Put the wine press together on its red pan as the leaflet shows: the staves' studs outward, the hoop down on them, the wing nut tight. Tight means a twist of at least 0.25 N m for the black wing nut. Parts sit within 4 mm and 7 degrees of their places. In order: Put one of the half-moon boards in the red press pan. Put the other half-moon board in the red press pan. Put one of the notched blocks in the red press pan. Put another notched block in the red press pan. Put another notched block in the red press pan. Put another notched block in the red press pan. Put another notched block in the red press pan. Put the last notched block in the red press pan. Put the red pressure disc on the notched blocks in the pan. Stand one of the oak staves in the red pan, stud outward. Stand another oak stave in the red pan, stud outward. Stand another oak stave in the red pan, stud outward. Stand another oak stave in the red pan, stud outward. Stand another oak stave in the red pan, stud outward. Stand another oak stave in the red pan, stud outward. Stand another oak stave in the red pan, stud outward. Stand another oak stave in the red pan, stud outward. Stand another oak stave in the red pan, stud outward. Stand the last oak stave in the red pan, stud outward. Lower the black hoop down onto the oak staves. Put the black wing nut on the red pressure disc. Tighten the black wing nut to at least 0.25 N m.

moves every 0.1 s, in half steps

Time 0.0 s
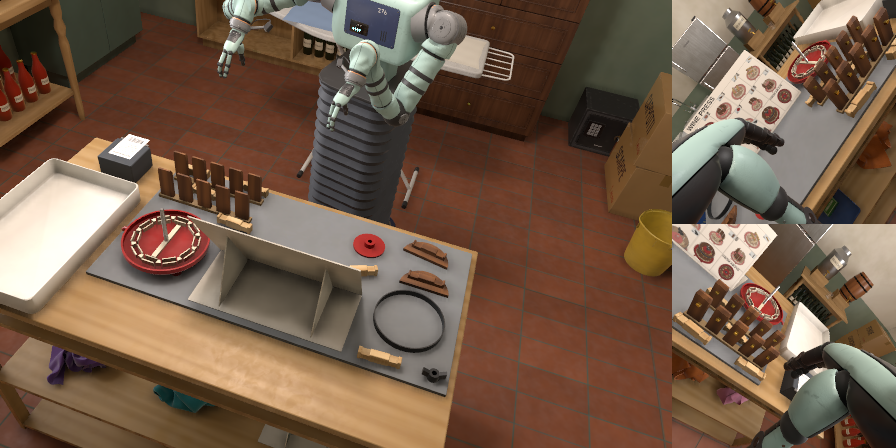C543 R435712643500600500450500413081t513490603i518589604m503590605e427699727 L520722600500600500549500587080t513510603i518411604m503411605e571736642

R503496501 L503498501
L514500492498500501500t500494501i500506501m500506500e519502483
L532504474t500489501i500511501m500512500e545506460
L555510453497498503500t500488501i500512501m500512500e574506446
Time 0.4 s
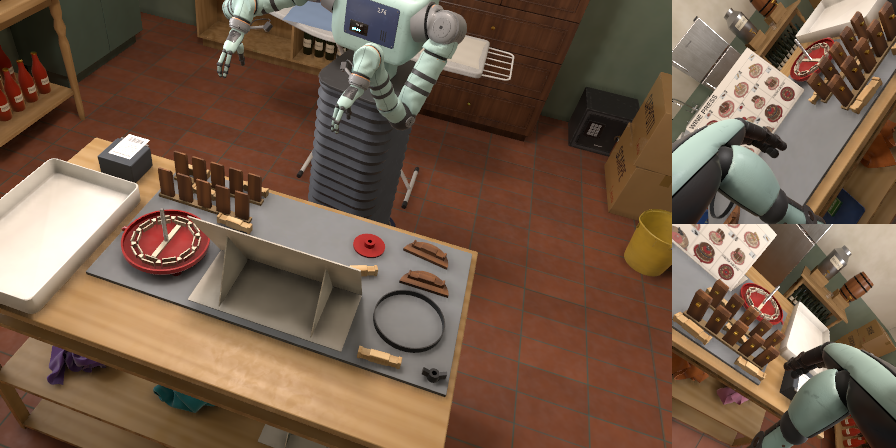C543 R435712643500600500450500413081t513490603i518589604m503590605e427699727 L524723596500600499549501587070t513502605i518420606m503419605e575736637

L575514433494498505500t500488500i500511500m500512500e615500428
L589516425495496502500t500489500i500511500m500512500e631490432
L596516421496492502500t500488500i500510500m500512500e617488458
L599516422501488502500t500498500i500503500m500504500e598488480
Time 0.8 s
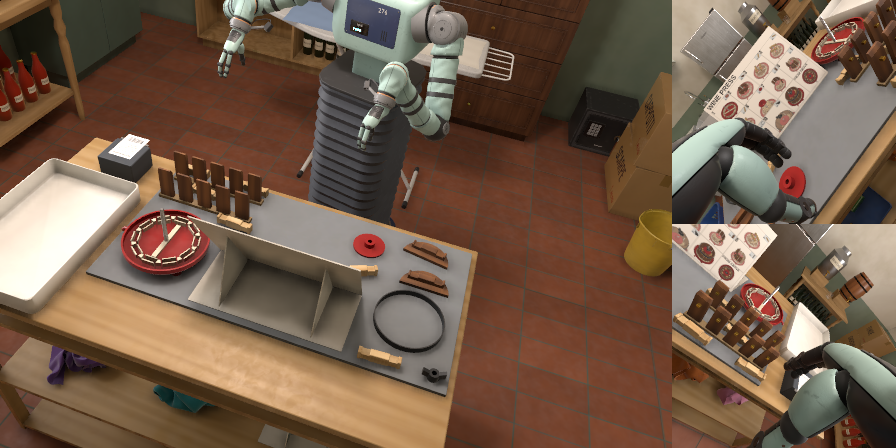C543 R436712643500600500451500413081t513490603i518589604m503590605e427699728 L543727579498600496545505589043t513489605i518433606m503433605e601735625

L599518424502484499500t500489499i500505499m500503499
L598518425502480499500t500499500i500503500m500503500
L599518424504480498500t500497500i500504500m500504500
R503498501 L599518424504482498500t500491498i500507499m500504499
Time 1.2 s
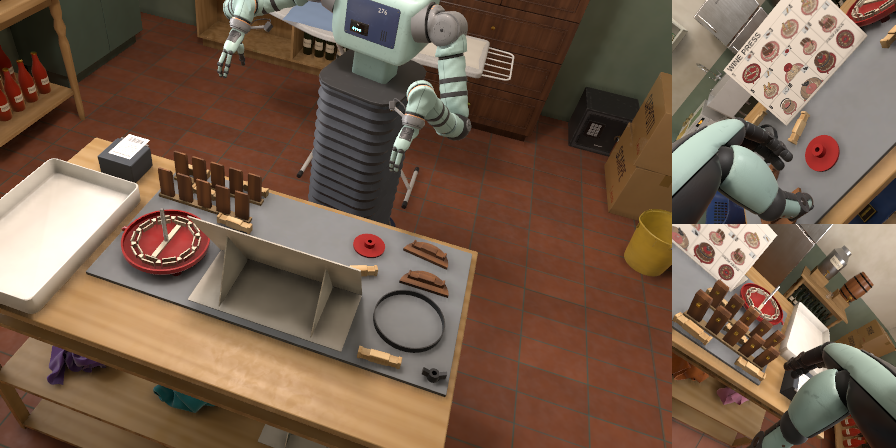C543 R436712643500600500450500413081t513490603i518589604m503590605e427699728 L565731562499600499532502595035t513485605i518437605m504437605e618732623

L599518422502482499500t502477494i500515496m500508498
L598518425501484497500t500497500i500503500m500501500
L593516429499486498500t499508502i500495501m500498501
L575514442499488498500i500492502
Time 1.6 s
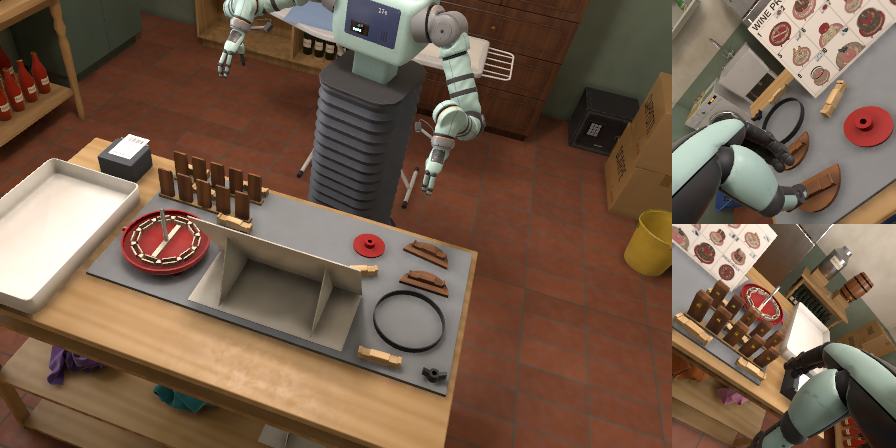C543 R436712643500600500451500413081t513490603i518589604m503590605e427699728 L586736545499600500521500598027t513479604i518441605m503439605e628727621

L552510459499490498500
L529504478
L510500493
L501498502500498500500
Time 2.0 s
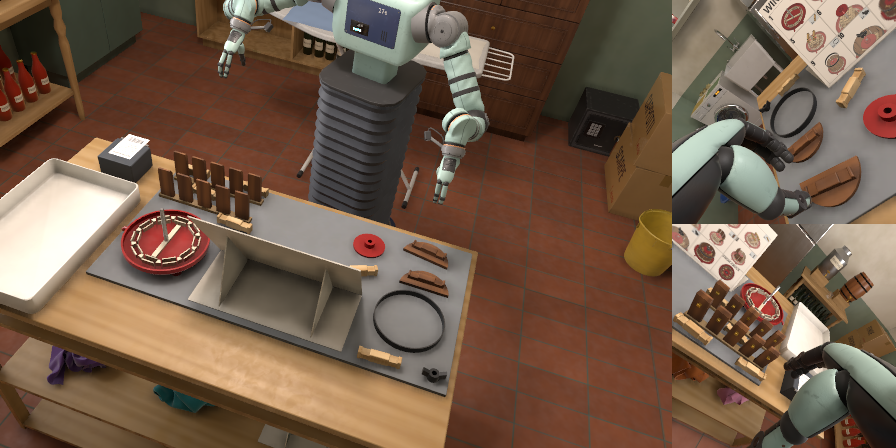C543 R436712643500600500450500413081t513490603i518589604m503590605e427699728 L592737540500600500518500598033t512483605i518438605m504438605e630725620

hold
hold
L501498502 B502502501
B505508503
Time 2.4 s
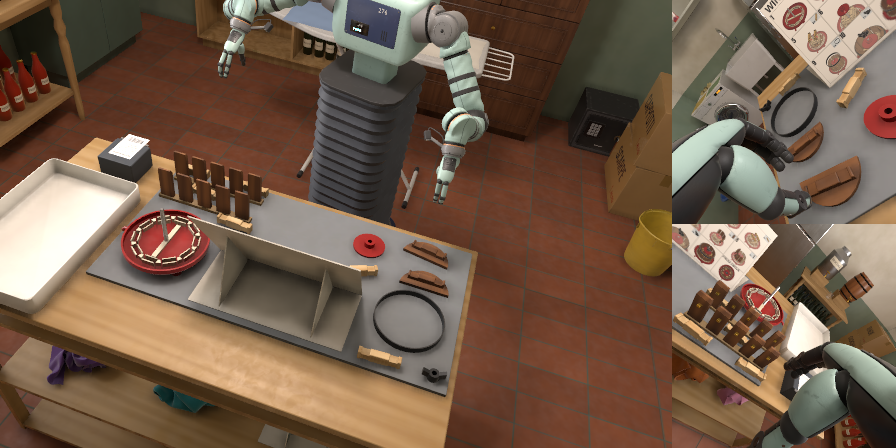C543 R436712642500600500451500413081t513490603i518589604m503590605e427699727 L592737540500600500517500599033t512483605i518438605m504438605e630725620

B510516505
B516523508
B521530511
B526537514
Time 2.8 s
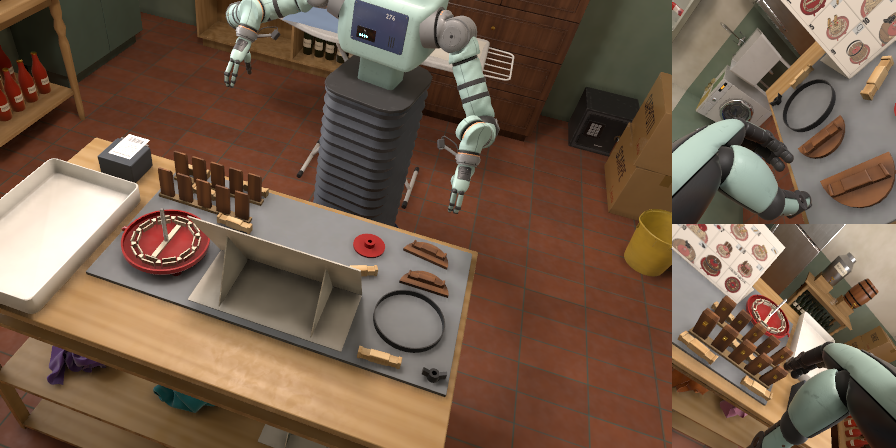C543 R444712627500600500453500412081t513490603i518589604m503590605e432699713 L603737529500600500514500599033t512483605i518438605m504438605e637725611

L502502495500500500500 B529542516
B532547517
B535551518
B536553519
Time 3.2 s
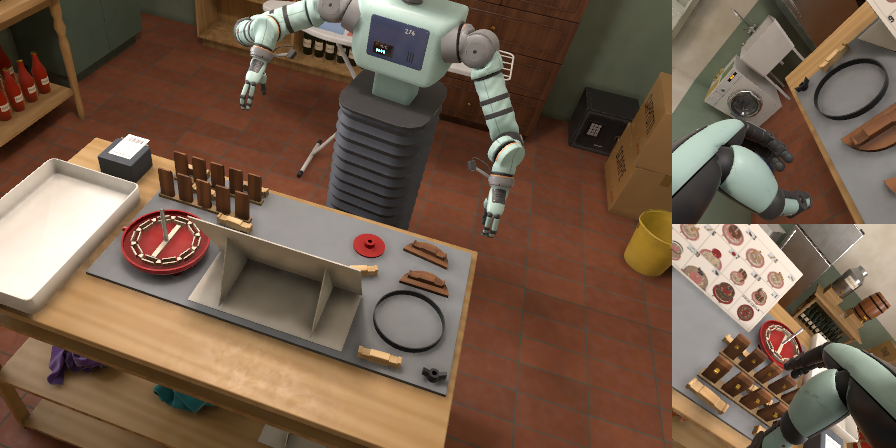C543 R459712597500600500458500409081t513490603i518589604m503590605e442699684 L623737508500600500509500600033t512483605i518438605m504438605e652725593

L504498500 B537555520
B538556520
B537555520
B536553519
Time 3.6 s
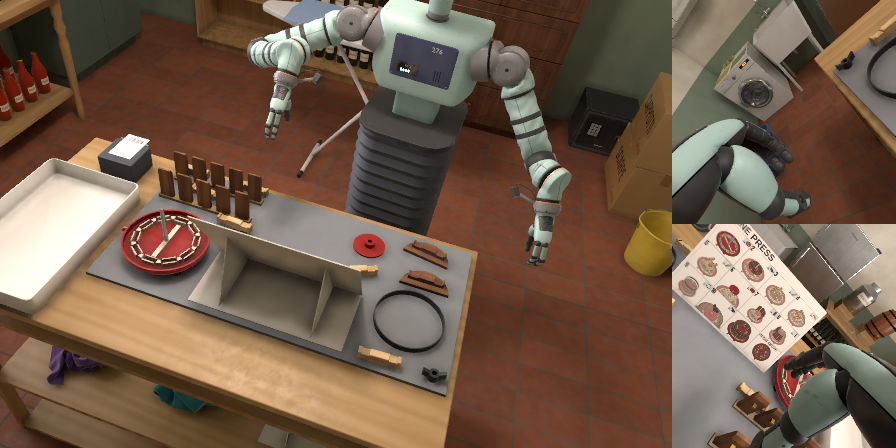C543 R480712565500600501464501407081t513490603i518589604m503590605e457699651 L649737486500600500503500600033t512483605i518438605m504438605e672725574

B534550518
B531545517
B528540515
B524535512
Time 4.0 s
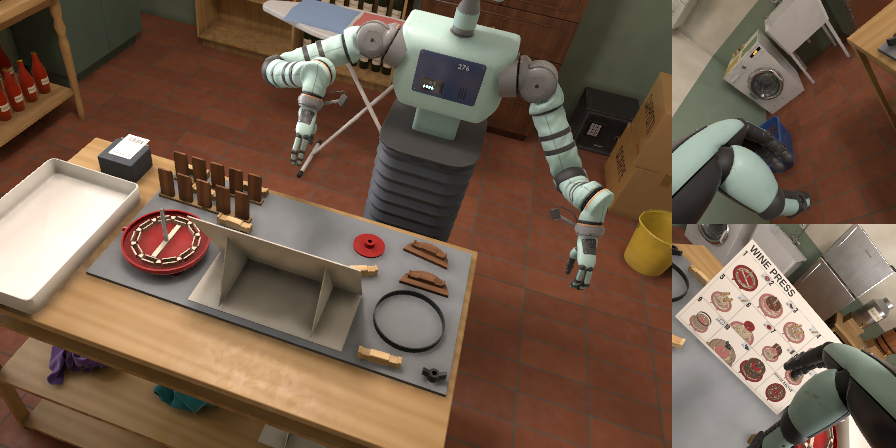C543 R497712540500600501468501405081t513490603i518589604m503590605e470699625 L670737470500600500498500600033t512483605i518438605m504438605e690725558

B519528510
B514521508
B509513505
B504506502
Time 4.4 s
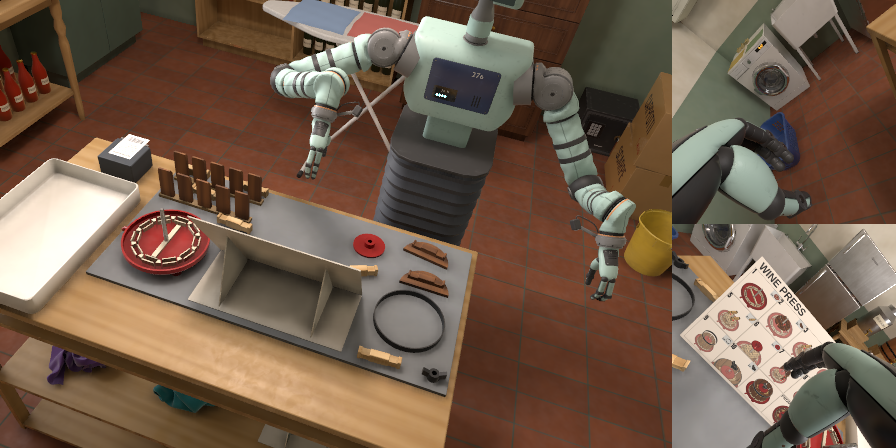C543 R505712530500600501470501404081t513490603i518589604m503590605e477699612 L679738464500600500496500600033t512483605i518438605m504438605e698725551

hold
hold
hold
hold
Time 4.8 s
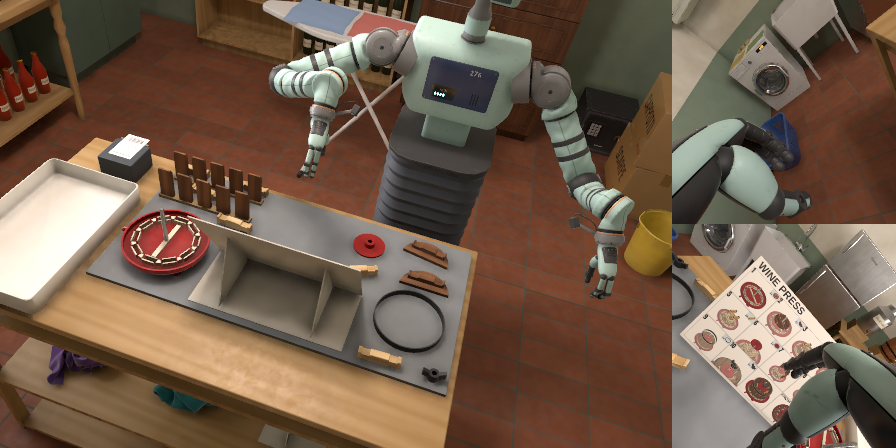C543 R504712531500600500470500404081t513490603i518589604m503590605e478699611 L678737465500600500496500600033t512483605i518438605m504438605e699725550

hold
hold
hold
hold
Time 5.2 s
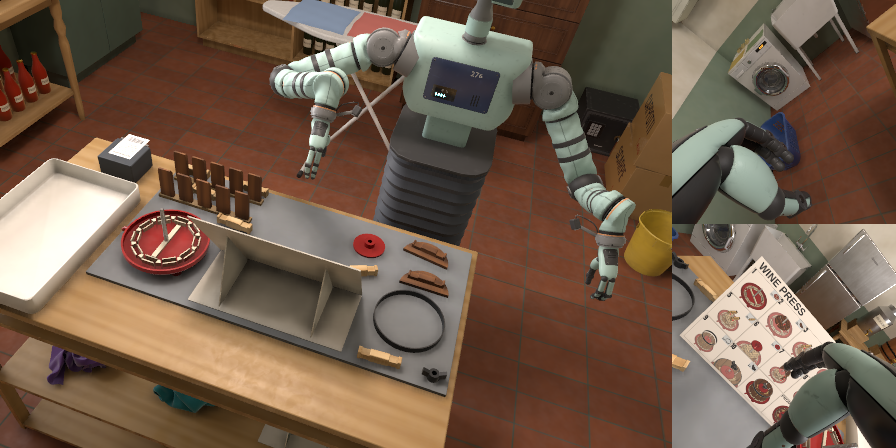C543 R505712530500600501470500404081t513490603i518589604m503590605e478699611 L679737464500600500496500600033t512483605i518438605m504438605e699725550

hold
R501506502e489482505 L499504503e504504498
R500520500e476466511 L500520500e511514500
R500532500e475470512 L502534499e516526497
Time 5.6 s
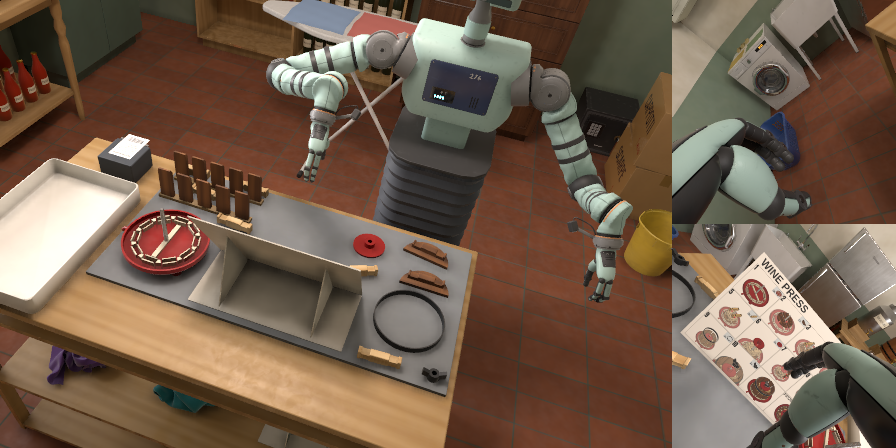C543 R504716531500600501470500404081t513490603i518589604m503590605e475696613 L679741464500600500496500600033t512483605i518438605m504438605e700727551

R501542502e478482510 L501544502e517534499
R501550502e484492509 L501552502e516538501
R501544502e488500503 L501544502500500500500e513536499
R499538503e492508501 L501538502e514532496
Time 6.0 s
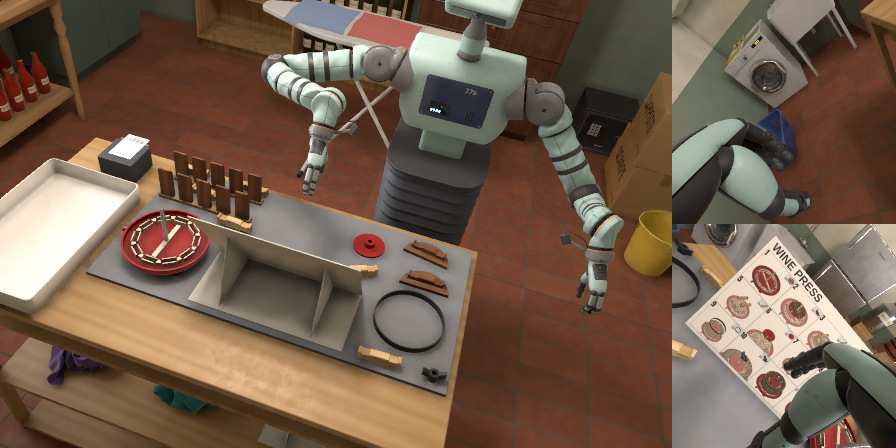C543 R504727530500600501470501404081t513490603i518589604m503590605e471694615 L679752464501600500496500600033t512483605i518438605m504438605e703735551

R499534503e493510499 L499536503e514532496
R501536502502500499500e493510499 L501536502e514532496
R501536502e494510496 L501536502e514530496
R501534502e495510498 L501536502e516528497
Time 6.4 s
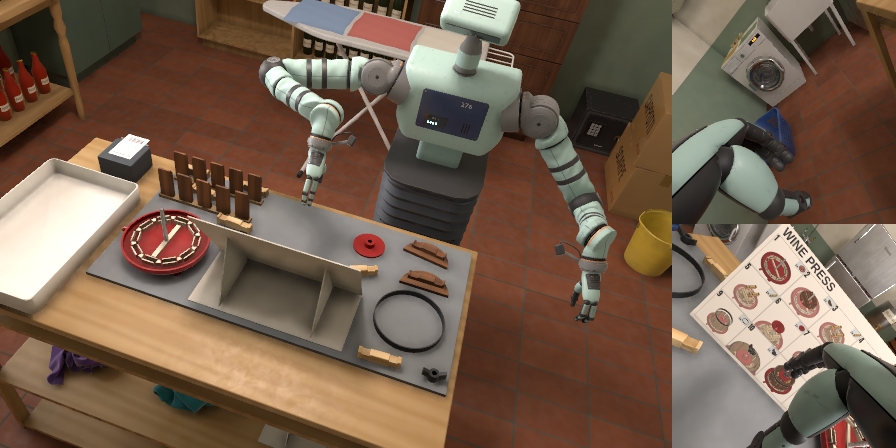C543 R504736530500600501470501405081t513490603i518589604m503590605e470696614 L679761464501600500496500600033t512483605i518438605m504438605e706742550

R501534502e496508500 L502534504e520524495
R502526504e496502500 L502526504e524518494
R502514504498500501500e496494502 L501512502e524506491
R501500502e499490503 Le519492494
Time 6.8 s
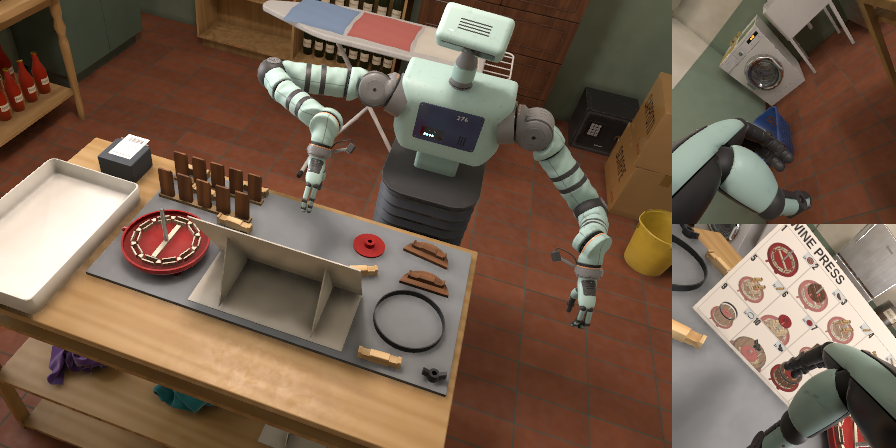C543 R504741530500600501470500405081t513490603i518589604m503590605e469696614 L679766464501600500496500600033t512483605i518438605m504438605e712746549

R500496504
hold
hold
hold
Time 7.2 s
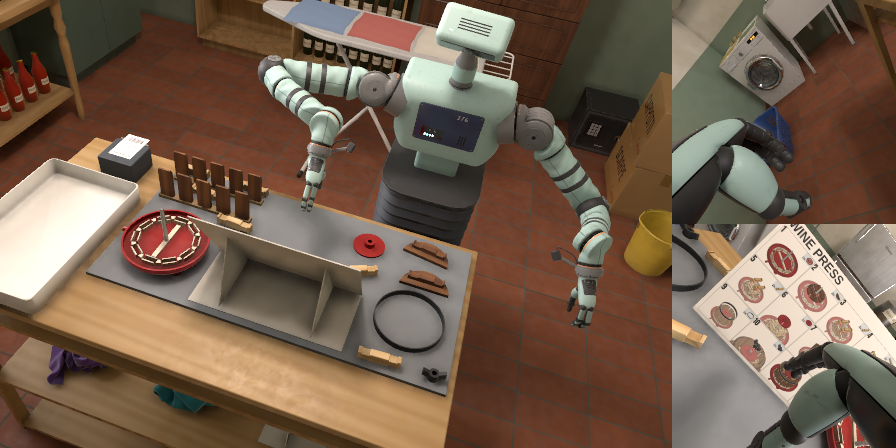C543 R504741531500600501470500405081t513490603i518589604m503590605e469695615 L679766464500600500496500600033t512483605i518438605m504438605e713744549

R519506489499500498500t500504501i500496501m500496500
R541512479498500495500t500510501i500490501m500490500
R565520468497500493500t500511501i500487501m500488500
R586526461497500493500t500512500i500489500m500488500
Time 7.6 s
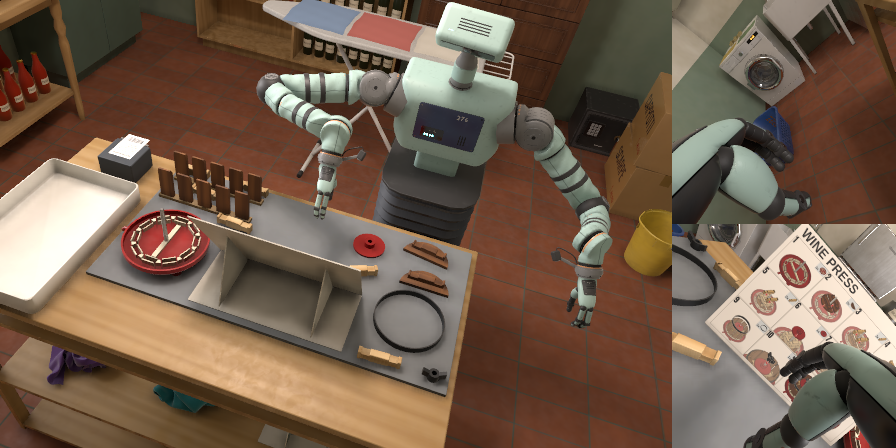C543 R515745525504600499470500405065t513500605i518577606m503579605e469704605 L679766464500600500496500600033t512483605i518438605m504438605e713744549

R599528457499500492500t500511500i500489500m500488500
R605530456498500490500t500511500i500489500m500488500
R607530460496500491500t500507500i500493500
R609530464496500491500t500510499i500496499m500498499
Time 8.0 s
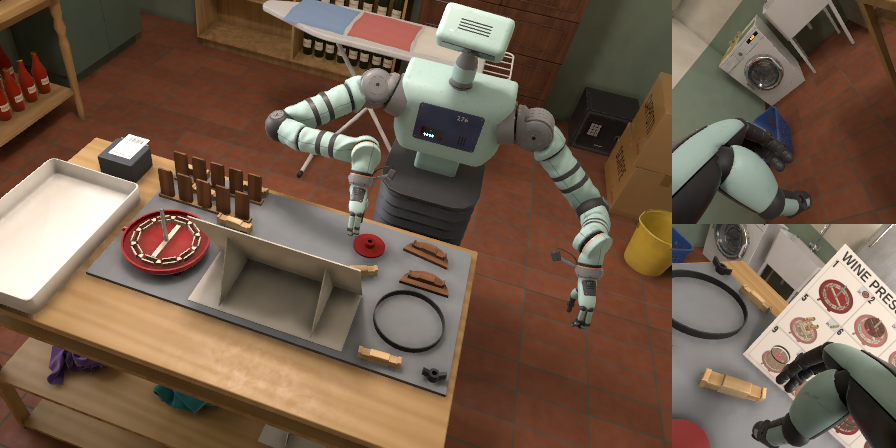C543 R539752515510599498470501405042t513512605i518566606m503566605e478719582 L679766464500600500496500600033t512483605i518438605m504438605e713745549

R609532464496500491500t500501500i500498500m500498500e569562416
R607532465496500491500t500503500i500497500m500496500
R607532465496500491500t501509499i500493499m500496500
R604530464496500491500t502524494i500484496m500492498 L499496503
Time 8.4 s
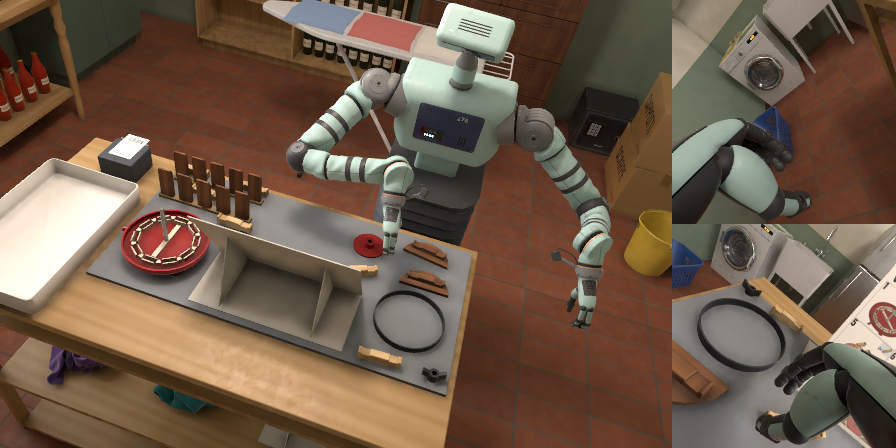C543 R564759506516599495470500405029t513520604i518560605m504562605e495731564 L679766464500600500496500600033t512483605i518438605m504438605e713745549

R600530463497500488500t500501500i500499500m500499500
R590528466495500489500t499492501i500506501
R567520474496500491500
R545512484
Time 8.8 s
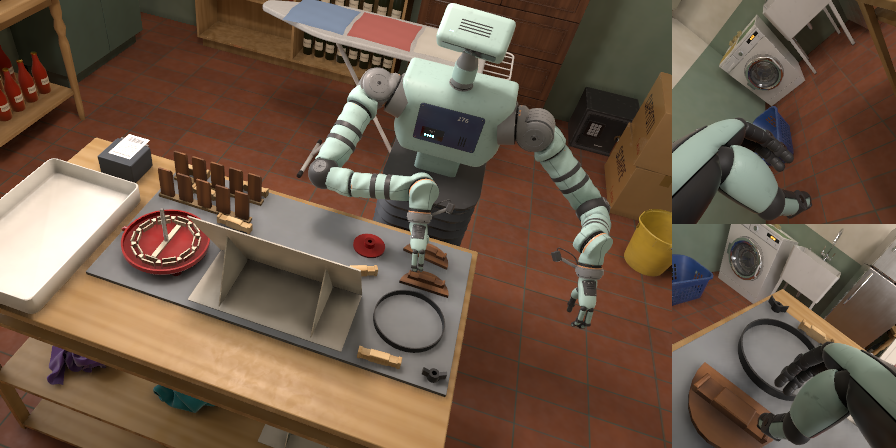C543 R582765499522597494470501405032t513518604i518562605m503562605e511737555 L679766464500600500496500600033t512483605i518438605m504438605e713745549

R521506493498500496500
hold
hold
hold
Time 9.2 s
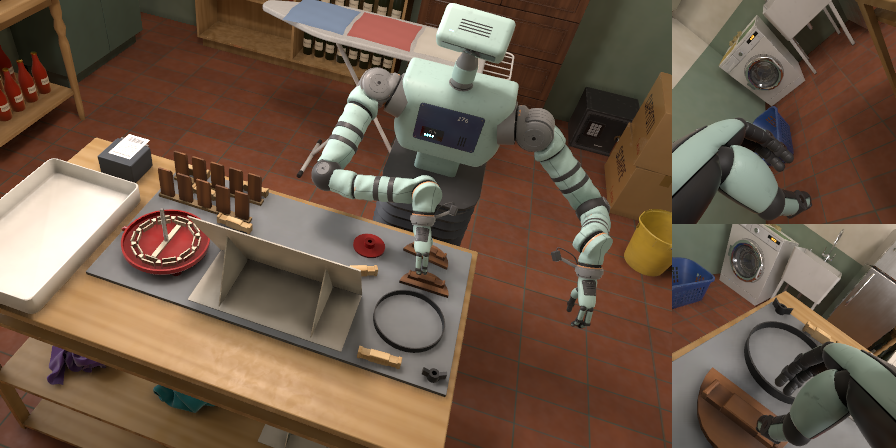C543 R584765498523597493470500405033t512516604i518562605m503562605e513738554 L679766464500600500496500600033t512483605i518438605m504438605e713745549

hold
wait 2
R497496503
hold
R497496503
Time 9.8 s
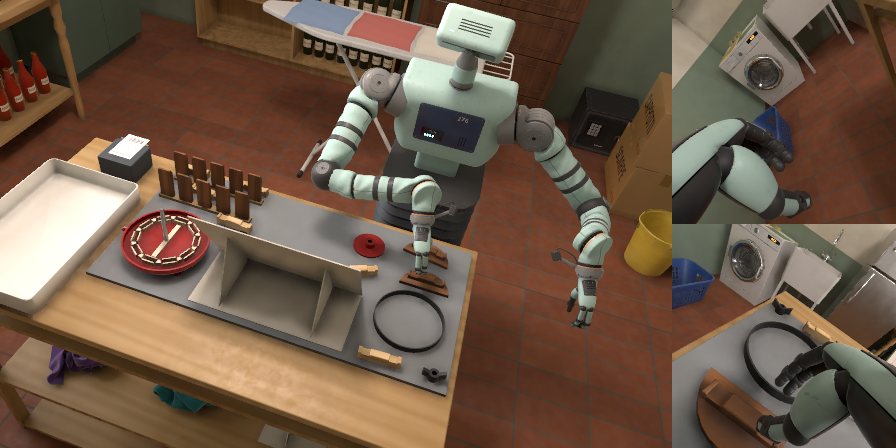C543 R584765498523597493470500405033t512516604i518562605m503562605e513738554 L679766464500600500496500600033t512483605i518438605m504438605e713745549

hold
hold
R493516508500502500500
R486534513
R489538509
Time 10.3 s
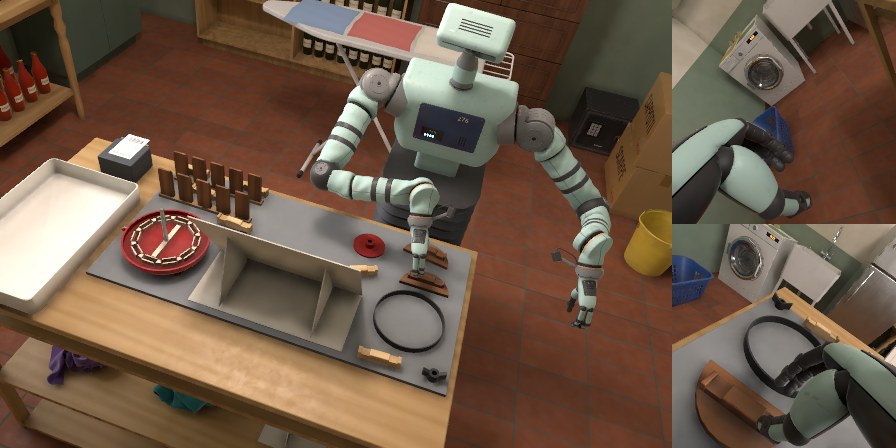C543 R582769500523597493469500405033t512516604i518562605m503562605e512740556 L679766464500600500496500600033t512483605i518438605m504438605e713745549

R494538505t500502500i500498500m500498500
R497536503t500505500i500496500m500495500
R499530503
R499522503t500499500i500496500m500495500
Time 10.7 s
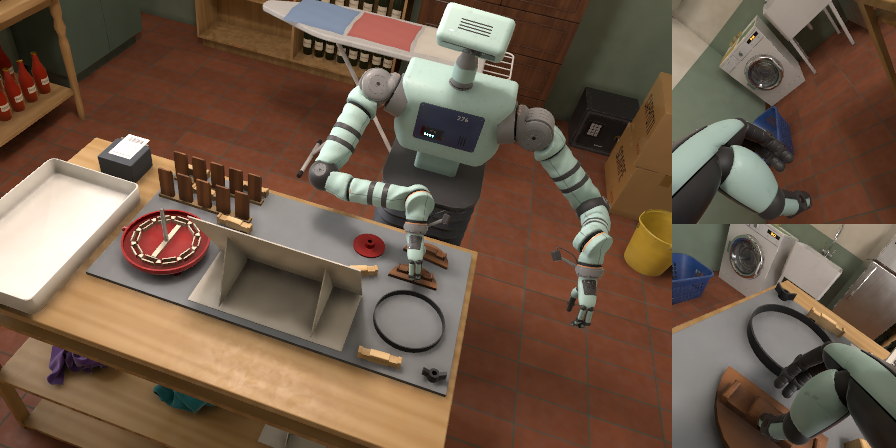C543 R582775500524597493470500405027t513519604i518559605m503558605e512743559 L679766465500600500496500600033t512483605i518438605m504438605e713745549

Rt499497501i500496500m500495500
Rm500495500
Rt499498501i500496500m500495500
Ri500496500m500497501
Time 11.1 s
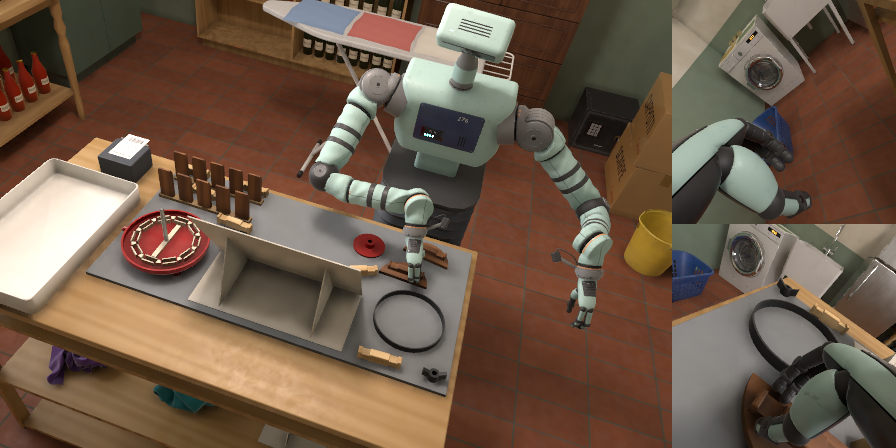C543 R581778500523597493469501405026t513514605i518555605m504550604e512743559 L679766464500600501496499600033t512483605i518438605m504438605e713745549

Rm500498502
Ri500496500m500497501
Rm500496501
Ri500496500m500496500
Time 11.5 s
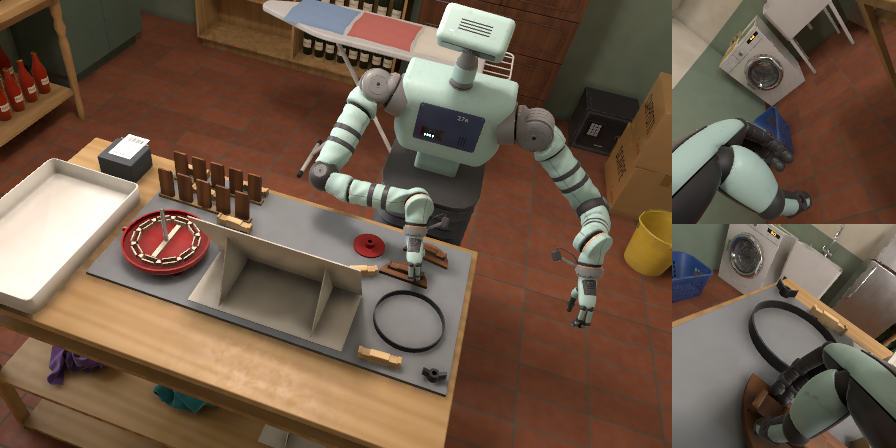C543 R581778500523597493469500405022t513514605i518550605m504547605e512743559 L679766464500600500496500600033t512483605i518438605m504438605e713745549

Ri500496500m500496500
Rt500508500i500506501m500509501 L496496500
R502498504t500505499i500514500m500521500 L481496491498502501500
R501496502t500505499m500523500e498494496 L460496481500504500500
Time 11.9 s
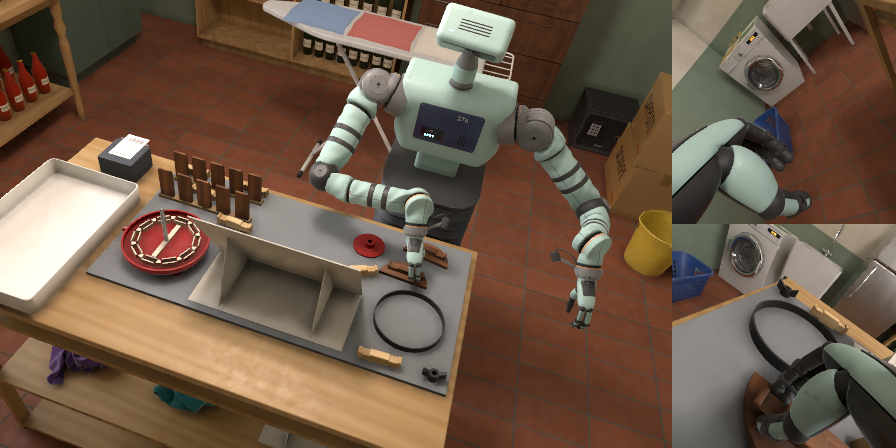C543 R582778500523597493469500405023t513518605i518554606m504552604e512744559 L677766463500600500496500600033t512483605i518438605m504438605e712745548

R498496501t500501500m500519500 L434496466500508500500
R498492501t500499500m500511500 L415496453500510500500
R499472503m500498501 L404496447500510500500
R499450503t500498500m500494501 L398494445498510501500
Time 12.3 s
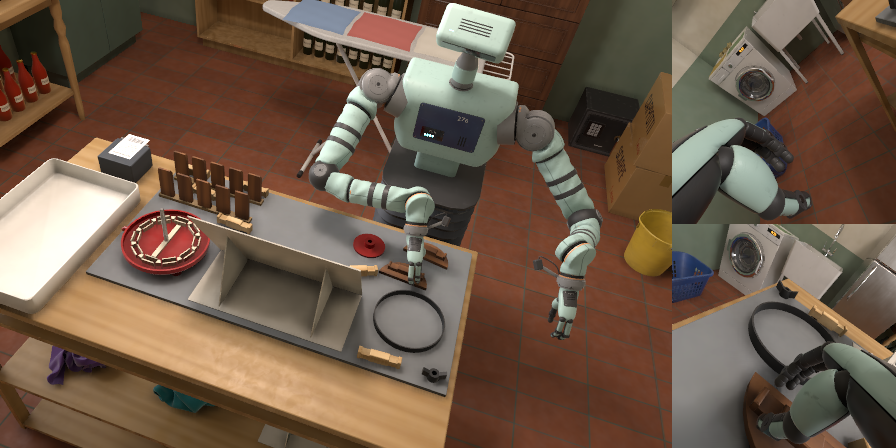C543 R582776500523597493469500405035t513518604i518562605m504569604e512742559 L660766453500600501503499600033t512483605i518438605m504438605e700746534

R499442503m500493501 L397494443498510501500
R500446504 L396494444498510501500
R499466503 L396494444498510501500
R499486503 L396496444498510501500
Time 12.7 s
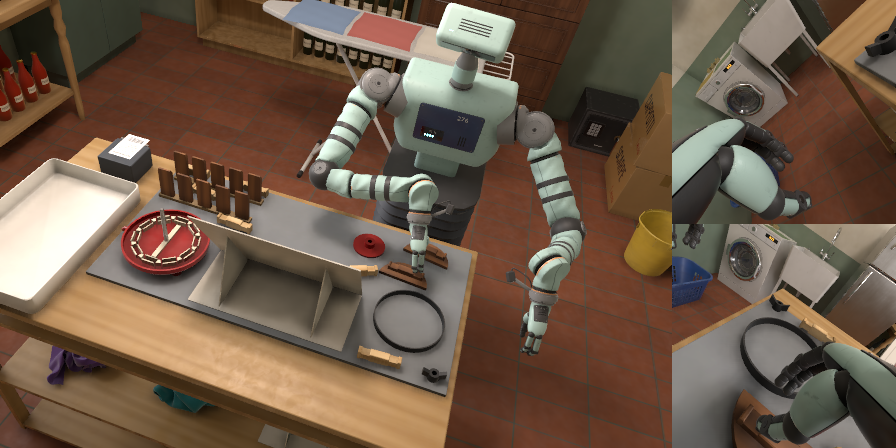C543 R582766500523597493469500405033t513517604i518562605m504563605e512739556 L637766440500600501510499599033t512483605i518438605m504438605e682743520

L396496444498510501500
L398494445496510502500
L402494448496508502500
L410496453497508499500
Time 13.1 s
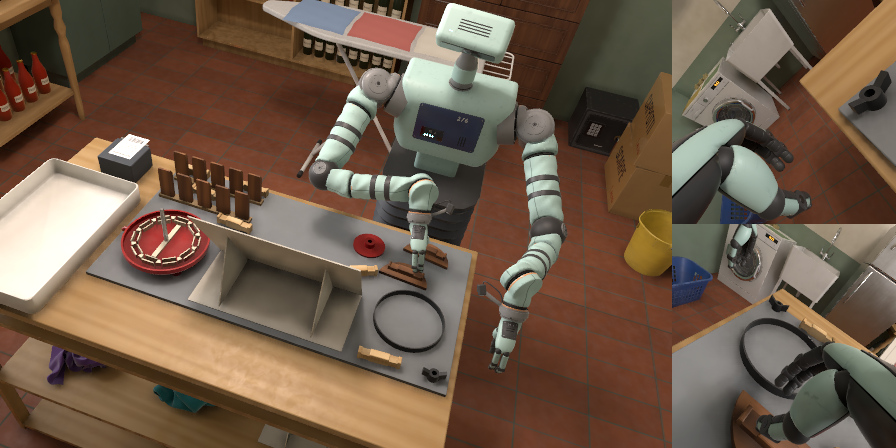C543 R582765500523597493469500405033t513516604i518562605m504562605e512739556 L615766427500600501517499599033t512483605i518438605m504438605e661734509

L431496465497508499500
L454494477496506502500
L477496488
hold
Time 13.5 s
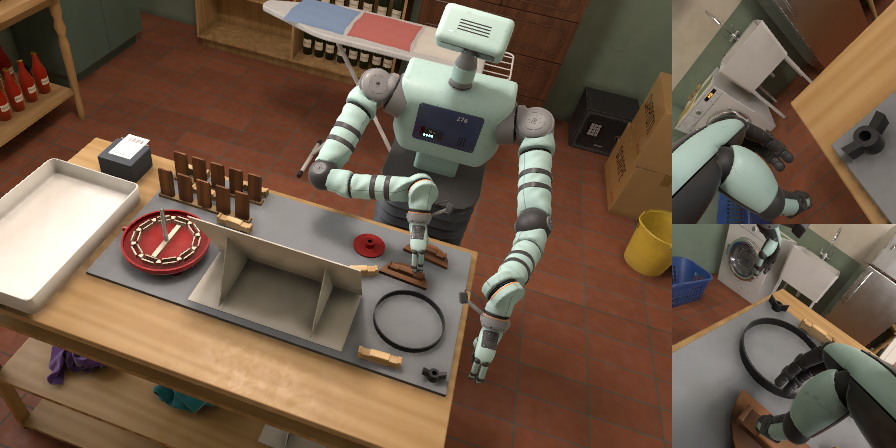C543 R581765500523597493469500405033t513516604i518562605m504562605e512739556 L604766420500600500521500598033t512483605i518438605m504438605e649726506

hold
hold
hold
hold
L501494506
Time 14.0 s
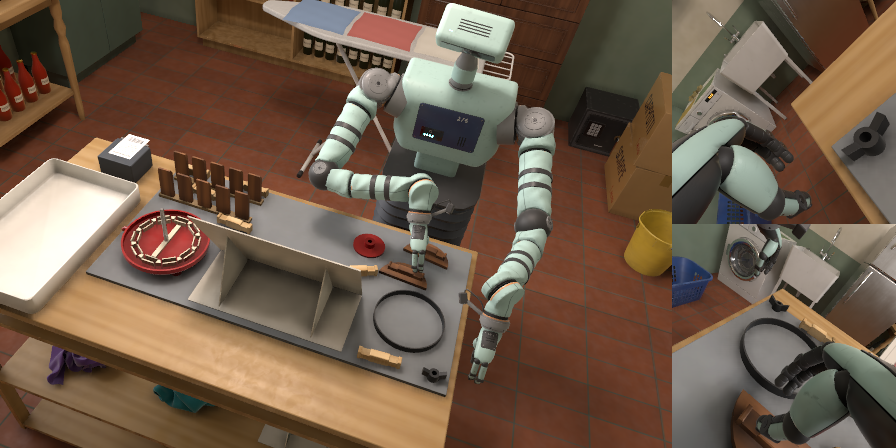C543 R582765500523597493469500405033t513516604i518562605m504562605e512739556 L604766420500600500521500598033t512483605i518438605m504438605e649726506

hold
L501494506
hold
hold
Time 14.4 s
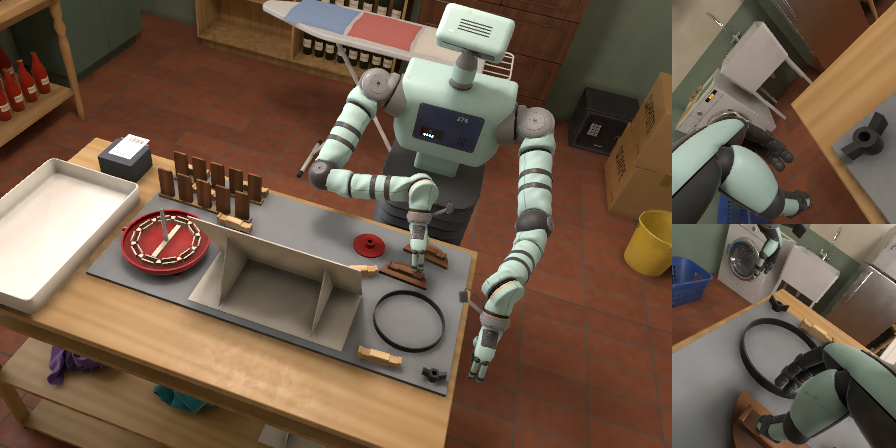C543 R582765500523597493469500405033t513516604i518562605m504562605e512739556 L604765421500600500521500598033t512483605i518438605m504438605e649727506

R484498509500502500500
R469498519500506500500e472496515
R456496524500508500500
R449496528500508500500
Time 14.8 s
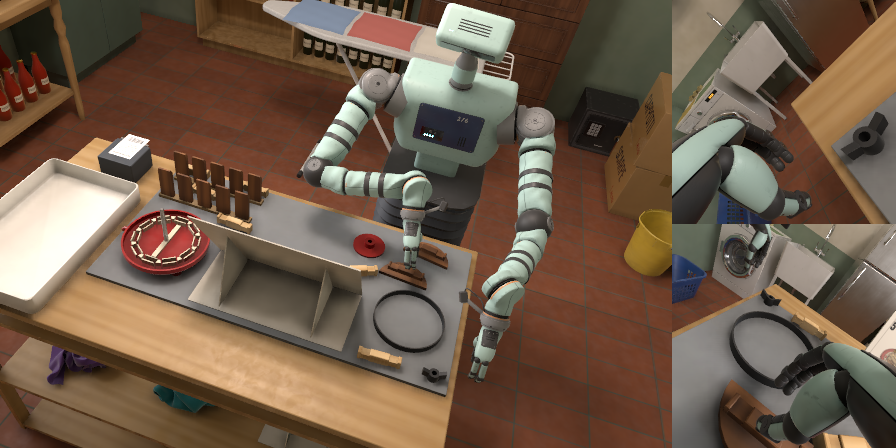C543 R576765503523597492466500406033t513516604i518562605m504562605e507738559 L604765421500600500521500598033t512483605i518438605m504438605e649727506

R454498525500508500500
R466498518
R483498510500502500500
hold
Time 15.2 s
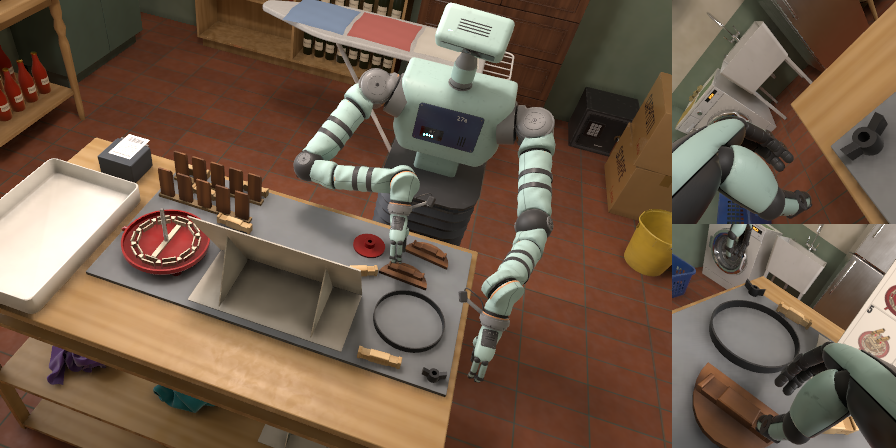C543 R568765507523597491462500407033t513516604i518562605m504562605e500739564 L604765421500600500521500598033t512483605i518438605m504438605e649727506

hold
hold
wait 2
R501496502
hold
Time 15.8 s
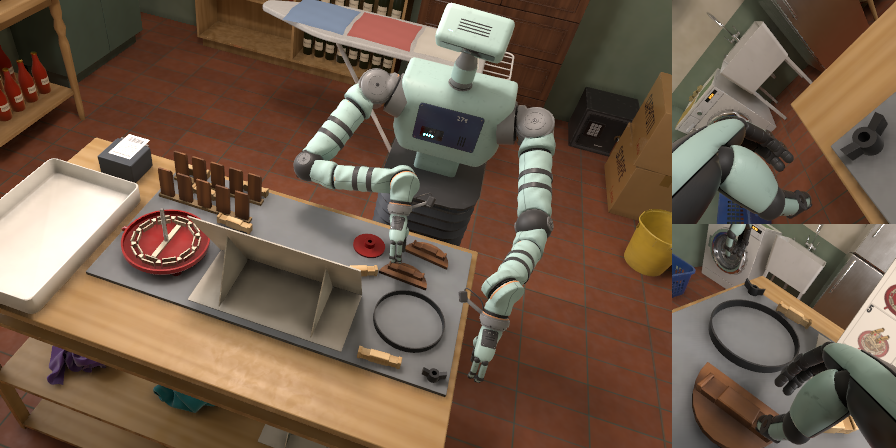C543 R568765507523597491462500407033t513516604i518562605m504562605e501739564 L604765421500600500521500598033t512483605i518438605m504438605e649727506

hold
R502516504
R502534504499500503500
R501538502
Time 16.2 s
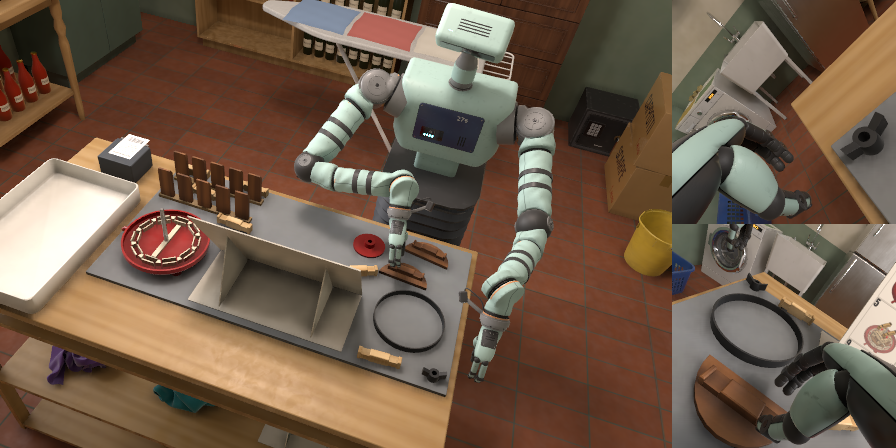C543 R568771507522597491462500407033t513516604i518562605m504562605e501741566 L604765421500600500521500598033t512483605i518438605m504438605e649727506

R501538502t500502500i500498500m500497500
R501534502t500505500i500495500m500495500
R501528502m500495500
R501514502t500505500i500495500m500494500
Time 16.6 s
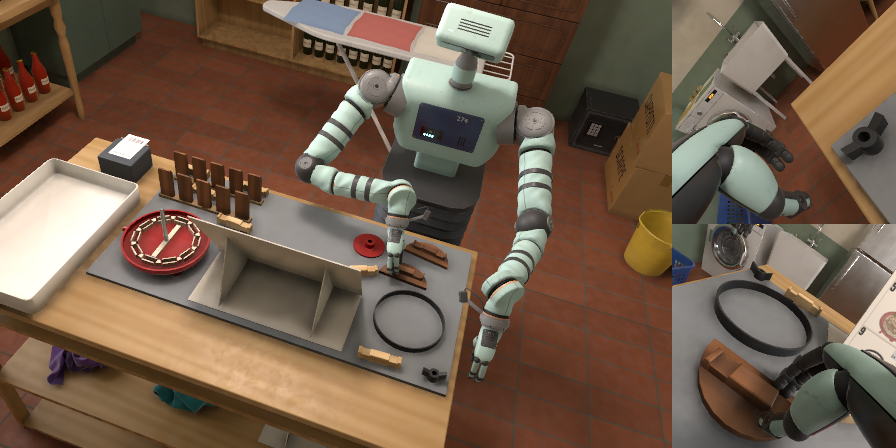C543 R568778507522597491462499407024t513521605i518557605m504557605e502744568 L604765421500600500521500598033t512483605i518438605m504438605e649727506

Rt500504500i500495500m500494500
Rt500504500i500495500
Rt500502500i500495500m500495500
Rt500499500i500495500m500495500
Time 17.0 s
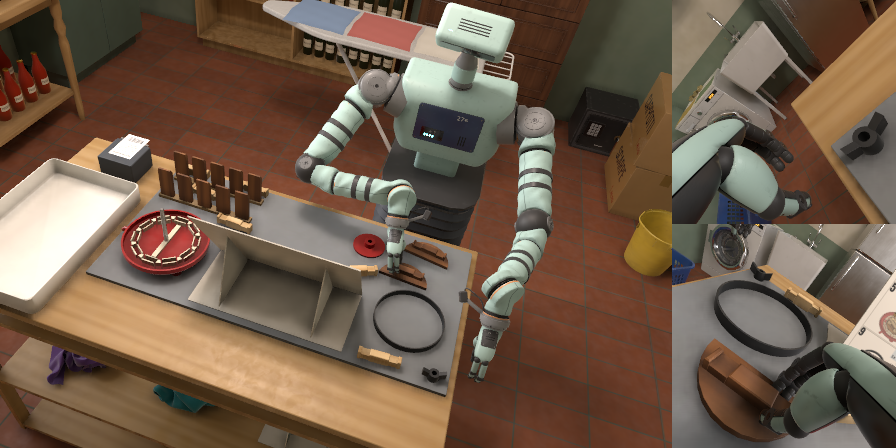C543 R568778507522597490462499407018t513523605i518553606m504553605e502744568 L604765421500600500521500598033t512483605i518438605m504438605e649727506

Rt500503499i500498499m500499499
Rt501511497i500496498m500499499
R502500504t501518495i500493497m500498499
Rt501518495i499491497m500496499
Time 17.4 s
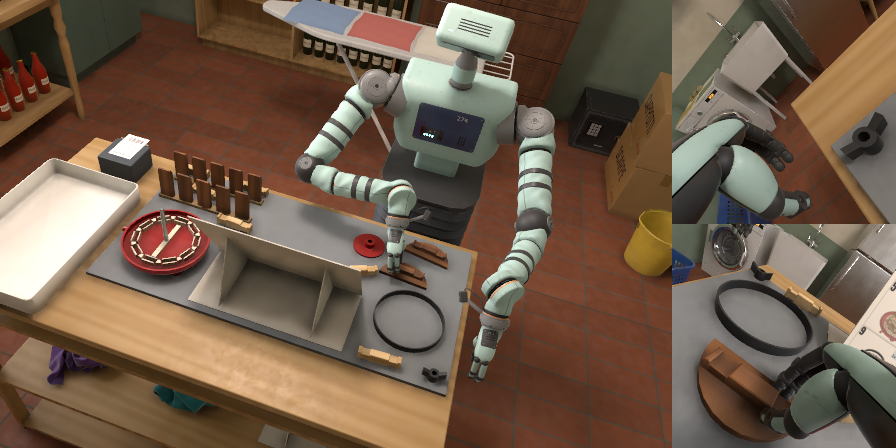C543 R568778507522597490462499407016t513524604i518552605m504552605e502744568 L604765421500600500521500598033t512483605i518438605m504438605e649727506

hold
R501496502
R499476503e496486491
R498450501499502498500t501514496i500492497m500496499e494478483
R496424502500504500500t501511497i500493498m500497499e498472477
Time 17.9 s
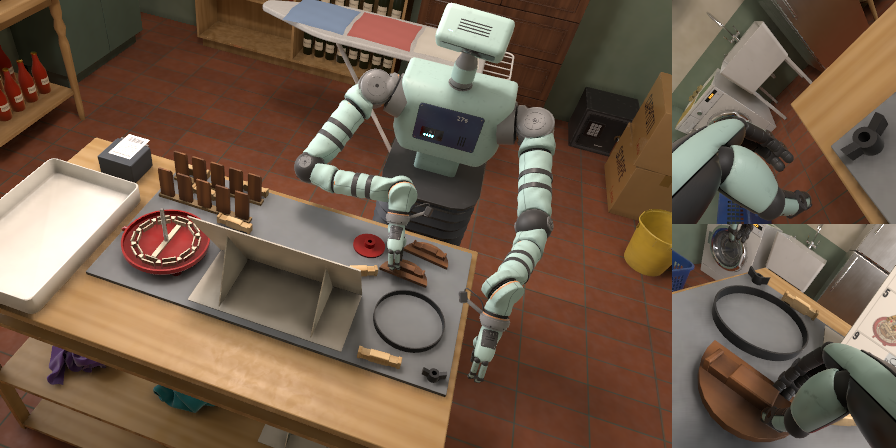C543 R568773507522597490462499408015t513525604i517552605m504553605e501742567 L604765421500600500521500598033t512483605i518438605m504438605e649727506

R495406502500506500500t501512496i500492497m500496498e498466470
R488394503500508500500t502514496i500491497e493452466
R477388504500510500500t502516495i500489496m500495498
R460390505500512500500
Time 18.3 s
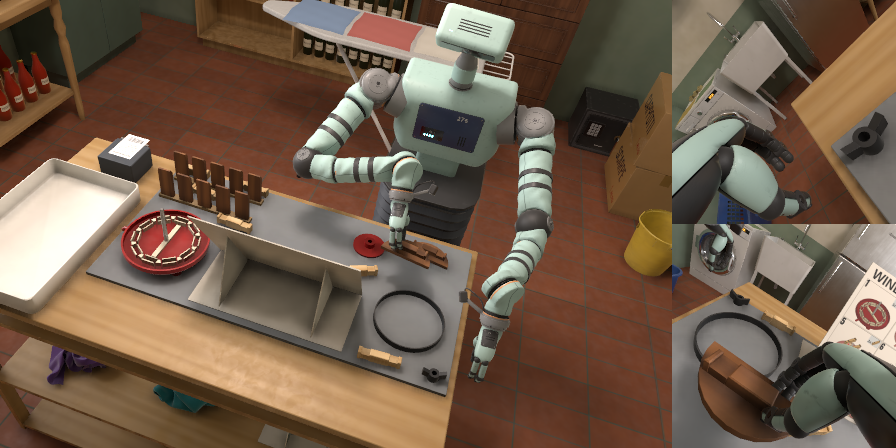C543 R565751507522597489456499410015t513525604i518552605m504553605e499732560 L604765421500600500521500598033t512483605i518438605m504438605e649727506

R445400505500516500500i499490497
R423422509500522500500
R403448509500526500500
R392476509500526500500e444480561
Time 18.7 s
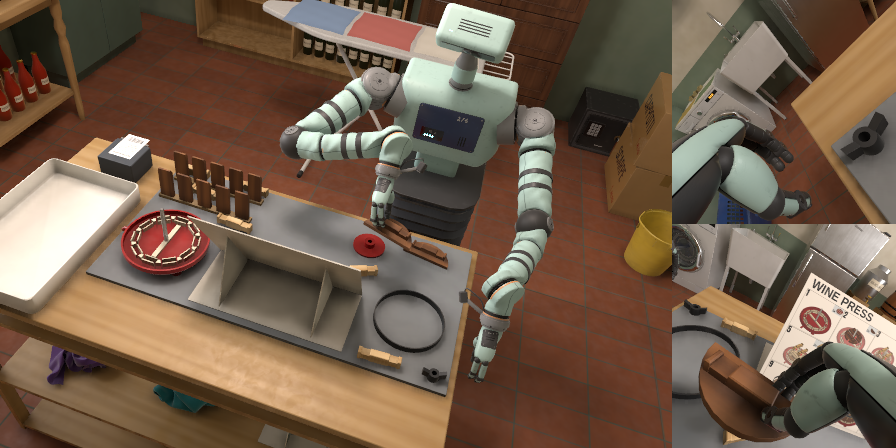C543 R548735508520597485443499418015t513525604i517552605m503553605e488716563 L604765421500600500521500598033t512483605i518438605m504438605e649727506

R386496510500528500500e451504571
R385506508500530500500
R385506508500530500500
R386502510498530501500
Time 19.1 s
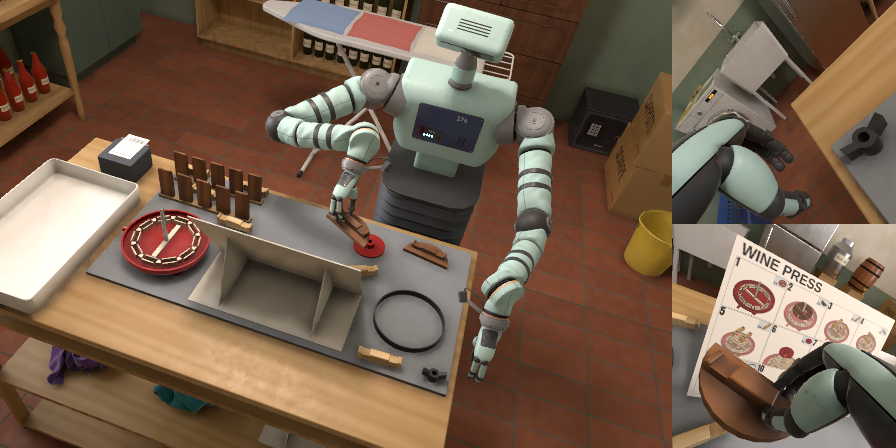C543 R522735509518597481426500432015t513525604i517552605m503553605e478716580 L603765421500600500521500598033t512483605i518438605m504438605e649727506

R388498509499532503500e474494560
R388494509499534503500e481492550
R390490508498536501500e484486542
R390486508498538501500e487482534
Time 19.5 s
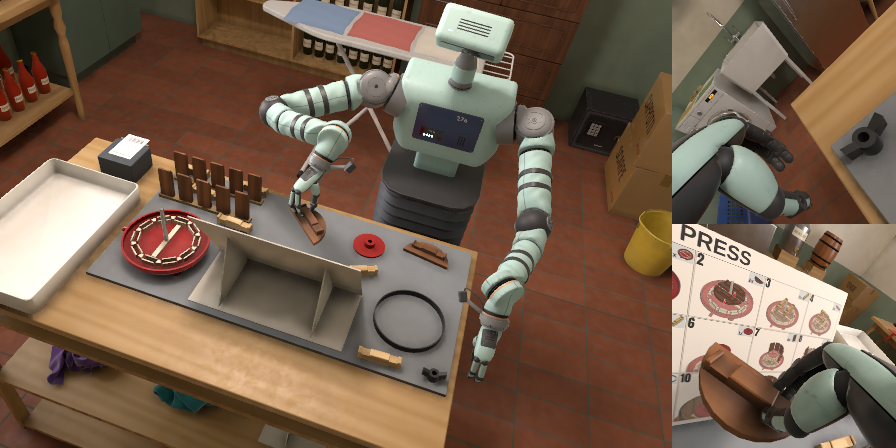C543 R497735511512596476412499453015t513525604i517552605m503552605e472713593 L603765421500600500521500598033t512483605i518438605m504438605e649727506

R390484508498538501500e492484526
R388484509499536503500
R390484508499534503500
R389484507498534501500
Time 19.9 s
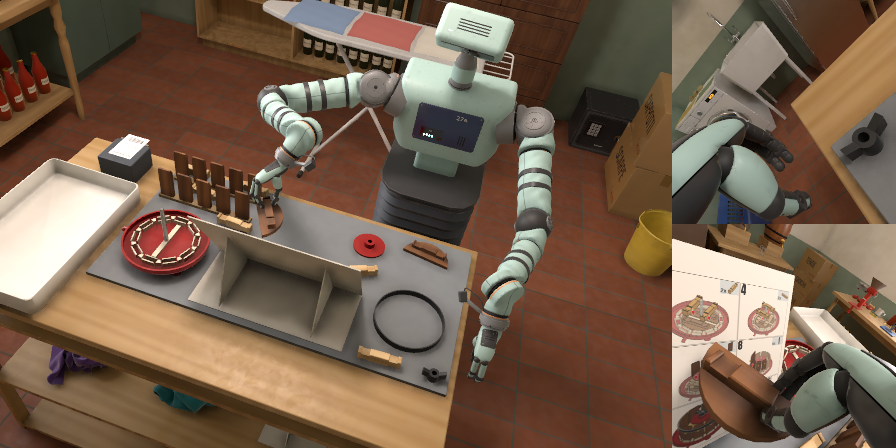C543 R471732512505596473402499479015t513525604i517552605m503552605e470709599 L603765421500600500521500598033t512483605i518438605m504438605e649727506

R389486507499532503500
R391488508497530503500
R396490508497530503500
R400494508499528503500
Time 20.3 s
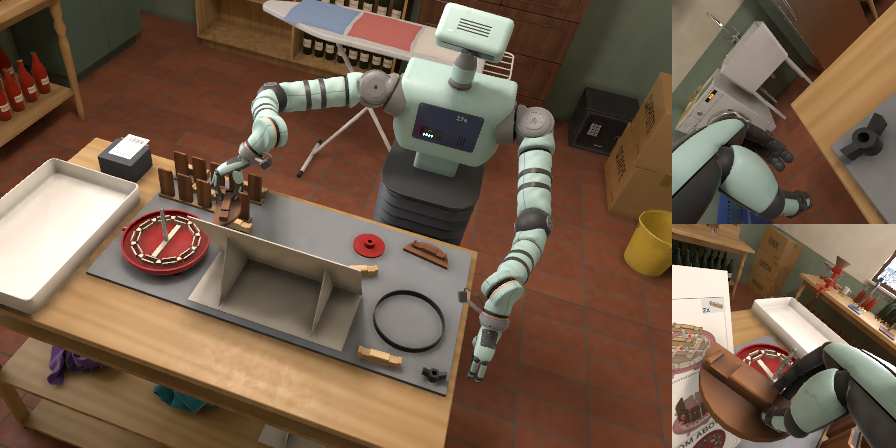C543 R446730513498596472400499502015t513525604i517552605m503552605e470707598 L603765421500600500521500598033t512483605i518438605m504438605e649727506

R404506506499526503500
R408530506499524503500
R417554505499524503500
R436576505499522503500t501515495i500489496
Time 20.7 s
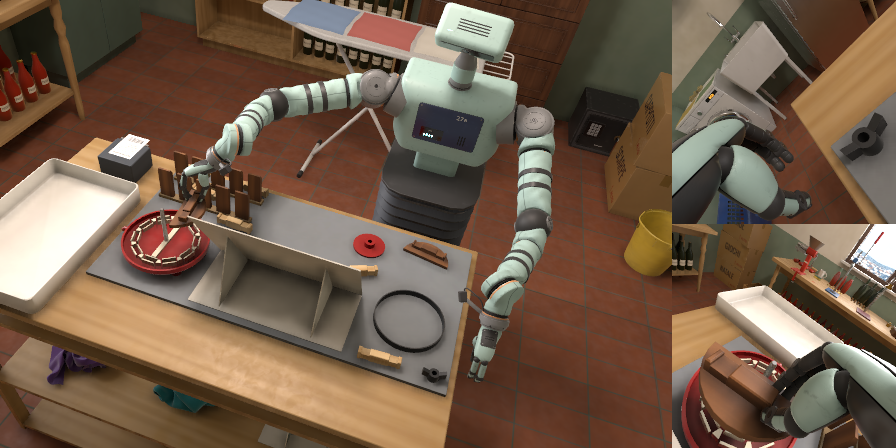C543 R425737515493596473402499521015t513525604i517552605m503553605e472710593 L603765421500600500521500598033t512483605i518438605m504438605e649727506

R460588503499516503500
R477588502497510503500
R490584502499508503500
R498568501499506503500
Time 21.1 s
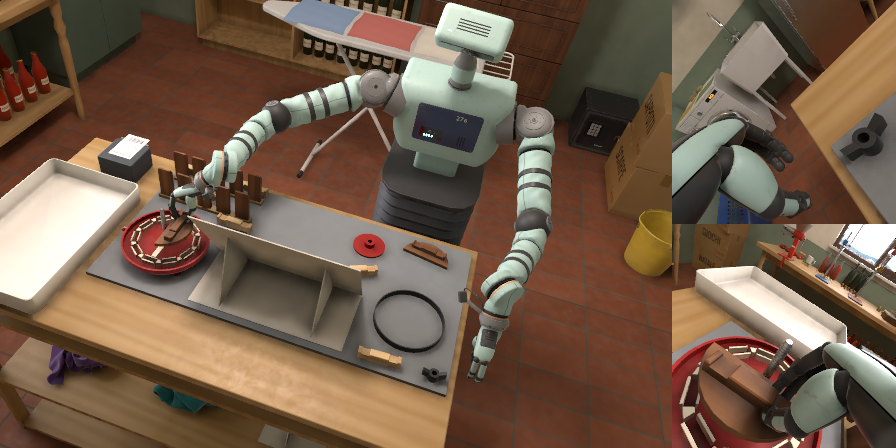C543 R417757515490596473405499530015t513525604i518552605m503553605e474718589 L603765421500600500521500598033t512483605i518438605m504438605e649727506

R503550501
R505526502
hold
hold
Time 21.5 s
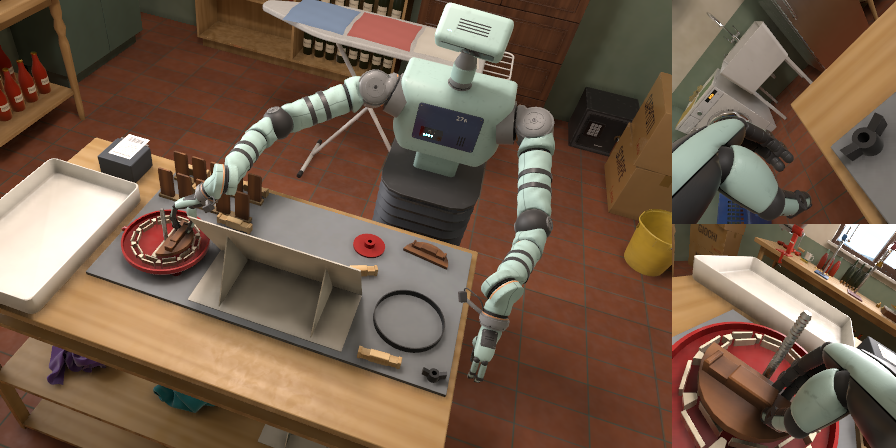C543 R417765515489596473405498531015t513525604i518552605m503553605e476721589 L603765421500600500521500598033t512483605i518438605m504438605e649727506

R503496501
R503496501
R503496503
R499502507501502502500
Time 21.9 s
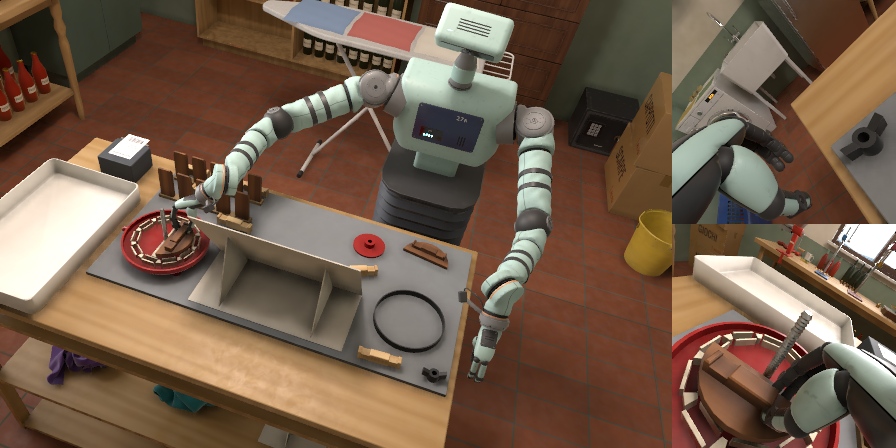C543 R417765515489596473405498531015t513525604i518552605m503553605e476721589 L603765421500600500521500598033t512483605i518438605m504438605e649727506

R494510511
R498514510
R502514505
R503514503
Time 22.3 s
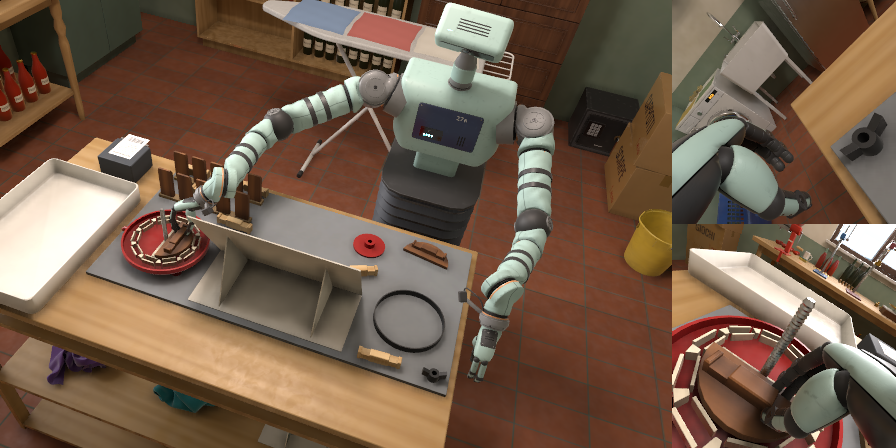C543 R416769516488596474405497532015t513525604i518552605m503553605e476722589 L603765421500600500521500598033t512483605i518438605m504438605e649727506

R503512501
R503506501
hold
hold
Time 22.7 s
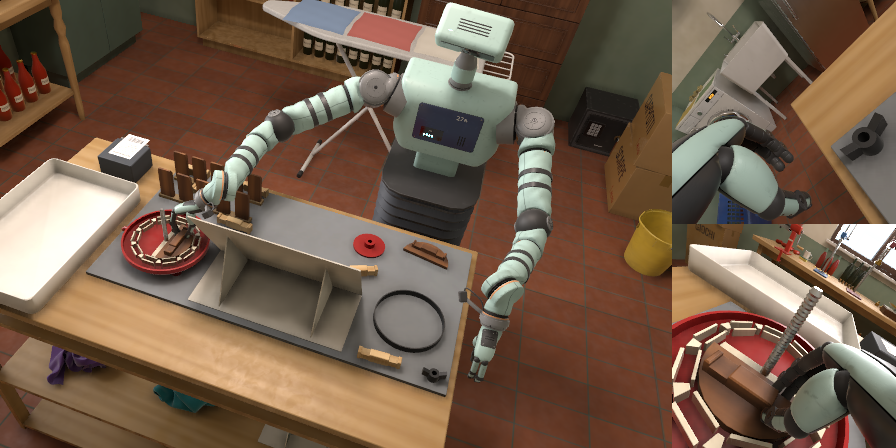C543 R416771516488596474405497532015t513525604i518552605m504552604e477723588 L603765421500600500521500598033t512483605i518438605m504438605e649727506

hold
R503496503t500508498i500495498m500498500
R503494503t500501500i500500501m500500501
Rt500499500i500501500m500501500
R503492501t500498500i500501500m500502500
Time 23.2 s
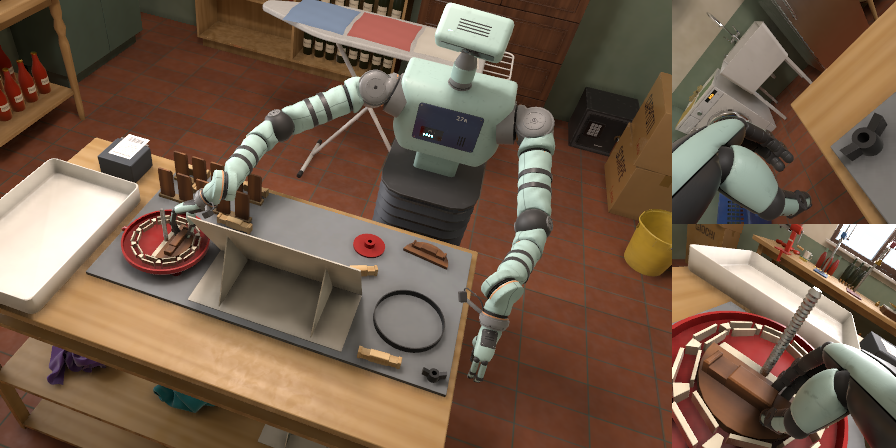C543 R416771516488596474405497532018t512523605i518553606m504553605e476723589 L603765421500600500521500598033t512483605i518438605m504438605e649727506

R503476501i500502499m500503499
R505458502500498500500t500498500i500503500m500503500
R511458504502490499500t500495500i500507500m500506500
R519460507503480501500m500506501 L503496503
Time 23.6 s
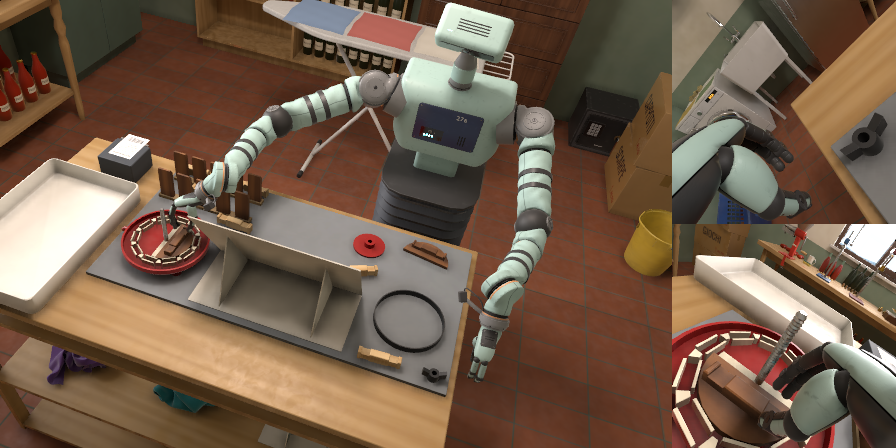C543 R417764516489596474404497527027t512519605i518558605m503559605e475721591 L603765421500600500521500598033t512483605i518438605m504438605e649727506

R538456511504466498500
R556450516505456498500i500502500e479466565
R575440521506446499500
R592434524508438499500
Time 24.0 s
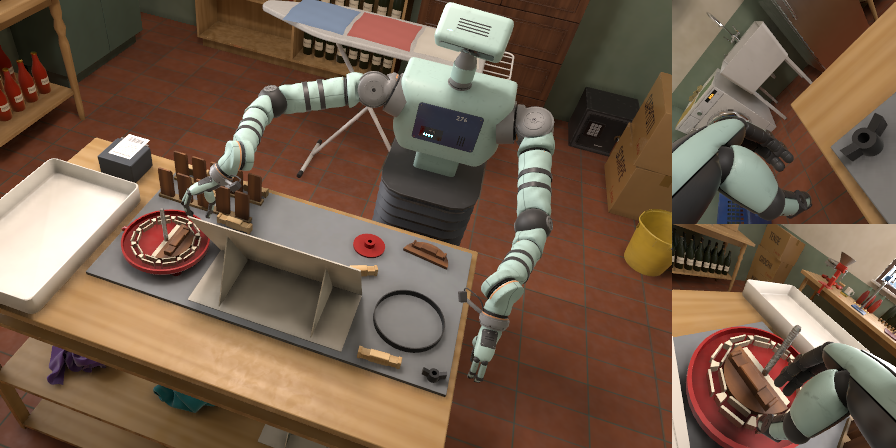C543 R431753520498597476401496491032t512517605i518561605m503562605e470713605 L603765421500600500521500598033t512483605i518438605m504438605e649727506

R598430523508436499500
R599428521508436499500
R600428516509434500500
R600428516509434500500
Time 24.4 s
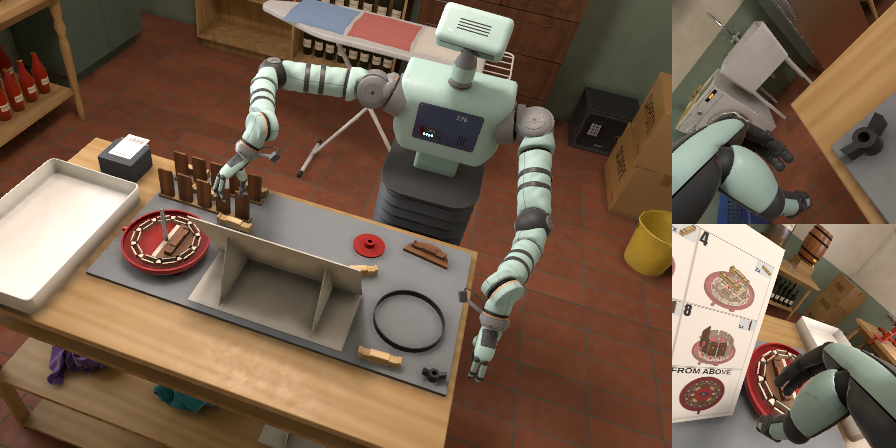C543 R453738524507598484417497445032t512517605i518562605m503562605e469698619 L603765421500600500521500598033t512483605i518438605m504438605e649726506

R601426514509434500500
R601424514508434503500
R601426514506434504500
R601426514506434504500e508466507
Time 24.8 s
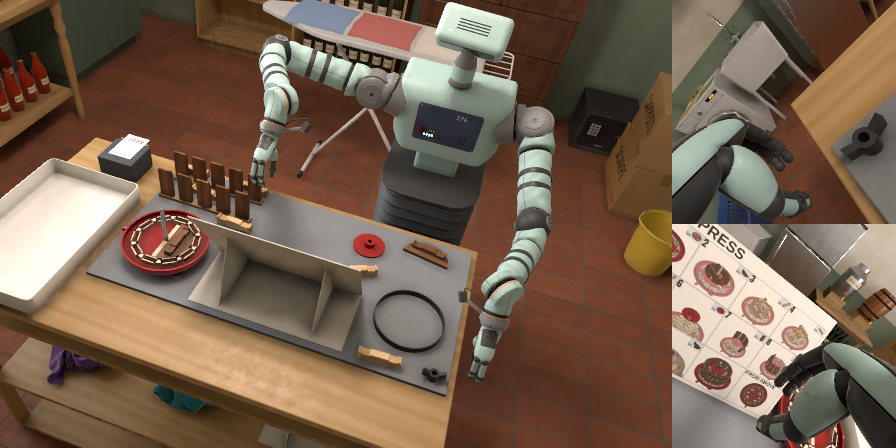C543 R475722527508599494454498411032t512517605i518562605m504562605e471683625 L603765421500600500521500598033t512483605i518438605m504438605e649726506

R601426515504434505500e504482500
R602428517502434505500e500494491
R599428519502436505500e495504480
R594432519502436505500
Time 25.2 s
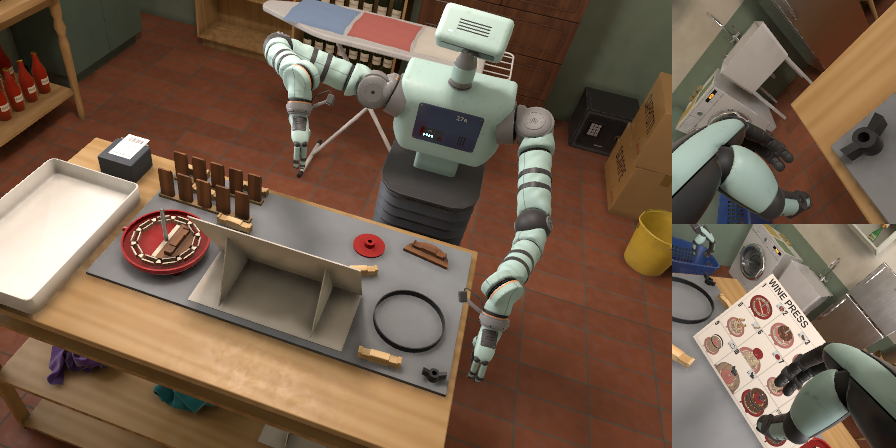C543 R496707530504600500501500400032t512517605i518562605m504562605e472680623 L603765421500600500521500598033t512483605i518438605m504438605e649727506

R583442517501442506500
R566454514500450504500
R542468510499462503500
R525480506498472501500
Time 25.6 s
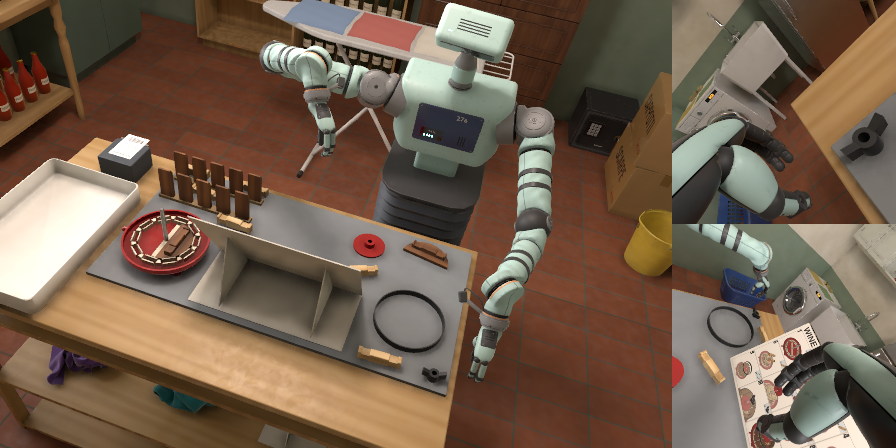C543 R508699533500600500534500406032t512517605i518562605m504562605e470684616 L603765421500600500521500598033t512483605i518438605m504438605e649727506

R512490503500484500500
hold
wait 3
R503496503
hold
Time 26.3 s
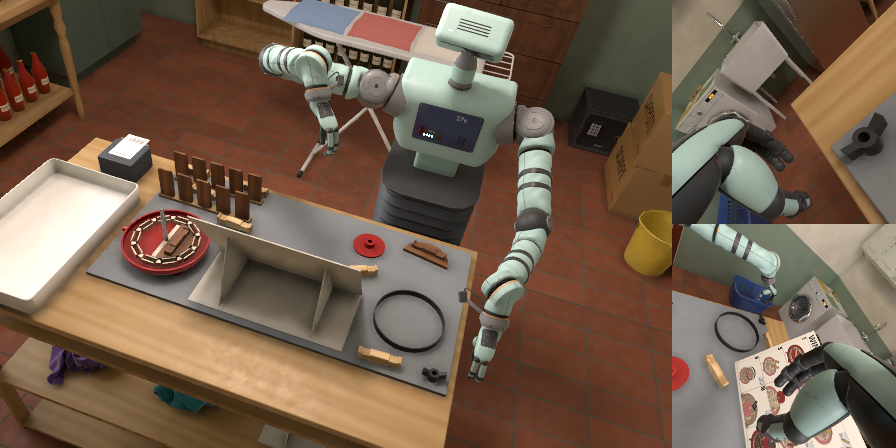C543 R509698533500600500539500408032t512517605i518562605m504562605e470685614 L603765421500600500521500598033t512483605i518438605m504438605e649727506

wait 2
R505498502499500498500
R507500497498502496500
R509504491499502492500
R513508485498502486500e497516488
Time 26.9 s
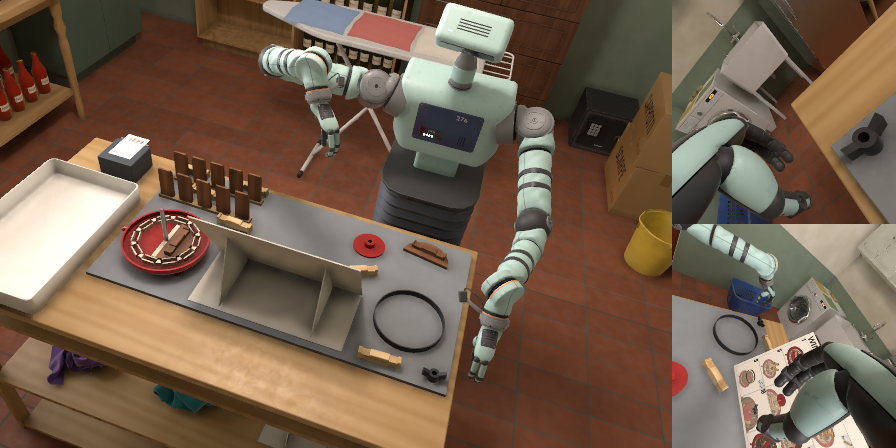C543 R510699532504600499538498407032t512517605i518562605m504562605e470686613 L604765421500600500521500598033t512483605i518438605m504438605e649727506

R517512479495502480500e497518493
R521514473491504476500e497522493
R523516468491506471500e497528488
R523518463490506467500e498530490
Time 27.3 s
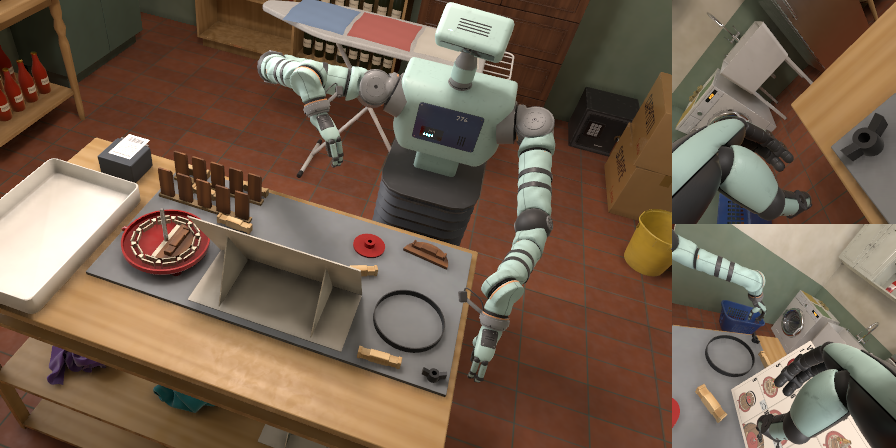C543 R515703525522597494534487407032t512517605i518562605m504562605e469690611 L603765421500600500521500598033t512483605i518438605m504438605e649727506

R523520459488508464500e497540488
R523520454484512461500e498542490
R519520450481514458500e500546489
R511518447478516457500e500552491
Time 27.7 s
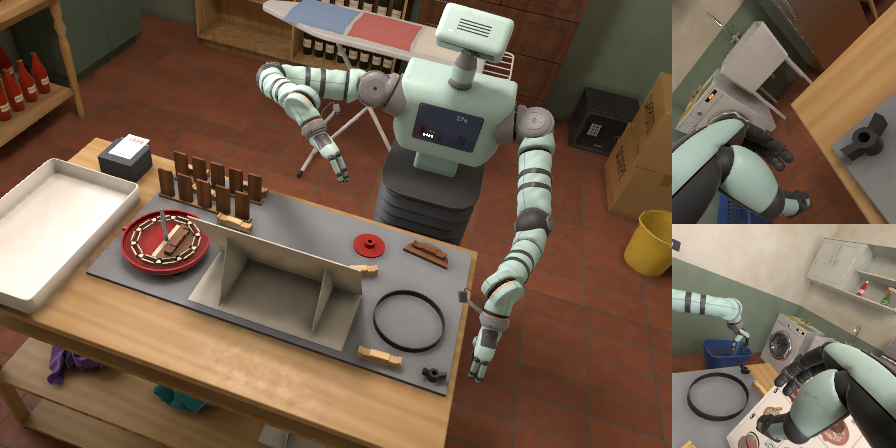C543 R520707514549585482520469407032t512517605i518562605m504562605e469698609 L603765421500600500521500598033t512483605i518438605m504438605e649727506

R503518444476520456500e502556490
R497516440468524459500e506564489
R489508437459526464500e510566482
R486494436448526473500e513568476
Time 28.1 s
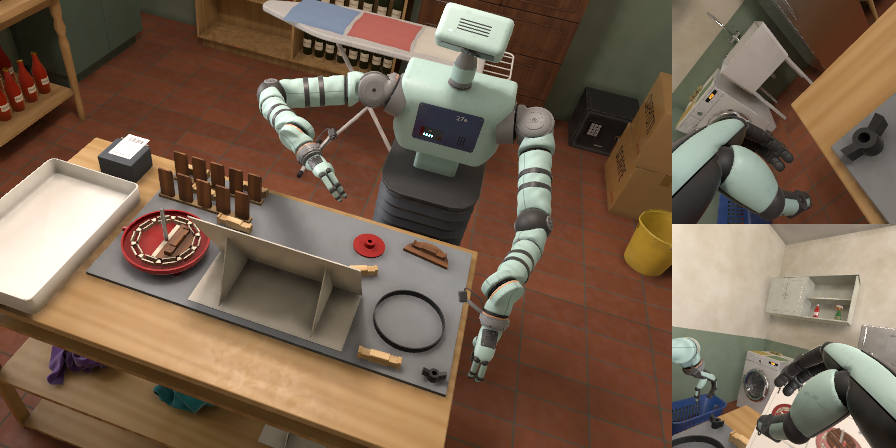C543 R519710499566560455492446416032t512517605i518562605m504562605e470711607 L603765421500600500521500598033t512483605i518438605m504438605e649727506

R496478443441522485500e517562464
R510464454439514497500e521556455
R527456468436506505500e525552449
R546454481436500509500e527548444
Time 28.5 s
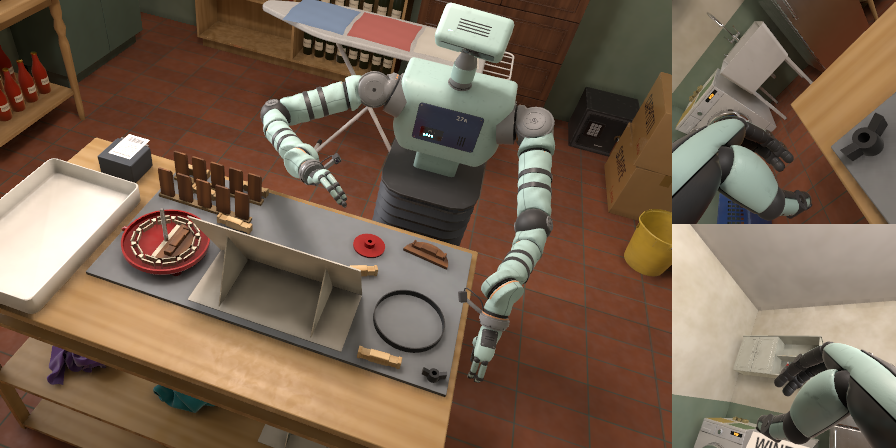C543 R521703487563529428481416450032t512517605i518562605m504562605e474723598 L603765421500600500521500598033t512483605i518438605m504438605e649727506

R567456494436492514500e532544439
R585464508436484518500e535540438
R603474524437474520500e538532439
R617490535441466525500e542526437
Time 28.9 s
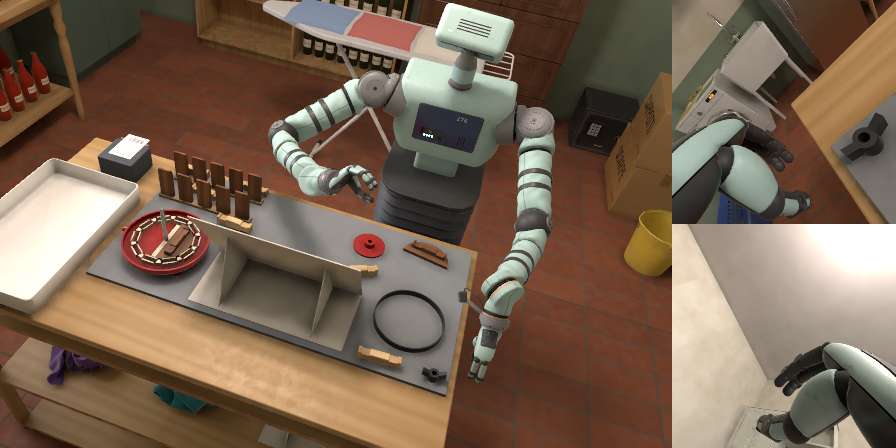C543 R538695488570501428496400494032t512517605i518562605m504562605e481732586 L603765421500600500521500598033t512483605i518438605m504438605e649727506

R626506546443460530500e544522436
R630526555450456534500e546518437
R631546561454452539500e549514438
R626562564459448545500e551510439
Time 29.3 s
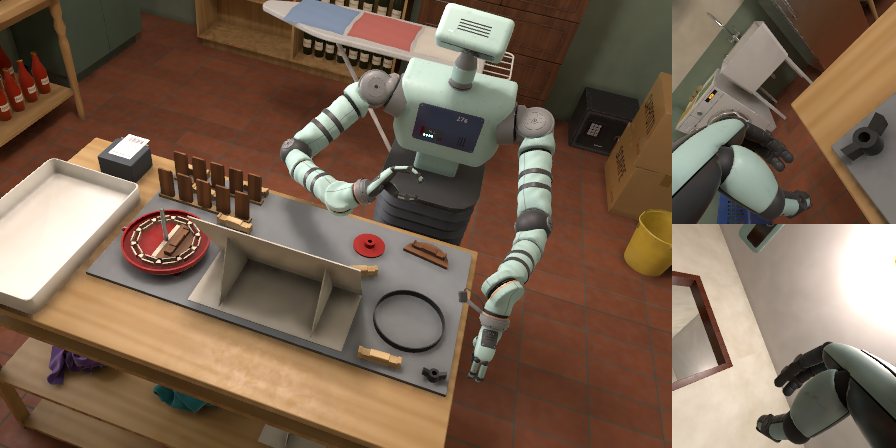C543 R567700501589497455515408535032t512517605i518562605m504562605e492737573 L604765421500600500521500598033t512483605i518438605m504438605e649727506

R615578564466448551500e555506442
R602588561472450554500e555502447
R589594556475452557500e555498447
R573598550479454560500e556496448
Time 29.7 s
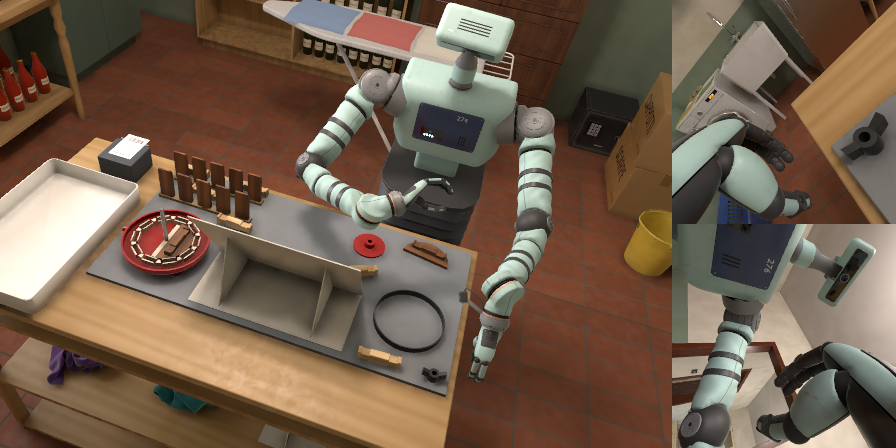C543 R591721515596527488528428563032t512517605i518562605m504562605e504739562 L604765421500600500521500598033t512483605i518438605m504438605e649727506

R558596542482460563500e556492455
R544590535485466564500e554490460
R530584528487470563500e553490463
R520576520488476560500e552490465
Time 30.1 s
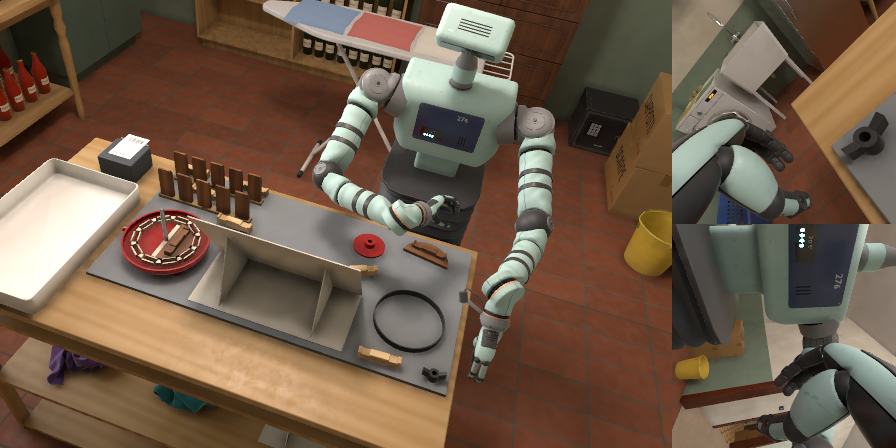C543 R600744523574567507536452580032t512517605i518562605m504562605e516738554 L604765421500600500521500598033t512483605i518438605m504438605e649727506

R515564513489480558500e550488471
R509554509490486555500e548488474
R504544505491490552500e543488478
R502536504491494548500e539488480
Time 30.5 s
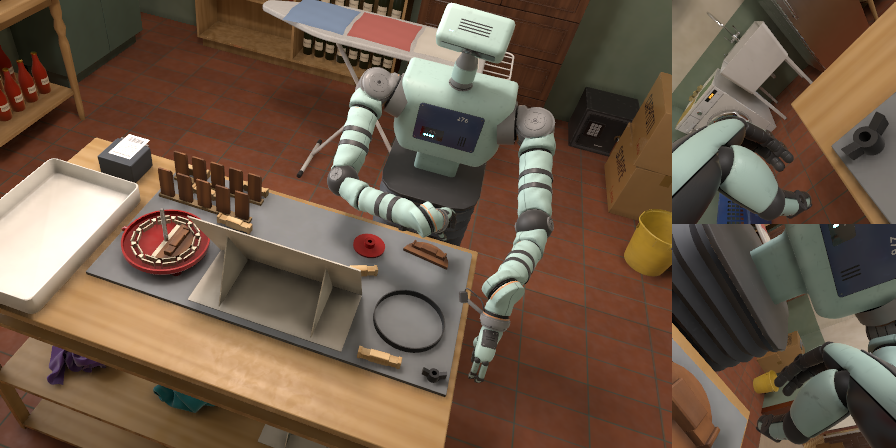C543 R601758525539592509542474587032t512517605i518562605m504562605e526737548 L604765421500600500521500598033t512483605i518438605m504438605e649727506

R501526502490496542500e535490484
R500520500492498535500e532492488
R499514498492500530500e526492490
R498508501494502525500e523492492
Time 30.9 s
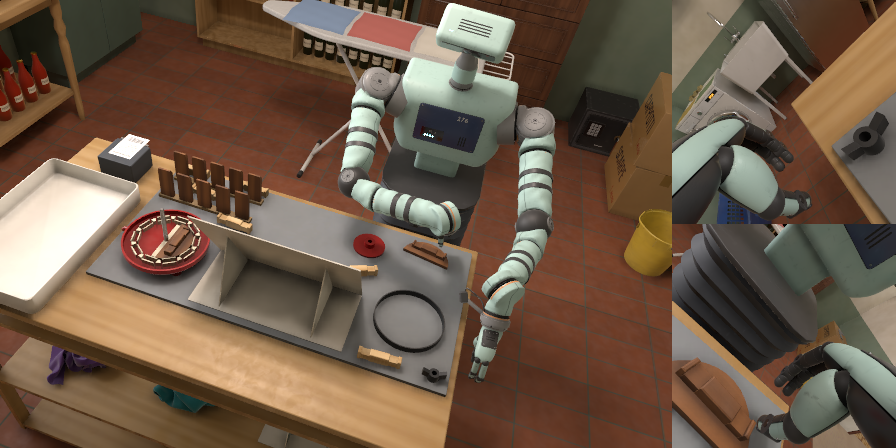C543 R601764524512599503545492589032t512517605i518562605m504562605e533735546 L604765421500600500521500598033t512483605i518438605m504438605e649727506

R498504501496502520500e517494494
R498502501496500515500
R501500502497500508500
R501498502
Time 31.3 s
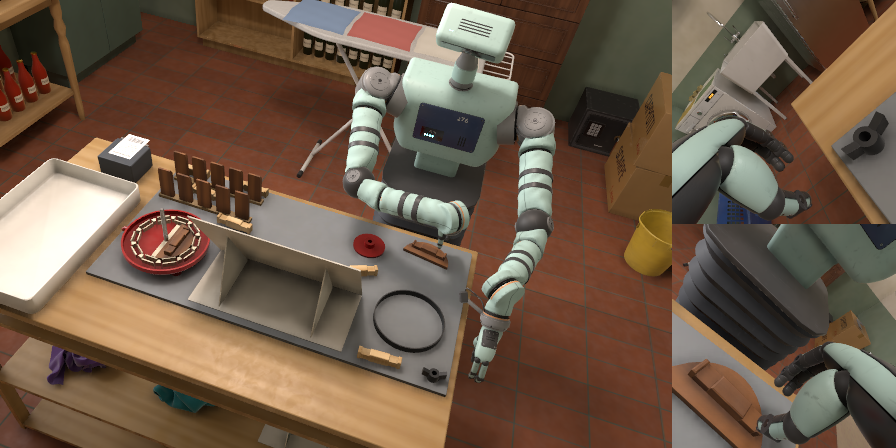C543 R600765524500600500546500589032t512517605i518562605m504562605e536734545 L604765421500600500521500598033t512483605i518438605m504438605e649727506

R499498503
hold
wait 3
R497498503
hold
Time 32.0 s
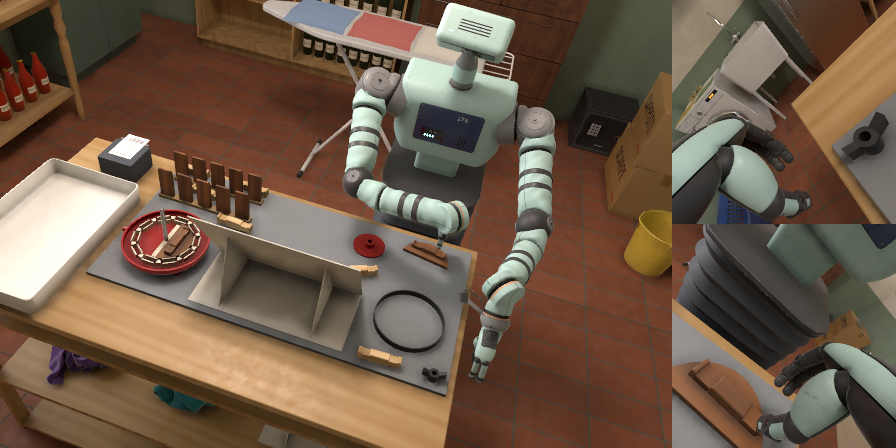C543 R600765524500600500546500589032t512517605i518562605m504562605e536734545 L604765421500600500521500598033t512483605i518438605m504438605e649727506

hold
R496516502
R498534501498500501500e497506503
R499540503
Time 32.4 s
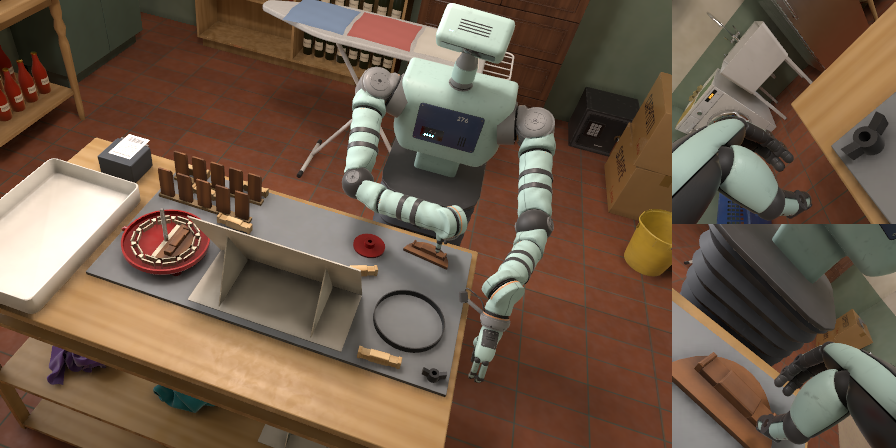C543 R600771524500600500546500589032t512517605i518562605m504562605e535735545 L604765421500600500521500598033t512483605i518438605m504438605e649727506

R498538501t500504500i500497500m500497500
R499534503t500506500i500495500m500495500
R499526503i500495500m500495500
R499514503t500505500i500495500m500495500
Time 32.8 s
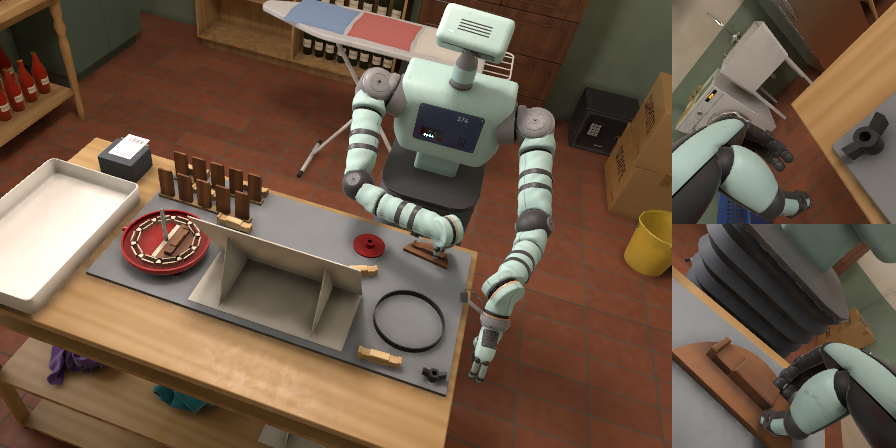C543 R600778524500600500546500589022t512522605i518557605m504557605e536738547 L604765421500600500521500598033t512483605i518438605m504438605e649727506

Rt500504500i500495500m500495500
Rt500504500i500495500m500494500
Rt501500500m500499500
Rt501506498i500496499m500498499
Rt501513496i499493497m500497498
Rt501518494i499490496m500495497
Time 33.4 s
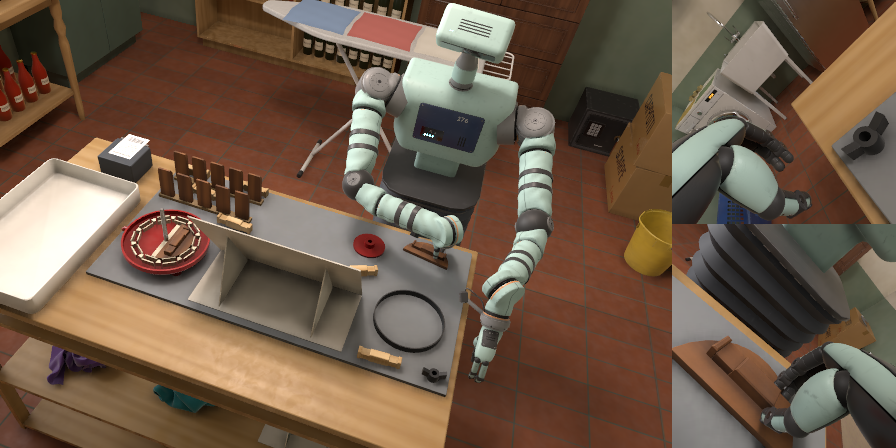C543 R600778523500600500546500589016t513525604i517553605m503553605e536738547 L604765421500600500521500598033t512483605i518438605m504438605e649727506

hold
Rm500494498
Ri500490497
R499494503
R499476503
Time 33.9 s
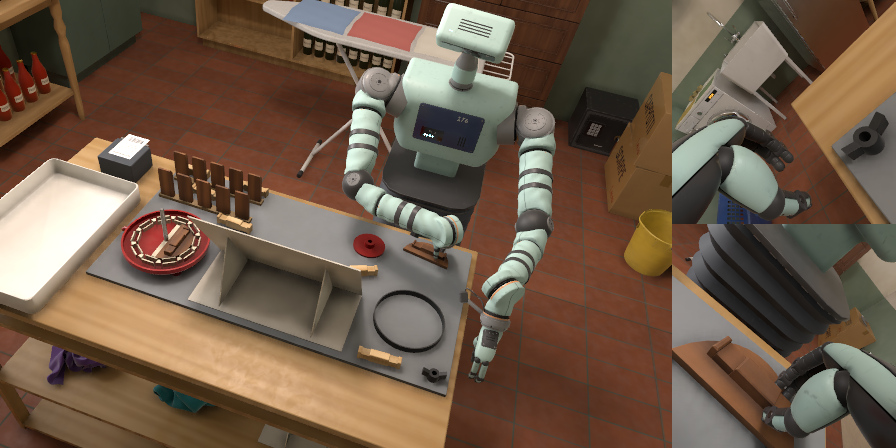C543 R600777524500600500546500589015t512525604i518553605m503553605e536738547 L604765421500600500521500598033t512483605i518438605m504438605e649727506

R499454503
R499434503
R499420503
R499430503
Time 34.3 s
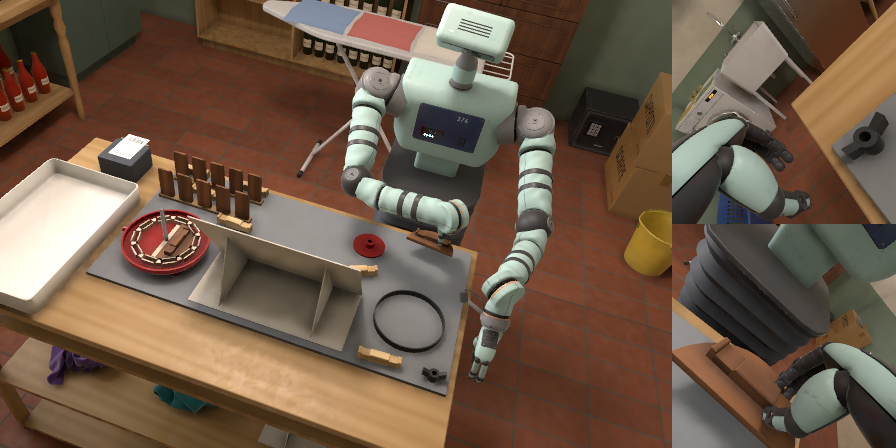C543 R600763523500600499547501589015t512525604i518553605m503553605e534732544 L604765421500600500521500598033t512483605i518438605m504438605e649727506

R499448503
R499472503
R499490503
hold
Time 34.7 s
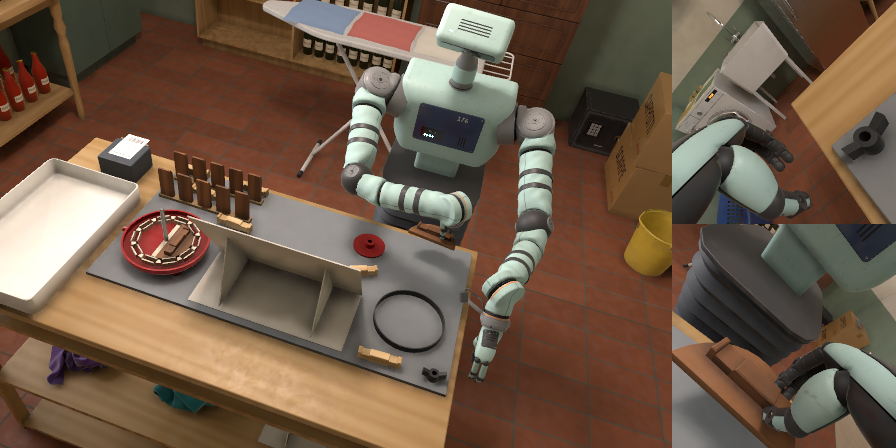C543 R599758523500600499547500589015t512525604i518553605m503553605e534729542 L604765421500600500521500598033t512483605i518438605m504438605e649727506

hold
B500499500
B501492500
B502479500
B502465499
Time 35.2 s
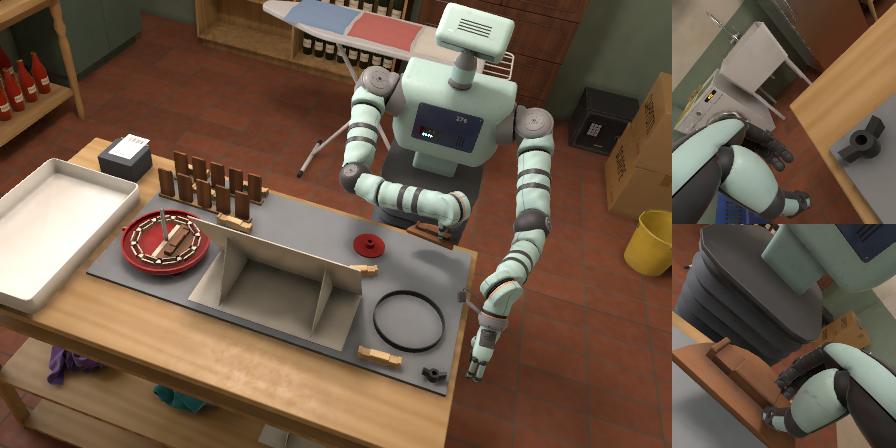C543 R597758524499600500546501589015t512525604i518553605m503553605e529729543 L601766421499600500521500598033t512483605i518438605m504438605e645727507

B503454499
B504447499
B504443498
R505498502 B504445498
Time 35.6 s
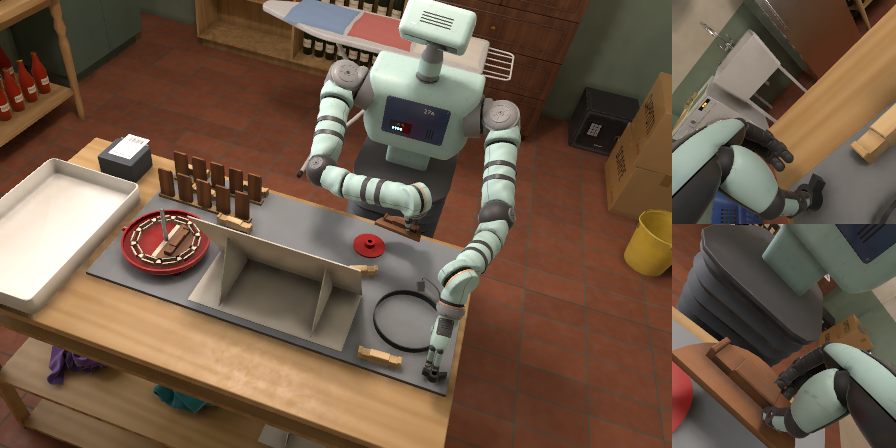C543 R572758530500600500547500588015t512525604i518553605m503553605e507729549 L576765427500600500522500598033t512483605i518438605m504438605e622727512

B503451499
B503460499
B502472499
B501487500
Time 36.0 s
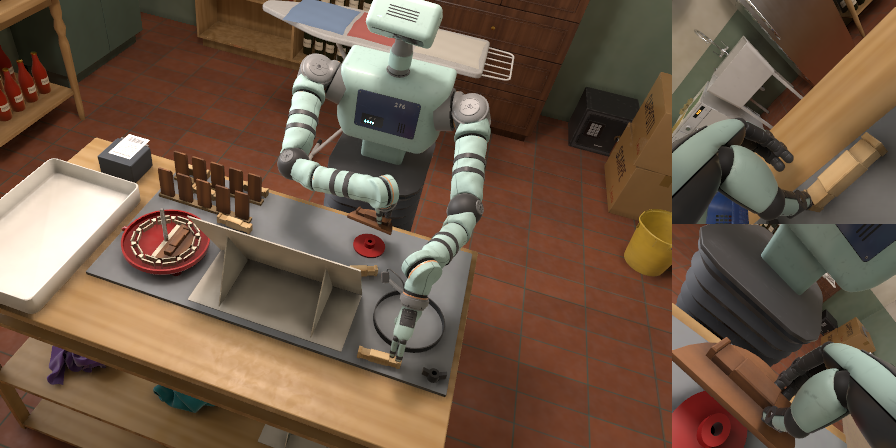C543 R554758534501600499547500588015t512525604i518553605m503553605e490729553 L557765431500600500522500598033t512483605i518438605m504438605e605727516

R509498500501500502500
hold
R504496500
hold
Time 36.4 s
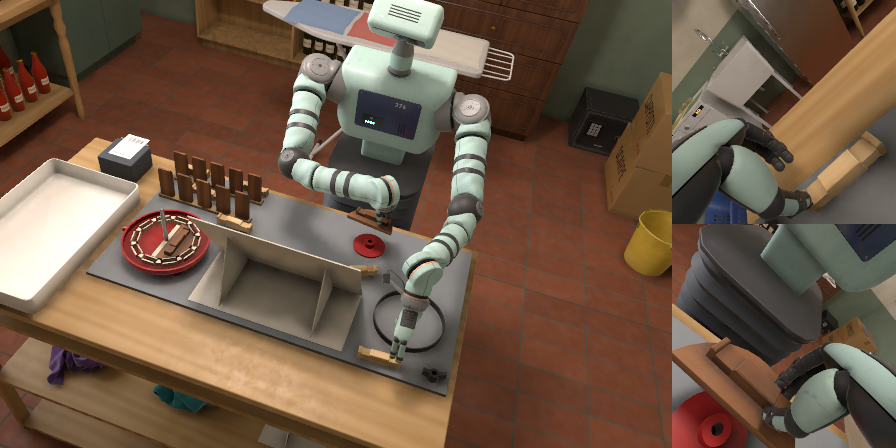C543 R555758534499600500547500588015t512525604i518553605m503553605e489729553 L559766431499600500522500598033t512483605i518438605m504438605e604727516

hold
hold
hold
hold
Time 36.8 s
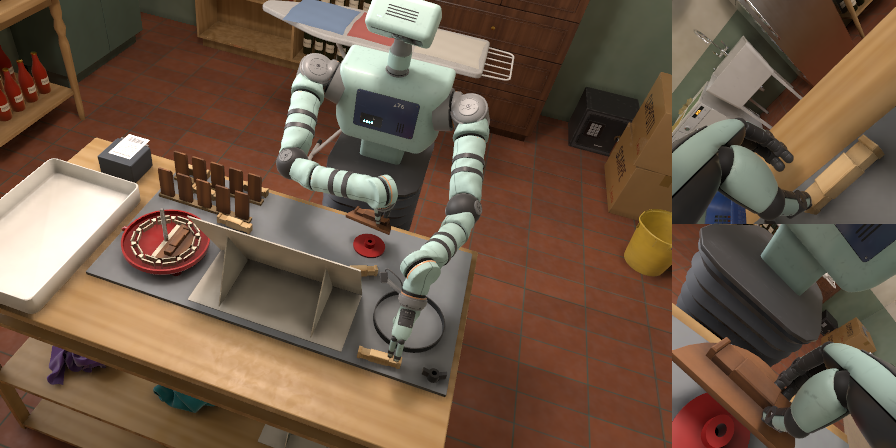C543 R554758534500600500547500588015t512525604i518553605m503553605e489729553 L558765431500600500522500598033t512483605i518438605m504438605e604727516

R493476503
R476454504
R441450505
R408458506
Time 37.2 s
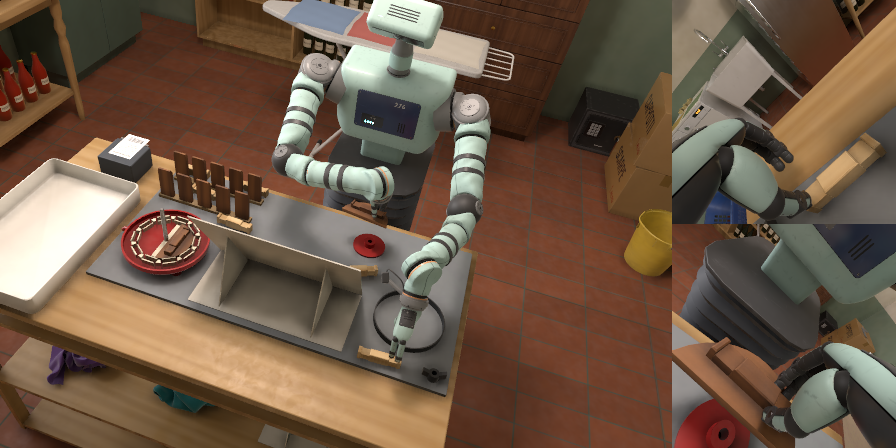C543 R548751534500600499547501588015t512525604i518553605m503553605e483725553 L558765431499600500522500598033t512483605i518438605m504438605e604727516

R391472508
R386484510e411484532
R385492513503496501500e412482538
R386496519501492502500e414472543
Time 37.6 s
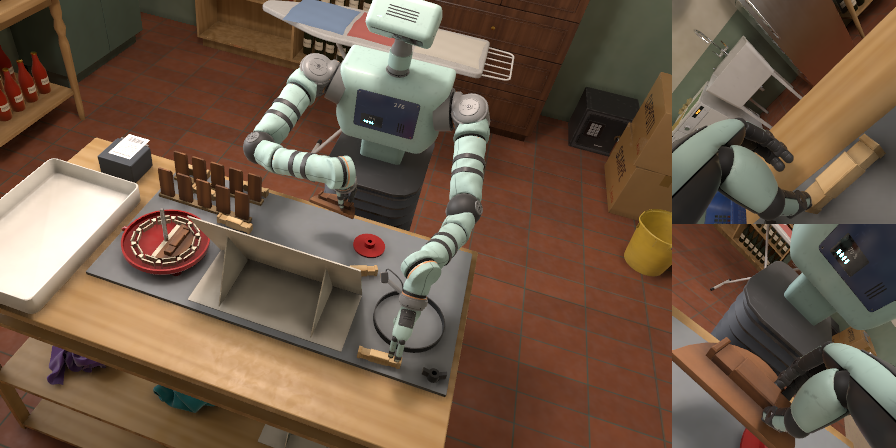C543 R523747536501600499546500589015t512525604i518553605m503553605e463722559 L558765431500600500522500598033t512483605i518438605m504438605e604727516

R387496527501488502500e415464550
R389496535501484502500e420456552
R389498542502480504500e425452556
R391496545503478503500
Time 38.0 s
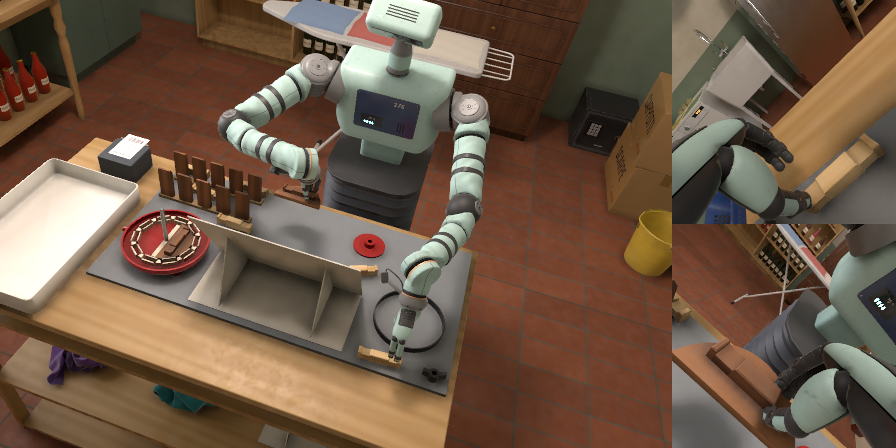C543 R498747543500600499536501593015t512525604i518553605m503553605e444713572 L558765431500600500522500598033t512483605i518438605m504438605e604727516

R397496549503476501500
R400494554501472502500
R401494558502470504500t501515495i499489496
R403496557502470504500
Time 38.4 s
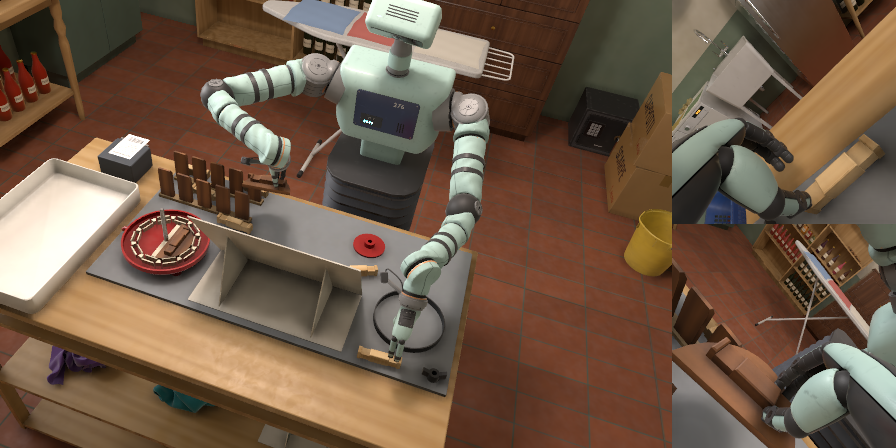C543 R476747554500600499516501599015t512525604i518553605m503553605e432700588 L558765431500600500522500598033t512483605i518438605m504438605e604727516

R402496551502468504500
R400496545502466504500
R399496533502462504500
R398494518501460502500
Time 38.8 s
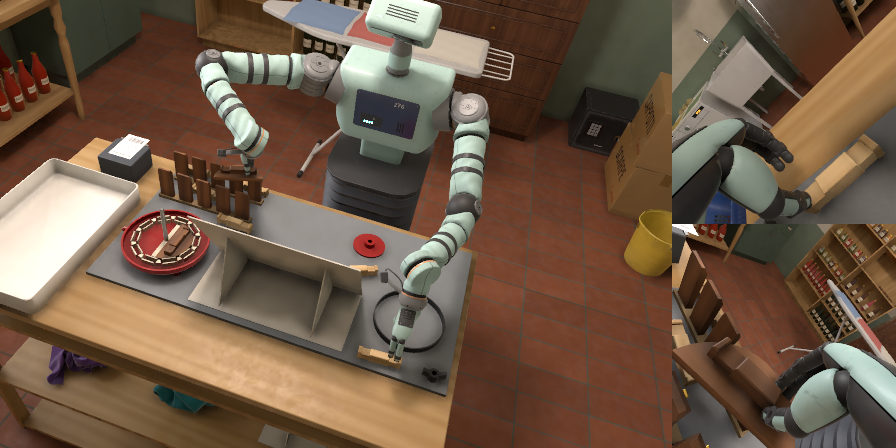C543 R453747563499600499490500600015t512525604i517553605m503553605e427686603 L558765431500600500522500598033t512483605i518438605m504438605e604727516

R396494499502460504500
R397496481500458504500
R402496459500456504500
R407494441500456504500
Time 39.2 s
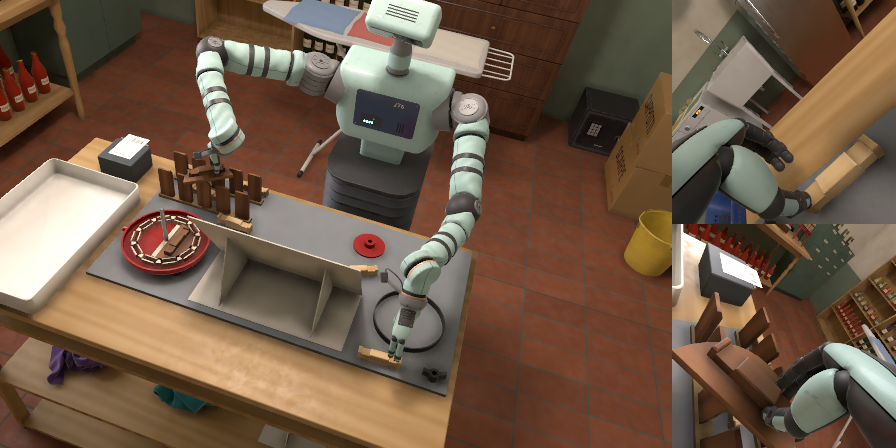C543 R430746559498600499460500592015t512525604i517553605m503553605e428680606 L558765431500600500522500598033t512483605i518438605m504438605e604727516

R416494426500458504500
R423498417497458503500
R427504412497458503500
R432510414498456505500e514534448
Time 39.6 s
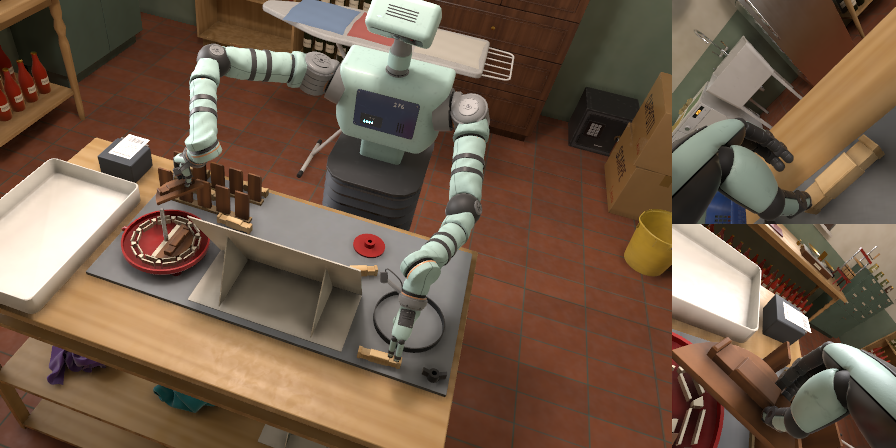C543 R412747541498600499434500575015t512525604i517553605m503553605e430681595 L558765431500600500522500598033t512483605i518438605m504438605e604727516

R438524421496454506500e512540455
R445538433495452504500
R459552448495452504500
R473560464495458504500t500515495
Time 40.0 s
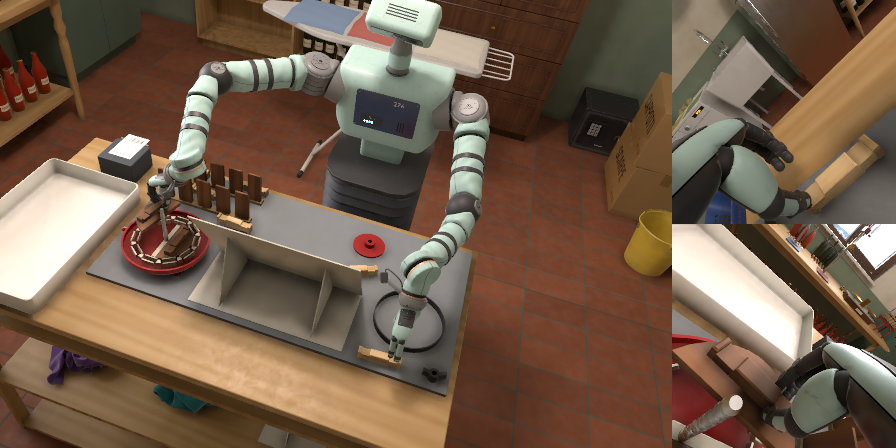C543 R400756525498600497412499547015t512525604i517553605m503553605e432690587 L558765431500600500522500598033t512483605i518438605m504438605e604727516

R485552481496468502500
R495538494496478502500
R500520500
R503502501498496501500
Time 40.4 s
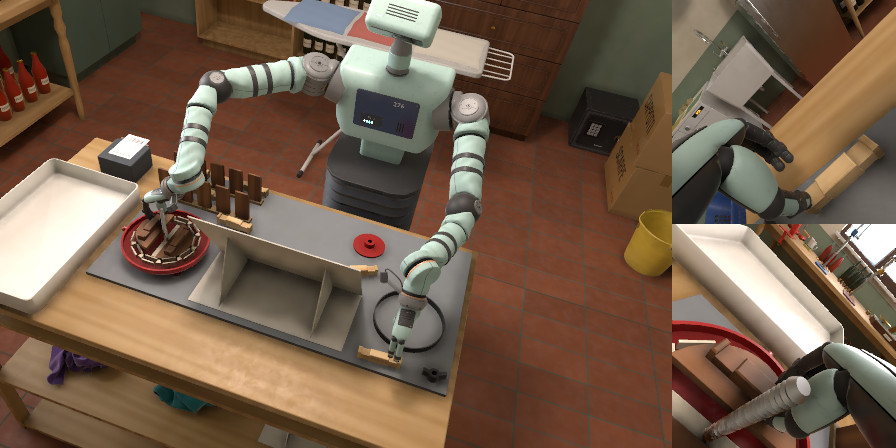C543 R398765522498600495405499532015t512525604i517552605m503553605e432696588 L558765431500600500522500598033t512483605i518438605m504438605e604727516

R503496501
hold
R503496501
R508504499
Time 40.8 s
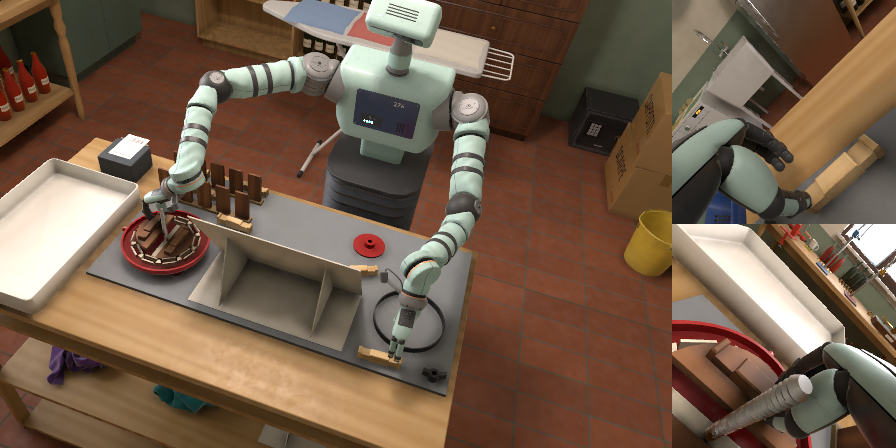C543 R398766522498600495405500531015t512525604i517552605m503553605e432696588 L558765431500600500522500598033t512483605i518438605m504438605e604727516

R512512497503502501500
R510514498
R504514500
R503514503
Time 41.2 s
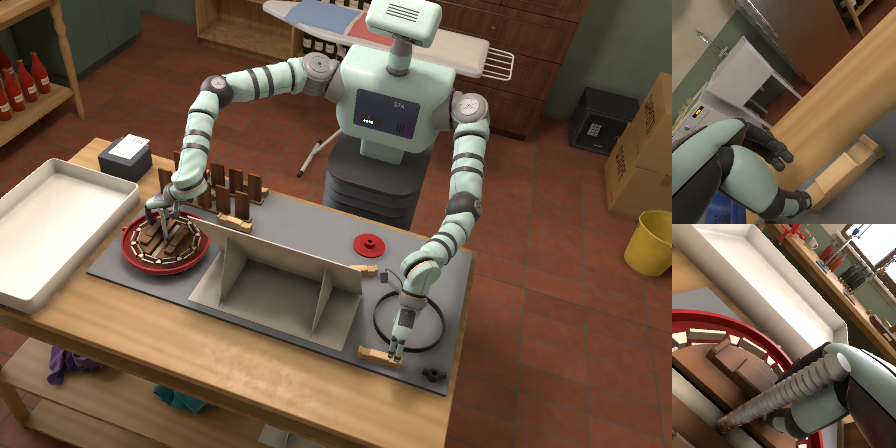C543 R399770522498600496405499532015t512525604i517552605m503553605e433698586 L558765431500600500522500598033t512483605i518438605m504438605e604727516

R503512503
R502504504
hold
hold
hold
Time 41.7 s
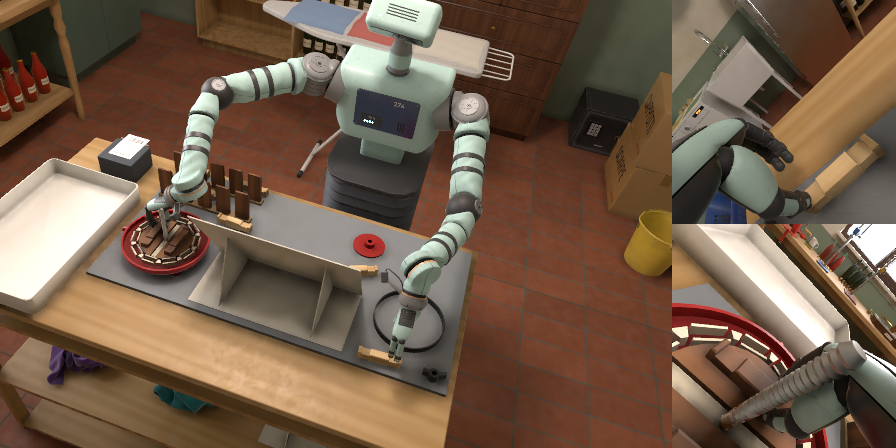C543 R399771522497600496405499532015t512525604i517552605m503553605e433699585 L558765431500600500522500598033t512483605i518438605m504438605e604727516

Rt501512497i500492498m501496499 L502516504500502500500
R503496501t500504499i500497499m500499499 L502534504500504500500
Rt500499500i500501500m500501500 L502540504
R501492502t500499500i500501500m500501500 L502538504t501495500i500503500m500502500
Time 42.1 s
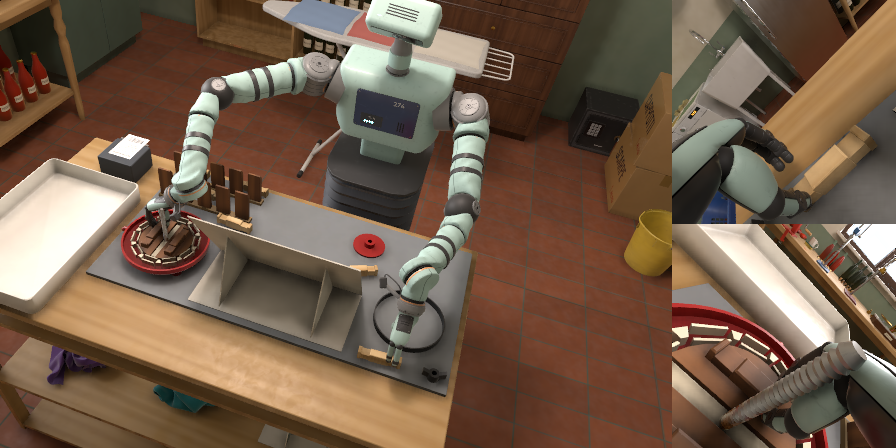C543 R399771522498600496405499532017t512524604i517553605m503554605e433699585 L558772431500600500524500597033t512483605i518438605m504438605e603728517

R501474502t500498500i500502500m500502500 L503534503t501493500i500505500m500505500
R503454501t500498500i500502500m500502500 L503528503t500493500i500505500
R503450503t500495500i500506500m500506500 L502514505t500495500i500505500m500505500
R503456503t501495500i500506500m500506500 L502502505500500500500t500495500i500505500m500505500
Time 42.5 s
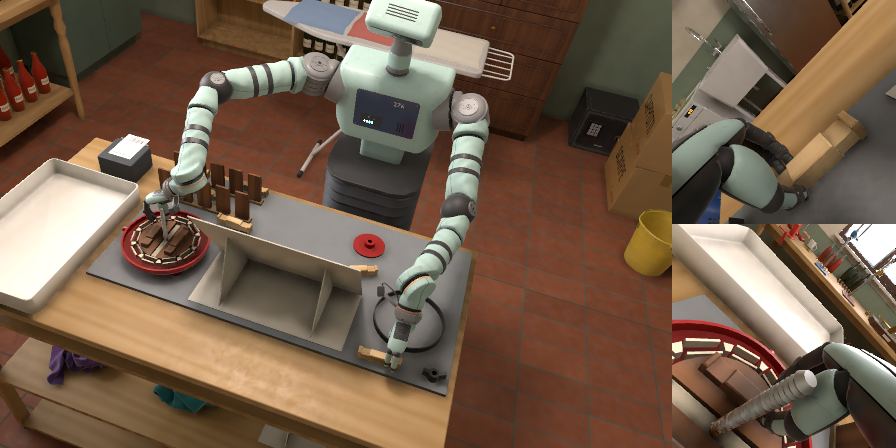C543 R399764522497600496405499532023t511521604i517557605m503557605e432695587 L557778431500600500524500597020t513476605i518444605m504443605e602729518

R503474503 L503496503t500495500i500505500m500505500
Lt500500499i500501500m500502500
Ri501501500 Lt500493498i500504499
Lt501487495i500508497m500502498
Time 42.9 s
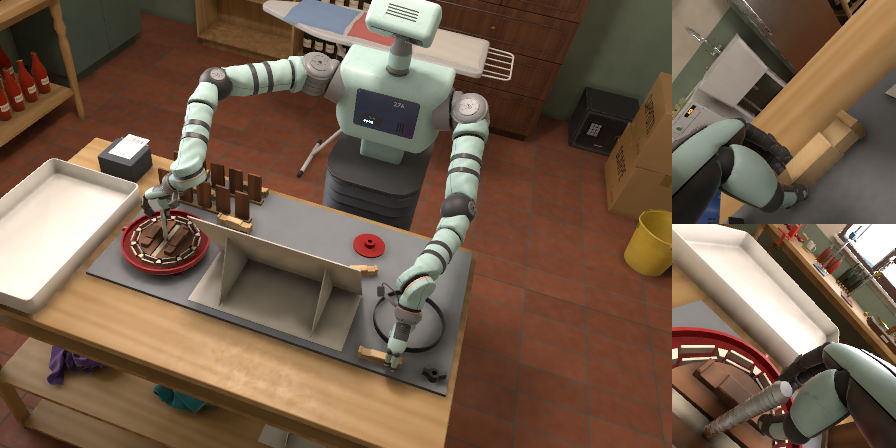C543 R399761522498600496405499532031t512518604i517561605m503561605e432693587 L558779431500600500524500597017t513476605i518446606m504445605e601729518

R503496501 Lt502482494i499511496m500504498
Lm500505498
Lt502485495
hold
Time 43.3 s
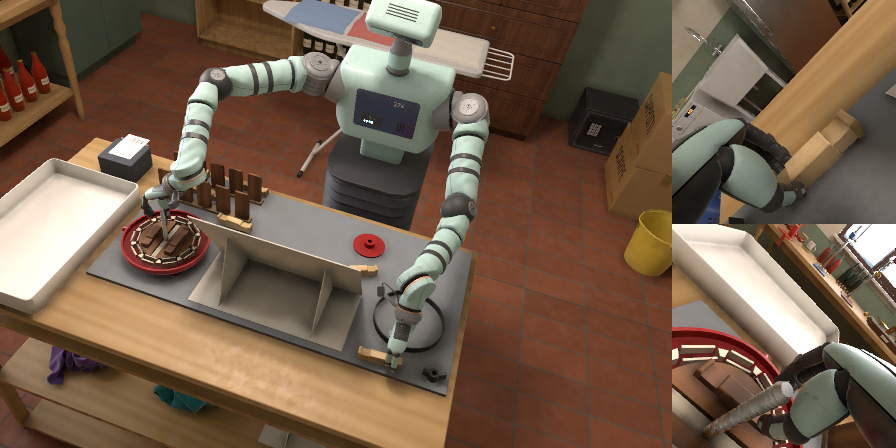C543 R399761522498600496405499532031t512517604i518561605m503561605e432693587 L558778431500600500524500597015t513474604i517446605m503445605e601729518

hold
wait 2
R505494502
hold
hold
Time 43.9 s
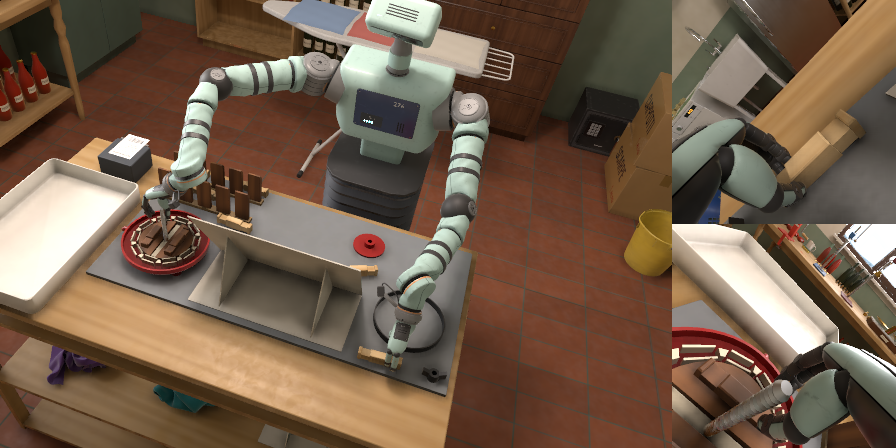C543 R400761522497600496405499532031t512517604i518561605m503561605e432693587 L558778431500600500524500597015t513474604i517446605m503446605e601729518

hold
R506474504499506498500t500499500i500501500m500501500 L502474505
R515452509499512498500 L503448507
R541442519499522498500 L505424515
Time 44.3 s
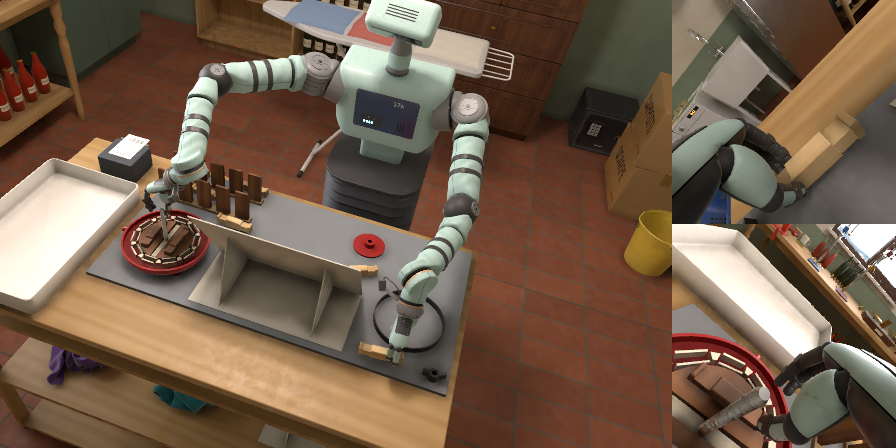C543 R402755523498600495408500538033t512517604i518562605m503562605e432690588 L558771432500600500524500597015t513474604i517446605m503446605e603729517

R571444529500534496500 L508408527
R593460541499542494500 L514416551
R610482549499548492500 L518438573502502499500
R618494552499552492500 L517462591e547544522
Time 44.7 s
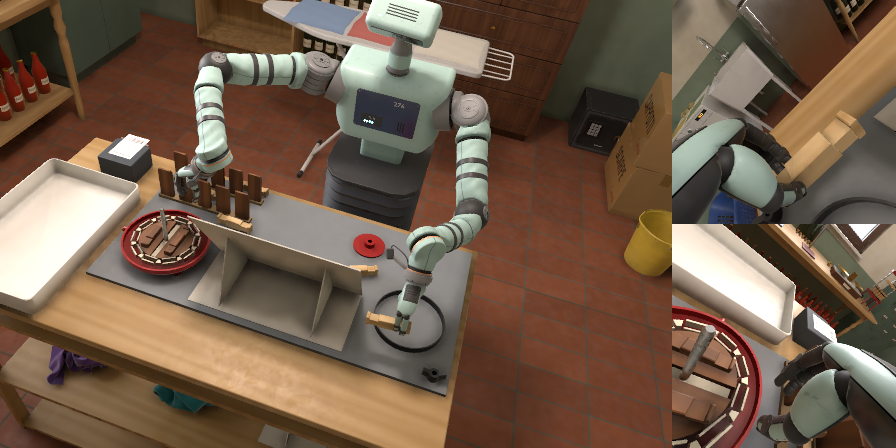C543 R423748532501600493425505566033t512517604i518562605m503562605e432683590 L560755444500600499524501597015t513474604i517446605m503446605e612734519

R621500553497554493500 L511480602502502499500
R619502554497556493500 L494486604
R616502553496558491500e495530502 L474484597502502499500
R614504552496558491500e493546503 L448486588t501485495
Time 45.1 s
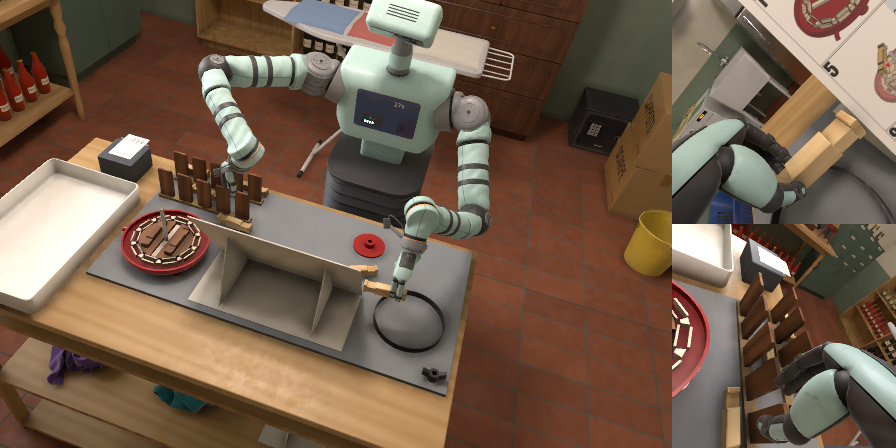C543 R449749543501599488460512591033t512517604i518562605m503562605e431686592 L557752466500600499525501597015t513474604i517446605m503446605e618744526

R612504553495558494500 L425488576504502500500
R614504553495556494500 L411490560
R619502554495552494500 L410490548502502499500
R619502554496546495500 L428492535
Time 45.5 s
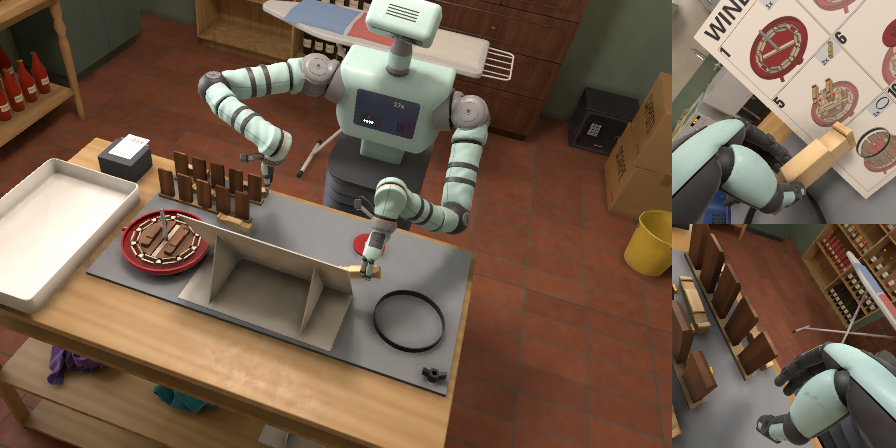C543 R474750554497598482499518598033t512517604i518562605m503562605e430699592 L539751478501600500526500596015t512474604i517446605m503446605e604746528

R618502552496540495500 L452496524500502500500
R615502549497536497500e531594471 L477498513
R604502545498530496500e540592467
R580500536498522496500
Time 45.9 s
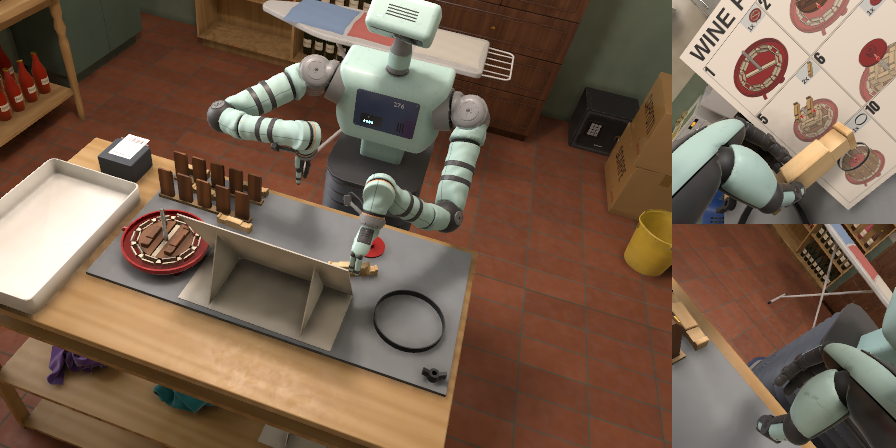C543 R497751564494598480523521595033t512517604i518562605m503562605e436718586 L534751480501600500527500596014t512473604i517446605m503446605e599745528

R555500525499516498500
R528500514 L499496503
R509498505
hold
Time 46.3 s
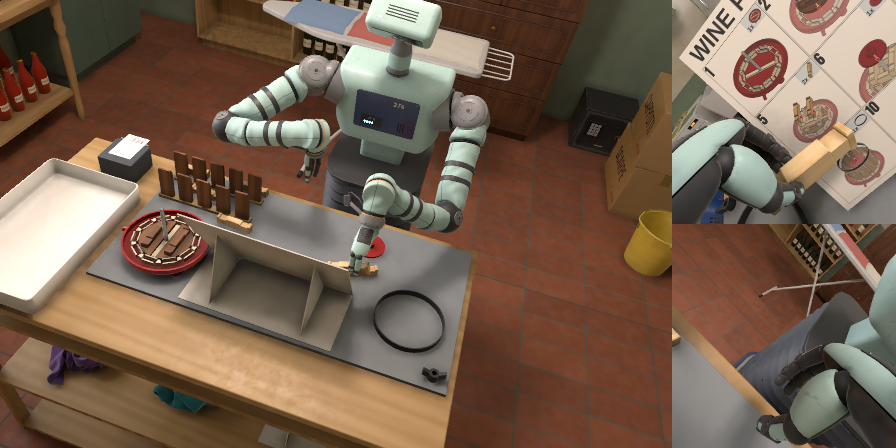C543 R502751566493598480528521594033t512517604i518562605m503562605e440724583 L534751480501600500527500596014t512473604i517446605m503447605e598745528

hold
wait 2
R503498501
L504498500
hold
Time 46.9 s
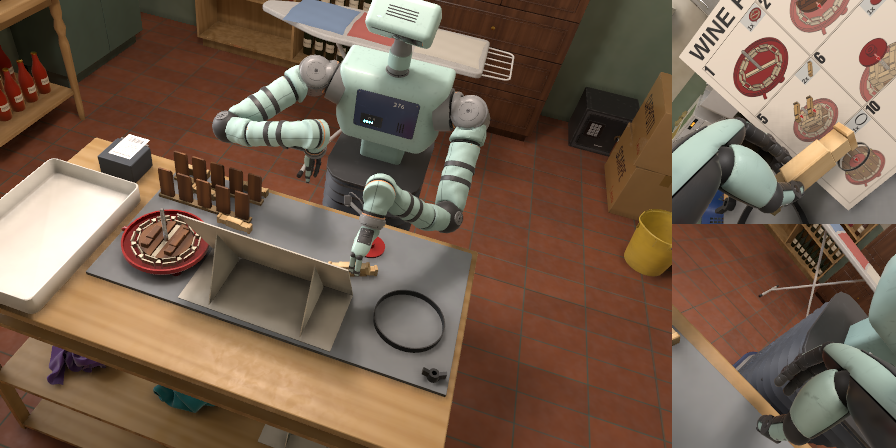C543 R502751566494598480528521594033t512517604i518562605m503562605e440724583 L534751480501600500527500596013t512472604i517447605m503447604e599745528

L503496501
hold
hold
B500497500
B500490500
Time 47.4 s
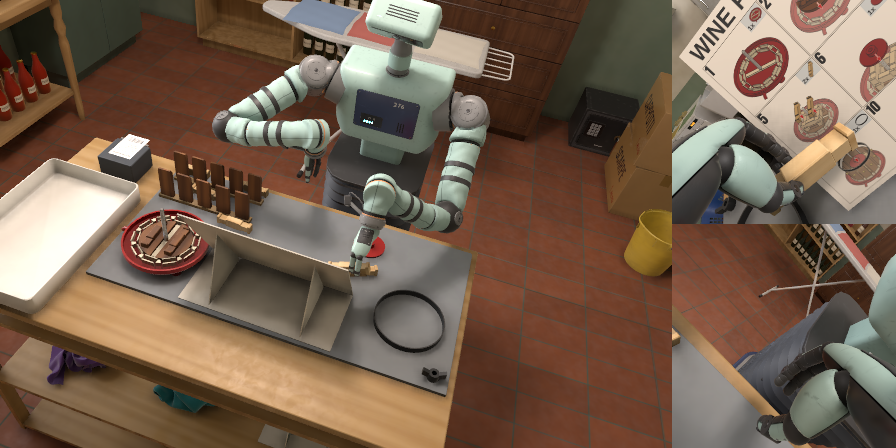C543 R502751566493598480528521594033t512517604i518562605m503562605e440724583 L534751480500600500527500596012t512472603i517447605m503447604e598745528

R499500503 B500481500
R494500505 L494496505500500500500t503487496i500511496 B500471500
B499461500
B499452500
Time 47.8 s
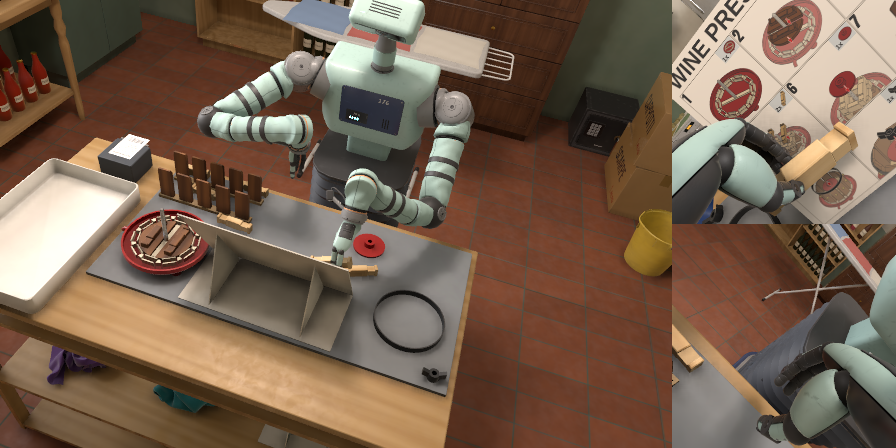C543 R488751571493598480528521594033t512517604i518562605m503562605e428724587 L520751484500600500527500596012t512472604i517447605m503447604e586745532

B499446500
B499441500
B499437500
B499434500
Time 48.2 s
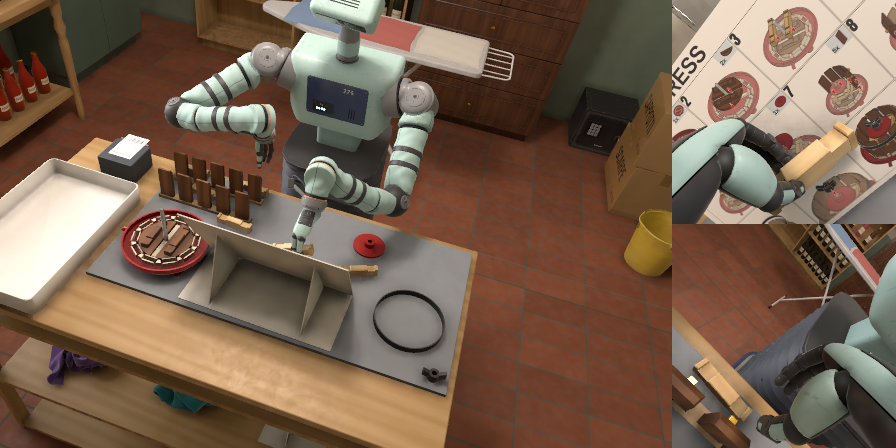C543 R462751580494598480528521594033t512517604i518562605m503562605e403724595 L494751493500600500527500596012t513472604i517447605m503447604e562745540

B499434499
B500436499
B500439500
B499443500
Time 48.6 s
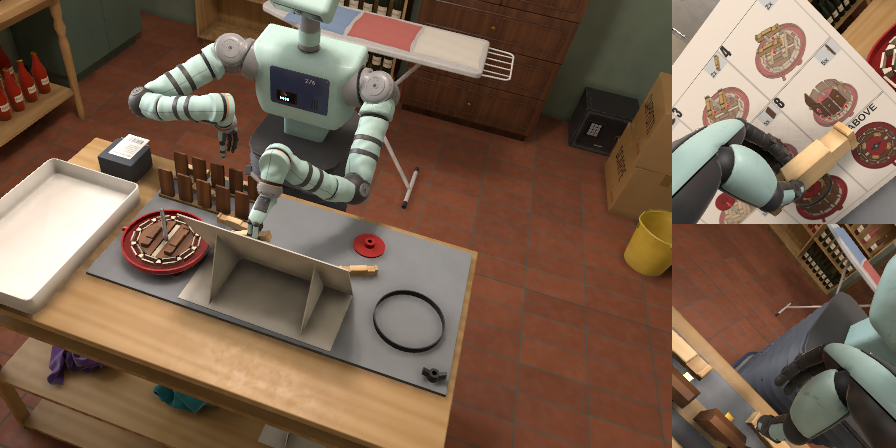C543 R434751588494598480528521594033t512517604i518562605m503562605e376724604 L466751502500600500527500596012t513472604i517447605m503447604e535745549

B499449500
B500457500
B500466500
B499475500
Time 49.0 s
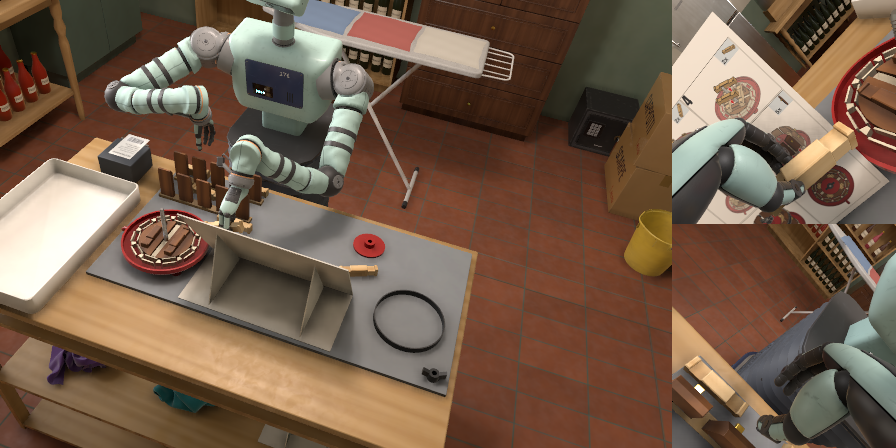C543 R417751594494598480528521594033t512517604i518562605m503562605e358725610 L449751508501600500527500596012t513472604i517447605m503447604e516745555

B499485500
hold
hold
hold
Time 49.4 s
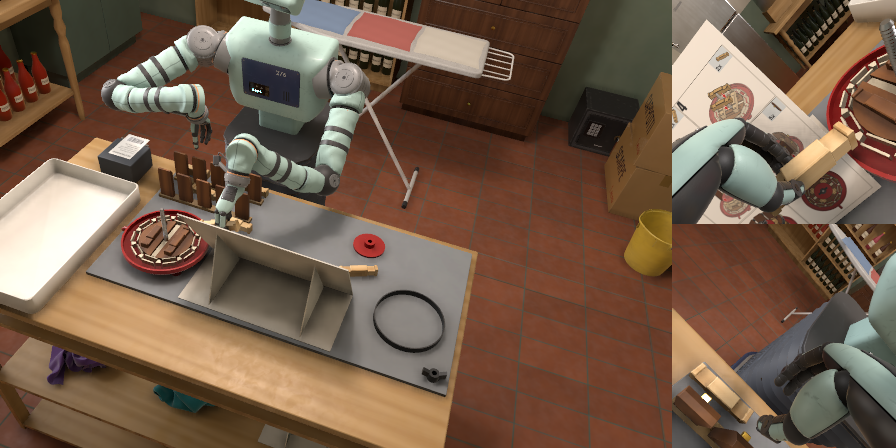C543 R416751595493598480528521594033t512517604i518562605m503562605e354725611 L448751508500600500527500596012t513472604i517447605m503447604e513745557

hold
hold
hold
hold
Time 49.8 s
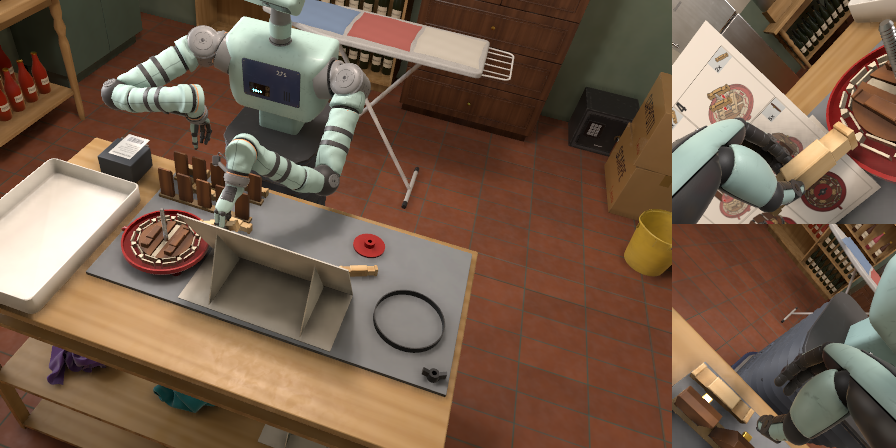C543 R415751595494598480528521594033t512517604i518562605m503562605e354724612 L447751508500600500527500596012t513472604i517447605m503447604e512745557

hold
L501472502
L494448501
L474440496e476454471
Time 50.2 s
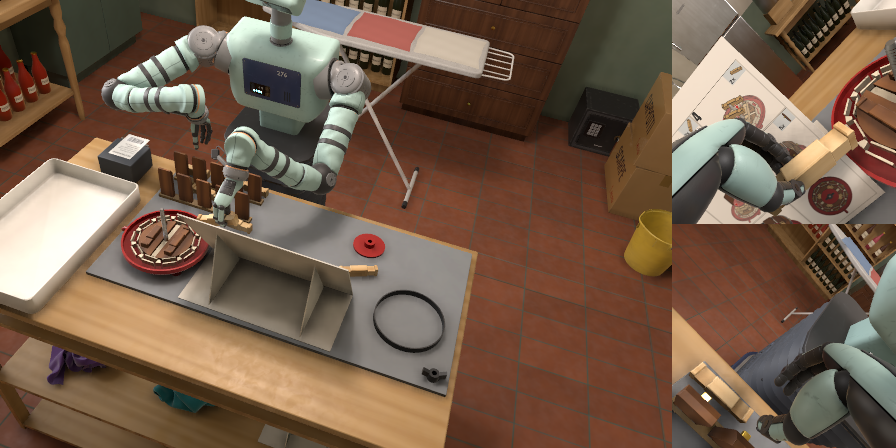C543 R416751595494598480528521594033t512517604i518562605m503562605e354724612 L446744508500600500527500596012t513472604i517447605m503447604e509743556

L451440494499502503500e473434464
L424458488e465424467
L403480485500504504500e454418472
L400492482498504505500e453416479
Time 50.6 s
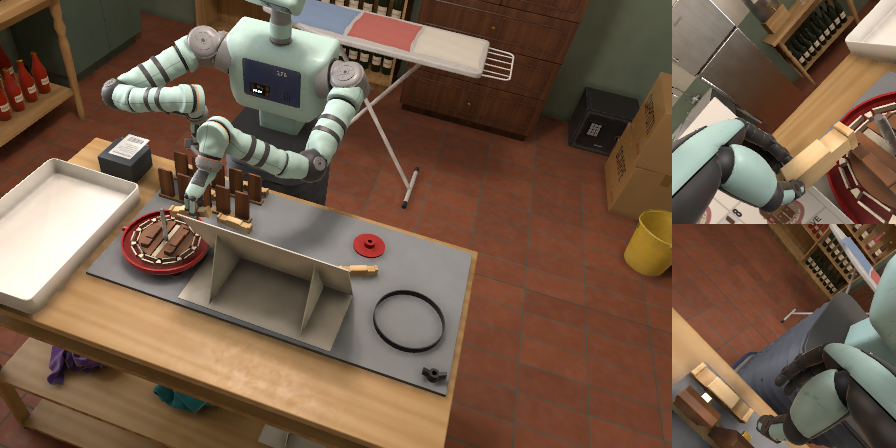C543 R416751595494598480528521594033t512517604i518562605m503562605e354724612 L427738505499600501529500596012t513472604i517447605m503447604e501727549

L407498483498504505500e447422494
L424518486498502505500e448454511
L441542492498502505500
L463572495498502505500
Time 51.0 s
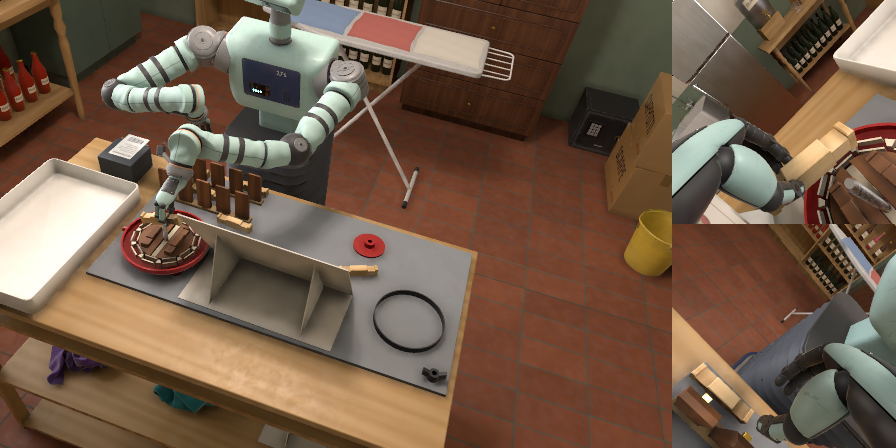C543 R415751595494598480528521594033t512517604i518562605m503562605e354724612 L411744502497600500531501595012t513472604i517447605m503447604e489716550

L479592498t501487496
L491582500
L500558500
L503530503
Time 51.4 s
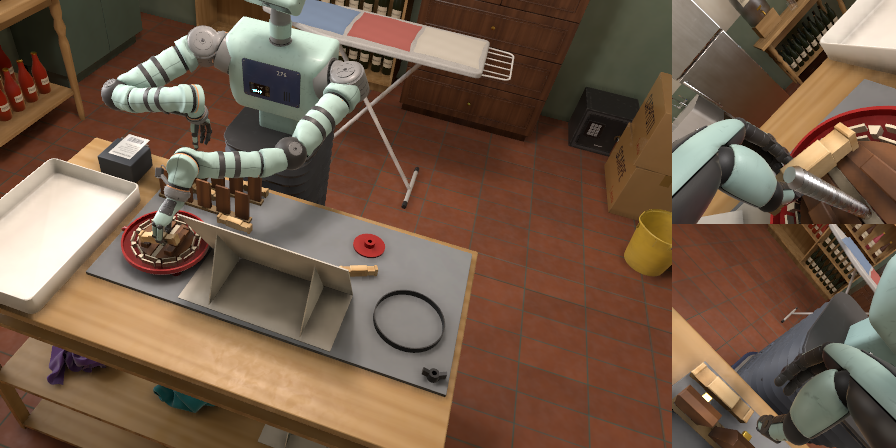C543 R416751595494598480528521594033t512517604i518562605m503562605e354724611 L409761501496600500531501595012t512472604i517448605m503447604e487721554

hold
hold
hold
L501510506502500499500
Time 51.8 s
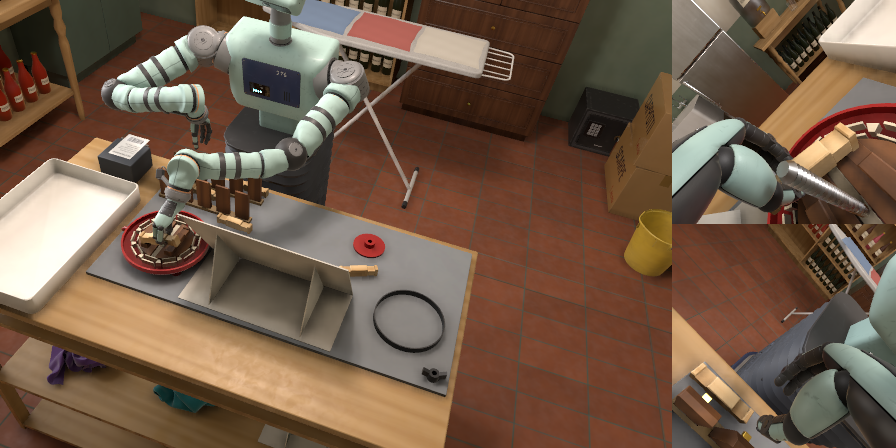C543 R416751595494598480528521594033t512517604i518562605m503562605e354724612 L409761501496600500531502595013t512473604i517447605m503447604e487722554

L500522511503500497500
L501524508
L502520505
L503510503
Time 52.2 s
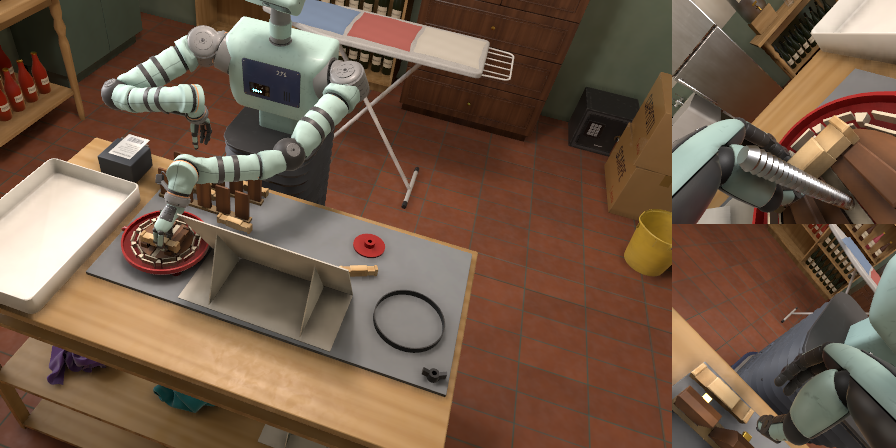C543 R415751595494598480528521594033t512517604i518562605m503562605e354724612 L409766502497600501531500595014t511473604i517447605m503447605e486723555

hold
Lt504485495
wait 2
L503498503
L500496504
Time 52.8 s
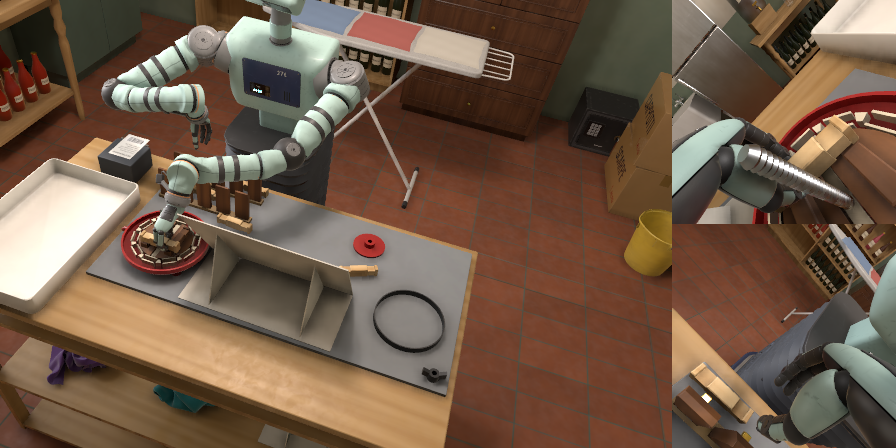C543 R416751595494598480528521594033t512517604i518562605m503562605e354724612 L409766503497600501531500595015t512474604i517447605m503446605e486723555

L497496503
L496496506
L498498505
L500498504
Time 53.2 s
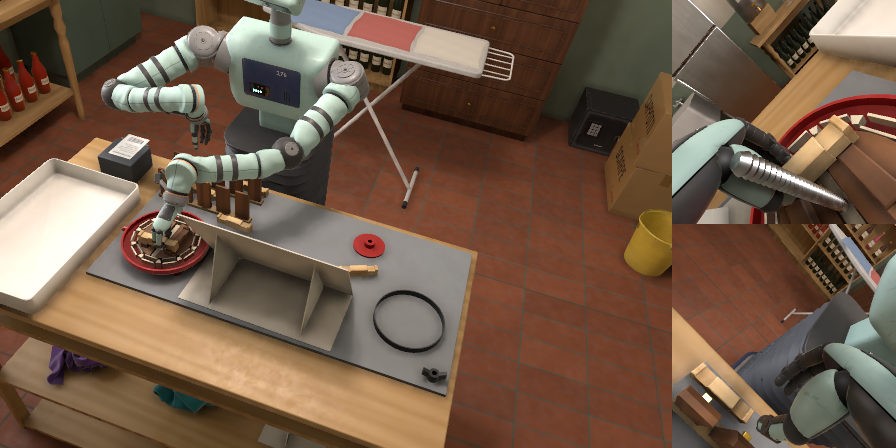C543 R415751595494598480528521594033t512517604i518562605m503562605e354724612 L407766503497600501531500595015t512474604i517447605m503446605e485723556

L502502504
L502506504
hold
L502500504
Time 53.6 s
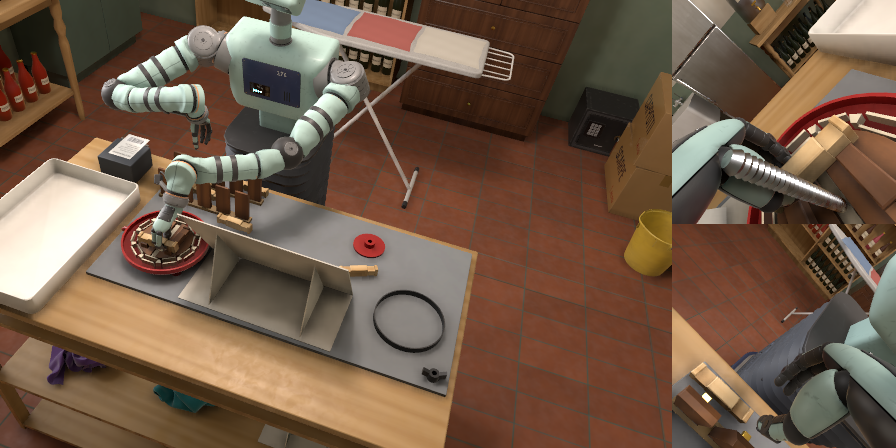C543 R416751595494598480528521594033t512517604i518562605m503562605e354724612 L407767503497600501531500595015t512474604i517447605m503446604e484723556

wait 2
Lt502492498i500505499m500502500
L502498504t499500500i500501500m500501500
L502496504t500501500i500499500m500499500
L502494504t500501500i500498500m500498500
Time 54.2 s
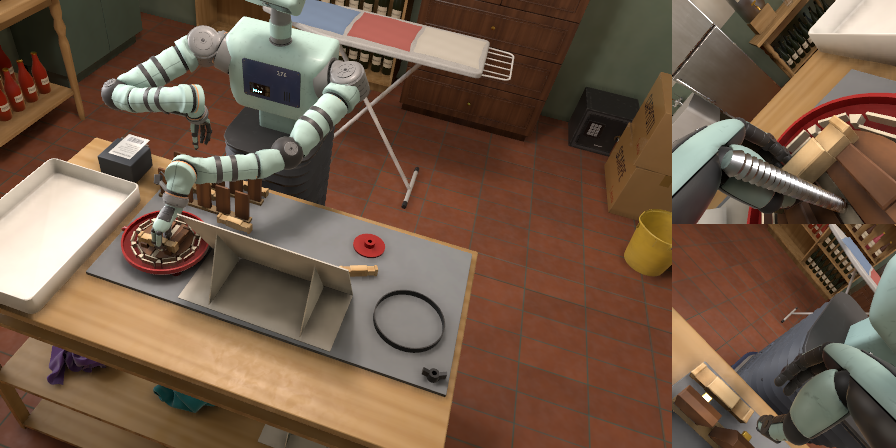C543 R416751595494598480528521594033t512517604i518562605m503562605e354724612 L407767503497600501531500595018t512476605i517446605m503446604e484723556

L503476503t501501500i500498500m500497500
L505458506t501502500i500497500m500497500
L517456514501500497500t501508499i500494500m500494500e518494485
L533466525t501505499i500498500m500498500e536508482
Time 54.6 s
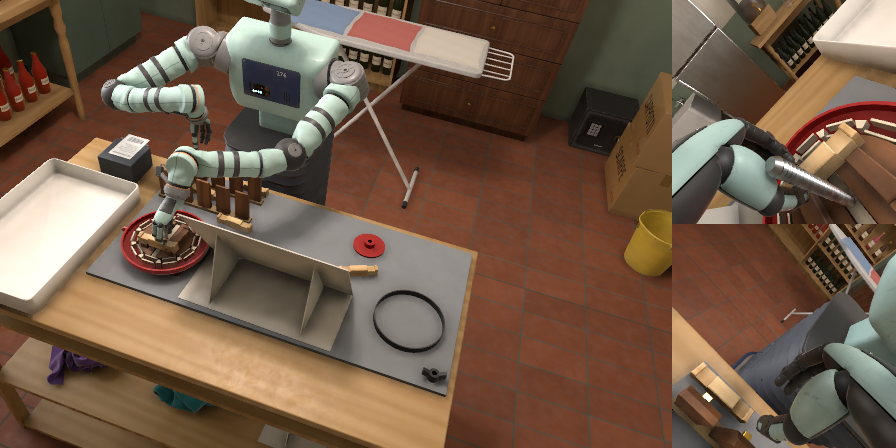C543 R415751595494598480528521594033t512517604i518562605m503562605e354725611 L409760505498600502531499595027t513480604i518441605m503441604e487722554

L559480539504500498500t501507499i500496500m500496500
L582492551507502497500t500503500
L595502560511502495500t500501501m500498501
L600508565514502492500
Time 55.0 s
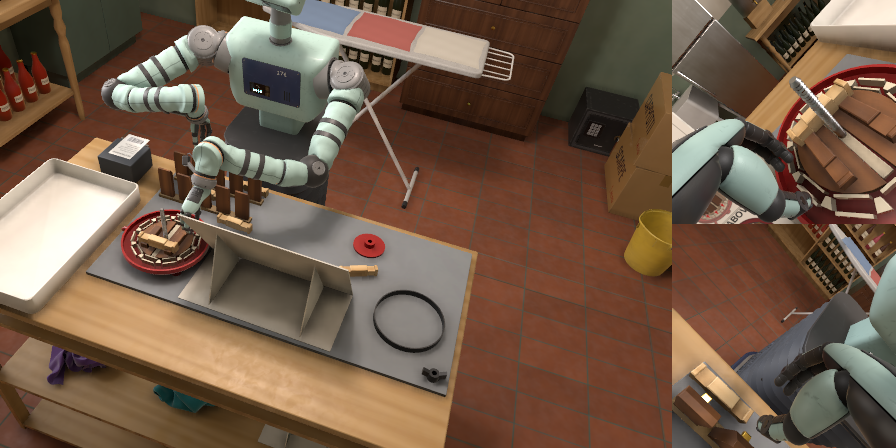C543 R416751595494598480528521594033t512517604i518562605m503562605e354724612 L427759517499600507532494594033t513484604i518438605m503438605e503734552

L598510565516504491500
L598510565516504491500e572540509
L595510564514502492500
L586510558512502492500
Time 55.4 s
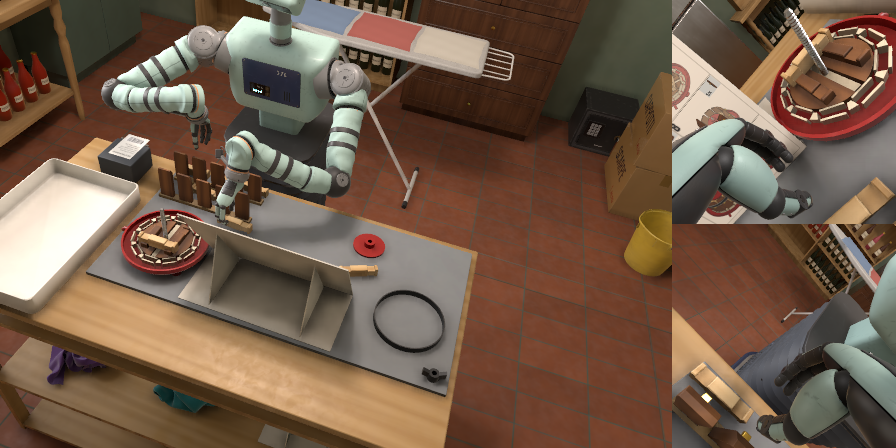C543 R416751595494598480528521594033t512517604i518562605m503562605e354724612 L448762531504599516534484593033t513483605i518438605m503438605e520744554

L563518542508502494500
L538522525506500495500
L517514512
L506504504
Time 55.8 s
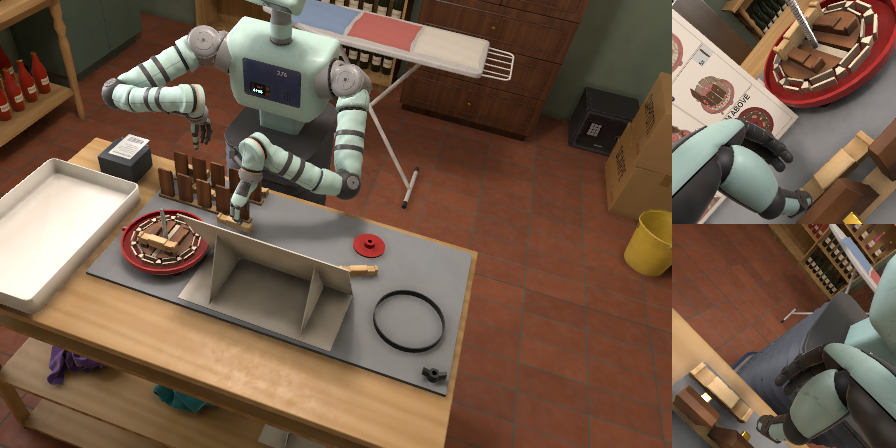C543 R416751595494598480528521594033t512517604i518562605m503562605e354724612 L455766536507598519534480592033t513483605i518438605m503438605e528747557

hold
hold
L501516508
L501534513500502500500
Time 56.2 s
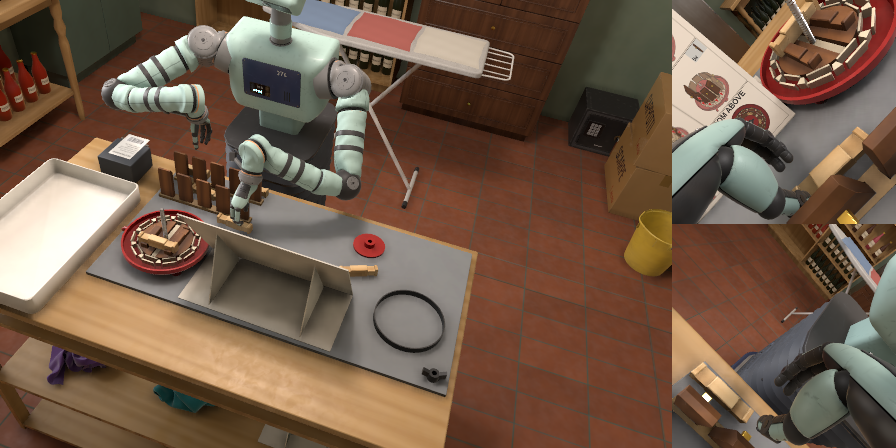C543 R416751595494598480528521594033t512517604i518562605m503562605e354724612 L455769537507598519534479592033t513483605i518438605m503438605e529748557

L502538510
L502536505t500496500i500502500m500503500
L502534504t500493500i500504500m500505500
L501528502i500504500m500506500
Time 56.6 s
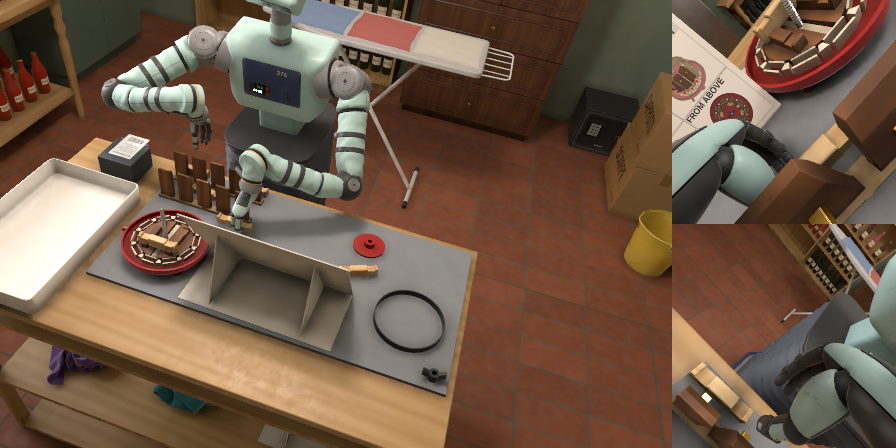C543 R416751595494598480528521594033t512517604i518562605m503562605e354724612 L455777537508598519535479591025t513479605i518441605m503442606e530752561

L503514501500500500500t500494500i500504500m500506500
Lt500495500i500504500m500506500
Lt500495500i500504500m500503500
L501498502t500500499i500504500m500500499
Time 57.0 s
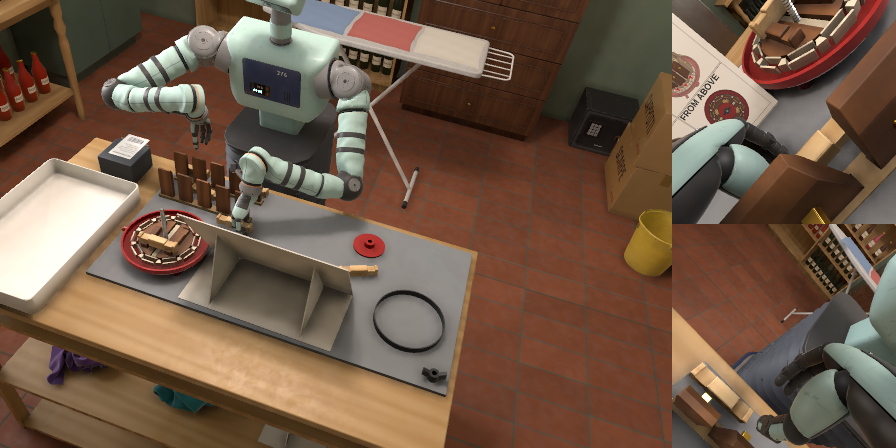C543 R416751595494598480528521594033t512517604i518562605m503562605e354724612 L455778537507598520535479591018t513476605i518445605m503446606e531753562

Lt500497499i500501500m500502499
Lt500491498i500503499m500504499
Lt501484496i500506498m500506499
Lt501481494i500510497m501507498
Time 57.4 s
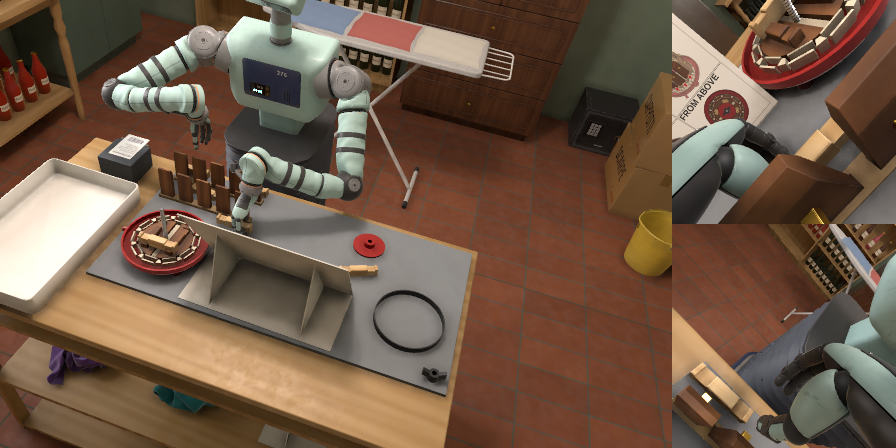C543 R416751595494598480528521594033t512517604i518562605m503562605e354724612 L455779537507598520535479591016t513474605i518446605m503446606e531753562

Lm501508497
hold
L501494502
L501476502
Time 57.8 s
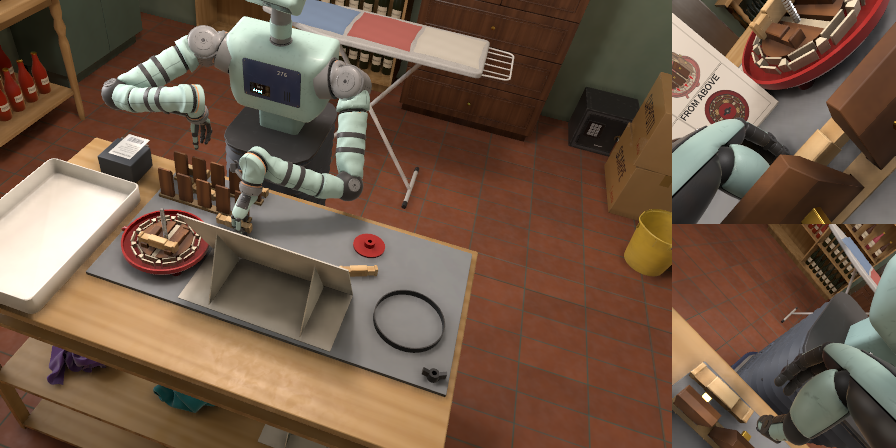C543 R416751595494598480528521594033t512517604i518562605m503562605e354724612 L455778537507598520535479591015t513474605i518446605m504446606e531753562

L497456499
L488444497
L474442490498500501500
L447454480497500503500
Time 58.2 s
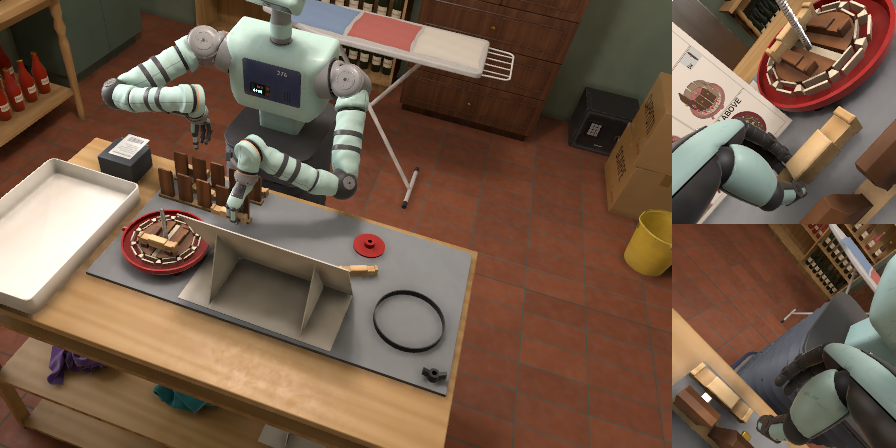C543 R416751595494598480528521594033t512517604i518562605m503562605e354724612 L450767535507598519535480592015t513474605i518446605m504446606e526748557

L424468469497500503500
L410476462495500504500
L403482461492502506500
L404484462491502509500e428452487
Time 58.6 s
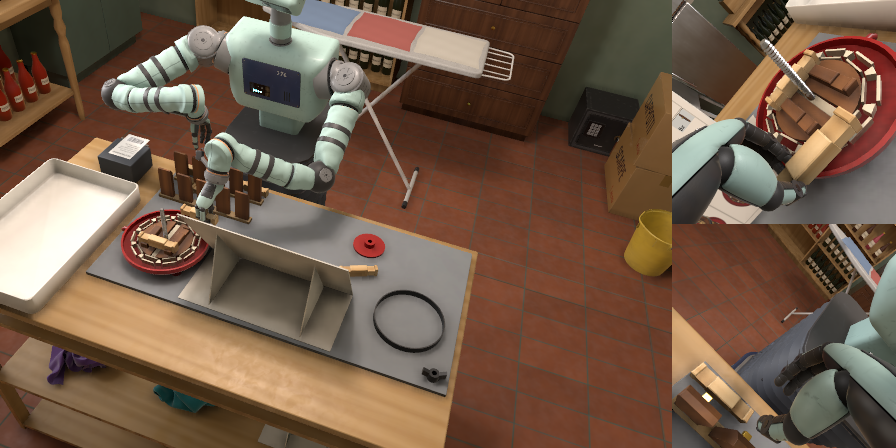C543 R416751595494598480528521594033t512517604i518562605m503562605e354724611 L430762526504599516536484592015t513474605i518446605m504446606e509740554

L412484465491500509500e436442485
L432490472493500508500
L453494479494502507500
L478496490
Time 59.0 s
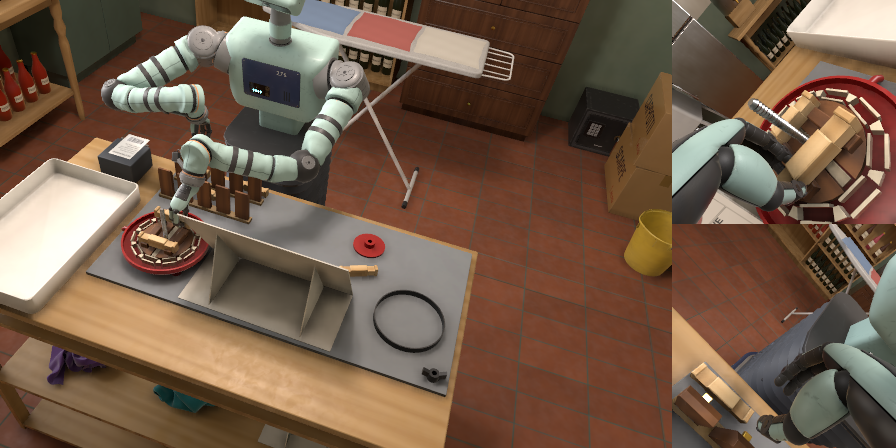C543 R415751595494598480528521594033t512517604i518562605m503562605e354724611 L416761520501599512537488592015t513474605i518446605m504446606e497730553

L495496498
hold
hold
L503506497501496497500
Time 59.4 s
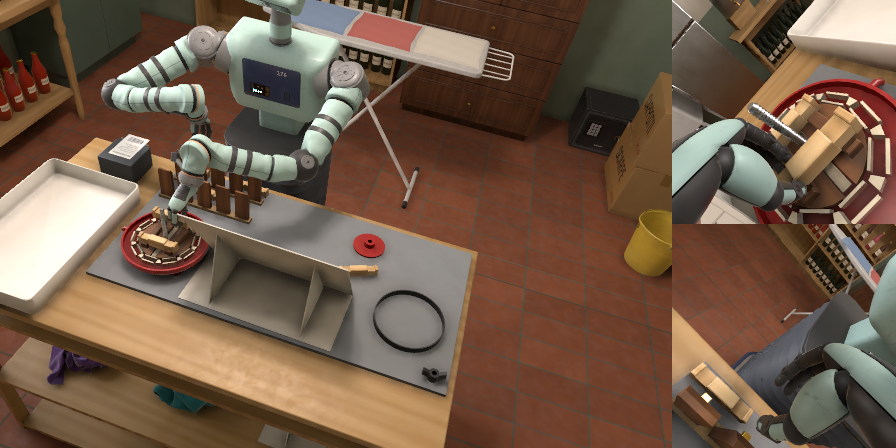C543 R416751595494598480528521594033t512517604i518562605m503562605e354724611 L415761520500599512537489592015t513474605i518446605m504446606e496730553

L501514493502492495500
L501516497502494495500
L503516501t502483495
L503514501
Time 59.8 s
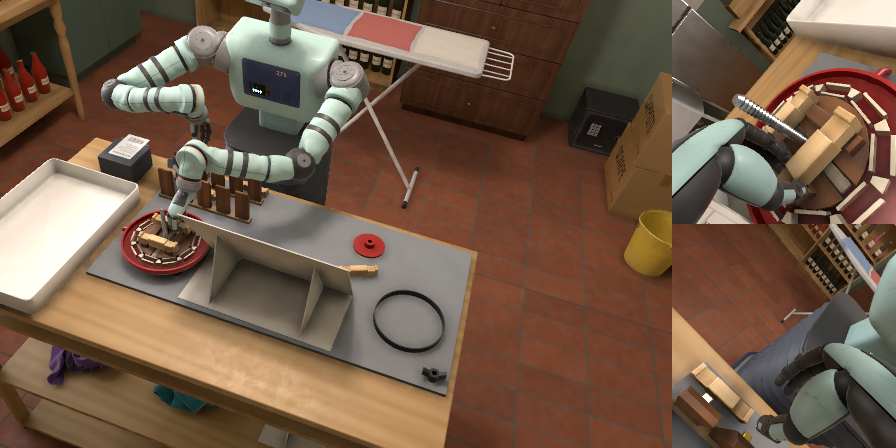C543 R415751595494598480528521594033t512517604i518562605m503562605e354724612 L415766519503599513533487593015t514474605i518446605m504446606e494730554

L503512501
hold
hold
hold
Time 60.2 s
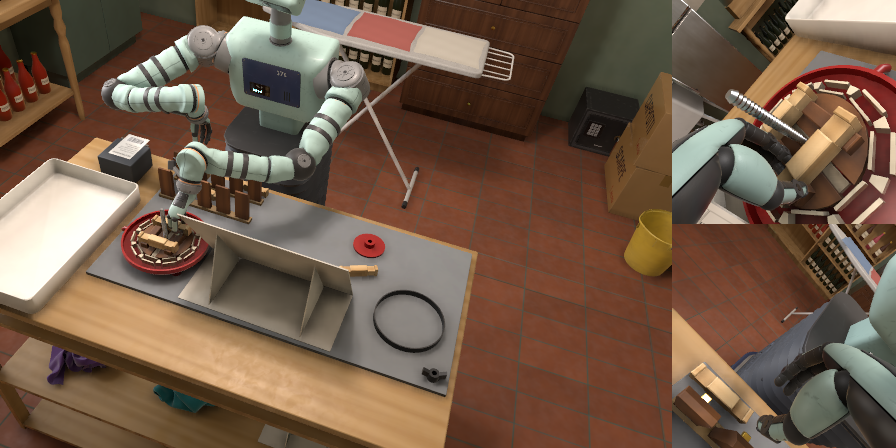C543 R416751595494598480528521594033t512517604i518562605m503562605e354724612 L415767519503599513533487593015t514474605i518446605m504447605e494731554

R500514500 Lt501491498i499505499m500504499
R500532500 L503496501t500499500i500499500m500500501
R499544503 Lt500501500m500499500
R499548503 L503494501t500501500i500498500m500498500
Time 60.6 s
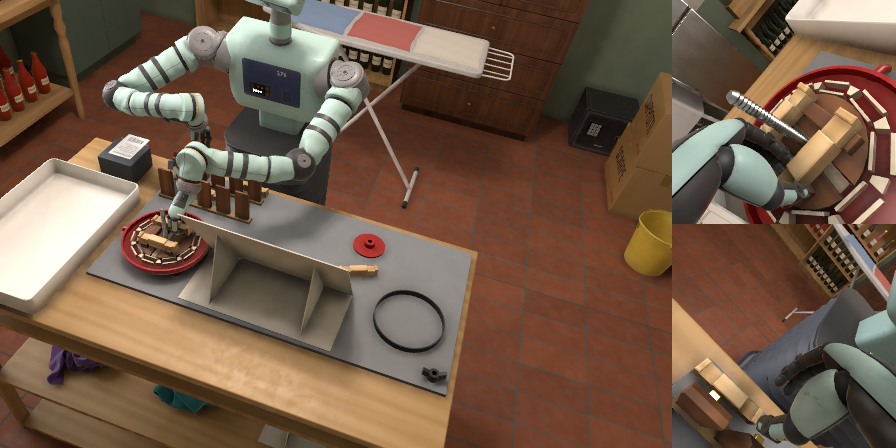C543 R415760595494598481528520594033t512517604i518562605m503562605e354727614 L415767519503599513533487593018t514476606i518445605m504446606e494731554

R501542502 L503478503t500501500i500498500m500497500
R501532502 L507460501t500502500i500497500m500497500
R501516502 L524458500498496501500t500508499i500493500m500493499
L545468497498494501500t499502499i500499500m500500499
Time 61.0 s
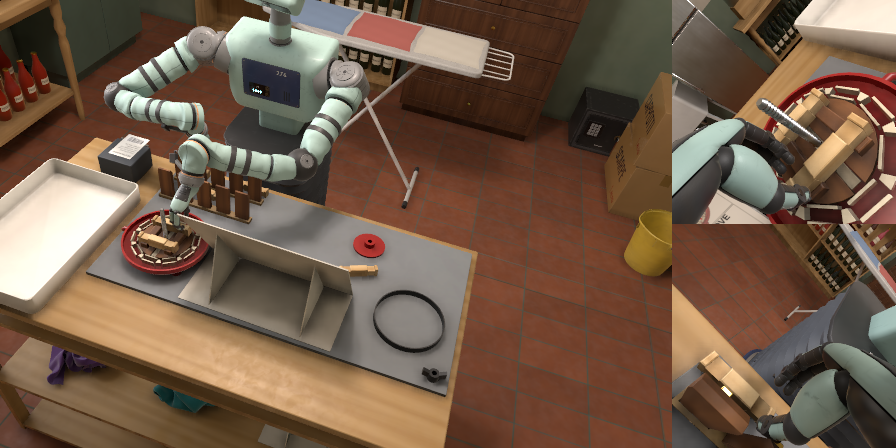C543 R414766595494598480528521594033t512517604i518562605m503562605e353730617 L418760519502599512531488594028t514480605i518439605m504440605e495730553

R503498501500502500500 L577482491498492501500t499505499i500496500m500496500
L604492488498488501500i500499500e587528483
L620498487497488499500
L626502487497488499500
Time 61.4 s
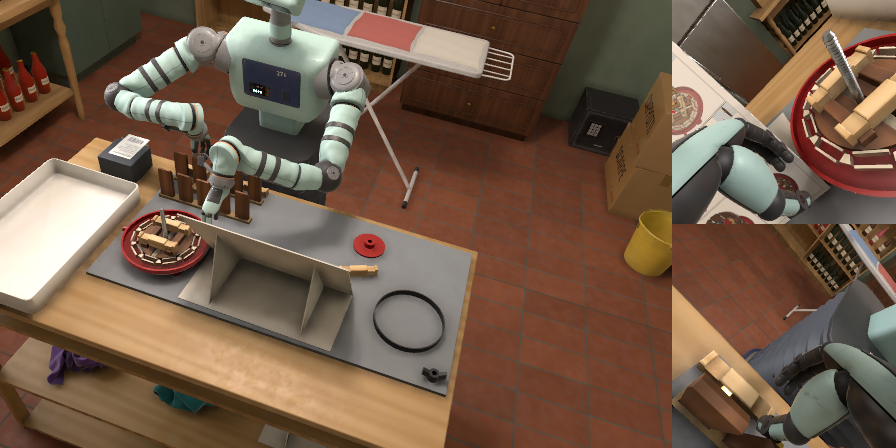C543 R415766595494598481529520594033t512517604i518562605m503562605e353730617 L441759516500600510524490597033t513484604i518438605m504438605e513736550

L628504486497488499500
L626506487499488498500
L626506487499488498500
L626504487497488499500
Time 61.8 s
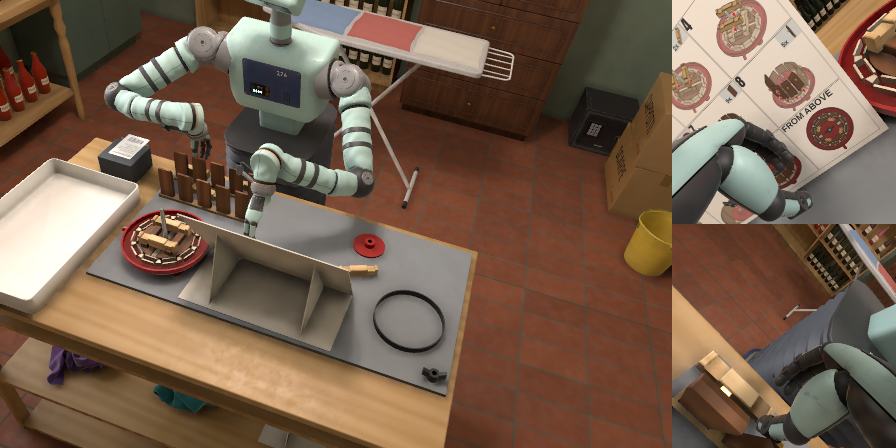C543 R415766595494598481529520594033t512517604i518562605m503562605e353730617 L469760512499600508515493599033t513484604i518438605m504438605e537740552

L626504487497488499500
L628506486497490497500
L625504485497490497500
L625504485497488499500
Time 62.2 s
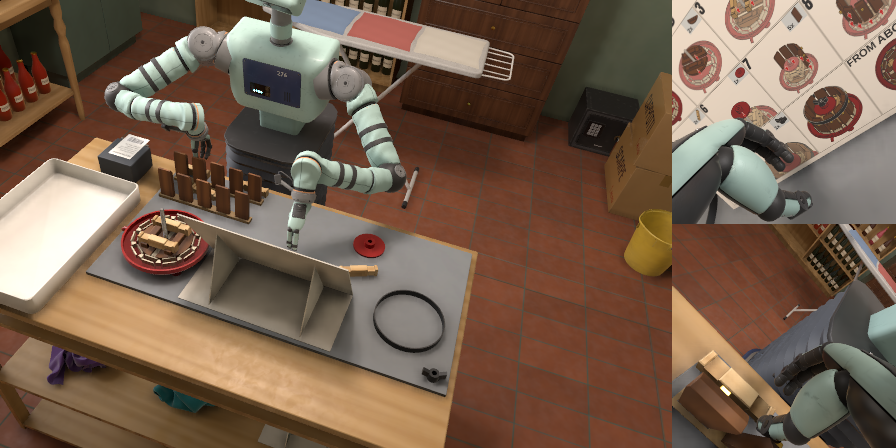C543 R415766595494598481529520594033t512517604i518562605m503562605e353730617 L496761509499600505507495600033t513484604i518438605m504438605e560739560

L624504488497488499500
L624504488497488499500
L624504488497488499500e570480558
L621504487497488497500
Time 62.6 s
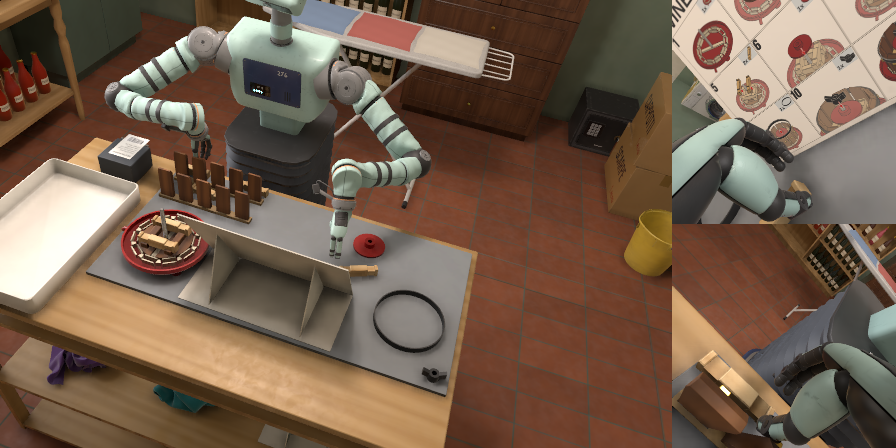C543 R415766595494598481529520594033t512517604i518562605m503562605e353730617 L524763506498600503498497600033t513484604i518438605m504438605e579735573

L615506487497488497500
L605508490497488499500
L580510492497490499500
L551510497497492497500
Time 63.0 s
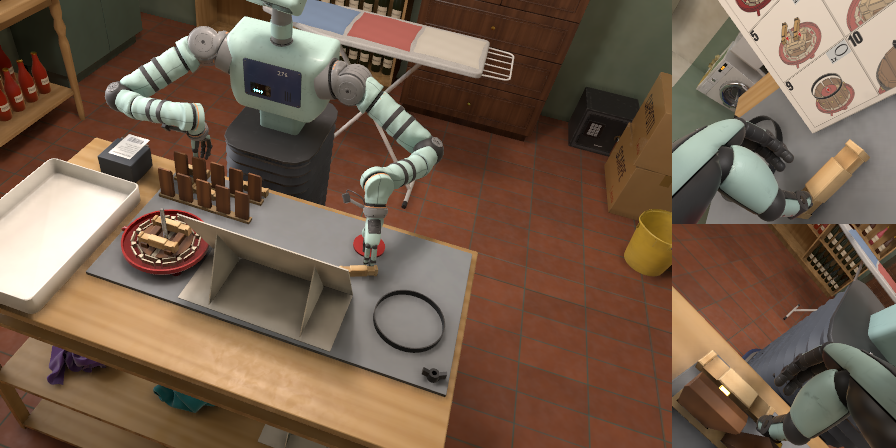C543 R415766595494598481529520594033t512517604i518562605m503562605e353730617 L545766503499600500490499599033t513484604i518438605m504438605e589730584

L524506500
L505500502
hold
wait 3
R497496503 L496496502
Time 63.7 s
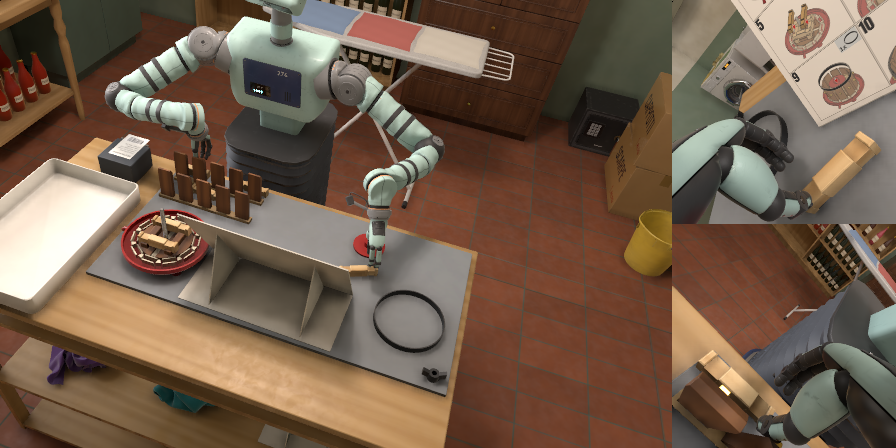C543 R415766595494598481529520594033t512517604i518562605m503562605e353730617 L547766503500600500489500599033t513484604i518438605m504438605e590730585

L495496502
hold
hold
hold
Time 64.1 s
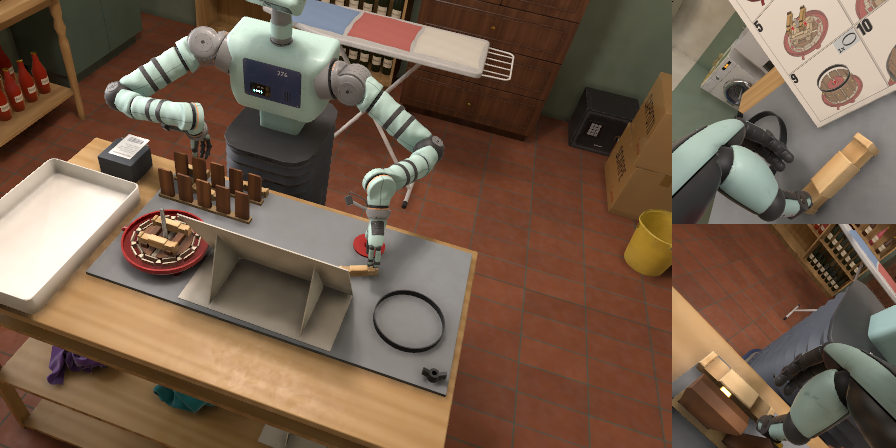C543 R415766595494598481529520594033t512517604i518562605m503562605e353730617 L546766503500600500489500599033t513484604i518438605m504438605e590730585

R500518504499498498500
R498536505497496499500
R498540505
R500538504t500503500i500497500m500497500
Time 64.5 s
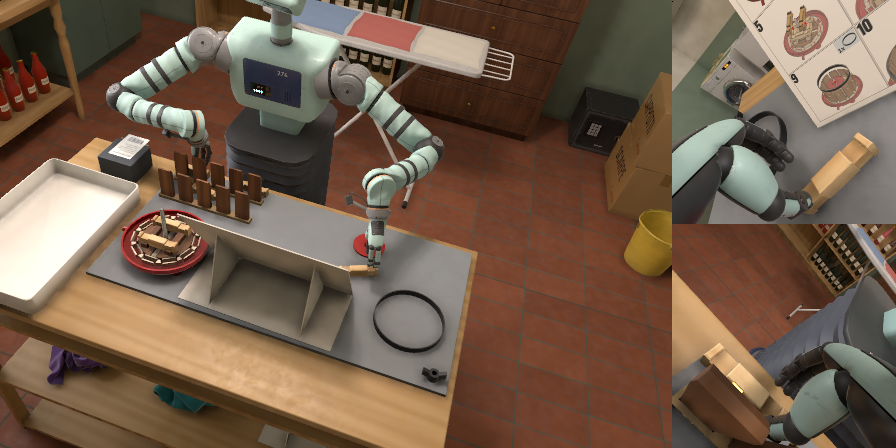C543 R415774596494598480527521594033t512517604i518562605m503562605e353732620 L546766503500600500489500599033t513484604i518438605m504438605e590730585

R499534503t500505500i500495500m500495500
R498528501i500495500m500495500
R499514503t500504500i500495500m500495500
Rt500503500i500495500m500495500e504508505
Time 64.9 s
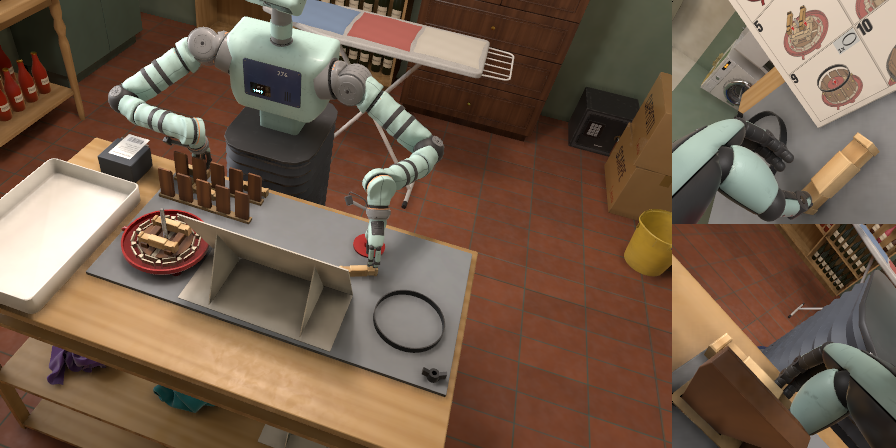C543 R414779595494598480527521594021t512522604i518556605m503556605e354735621 L546766503500600500489500599033t513484604i518438605m504438605e590730585

Rt500503500i500495500m500495500
Rt500504500i500495500m500495500
Rt501500500i500499500m500499500
Rt501507498i499496498m500499499
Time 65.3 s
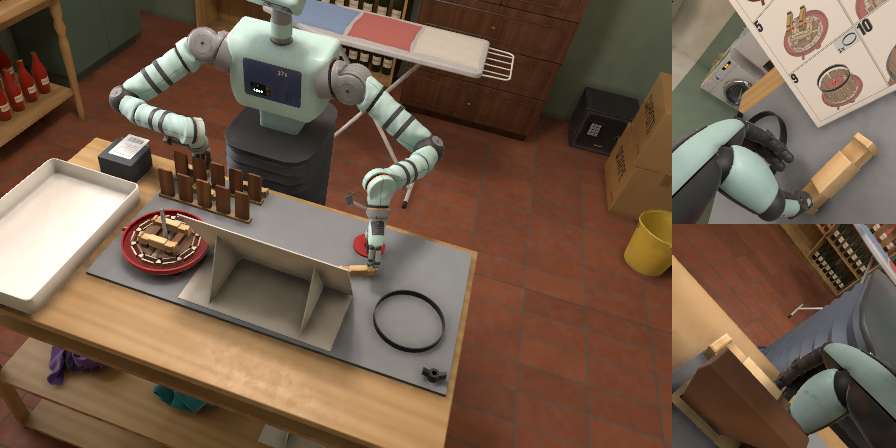C543 R414779596494598479527521594019t513522605i518553606m503553606e354736622 L546766503500600500489500599033t513484604i518438605m504438605e590730585

Rt501513496i499492497m500497498
Rt501517495i499490497m500495498
Rt501515496i500490497
Ri500489497m501494498
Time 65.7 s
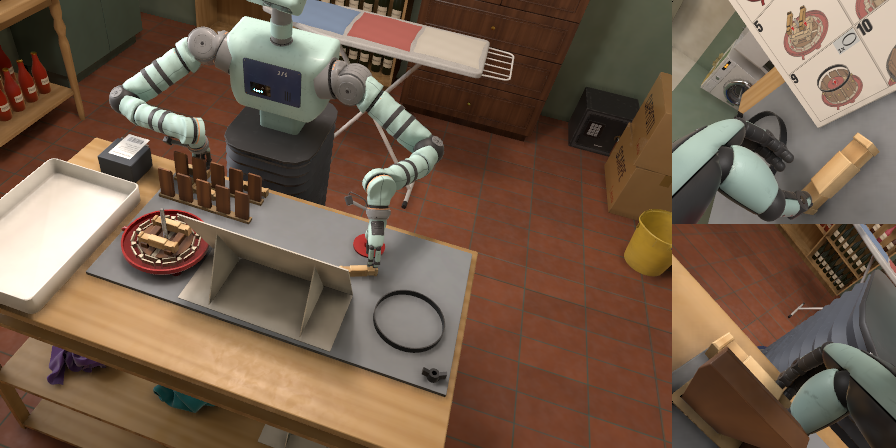C543 R414779595494598479527521594016t513525604i518553605m503553605e354736622 L546766503500600500489500599033t513484604i518438605m504438605e590730585

R499496503
R499478503i499489496
R499456503500498500500
R501444502
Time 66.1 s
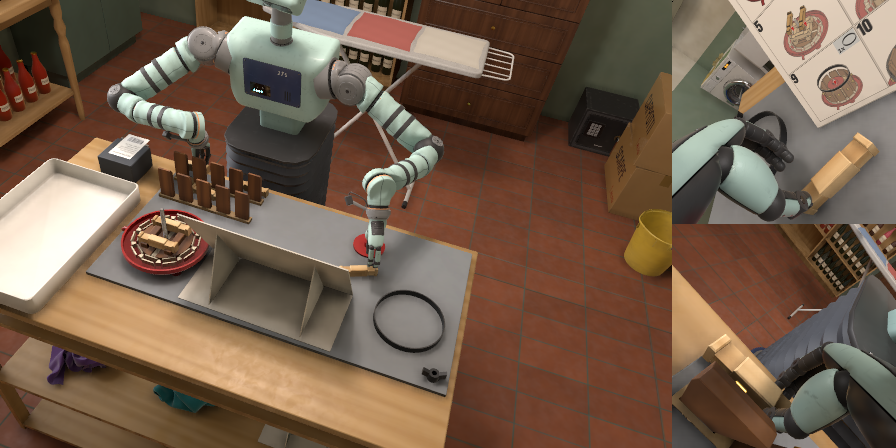C543 R414772596494598479527522594016t513524604i518552605m504552605e354733620 L546766503500600500489500599033t513484604i518438605m504438605e590730585

R500438500502496499500
R498434501
R499432503500496500500
R499426503500492500500
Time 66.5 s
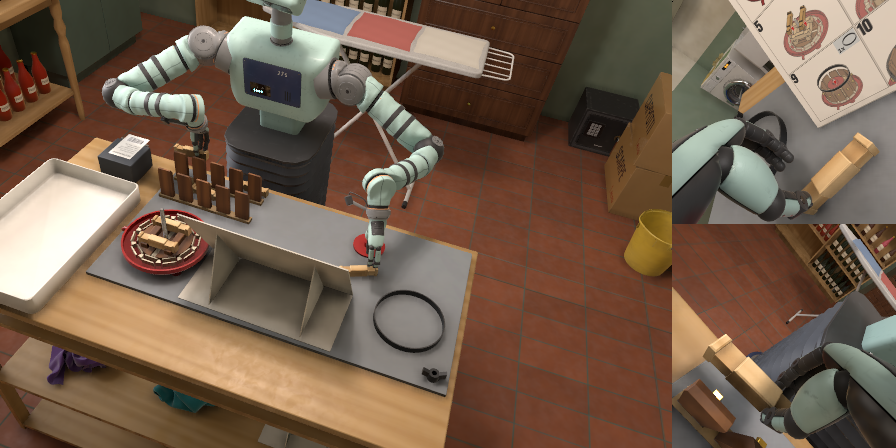C543 R414758596495598479523521595016t513524604i517552605m504552605e352726616 L546766503500600500489500599033t513484604i518438605m504438605e590730585

R500420500502490499500
R500412500503486501500e507454462
R502410499503480501500e506440460
R504438498503474501500e504434465
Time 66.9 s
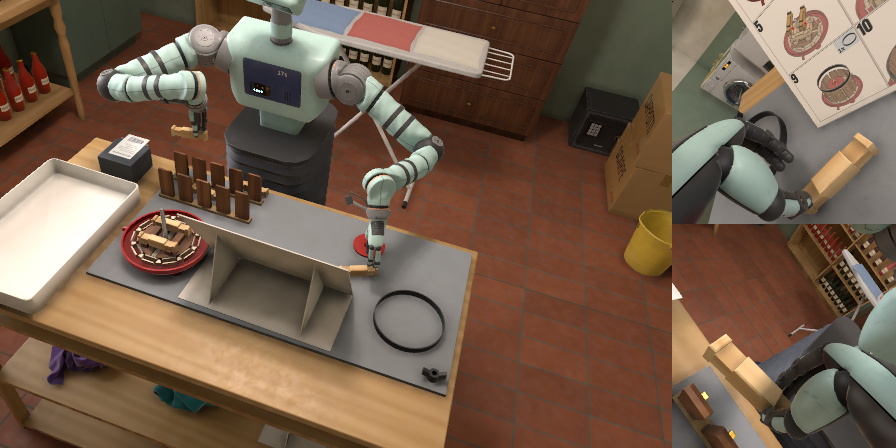C543 R415739595498598480511520597016t513524604i517552605m504552605e353715608 L546766503500600500489500599033t513484604i518438605m504438605e590730585

R503472497503470501500e505446473
R499502483503462501500
R494522463503454501500
R488528440503450501500
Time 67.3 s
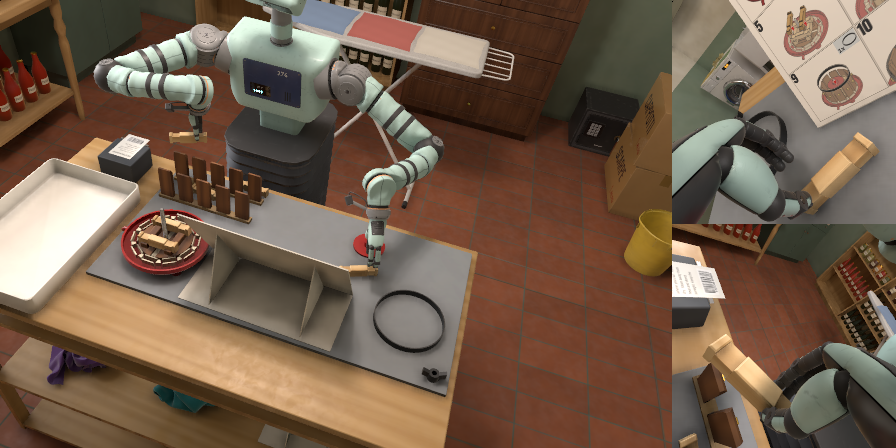C543 R415741589503598483480517596016t513524604i517552605m504552605e355704602 L546766503500600500489500599033t513484604i518438605m504438605e590730585

R481526419503450501500
R475520406501452502500
R472516399499454503500
R472512399499456503500
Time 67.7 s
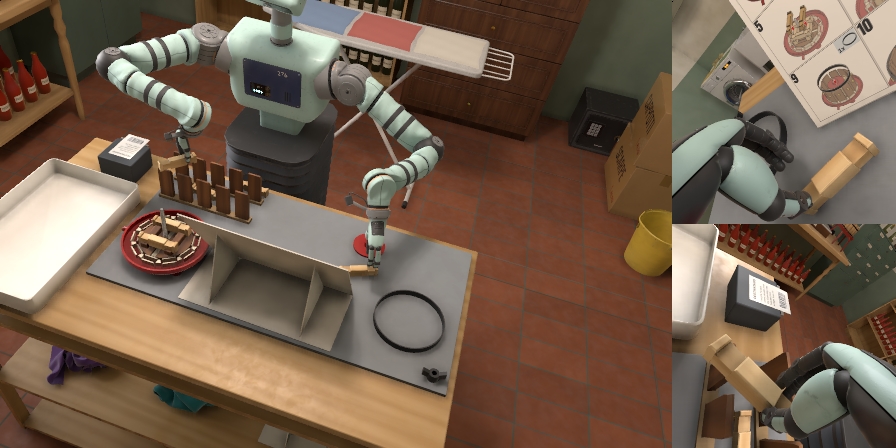C543 R409747567507599488446514583016t513524604i517552605m504552605e361691595 L546766503500600500489500599033t513484604i518438605m504438605e590730585

R471510401499458503500e537468470
R471510401496458502500
R472510401496456502500
R473510398497454503500
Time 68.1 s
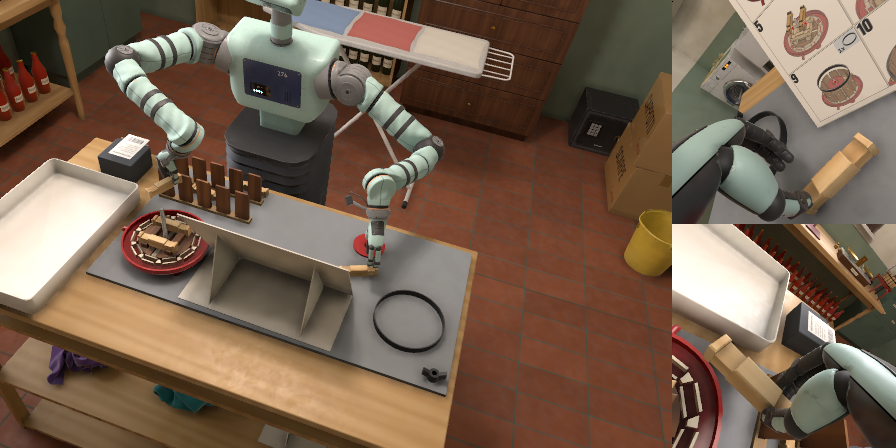C543 R403750544510599491422513561016t513524604i517552605m504552605e370685588 L546766503500600500489500599033t513484604i518438605m504438605e590730585

R475508397497454503500
R478510407497458503500
R480516421497464503500t501516495i500491497
R487524447496474502500
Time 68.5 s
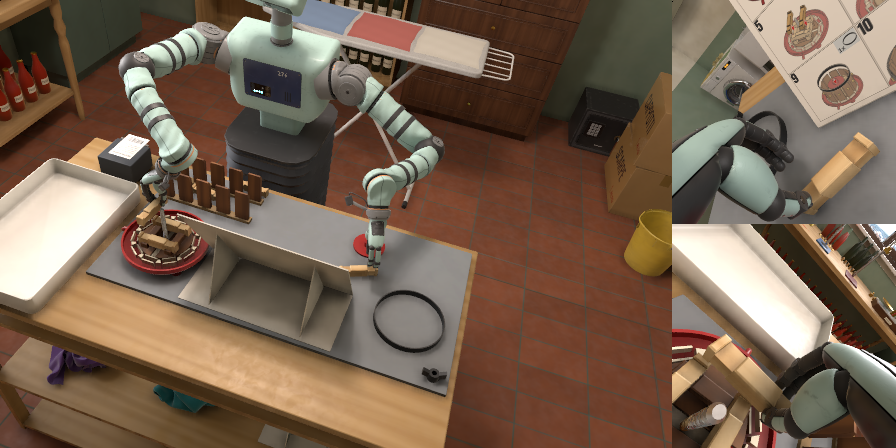C543 R399753525510599495407511536016t512524604i518552605m504552605e381685582 L546767503500600500489500599033t513484604i518438605m504438605e590730585

R494526472496484502500
R498518490
hold
R499498503
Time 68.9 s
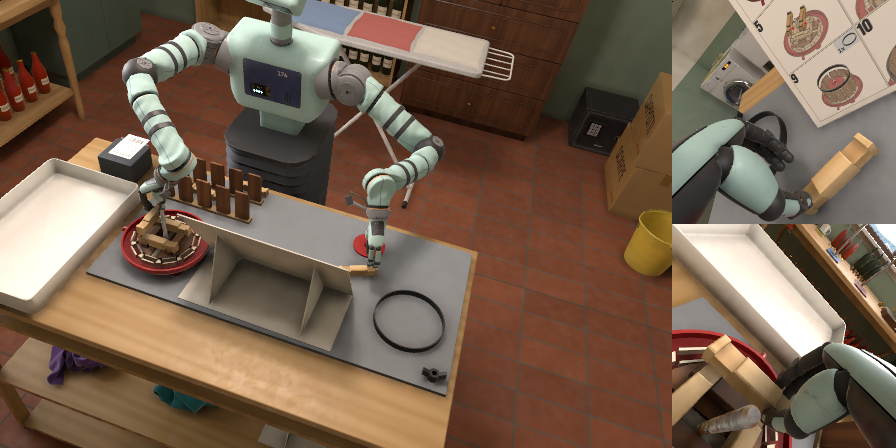C543 R398757522509599494406511532016t512524604i518552605m504552605e383688580 L546766503500600500489500599033t513484604i518438605m504438605e590730585

R499496503497500499500
hold
hold
R500510500500500496500
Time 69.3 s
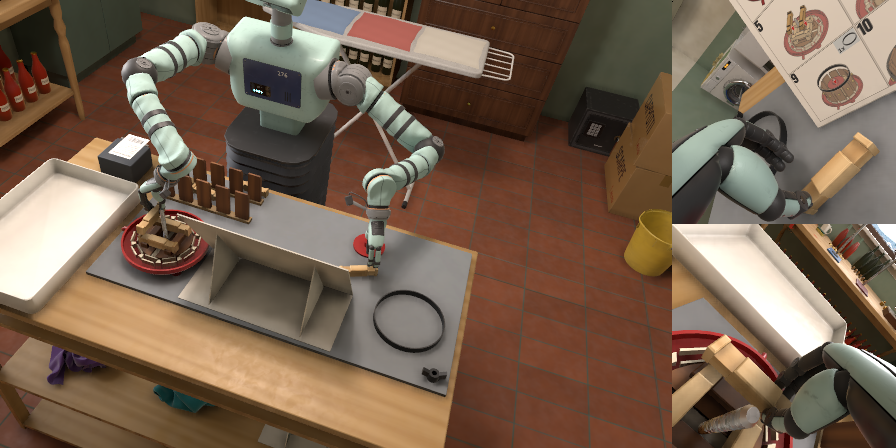C543 R398757522510599494406512531016t512524604i518552605m504552605e383688580 L546766503500600500489500599033t513484604i518438605m504438605e590730585

R501520497503500492500
R499520498
R500516500
R499514503
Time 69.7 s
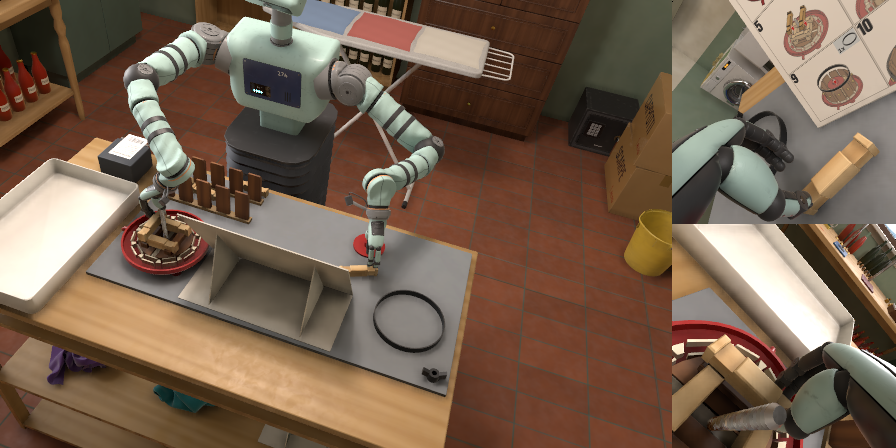C543 R399762521513599495406514532016t512524604i518552605m504552605e383692580 L546766503500600500489500599033t513484604i518438605m504438605e590730585

R500512504
R500506504499500498500
hold
hold
hold
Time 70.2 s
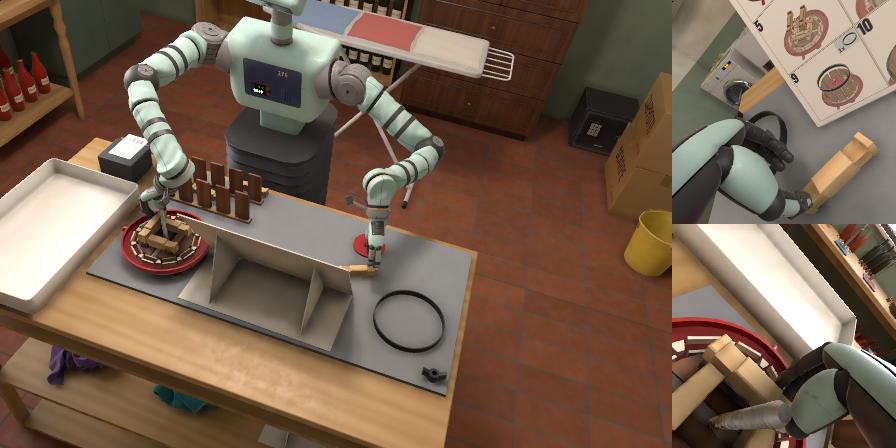C543 R399763522514599495406515532015t512524604i518552605m504552605e383693580 L546766503500600500489500599033t513484604i518438605m504438605e590730585

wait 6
R499500503t502514496m500496499
R499498503t501507499i500496499m500498500
Rt500499500i500501500m500500499e500510500
R497496503m500501500
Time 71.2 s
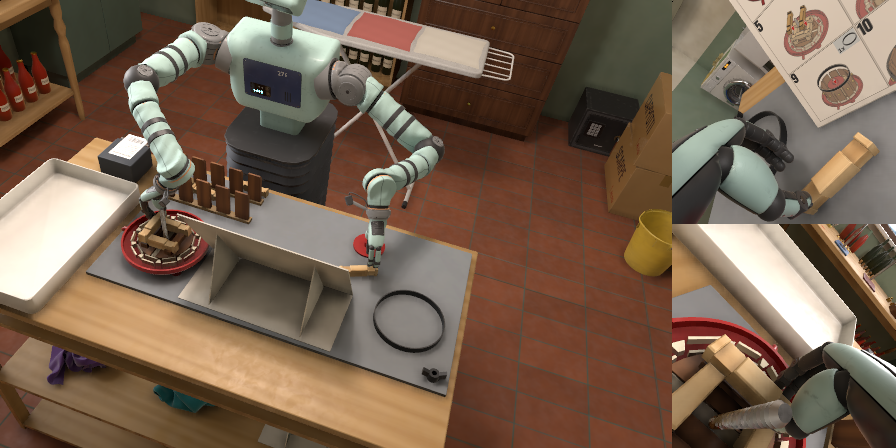C543 R399763522514599495406515532017t512523605i518553605m504552605e383693580 L546766503500600500489500599033t513484604i518438605m504438605e590730585

R497480503t500499500i500502500m500502500
R500462504t500499500i500502500m500503500
R507458516501502502500t500497500i500504500m500504500
R518466534502500504500t500498500m500503500
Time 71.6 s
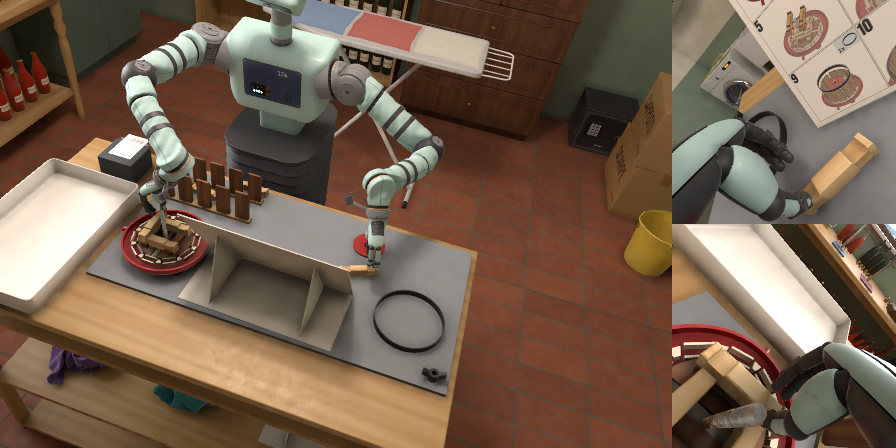C543 R399757523513599495406514532022t512521605i518555605m504556605e382689580 L546766503500600500489500599033t513484604i518438605m504438605e590730585

R529474559502500505500t500493500i500508500m500507501
R542480582503500507500t500489500i500512500m500512500
R550482596504502509500t500484500i500516500m500516500
R555482602507502510500t500482500i499517500m500518500e501486502
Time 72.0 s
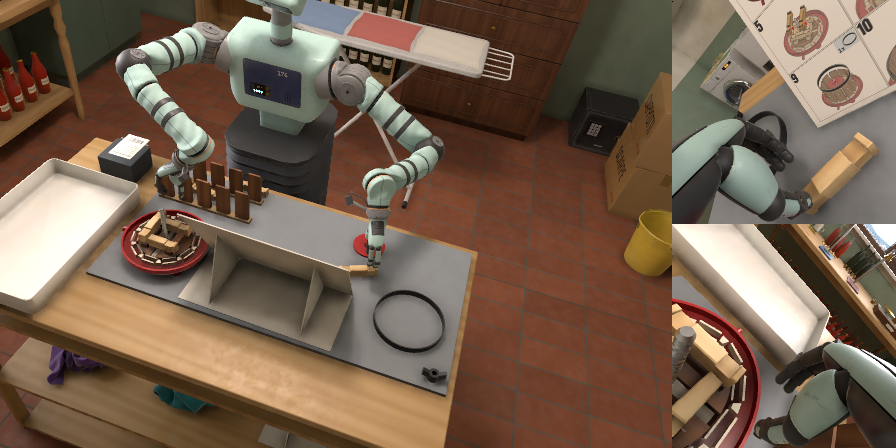C543 R408752539508600496406508532045t512510605i518568606m504568605e379683583 L546766503500600500489500599033t513484604i518438605m504438605e590730585

R555482602506500508500t501482499i499518500m500518500
R554484599505500506500t501485498i500513499m500516500
R548498590504502505500i500509498
R540518578503502503500
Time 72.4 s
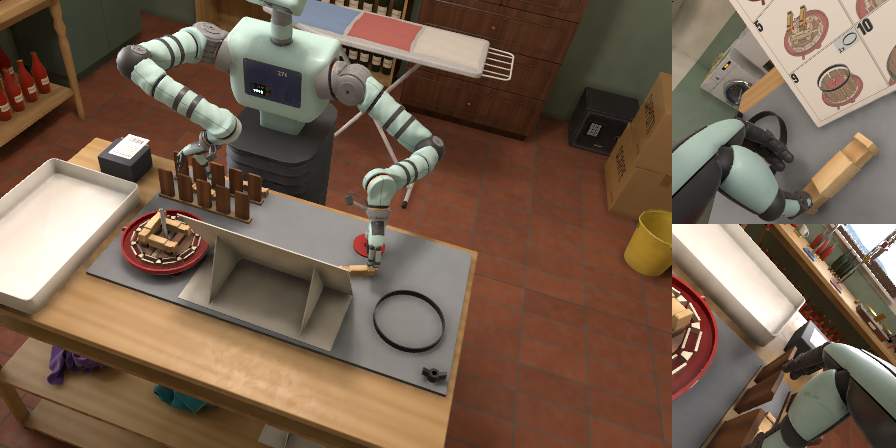C543 R420750560502600498406502533081t513491603i518586605m504588605e380681583 L547766503500600500489500599033t513484604i518438605m504438605e590730585

R530548557503500503500
R519570537i500502499
R509564520e509560491
R502546510e503546497
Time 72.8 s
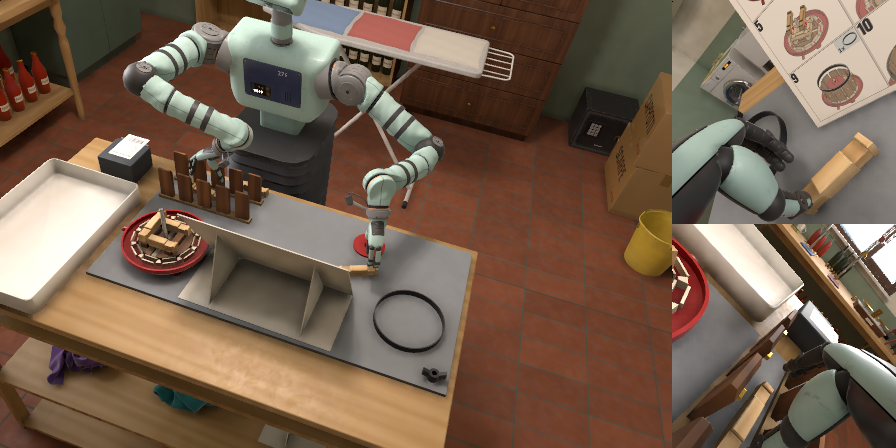C543 R425763569500600499406500533081t513489603i518586605m504590605e383693580 L546767503500600500489500599033t513484604i518438605m504438605e590730585

R500524504
R499506503500500500500
hold
hold
hold
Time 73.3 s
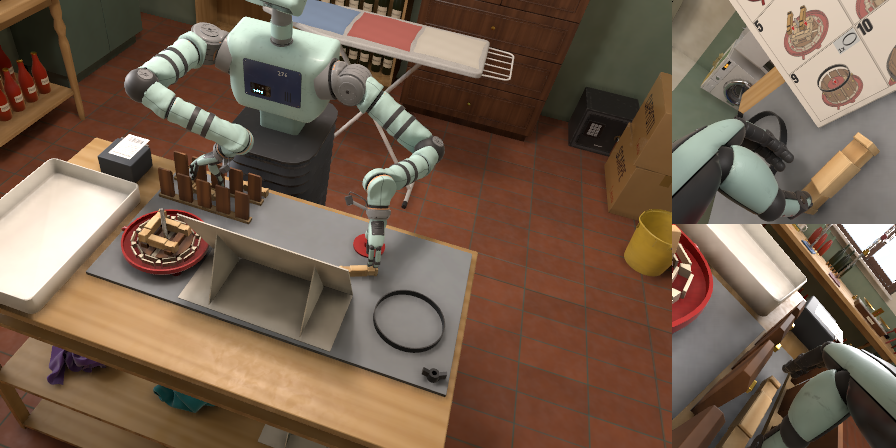C543 R425766569500600500406500533081t513489603i517585605m504590605e383695580 L547766503500600500489500599033t513484604i518438605m504438605e590730585

Rt500498499i500507497m500501499
Rt500491497i500514494m500507497
Rt498485491i500518490m500513492
Rt499483488i500520486m500515490
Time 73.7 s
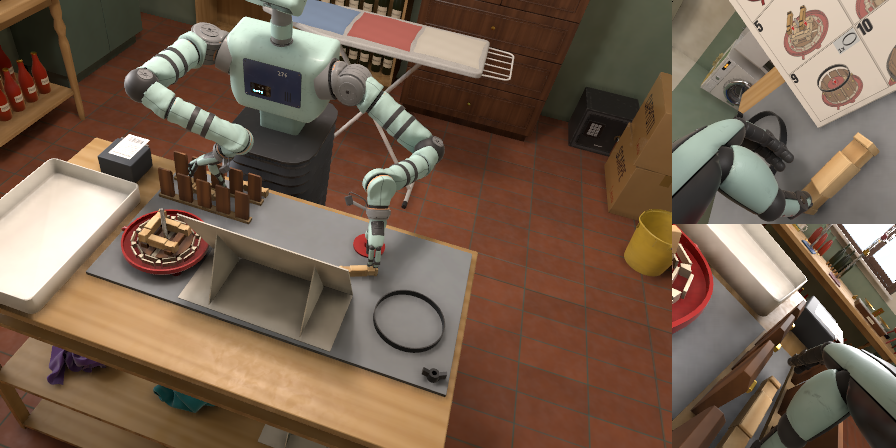C543 R425766569500600500406500533081t512480599i517599599m504599600e383695580 L546766503500600500489500599033t513484604i518438605m504438605e590730585

Rt501486489m500514489
Rt505492493
Rt501497497m500505496
hold
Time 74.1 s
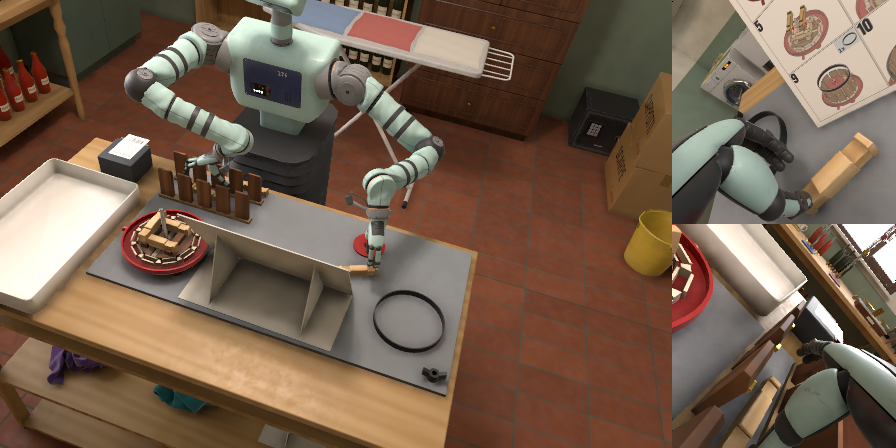C543 R425766569500600500406500533081t514469590i517610590m504610591e383695580 L546766503500600500489500599033t513484604i518438605m504438605e590730585

Rt498500499
R500506504500502500500t499501500i500499501
R499524507500506500500t499503502i500497502m500498501
R499536507502508499500t500501501i500499501m500499500
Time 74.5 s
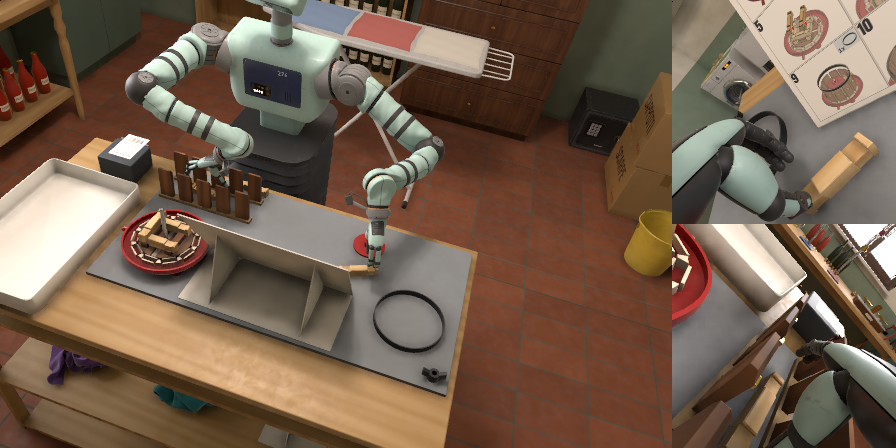C543 R425770570500600500407500536081t513470591i517608591m504610591e383698580 L546766503500600500489500599033t513484604i518438605m504438605e590730585

R501538506t500502502i500497502m500498501
R500536504500502500500t500500501i500499501m500499501
R499532503t500501500i500498501m499500500
R499522503t500503502i500497502m500499501
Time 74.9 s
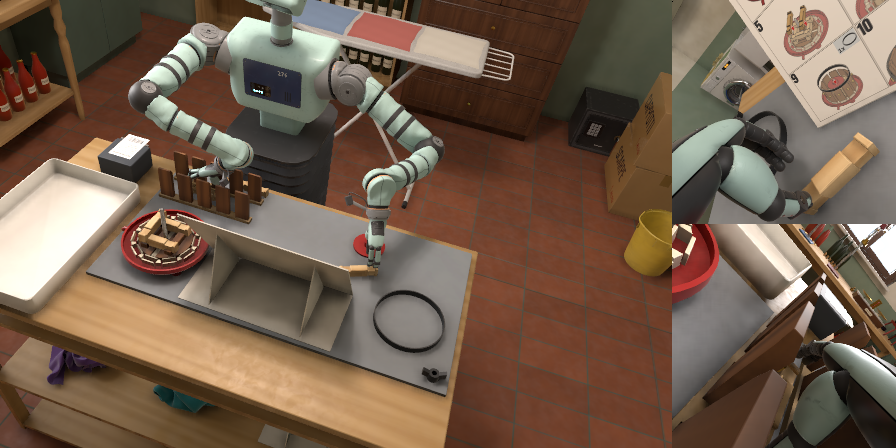C543 R425778570500600501407500537081t513471592i517606592m503609592e385704579 L546766503500600500489500599033t513484604i518438605m504438605e590730585

R497508503t500500499i501500500m500501500
R497500503t500502501i500499501m500499500
Rt500499499i500502499m500499501
Rt500503503i500496503m500496504
Ri500495504
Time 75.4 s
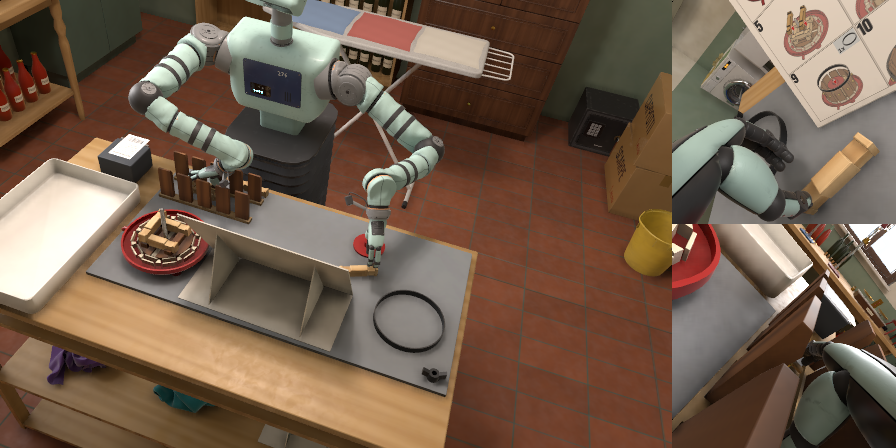C543 R425779570500600501407500537081t513473593i518606593m503607594e385705580 L546766503500600500489500599033t513484604i518438605m504438605e590730585

Ri500495504m500495504
Rt500502502i500495504m500494504
Ri500494504m500494504
Rt500502501i500493504m500495503
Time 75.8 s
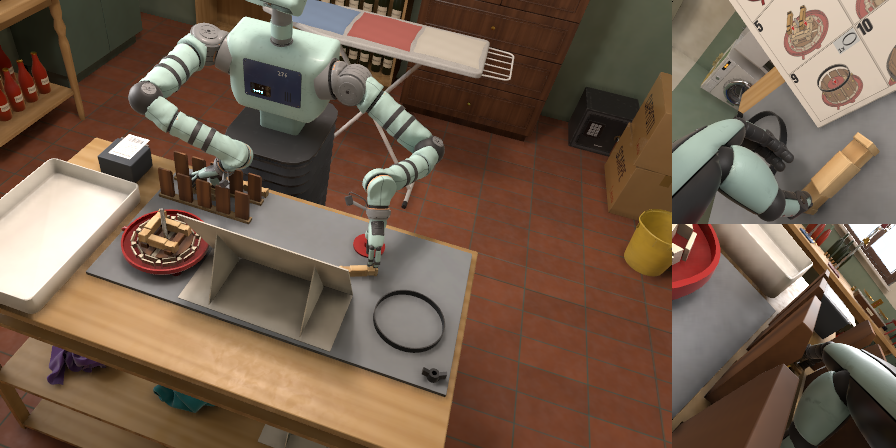C543 R425779570500600501407500537081t513476596i518599599m503600599e385705580 L546766503500600500489500599033t513484604i518438605m504438605e590730585

Rt500502501i500498501m500495503
Rt500498498m500495503
Rm500495503
Rt500503502i500496502m500500499
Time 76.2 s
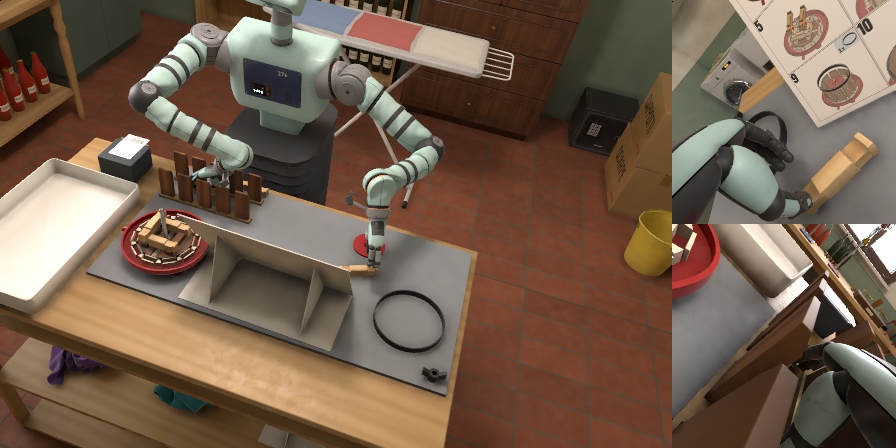C543 R425779570500600501407500537081t513474594i518598599m503595602e385705580 L546766503500600500489500599033t513484604i518438605m504438605e590730585

Rt500510505i500494502
Rt500513506i500493503m500500499
Rt500511505m500498501
Ri500492503m500496501
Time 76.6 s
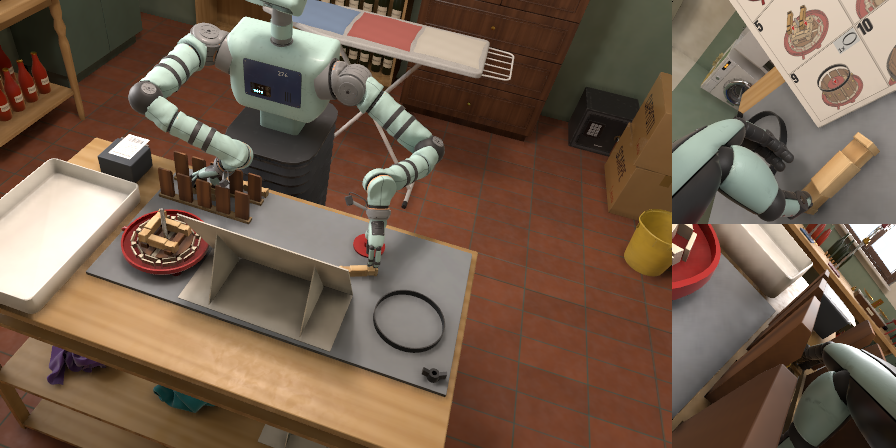C543 R425779570500600501407500537081t513479597i518597600m503597601e385705580 L547766503500600500489500599033t513484604i518438605m504438605e590730585

Rt500507503
Ri499490503
hold
hold
R498478501500498500500
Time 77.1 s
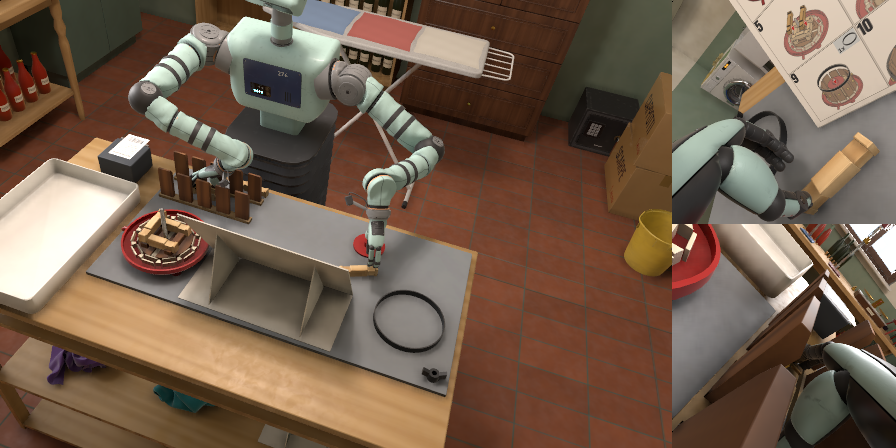C543 R425779570500600501407500537081t514480598i517597599m503597601e384705580 L546767503500600500489500599033t513484604i518438605m504438605e590730585

R498450501500494500500
R499422498498488501500e497442499
R502402495500480500500t498505502i500491504e498424501
R501394487500472500500e500410504
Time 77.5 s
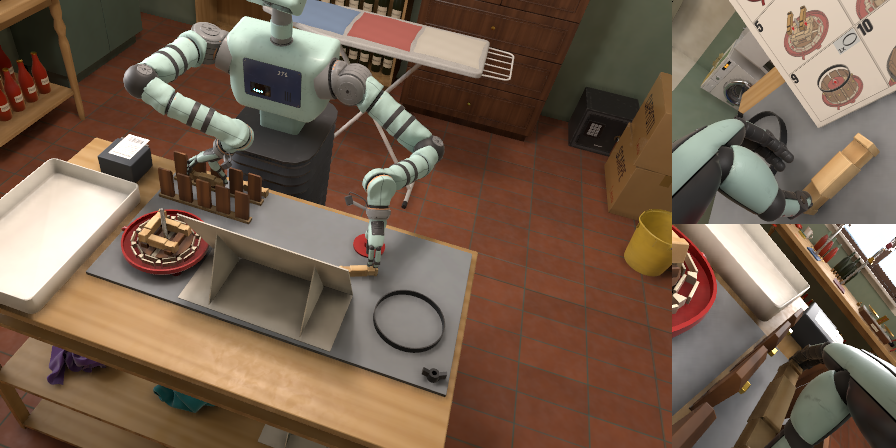C543 R425760568501600500403501525081t513480598i518598599m503597601e383692580 L546766503500600500489500599033t513484604i518438605m504438605e590730585

R501398473500464500500
R502424457501456502500i500489504
R503456444501450502500
R504484432500446500500
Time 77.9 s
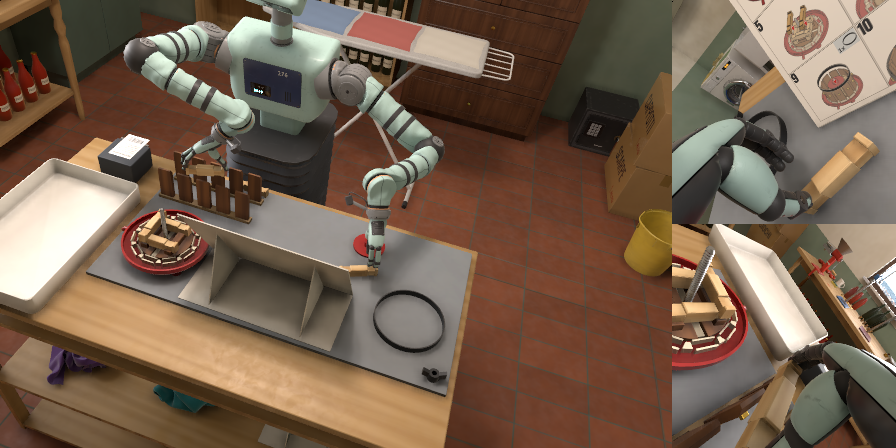C543 R426747557500600501401500490081t513480598i518597600m504597601e385675582 L547766503500600500489500599033t513484604i518438605m504438605e590730585

R506504422500446500500
R510512412497444499500
R512514405497444499500t499504502i499490504m500495502e505524491
R505518401497444499500
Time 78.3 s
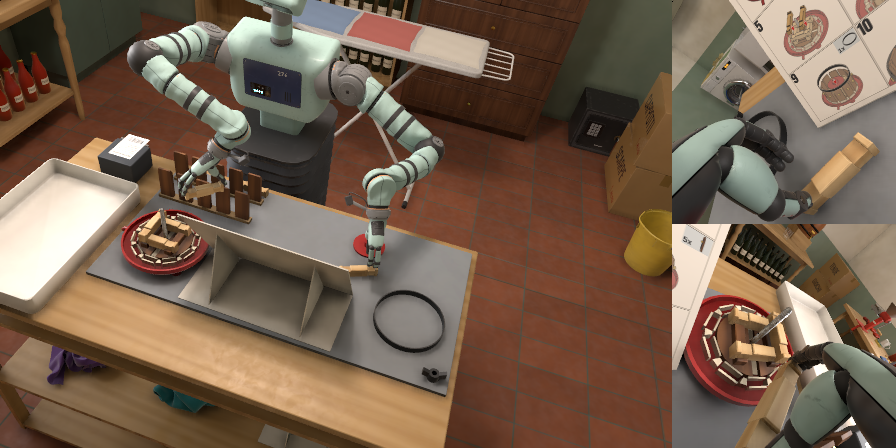C543 R428750537499600502414500449081t513479598i518597600m504597601e388676580 L546767503500600500489500599033t513484604i518438605m504438605e590730585

R493520398497444497500
R468516400497444497500
R445516408497444499500
R443518427497446499500
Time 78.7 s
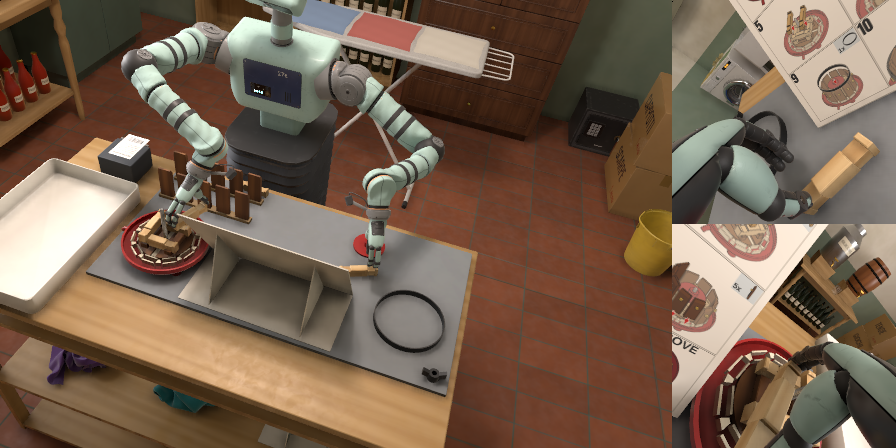C543 R421754515499600502443501418081t513479598i518596600m503596602e383682581 L546766503500600500489500599033t513484604i518438605m504438605e590730585

R452518447497450497500
R469514470497460497500
R486512489497470499500t500505501
R495506498497484499500
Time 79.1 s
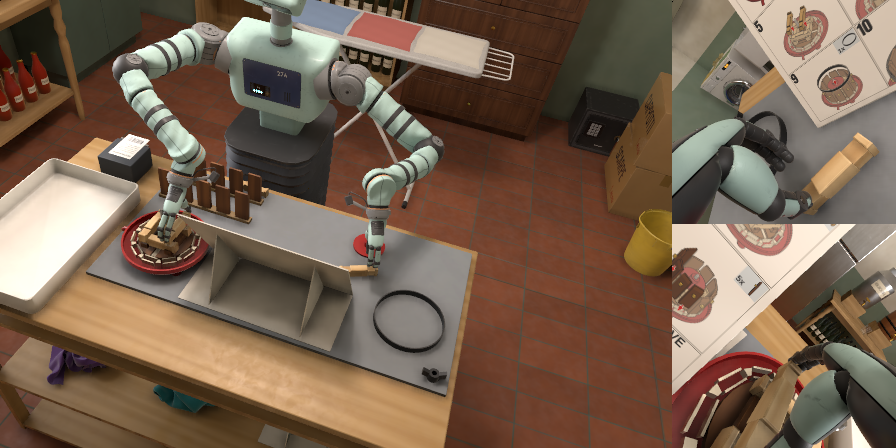C543 R415757509499600501468501405081t513480598i518597600m503596602e376688584 L546766503500600500489500599033t513484604i518438605m504438605e590730585

hold
R499498503499500498500
hold
R497500503
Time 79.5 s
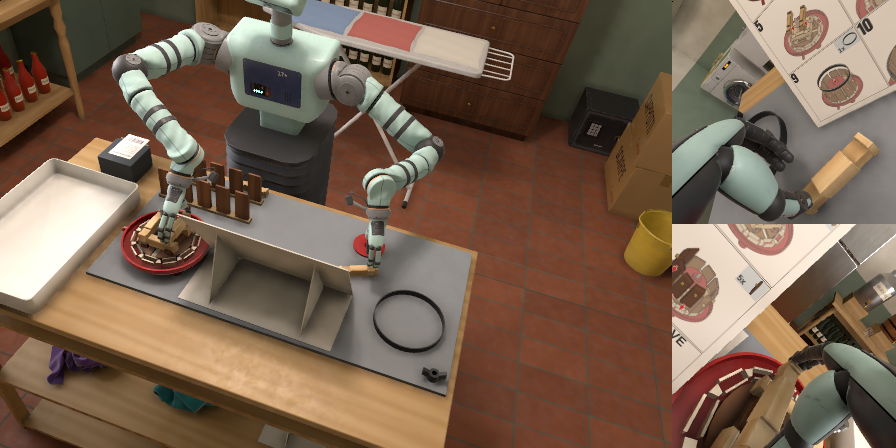C543 R415757509500600500468500405081t514481598i518598600m503597601e375688584 L546766503500600500489500599033t513484604i518438605m504438605e590730585

R494510507498498501500
R491522509
R492524506497498499500t497503501i500488504m501494501
R495520504
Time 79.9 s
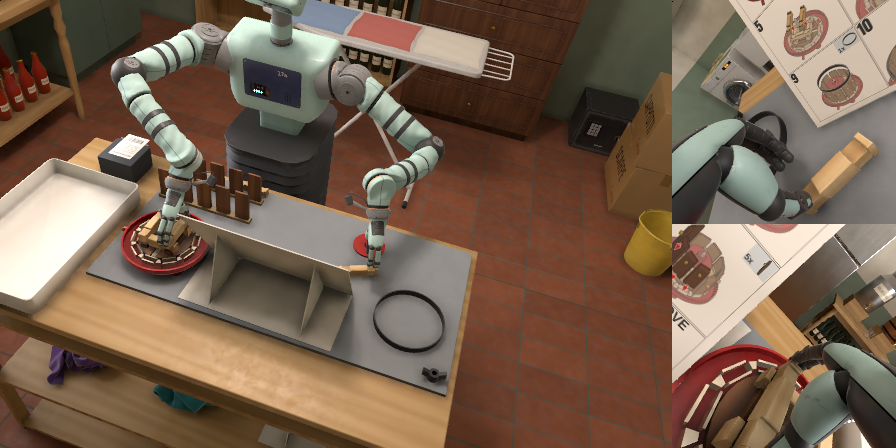C543 R414762510500600499470499405081t514480598i518597600m504597601e374691585 L546766503500600500489500599033t513484604i518438605m504438605e590730585

R500512504
hold
hold
hold
L496494500
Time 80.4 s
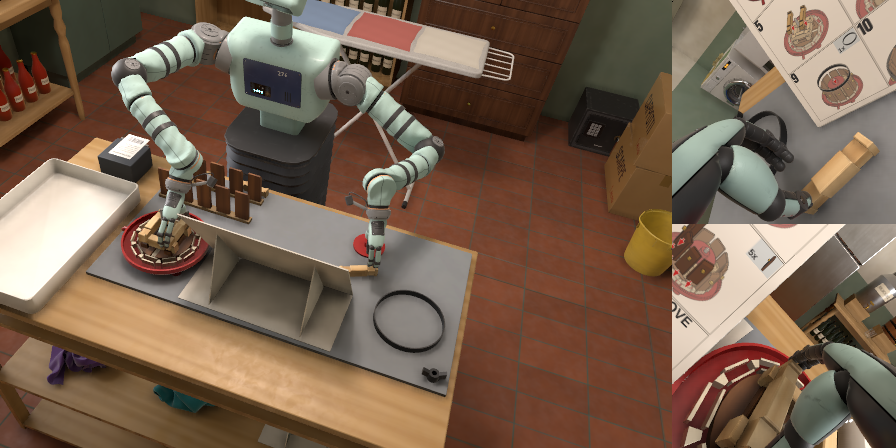C543 R414763510500600499470499405081t513480598i518597599m504597601e374692585 L547766503500600500489500599033t513484604i518438605m504438605e590730585

L483488497500504500500e496494486
L461478491497512499500e496474471
L440466490497518499500e495450456
L433456489497520499500e493430446
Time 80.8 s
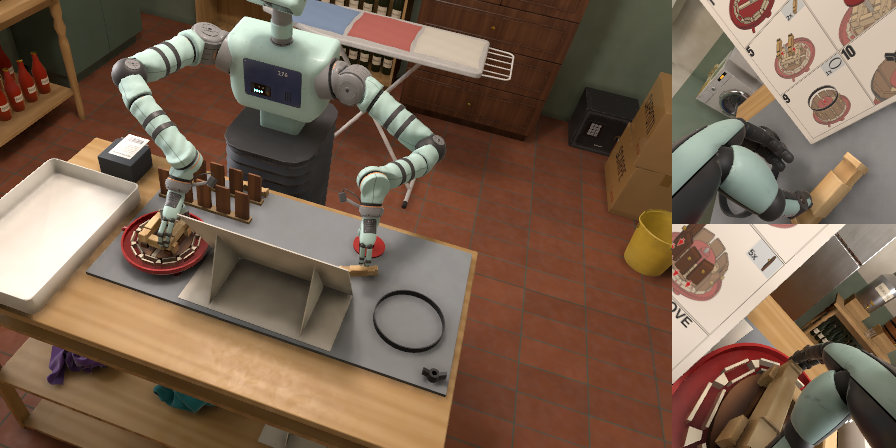C543 R414763510500600499470499405081t513480598i518597599m504597601e374692585 L539763501500600499497501600033t513484604i518438605m504438605e589724579

L441452492498518496500e494412448
L462450498499514494500e497392460
L490448502500508496500e502384479
L520446504501498497500e504386498
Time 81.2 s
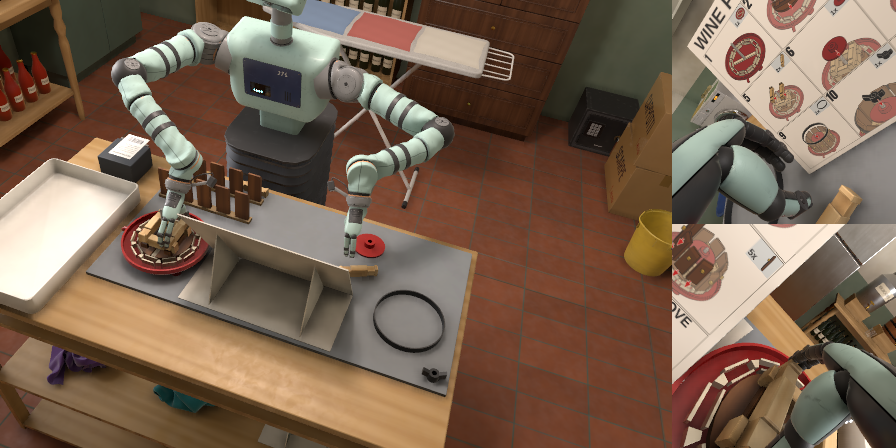C543 R414763510500600499470499405081t513480598i518597600m504597601e374692585 L531753499505600498507502600033t513484604i518438605m504438605e589702571

Re500504500 L544448509502488499500e505396515
L556452512503482503500e510414531
L555460515502480505500e509434535
Re500512500 L548468513501480506500e506452532
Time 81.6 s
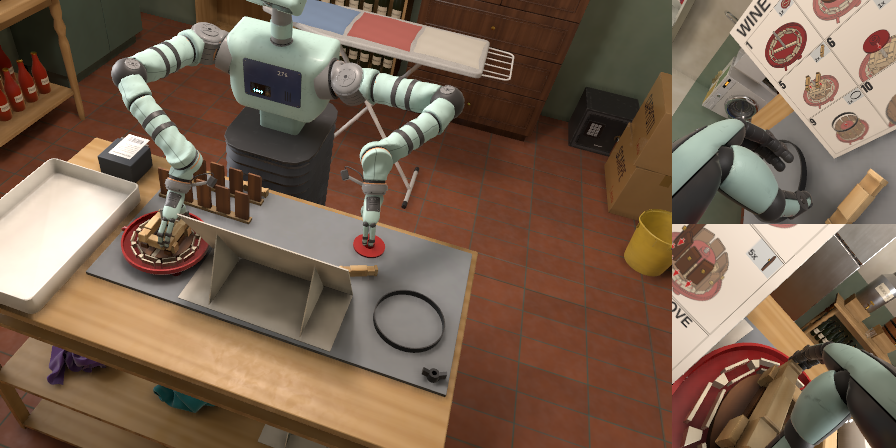C543 R414763510500600499470499405081t513480598i518597599m504597601e374691585 L542743501503600499495501600033t513484604i518438605m504438605e591682577

L534478511501486506500
L517488508502492504500
hold
hold
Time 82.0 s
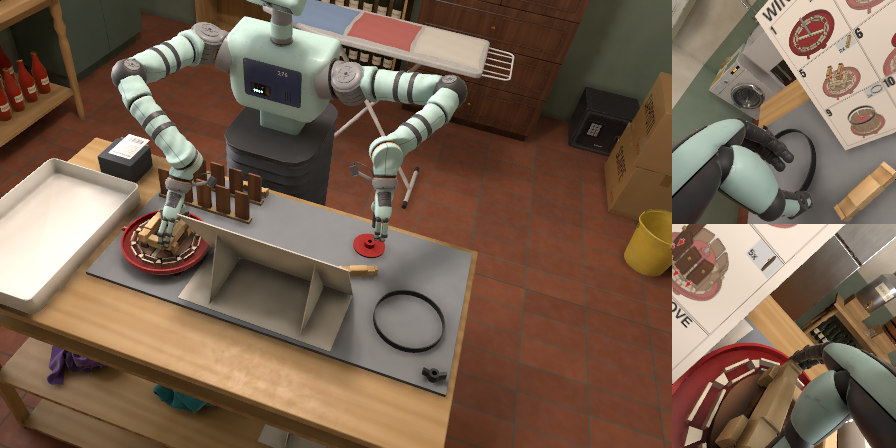C543 R414763510500600499470499405081t513480598i518597599m504597601e374692585 L547741503500600500488500599033t513484604i518438605m504438605e592678581

hold
R497500503t501502501i499490504m500495502 L499522503
R497498503t500501501i500496502m500498501 L499550503
R499498503t499500500i500501500m500501500 L497578503
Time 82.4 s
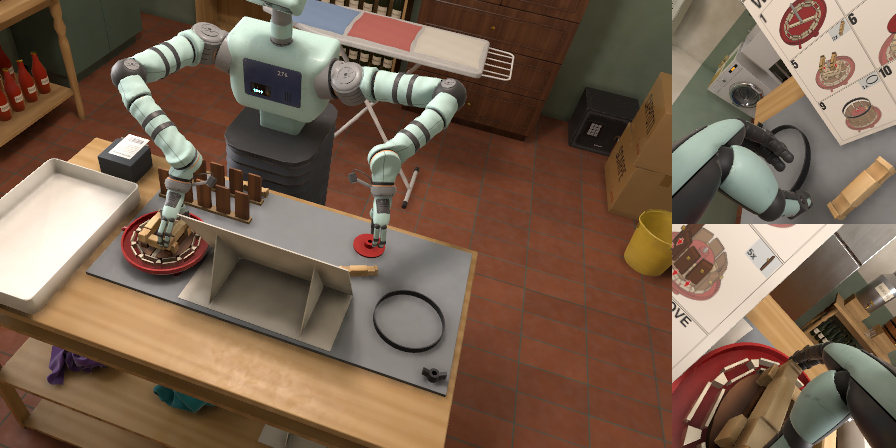C543 R414763510500600499470499405081t514479598i518598599m504598601e374692585 L547749503500600500488500599033t513484604i518438605m504438605e591680579

R499496503t497499499i500501499m500501499 L497594503
R499478503t501498498i500501498m500502498 L499582503
R499462503500502500500t500497498i500501498m500502498 L499556503
R506462513500510500500t500496497i500505497m500505496 L497526503
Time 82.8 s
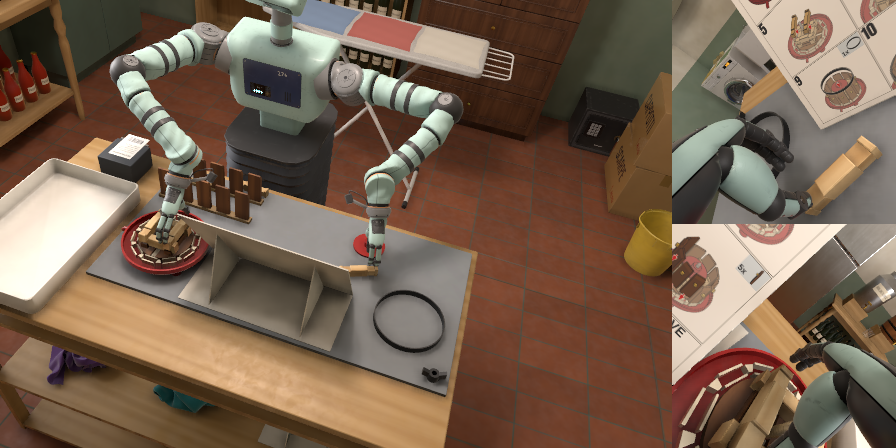C543 R414758510500600499468499405081t514477596i518600597m504600599e373690585 L546765503500600501488499599033t513484604i518438605m504438605e590687575

R519470527499520498500t499498499i500504498 L500506504
R534478546499532498500t499496497i500506496m500507495
R550482563499544498500t500496496 L499496503
R562486579498556496500t500497497m499503497
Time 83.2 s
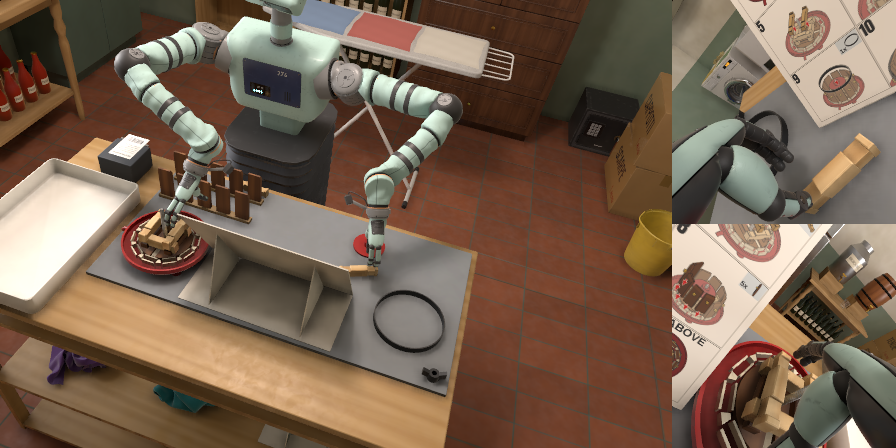C543 R423754521502600497443499418081t513472592i518606593m504607594e378684583 L546766503500600500488500599033t513484604i518438605m504438605e590688574

R569488594498562496500i499501499
R569486603499564498500
R564486607499566498500e571488477
R561488611498566496500e565502479
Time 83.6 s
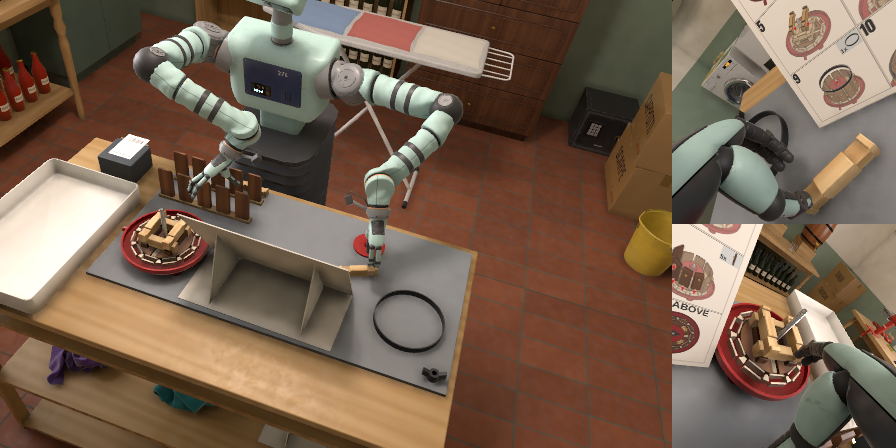C543 R438751543503600493411499455081t513471592i517607593m503608593e392679578 L547766503500600500488500599033t513484604i518438605m504438605e590688574

R558488614499564498500e566508481
R557488615499564498500e565510484
R558490612499566498500e569514486
R554500605500562500500e565526488
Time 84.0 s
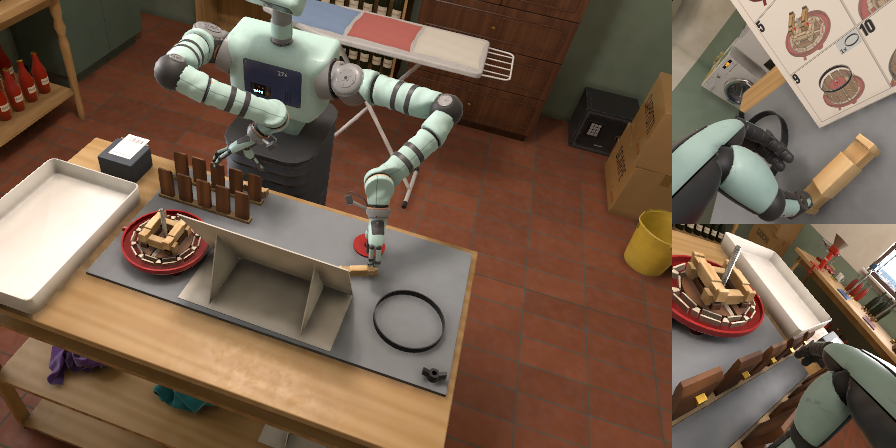C543 R451750567500599490400501503081t513471592i517607593m503608593e406680575 L546766503500600500488500599033t513484604i518438605m504438605e590688574

R546516591498554501500e552542489
R533546568498544501500e538566492
R521570546500532500500e524582494
R509566524502520499500e513572499
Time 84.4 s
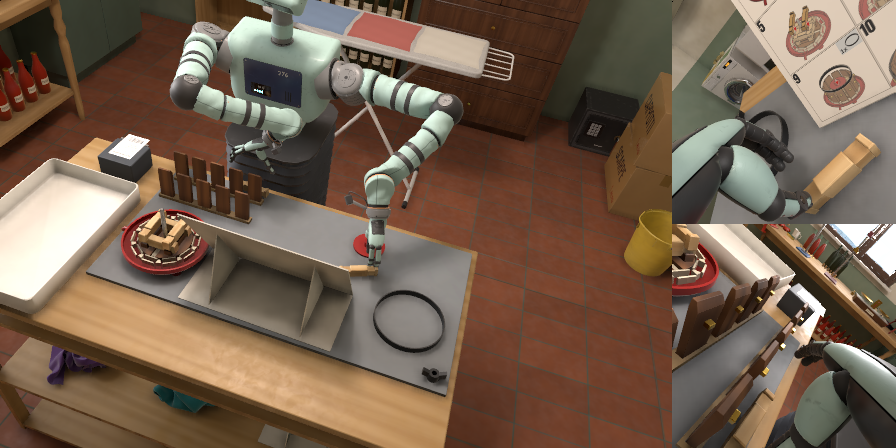C543 R457761580496599489405500532081t513471592i517607593m503608593e414694573 L547766503500600500488500599033t513484604i518438605m504438605e590688574

R503550512501510497500
R501526506499504498500
hold
hold
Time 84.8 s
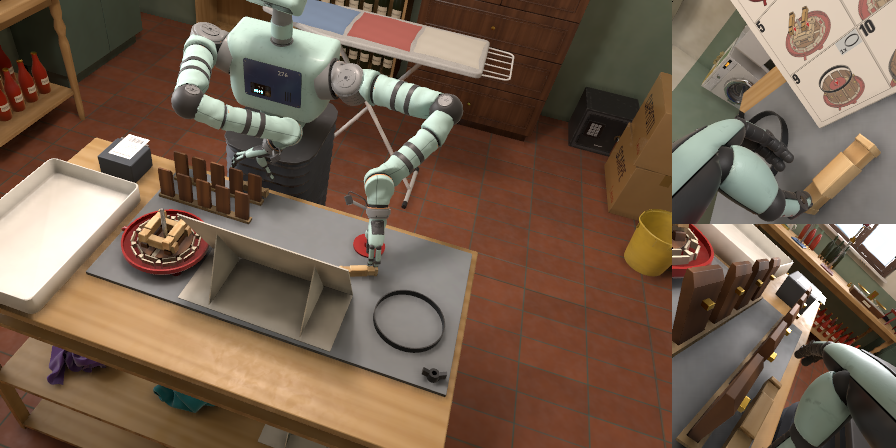C543 R458766581496599489406500535081t513471592i517607593m503608593e415700573 L546766503500600500488500599033t513484604i518438605m504438605e590688574

hold
L501514502
L503534503
L502538504
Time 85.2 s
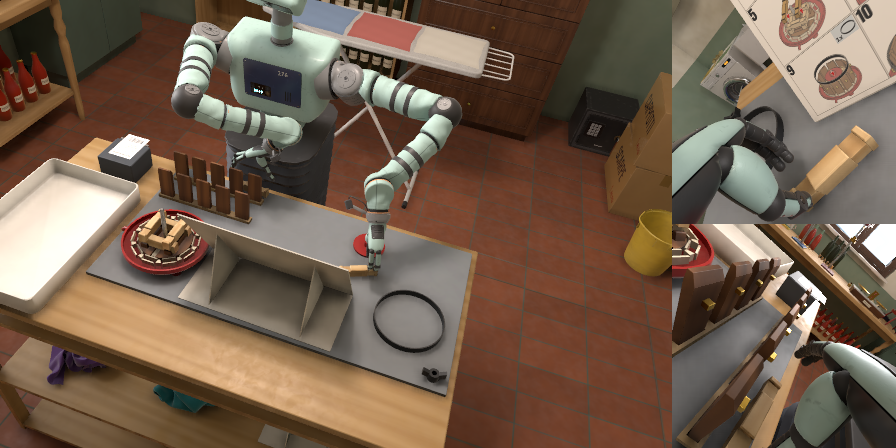C543 R458766581496599489406500535081t513471592i517607593m503608593e415700573 L547771503500600500488500599033t513484604i518438605m504438605e590690573

L499536503t500497500i500503500m500503500
L499532503t500495500i500505500m500505500
R499498503 L497526503t500495500i500505500m500505500
L499514503t500496500i500505500m500505500
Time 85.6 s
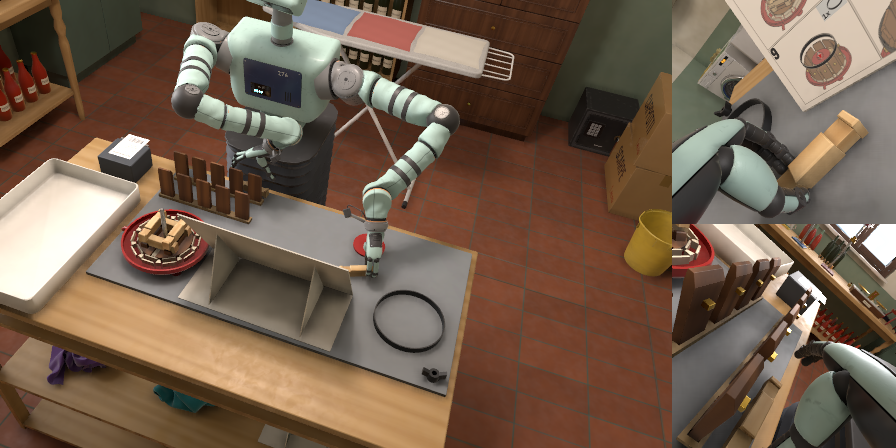C543 R458766581496599489406500535081t513471592i517607593m503608593e415700573 L547778503500600501488499599024t513479604i518443605m504443605e589695572

Lt500496500i500505500m500505500e498500496
Lt500496500i500506500m500505500
Lt500496500i500506500m500506500
Lt500501500i500501500m500503500
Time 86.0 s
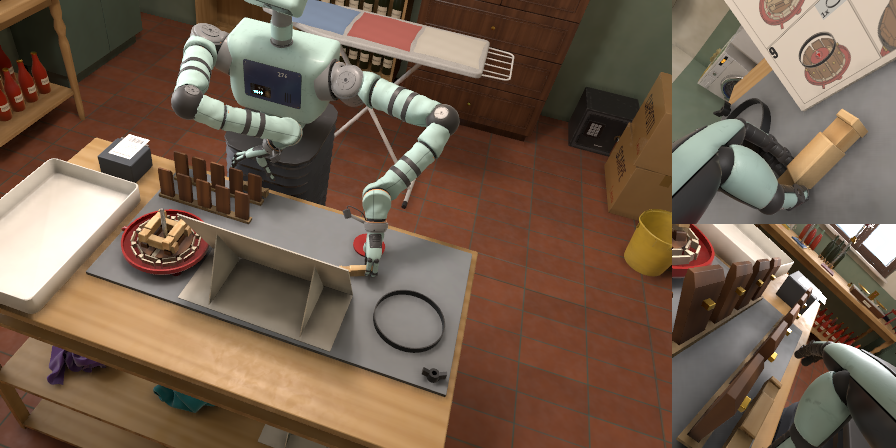C543 R458766581496599489406500535081t513471592i517607593m503608593e415701573 L547778503500600500488500599017t513478605i518448606m504448606e589695571

Lt500494498i499504498m500502498
Lt501487496i499507497m500502498
Lt501482494i499510496m500504497
Lt501484495
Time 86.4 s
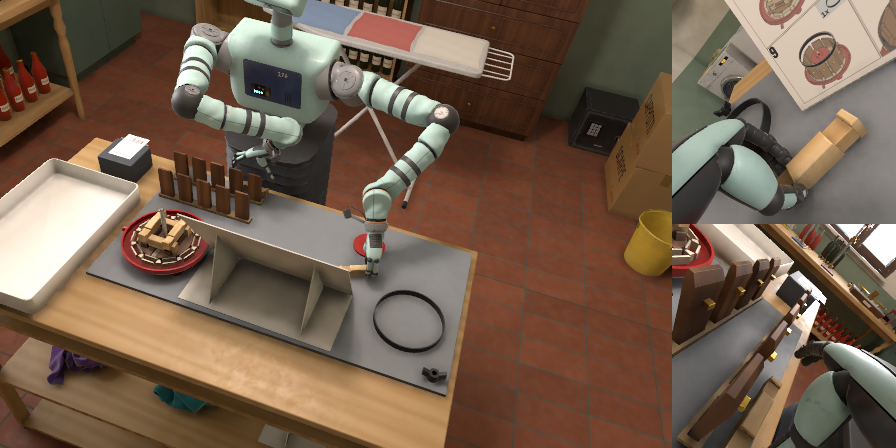C543 R458766581496599489406500535081t513471592i517607593m503608593e415701573 L547778503500600500488500599015t513476604i517448605m504448605e589695571

Lm500505498
L499492503i500511497
L499474503
L497450503
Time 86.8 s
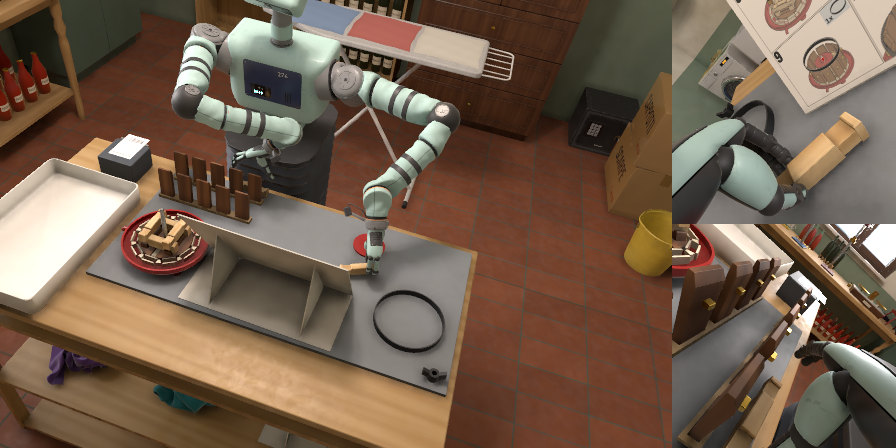C543 R458766581496599489406500535081t513471592i517607593m503608593e415701573 L547775503500600500488500599015t513476604i518449606m504448605e589693572

L493422503500502500500
L487402501
L472396502500504500500
L457396502500506500500
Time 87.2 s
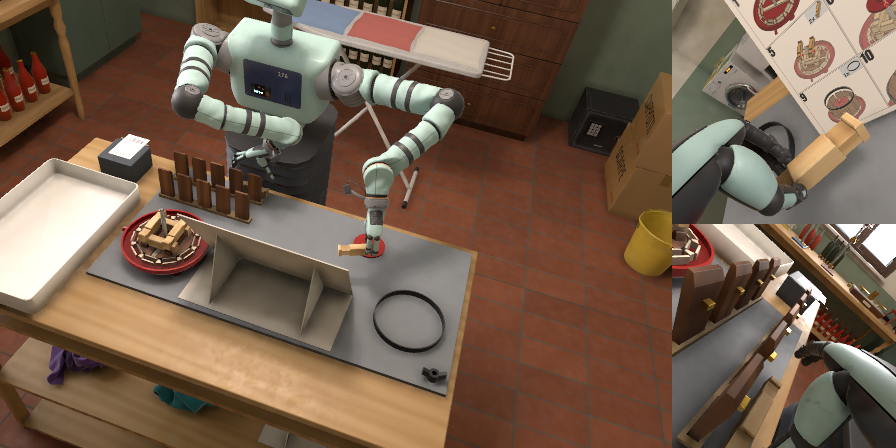C543 R458766581496599489406500535081t513471592i517607593m503608593e415701573 L543754503500600500490500600015t513476604i518449606m504448605e590685576

L435412501501506502500
L412434500501506502500e476500461
L397466501500508500500e462516440
L391490501500510500500e452524434
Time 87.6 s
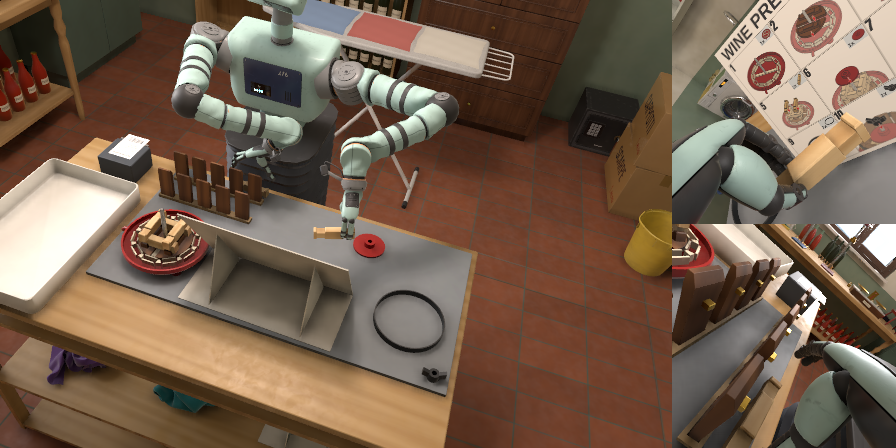C543 R458766581496599489406500535081t513471592i517607593m503608593e415700573 L523743503500600500496500600015t513476604i518449606m504448605e585684568

L386502501499510503500
L386502501499508503500
L386498501498508501500
L387496503498508501500
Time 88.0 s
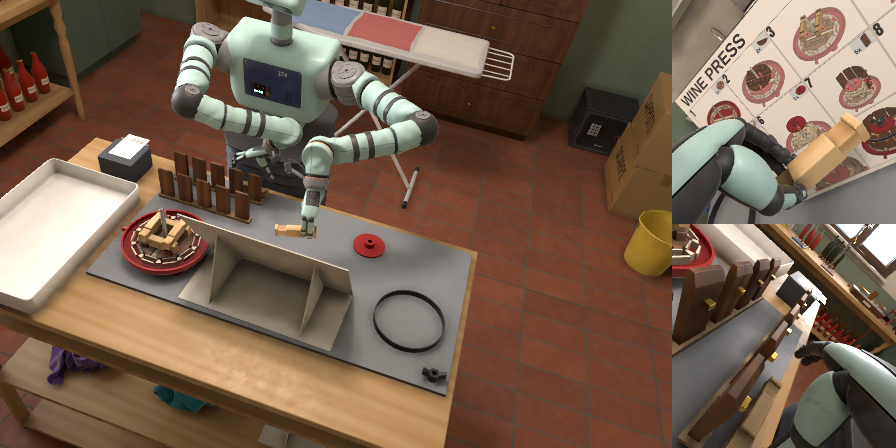C543 R458766581496599489406500535081t513471592i517607593m503608593e415700573 L498744502499600500502500600015t513476604i518449606m504448605e571691553

L387494503501508502500
L387490503501508502500
L387486503498510501500
L389484502499510503500
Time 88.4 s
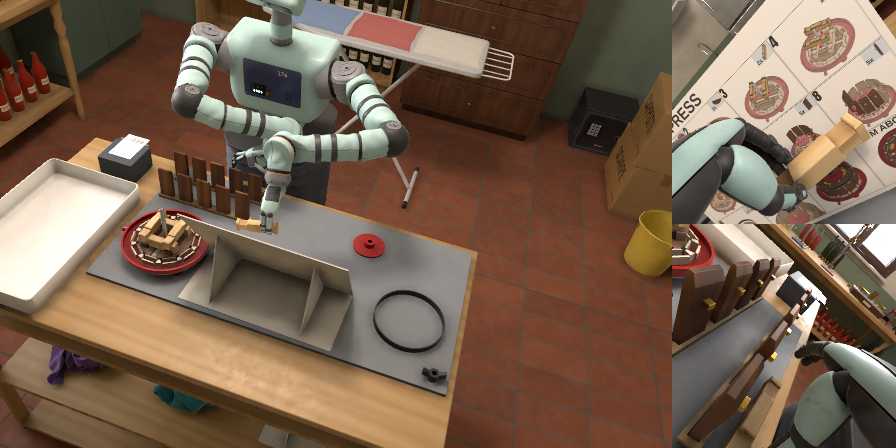C543 R458766581496599489406500535081t513471592i517607593m503608593e415700573 L473743502499600501509499600015t513476604i518449606m504448605e551694542

L389484502499508503500
L389486502498508501500
L388488500499510503500
L388488500499512503500
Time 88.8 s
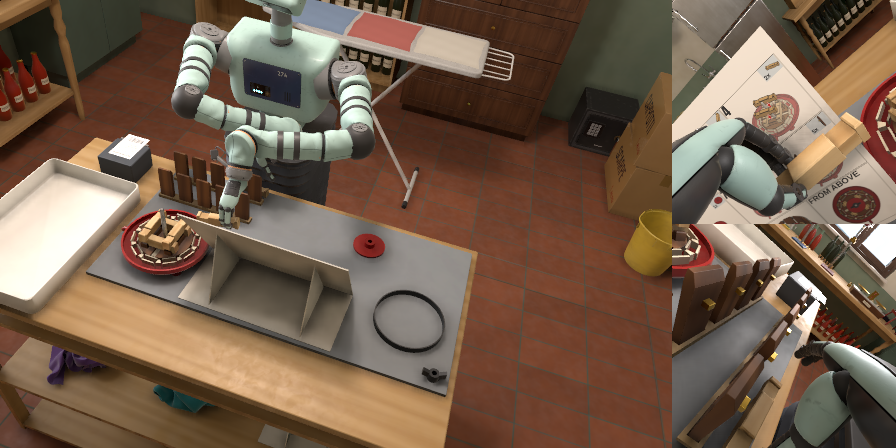C543 R458766581496599489406500535081t513471592i517607593m503608593e415700573 L448740502498600501516499599015t513476604i518449606m504448605e529695538

L389490502497512503500
L389494502497512503500
L393500500499514503500
L399508500499514503500
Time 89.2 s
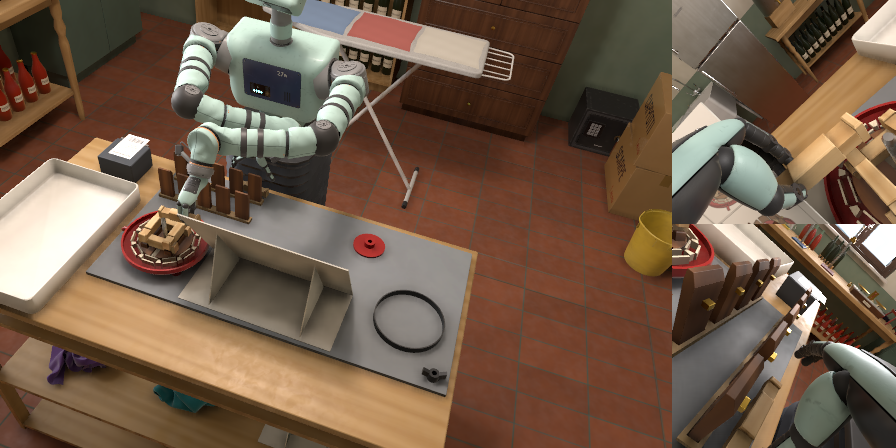C543 R458766581496599489406500535081t513471592i517607593m503608593e415700573 L423740502498600502526498597015t513476604i518449606m504448605e506697540

L410526501497512503500
L426542501497512503500
L453546499497508503500
L480542500497504503500
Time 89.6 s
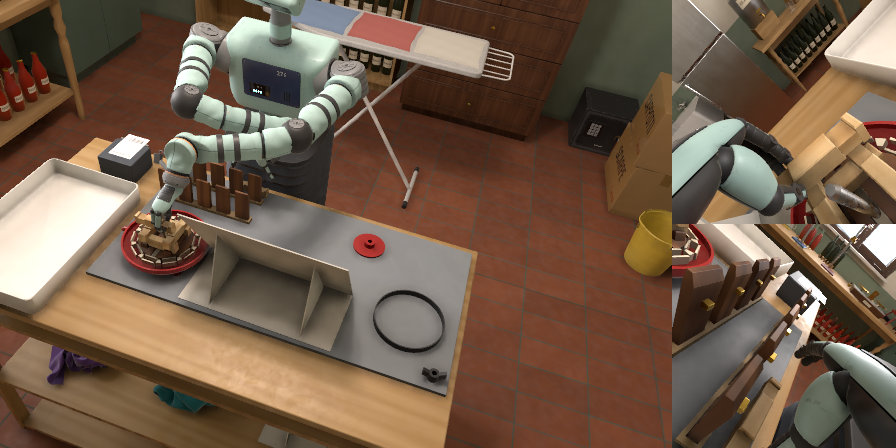C543 R457766581496599489406501535081t513471592i517607593m503608593e415700573 L409750502497600502532499595015t513476604i518449606m504448605e490702547

L496524500t503484496i499511496m500504499
hold
hold
hold
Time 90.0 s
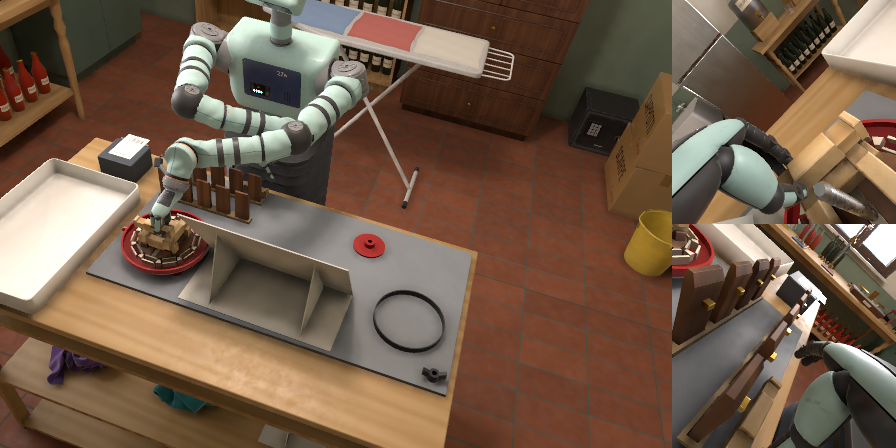C543 R458766581496599489406500535081t513471592i517607593m503608593e415700573 L409752501496600501533500594015t513476604i517449606m504448605e489704548

hold
hold
L503498503
L505498502
hold
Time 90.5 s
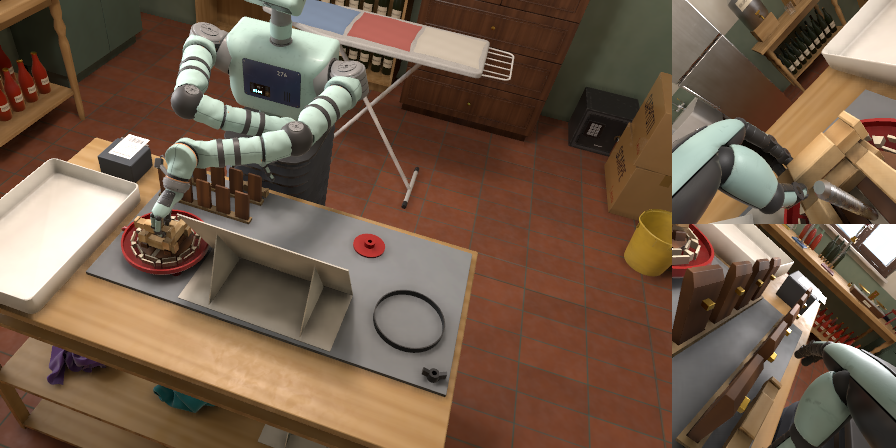C543 R458766581496599489406501535081t513471592i517607593m503608593e415700573 L409752501496600501533500594015t513476604i517448606m503448605e490704547

hold
hold
L503508507501498502500
L504522509e503508501
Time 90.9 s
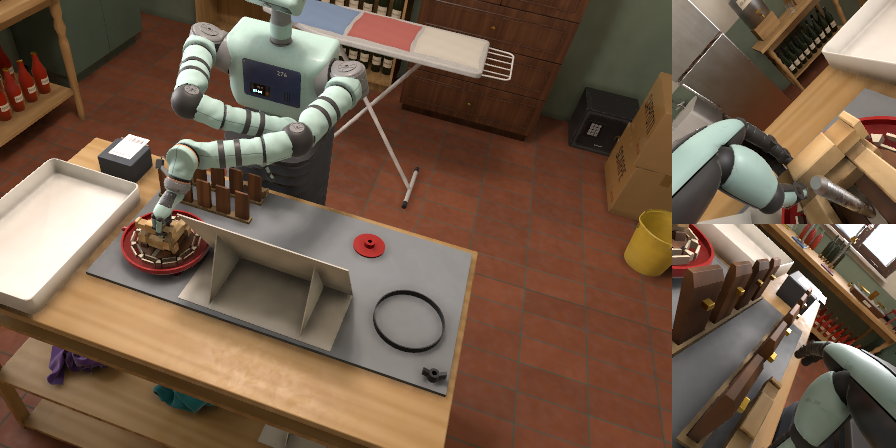C543 R457766581496599489406501535081t513471592i517607593m503608593e415700573 L409754502495600502532500595015t513476604i517448606m503448605e490705547

L503524507501498502500t501484495
L502520505
L502512504
hold
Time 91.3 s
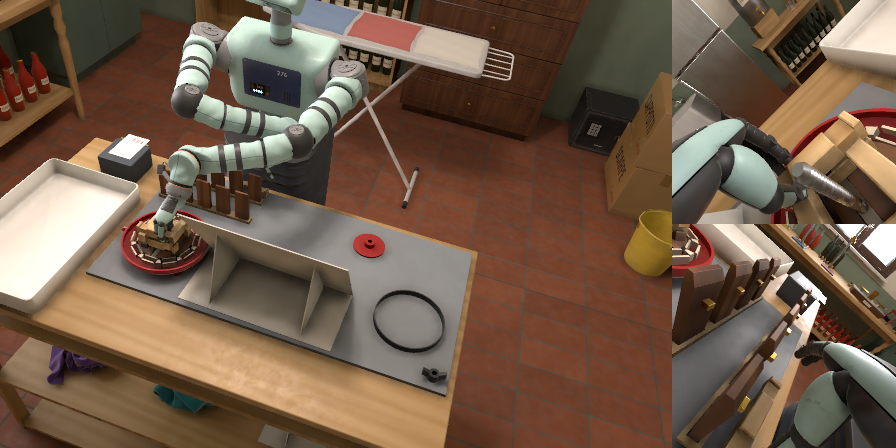C543 R458766581496599489406500535081t513471592i517607593m503608593e415700573 L410758502494600502531500595015t513476604i517448606m503448605e490707547

hold
R499516503500502500500 L501496502t501488497i500509497m500503499
R499534503501504502500 L501494502t500496499i500503499m500501500
R499540503 Lt500501500i500499500m500499500
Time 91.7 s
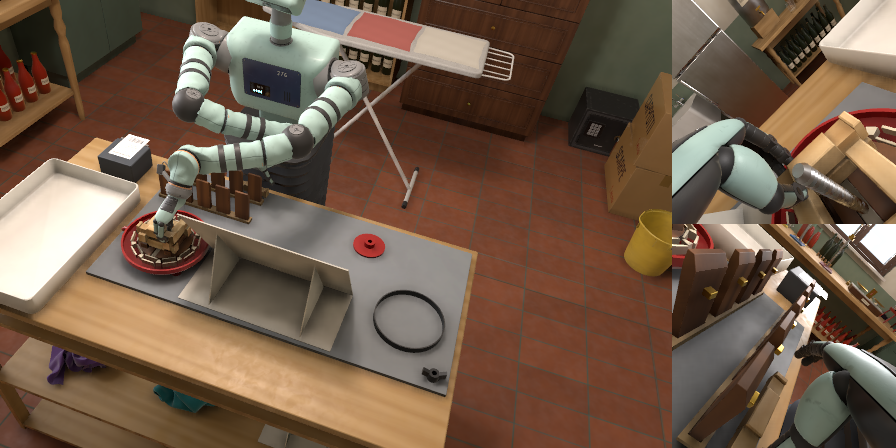C543 R457772581495599489407500537081t513471592i517607593m503608593e416703574 L409758502495600502531500595016t513477605i518448606m503447605e490707547

R501536502500502500500 L501492502t500501500i500499500m500499500
R500532504 L502474504t500501500i500498500m500498500
R500528504t500502502i500496503m500498502 L502456504t500502500i500498500m500497500
R501516502t500505504i500494505m500496504 L502452504t500505500i500493500m500494500
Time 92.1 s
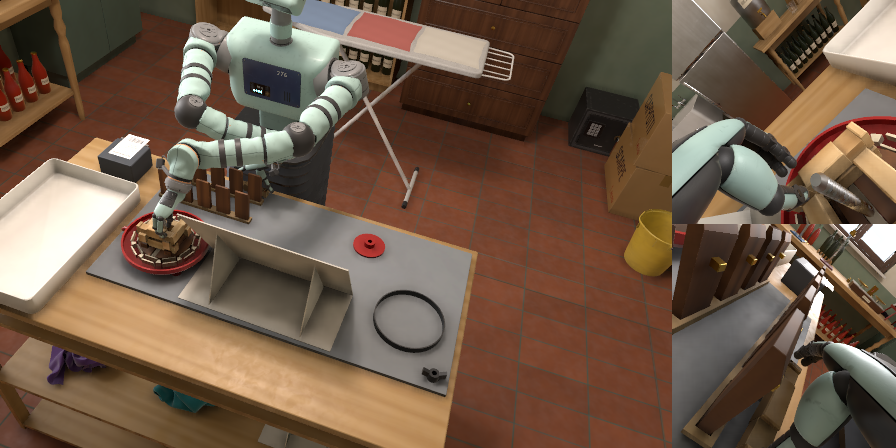C543 R457779581495599490407499538081t513472593i517605594m503607594e417709574 L410752502494600502531500595021t513479605i518445606m503444605e491704547

Ri500494504 L499458503t500505500i500492500m500493500
Ri500493504m500495503 L501474502
Rt500502501i500493504m500494504
Rt500502501i500497502
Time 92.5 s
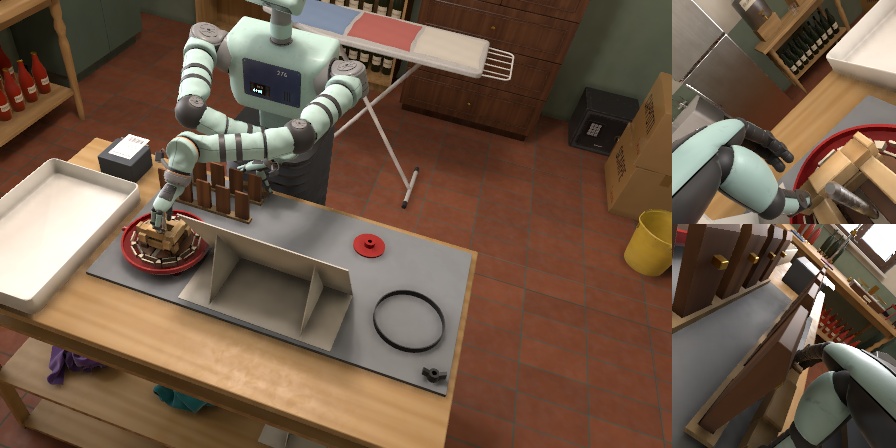C543 R457779581495599489407500538081t513476595i517598599m503600599e417709574 L410748502494600502531500595032t513483605i518438606m503438606e491702546

Rt500497498i500501499m500495503
Rm500495503
Rm500495503
Rt499500500i500505497m500507496 L504496505t500502500i500499500m500498500
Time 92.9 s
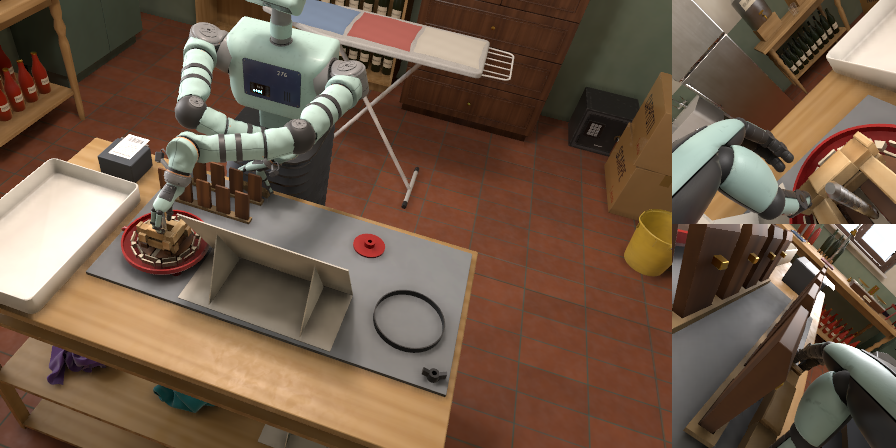C543 R457779581495599489407500538081t513473594i517600597m503595602e417709574 L410748502494600502531500595032t513483605i518438606m503438606e491702546

R499496503t500501500m500510493 L521496508499496498500t500507500i500494500m500493500
R499494503 L545498512498492496500
R501494502m500503497 L573500520500488496500
R503492501 L597504524500484496500e583492471
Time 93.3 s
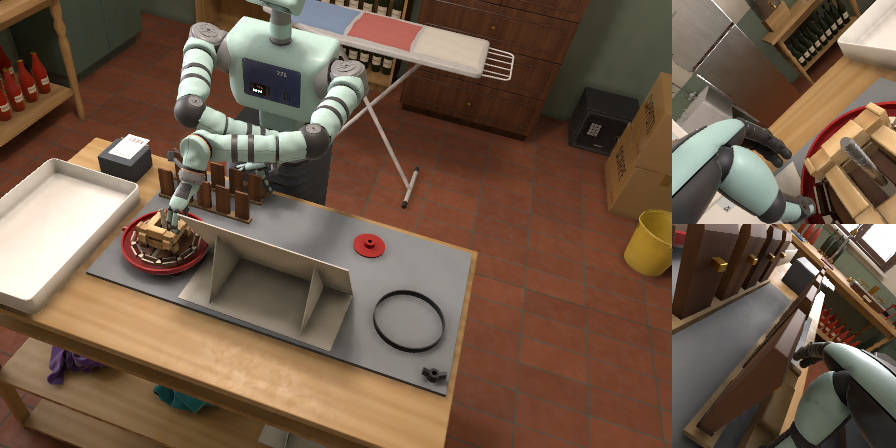C543 R457779581495599489407500538081t513474594i518604595m503605595e417709574 L422748505496600500524500597045t513489605i518432606m503432606e501702542

R501472502 L612506528499480494500
R501452502t500497498i500503497m500503498 L619506529500476491500
R499444503e491468495 L620508527502474490500
R499446503 L619512525502474490500
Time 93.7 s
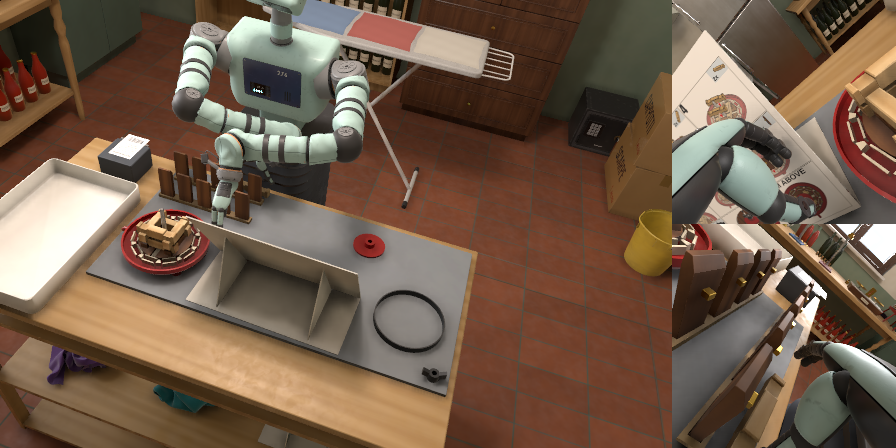C543 R457769581496599489407500537081t512472592i518606593m503607594e415703574 L448751511501600500507500600045t513490605i518432606m503431606e522699538

R499466503 L618514523501472488500
L618514523503470488500
L617514521503468488500
L618516519503466488500
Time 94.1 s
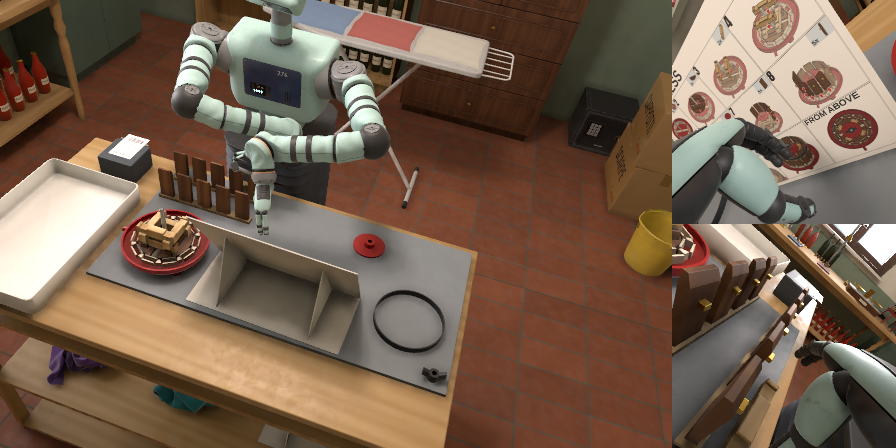C543 R457766581495599489407500537081t512472592i518607592m503607593e415701573 L475754515508600501484500599045t513490605i518432606m503431606e539695539

L618518519503466488500
L618518519503466488500
L618516519505468487500
L618516519506470489500
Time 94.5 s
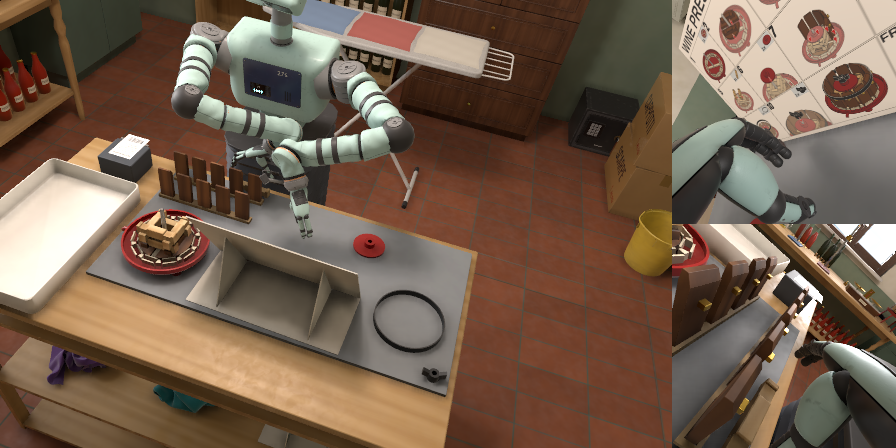C543 R457766581495599489407500538081t512472592i518607592m503607593e415701573 L501759519515599507461500592045t513490605i518432606m503431606e554691543

L619516521505470491500
L617514521505474491500
L618512523505476491500
L618510523503478492500
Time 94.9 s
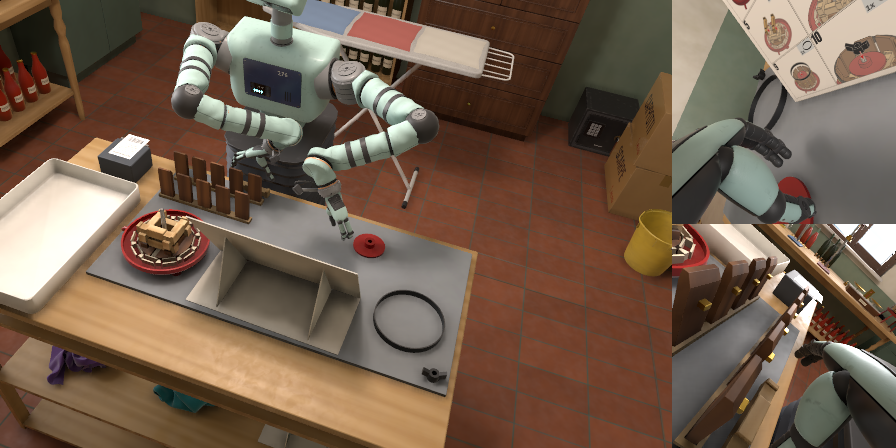C543 R457766581495599489407500538081t512472592i518607592m503607593e415701573 L528763524518598513444500583045t513490605i518432606m503431606e571689553

L613510521504480494500
L601510520504482494500
L577508515502486495500
L551506510501490497500
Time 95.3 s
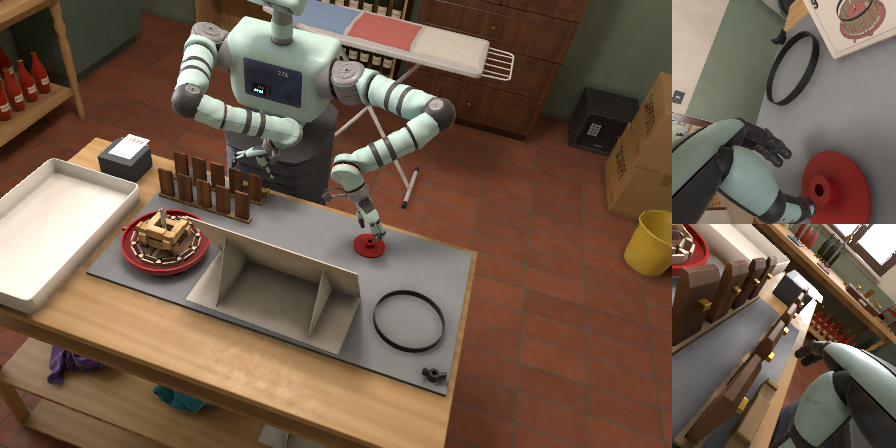C543 R458766581495599489407500538081t512472592i518607592m503607593e415701573 L548765527519597517434500575045t513490605i518432606m503431606e583686565

L525502506
hold
hold
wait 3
L496496502
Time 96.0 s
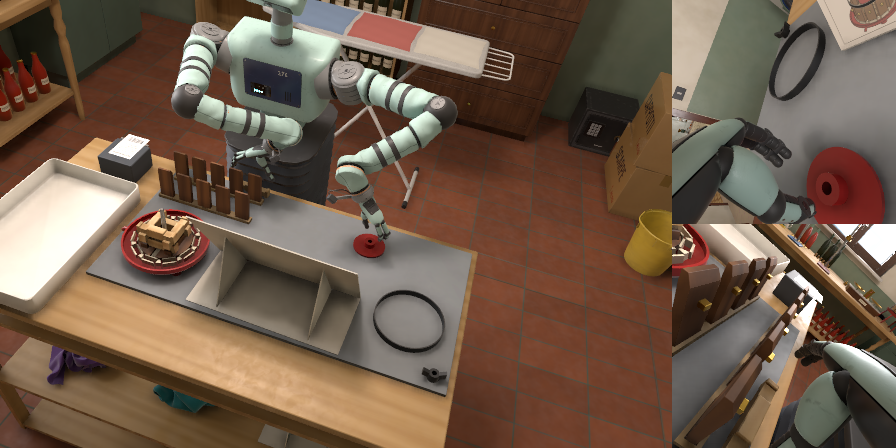C543 R457766581495599489407500538081t512472592i518607592m503607593e415701573 L550766528519597517433500574045t513490605i518432606m503431606e584686567

hold
L497496503
hold
hold
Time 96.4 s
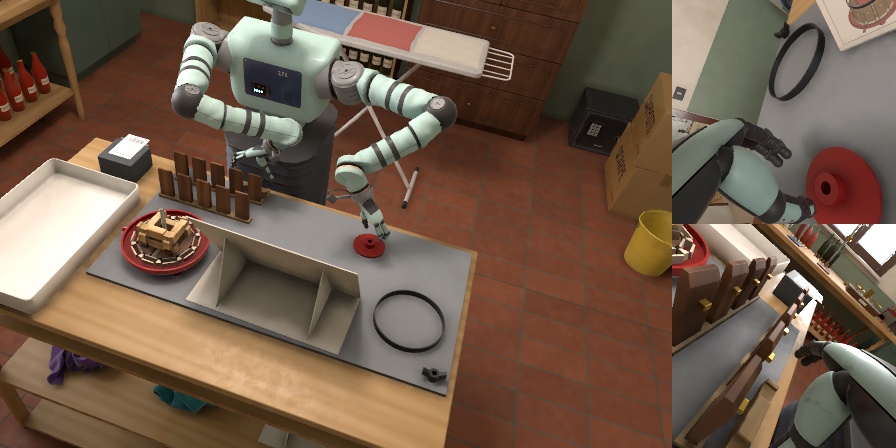C543 R457766581495599489407500538081t512472592i518607592m503607593e415701573 L550766528519597517433500574045t513490605i518432606m503431606e584686566

R504514500497498499500
R508532499
R504538500
R501536502
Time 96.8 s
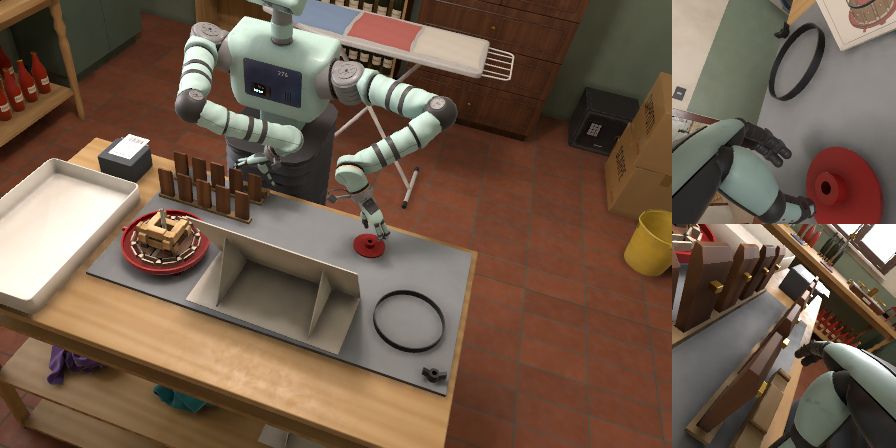C543 R459773580495599489407500537081t512472592i518607592m503607593e417704574 L550766528519597517433500574045t513490605i518432606m503431606e584686566

R499534503
R499526503
R499514503
hold
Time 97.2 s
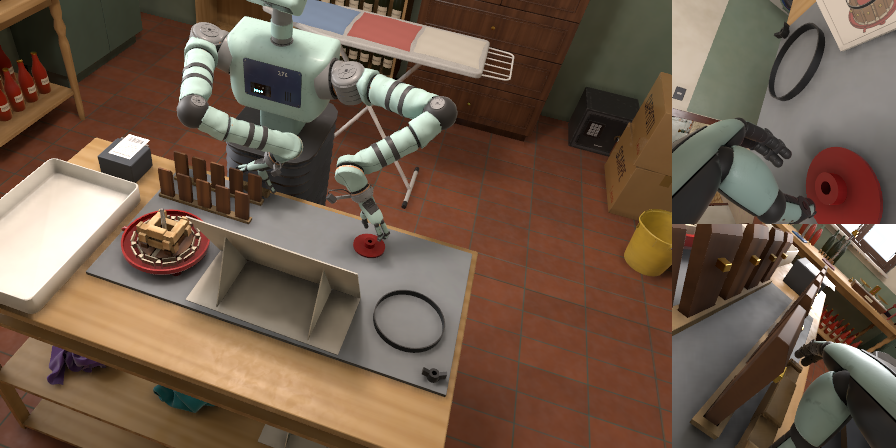C543 R459779580496599488407500537081t512472592i518607592m503607593e418709574 L550766528519597517433500574045t513490605i518432606m503431606e584686566

hold
Rt500502502i500498502m500497502
Rt500505504i500496504m500495504
Ri500496504
Ri500494504m500495503
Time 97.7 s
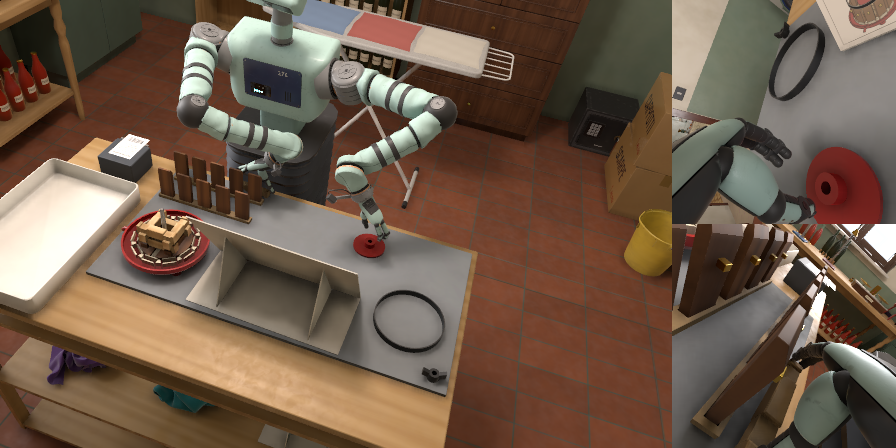C543 R459779580496599488407500537081t512476595i518603596m503603597e418709574 L550766528519597517433500574045t513490605i518432606m503431606e584686566

Ri500493504m500495503
Rt500502501i500493504m500495503
Rt500502501i500495503m500496503
Rt500503502i500501500m500496503
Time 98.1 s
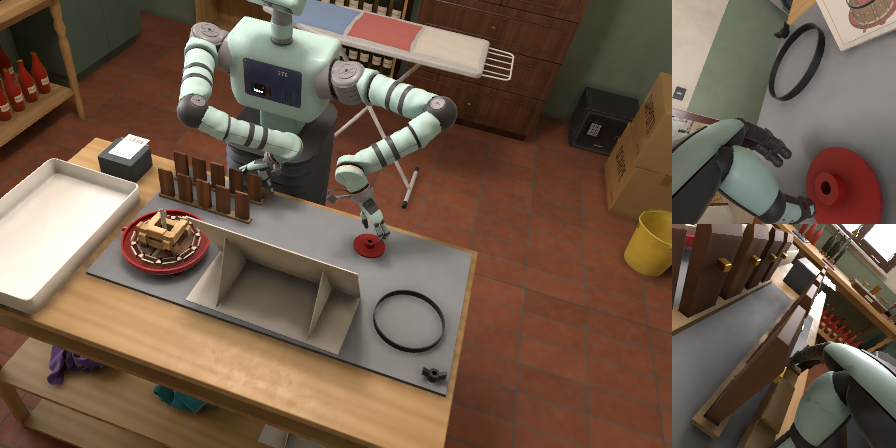C543 R459779580496599488407500537081t513478597i518598599m503597601e418709574 L550766528519597517433500574045t513490605i518432606m503431606e584686566

Rt500498499i500501499m500496503
Rt500501500i500498501m501500500
Rt500505502i500495502m500499499
Rt500509504i500493503m500498499
Rt500509504i500493503m500496501
hold
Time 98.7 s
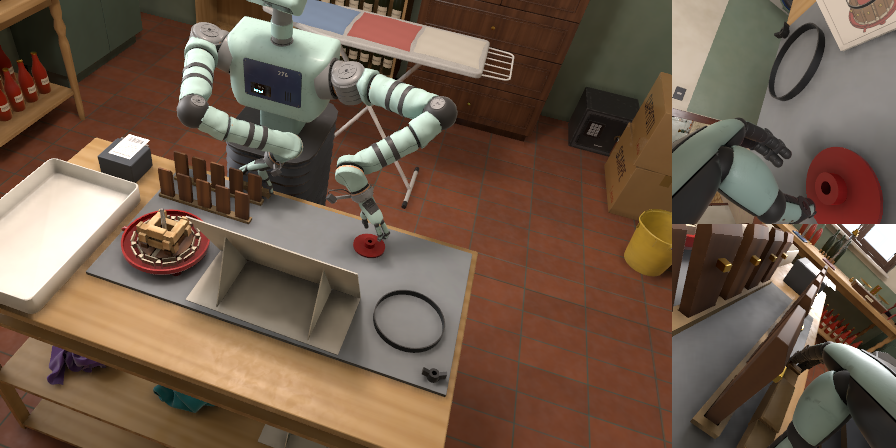C543 R459779580496599488407500537081t513480598i518597600m504597601e418709574 L550766528519597517433500574045t513490605i518432606m503431606e584686566

Ri500492503
hold
hold
R496476502
R496452502
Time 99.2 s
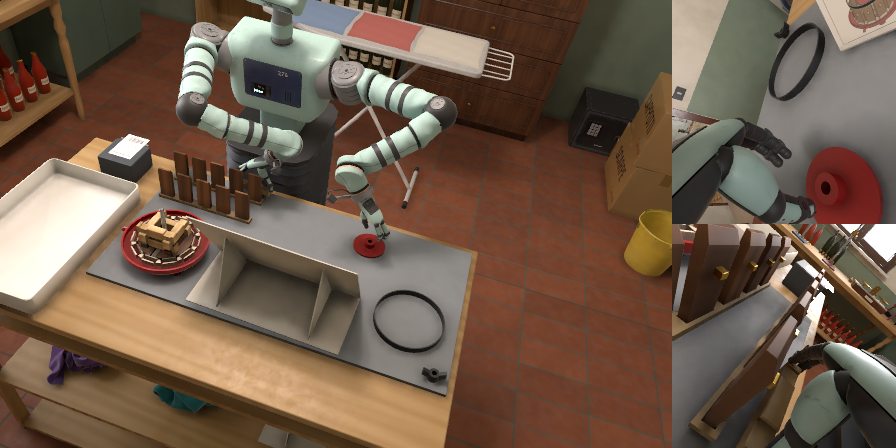C543 R459775580496599488407501537081t513481598i518597600m504597601e417707574 L550766528519597517433500574045t513490605i518432606m503431606e584686566

R498434501e491460495
R498420501t499506502m500495501e491452495
R493416499
R490418493
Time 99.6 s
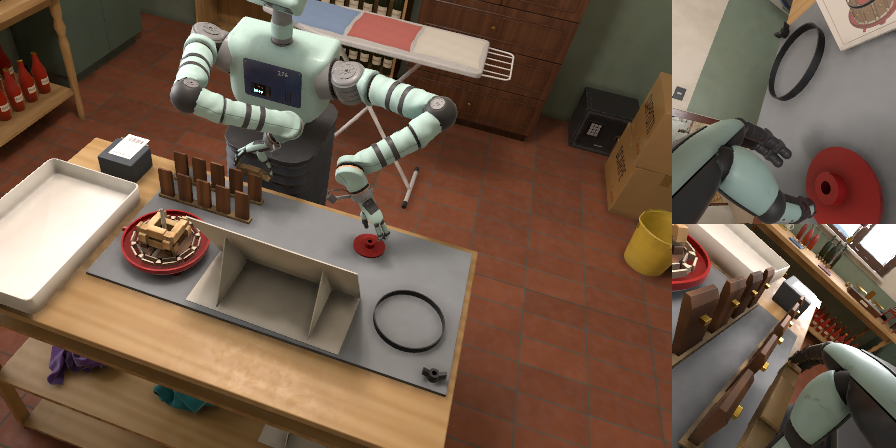C543 R458758579496599488407501537081t513481598i518597600m504597601e415696573 L550766528519597517433500574045t513490605i518432606m503431606e584686566

R484416485
R477418479500498500500
R468442468
R458472455
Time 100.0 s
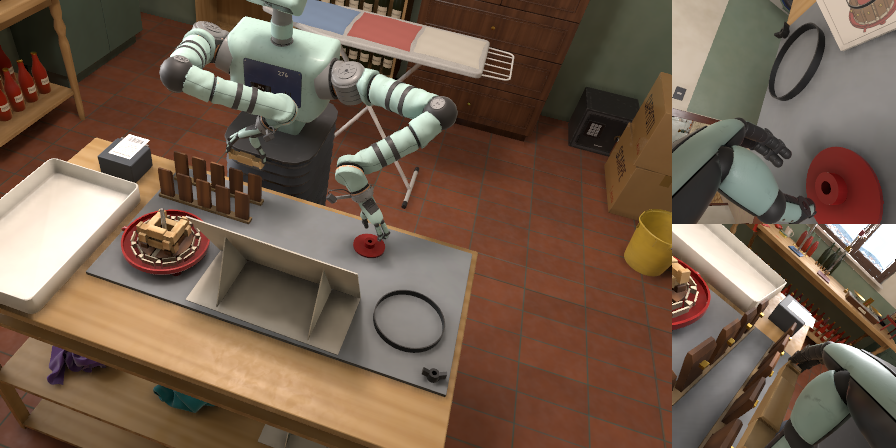C543 R452744573496599488407501536081t513481598i518597600m504597601e409681574 L550766528519597517433500574045t513490605i518432606m503431606e584686566

R446496439t498505501i500491503e459484507
R436512428500498500500
R430516424
R430512422
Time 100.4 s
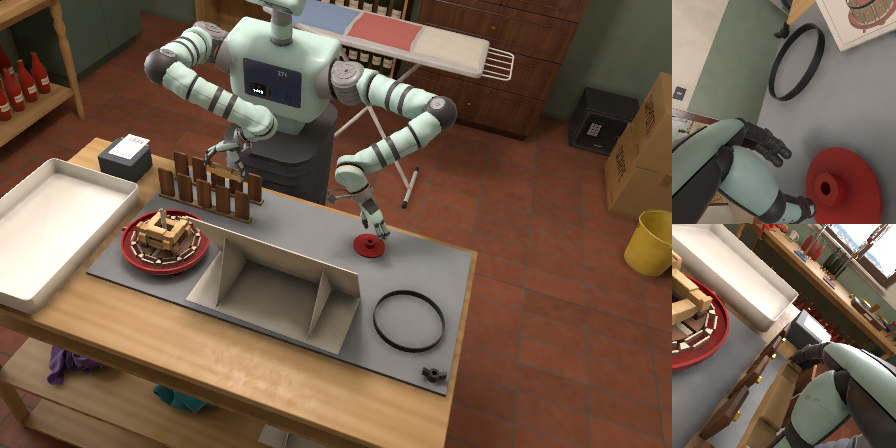C543 R438746556497599489406501535081t513482598i518598599m504598601e400678576 L550766528519597517433500574045t513490605i518432606m503431606e584686566

R430508422
R430508422497498499500
R429508420t499503501m500493502e476512504
R428510419498498501500
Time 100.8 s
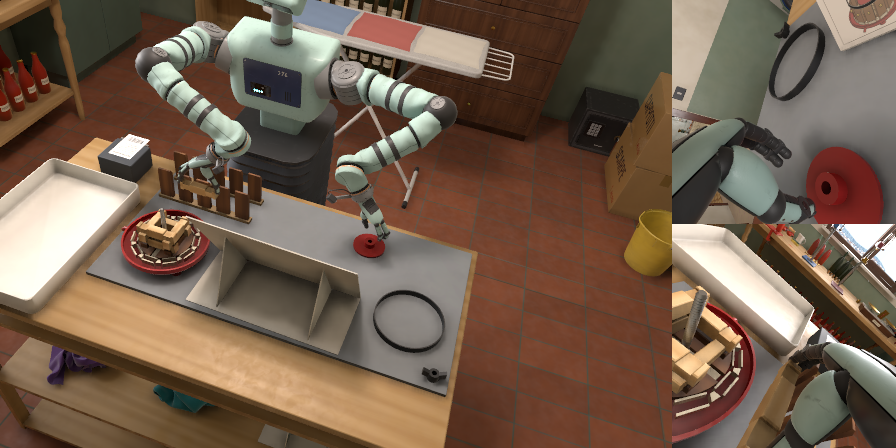C543 R422749538498599489406501535081t513482598i518598599m504598601e393678578 L550766528519597517433500574045t513490605i518432606m503431606e584686567

R430512422
R435514429496498500500
R448510444496496500500
R466506463
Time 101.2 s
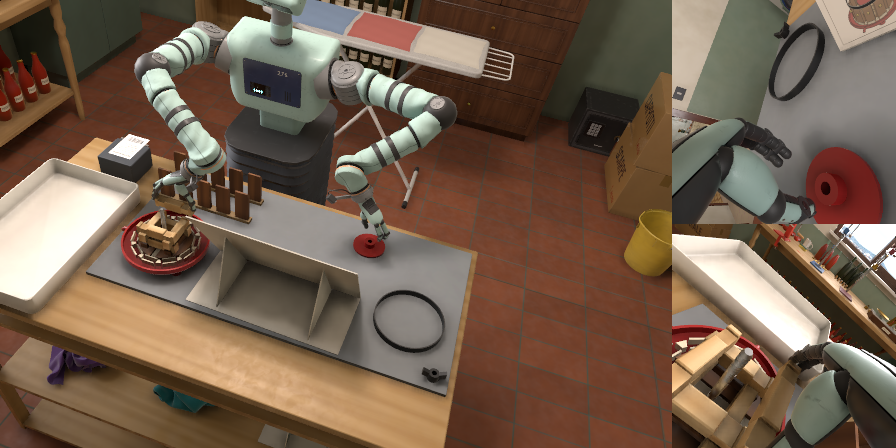C543 R410752524498599489406502533081t513481598i518597599m504597601e393682577 L550766528519597517433500574045t513490605i518432606m503431606e584686567

R484502483
hold
R497498503
hold
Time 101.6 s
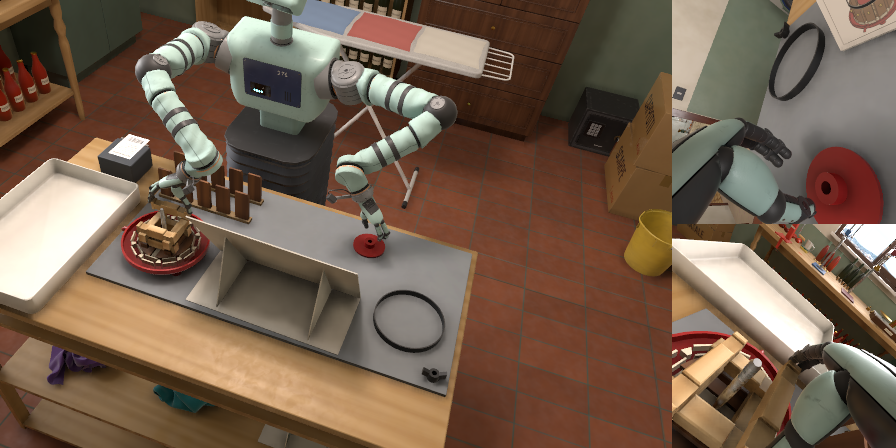C543 R409752522498599488405502533081t513481598i518597599m504597601e393683577 L550766528519597517433500574045t513490605i518432606m503431606e584686567

hold
Rt499503501i499490504
R499504498
R498516495500498500500
R498524495
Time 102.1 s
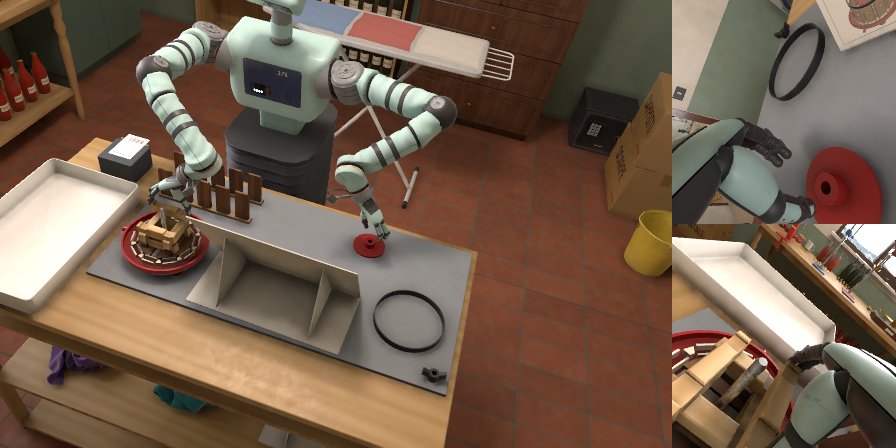C543 R408754521498599488405502532081t513481598i518597600m504597601e394684577 L550766528519597517433500574045t513490605i518432606m503431606e584686567

R497524499
R497516503
R499504503
hold
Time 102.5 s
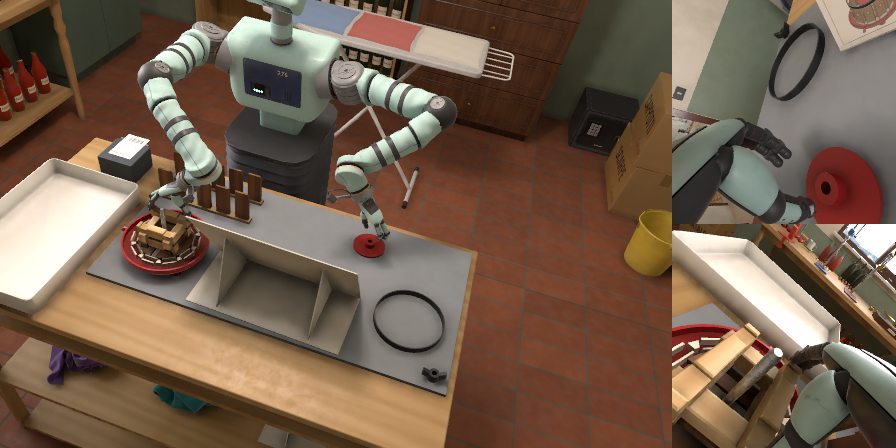C543 R408758521497599488405501532081t513481598i518597600m504597601e394687576 L550766528519597517433500574045t513490605i518432606m503431606e584686567

hold
hold
R499498503t498502501i500495502m500497501 L494516507
R499496503t501500500i500500501m500500501 L492534512
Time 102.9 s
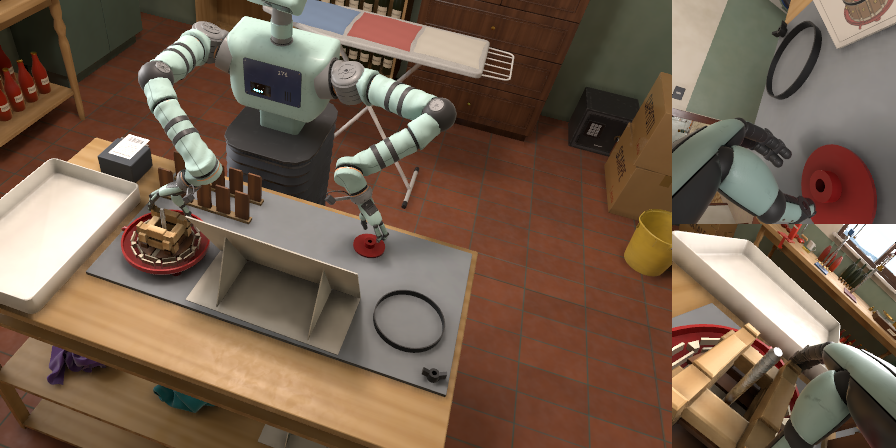C543 R408758521497599488405501532081t513480598i518598599m504597601e394687576 L549769529519597517433500574045t513490605i518432606m503431606e584687566

Rt499499499i500501499m500501499 L495538509501498497500
R499492503t499498499i500501499m500501499 L498536505t500496500i500503500m500503500
R499474503t500497498i500501498m500502498 L499534503500500500500t500494500i500505500m500505500
R499456503t500497498i500503498m500503498 L499526503t500494500i500506500m500506500
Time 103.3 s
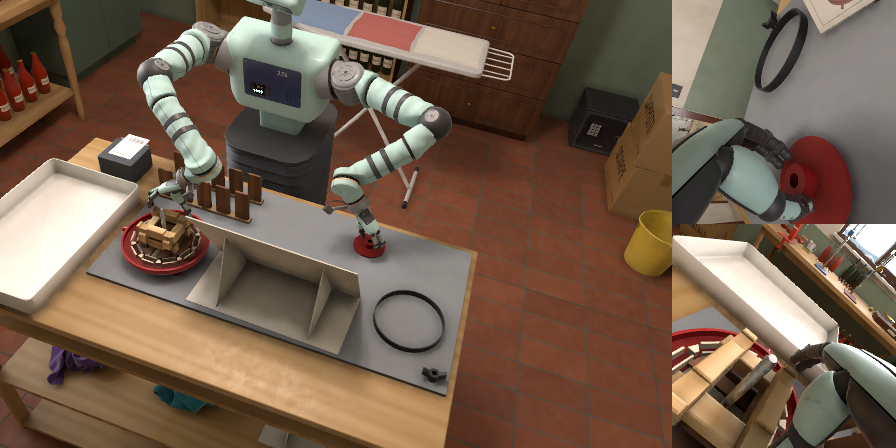C543 R408754520498599488405502532081t513478597i518599598m504600600e394685576 L549777529520596518433500574038t513486605i518435606m503435606e582692563

R498454505t500496497i500505496m500505496 L500514504t500495500i500506500m500506500
R497458503t500497498i500504497 Lt500496500i500507500m500506500
R499474503 Lt500496500i500507500m500506500
Lt500495500i500508500m500506500
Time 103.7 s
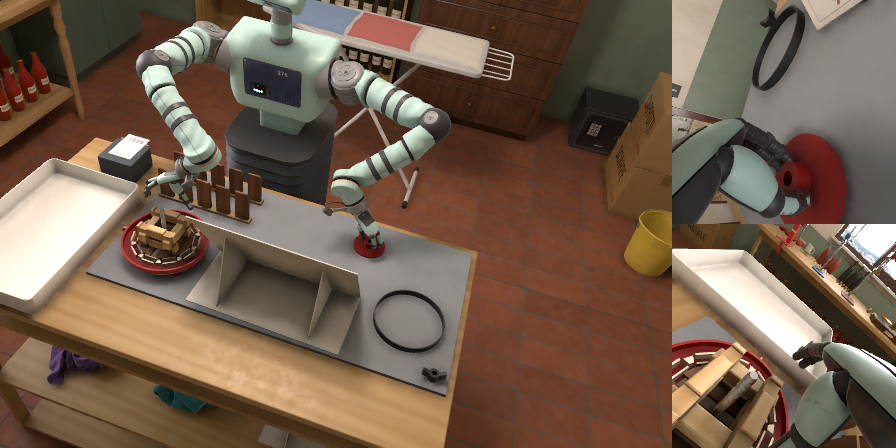C543 R408748521498599488405502532081t513474594i518604595m503604596e394680577 L549779529520596518433500574027t513482605i518442606m503442606e582693562

Lt500500499m500506500
Lt500496499i500505498m500501499
Lt501488497i500508497m500502498
L497498503t502482496i500511496m500504498
Lt502482495m500505498
Lt502483496i499512497
R497496503t500503502i500498502m500497502 L496494502
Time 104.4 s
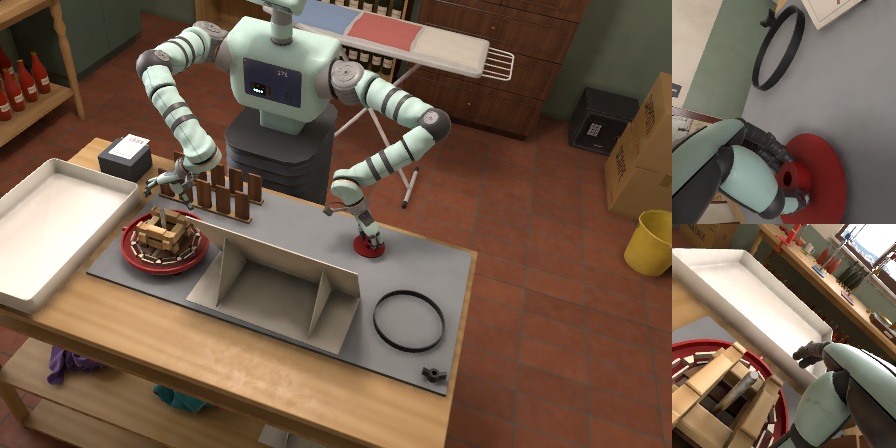C543 R408748521498599488405502532081t513474594i518604595m503604596e394680577 L549779529520596518433500574024t513481604i518444606m503444605e581693562

R499486512500510500500t500508505i500492506m500492506e500500500 L492480501500504500500t501486497i499511497m501504499
R501474522502522499500t500512507i500488508m500488508e501494502 L482466499500508500500t501488497i500509497m501503499
R504460542504532498500i500487508m500488507 L459460497500518500500t501487497i500510497m500504499
R507448565504542498500i500486506m500487504 L432460496500528500500t501485496i499511496
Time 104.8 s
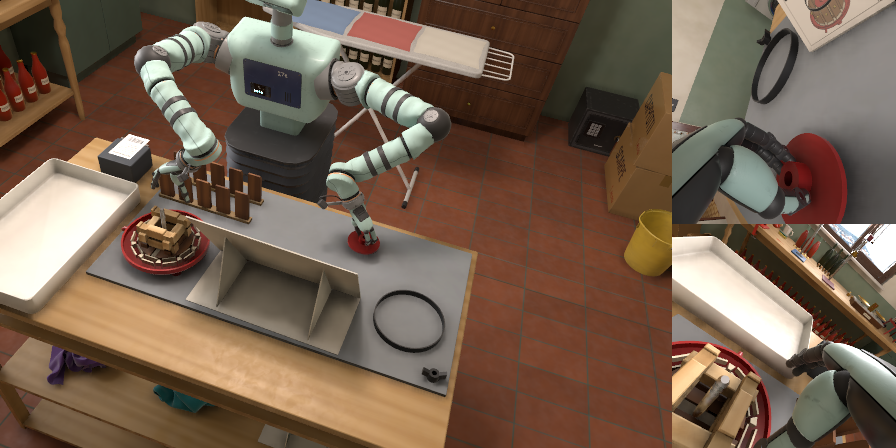C543 R409741527496599490413502550081t513486601i518591603m504591605e393677578 L543773528521596516441500581024t513481604i518444606m503444605e581692561

R508438584504554498500t500503502i500487503m500487501 L409462493498538501500t501483496i499512496m500505498
R510430599505562498500t500504502i500490501m500489500 L394468493500546500500
R510426603507566497500t500506502i500490500m500488500 L388472491500548500500
R511424602506568495500t500510502i500489500m500488500e456460538 L388474490500550500500e443508458
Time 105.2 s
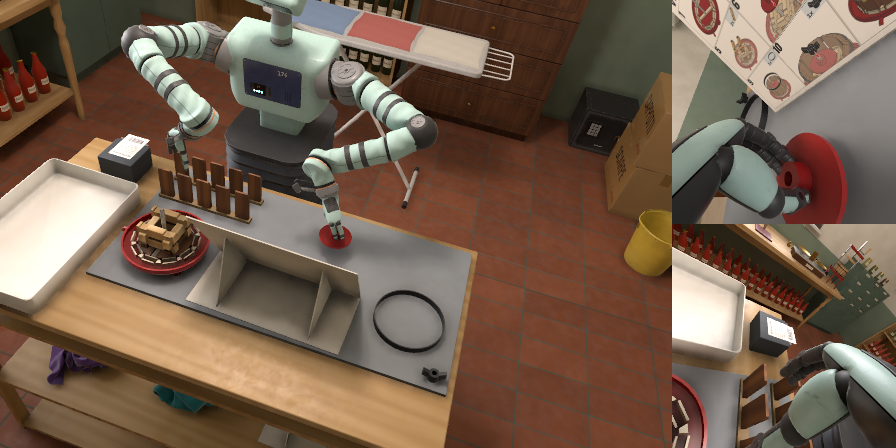C543 R412726548495600494445502584072t513492604i518576605m504576605e384668585 L520767526526596508472500596024t513481604i518444605m503444605e571694553

R511424602506568495500t500510501i500488500m500488500e450460545 L390472491501552502500e444506464
R512424604506568495500t500511500i500489500m500488500e442474551 L391470492501552502500e447508469
R512424604504566494500t500512500i500489500m500489500e431496551 L391468492499552503500e447506471
R511428601504564494500t500512500i500495500m500495500e427516553 L390464491499552503500e449504475
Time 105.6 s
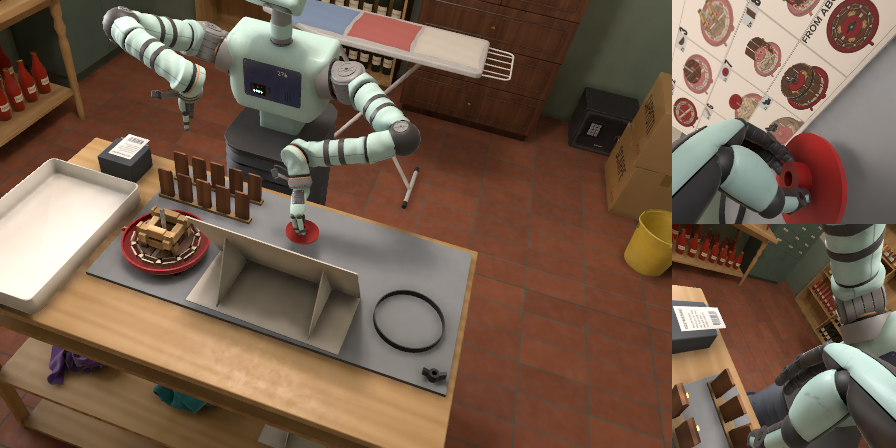C543 R415710570497600497493503600043t513506604i518562606m504561605e370662596 L495762523527596498512499599024t513481605i518444605m503444605e559695545

R507438587506558493500t500512500i500495500m500496500 L390462491501552502500e448502477
R505450570504550494500t500511500 L392460490501554502500e450500481
R504466548503540497500t500501500i500497500 L395460491499554503500e453500484
R504480529503528497500t500505499i500494499m500497499 L397458490499554503500e452500487
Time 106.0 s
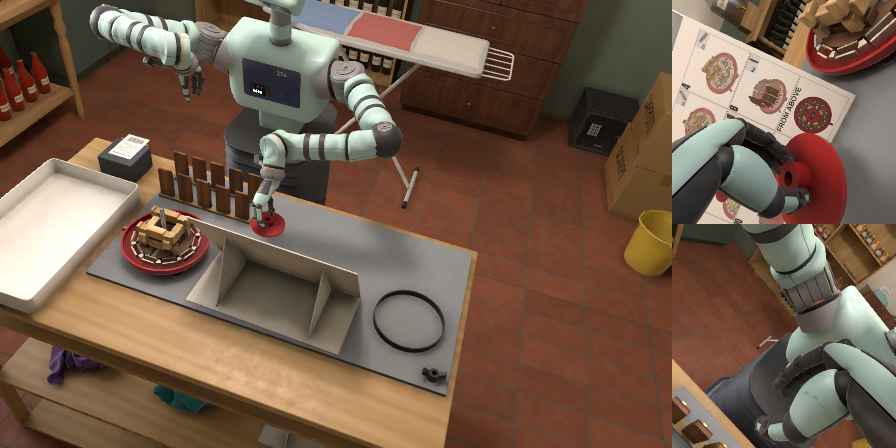C543 R416701583499600499527501596031t513515605i518558605m504559605e359666606 L471754520524596488551499586024t513481605i518444605m503444605e548695541

R505490515503516497500t500504500i500500499m499500500 L397460490499552503500e446500487
Rt500505500i500498500m500499500 L397458490499550503500
Rt501510498i500496499m500498499 L397460490501546502500
Rt500501500i500501500m501500500 L396460488499544503500
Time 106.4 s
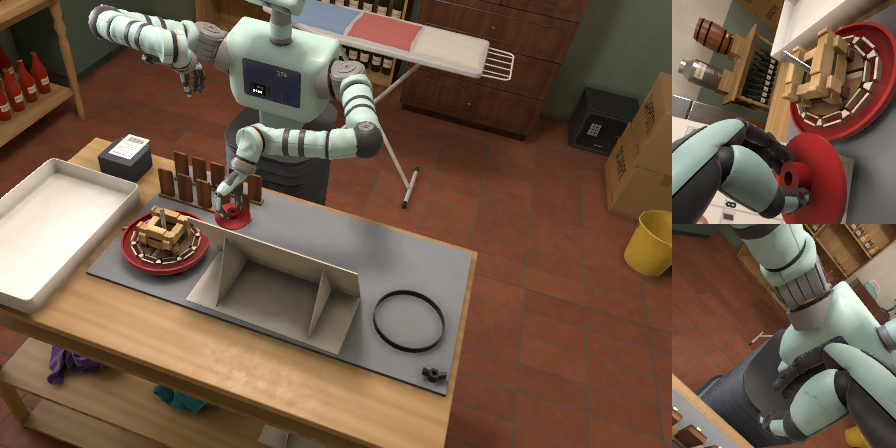C543 R416700584500600500531500595020t513523604i518554604m503557604e357667607 L448746517518597481578498562024t513481605i518444605m503444605e534694538

Ri500504500m500502500 L396460488499542503500
Rm500502501 L396462488499538503500
L397464490500534504500
L398466489500530504500
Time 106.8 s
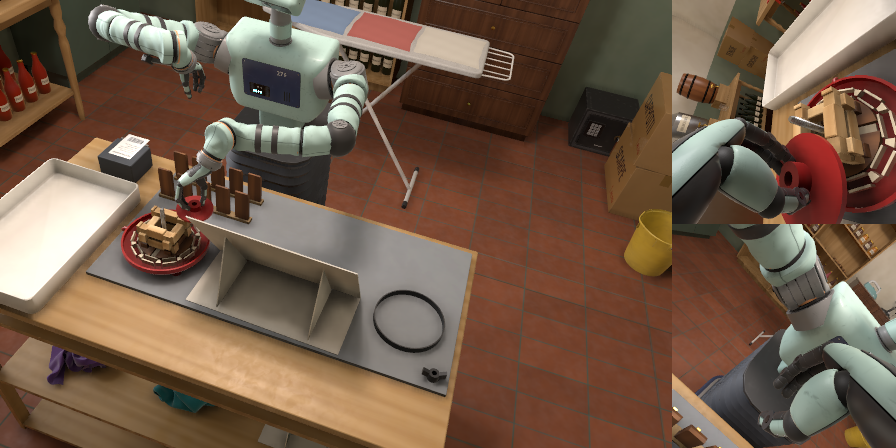C543 R416700584500600500531500595026t513520604i518559605m504559605e357667607 L424740514511597477593498538024t513481605i518444605m503444605e517694538

L405472490499528503500
L414478491499526503500
L435490492499520503500
L458500495497512503500
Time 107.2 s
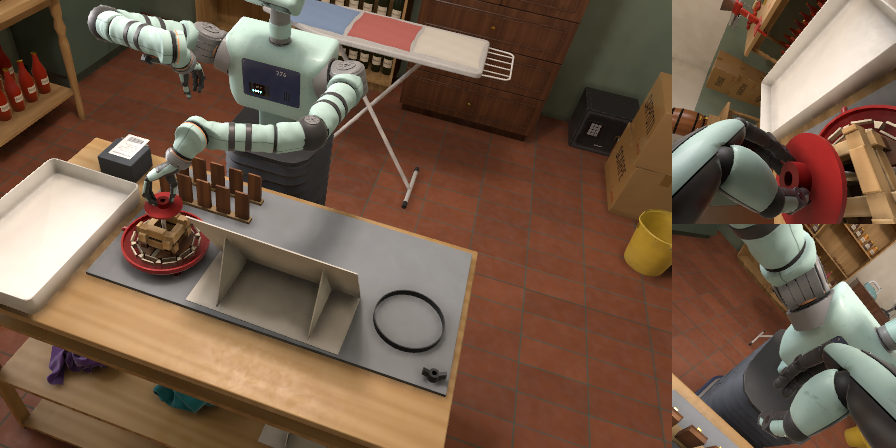C543 R416700584501600500531500595026t513520604i518559605m504559605e357667607 L406738512507597476598498521024t513481605i518444605m503444605e499696543

L481500498497506503500
hold
hold
hold
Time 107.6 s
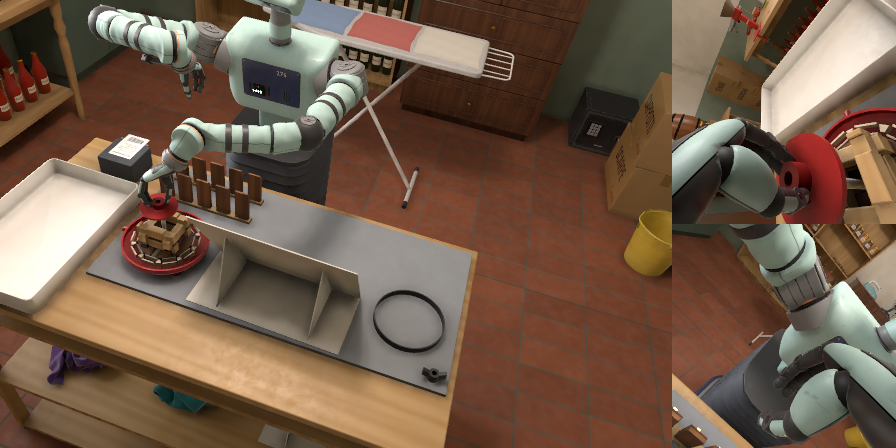C543 R416700584501600500531500595026t513520604i518559605m504559605e357667607 L405738512505597475598499519024t513481605i518444605m503444605e496697544

hold
hold
hold
L507492501
hold
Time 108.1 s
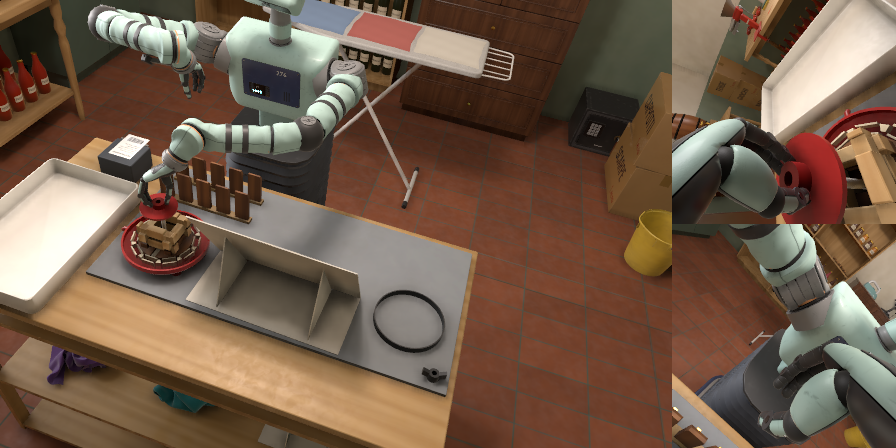C543 R416700584501600500531500595026t513520604i518559605m504559605e357667607 L405738511505597475598499519024t513481605i518444605m503444605e497697543

hold
hold
hold
L503508512496500500500
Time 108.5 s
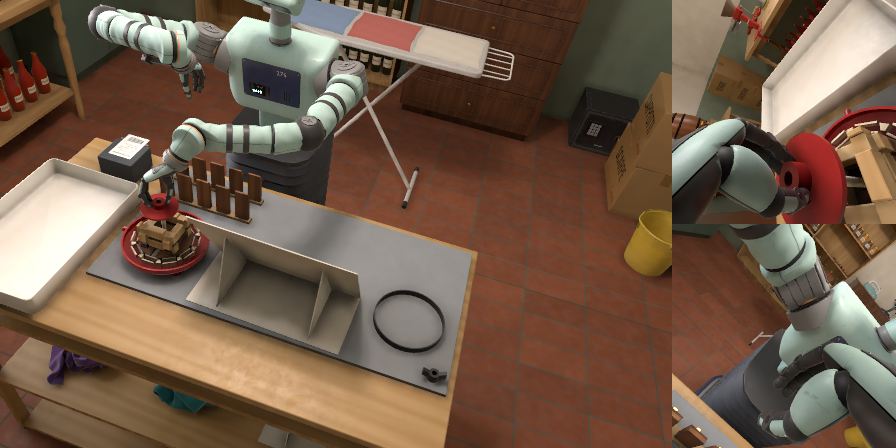C543 R416700584501600500531500595026t513520604i518559605m504559605e357667607 L405738511505597475598500519024t513481605i518444605m503444605e497697543

R505498502 L506524517492500497500
L506536513
L503542507
R503496503 L502536504
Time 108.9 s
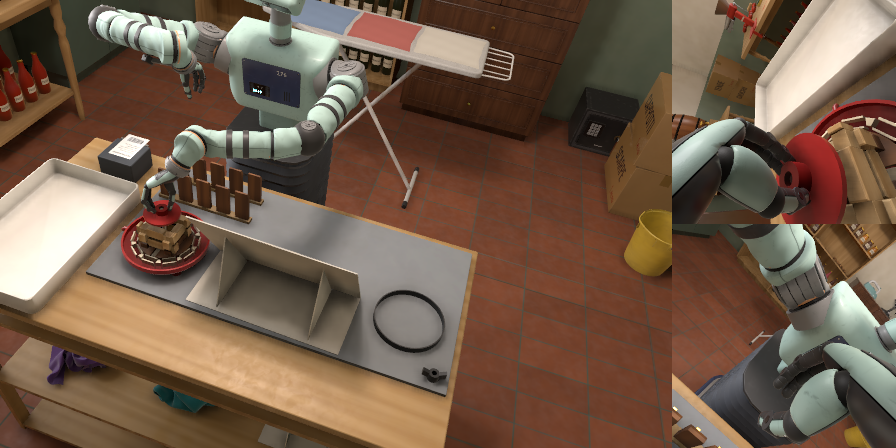C543 R416700584501600500531500595026t513520604i518559605m504559605e358667607 L405746513507596472598499519024t513481605i518444605m503444605e497701543

L503530503
L503514503
hold
hold
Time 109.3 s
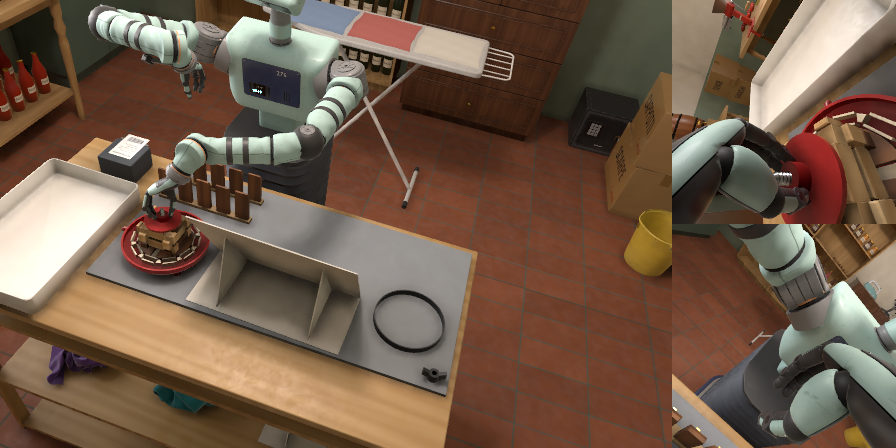C543 R416700584501600500531500595026t513520604i518559605m504559605e358667607 L405751513507596472598499519024t513481605i518444605m503444605e497704544

hold
R489512505 Lt500487497i499509498m501503499
R476530509 Lt500496499i500503499m500501499
R458548515 Lt500501500i500499500m500499500
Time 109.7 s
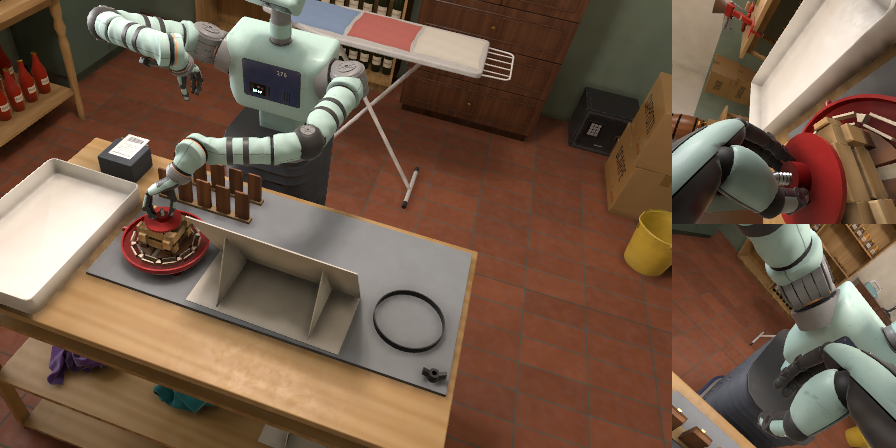C543 R413703585501600500531500595026t513520604i518559605m504559605e355669609 L405751513507596472598499519025t513481605i518443606m503443605e497704544

R445564519 L503492501t500501500i500499500m500499500
R437574520 L503476501t500502500i500498500m500498500
R434578519 L502460505t500500499i500500499m500499500
R434578519499498503500 L505460515500496500500t500499500i500501500e501472497
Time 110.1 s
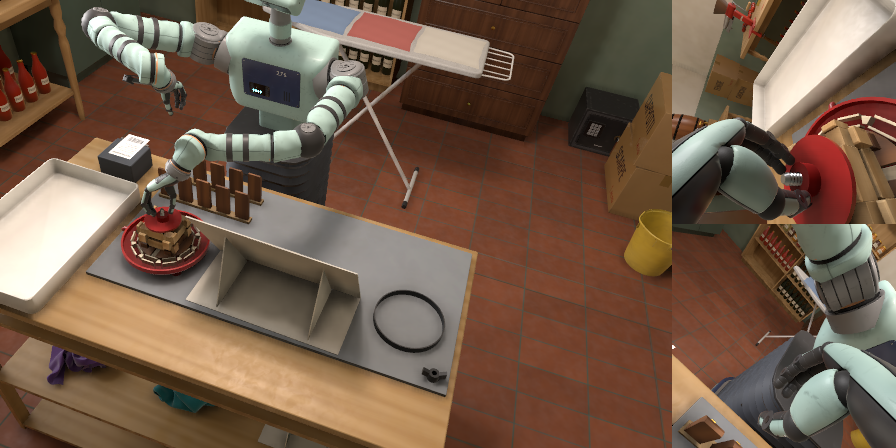C543 R399720589501600500531499595026t513520604i518559605m504559605e347675620 L405747514507596472598499519029t513483604i518442605m503442605e498701543

R433576522 L510466526503490501500t500498500i500499500
R433578522 L517476547505482502500i500499500
R434578519 L523486566508472503500t500498500
R438572517 L532496575511458504500
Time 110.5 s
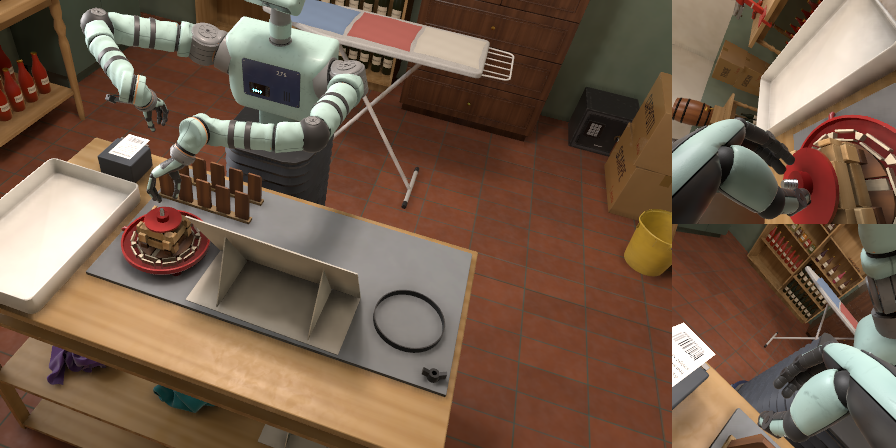C543 R383739593501600500531499595026t513520604i518559605m504559605e342681630 L408742523509597476594500533027t513481604i518441605m503442605e501696542

R444564517 L539502581513448505500
R456550514 L543506584514444507500
R471532509 L544504583513442509500
R488514503 L543504584513442509500
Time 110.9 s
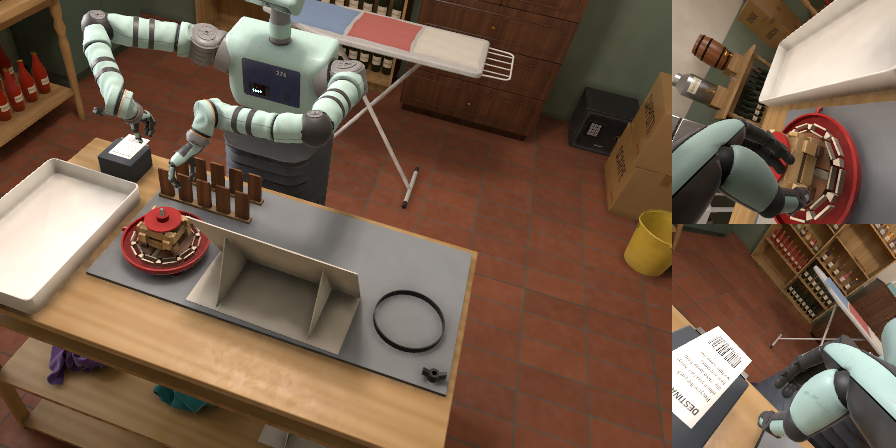C543 R372751596501600500531500595026t513520604i518559605m504559605e341684635 L417743542509599489573501568026t513480604i518441605m503442605e502691542

L540504583511444510500
R503496501 L532506567509448511500
L521508546507454510500
L512510527505466506500
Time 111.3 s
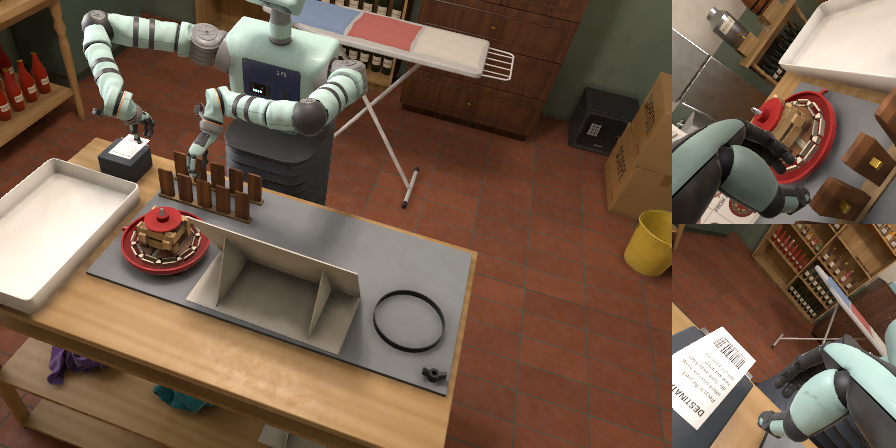C543 R372751596500600500531500595026t513520604i518559605m504559605e341684635 L423745556502600499541500591026t513480604i518441605m503442605e497684544

L508508512504476505500
L504504505501486502500
hold
hold
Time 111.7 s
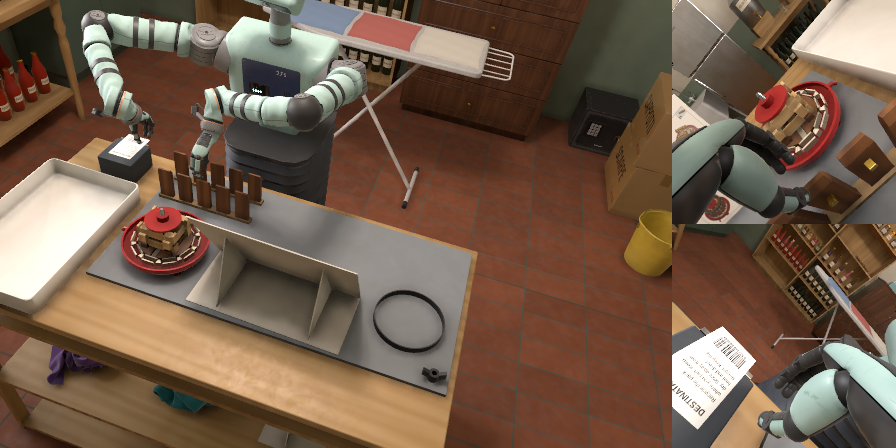C543 R372751596500600500531500595026t513520604i518559605m504559605e341684635 L424747558500600500530500595026t513480604i518441605m503442605e494683546

hold
hold
L503516501
L503534501
L503540501501500502500
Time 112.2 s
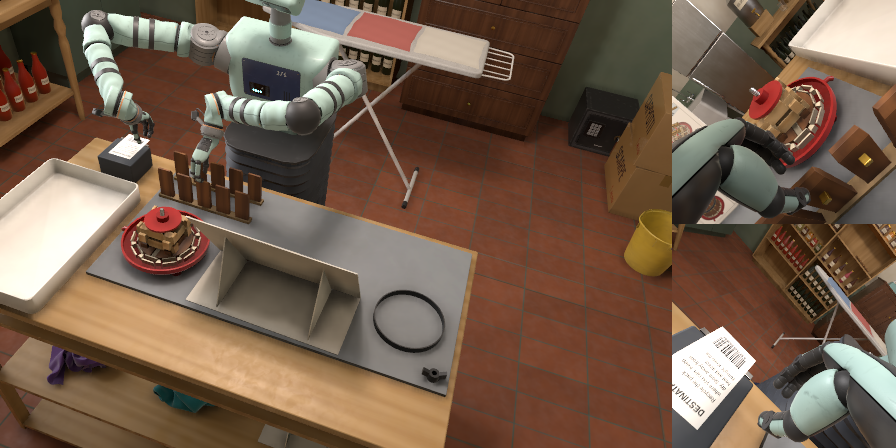C543 R372751596500600500531500595026t513520604i518559605m504559605e341684635 L424752558501600500530500595026t513480604i518441605m503442605e493685546

L503538501t500498500i500502500m500502500
L503534503t500496500i500504500m500504500
L503528503t500496500i500504500m500505500
L503514501t500496500i500504500m500505500
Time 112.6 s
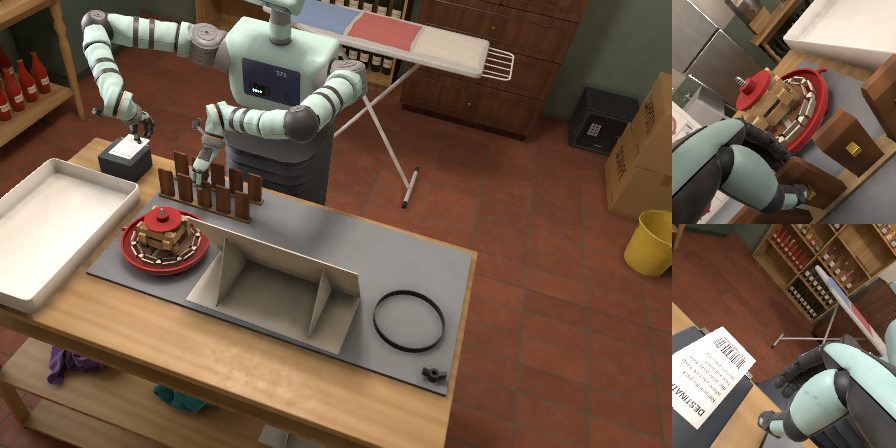C543 R372751596500600500531500595026t513520604i518559605m504559605e341684635 L424760558500600500530500595018t513477604i518445605m503446605e493691545

Lt500496500i500504500m500505500
L503498501t500496500i500504500m500505500
Lt499496500i500505500m500505500
Lt499496500i500505500m500505500
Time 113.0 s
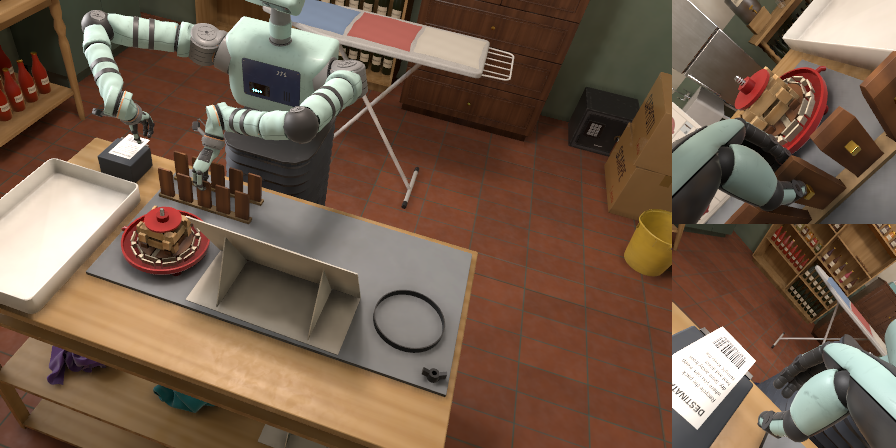C543 R372751596500600500531500595026t513520604i518559605m504559605e341684635 L424760558500600500530500595010t513473605i518450605m503451606e493692545

Lt500501500i500505500m500499500
Lt500498499i500501499m500501499
Lt500495499i500501499m500502499
hold
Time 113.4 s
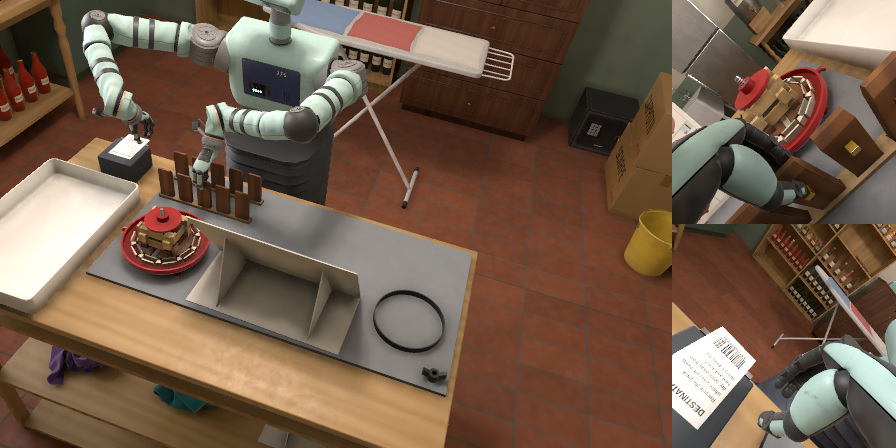C543 R372751596500600500531500595026t513520604i518559605m504559605e341684635 L424760558500600500530500595009t513473605i518451605m503451605e493692545

hold
L503480501
L503464501500502500500
L504460494500508500500
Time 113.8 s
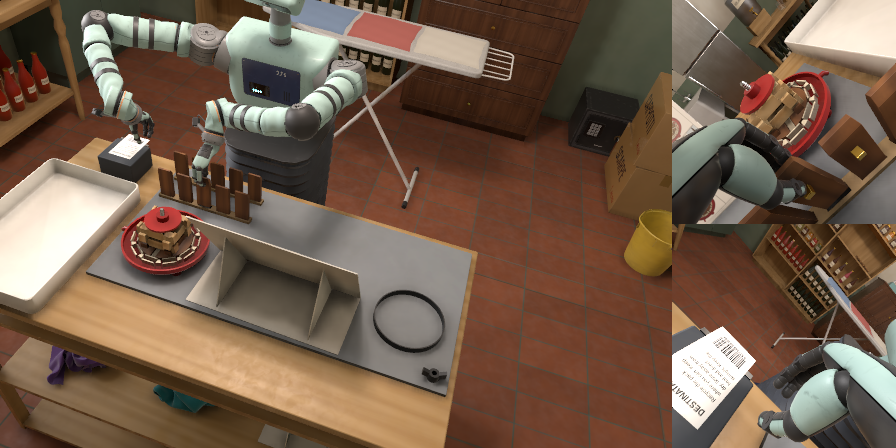C543 R372751596500600500531500595026t513520604i518559605m504559605e341684635 L424755557500600500532500595009t513473605i518451605m503451606e493689545

L502462481498516501500
L502464457500528500500
L503462435500538500500
L505458419499546503500
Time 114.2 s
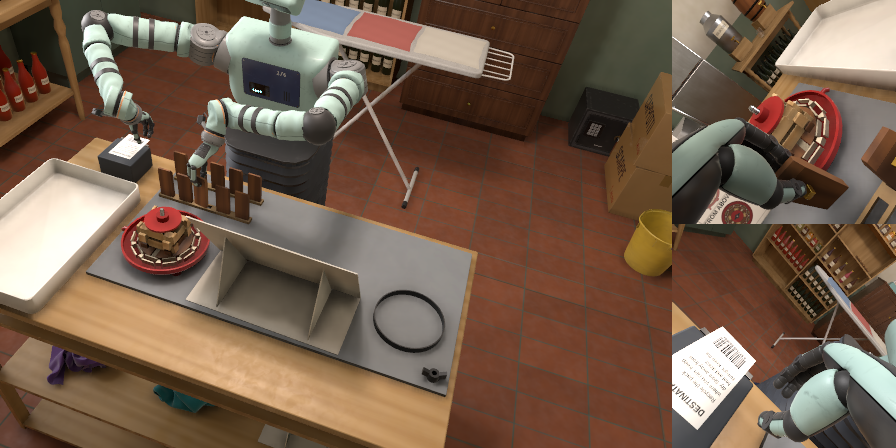C543 R372751596500600500531500595026t513520604i518559605m504559605e341684635 L424747546500600500553500585009t513473605i518451605m503451606e504689541

L503454411499550503500
L504458417498546501500
L503464430499540503500
L502472451501532502500
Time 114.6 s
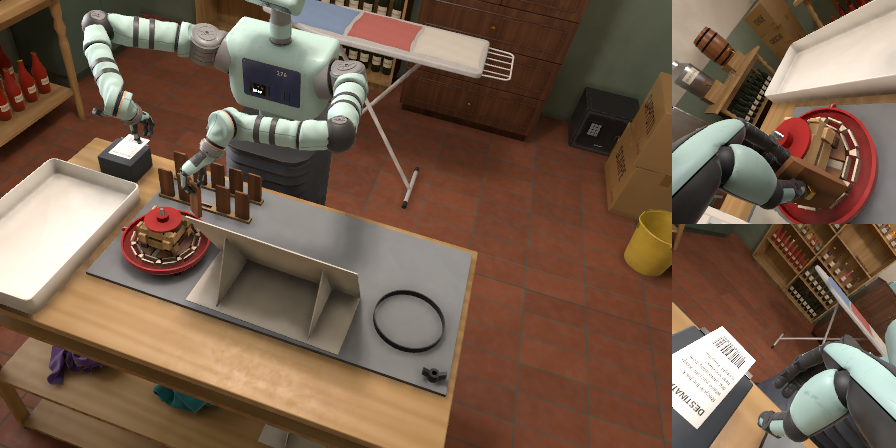C543 R372751596500600500531500595026t513520604i518559605m504559605e341684635 L424739529499600500578500562009t513473605i518451605m503451606e517692538

L504482470498522501500
L503490488498512501500
hold
hold
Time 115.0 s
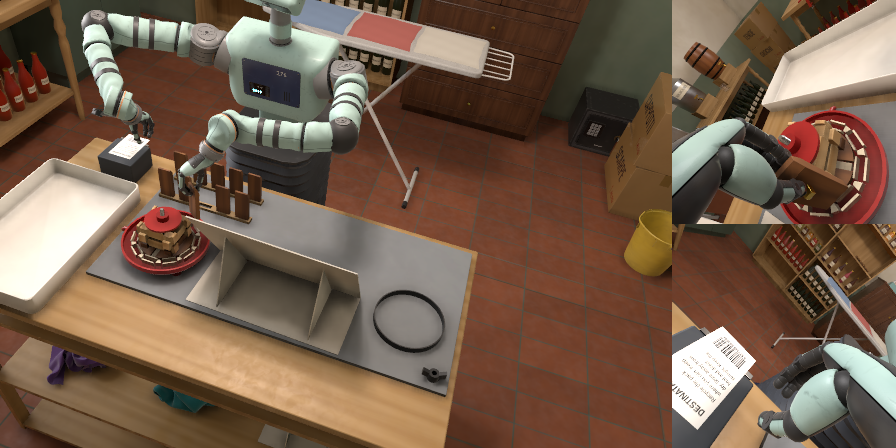C543 R372751596500600500531500595026t513520604i518559605m504559605e341684635 L424738526499600500583501556009t513473605i518451605m503451606e519692538

hold
hold
L495514498501502497500
L488530492501502493500
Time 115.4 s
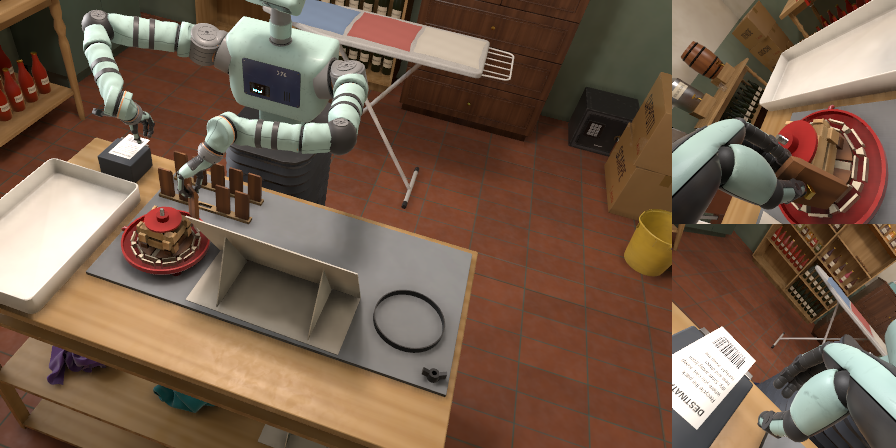C543 R372751596500600500531500595026t513520604i518559605m504559605e341684635 L423741525501600500583499555009t513473605i518451605m503451606e517693538

L491536495502502495500
L497536499
L503530501
L503522503
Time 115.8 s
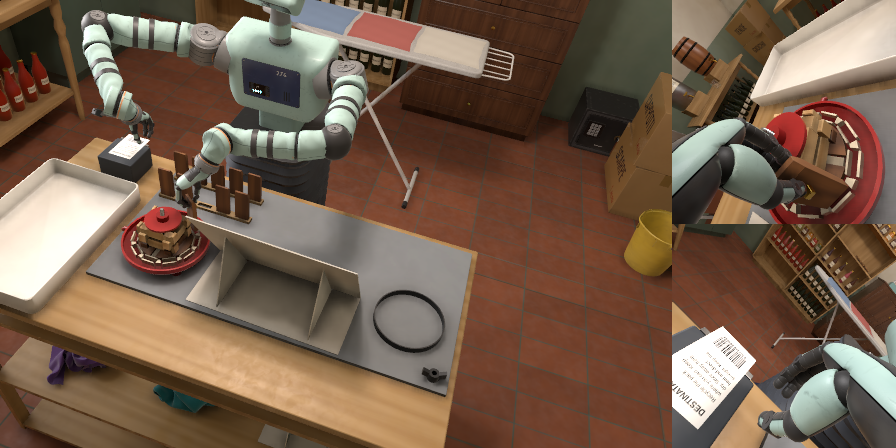C543 R372751596500600500531500595026t513520604i518559605m504559605e341684635 L422749525503600501584497555009t513473605i518451605m503451606e515698539

L503518503
L503516503
hold
L503500501
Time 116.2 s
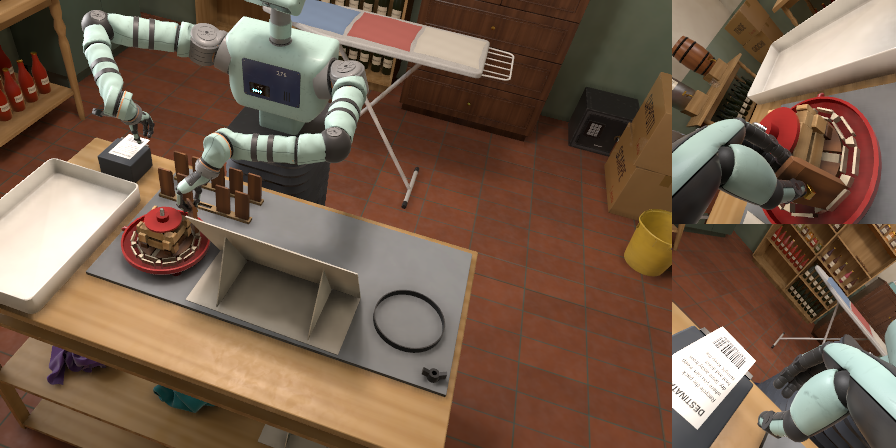C543 R372751596500600500531500595026t513520604i518559605m504559605e341684635 L422752525503600501584497555009t513473605i518451605m503451606e515700539

hold
hold
R521494497 L503502503
R542492492 L501506502t500497499
R568488485 L503504501t500499500i500501500m500501500
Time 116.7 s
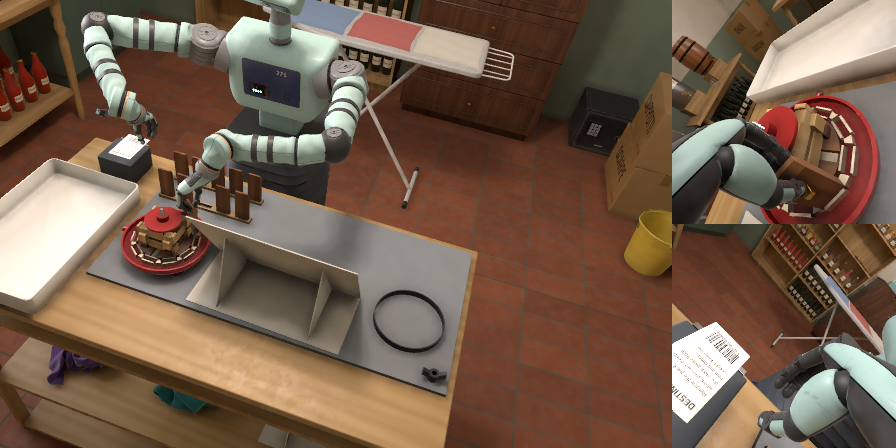C543 R376751595500600500531500595026t513520604i518559605m504559605e341685633 L422753525503600501584497555009t513473605i518451605m503451606e515701539

R586486481 L503500501t500501500i500499500m500499500
R592484480 L503496501t500501500i500498500m500498500
R588484480e520514438 L503488501t500502500i500497500m500497500
R569488486e521508449 L503472501t500503500i500497500m500497500
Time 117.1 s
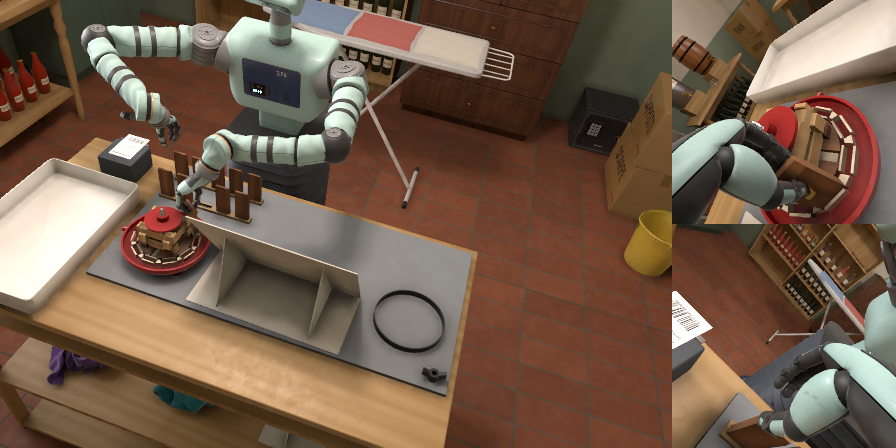C543 R395748590499600500531500595026t513520604i518559605m504559605e345688619 L422752525503600501584497555012t513474605i518449605m503449606e515701539

R549490491 L503458503499498498500t500505500i500494500m500494500
R525494497 L509454511497492497500t500505500i500494500m500493500
R507498501 L520462520491484495500
L542472534487474491500
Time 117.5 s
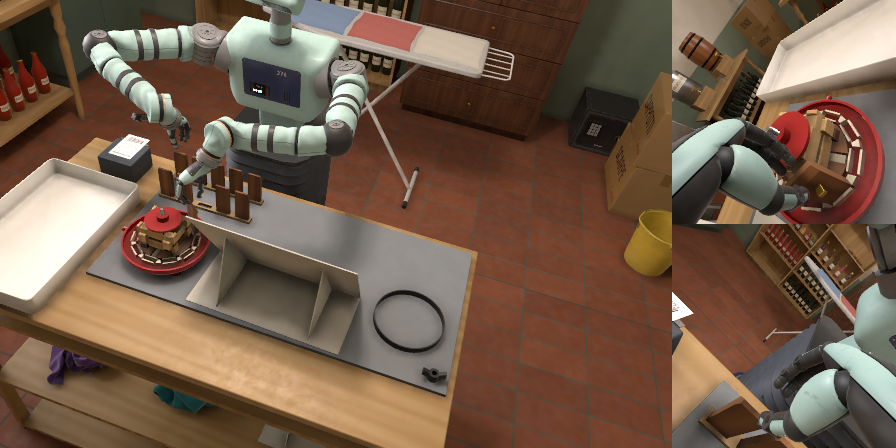C543 R401747589500600500531500595026t513520604i518559605m504559605e347689615 L424744526505600498580498560024t513479605i518443605m503442606e515694539

L563488552484462485500
L578506566482452480500
L585518571481448478500
L581518567483452477500
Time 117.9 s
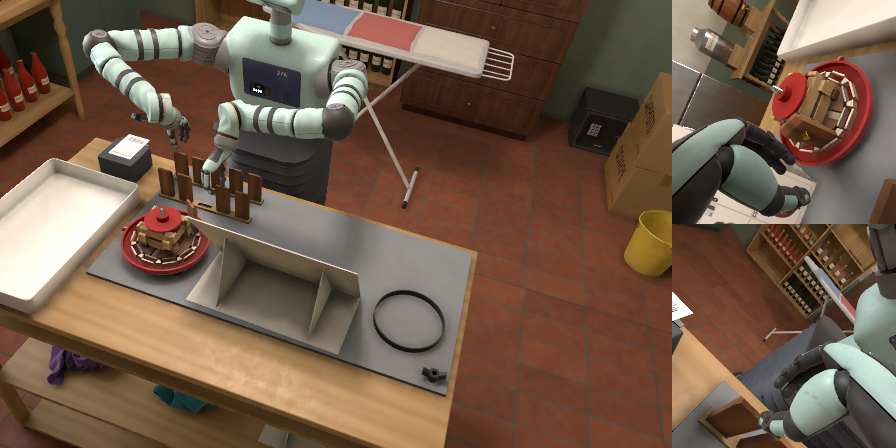C543 R401747589500600500531500595026t513520604i518559605m504559605e347689615 L440745539519597489555499584026t513480605i518442605m503441606e513682540

L571512555487458477500
L550506539492468482500
L533502525494478487500
L517500514499488492500
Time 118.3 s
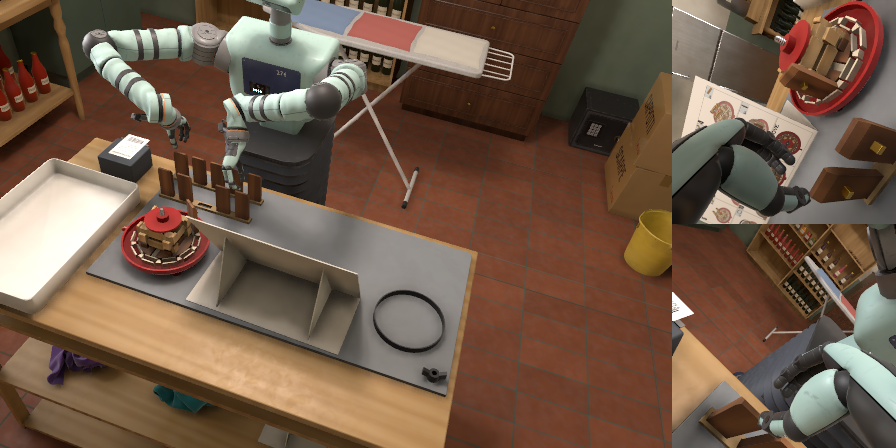C543 R401747589500600500531500595026t513520604i518559605m504559605e347689615 L452747548534593488533500594026t513480605i518442605m503441606e504672544

L506498504500496496500
hold
hold
hold
hold
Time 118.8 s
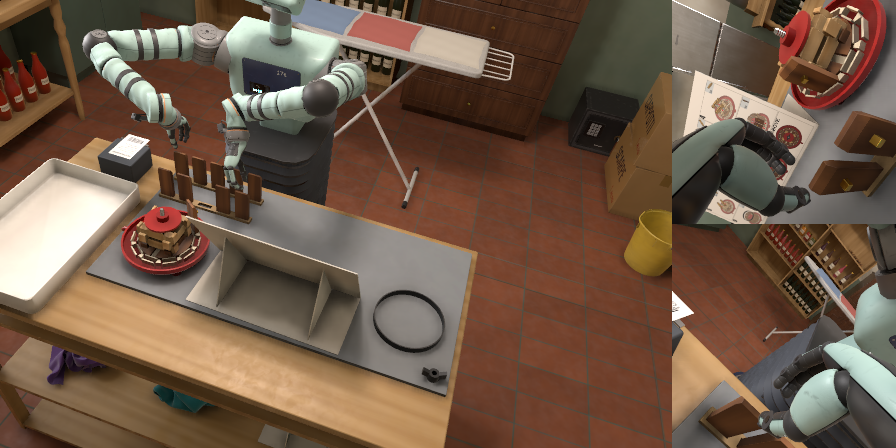C543 R401747589500600500531500595026t513520604i518559605m504559605e347689615 L453747548536593489531500595026t513480605i518442605m503441606e503671545

L502498504
L502500504
hold
hold
hold
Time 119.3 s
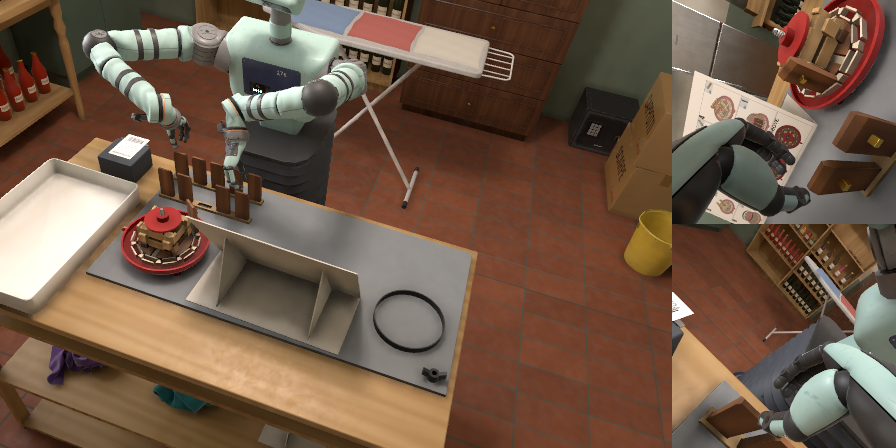C543 R401747589500600500531500595026t513520604i518559605m504559605e347689615 L453748549536593489531500595026t513480605i518442605m503441606e503671545

R508512503497506503500
R509530505496510506500
R506536504496506506500
R505538502t500503500i500499500m500497500
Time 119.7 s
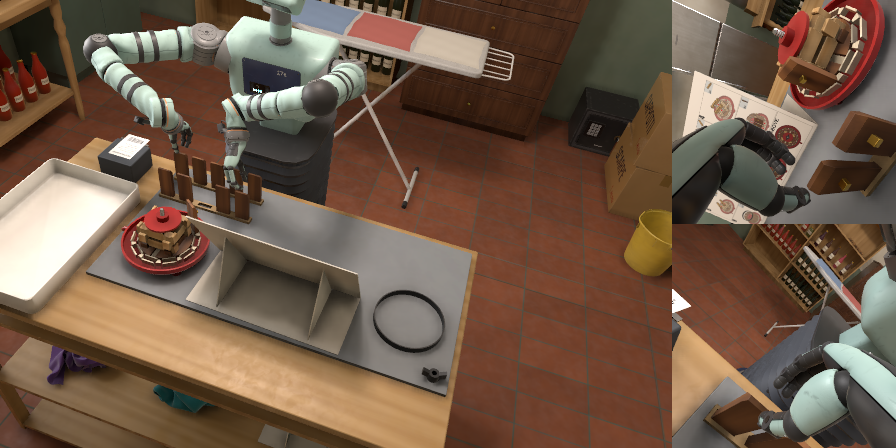C543 R402753589497600498535503594026t513520604i518559605m504559605e347692614 L453748549536593489531500595026t513480605i518442605m503441606e503671545

R503536503498502501500t500505500i500497500m500495500
R503530503m500495500
R503514501t500504500i500497500m500495500
R503502501t500504500i500497500m500495500
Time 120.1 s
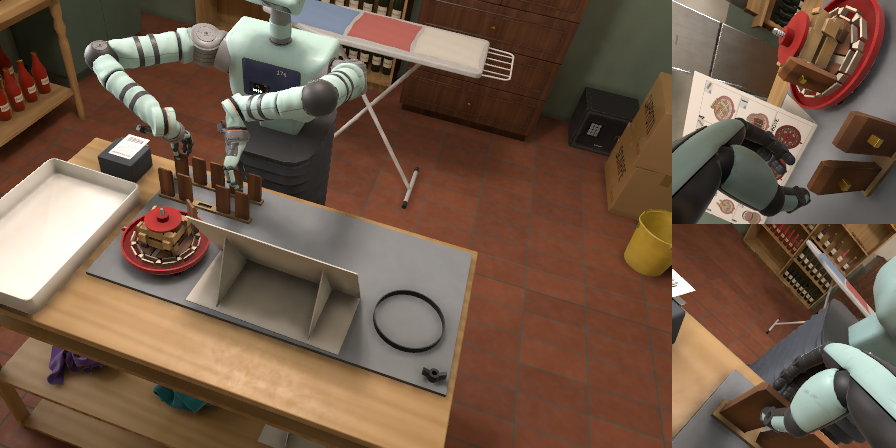C543 R402760589496600497536504593017t513525604i518556605m504553605e347696614 L453748549536593489531500595026t513480605i518442605m503441606e503671545

Rt500504500i500497500m500495500
Rt500504500i500497500m500495500
Rt500499500i500497501m500499500
Ri500496500
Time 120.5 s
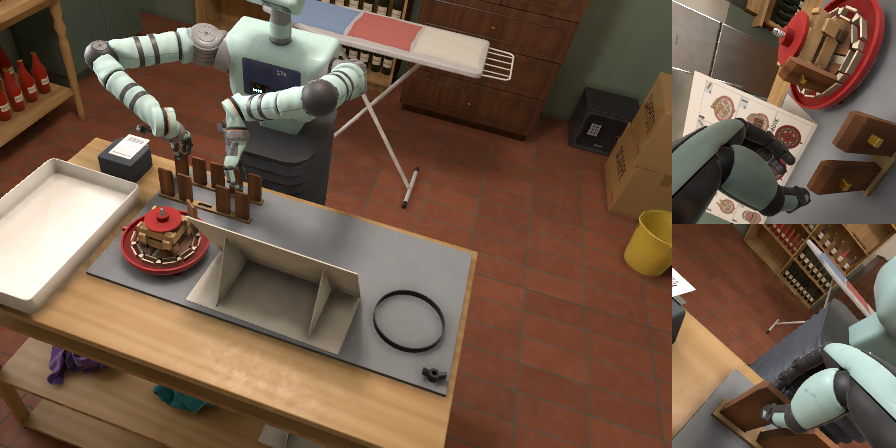C543 R402760589496600497536504593012t513527605i518552605m503549606e347696614 L453748549536593489531500595026t513480605i518442605m503441606e503671545

Ri500495500
Ri500494500
Ri500495500
Rt500502500i500498500m500499500
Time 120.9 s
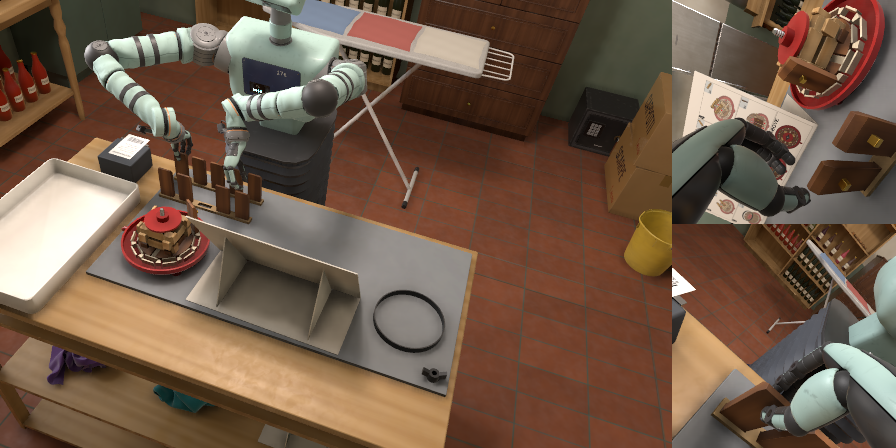C543 R402760589496600497536504593011t513525605i518547606m503550606e347696614 L453748549536593489531500595026t513480605i518442605m503441606e503671545

R503494501t500505499i500499499m500498499
R503478501
R503462503500496500500t500506499i500498499m500497499
R503458501500484500500t500505499i500497499
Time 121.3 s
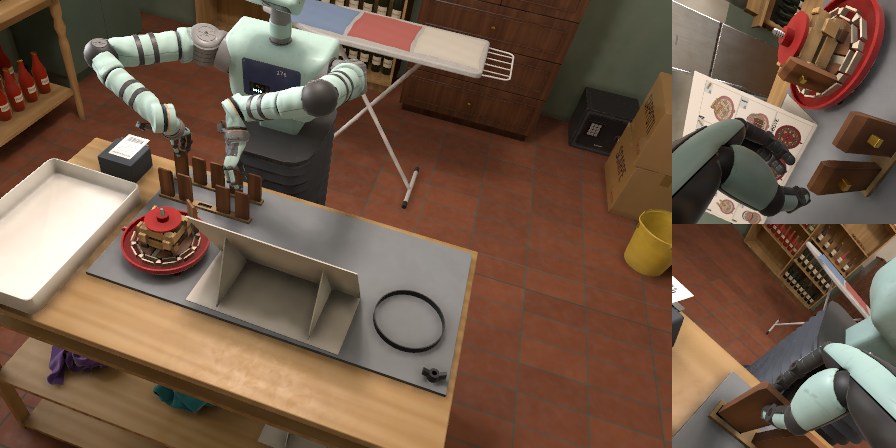C543 R402756589497600497534504594009t513526605i518548606m503549605e347694614 L453748549536593489531500595026t513480605i518442605m503441606e503671545

R502456499500472500500
R501446497502460499500
R500438496503450501500
R500436491501446502500
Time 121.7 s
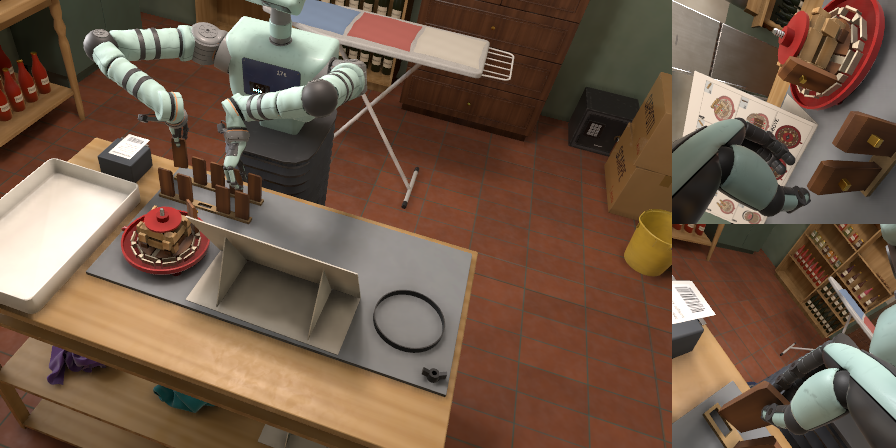C543 R402745589498600497506503600009t513527605i518548606m503548605e350685610 L453748549536593489531500595026t513480605i518442605m503441606e503671545

R501438487500446500500
R500442480502446499500
R498448472503444501500
R496456458501444502500
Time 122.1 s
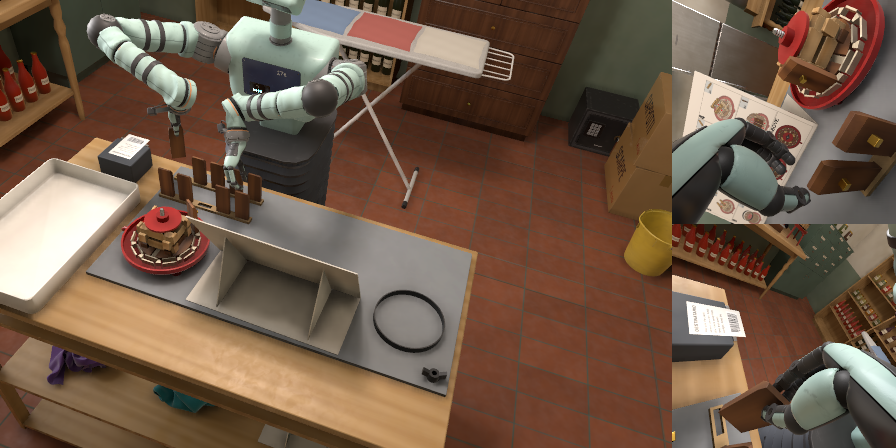C543 R401732584500600497464502593009t513527605i518548606m503548605e357671605 L453748549536593489531500595026t513480605i518442605m503441606e503671545

R493466442500446500500
R490480421500446500500
R485492404500446500500
R481496396498444501500
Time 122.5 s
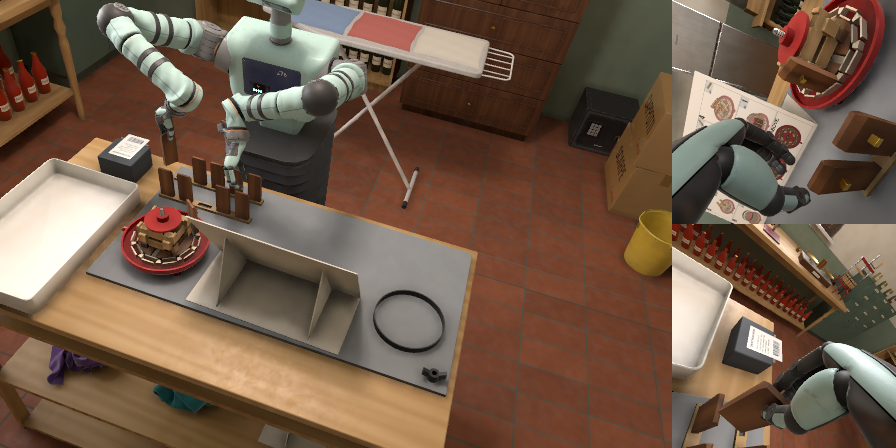C543 R398728566501600499429502570009t513527605i518548606m503548605e367661599 L453748549536593489531500595026t513480605i518442605m503441606e503671545

R480498397498444501500
R480500402498444501500
R479500404496444502500
R478500407496444502500
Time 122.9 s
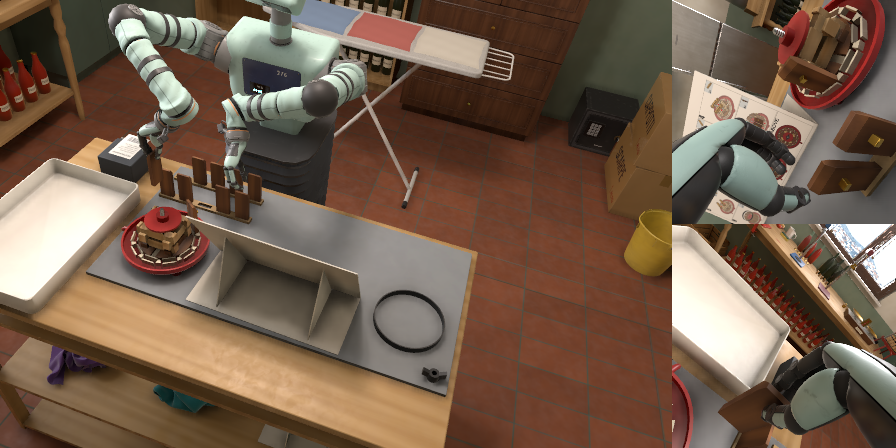C543 R393728544501600500406501535009t513527605i518548606m503548605e376659594 L453748548536593489531500595026t513480605i518442605m503441606e503671545

R478500409496444502500
R483500409497444499500
R489500408497442499500
R497500411496442500500
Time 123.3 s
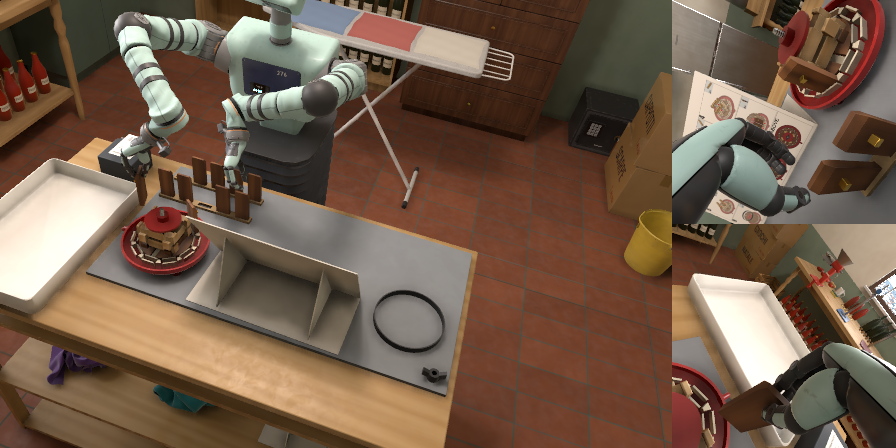C543 R389728523501600501400501492009t513527605i518548606m503548605e380662589 L453748548536593489531500595026t513480605i518442605m503441606e503671545

R504500412496444500500
R513500413496444500500
R520502414496444500500
R524506421496444500500
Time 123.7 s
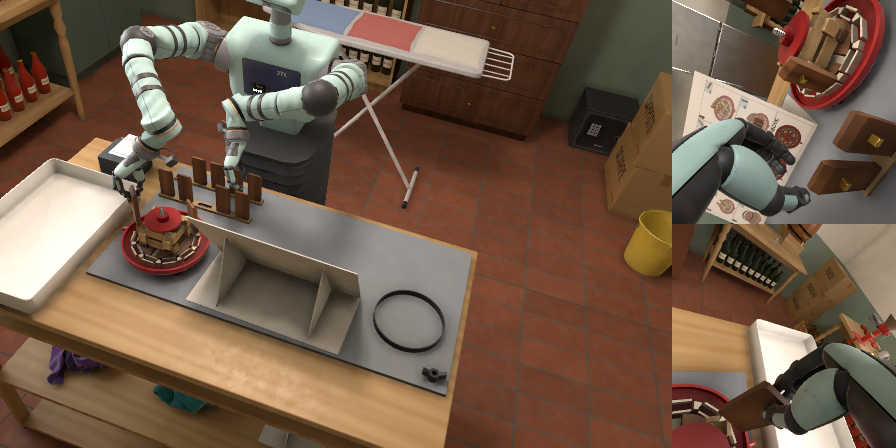C543 R392728503501600501413501451009t513527605i518548606m503548605e385669584 L453748548536593489531500595026t513480605i518442605m503441606e503671545

R525510429496444500500
R522514442497444499500
R516520453497446499500
R512528468496446500500
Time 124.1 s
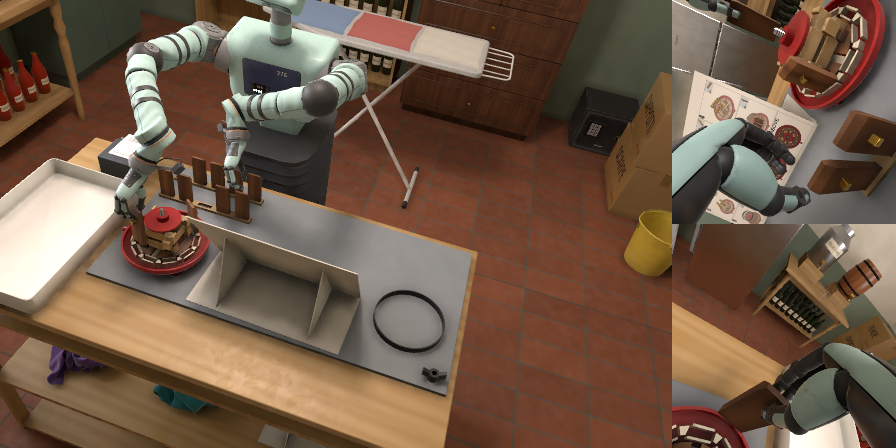C543 R396732490500600501440501420009t513527605i518548606m503548605e388677580 L453748548536593489531500595026t513480605i518442605m503441606e503671545

R509530481496448500500
R504526489497460497500
R501522497497472497500
R501512502499484498500
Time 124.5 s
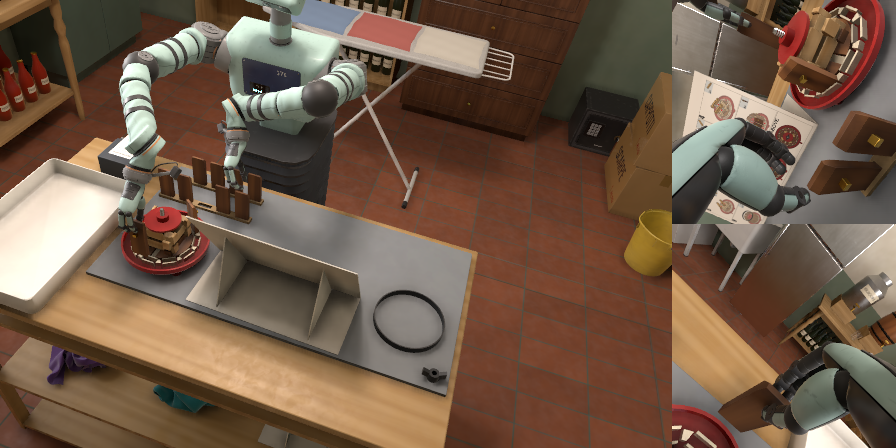C543 R397738486499600499468499405009t513527605i518548606m503548605e384683580 L453748548536593489531500595026t513480605i518442605m503441606e503671545

hold
hold
hold
R508514527501504497500
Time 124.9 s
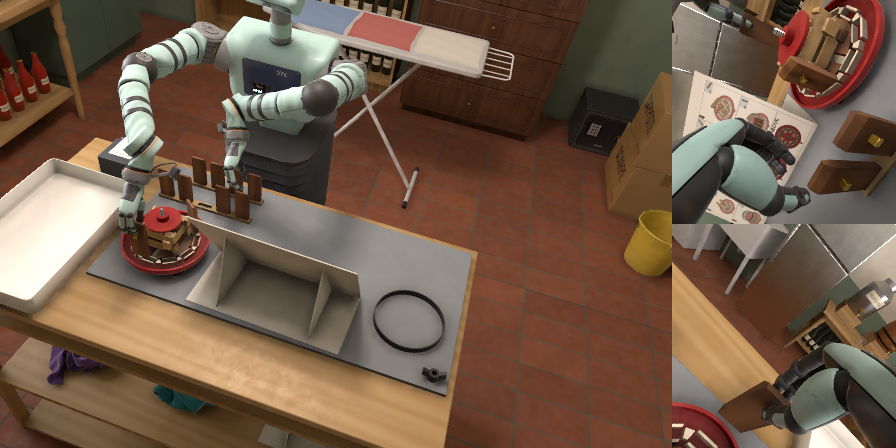C543 R397738486500600500470500404009t513527605i518548606m503548605e384684580 L453748548536593489531500595026t513480605i518442605m503441606e503671545

R512530545502508495500e465506516
R508536536
R504534518
R503530507
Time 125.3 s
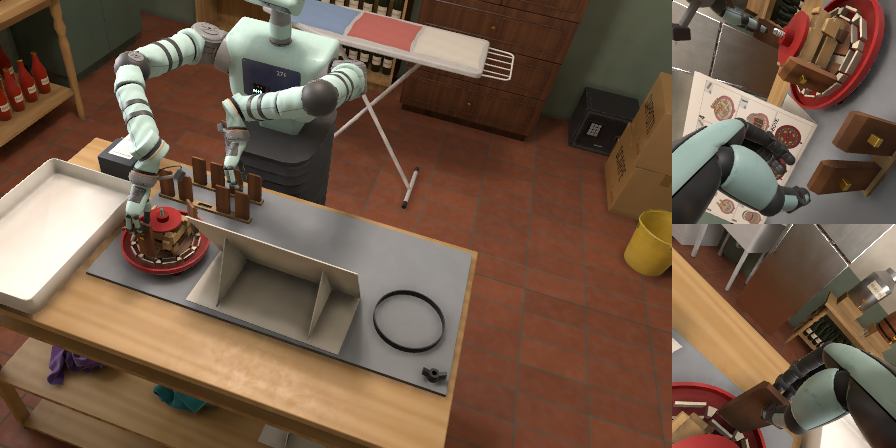C543 R399746493502600500467501406009t513527605i518548606m503548605e378686583 L453748549536593489531500595026t513480605i518442605m503441606e503671545

R503524503
R503518501
R501514502
R502508504
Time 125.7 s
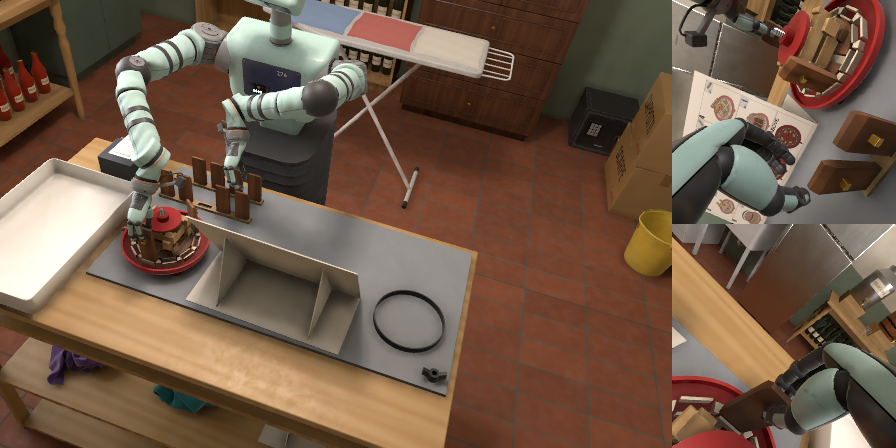C543 R399751493502600501467501406009t513527605i518548606m503548605e378688582 L453748548536593489531500595026t513480605i518442605m503441606e503671545

R502502504
hold
hold
R502484499
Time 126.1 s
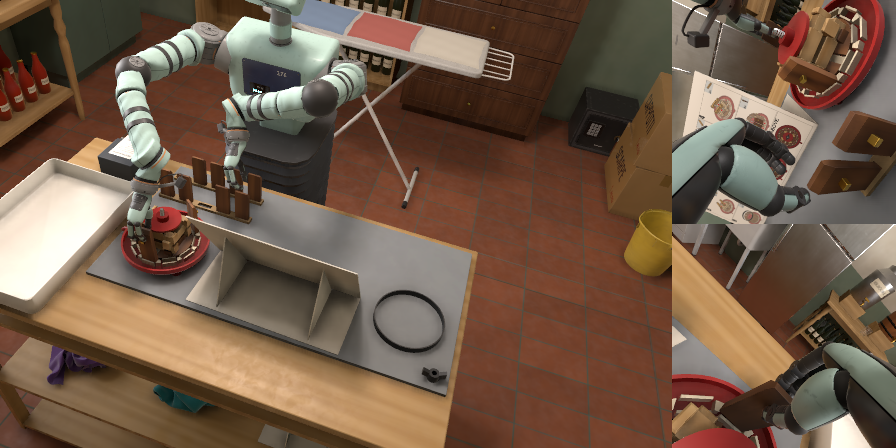C543 R399751493502600501467501406009t513527605i518548605m503548605e378689582 L453748549536593489531500595026t513480605i518442605m503441606e503671545

R499468494
R497458484
R494458476
R493464479
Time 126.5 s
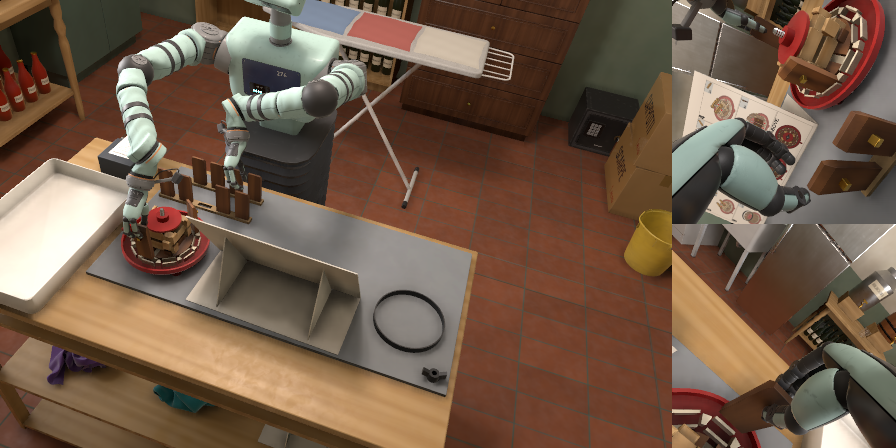C543 R398744489502600501467502406009t513527605i518548605m503548605e381686581 L453748548536593489531500595026t513480605i518442605m503441606e503671545

R495472485
R499482492
R500492500
hold
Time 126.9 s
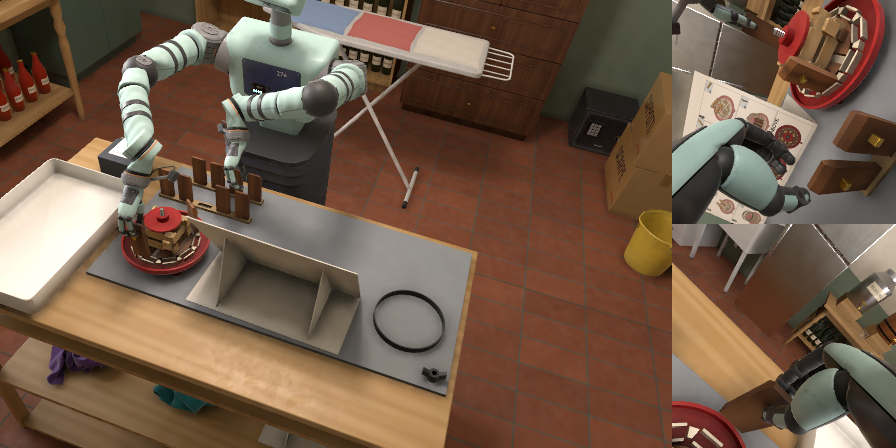C543 R397741486502600501467502406009t513527605i518548605m503548605e384686580 L453748548536593489531500595026t513480605i518442605m503441606e503671545

hold
hold
R509514524502502504500
R517530543502504505500
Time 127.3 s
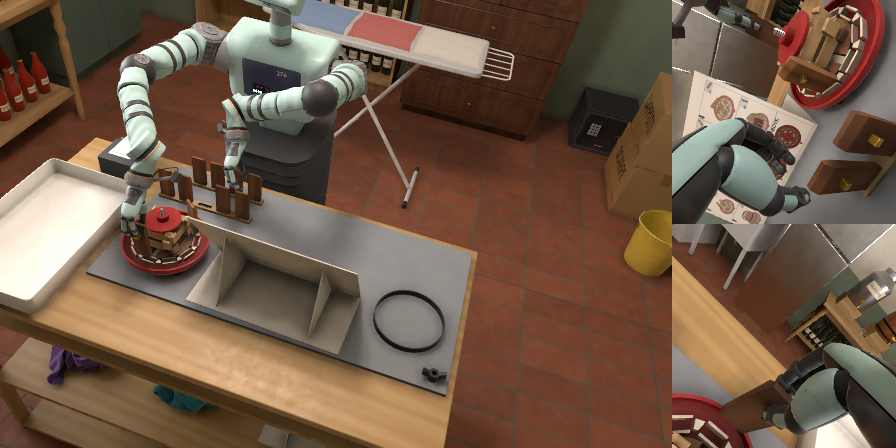C543 R398744490500600501466501406009t513527605i518548605m503548605e382686581 L453748548536593489531500595026t513480605i518442605m503441606e503671545

R513530534500504504500
R507526516
R503524507
R502522504t502505499m500499500
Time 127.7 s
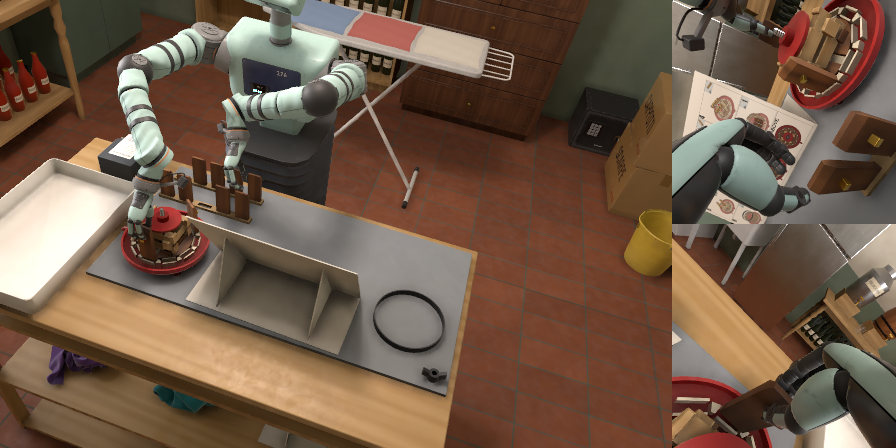C543 R399750493499600501465501406009t513527605i518548605m503548605e380687582 L453748549536593489531500595026t513480605i518442605m503441606e503671545

R501518502
R501514502
R502508504
hold
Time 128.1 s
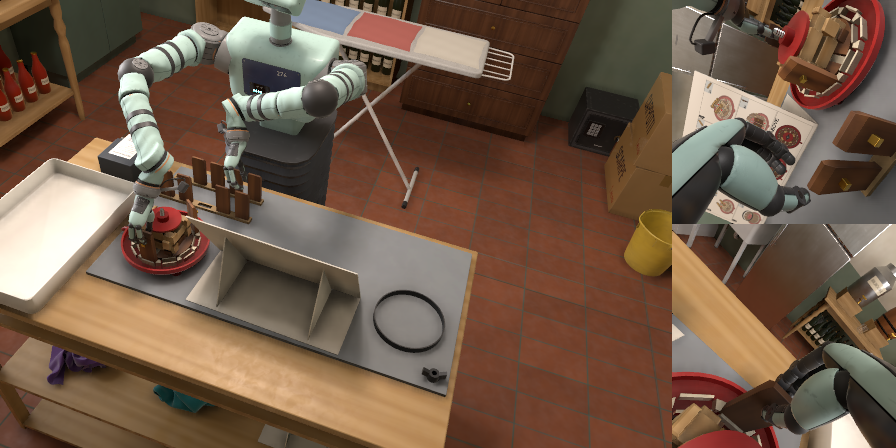C543 R399753493499600501465501406009t513527605i518548606m503549606e380689581 L453748548536593489531500595026t513480605i518442605m503441606e503671545

hold
hold
R501502502 L501516502
R502506504t501503499 L501534502
R502504504t500501500i500499500m500499500 L501538502
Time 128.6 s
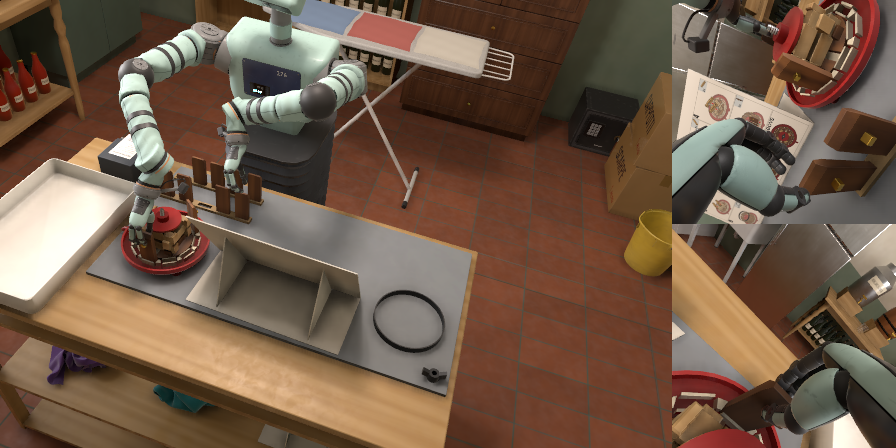C543 R399755493499600501465501406009t513527605i518548606m503548606e380689581 L453752549536593489531499595026t513480605i518442605m503441606e502674545

Rt500499500i500501500m500501500 L501536502t500494499i499503500m500504499
R501496502t500499500i500502500m500502500 L501532502t500492499i499505500m500506499
R501488502t500498500i500503500m500503500 L501526502i500505500
R501470502t500497500i500503500m500503500 L501514502t500496500i500505500m500505500
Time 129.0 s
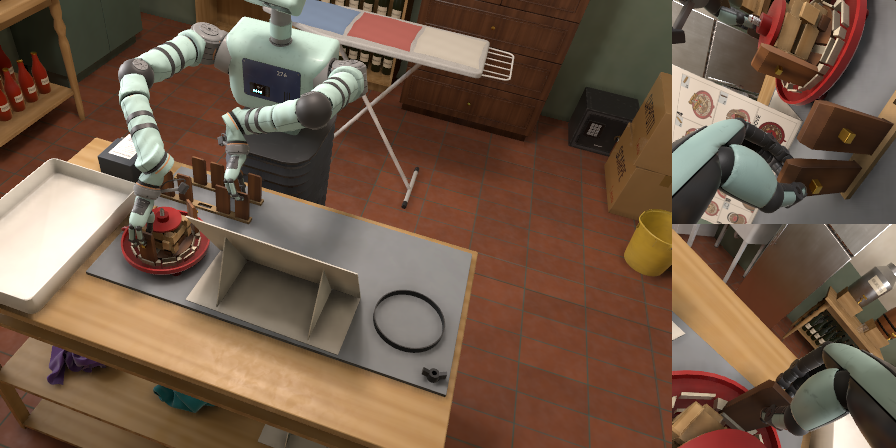C543 R399754493499600501465501406013t513525605i518550606m503550606e380689581 L453760548536593489531499595015t513474604i518446605m503446605e500680544

R502454504t500495500i500507500m500507500 Lt500497500i500505500m500504500
R502452504t500495500i500508500m500508500 Lt500497500i500505500m500504500
R503458503t500497500 Lt500501500i500506500m500505500
R503474503 Lt500498499i500502499m501500500
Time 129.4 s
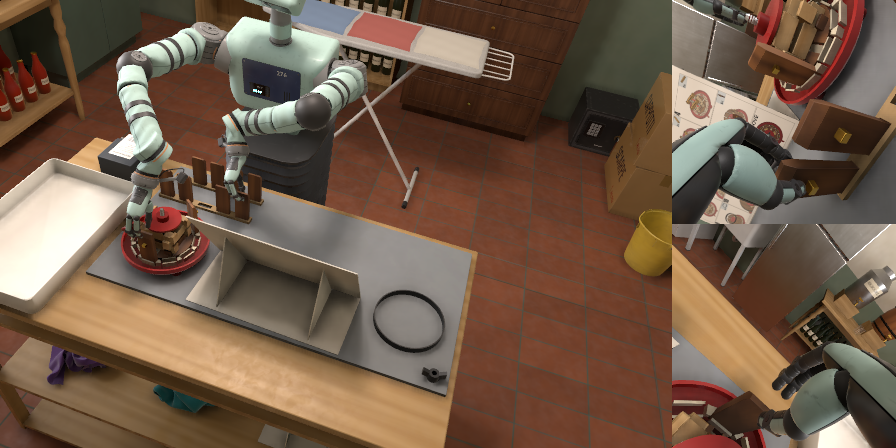C543 R399745493499600501465501406025t513520605i518557606m503558606e380684582 L453760549536593489531500595010t513473605i518451606m503451605e499680544

R501490502m500501500 Lt500496499
Rm500500499
Lt500495499i500502499m500501499
hold
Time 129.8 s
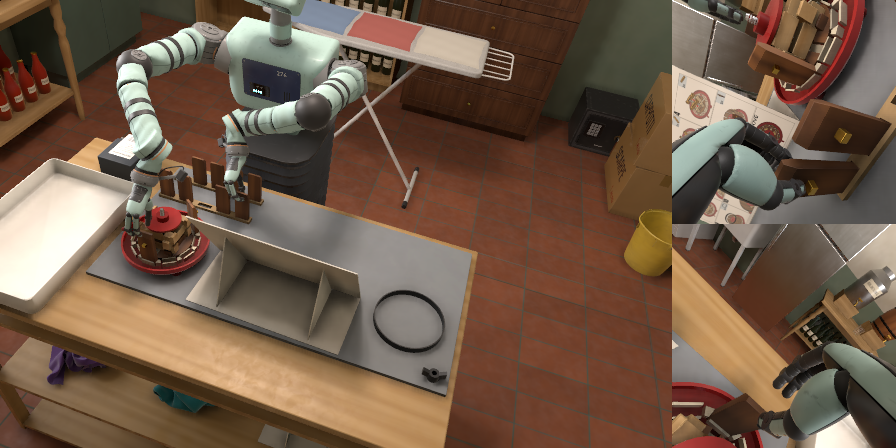C543 R399744492499600501465501406027t513519605i518558606m503559605e380683582 L453760548536593489531500595009t513472604i518450605m504449605e500680544

hold
R505486520500502500500 L503480503
R507472541500504500500 L501464502
R509458564500508500500 L499470503498512501500
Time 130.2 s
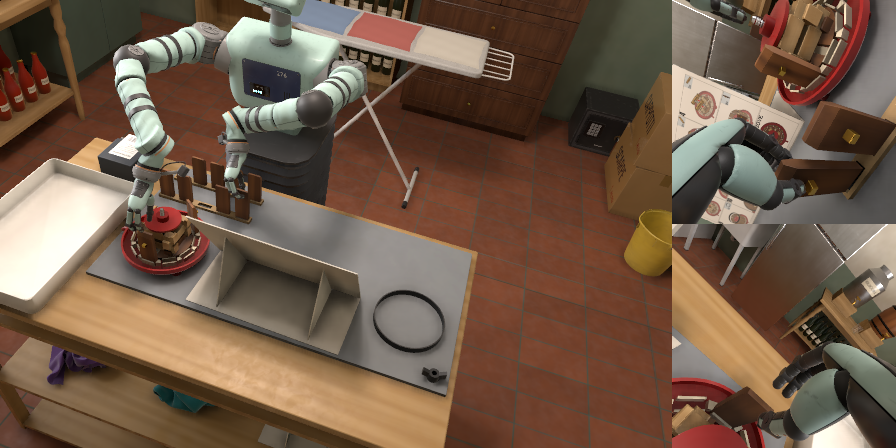C543 R400742496499600501463501407027t513519605i518558606m503559605e377680585 L453757548536593489531500595009t513472604i518450605m504450605e500677544

R512448580500512500500 L500480500500526500500
R515442592502518499500 L497482493500540500500
R515438596502524499500e473446543 L492482482500550500500
R516438598503528501500 L485482467501554502500
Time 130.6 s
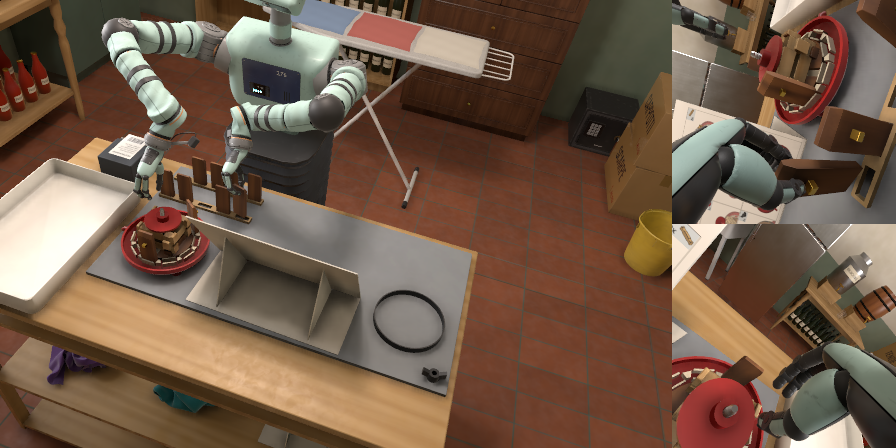C543 R402730516500600500451500413027t513519605i518558606m503559605e369667594 L451753546531593479557499582009t513472604i518450605m504450605e510679541

R516438598503532501500 L478480455501554502500
R516438598502534499500 L472480449500554500500
R517436600502534499500 L469478442498556501500
R515436601503530501500 L466478439499556503500t501497499
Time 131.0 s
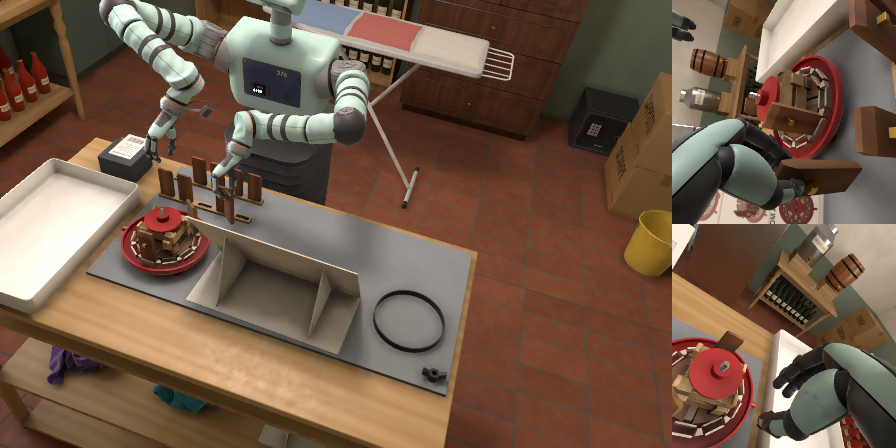C543 R405717537500600499431500427027t513519605i518558606m503559605e368654604 L444749534520593468586499552009t513472604i518450605m504450605e524685538

R514438599503526501500 L466478439501556502500
R514442593504520500500 L467478438501556502500
R514448584504514500500 L466476434501556502500
R510458566503510501500 L463476433501556502500
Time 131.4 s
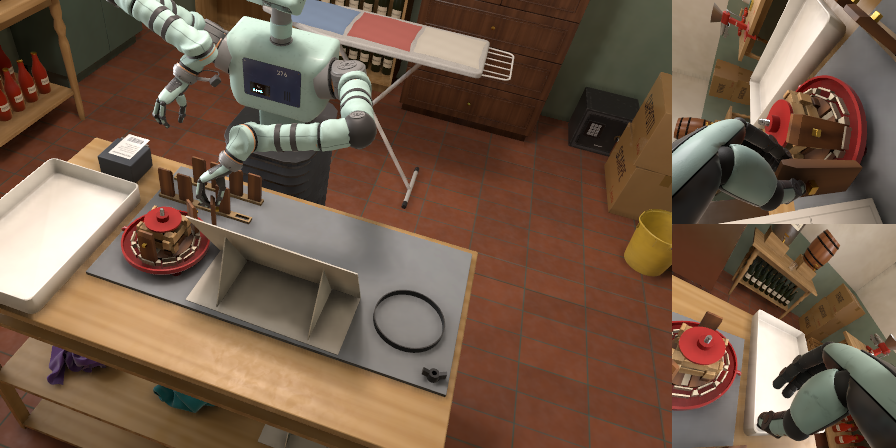C543 R408705557500600500421500438027t513519605i518558606m503559605e368645615 L436744520506593464599498511009t513472604i518450605m504450605e529687538

R507470545503508501500 L462476431499556503500
R504484524 L461476430499554503500
L463476433499554503500
R501496502 L473480451499554503500
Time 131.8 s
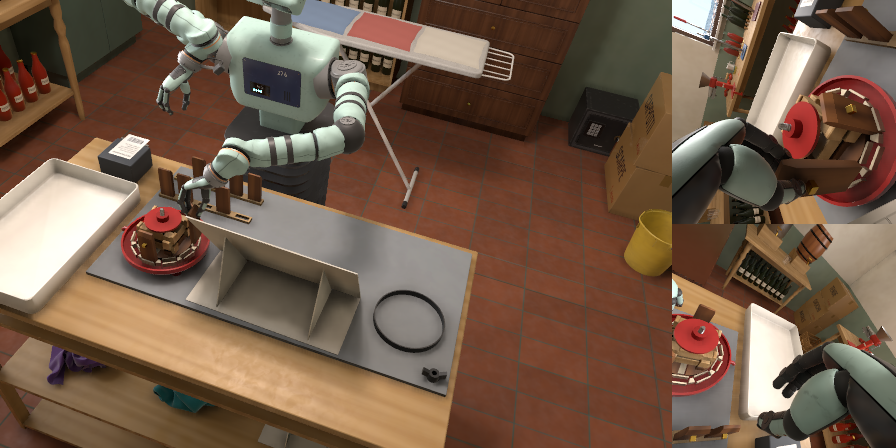C543 R409701563500600500419500441027t513519605i518558606m503559605e368642618 L427740504490593465595499470009t513472604i518450605m504450605e520693538

L484486470499552503500
L493490485499542503500
L498494496499530503500
L501496502498516501500
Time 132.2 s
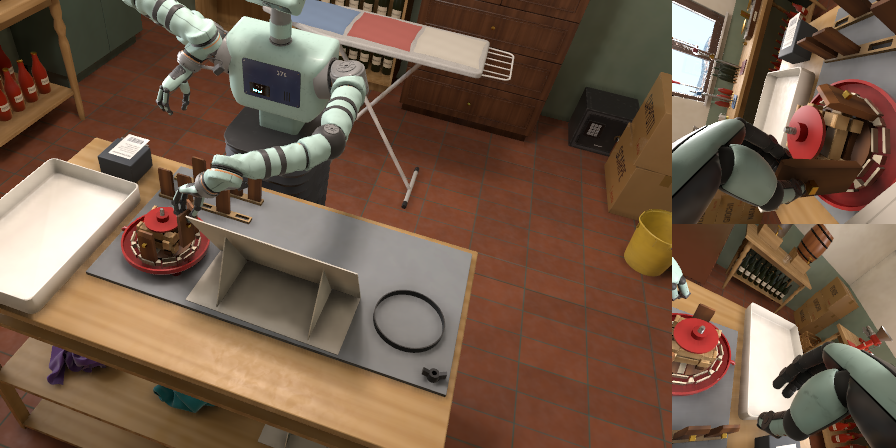C543 R409701563500600501419500441027t513519605i518558606m503559605e368642619 L424738500478593471580501441009t513472604i518450605m504450605e510699539

hold
hold
hold
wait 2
L503496501
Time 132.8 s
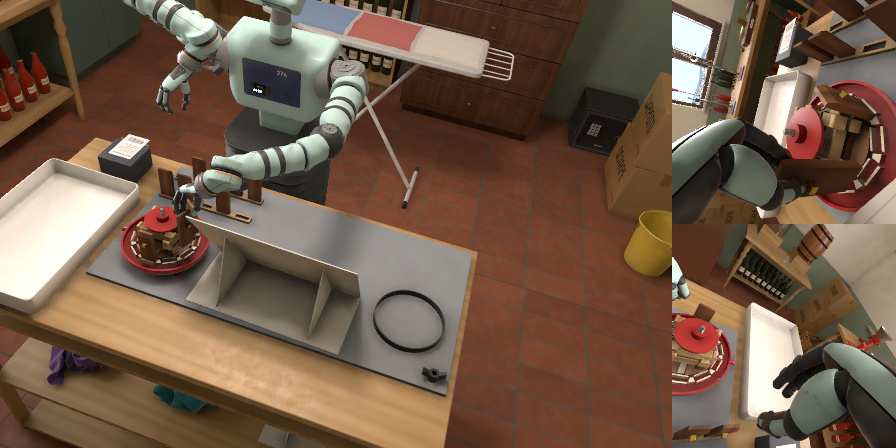C543 R409701563500600501419501441027t513519605i518558606m503559605e368642619 L424738500477593471579500439009t513472604i518450605m504450605e510699540

hold
hold
L495512509497500499500
L490528516495500498500
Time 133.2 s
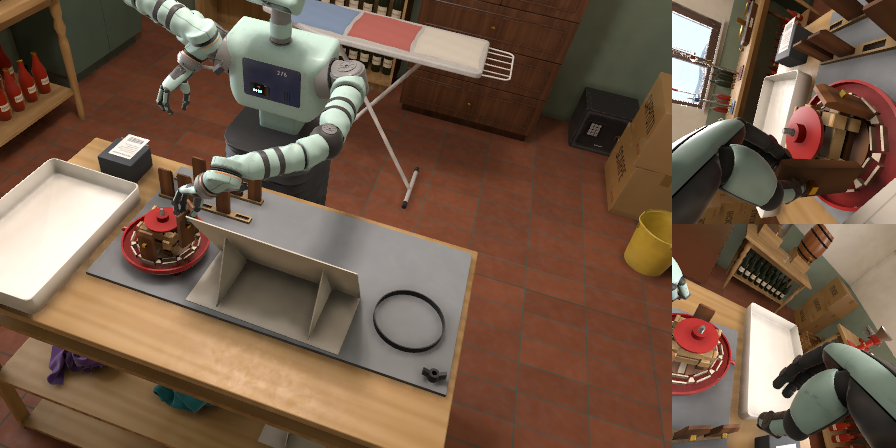C543 R409701563500600501419500441027t513519605i518558606m503559605e368642619 L424740500478593470579499439009t513472604i518450605m504450605e509700540

L492534512
L497536508
L500530504
L502522504
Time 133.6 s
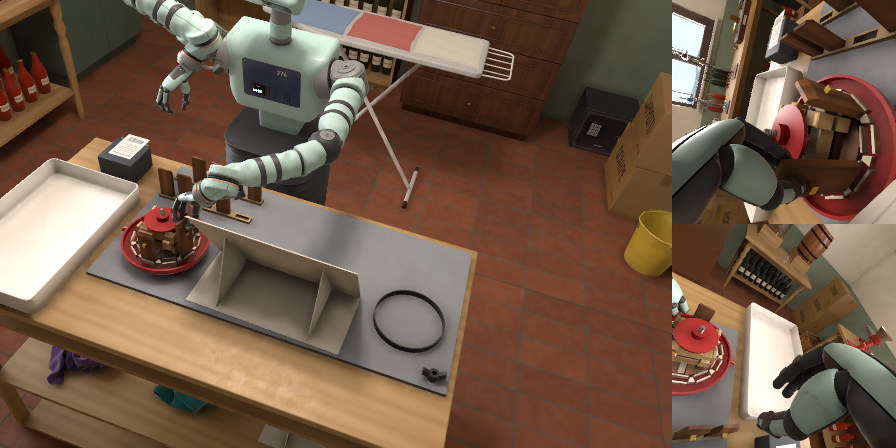C543 R409701563500600501419501441027t513519605i518558606m503559605e368642618 L422748501478592469579498439009t513472604i518450605m504450605e509704540

L503520503
L503514503
L502506504
hold
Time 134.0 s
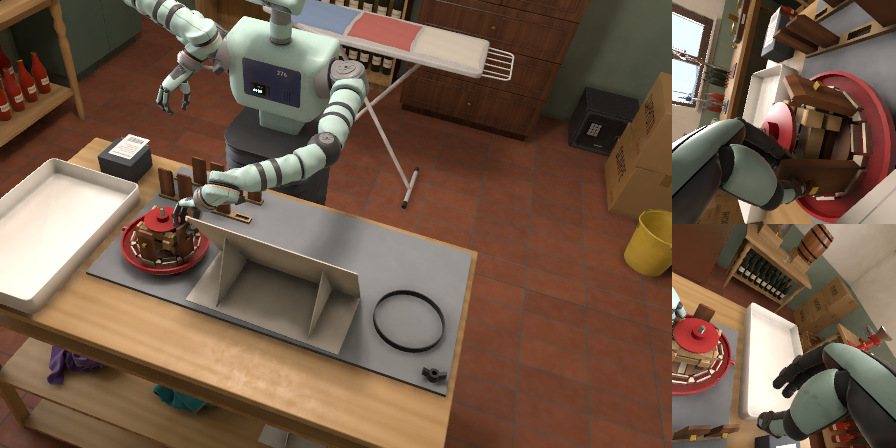C543 R409701563500600501419500441027t513519605i518558606m503559605e368642619 L423752501478592469579498439009t513472604i518450605m504450605e509706541

hold
hold
R517510503500498500500 L501502502
R534526507500494500500 L501506502i500501500m500501500
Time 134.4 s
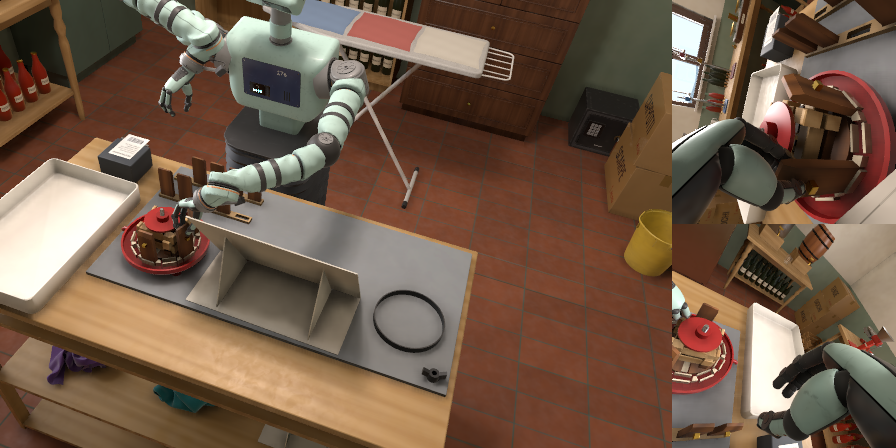C543 R411703563500600501420500440027t513519605i518558606m503559605e369642617 L422752501478592469579498439009t513472604i518450605m504450605e508707541

R553542506500490500500 L503504503t500499500
R570556508500486500500 L503500503t500501500i500499500m500499500
R579564510499474498500 L503494501t500502500
R583570513499462498500 L503488501t500502500i500498500m500497500
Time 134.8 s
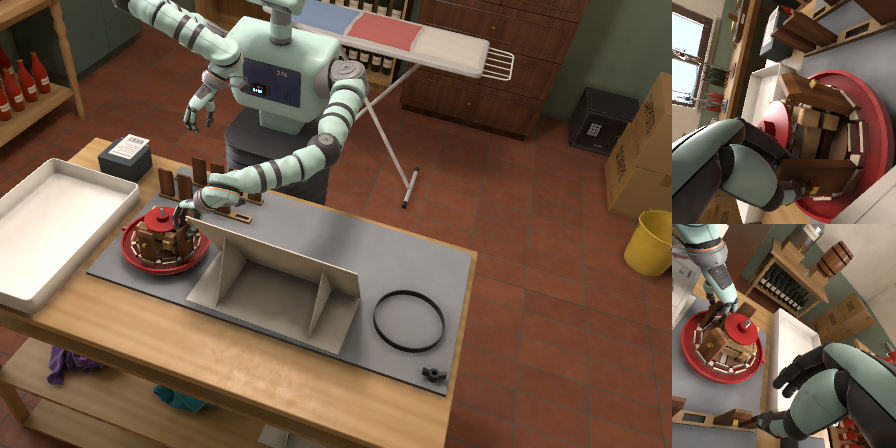C543 R427716565500600501430500428027t513519605i518558606m503559605e376645605 L423753501478592469579498439012t513474604i518449605m504449605e508707541

R585572514499454498500 L502470504t500503500i500497500m500497500
R585572514499448498500 L502454505t500505500i500493500m500494500
R585572512499452498500 L515444509501498497500e516464493
R585570512499462498500 L533442514505498496500t500502500i500498500m500498500
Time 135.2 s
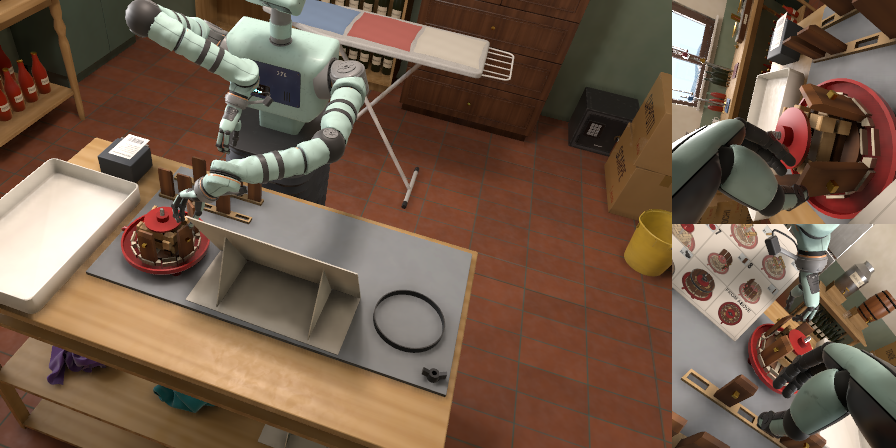C543 R445733567499600500460500409027t513519605i518558606m503559605e388653591 L425743502479593469580498440022t513478604i518443605m504443605e511702539

R580566512499474498500 L564458526507500497500t500502500i500498500m500498500
R575560510499486498500 L592478537509500496500t500502500
R559546508 L605498542512500492500
R538530507499498498500 L610510544512500492500e602496506
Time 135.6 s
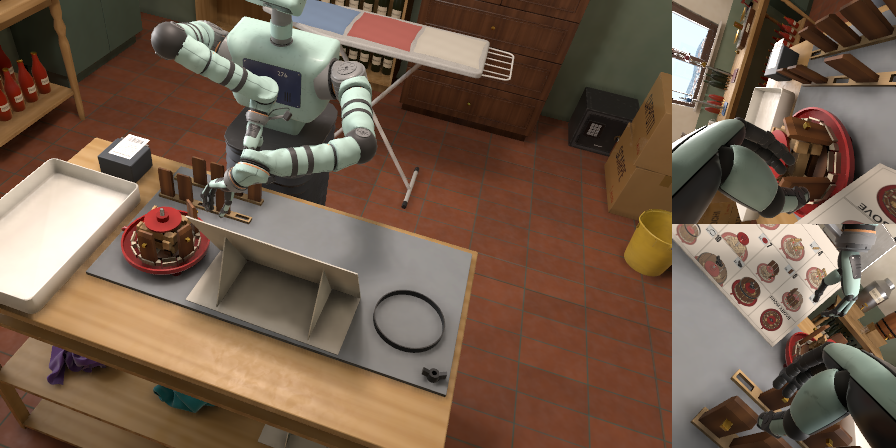C543 R460746569499600500468500405027t513519605i518558606m503559605e405661581 L445740510483595475580498440025t513480604i518442605m504442605e531698538

R518514505 L608516545514500492500
L607518546515500489500
L606520544517500488500
L608524545518500487500
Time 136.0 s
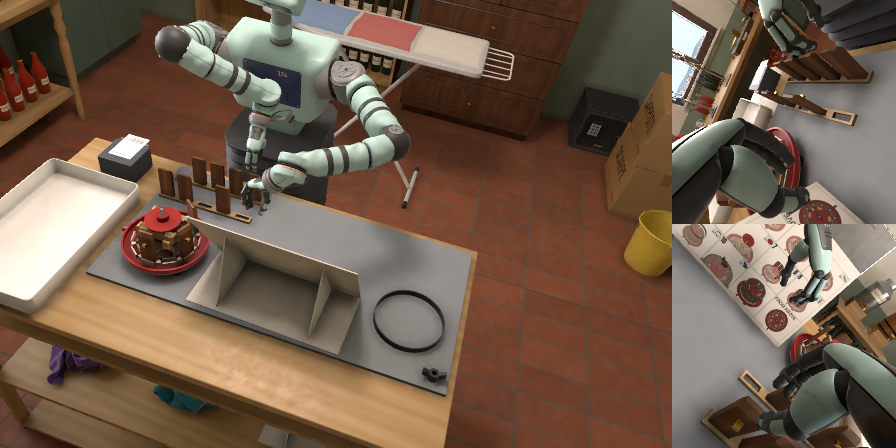C543 R461747569500600500469500405027t513519605i518558606m503559605e407663580 L469745520490598484581499441026t513480604i518441605m504442605e553698543

L610522544517500488500
L608520543516500491500e576488542
L603518543516498491500
L593514539514500492500
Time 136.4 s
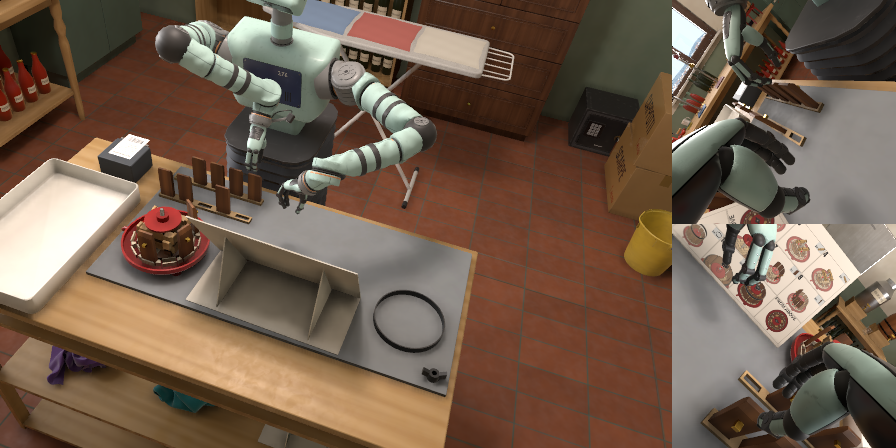C543 R462747569500600500469500405027t513519605i518558606m503559605e407663580 L493749529496600495581500442026t513480604i518441605m504442605e571695552

L569510530512500492500
L547506521510500493500
L523502512
hold
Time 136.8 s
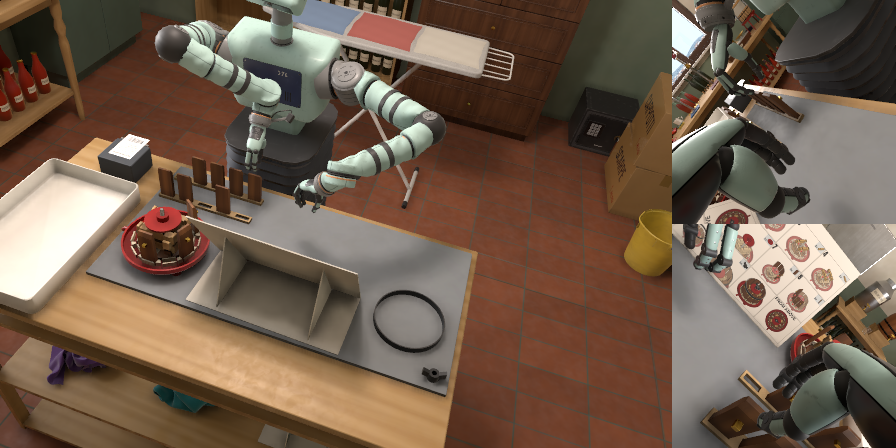C543 R461747569500600500469500405027t513519605i518558606m503559605e407663580 L502751533499600500581500441026t513480604i518441605m504442605e577693558

hold
L499498503
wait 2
R496498502 L497496503
hold
L497498503
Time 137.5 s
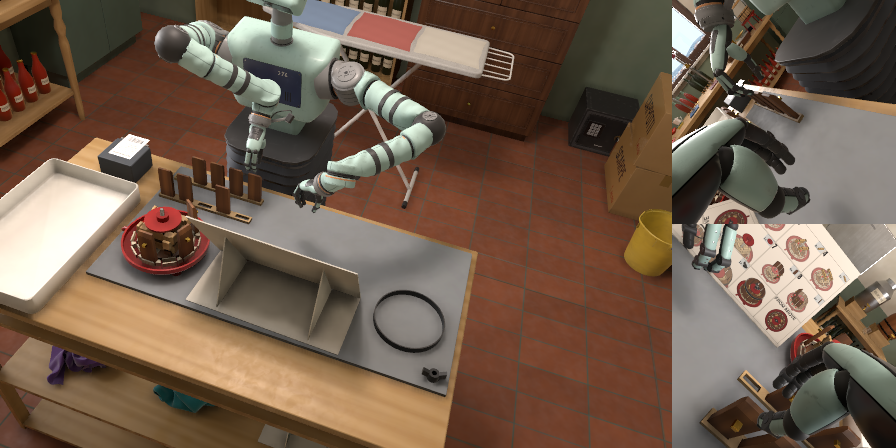C543 R461747569500600500469500405027t513519605i518558606m503559605e407663580 L502751533500600500581500441026t513480604i518441605m504442605e577694558

R497496503
hold
hold
R499518503502498499500
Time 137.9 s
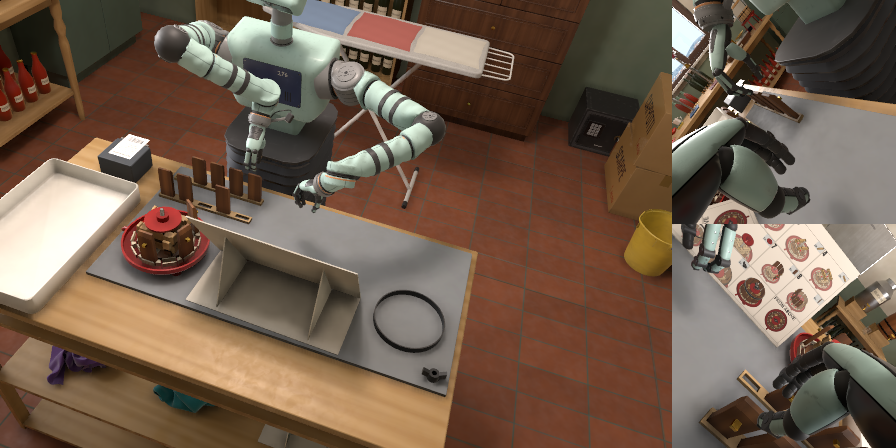C543 R461747569500600500469500405027t513519605i518558606m503559605e407663580 L502751533500600500581500441026t513480604i518441605m504442605e577694558

R497538503502496499500e498536486
R497542503500496500500
R497538503t500505500i499496500m500497500
R499534503t500507500i499494500m500495500
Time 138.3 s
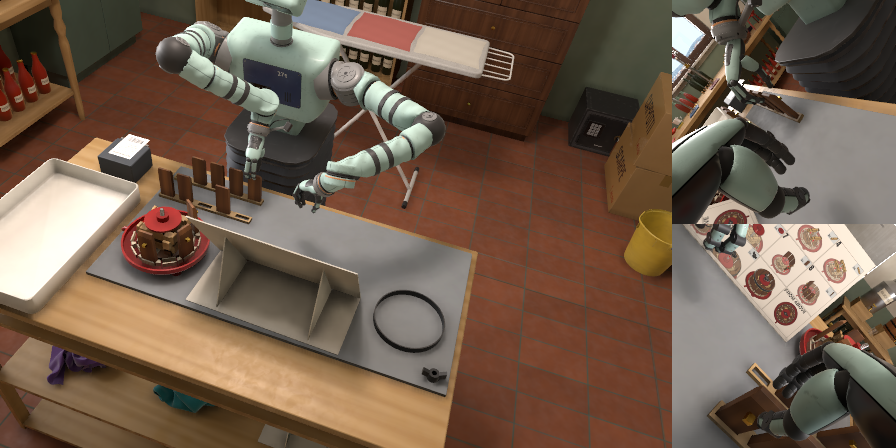C543 R461756569500600501471501404025t513520605i518558606m503558605e408670577 L502751533500600500581500441026t513480604i518441605m504442605e577694558

R499528503i500494500
R499516503t500506500i500494500m500495500
Rt500506499i500494499m500495500
Rt500506499i500494499m500495500
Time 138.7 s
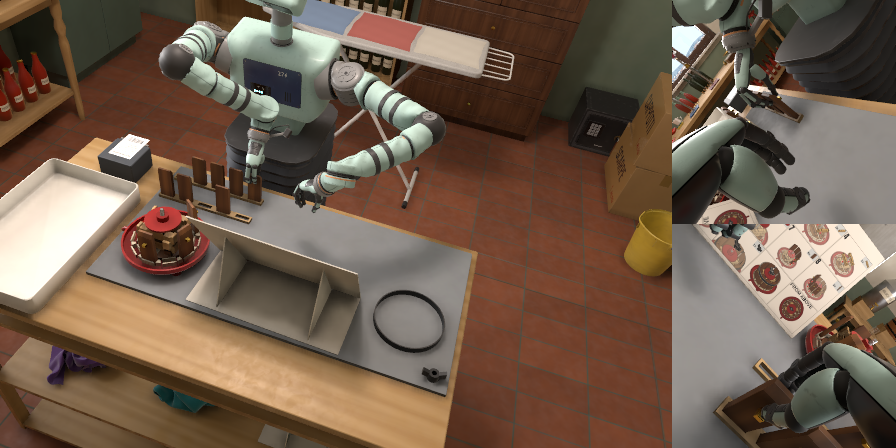C543 R461760569500600501471501404011t513528605i518550606m503552605e409673576 L502751533500600500581500441026t513480604i518441605m504442605e577694558

Rt500501500i500499500m500495500
Rt500502500i500499500m500499500
Rt500505498i500497499
hold
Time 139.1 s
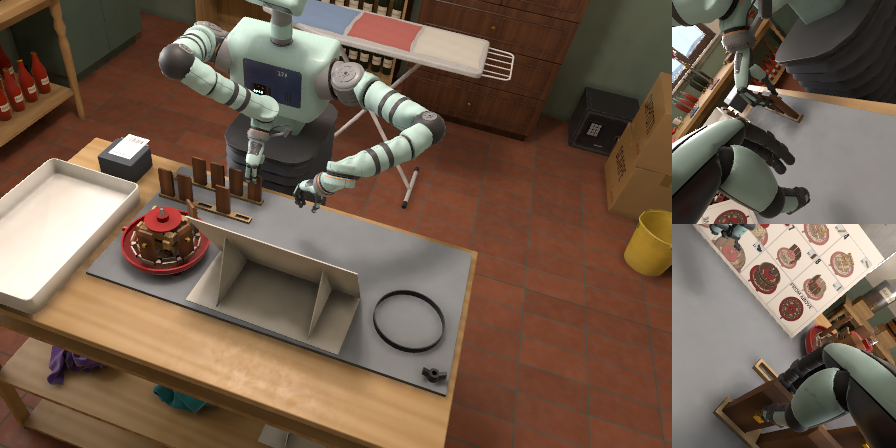C543 R461760569500600501471501404010t513528605i518550606m503550606e409673576 L502751533500600500581500441026t513480604i518441605m504442605e577694558

Rt500506498i500496499m500498499
Rt500505499
hold
R499494503
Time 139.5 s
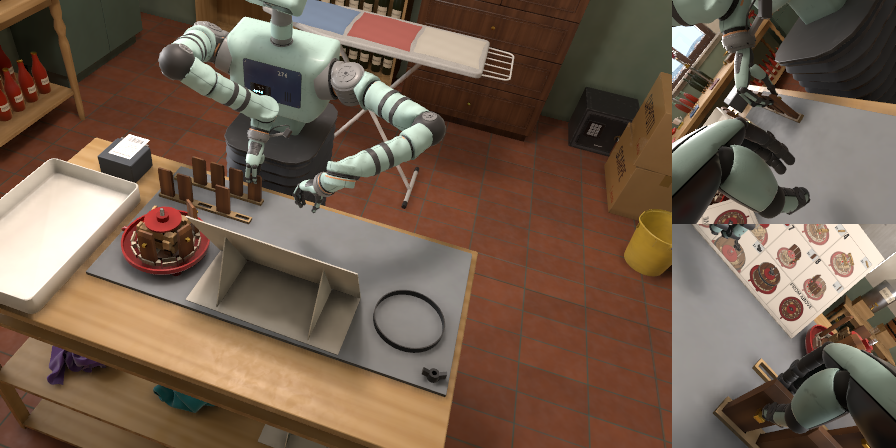C543 R461760569500600501471501404009t513528605i518549606m503550605e409673576 L502751533500600500581500441026t513480604i518441605m504442605e577694558

R499480503
R498466501
R496468495500508500500
R493472484500518500500
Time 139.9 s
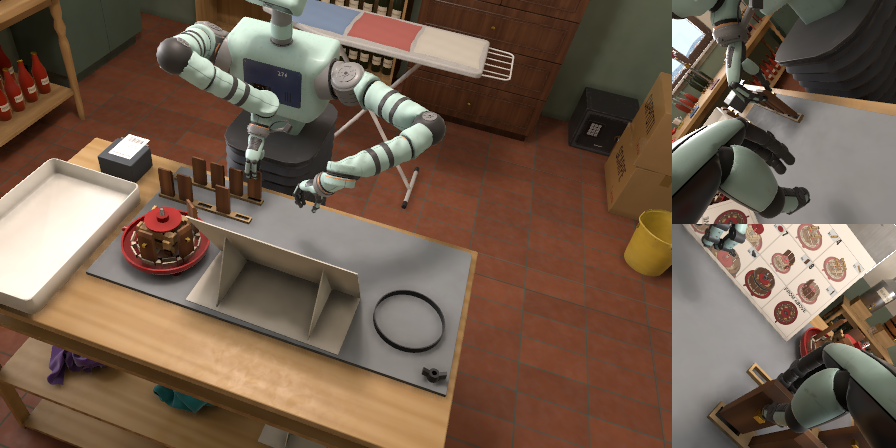C543 R460755569500600501469501405009t513528605i518549606m503550605e408670578 L502751533500600500581500441026t513480604i518441605m504442605e577694558

R486476460500530500500
R479476439498540501500
R473476422498546501500
R471476412498550501500e494512496
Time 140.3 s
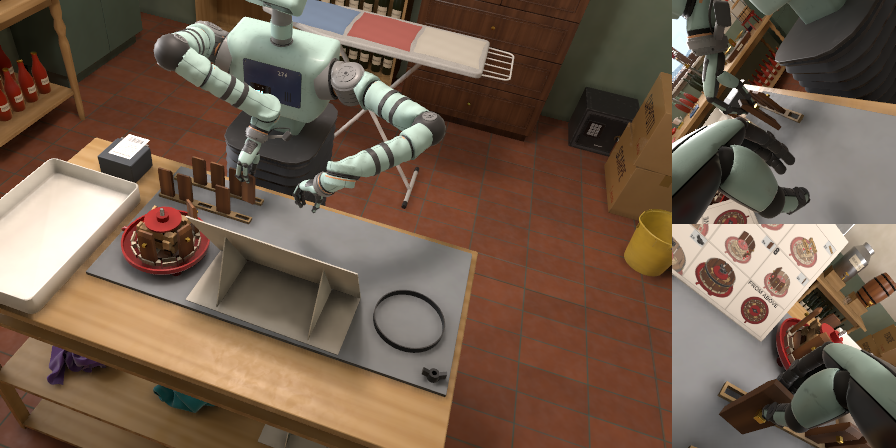C543 R456750555500600501443501418009t513528605i518549606m503550605e406668578 L502751533500600500581500441026t513480604i518441605m504442605e577694558

R469474407498550501500e500512496
R468474405498550501500
R464472406498550501500
R456470408498552501500
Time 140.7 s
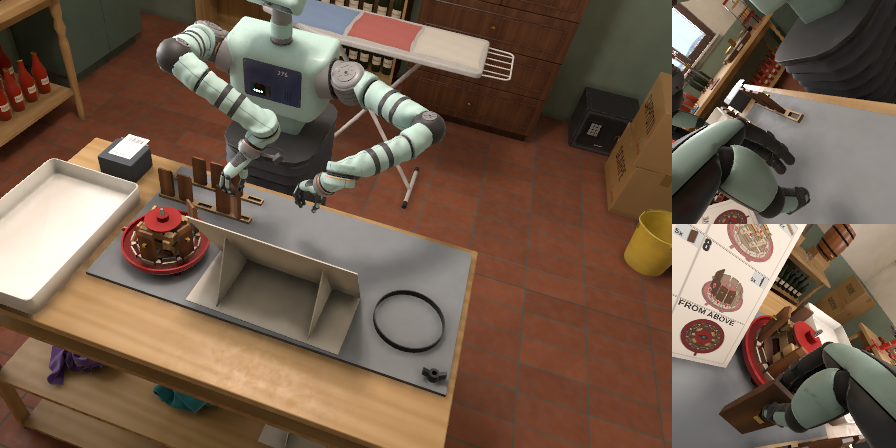C543 R449745534500600501416501446009t513528605i518549606m503550605e408670577 L502751533500600500581500441026t513480604i518441605m504442605e577694558

R443472418498550501500
R432476428497548503500
R432478443497544503500
R439482457498540501500
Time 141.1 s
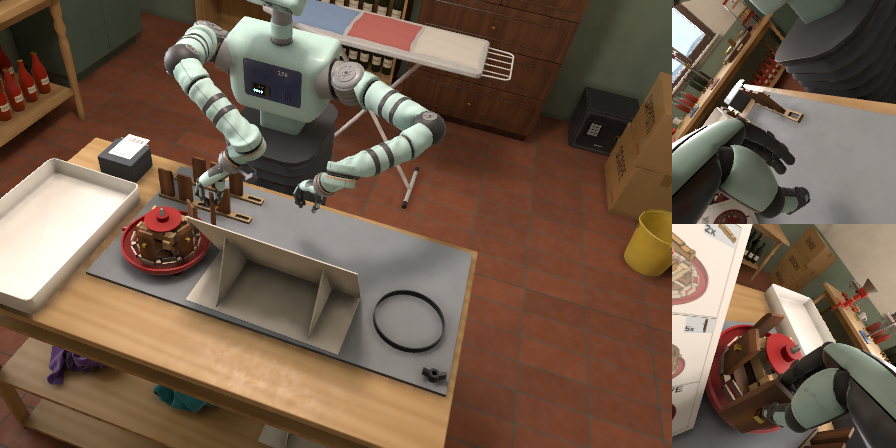C543 R436740517499600501402500481009t513528605i518549606m503550605e413673576 L502751533500600500581500441026t513480604i518441605m504442605e577694558

R454486472498530501500
R470490483496520502500
R486494493496510502500t501505499
hold
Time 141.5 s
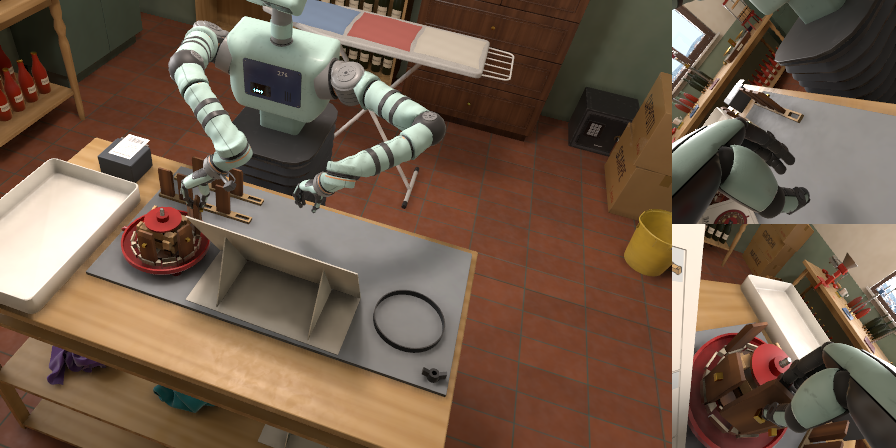C543 R429738512500600500400500498009t513528605i518549606m503550605e415676575 L502751533500600500581500441026t513480604i518441605m504442605e577693558

hold
R488514503500504500500
R479530503499508498500
R484538503499506498500
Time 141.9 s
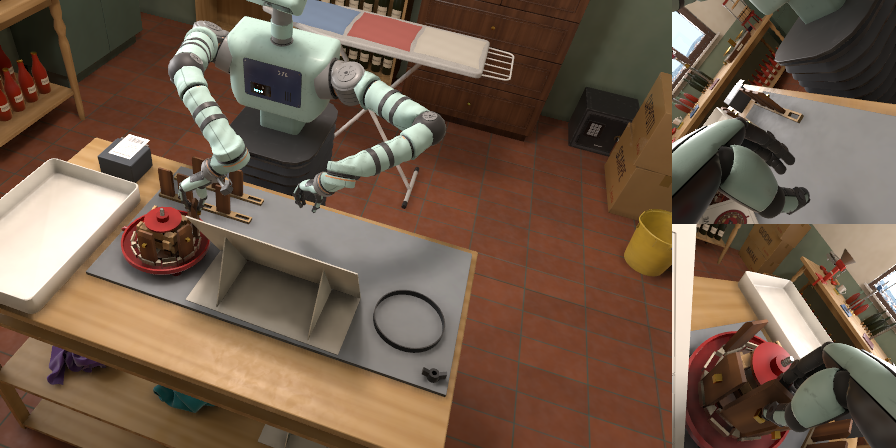C543 R427742512500600500400500501009t513528605i518549606m503550605e414679575 L502751533500600500581500441026t513480604i518441605m504442605e577694558

R491536504
R495530504
R500524504
R500520504
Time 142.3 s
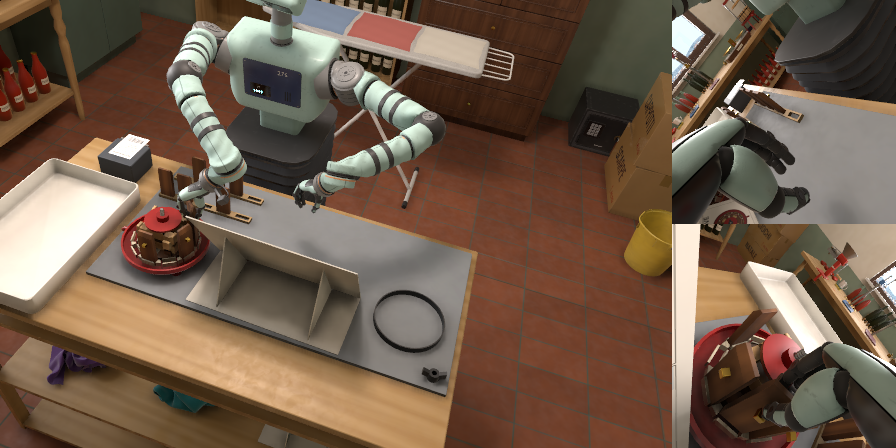C543 R426750512500600500400500502009t513528605i518549606m503550605e414683574 L502751533500600500581500441026t513480604i518441605m504442605e577693558

R499514503
R497506503
hold
hold
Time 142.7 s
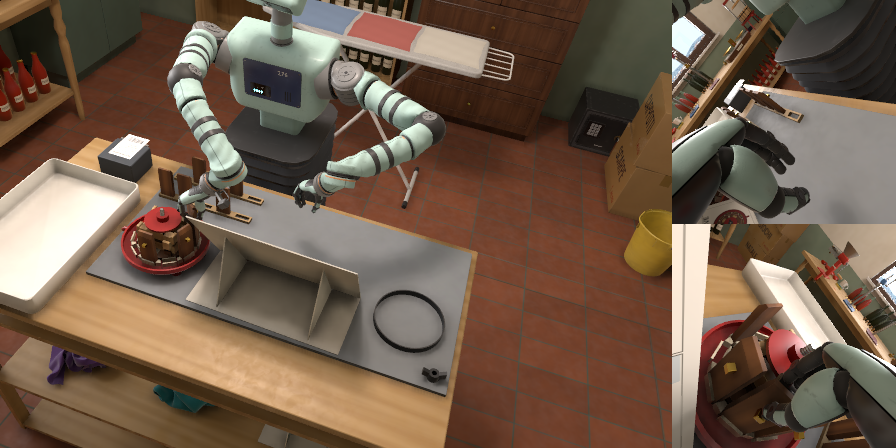C543 R426752512500600500400500502009t513528605i518549606m503550605e414685574 L502751533500600500581500441026t513480604i518441605m504442605e577694558

hold
hold
R499502503
R499508503t501504499
R497506503t500501500i500499500m500499500
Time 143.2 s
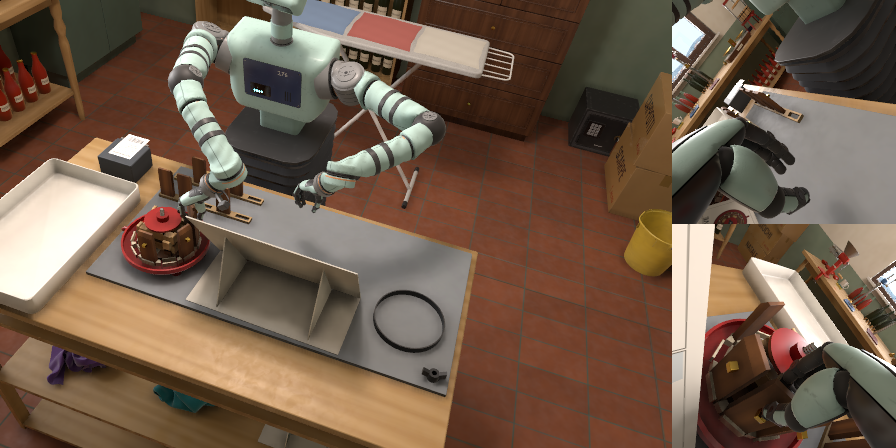C543 R426754512500600500400500502009t513528605i518549606m503550605e414686574 L502751533500600500581500441026t513480604i518441605m504442605e577694558

Rt500499500i500501500m500501500
R500494504t500499500i500502500m500502500
R500488504t500498500i500502500m500503500
R497472503t500498500i500503500m500503500
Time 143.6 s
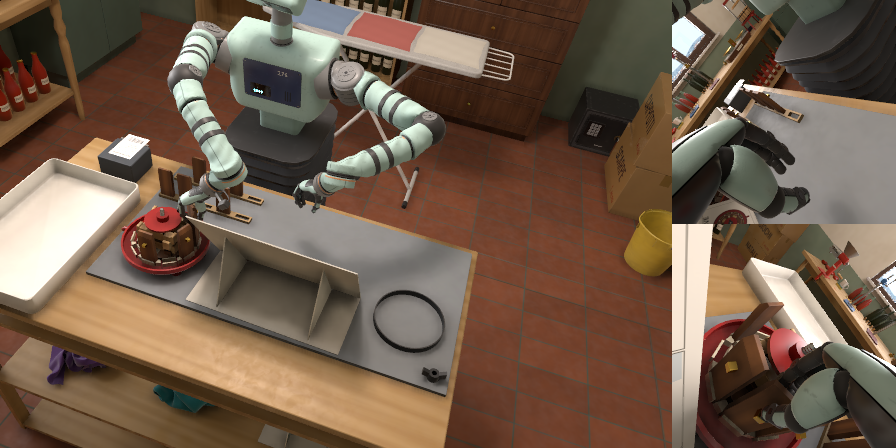C543 R426752512500600500400500502013t513526605i518551606m503552605e414685574 L502751533500600500581500441026t513480604i518441605m504442605e577694558

R497458503500502500500t500495500i500506500m500505500 L495496504
R495458509500510500500t500494500i500508500m500506500e501488502 L480494514499504498500
R488464517500522500500i500505500 L461494526499510498500
R469474534500536500500 L437494540500514500500
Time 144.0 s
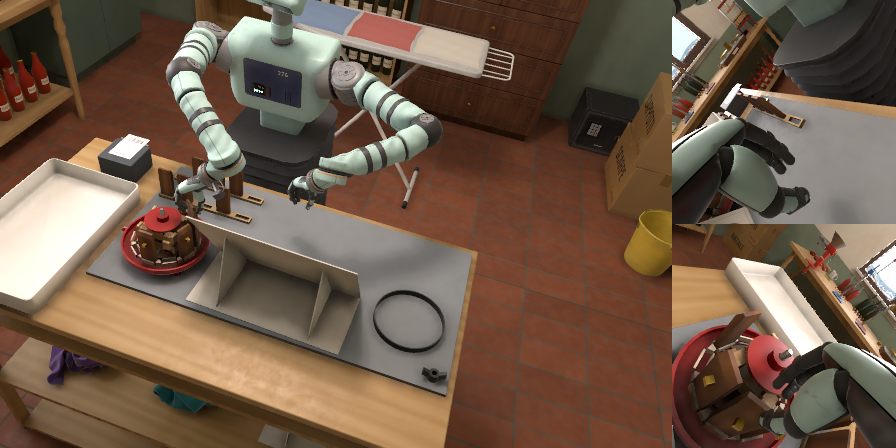C543 R424744514500600500401500514025t513520605i518558606m503558605e413681574 L496751537500600500578500437026t513480604i518441605m504442605e575694556

R451484553500548500500 L416494551500520500500
R432496573502556499500t500500499 L404494559500528500500e428514452
R419504587502564499500 L399492563500536500500
R414510596502568499500 L397490564501544502500
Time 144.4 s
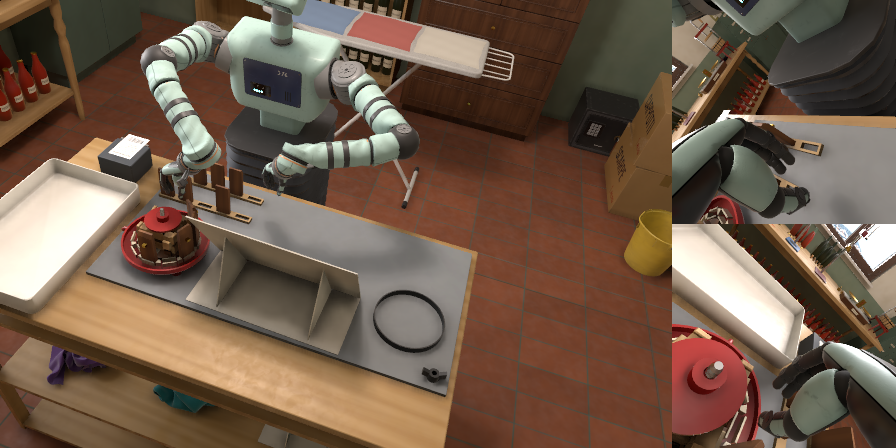C543 R409744530500600499417501556026t513520604i518558606m503559606e397676577 L474750549501600500560499420026t513480604i518441605m504442605e559697545

R415516598503568501500 L397492564501550502500
R416516595503566501500 L397492564500556500500
R417516593502566499500e392528553 L399492563498560501500
R416516595503568501500 L397492564499558503500
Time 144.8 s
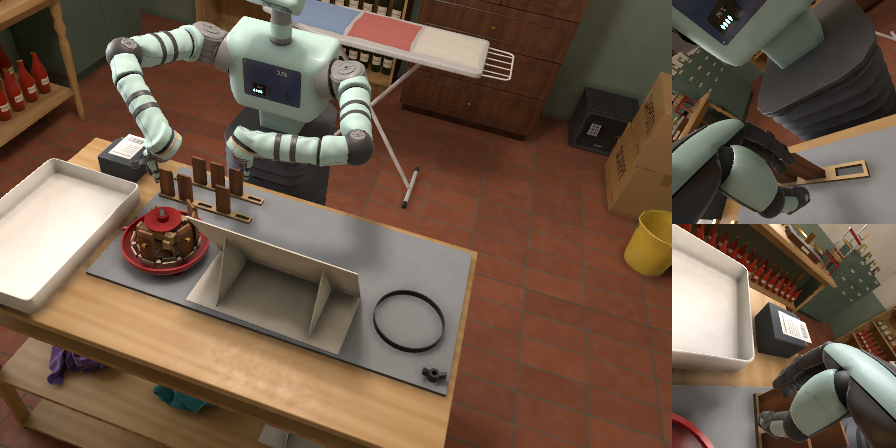C543 R390748550500600499455501589026t513520604i518558606m503559606e372679588 L451749563501600500520500402026t513480604i518441605m504442605e529700538

R416512595503568501500 L397492564501554502500
R418508594502566499500 L400492565500548500500
R422504590502564499500 L402492564498544501500e359490542
R434500578503560501500 L410492558499536503500e374490551
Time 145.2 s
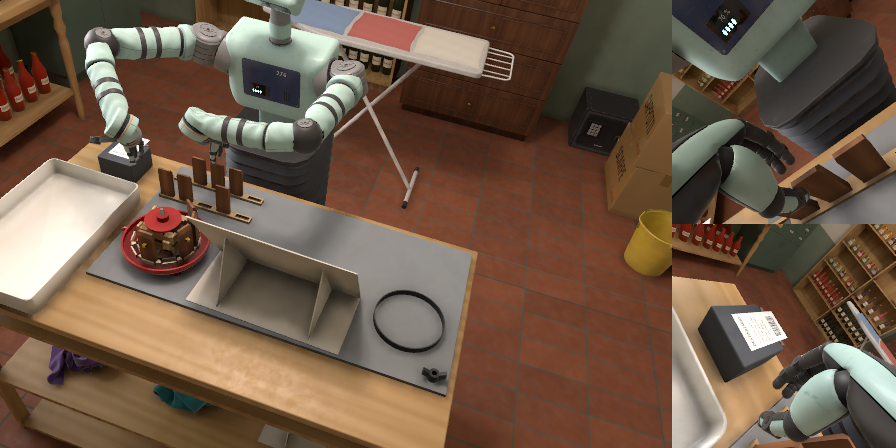C543 R372750570500600499503501600026t513520604i518558606m503559606e351683608 L428748577501600500483500401026t513480604i518441605m504442605e496699544

R450500560503552501500 L422494551499528503500e398494555
R471500537502540499500 L444494536499520503500
R487502519502528499500 L464496523499514503500
R497500508503514501500 L484496509
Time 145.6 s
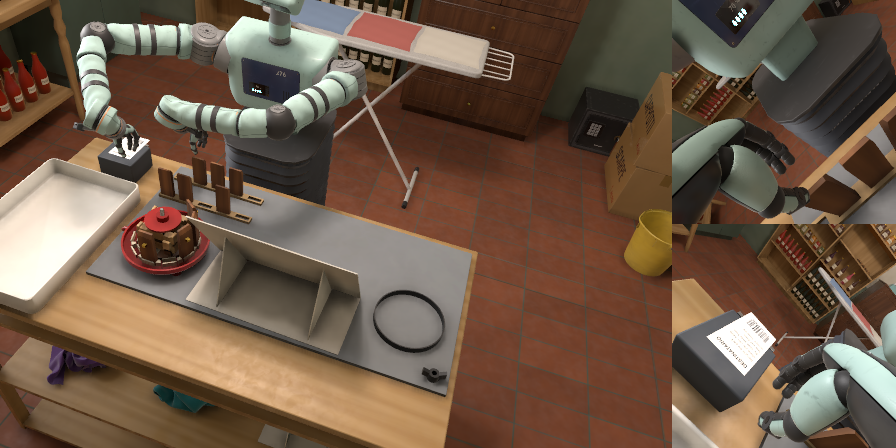C543 R366751577500600500530500595026t513520604i518558606m503559606e345685620 L416747584501600500469500405026t513480604i518441605m504442605e478698554

hold
R503496501500500500500
hold
hold
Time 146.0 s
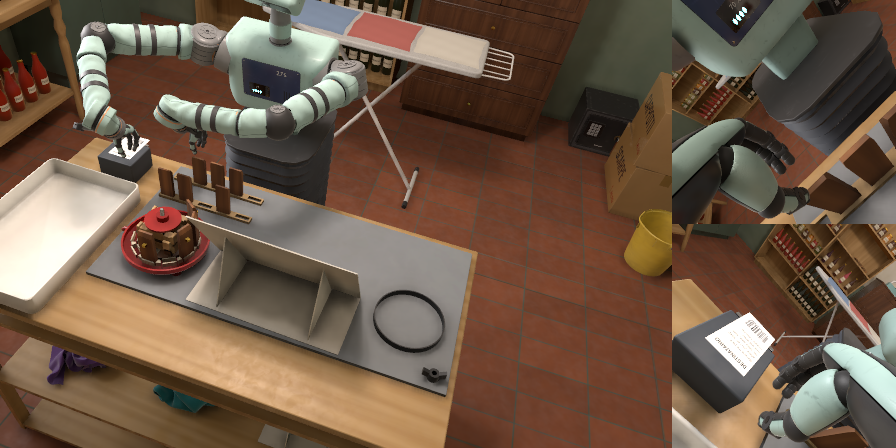C543 R366751577500600501530499595026t513520604i518558606m503559606e345686620 L416747584500600500469500405026t513480604i518441605m504442605e478698555

hold
hold
R504496500 L504498500
hold
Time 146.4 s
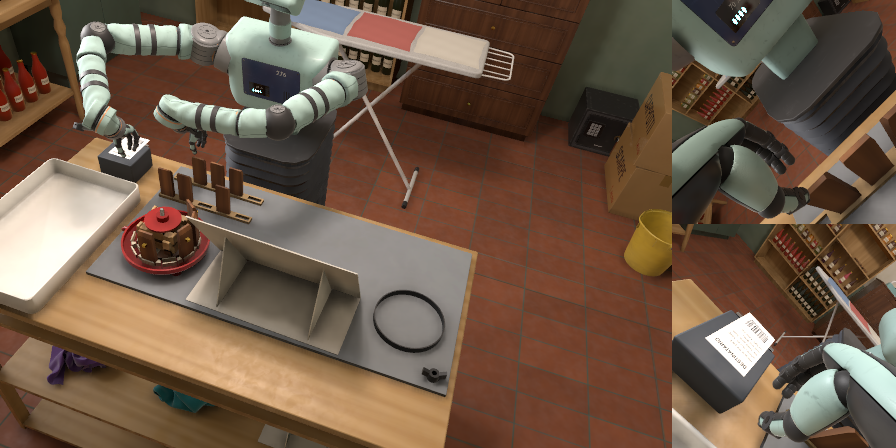C543 R366751577500600501530499595026t513520604i518558606m503559606e345686620 L416747584500600500470500405026t513480604i518441605m504442605e478698555

L504496500
hold
R503498503
L503508503
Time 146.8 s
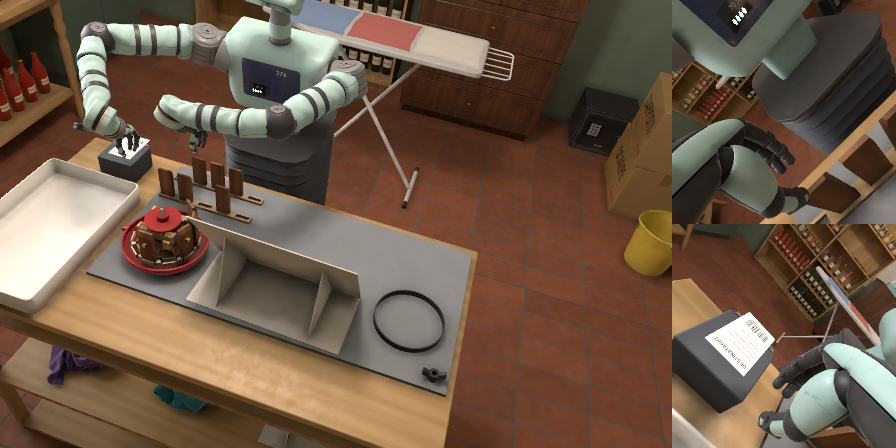C543 R366751577500600501530499595026t513520604i518558606m503559606e345686620 L416747584500600499470500405026t513480604i518441605m504442605e478698555

L503526503
L503536501
R503496501 L503538501
L503534503t500495500i500505500m500504500
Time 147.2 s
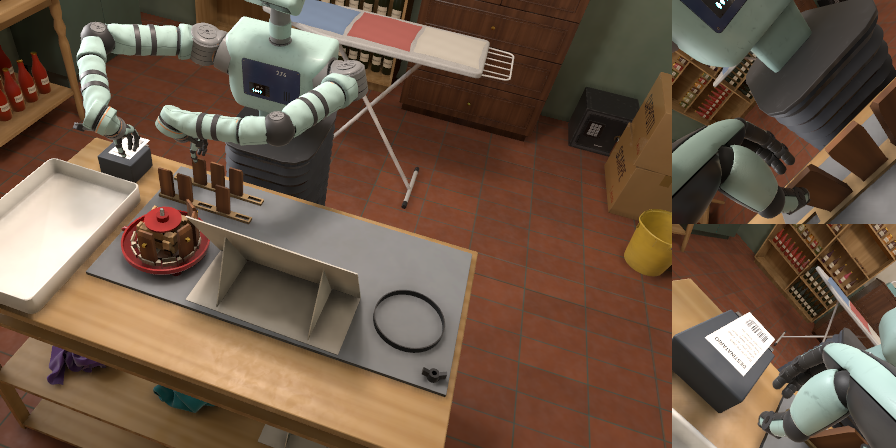C543 R366751577500600501530499595026t513520604i518558606m503559606e345686620 L417756584500600500470500405025t513480604i518442605m504442605e478703555

L503530503
L503520503t500495500i500505500m500504500
L503508501t500496500i500505500m500504500
Lt500496500i500505500m500504500
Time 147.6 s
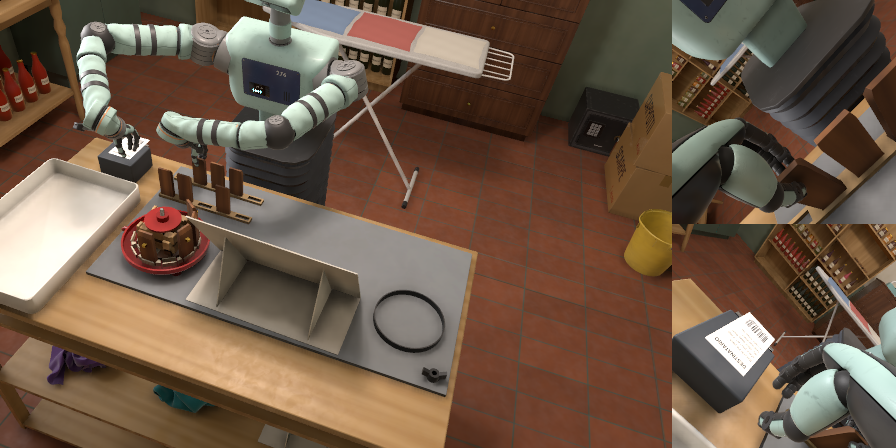C543 R366751577500600501530499595026t513520604i518558606m503559606e345686620 L417760584500600500469500405013t513474604i518448606m504447605e478707556

Lt500496500i500506500m500505500
Lt500496500i500506500m500505500
Lt500501500i500501499m500505500
Lt500497499i499503499m500500499
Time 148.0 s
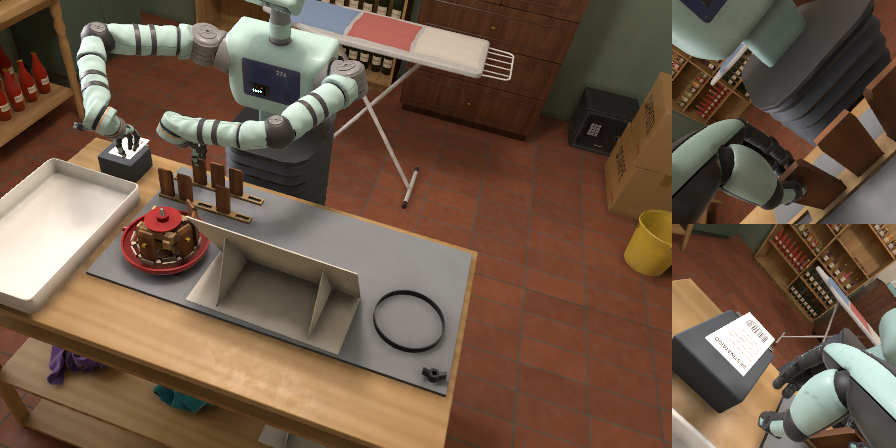C543 R366751577500600501530499595026t513520604i518558606m503559606e345686620 L417760584500600500470500405010t513474605i518452606m504452606e478707556

Lt500495499i499503499
Lm500499500
Lt500495499
Lm500501500
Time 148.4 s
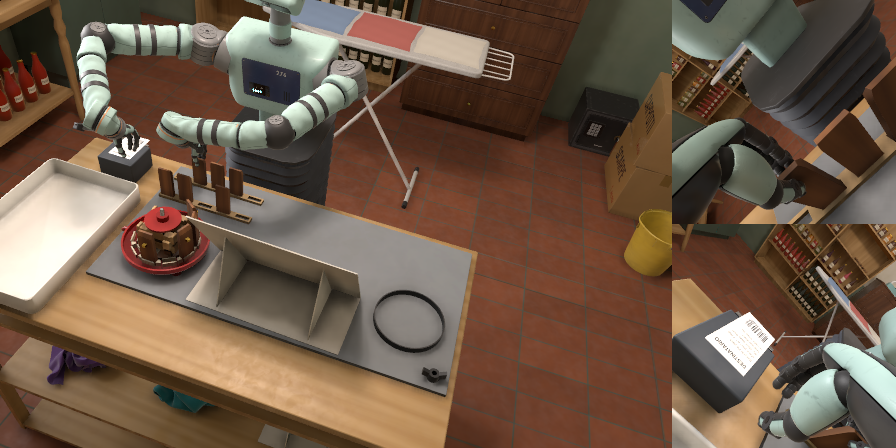C543 R366751577500600501530499595026t513520604i518558606m503559606e345686620 L417760584500600500470500405009t513473605i518451606m504450605e478707556

L503488503
L503472503
L503458501500494500500
L504450500500484500500
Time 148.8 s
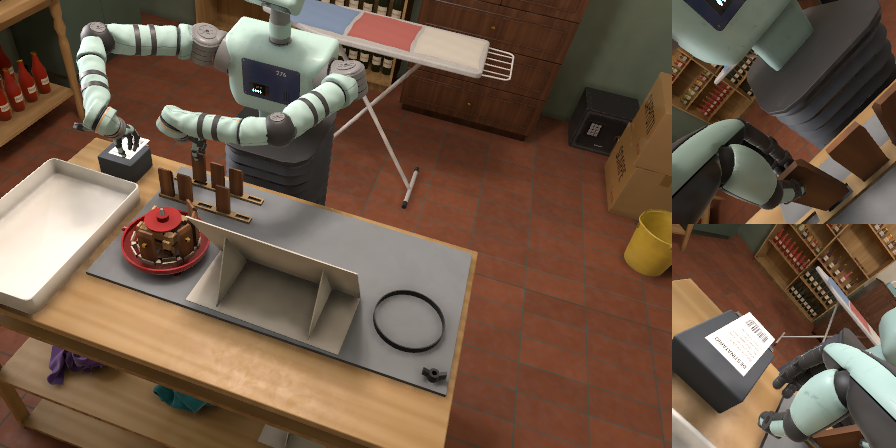C543 R366751577500600501530499595026t513520604i518558606m503559606e345686620 L417754584500600499473499404009t512472605i518451606m504450605e478704555

L504440498500474500500
L503426492500464500500e531452477
L506416484501456502500e536446473
L506418475502450499500e543462474
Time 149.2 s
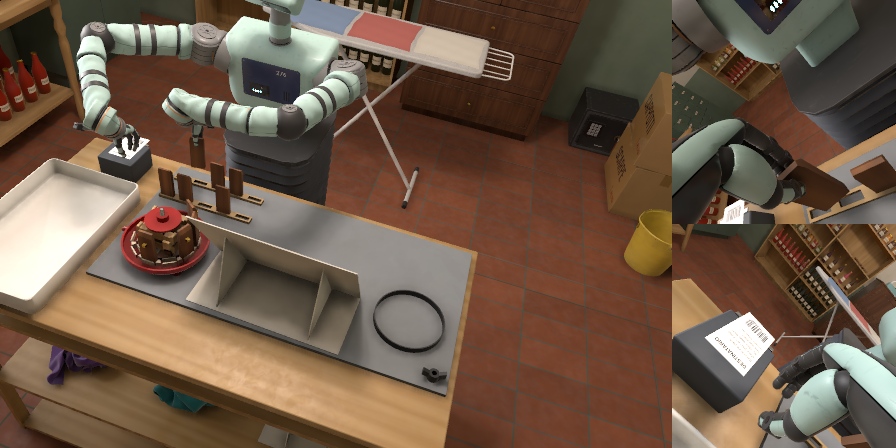C543 R366751577500600501530499595026t513520604i518558606m503559606e345686620 L417737581500600499503499400009t512472605i518451606m504450605e485694549

L508430459502448499500e546480475
L509448443500450500500
L514472425500450500500
L522494409501452502500
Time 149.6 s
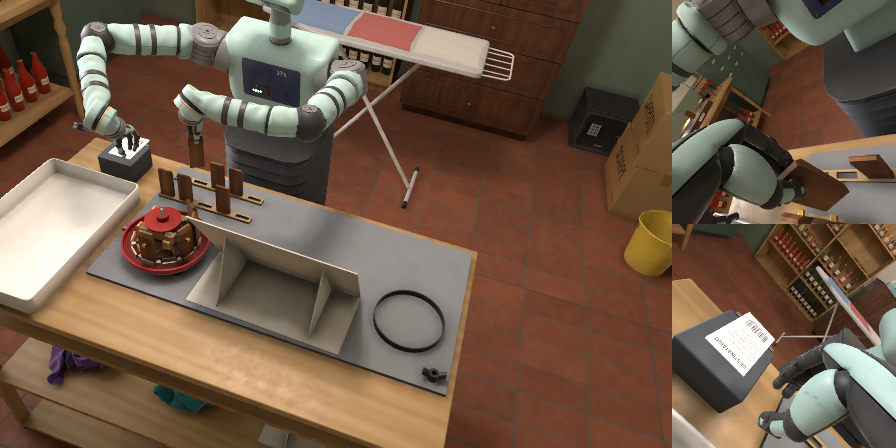C543 R366751577500600501530499595026t513520604i518558606m503559606e345686620 L419728566500600500541499409009t512472605i518451606m504450605e497689544

L533508404501452502500
L546512409500450500500
L559512418500452500500
L571512428500452500500
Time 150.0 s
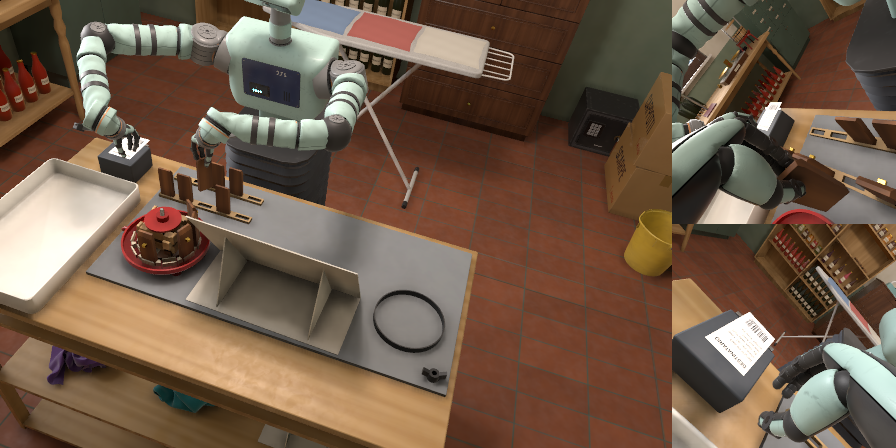C543 R366751577500600501530499595026t513520604i518558606m503559606e345686620 L430732546500600500572500431009t512472605i518451606m504450605e514691539

L580512435500450500500e602494493
L586514439500450500500
L591514443499452498500
L594514446499454498500
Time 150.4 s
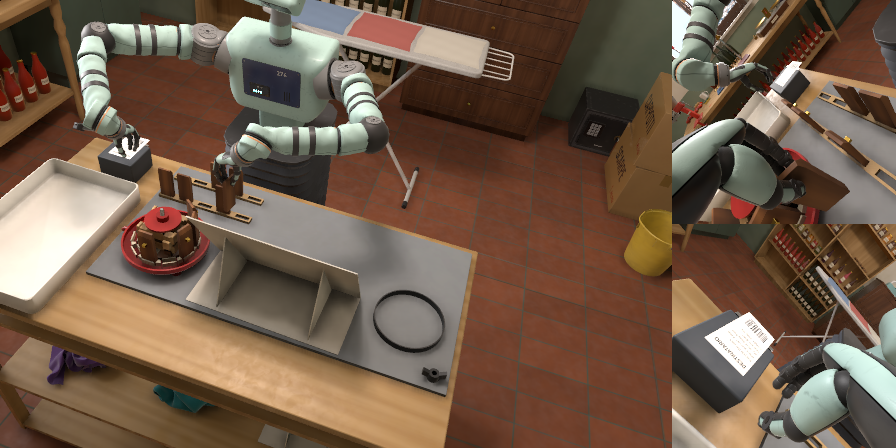C543 R366751577500600501530499595026t513520604i518558606m503559606e345686620 L449735533500600500593500463009t512472605i518451606m504450605e538690539

L596514450500456500500
L597516456500460500500
L588528462500466500500
L572546470500472500500e555508525
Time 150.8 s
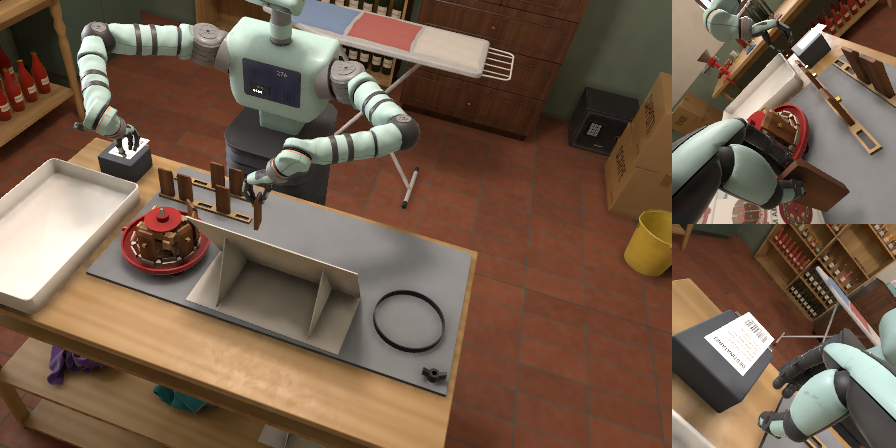C543 R366751577500600501530499595026t513520604i518558606m503559606e345686620 L469742523499600500600501492009t512472605i518451606m504450605e558691545

L548554480499480498500
L523550492
L508534499500498500500
L503512501
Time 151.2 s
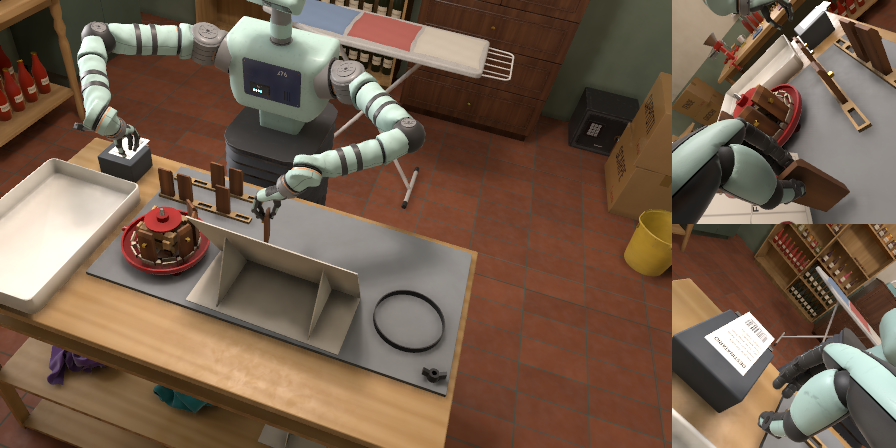C543 R366751577500600501530499595026t513520604i518558606m503559606e345685620 L474751521499600500600501498009t512472605i518451606m504450605e563694547

hold
hold
hold
hold
L499496503
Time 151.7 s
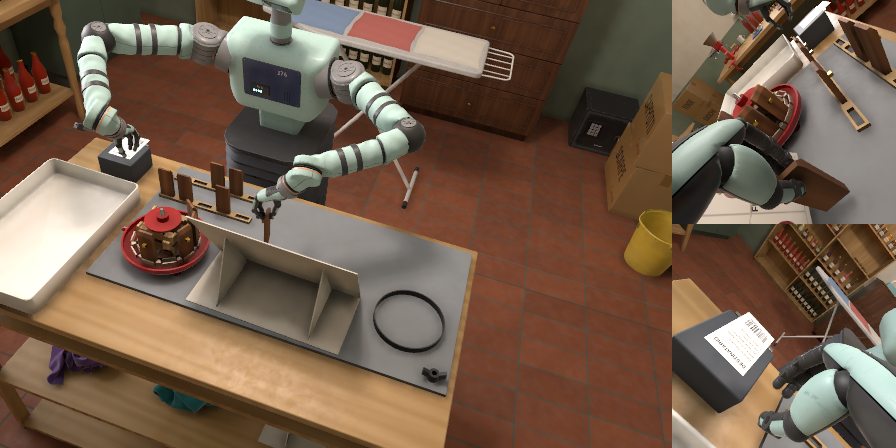C543 R366751577500600501530499595026t513520604i518558606m503559606e345685620 L474751521499600500600501498009t512472605i518451606m504450605e563694548

hold
hold
hold
B500496500
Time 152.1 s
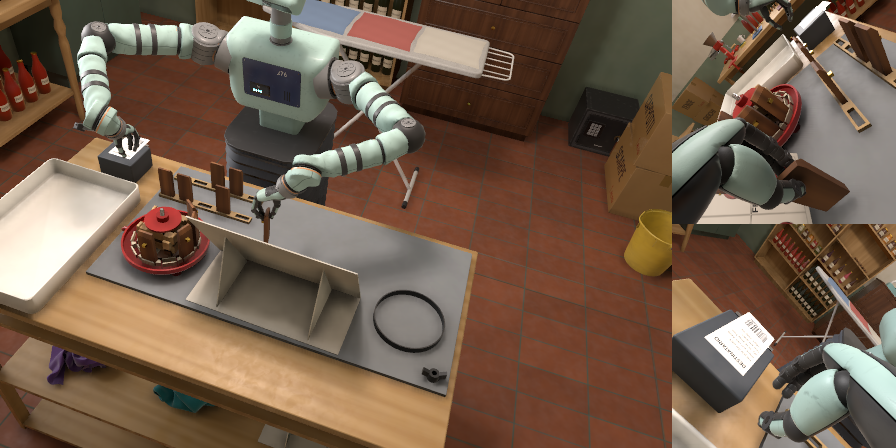C543 R366751577500600501530499595026t513520604i518558606m503559606e345685620 L474751521499600500600501498009t512472605i518451606m504450605e563694547

B500484500
B500469500
B501457501
L484494507 B501451501
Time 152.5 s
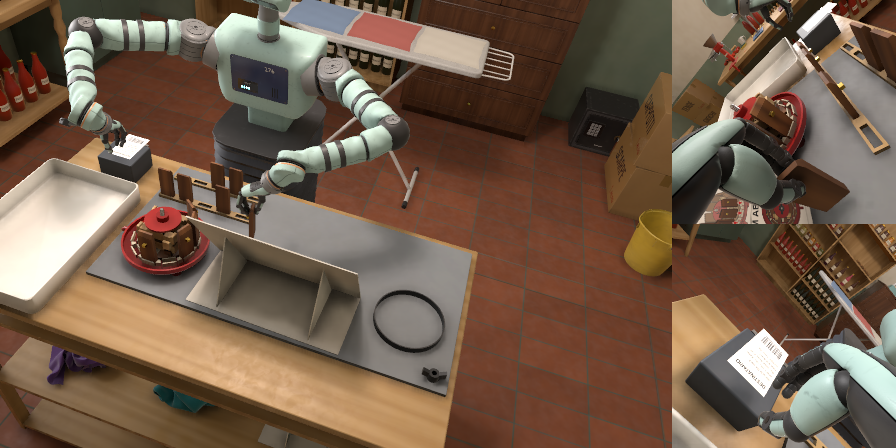C543 R352751581500600501530500595026t513520604i518558606m503559606e333685624 L460751525499600500600501498009t512472605i518451606m504450605e551694551

B500451500
B500459500
B501473500
B500488500
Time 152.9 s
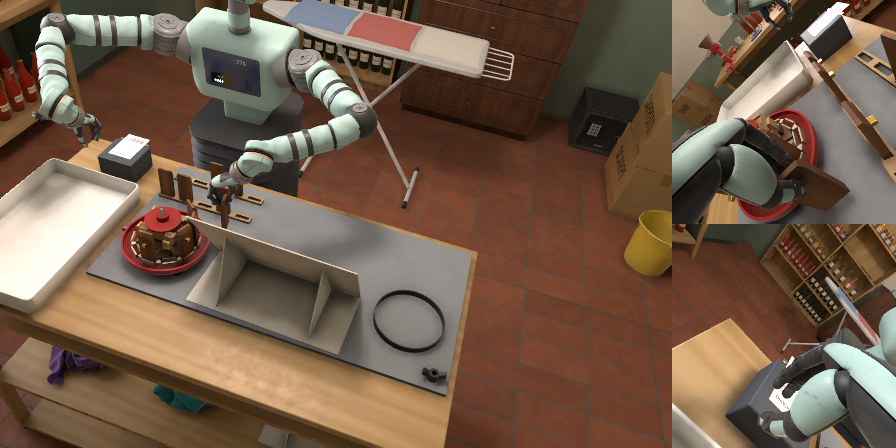C543 R335752587501600500530499595026t513520604i518558606m503559606e316685629 L443751530500600500600500498009t512472605i518451606m504450605e534694556

hold
hold
hold
hold
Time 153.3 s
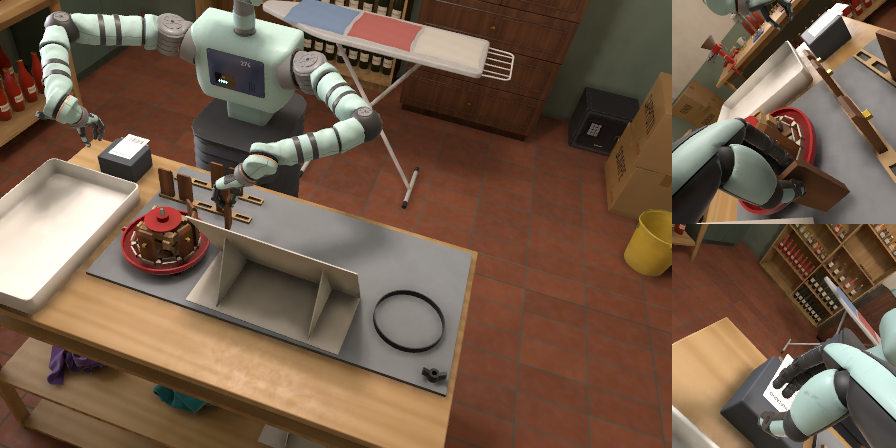C543 R338751586500600501530499595026t513520604i518558606m503559606e316685629 L445751530499600500600501498009t512472605i518451606m504450605e534694557

Lt502496499
hold
hold
hold
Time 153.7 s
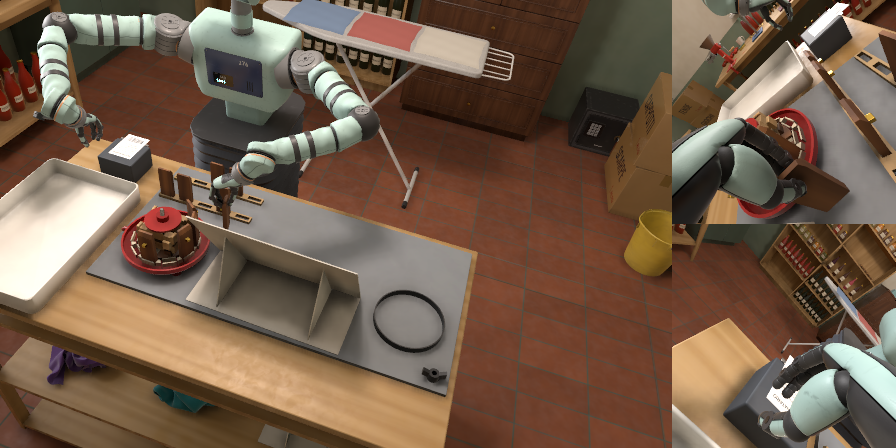C543 R337751586500600501530499595026t513520604i518558606m503559606e315685629 L444751530500600500600500498009t513472605i518451606m504450605e533694557

hold
L501480502500492500500
L499458503500484500500
L498438501500474500500
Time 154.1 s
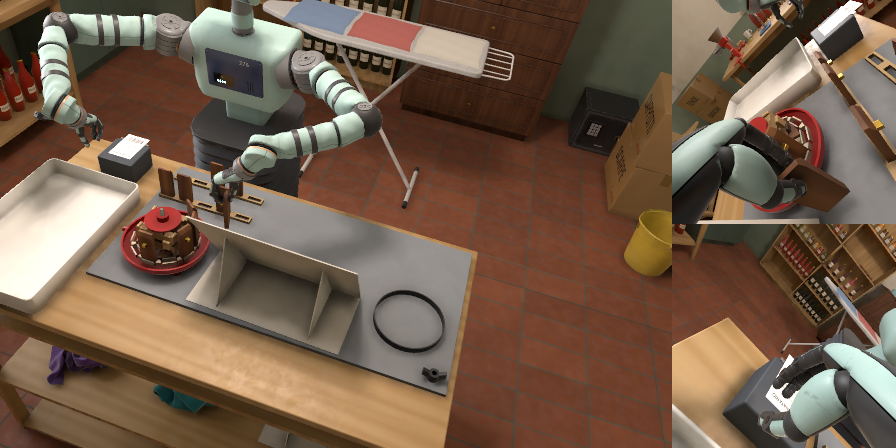C543 R337751586500600501530499595026t513520604i518558606m503559606e315685629 L445745530500600500600500507009t513472605i518451606m504450605e534691557

L497422499500464500500
L493414494500456500500
L488414488500450500500
L480434476500448500500
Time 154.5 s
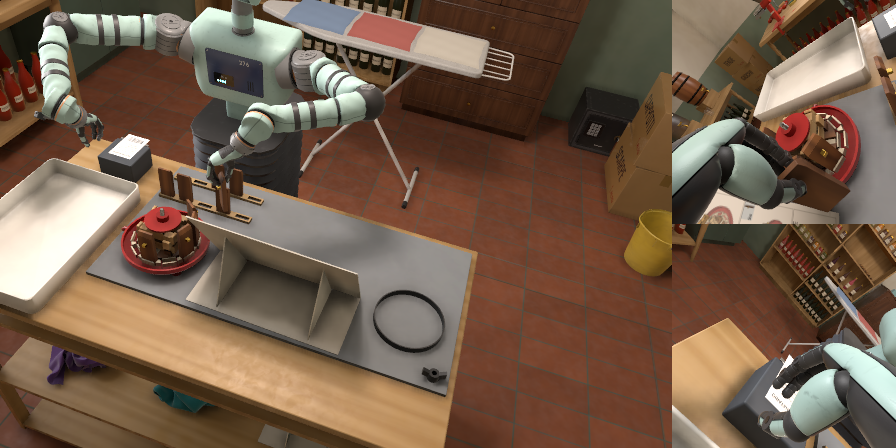C543 R337751586500600501530499595026t513520604i518558606m503559606e315685629 L442728527500600500591500541009t513472605i518451606m504450605e534679559

L472456467500448500500
L462474456500448500500t500496499
L455484446498448501500
L449482435498448501500
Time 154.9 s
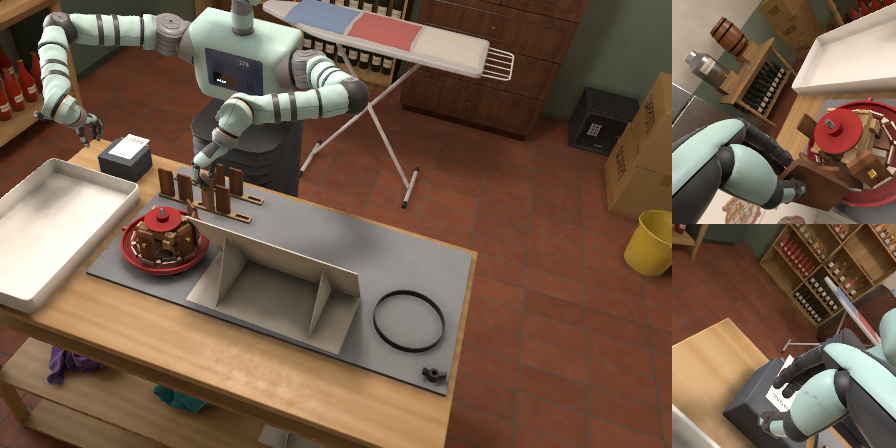C543 R337751586500600501530499595026t513520604i518558606m503559606e316685629 L433722516500600500568500573009t513472605i518451606m504450605e523673555

L442474430498448501500
L439474429497448499500e390476484
L441480432497448499500e383484489
L448492438497446499500
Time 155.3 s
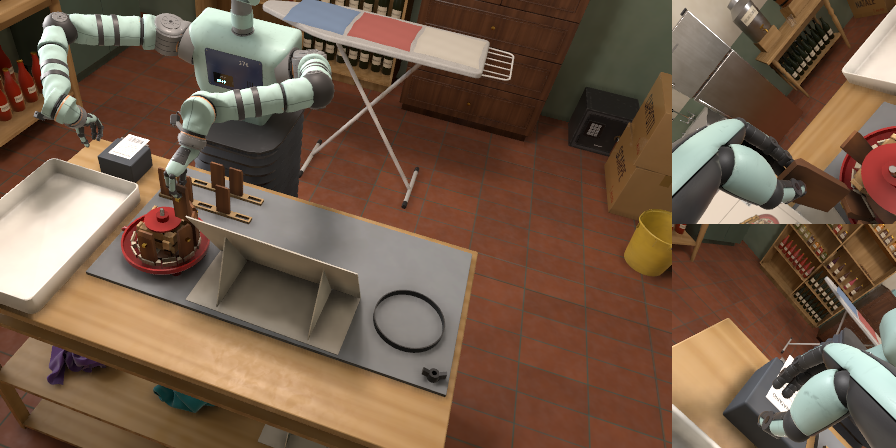C543 R337751586500600501530499595026t513520604i518558606m503559606e315685629 L420718500500600500534499594009t513472605i518451606m504450605e500669551

L455510446498446501500
L467532460496448502500
L479554474496448500500
L491566484497452499500
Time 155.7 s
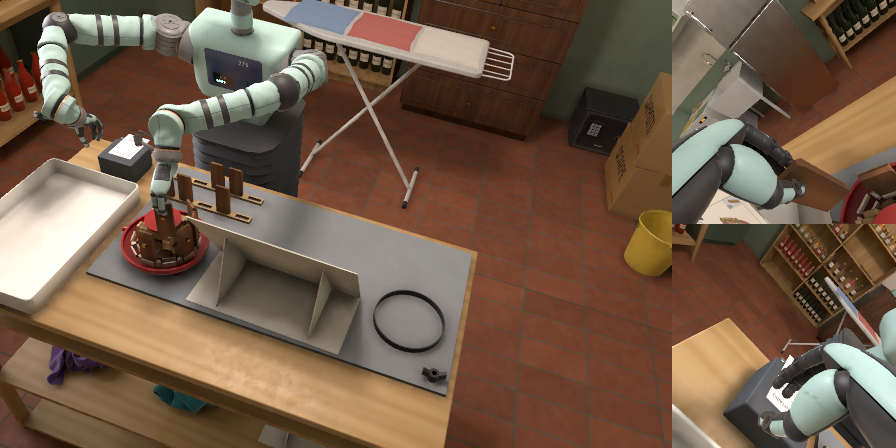C543 R337751586500600501530499595026t513520604i518558606m503559606e315685629 L413727491500600500494500600009t513472605i518451606m504450605e479673552

L497566493497458499500
L499556498498468501500
L501540502500478500500
L504520505
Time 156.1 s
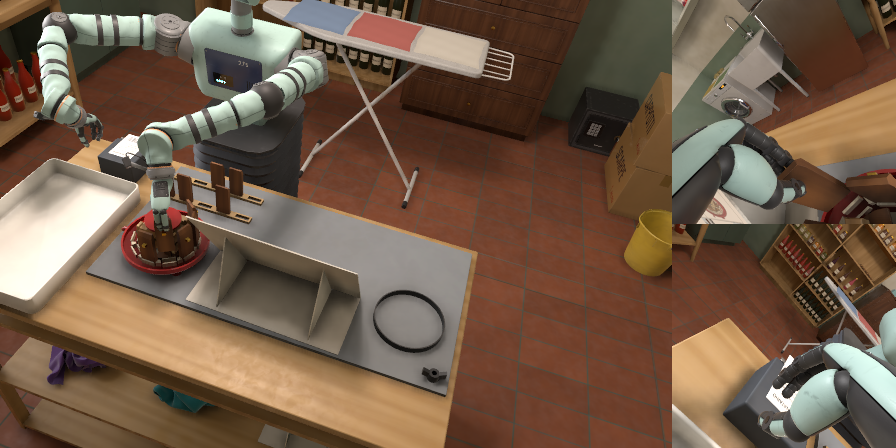C543 R337751586500600501530499595026t513520604i518558606m503559606e315685629 L412738490501600500472500596009t513472605i518451606m504450605e469681553

hold
L503498503498500501500
hold
hold
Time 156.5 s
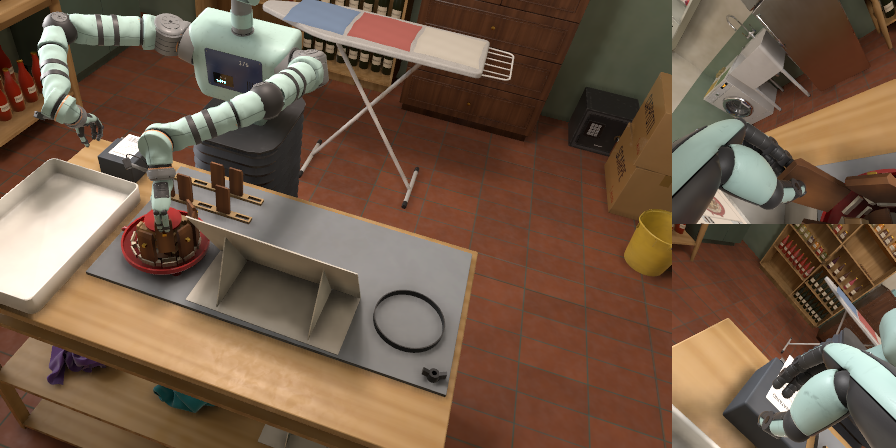C543 R337751586500600501530499595026t513520604i518558606m503559606e315685629 L412738490500600499472501596009t513472605i518451606m504450605e469681553

hold
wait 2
L506498504
hold
hold
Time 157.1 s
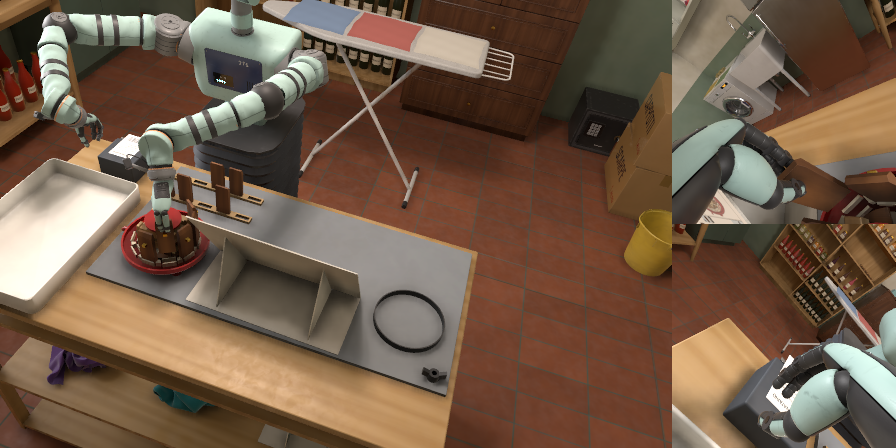C543 R337751586500600501530499595026t513520604i518558606m503559606e315685629 L413738490500600499472501596009t513472605i518451606m504450605e470681553

hold
L500512509500496500500
L499528516500492500500
L499536513t499496499i500504499
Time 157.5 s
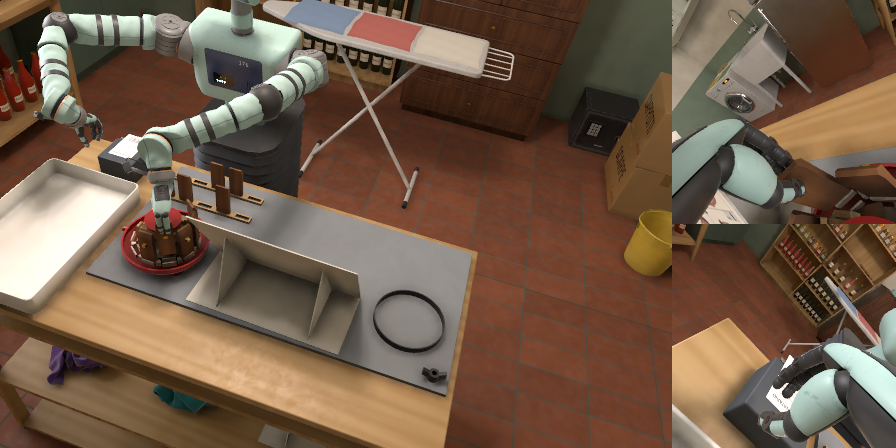C543 R337751586500600501530499595026t513520604i518558606m503559606e315685629 L412743492500600499469501595009t513472605i518451606m504450605e469683553

L501536508500498500500
L503530503
L503522503
L503518503
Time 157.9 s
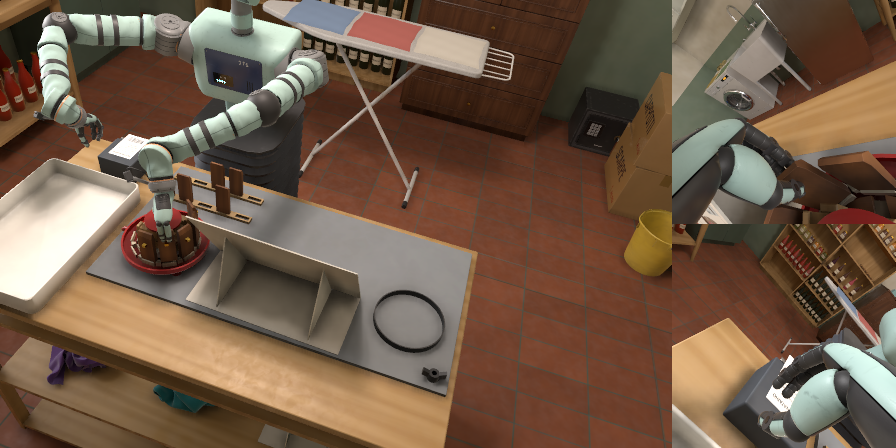C543 R337751586500600501530499595026t513520604i518558606m503559606e315685629 L412750493501600499469501595009t512473605i518452606m504450605e468687553

L503514503e490510502
L503508503
hold
hold
hold
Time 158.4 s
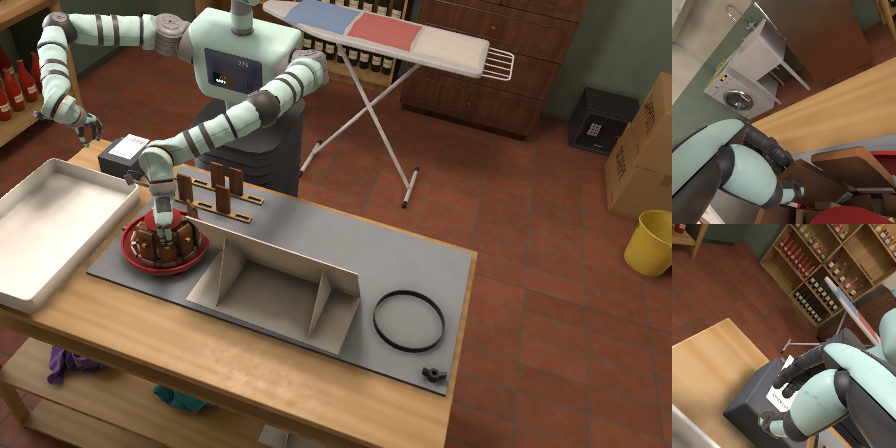C543 R337751586500600501530499595026t513520604i518558606m503559606e315685629 L412752493501600499469501595009t512473605i518452606m504450605e467687553

L503502503
L503506503t501497499i500502499
L503504501t500499500i500501500
Lt500501500i500499500m500499500
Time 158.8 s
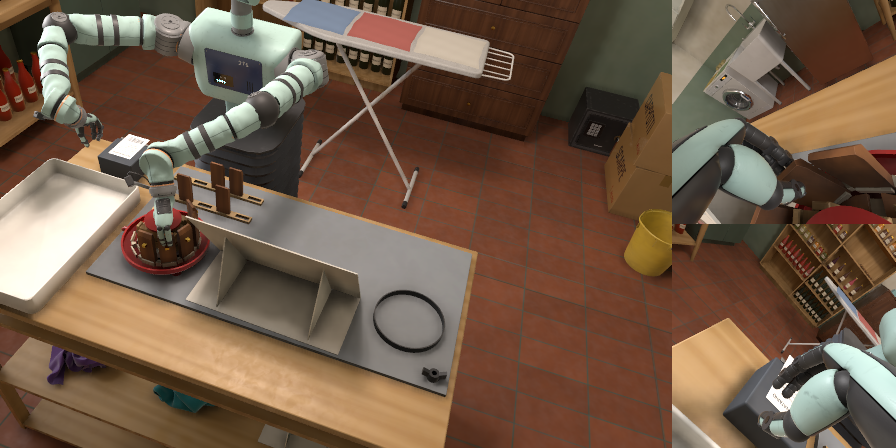C543 R337751586500600501530499595026t513520604i518558606m503559606e315685629 L412753492501600499469501595010t512473605i518451606m504450605e467688553

L503496503t500501500i500499500m500498500
R507496501 L503488503t500502500i500498500m500497500
R528496498 L503472503t500503500i500497500m500497500
R553496496 L503460503t500505500i500493500m500494500
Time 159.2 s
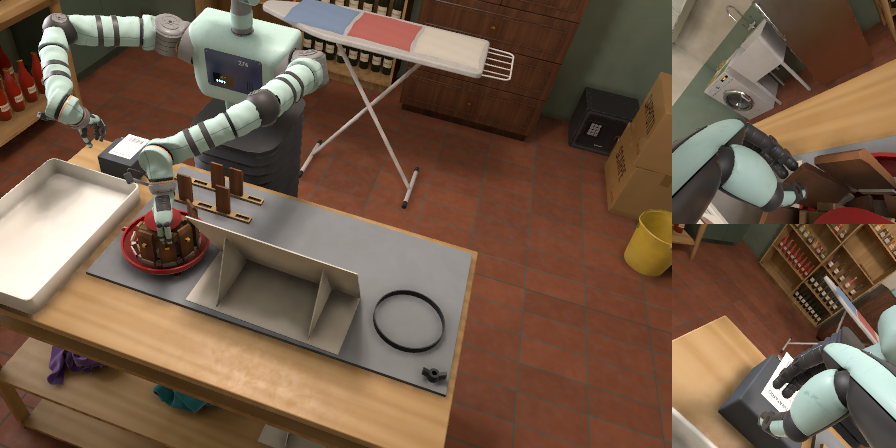C543 R341751586500600501530500595026t513520604i518558606m503559606e316686628 L412749493501600499469501595015t512476605i518448606m504447605e467687553

R585494494 L505460502500508500500t500505499i500491499m500494500
R610492490 L505464502500518500500i500494499
R622492488 L511458504500532500500t501502500
R628492488 L518452510501546502500
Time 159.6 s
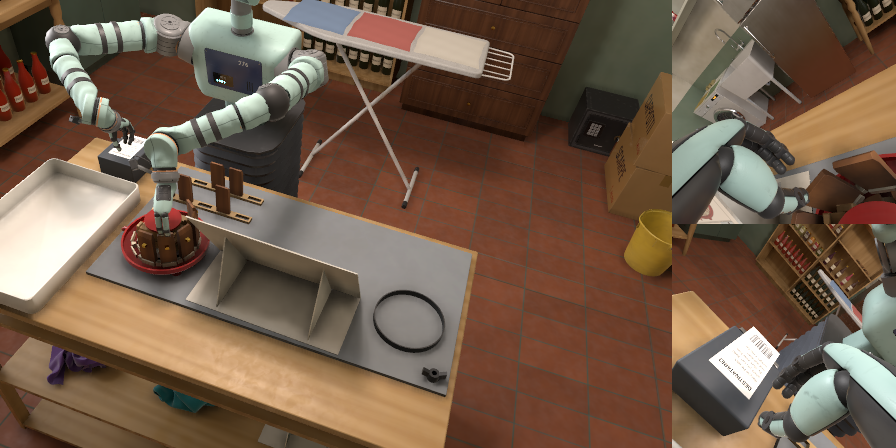C543 R364750583499600501530500595026t513520604i518558606m503559606e320690619 L413741493501600499487501599026t512480604i518441605m503442605e473681552

R631492489 L532452518501556502500
R631492489 L550456528503560501500e605470490
R631492489 L574470541503562501500e628480497
R628492488 L592486553503562501500e641492506
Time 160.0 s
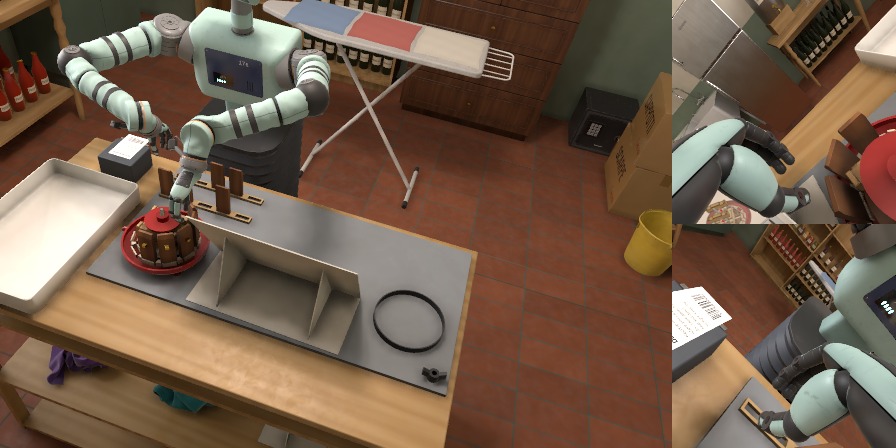C543 R393749580499600501530500595026t513520604i518558606m503559606e332697604 L426734500500600499533501594026t513480605i518441605m504441605e498674550

R628494488 L601494557502562499500
R628494488 L605496558504562498500
R628492488 L606498559504558498500
R627492489 L605498562504550500500
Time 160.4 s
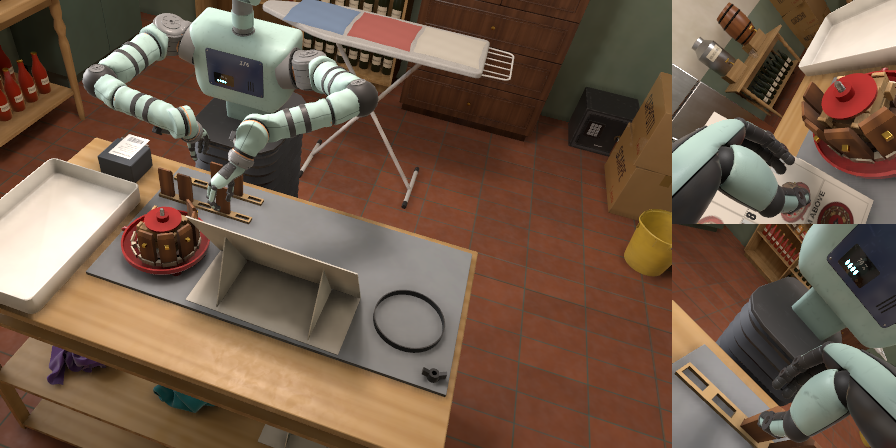C543 R421748577499600501530499595026t513520604i518558606m503559606e352702590 L449733513500600499571501571026t513480605i518441605m504441605e529675557

R621494491 L600498560504536500500
R612494491 L588498554502520499500
R587494493497502497500 L567496542502510499500
R558496498 L546498529504504498500
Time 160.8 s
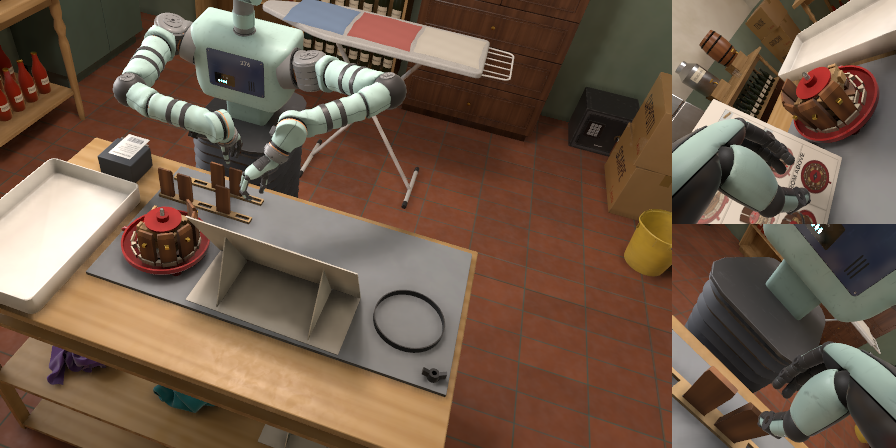C543 R444747575499600501531500595026t513520604i518558606m503559606e373702583 L467733523499600499580501560026t513480605i518441605m504441605e548675570

R528498498 L521498517504502498500
L503498507
hold
hold
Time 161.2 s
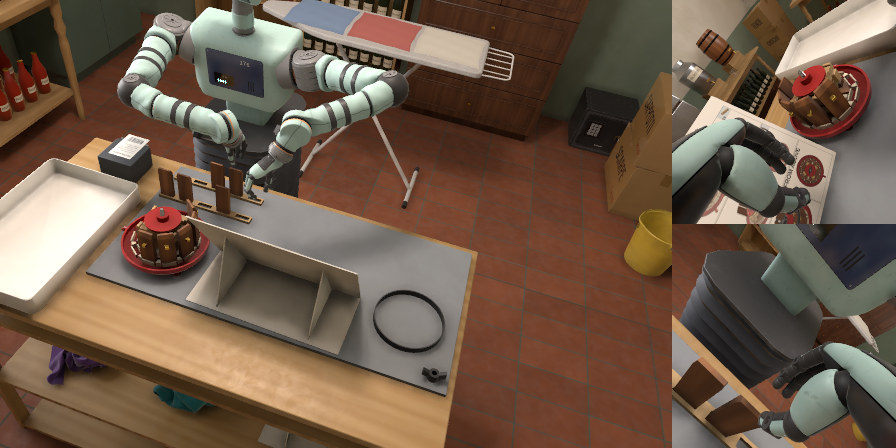C543 R446747574500600500531500595026t513520604i518558606m503559606e377702583 L468733524500600500580500560026t513480605i518441605m504441605e550675573

hold
hold
R497496503 L497496503
hold
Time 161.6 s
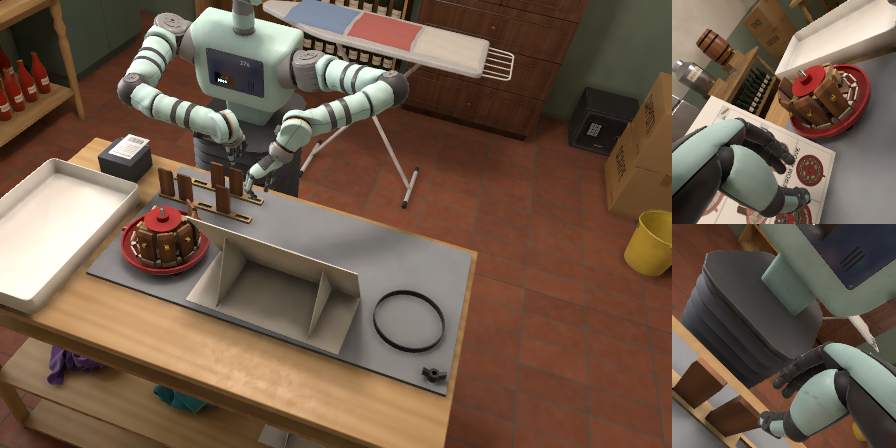C543 R446747574500600500531500595026t513520604i518558606m503559606e377702583 L468733524500600501580500560026t513480605i518441605m504441605e550675573

hold
hold
hold
R501514506497504503500
R504532509494506507500
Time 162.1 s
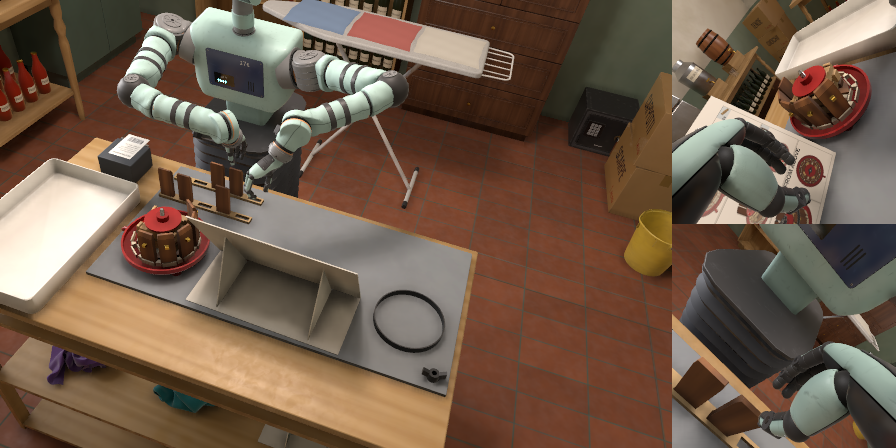C543 R446749575499600499532501595026t513520604i518558606m503559606e377703583 L468733524500600501580500560026t513480605i518441605m504441605e550675573

R501540508494506505500
R500538504t500502500i500495499m500497499e503530503
R499536503t500504500i500493499m500494499
R499530503500500500500t500504500m500495500
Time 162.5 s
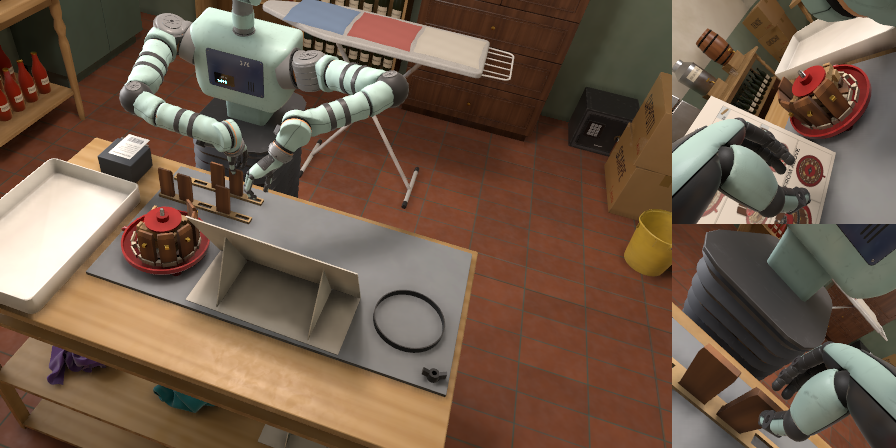C543 R446758575497600497534504594021t513522604i518554605m503556605e377709584 L468733524500600501580500560026t513480605i518441605m504441605e550675573

R499516503t500504500i500495500m500496500
Rt500504500i500496500m500496500
Ri500496500m500495500
Rt500504500i499495500m500496500
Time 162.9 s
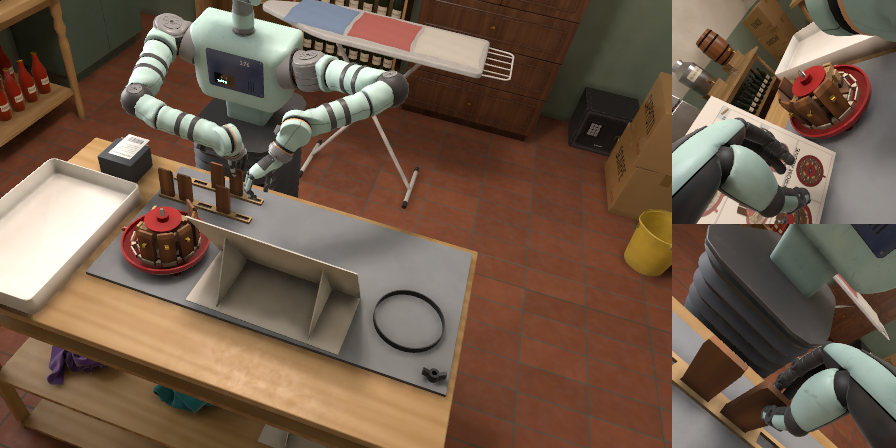C543 R446760575496600497534504594011t513526604i518549605m503550605e377710584 L468733524500600501580500560026t513480605i518441605m504441605e550675573

Rt500499500i499500500m500495500
Rt500501500i500499500m501500500
Rt500504499i500498499
hold
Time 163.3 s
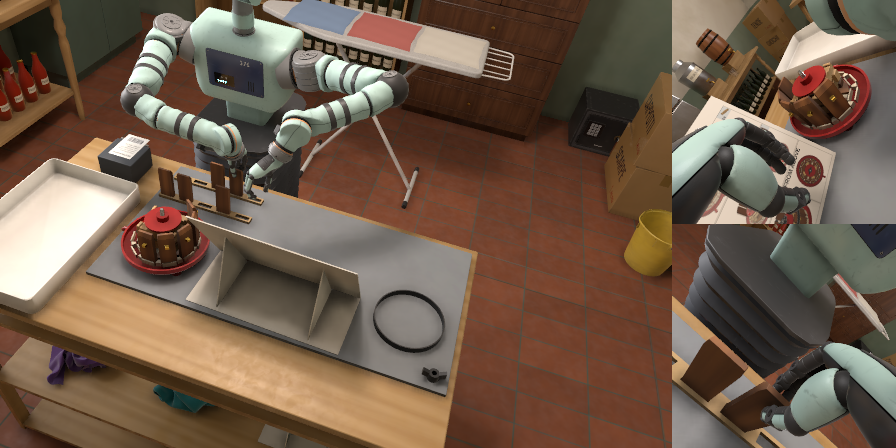C543 R446760575496600497534504594010t513526605i518548605m504549605e377710584 L468733524500600501580500560026t513480605i518441605m504441605e550675573

Rt500505499m500499499
Rt500504499m500498499
R497494503
R497478503i500497499
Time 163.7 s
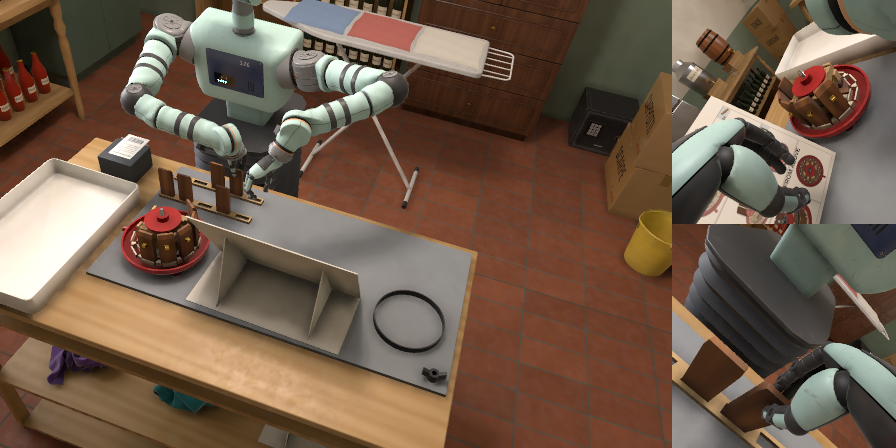C543 R446760575496600497534504594009t513527604i518548605m504549605e377710584 L468733524500600501580500560026t513480605i518441605m504441605e550675573

R499460503500498500500
R499448503500490500500
R496438500500480500500
R488422492502468499500
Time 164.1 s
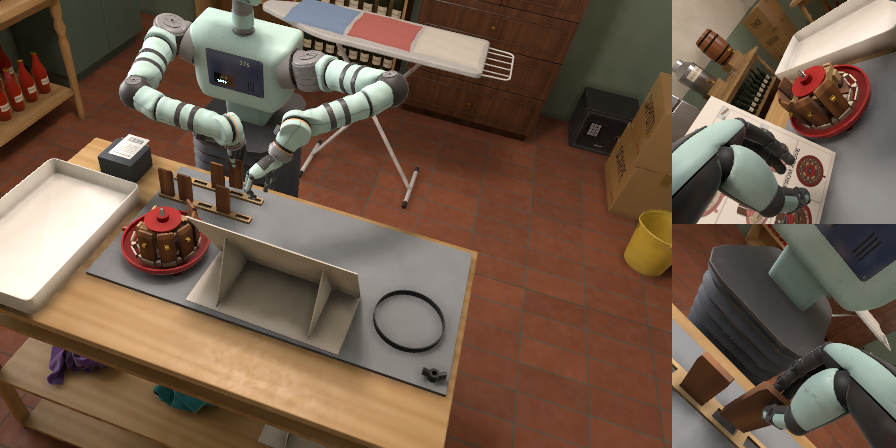C543 R446749575497600496527505596009t513527604i518548605m504549605e378702583 L468733524500600501580500560026t513480605i518441605m504441605e550675573

R477410484502458499500
R462422469500452500500
R447440456500448500500
R433464445503448501500 L497496503
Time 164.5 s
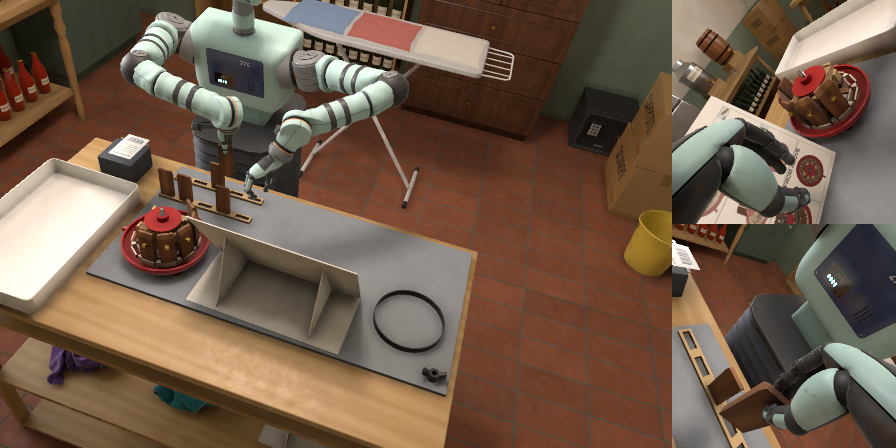C543 R438733568499600496491504600009t513527604i518548605m504549605e382682583 L468733524500600501580500560026t513480605i518441605m504441605e550675573

R425484435503448501500
R420492431500448500500
R419494429498448501500
R417492428499446503500
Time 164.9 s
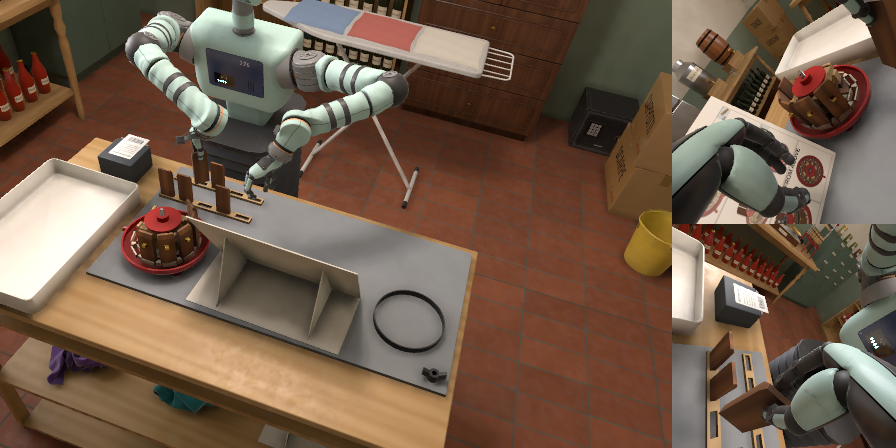C543 R421731552501600498453502588009t513527604i518548605m504549605e387671585 L468733524500600501580500560026t513480605i518441605m504441605e550675573

R414492427499444503500
R414494427499444503500
R414494427499446503500
R417494428499446503500
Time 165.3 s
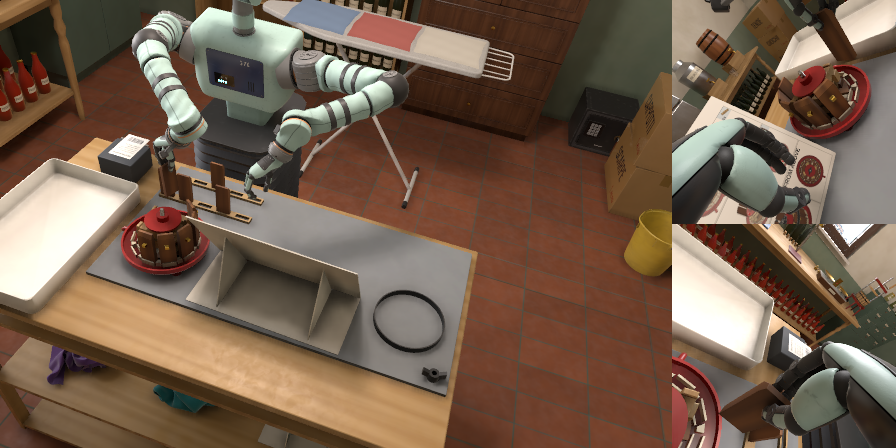C543 R403729535502600500422501562009t513527604i518548605m504549605e390670586 L468733524500600501580500560026t513480605i518441605m504441605e550675573

R417496428497446503500
R418498430497446503500t501504499
R422502434499446503500
R433518445499450503500
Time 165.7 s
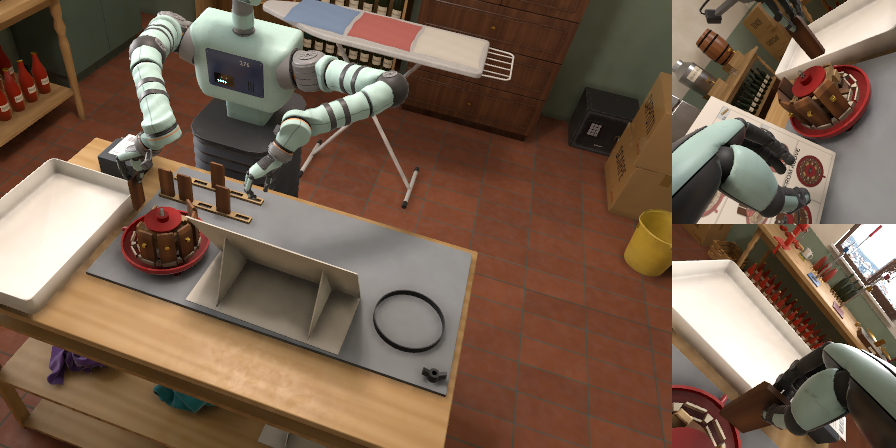C543 R386729519501600501403500526009t513527604i518548605m504549605e388675585 L468733524500600501580500560026t513480605i518441605m504441605e550675573

R448534458497456503500
R467538475496466502500
R485534491496478502500
R494522501
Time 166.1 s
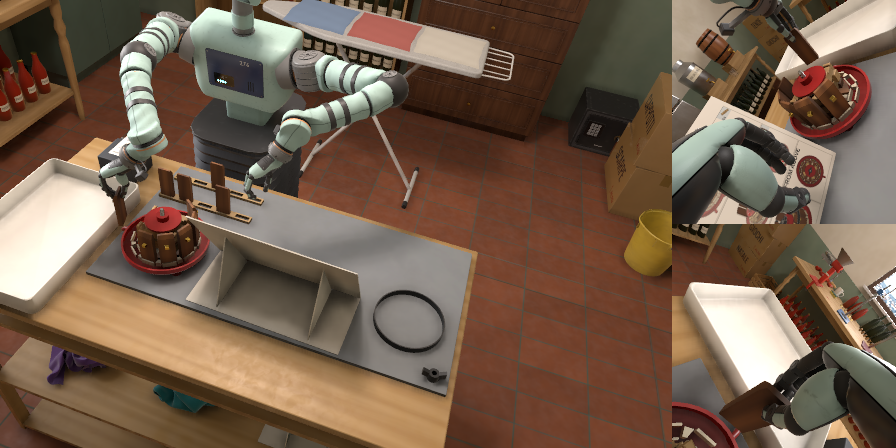C543 R379737513499600501400499500009t513527604i518548605m504549605e382678584 L468733524500600501580500560026t513480605i518441605m504441605e550675573

R497506503498496501500
hold
hold
hold
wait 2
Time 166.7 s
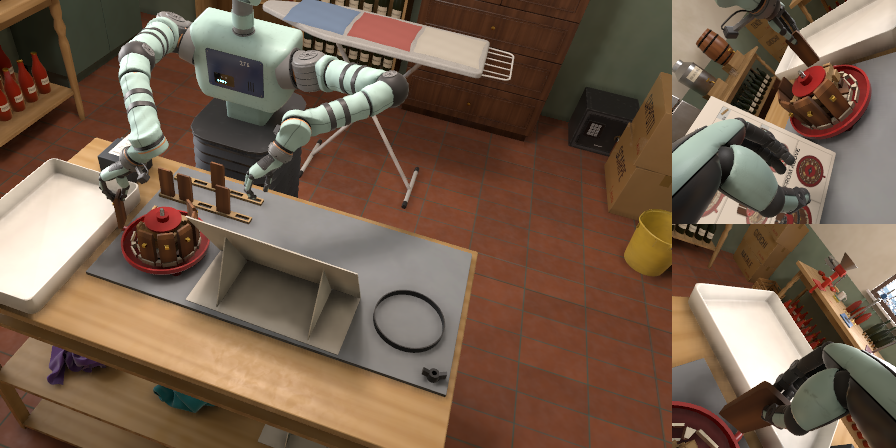C543 R378738512499600500400499498009t513527604i518548605m504549605e381678584 L468733524500600501580500560026t513480605i518441605m504441605e550675573

R496498506
hold
hold
R497496503
hold
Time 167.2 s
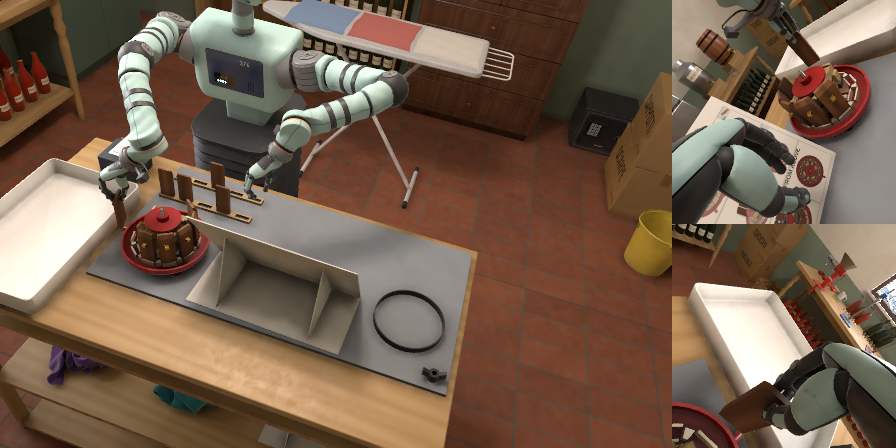C543 R378738513499600500400499498009t513527604i518548605m504549605e381678584 L468733524500600501580500560026t513480605i518441605m504441605e550675573

R511506506499504498500
R534522507496508495500
R537530505496508495500
R522532505
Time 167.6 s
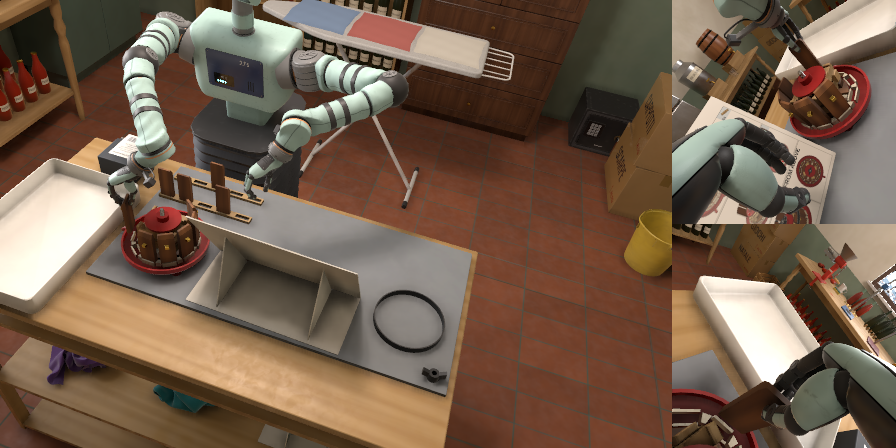C543 R384743513501600498400501503009t513527604i518548605m504549605e384682583 L468733524500600501580500560026t513480605i518441605m504441605e550675573

R507530506
R500526504499500498500
R498520505
R498516505
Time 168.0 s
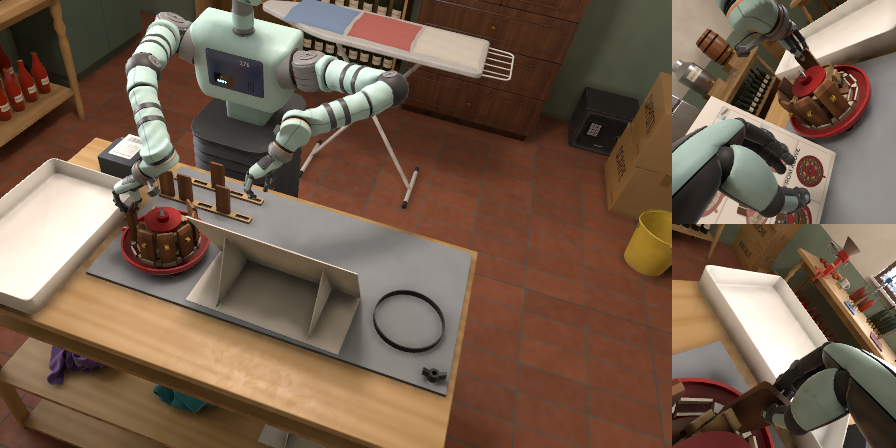C543 R385749513502600498400502503009t513527604i518548605m504549605e385686583 L468733524500600501580500560026t513480605i518441605m504441605e550675573

R498512505
hold
hold
hold
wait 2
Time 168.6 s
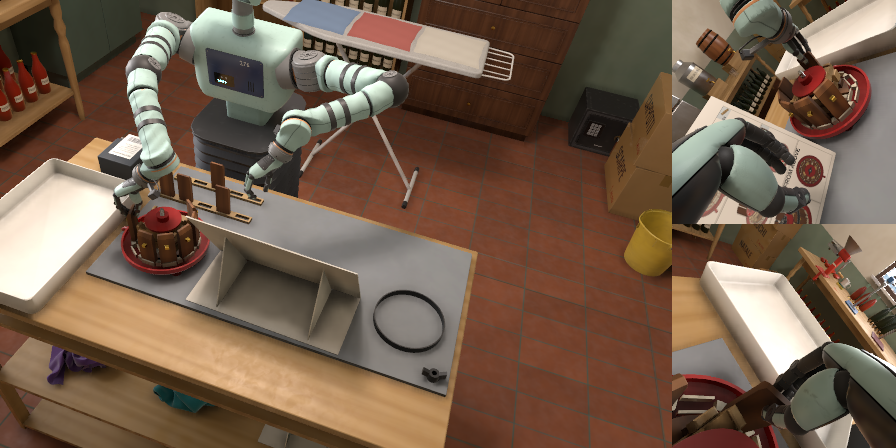C543 R385751513502600498400502503009t513527604i518548605m504549605e385687582 L468733524500600501580500560026t513480605i518441605m504441605e550675573

R499502503 L480500514
R499506503t501503499i500498499m500499500 L458504528
R498506505t500501500i500499500m500499500 L435508541500498500500
Rt500499500i500501500m500501500 L415512550500496500500
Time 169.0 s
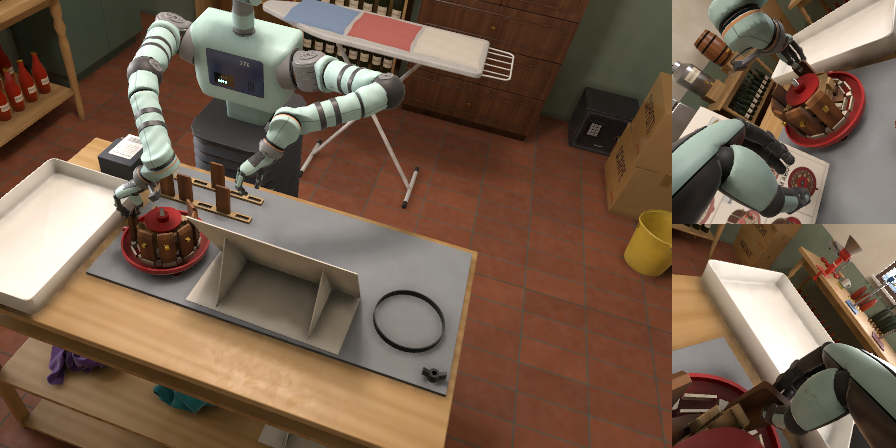C543 R385753513502600498400502503010t513526604i518548605m504549605e385688582 L459735529500600501580500560026t513480605i518441605m504441605e546675568

R497494503t500499500i500501500m500502500 L405514556500488500500e430496446
R497488503t500498500i500502500m500503500 L400514561500480500500
R498472505t500497500i500503500m500503500 L398514562500468500500
R499458507500502500500t500494500i500507500m500506500 L398514562498460501500
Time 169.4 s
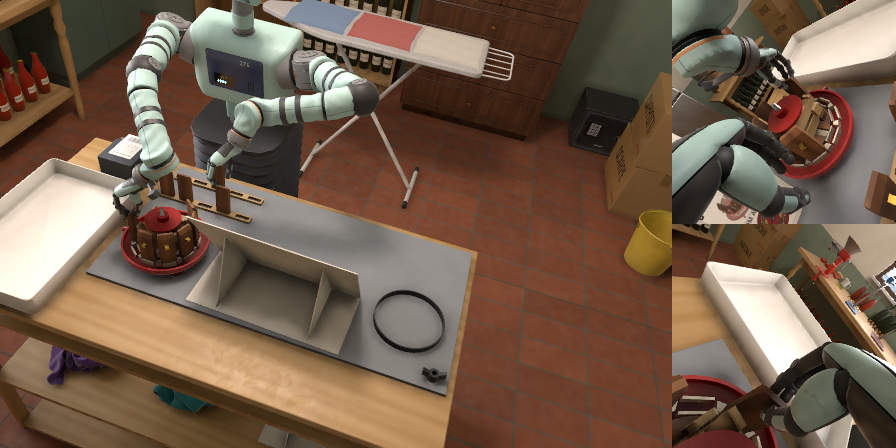C543 R385750513502600498400502503015t513524605i518550605m504552605e385686582 L438739541501600501570499572026t513480605i518441605m504441605e526675556

R496460511500510500500t500496500i500508500m500507500 L399514563498456501500
R490468518500520500500 L399514563501456502500
R478476539500536500500 L398516562500462500500
R466486561502548499500 L400516561498470501500
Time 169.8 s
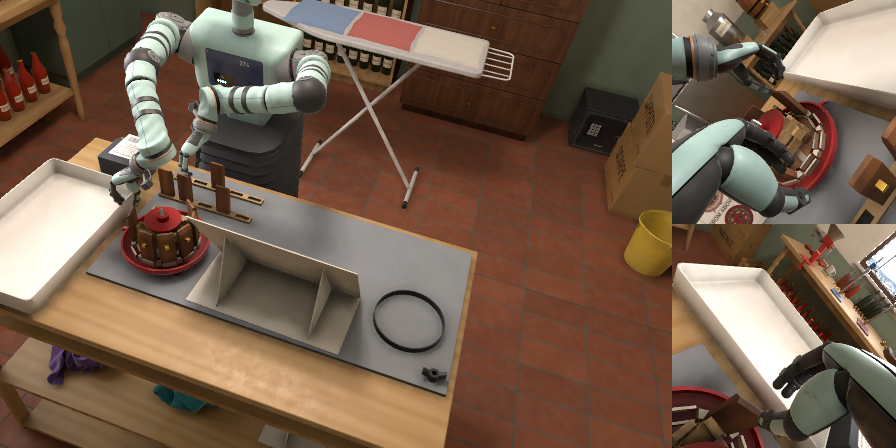C543 R383744517501600497402502520025t513520605i518558605m504558605e383681583 L415743554501600501544499590026t513480605i518441605m504441605e491672551

R454496582503556501500e434476510 L404514559498478501500
R443504596503564501500e417478516 L413510555501484502500
R437510603502566499500e409482522 L436508542501490502500
R436512606504566500500 L459506530
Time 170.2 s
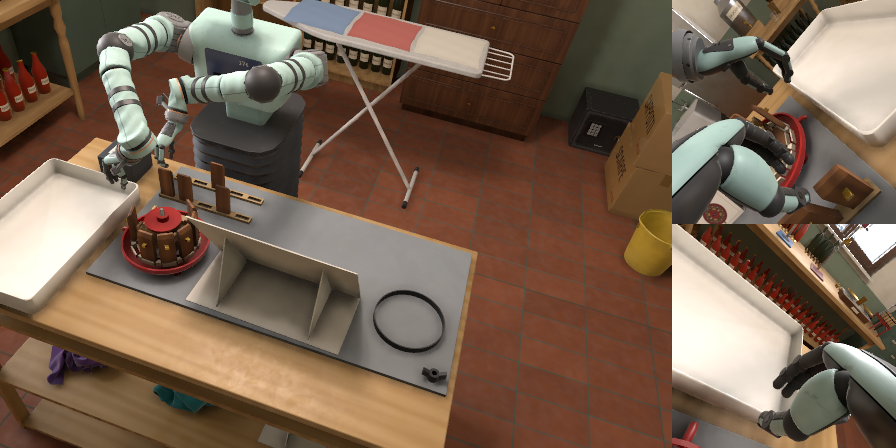C543 R370745536500600497421502561026t513520605i518558605m504559605e365674588 L397746565501600501531499595026t513480605i518441605m504441605e465672557

R435510604504568500500 L481500515499498503500
R433512605504568498500
R432510606504568498500 L503498501500500500500
R432512606504568500500
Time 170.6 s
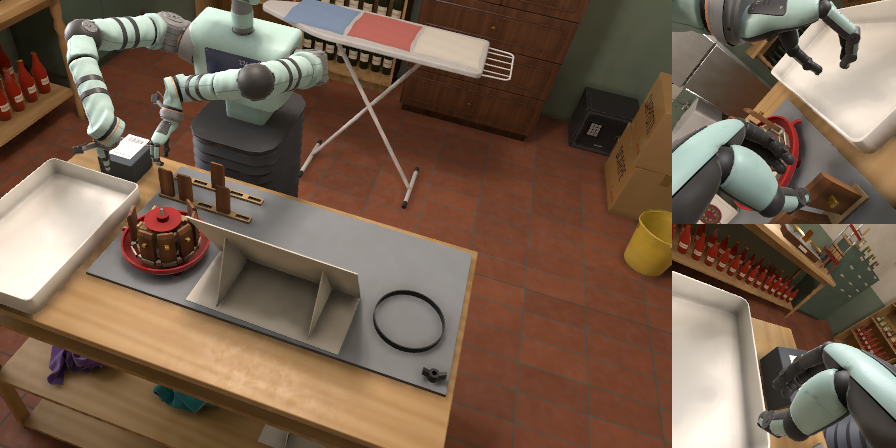C543 R355748559500600498462502592026t513520605i518558605m504559605e341674600 L394747567500600501530499595026t513480605i518441605m504441605e462672559

R433512605504566500500 L501496502
R438510601504564498500
R448508585504558498500
R460506567504550498500
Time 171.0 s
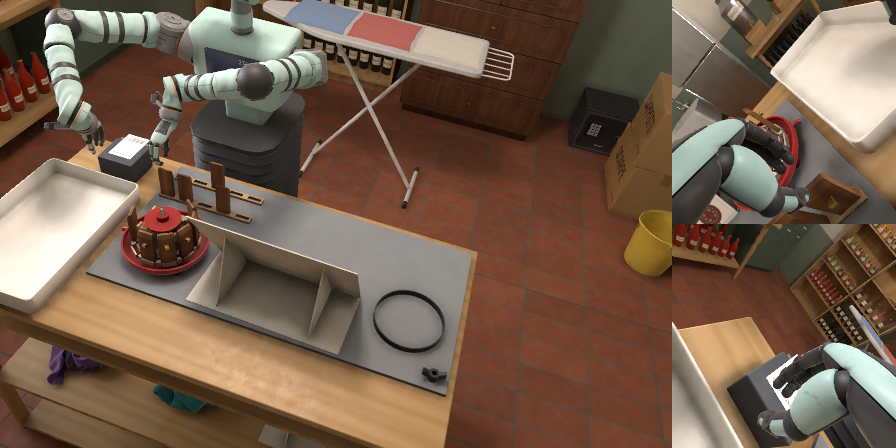C543 R342750580500600499508501600026t513520605i518558605m504559605e323677619 L393746567500600501530499595026t513480605i518441605m504441605e462672559

R476502544502540499500
R489500525502528499500
R498498510503516501500
hold
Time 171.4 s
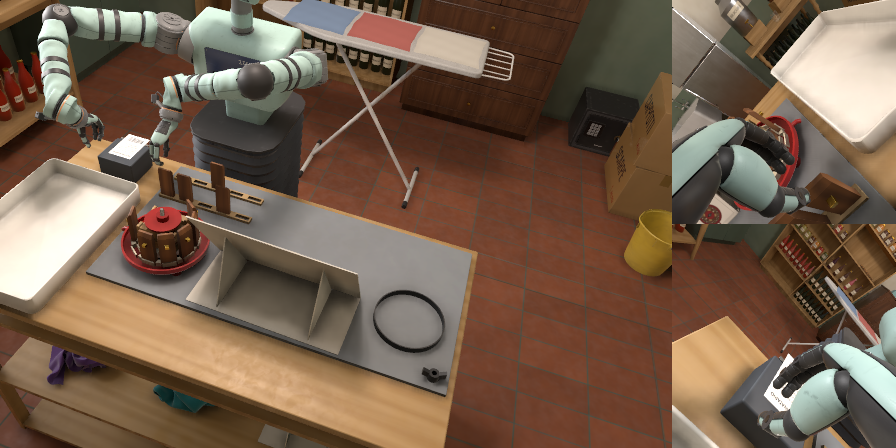C543 R338751586501600500531499595026t513520605i518558605m504559605e318678627 L394746567500600501530499595026t513480605i518441605m504441605e462672559

R503498501500500500500
hold
R502496504
hold
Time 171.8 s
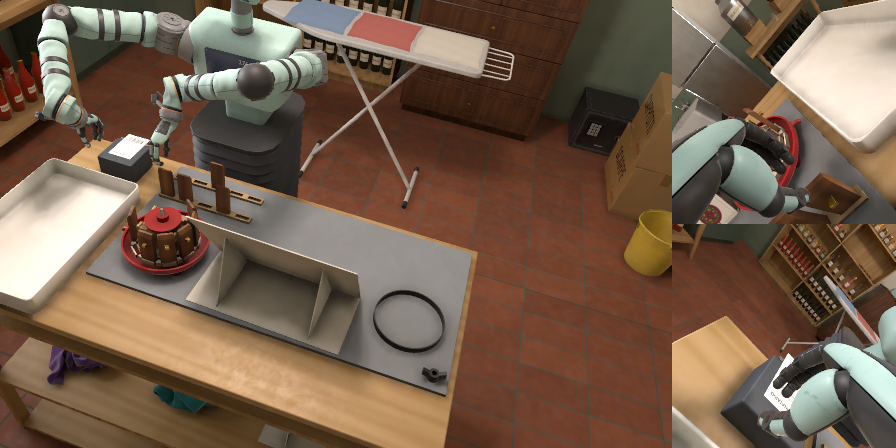C543 R338751586501600500531499595026t513520605i518558605m504559605e318678627 L394746567500600501530499595026t513480605i518441605m504441605e462672559

L504498500
hold
hold
L503496501
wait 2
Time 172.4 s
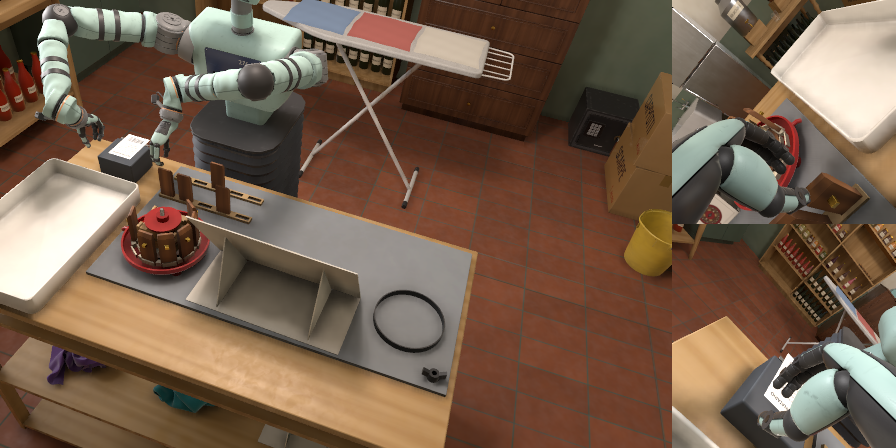C543 R338751586501600500531499595026t513520605i518558605m504559605e318678627 L394746567500600501530499595026t513480605i518441605m504441605e462672559

L503516503
L504536505498500501500
L505542502
L503540501t500496500i500502500m500503500
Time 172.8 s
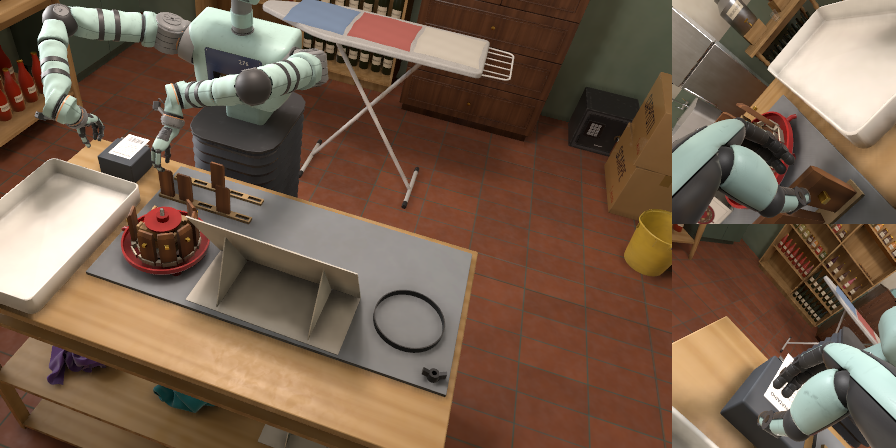C543 R338751586501600500531499595026t513520605i518558605m504559605e318678627 L394753567500600500530500595026t513480605i518441605m504441605e461676558

L503536501t500493500i500504500m500505500
L503528501i500504500m500505500
L503516503t500494500i500504500m500505500
Lt500495500i500504500m500505500
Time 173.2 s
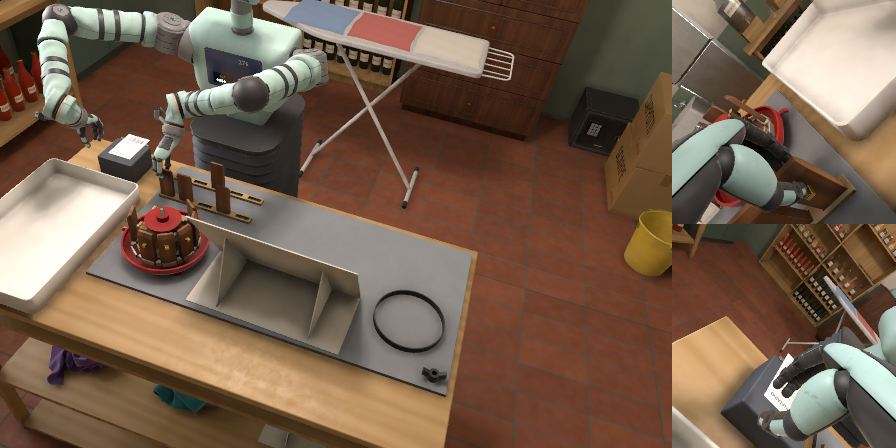C543 R338751586501600500531499595026t513520605i518558605m504559605e318678627 L394760567500600500530500595014t513474605i518446605m504447605e459681558

Lt500495500i500504500m500505500
Lt500495500i500505500m500505500
Lt500500499i500505500m500500499
Lt500496499i500501500m500502499
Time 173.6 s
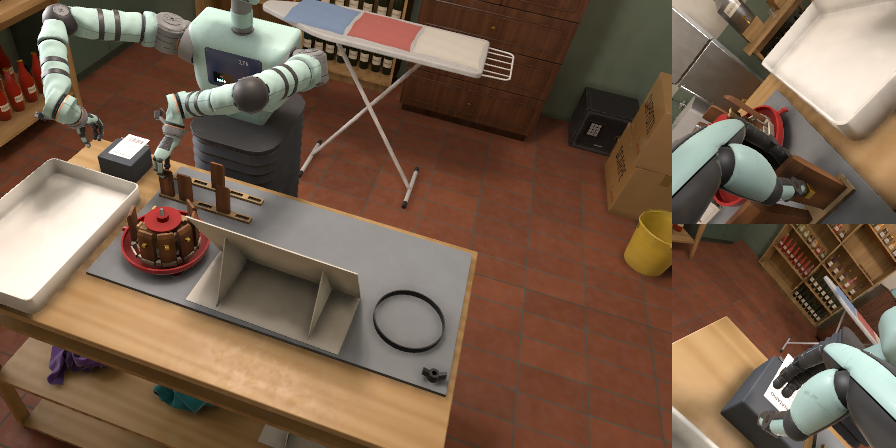C543 R338751586501600500531499595026t513520605i518558605m504559605e318678627 L394760567500600500530500595009t513472605i518450606m503450606e459681558

Lt500493498i500501499
hold
Lm500503499
Lt500495499
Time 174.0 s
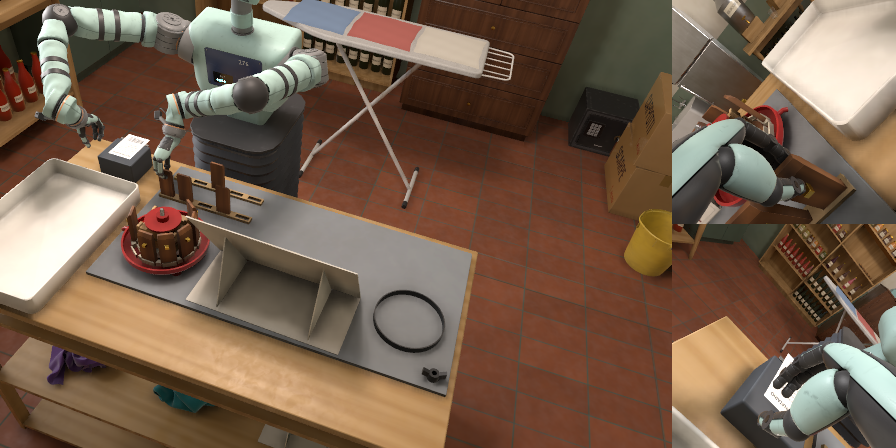C543 R338751586501600500531499595026t513520605i518558605m504559605e318678627 L394760567500600500530500595009t513471605i518449605m503450606e459681558

L503494501
L503480501
L503466501
L503462492500492500500
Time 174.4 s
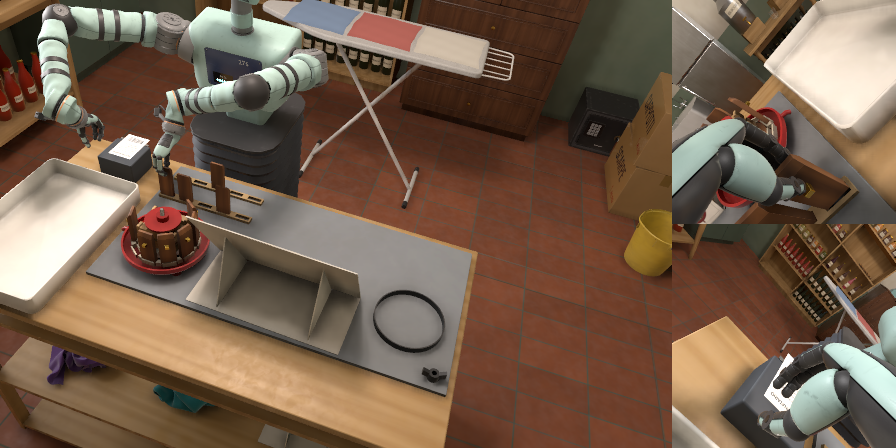C543 R338751586501600500531499595026t513520605i518558605m504559605e318678627 L394757567500600500530500595009t513471605i518449605m503450606e460679558

L506462480501484502500
L510462458500476500500
L510462436500466500500
L513458417498458501500
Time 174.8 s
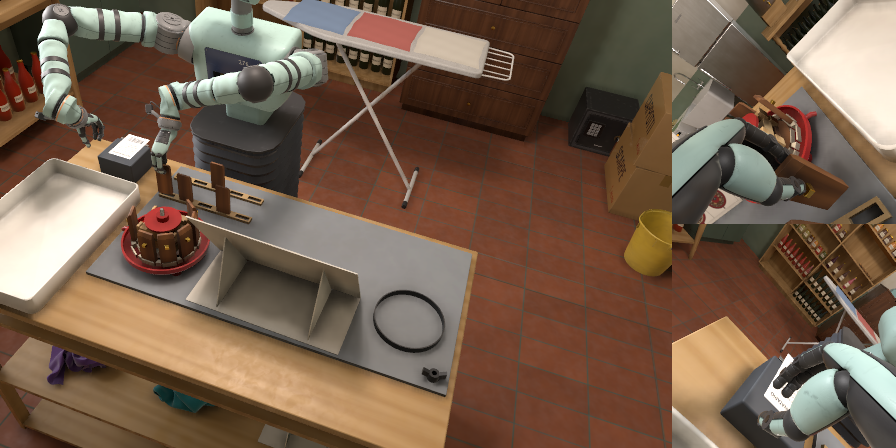C543 R338751586501600500531499595026t513520605i518558605m504559605e318678627 L395749558500600500512500599009t513471605i518449605m503450606e463673558

L515456412497454499500
L515458416497458499500
L513462426498466501500
L509470448498474501500
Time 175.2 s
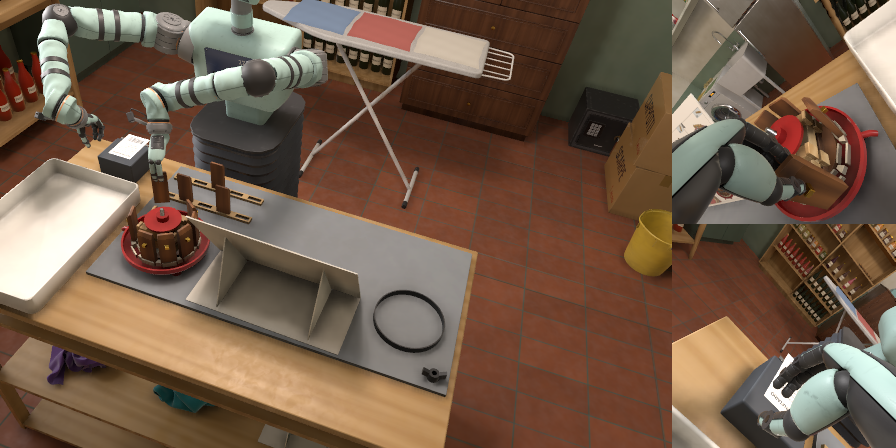C543 R338751586501600500531499595026t513520605i518558605m504559605e318678627 L398740539500600500480500598009t513471605i518449605m503450606e464669559

L507480468500482500500
L504490485500490500500
hold
L503496503
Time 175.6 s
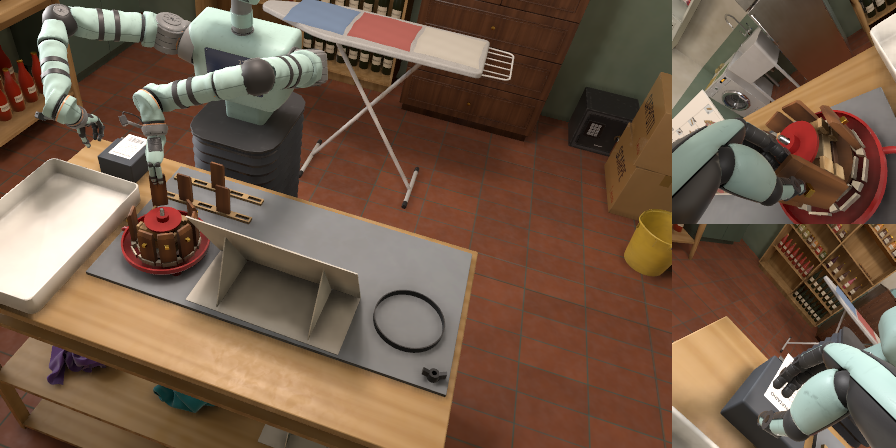C543 R338751586501600500531499595026t513520605i518558605m504559605e318678627 L398738534500600500472500596009t513471605i518449605m503450606e463669560

hold
L504500500
L506514493500502500500
L508528488502504499500
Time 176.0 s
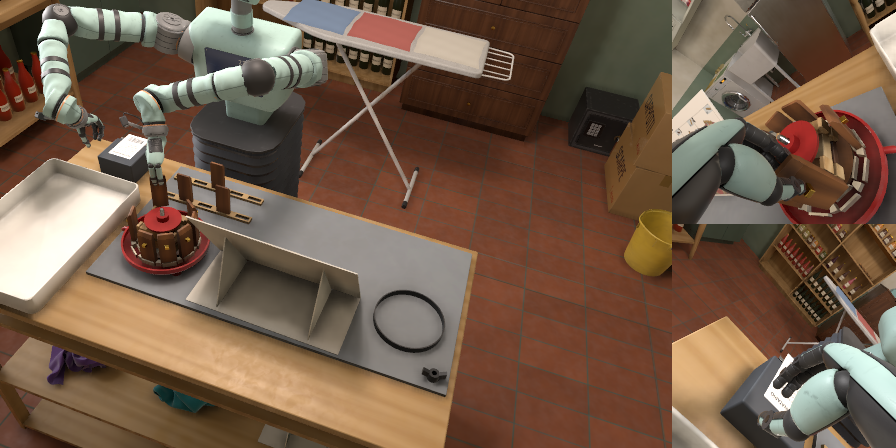C543 R338751586501600500531499595026t513520605i518558605m504559605e318678627 L399740533500600500472500596009t513471605i518449605m503450606e463670559

L508536490502504499500
L506538495
L503530501
L502522504
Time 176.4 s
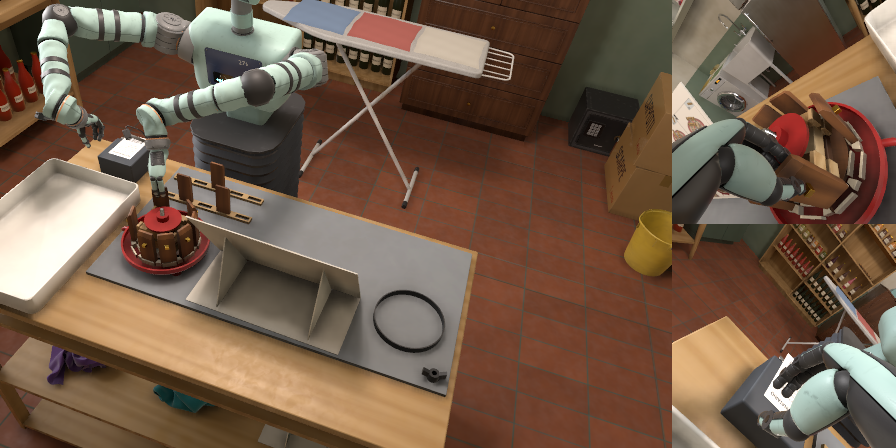C543 R338751586501600500531499595026t513520605i518558605m504559605e318678627 L400748532501600501474499597009t513471605i518449605m503450606e463675557

L503518503
L503516503
L503508501
hold
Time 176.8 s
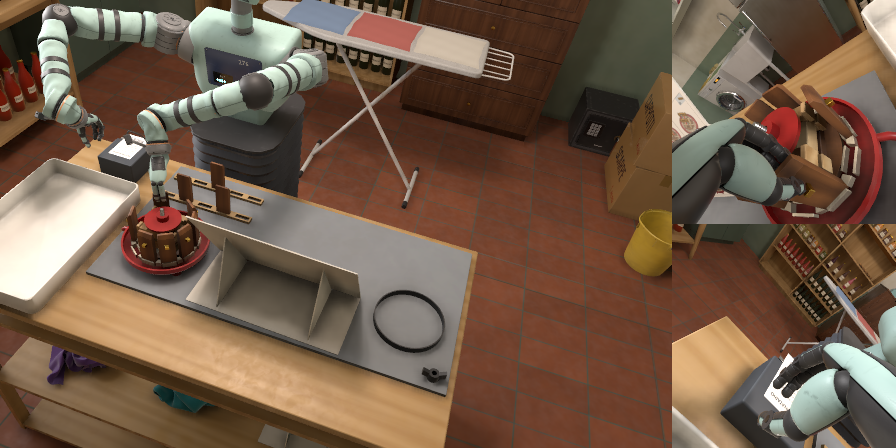C543 R338751586501600500531499595026t513520605i518558605m504559605e318678627 L400752532501600501474500597009t513471605i518449605m503450606e462678557

hold
hold
L503502503
L503506503t500496499m500502500
L503504501t500499500i500501500m500501500
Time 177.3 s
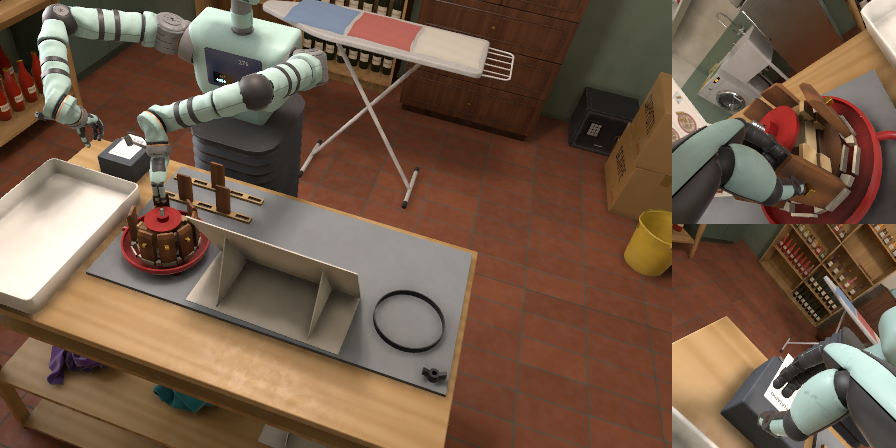C543 R338751586501600500531499595026t513520605i518558605m504559605e318678627 L400753532501600501474500597009t513471605i518449605m503450606e462678557

L503500501t500501500i500499500m500499500
L503496501t500501500i500498500
L503488501t500502500i500498500m500498500
L503470503t500502500i500497500m500497500
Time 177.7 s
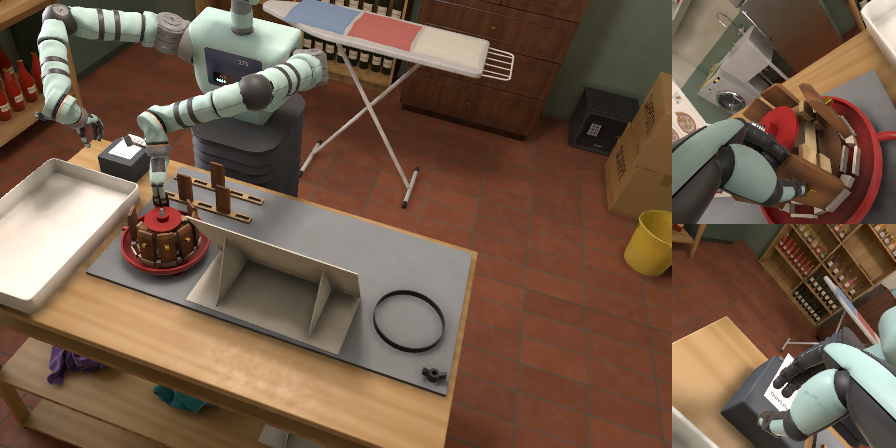C543 R338751586501600500531499595026t513520605i518558605m504559605e318678627 L400752532501600501474500597012t513472605i518447605m503448606e462678557

R507496501 L505456502500502500500t500507500i500494500m500494500
R527496501 L518456501500508500500t500508499i500493500m500493499
R552494498 L537462499500518500500t500506499i500496500m500495499
R583492495 L563470493500530500500i500499500
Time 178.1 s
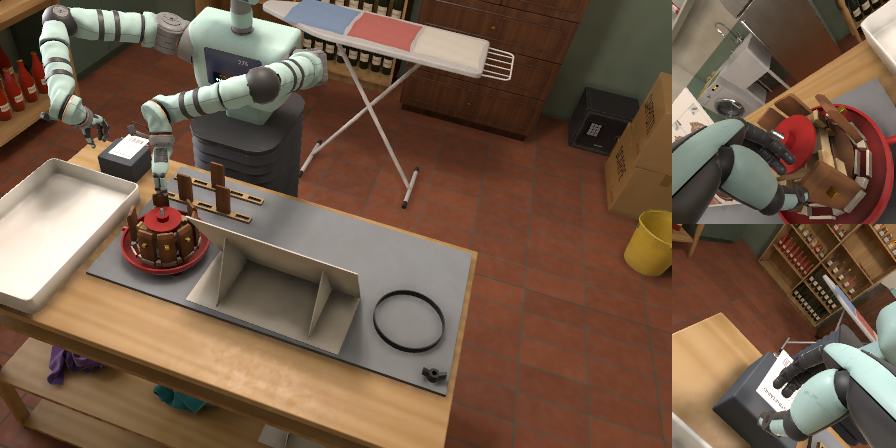C543 R343751586500600500531500595026t513520605i518558605m504559605e319679625 L403744532501600500481500598026t513480605i518441605m503442605e469672556

R609492492 L587478489500542500500t500501500
R621490491 L606482487500552500500
R626490493 L620482487500560500500
R627490495 L624480488502564499500
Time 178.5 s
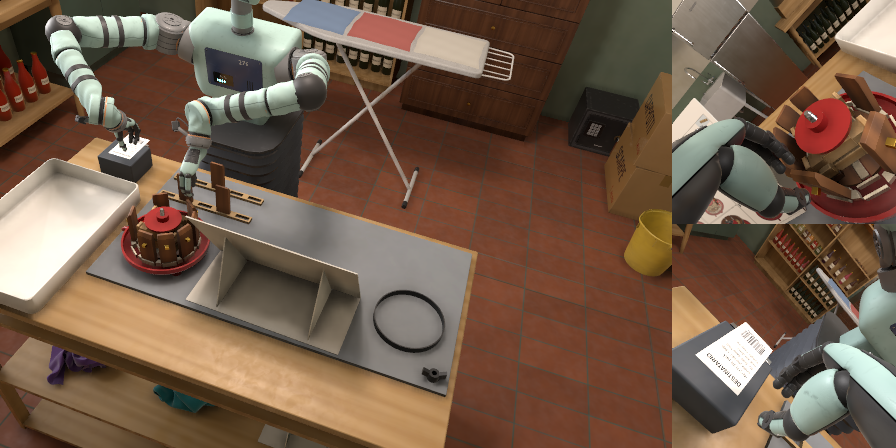C543 R368750584500600500530500595026t513520605i518558605m504559605e324682615 L425740529500600499520501598027t513481605i518441605m503441605e501671551

R626490493 L624478488502564499500m500501500
R626492493 L621480487500562500500
R626492493 L617480486500560500500
R625492494 L606482487502550499500
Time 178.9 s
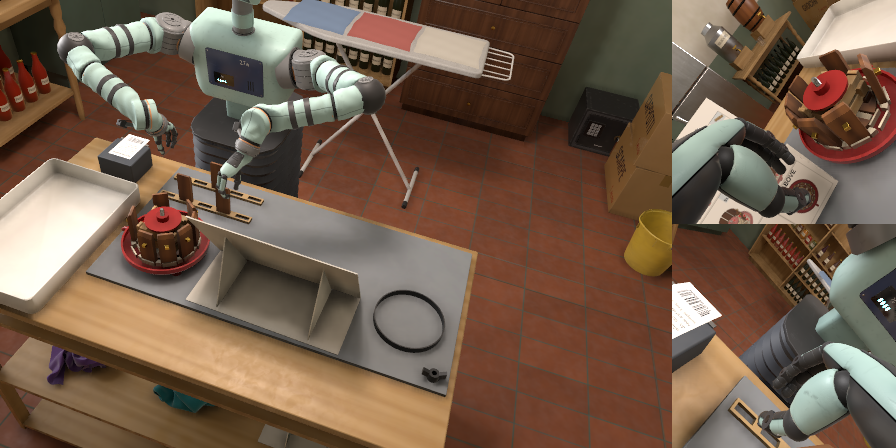C543 R397748582499600501530499595026t513520605i518558605m504559605e337687600 L452736526500600499563501578027t513481605i518441605m503442605e537675562

R622492493 L590484490502540499500
R618492493 L565488493500530500500
R609492494 L541490494501520502500
R584492497 L519494498502510499500
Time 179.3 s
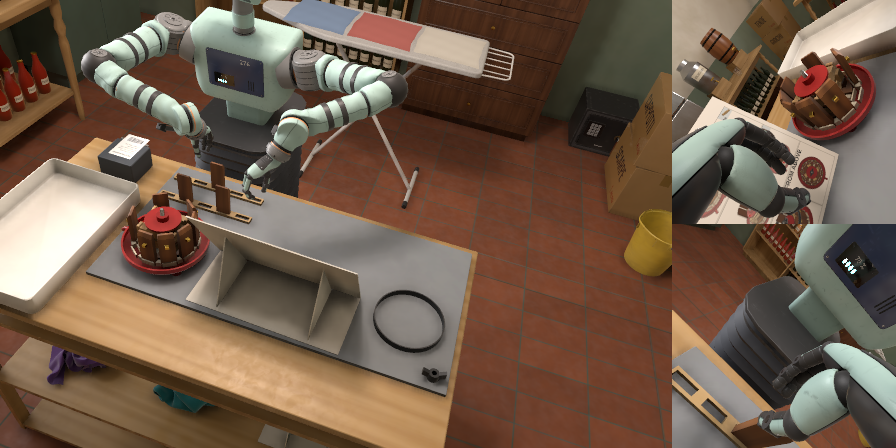C543 R423747580499600501530499595026t513520605i518558605m504559605e355690588 L467733524499600499580501560026t513481605i518441605m503442605e550675573

R556494499 L504496500
R529496500
L497496503500500500500
hold
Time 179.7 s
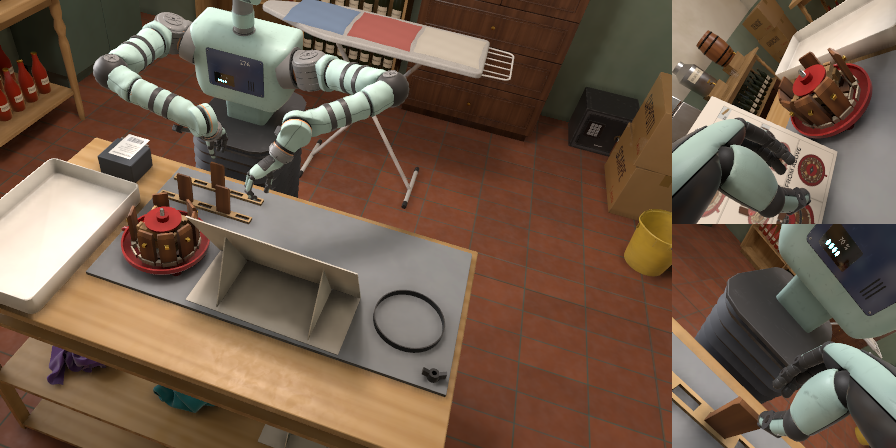C543 R431747579500600501531499595026t513520605i518558605m504559605e362691586 L468733523500600499581500559026t513481605i518441605m503442605e550675573

R499498503
hold
L499498503
R500498500
hold
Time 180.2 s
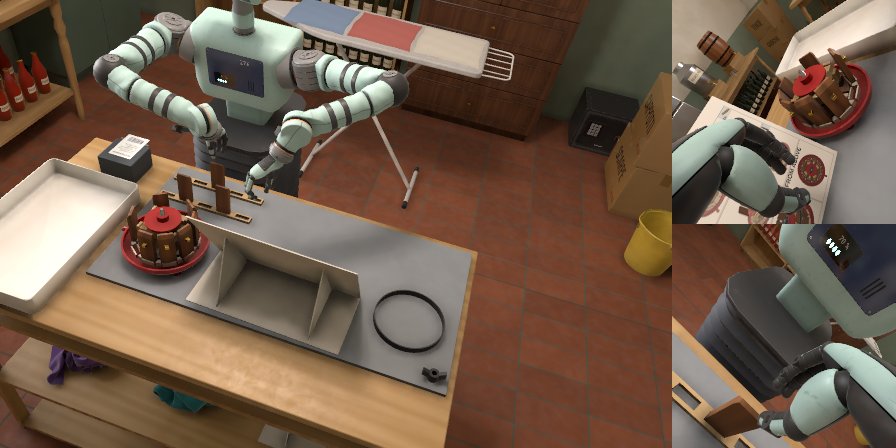C543 R431747579500600500531499595026t513520605i518558605m504559605e362691586 L468733523500600499581501559026t513481605i518441605m503442605e550675573

hold
R499496503
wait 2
R505516506501496497500
R511536510502494495500
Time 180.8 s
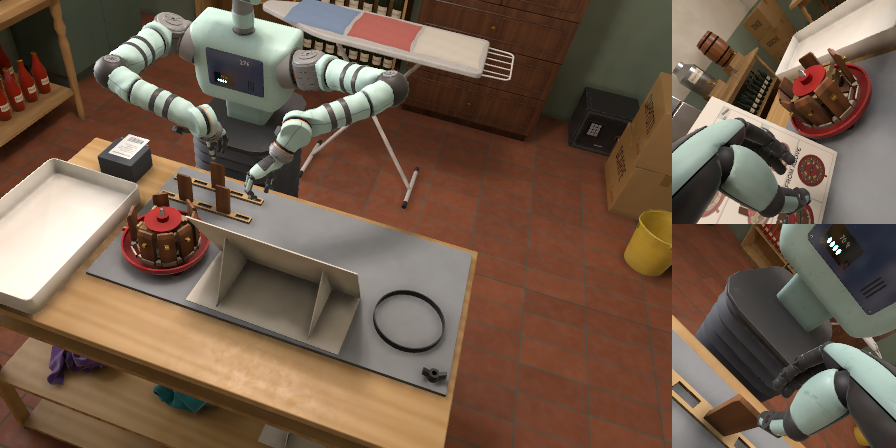C543 R432748579501600501529499596026t513520605i518558605m504559605e363692585 L468733524500600499581500559026t513481605i518441605m503442605e550675573

R509542509503496497500
R502540505t500504500i500497500m500497500
R500536504t500506500i500495500m500495500
R497530503499498498500i500495500
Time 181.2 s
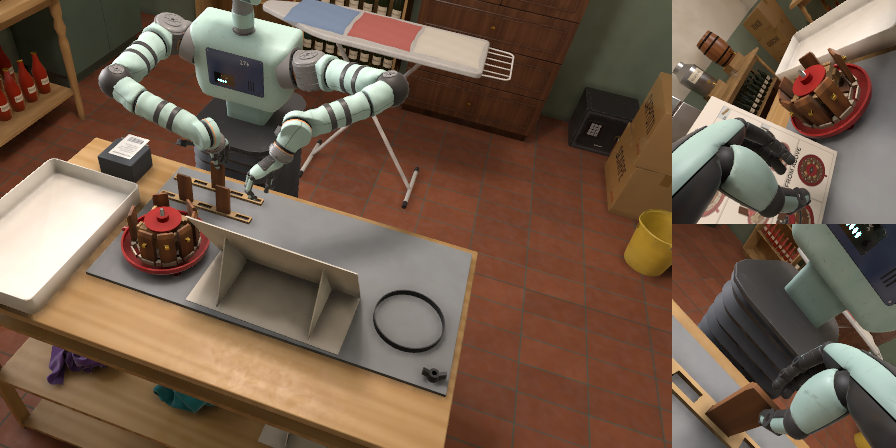C543 R433758580503600503528497596020t513523605i518556605m504556605e365698585 L468733523500600499581500559026t513481605i518441605m503442605e550675573

R497516503t500505500i500495500m500495500
Rt500504500i500495500m500495500
Rt500505500i500494500m500495500
Rt500505500i500494500m499495500
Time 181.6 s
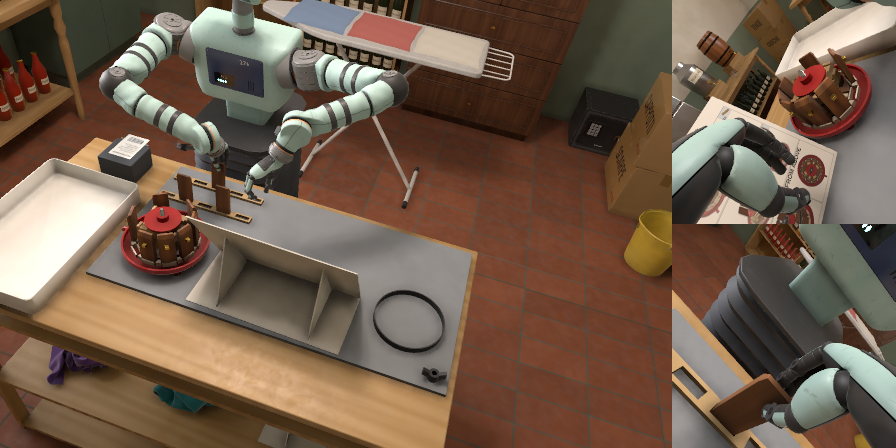C543 R433760580503600502527497596010t513528605i518550606m504550605e365700585 L468733523500600499581500559026t513481605i518441605m503442605e550675573

Rt499500500i499499500m499495500
Rt500504498i499497498m500499499
Rt500505498
hold
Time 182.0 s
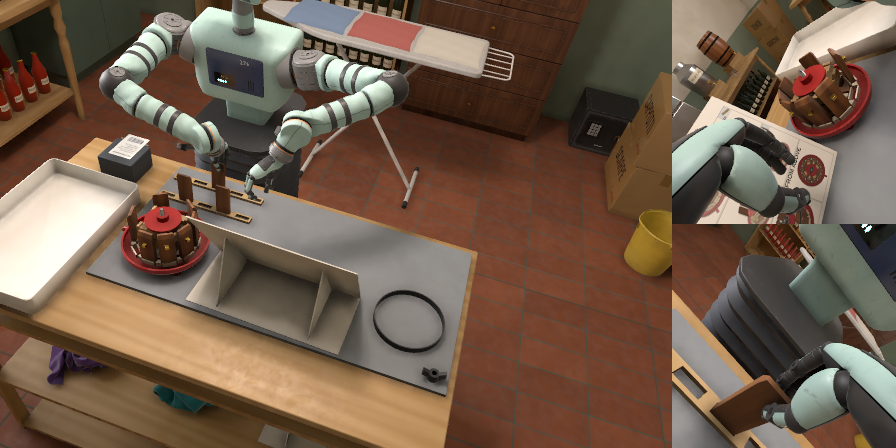C543 R433760580503600502527497596009t513527605i518549605m503549605e365700585 L468733523500600499581500559026t513481605i518441605m503442605e550675573

Ri500498500
hold
hold
hold
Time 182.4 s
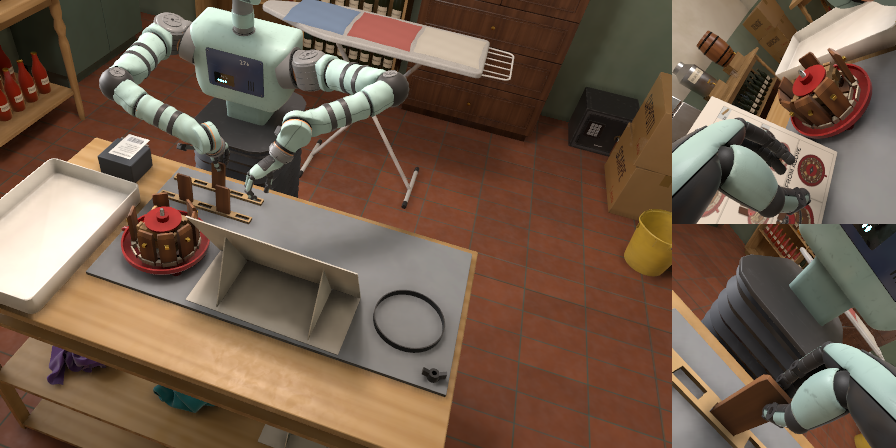C543 R433760580503600502527497596009t513528605i518550606m504550605e365700585 L468733523500600499581500559026t513481605i518441605m503442605e550675573

R499478503
R499456503
R499434503
R499416503
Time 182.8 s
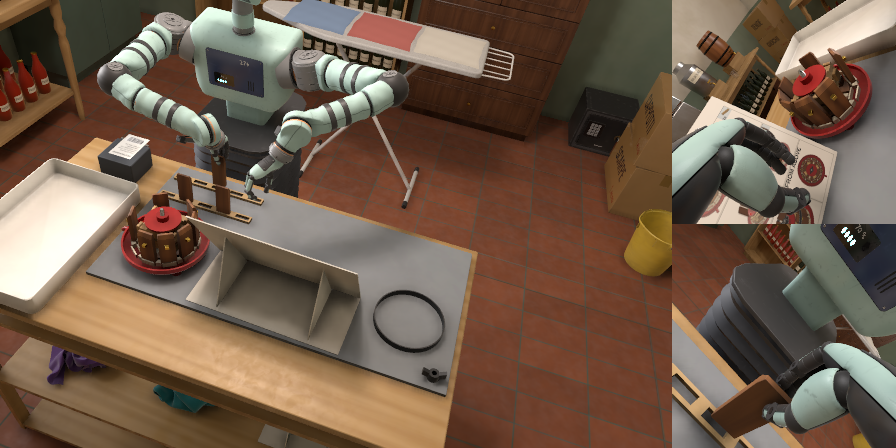C543 R433752580503600502527497596009t513528605i518550606m504550605e364695585 L468733523500600499581500559026t513481605i518441605m503442605e550675573

R499408503
R497410503
R498428505
R499450503
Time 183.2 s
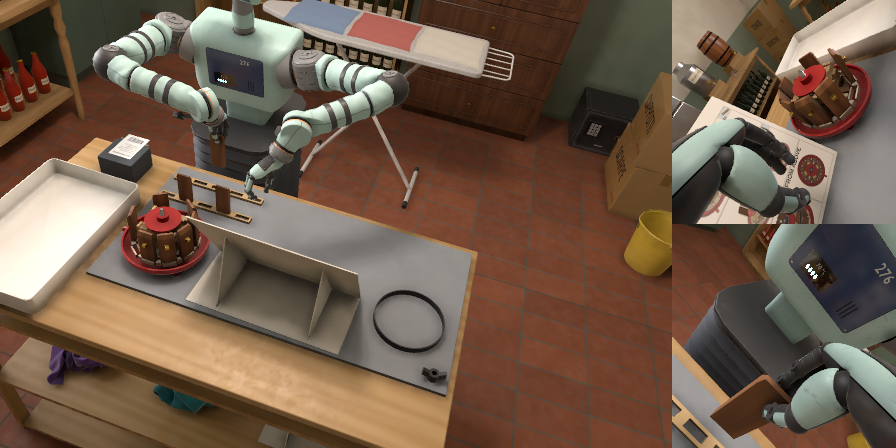C543 R433733580503600502527497596009t513528605i518550606m504550605e363684586 L468733524500600499581500559026t513481605i518441605m503442605e550675573

R498474501
R499492503
hold
hold
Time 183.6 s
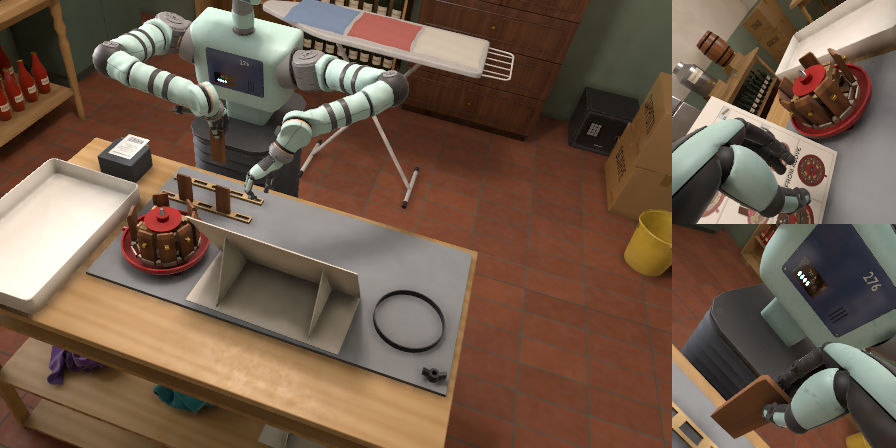C543 R433730580503600502527497596009t513528605i518550606m504550605e363682586 L468733523500600499581500559026t513481605i518441605m503442605e550675573

hold
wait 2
R498496505
hold
hold
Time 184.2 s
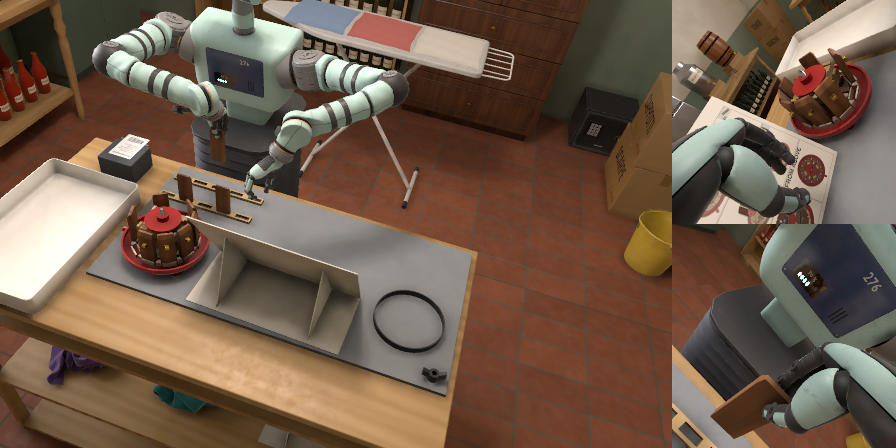C543 R433730580503600502527497596009t513528605i518550606m504550605e363682586 L468733523500600499581500559026t513481605i518441605m503442605e550675573

R499498503
hold
R499504503e501504497 L499502503e500514496
R498516501e499518494 L499518503502500499500e503540492
R498532501e497536488 L498536501e503564488
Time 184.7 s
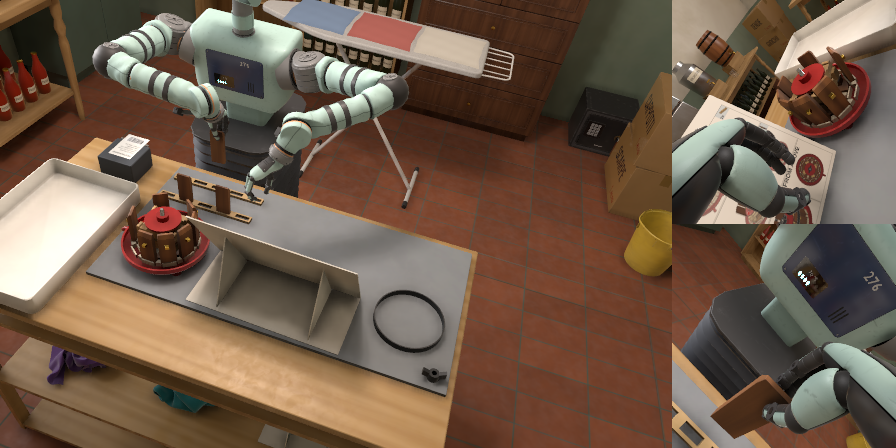C543 R433732580503600502527497596009t513528605i518550606m504550605e363684586 L468736524500600500581500559026t513481605i518441605m503442605e550679572

R497544499502500499500e495548485 L497546499e505574487
R497550499e495552485 L497550499e506574489
R497540503e496542486 L499540503e505562491
R499532507e494536487 L499530507e504552494
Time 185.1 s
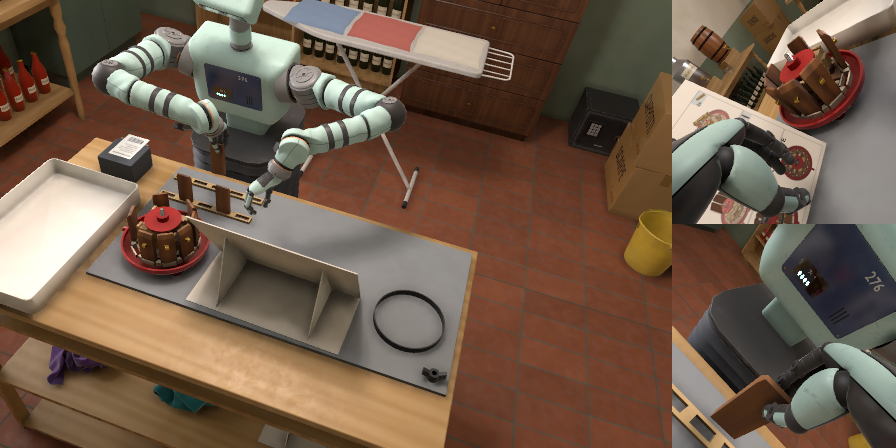C543 R433743580504600504527496596009t513528605i518550606m504550605e362694583 L468747523500600501581499559026t513481605i518441605m503442605e552694570

R499524507498500501500e495538485 L501522506e504552494
R498510505e497526488 L500508504e505544496
R500498504 L499496503498500501500e504522498
Le499504498
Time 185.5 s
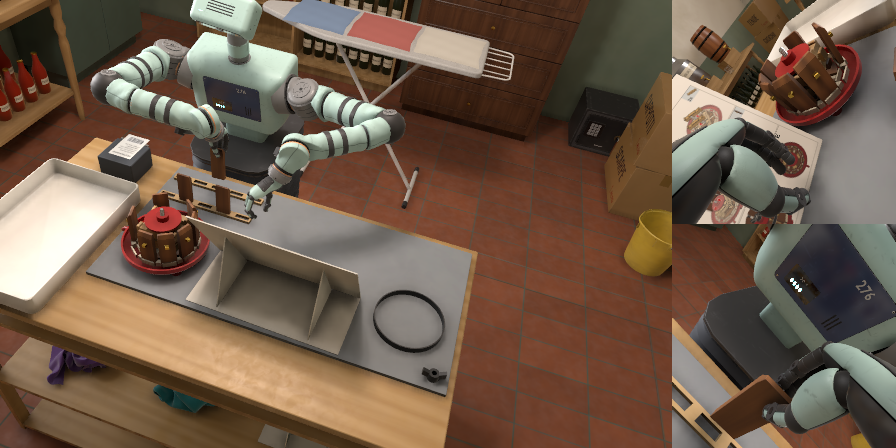C543 R433747580503600503527496596009t513528605i518550606m504550605e361699581 L468750523500600499581500559026t513481605i518441605m503442605e553702570

L499496507
hold
hold
R497490499500496500500t500504499i500496499
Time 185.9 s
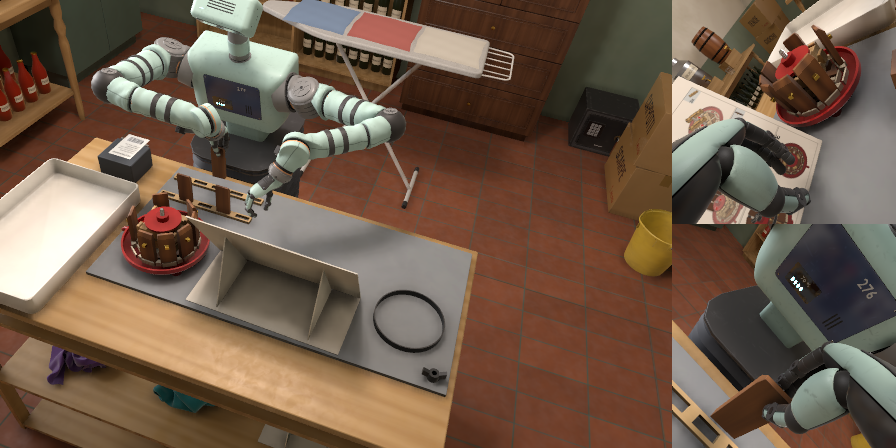C543 R433747581503600503527497596009t513528605i518550606m504550605e361699581 L468750524500600499581501559026t513481605i518441605m503442605e553702570

R498476501500486500500
R498458501498474501500
R496442500498464501500
R491436495498454501500
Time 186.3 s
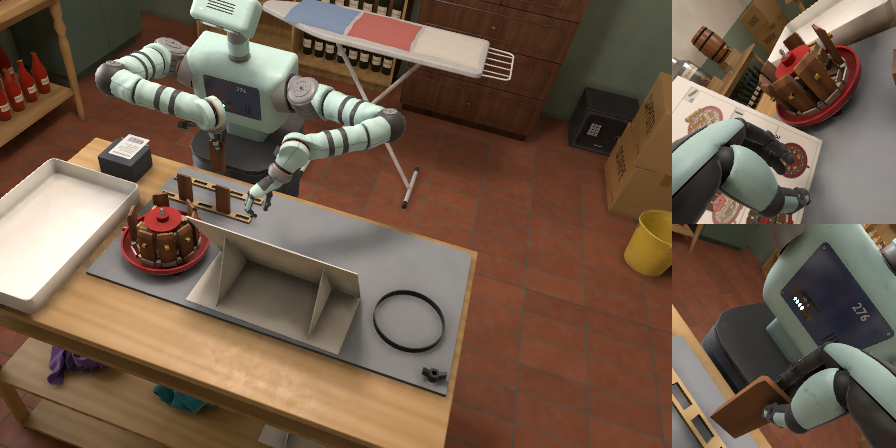C543 R433738580502600503508497600009t512528605i518549606m504550605e365691581 L468750524500600499581500559026t513481605i518441605m503442605e553702570

R486436489500450500500
R478442481501448502500
R471450474498448501500
R460466461498448501500
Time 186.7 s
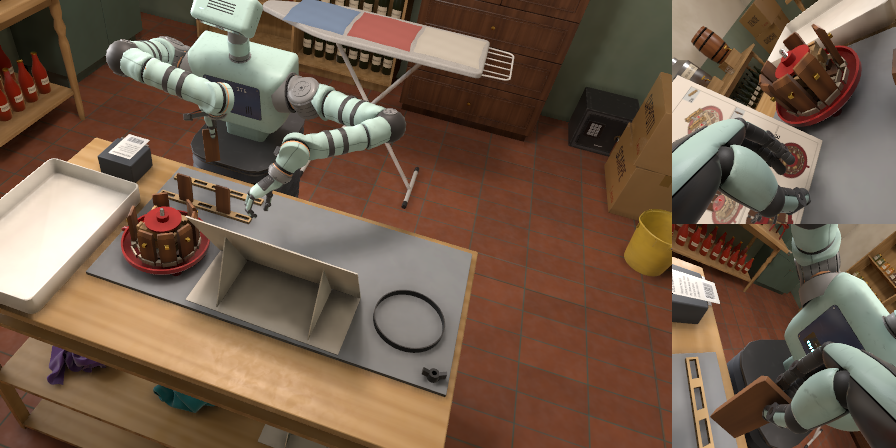C543 R428726575502600503469497595009t512528605i518549606m504550605e374677585 L468750524500600499581500559026t513481605i518441605m503442605e553702570

R447484447498448501500
R440494435498448501500
R434500427496446502500
R433500421496446502500
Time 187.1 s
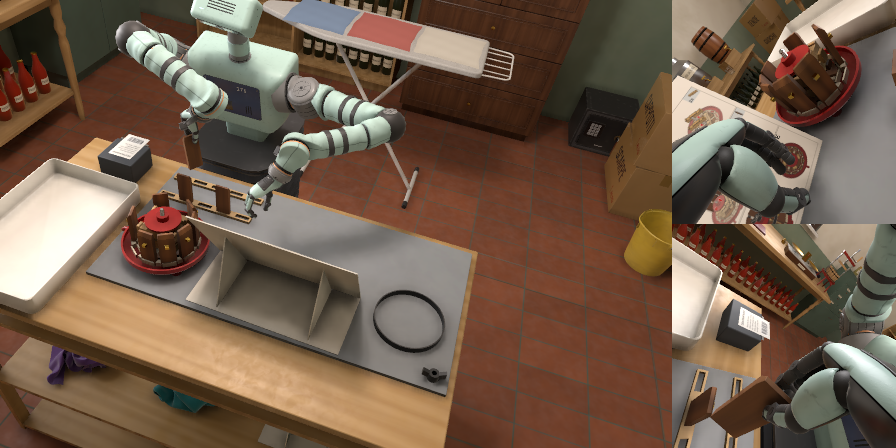C543 R416724561501600503434498575009t512528605i518549606m504550605e380667590 L468750524500600499581500559026t513481605i518441605m503442605e553702570

R434496418497448503500
R438492416496446502500
R441490413496446502500
R444488411496446502500
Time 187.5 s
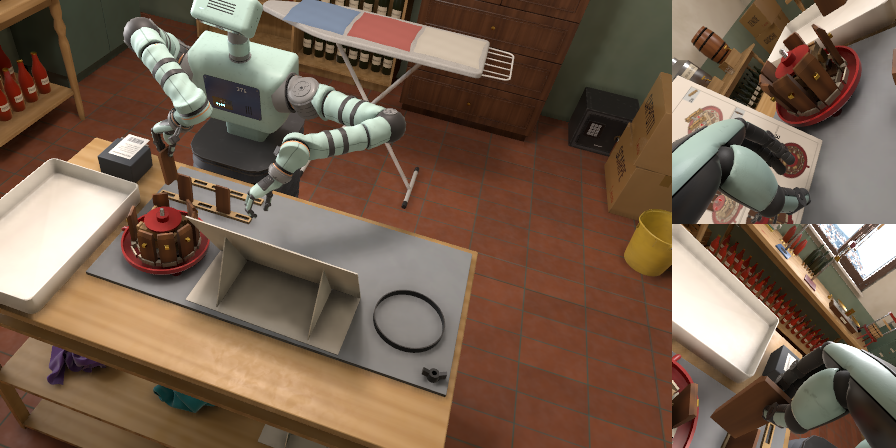C543 R403723542500600503410498544009t512528605i518549606m504550605e385665591 L468750524500600499581500559026t513481605i518441605m503442605e553702570

R446488410496446502500
R448490409494446501500
R453490407496446500500
R458492407496448500500
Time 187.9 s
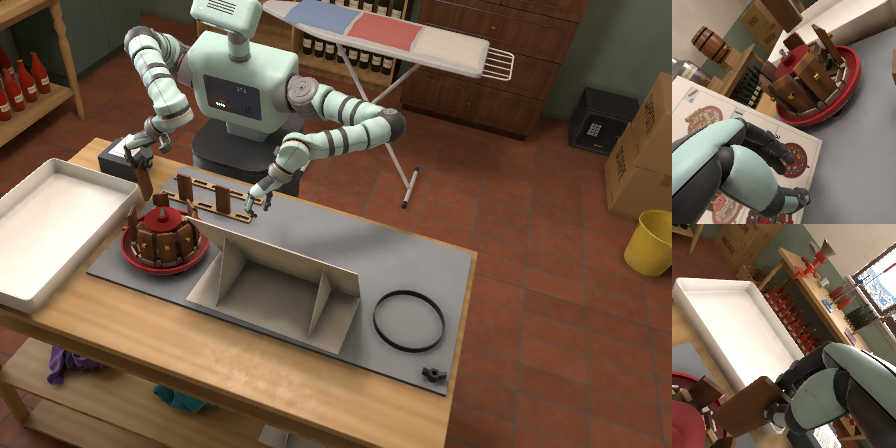C543 R392720521499600502400499504009t512528605i518549606m504550605e385671588 L468750524500600499581500559026t513481605i518441605m503442605e553702570

R460496406496446500500
R466512415496446500500
R471532427496446500500
R478552446496450500500
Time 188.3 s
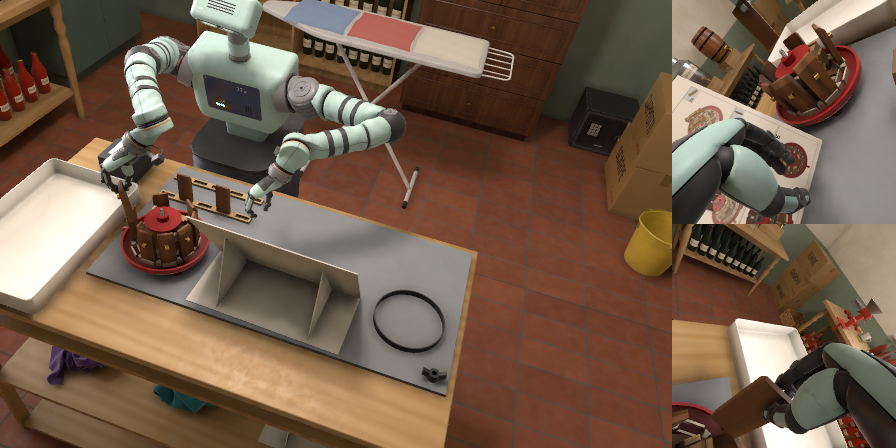C543 R385723502499600501406500465009t512528605i518549606m504550605e384681582 L468750523500600499581500559026t513481605i518441605m503442605e553702570

R484566465496458500500
R490562483496468500500
R496548495497478499500
R498528501497486499500
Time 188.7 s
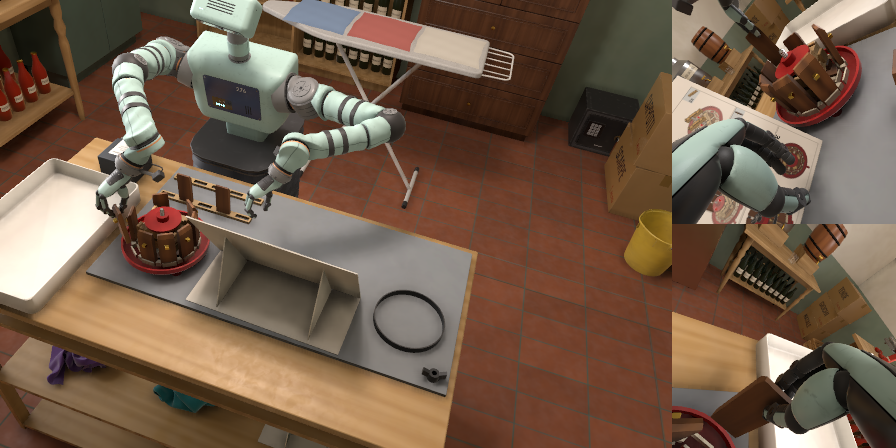C543 R383737496499600500418499442009t512528605i518549606m504550605e376685581 L468750524500600499581500559026t513481605i518441605m503442605e553702570

hold
hold
Rt502504499
R498498505
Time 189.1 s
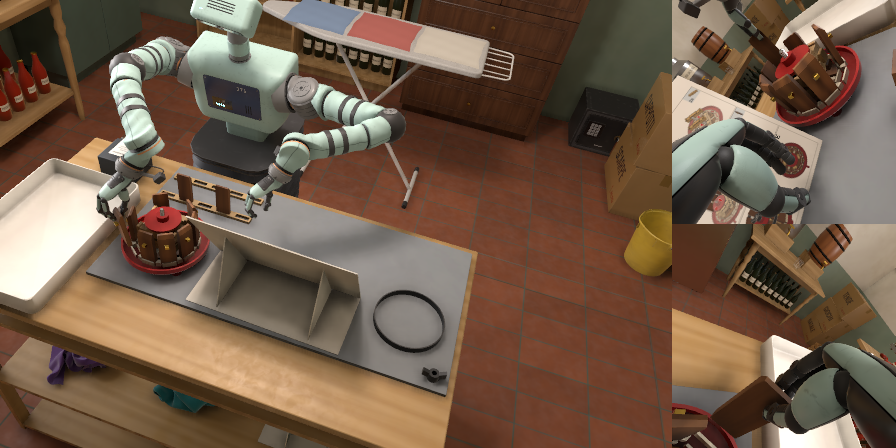C543 R383738496499600499420499440009t513528605i518549606m504550605e375686581 L468750524500600499581501559026t513481605i518441605m503442605e553702570

R511508515499504503500
R531524530498508510500
R531530530498506510500
R517528519498504505500e506518493
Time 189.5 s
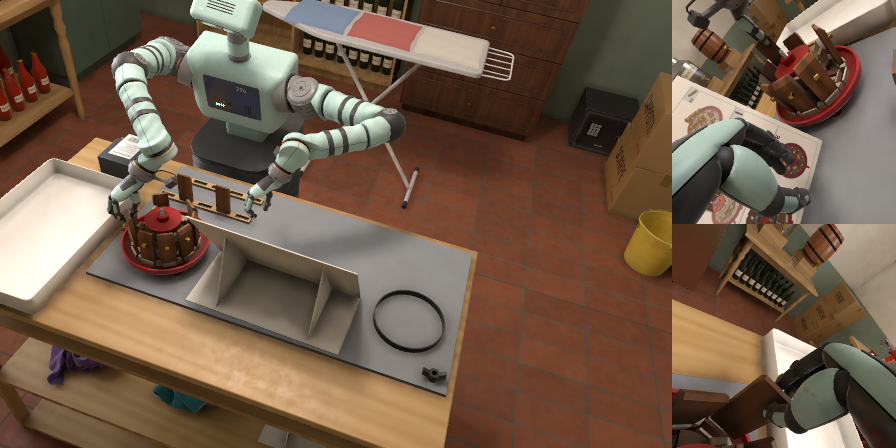C543 R388743500494600498418494443009t513528605i518549606m504550605e377685581 L468750524500600499581500559026t513481605i518441605m503442605e553702570

R504526509
R500524504
R500520504
R500516504
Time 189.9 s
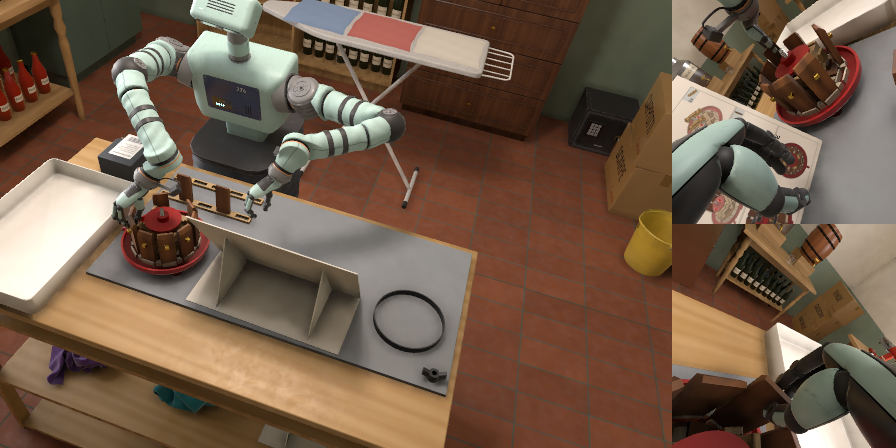C543 R389749501493600498417493444009t513528605i518549606m504550605e376688580 L468750523500600499581500559026t513481605i518441605m503442605e553702570

R500510504
hold
R497500503
Rt499504499
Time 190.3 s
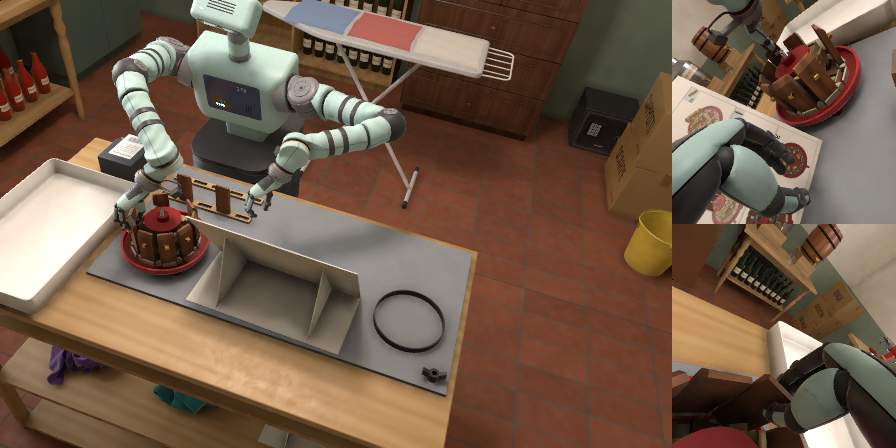C543 R389750501493600498417493444009t514528605i518549606m504550605e376689580 L468750524500600499581501559026t513481605i518441605m503442605e553702570

hold
R499500503
R499504503
hold
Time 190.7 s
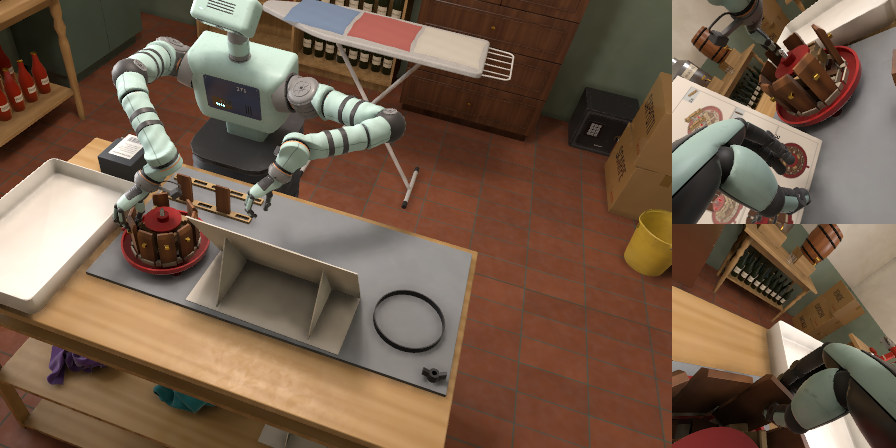C543 R389751501493600498417493444009t513528605i518549606m504550605e376689580 L468750524500600499581500559026t513481605i518441605m503442605e553702570

hold
R499496503
R496482502
R491468500
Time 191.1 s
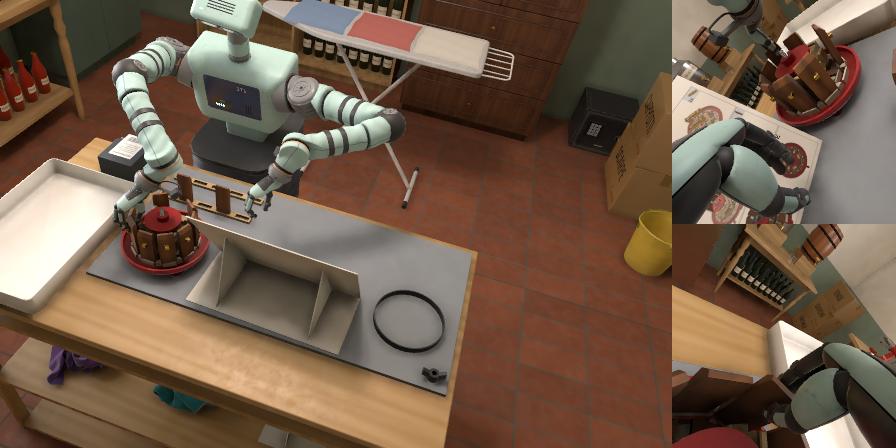C543 R389750501493600498417493444009t512528605i518549606m504550605e376689580 L468750524500600499581500559026t513481605i518441605m503442605e553702570

R480460496498498501500
R472460491
R474466490498498501500
R480474494496498502500
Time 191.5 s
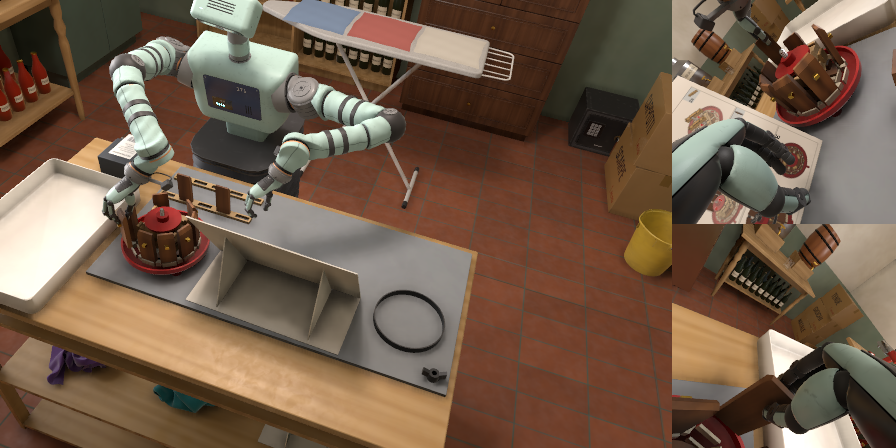C543 R384742498493600497418492443009t512528605i518549606m504550605e375686581 L468750524500600499581500559026t513481605i518441605m503442605e553702570

R488484499
hold
hold
hold
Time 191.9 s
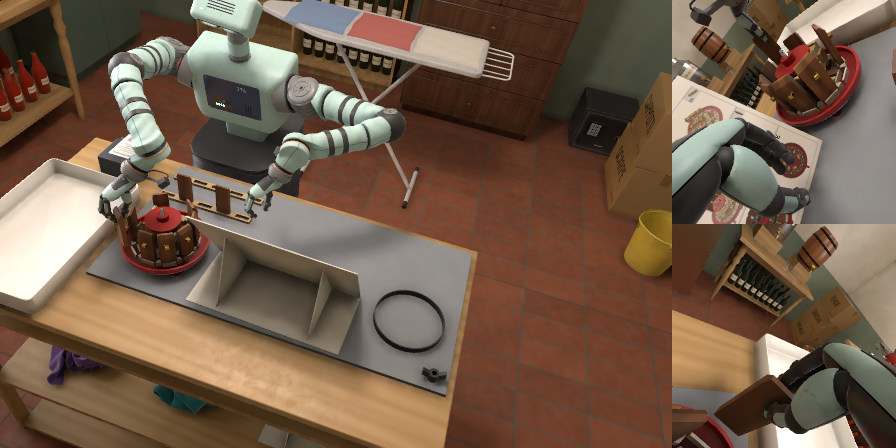C543 R383741498492600496418491443009t512528605i518549606m504550605e374685581 L468750524500600499581500559026t513481605i518441605m503442605e553702570

R516514517499500498500
R532530527498500496500
R525532522
R512528512501500497500
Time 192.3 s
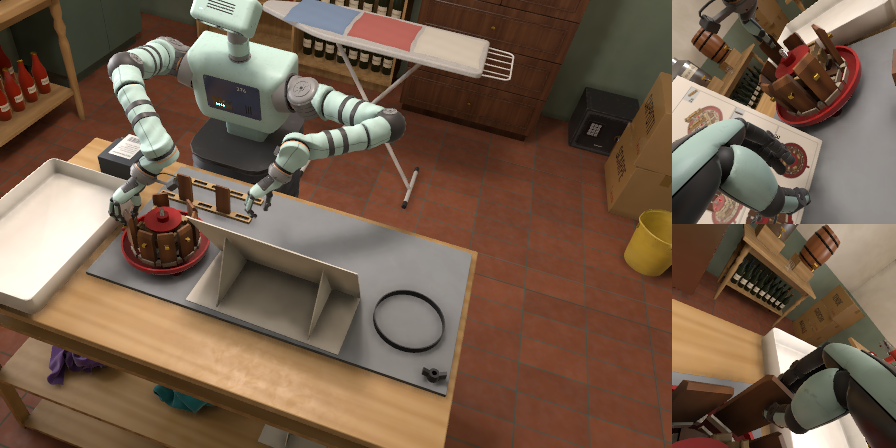C543 R387746501494600495418492443009t512528605i518549606m504550605e374686581 L468750524500600499581500559026t513481605i518441605m503442605e553702570

R503526507
R500522504
R497518503
R497516503
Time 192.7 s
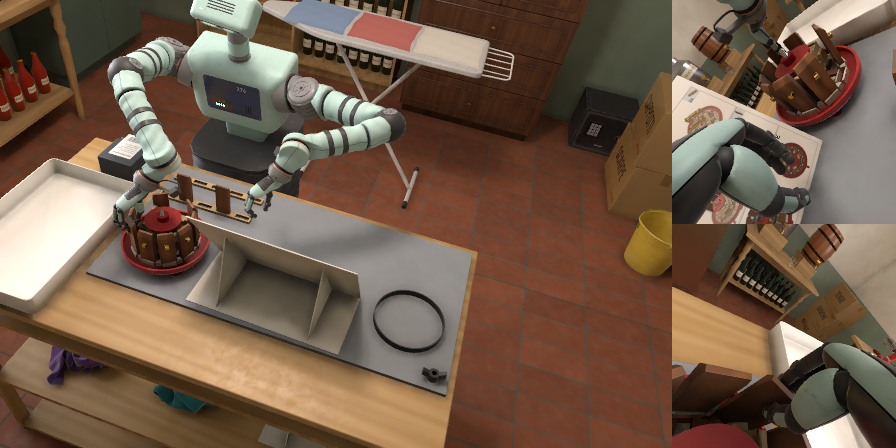C543 R388752502494600496418493443009t512528605i518549606m504550605e374688580 L468750523500600499581500559026t513481605i518441605m503442605e553702570

hold
hold
hold
hold
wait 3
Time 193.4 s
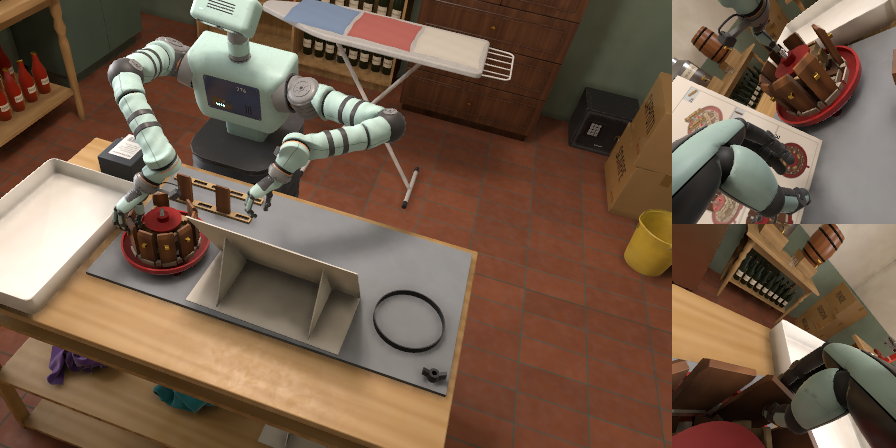C543 R388754502494600496418493443009t512528605i518549606m504550605e374689580 L468750524500600499581500559026t513481605i518441605m503442605e553702570

R499500503 L482496513500498500500
R499506503t501503499i500498499m500499500 L461494526500494500500
R497506503t500501500i500499500m500499500 L438494542500490500500
Rt500499500i500501500m500501500 L421494553500486500500
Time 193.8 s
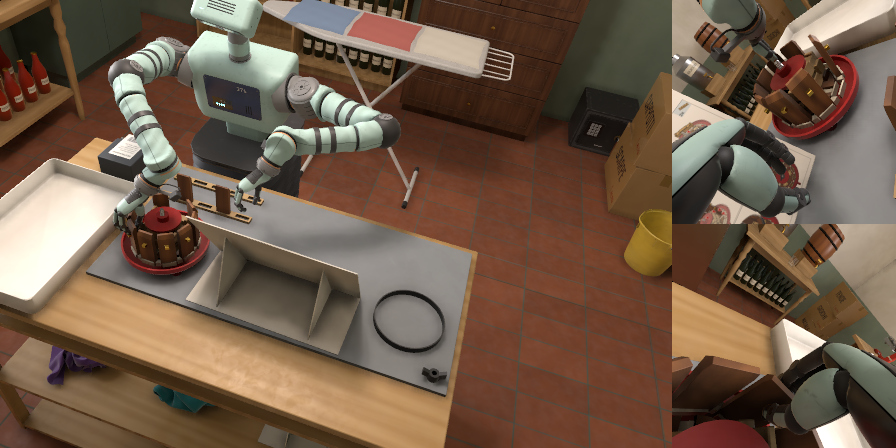C543 R388755502494600495418493443010t512527605i518549606m504550605e374690580 L458750530500600500577500564026t513481605i518441605m503442605e549703565

R496492502t500499500i500501500m500502500 L411494560500474500500
R497486503t500501500m500501500 L404492564502464499500
R500484504t500499500 L402492564502454499500
R500480504t500496500i500504500m500504500 L403492566500448500500
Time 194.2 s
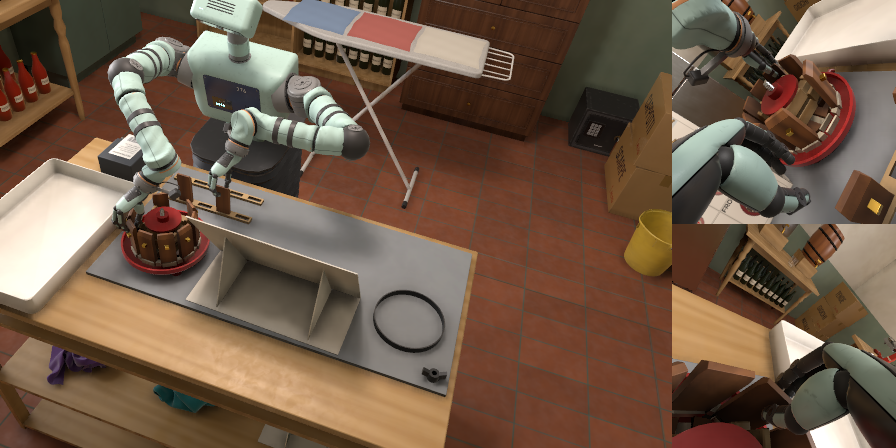C543 R388753501494600496418493443012t512526605i518550606m504551605e374689580 L437749544501600501555499584026t513481605i518441605m503442605e527704549

R500468504t500492500i500509500m500508500 L403492566498452501500
R500458504t500494500m500507500 L404490565500462500500
R500466504500510500500t500497500 L410492563500476500500
R498478505500526500500 L418494557501486502500
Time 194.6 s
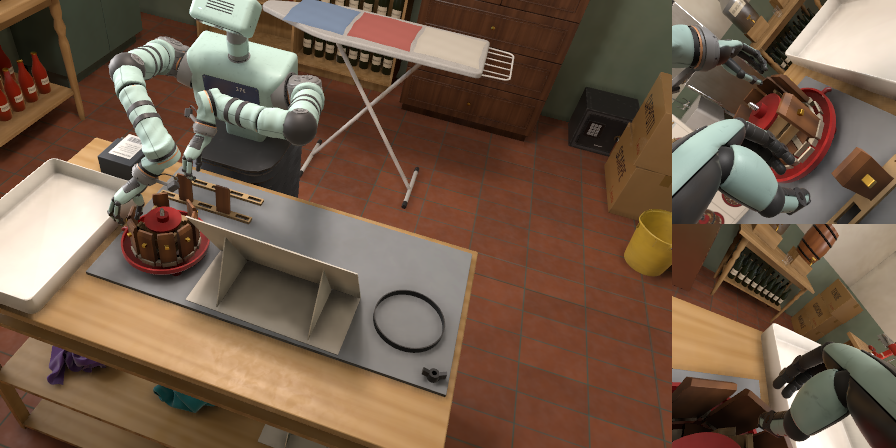C543 R388746502494600496415493448026t512520605i518559606m504559605e375685581 L416748557501600500533499594026t513481605i518441605m503442605e492692544

R498484510500542500500 L438494543501494502500
R497482517500554500500 L459494530
R495484533500562500500 L481496515
R490488551502564499500
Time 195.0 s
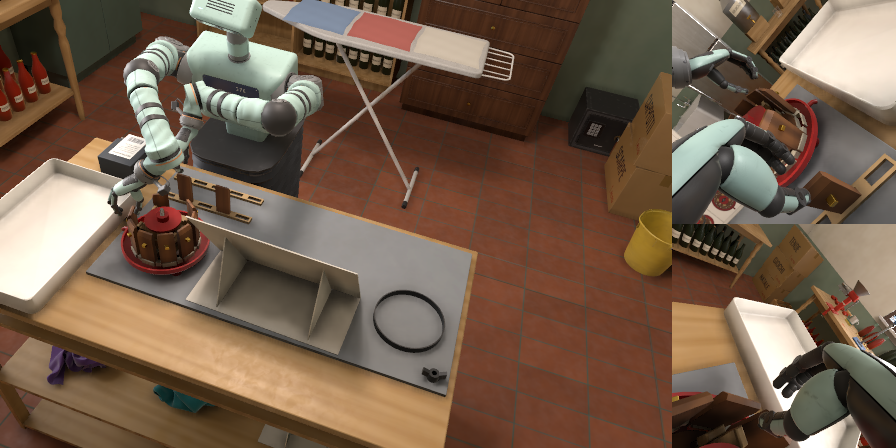C543 R386743507494600499401494488027t512520605i518559606m504559605e384688580 L409747562501600501531499595026t513481605i518441605m503442605e478688547

R482492572502566499500
R477496590500568500500
R473498600502568499500 L497496503500498500500
R471498601501568497500
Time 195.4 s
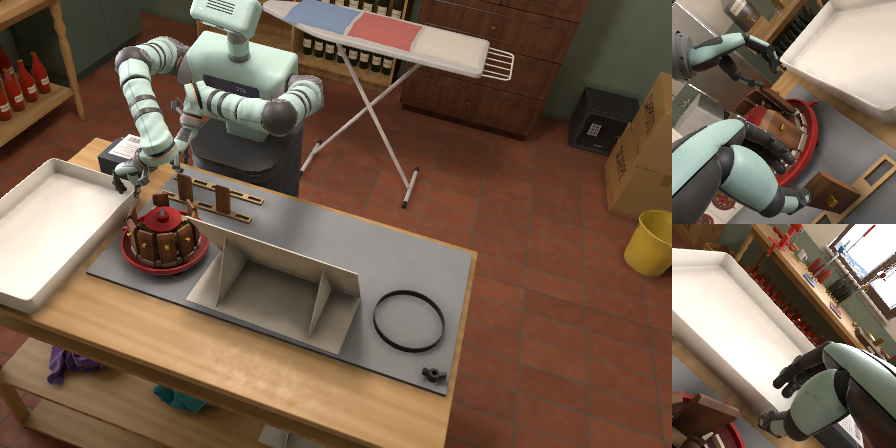C543 R382743526496600501408496538027t512520605i518559606m504559605e379681582 L409747562501600501531499595026t513481605i518441605m503442605e478688547

R474498593501568497500
R478498582504568498500e440498514 L501498502
R480498573502568499500e443504510
R483500565502568499500e442508513
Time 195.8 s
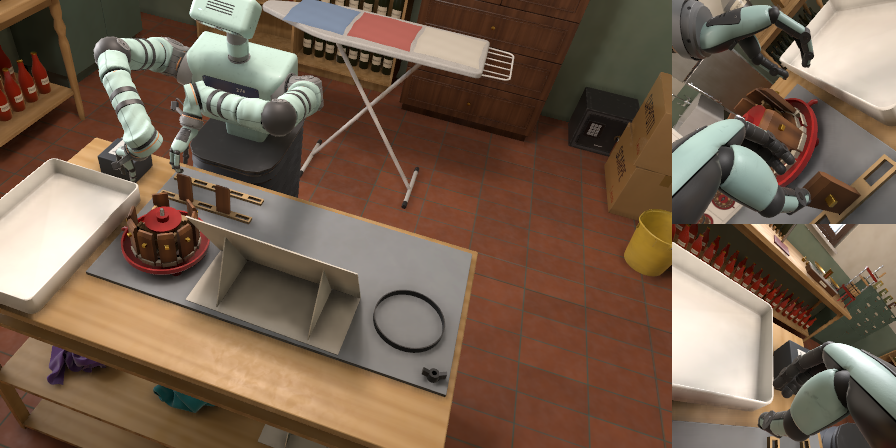C543 R377743543498600501439498579027t512520605i518559606m504559605e365678586 L409747562501600501530499595026t513481605i518441605m503442605e478688547

R485502555501568497500e441516511
R488506547501568497500e442526509
R492512536500568500500
R493518527500568500500
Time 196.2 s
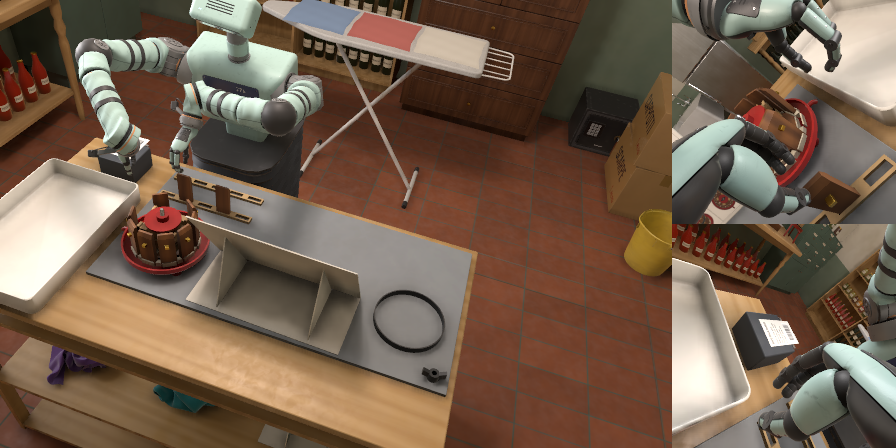C543 R375745551499600501486499599027t512520605i518559606m504559605e352682590 L409747562501600501530499595026t513481605i518441605m503442605e478688547

R495524518499564498500
R497524512499560498500
R500518509500546500500
R501512506500532500500
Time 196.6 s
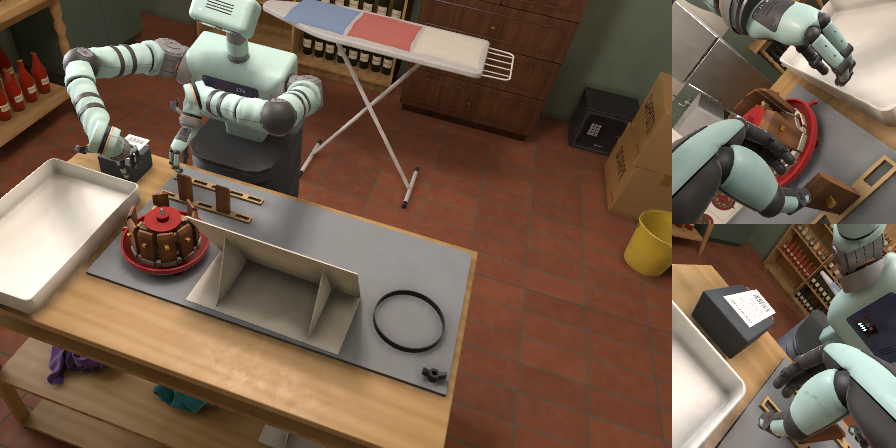C543 R374750553500600501526499597027t512520605i518559606m504559605e341691593 L408747562501600501530499595026t513481605i518441605m503442605e478688547

R502506504499516498500
hold
R503496501500500500500
hold
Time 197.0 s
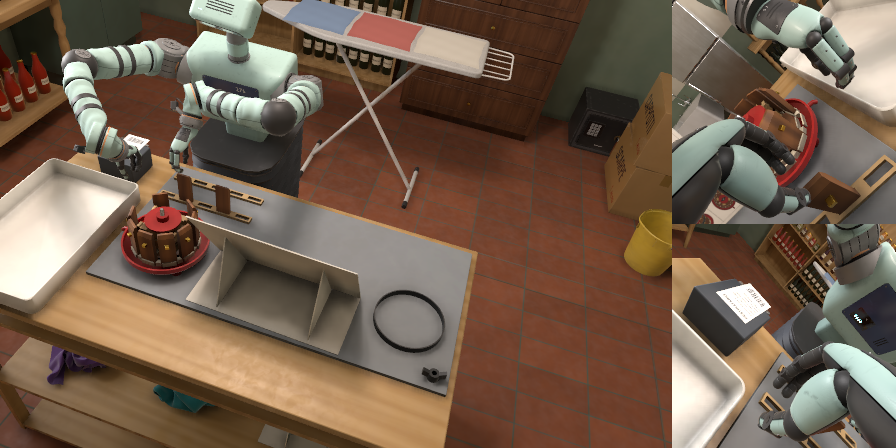C543 R374751553500600501530499595027t512520605i518559606m504559605e339693593 L408747562501600501530499595026t513481605i518441605m503442605e478688547

L503500501
L503516503498500501500
L503532503
L503536503e497542488
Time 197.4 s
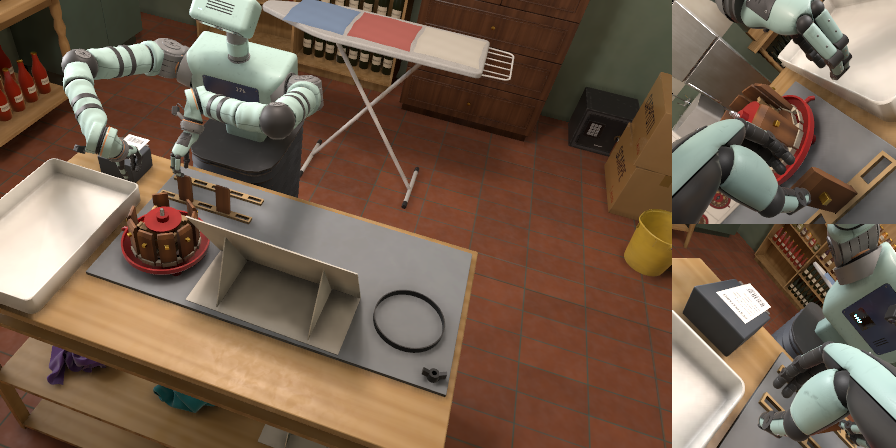C543 R374751553500600501530499595027t512520605i518559606m504559605e339693593 L409752562500600500530500595026t513481605i518441605m503442605e477691546

L503536503t500496500i500503500m500503500e496540491
L503534501t500494500i500505500m500505500
L502528504499500503500t500494500i500505500m500505500
L502514504t500495500i500505500m500505500
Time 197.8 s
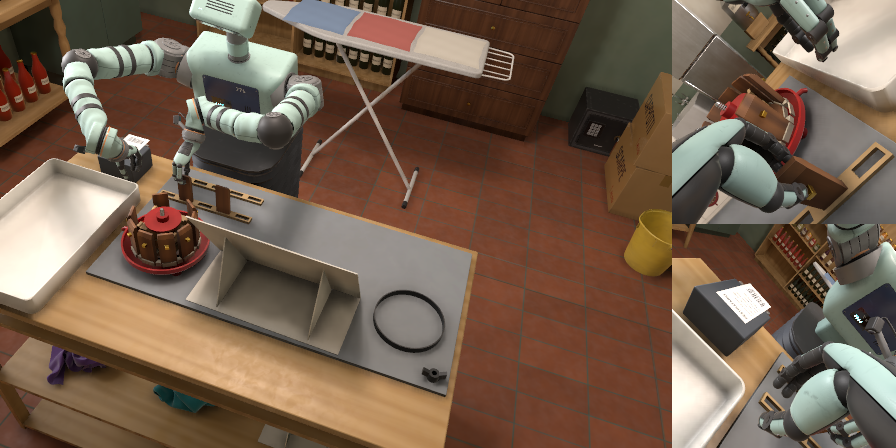C543 R374751553500600501530499595027t512520605i518559606m504559605e339693593 L409760562500600500530500595016t513475605i518446605m503447605e476697545

Lt500495500i500505500m500505500
Lt500495500i500505500m500505500
L501498502t500495500i500506500m500505500
Lt500498500i500503500m500501500
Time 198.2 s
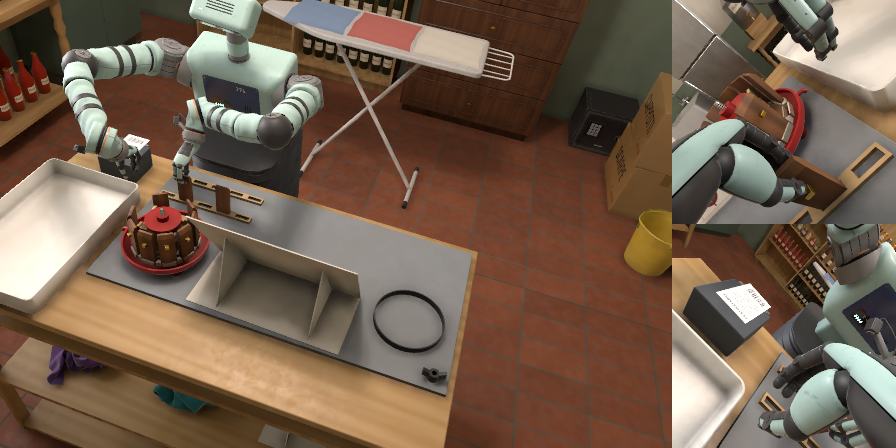C543 R374751553500600501530499595027t512520605i518559606m504559605e339693593 L409760562499600500530501595009t513472605i518451606m503451606e476698545

Lt500495498i499502499m500501499
hold
hold
hold
hold
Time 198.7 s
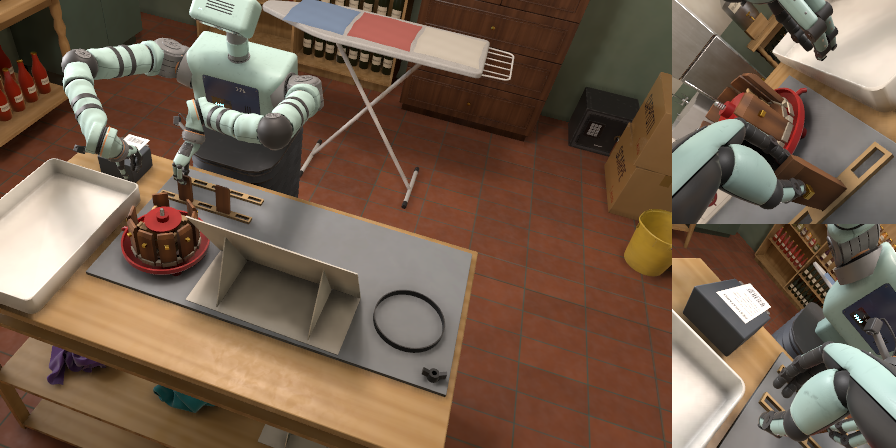C543 R374751553500600501530499595027t512520605i518559606m504559605e339693593 L409760562499600500530500595009t513472605i517450606m503450605e476698545

L503478503
L504460498
L503454483500502500500
R502498504 L507452462
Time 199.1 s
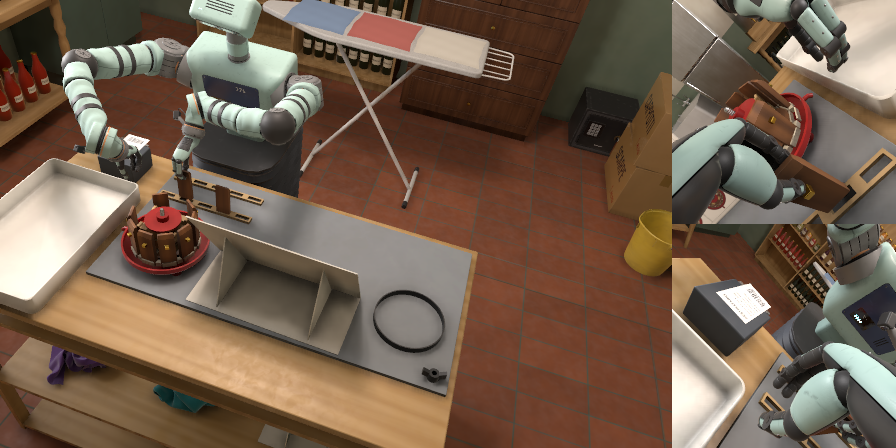C543 R374751553500600501530499595027t512520605i518559606m504559605e339693593 L409754561499600500531500595009t513472605i517450606m503450605e479694545

L511452438500502500500
L512450420e556518488
L513452417498502501500e549520491
L513456422497504499500
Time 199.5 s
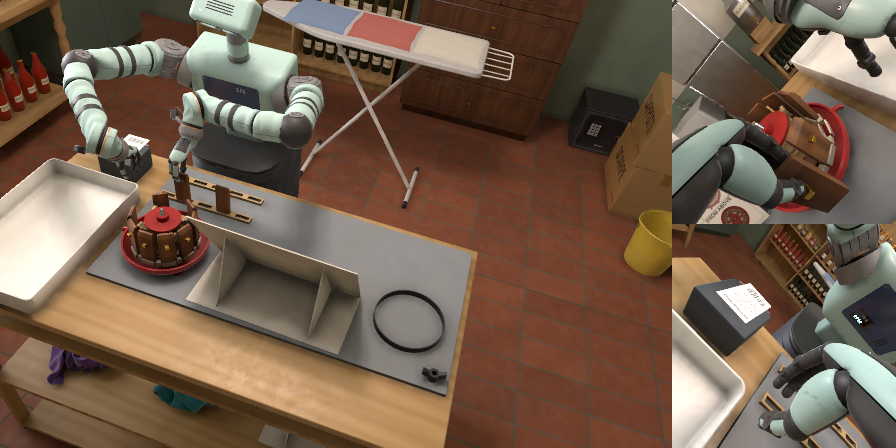C543 R374751553500600501530499595027t512520605i518559606m504559605e339693593 L411743544500600500532500595009t513472605i517450606m503450605e490695543

L510464440
L507476462
L502484481
hold
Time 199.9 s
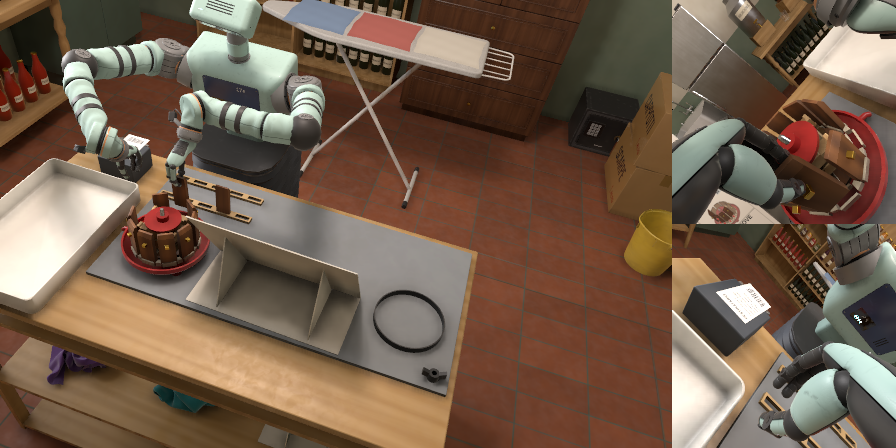C543 R374751553500600501530499595027t512520605i518559606m504559605e339693593 L413738534500600499534501594009t513472605i517450606m503450605e495695543

hold
L502498504
hold
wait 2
L499498503
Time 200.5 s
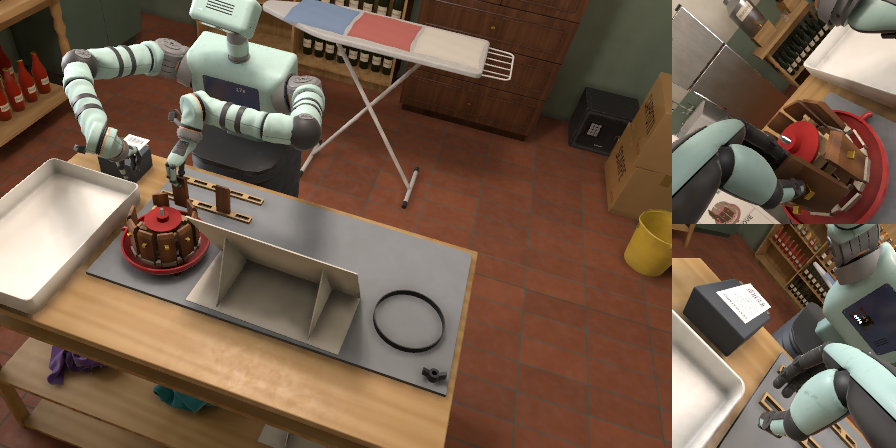C543 R374751553500600501530499595027t512520605i518559606m504559605e339693593 L413738534500600499534501594009t513472605i517450606m503450605e495695543

hold
hold
hold
L500512496499502503500
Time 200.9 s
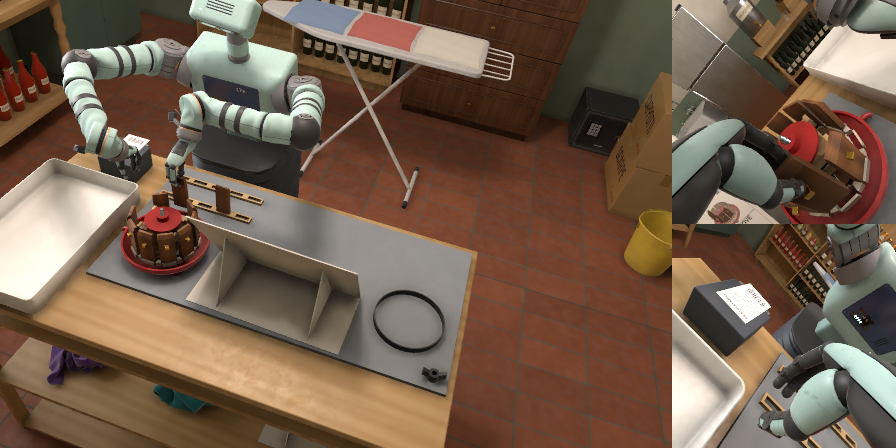C543 R374751553500600501530499595027t512520605i518559606m504559605e339693593 L412738534500600499534501594009t513472605i517450606m503450605e494695543

L498530490497502503500
L499536492
L499536498
L501530502498500501500
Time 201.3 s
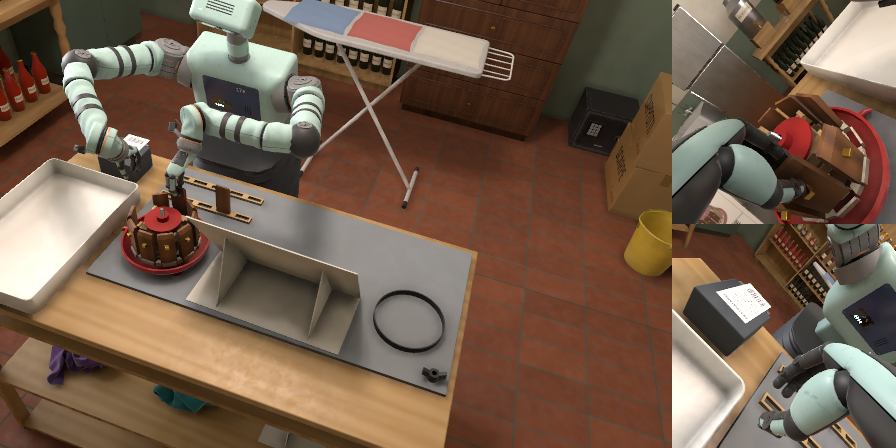C543 R374751553500600501530499595027t512520605i518559606m504559605e339693593 L412746532499600498534502594009t513472605i517450606m503450605e495701542

L501524502
L501518502
L502514504
L502508504
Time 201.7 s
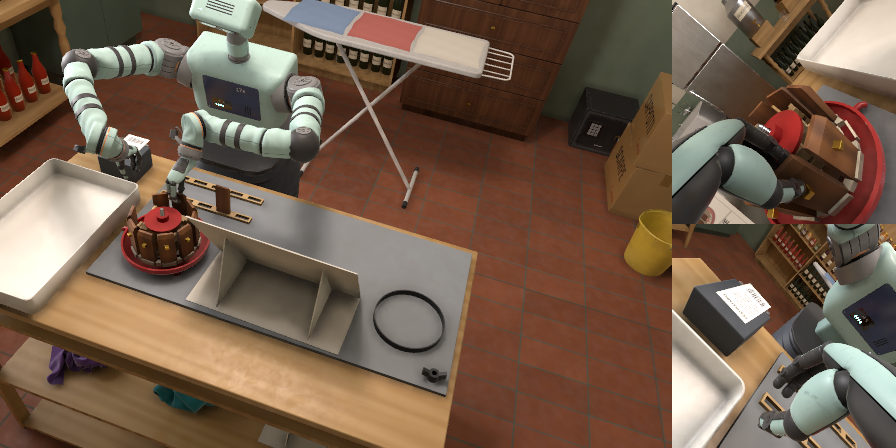C543 R374751553500600501530499595027t512520605i518559606m504559605e339693593 L412751532498600497534503594009t513472605i517450606m503450605e495705541

hold
hold
hold
L501502502
L501506502t500498499
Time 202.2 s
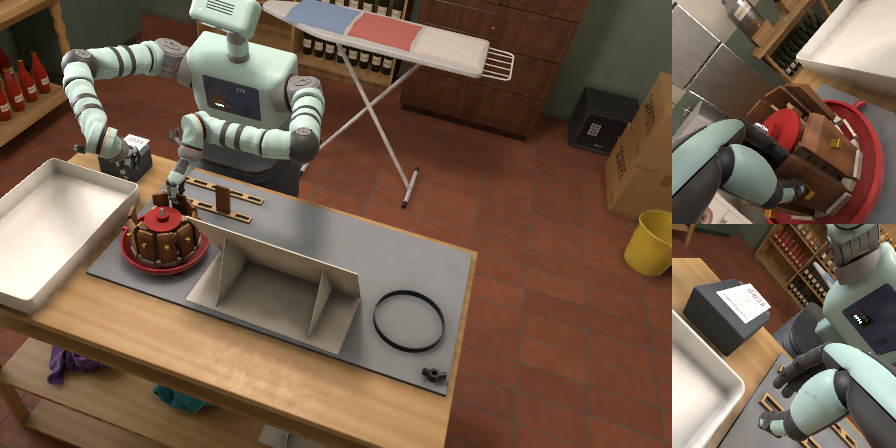C543 R374751553500600501530499595027t512520605i518559606m504559605e339693593 L412752532498600497534503594009t513472605i517450606m503450605e494705541

L501504502t500499500i500501500m500501500
Lt500501500i500499500m500499500
L501496502t500501500i500498500m500498500
L501488502t500502500i500497500m500497500
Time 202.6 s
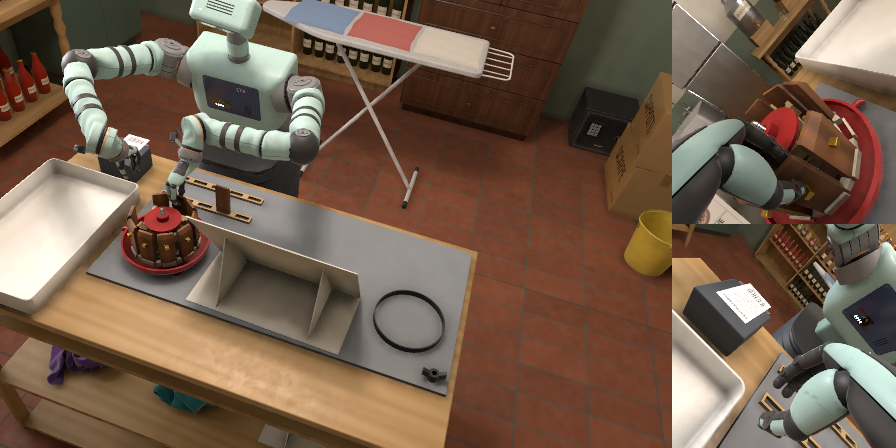C543 R374751553500600501530499595027t512520605i518559606m504559605e339693593 L412753532498600497534503594011t512473605i517449606m503449605e494706541

L501474502t500502500i500497500m500497500
L503460501t500505500i500494500m500494500
L508454499500506500500t500506500i500494500m500494500
R505496502 L515456495500512500500
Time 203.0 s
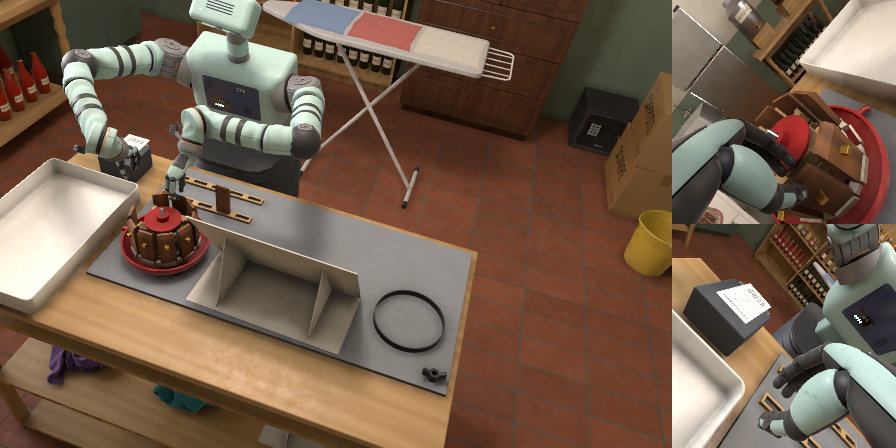C543 R374751553500600501530499595027t512520605i518559606m504559605e339693593 L412746532498600497536503593021t512477605i517443606m503443605e496702542

R525496502 L538466483500522500500
R550494504 L561480470502534499500
R582492502 L582496458502542499500
R606490502 L594506451502550499500
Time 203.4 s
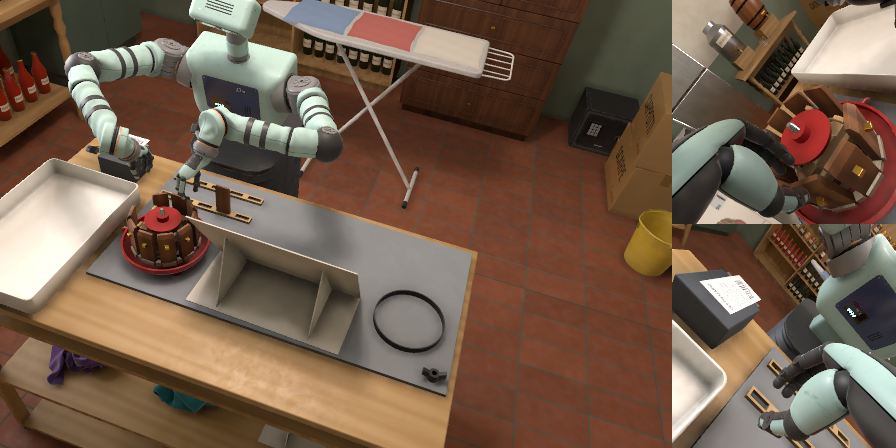C543 R385750553500600501530499595027t512520605i518559606m504559605e343694590 L424742525498600499557502582026t512480605i517441606m503441606e514705544

R618490504 L598512449502556499500
R620490503 L596512450499558498500
R621490505 L593510449499556498500
R620490503 L591510450499552498500
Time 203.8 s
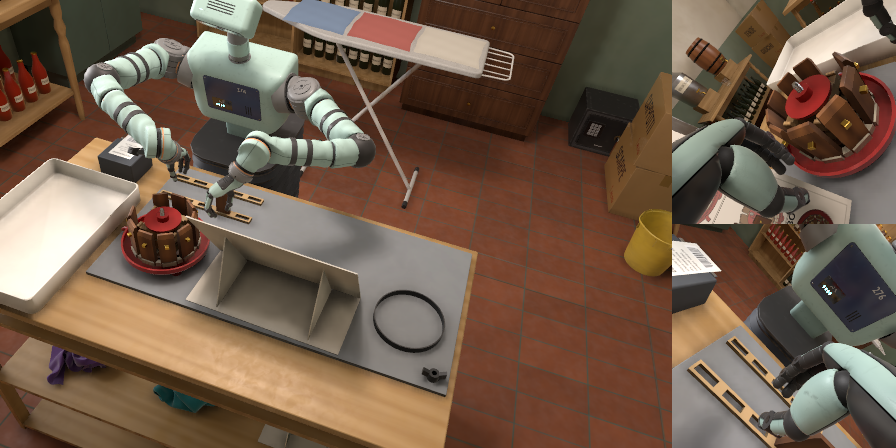C543 R411748553499600501530499595027t512520605i518559606m504559605e358697582 L446745513499600500586501550026t512480605i517441606m503441606e534712552

R615490503 L581512456499544498500
R607492504 L566516466499536498500
R583492504 L541522479499526498500
R554492504 L520524491499518498500
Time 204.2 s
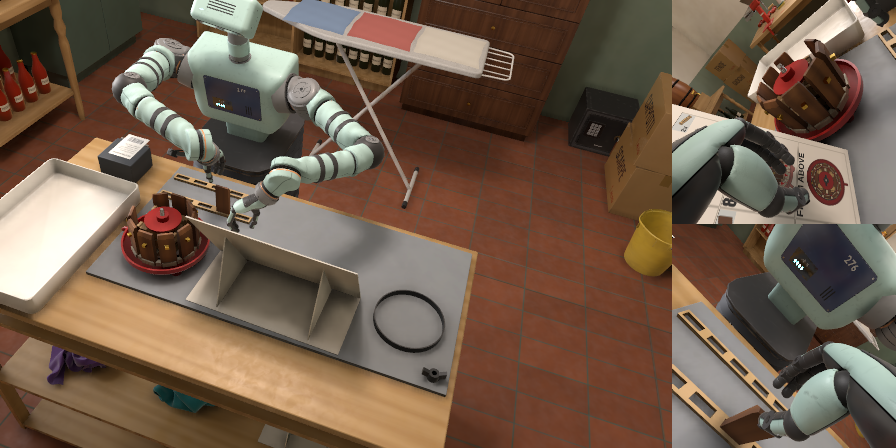C543 R435747553499600501530499595027t512520605i518559606m504559605e377698578 L461749505499600500597501525026t512480605i517441606m503441606e539716555

R526496504 L505512498
hold
L497496503
hold
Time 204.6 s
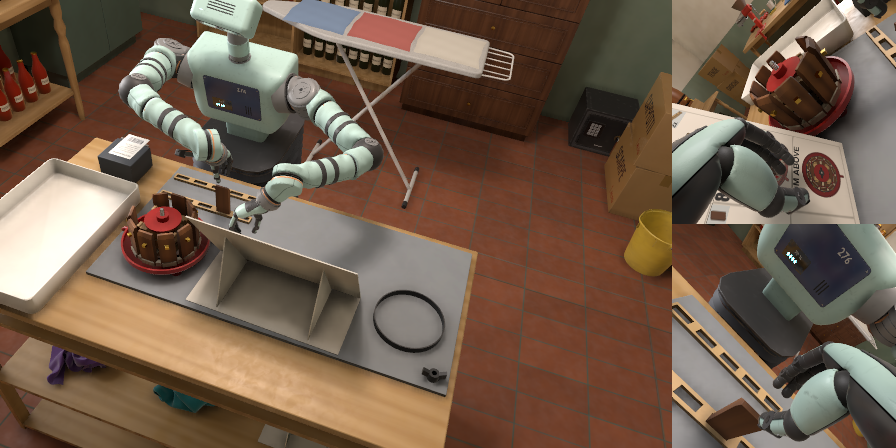C543 R438747553500600501530499595027t512520605i518559606m504559605e380698577 L462751505499600500598501521026t512480605i517441606m503441606e539717555

hold
hold
R499516503
R500536500497502499500
R500540500
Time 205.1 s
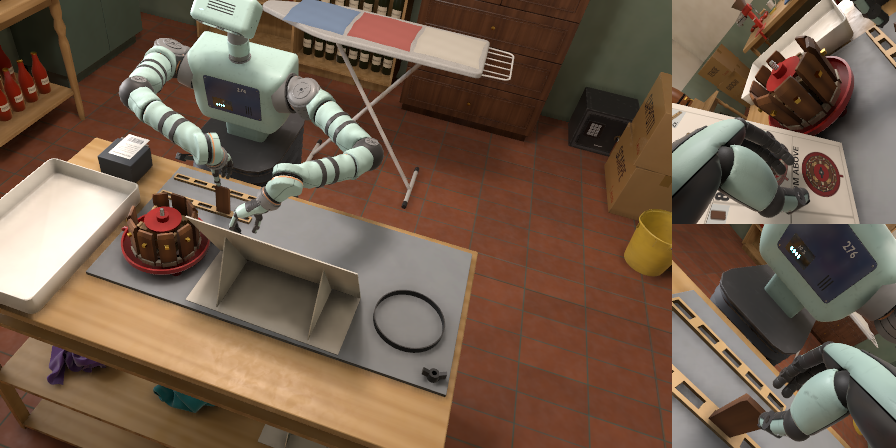C543 R439751553500600500531500595027t512520605i518559606m504559605e380701577 L462751505499600500598501521026t512480605i517441606m503441606e539717555

R499538503t500505500i500495500m500497500
R498534505t500507500i500492500m500495500
R500528504t500507500i500492500m500495500
R500516504t500506500i500492499m500494500
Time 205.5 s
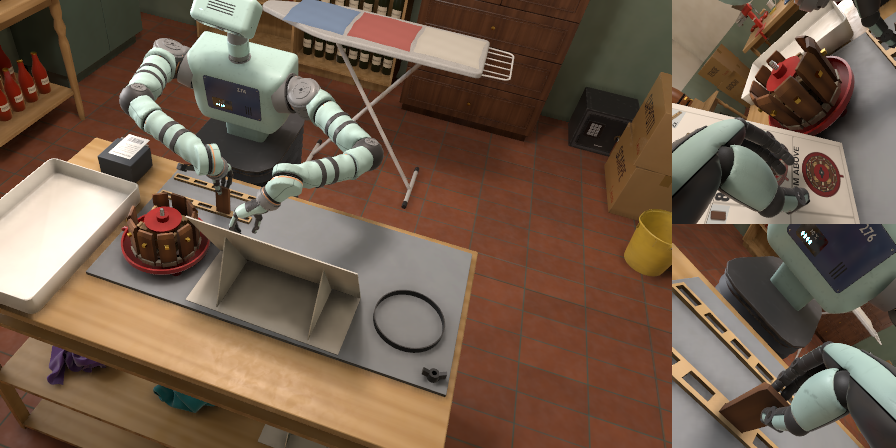C543 R439759553500600500531500595015t512526605i518553606m504555605e380706576 L462751505499600500598501521026t512480605i517441606m503441606e539717555

Rt500506500i500492499m500494500
Rt500504500m500494500
Rt500500499i499499499m500494499
Rt501505498i499496499m500499499
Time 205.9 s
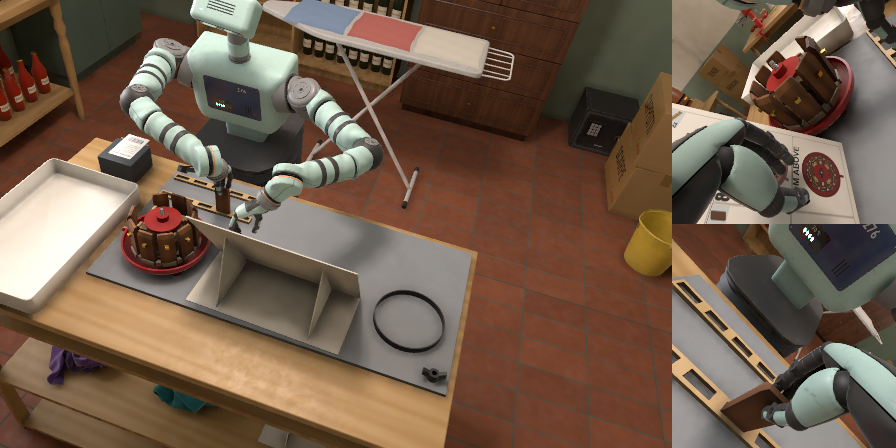C543 R439760553500600500531500595009t512527606i518548606m504549606e380706576 L462751505499600500598501521026t512480605i517441606m503441606e539717555

Rt501508498
Ri500496499
Rt500507499
hold
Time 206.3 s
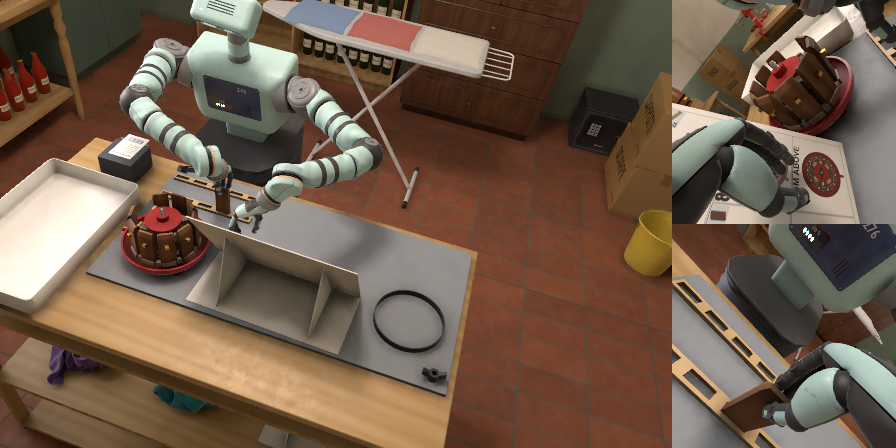C543 R439760553500600500531500595009t512528605i518549606m504550605e380706576 L462751505499600500598501521026t512480605i517441606m503441606e539717555

hold
R497480503
R497466503500498500500
R492466501500490500500
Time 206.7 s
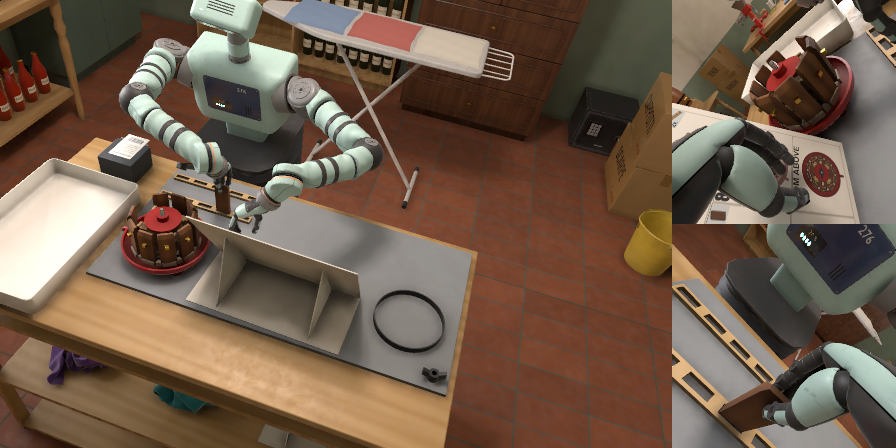C543 R438757553500600500530500595009t512528605i518549606m504550605e380704577 L462751504499600500598501521026t512480605i517441606m503441606e539717555

R484472499500482500500
R463476491500472500500
R440476483500462500500
R420476479500456500500
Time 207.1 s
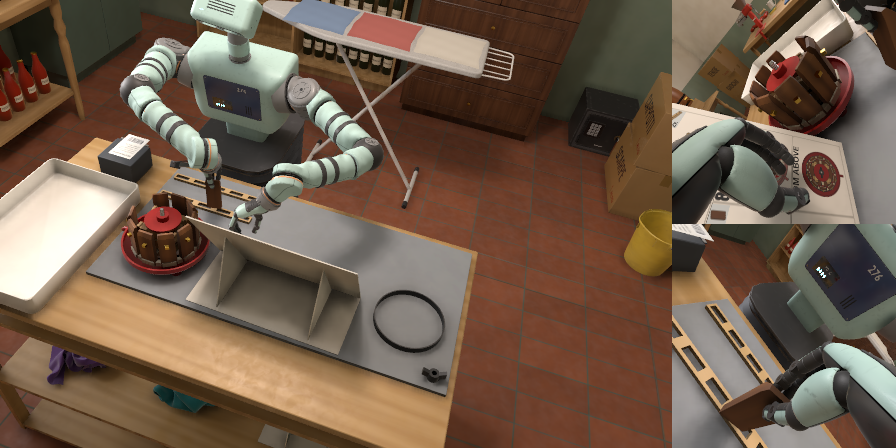C543 R431751550501600500510500600009t512528605i518549606m504550606e381697577 L462751505499600500598501521026t512480605i517441606m503441606e539717555

R407474479501450502500
R403474485499450503500
R404472491499452503500
R403472489501450502500
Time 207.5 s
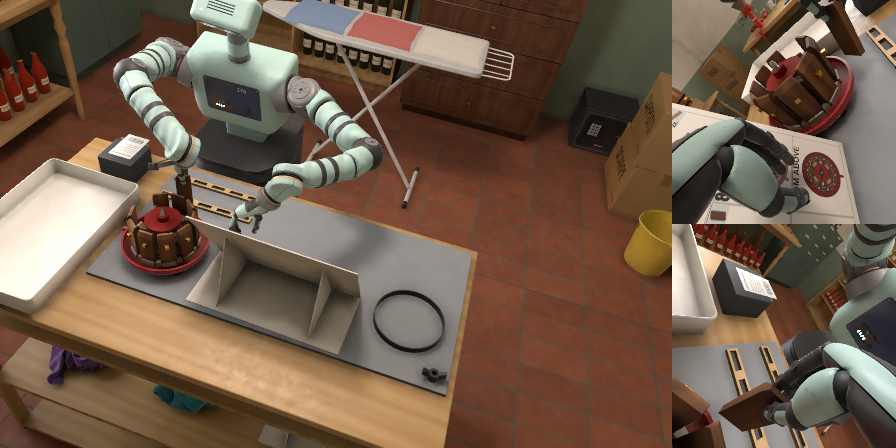C543 R410746545501600500473500596009t512528605i518549606m504550606e377687581 L462751505499600500598501521026t512480605i517441606m503441606e539717555

R404472482501448502500
R412472465499448503500
R422472450499450503500
R438476445499452503500
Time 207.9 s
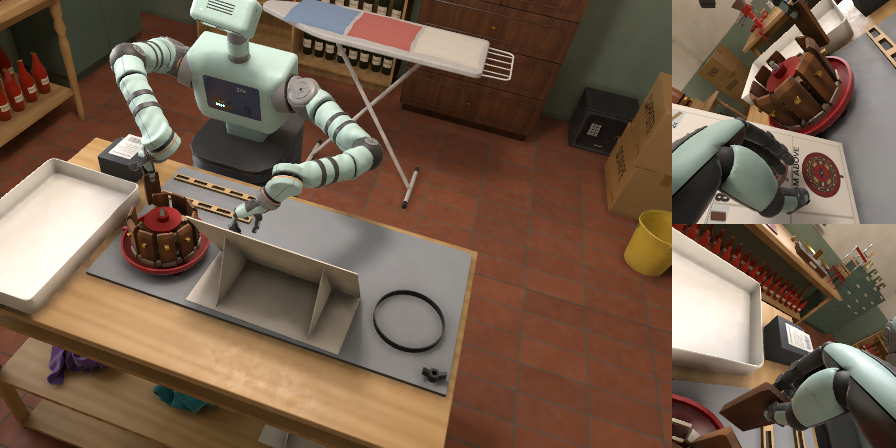C543 R391741537501600501438500579009t512528605i518549606m504550606e376679584 L462751505499600500598501521026t512480605i517441606m503441606e539717555

R454482451499456503500
R471488469499466503500
R483492486498476501500
R491494495498486501500
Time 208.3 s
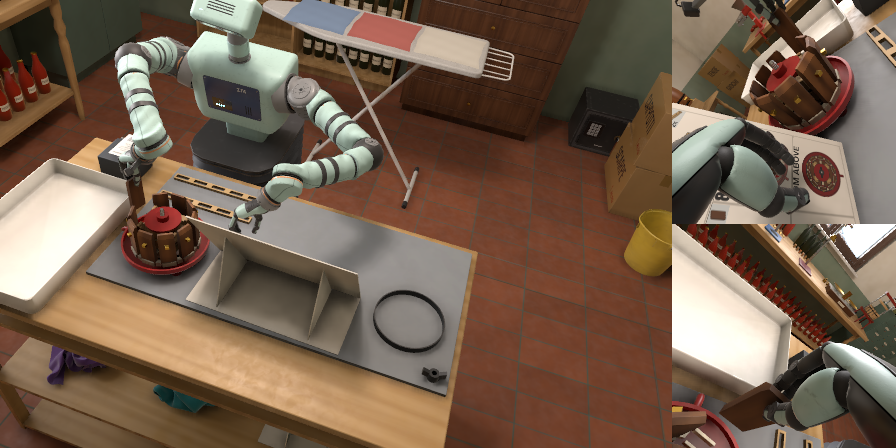C543 R384738529500600501420499560009t512528605i518549606m504550606e379679584 L462751504499600500598501521026t512480605i517441606m503441606e539717555

hold
hold
R500498504498500501500
hold
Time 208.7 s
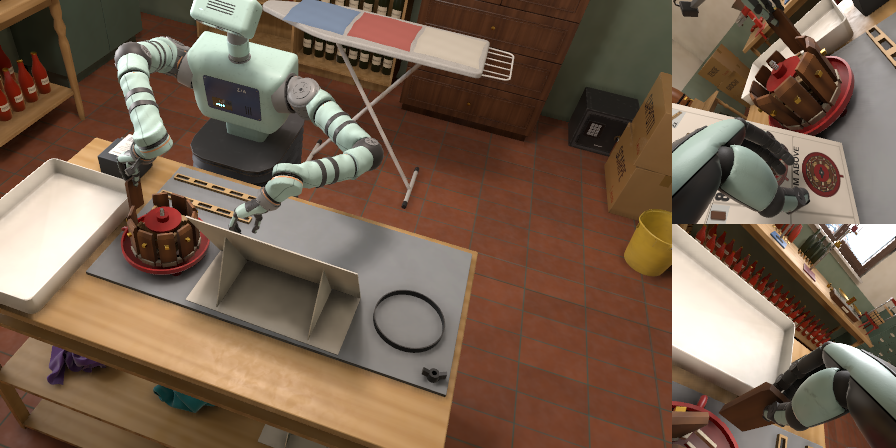C543 R384738529499600500419499558009t512528605i518549606m504550606e379679584 L462751505499600500598501521026t512480605i517441606m503441606e539717555

hold
hold
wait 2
R498500505
hold
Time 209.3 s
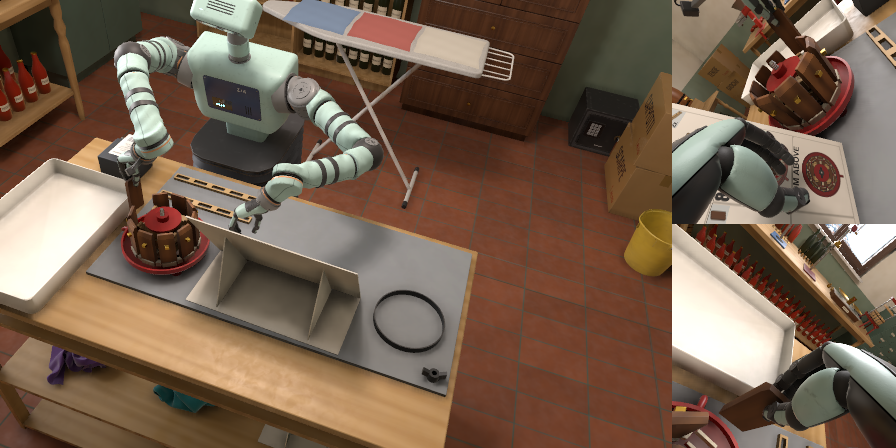C543 R384738529499600500419499558009t512528605i518549606m504550606e379679584 L462751505499600500598501521026t512480605i517441606m503441606e539717555

hold
hold
R517512488498508496500
R533530476498514495500
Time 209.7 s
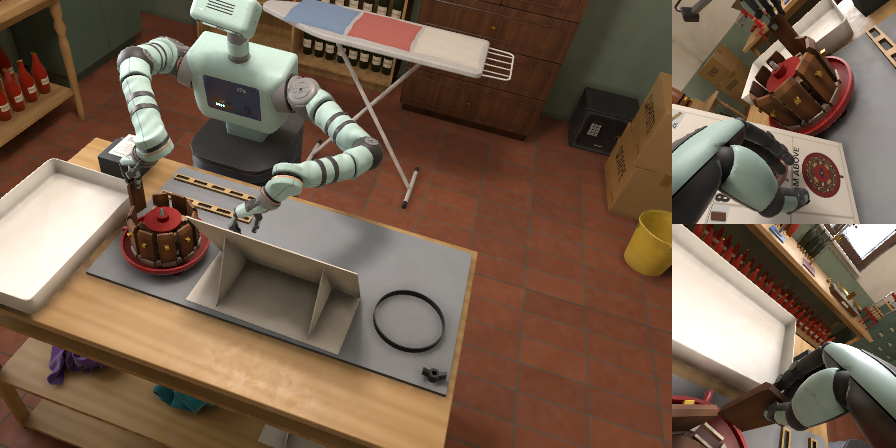C543 R386741527501600500421501562009t512528605i518549606m504550606e380681583 L462751505499600500598501521026t512480605i517441606m503441606e539717555

R527536481498510496500
R510534493
R501528502t502506498
R498522505
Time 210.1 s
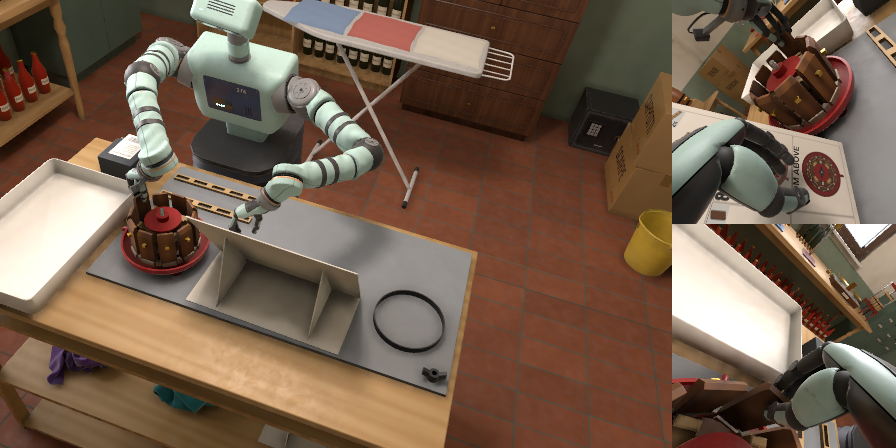C543 R389748524502600499423502564009t512528605i518549606m504550606e384689579 L462751504499600500598501521026t512480605i517441606m503441606e539717555

R499518507
R498516505
hold
R499502503500502500500
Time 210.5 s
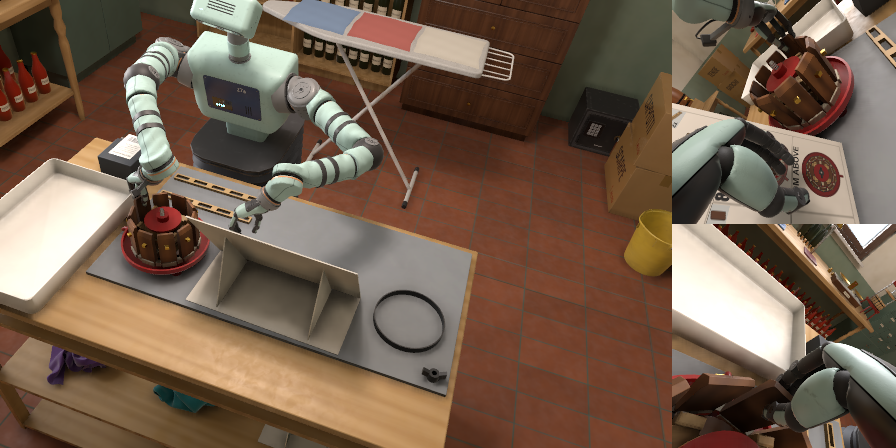C543 R389751525502600499423502564009t513528605i518549606m504550605e384691579 L462751505499600500598501521026t512480605i517441606m503441606e539717555

hold
R498500505
hold
hold
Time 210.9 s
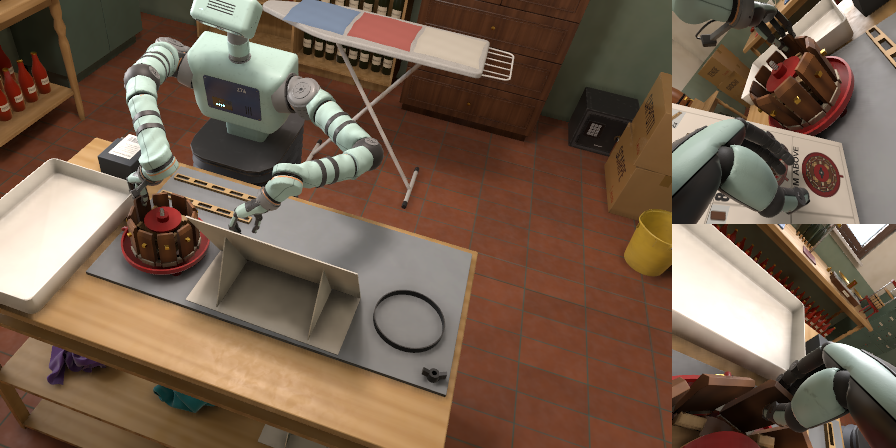C543 R389751525502600499424502564009t513528605i518549606m504550605e384691579 L462751505499600500598501521026t512480605i517441606m503441606e539717555

R496484506
R491468509
R483458516
R476456524
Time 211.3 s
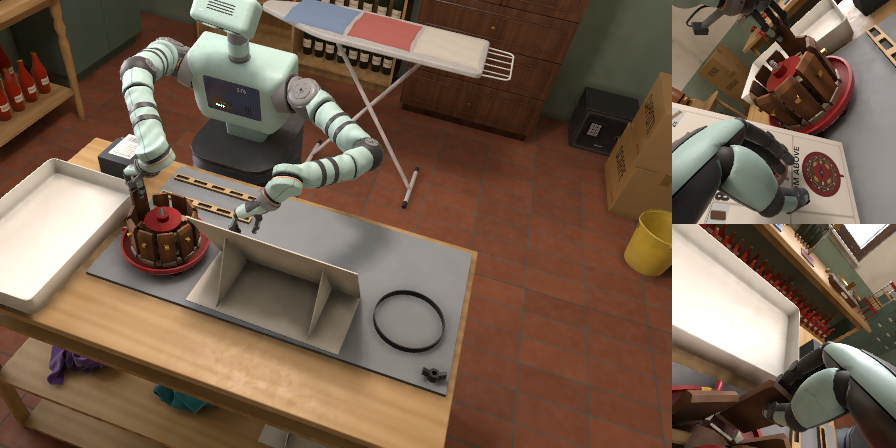C543 R387745526502600499424502564009t513528605i518549606m504550605e382686580 L462751504499600500598501521026t512480605i517441606m503441606e539717555

R475464522t500506499
R481474517
R492484510500500500500
hold
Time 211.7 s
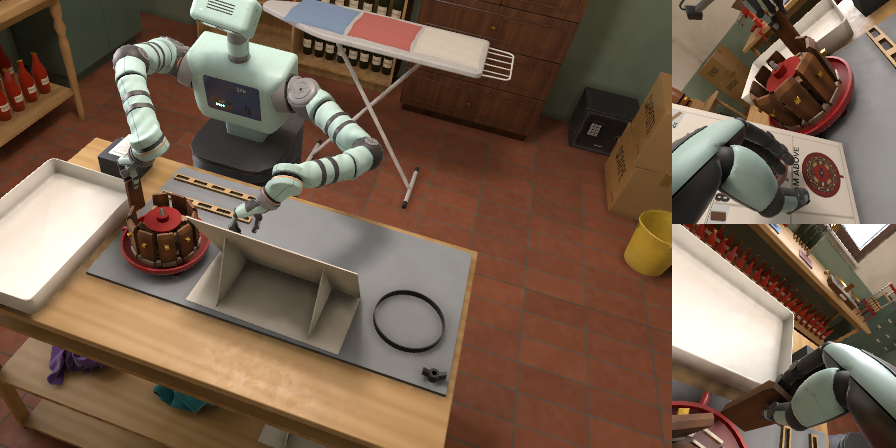C543 R384740529502600499423502564009t512528605i518549606m504550605e378681583 L462751505499600500598501521026t512480605i517441606m503441606e539717555

R497498503
hold
hold
hold
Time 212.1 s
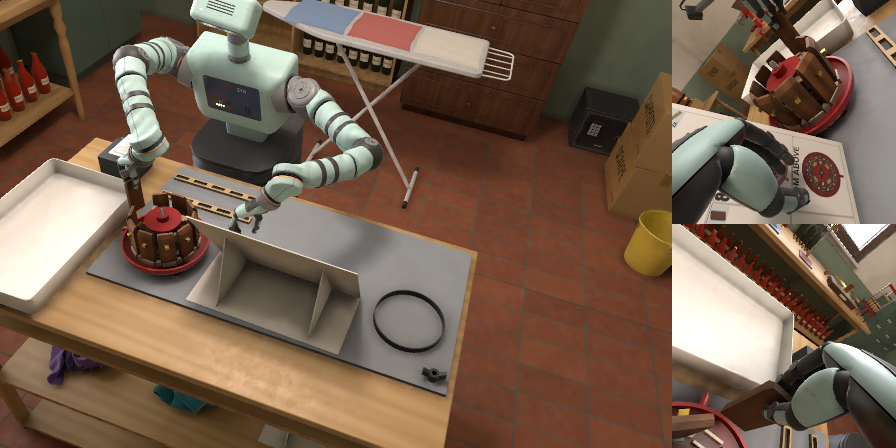C543 R383740529502600499423502564009t512528605i518549606m504550605e378681583 L462751505499600500598501521026t512480605i517441606m503441606e539717555

R518514492
R535530480
R527532483
R511530495498502501500
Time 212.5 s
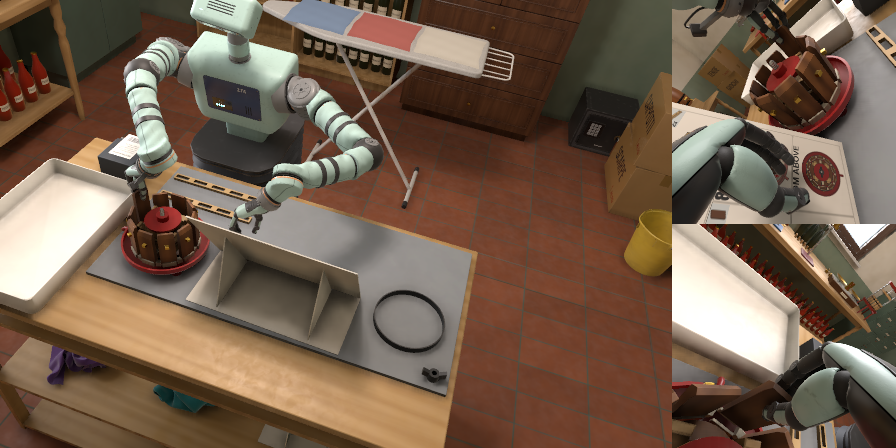C543 R389747525502600499424502565009t512528605i518549606m504550605e384688580 L462751504499600500598501521026t512480605i517441606m503441606e539717555

R501526502
R498522505
R498518505
R498516505
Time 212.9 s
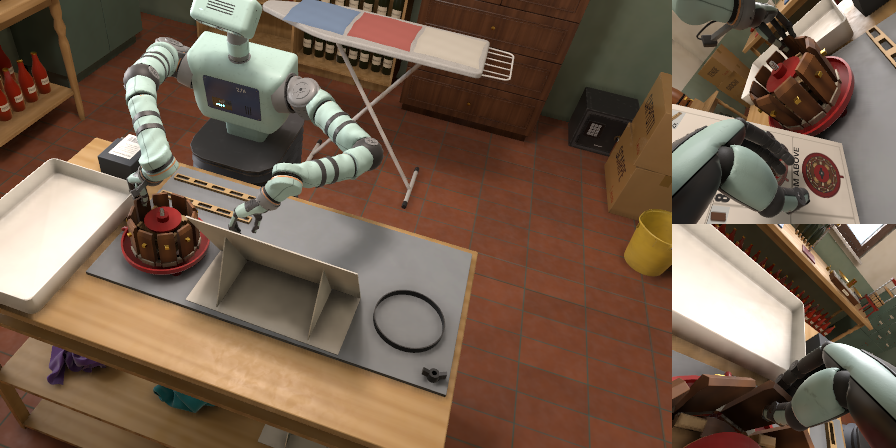C543 R389752525502600499424502565009t512528605i518549606m504550605e384691579 L462751505499600500598501521026t512480605i517441606m503441606e539717555

R500508504
hold
hold
hold
R498502505
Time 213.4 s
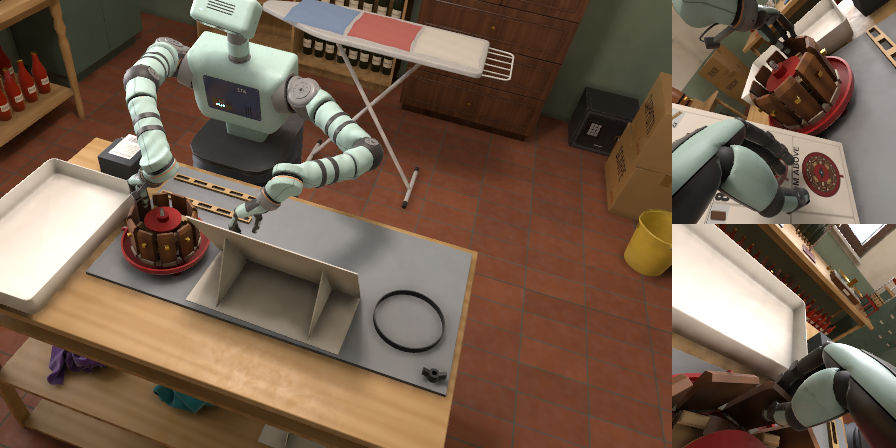C543 R389753525502600499424502565009t512528605i518549606m504550605e384692579 L462751505499600500598501521026t512480605i517441606m503441606e539717555

R498508505t499504499i500497499
R498506505t500501500i500499500m500499500
Rt500499500i500501500m500501500
R497494503i500502500m500502500
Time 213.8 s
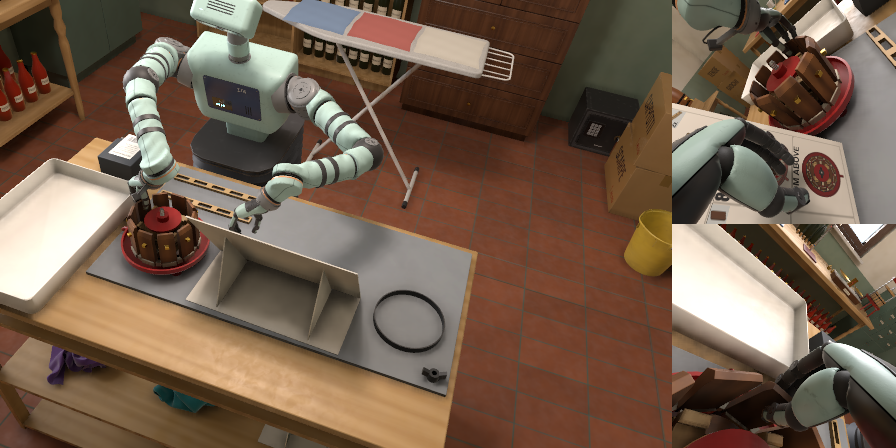C543 R389754525502600499424502565011t512527606i518549606m503551606e383693579 L462751505499600500598501521026t512480605i517441606m503441606e539717555

R497488503t500498500i500502500m500502500
R498472505t500498500i500503500m500503500
R495454509500498500500t500494500i500506500m500505500
R479448521500496500500t501493499i500508499m500508500
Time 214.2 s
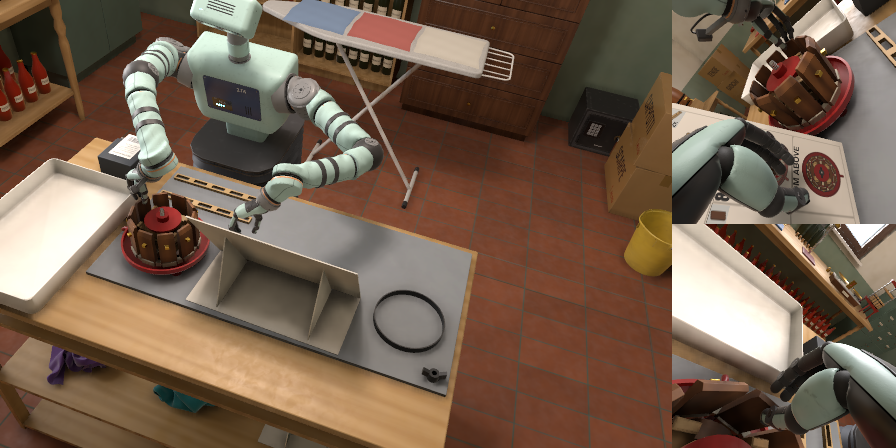C543 R388747525501600499423502564019t512523606i518554606m503555606e384689580 L462751504499600500598501521026t512480605i517441606m503441606e539717555

R459448536501492502500t501495499m500505500
R436444542503486501500
R422440542503484501500e431444538
R432452533503488501500
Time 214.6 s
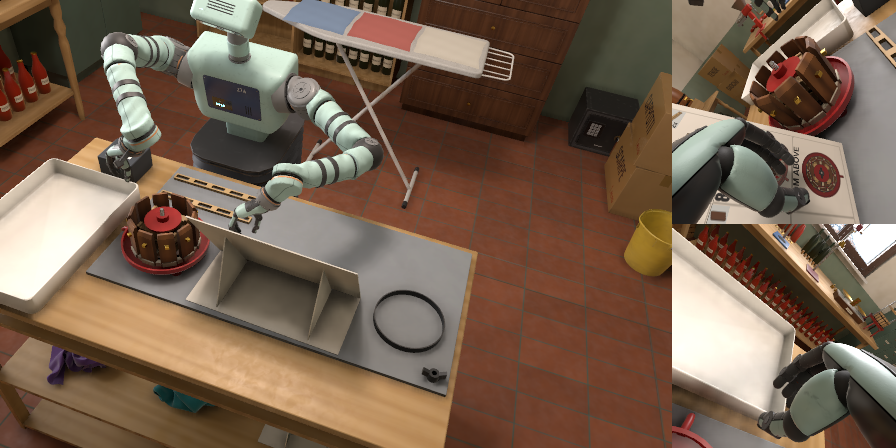C543 R374735533501600499417501556027t513519605i518559605m503559606e370675587 L462751505499600500598501521026t512480605i517441606m503441606e539717555

R450468521503492501500t500501500m500499500
R474482510501494502500
hold
hold
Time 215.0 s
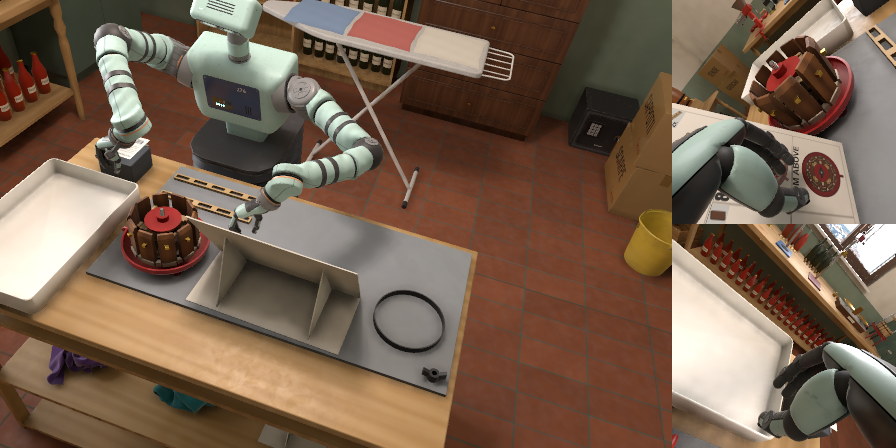C543 R370733535500600500415500553026t513520605i518559605m503558606e365671590 L462751504499600500598501521026t512480605i517441606m503441606e539717555

hold
hold
B500503500
B500508500
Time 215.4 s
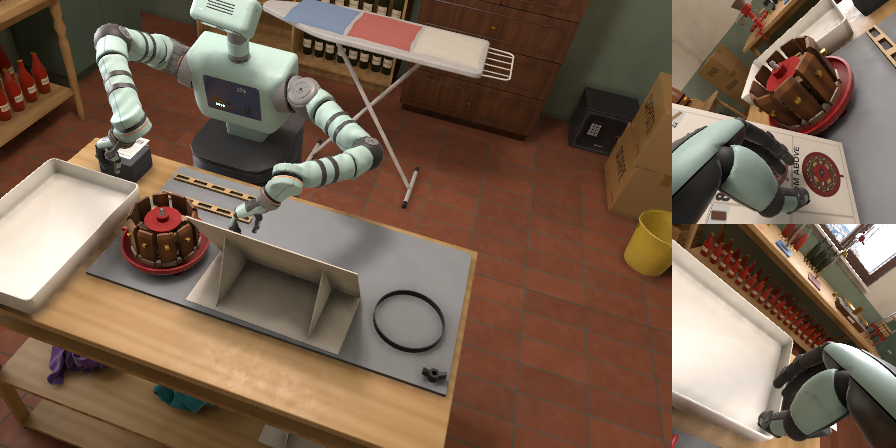C543 R370733535500600500415500553026t513520605i518559605m503558606e366671590 L462751504500600500598500521026t512480605i517441606m503441606e540717555

B500514500
B500520500
B500526499
B500532499
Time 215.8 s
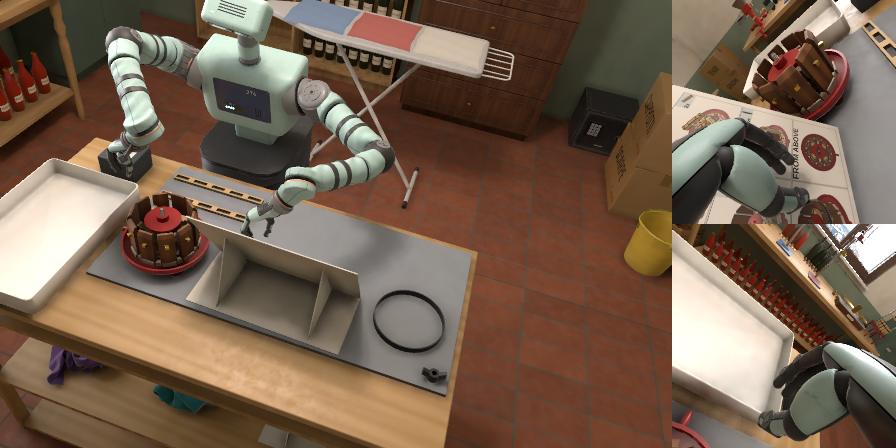C543 R379733532500600500416500554026t513520605i518559605m503558606e374671588 L472751501500600500598500521026t512480605i517441606m503441606e548717553

B501537500
B501541500
B500546499
B500551499
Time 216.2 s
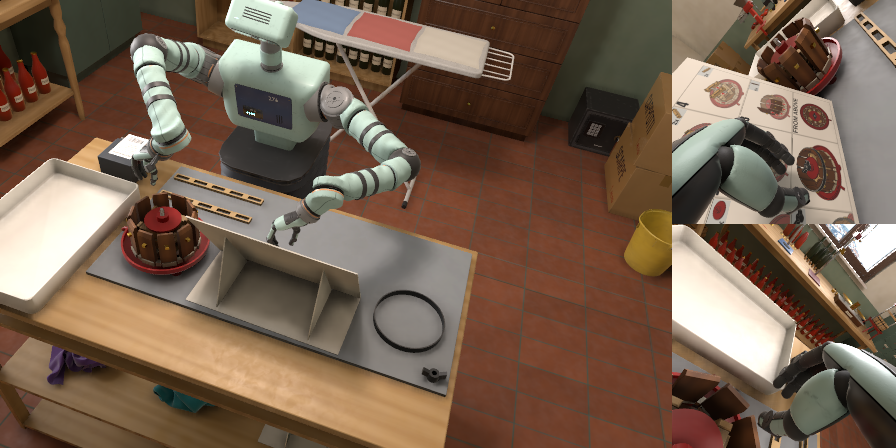C543 R397733526500600500416500554026t513520605i518559605m503558606e391671582 L490751495500600500598500521026t512480605i517441606m503441606e565717547

B501555500
B501559500
B500562499
B500565499
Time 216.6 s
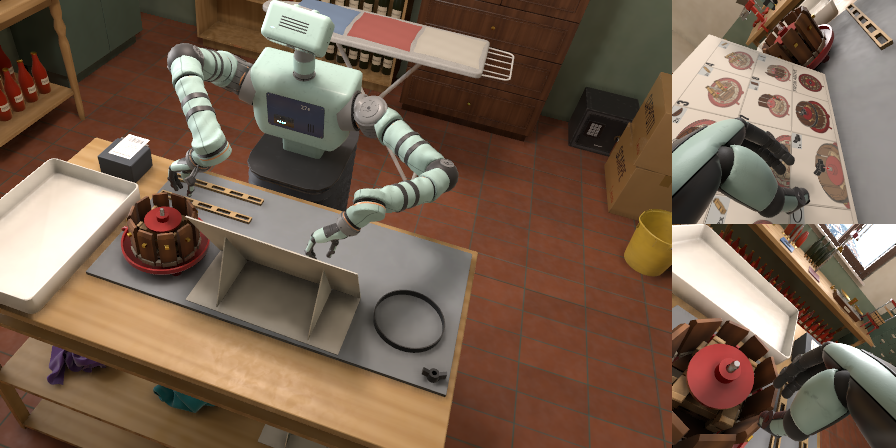C543 R423733518500600500416500554026t513520605i518559605m503558606e416671574 L515751487499600500598501521026t512480605i517441606m503441606e590717538

B501567499
B501569499
B500570499
B500572499
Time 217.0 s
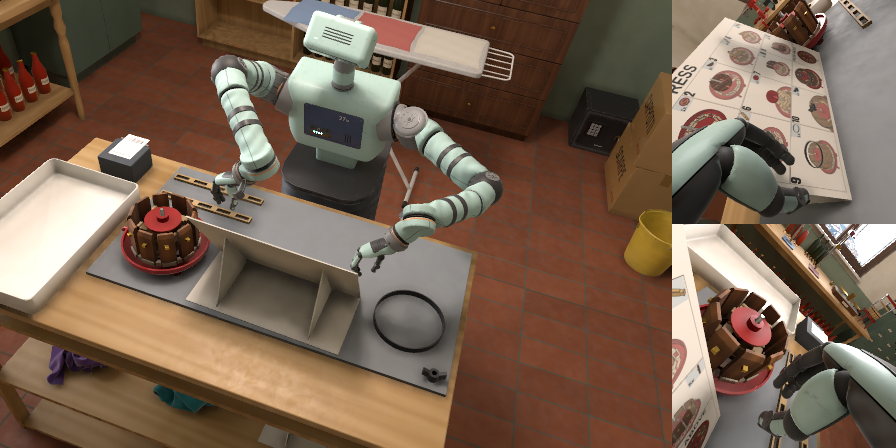C543 R452733508500600500416500554026t513520605i518559605m503558606e445671565 L544751477499600500598501520026t512480605i517441606m503441606e618717529

B501572499
B501572499
B500571499
B500570499
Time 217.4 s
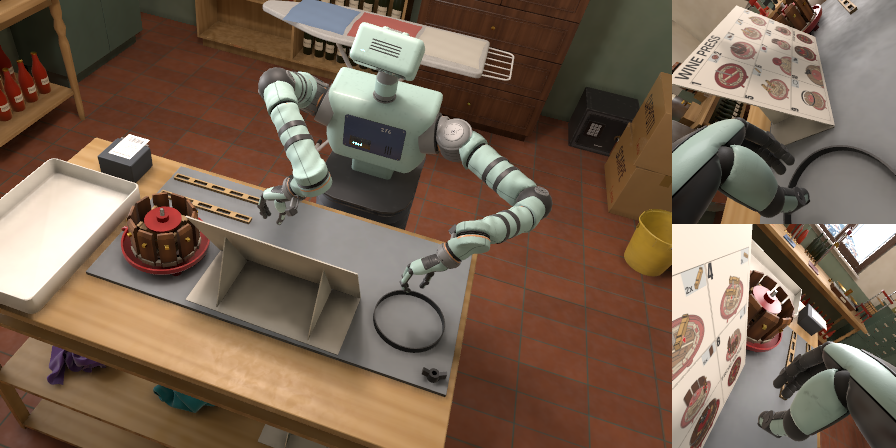C543 R483733498500600500416500554026t513520605i518559605m503558606e475671555 L575751467499600500598501520026t512480605i517441606m503441606e649717518

B501569499
B501566500
B501564500
B501561499
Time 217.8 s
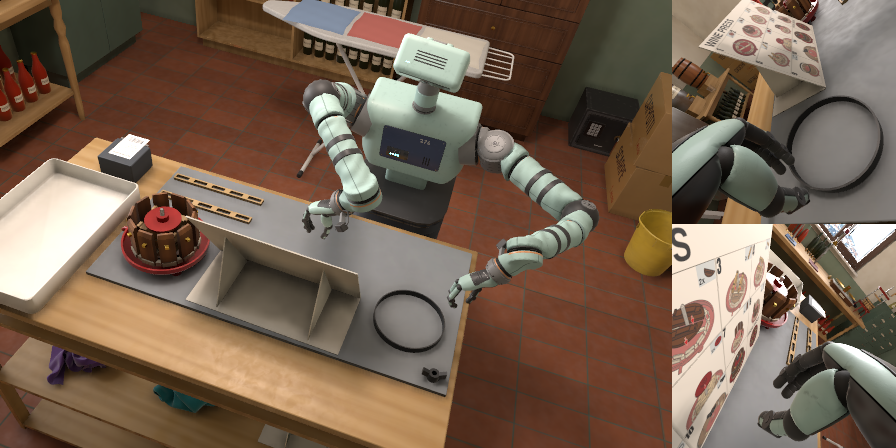C543 R510733489500600500416500554026t513520605i518559605m503558606e503671546 L602751457499600500598501520026t512480605i517441606m503441606e677717508

B500558499
B500554499
B500550499
B500545500
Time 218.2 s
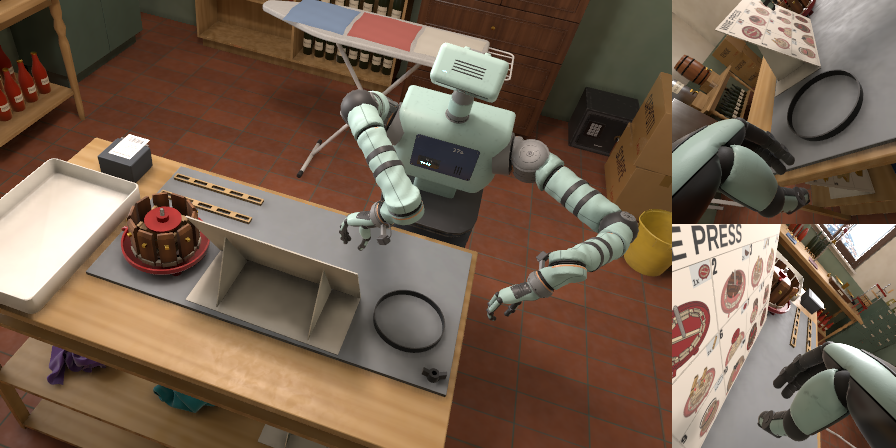C543 R532733482500600500416500555026t513520605i518559605m503558606e526671538 L624751450499600500598501520026t512480605i517441606m503441606e700717500

B501540500
B501535499
B500530499
B500525500
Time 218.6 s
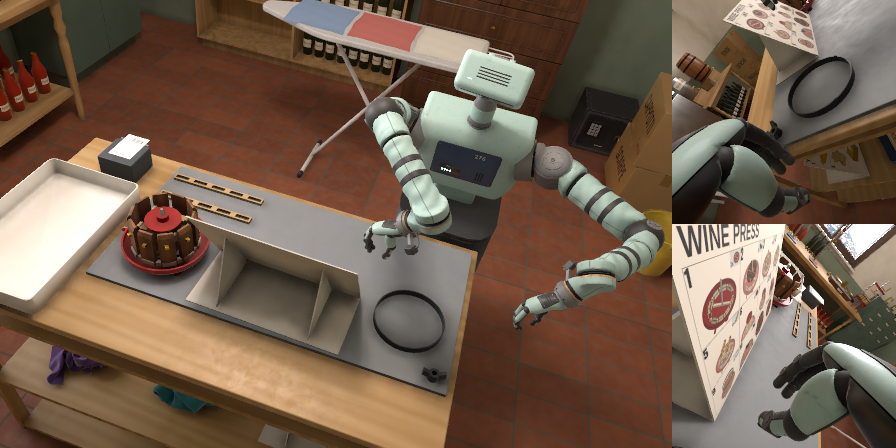C543 R546733476500600500416500555026t513520605i518559605m503558606e541671533 L638751445499600500598501519026t512480605i517441606m503441606e715717495

B500519500
B500513500
B500507500
hold
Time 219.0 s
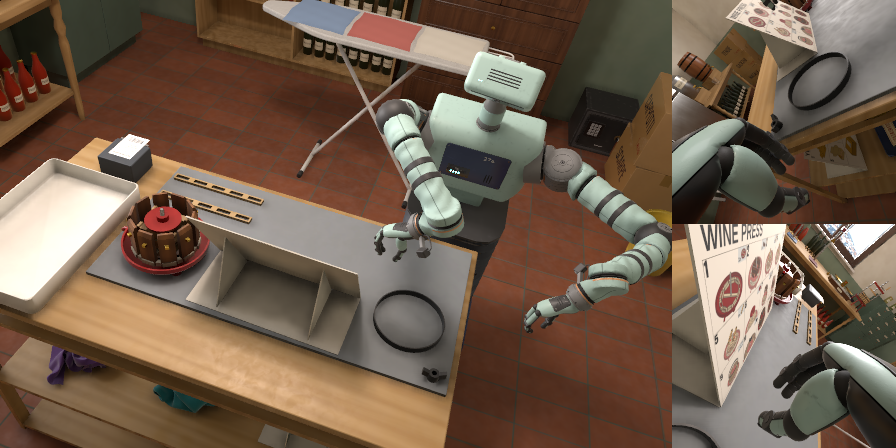C543 R551733475500600500416500555026t513520605i518559605m503558606e547671531 L643751443499600500598501519026t512480605i517441606m503441606e721717493

hold
hold
hold
hold
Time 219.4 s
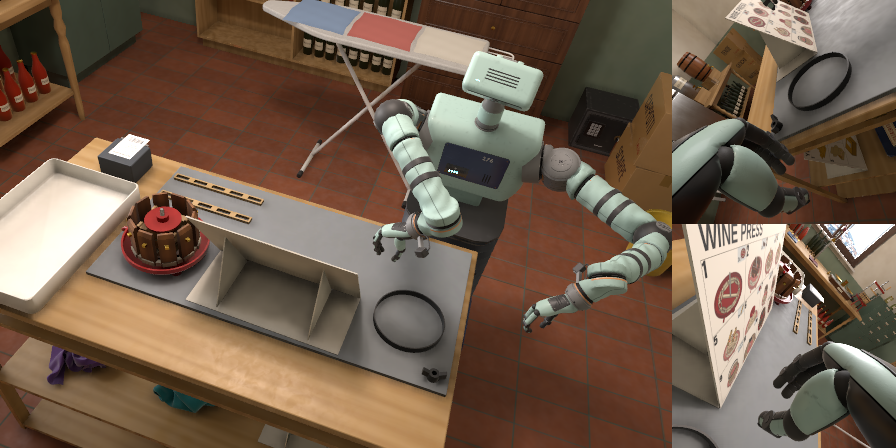C543 R551733475500600500416500555026t513520605i518559605m503558606e547671531 L642751443499600500598501519026t512480605i517441606m503441606e721717493

R503516503 L483500506500506500500
R503540503 L460506509500512500500
R503564503 L437512511500520500500
R508582503 L419514515500530500500
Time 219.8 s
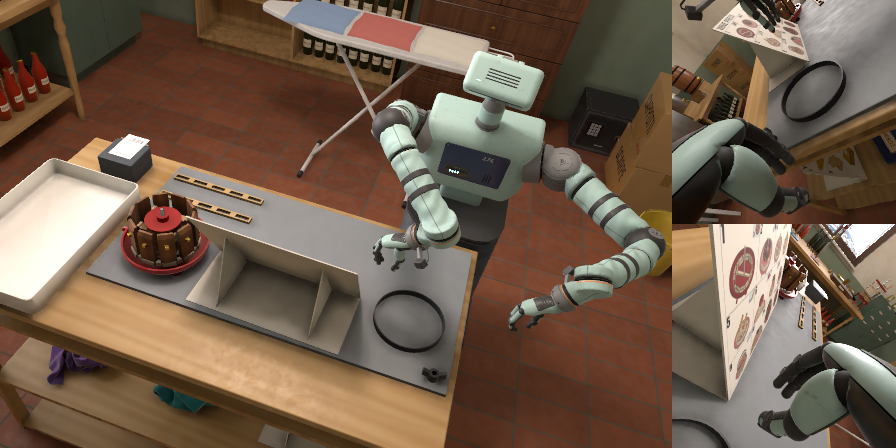C543 R552744475500600500416500555026t513520605i518559605m503558606e546676528 L632754445499600500600501507026t512480605i517441606m503441606e715720489

R512588503500498500500 L405516519499542498500
R512582503 L397520520497552499500
R509564505 L395520521498554501500
R506542504 L395518521500552500500
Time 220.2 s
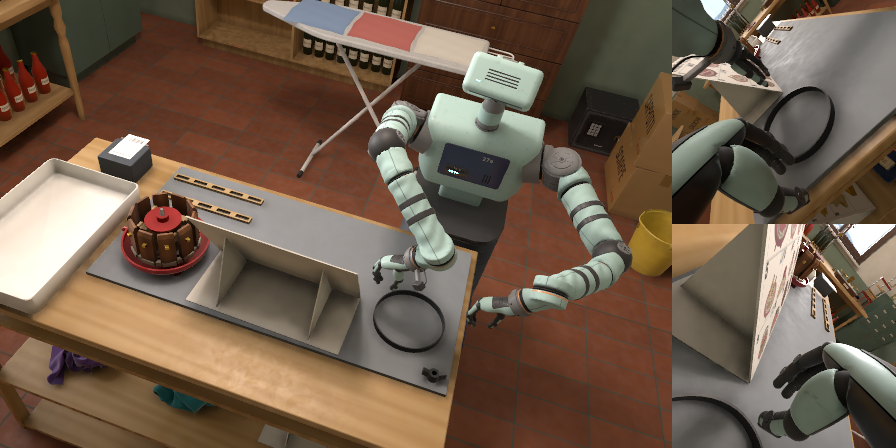C543 R555761475500600501416499554026t513520605i518559605m503558606e546686524 L610759448500600501595500468026t512480605i517441606m503441606e692725481

R502520505 L403518520498544501500
L416516518498532501500
L439510515498520501500
L461506511498514501500
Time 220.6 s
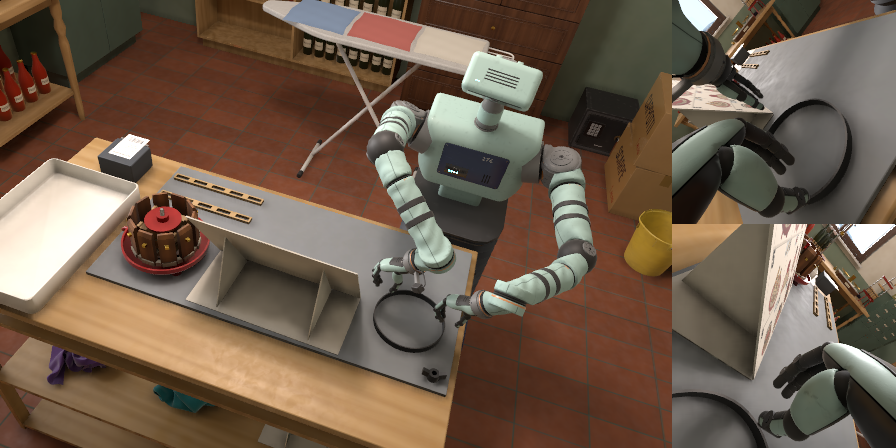C543 R555763475500600500416500554026t513520605i518559605m503558606e545688523 L593762451500600501585500448026t512480605i517441606m503441606e670726480

L481500506
hold
hold
hold
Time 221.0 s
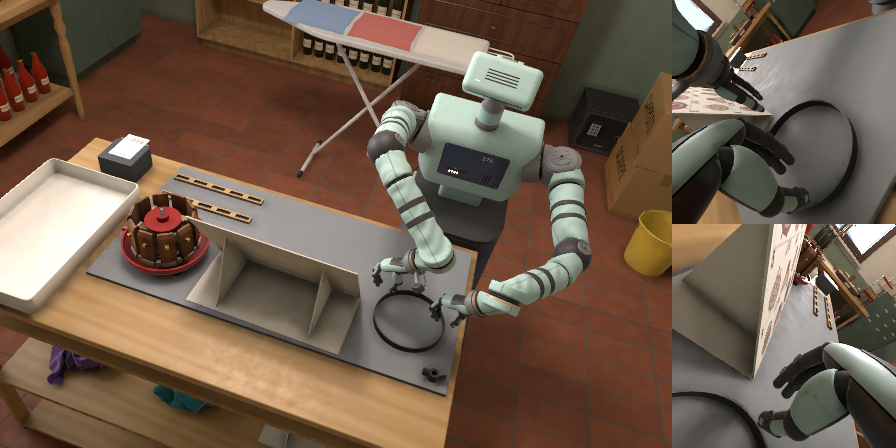C543 R555763475500600500416500554026t513520605i518559605m503558606e545688523 L591763452500600500584500446026t512480605i517441606m503441606e667726481

hold
hold
R501496502
R502496499
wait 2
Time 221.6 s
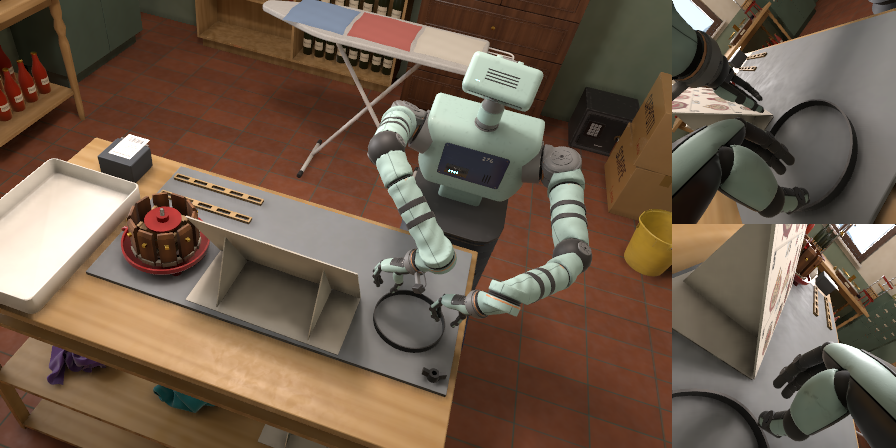C543 R555763475500600500416500554026t513520605i518559605m503558606e546688523 L591763452500600500584500446026t512480605i517441606m503441606e667726481

hold
R500512504 L500510504
R500526504 L500526504
R500534504 L501534502499500498500
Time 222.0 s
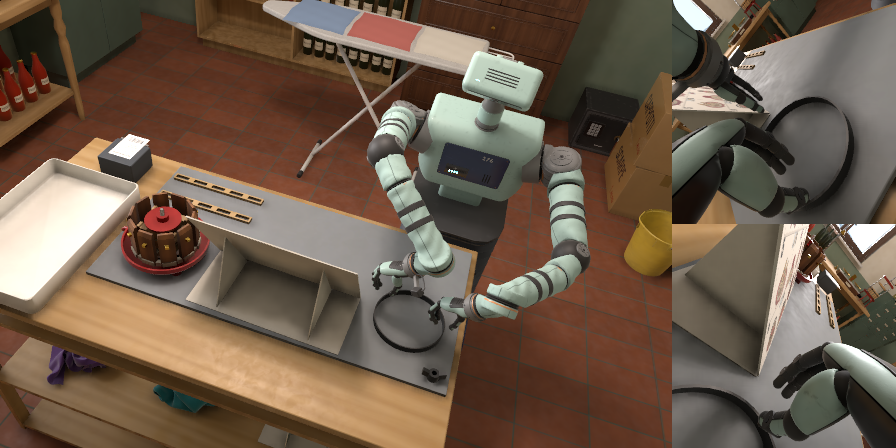C543 R555767475500600500416500554026t513520605i518559605m503558606e546690522 L591767452500600500584500446026t512480605i517441606m503441606e667728481

R498536505 L501536502
R498532505 L500534504
R500528504 L500528504
R499528503 L502526504
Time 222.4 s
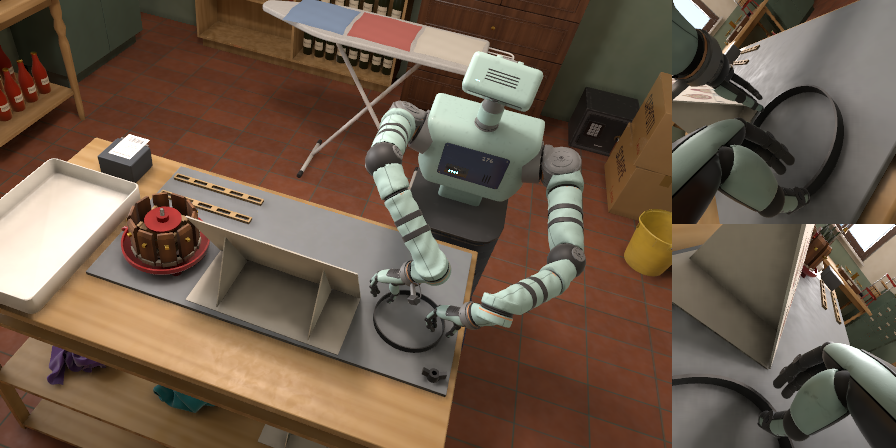C543 R555775476500600500416500554026t513520605i518559605m503558606e545695521 L591775452501600500584500446026t512480605i517441606m503441606e666732482

R499530503 L502528504
R501524502497500499500 L500524504
R503518501 L498518505
R506508499 L494508507
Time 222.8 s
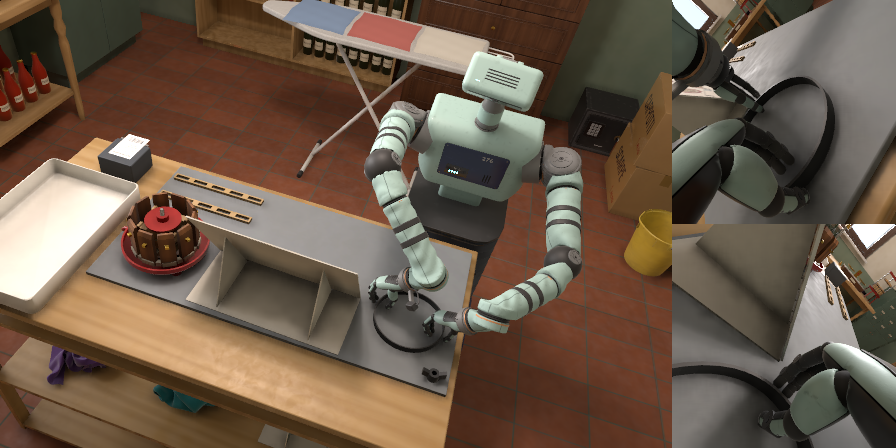C543 R555780475500600500416501554026t513520605i518559605m503558606e545700520 L591780452501600500584500446026t512480605i517441606m503441606e665735483

R510500498 L491500509
R512496497 L491496509
R509496496 L491496509
R507496497i499498500 L493496508
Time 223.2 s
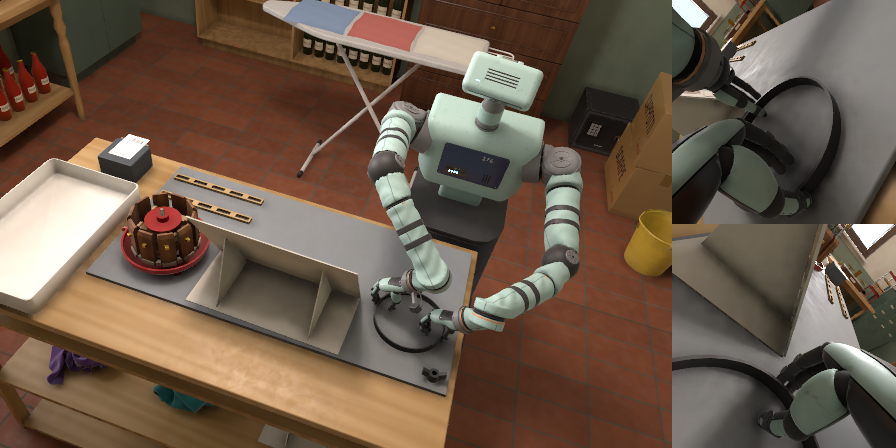C543 R557780474500600500416500554028t513520605i518561605m503561606e548701519 L589780453501600500584499446030t512484605i517441606m503441606e664736483

Rm500498499
Ri499496500 L498496505t501494499
R503498501i500495499m500496498 Lt501493499
Ri500494499 Lt501491499
Rm500495498 Lt501490499
R503494503i500493499m500495499 L499494507
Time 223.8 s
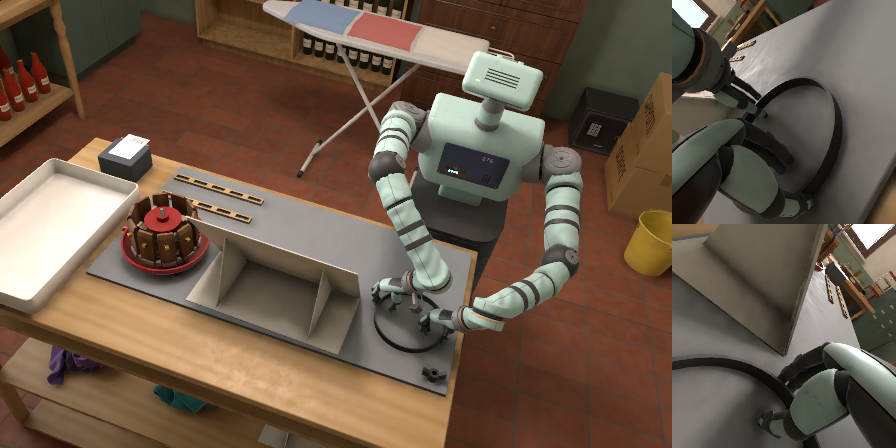C543 R557780474500600500416500554028t513520605i518561606m503561605e548701519 L589780453501600500584499446031t512485605i517441606m503441606e664736483

R502478504500498500500m500494499 L498480510t501488498
R501460506i499492499 L497460512500498500500t501487498
R499442516500496500500m501494498 L496440526500496500500t501486498e516472491
R495430527500492500500m501494498 L493428538501494502500t501485497e521466488
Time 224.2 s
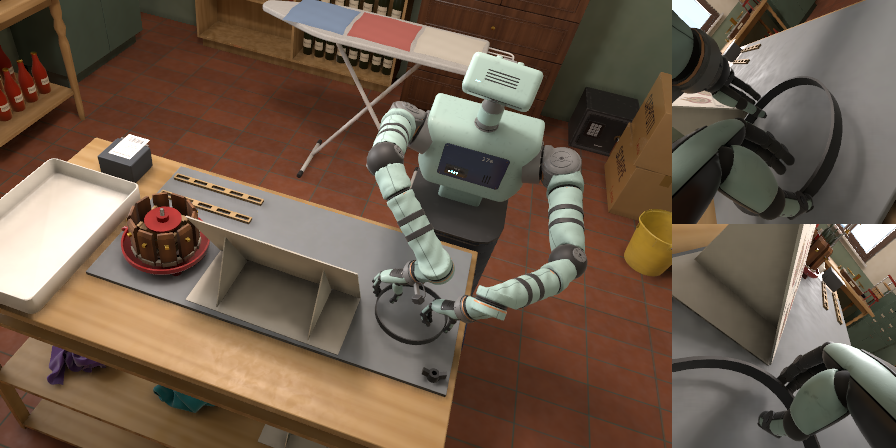C543 R556771476500600500415500552028t513520605i517561606m503560606e546695521 L589771456501600499586499448031t512485605i517441606m503441606e667732482

R493424532500492500500i500492498m501493498 L491424544501494502500t501484497
R493424534500492500500i500491498m500493498 L492424545500494500500
R493426534502492499500 L490424546502492499500t502483496
R493426534502492499500i500491498m500493498e479452531 L490424546503492501500t502482496
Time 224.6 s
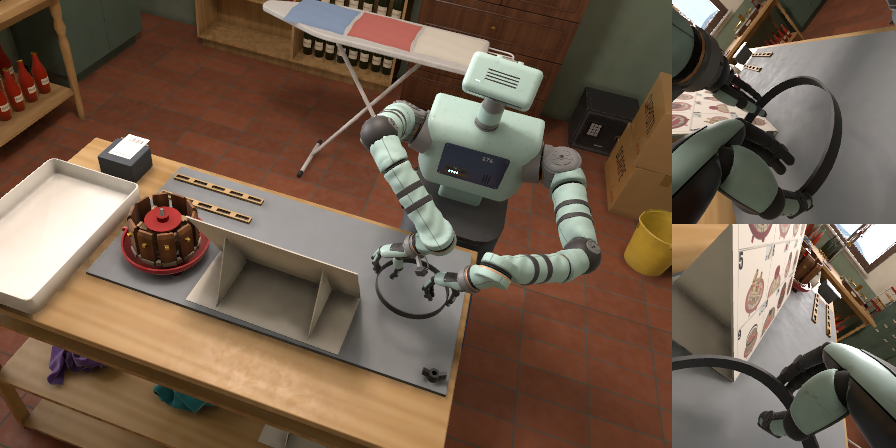C543 R554756483500600499412500547027t513520605i518560606m503560606e540681528 L587756465501600499588499453030t513484605i517441606m503441606e672724480

R493424534502492499500 L491424548501494502500
R493424534500494500500i500490498m500492498 L491422548501494502500t501481496
R493426534500494500500 L490424546503492501500t501481495
R494428531502492499500i499490497m500492497 L490428546502492499500t501480495
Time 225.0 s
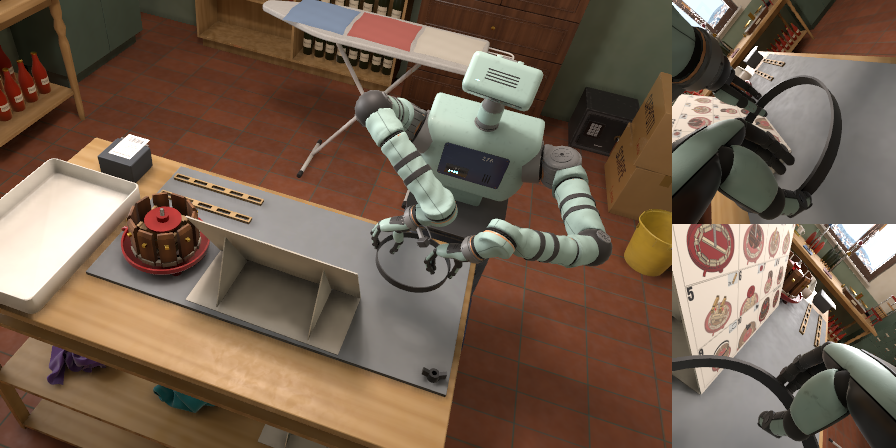C543 R551740490500600499409501542027t513520605i518560606m503560606e536669537 L586740474501600499591499459029t512483605i517441606m503441606e674716479

R496440526502492499500i499489497 L491440539502494499500
R499456518500494500500 L492454530501496502500t502480495
R501474508m501492497 L493472519501498502500t502479495
R505488502m501491497 Lt502479494
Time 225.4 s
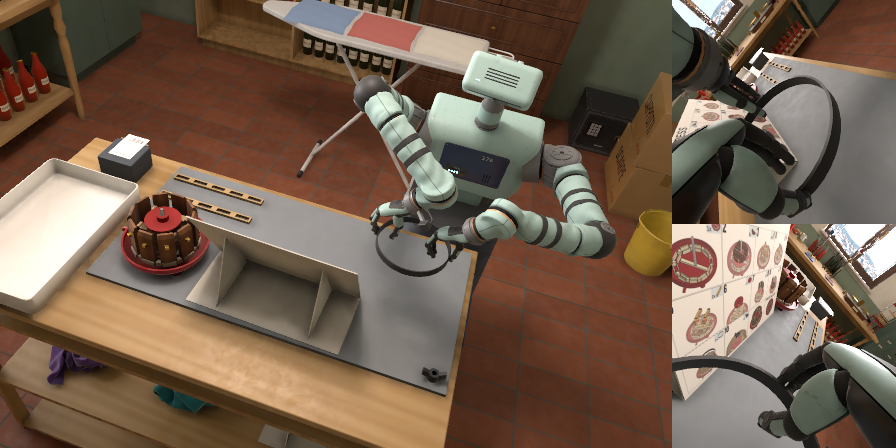C543 R550733494500600499408500539027t513520605i518560605m504560605e534663543 L585733479501600499592499461029t512483605i517441606m503441606e674710479

Ri500488497 L496494506t502478494
Rm500491497
Lt502477494
Lt502477494
Ri499487497 Lt502476493 B500497500
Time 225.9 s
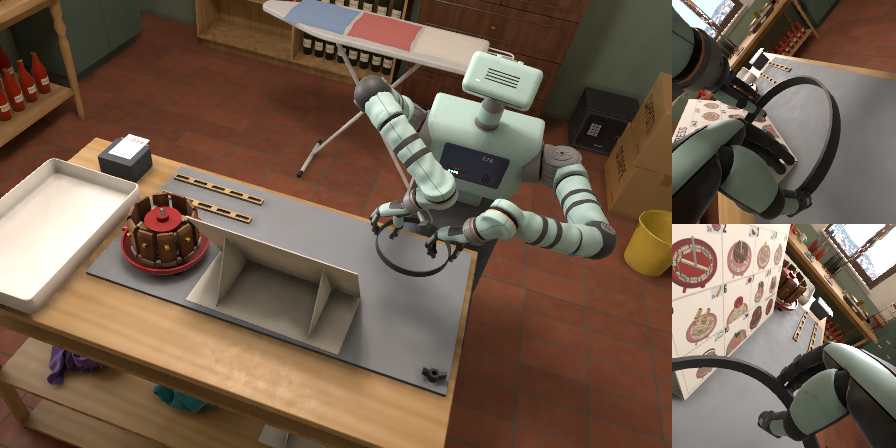C543 R550733494500600500408500539027t513520605i518560605m504560605e534663543 L585733478501600500592499461029t512483605i517441606m503441606e674709479

Rm500490497 B500491500
Lt502476493 B500484500
Lt502475493 B500477500
Ri500486497 L487494510t502475493 B500469500
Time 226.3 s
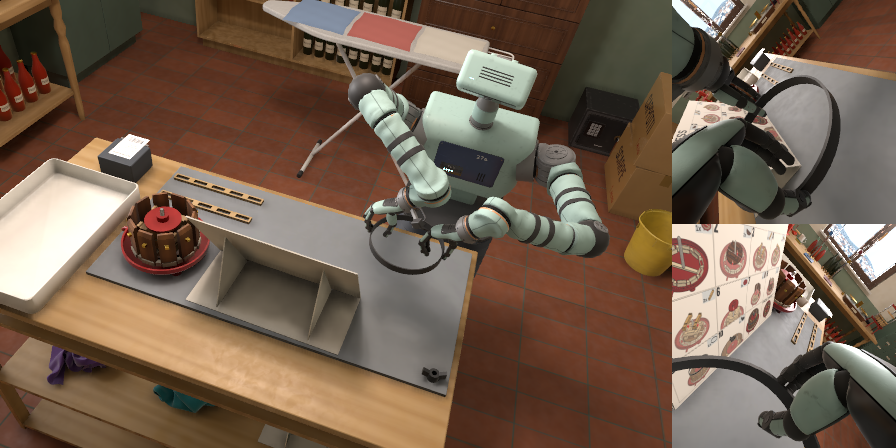C543 R545733495500600500408500539027t513520605i518560606m503560605e528663545 L580733480500600500592500461028t512482605i517441606m503441606e667709481

Lt503475492 B499462500
Ri500486496 Lt503475492 B499457499
Ri499485496m500489497 Lt503474492 B500451499
B500446500
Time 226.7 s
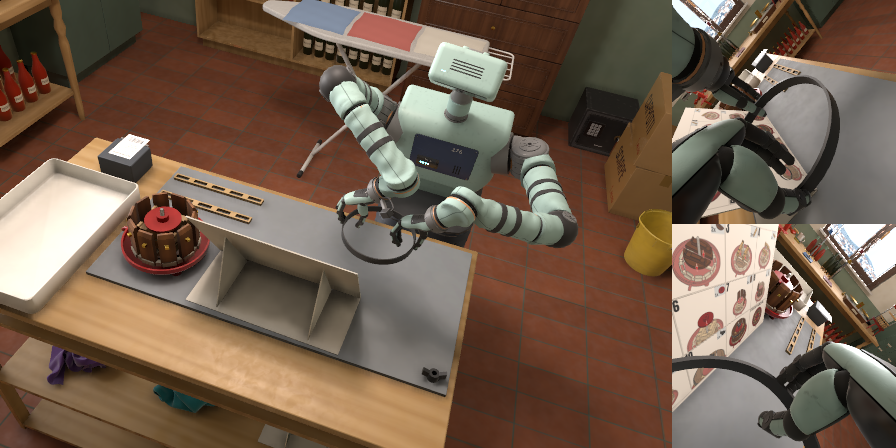C543 R526733502500600500408500539027t513520605i518560606m503560606e510663552 L561733487500600500592499461027t513481605i517441606m503441606e649709488

Rm500489496 B499441500
Rm501489496 Lt502474492 B499437499
Ri500485496 Lt502474492 B500435499
Ri500485495 Lt502474491 B500432499
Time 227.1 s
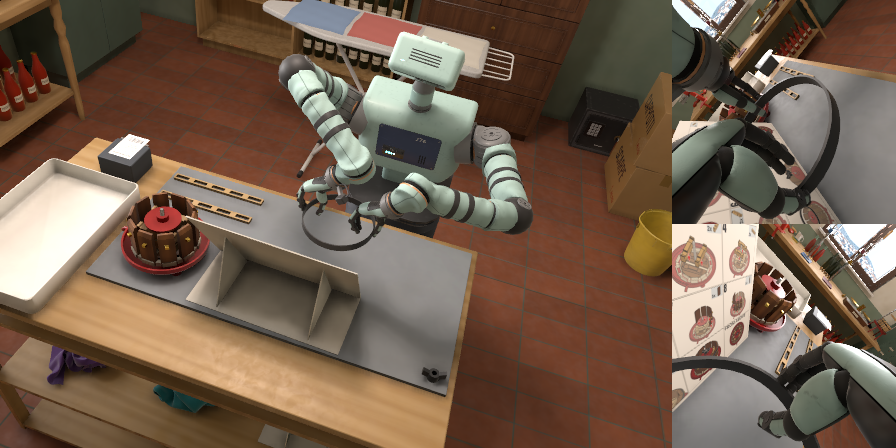C543 R499733511500600500408500539027t513520605i518560606m503559606e484663561 L535733496501600500592499461027t513481605i517441606m503441606e623709497

B499431500
Ri499485495 B499431500
Rm500489496 B499430499
Ri499484496 B499431499
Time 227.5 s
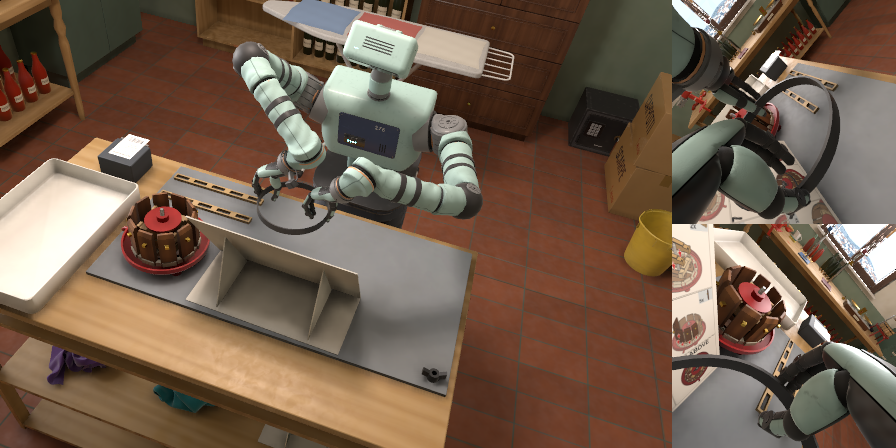C543 R470733522500600500408500539026t513520605i518559605m504559606e454663571 L505733506501600500592499461027t512481604i517441606m503441606e594709507

Lt503474492 B499433499
Rm501489495 B500436500
Ri499484495 B500439500
B499443499
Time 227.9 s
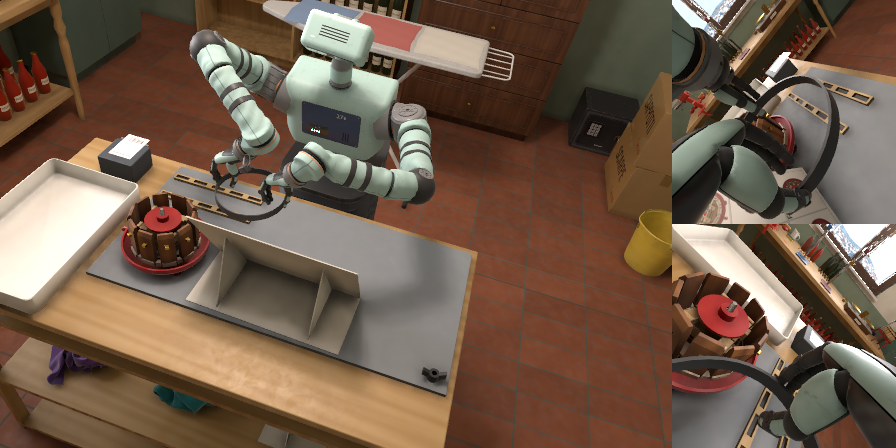C543 R442733531500600500408500539026t513520605i518559605m504559605e427663581 L477733516501600500592499461027t513481605i517441606m503441606e566709516

Rm500489496 B499447499
B500452500
B500459500
B500465500
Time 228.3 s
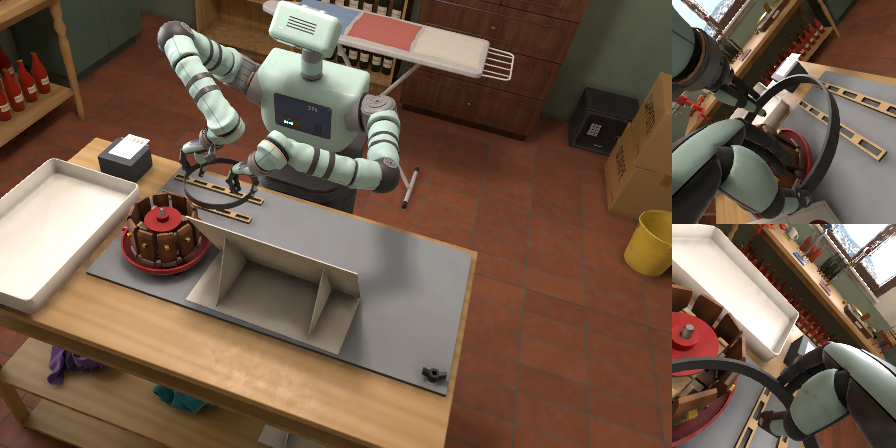C543 R421733539500600499408501539026t513520605i517559605m504558605e407663588 L456733523501600499592499460028t513482605i517441606m503441606e546709523

Lt502473492 B500472500
B499479500
Rm500490497 B499486500
B500493500
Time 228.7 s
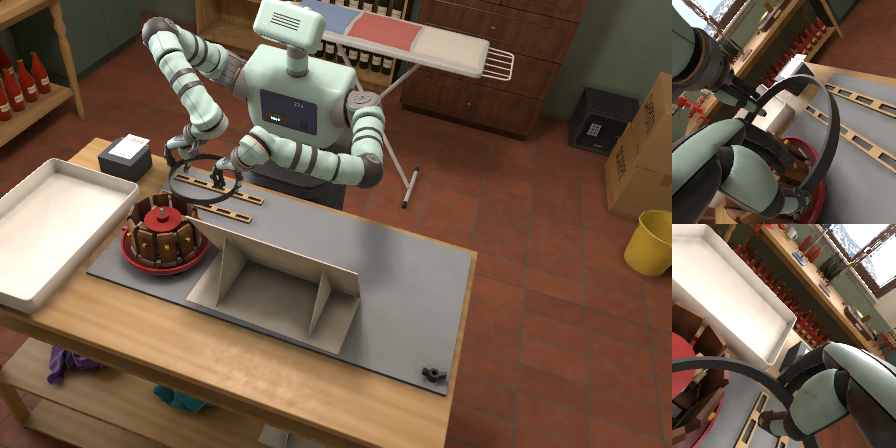C543 R412733542500600500408500539026t513520605i517559605m504558605e397663591 L447733527501600500592499460028t512482605i517441606m503441606e537709527

hold
hold
hold
Rm500490497
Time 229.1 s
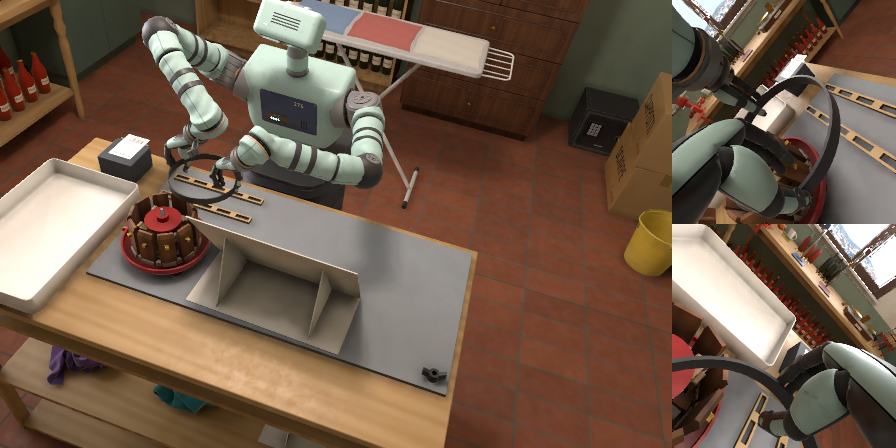C543 R412733542500600500408500539026t513520605i517559605m503558605e397663592 L448733526501600500592499461028t512482605i517441606m503441606e536709527

hold
hold
hold
Ri500485496
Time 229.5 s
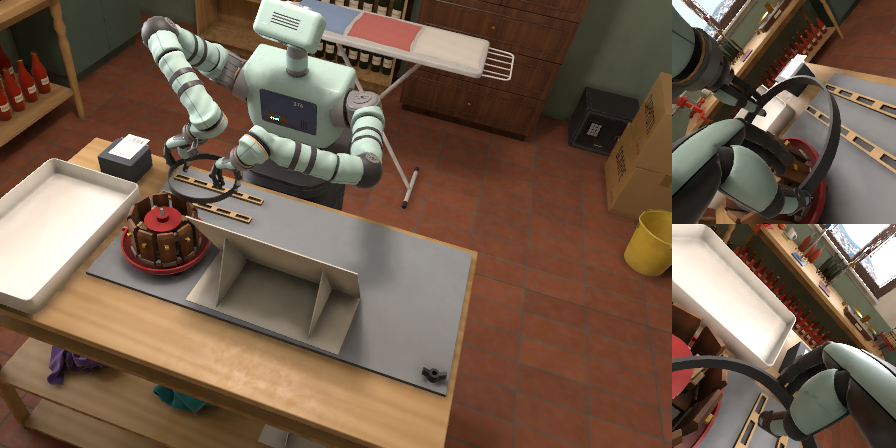C543 R412733542500600500408500539026t513520605i517559605m503558605e397663592 L447733527501600500592499460028t512482605i517441606m503441606e536709527

Rm501491497
Lt503473492
R503496497 L490496507
R492502486500496500500 L479500497500498500500
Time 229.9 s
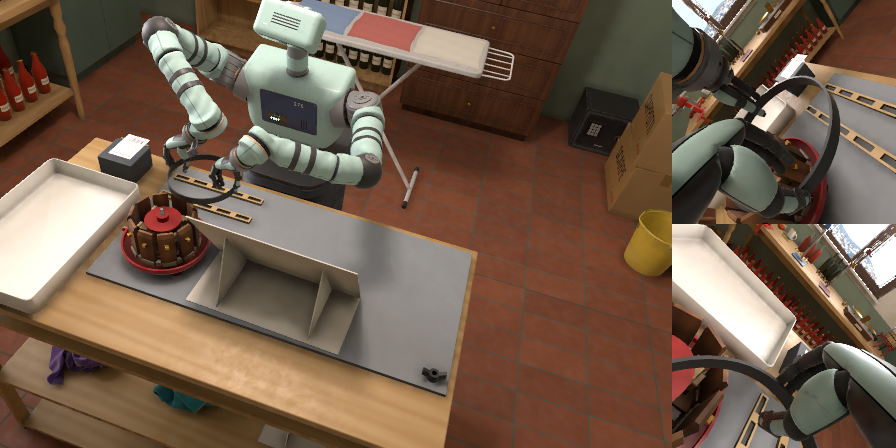C543 R411733541500600500408500539026t513520605i518559605m504559606e397663592 L447733526501600500592499461028t512482605i517441606m503441606e536710527

R479508472m500491496 L467506484500496500500
R464514459500494500500 L454512472501494502500
R456516452499492498500i499484495 L445516466501494502500
R453518449499494498500 L441516463501494502500t503473491
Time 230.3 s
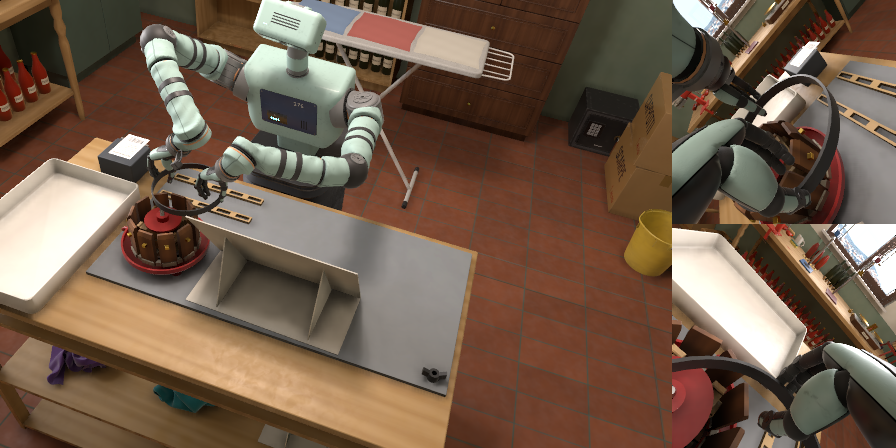C543 R401737532501600501407500536026t513520605i518559605m503559605e396667589 L437737518501600501594499465027t512481605i517441606m503441606e527711528

R454516448498494501500 L441516463499494503500
R455516450498492501500 L442516465
R459516453498492501500 L447514469498496501500
R469512461498494501500 L457510478498494501500
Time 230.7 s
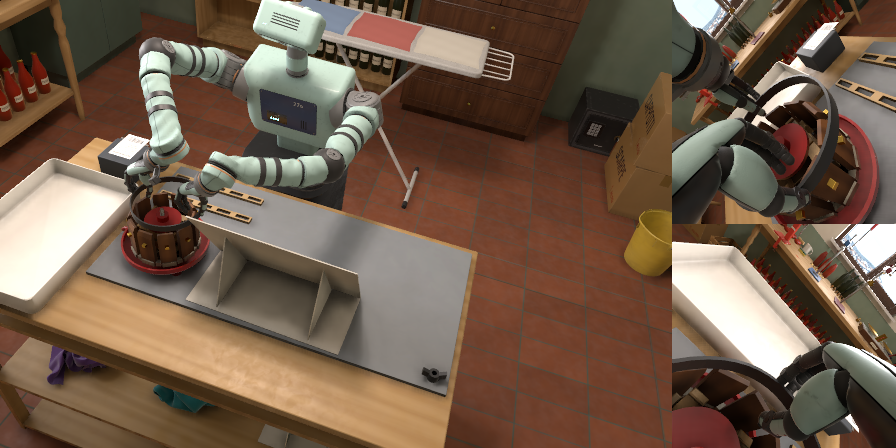C543 R390742521500600501405500532026t513520605i518559605m503559605e396674584 L427742509502600501595499468027t513481605i517441606m503441606e512712532

R484506474 L467504486499496503500t503474491
R499500487497496499500 L481498498
hold
hold
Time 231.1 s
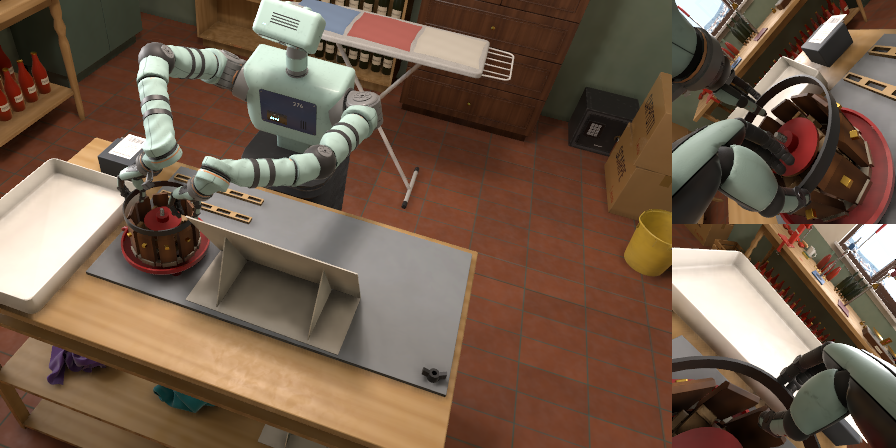C543 R387743519500600500405500530026t513520605i518559605m503559605e396676582 L424743506501600501595499469027t513481605i517441606m503441606e506711534

hold
hold
R511498500m500490497 L495496509
R511506500 L495504509
R511514500 L493512508
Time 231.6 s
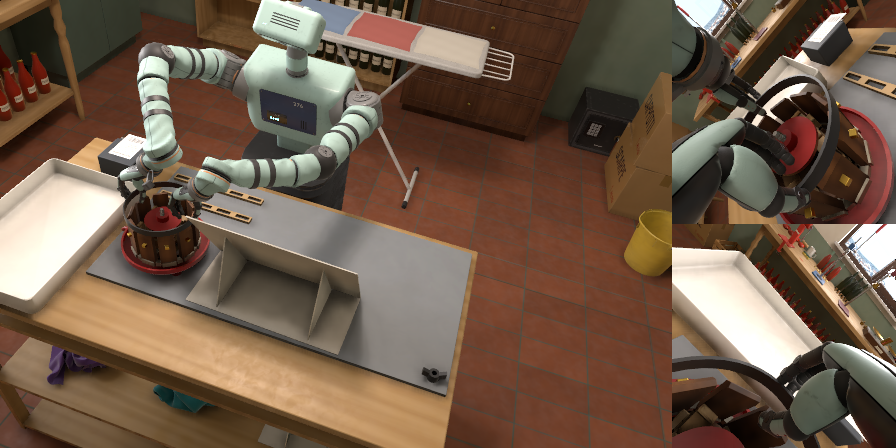C543 R387744519500600500405500530026t513520605i518559605m503559605e395677582 L424744506501600500595499469027t513481605i517441606m503441606e507712534

R511520500i499483495 L493518508
R511522500 L493520510
R511522500 L496522511
R511522500i500483495 L496520511
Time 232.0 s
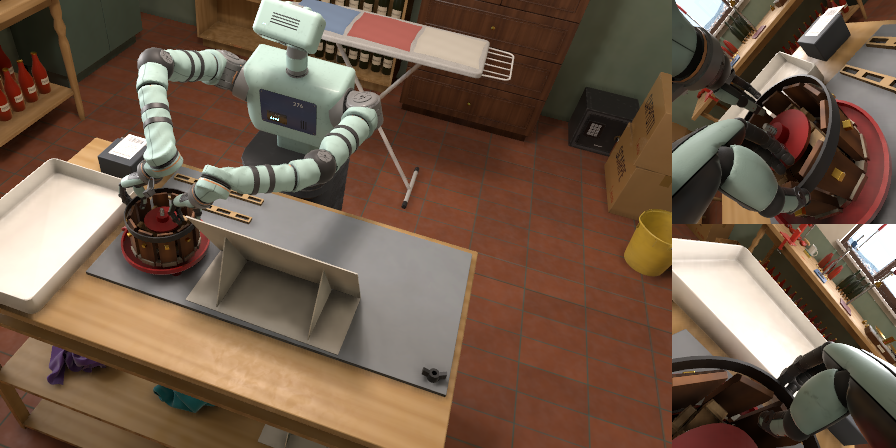C543 R387750518500600500405500530026t513520605i517559605m503559605e395680581 L424750506501600500595499469027t513481605i517441606m503441606e507715534

R512520501 L494518511t502475492
R512518501m501491497 L494516511
R512510501 L495508509
hold
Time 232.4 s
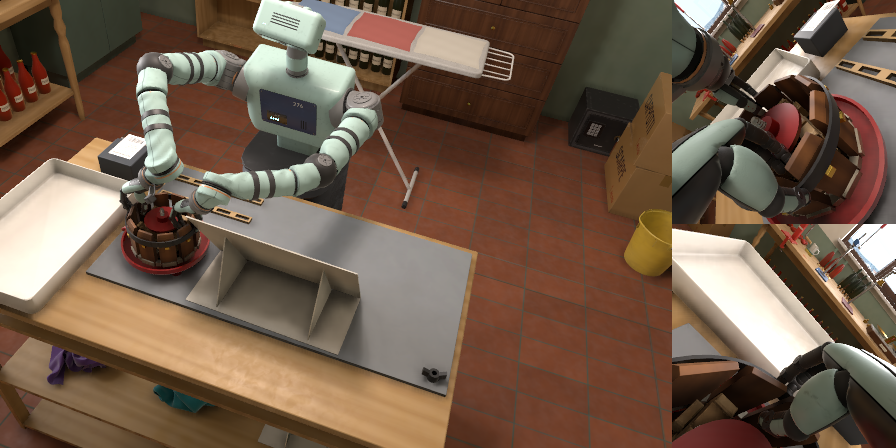C543 R387754519500600500405500530026t513520605i518559605m504559605e394682580 L424754506501600500595499469027t513481605i517441606m503441605e507718534

hold
R513498499 Lm501500500
hold
R513496501 L495496509
Rt500497500i500486496m500493498 L498494510t502476492m500499499
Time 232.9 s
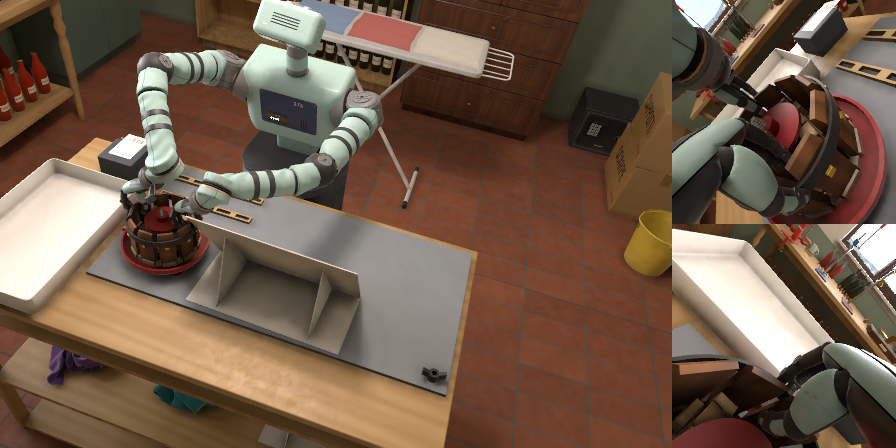C543 R387754519500600500405500530026t513520605i518559605m504559605e394682580 L424754506501600500595499469027t513481605i517441606m504441605e507718534

R511496500t500495500i500489496m500497498 L501494508t501481494i500495500m500494500
R507494501t500495500i499490496m500498498 L507494506t502482494
R503496503i499491497m500499498 L509494505t502484495
R502496504500500500500i499492498m500499499 L510494502t501487496m500499500
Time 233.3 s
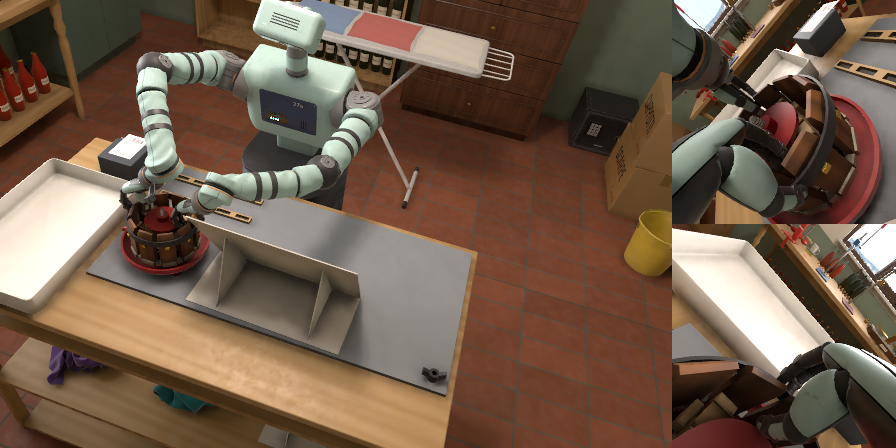C543 R387754519500600500405500530030t513516605i518558604m504559604e394682580 L426754506501600500595499469027t513476603i518437606m504436605e509718533

Ri499494498m500501500 L508494503t501491497
R502494504i500495499m500502500 L506490504t500495498
Ri500496499m500504501 L504472505t500498499
R503492503i500498500 L504456505t500501500
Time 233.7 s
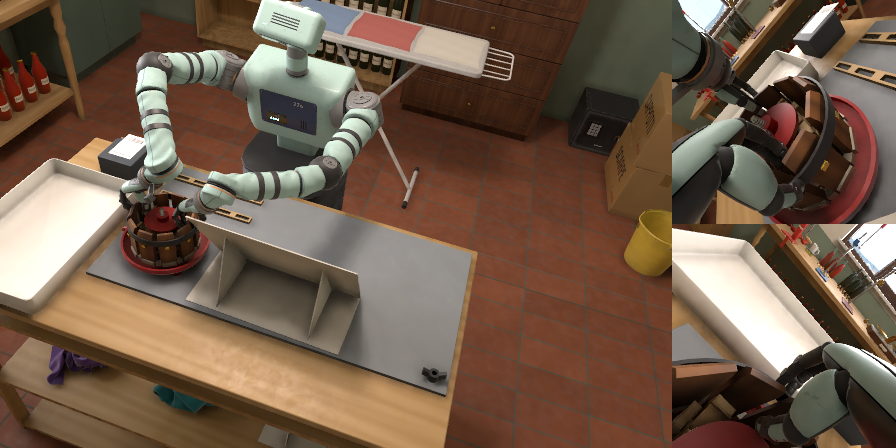C543 R387754519500600500405500530031t513515605i518557604m504561604e394682580 L427752506500600501595500469024t513472602i518436606m504436605e510718533

R503478503i500499500m500503501 L518452501t500503501
R502462504500498500500i500503501 L540456497500502500500t499510503
R503462503500492500500i500505501 L572468494500504500500t499511502e561490479
R508468503500484500500i500507501 L599482490500506500500t500509501e588500476
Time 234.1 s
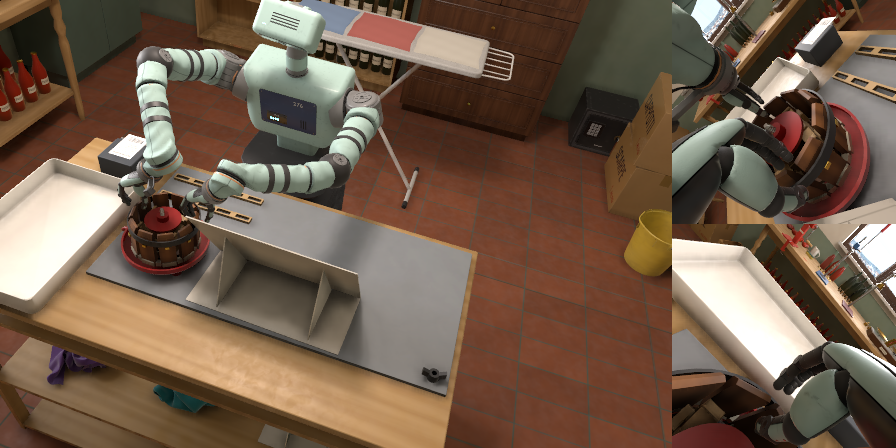C543 R387748519500600500404500527033t513515605i518558605m504563605e394679582 L435743505500600500595500468031t513480604i517436606m504436605e519714529

R522466501500470500500 L613494488500508500500t500505500e595510481
R539464498500456500500t500498500i500505500m500502500 L619498486500508500500
R569466497500448500500t500497500i500504500m500503500 L619500486502508499500
R597472496500442500500i500503500 L618502488
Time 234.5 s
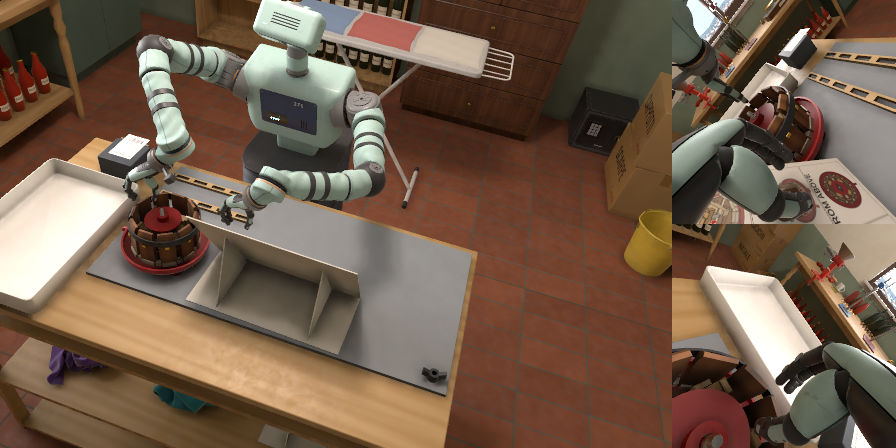C543 R396741518500600500400500497039t513514605i518565605m504565605e394672586 L460743502500600499593500463036t513485604i517436606m504436605e542716527

R611474493500440500500 L607510489502504499500
R615472492499444498500 L590524490502504499500
R607474493499456498500 L558532493502504499500
R594478495499470498500 L526534499
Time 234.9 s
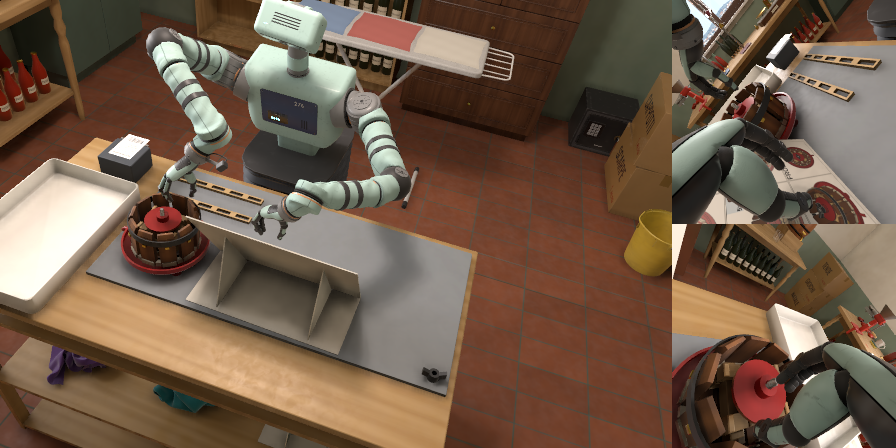C543 R421736516500600500410500457042t512512605i518566605m504566605e401667585 L479748499499600500592501460036t513485604i517436606m504436605e557720529

R571484496501482497500 L510522502
R548488498501490497500
R525490502
hold
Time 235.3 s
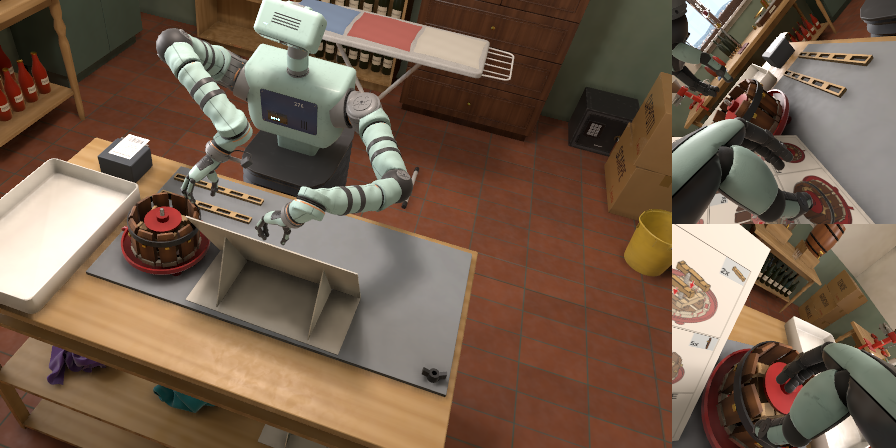C543 R433733515500600501414501448042t512512605i518566605m504566605e407666583 L481751499500600500592500460036t513485604i517436606m504436605e558722530

L497496503
hold
hold
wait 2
R496498502
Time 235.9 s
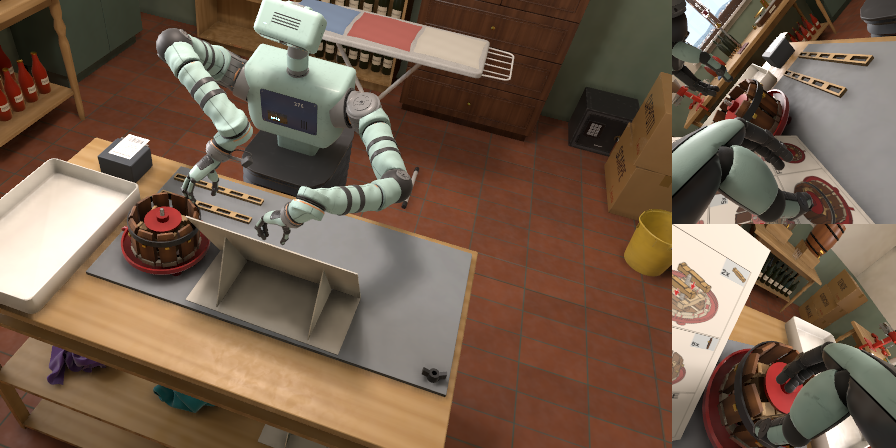C543 R433733515501600500414501448042t512512605i518566605m504566605e407666583 L481751499500600500592500460036t513485604i517436606m504436605e558722529

hold
hold
hold
B500501500
B500506500
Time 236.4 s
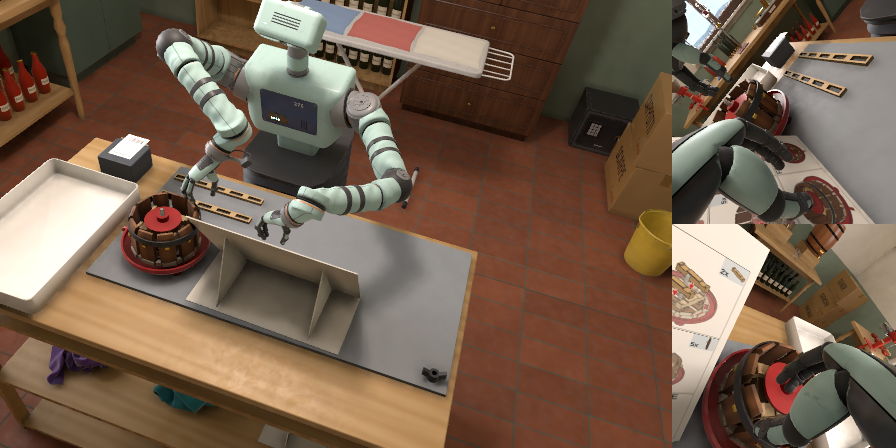C543 R432734515501600500414501449042t512512605i518566605m504566605e407666583 L481751499500600500592500460036t513485604i517436606m504436605e558722529

B500512500
B500519500
R507496501 B500525501
B500531501
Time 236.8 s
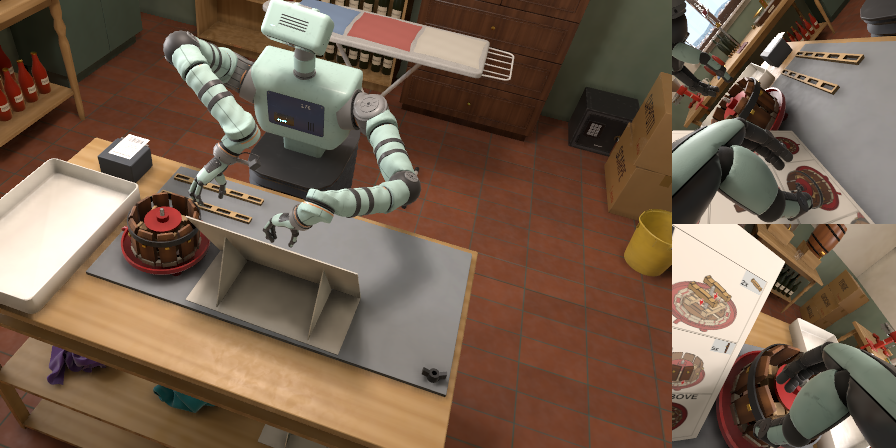C543 R440733513501600500414501448042t512512605i518566605m504566605e415666581 L488751497500600500592500460036t513485604i517436606m504436605e566722527

B500537500
B500543500
B500548501
B499552501
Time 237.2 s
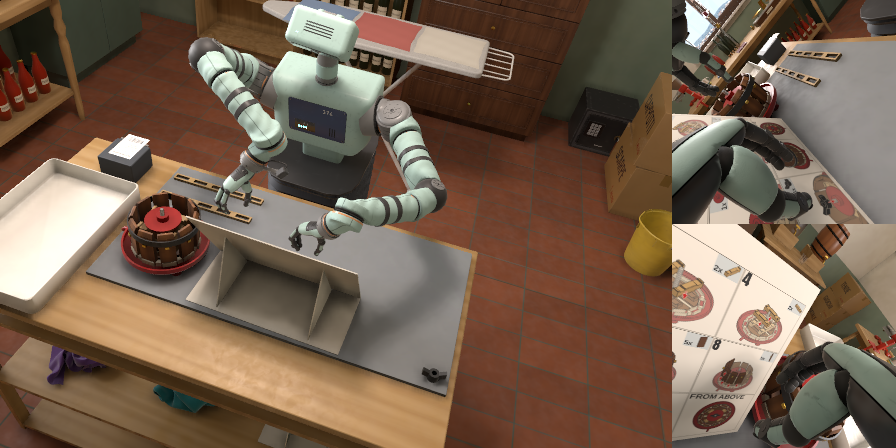C543 R458733507501600500414501448042t512512605i518566605m504566605e433666575 L506751491500600500592500460036t513485604i517436606m504436605e584722521

B499556501
B500560501
B500563501
B500566501
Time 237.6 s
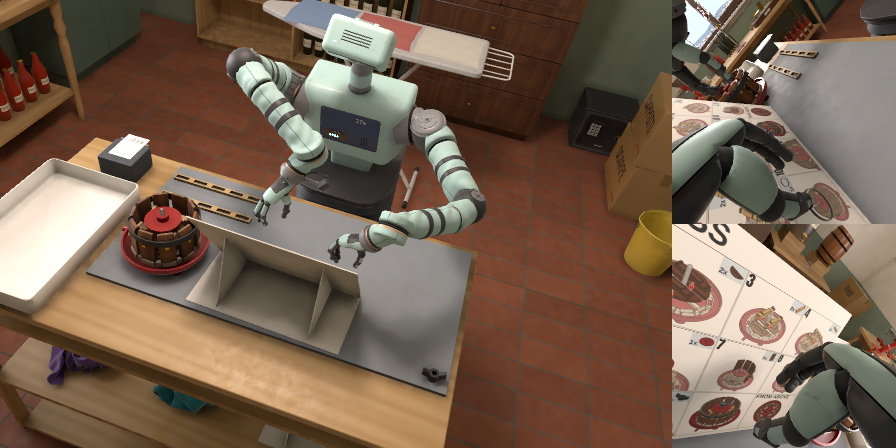C543 R483733498501600500415501448042t512512605i518566605m504566605e458666566 L532751482500600500592500460036t513485604i517436606m504436605e609722513

B500568501
B500570501
B499571501
B499571501
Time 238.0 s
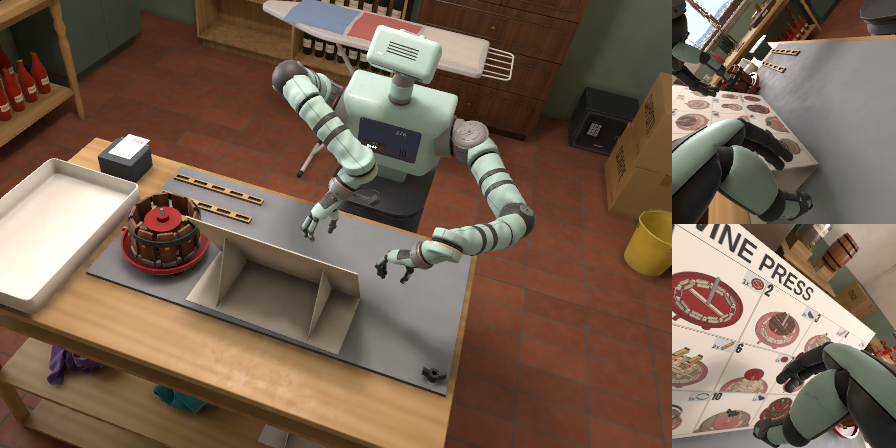C543 R514733488501600500415501448042t512512605i518566605m504566605e488666556 L562751472500600500592500461036t513485604i517436606m504436605e639722503

B500570502
B500570502
B500569501
B500567501
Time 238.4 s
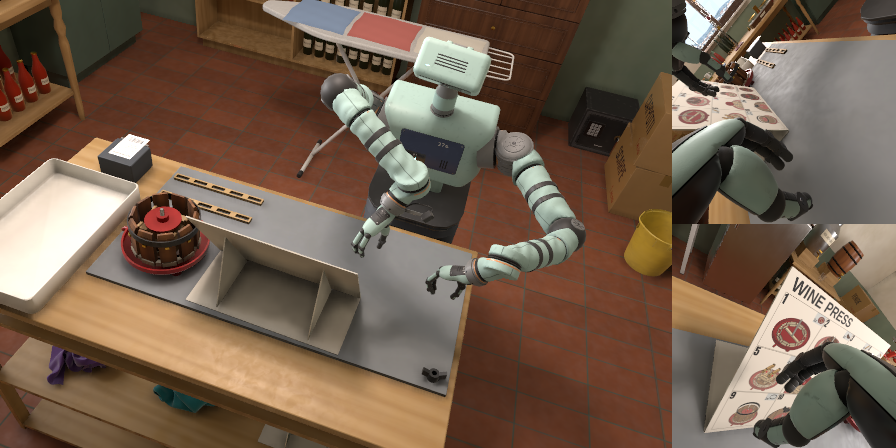C543 R544733478501600500415501447042t512512605i518566605m504566605e518666546 L592751463500600500592500461036t513485604i517436606m504436605e669722494

B499564501
B499560501
B500556501
B500553501
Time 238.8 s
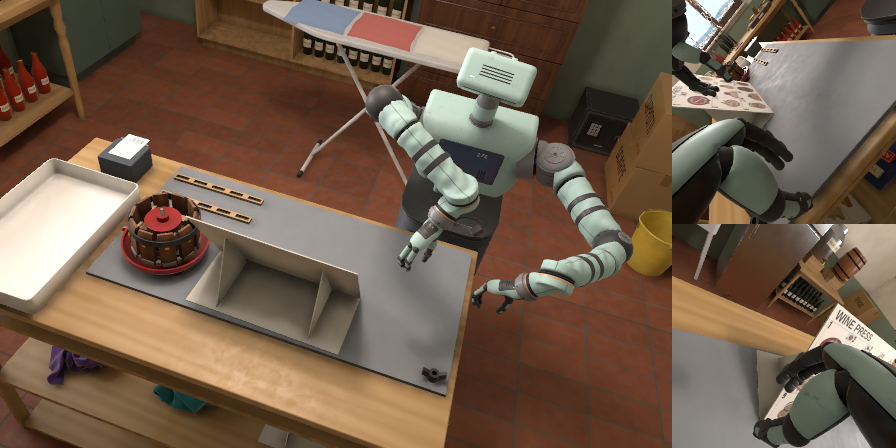C543 R571733470501600500415501447042t512512605i518566605m504566605e544666537 L619751454500600500592500461036t513485604i517436606m504436605e696722486

B500549500
B500543500
B500537501
B500532501
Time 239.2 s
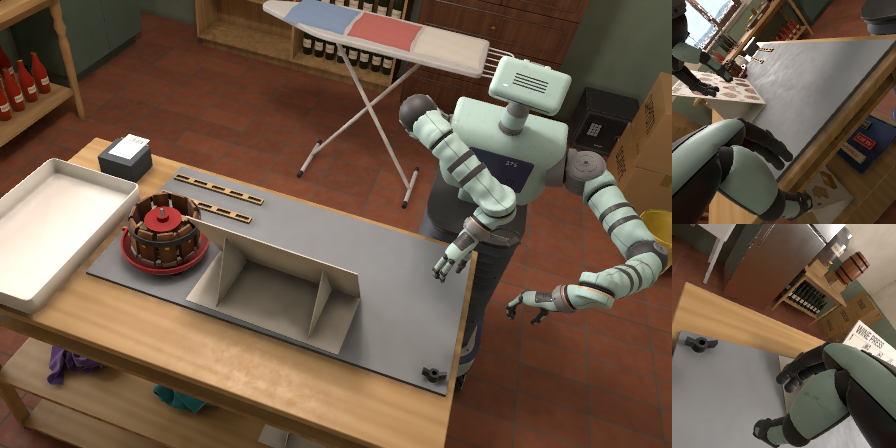C543 R590733463501600501415501447042t512512605i518566605m504566605e562666531 L638751448500600500592501462036t513485604i517436606m504436605e715722480

B500526500
B500520500
B500514500
B500507500
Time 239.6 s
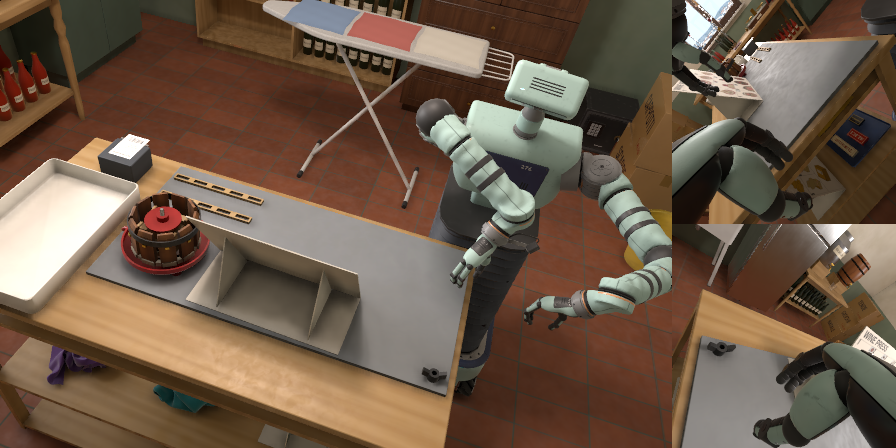C543 R599733460501600500415501447042t512512605i518566605m504566605e571666528 L647751445500600500592501462036t513485604i517436606m504436605e724722477

hold
hold
hold
hold
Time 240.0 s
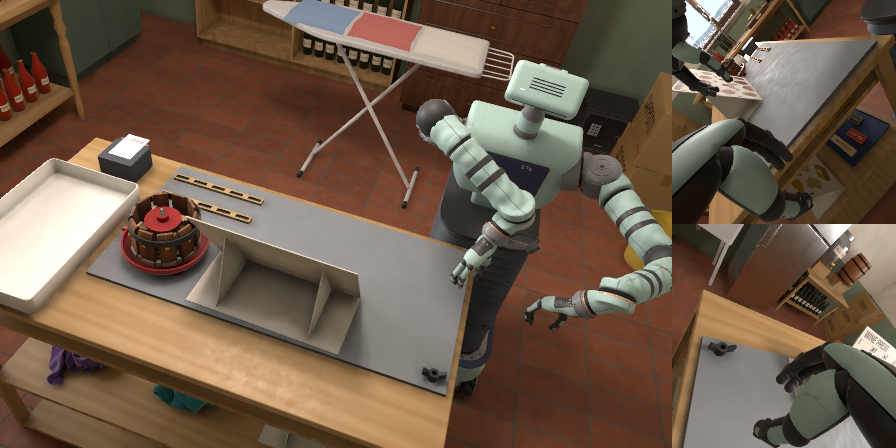C543 R598733460501600500415501447042t512512605i518566605m504566605e572666528 L647751445500600500592500462036t513485604i517436606m504436605e724722477

hold
R496508491500492500500
R488520479500484500500
R481534463500476500500
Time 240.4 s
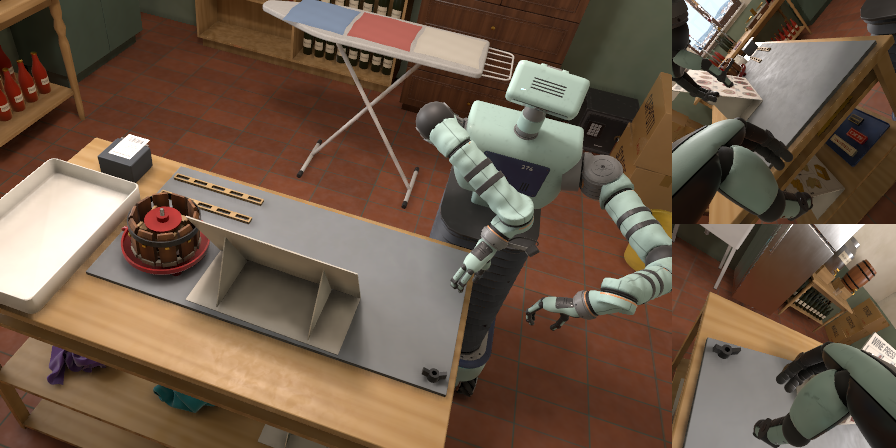C543 R598736458501600501419501442042t512512605i518566605m504566605e571668527 L647751445500600500592500462036t513485604i517436606m504436605e724722477

R475548445500466500500
R474560433497454499500
R471568426497446499500
R467570423497442499500
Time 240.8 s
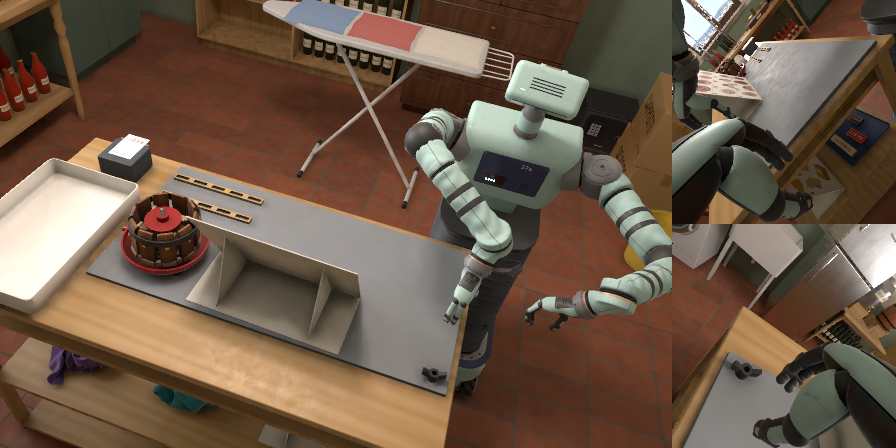C543 R592749443500600502442502419042t513512605i518566605m504566605e566681522 L647751445500600500592500462036t513485604i517436606m504436605e724722477

R467570423497442499500
R471564432496452500500
R476554443496464500500
R481538458496474500500
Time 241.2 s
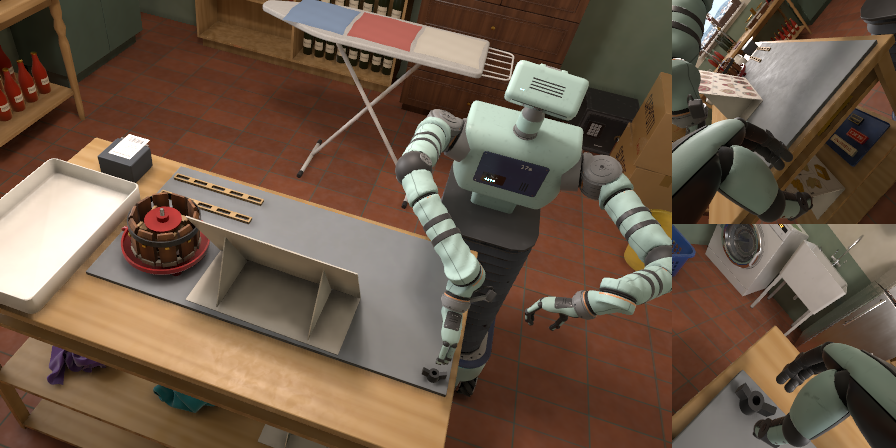C543 R586764427500600502475502403042t513512605i518566605m504566605e565699516 L647751445500600500592500462036t513485604i517436606m504436605e724722477

R488522475496480500500
R495510489497488499500
hold
hold
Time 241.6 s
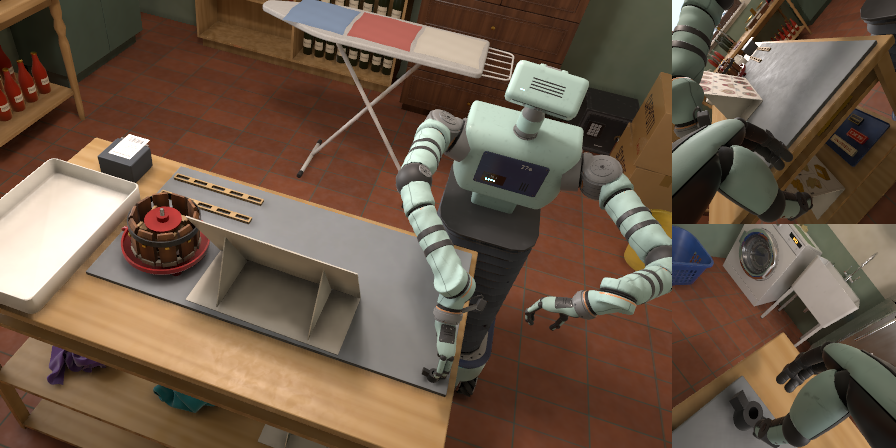C543 R585767423500600501484501401042t513512605i518566605m504566605e565705515 L647751445500600500592500462036t513485604i517436606m504436605e724722477

R500496504
hold
hold
R502496504
R502496505
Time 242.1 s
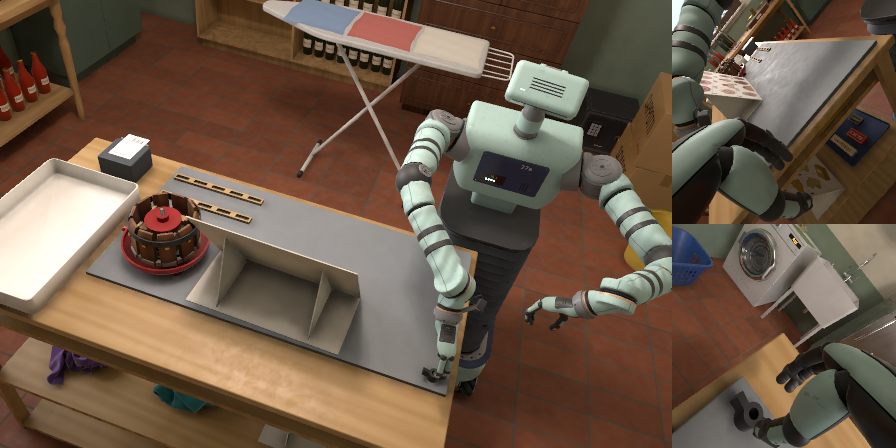C543 R585767423500600500484500401042t513512605i518566605m504566605e565705515 L647751445500600500592500462036t513485604i517436606m504436605e724722477

R502496505
hold
hold
R495516504
R493534503500498500500
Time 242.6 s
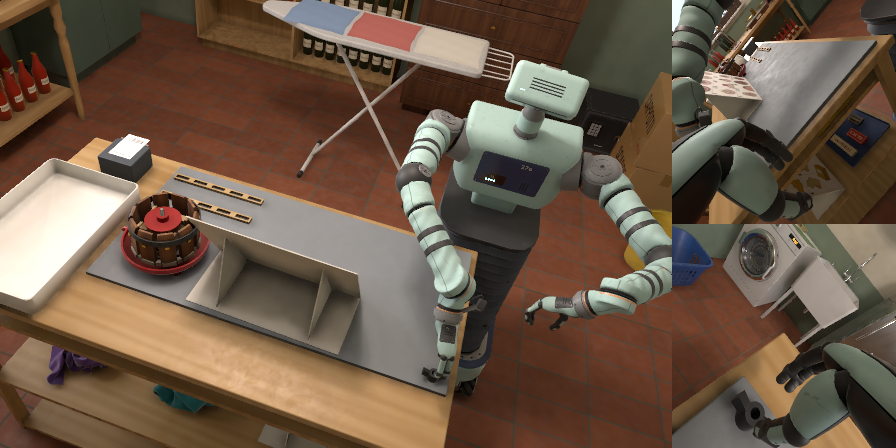C543 R585769423500600500484500401042t513512605i518566605m504566605e565705515 L647751445500600500592500462036t513485604i517436606m504436605e724722477

R495538504
R498538505t500504500i500497500m500498500
R500534504t500506500i500495500m500495500
R500528504i500495500
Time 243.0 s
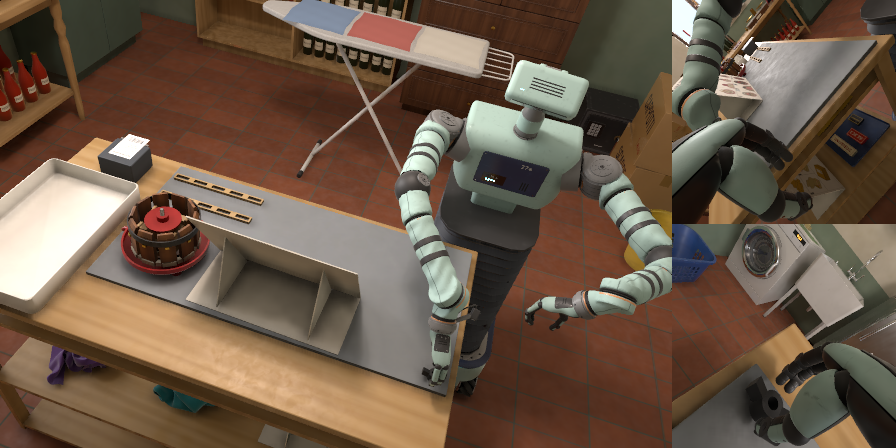C543 R584778423500600501485501401037t513515605i518564605m504564605e566711514 L647751445500600500592500462036t513485604i517436606m504436605e724722477

R500514504t500505500i500495500m500495500
Rt500505500i500495500m500495500
Ri500495500m500495500
Rt500499500i500495500m500495500
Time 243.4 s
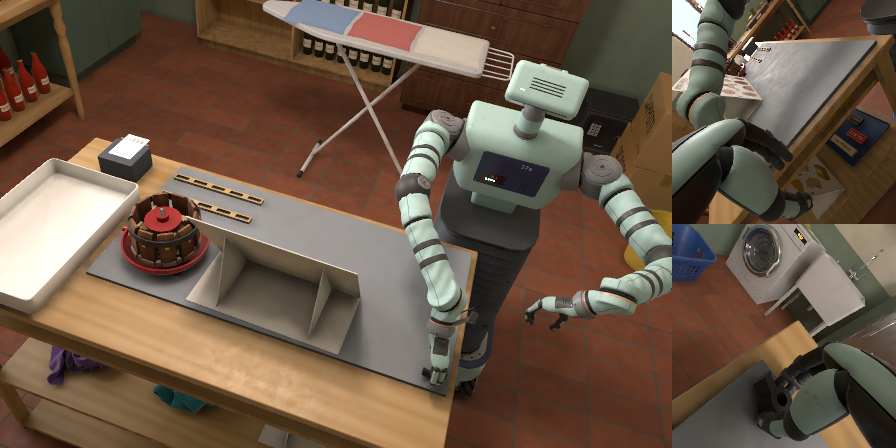C543 R584780423500600500485500401025t513520605i518557605m504558605e566713514 L647751445500600500592500462036t513485604i517436606m504436605e724722477

Ri500495500m500495500
Ri500501500m500495500
Rm500495500
Rt500505499i500497499m500500499
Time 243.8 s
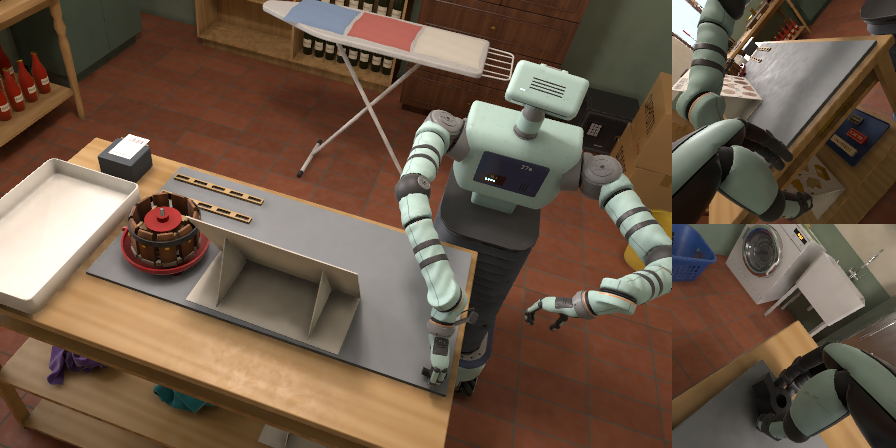C543 R584780423500600500485500401025t513518605i518557605m504553606e566713514 L647751445500600500592500462036t513485604i517436606m504436605e724722477

Rt501510498i500493499m500499499
Rt501514497i500490498m500497498
R500494504t501512498i500493499
R499482507i499493498
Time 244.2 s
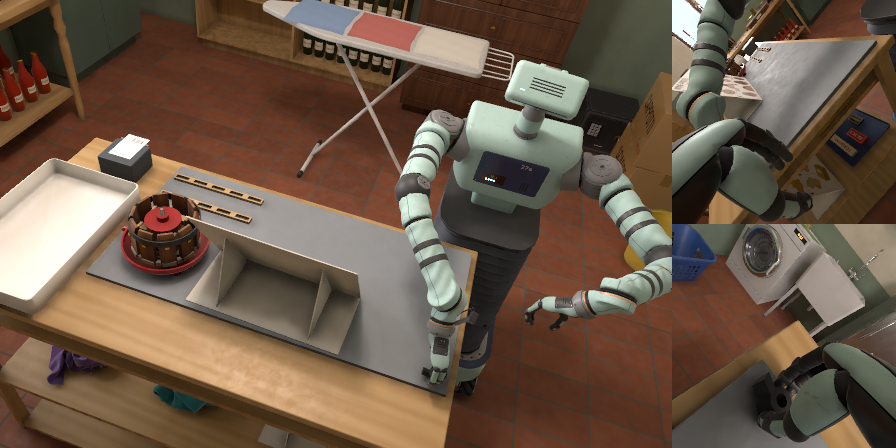C543 R584780423500600500485500401021t513520604i518554605m503554605e566712514 L647751445500600500592500462036t513485604i517436606m504436605e724722477

R495466513500502500500
R484452532500504500500
R473442552500504500500t501512497i500492498m500496499
R465436569499508498500t501514496i500491497
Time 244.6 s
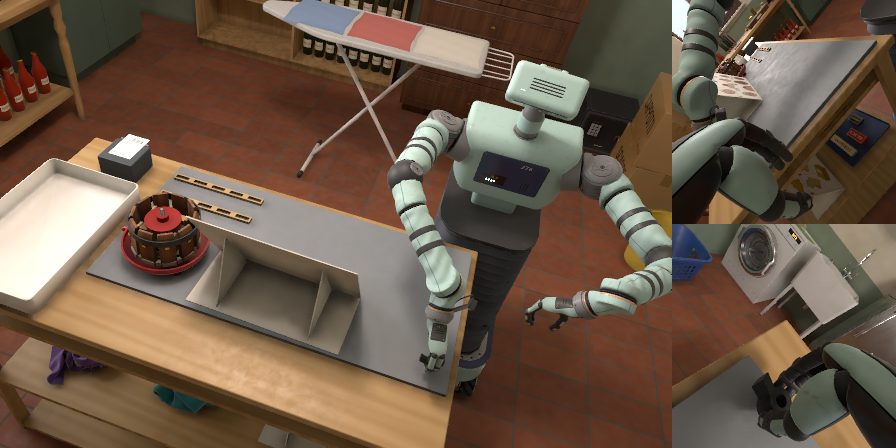C543 R581771429500600500483500401021t513520605i517554605m503554605e558703519 L647751445500600500592500462036t513485604i517436606m504436605e724722477

R460434577500514500500t501515496i500490497m500495499
R459434578502524499500t501515496m501494498
R459436578502534499500
R461436579503542501500
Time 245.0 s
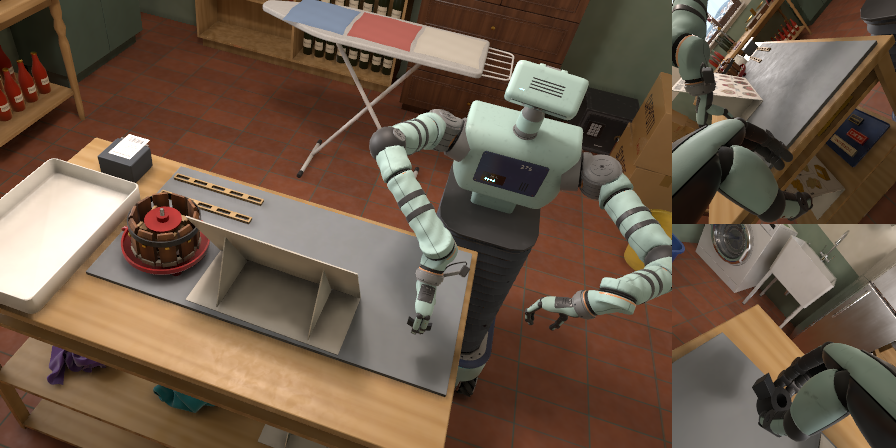C543 R572758446500600499466499406020t513521604i518554605m504554605e546688531 L647751445500600500592500462036t513485604i517436606m504436605e724722477

R461434579504544500500
R460434577502538499500
R459434578502532499500
R460438575503520501500
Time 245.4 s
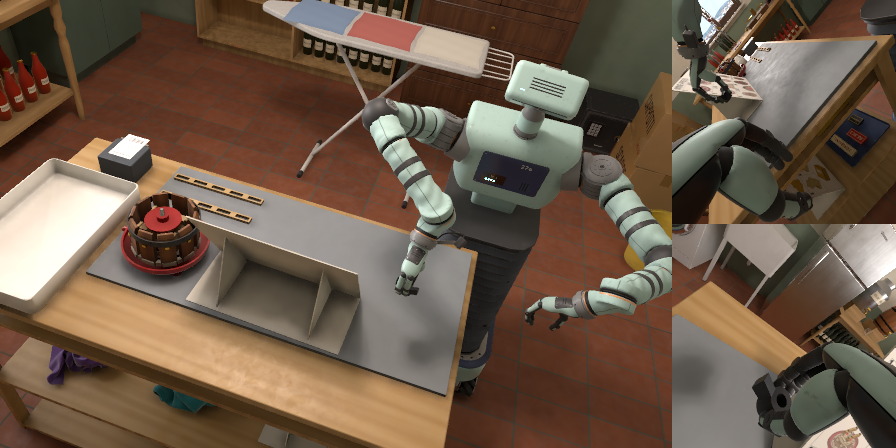C543 R563744463501600499440499420020t513521604i518554605m504554605e540676544 L647751445500600500592500462036t513485604i517436606m504436605e724722477

R463442569503510501500
R472454554
R480468538
R491480519
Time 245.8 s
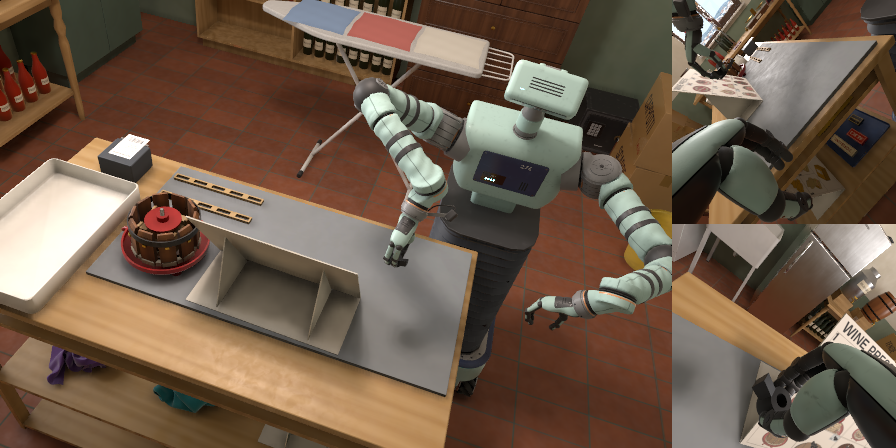C543 R556734474500600499437500423020t513521604i518553605m504554605e535672557 L647751446500600500592500462036t513485604i517436606m504436605e724722477

R499490507
hold
hold
hold
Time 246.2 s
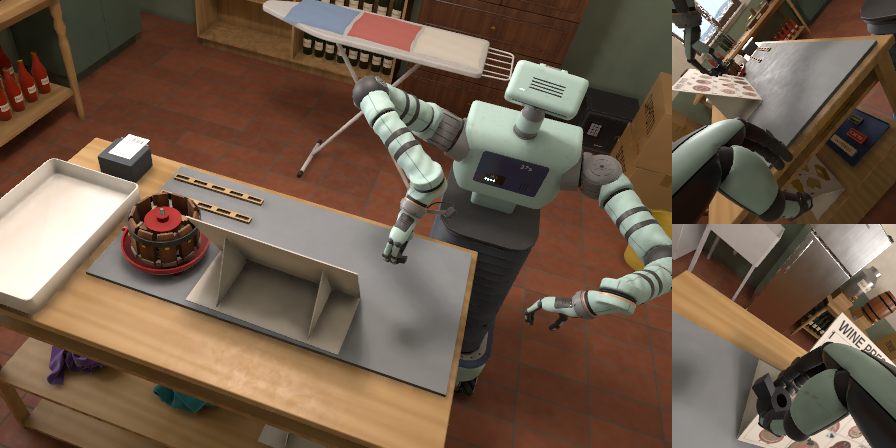C543 R556734475500600500437500423020t513521604i518553605m504554605e535672558 L647751445500600500592500462036t513485604i517436606m504436605e724722477

B499496501
Ri499489496 B497489504
B495481507
B494474509
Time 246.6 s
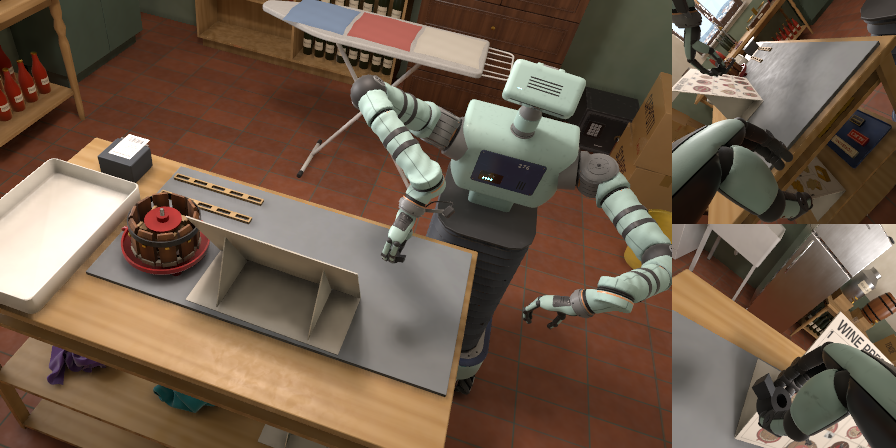C543 R554734476500600500437500422020t513521604i518553605m504554605e531672559 L645751447499600500593501463036t513485604i517436606m504436605e721722480

B492467511
L495496504 B490460513
B489453516
B488448517
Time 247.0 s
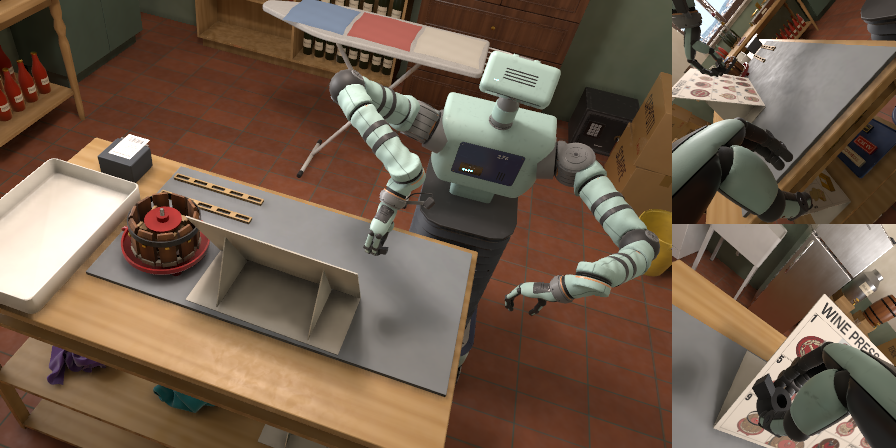C543 R543734482500600500441500419020t512521604i518553605m504554605e517672563 L635751457500600500594501467036t513485604i517436606m504436605e710722492

B487444519
B486440520
B485437521
B485434522
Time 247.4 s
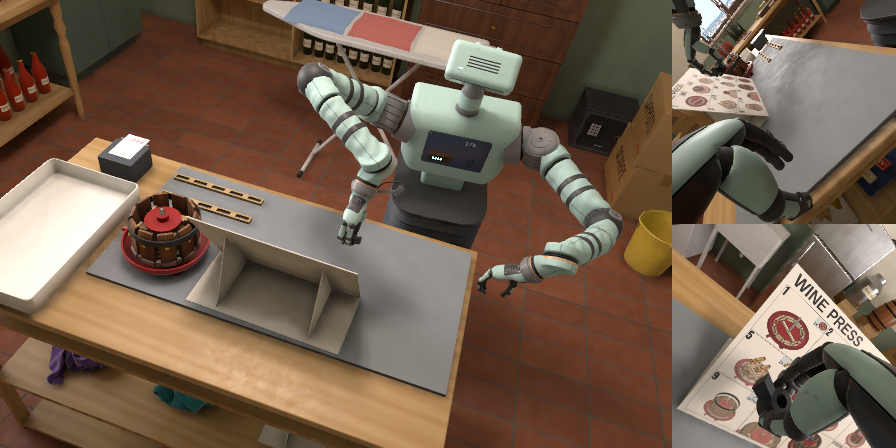C543 R526734488500600500446500416020t512521604i518553605m504554605e495672568 L620751469500600500596500472036t513485604i517436606m504436605e693722509

B485433523
B484433523
B484433522
B485434521
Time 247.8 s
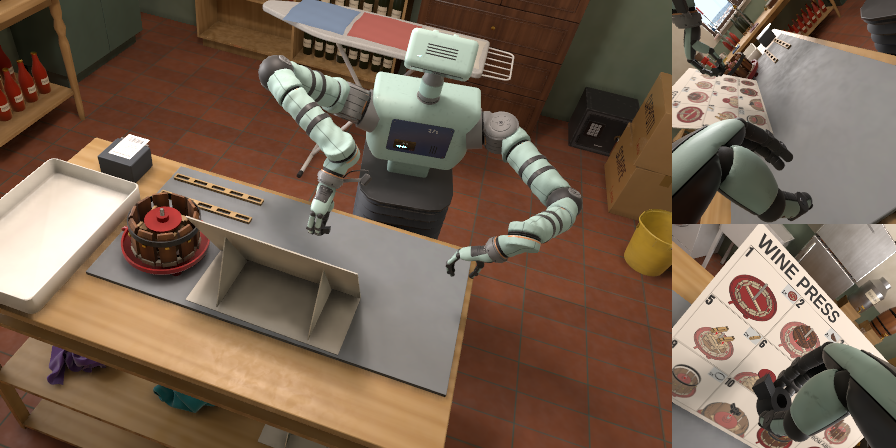C543 R506734495500600500452500412020t512521604i518553605m504554605e471672573 L601751483500600500598500479036t513485604i517436606m504436605e671722528

Rt503515496 B486437521
B486441520
B487445519
B488449517
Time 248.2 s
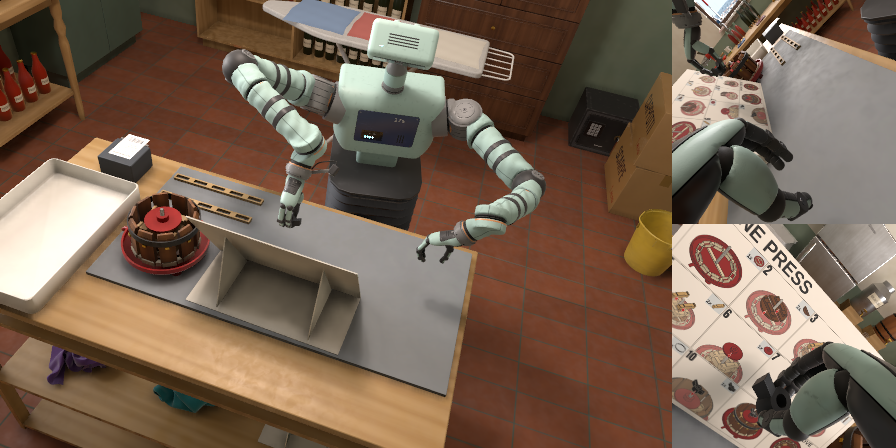C543 R488734500501600500458500409020t514521605i518553605m504553605e448672575 L584751493500600500599500485036t513485604i517436606m504436605e651722543

B489455515
B491462513
B493468511
B494475508
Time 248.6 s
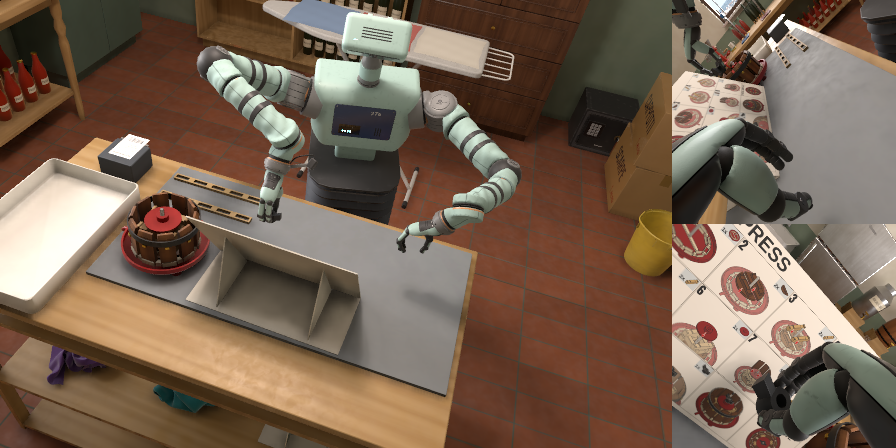C543 R476734502501600500461500408020t514521605i518553605m504553605e433672575 L572751500500600500599500490036t513485604i517436606m504436605e638722552

B496483505
B498491503
Rt501516496
hold
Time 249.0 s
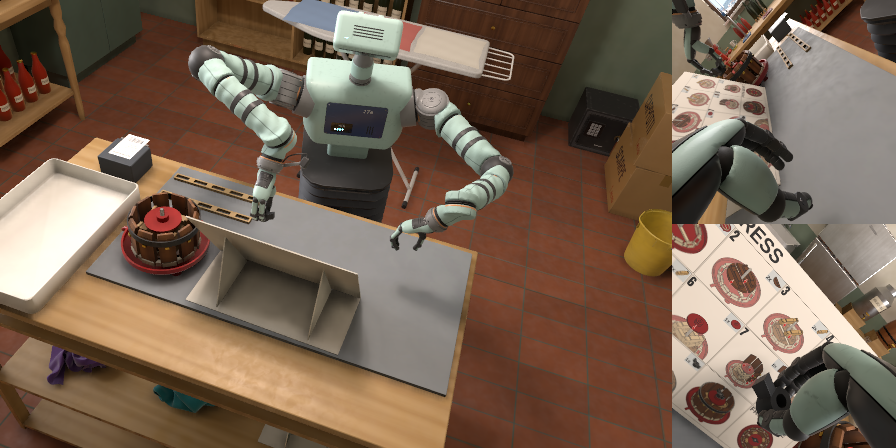C543 R473734503501600500462500407020t514521605i518553605m504553605e429672575 L569751501500600500600500491036t513485604i517436606m504436605e634722554

B499499501
B499498501
B499497501
B499496501
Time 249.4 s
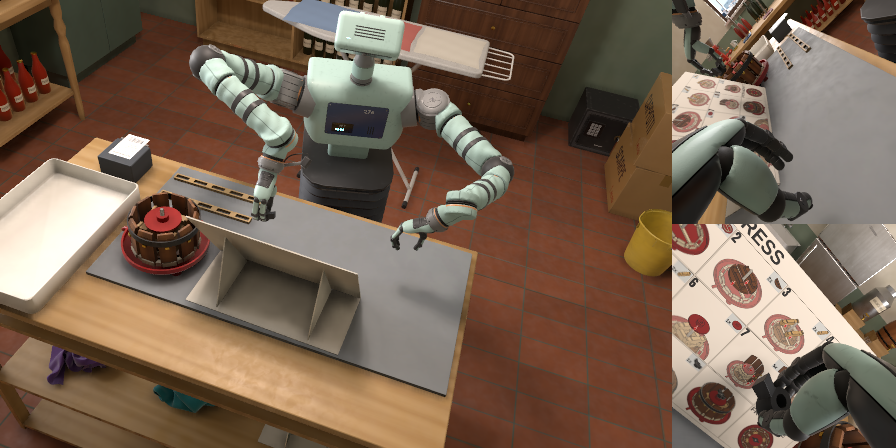C543 R473734503500600500463500407020t513521605i518553605m504553605e428672576 L569751502500600500600500491036t513485604i517436606m504436605e633722555

B499495502
B499494502
B498493502
B498493503
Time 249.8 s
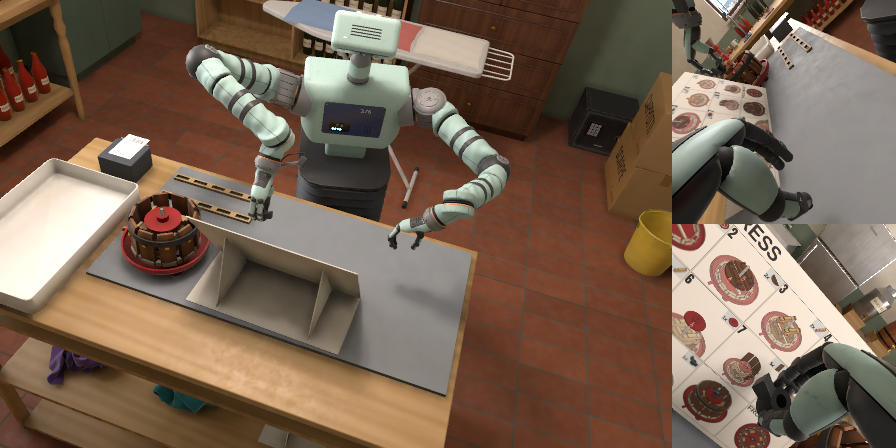C543 R471734503500600500463500407020t513521605i518553605m504553605e426672576 L567751502500600500600500492036t513485604i517436606m504436605e631722556

B498492503
B498492502
B498491503
B498491503
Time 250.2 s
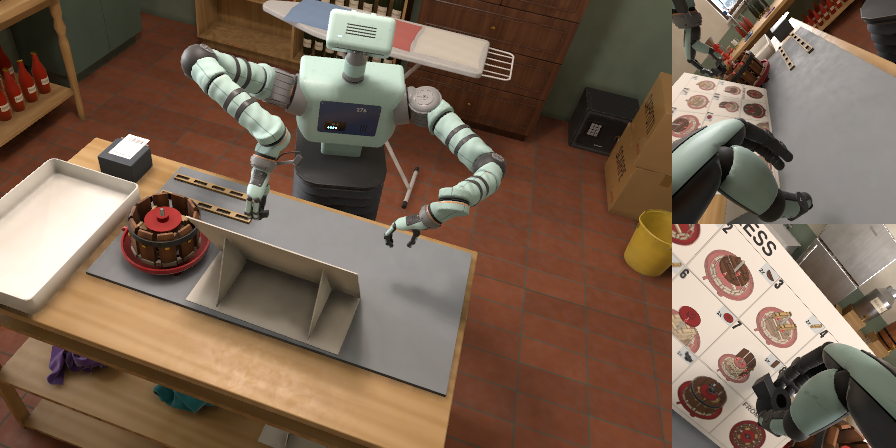C543 R469734504500600500464500407020t513521605i518553605m504553605e423672576 L565751504500600500600500492036t513485604i517436606m504436605e628722558

B498490503
B497490503
B497490504
B498490504
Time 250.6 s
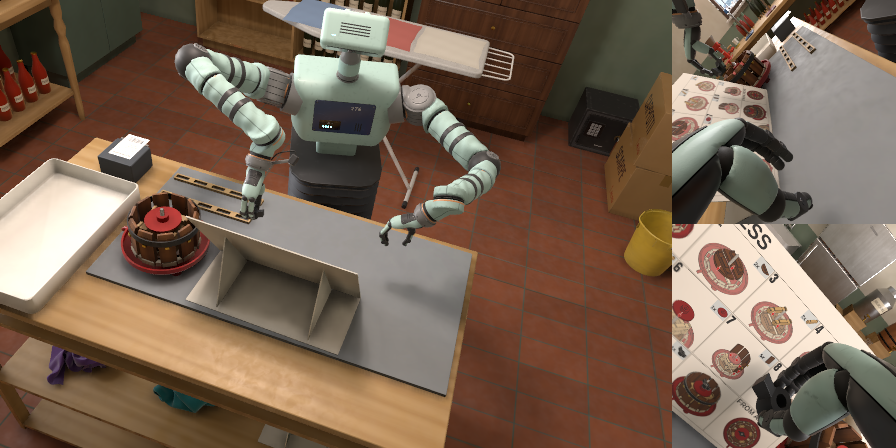C543 R466734504500600500465500406020t513521605i518553605m504553605e419672576 L562751505500600500600500493036t513485604i517436606m504436605e625722560

B498490503
Rt500515496 B497490503
B497490504
B498490503
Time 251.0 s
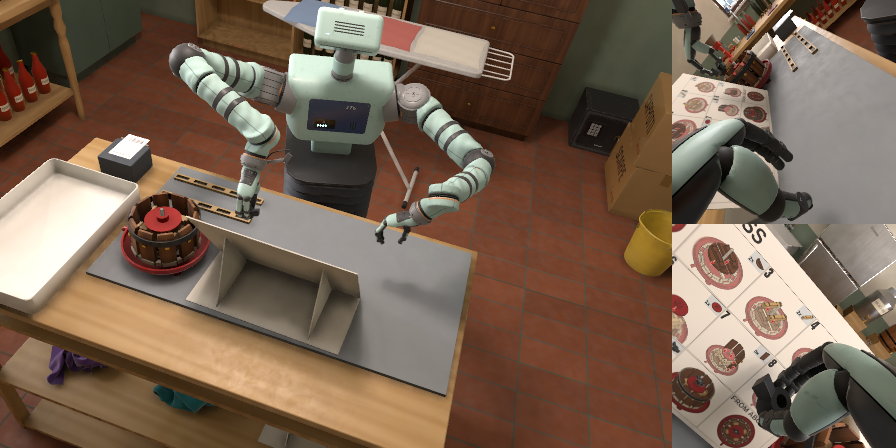C543 R463734504500600500466500406020t512521605i518553605m504553605e416672576 L559751507500600500600500495036t513485604i517436606m504436605e621722562

B498490503
B498491503
B498491503
B498492503
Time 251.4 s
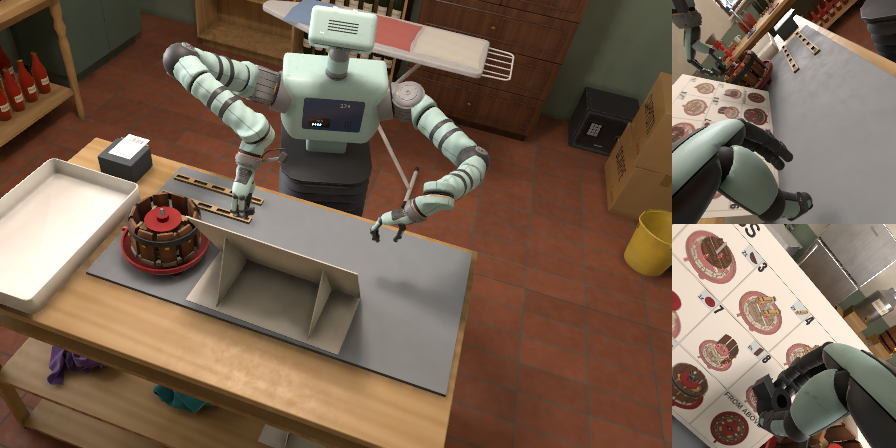C543 R460734505500600500467500406020t512521605i518553605m504553605e412672575 L556751508500600500600500495036t513485604i517436606m504436605e617722564

B498493503
B498493502
B498493502
B498494502
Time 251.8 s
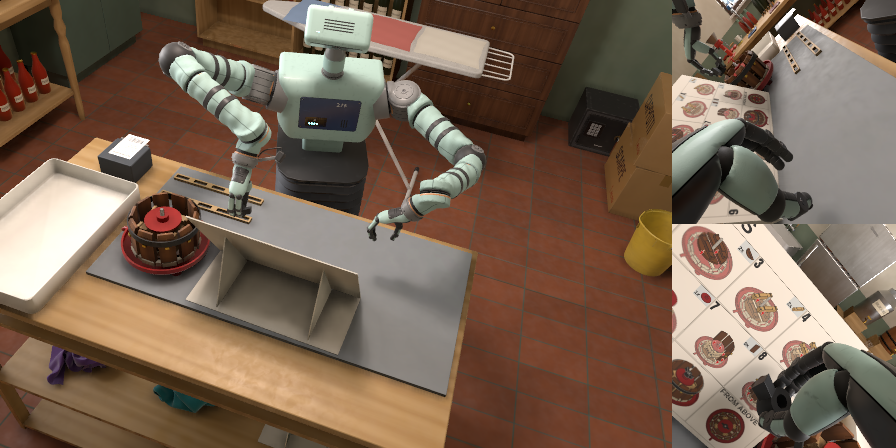C543 R458734505500600500468500405020t512521605i518553605m504553605e409672575 L553751509500600500600500496036t513485604i517436606m504436605e615722565

B499495502
B499496501
Rt502516496 B499497501
B499497501
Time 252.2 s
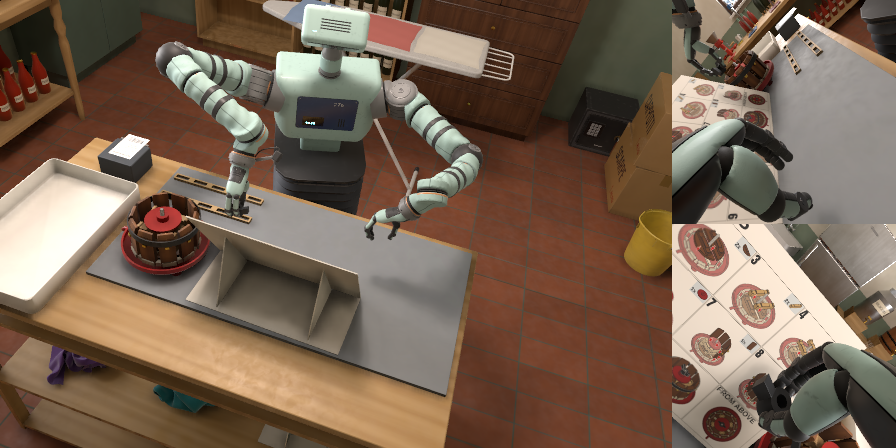C543 R456734505500600500468500405020t512521605i518553605m504553605e408672575 L552751510500600500600500497036t513485604i517436606m504436605e613722566

hold
hold
hold
hold
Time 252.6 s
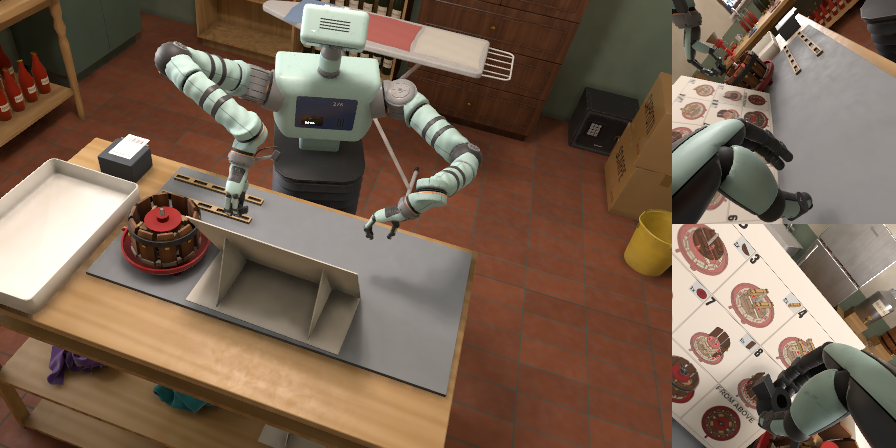C543 R456734505500600500468500405020t512521605i518553605m504553605e407672576 L552751510500600500600500497036t513485604i517436606m504436605e613722566

hold
hold
hold
hold
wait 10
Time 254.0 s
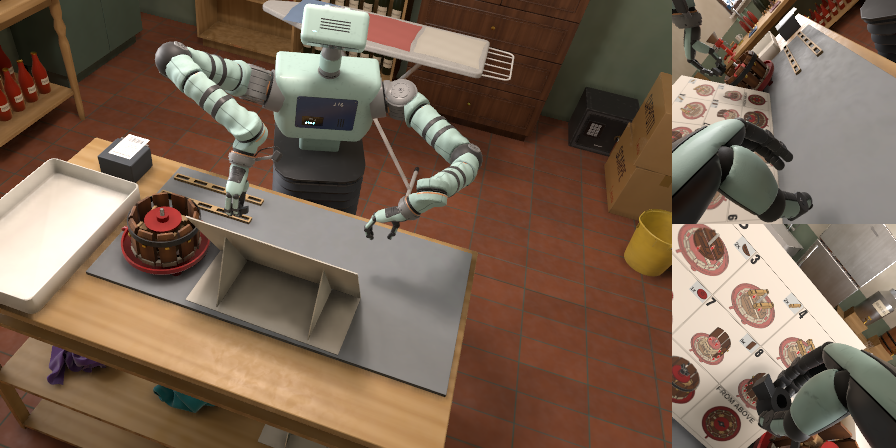C543 R456734505500600500468500405020t512521605i518553605m504553605e407672575 L552751510500600500600500497036t513485604i517436606m504436605e613722566

Rt503516496
R495496502500502500500
R480498505500508500500
R460500509500516500500
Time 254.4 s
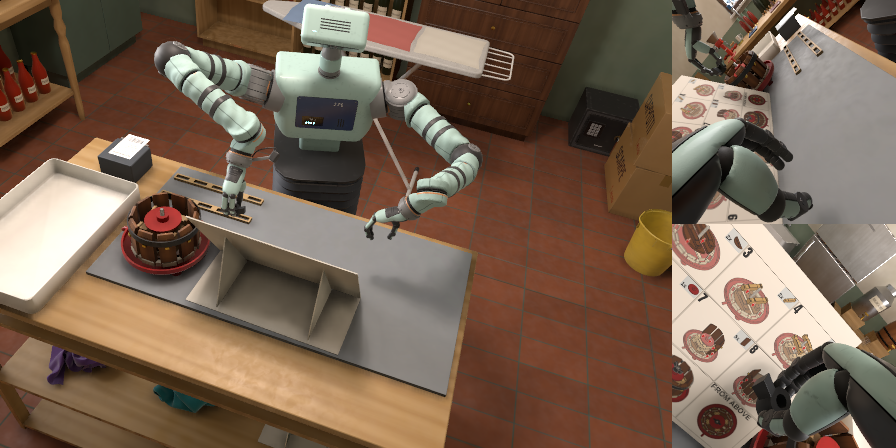C543 R453734506500600500464500407020t514520605i518553605m504553605e407672576 L552751510500600500600500497036t513485604i517436606m504436605e613722566

R435502512500522500500
R414502515500526500500
R404502515500534500500
R400502517501542502500
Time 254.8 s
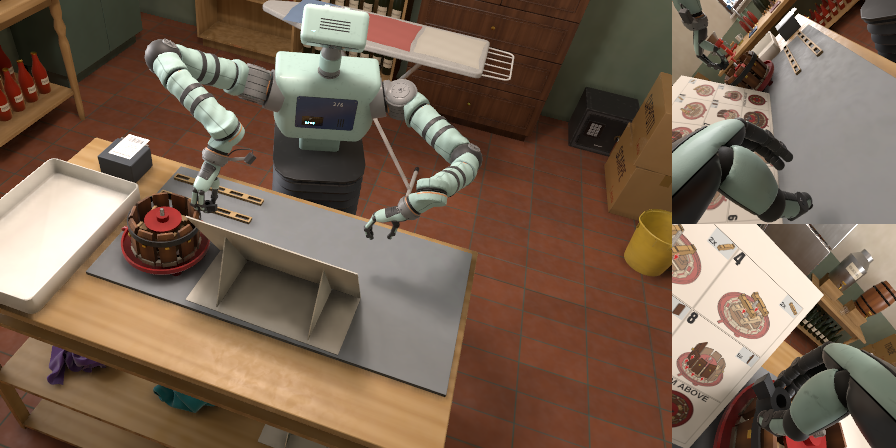C543 R434735509501600500443501418020t514520605i518553605m504553605e399674583 L552751510500600500600500497036t513485604i517436606m504436605e613722566

R400504517501546502500
R402506516499542503500
R408510515501532502500
R420512512501522502500
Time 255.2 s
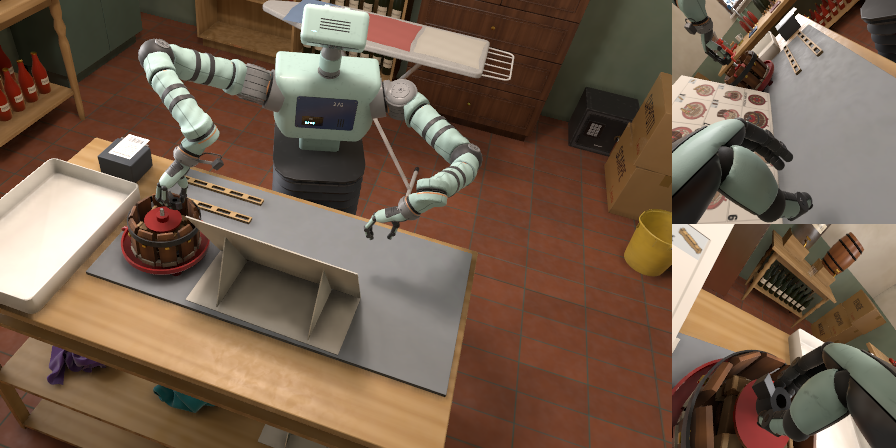C543 R413738511501600500423501436020t514520605i518553605m504553605e393678589 L552751510500600500600500497036t513485604i517436606m504436605e613722566

R441510509499514503500
R464504508498508501500
R485498505500504500500
hold
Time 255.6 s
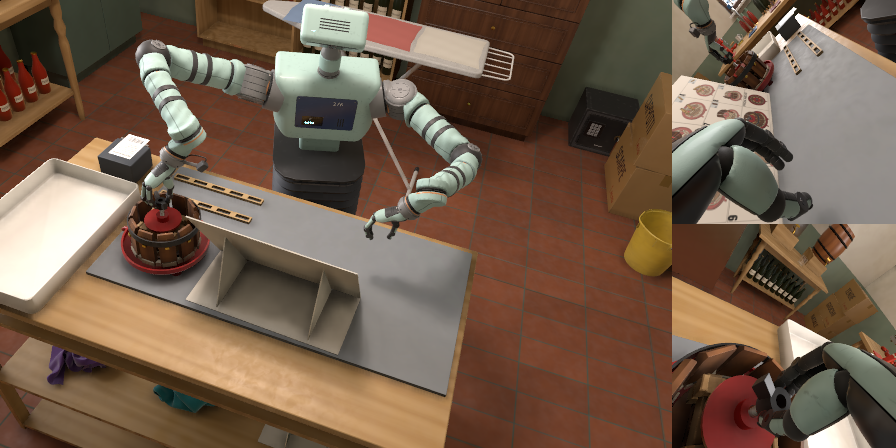C543 R406740512501600500419501441020t514520605i518553605m504553605e390680592 L552751510500600500600500497036t513485604i517436606m504436605e613722566

Rt501516496
hold
R502496504
hold
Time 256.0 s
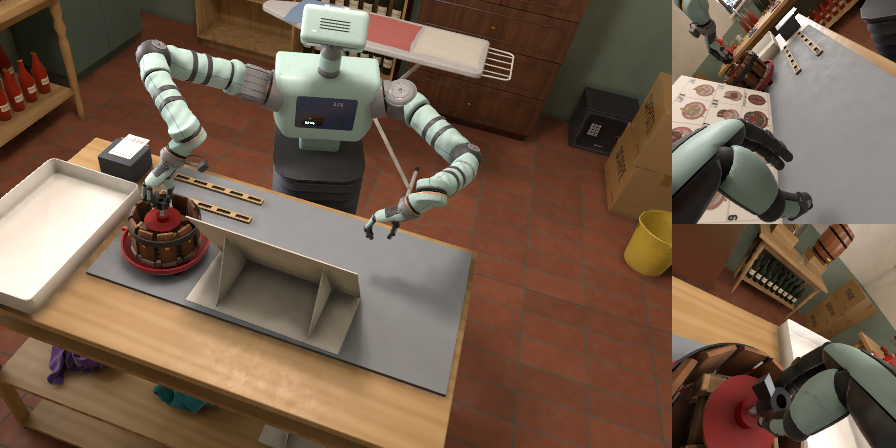C543 R406740512500600500419500441020t513520605i518553605m504553605e390680592 L552751510500600500600500497036t513485604i517436606m504436605e613722566

R501500502
R501508502503500501500
R501510502
R503508501
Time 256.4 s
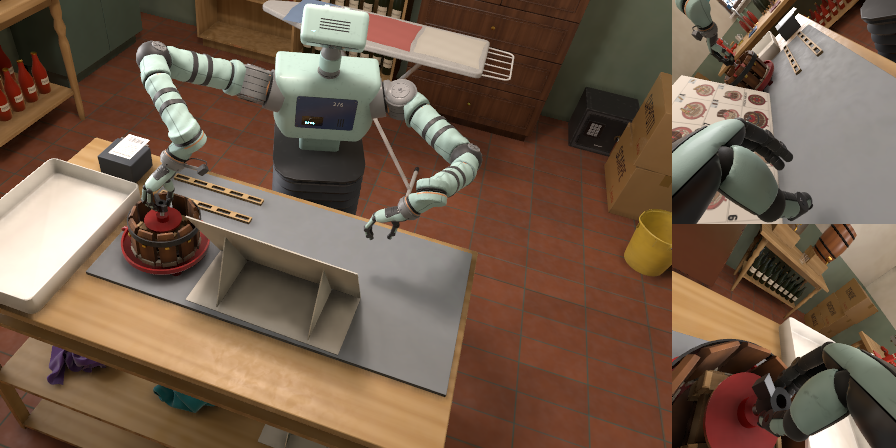C543 R406742512500600501419501441020t513520605i518553605m504553605e390681591 L552751510500600500600500497036t513485604i517436606m504436605e613722566

R502504504500512500500
R502498504500528500500e520486476
R502498504500544500500
R502498504500558500500
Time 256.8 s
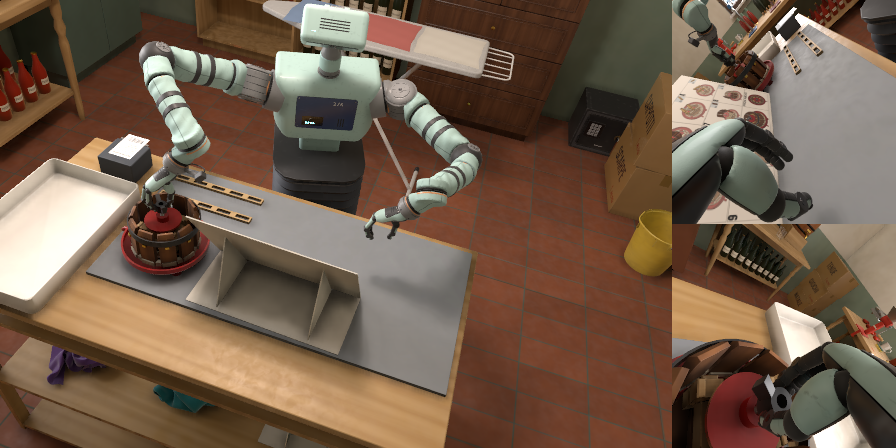C543 R406743512501600501407501463020t513521605i518553605m504554605e394679587 L552751510500600500600500497036t513485604i517436606m504436605e613722566

R500498504500564500500
R500498504500568500500
R500498504500568500500
R502498504500568500500
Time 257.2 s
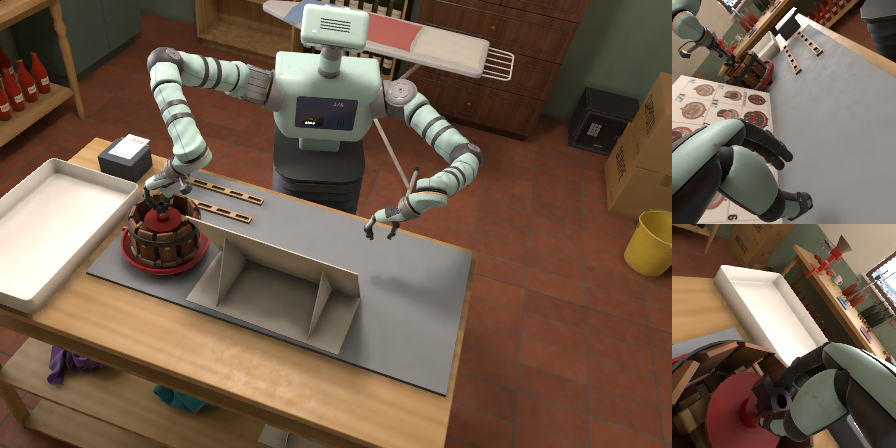C543 R405743512502600501401501514020t512521605i518553605m504554605e401677578 L552751510500600500600500497036t513485604i517436606m504436605e613722566

R502498504500568500500
R500498504500568500500
R502498504501566502500
R502498504501562502500
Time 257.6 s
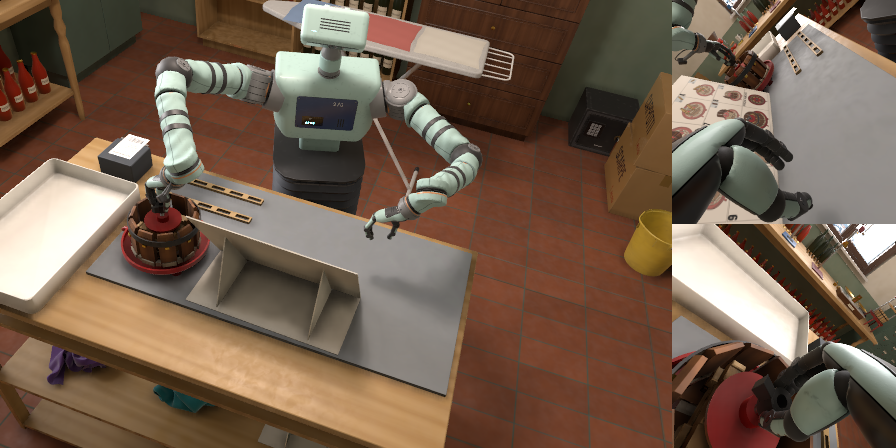C543 R405743513501600500421501561020t512521605i518553605m504554605e408679570 L552751510500600500600500497036t513485604i517436606m504436605e613722566

R502498504500554500500
R502498504500544500500
R502498504500526500500
R502498504498510501500
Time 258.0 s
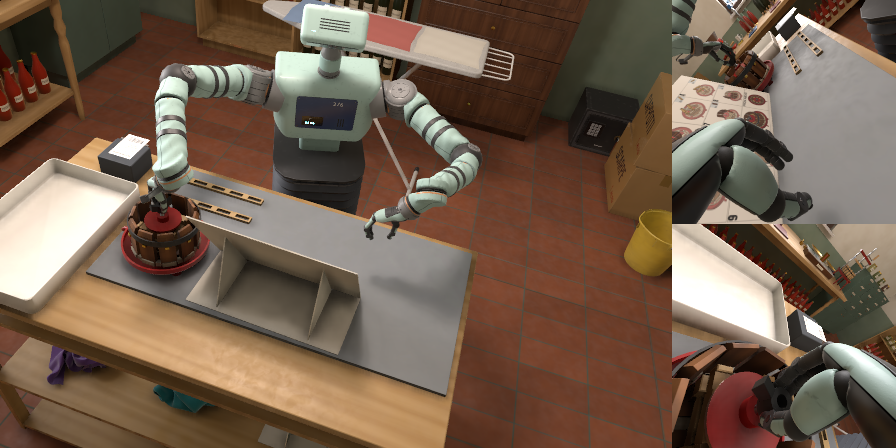C543 R405743513501600500441501581020t512521605i518553605m504554605e412681566 L552751510500600500600500497036t513485604i517436606m504436605e613722566

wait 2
Rt502513497i499491497m500495498
Rt501506499i500496499m500498499
Rt500499500i500501500m500501500
Rt500499500i500501500m500501500
Rt500498500i500502500m500502500
Rt500498500i500502500m500502500
Rt500496500i500505500m500505500
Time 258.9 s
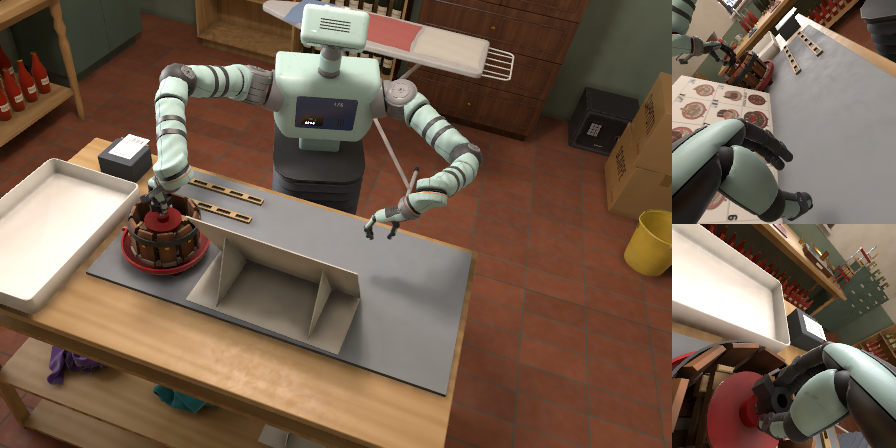C543 R405743513501600499441501581025t512518605i518556605m504556605e412681566 L552751510500600500600500497036t513485604i517436606m504436605e613722566

Rt500492500i499511500m500511500
Rt501488500i499515500m500515500
Rt501491500
Ri500507500
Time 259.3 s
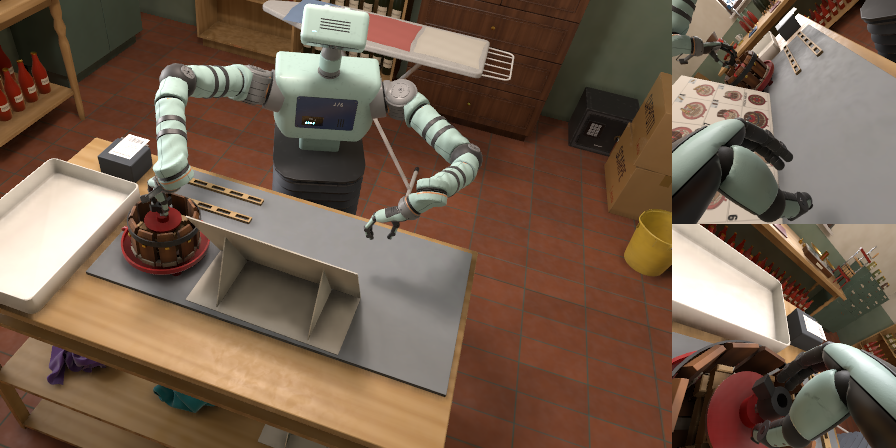C543 R405743513501600499441501581050t513508605i518570605m504570605e411681566 L552751510500600500600500497036t513485604i517436606m504436605e613722566

hold
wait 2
R500496504
R499492507
R499490507
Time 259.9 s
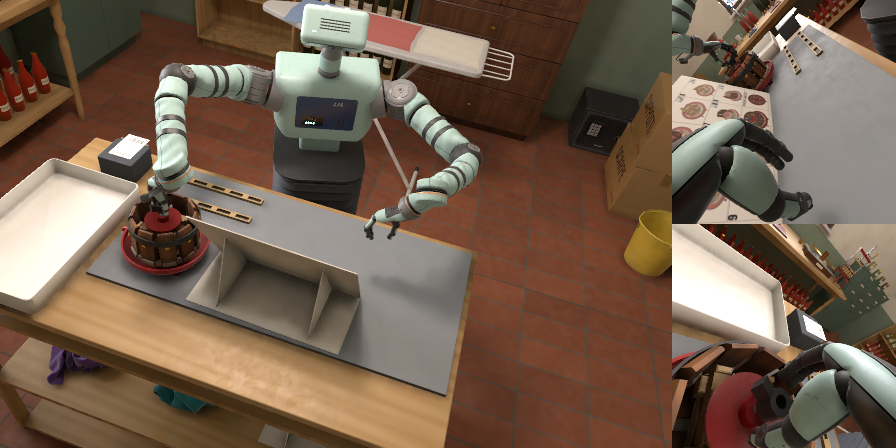C543 R405743513501600499441501581054t513506605i518572605m504572605e411681566 L552751510500600500600500497036t513485604i517436606m504436605e613722566

R499492507501500502500
R500492509
R499490507
R498492505
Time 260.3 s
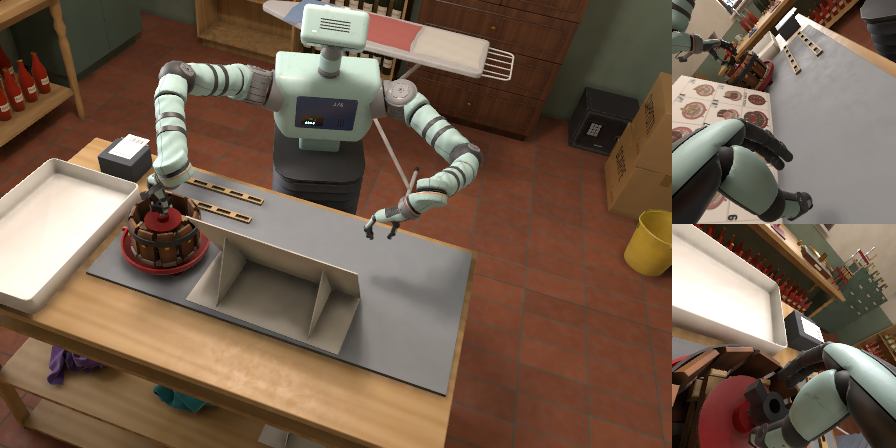C543 R405741514500600500441500581054t513506605i518572605m504572605e411680567 L552751510500600500600500497036t513485604i517436606m504436605e613722566

R481496502501492502500
R457498498501482502500
R450498510500480500500
R456498529500478500500e463502530
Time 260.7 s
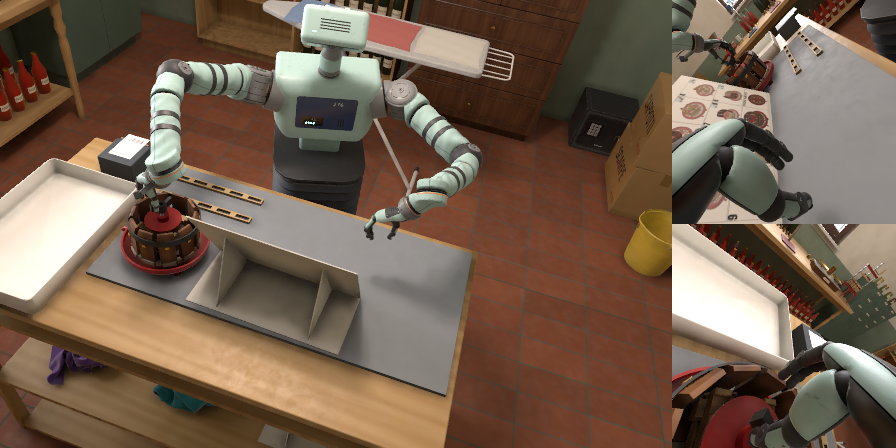C543 R397741514500600500433500574056t512504605i518572605m504572605e408679569 L552751510500600500600500497036t513485604i517436606m504436605e613722566

R478496543500478500500e457500541
R500496548500478500500t500504500
R524498538500478500500t498505500
R542498520500478500500t496505500
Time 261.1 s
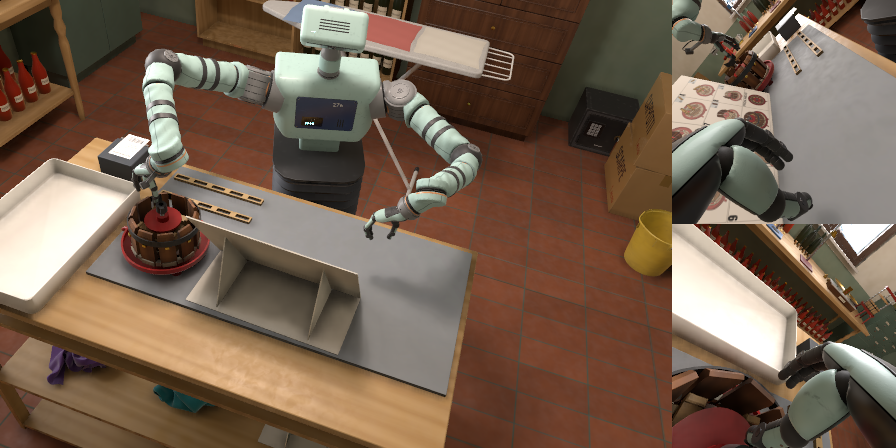C543 R396742523500600500421500561054t516506605i518573605m504572605e400678579 L551751510500600500600500497036t513485604i517436606m504436605e613722566

R548498494500478500500t495503500
R543498469500478500500
R523498454502478499500t496497499
R500498447500478500500
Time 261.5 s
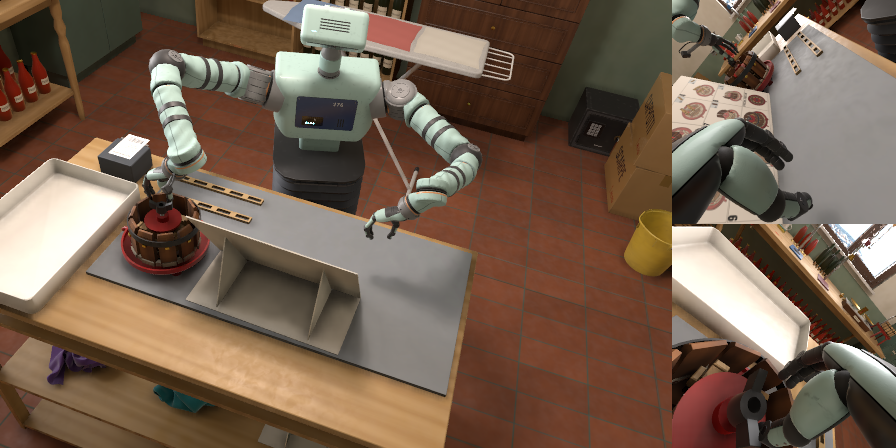C543 R404742517500600501412500547049t510511604i518573605m504572605e404678575 L552751510500600500600500497036t513485604i517436606m504436605e613722566

R475498454498478501500t500495500
R455498470498478501500t503495500
R449498495500478500500t505497500
R452498520500480500500t506500500
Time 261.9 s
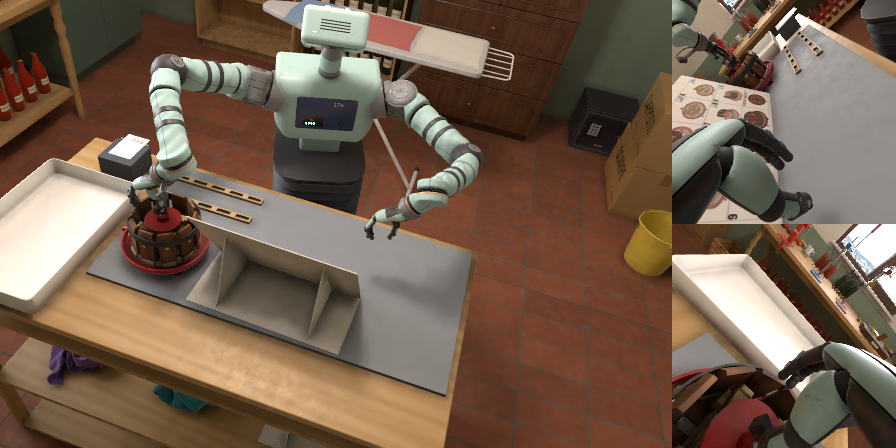C543 R396742510500600501405500531058t510502604i518573605m504572605e403679574 L552751510500600500600500497036t513485604i517436606m504436605e613722566

R468498536498480501500t505503501
R490498546498478501500
R517498543500478500500t498504500
R538498531500478500500t495504500
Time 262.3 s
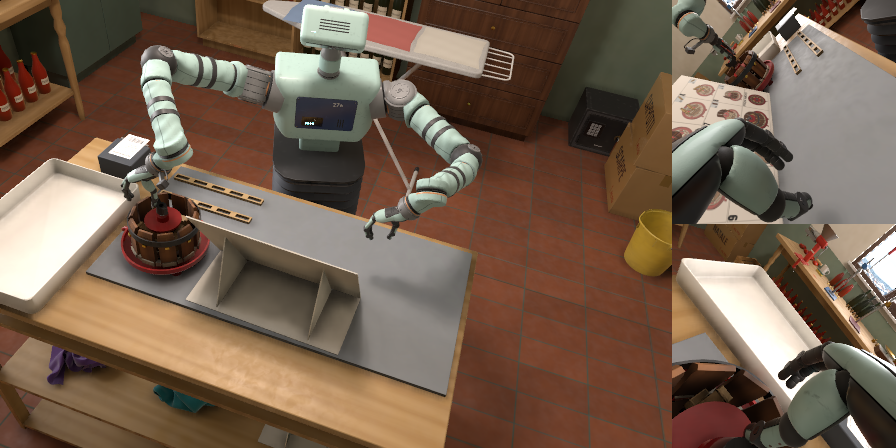C543 R393742518500600500401500515053t518507605i518573605m504572605e396679584 L551751510500600500600500497036t513485604i517436606m504436605e613722566

R551498505500478500500t493500500
R551498481502478499500
R535498460502478499500t496496500
R515498447500478500500t498495500
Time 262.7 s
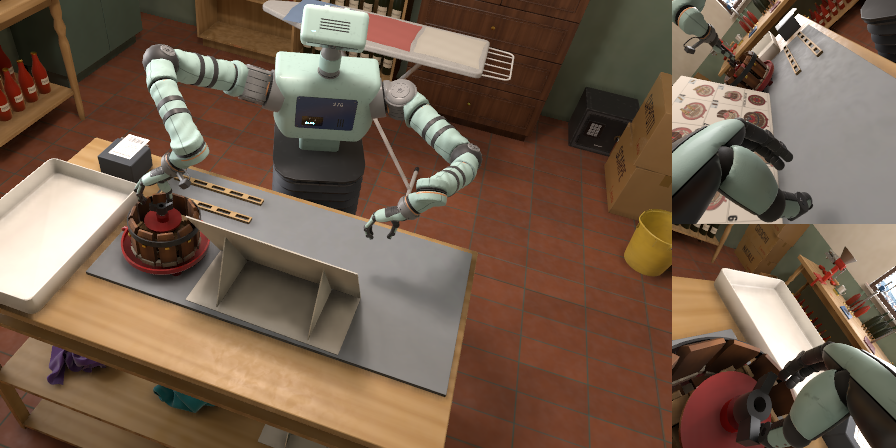C543 R403743515500600501400500498050t510510605i518573605m504572605e398678581 L552751510500600500600500497036t513485604i517436606m504436605e613722566

R488498450498478501500t501495500
R467498462497478499500t503496500
R455498483497478499500t505499500
R451498507498478501500t505502500
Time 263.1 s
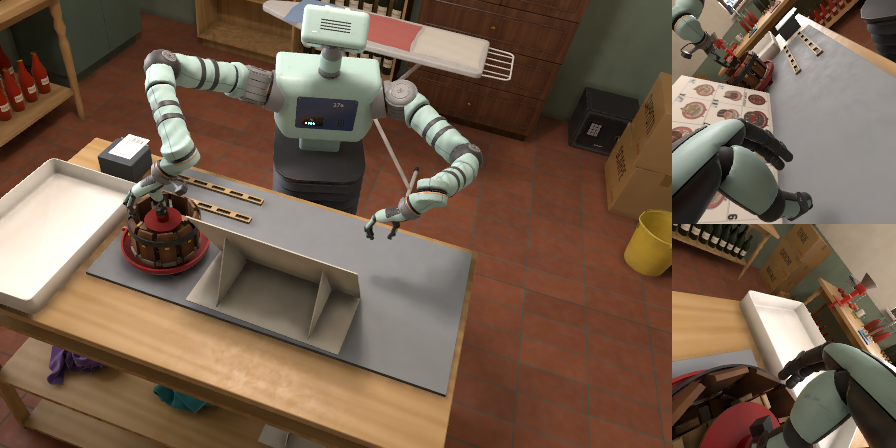C543 R397743506500600500402500481060t510500604i518573605m504572605e397680580 L552751510500600500600500497036t513485604i517436606m504436605e613722566

R462498528500478500500t504506500
R483498545500478500500t499507500
R508498547498478501500t495505500
R532498541500478500500
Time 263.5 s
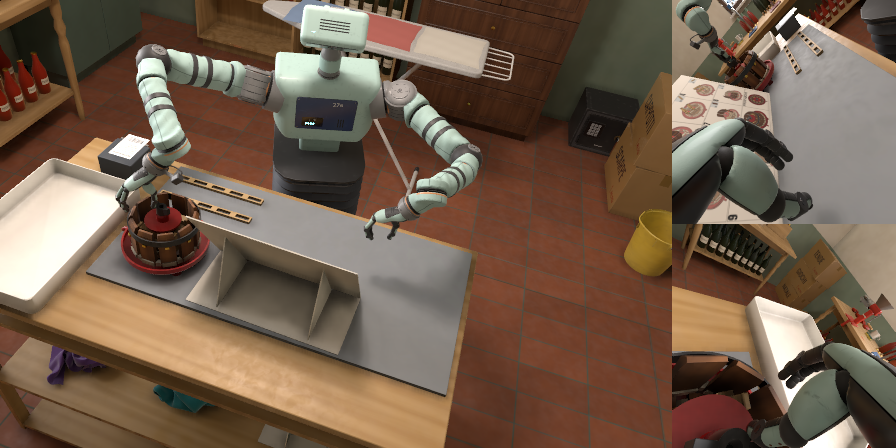C543 R393743512500600500406499465051t518509604i518573605m504572605e390682591 L552751510500600500600500497036t513485604i517436606m504436605e613722566

R548498518502478499500t493499500
R556498492500478500500t495497500
R546498470500478500500t497496500
R529498454500478500500t500495500
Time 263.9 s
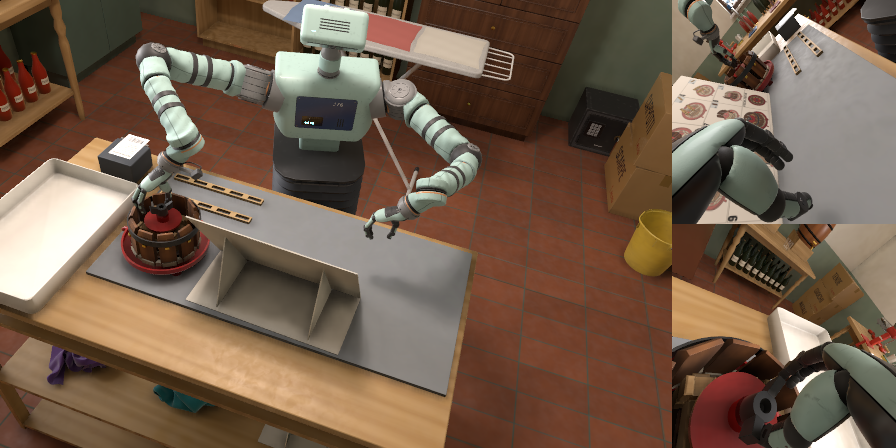C543 R403744512499600500414500449051t508509604i518573605m504572605e391682589 L552751510500600500600500497036t513485604i517436606m504436605e613722566

R504498450500482500500t502496501
R478498457499488498500t505498501
R461498476497494499500t506501501
R450498501t505504501
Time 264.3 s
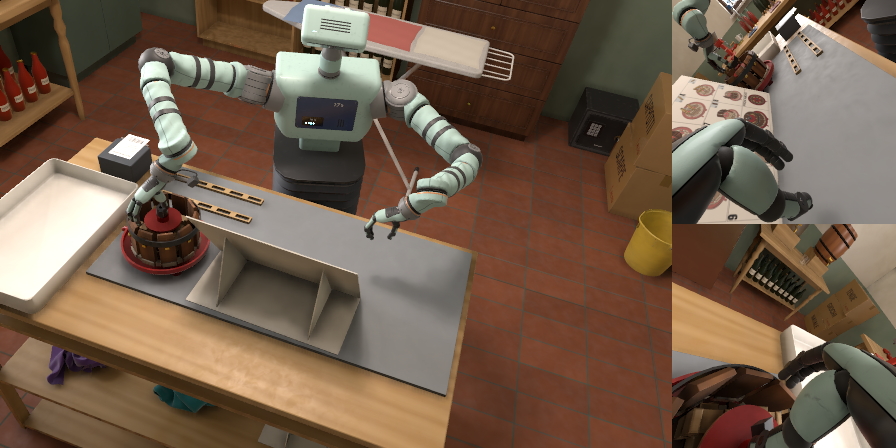C543 R400744502500600501419500441060t512500604i518573605m504572605e393683586 L552751510500600500600500497036t513485604i517436606m504436605e613722566

R456498524t503506500
R470498545t498507500
R494498553t495505500
R518498553t493502500
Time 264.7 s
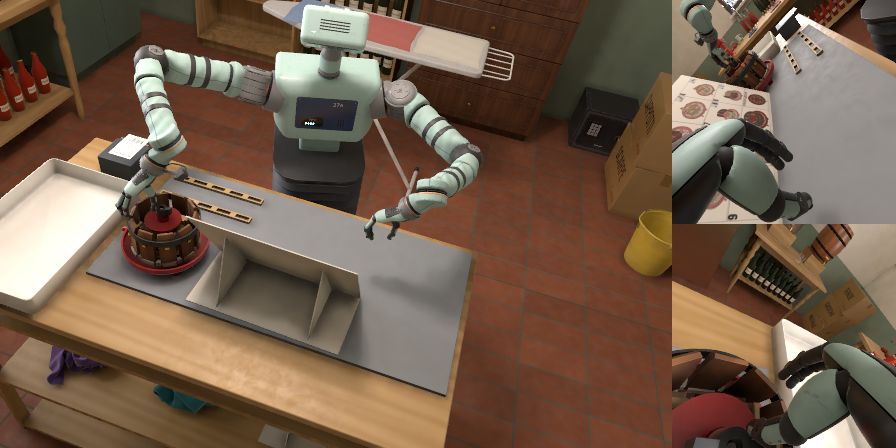C543 R394744509500600499419500441050t518510605i518573605m504572605e388685594 L552751510500600500600500497036t513485604i517436606m504436605e613722566

R539498533t493498500
R551498510t495496499
R548498485t497495499e526482460
R537500466t500494500
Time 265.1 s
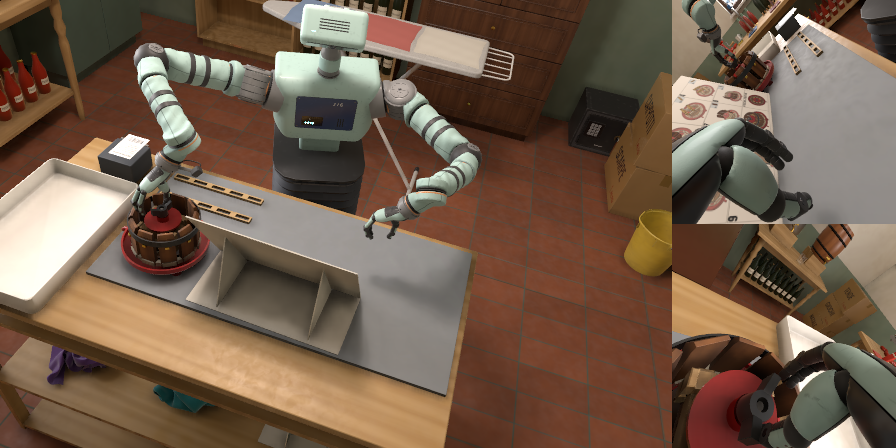C543 R403745512500600500419500441050t509509604i518573605m504572605e389683592 L551751510500600500600500497036t513485604i517436606m504436605e613722566

R523498472t502495500
R508496490t504497500
Rt505499500
Rt505500501
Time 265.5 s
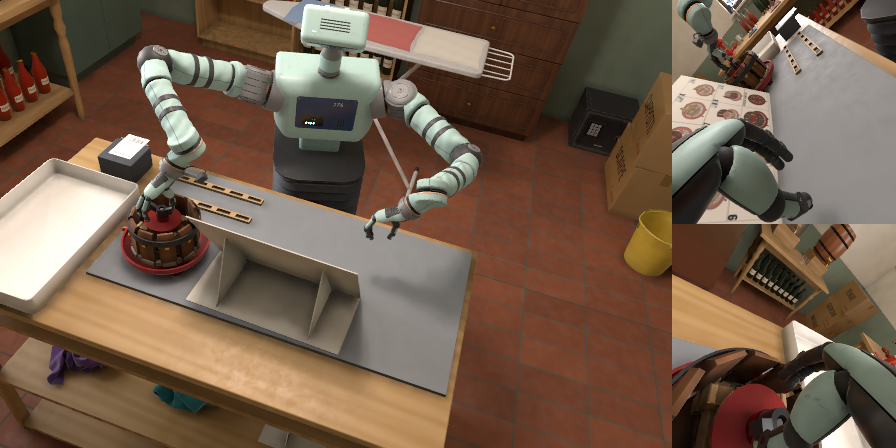C543 R405745508500600500419500441057t509503604i518573605m504572605e392682588 L552751510500600500600500497036t513485604i517436606m504436605e613722566

R502496504500500500500t504501501i500498500m499498500
R503496507t503502501i500495500m499495500
R505496515t502501500m500495500
R505496520500498500500t501500500i500495500m500495500
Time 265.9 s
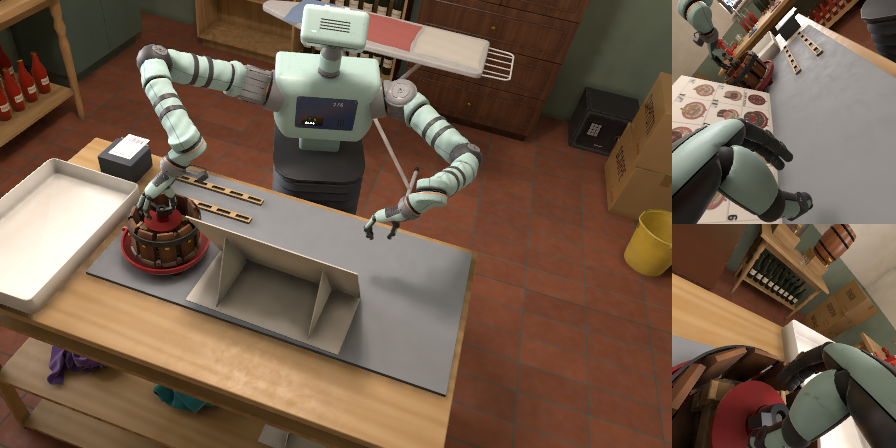C543 R406745509500600500420500441052t513504605i518569605m503568605e391682589 L552751510500600500600500497036t513485604i517436606m504436605e613722566

R504496523500500500500t500499500i500495500m500495500
R501496517500526500500t500505500i500497500m500499500
R501498506500558500500t500501500i500499500m500499500
R500498500500580500500t500506500i500499500m500499500
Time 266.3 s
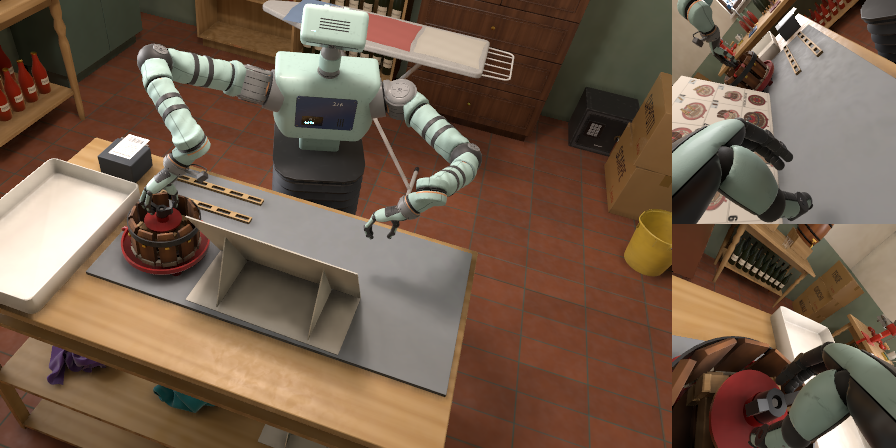C543 R406745512500600500409500459046t513506605i518565605m503565605e393681586 L552751510500600500600500497036t513485604i517436606m504436605e613722566

R500498500500592500500t500505500m500499500
R499498503503596501500
R500496504503598501500t500505500
R501496506500598500500t500502500i500499500
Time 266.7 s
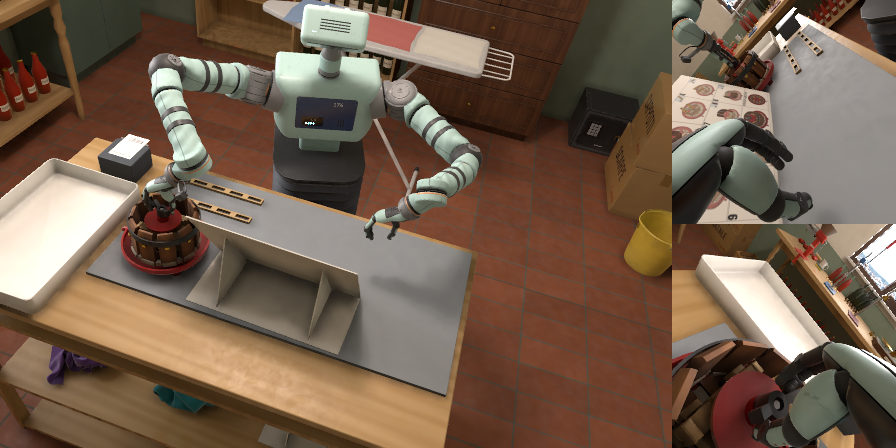C543 R405745512500600500405500530041t513511605i518564605m504565605e404680573 L552751510500600500600500497036t513485604i517436606m504436605e613722566

R501496506498596501500t500507499i500495499m500497499
R500496504501596502500t501513498i500491498m500494498
R501496506501596502500t502517497i500490498m499492498
R501496506500584500500t503515498i500495499
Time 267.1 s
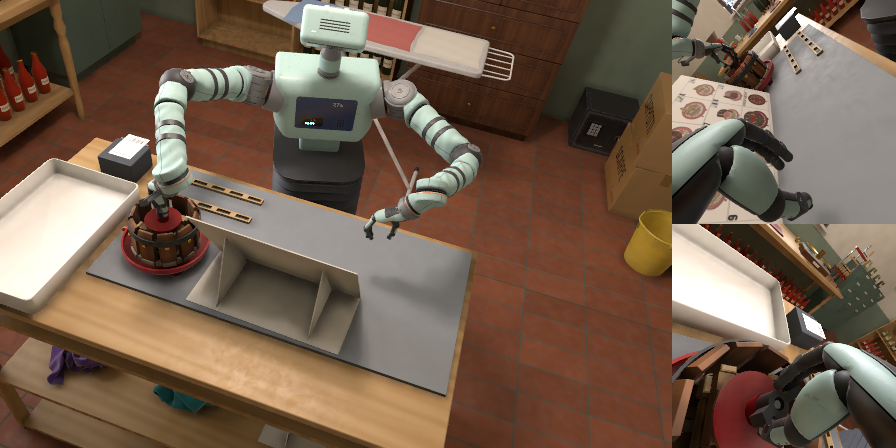C543 R405745512500600500450500587034t509515604i518556604m506567605e412684564 L552751510500600500600500497036t513485604i517436606m504436605e613722566

R503496507500568500500t505511499i500500501m498493499
R506496508500554500500t507507500i500501501m497491499
R506496508500546500500t509505500i500505501m496494499
R507496506500530500500t511504500
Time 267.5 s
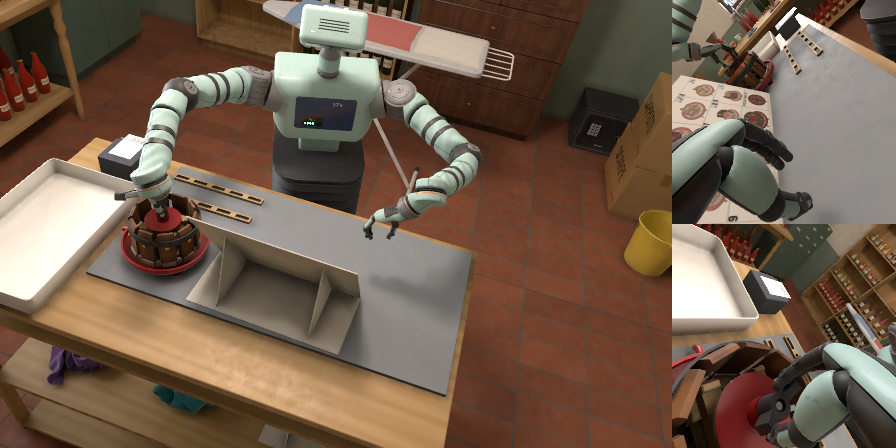C543 R404745513499600501491499600034t500516603i518556605m509567606e414688561 L551751510500600500600500497036t513485604i517436606m504436605e613722567

R509496505499514498500t512503501i500505500m494495499
Rt513501502m494495499
Ri500503500
Rt513500502
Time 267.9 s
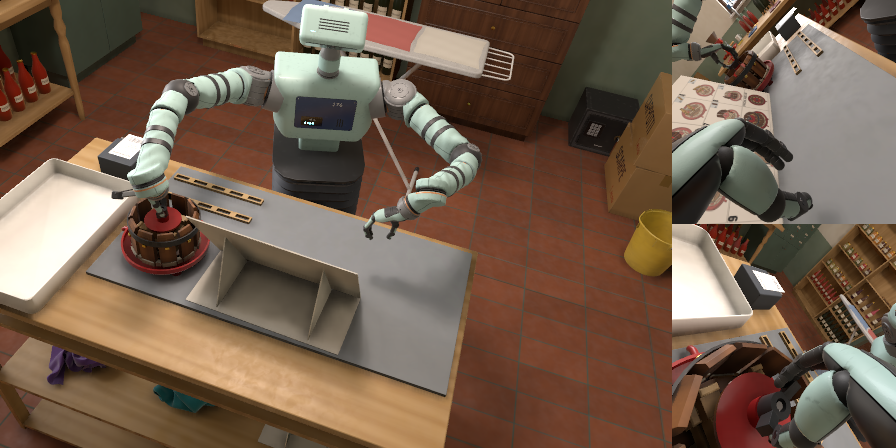C543 R404745512499600500494499600036t499516603i518560605m510567606e414689560 L551751510500600500600500497036t513485604i517436606m504436605e613722567

R507496506499514498500
R508496507499524498500t513501502
R510496507499526498500t514502502
R509496505499524498500
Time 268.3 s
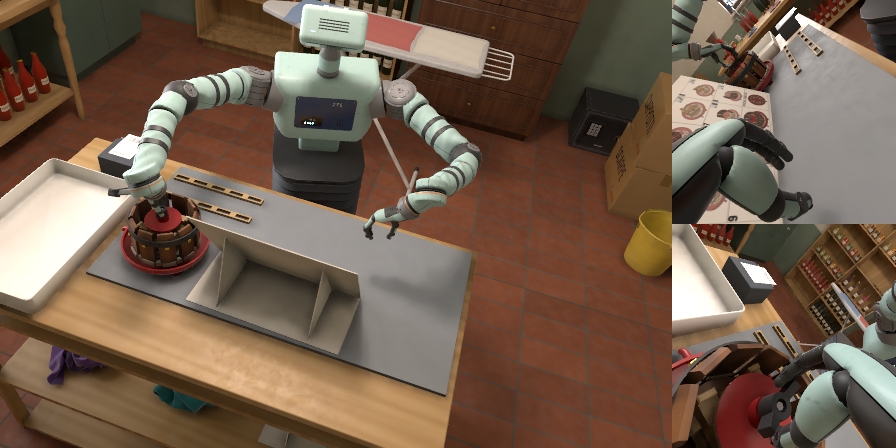C543 R404745513499600500505500600035t497516602i518560604m510568606e414689560 L551751510500600500600500497036t513485604i517436606m504436605e613722567

R509496505499518498500
Rt517501502
Rt517500503
Rm493495500
Rt513500502
R511496504500490496500t513499502i499503501m494496500
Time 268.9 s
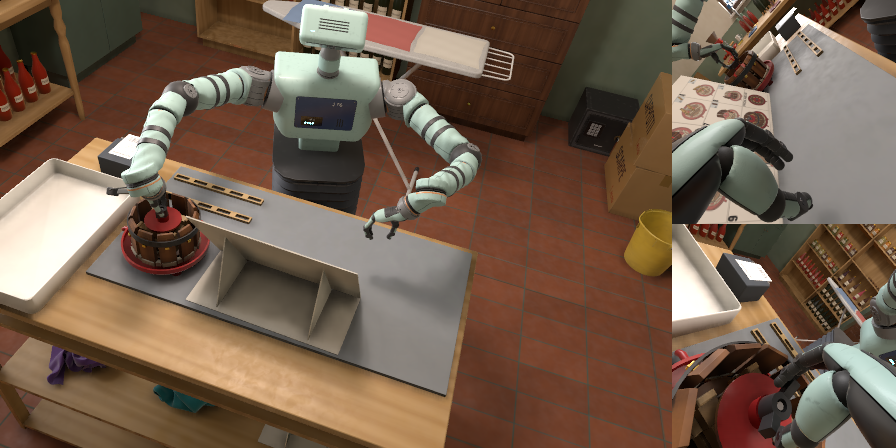C543 R404745513498600500508500600035t496516602i518560605m511568606e414690560 L551751510500600500600500497036t513485604i517436606m504436605e613722567

R511496504500468496500
R511496504499450498500t511494502i500509500m494501499
R508496503499442498500t510492501i500510500m495504499
R505496502499448498500t510491501m496505499
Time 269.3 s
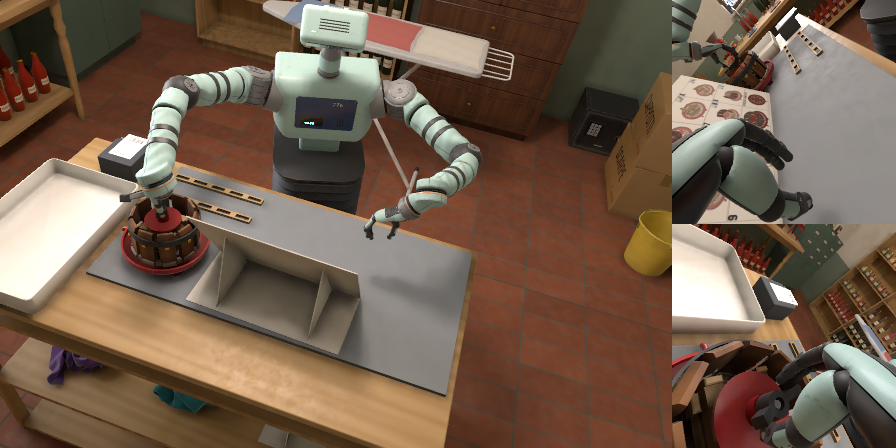C543 R405745512500600500472500596045t508511604i518568605m506569605e414686562 L552751510500600500600500497036t513485604i517436606m504436605e613722567

R503494503500462500500t506495500m496504499
R500478504500478500500
R500458504t500500501m499500500
R506446508500494500500t499500500
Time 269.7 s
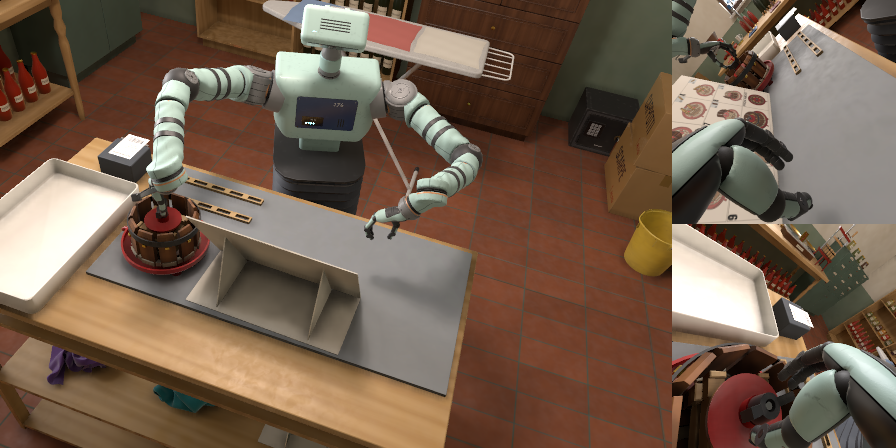C543 R405740512500600500455500589053t513507604i518571605m502573605e414682564 L552751510500600500600500497036t513485604i517436606m504436605e613722566

R516444515500488500500m501499501
R530454524500480500500
R541468532500472500500
R544476535500466500500
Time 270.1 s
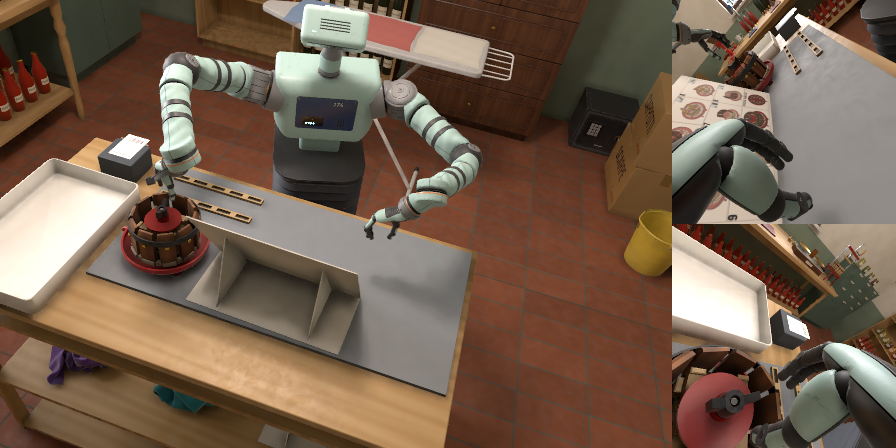C543 R411731517500600500442500581052t512507604i518571605m503572605e413673569 L552751510500600500600500497036t513485604i517436606m504436605e613722566

R546478534500466500500
R546478534500468500500
R544478535502468499500
R538480531502472499500
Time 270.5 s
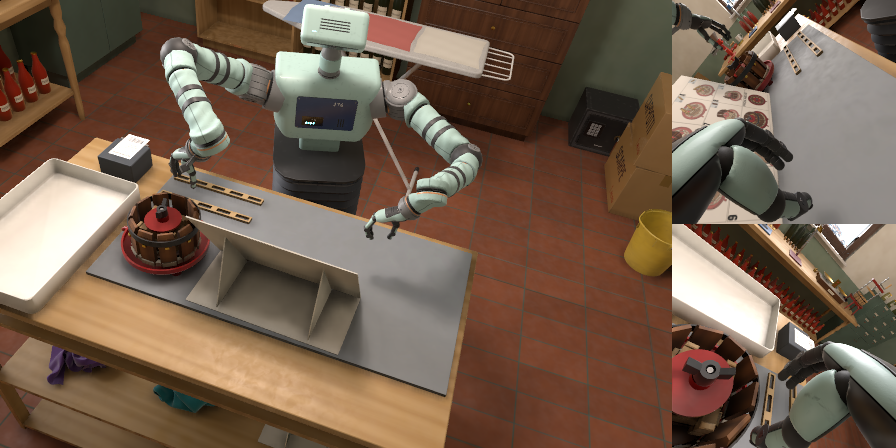C543 R421726524499600499423500563052t512507604i518571605m503572605e411668576 L552751510500600500600500497036t513485604i517436606m504436605e613722566

R530484524502478499500
R518490516502486499500
hold
hold
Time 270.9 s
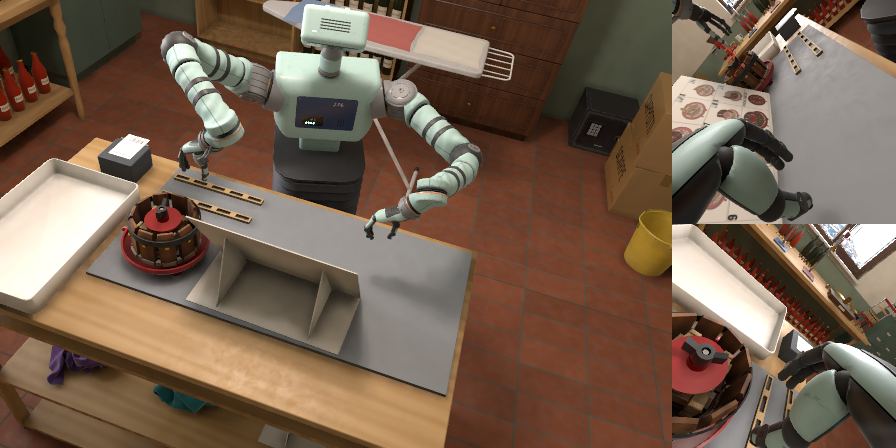C543 R426725527500600500416500554052t512507604i518571605m503572605e411665578 L552751510500600500600500497036t513485604i517436606m504436605e613722566

hold
hold
R503500501500488500500t500505500i500495500m500495500e498508495
R504504498500474500500t500511500i500490500m500490500
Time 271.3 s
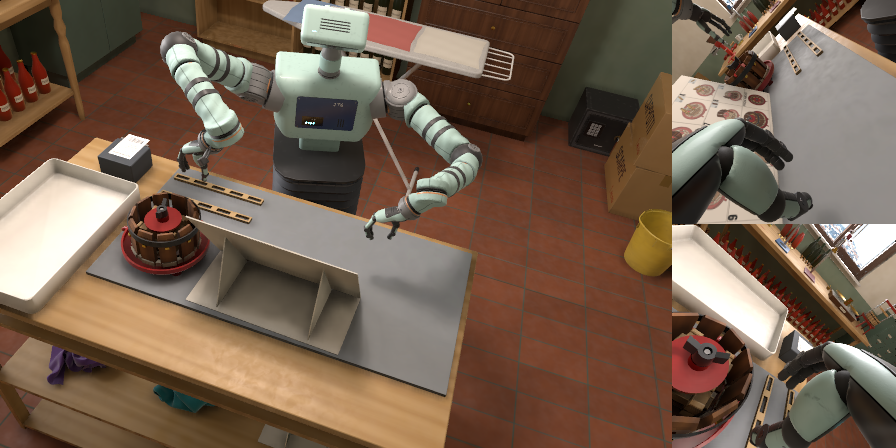C543 R426725527500600500414500551050t512508604i518570605m503571606e411666578 L552751510500600500600500497036t513485604i517436606m504436605e613722566

R504508494500462500500t500512500i500488500m500488500
R507510490500450500500t500505500i500498500m500499499
R508514490500436500500t500499500i500499500m500498500
R508516490499426498500t500503500i500497500m500497500
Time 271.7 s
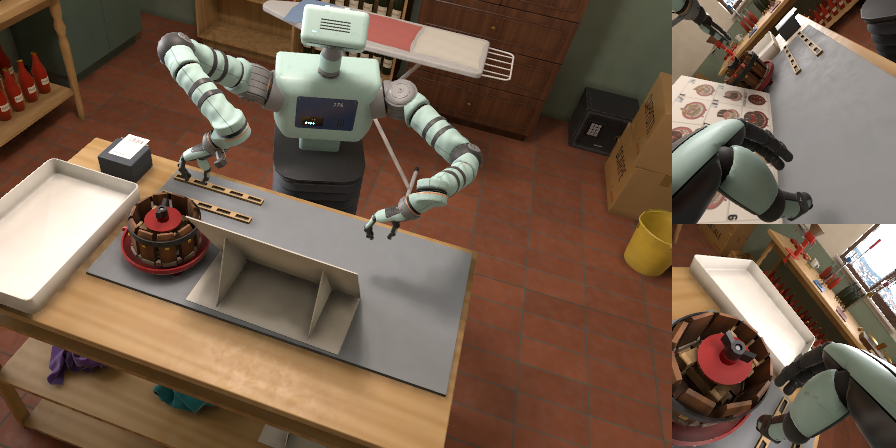C543 R427728524499600501401499515034t512516604i518563605m503563605e408667579 L552751510500600500600500497036t513485604i517436606m504436605e613722566

R510516489499420498500t500503500i500497500m500498500
R509518487497418499500t501510499i500493499m500497499
R509520485500418500500t500499500i500499500m500499500
R509520485500418500500t500505499i500496499m500497499
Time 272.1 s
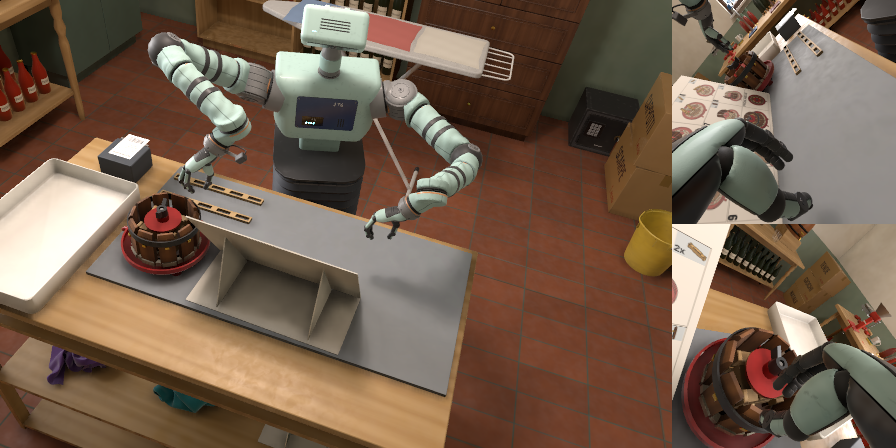C543 R429733521499600501411500454024t513522604i518557605m503559605e400671585 L552751510500600500600500497036t513485604i517436606m504436605e613722566

R509518487499418498500t500498500i500502500m500499500
R509518487499418498500
R508520488499418498500t500498501
R508520488499420498500
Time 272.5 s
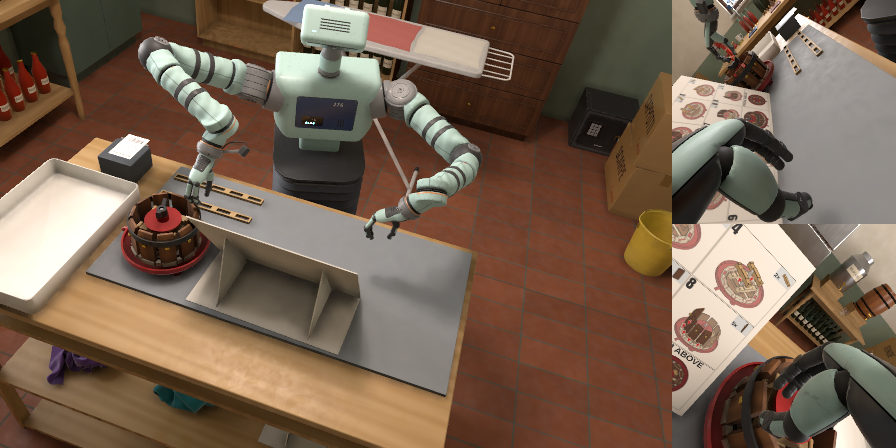C543 R432738517499600501456500410025t513520604i518558605m503558605e391679592 L552751510500600500600500497036t513485604i517436606m504436605e613722566

R508518488499426498500
R508520490499434498500
R508528490499444498500
R507534492499454498500
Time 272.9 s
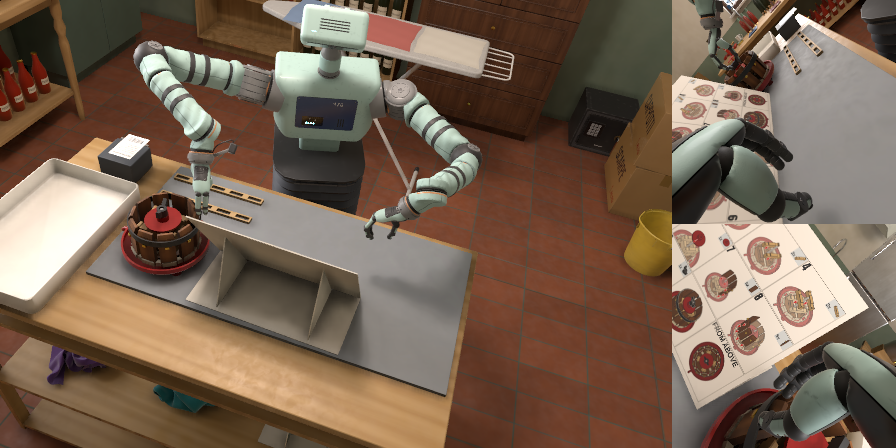C543 R434744515499600500507500400026t513520605i518559605m503558605e387684595 L552751510500600500600500497036t513485604i517436606m504436605e613722566

R505536496499468498500
R504534498499480498500
R503528501499490498500e505500487
R501524502
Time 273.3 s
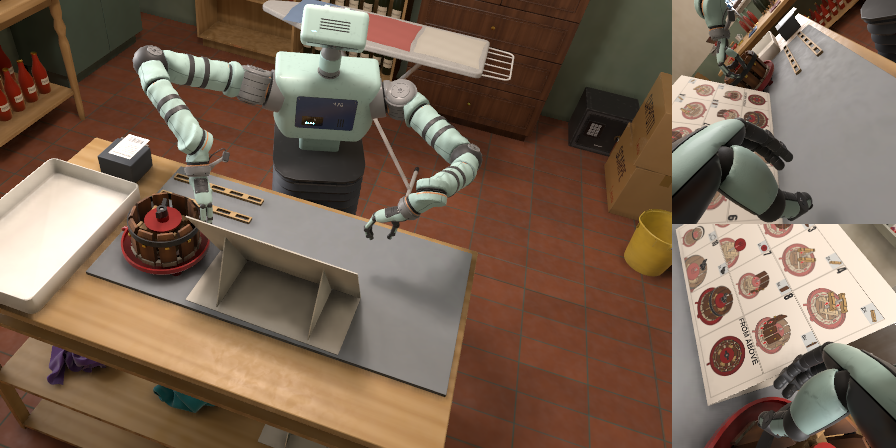C543 R435752513500600500524500403026t513520605i518559605m503558605e387685594 L552751510500600500600500497036t513485604i517436606m504436605e613722566

R499514503500500500500
hold
hold
R502496504
hold
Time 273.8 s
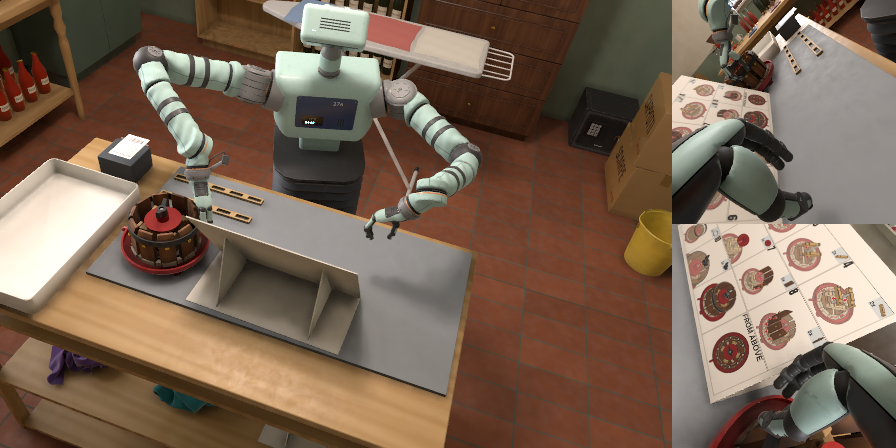C543 R434754514500600500524500403026t513520605i518559605m503558605e387686593 L552751510500600500600500497036t513485604i517436606m504436605e613722566

R496496502
R490496502
R491498504
R493498503
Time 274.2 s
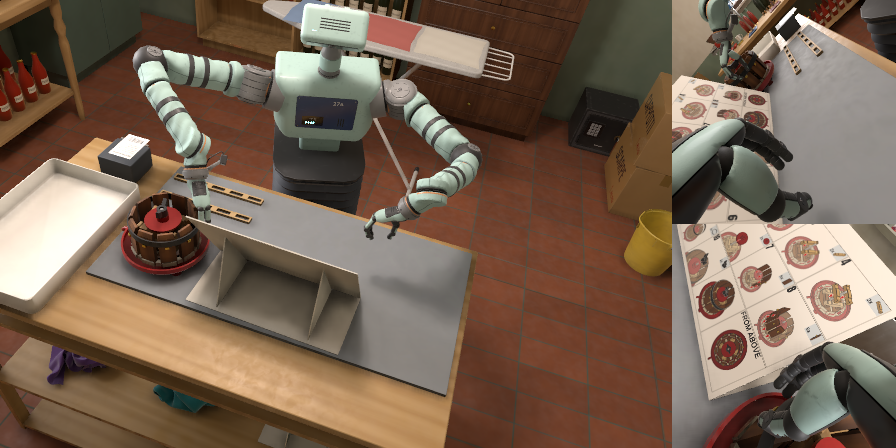C543 R433754514500600500524500403026t513520605i518559605m503558605e387686594 L552751510500600500600500497036t513485604i517436606m504436605e613722566

R495496502
R496496502
hold
hold
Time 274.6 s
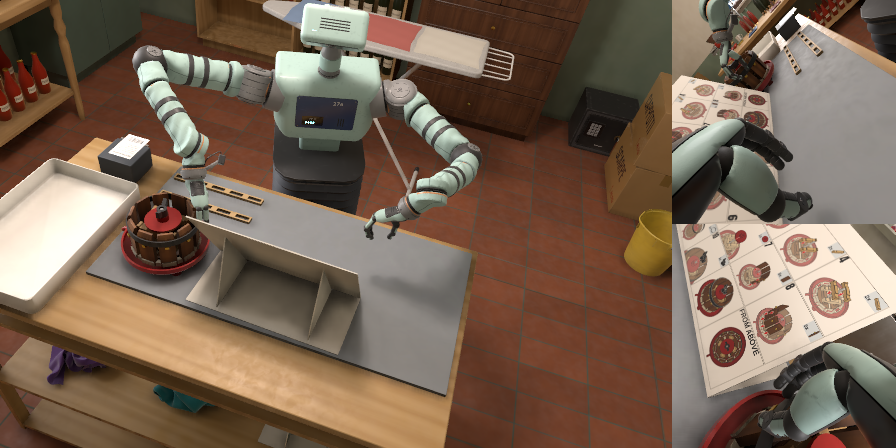C543 R432754514500600500524500403026t513520605i518559605m503558605e386686595 L552751510500600500600500497036t513485604i517436606m504436605e613722566

R511484504500502500500
R518470505500508500500
R515452509500516500500
R509438511500526500500t500497500i500503501m500503501
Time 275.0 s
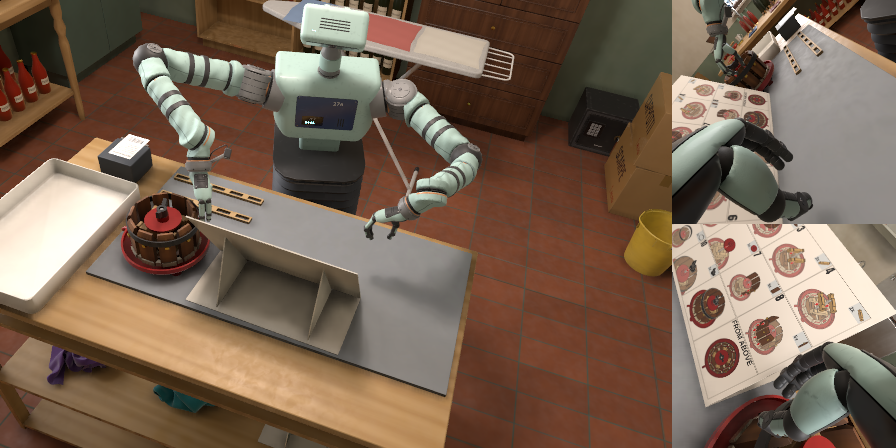C543 R434746515500600500515500401026t513520605i518559605m503558605e387685595 L552751510500600500600500497036t513485604i517436606m504436605e613722566

R505442515500534500500t500495500i500505501m500505501
R505454522500540500500i500504500m500505500
R507466530501550502500
R508472536501560502500e519474485
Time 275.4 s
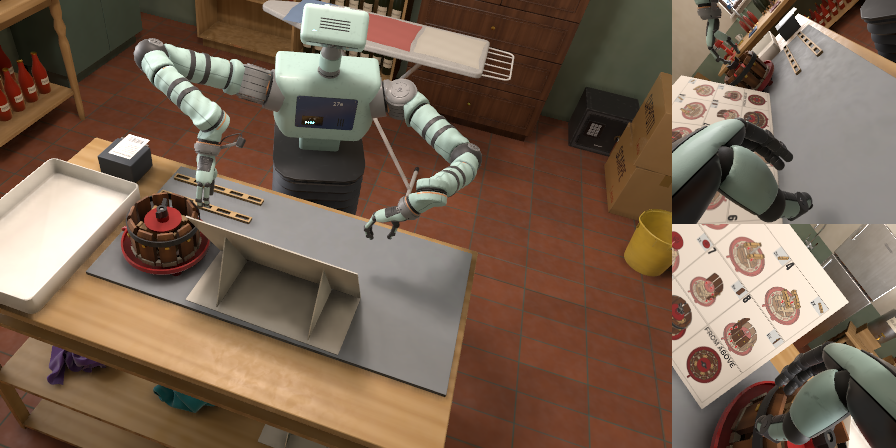C543 R435738520500600500480500402035t513516605i518563605m503564605e387682596 L552751510500600500600500497036t513485604i517436606m504436605e613722566

R508474542500568500500e526466479
R509474544500572500500
R508474547501574502500
R508474547503574501500
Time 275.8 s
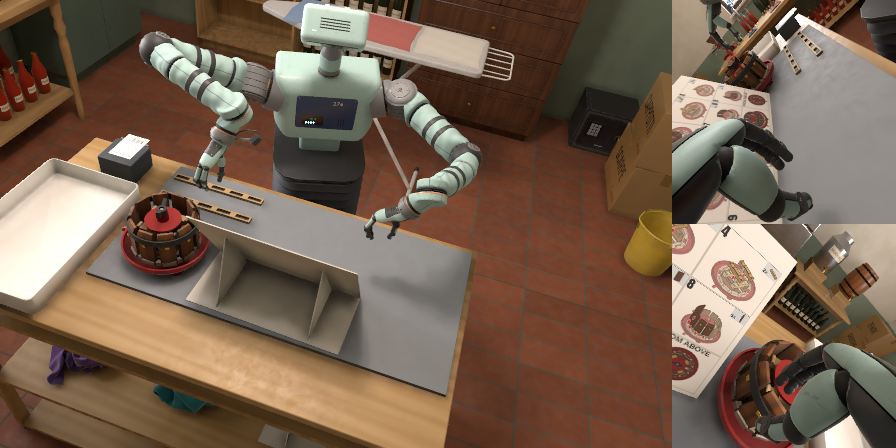C543 R437732529500600499432500427036t513515605i518563605m503564605e393675592 L552751510500600500600500497036t513485604i517436606m504436605e613722566

R509474544503572501500
R508476542503568501500
R506478537503560501500
R505482531501548502500
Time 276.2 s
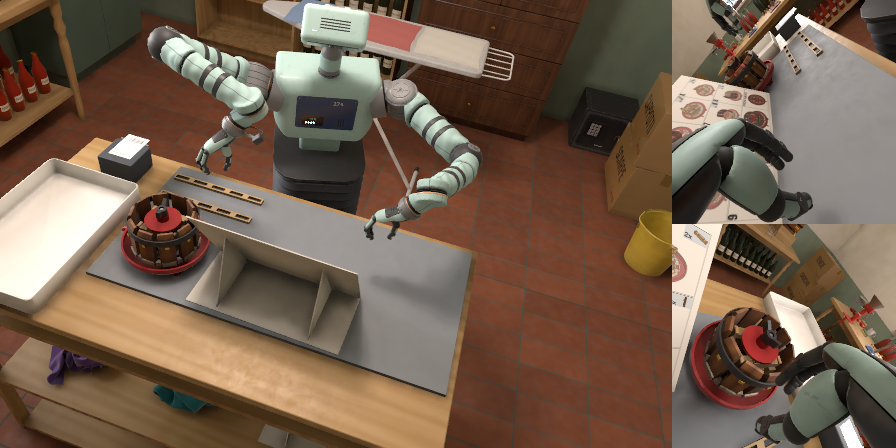C543 R438728537500600499405500468036t513515605i518563605m503564605e400668588 L552751510500600500600500497036t513485604i517436606m504436605e613722566

R504486523501534502500
R502490514503524501500
R500494511
hold
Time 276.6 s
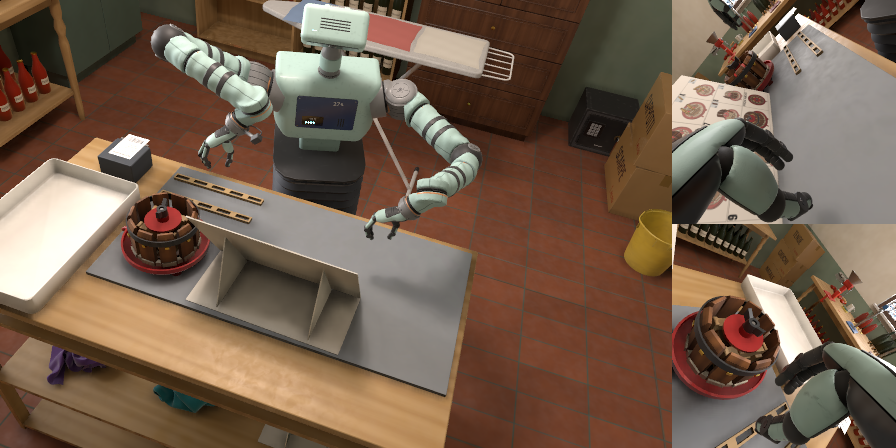C543 R439726540500600500402500482036t513515605i518563605m503564605e403666586 L552751510500600500600500497036t513485604i517436606m504436605e613722566

R499498503500500500500
hold
hold
hold
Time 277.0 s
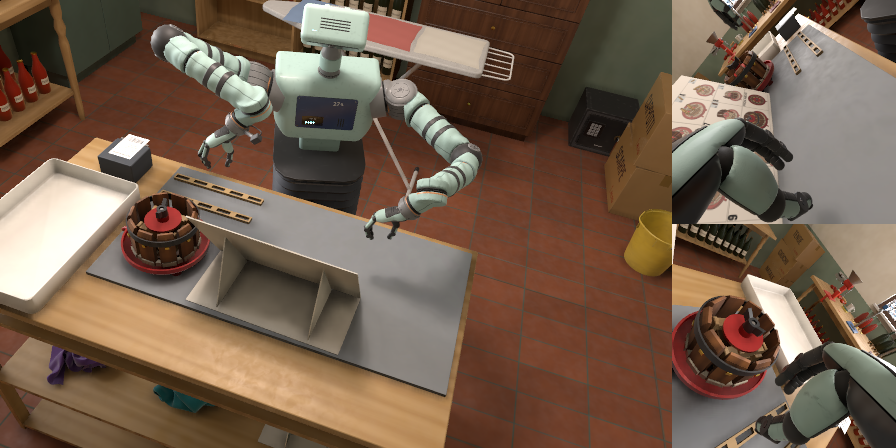C543 R439726540500600500402500482036t513515605i518563605m503564605e403666586 L552751510500600500600500497036t513485604i517436606m504436605e613722566

hold
hold
hold
hold
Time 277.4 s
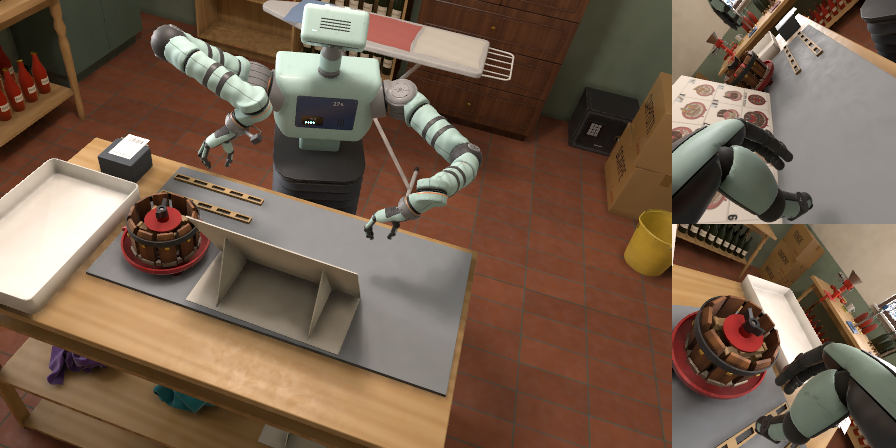C543 R439726540500600500402500482036t513515605i518563605m503564605e403666586 L552751510500600500600500497036t513485604i517436606m504436605e613722566

done
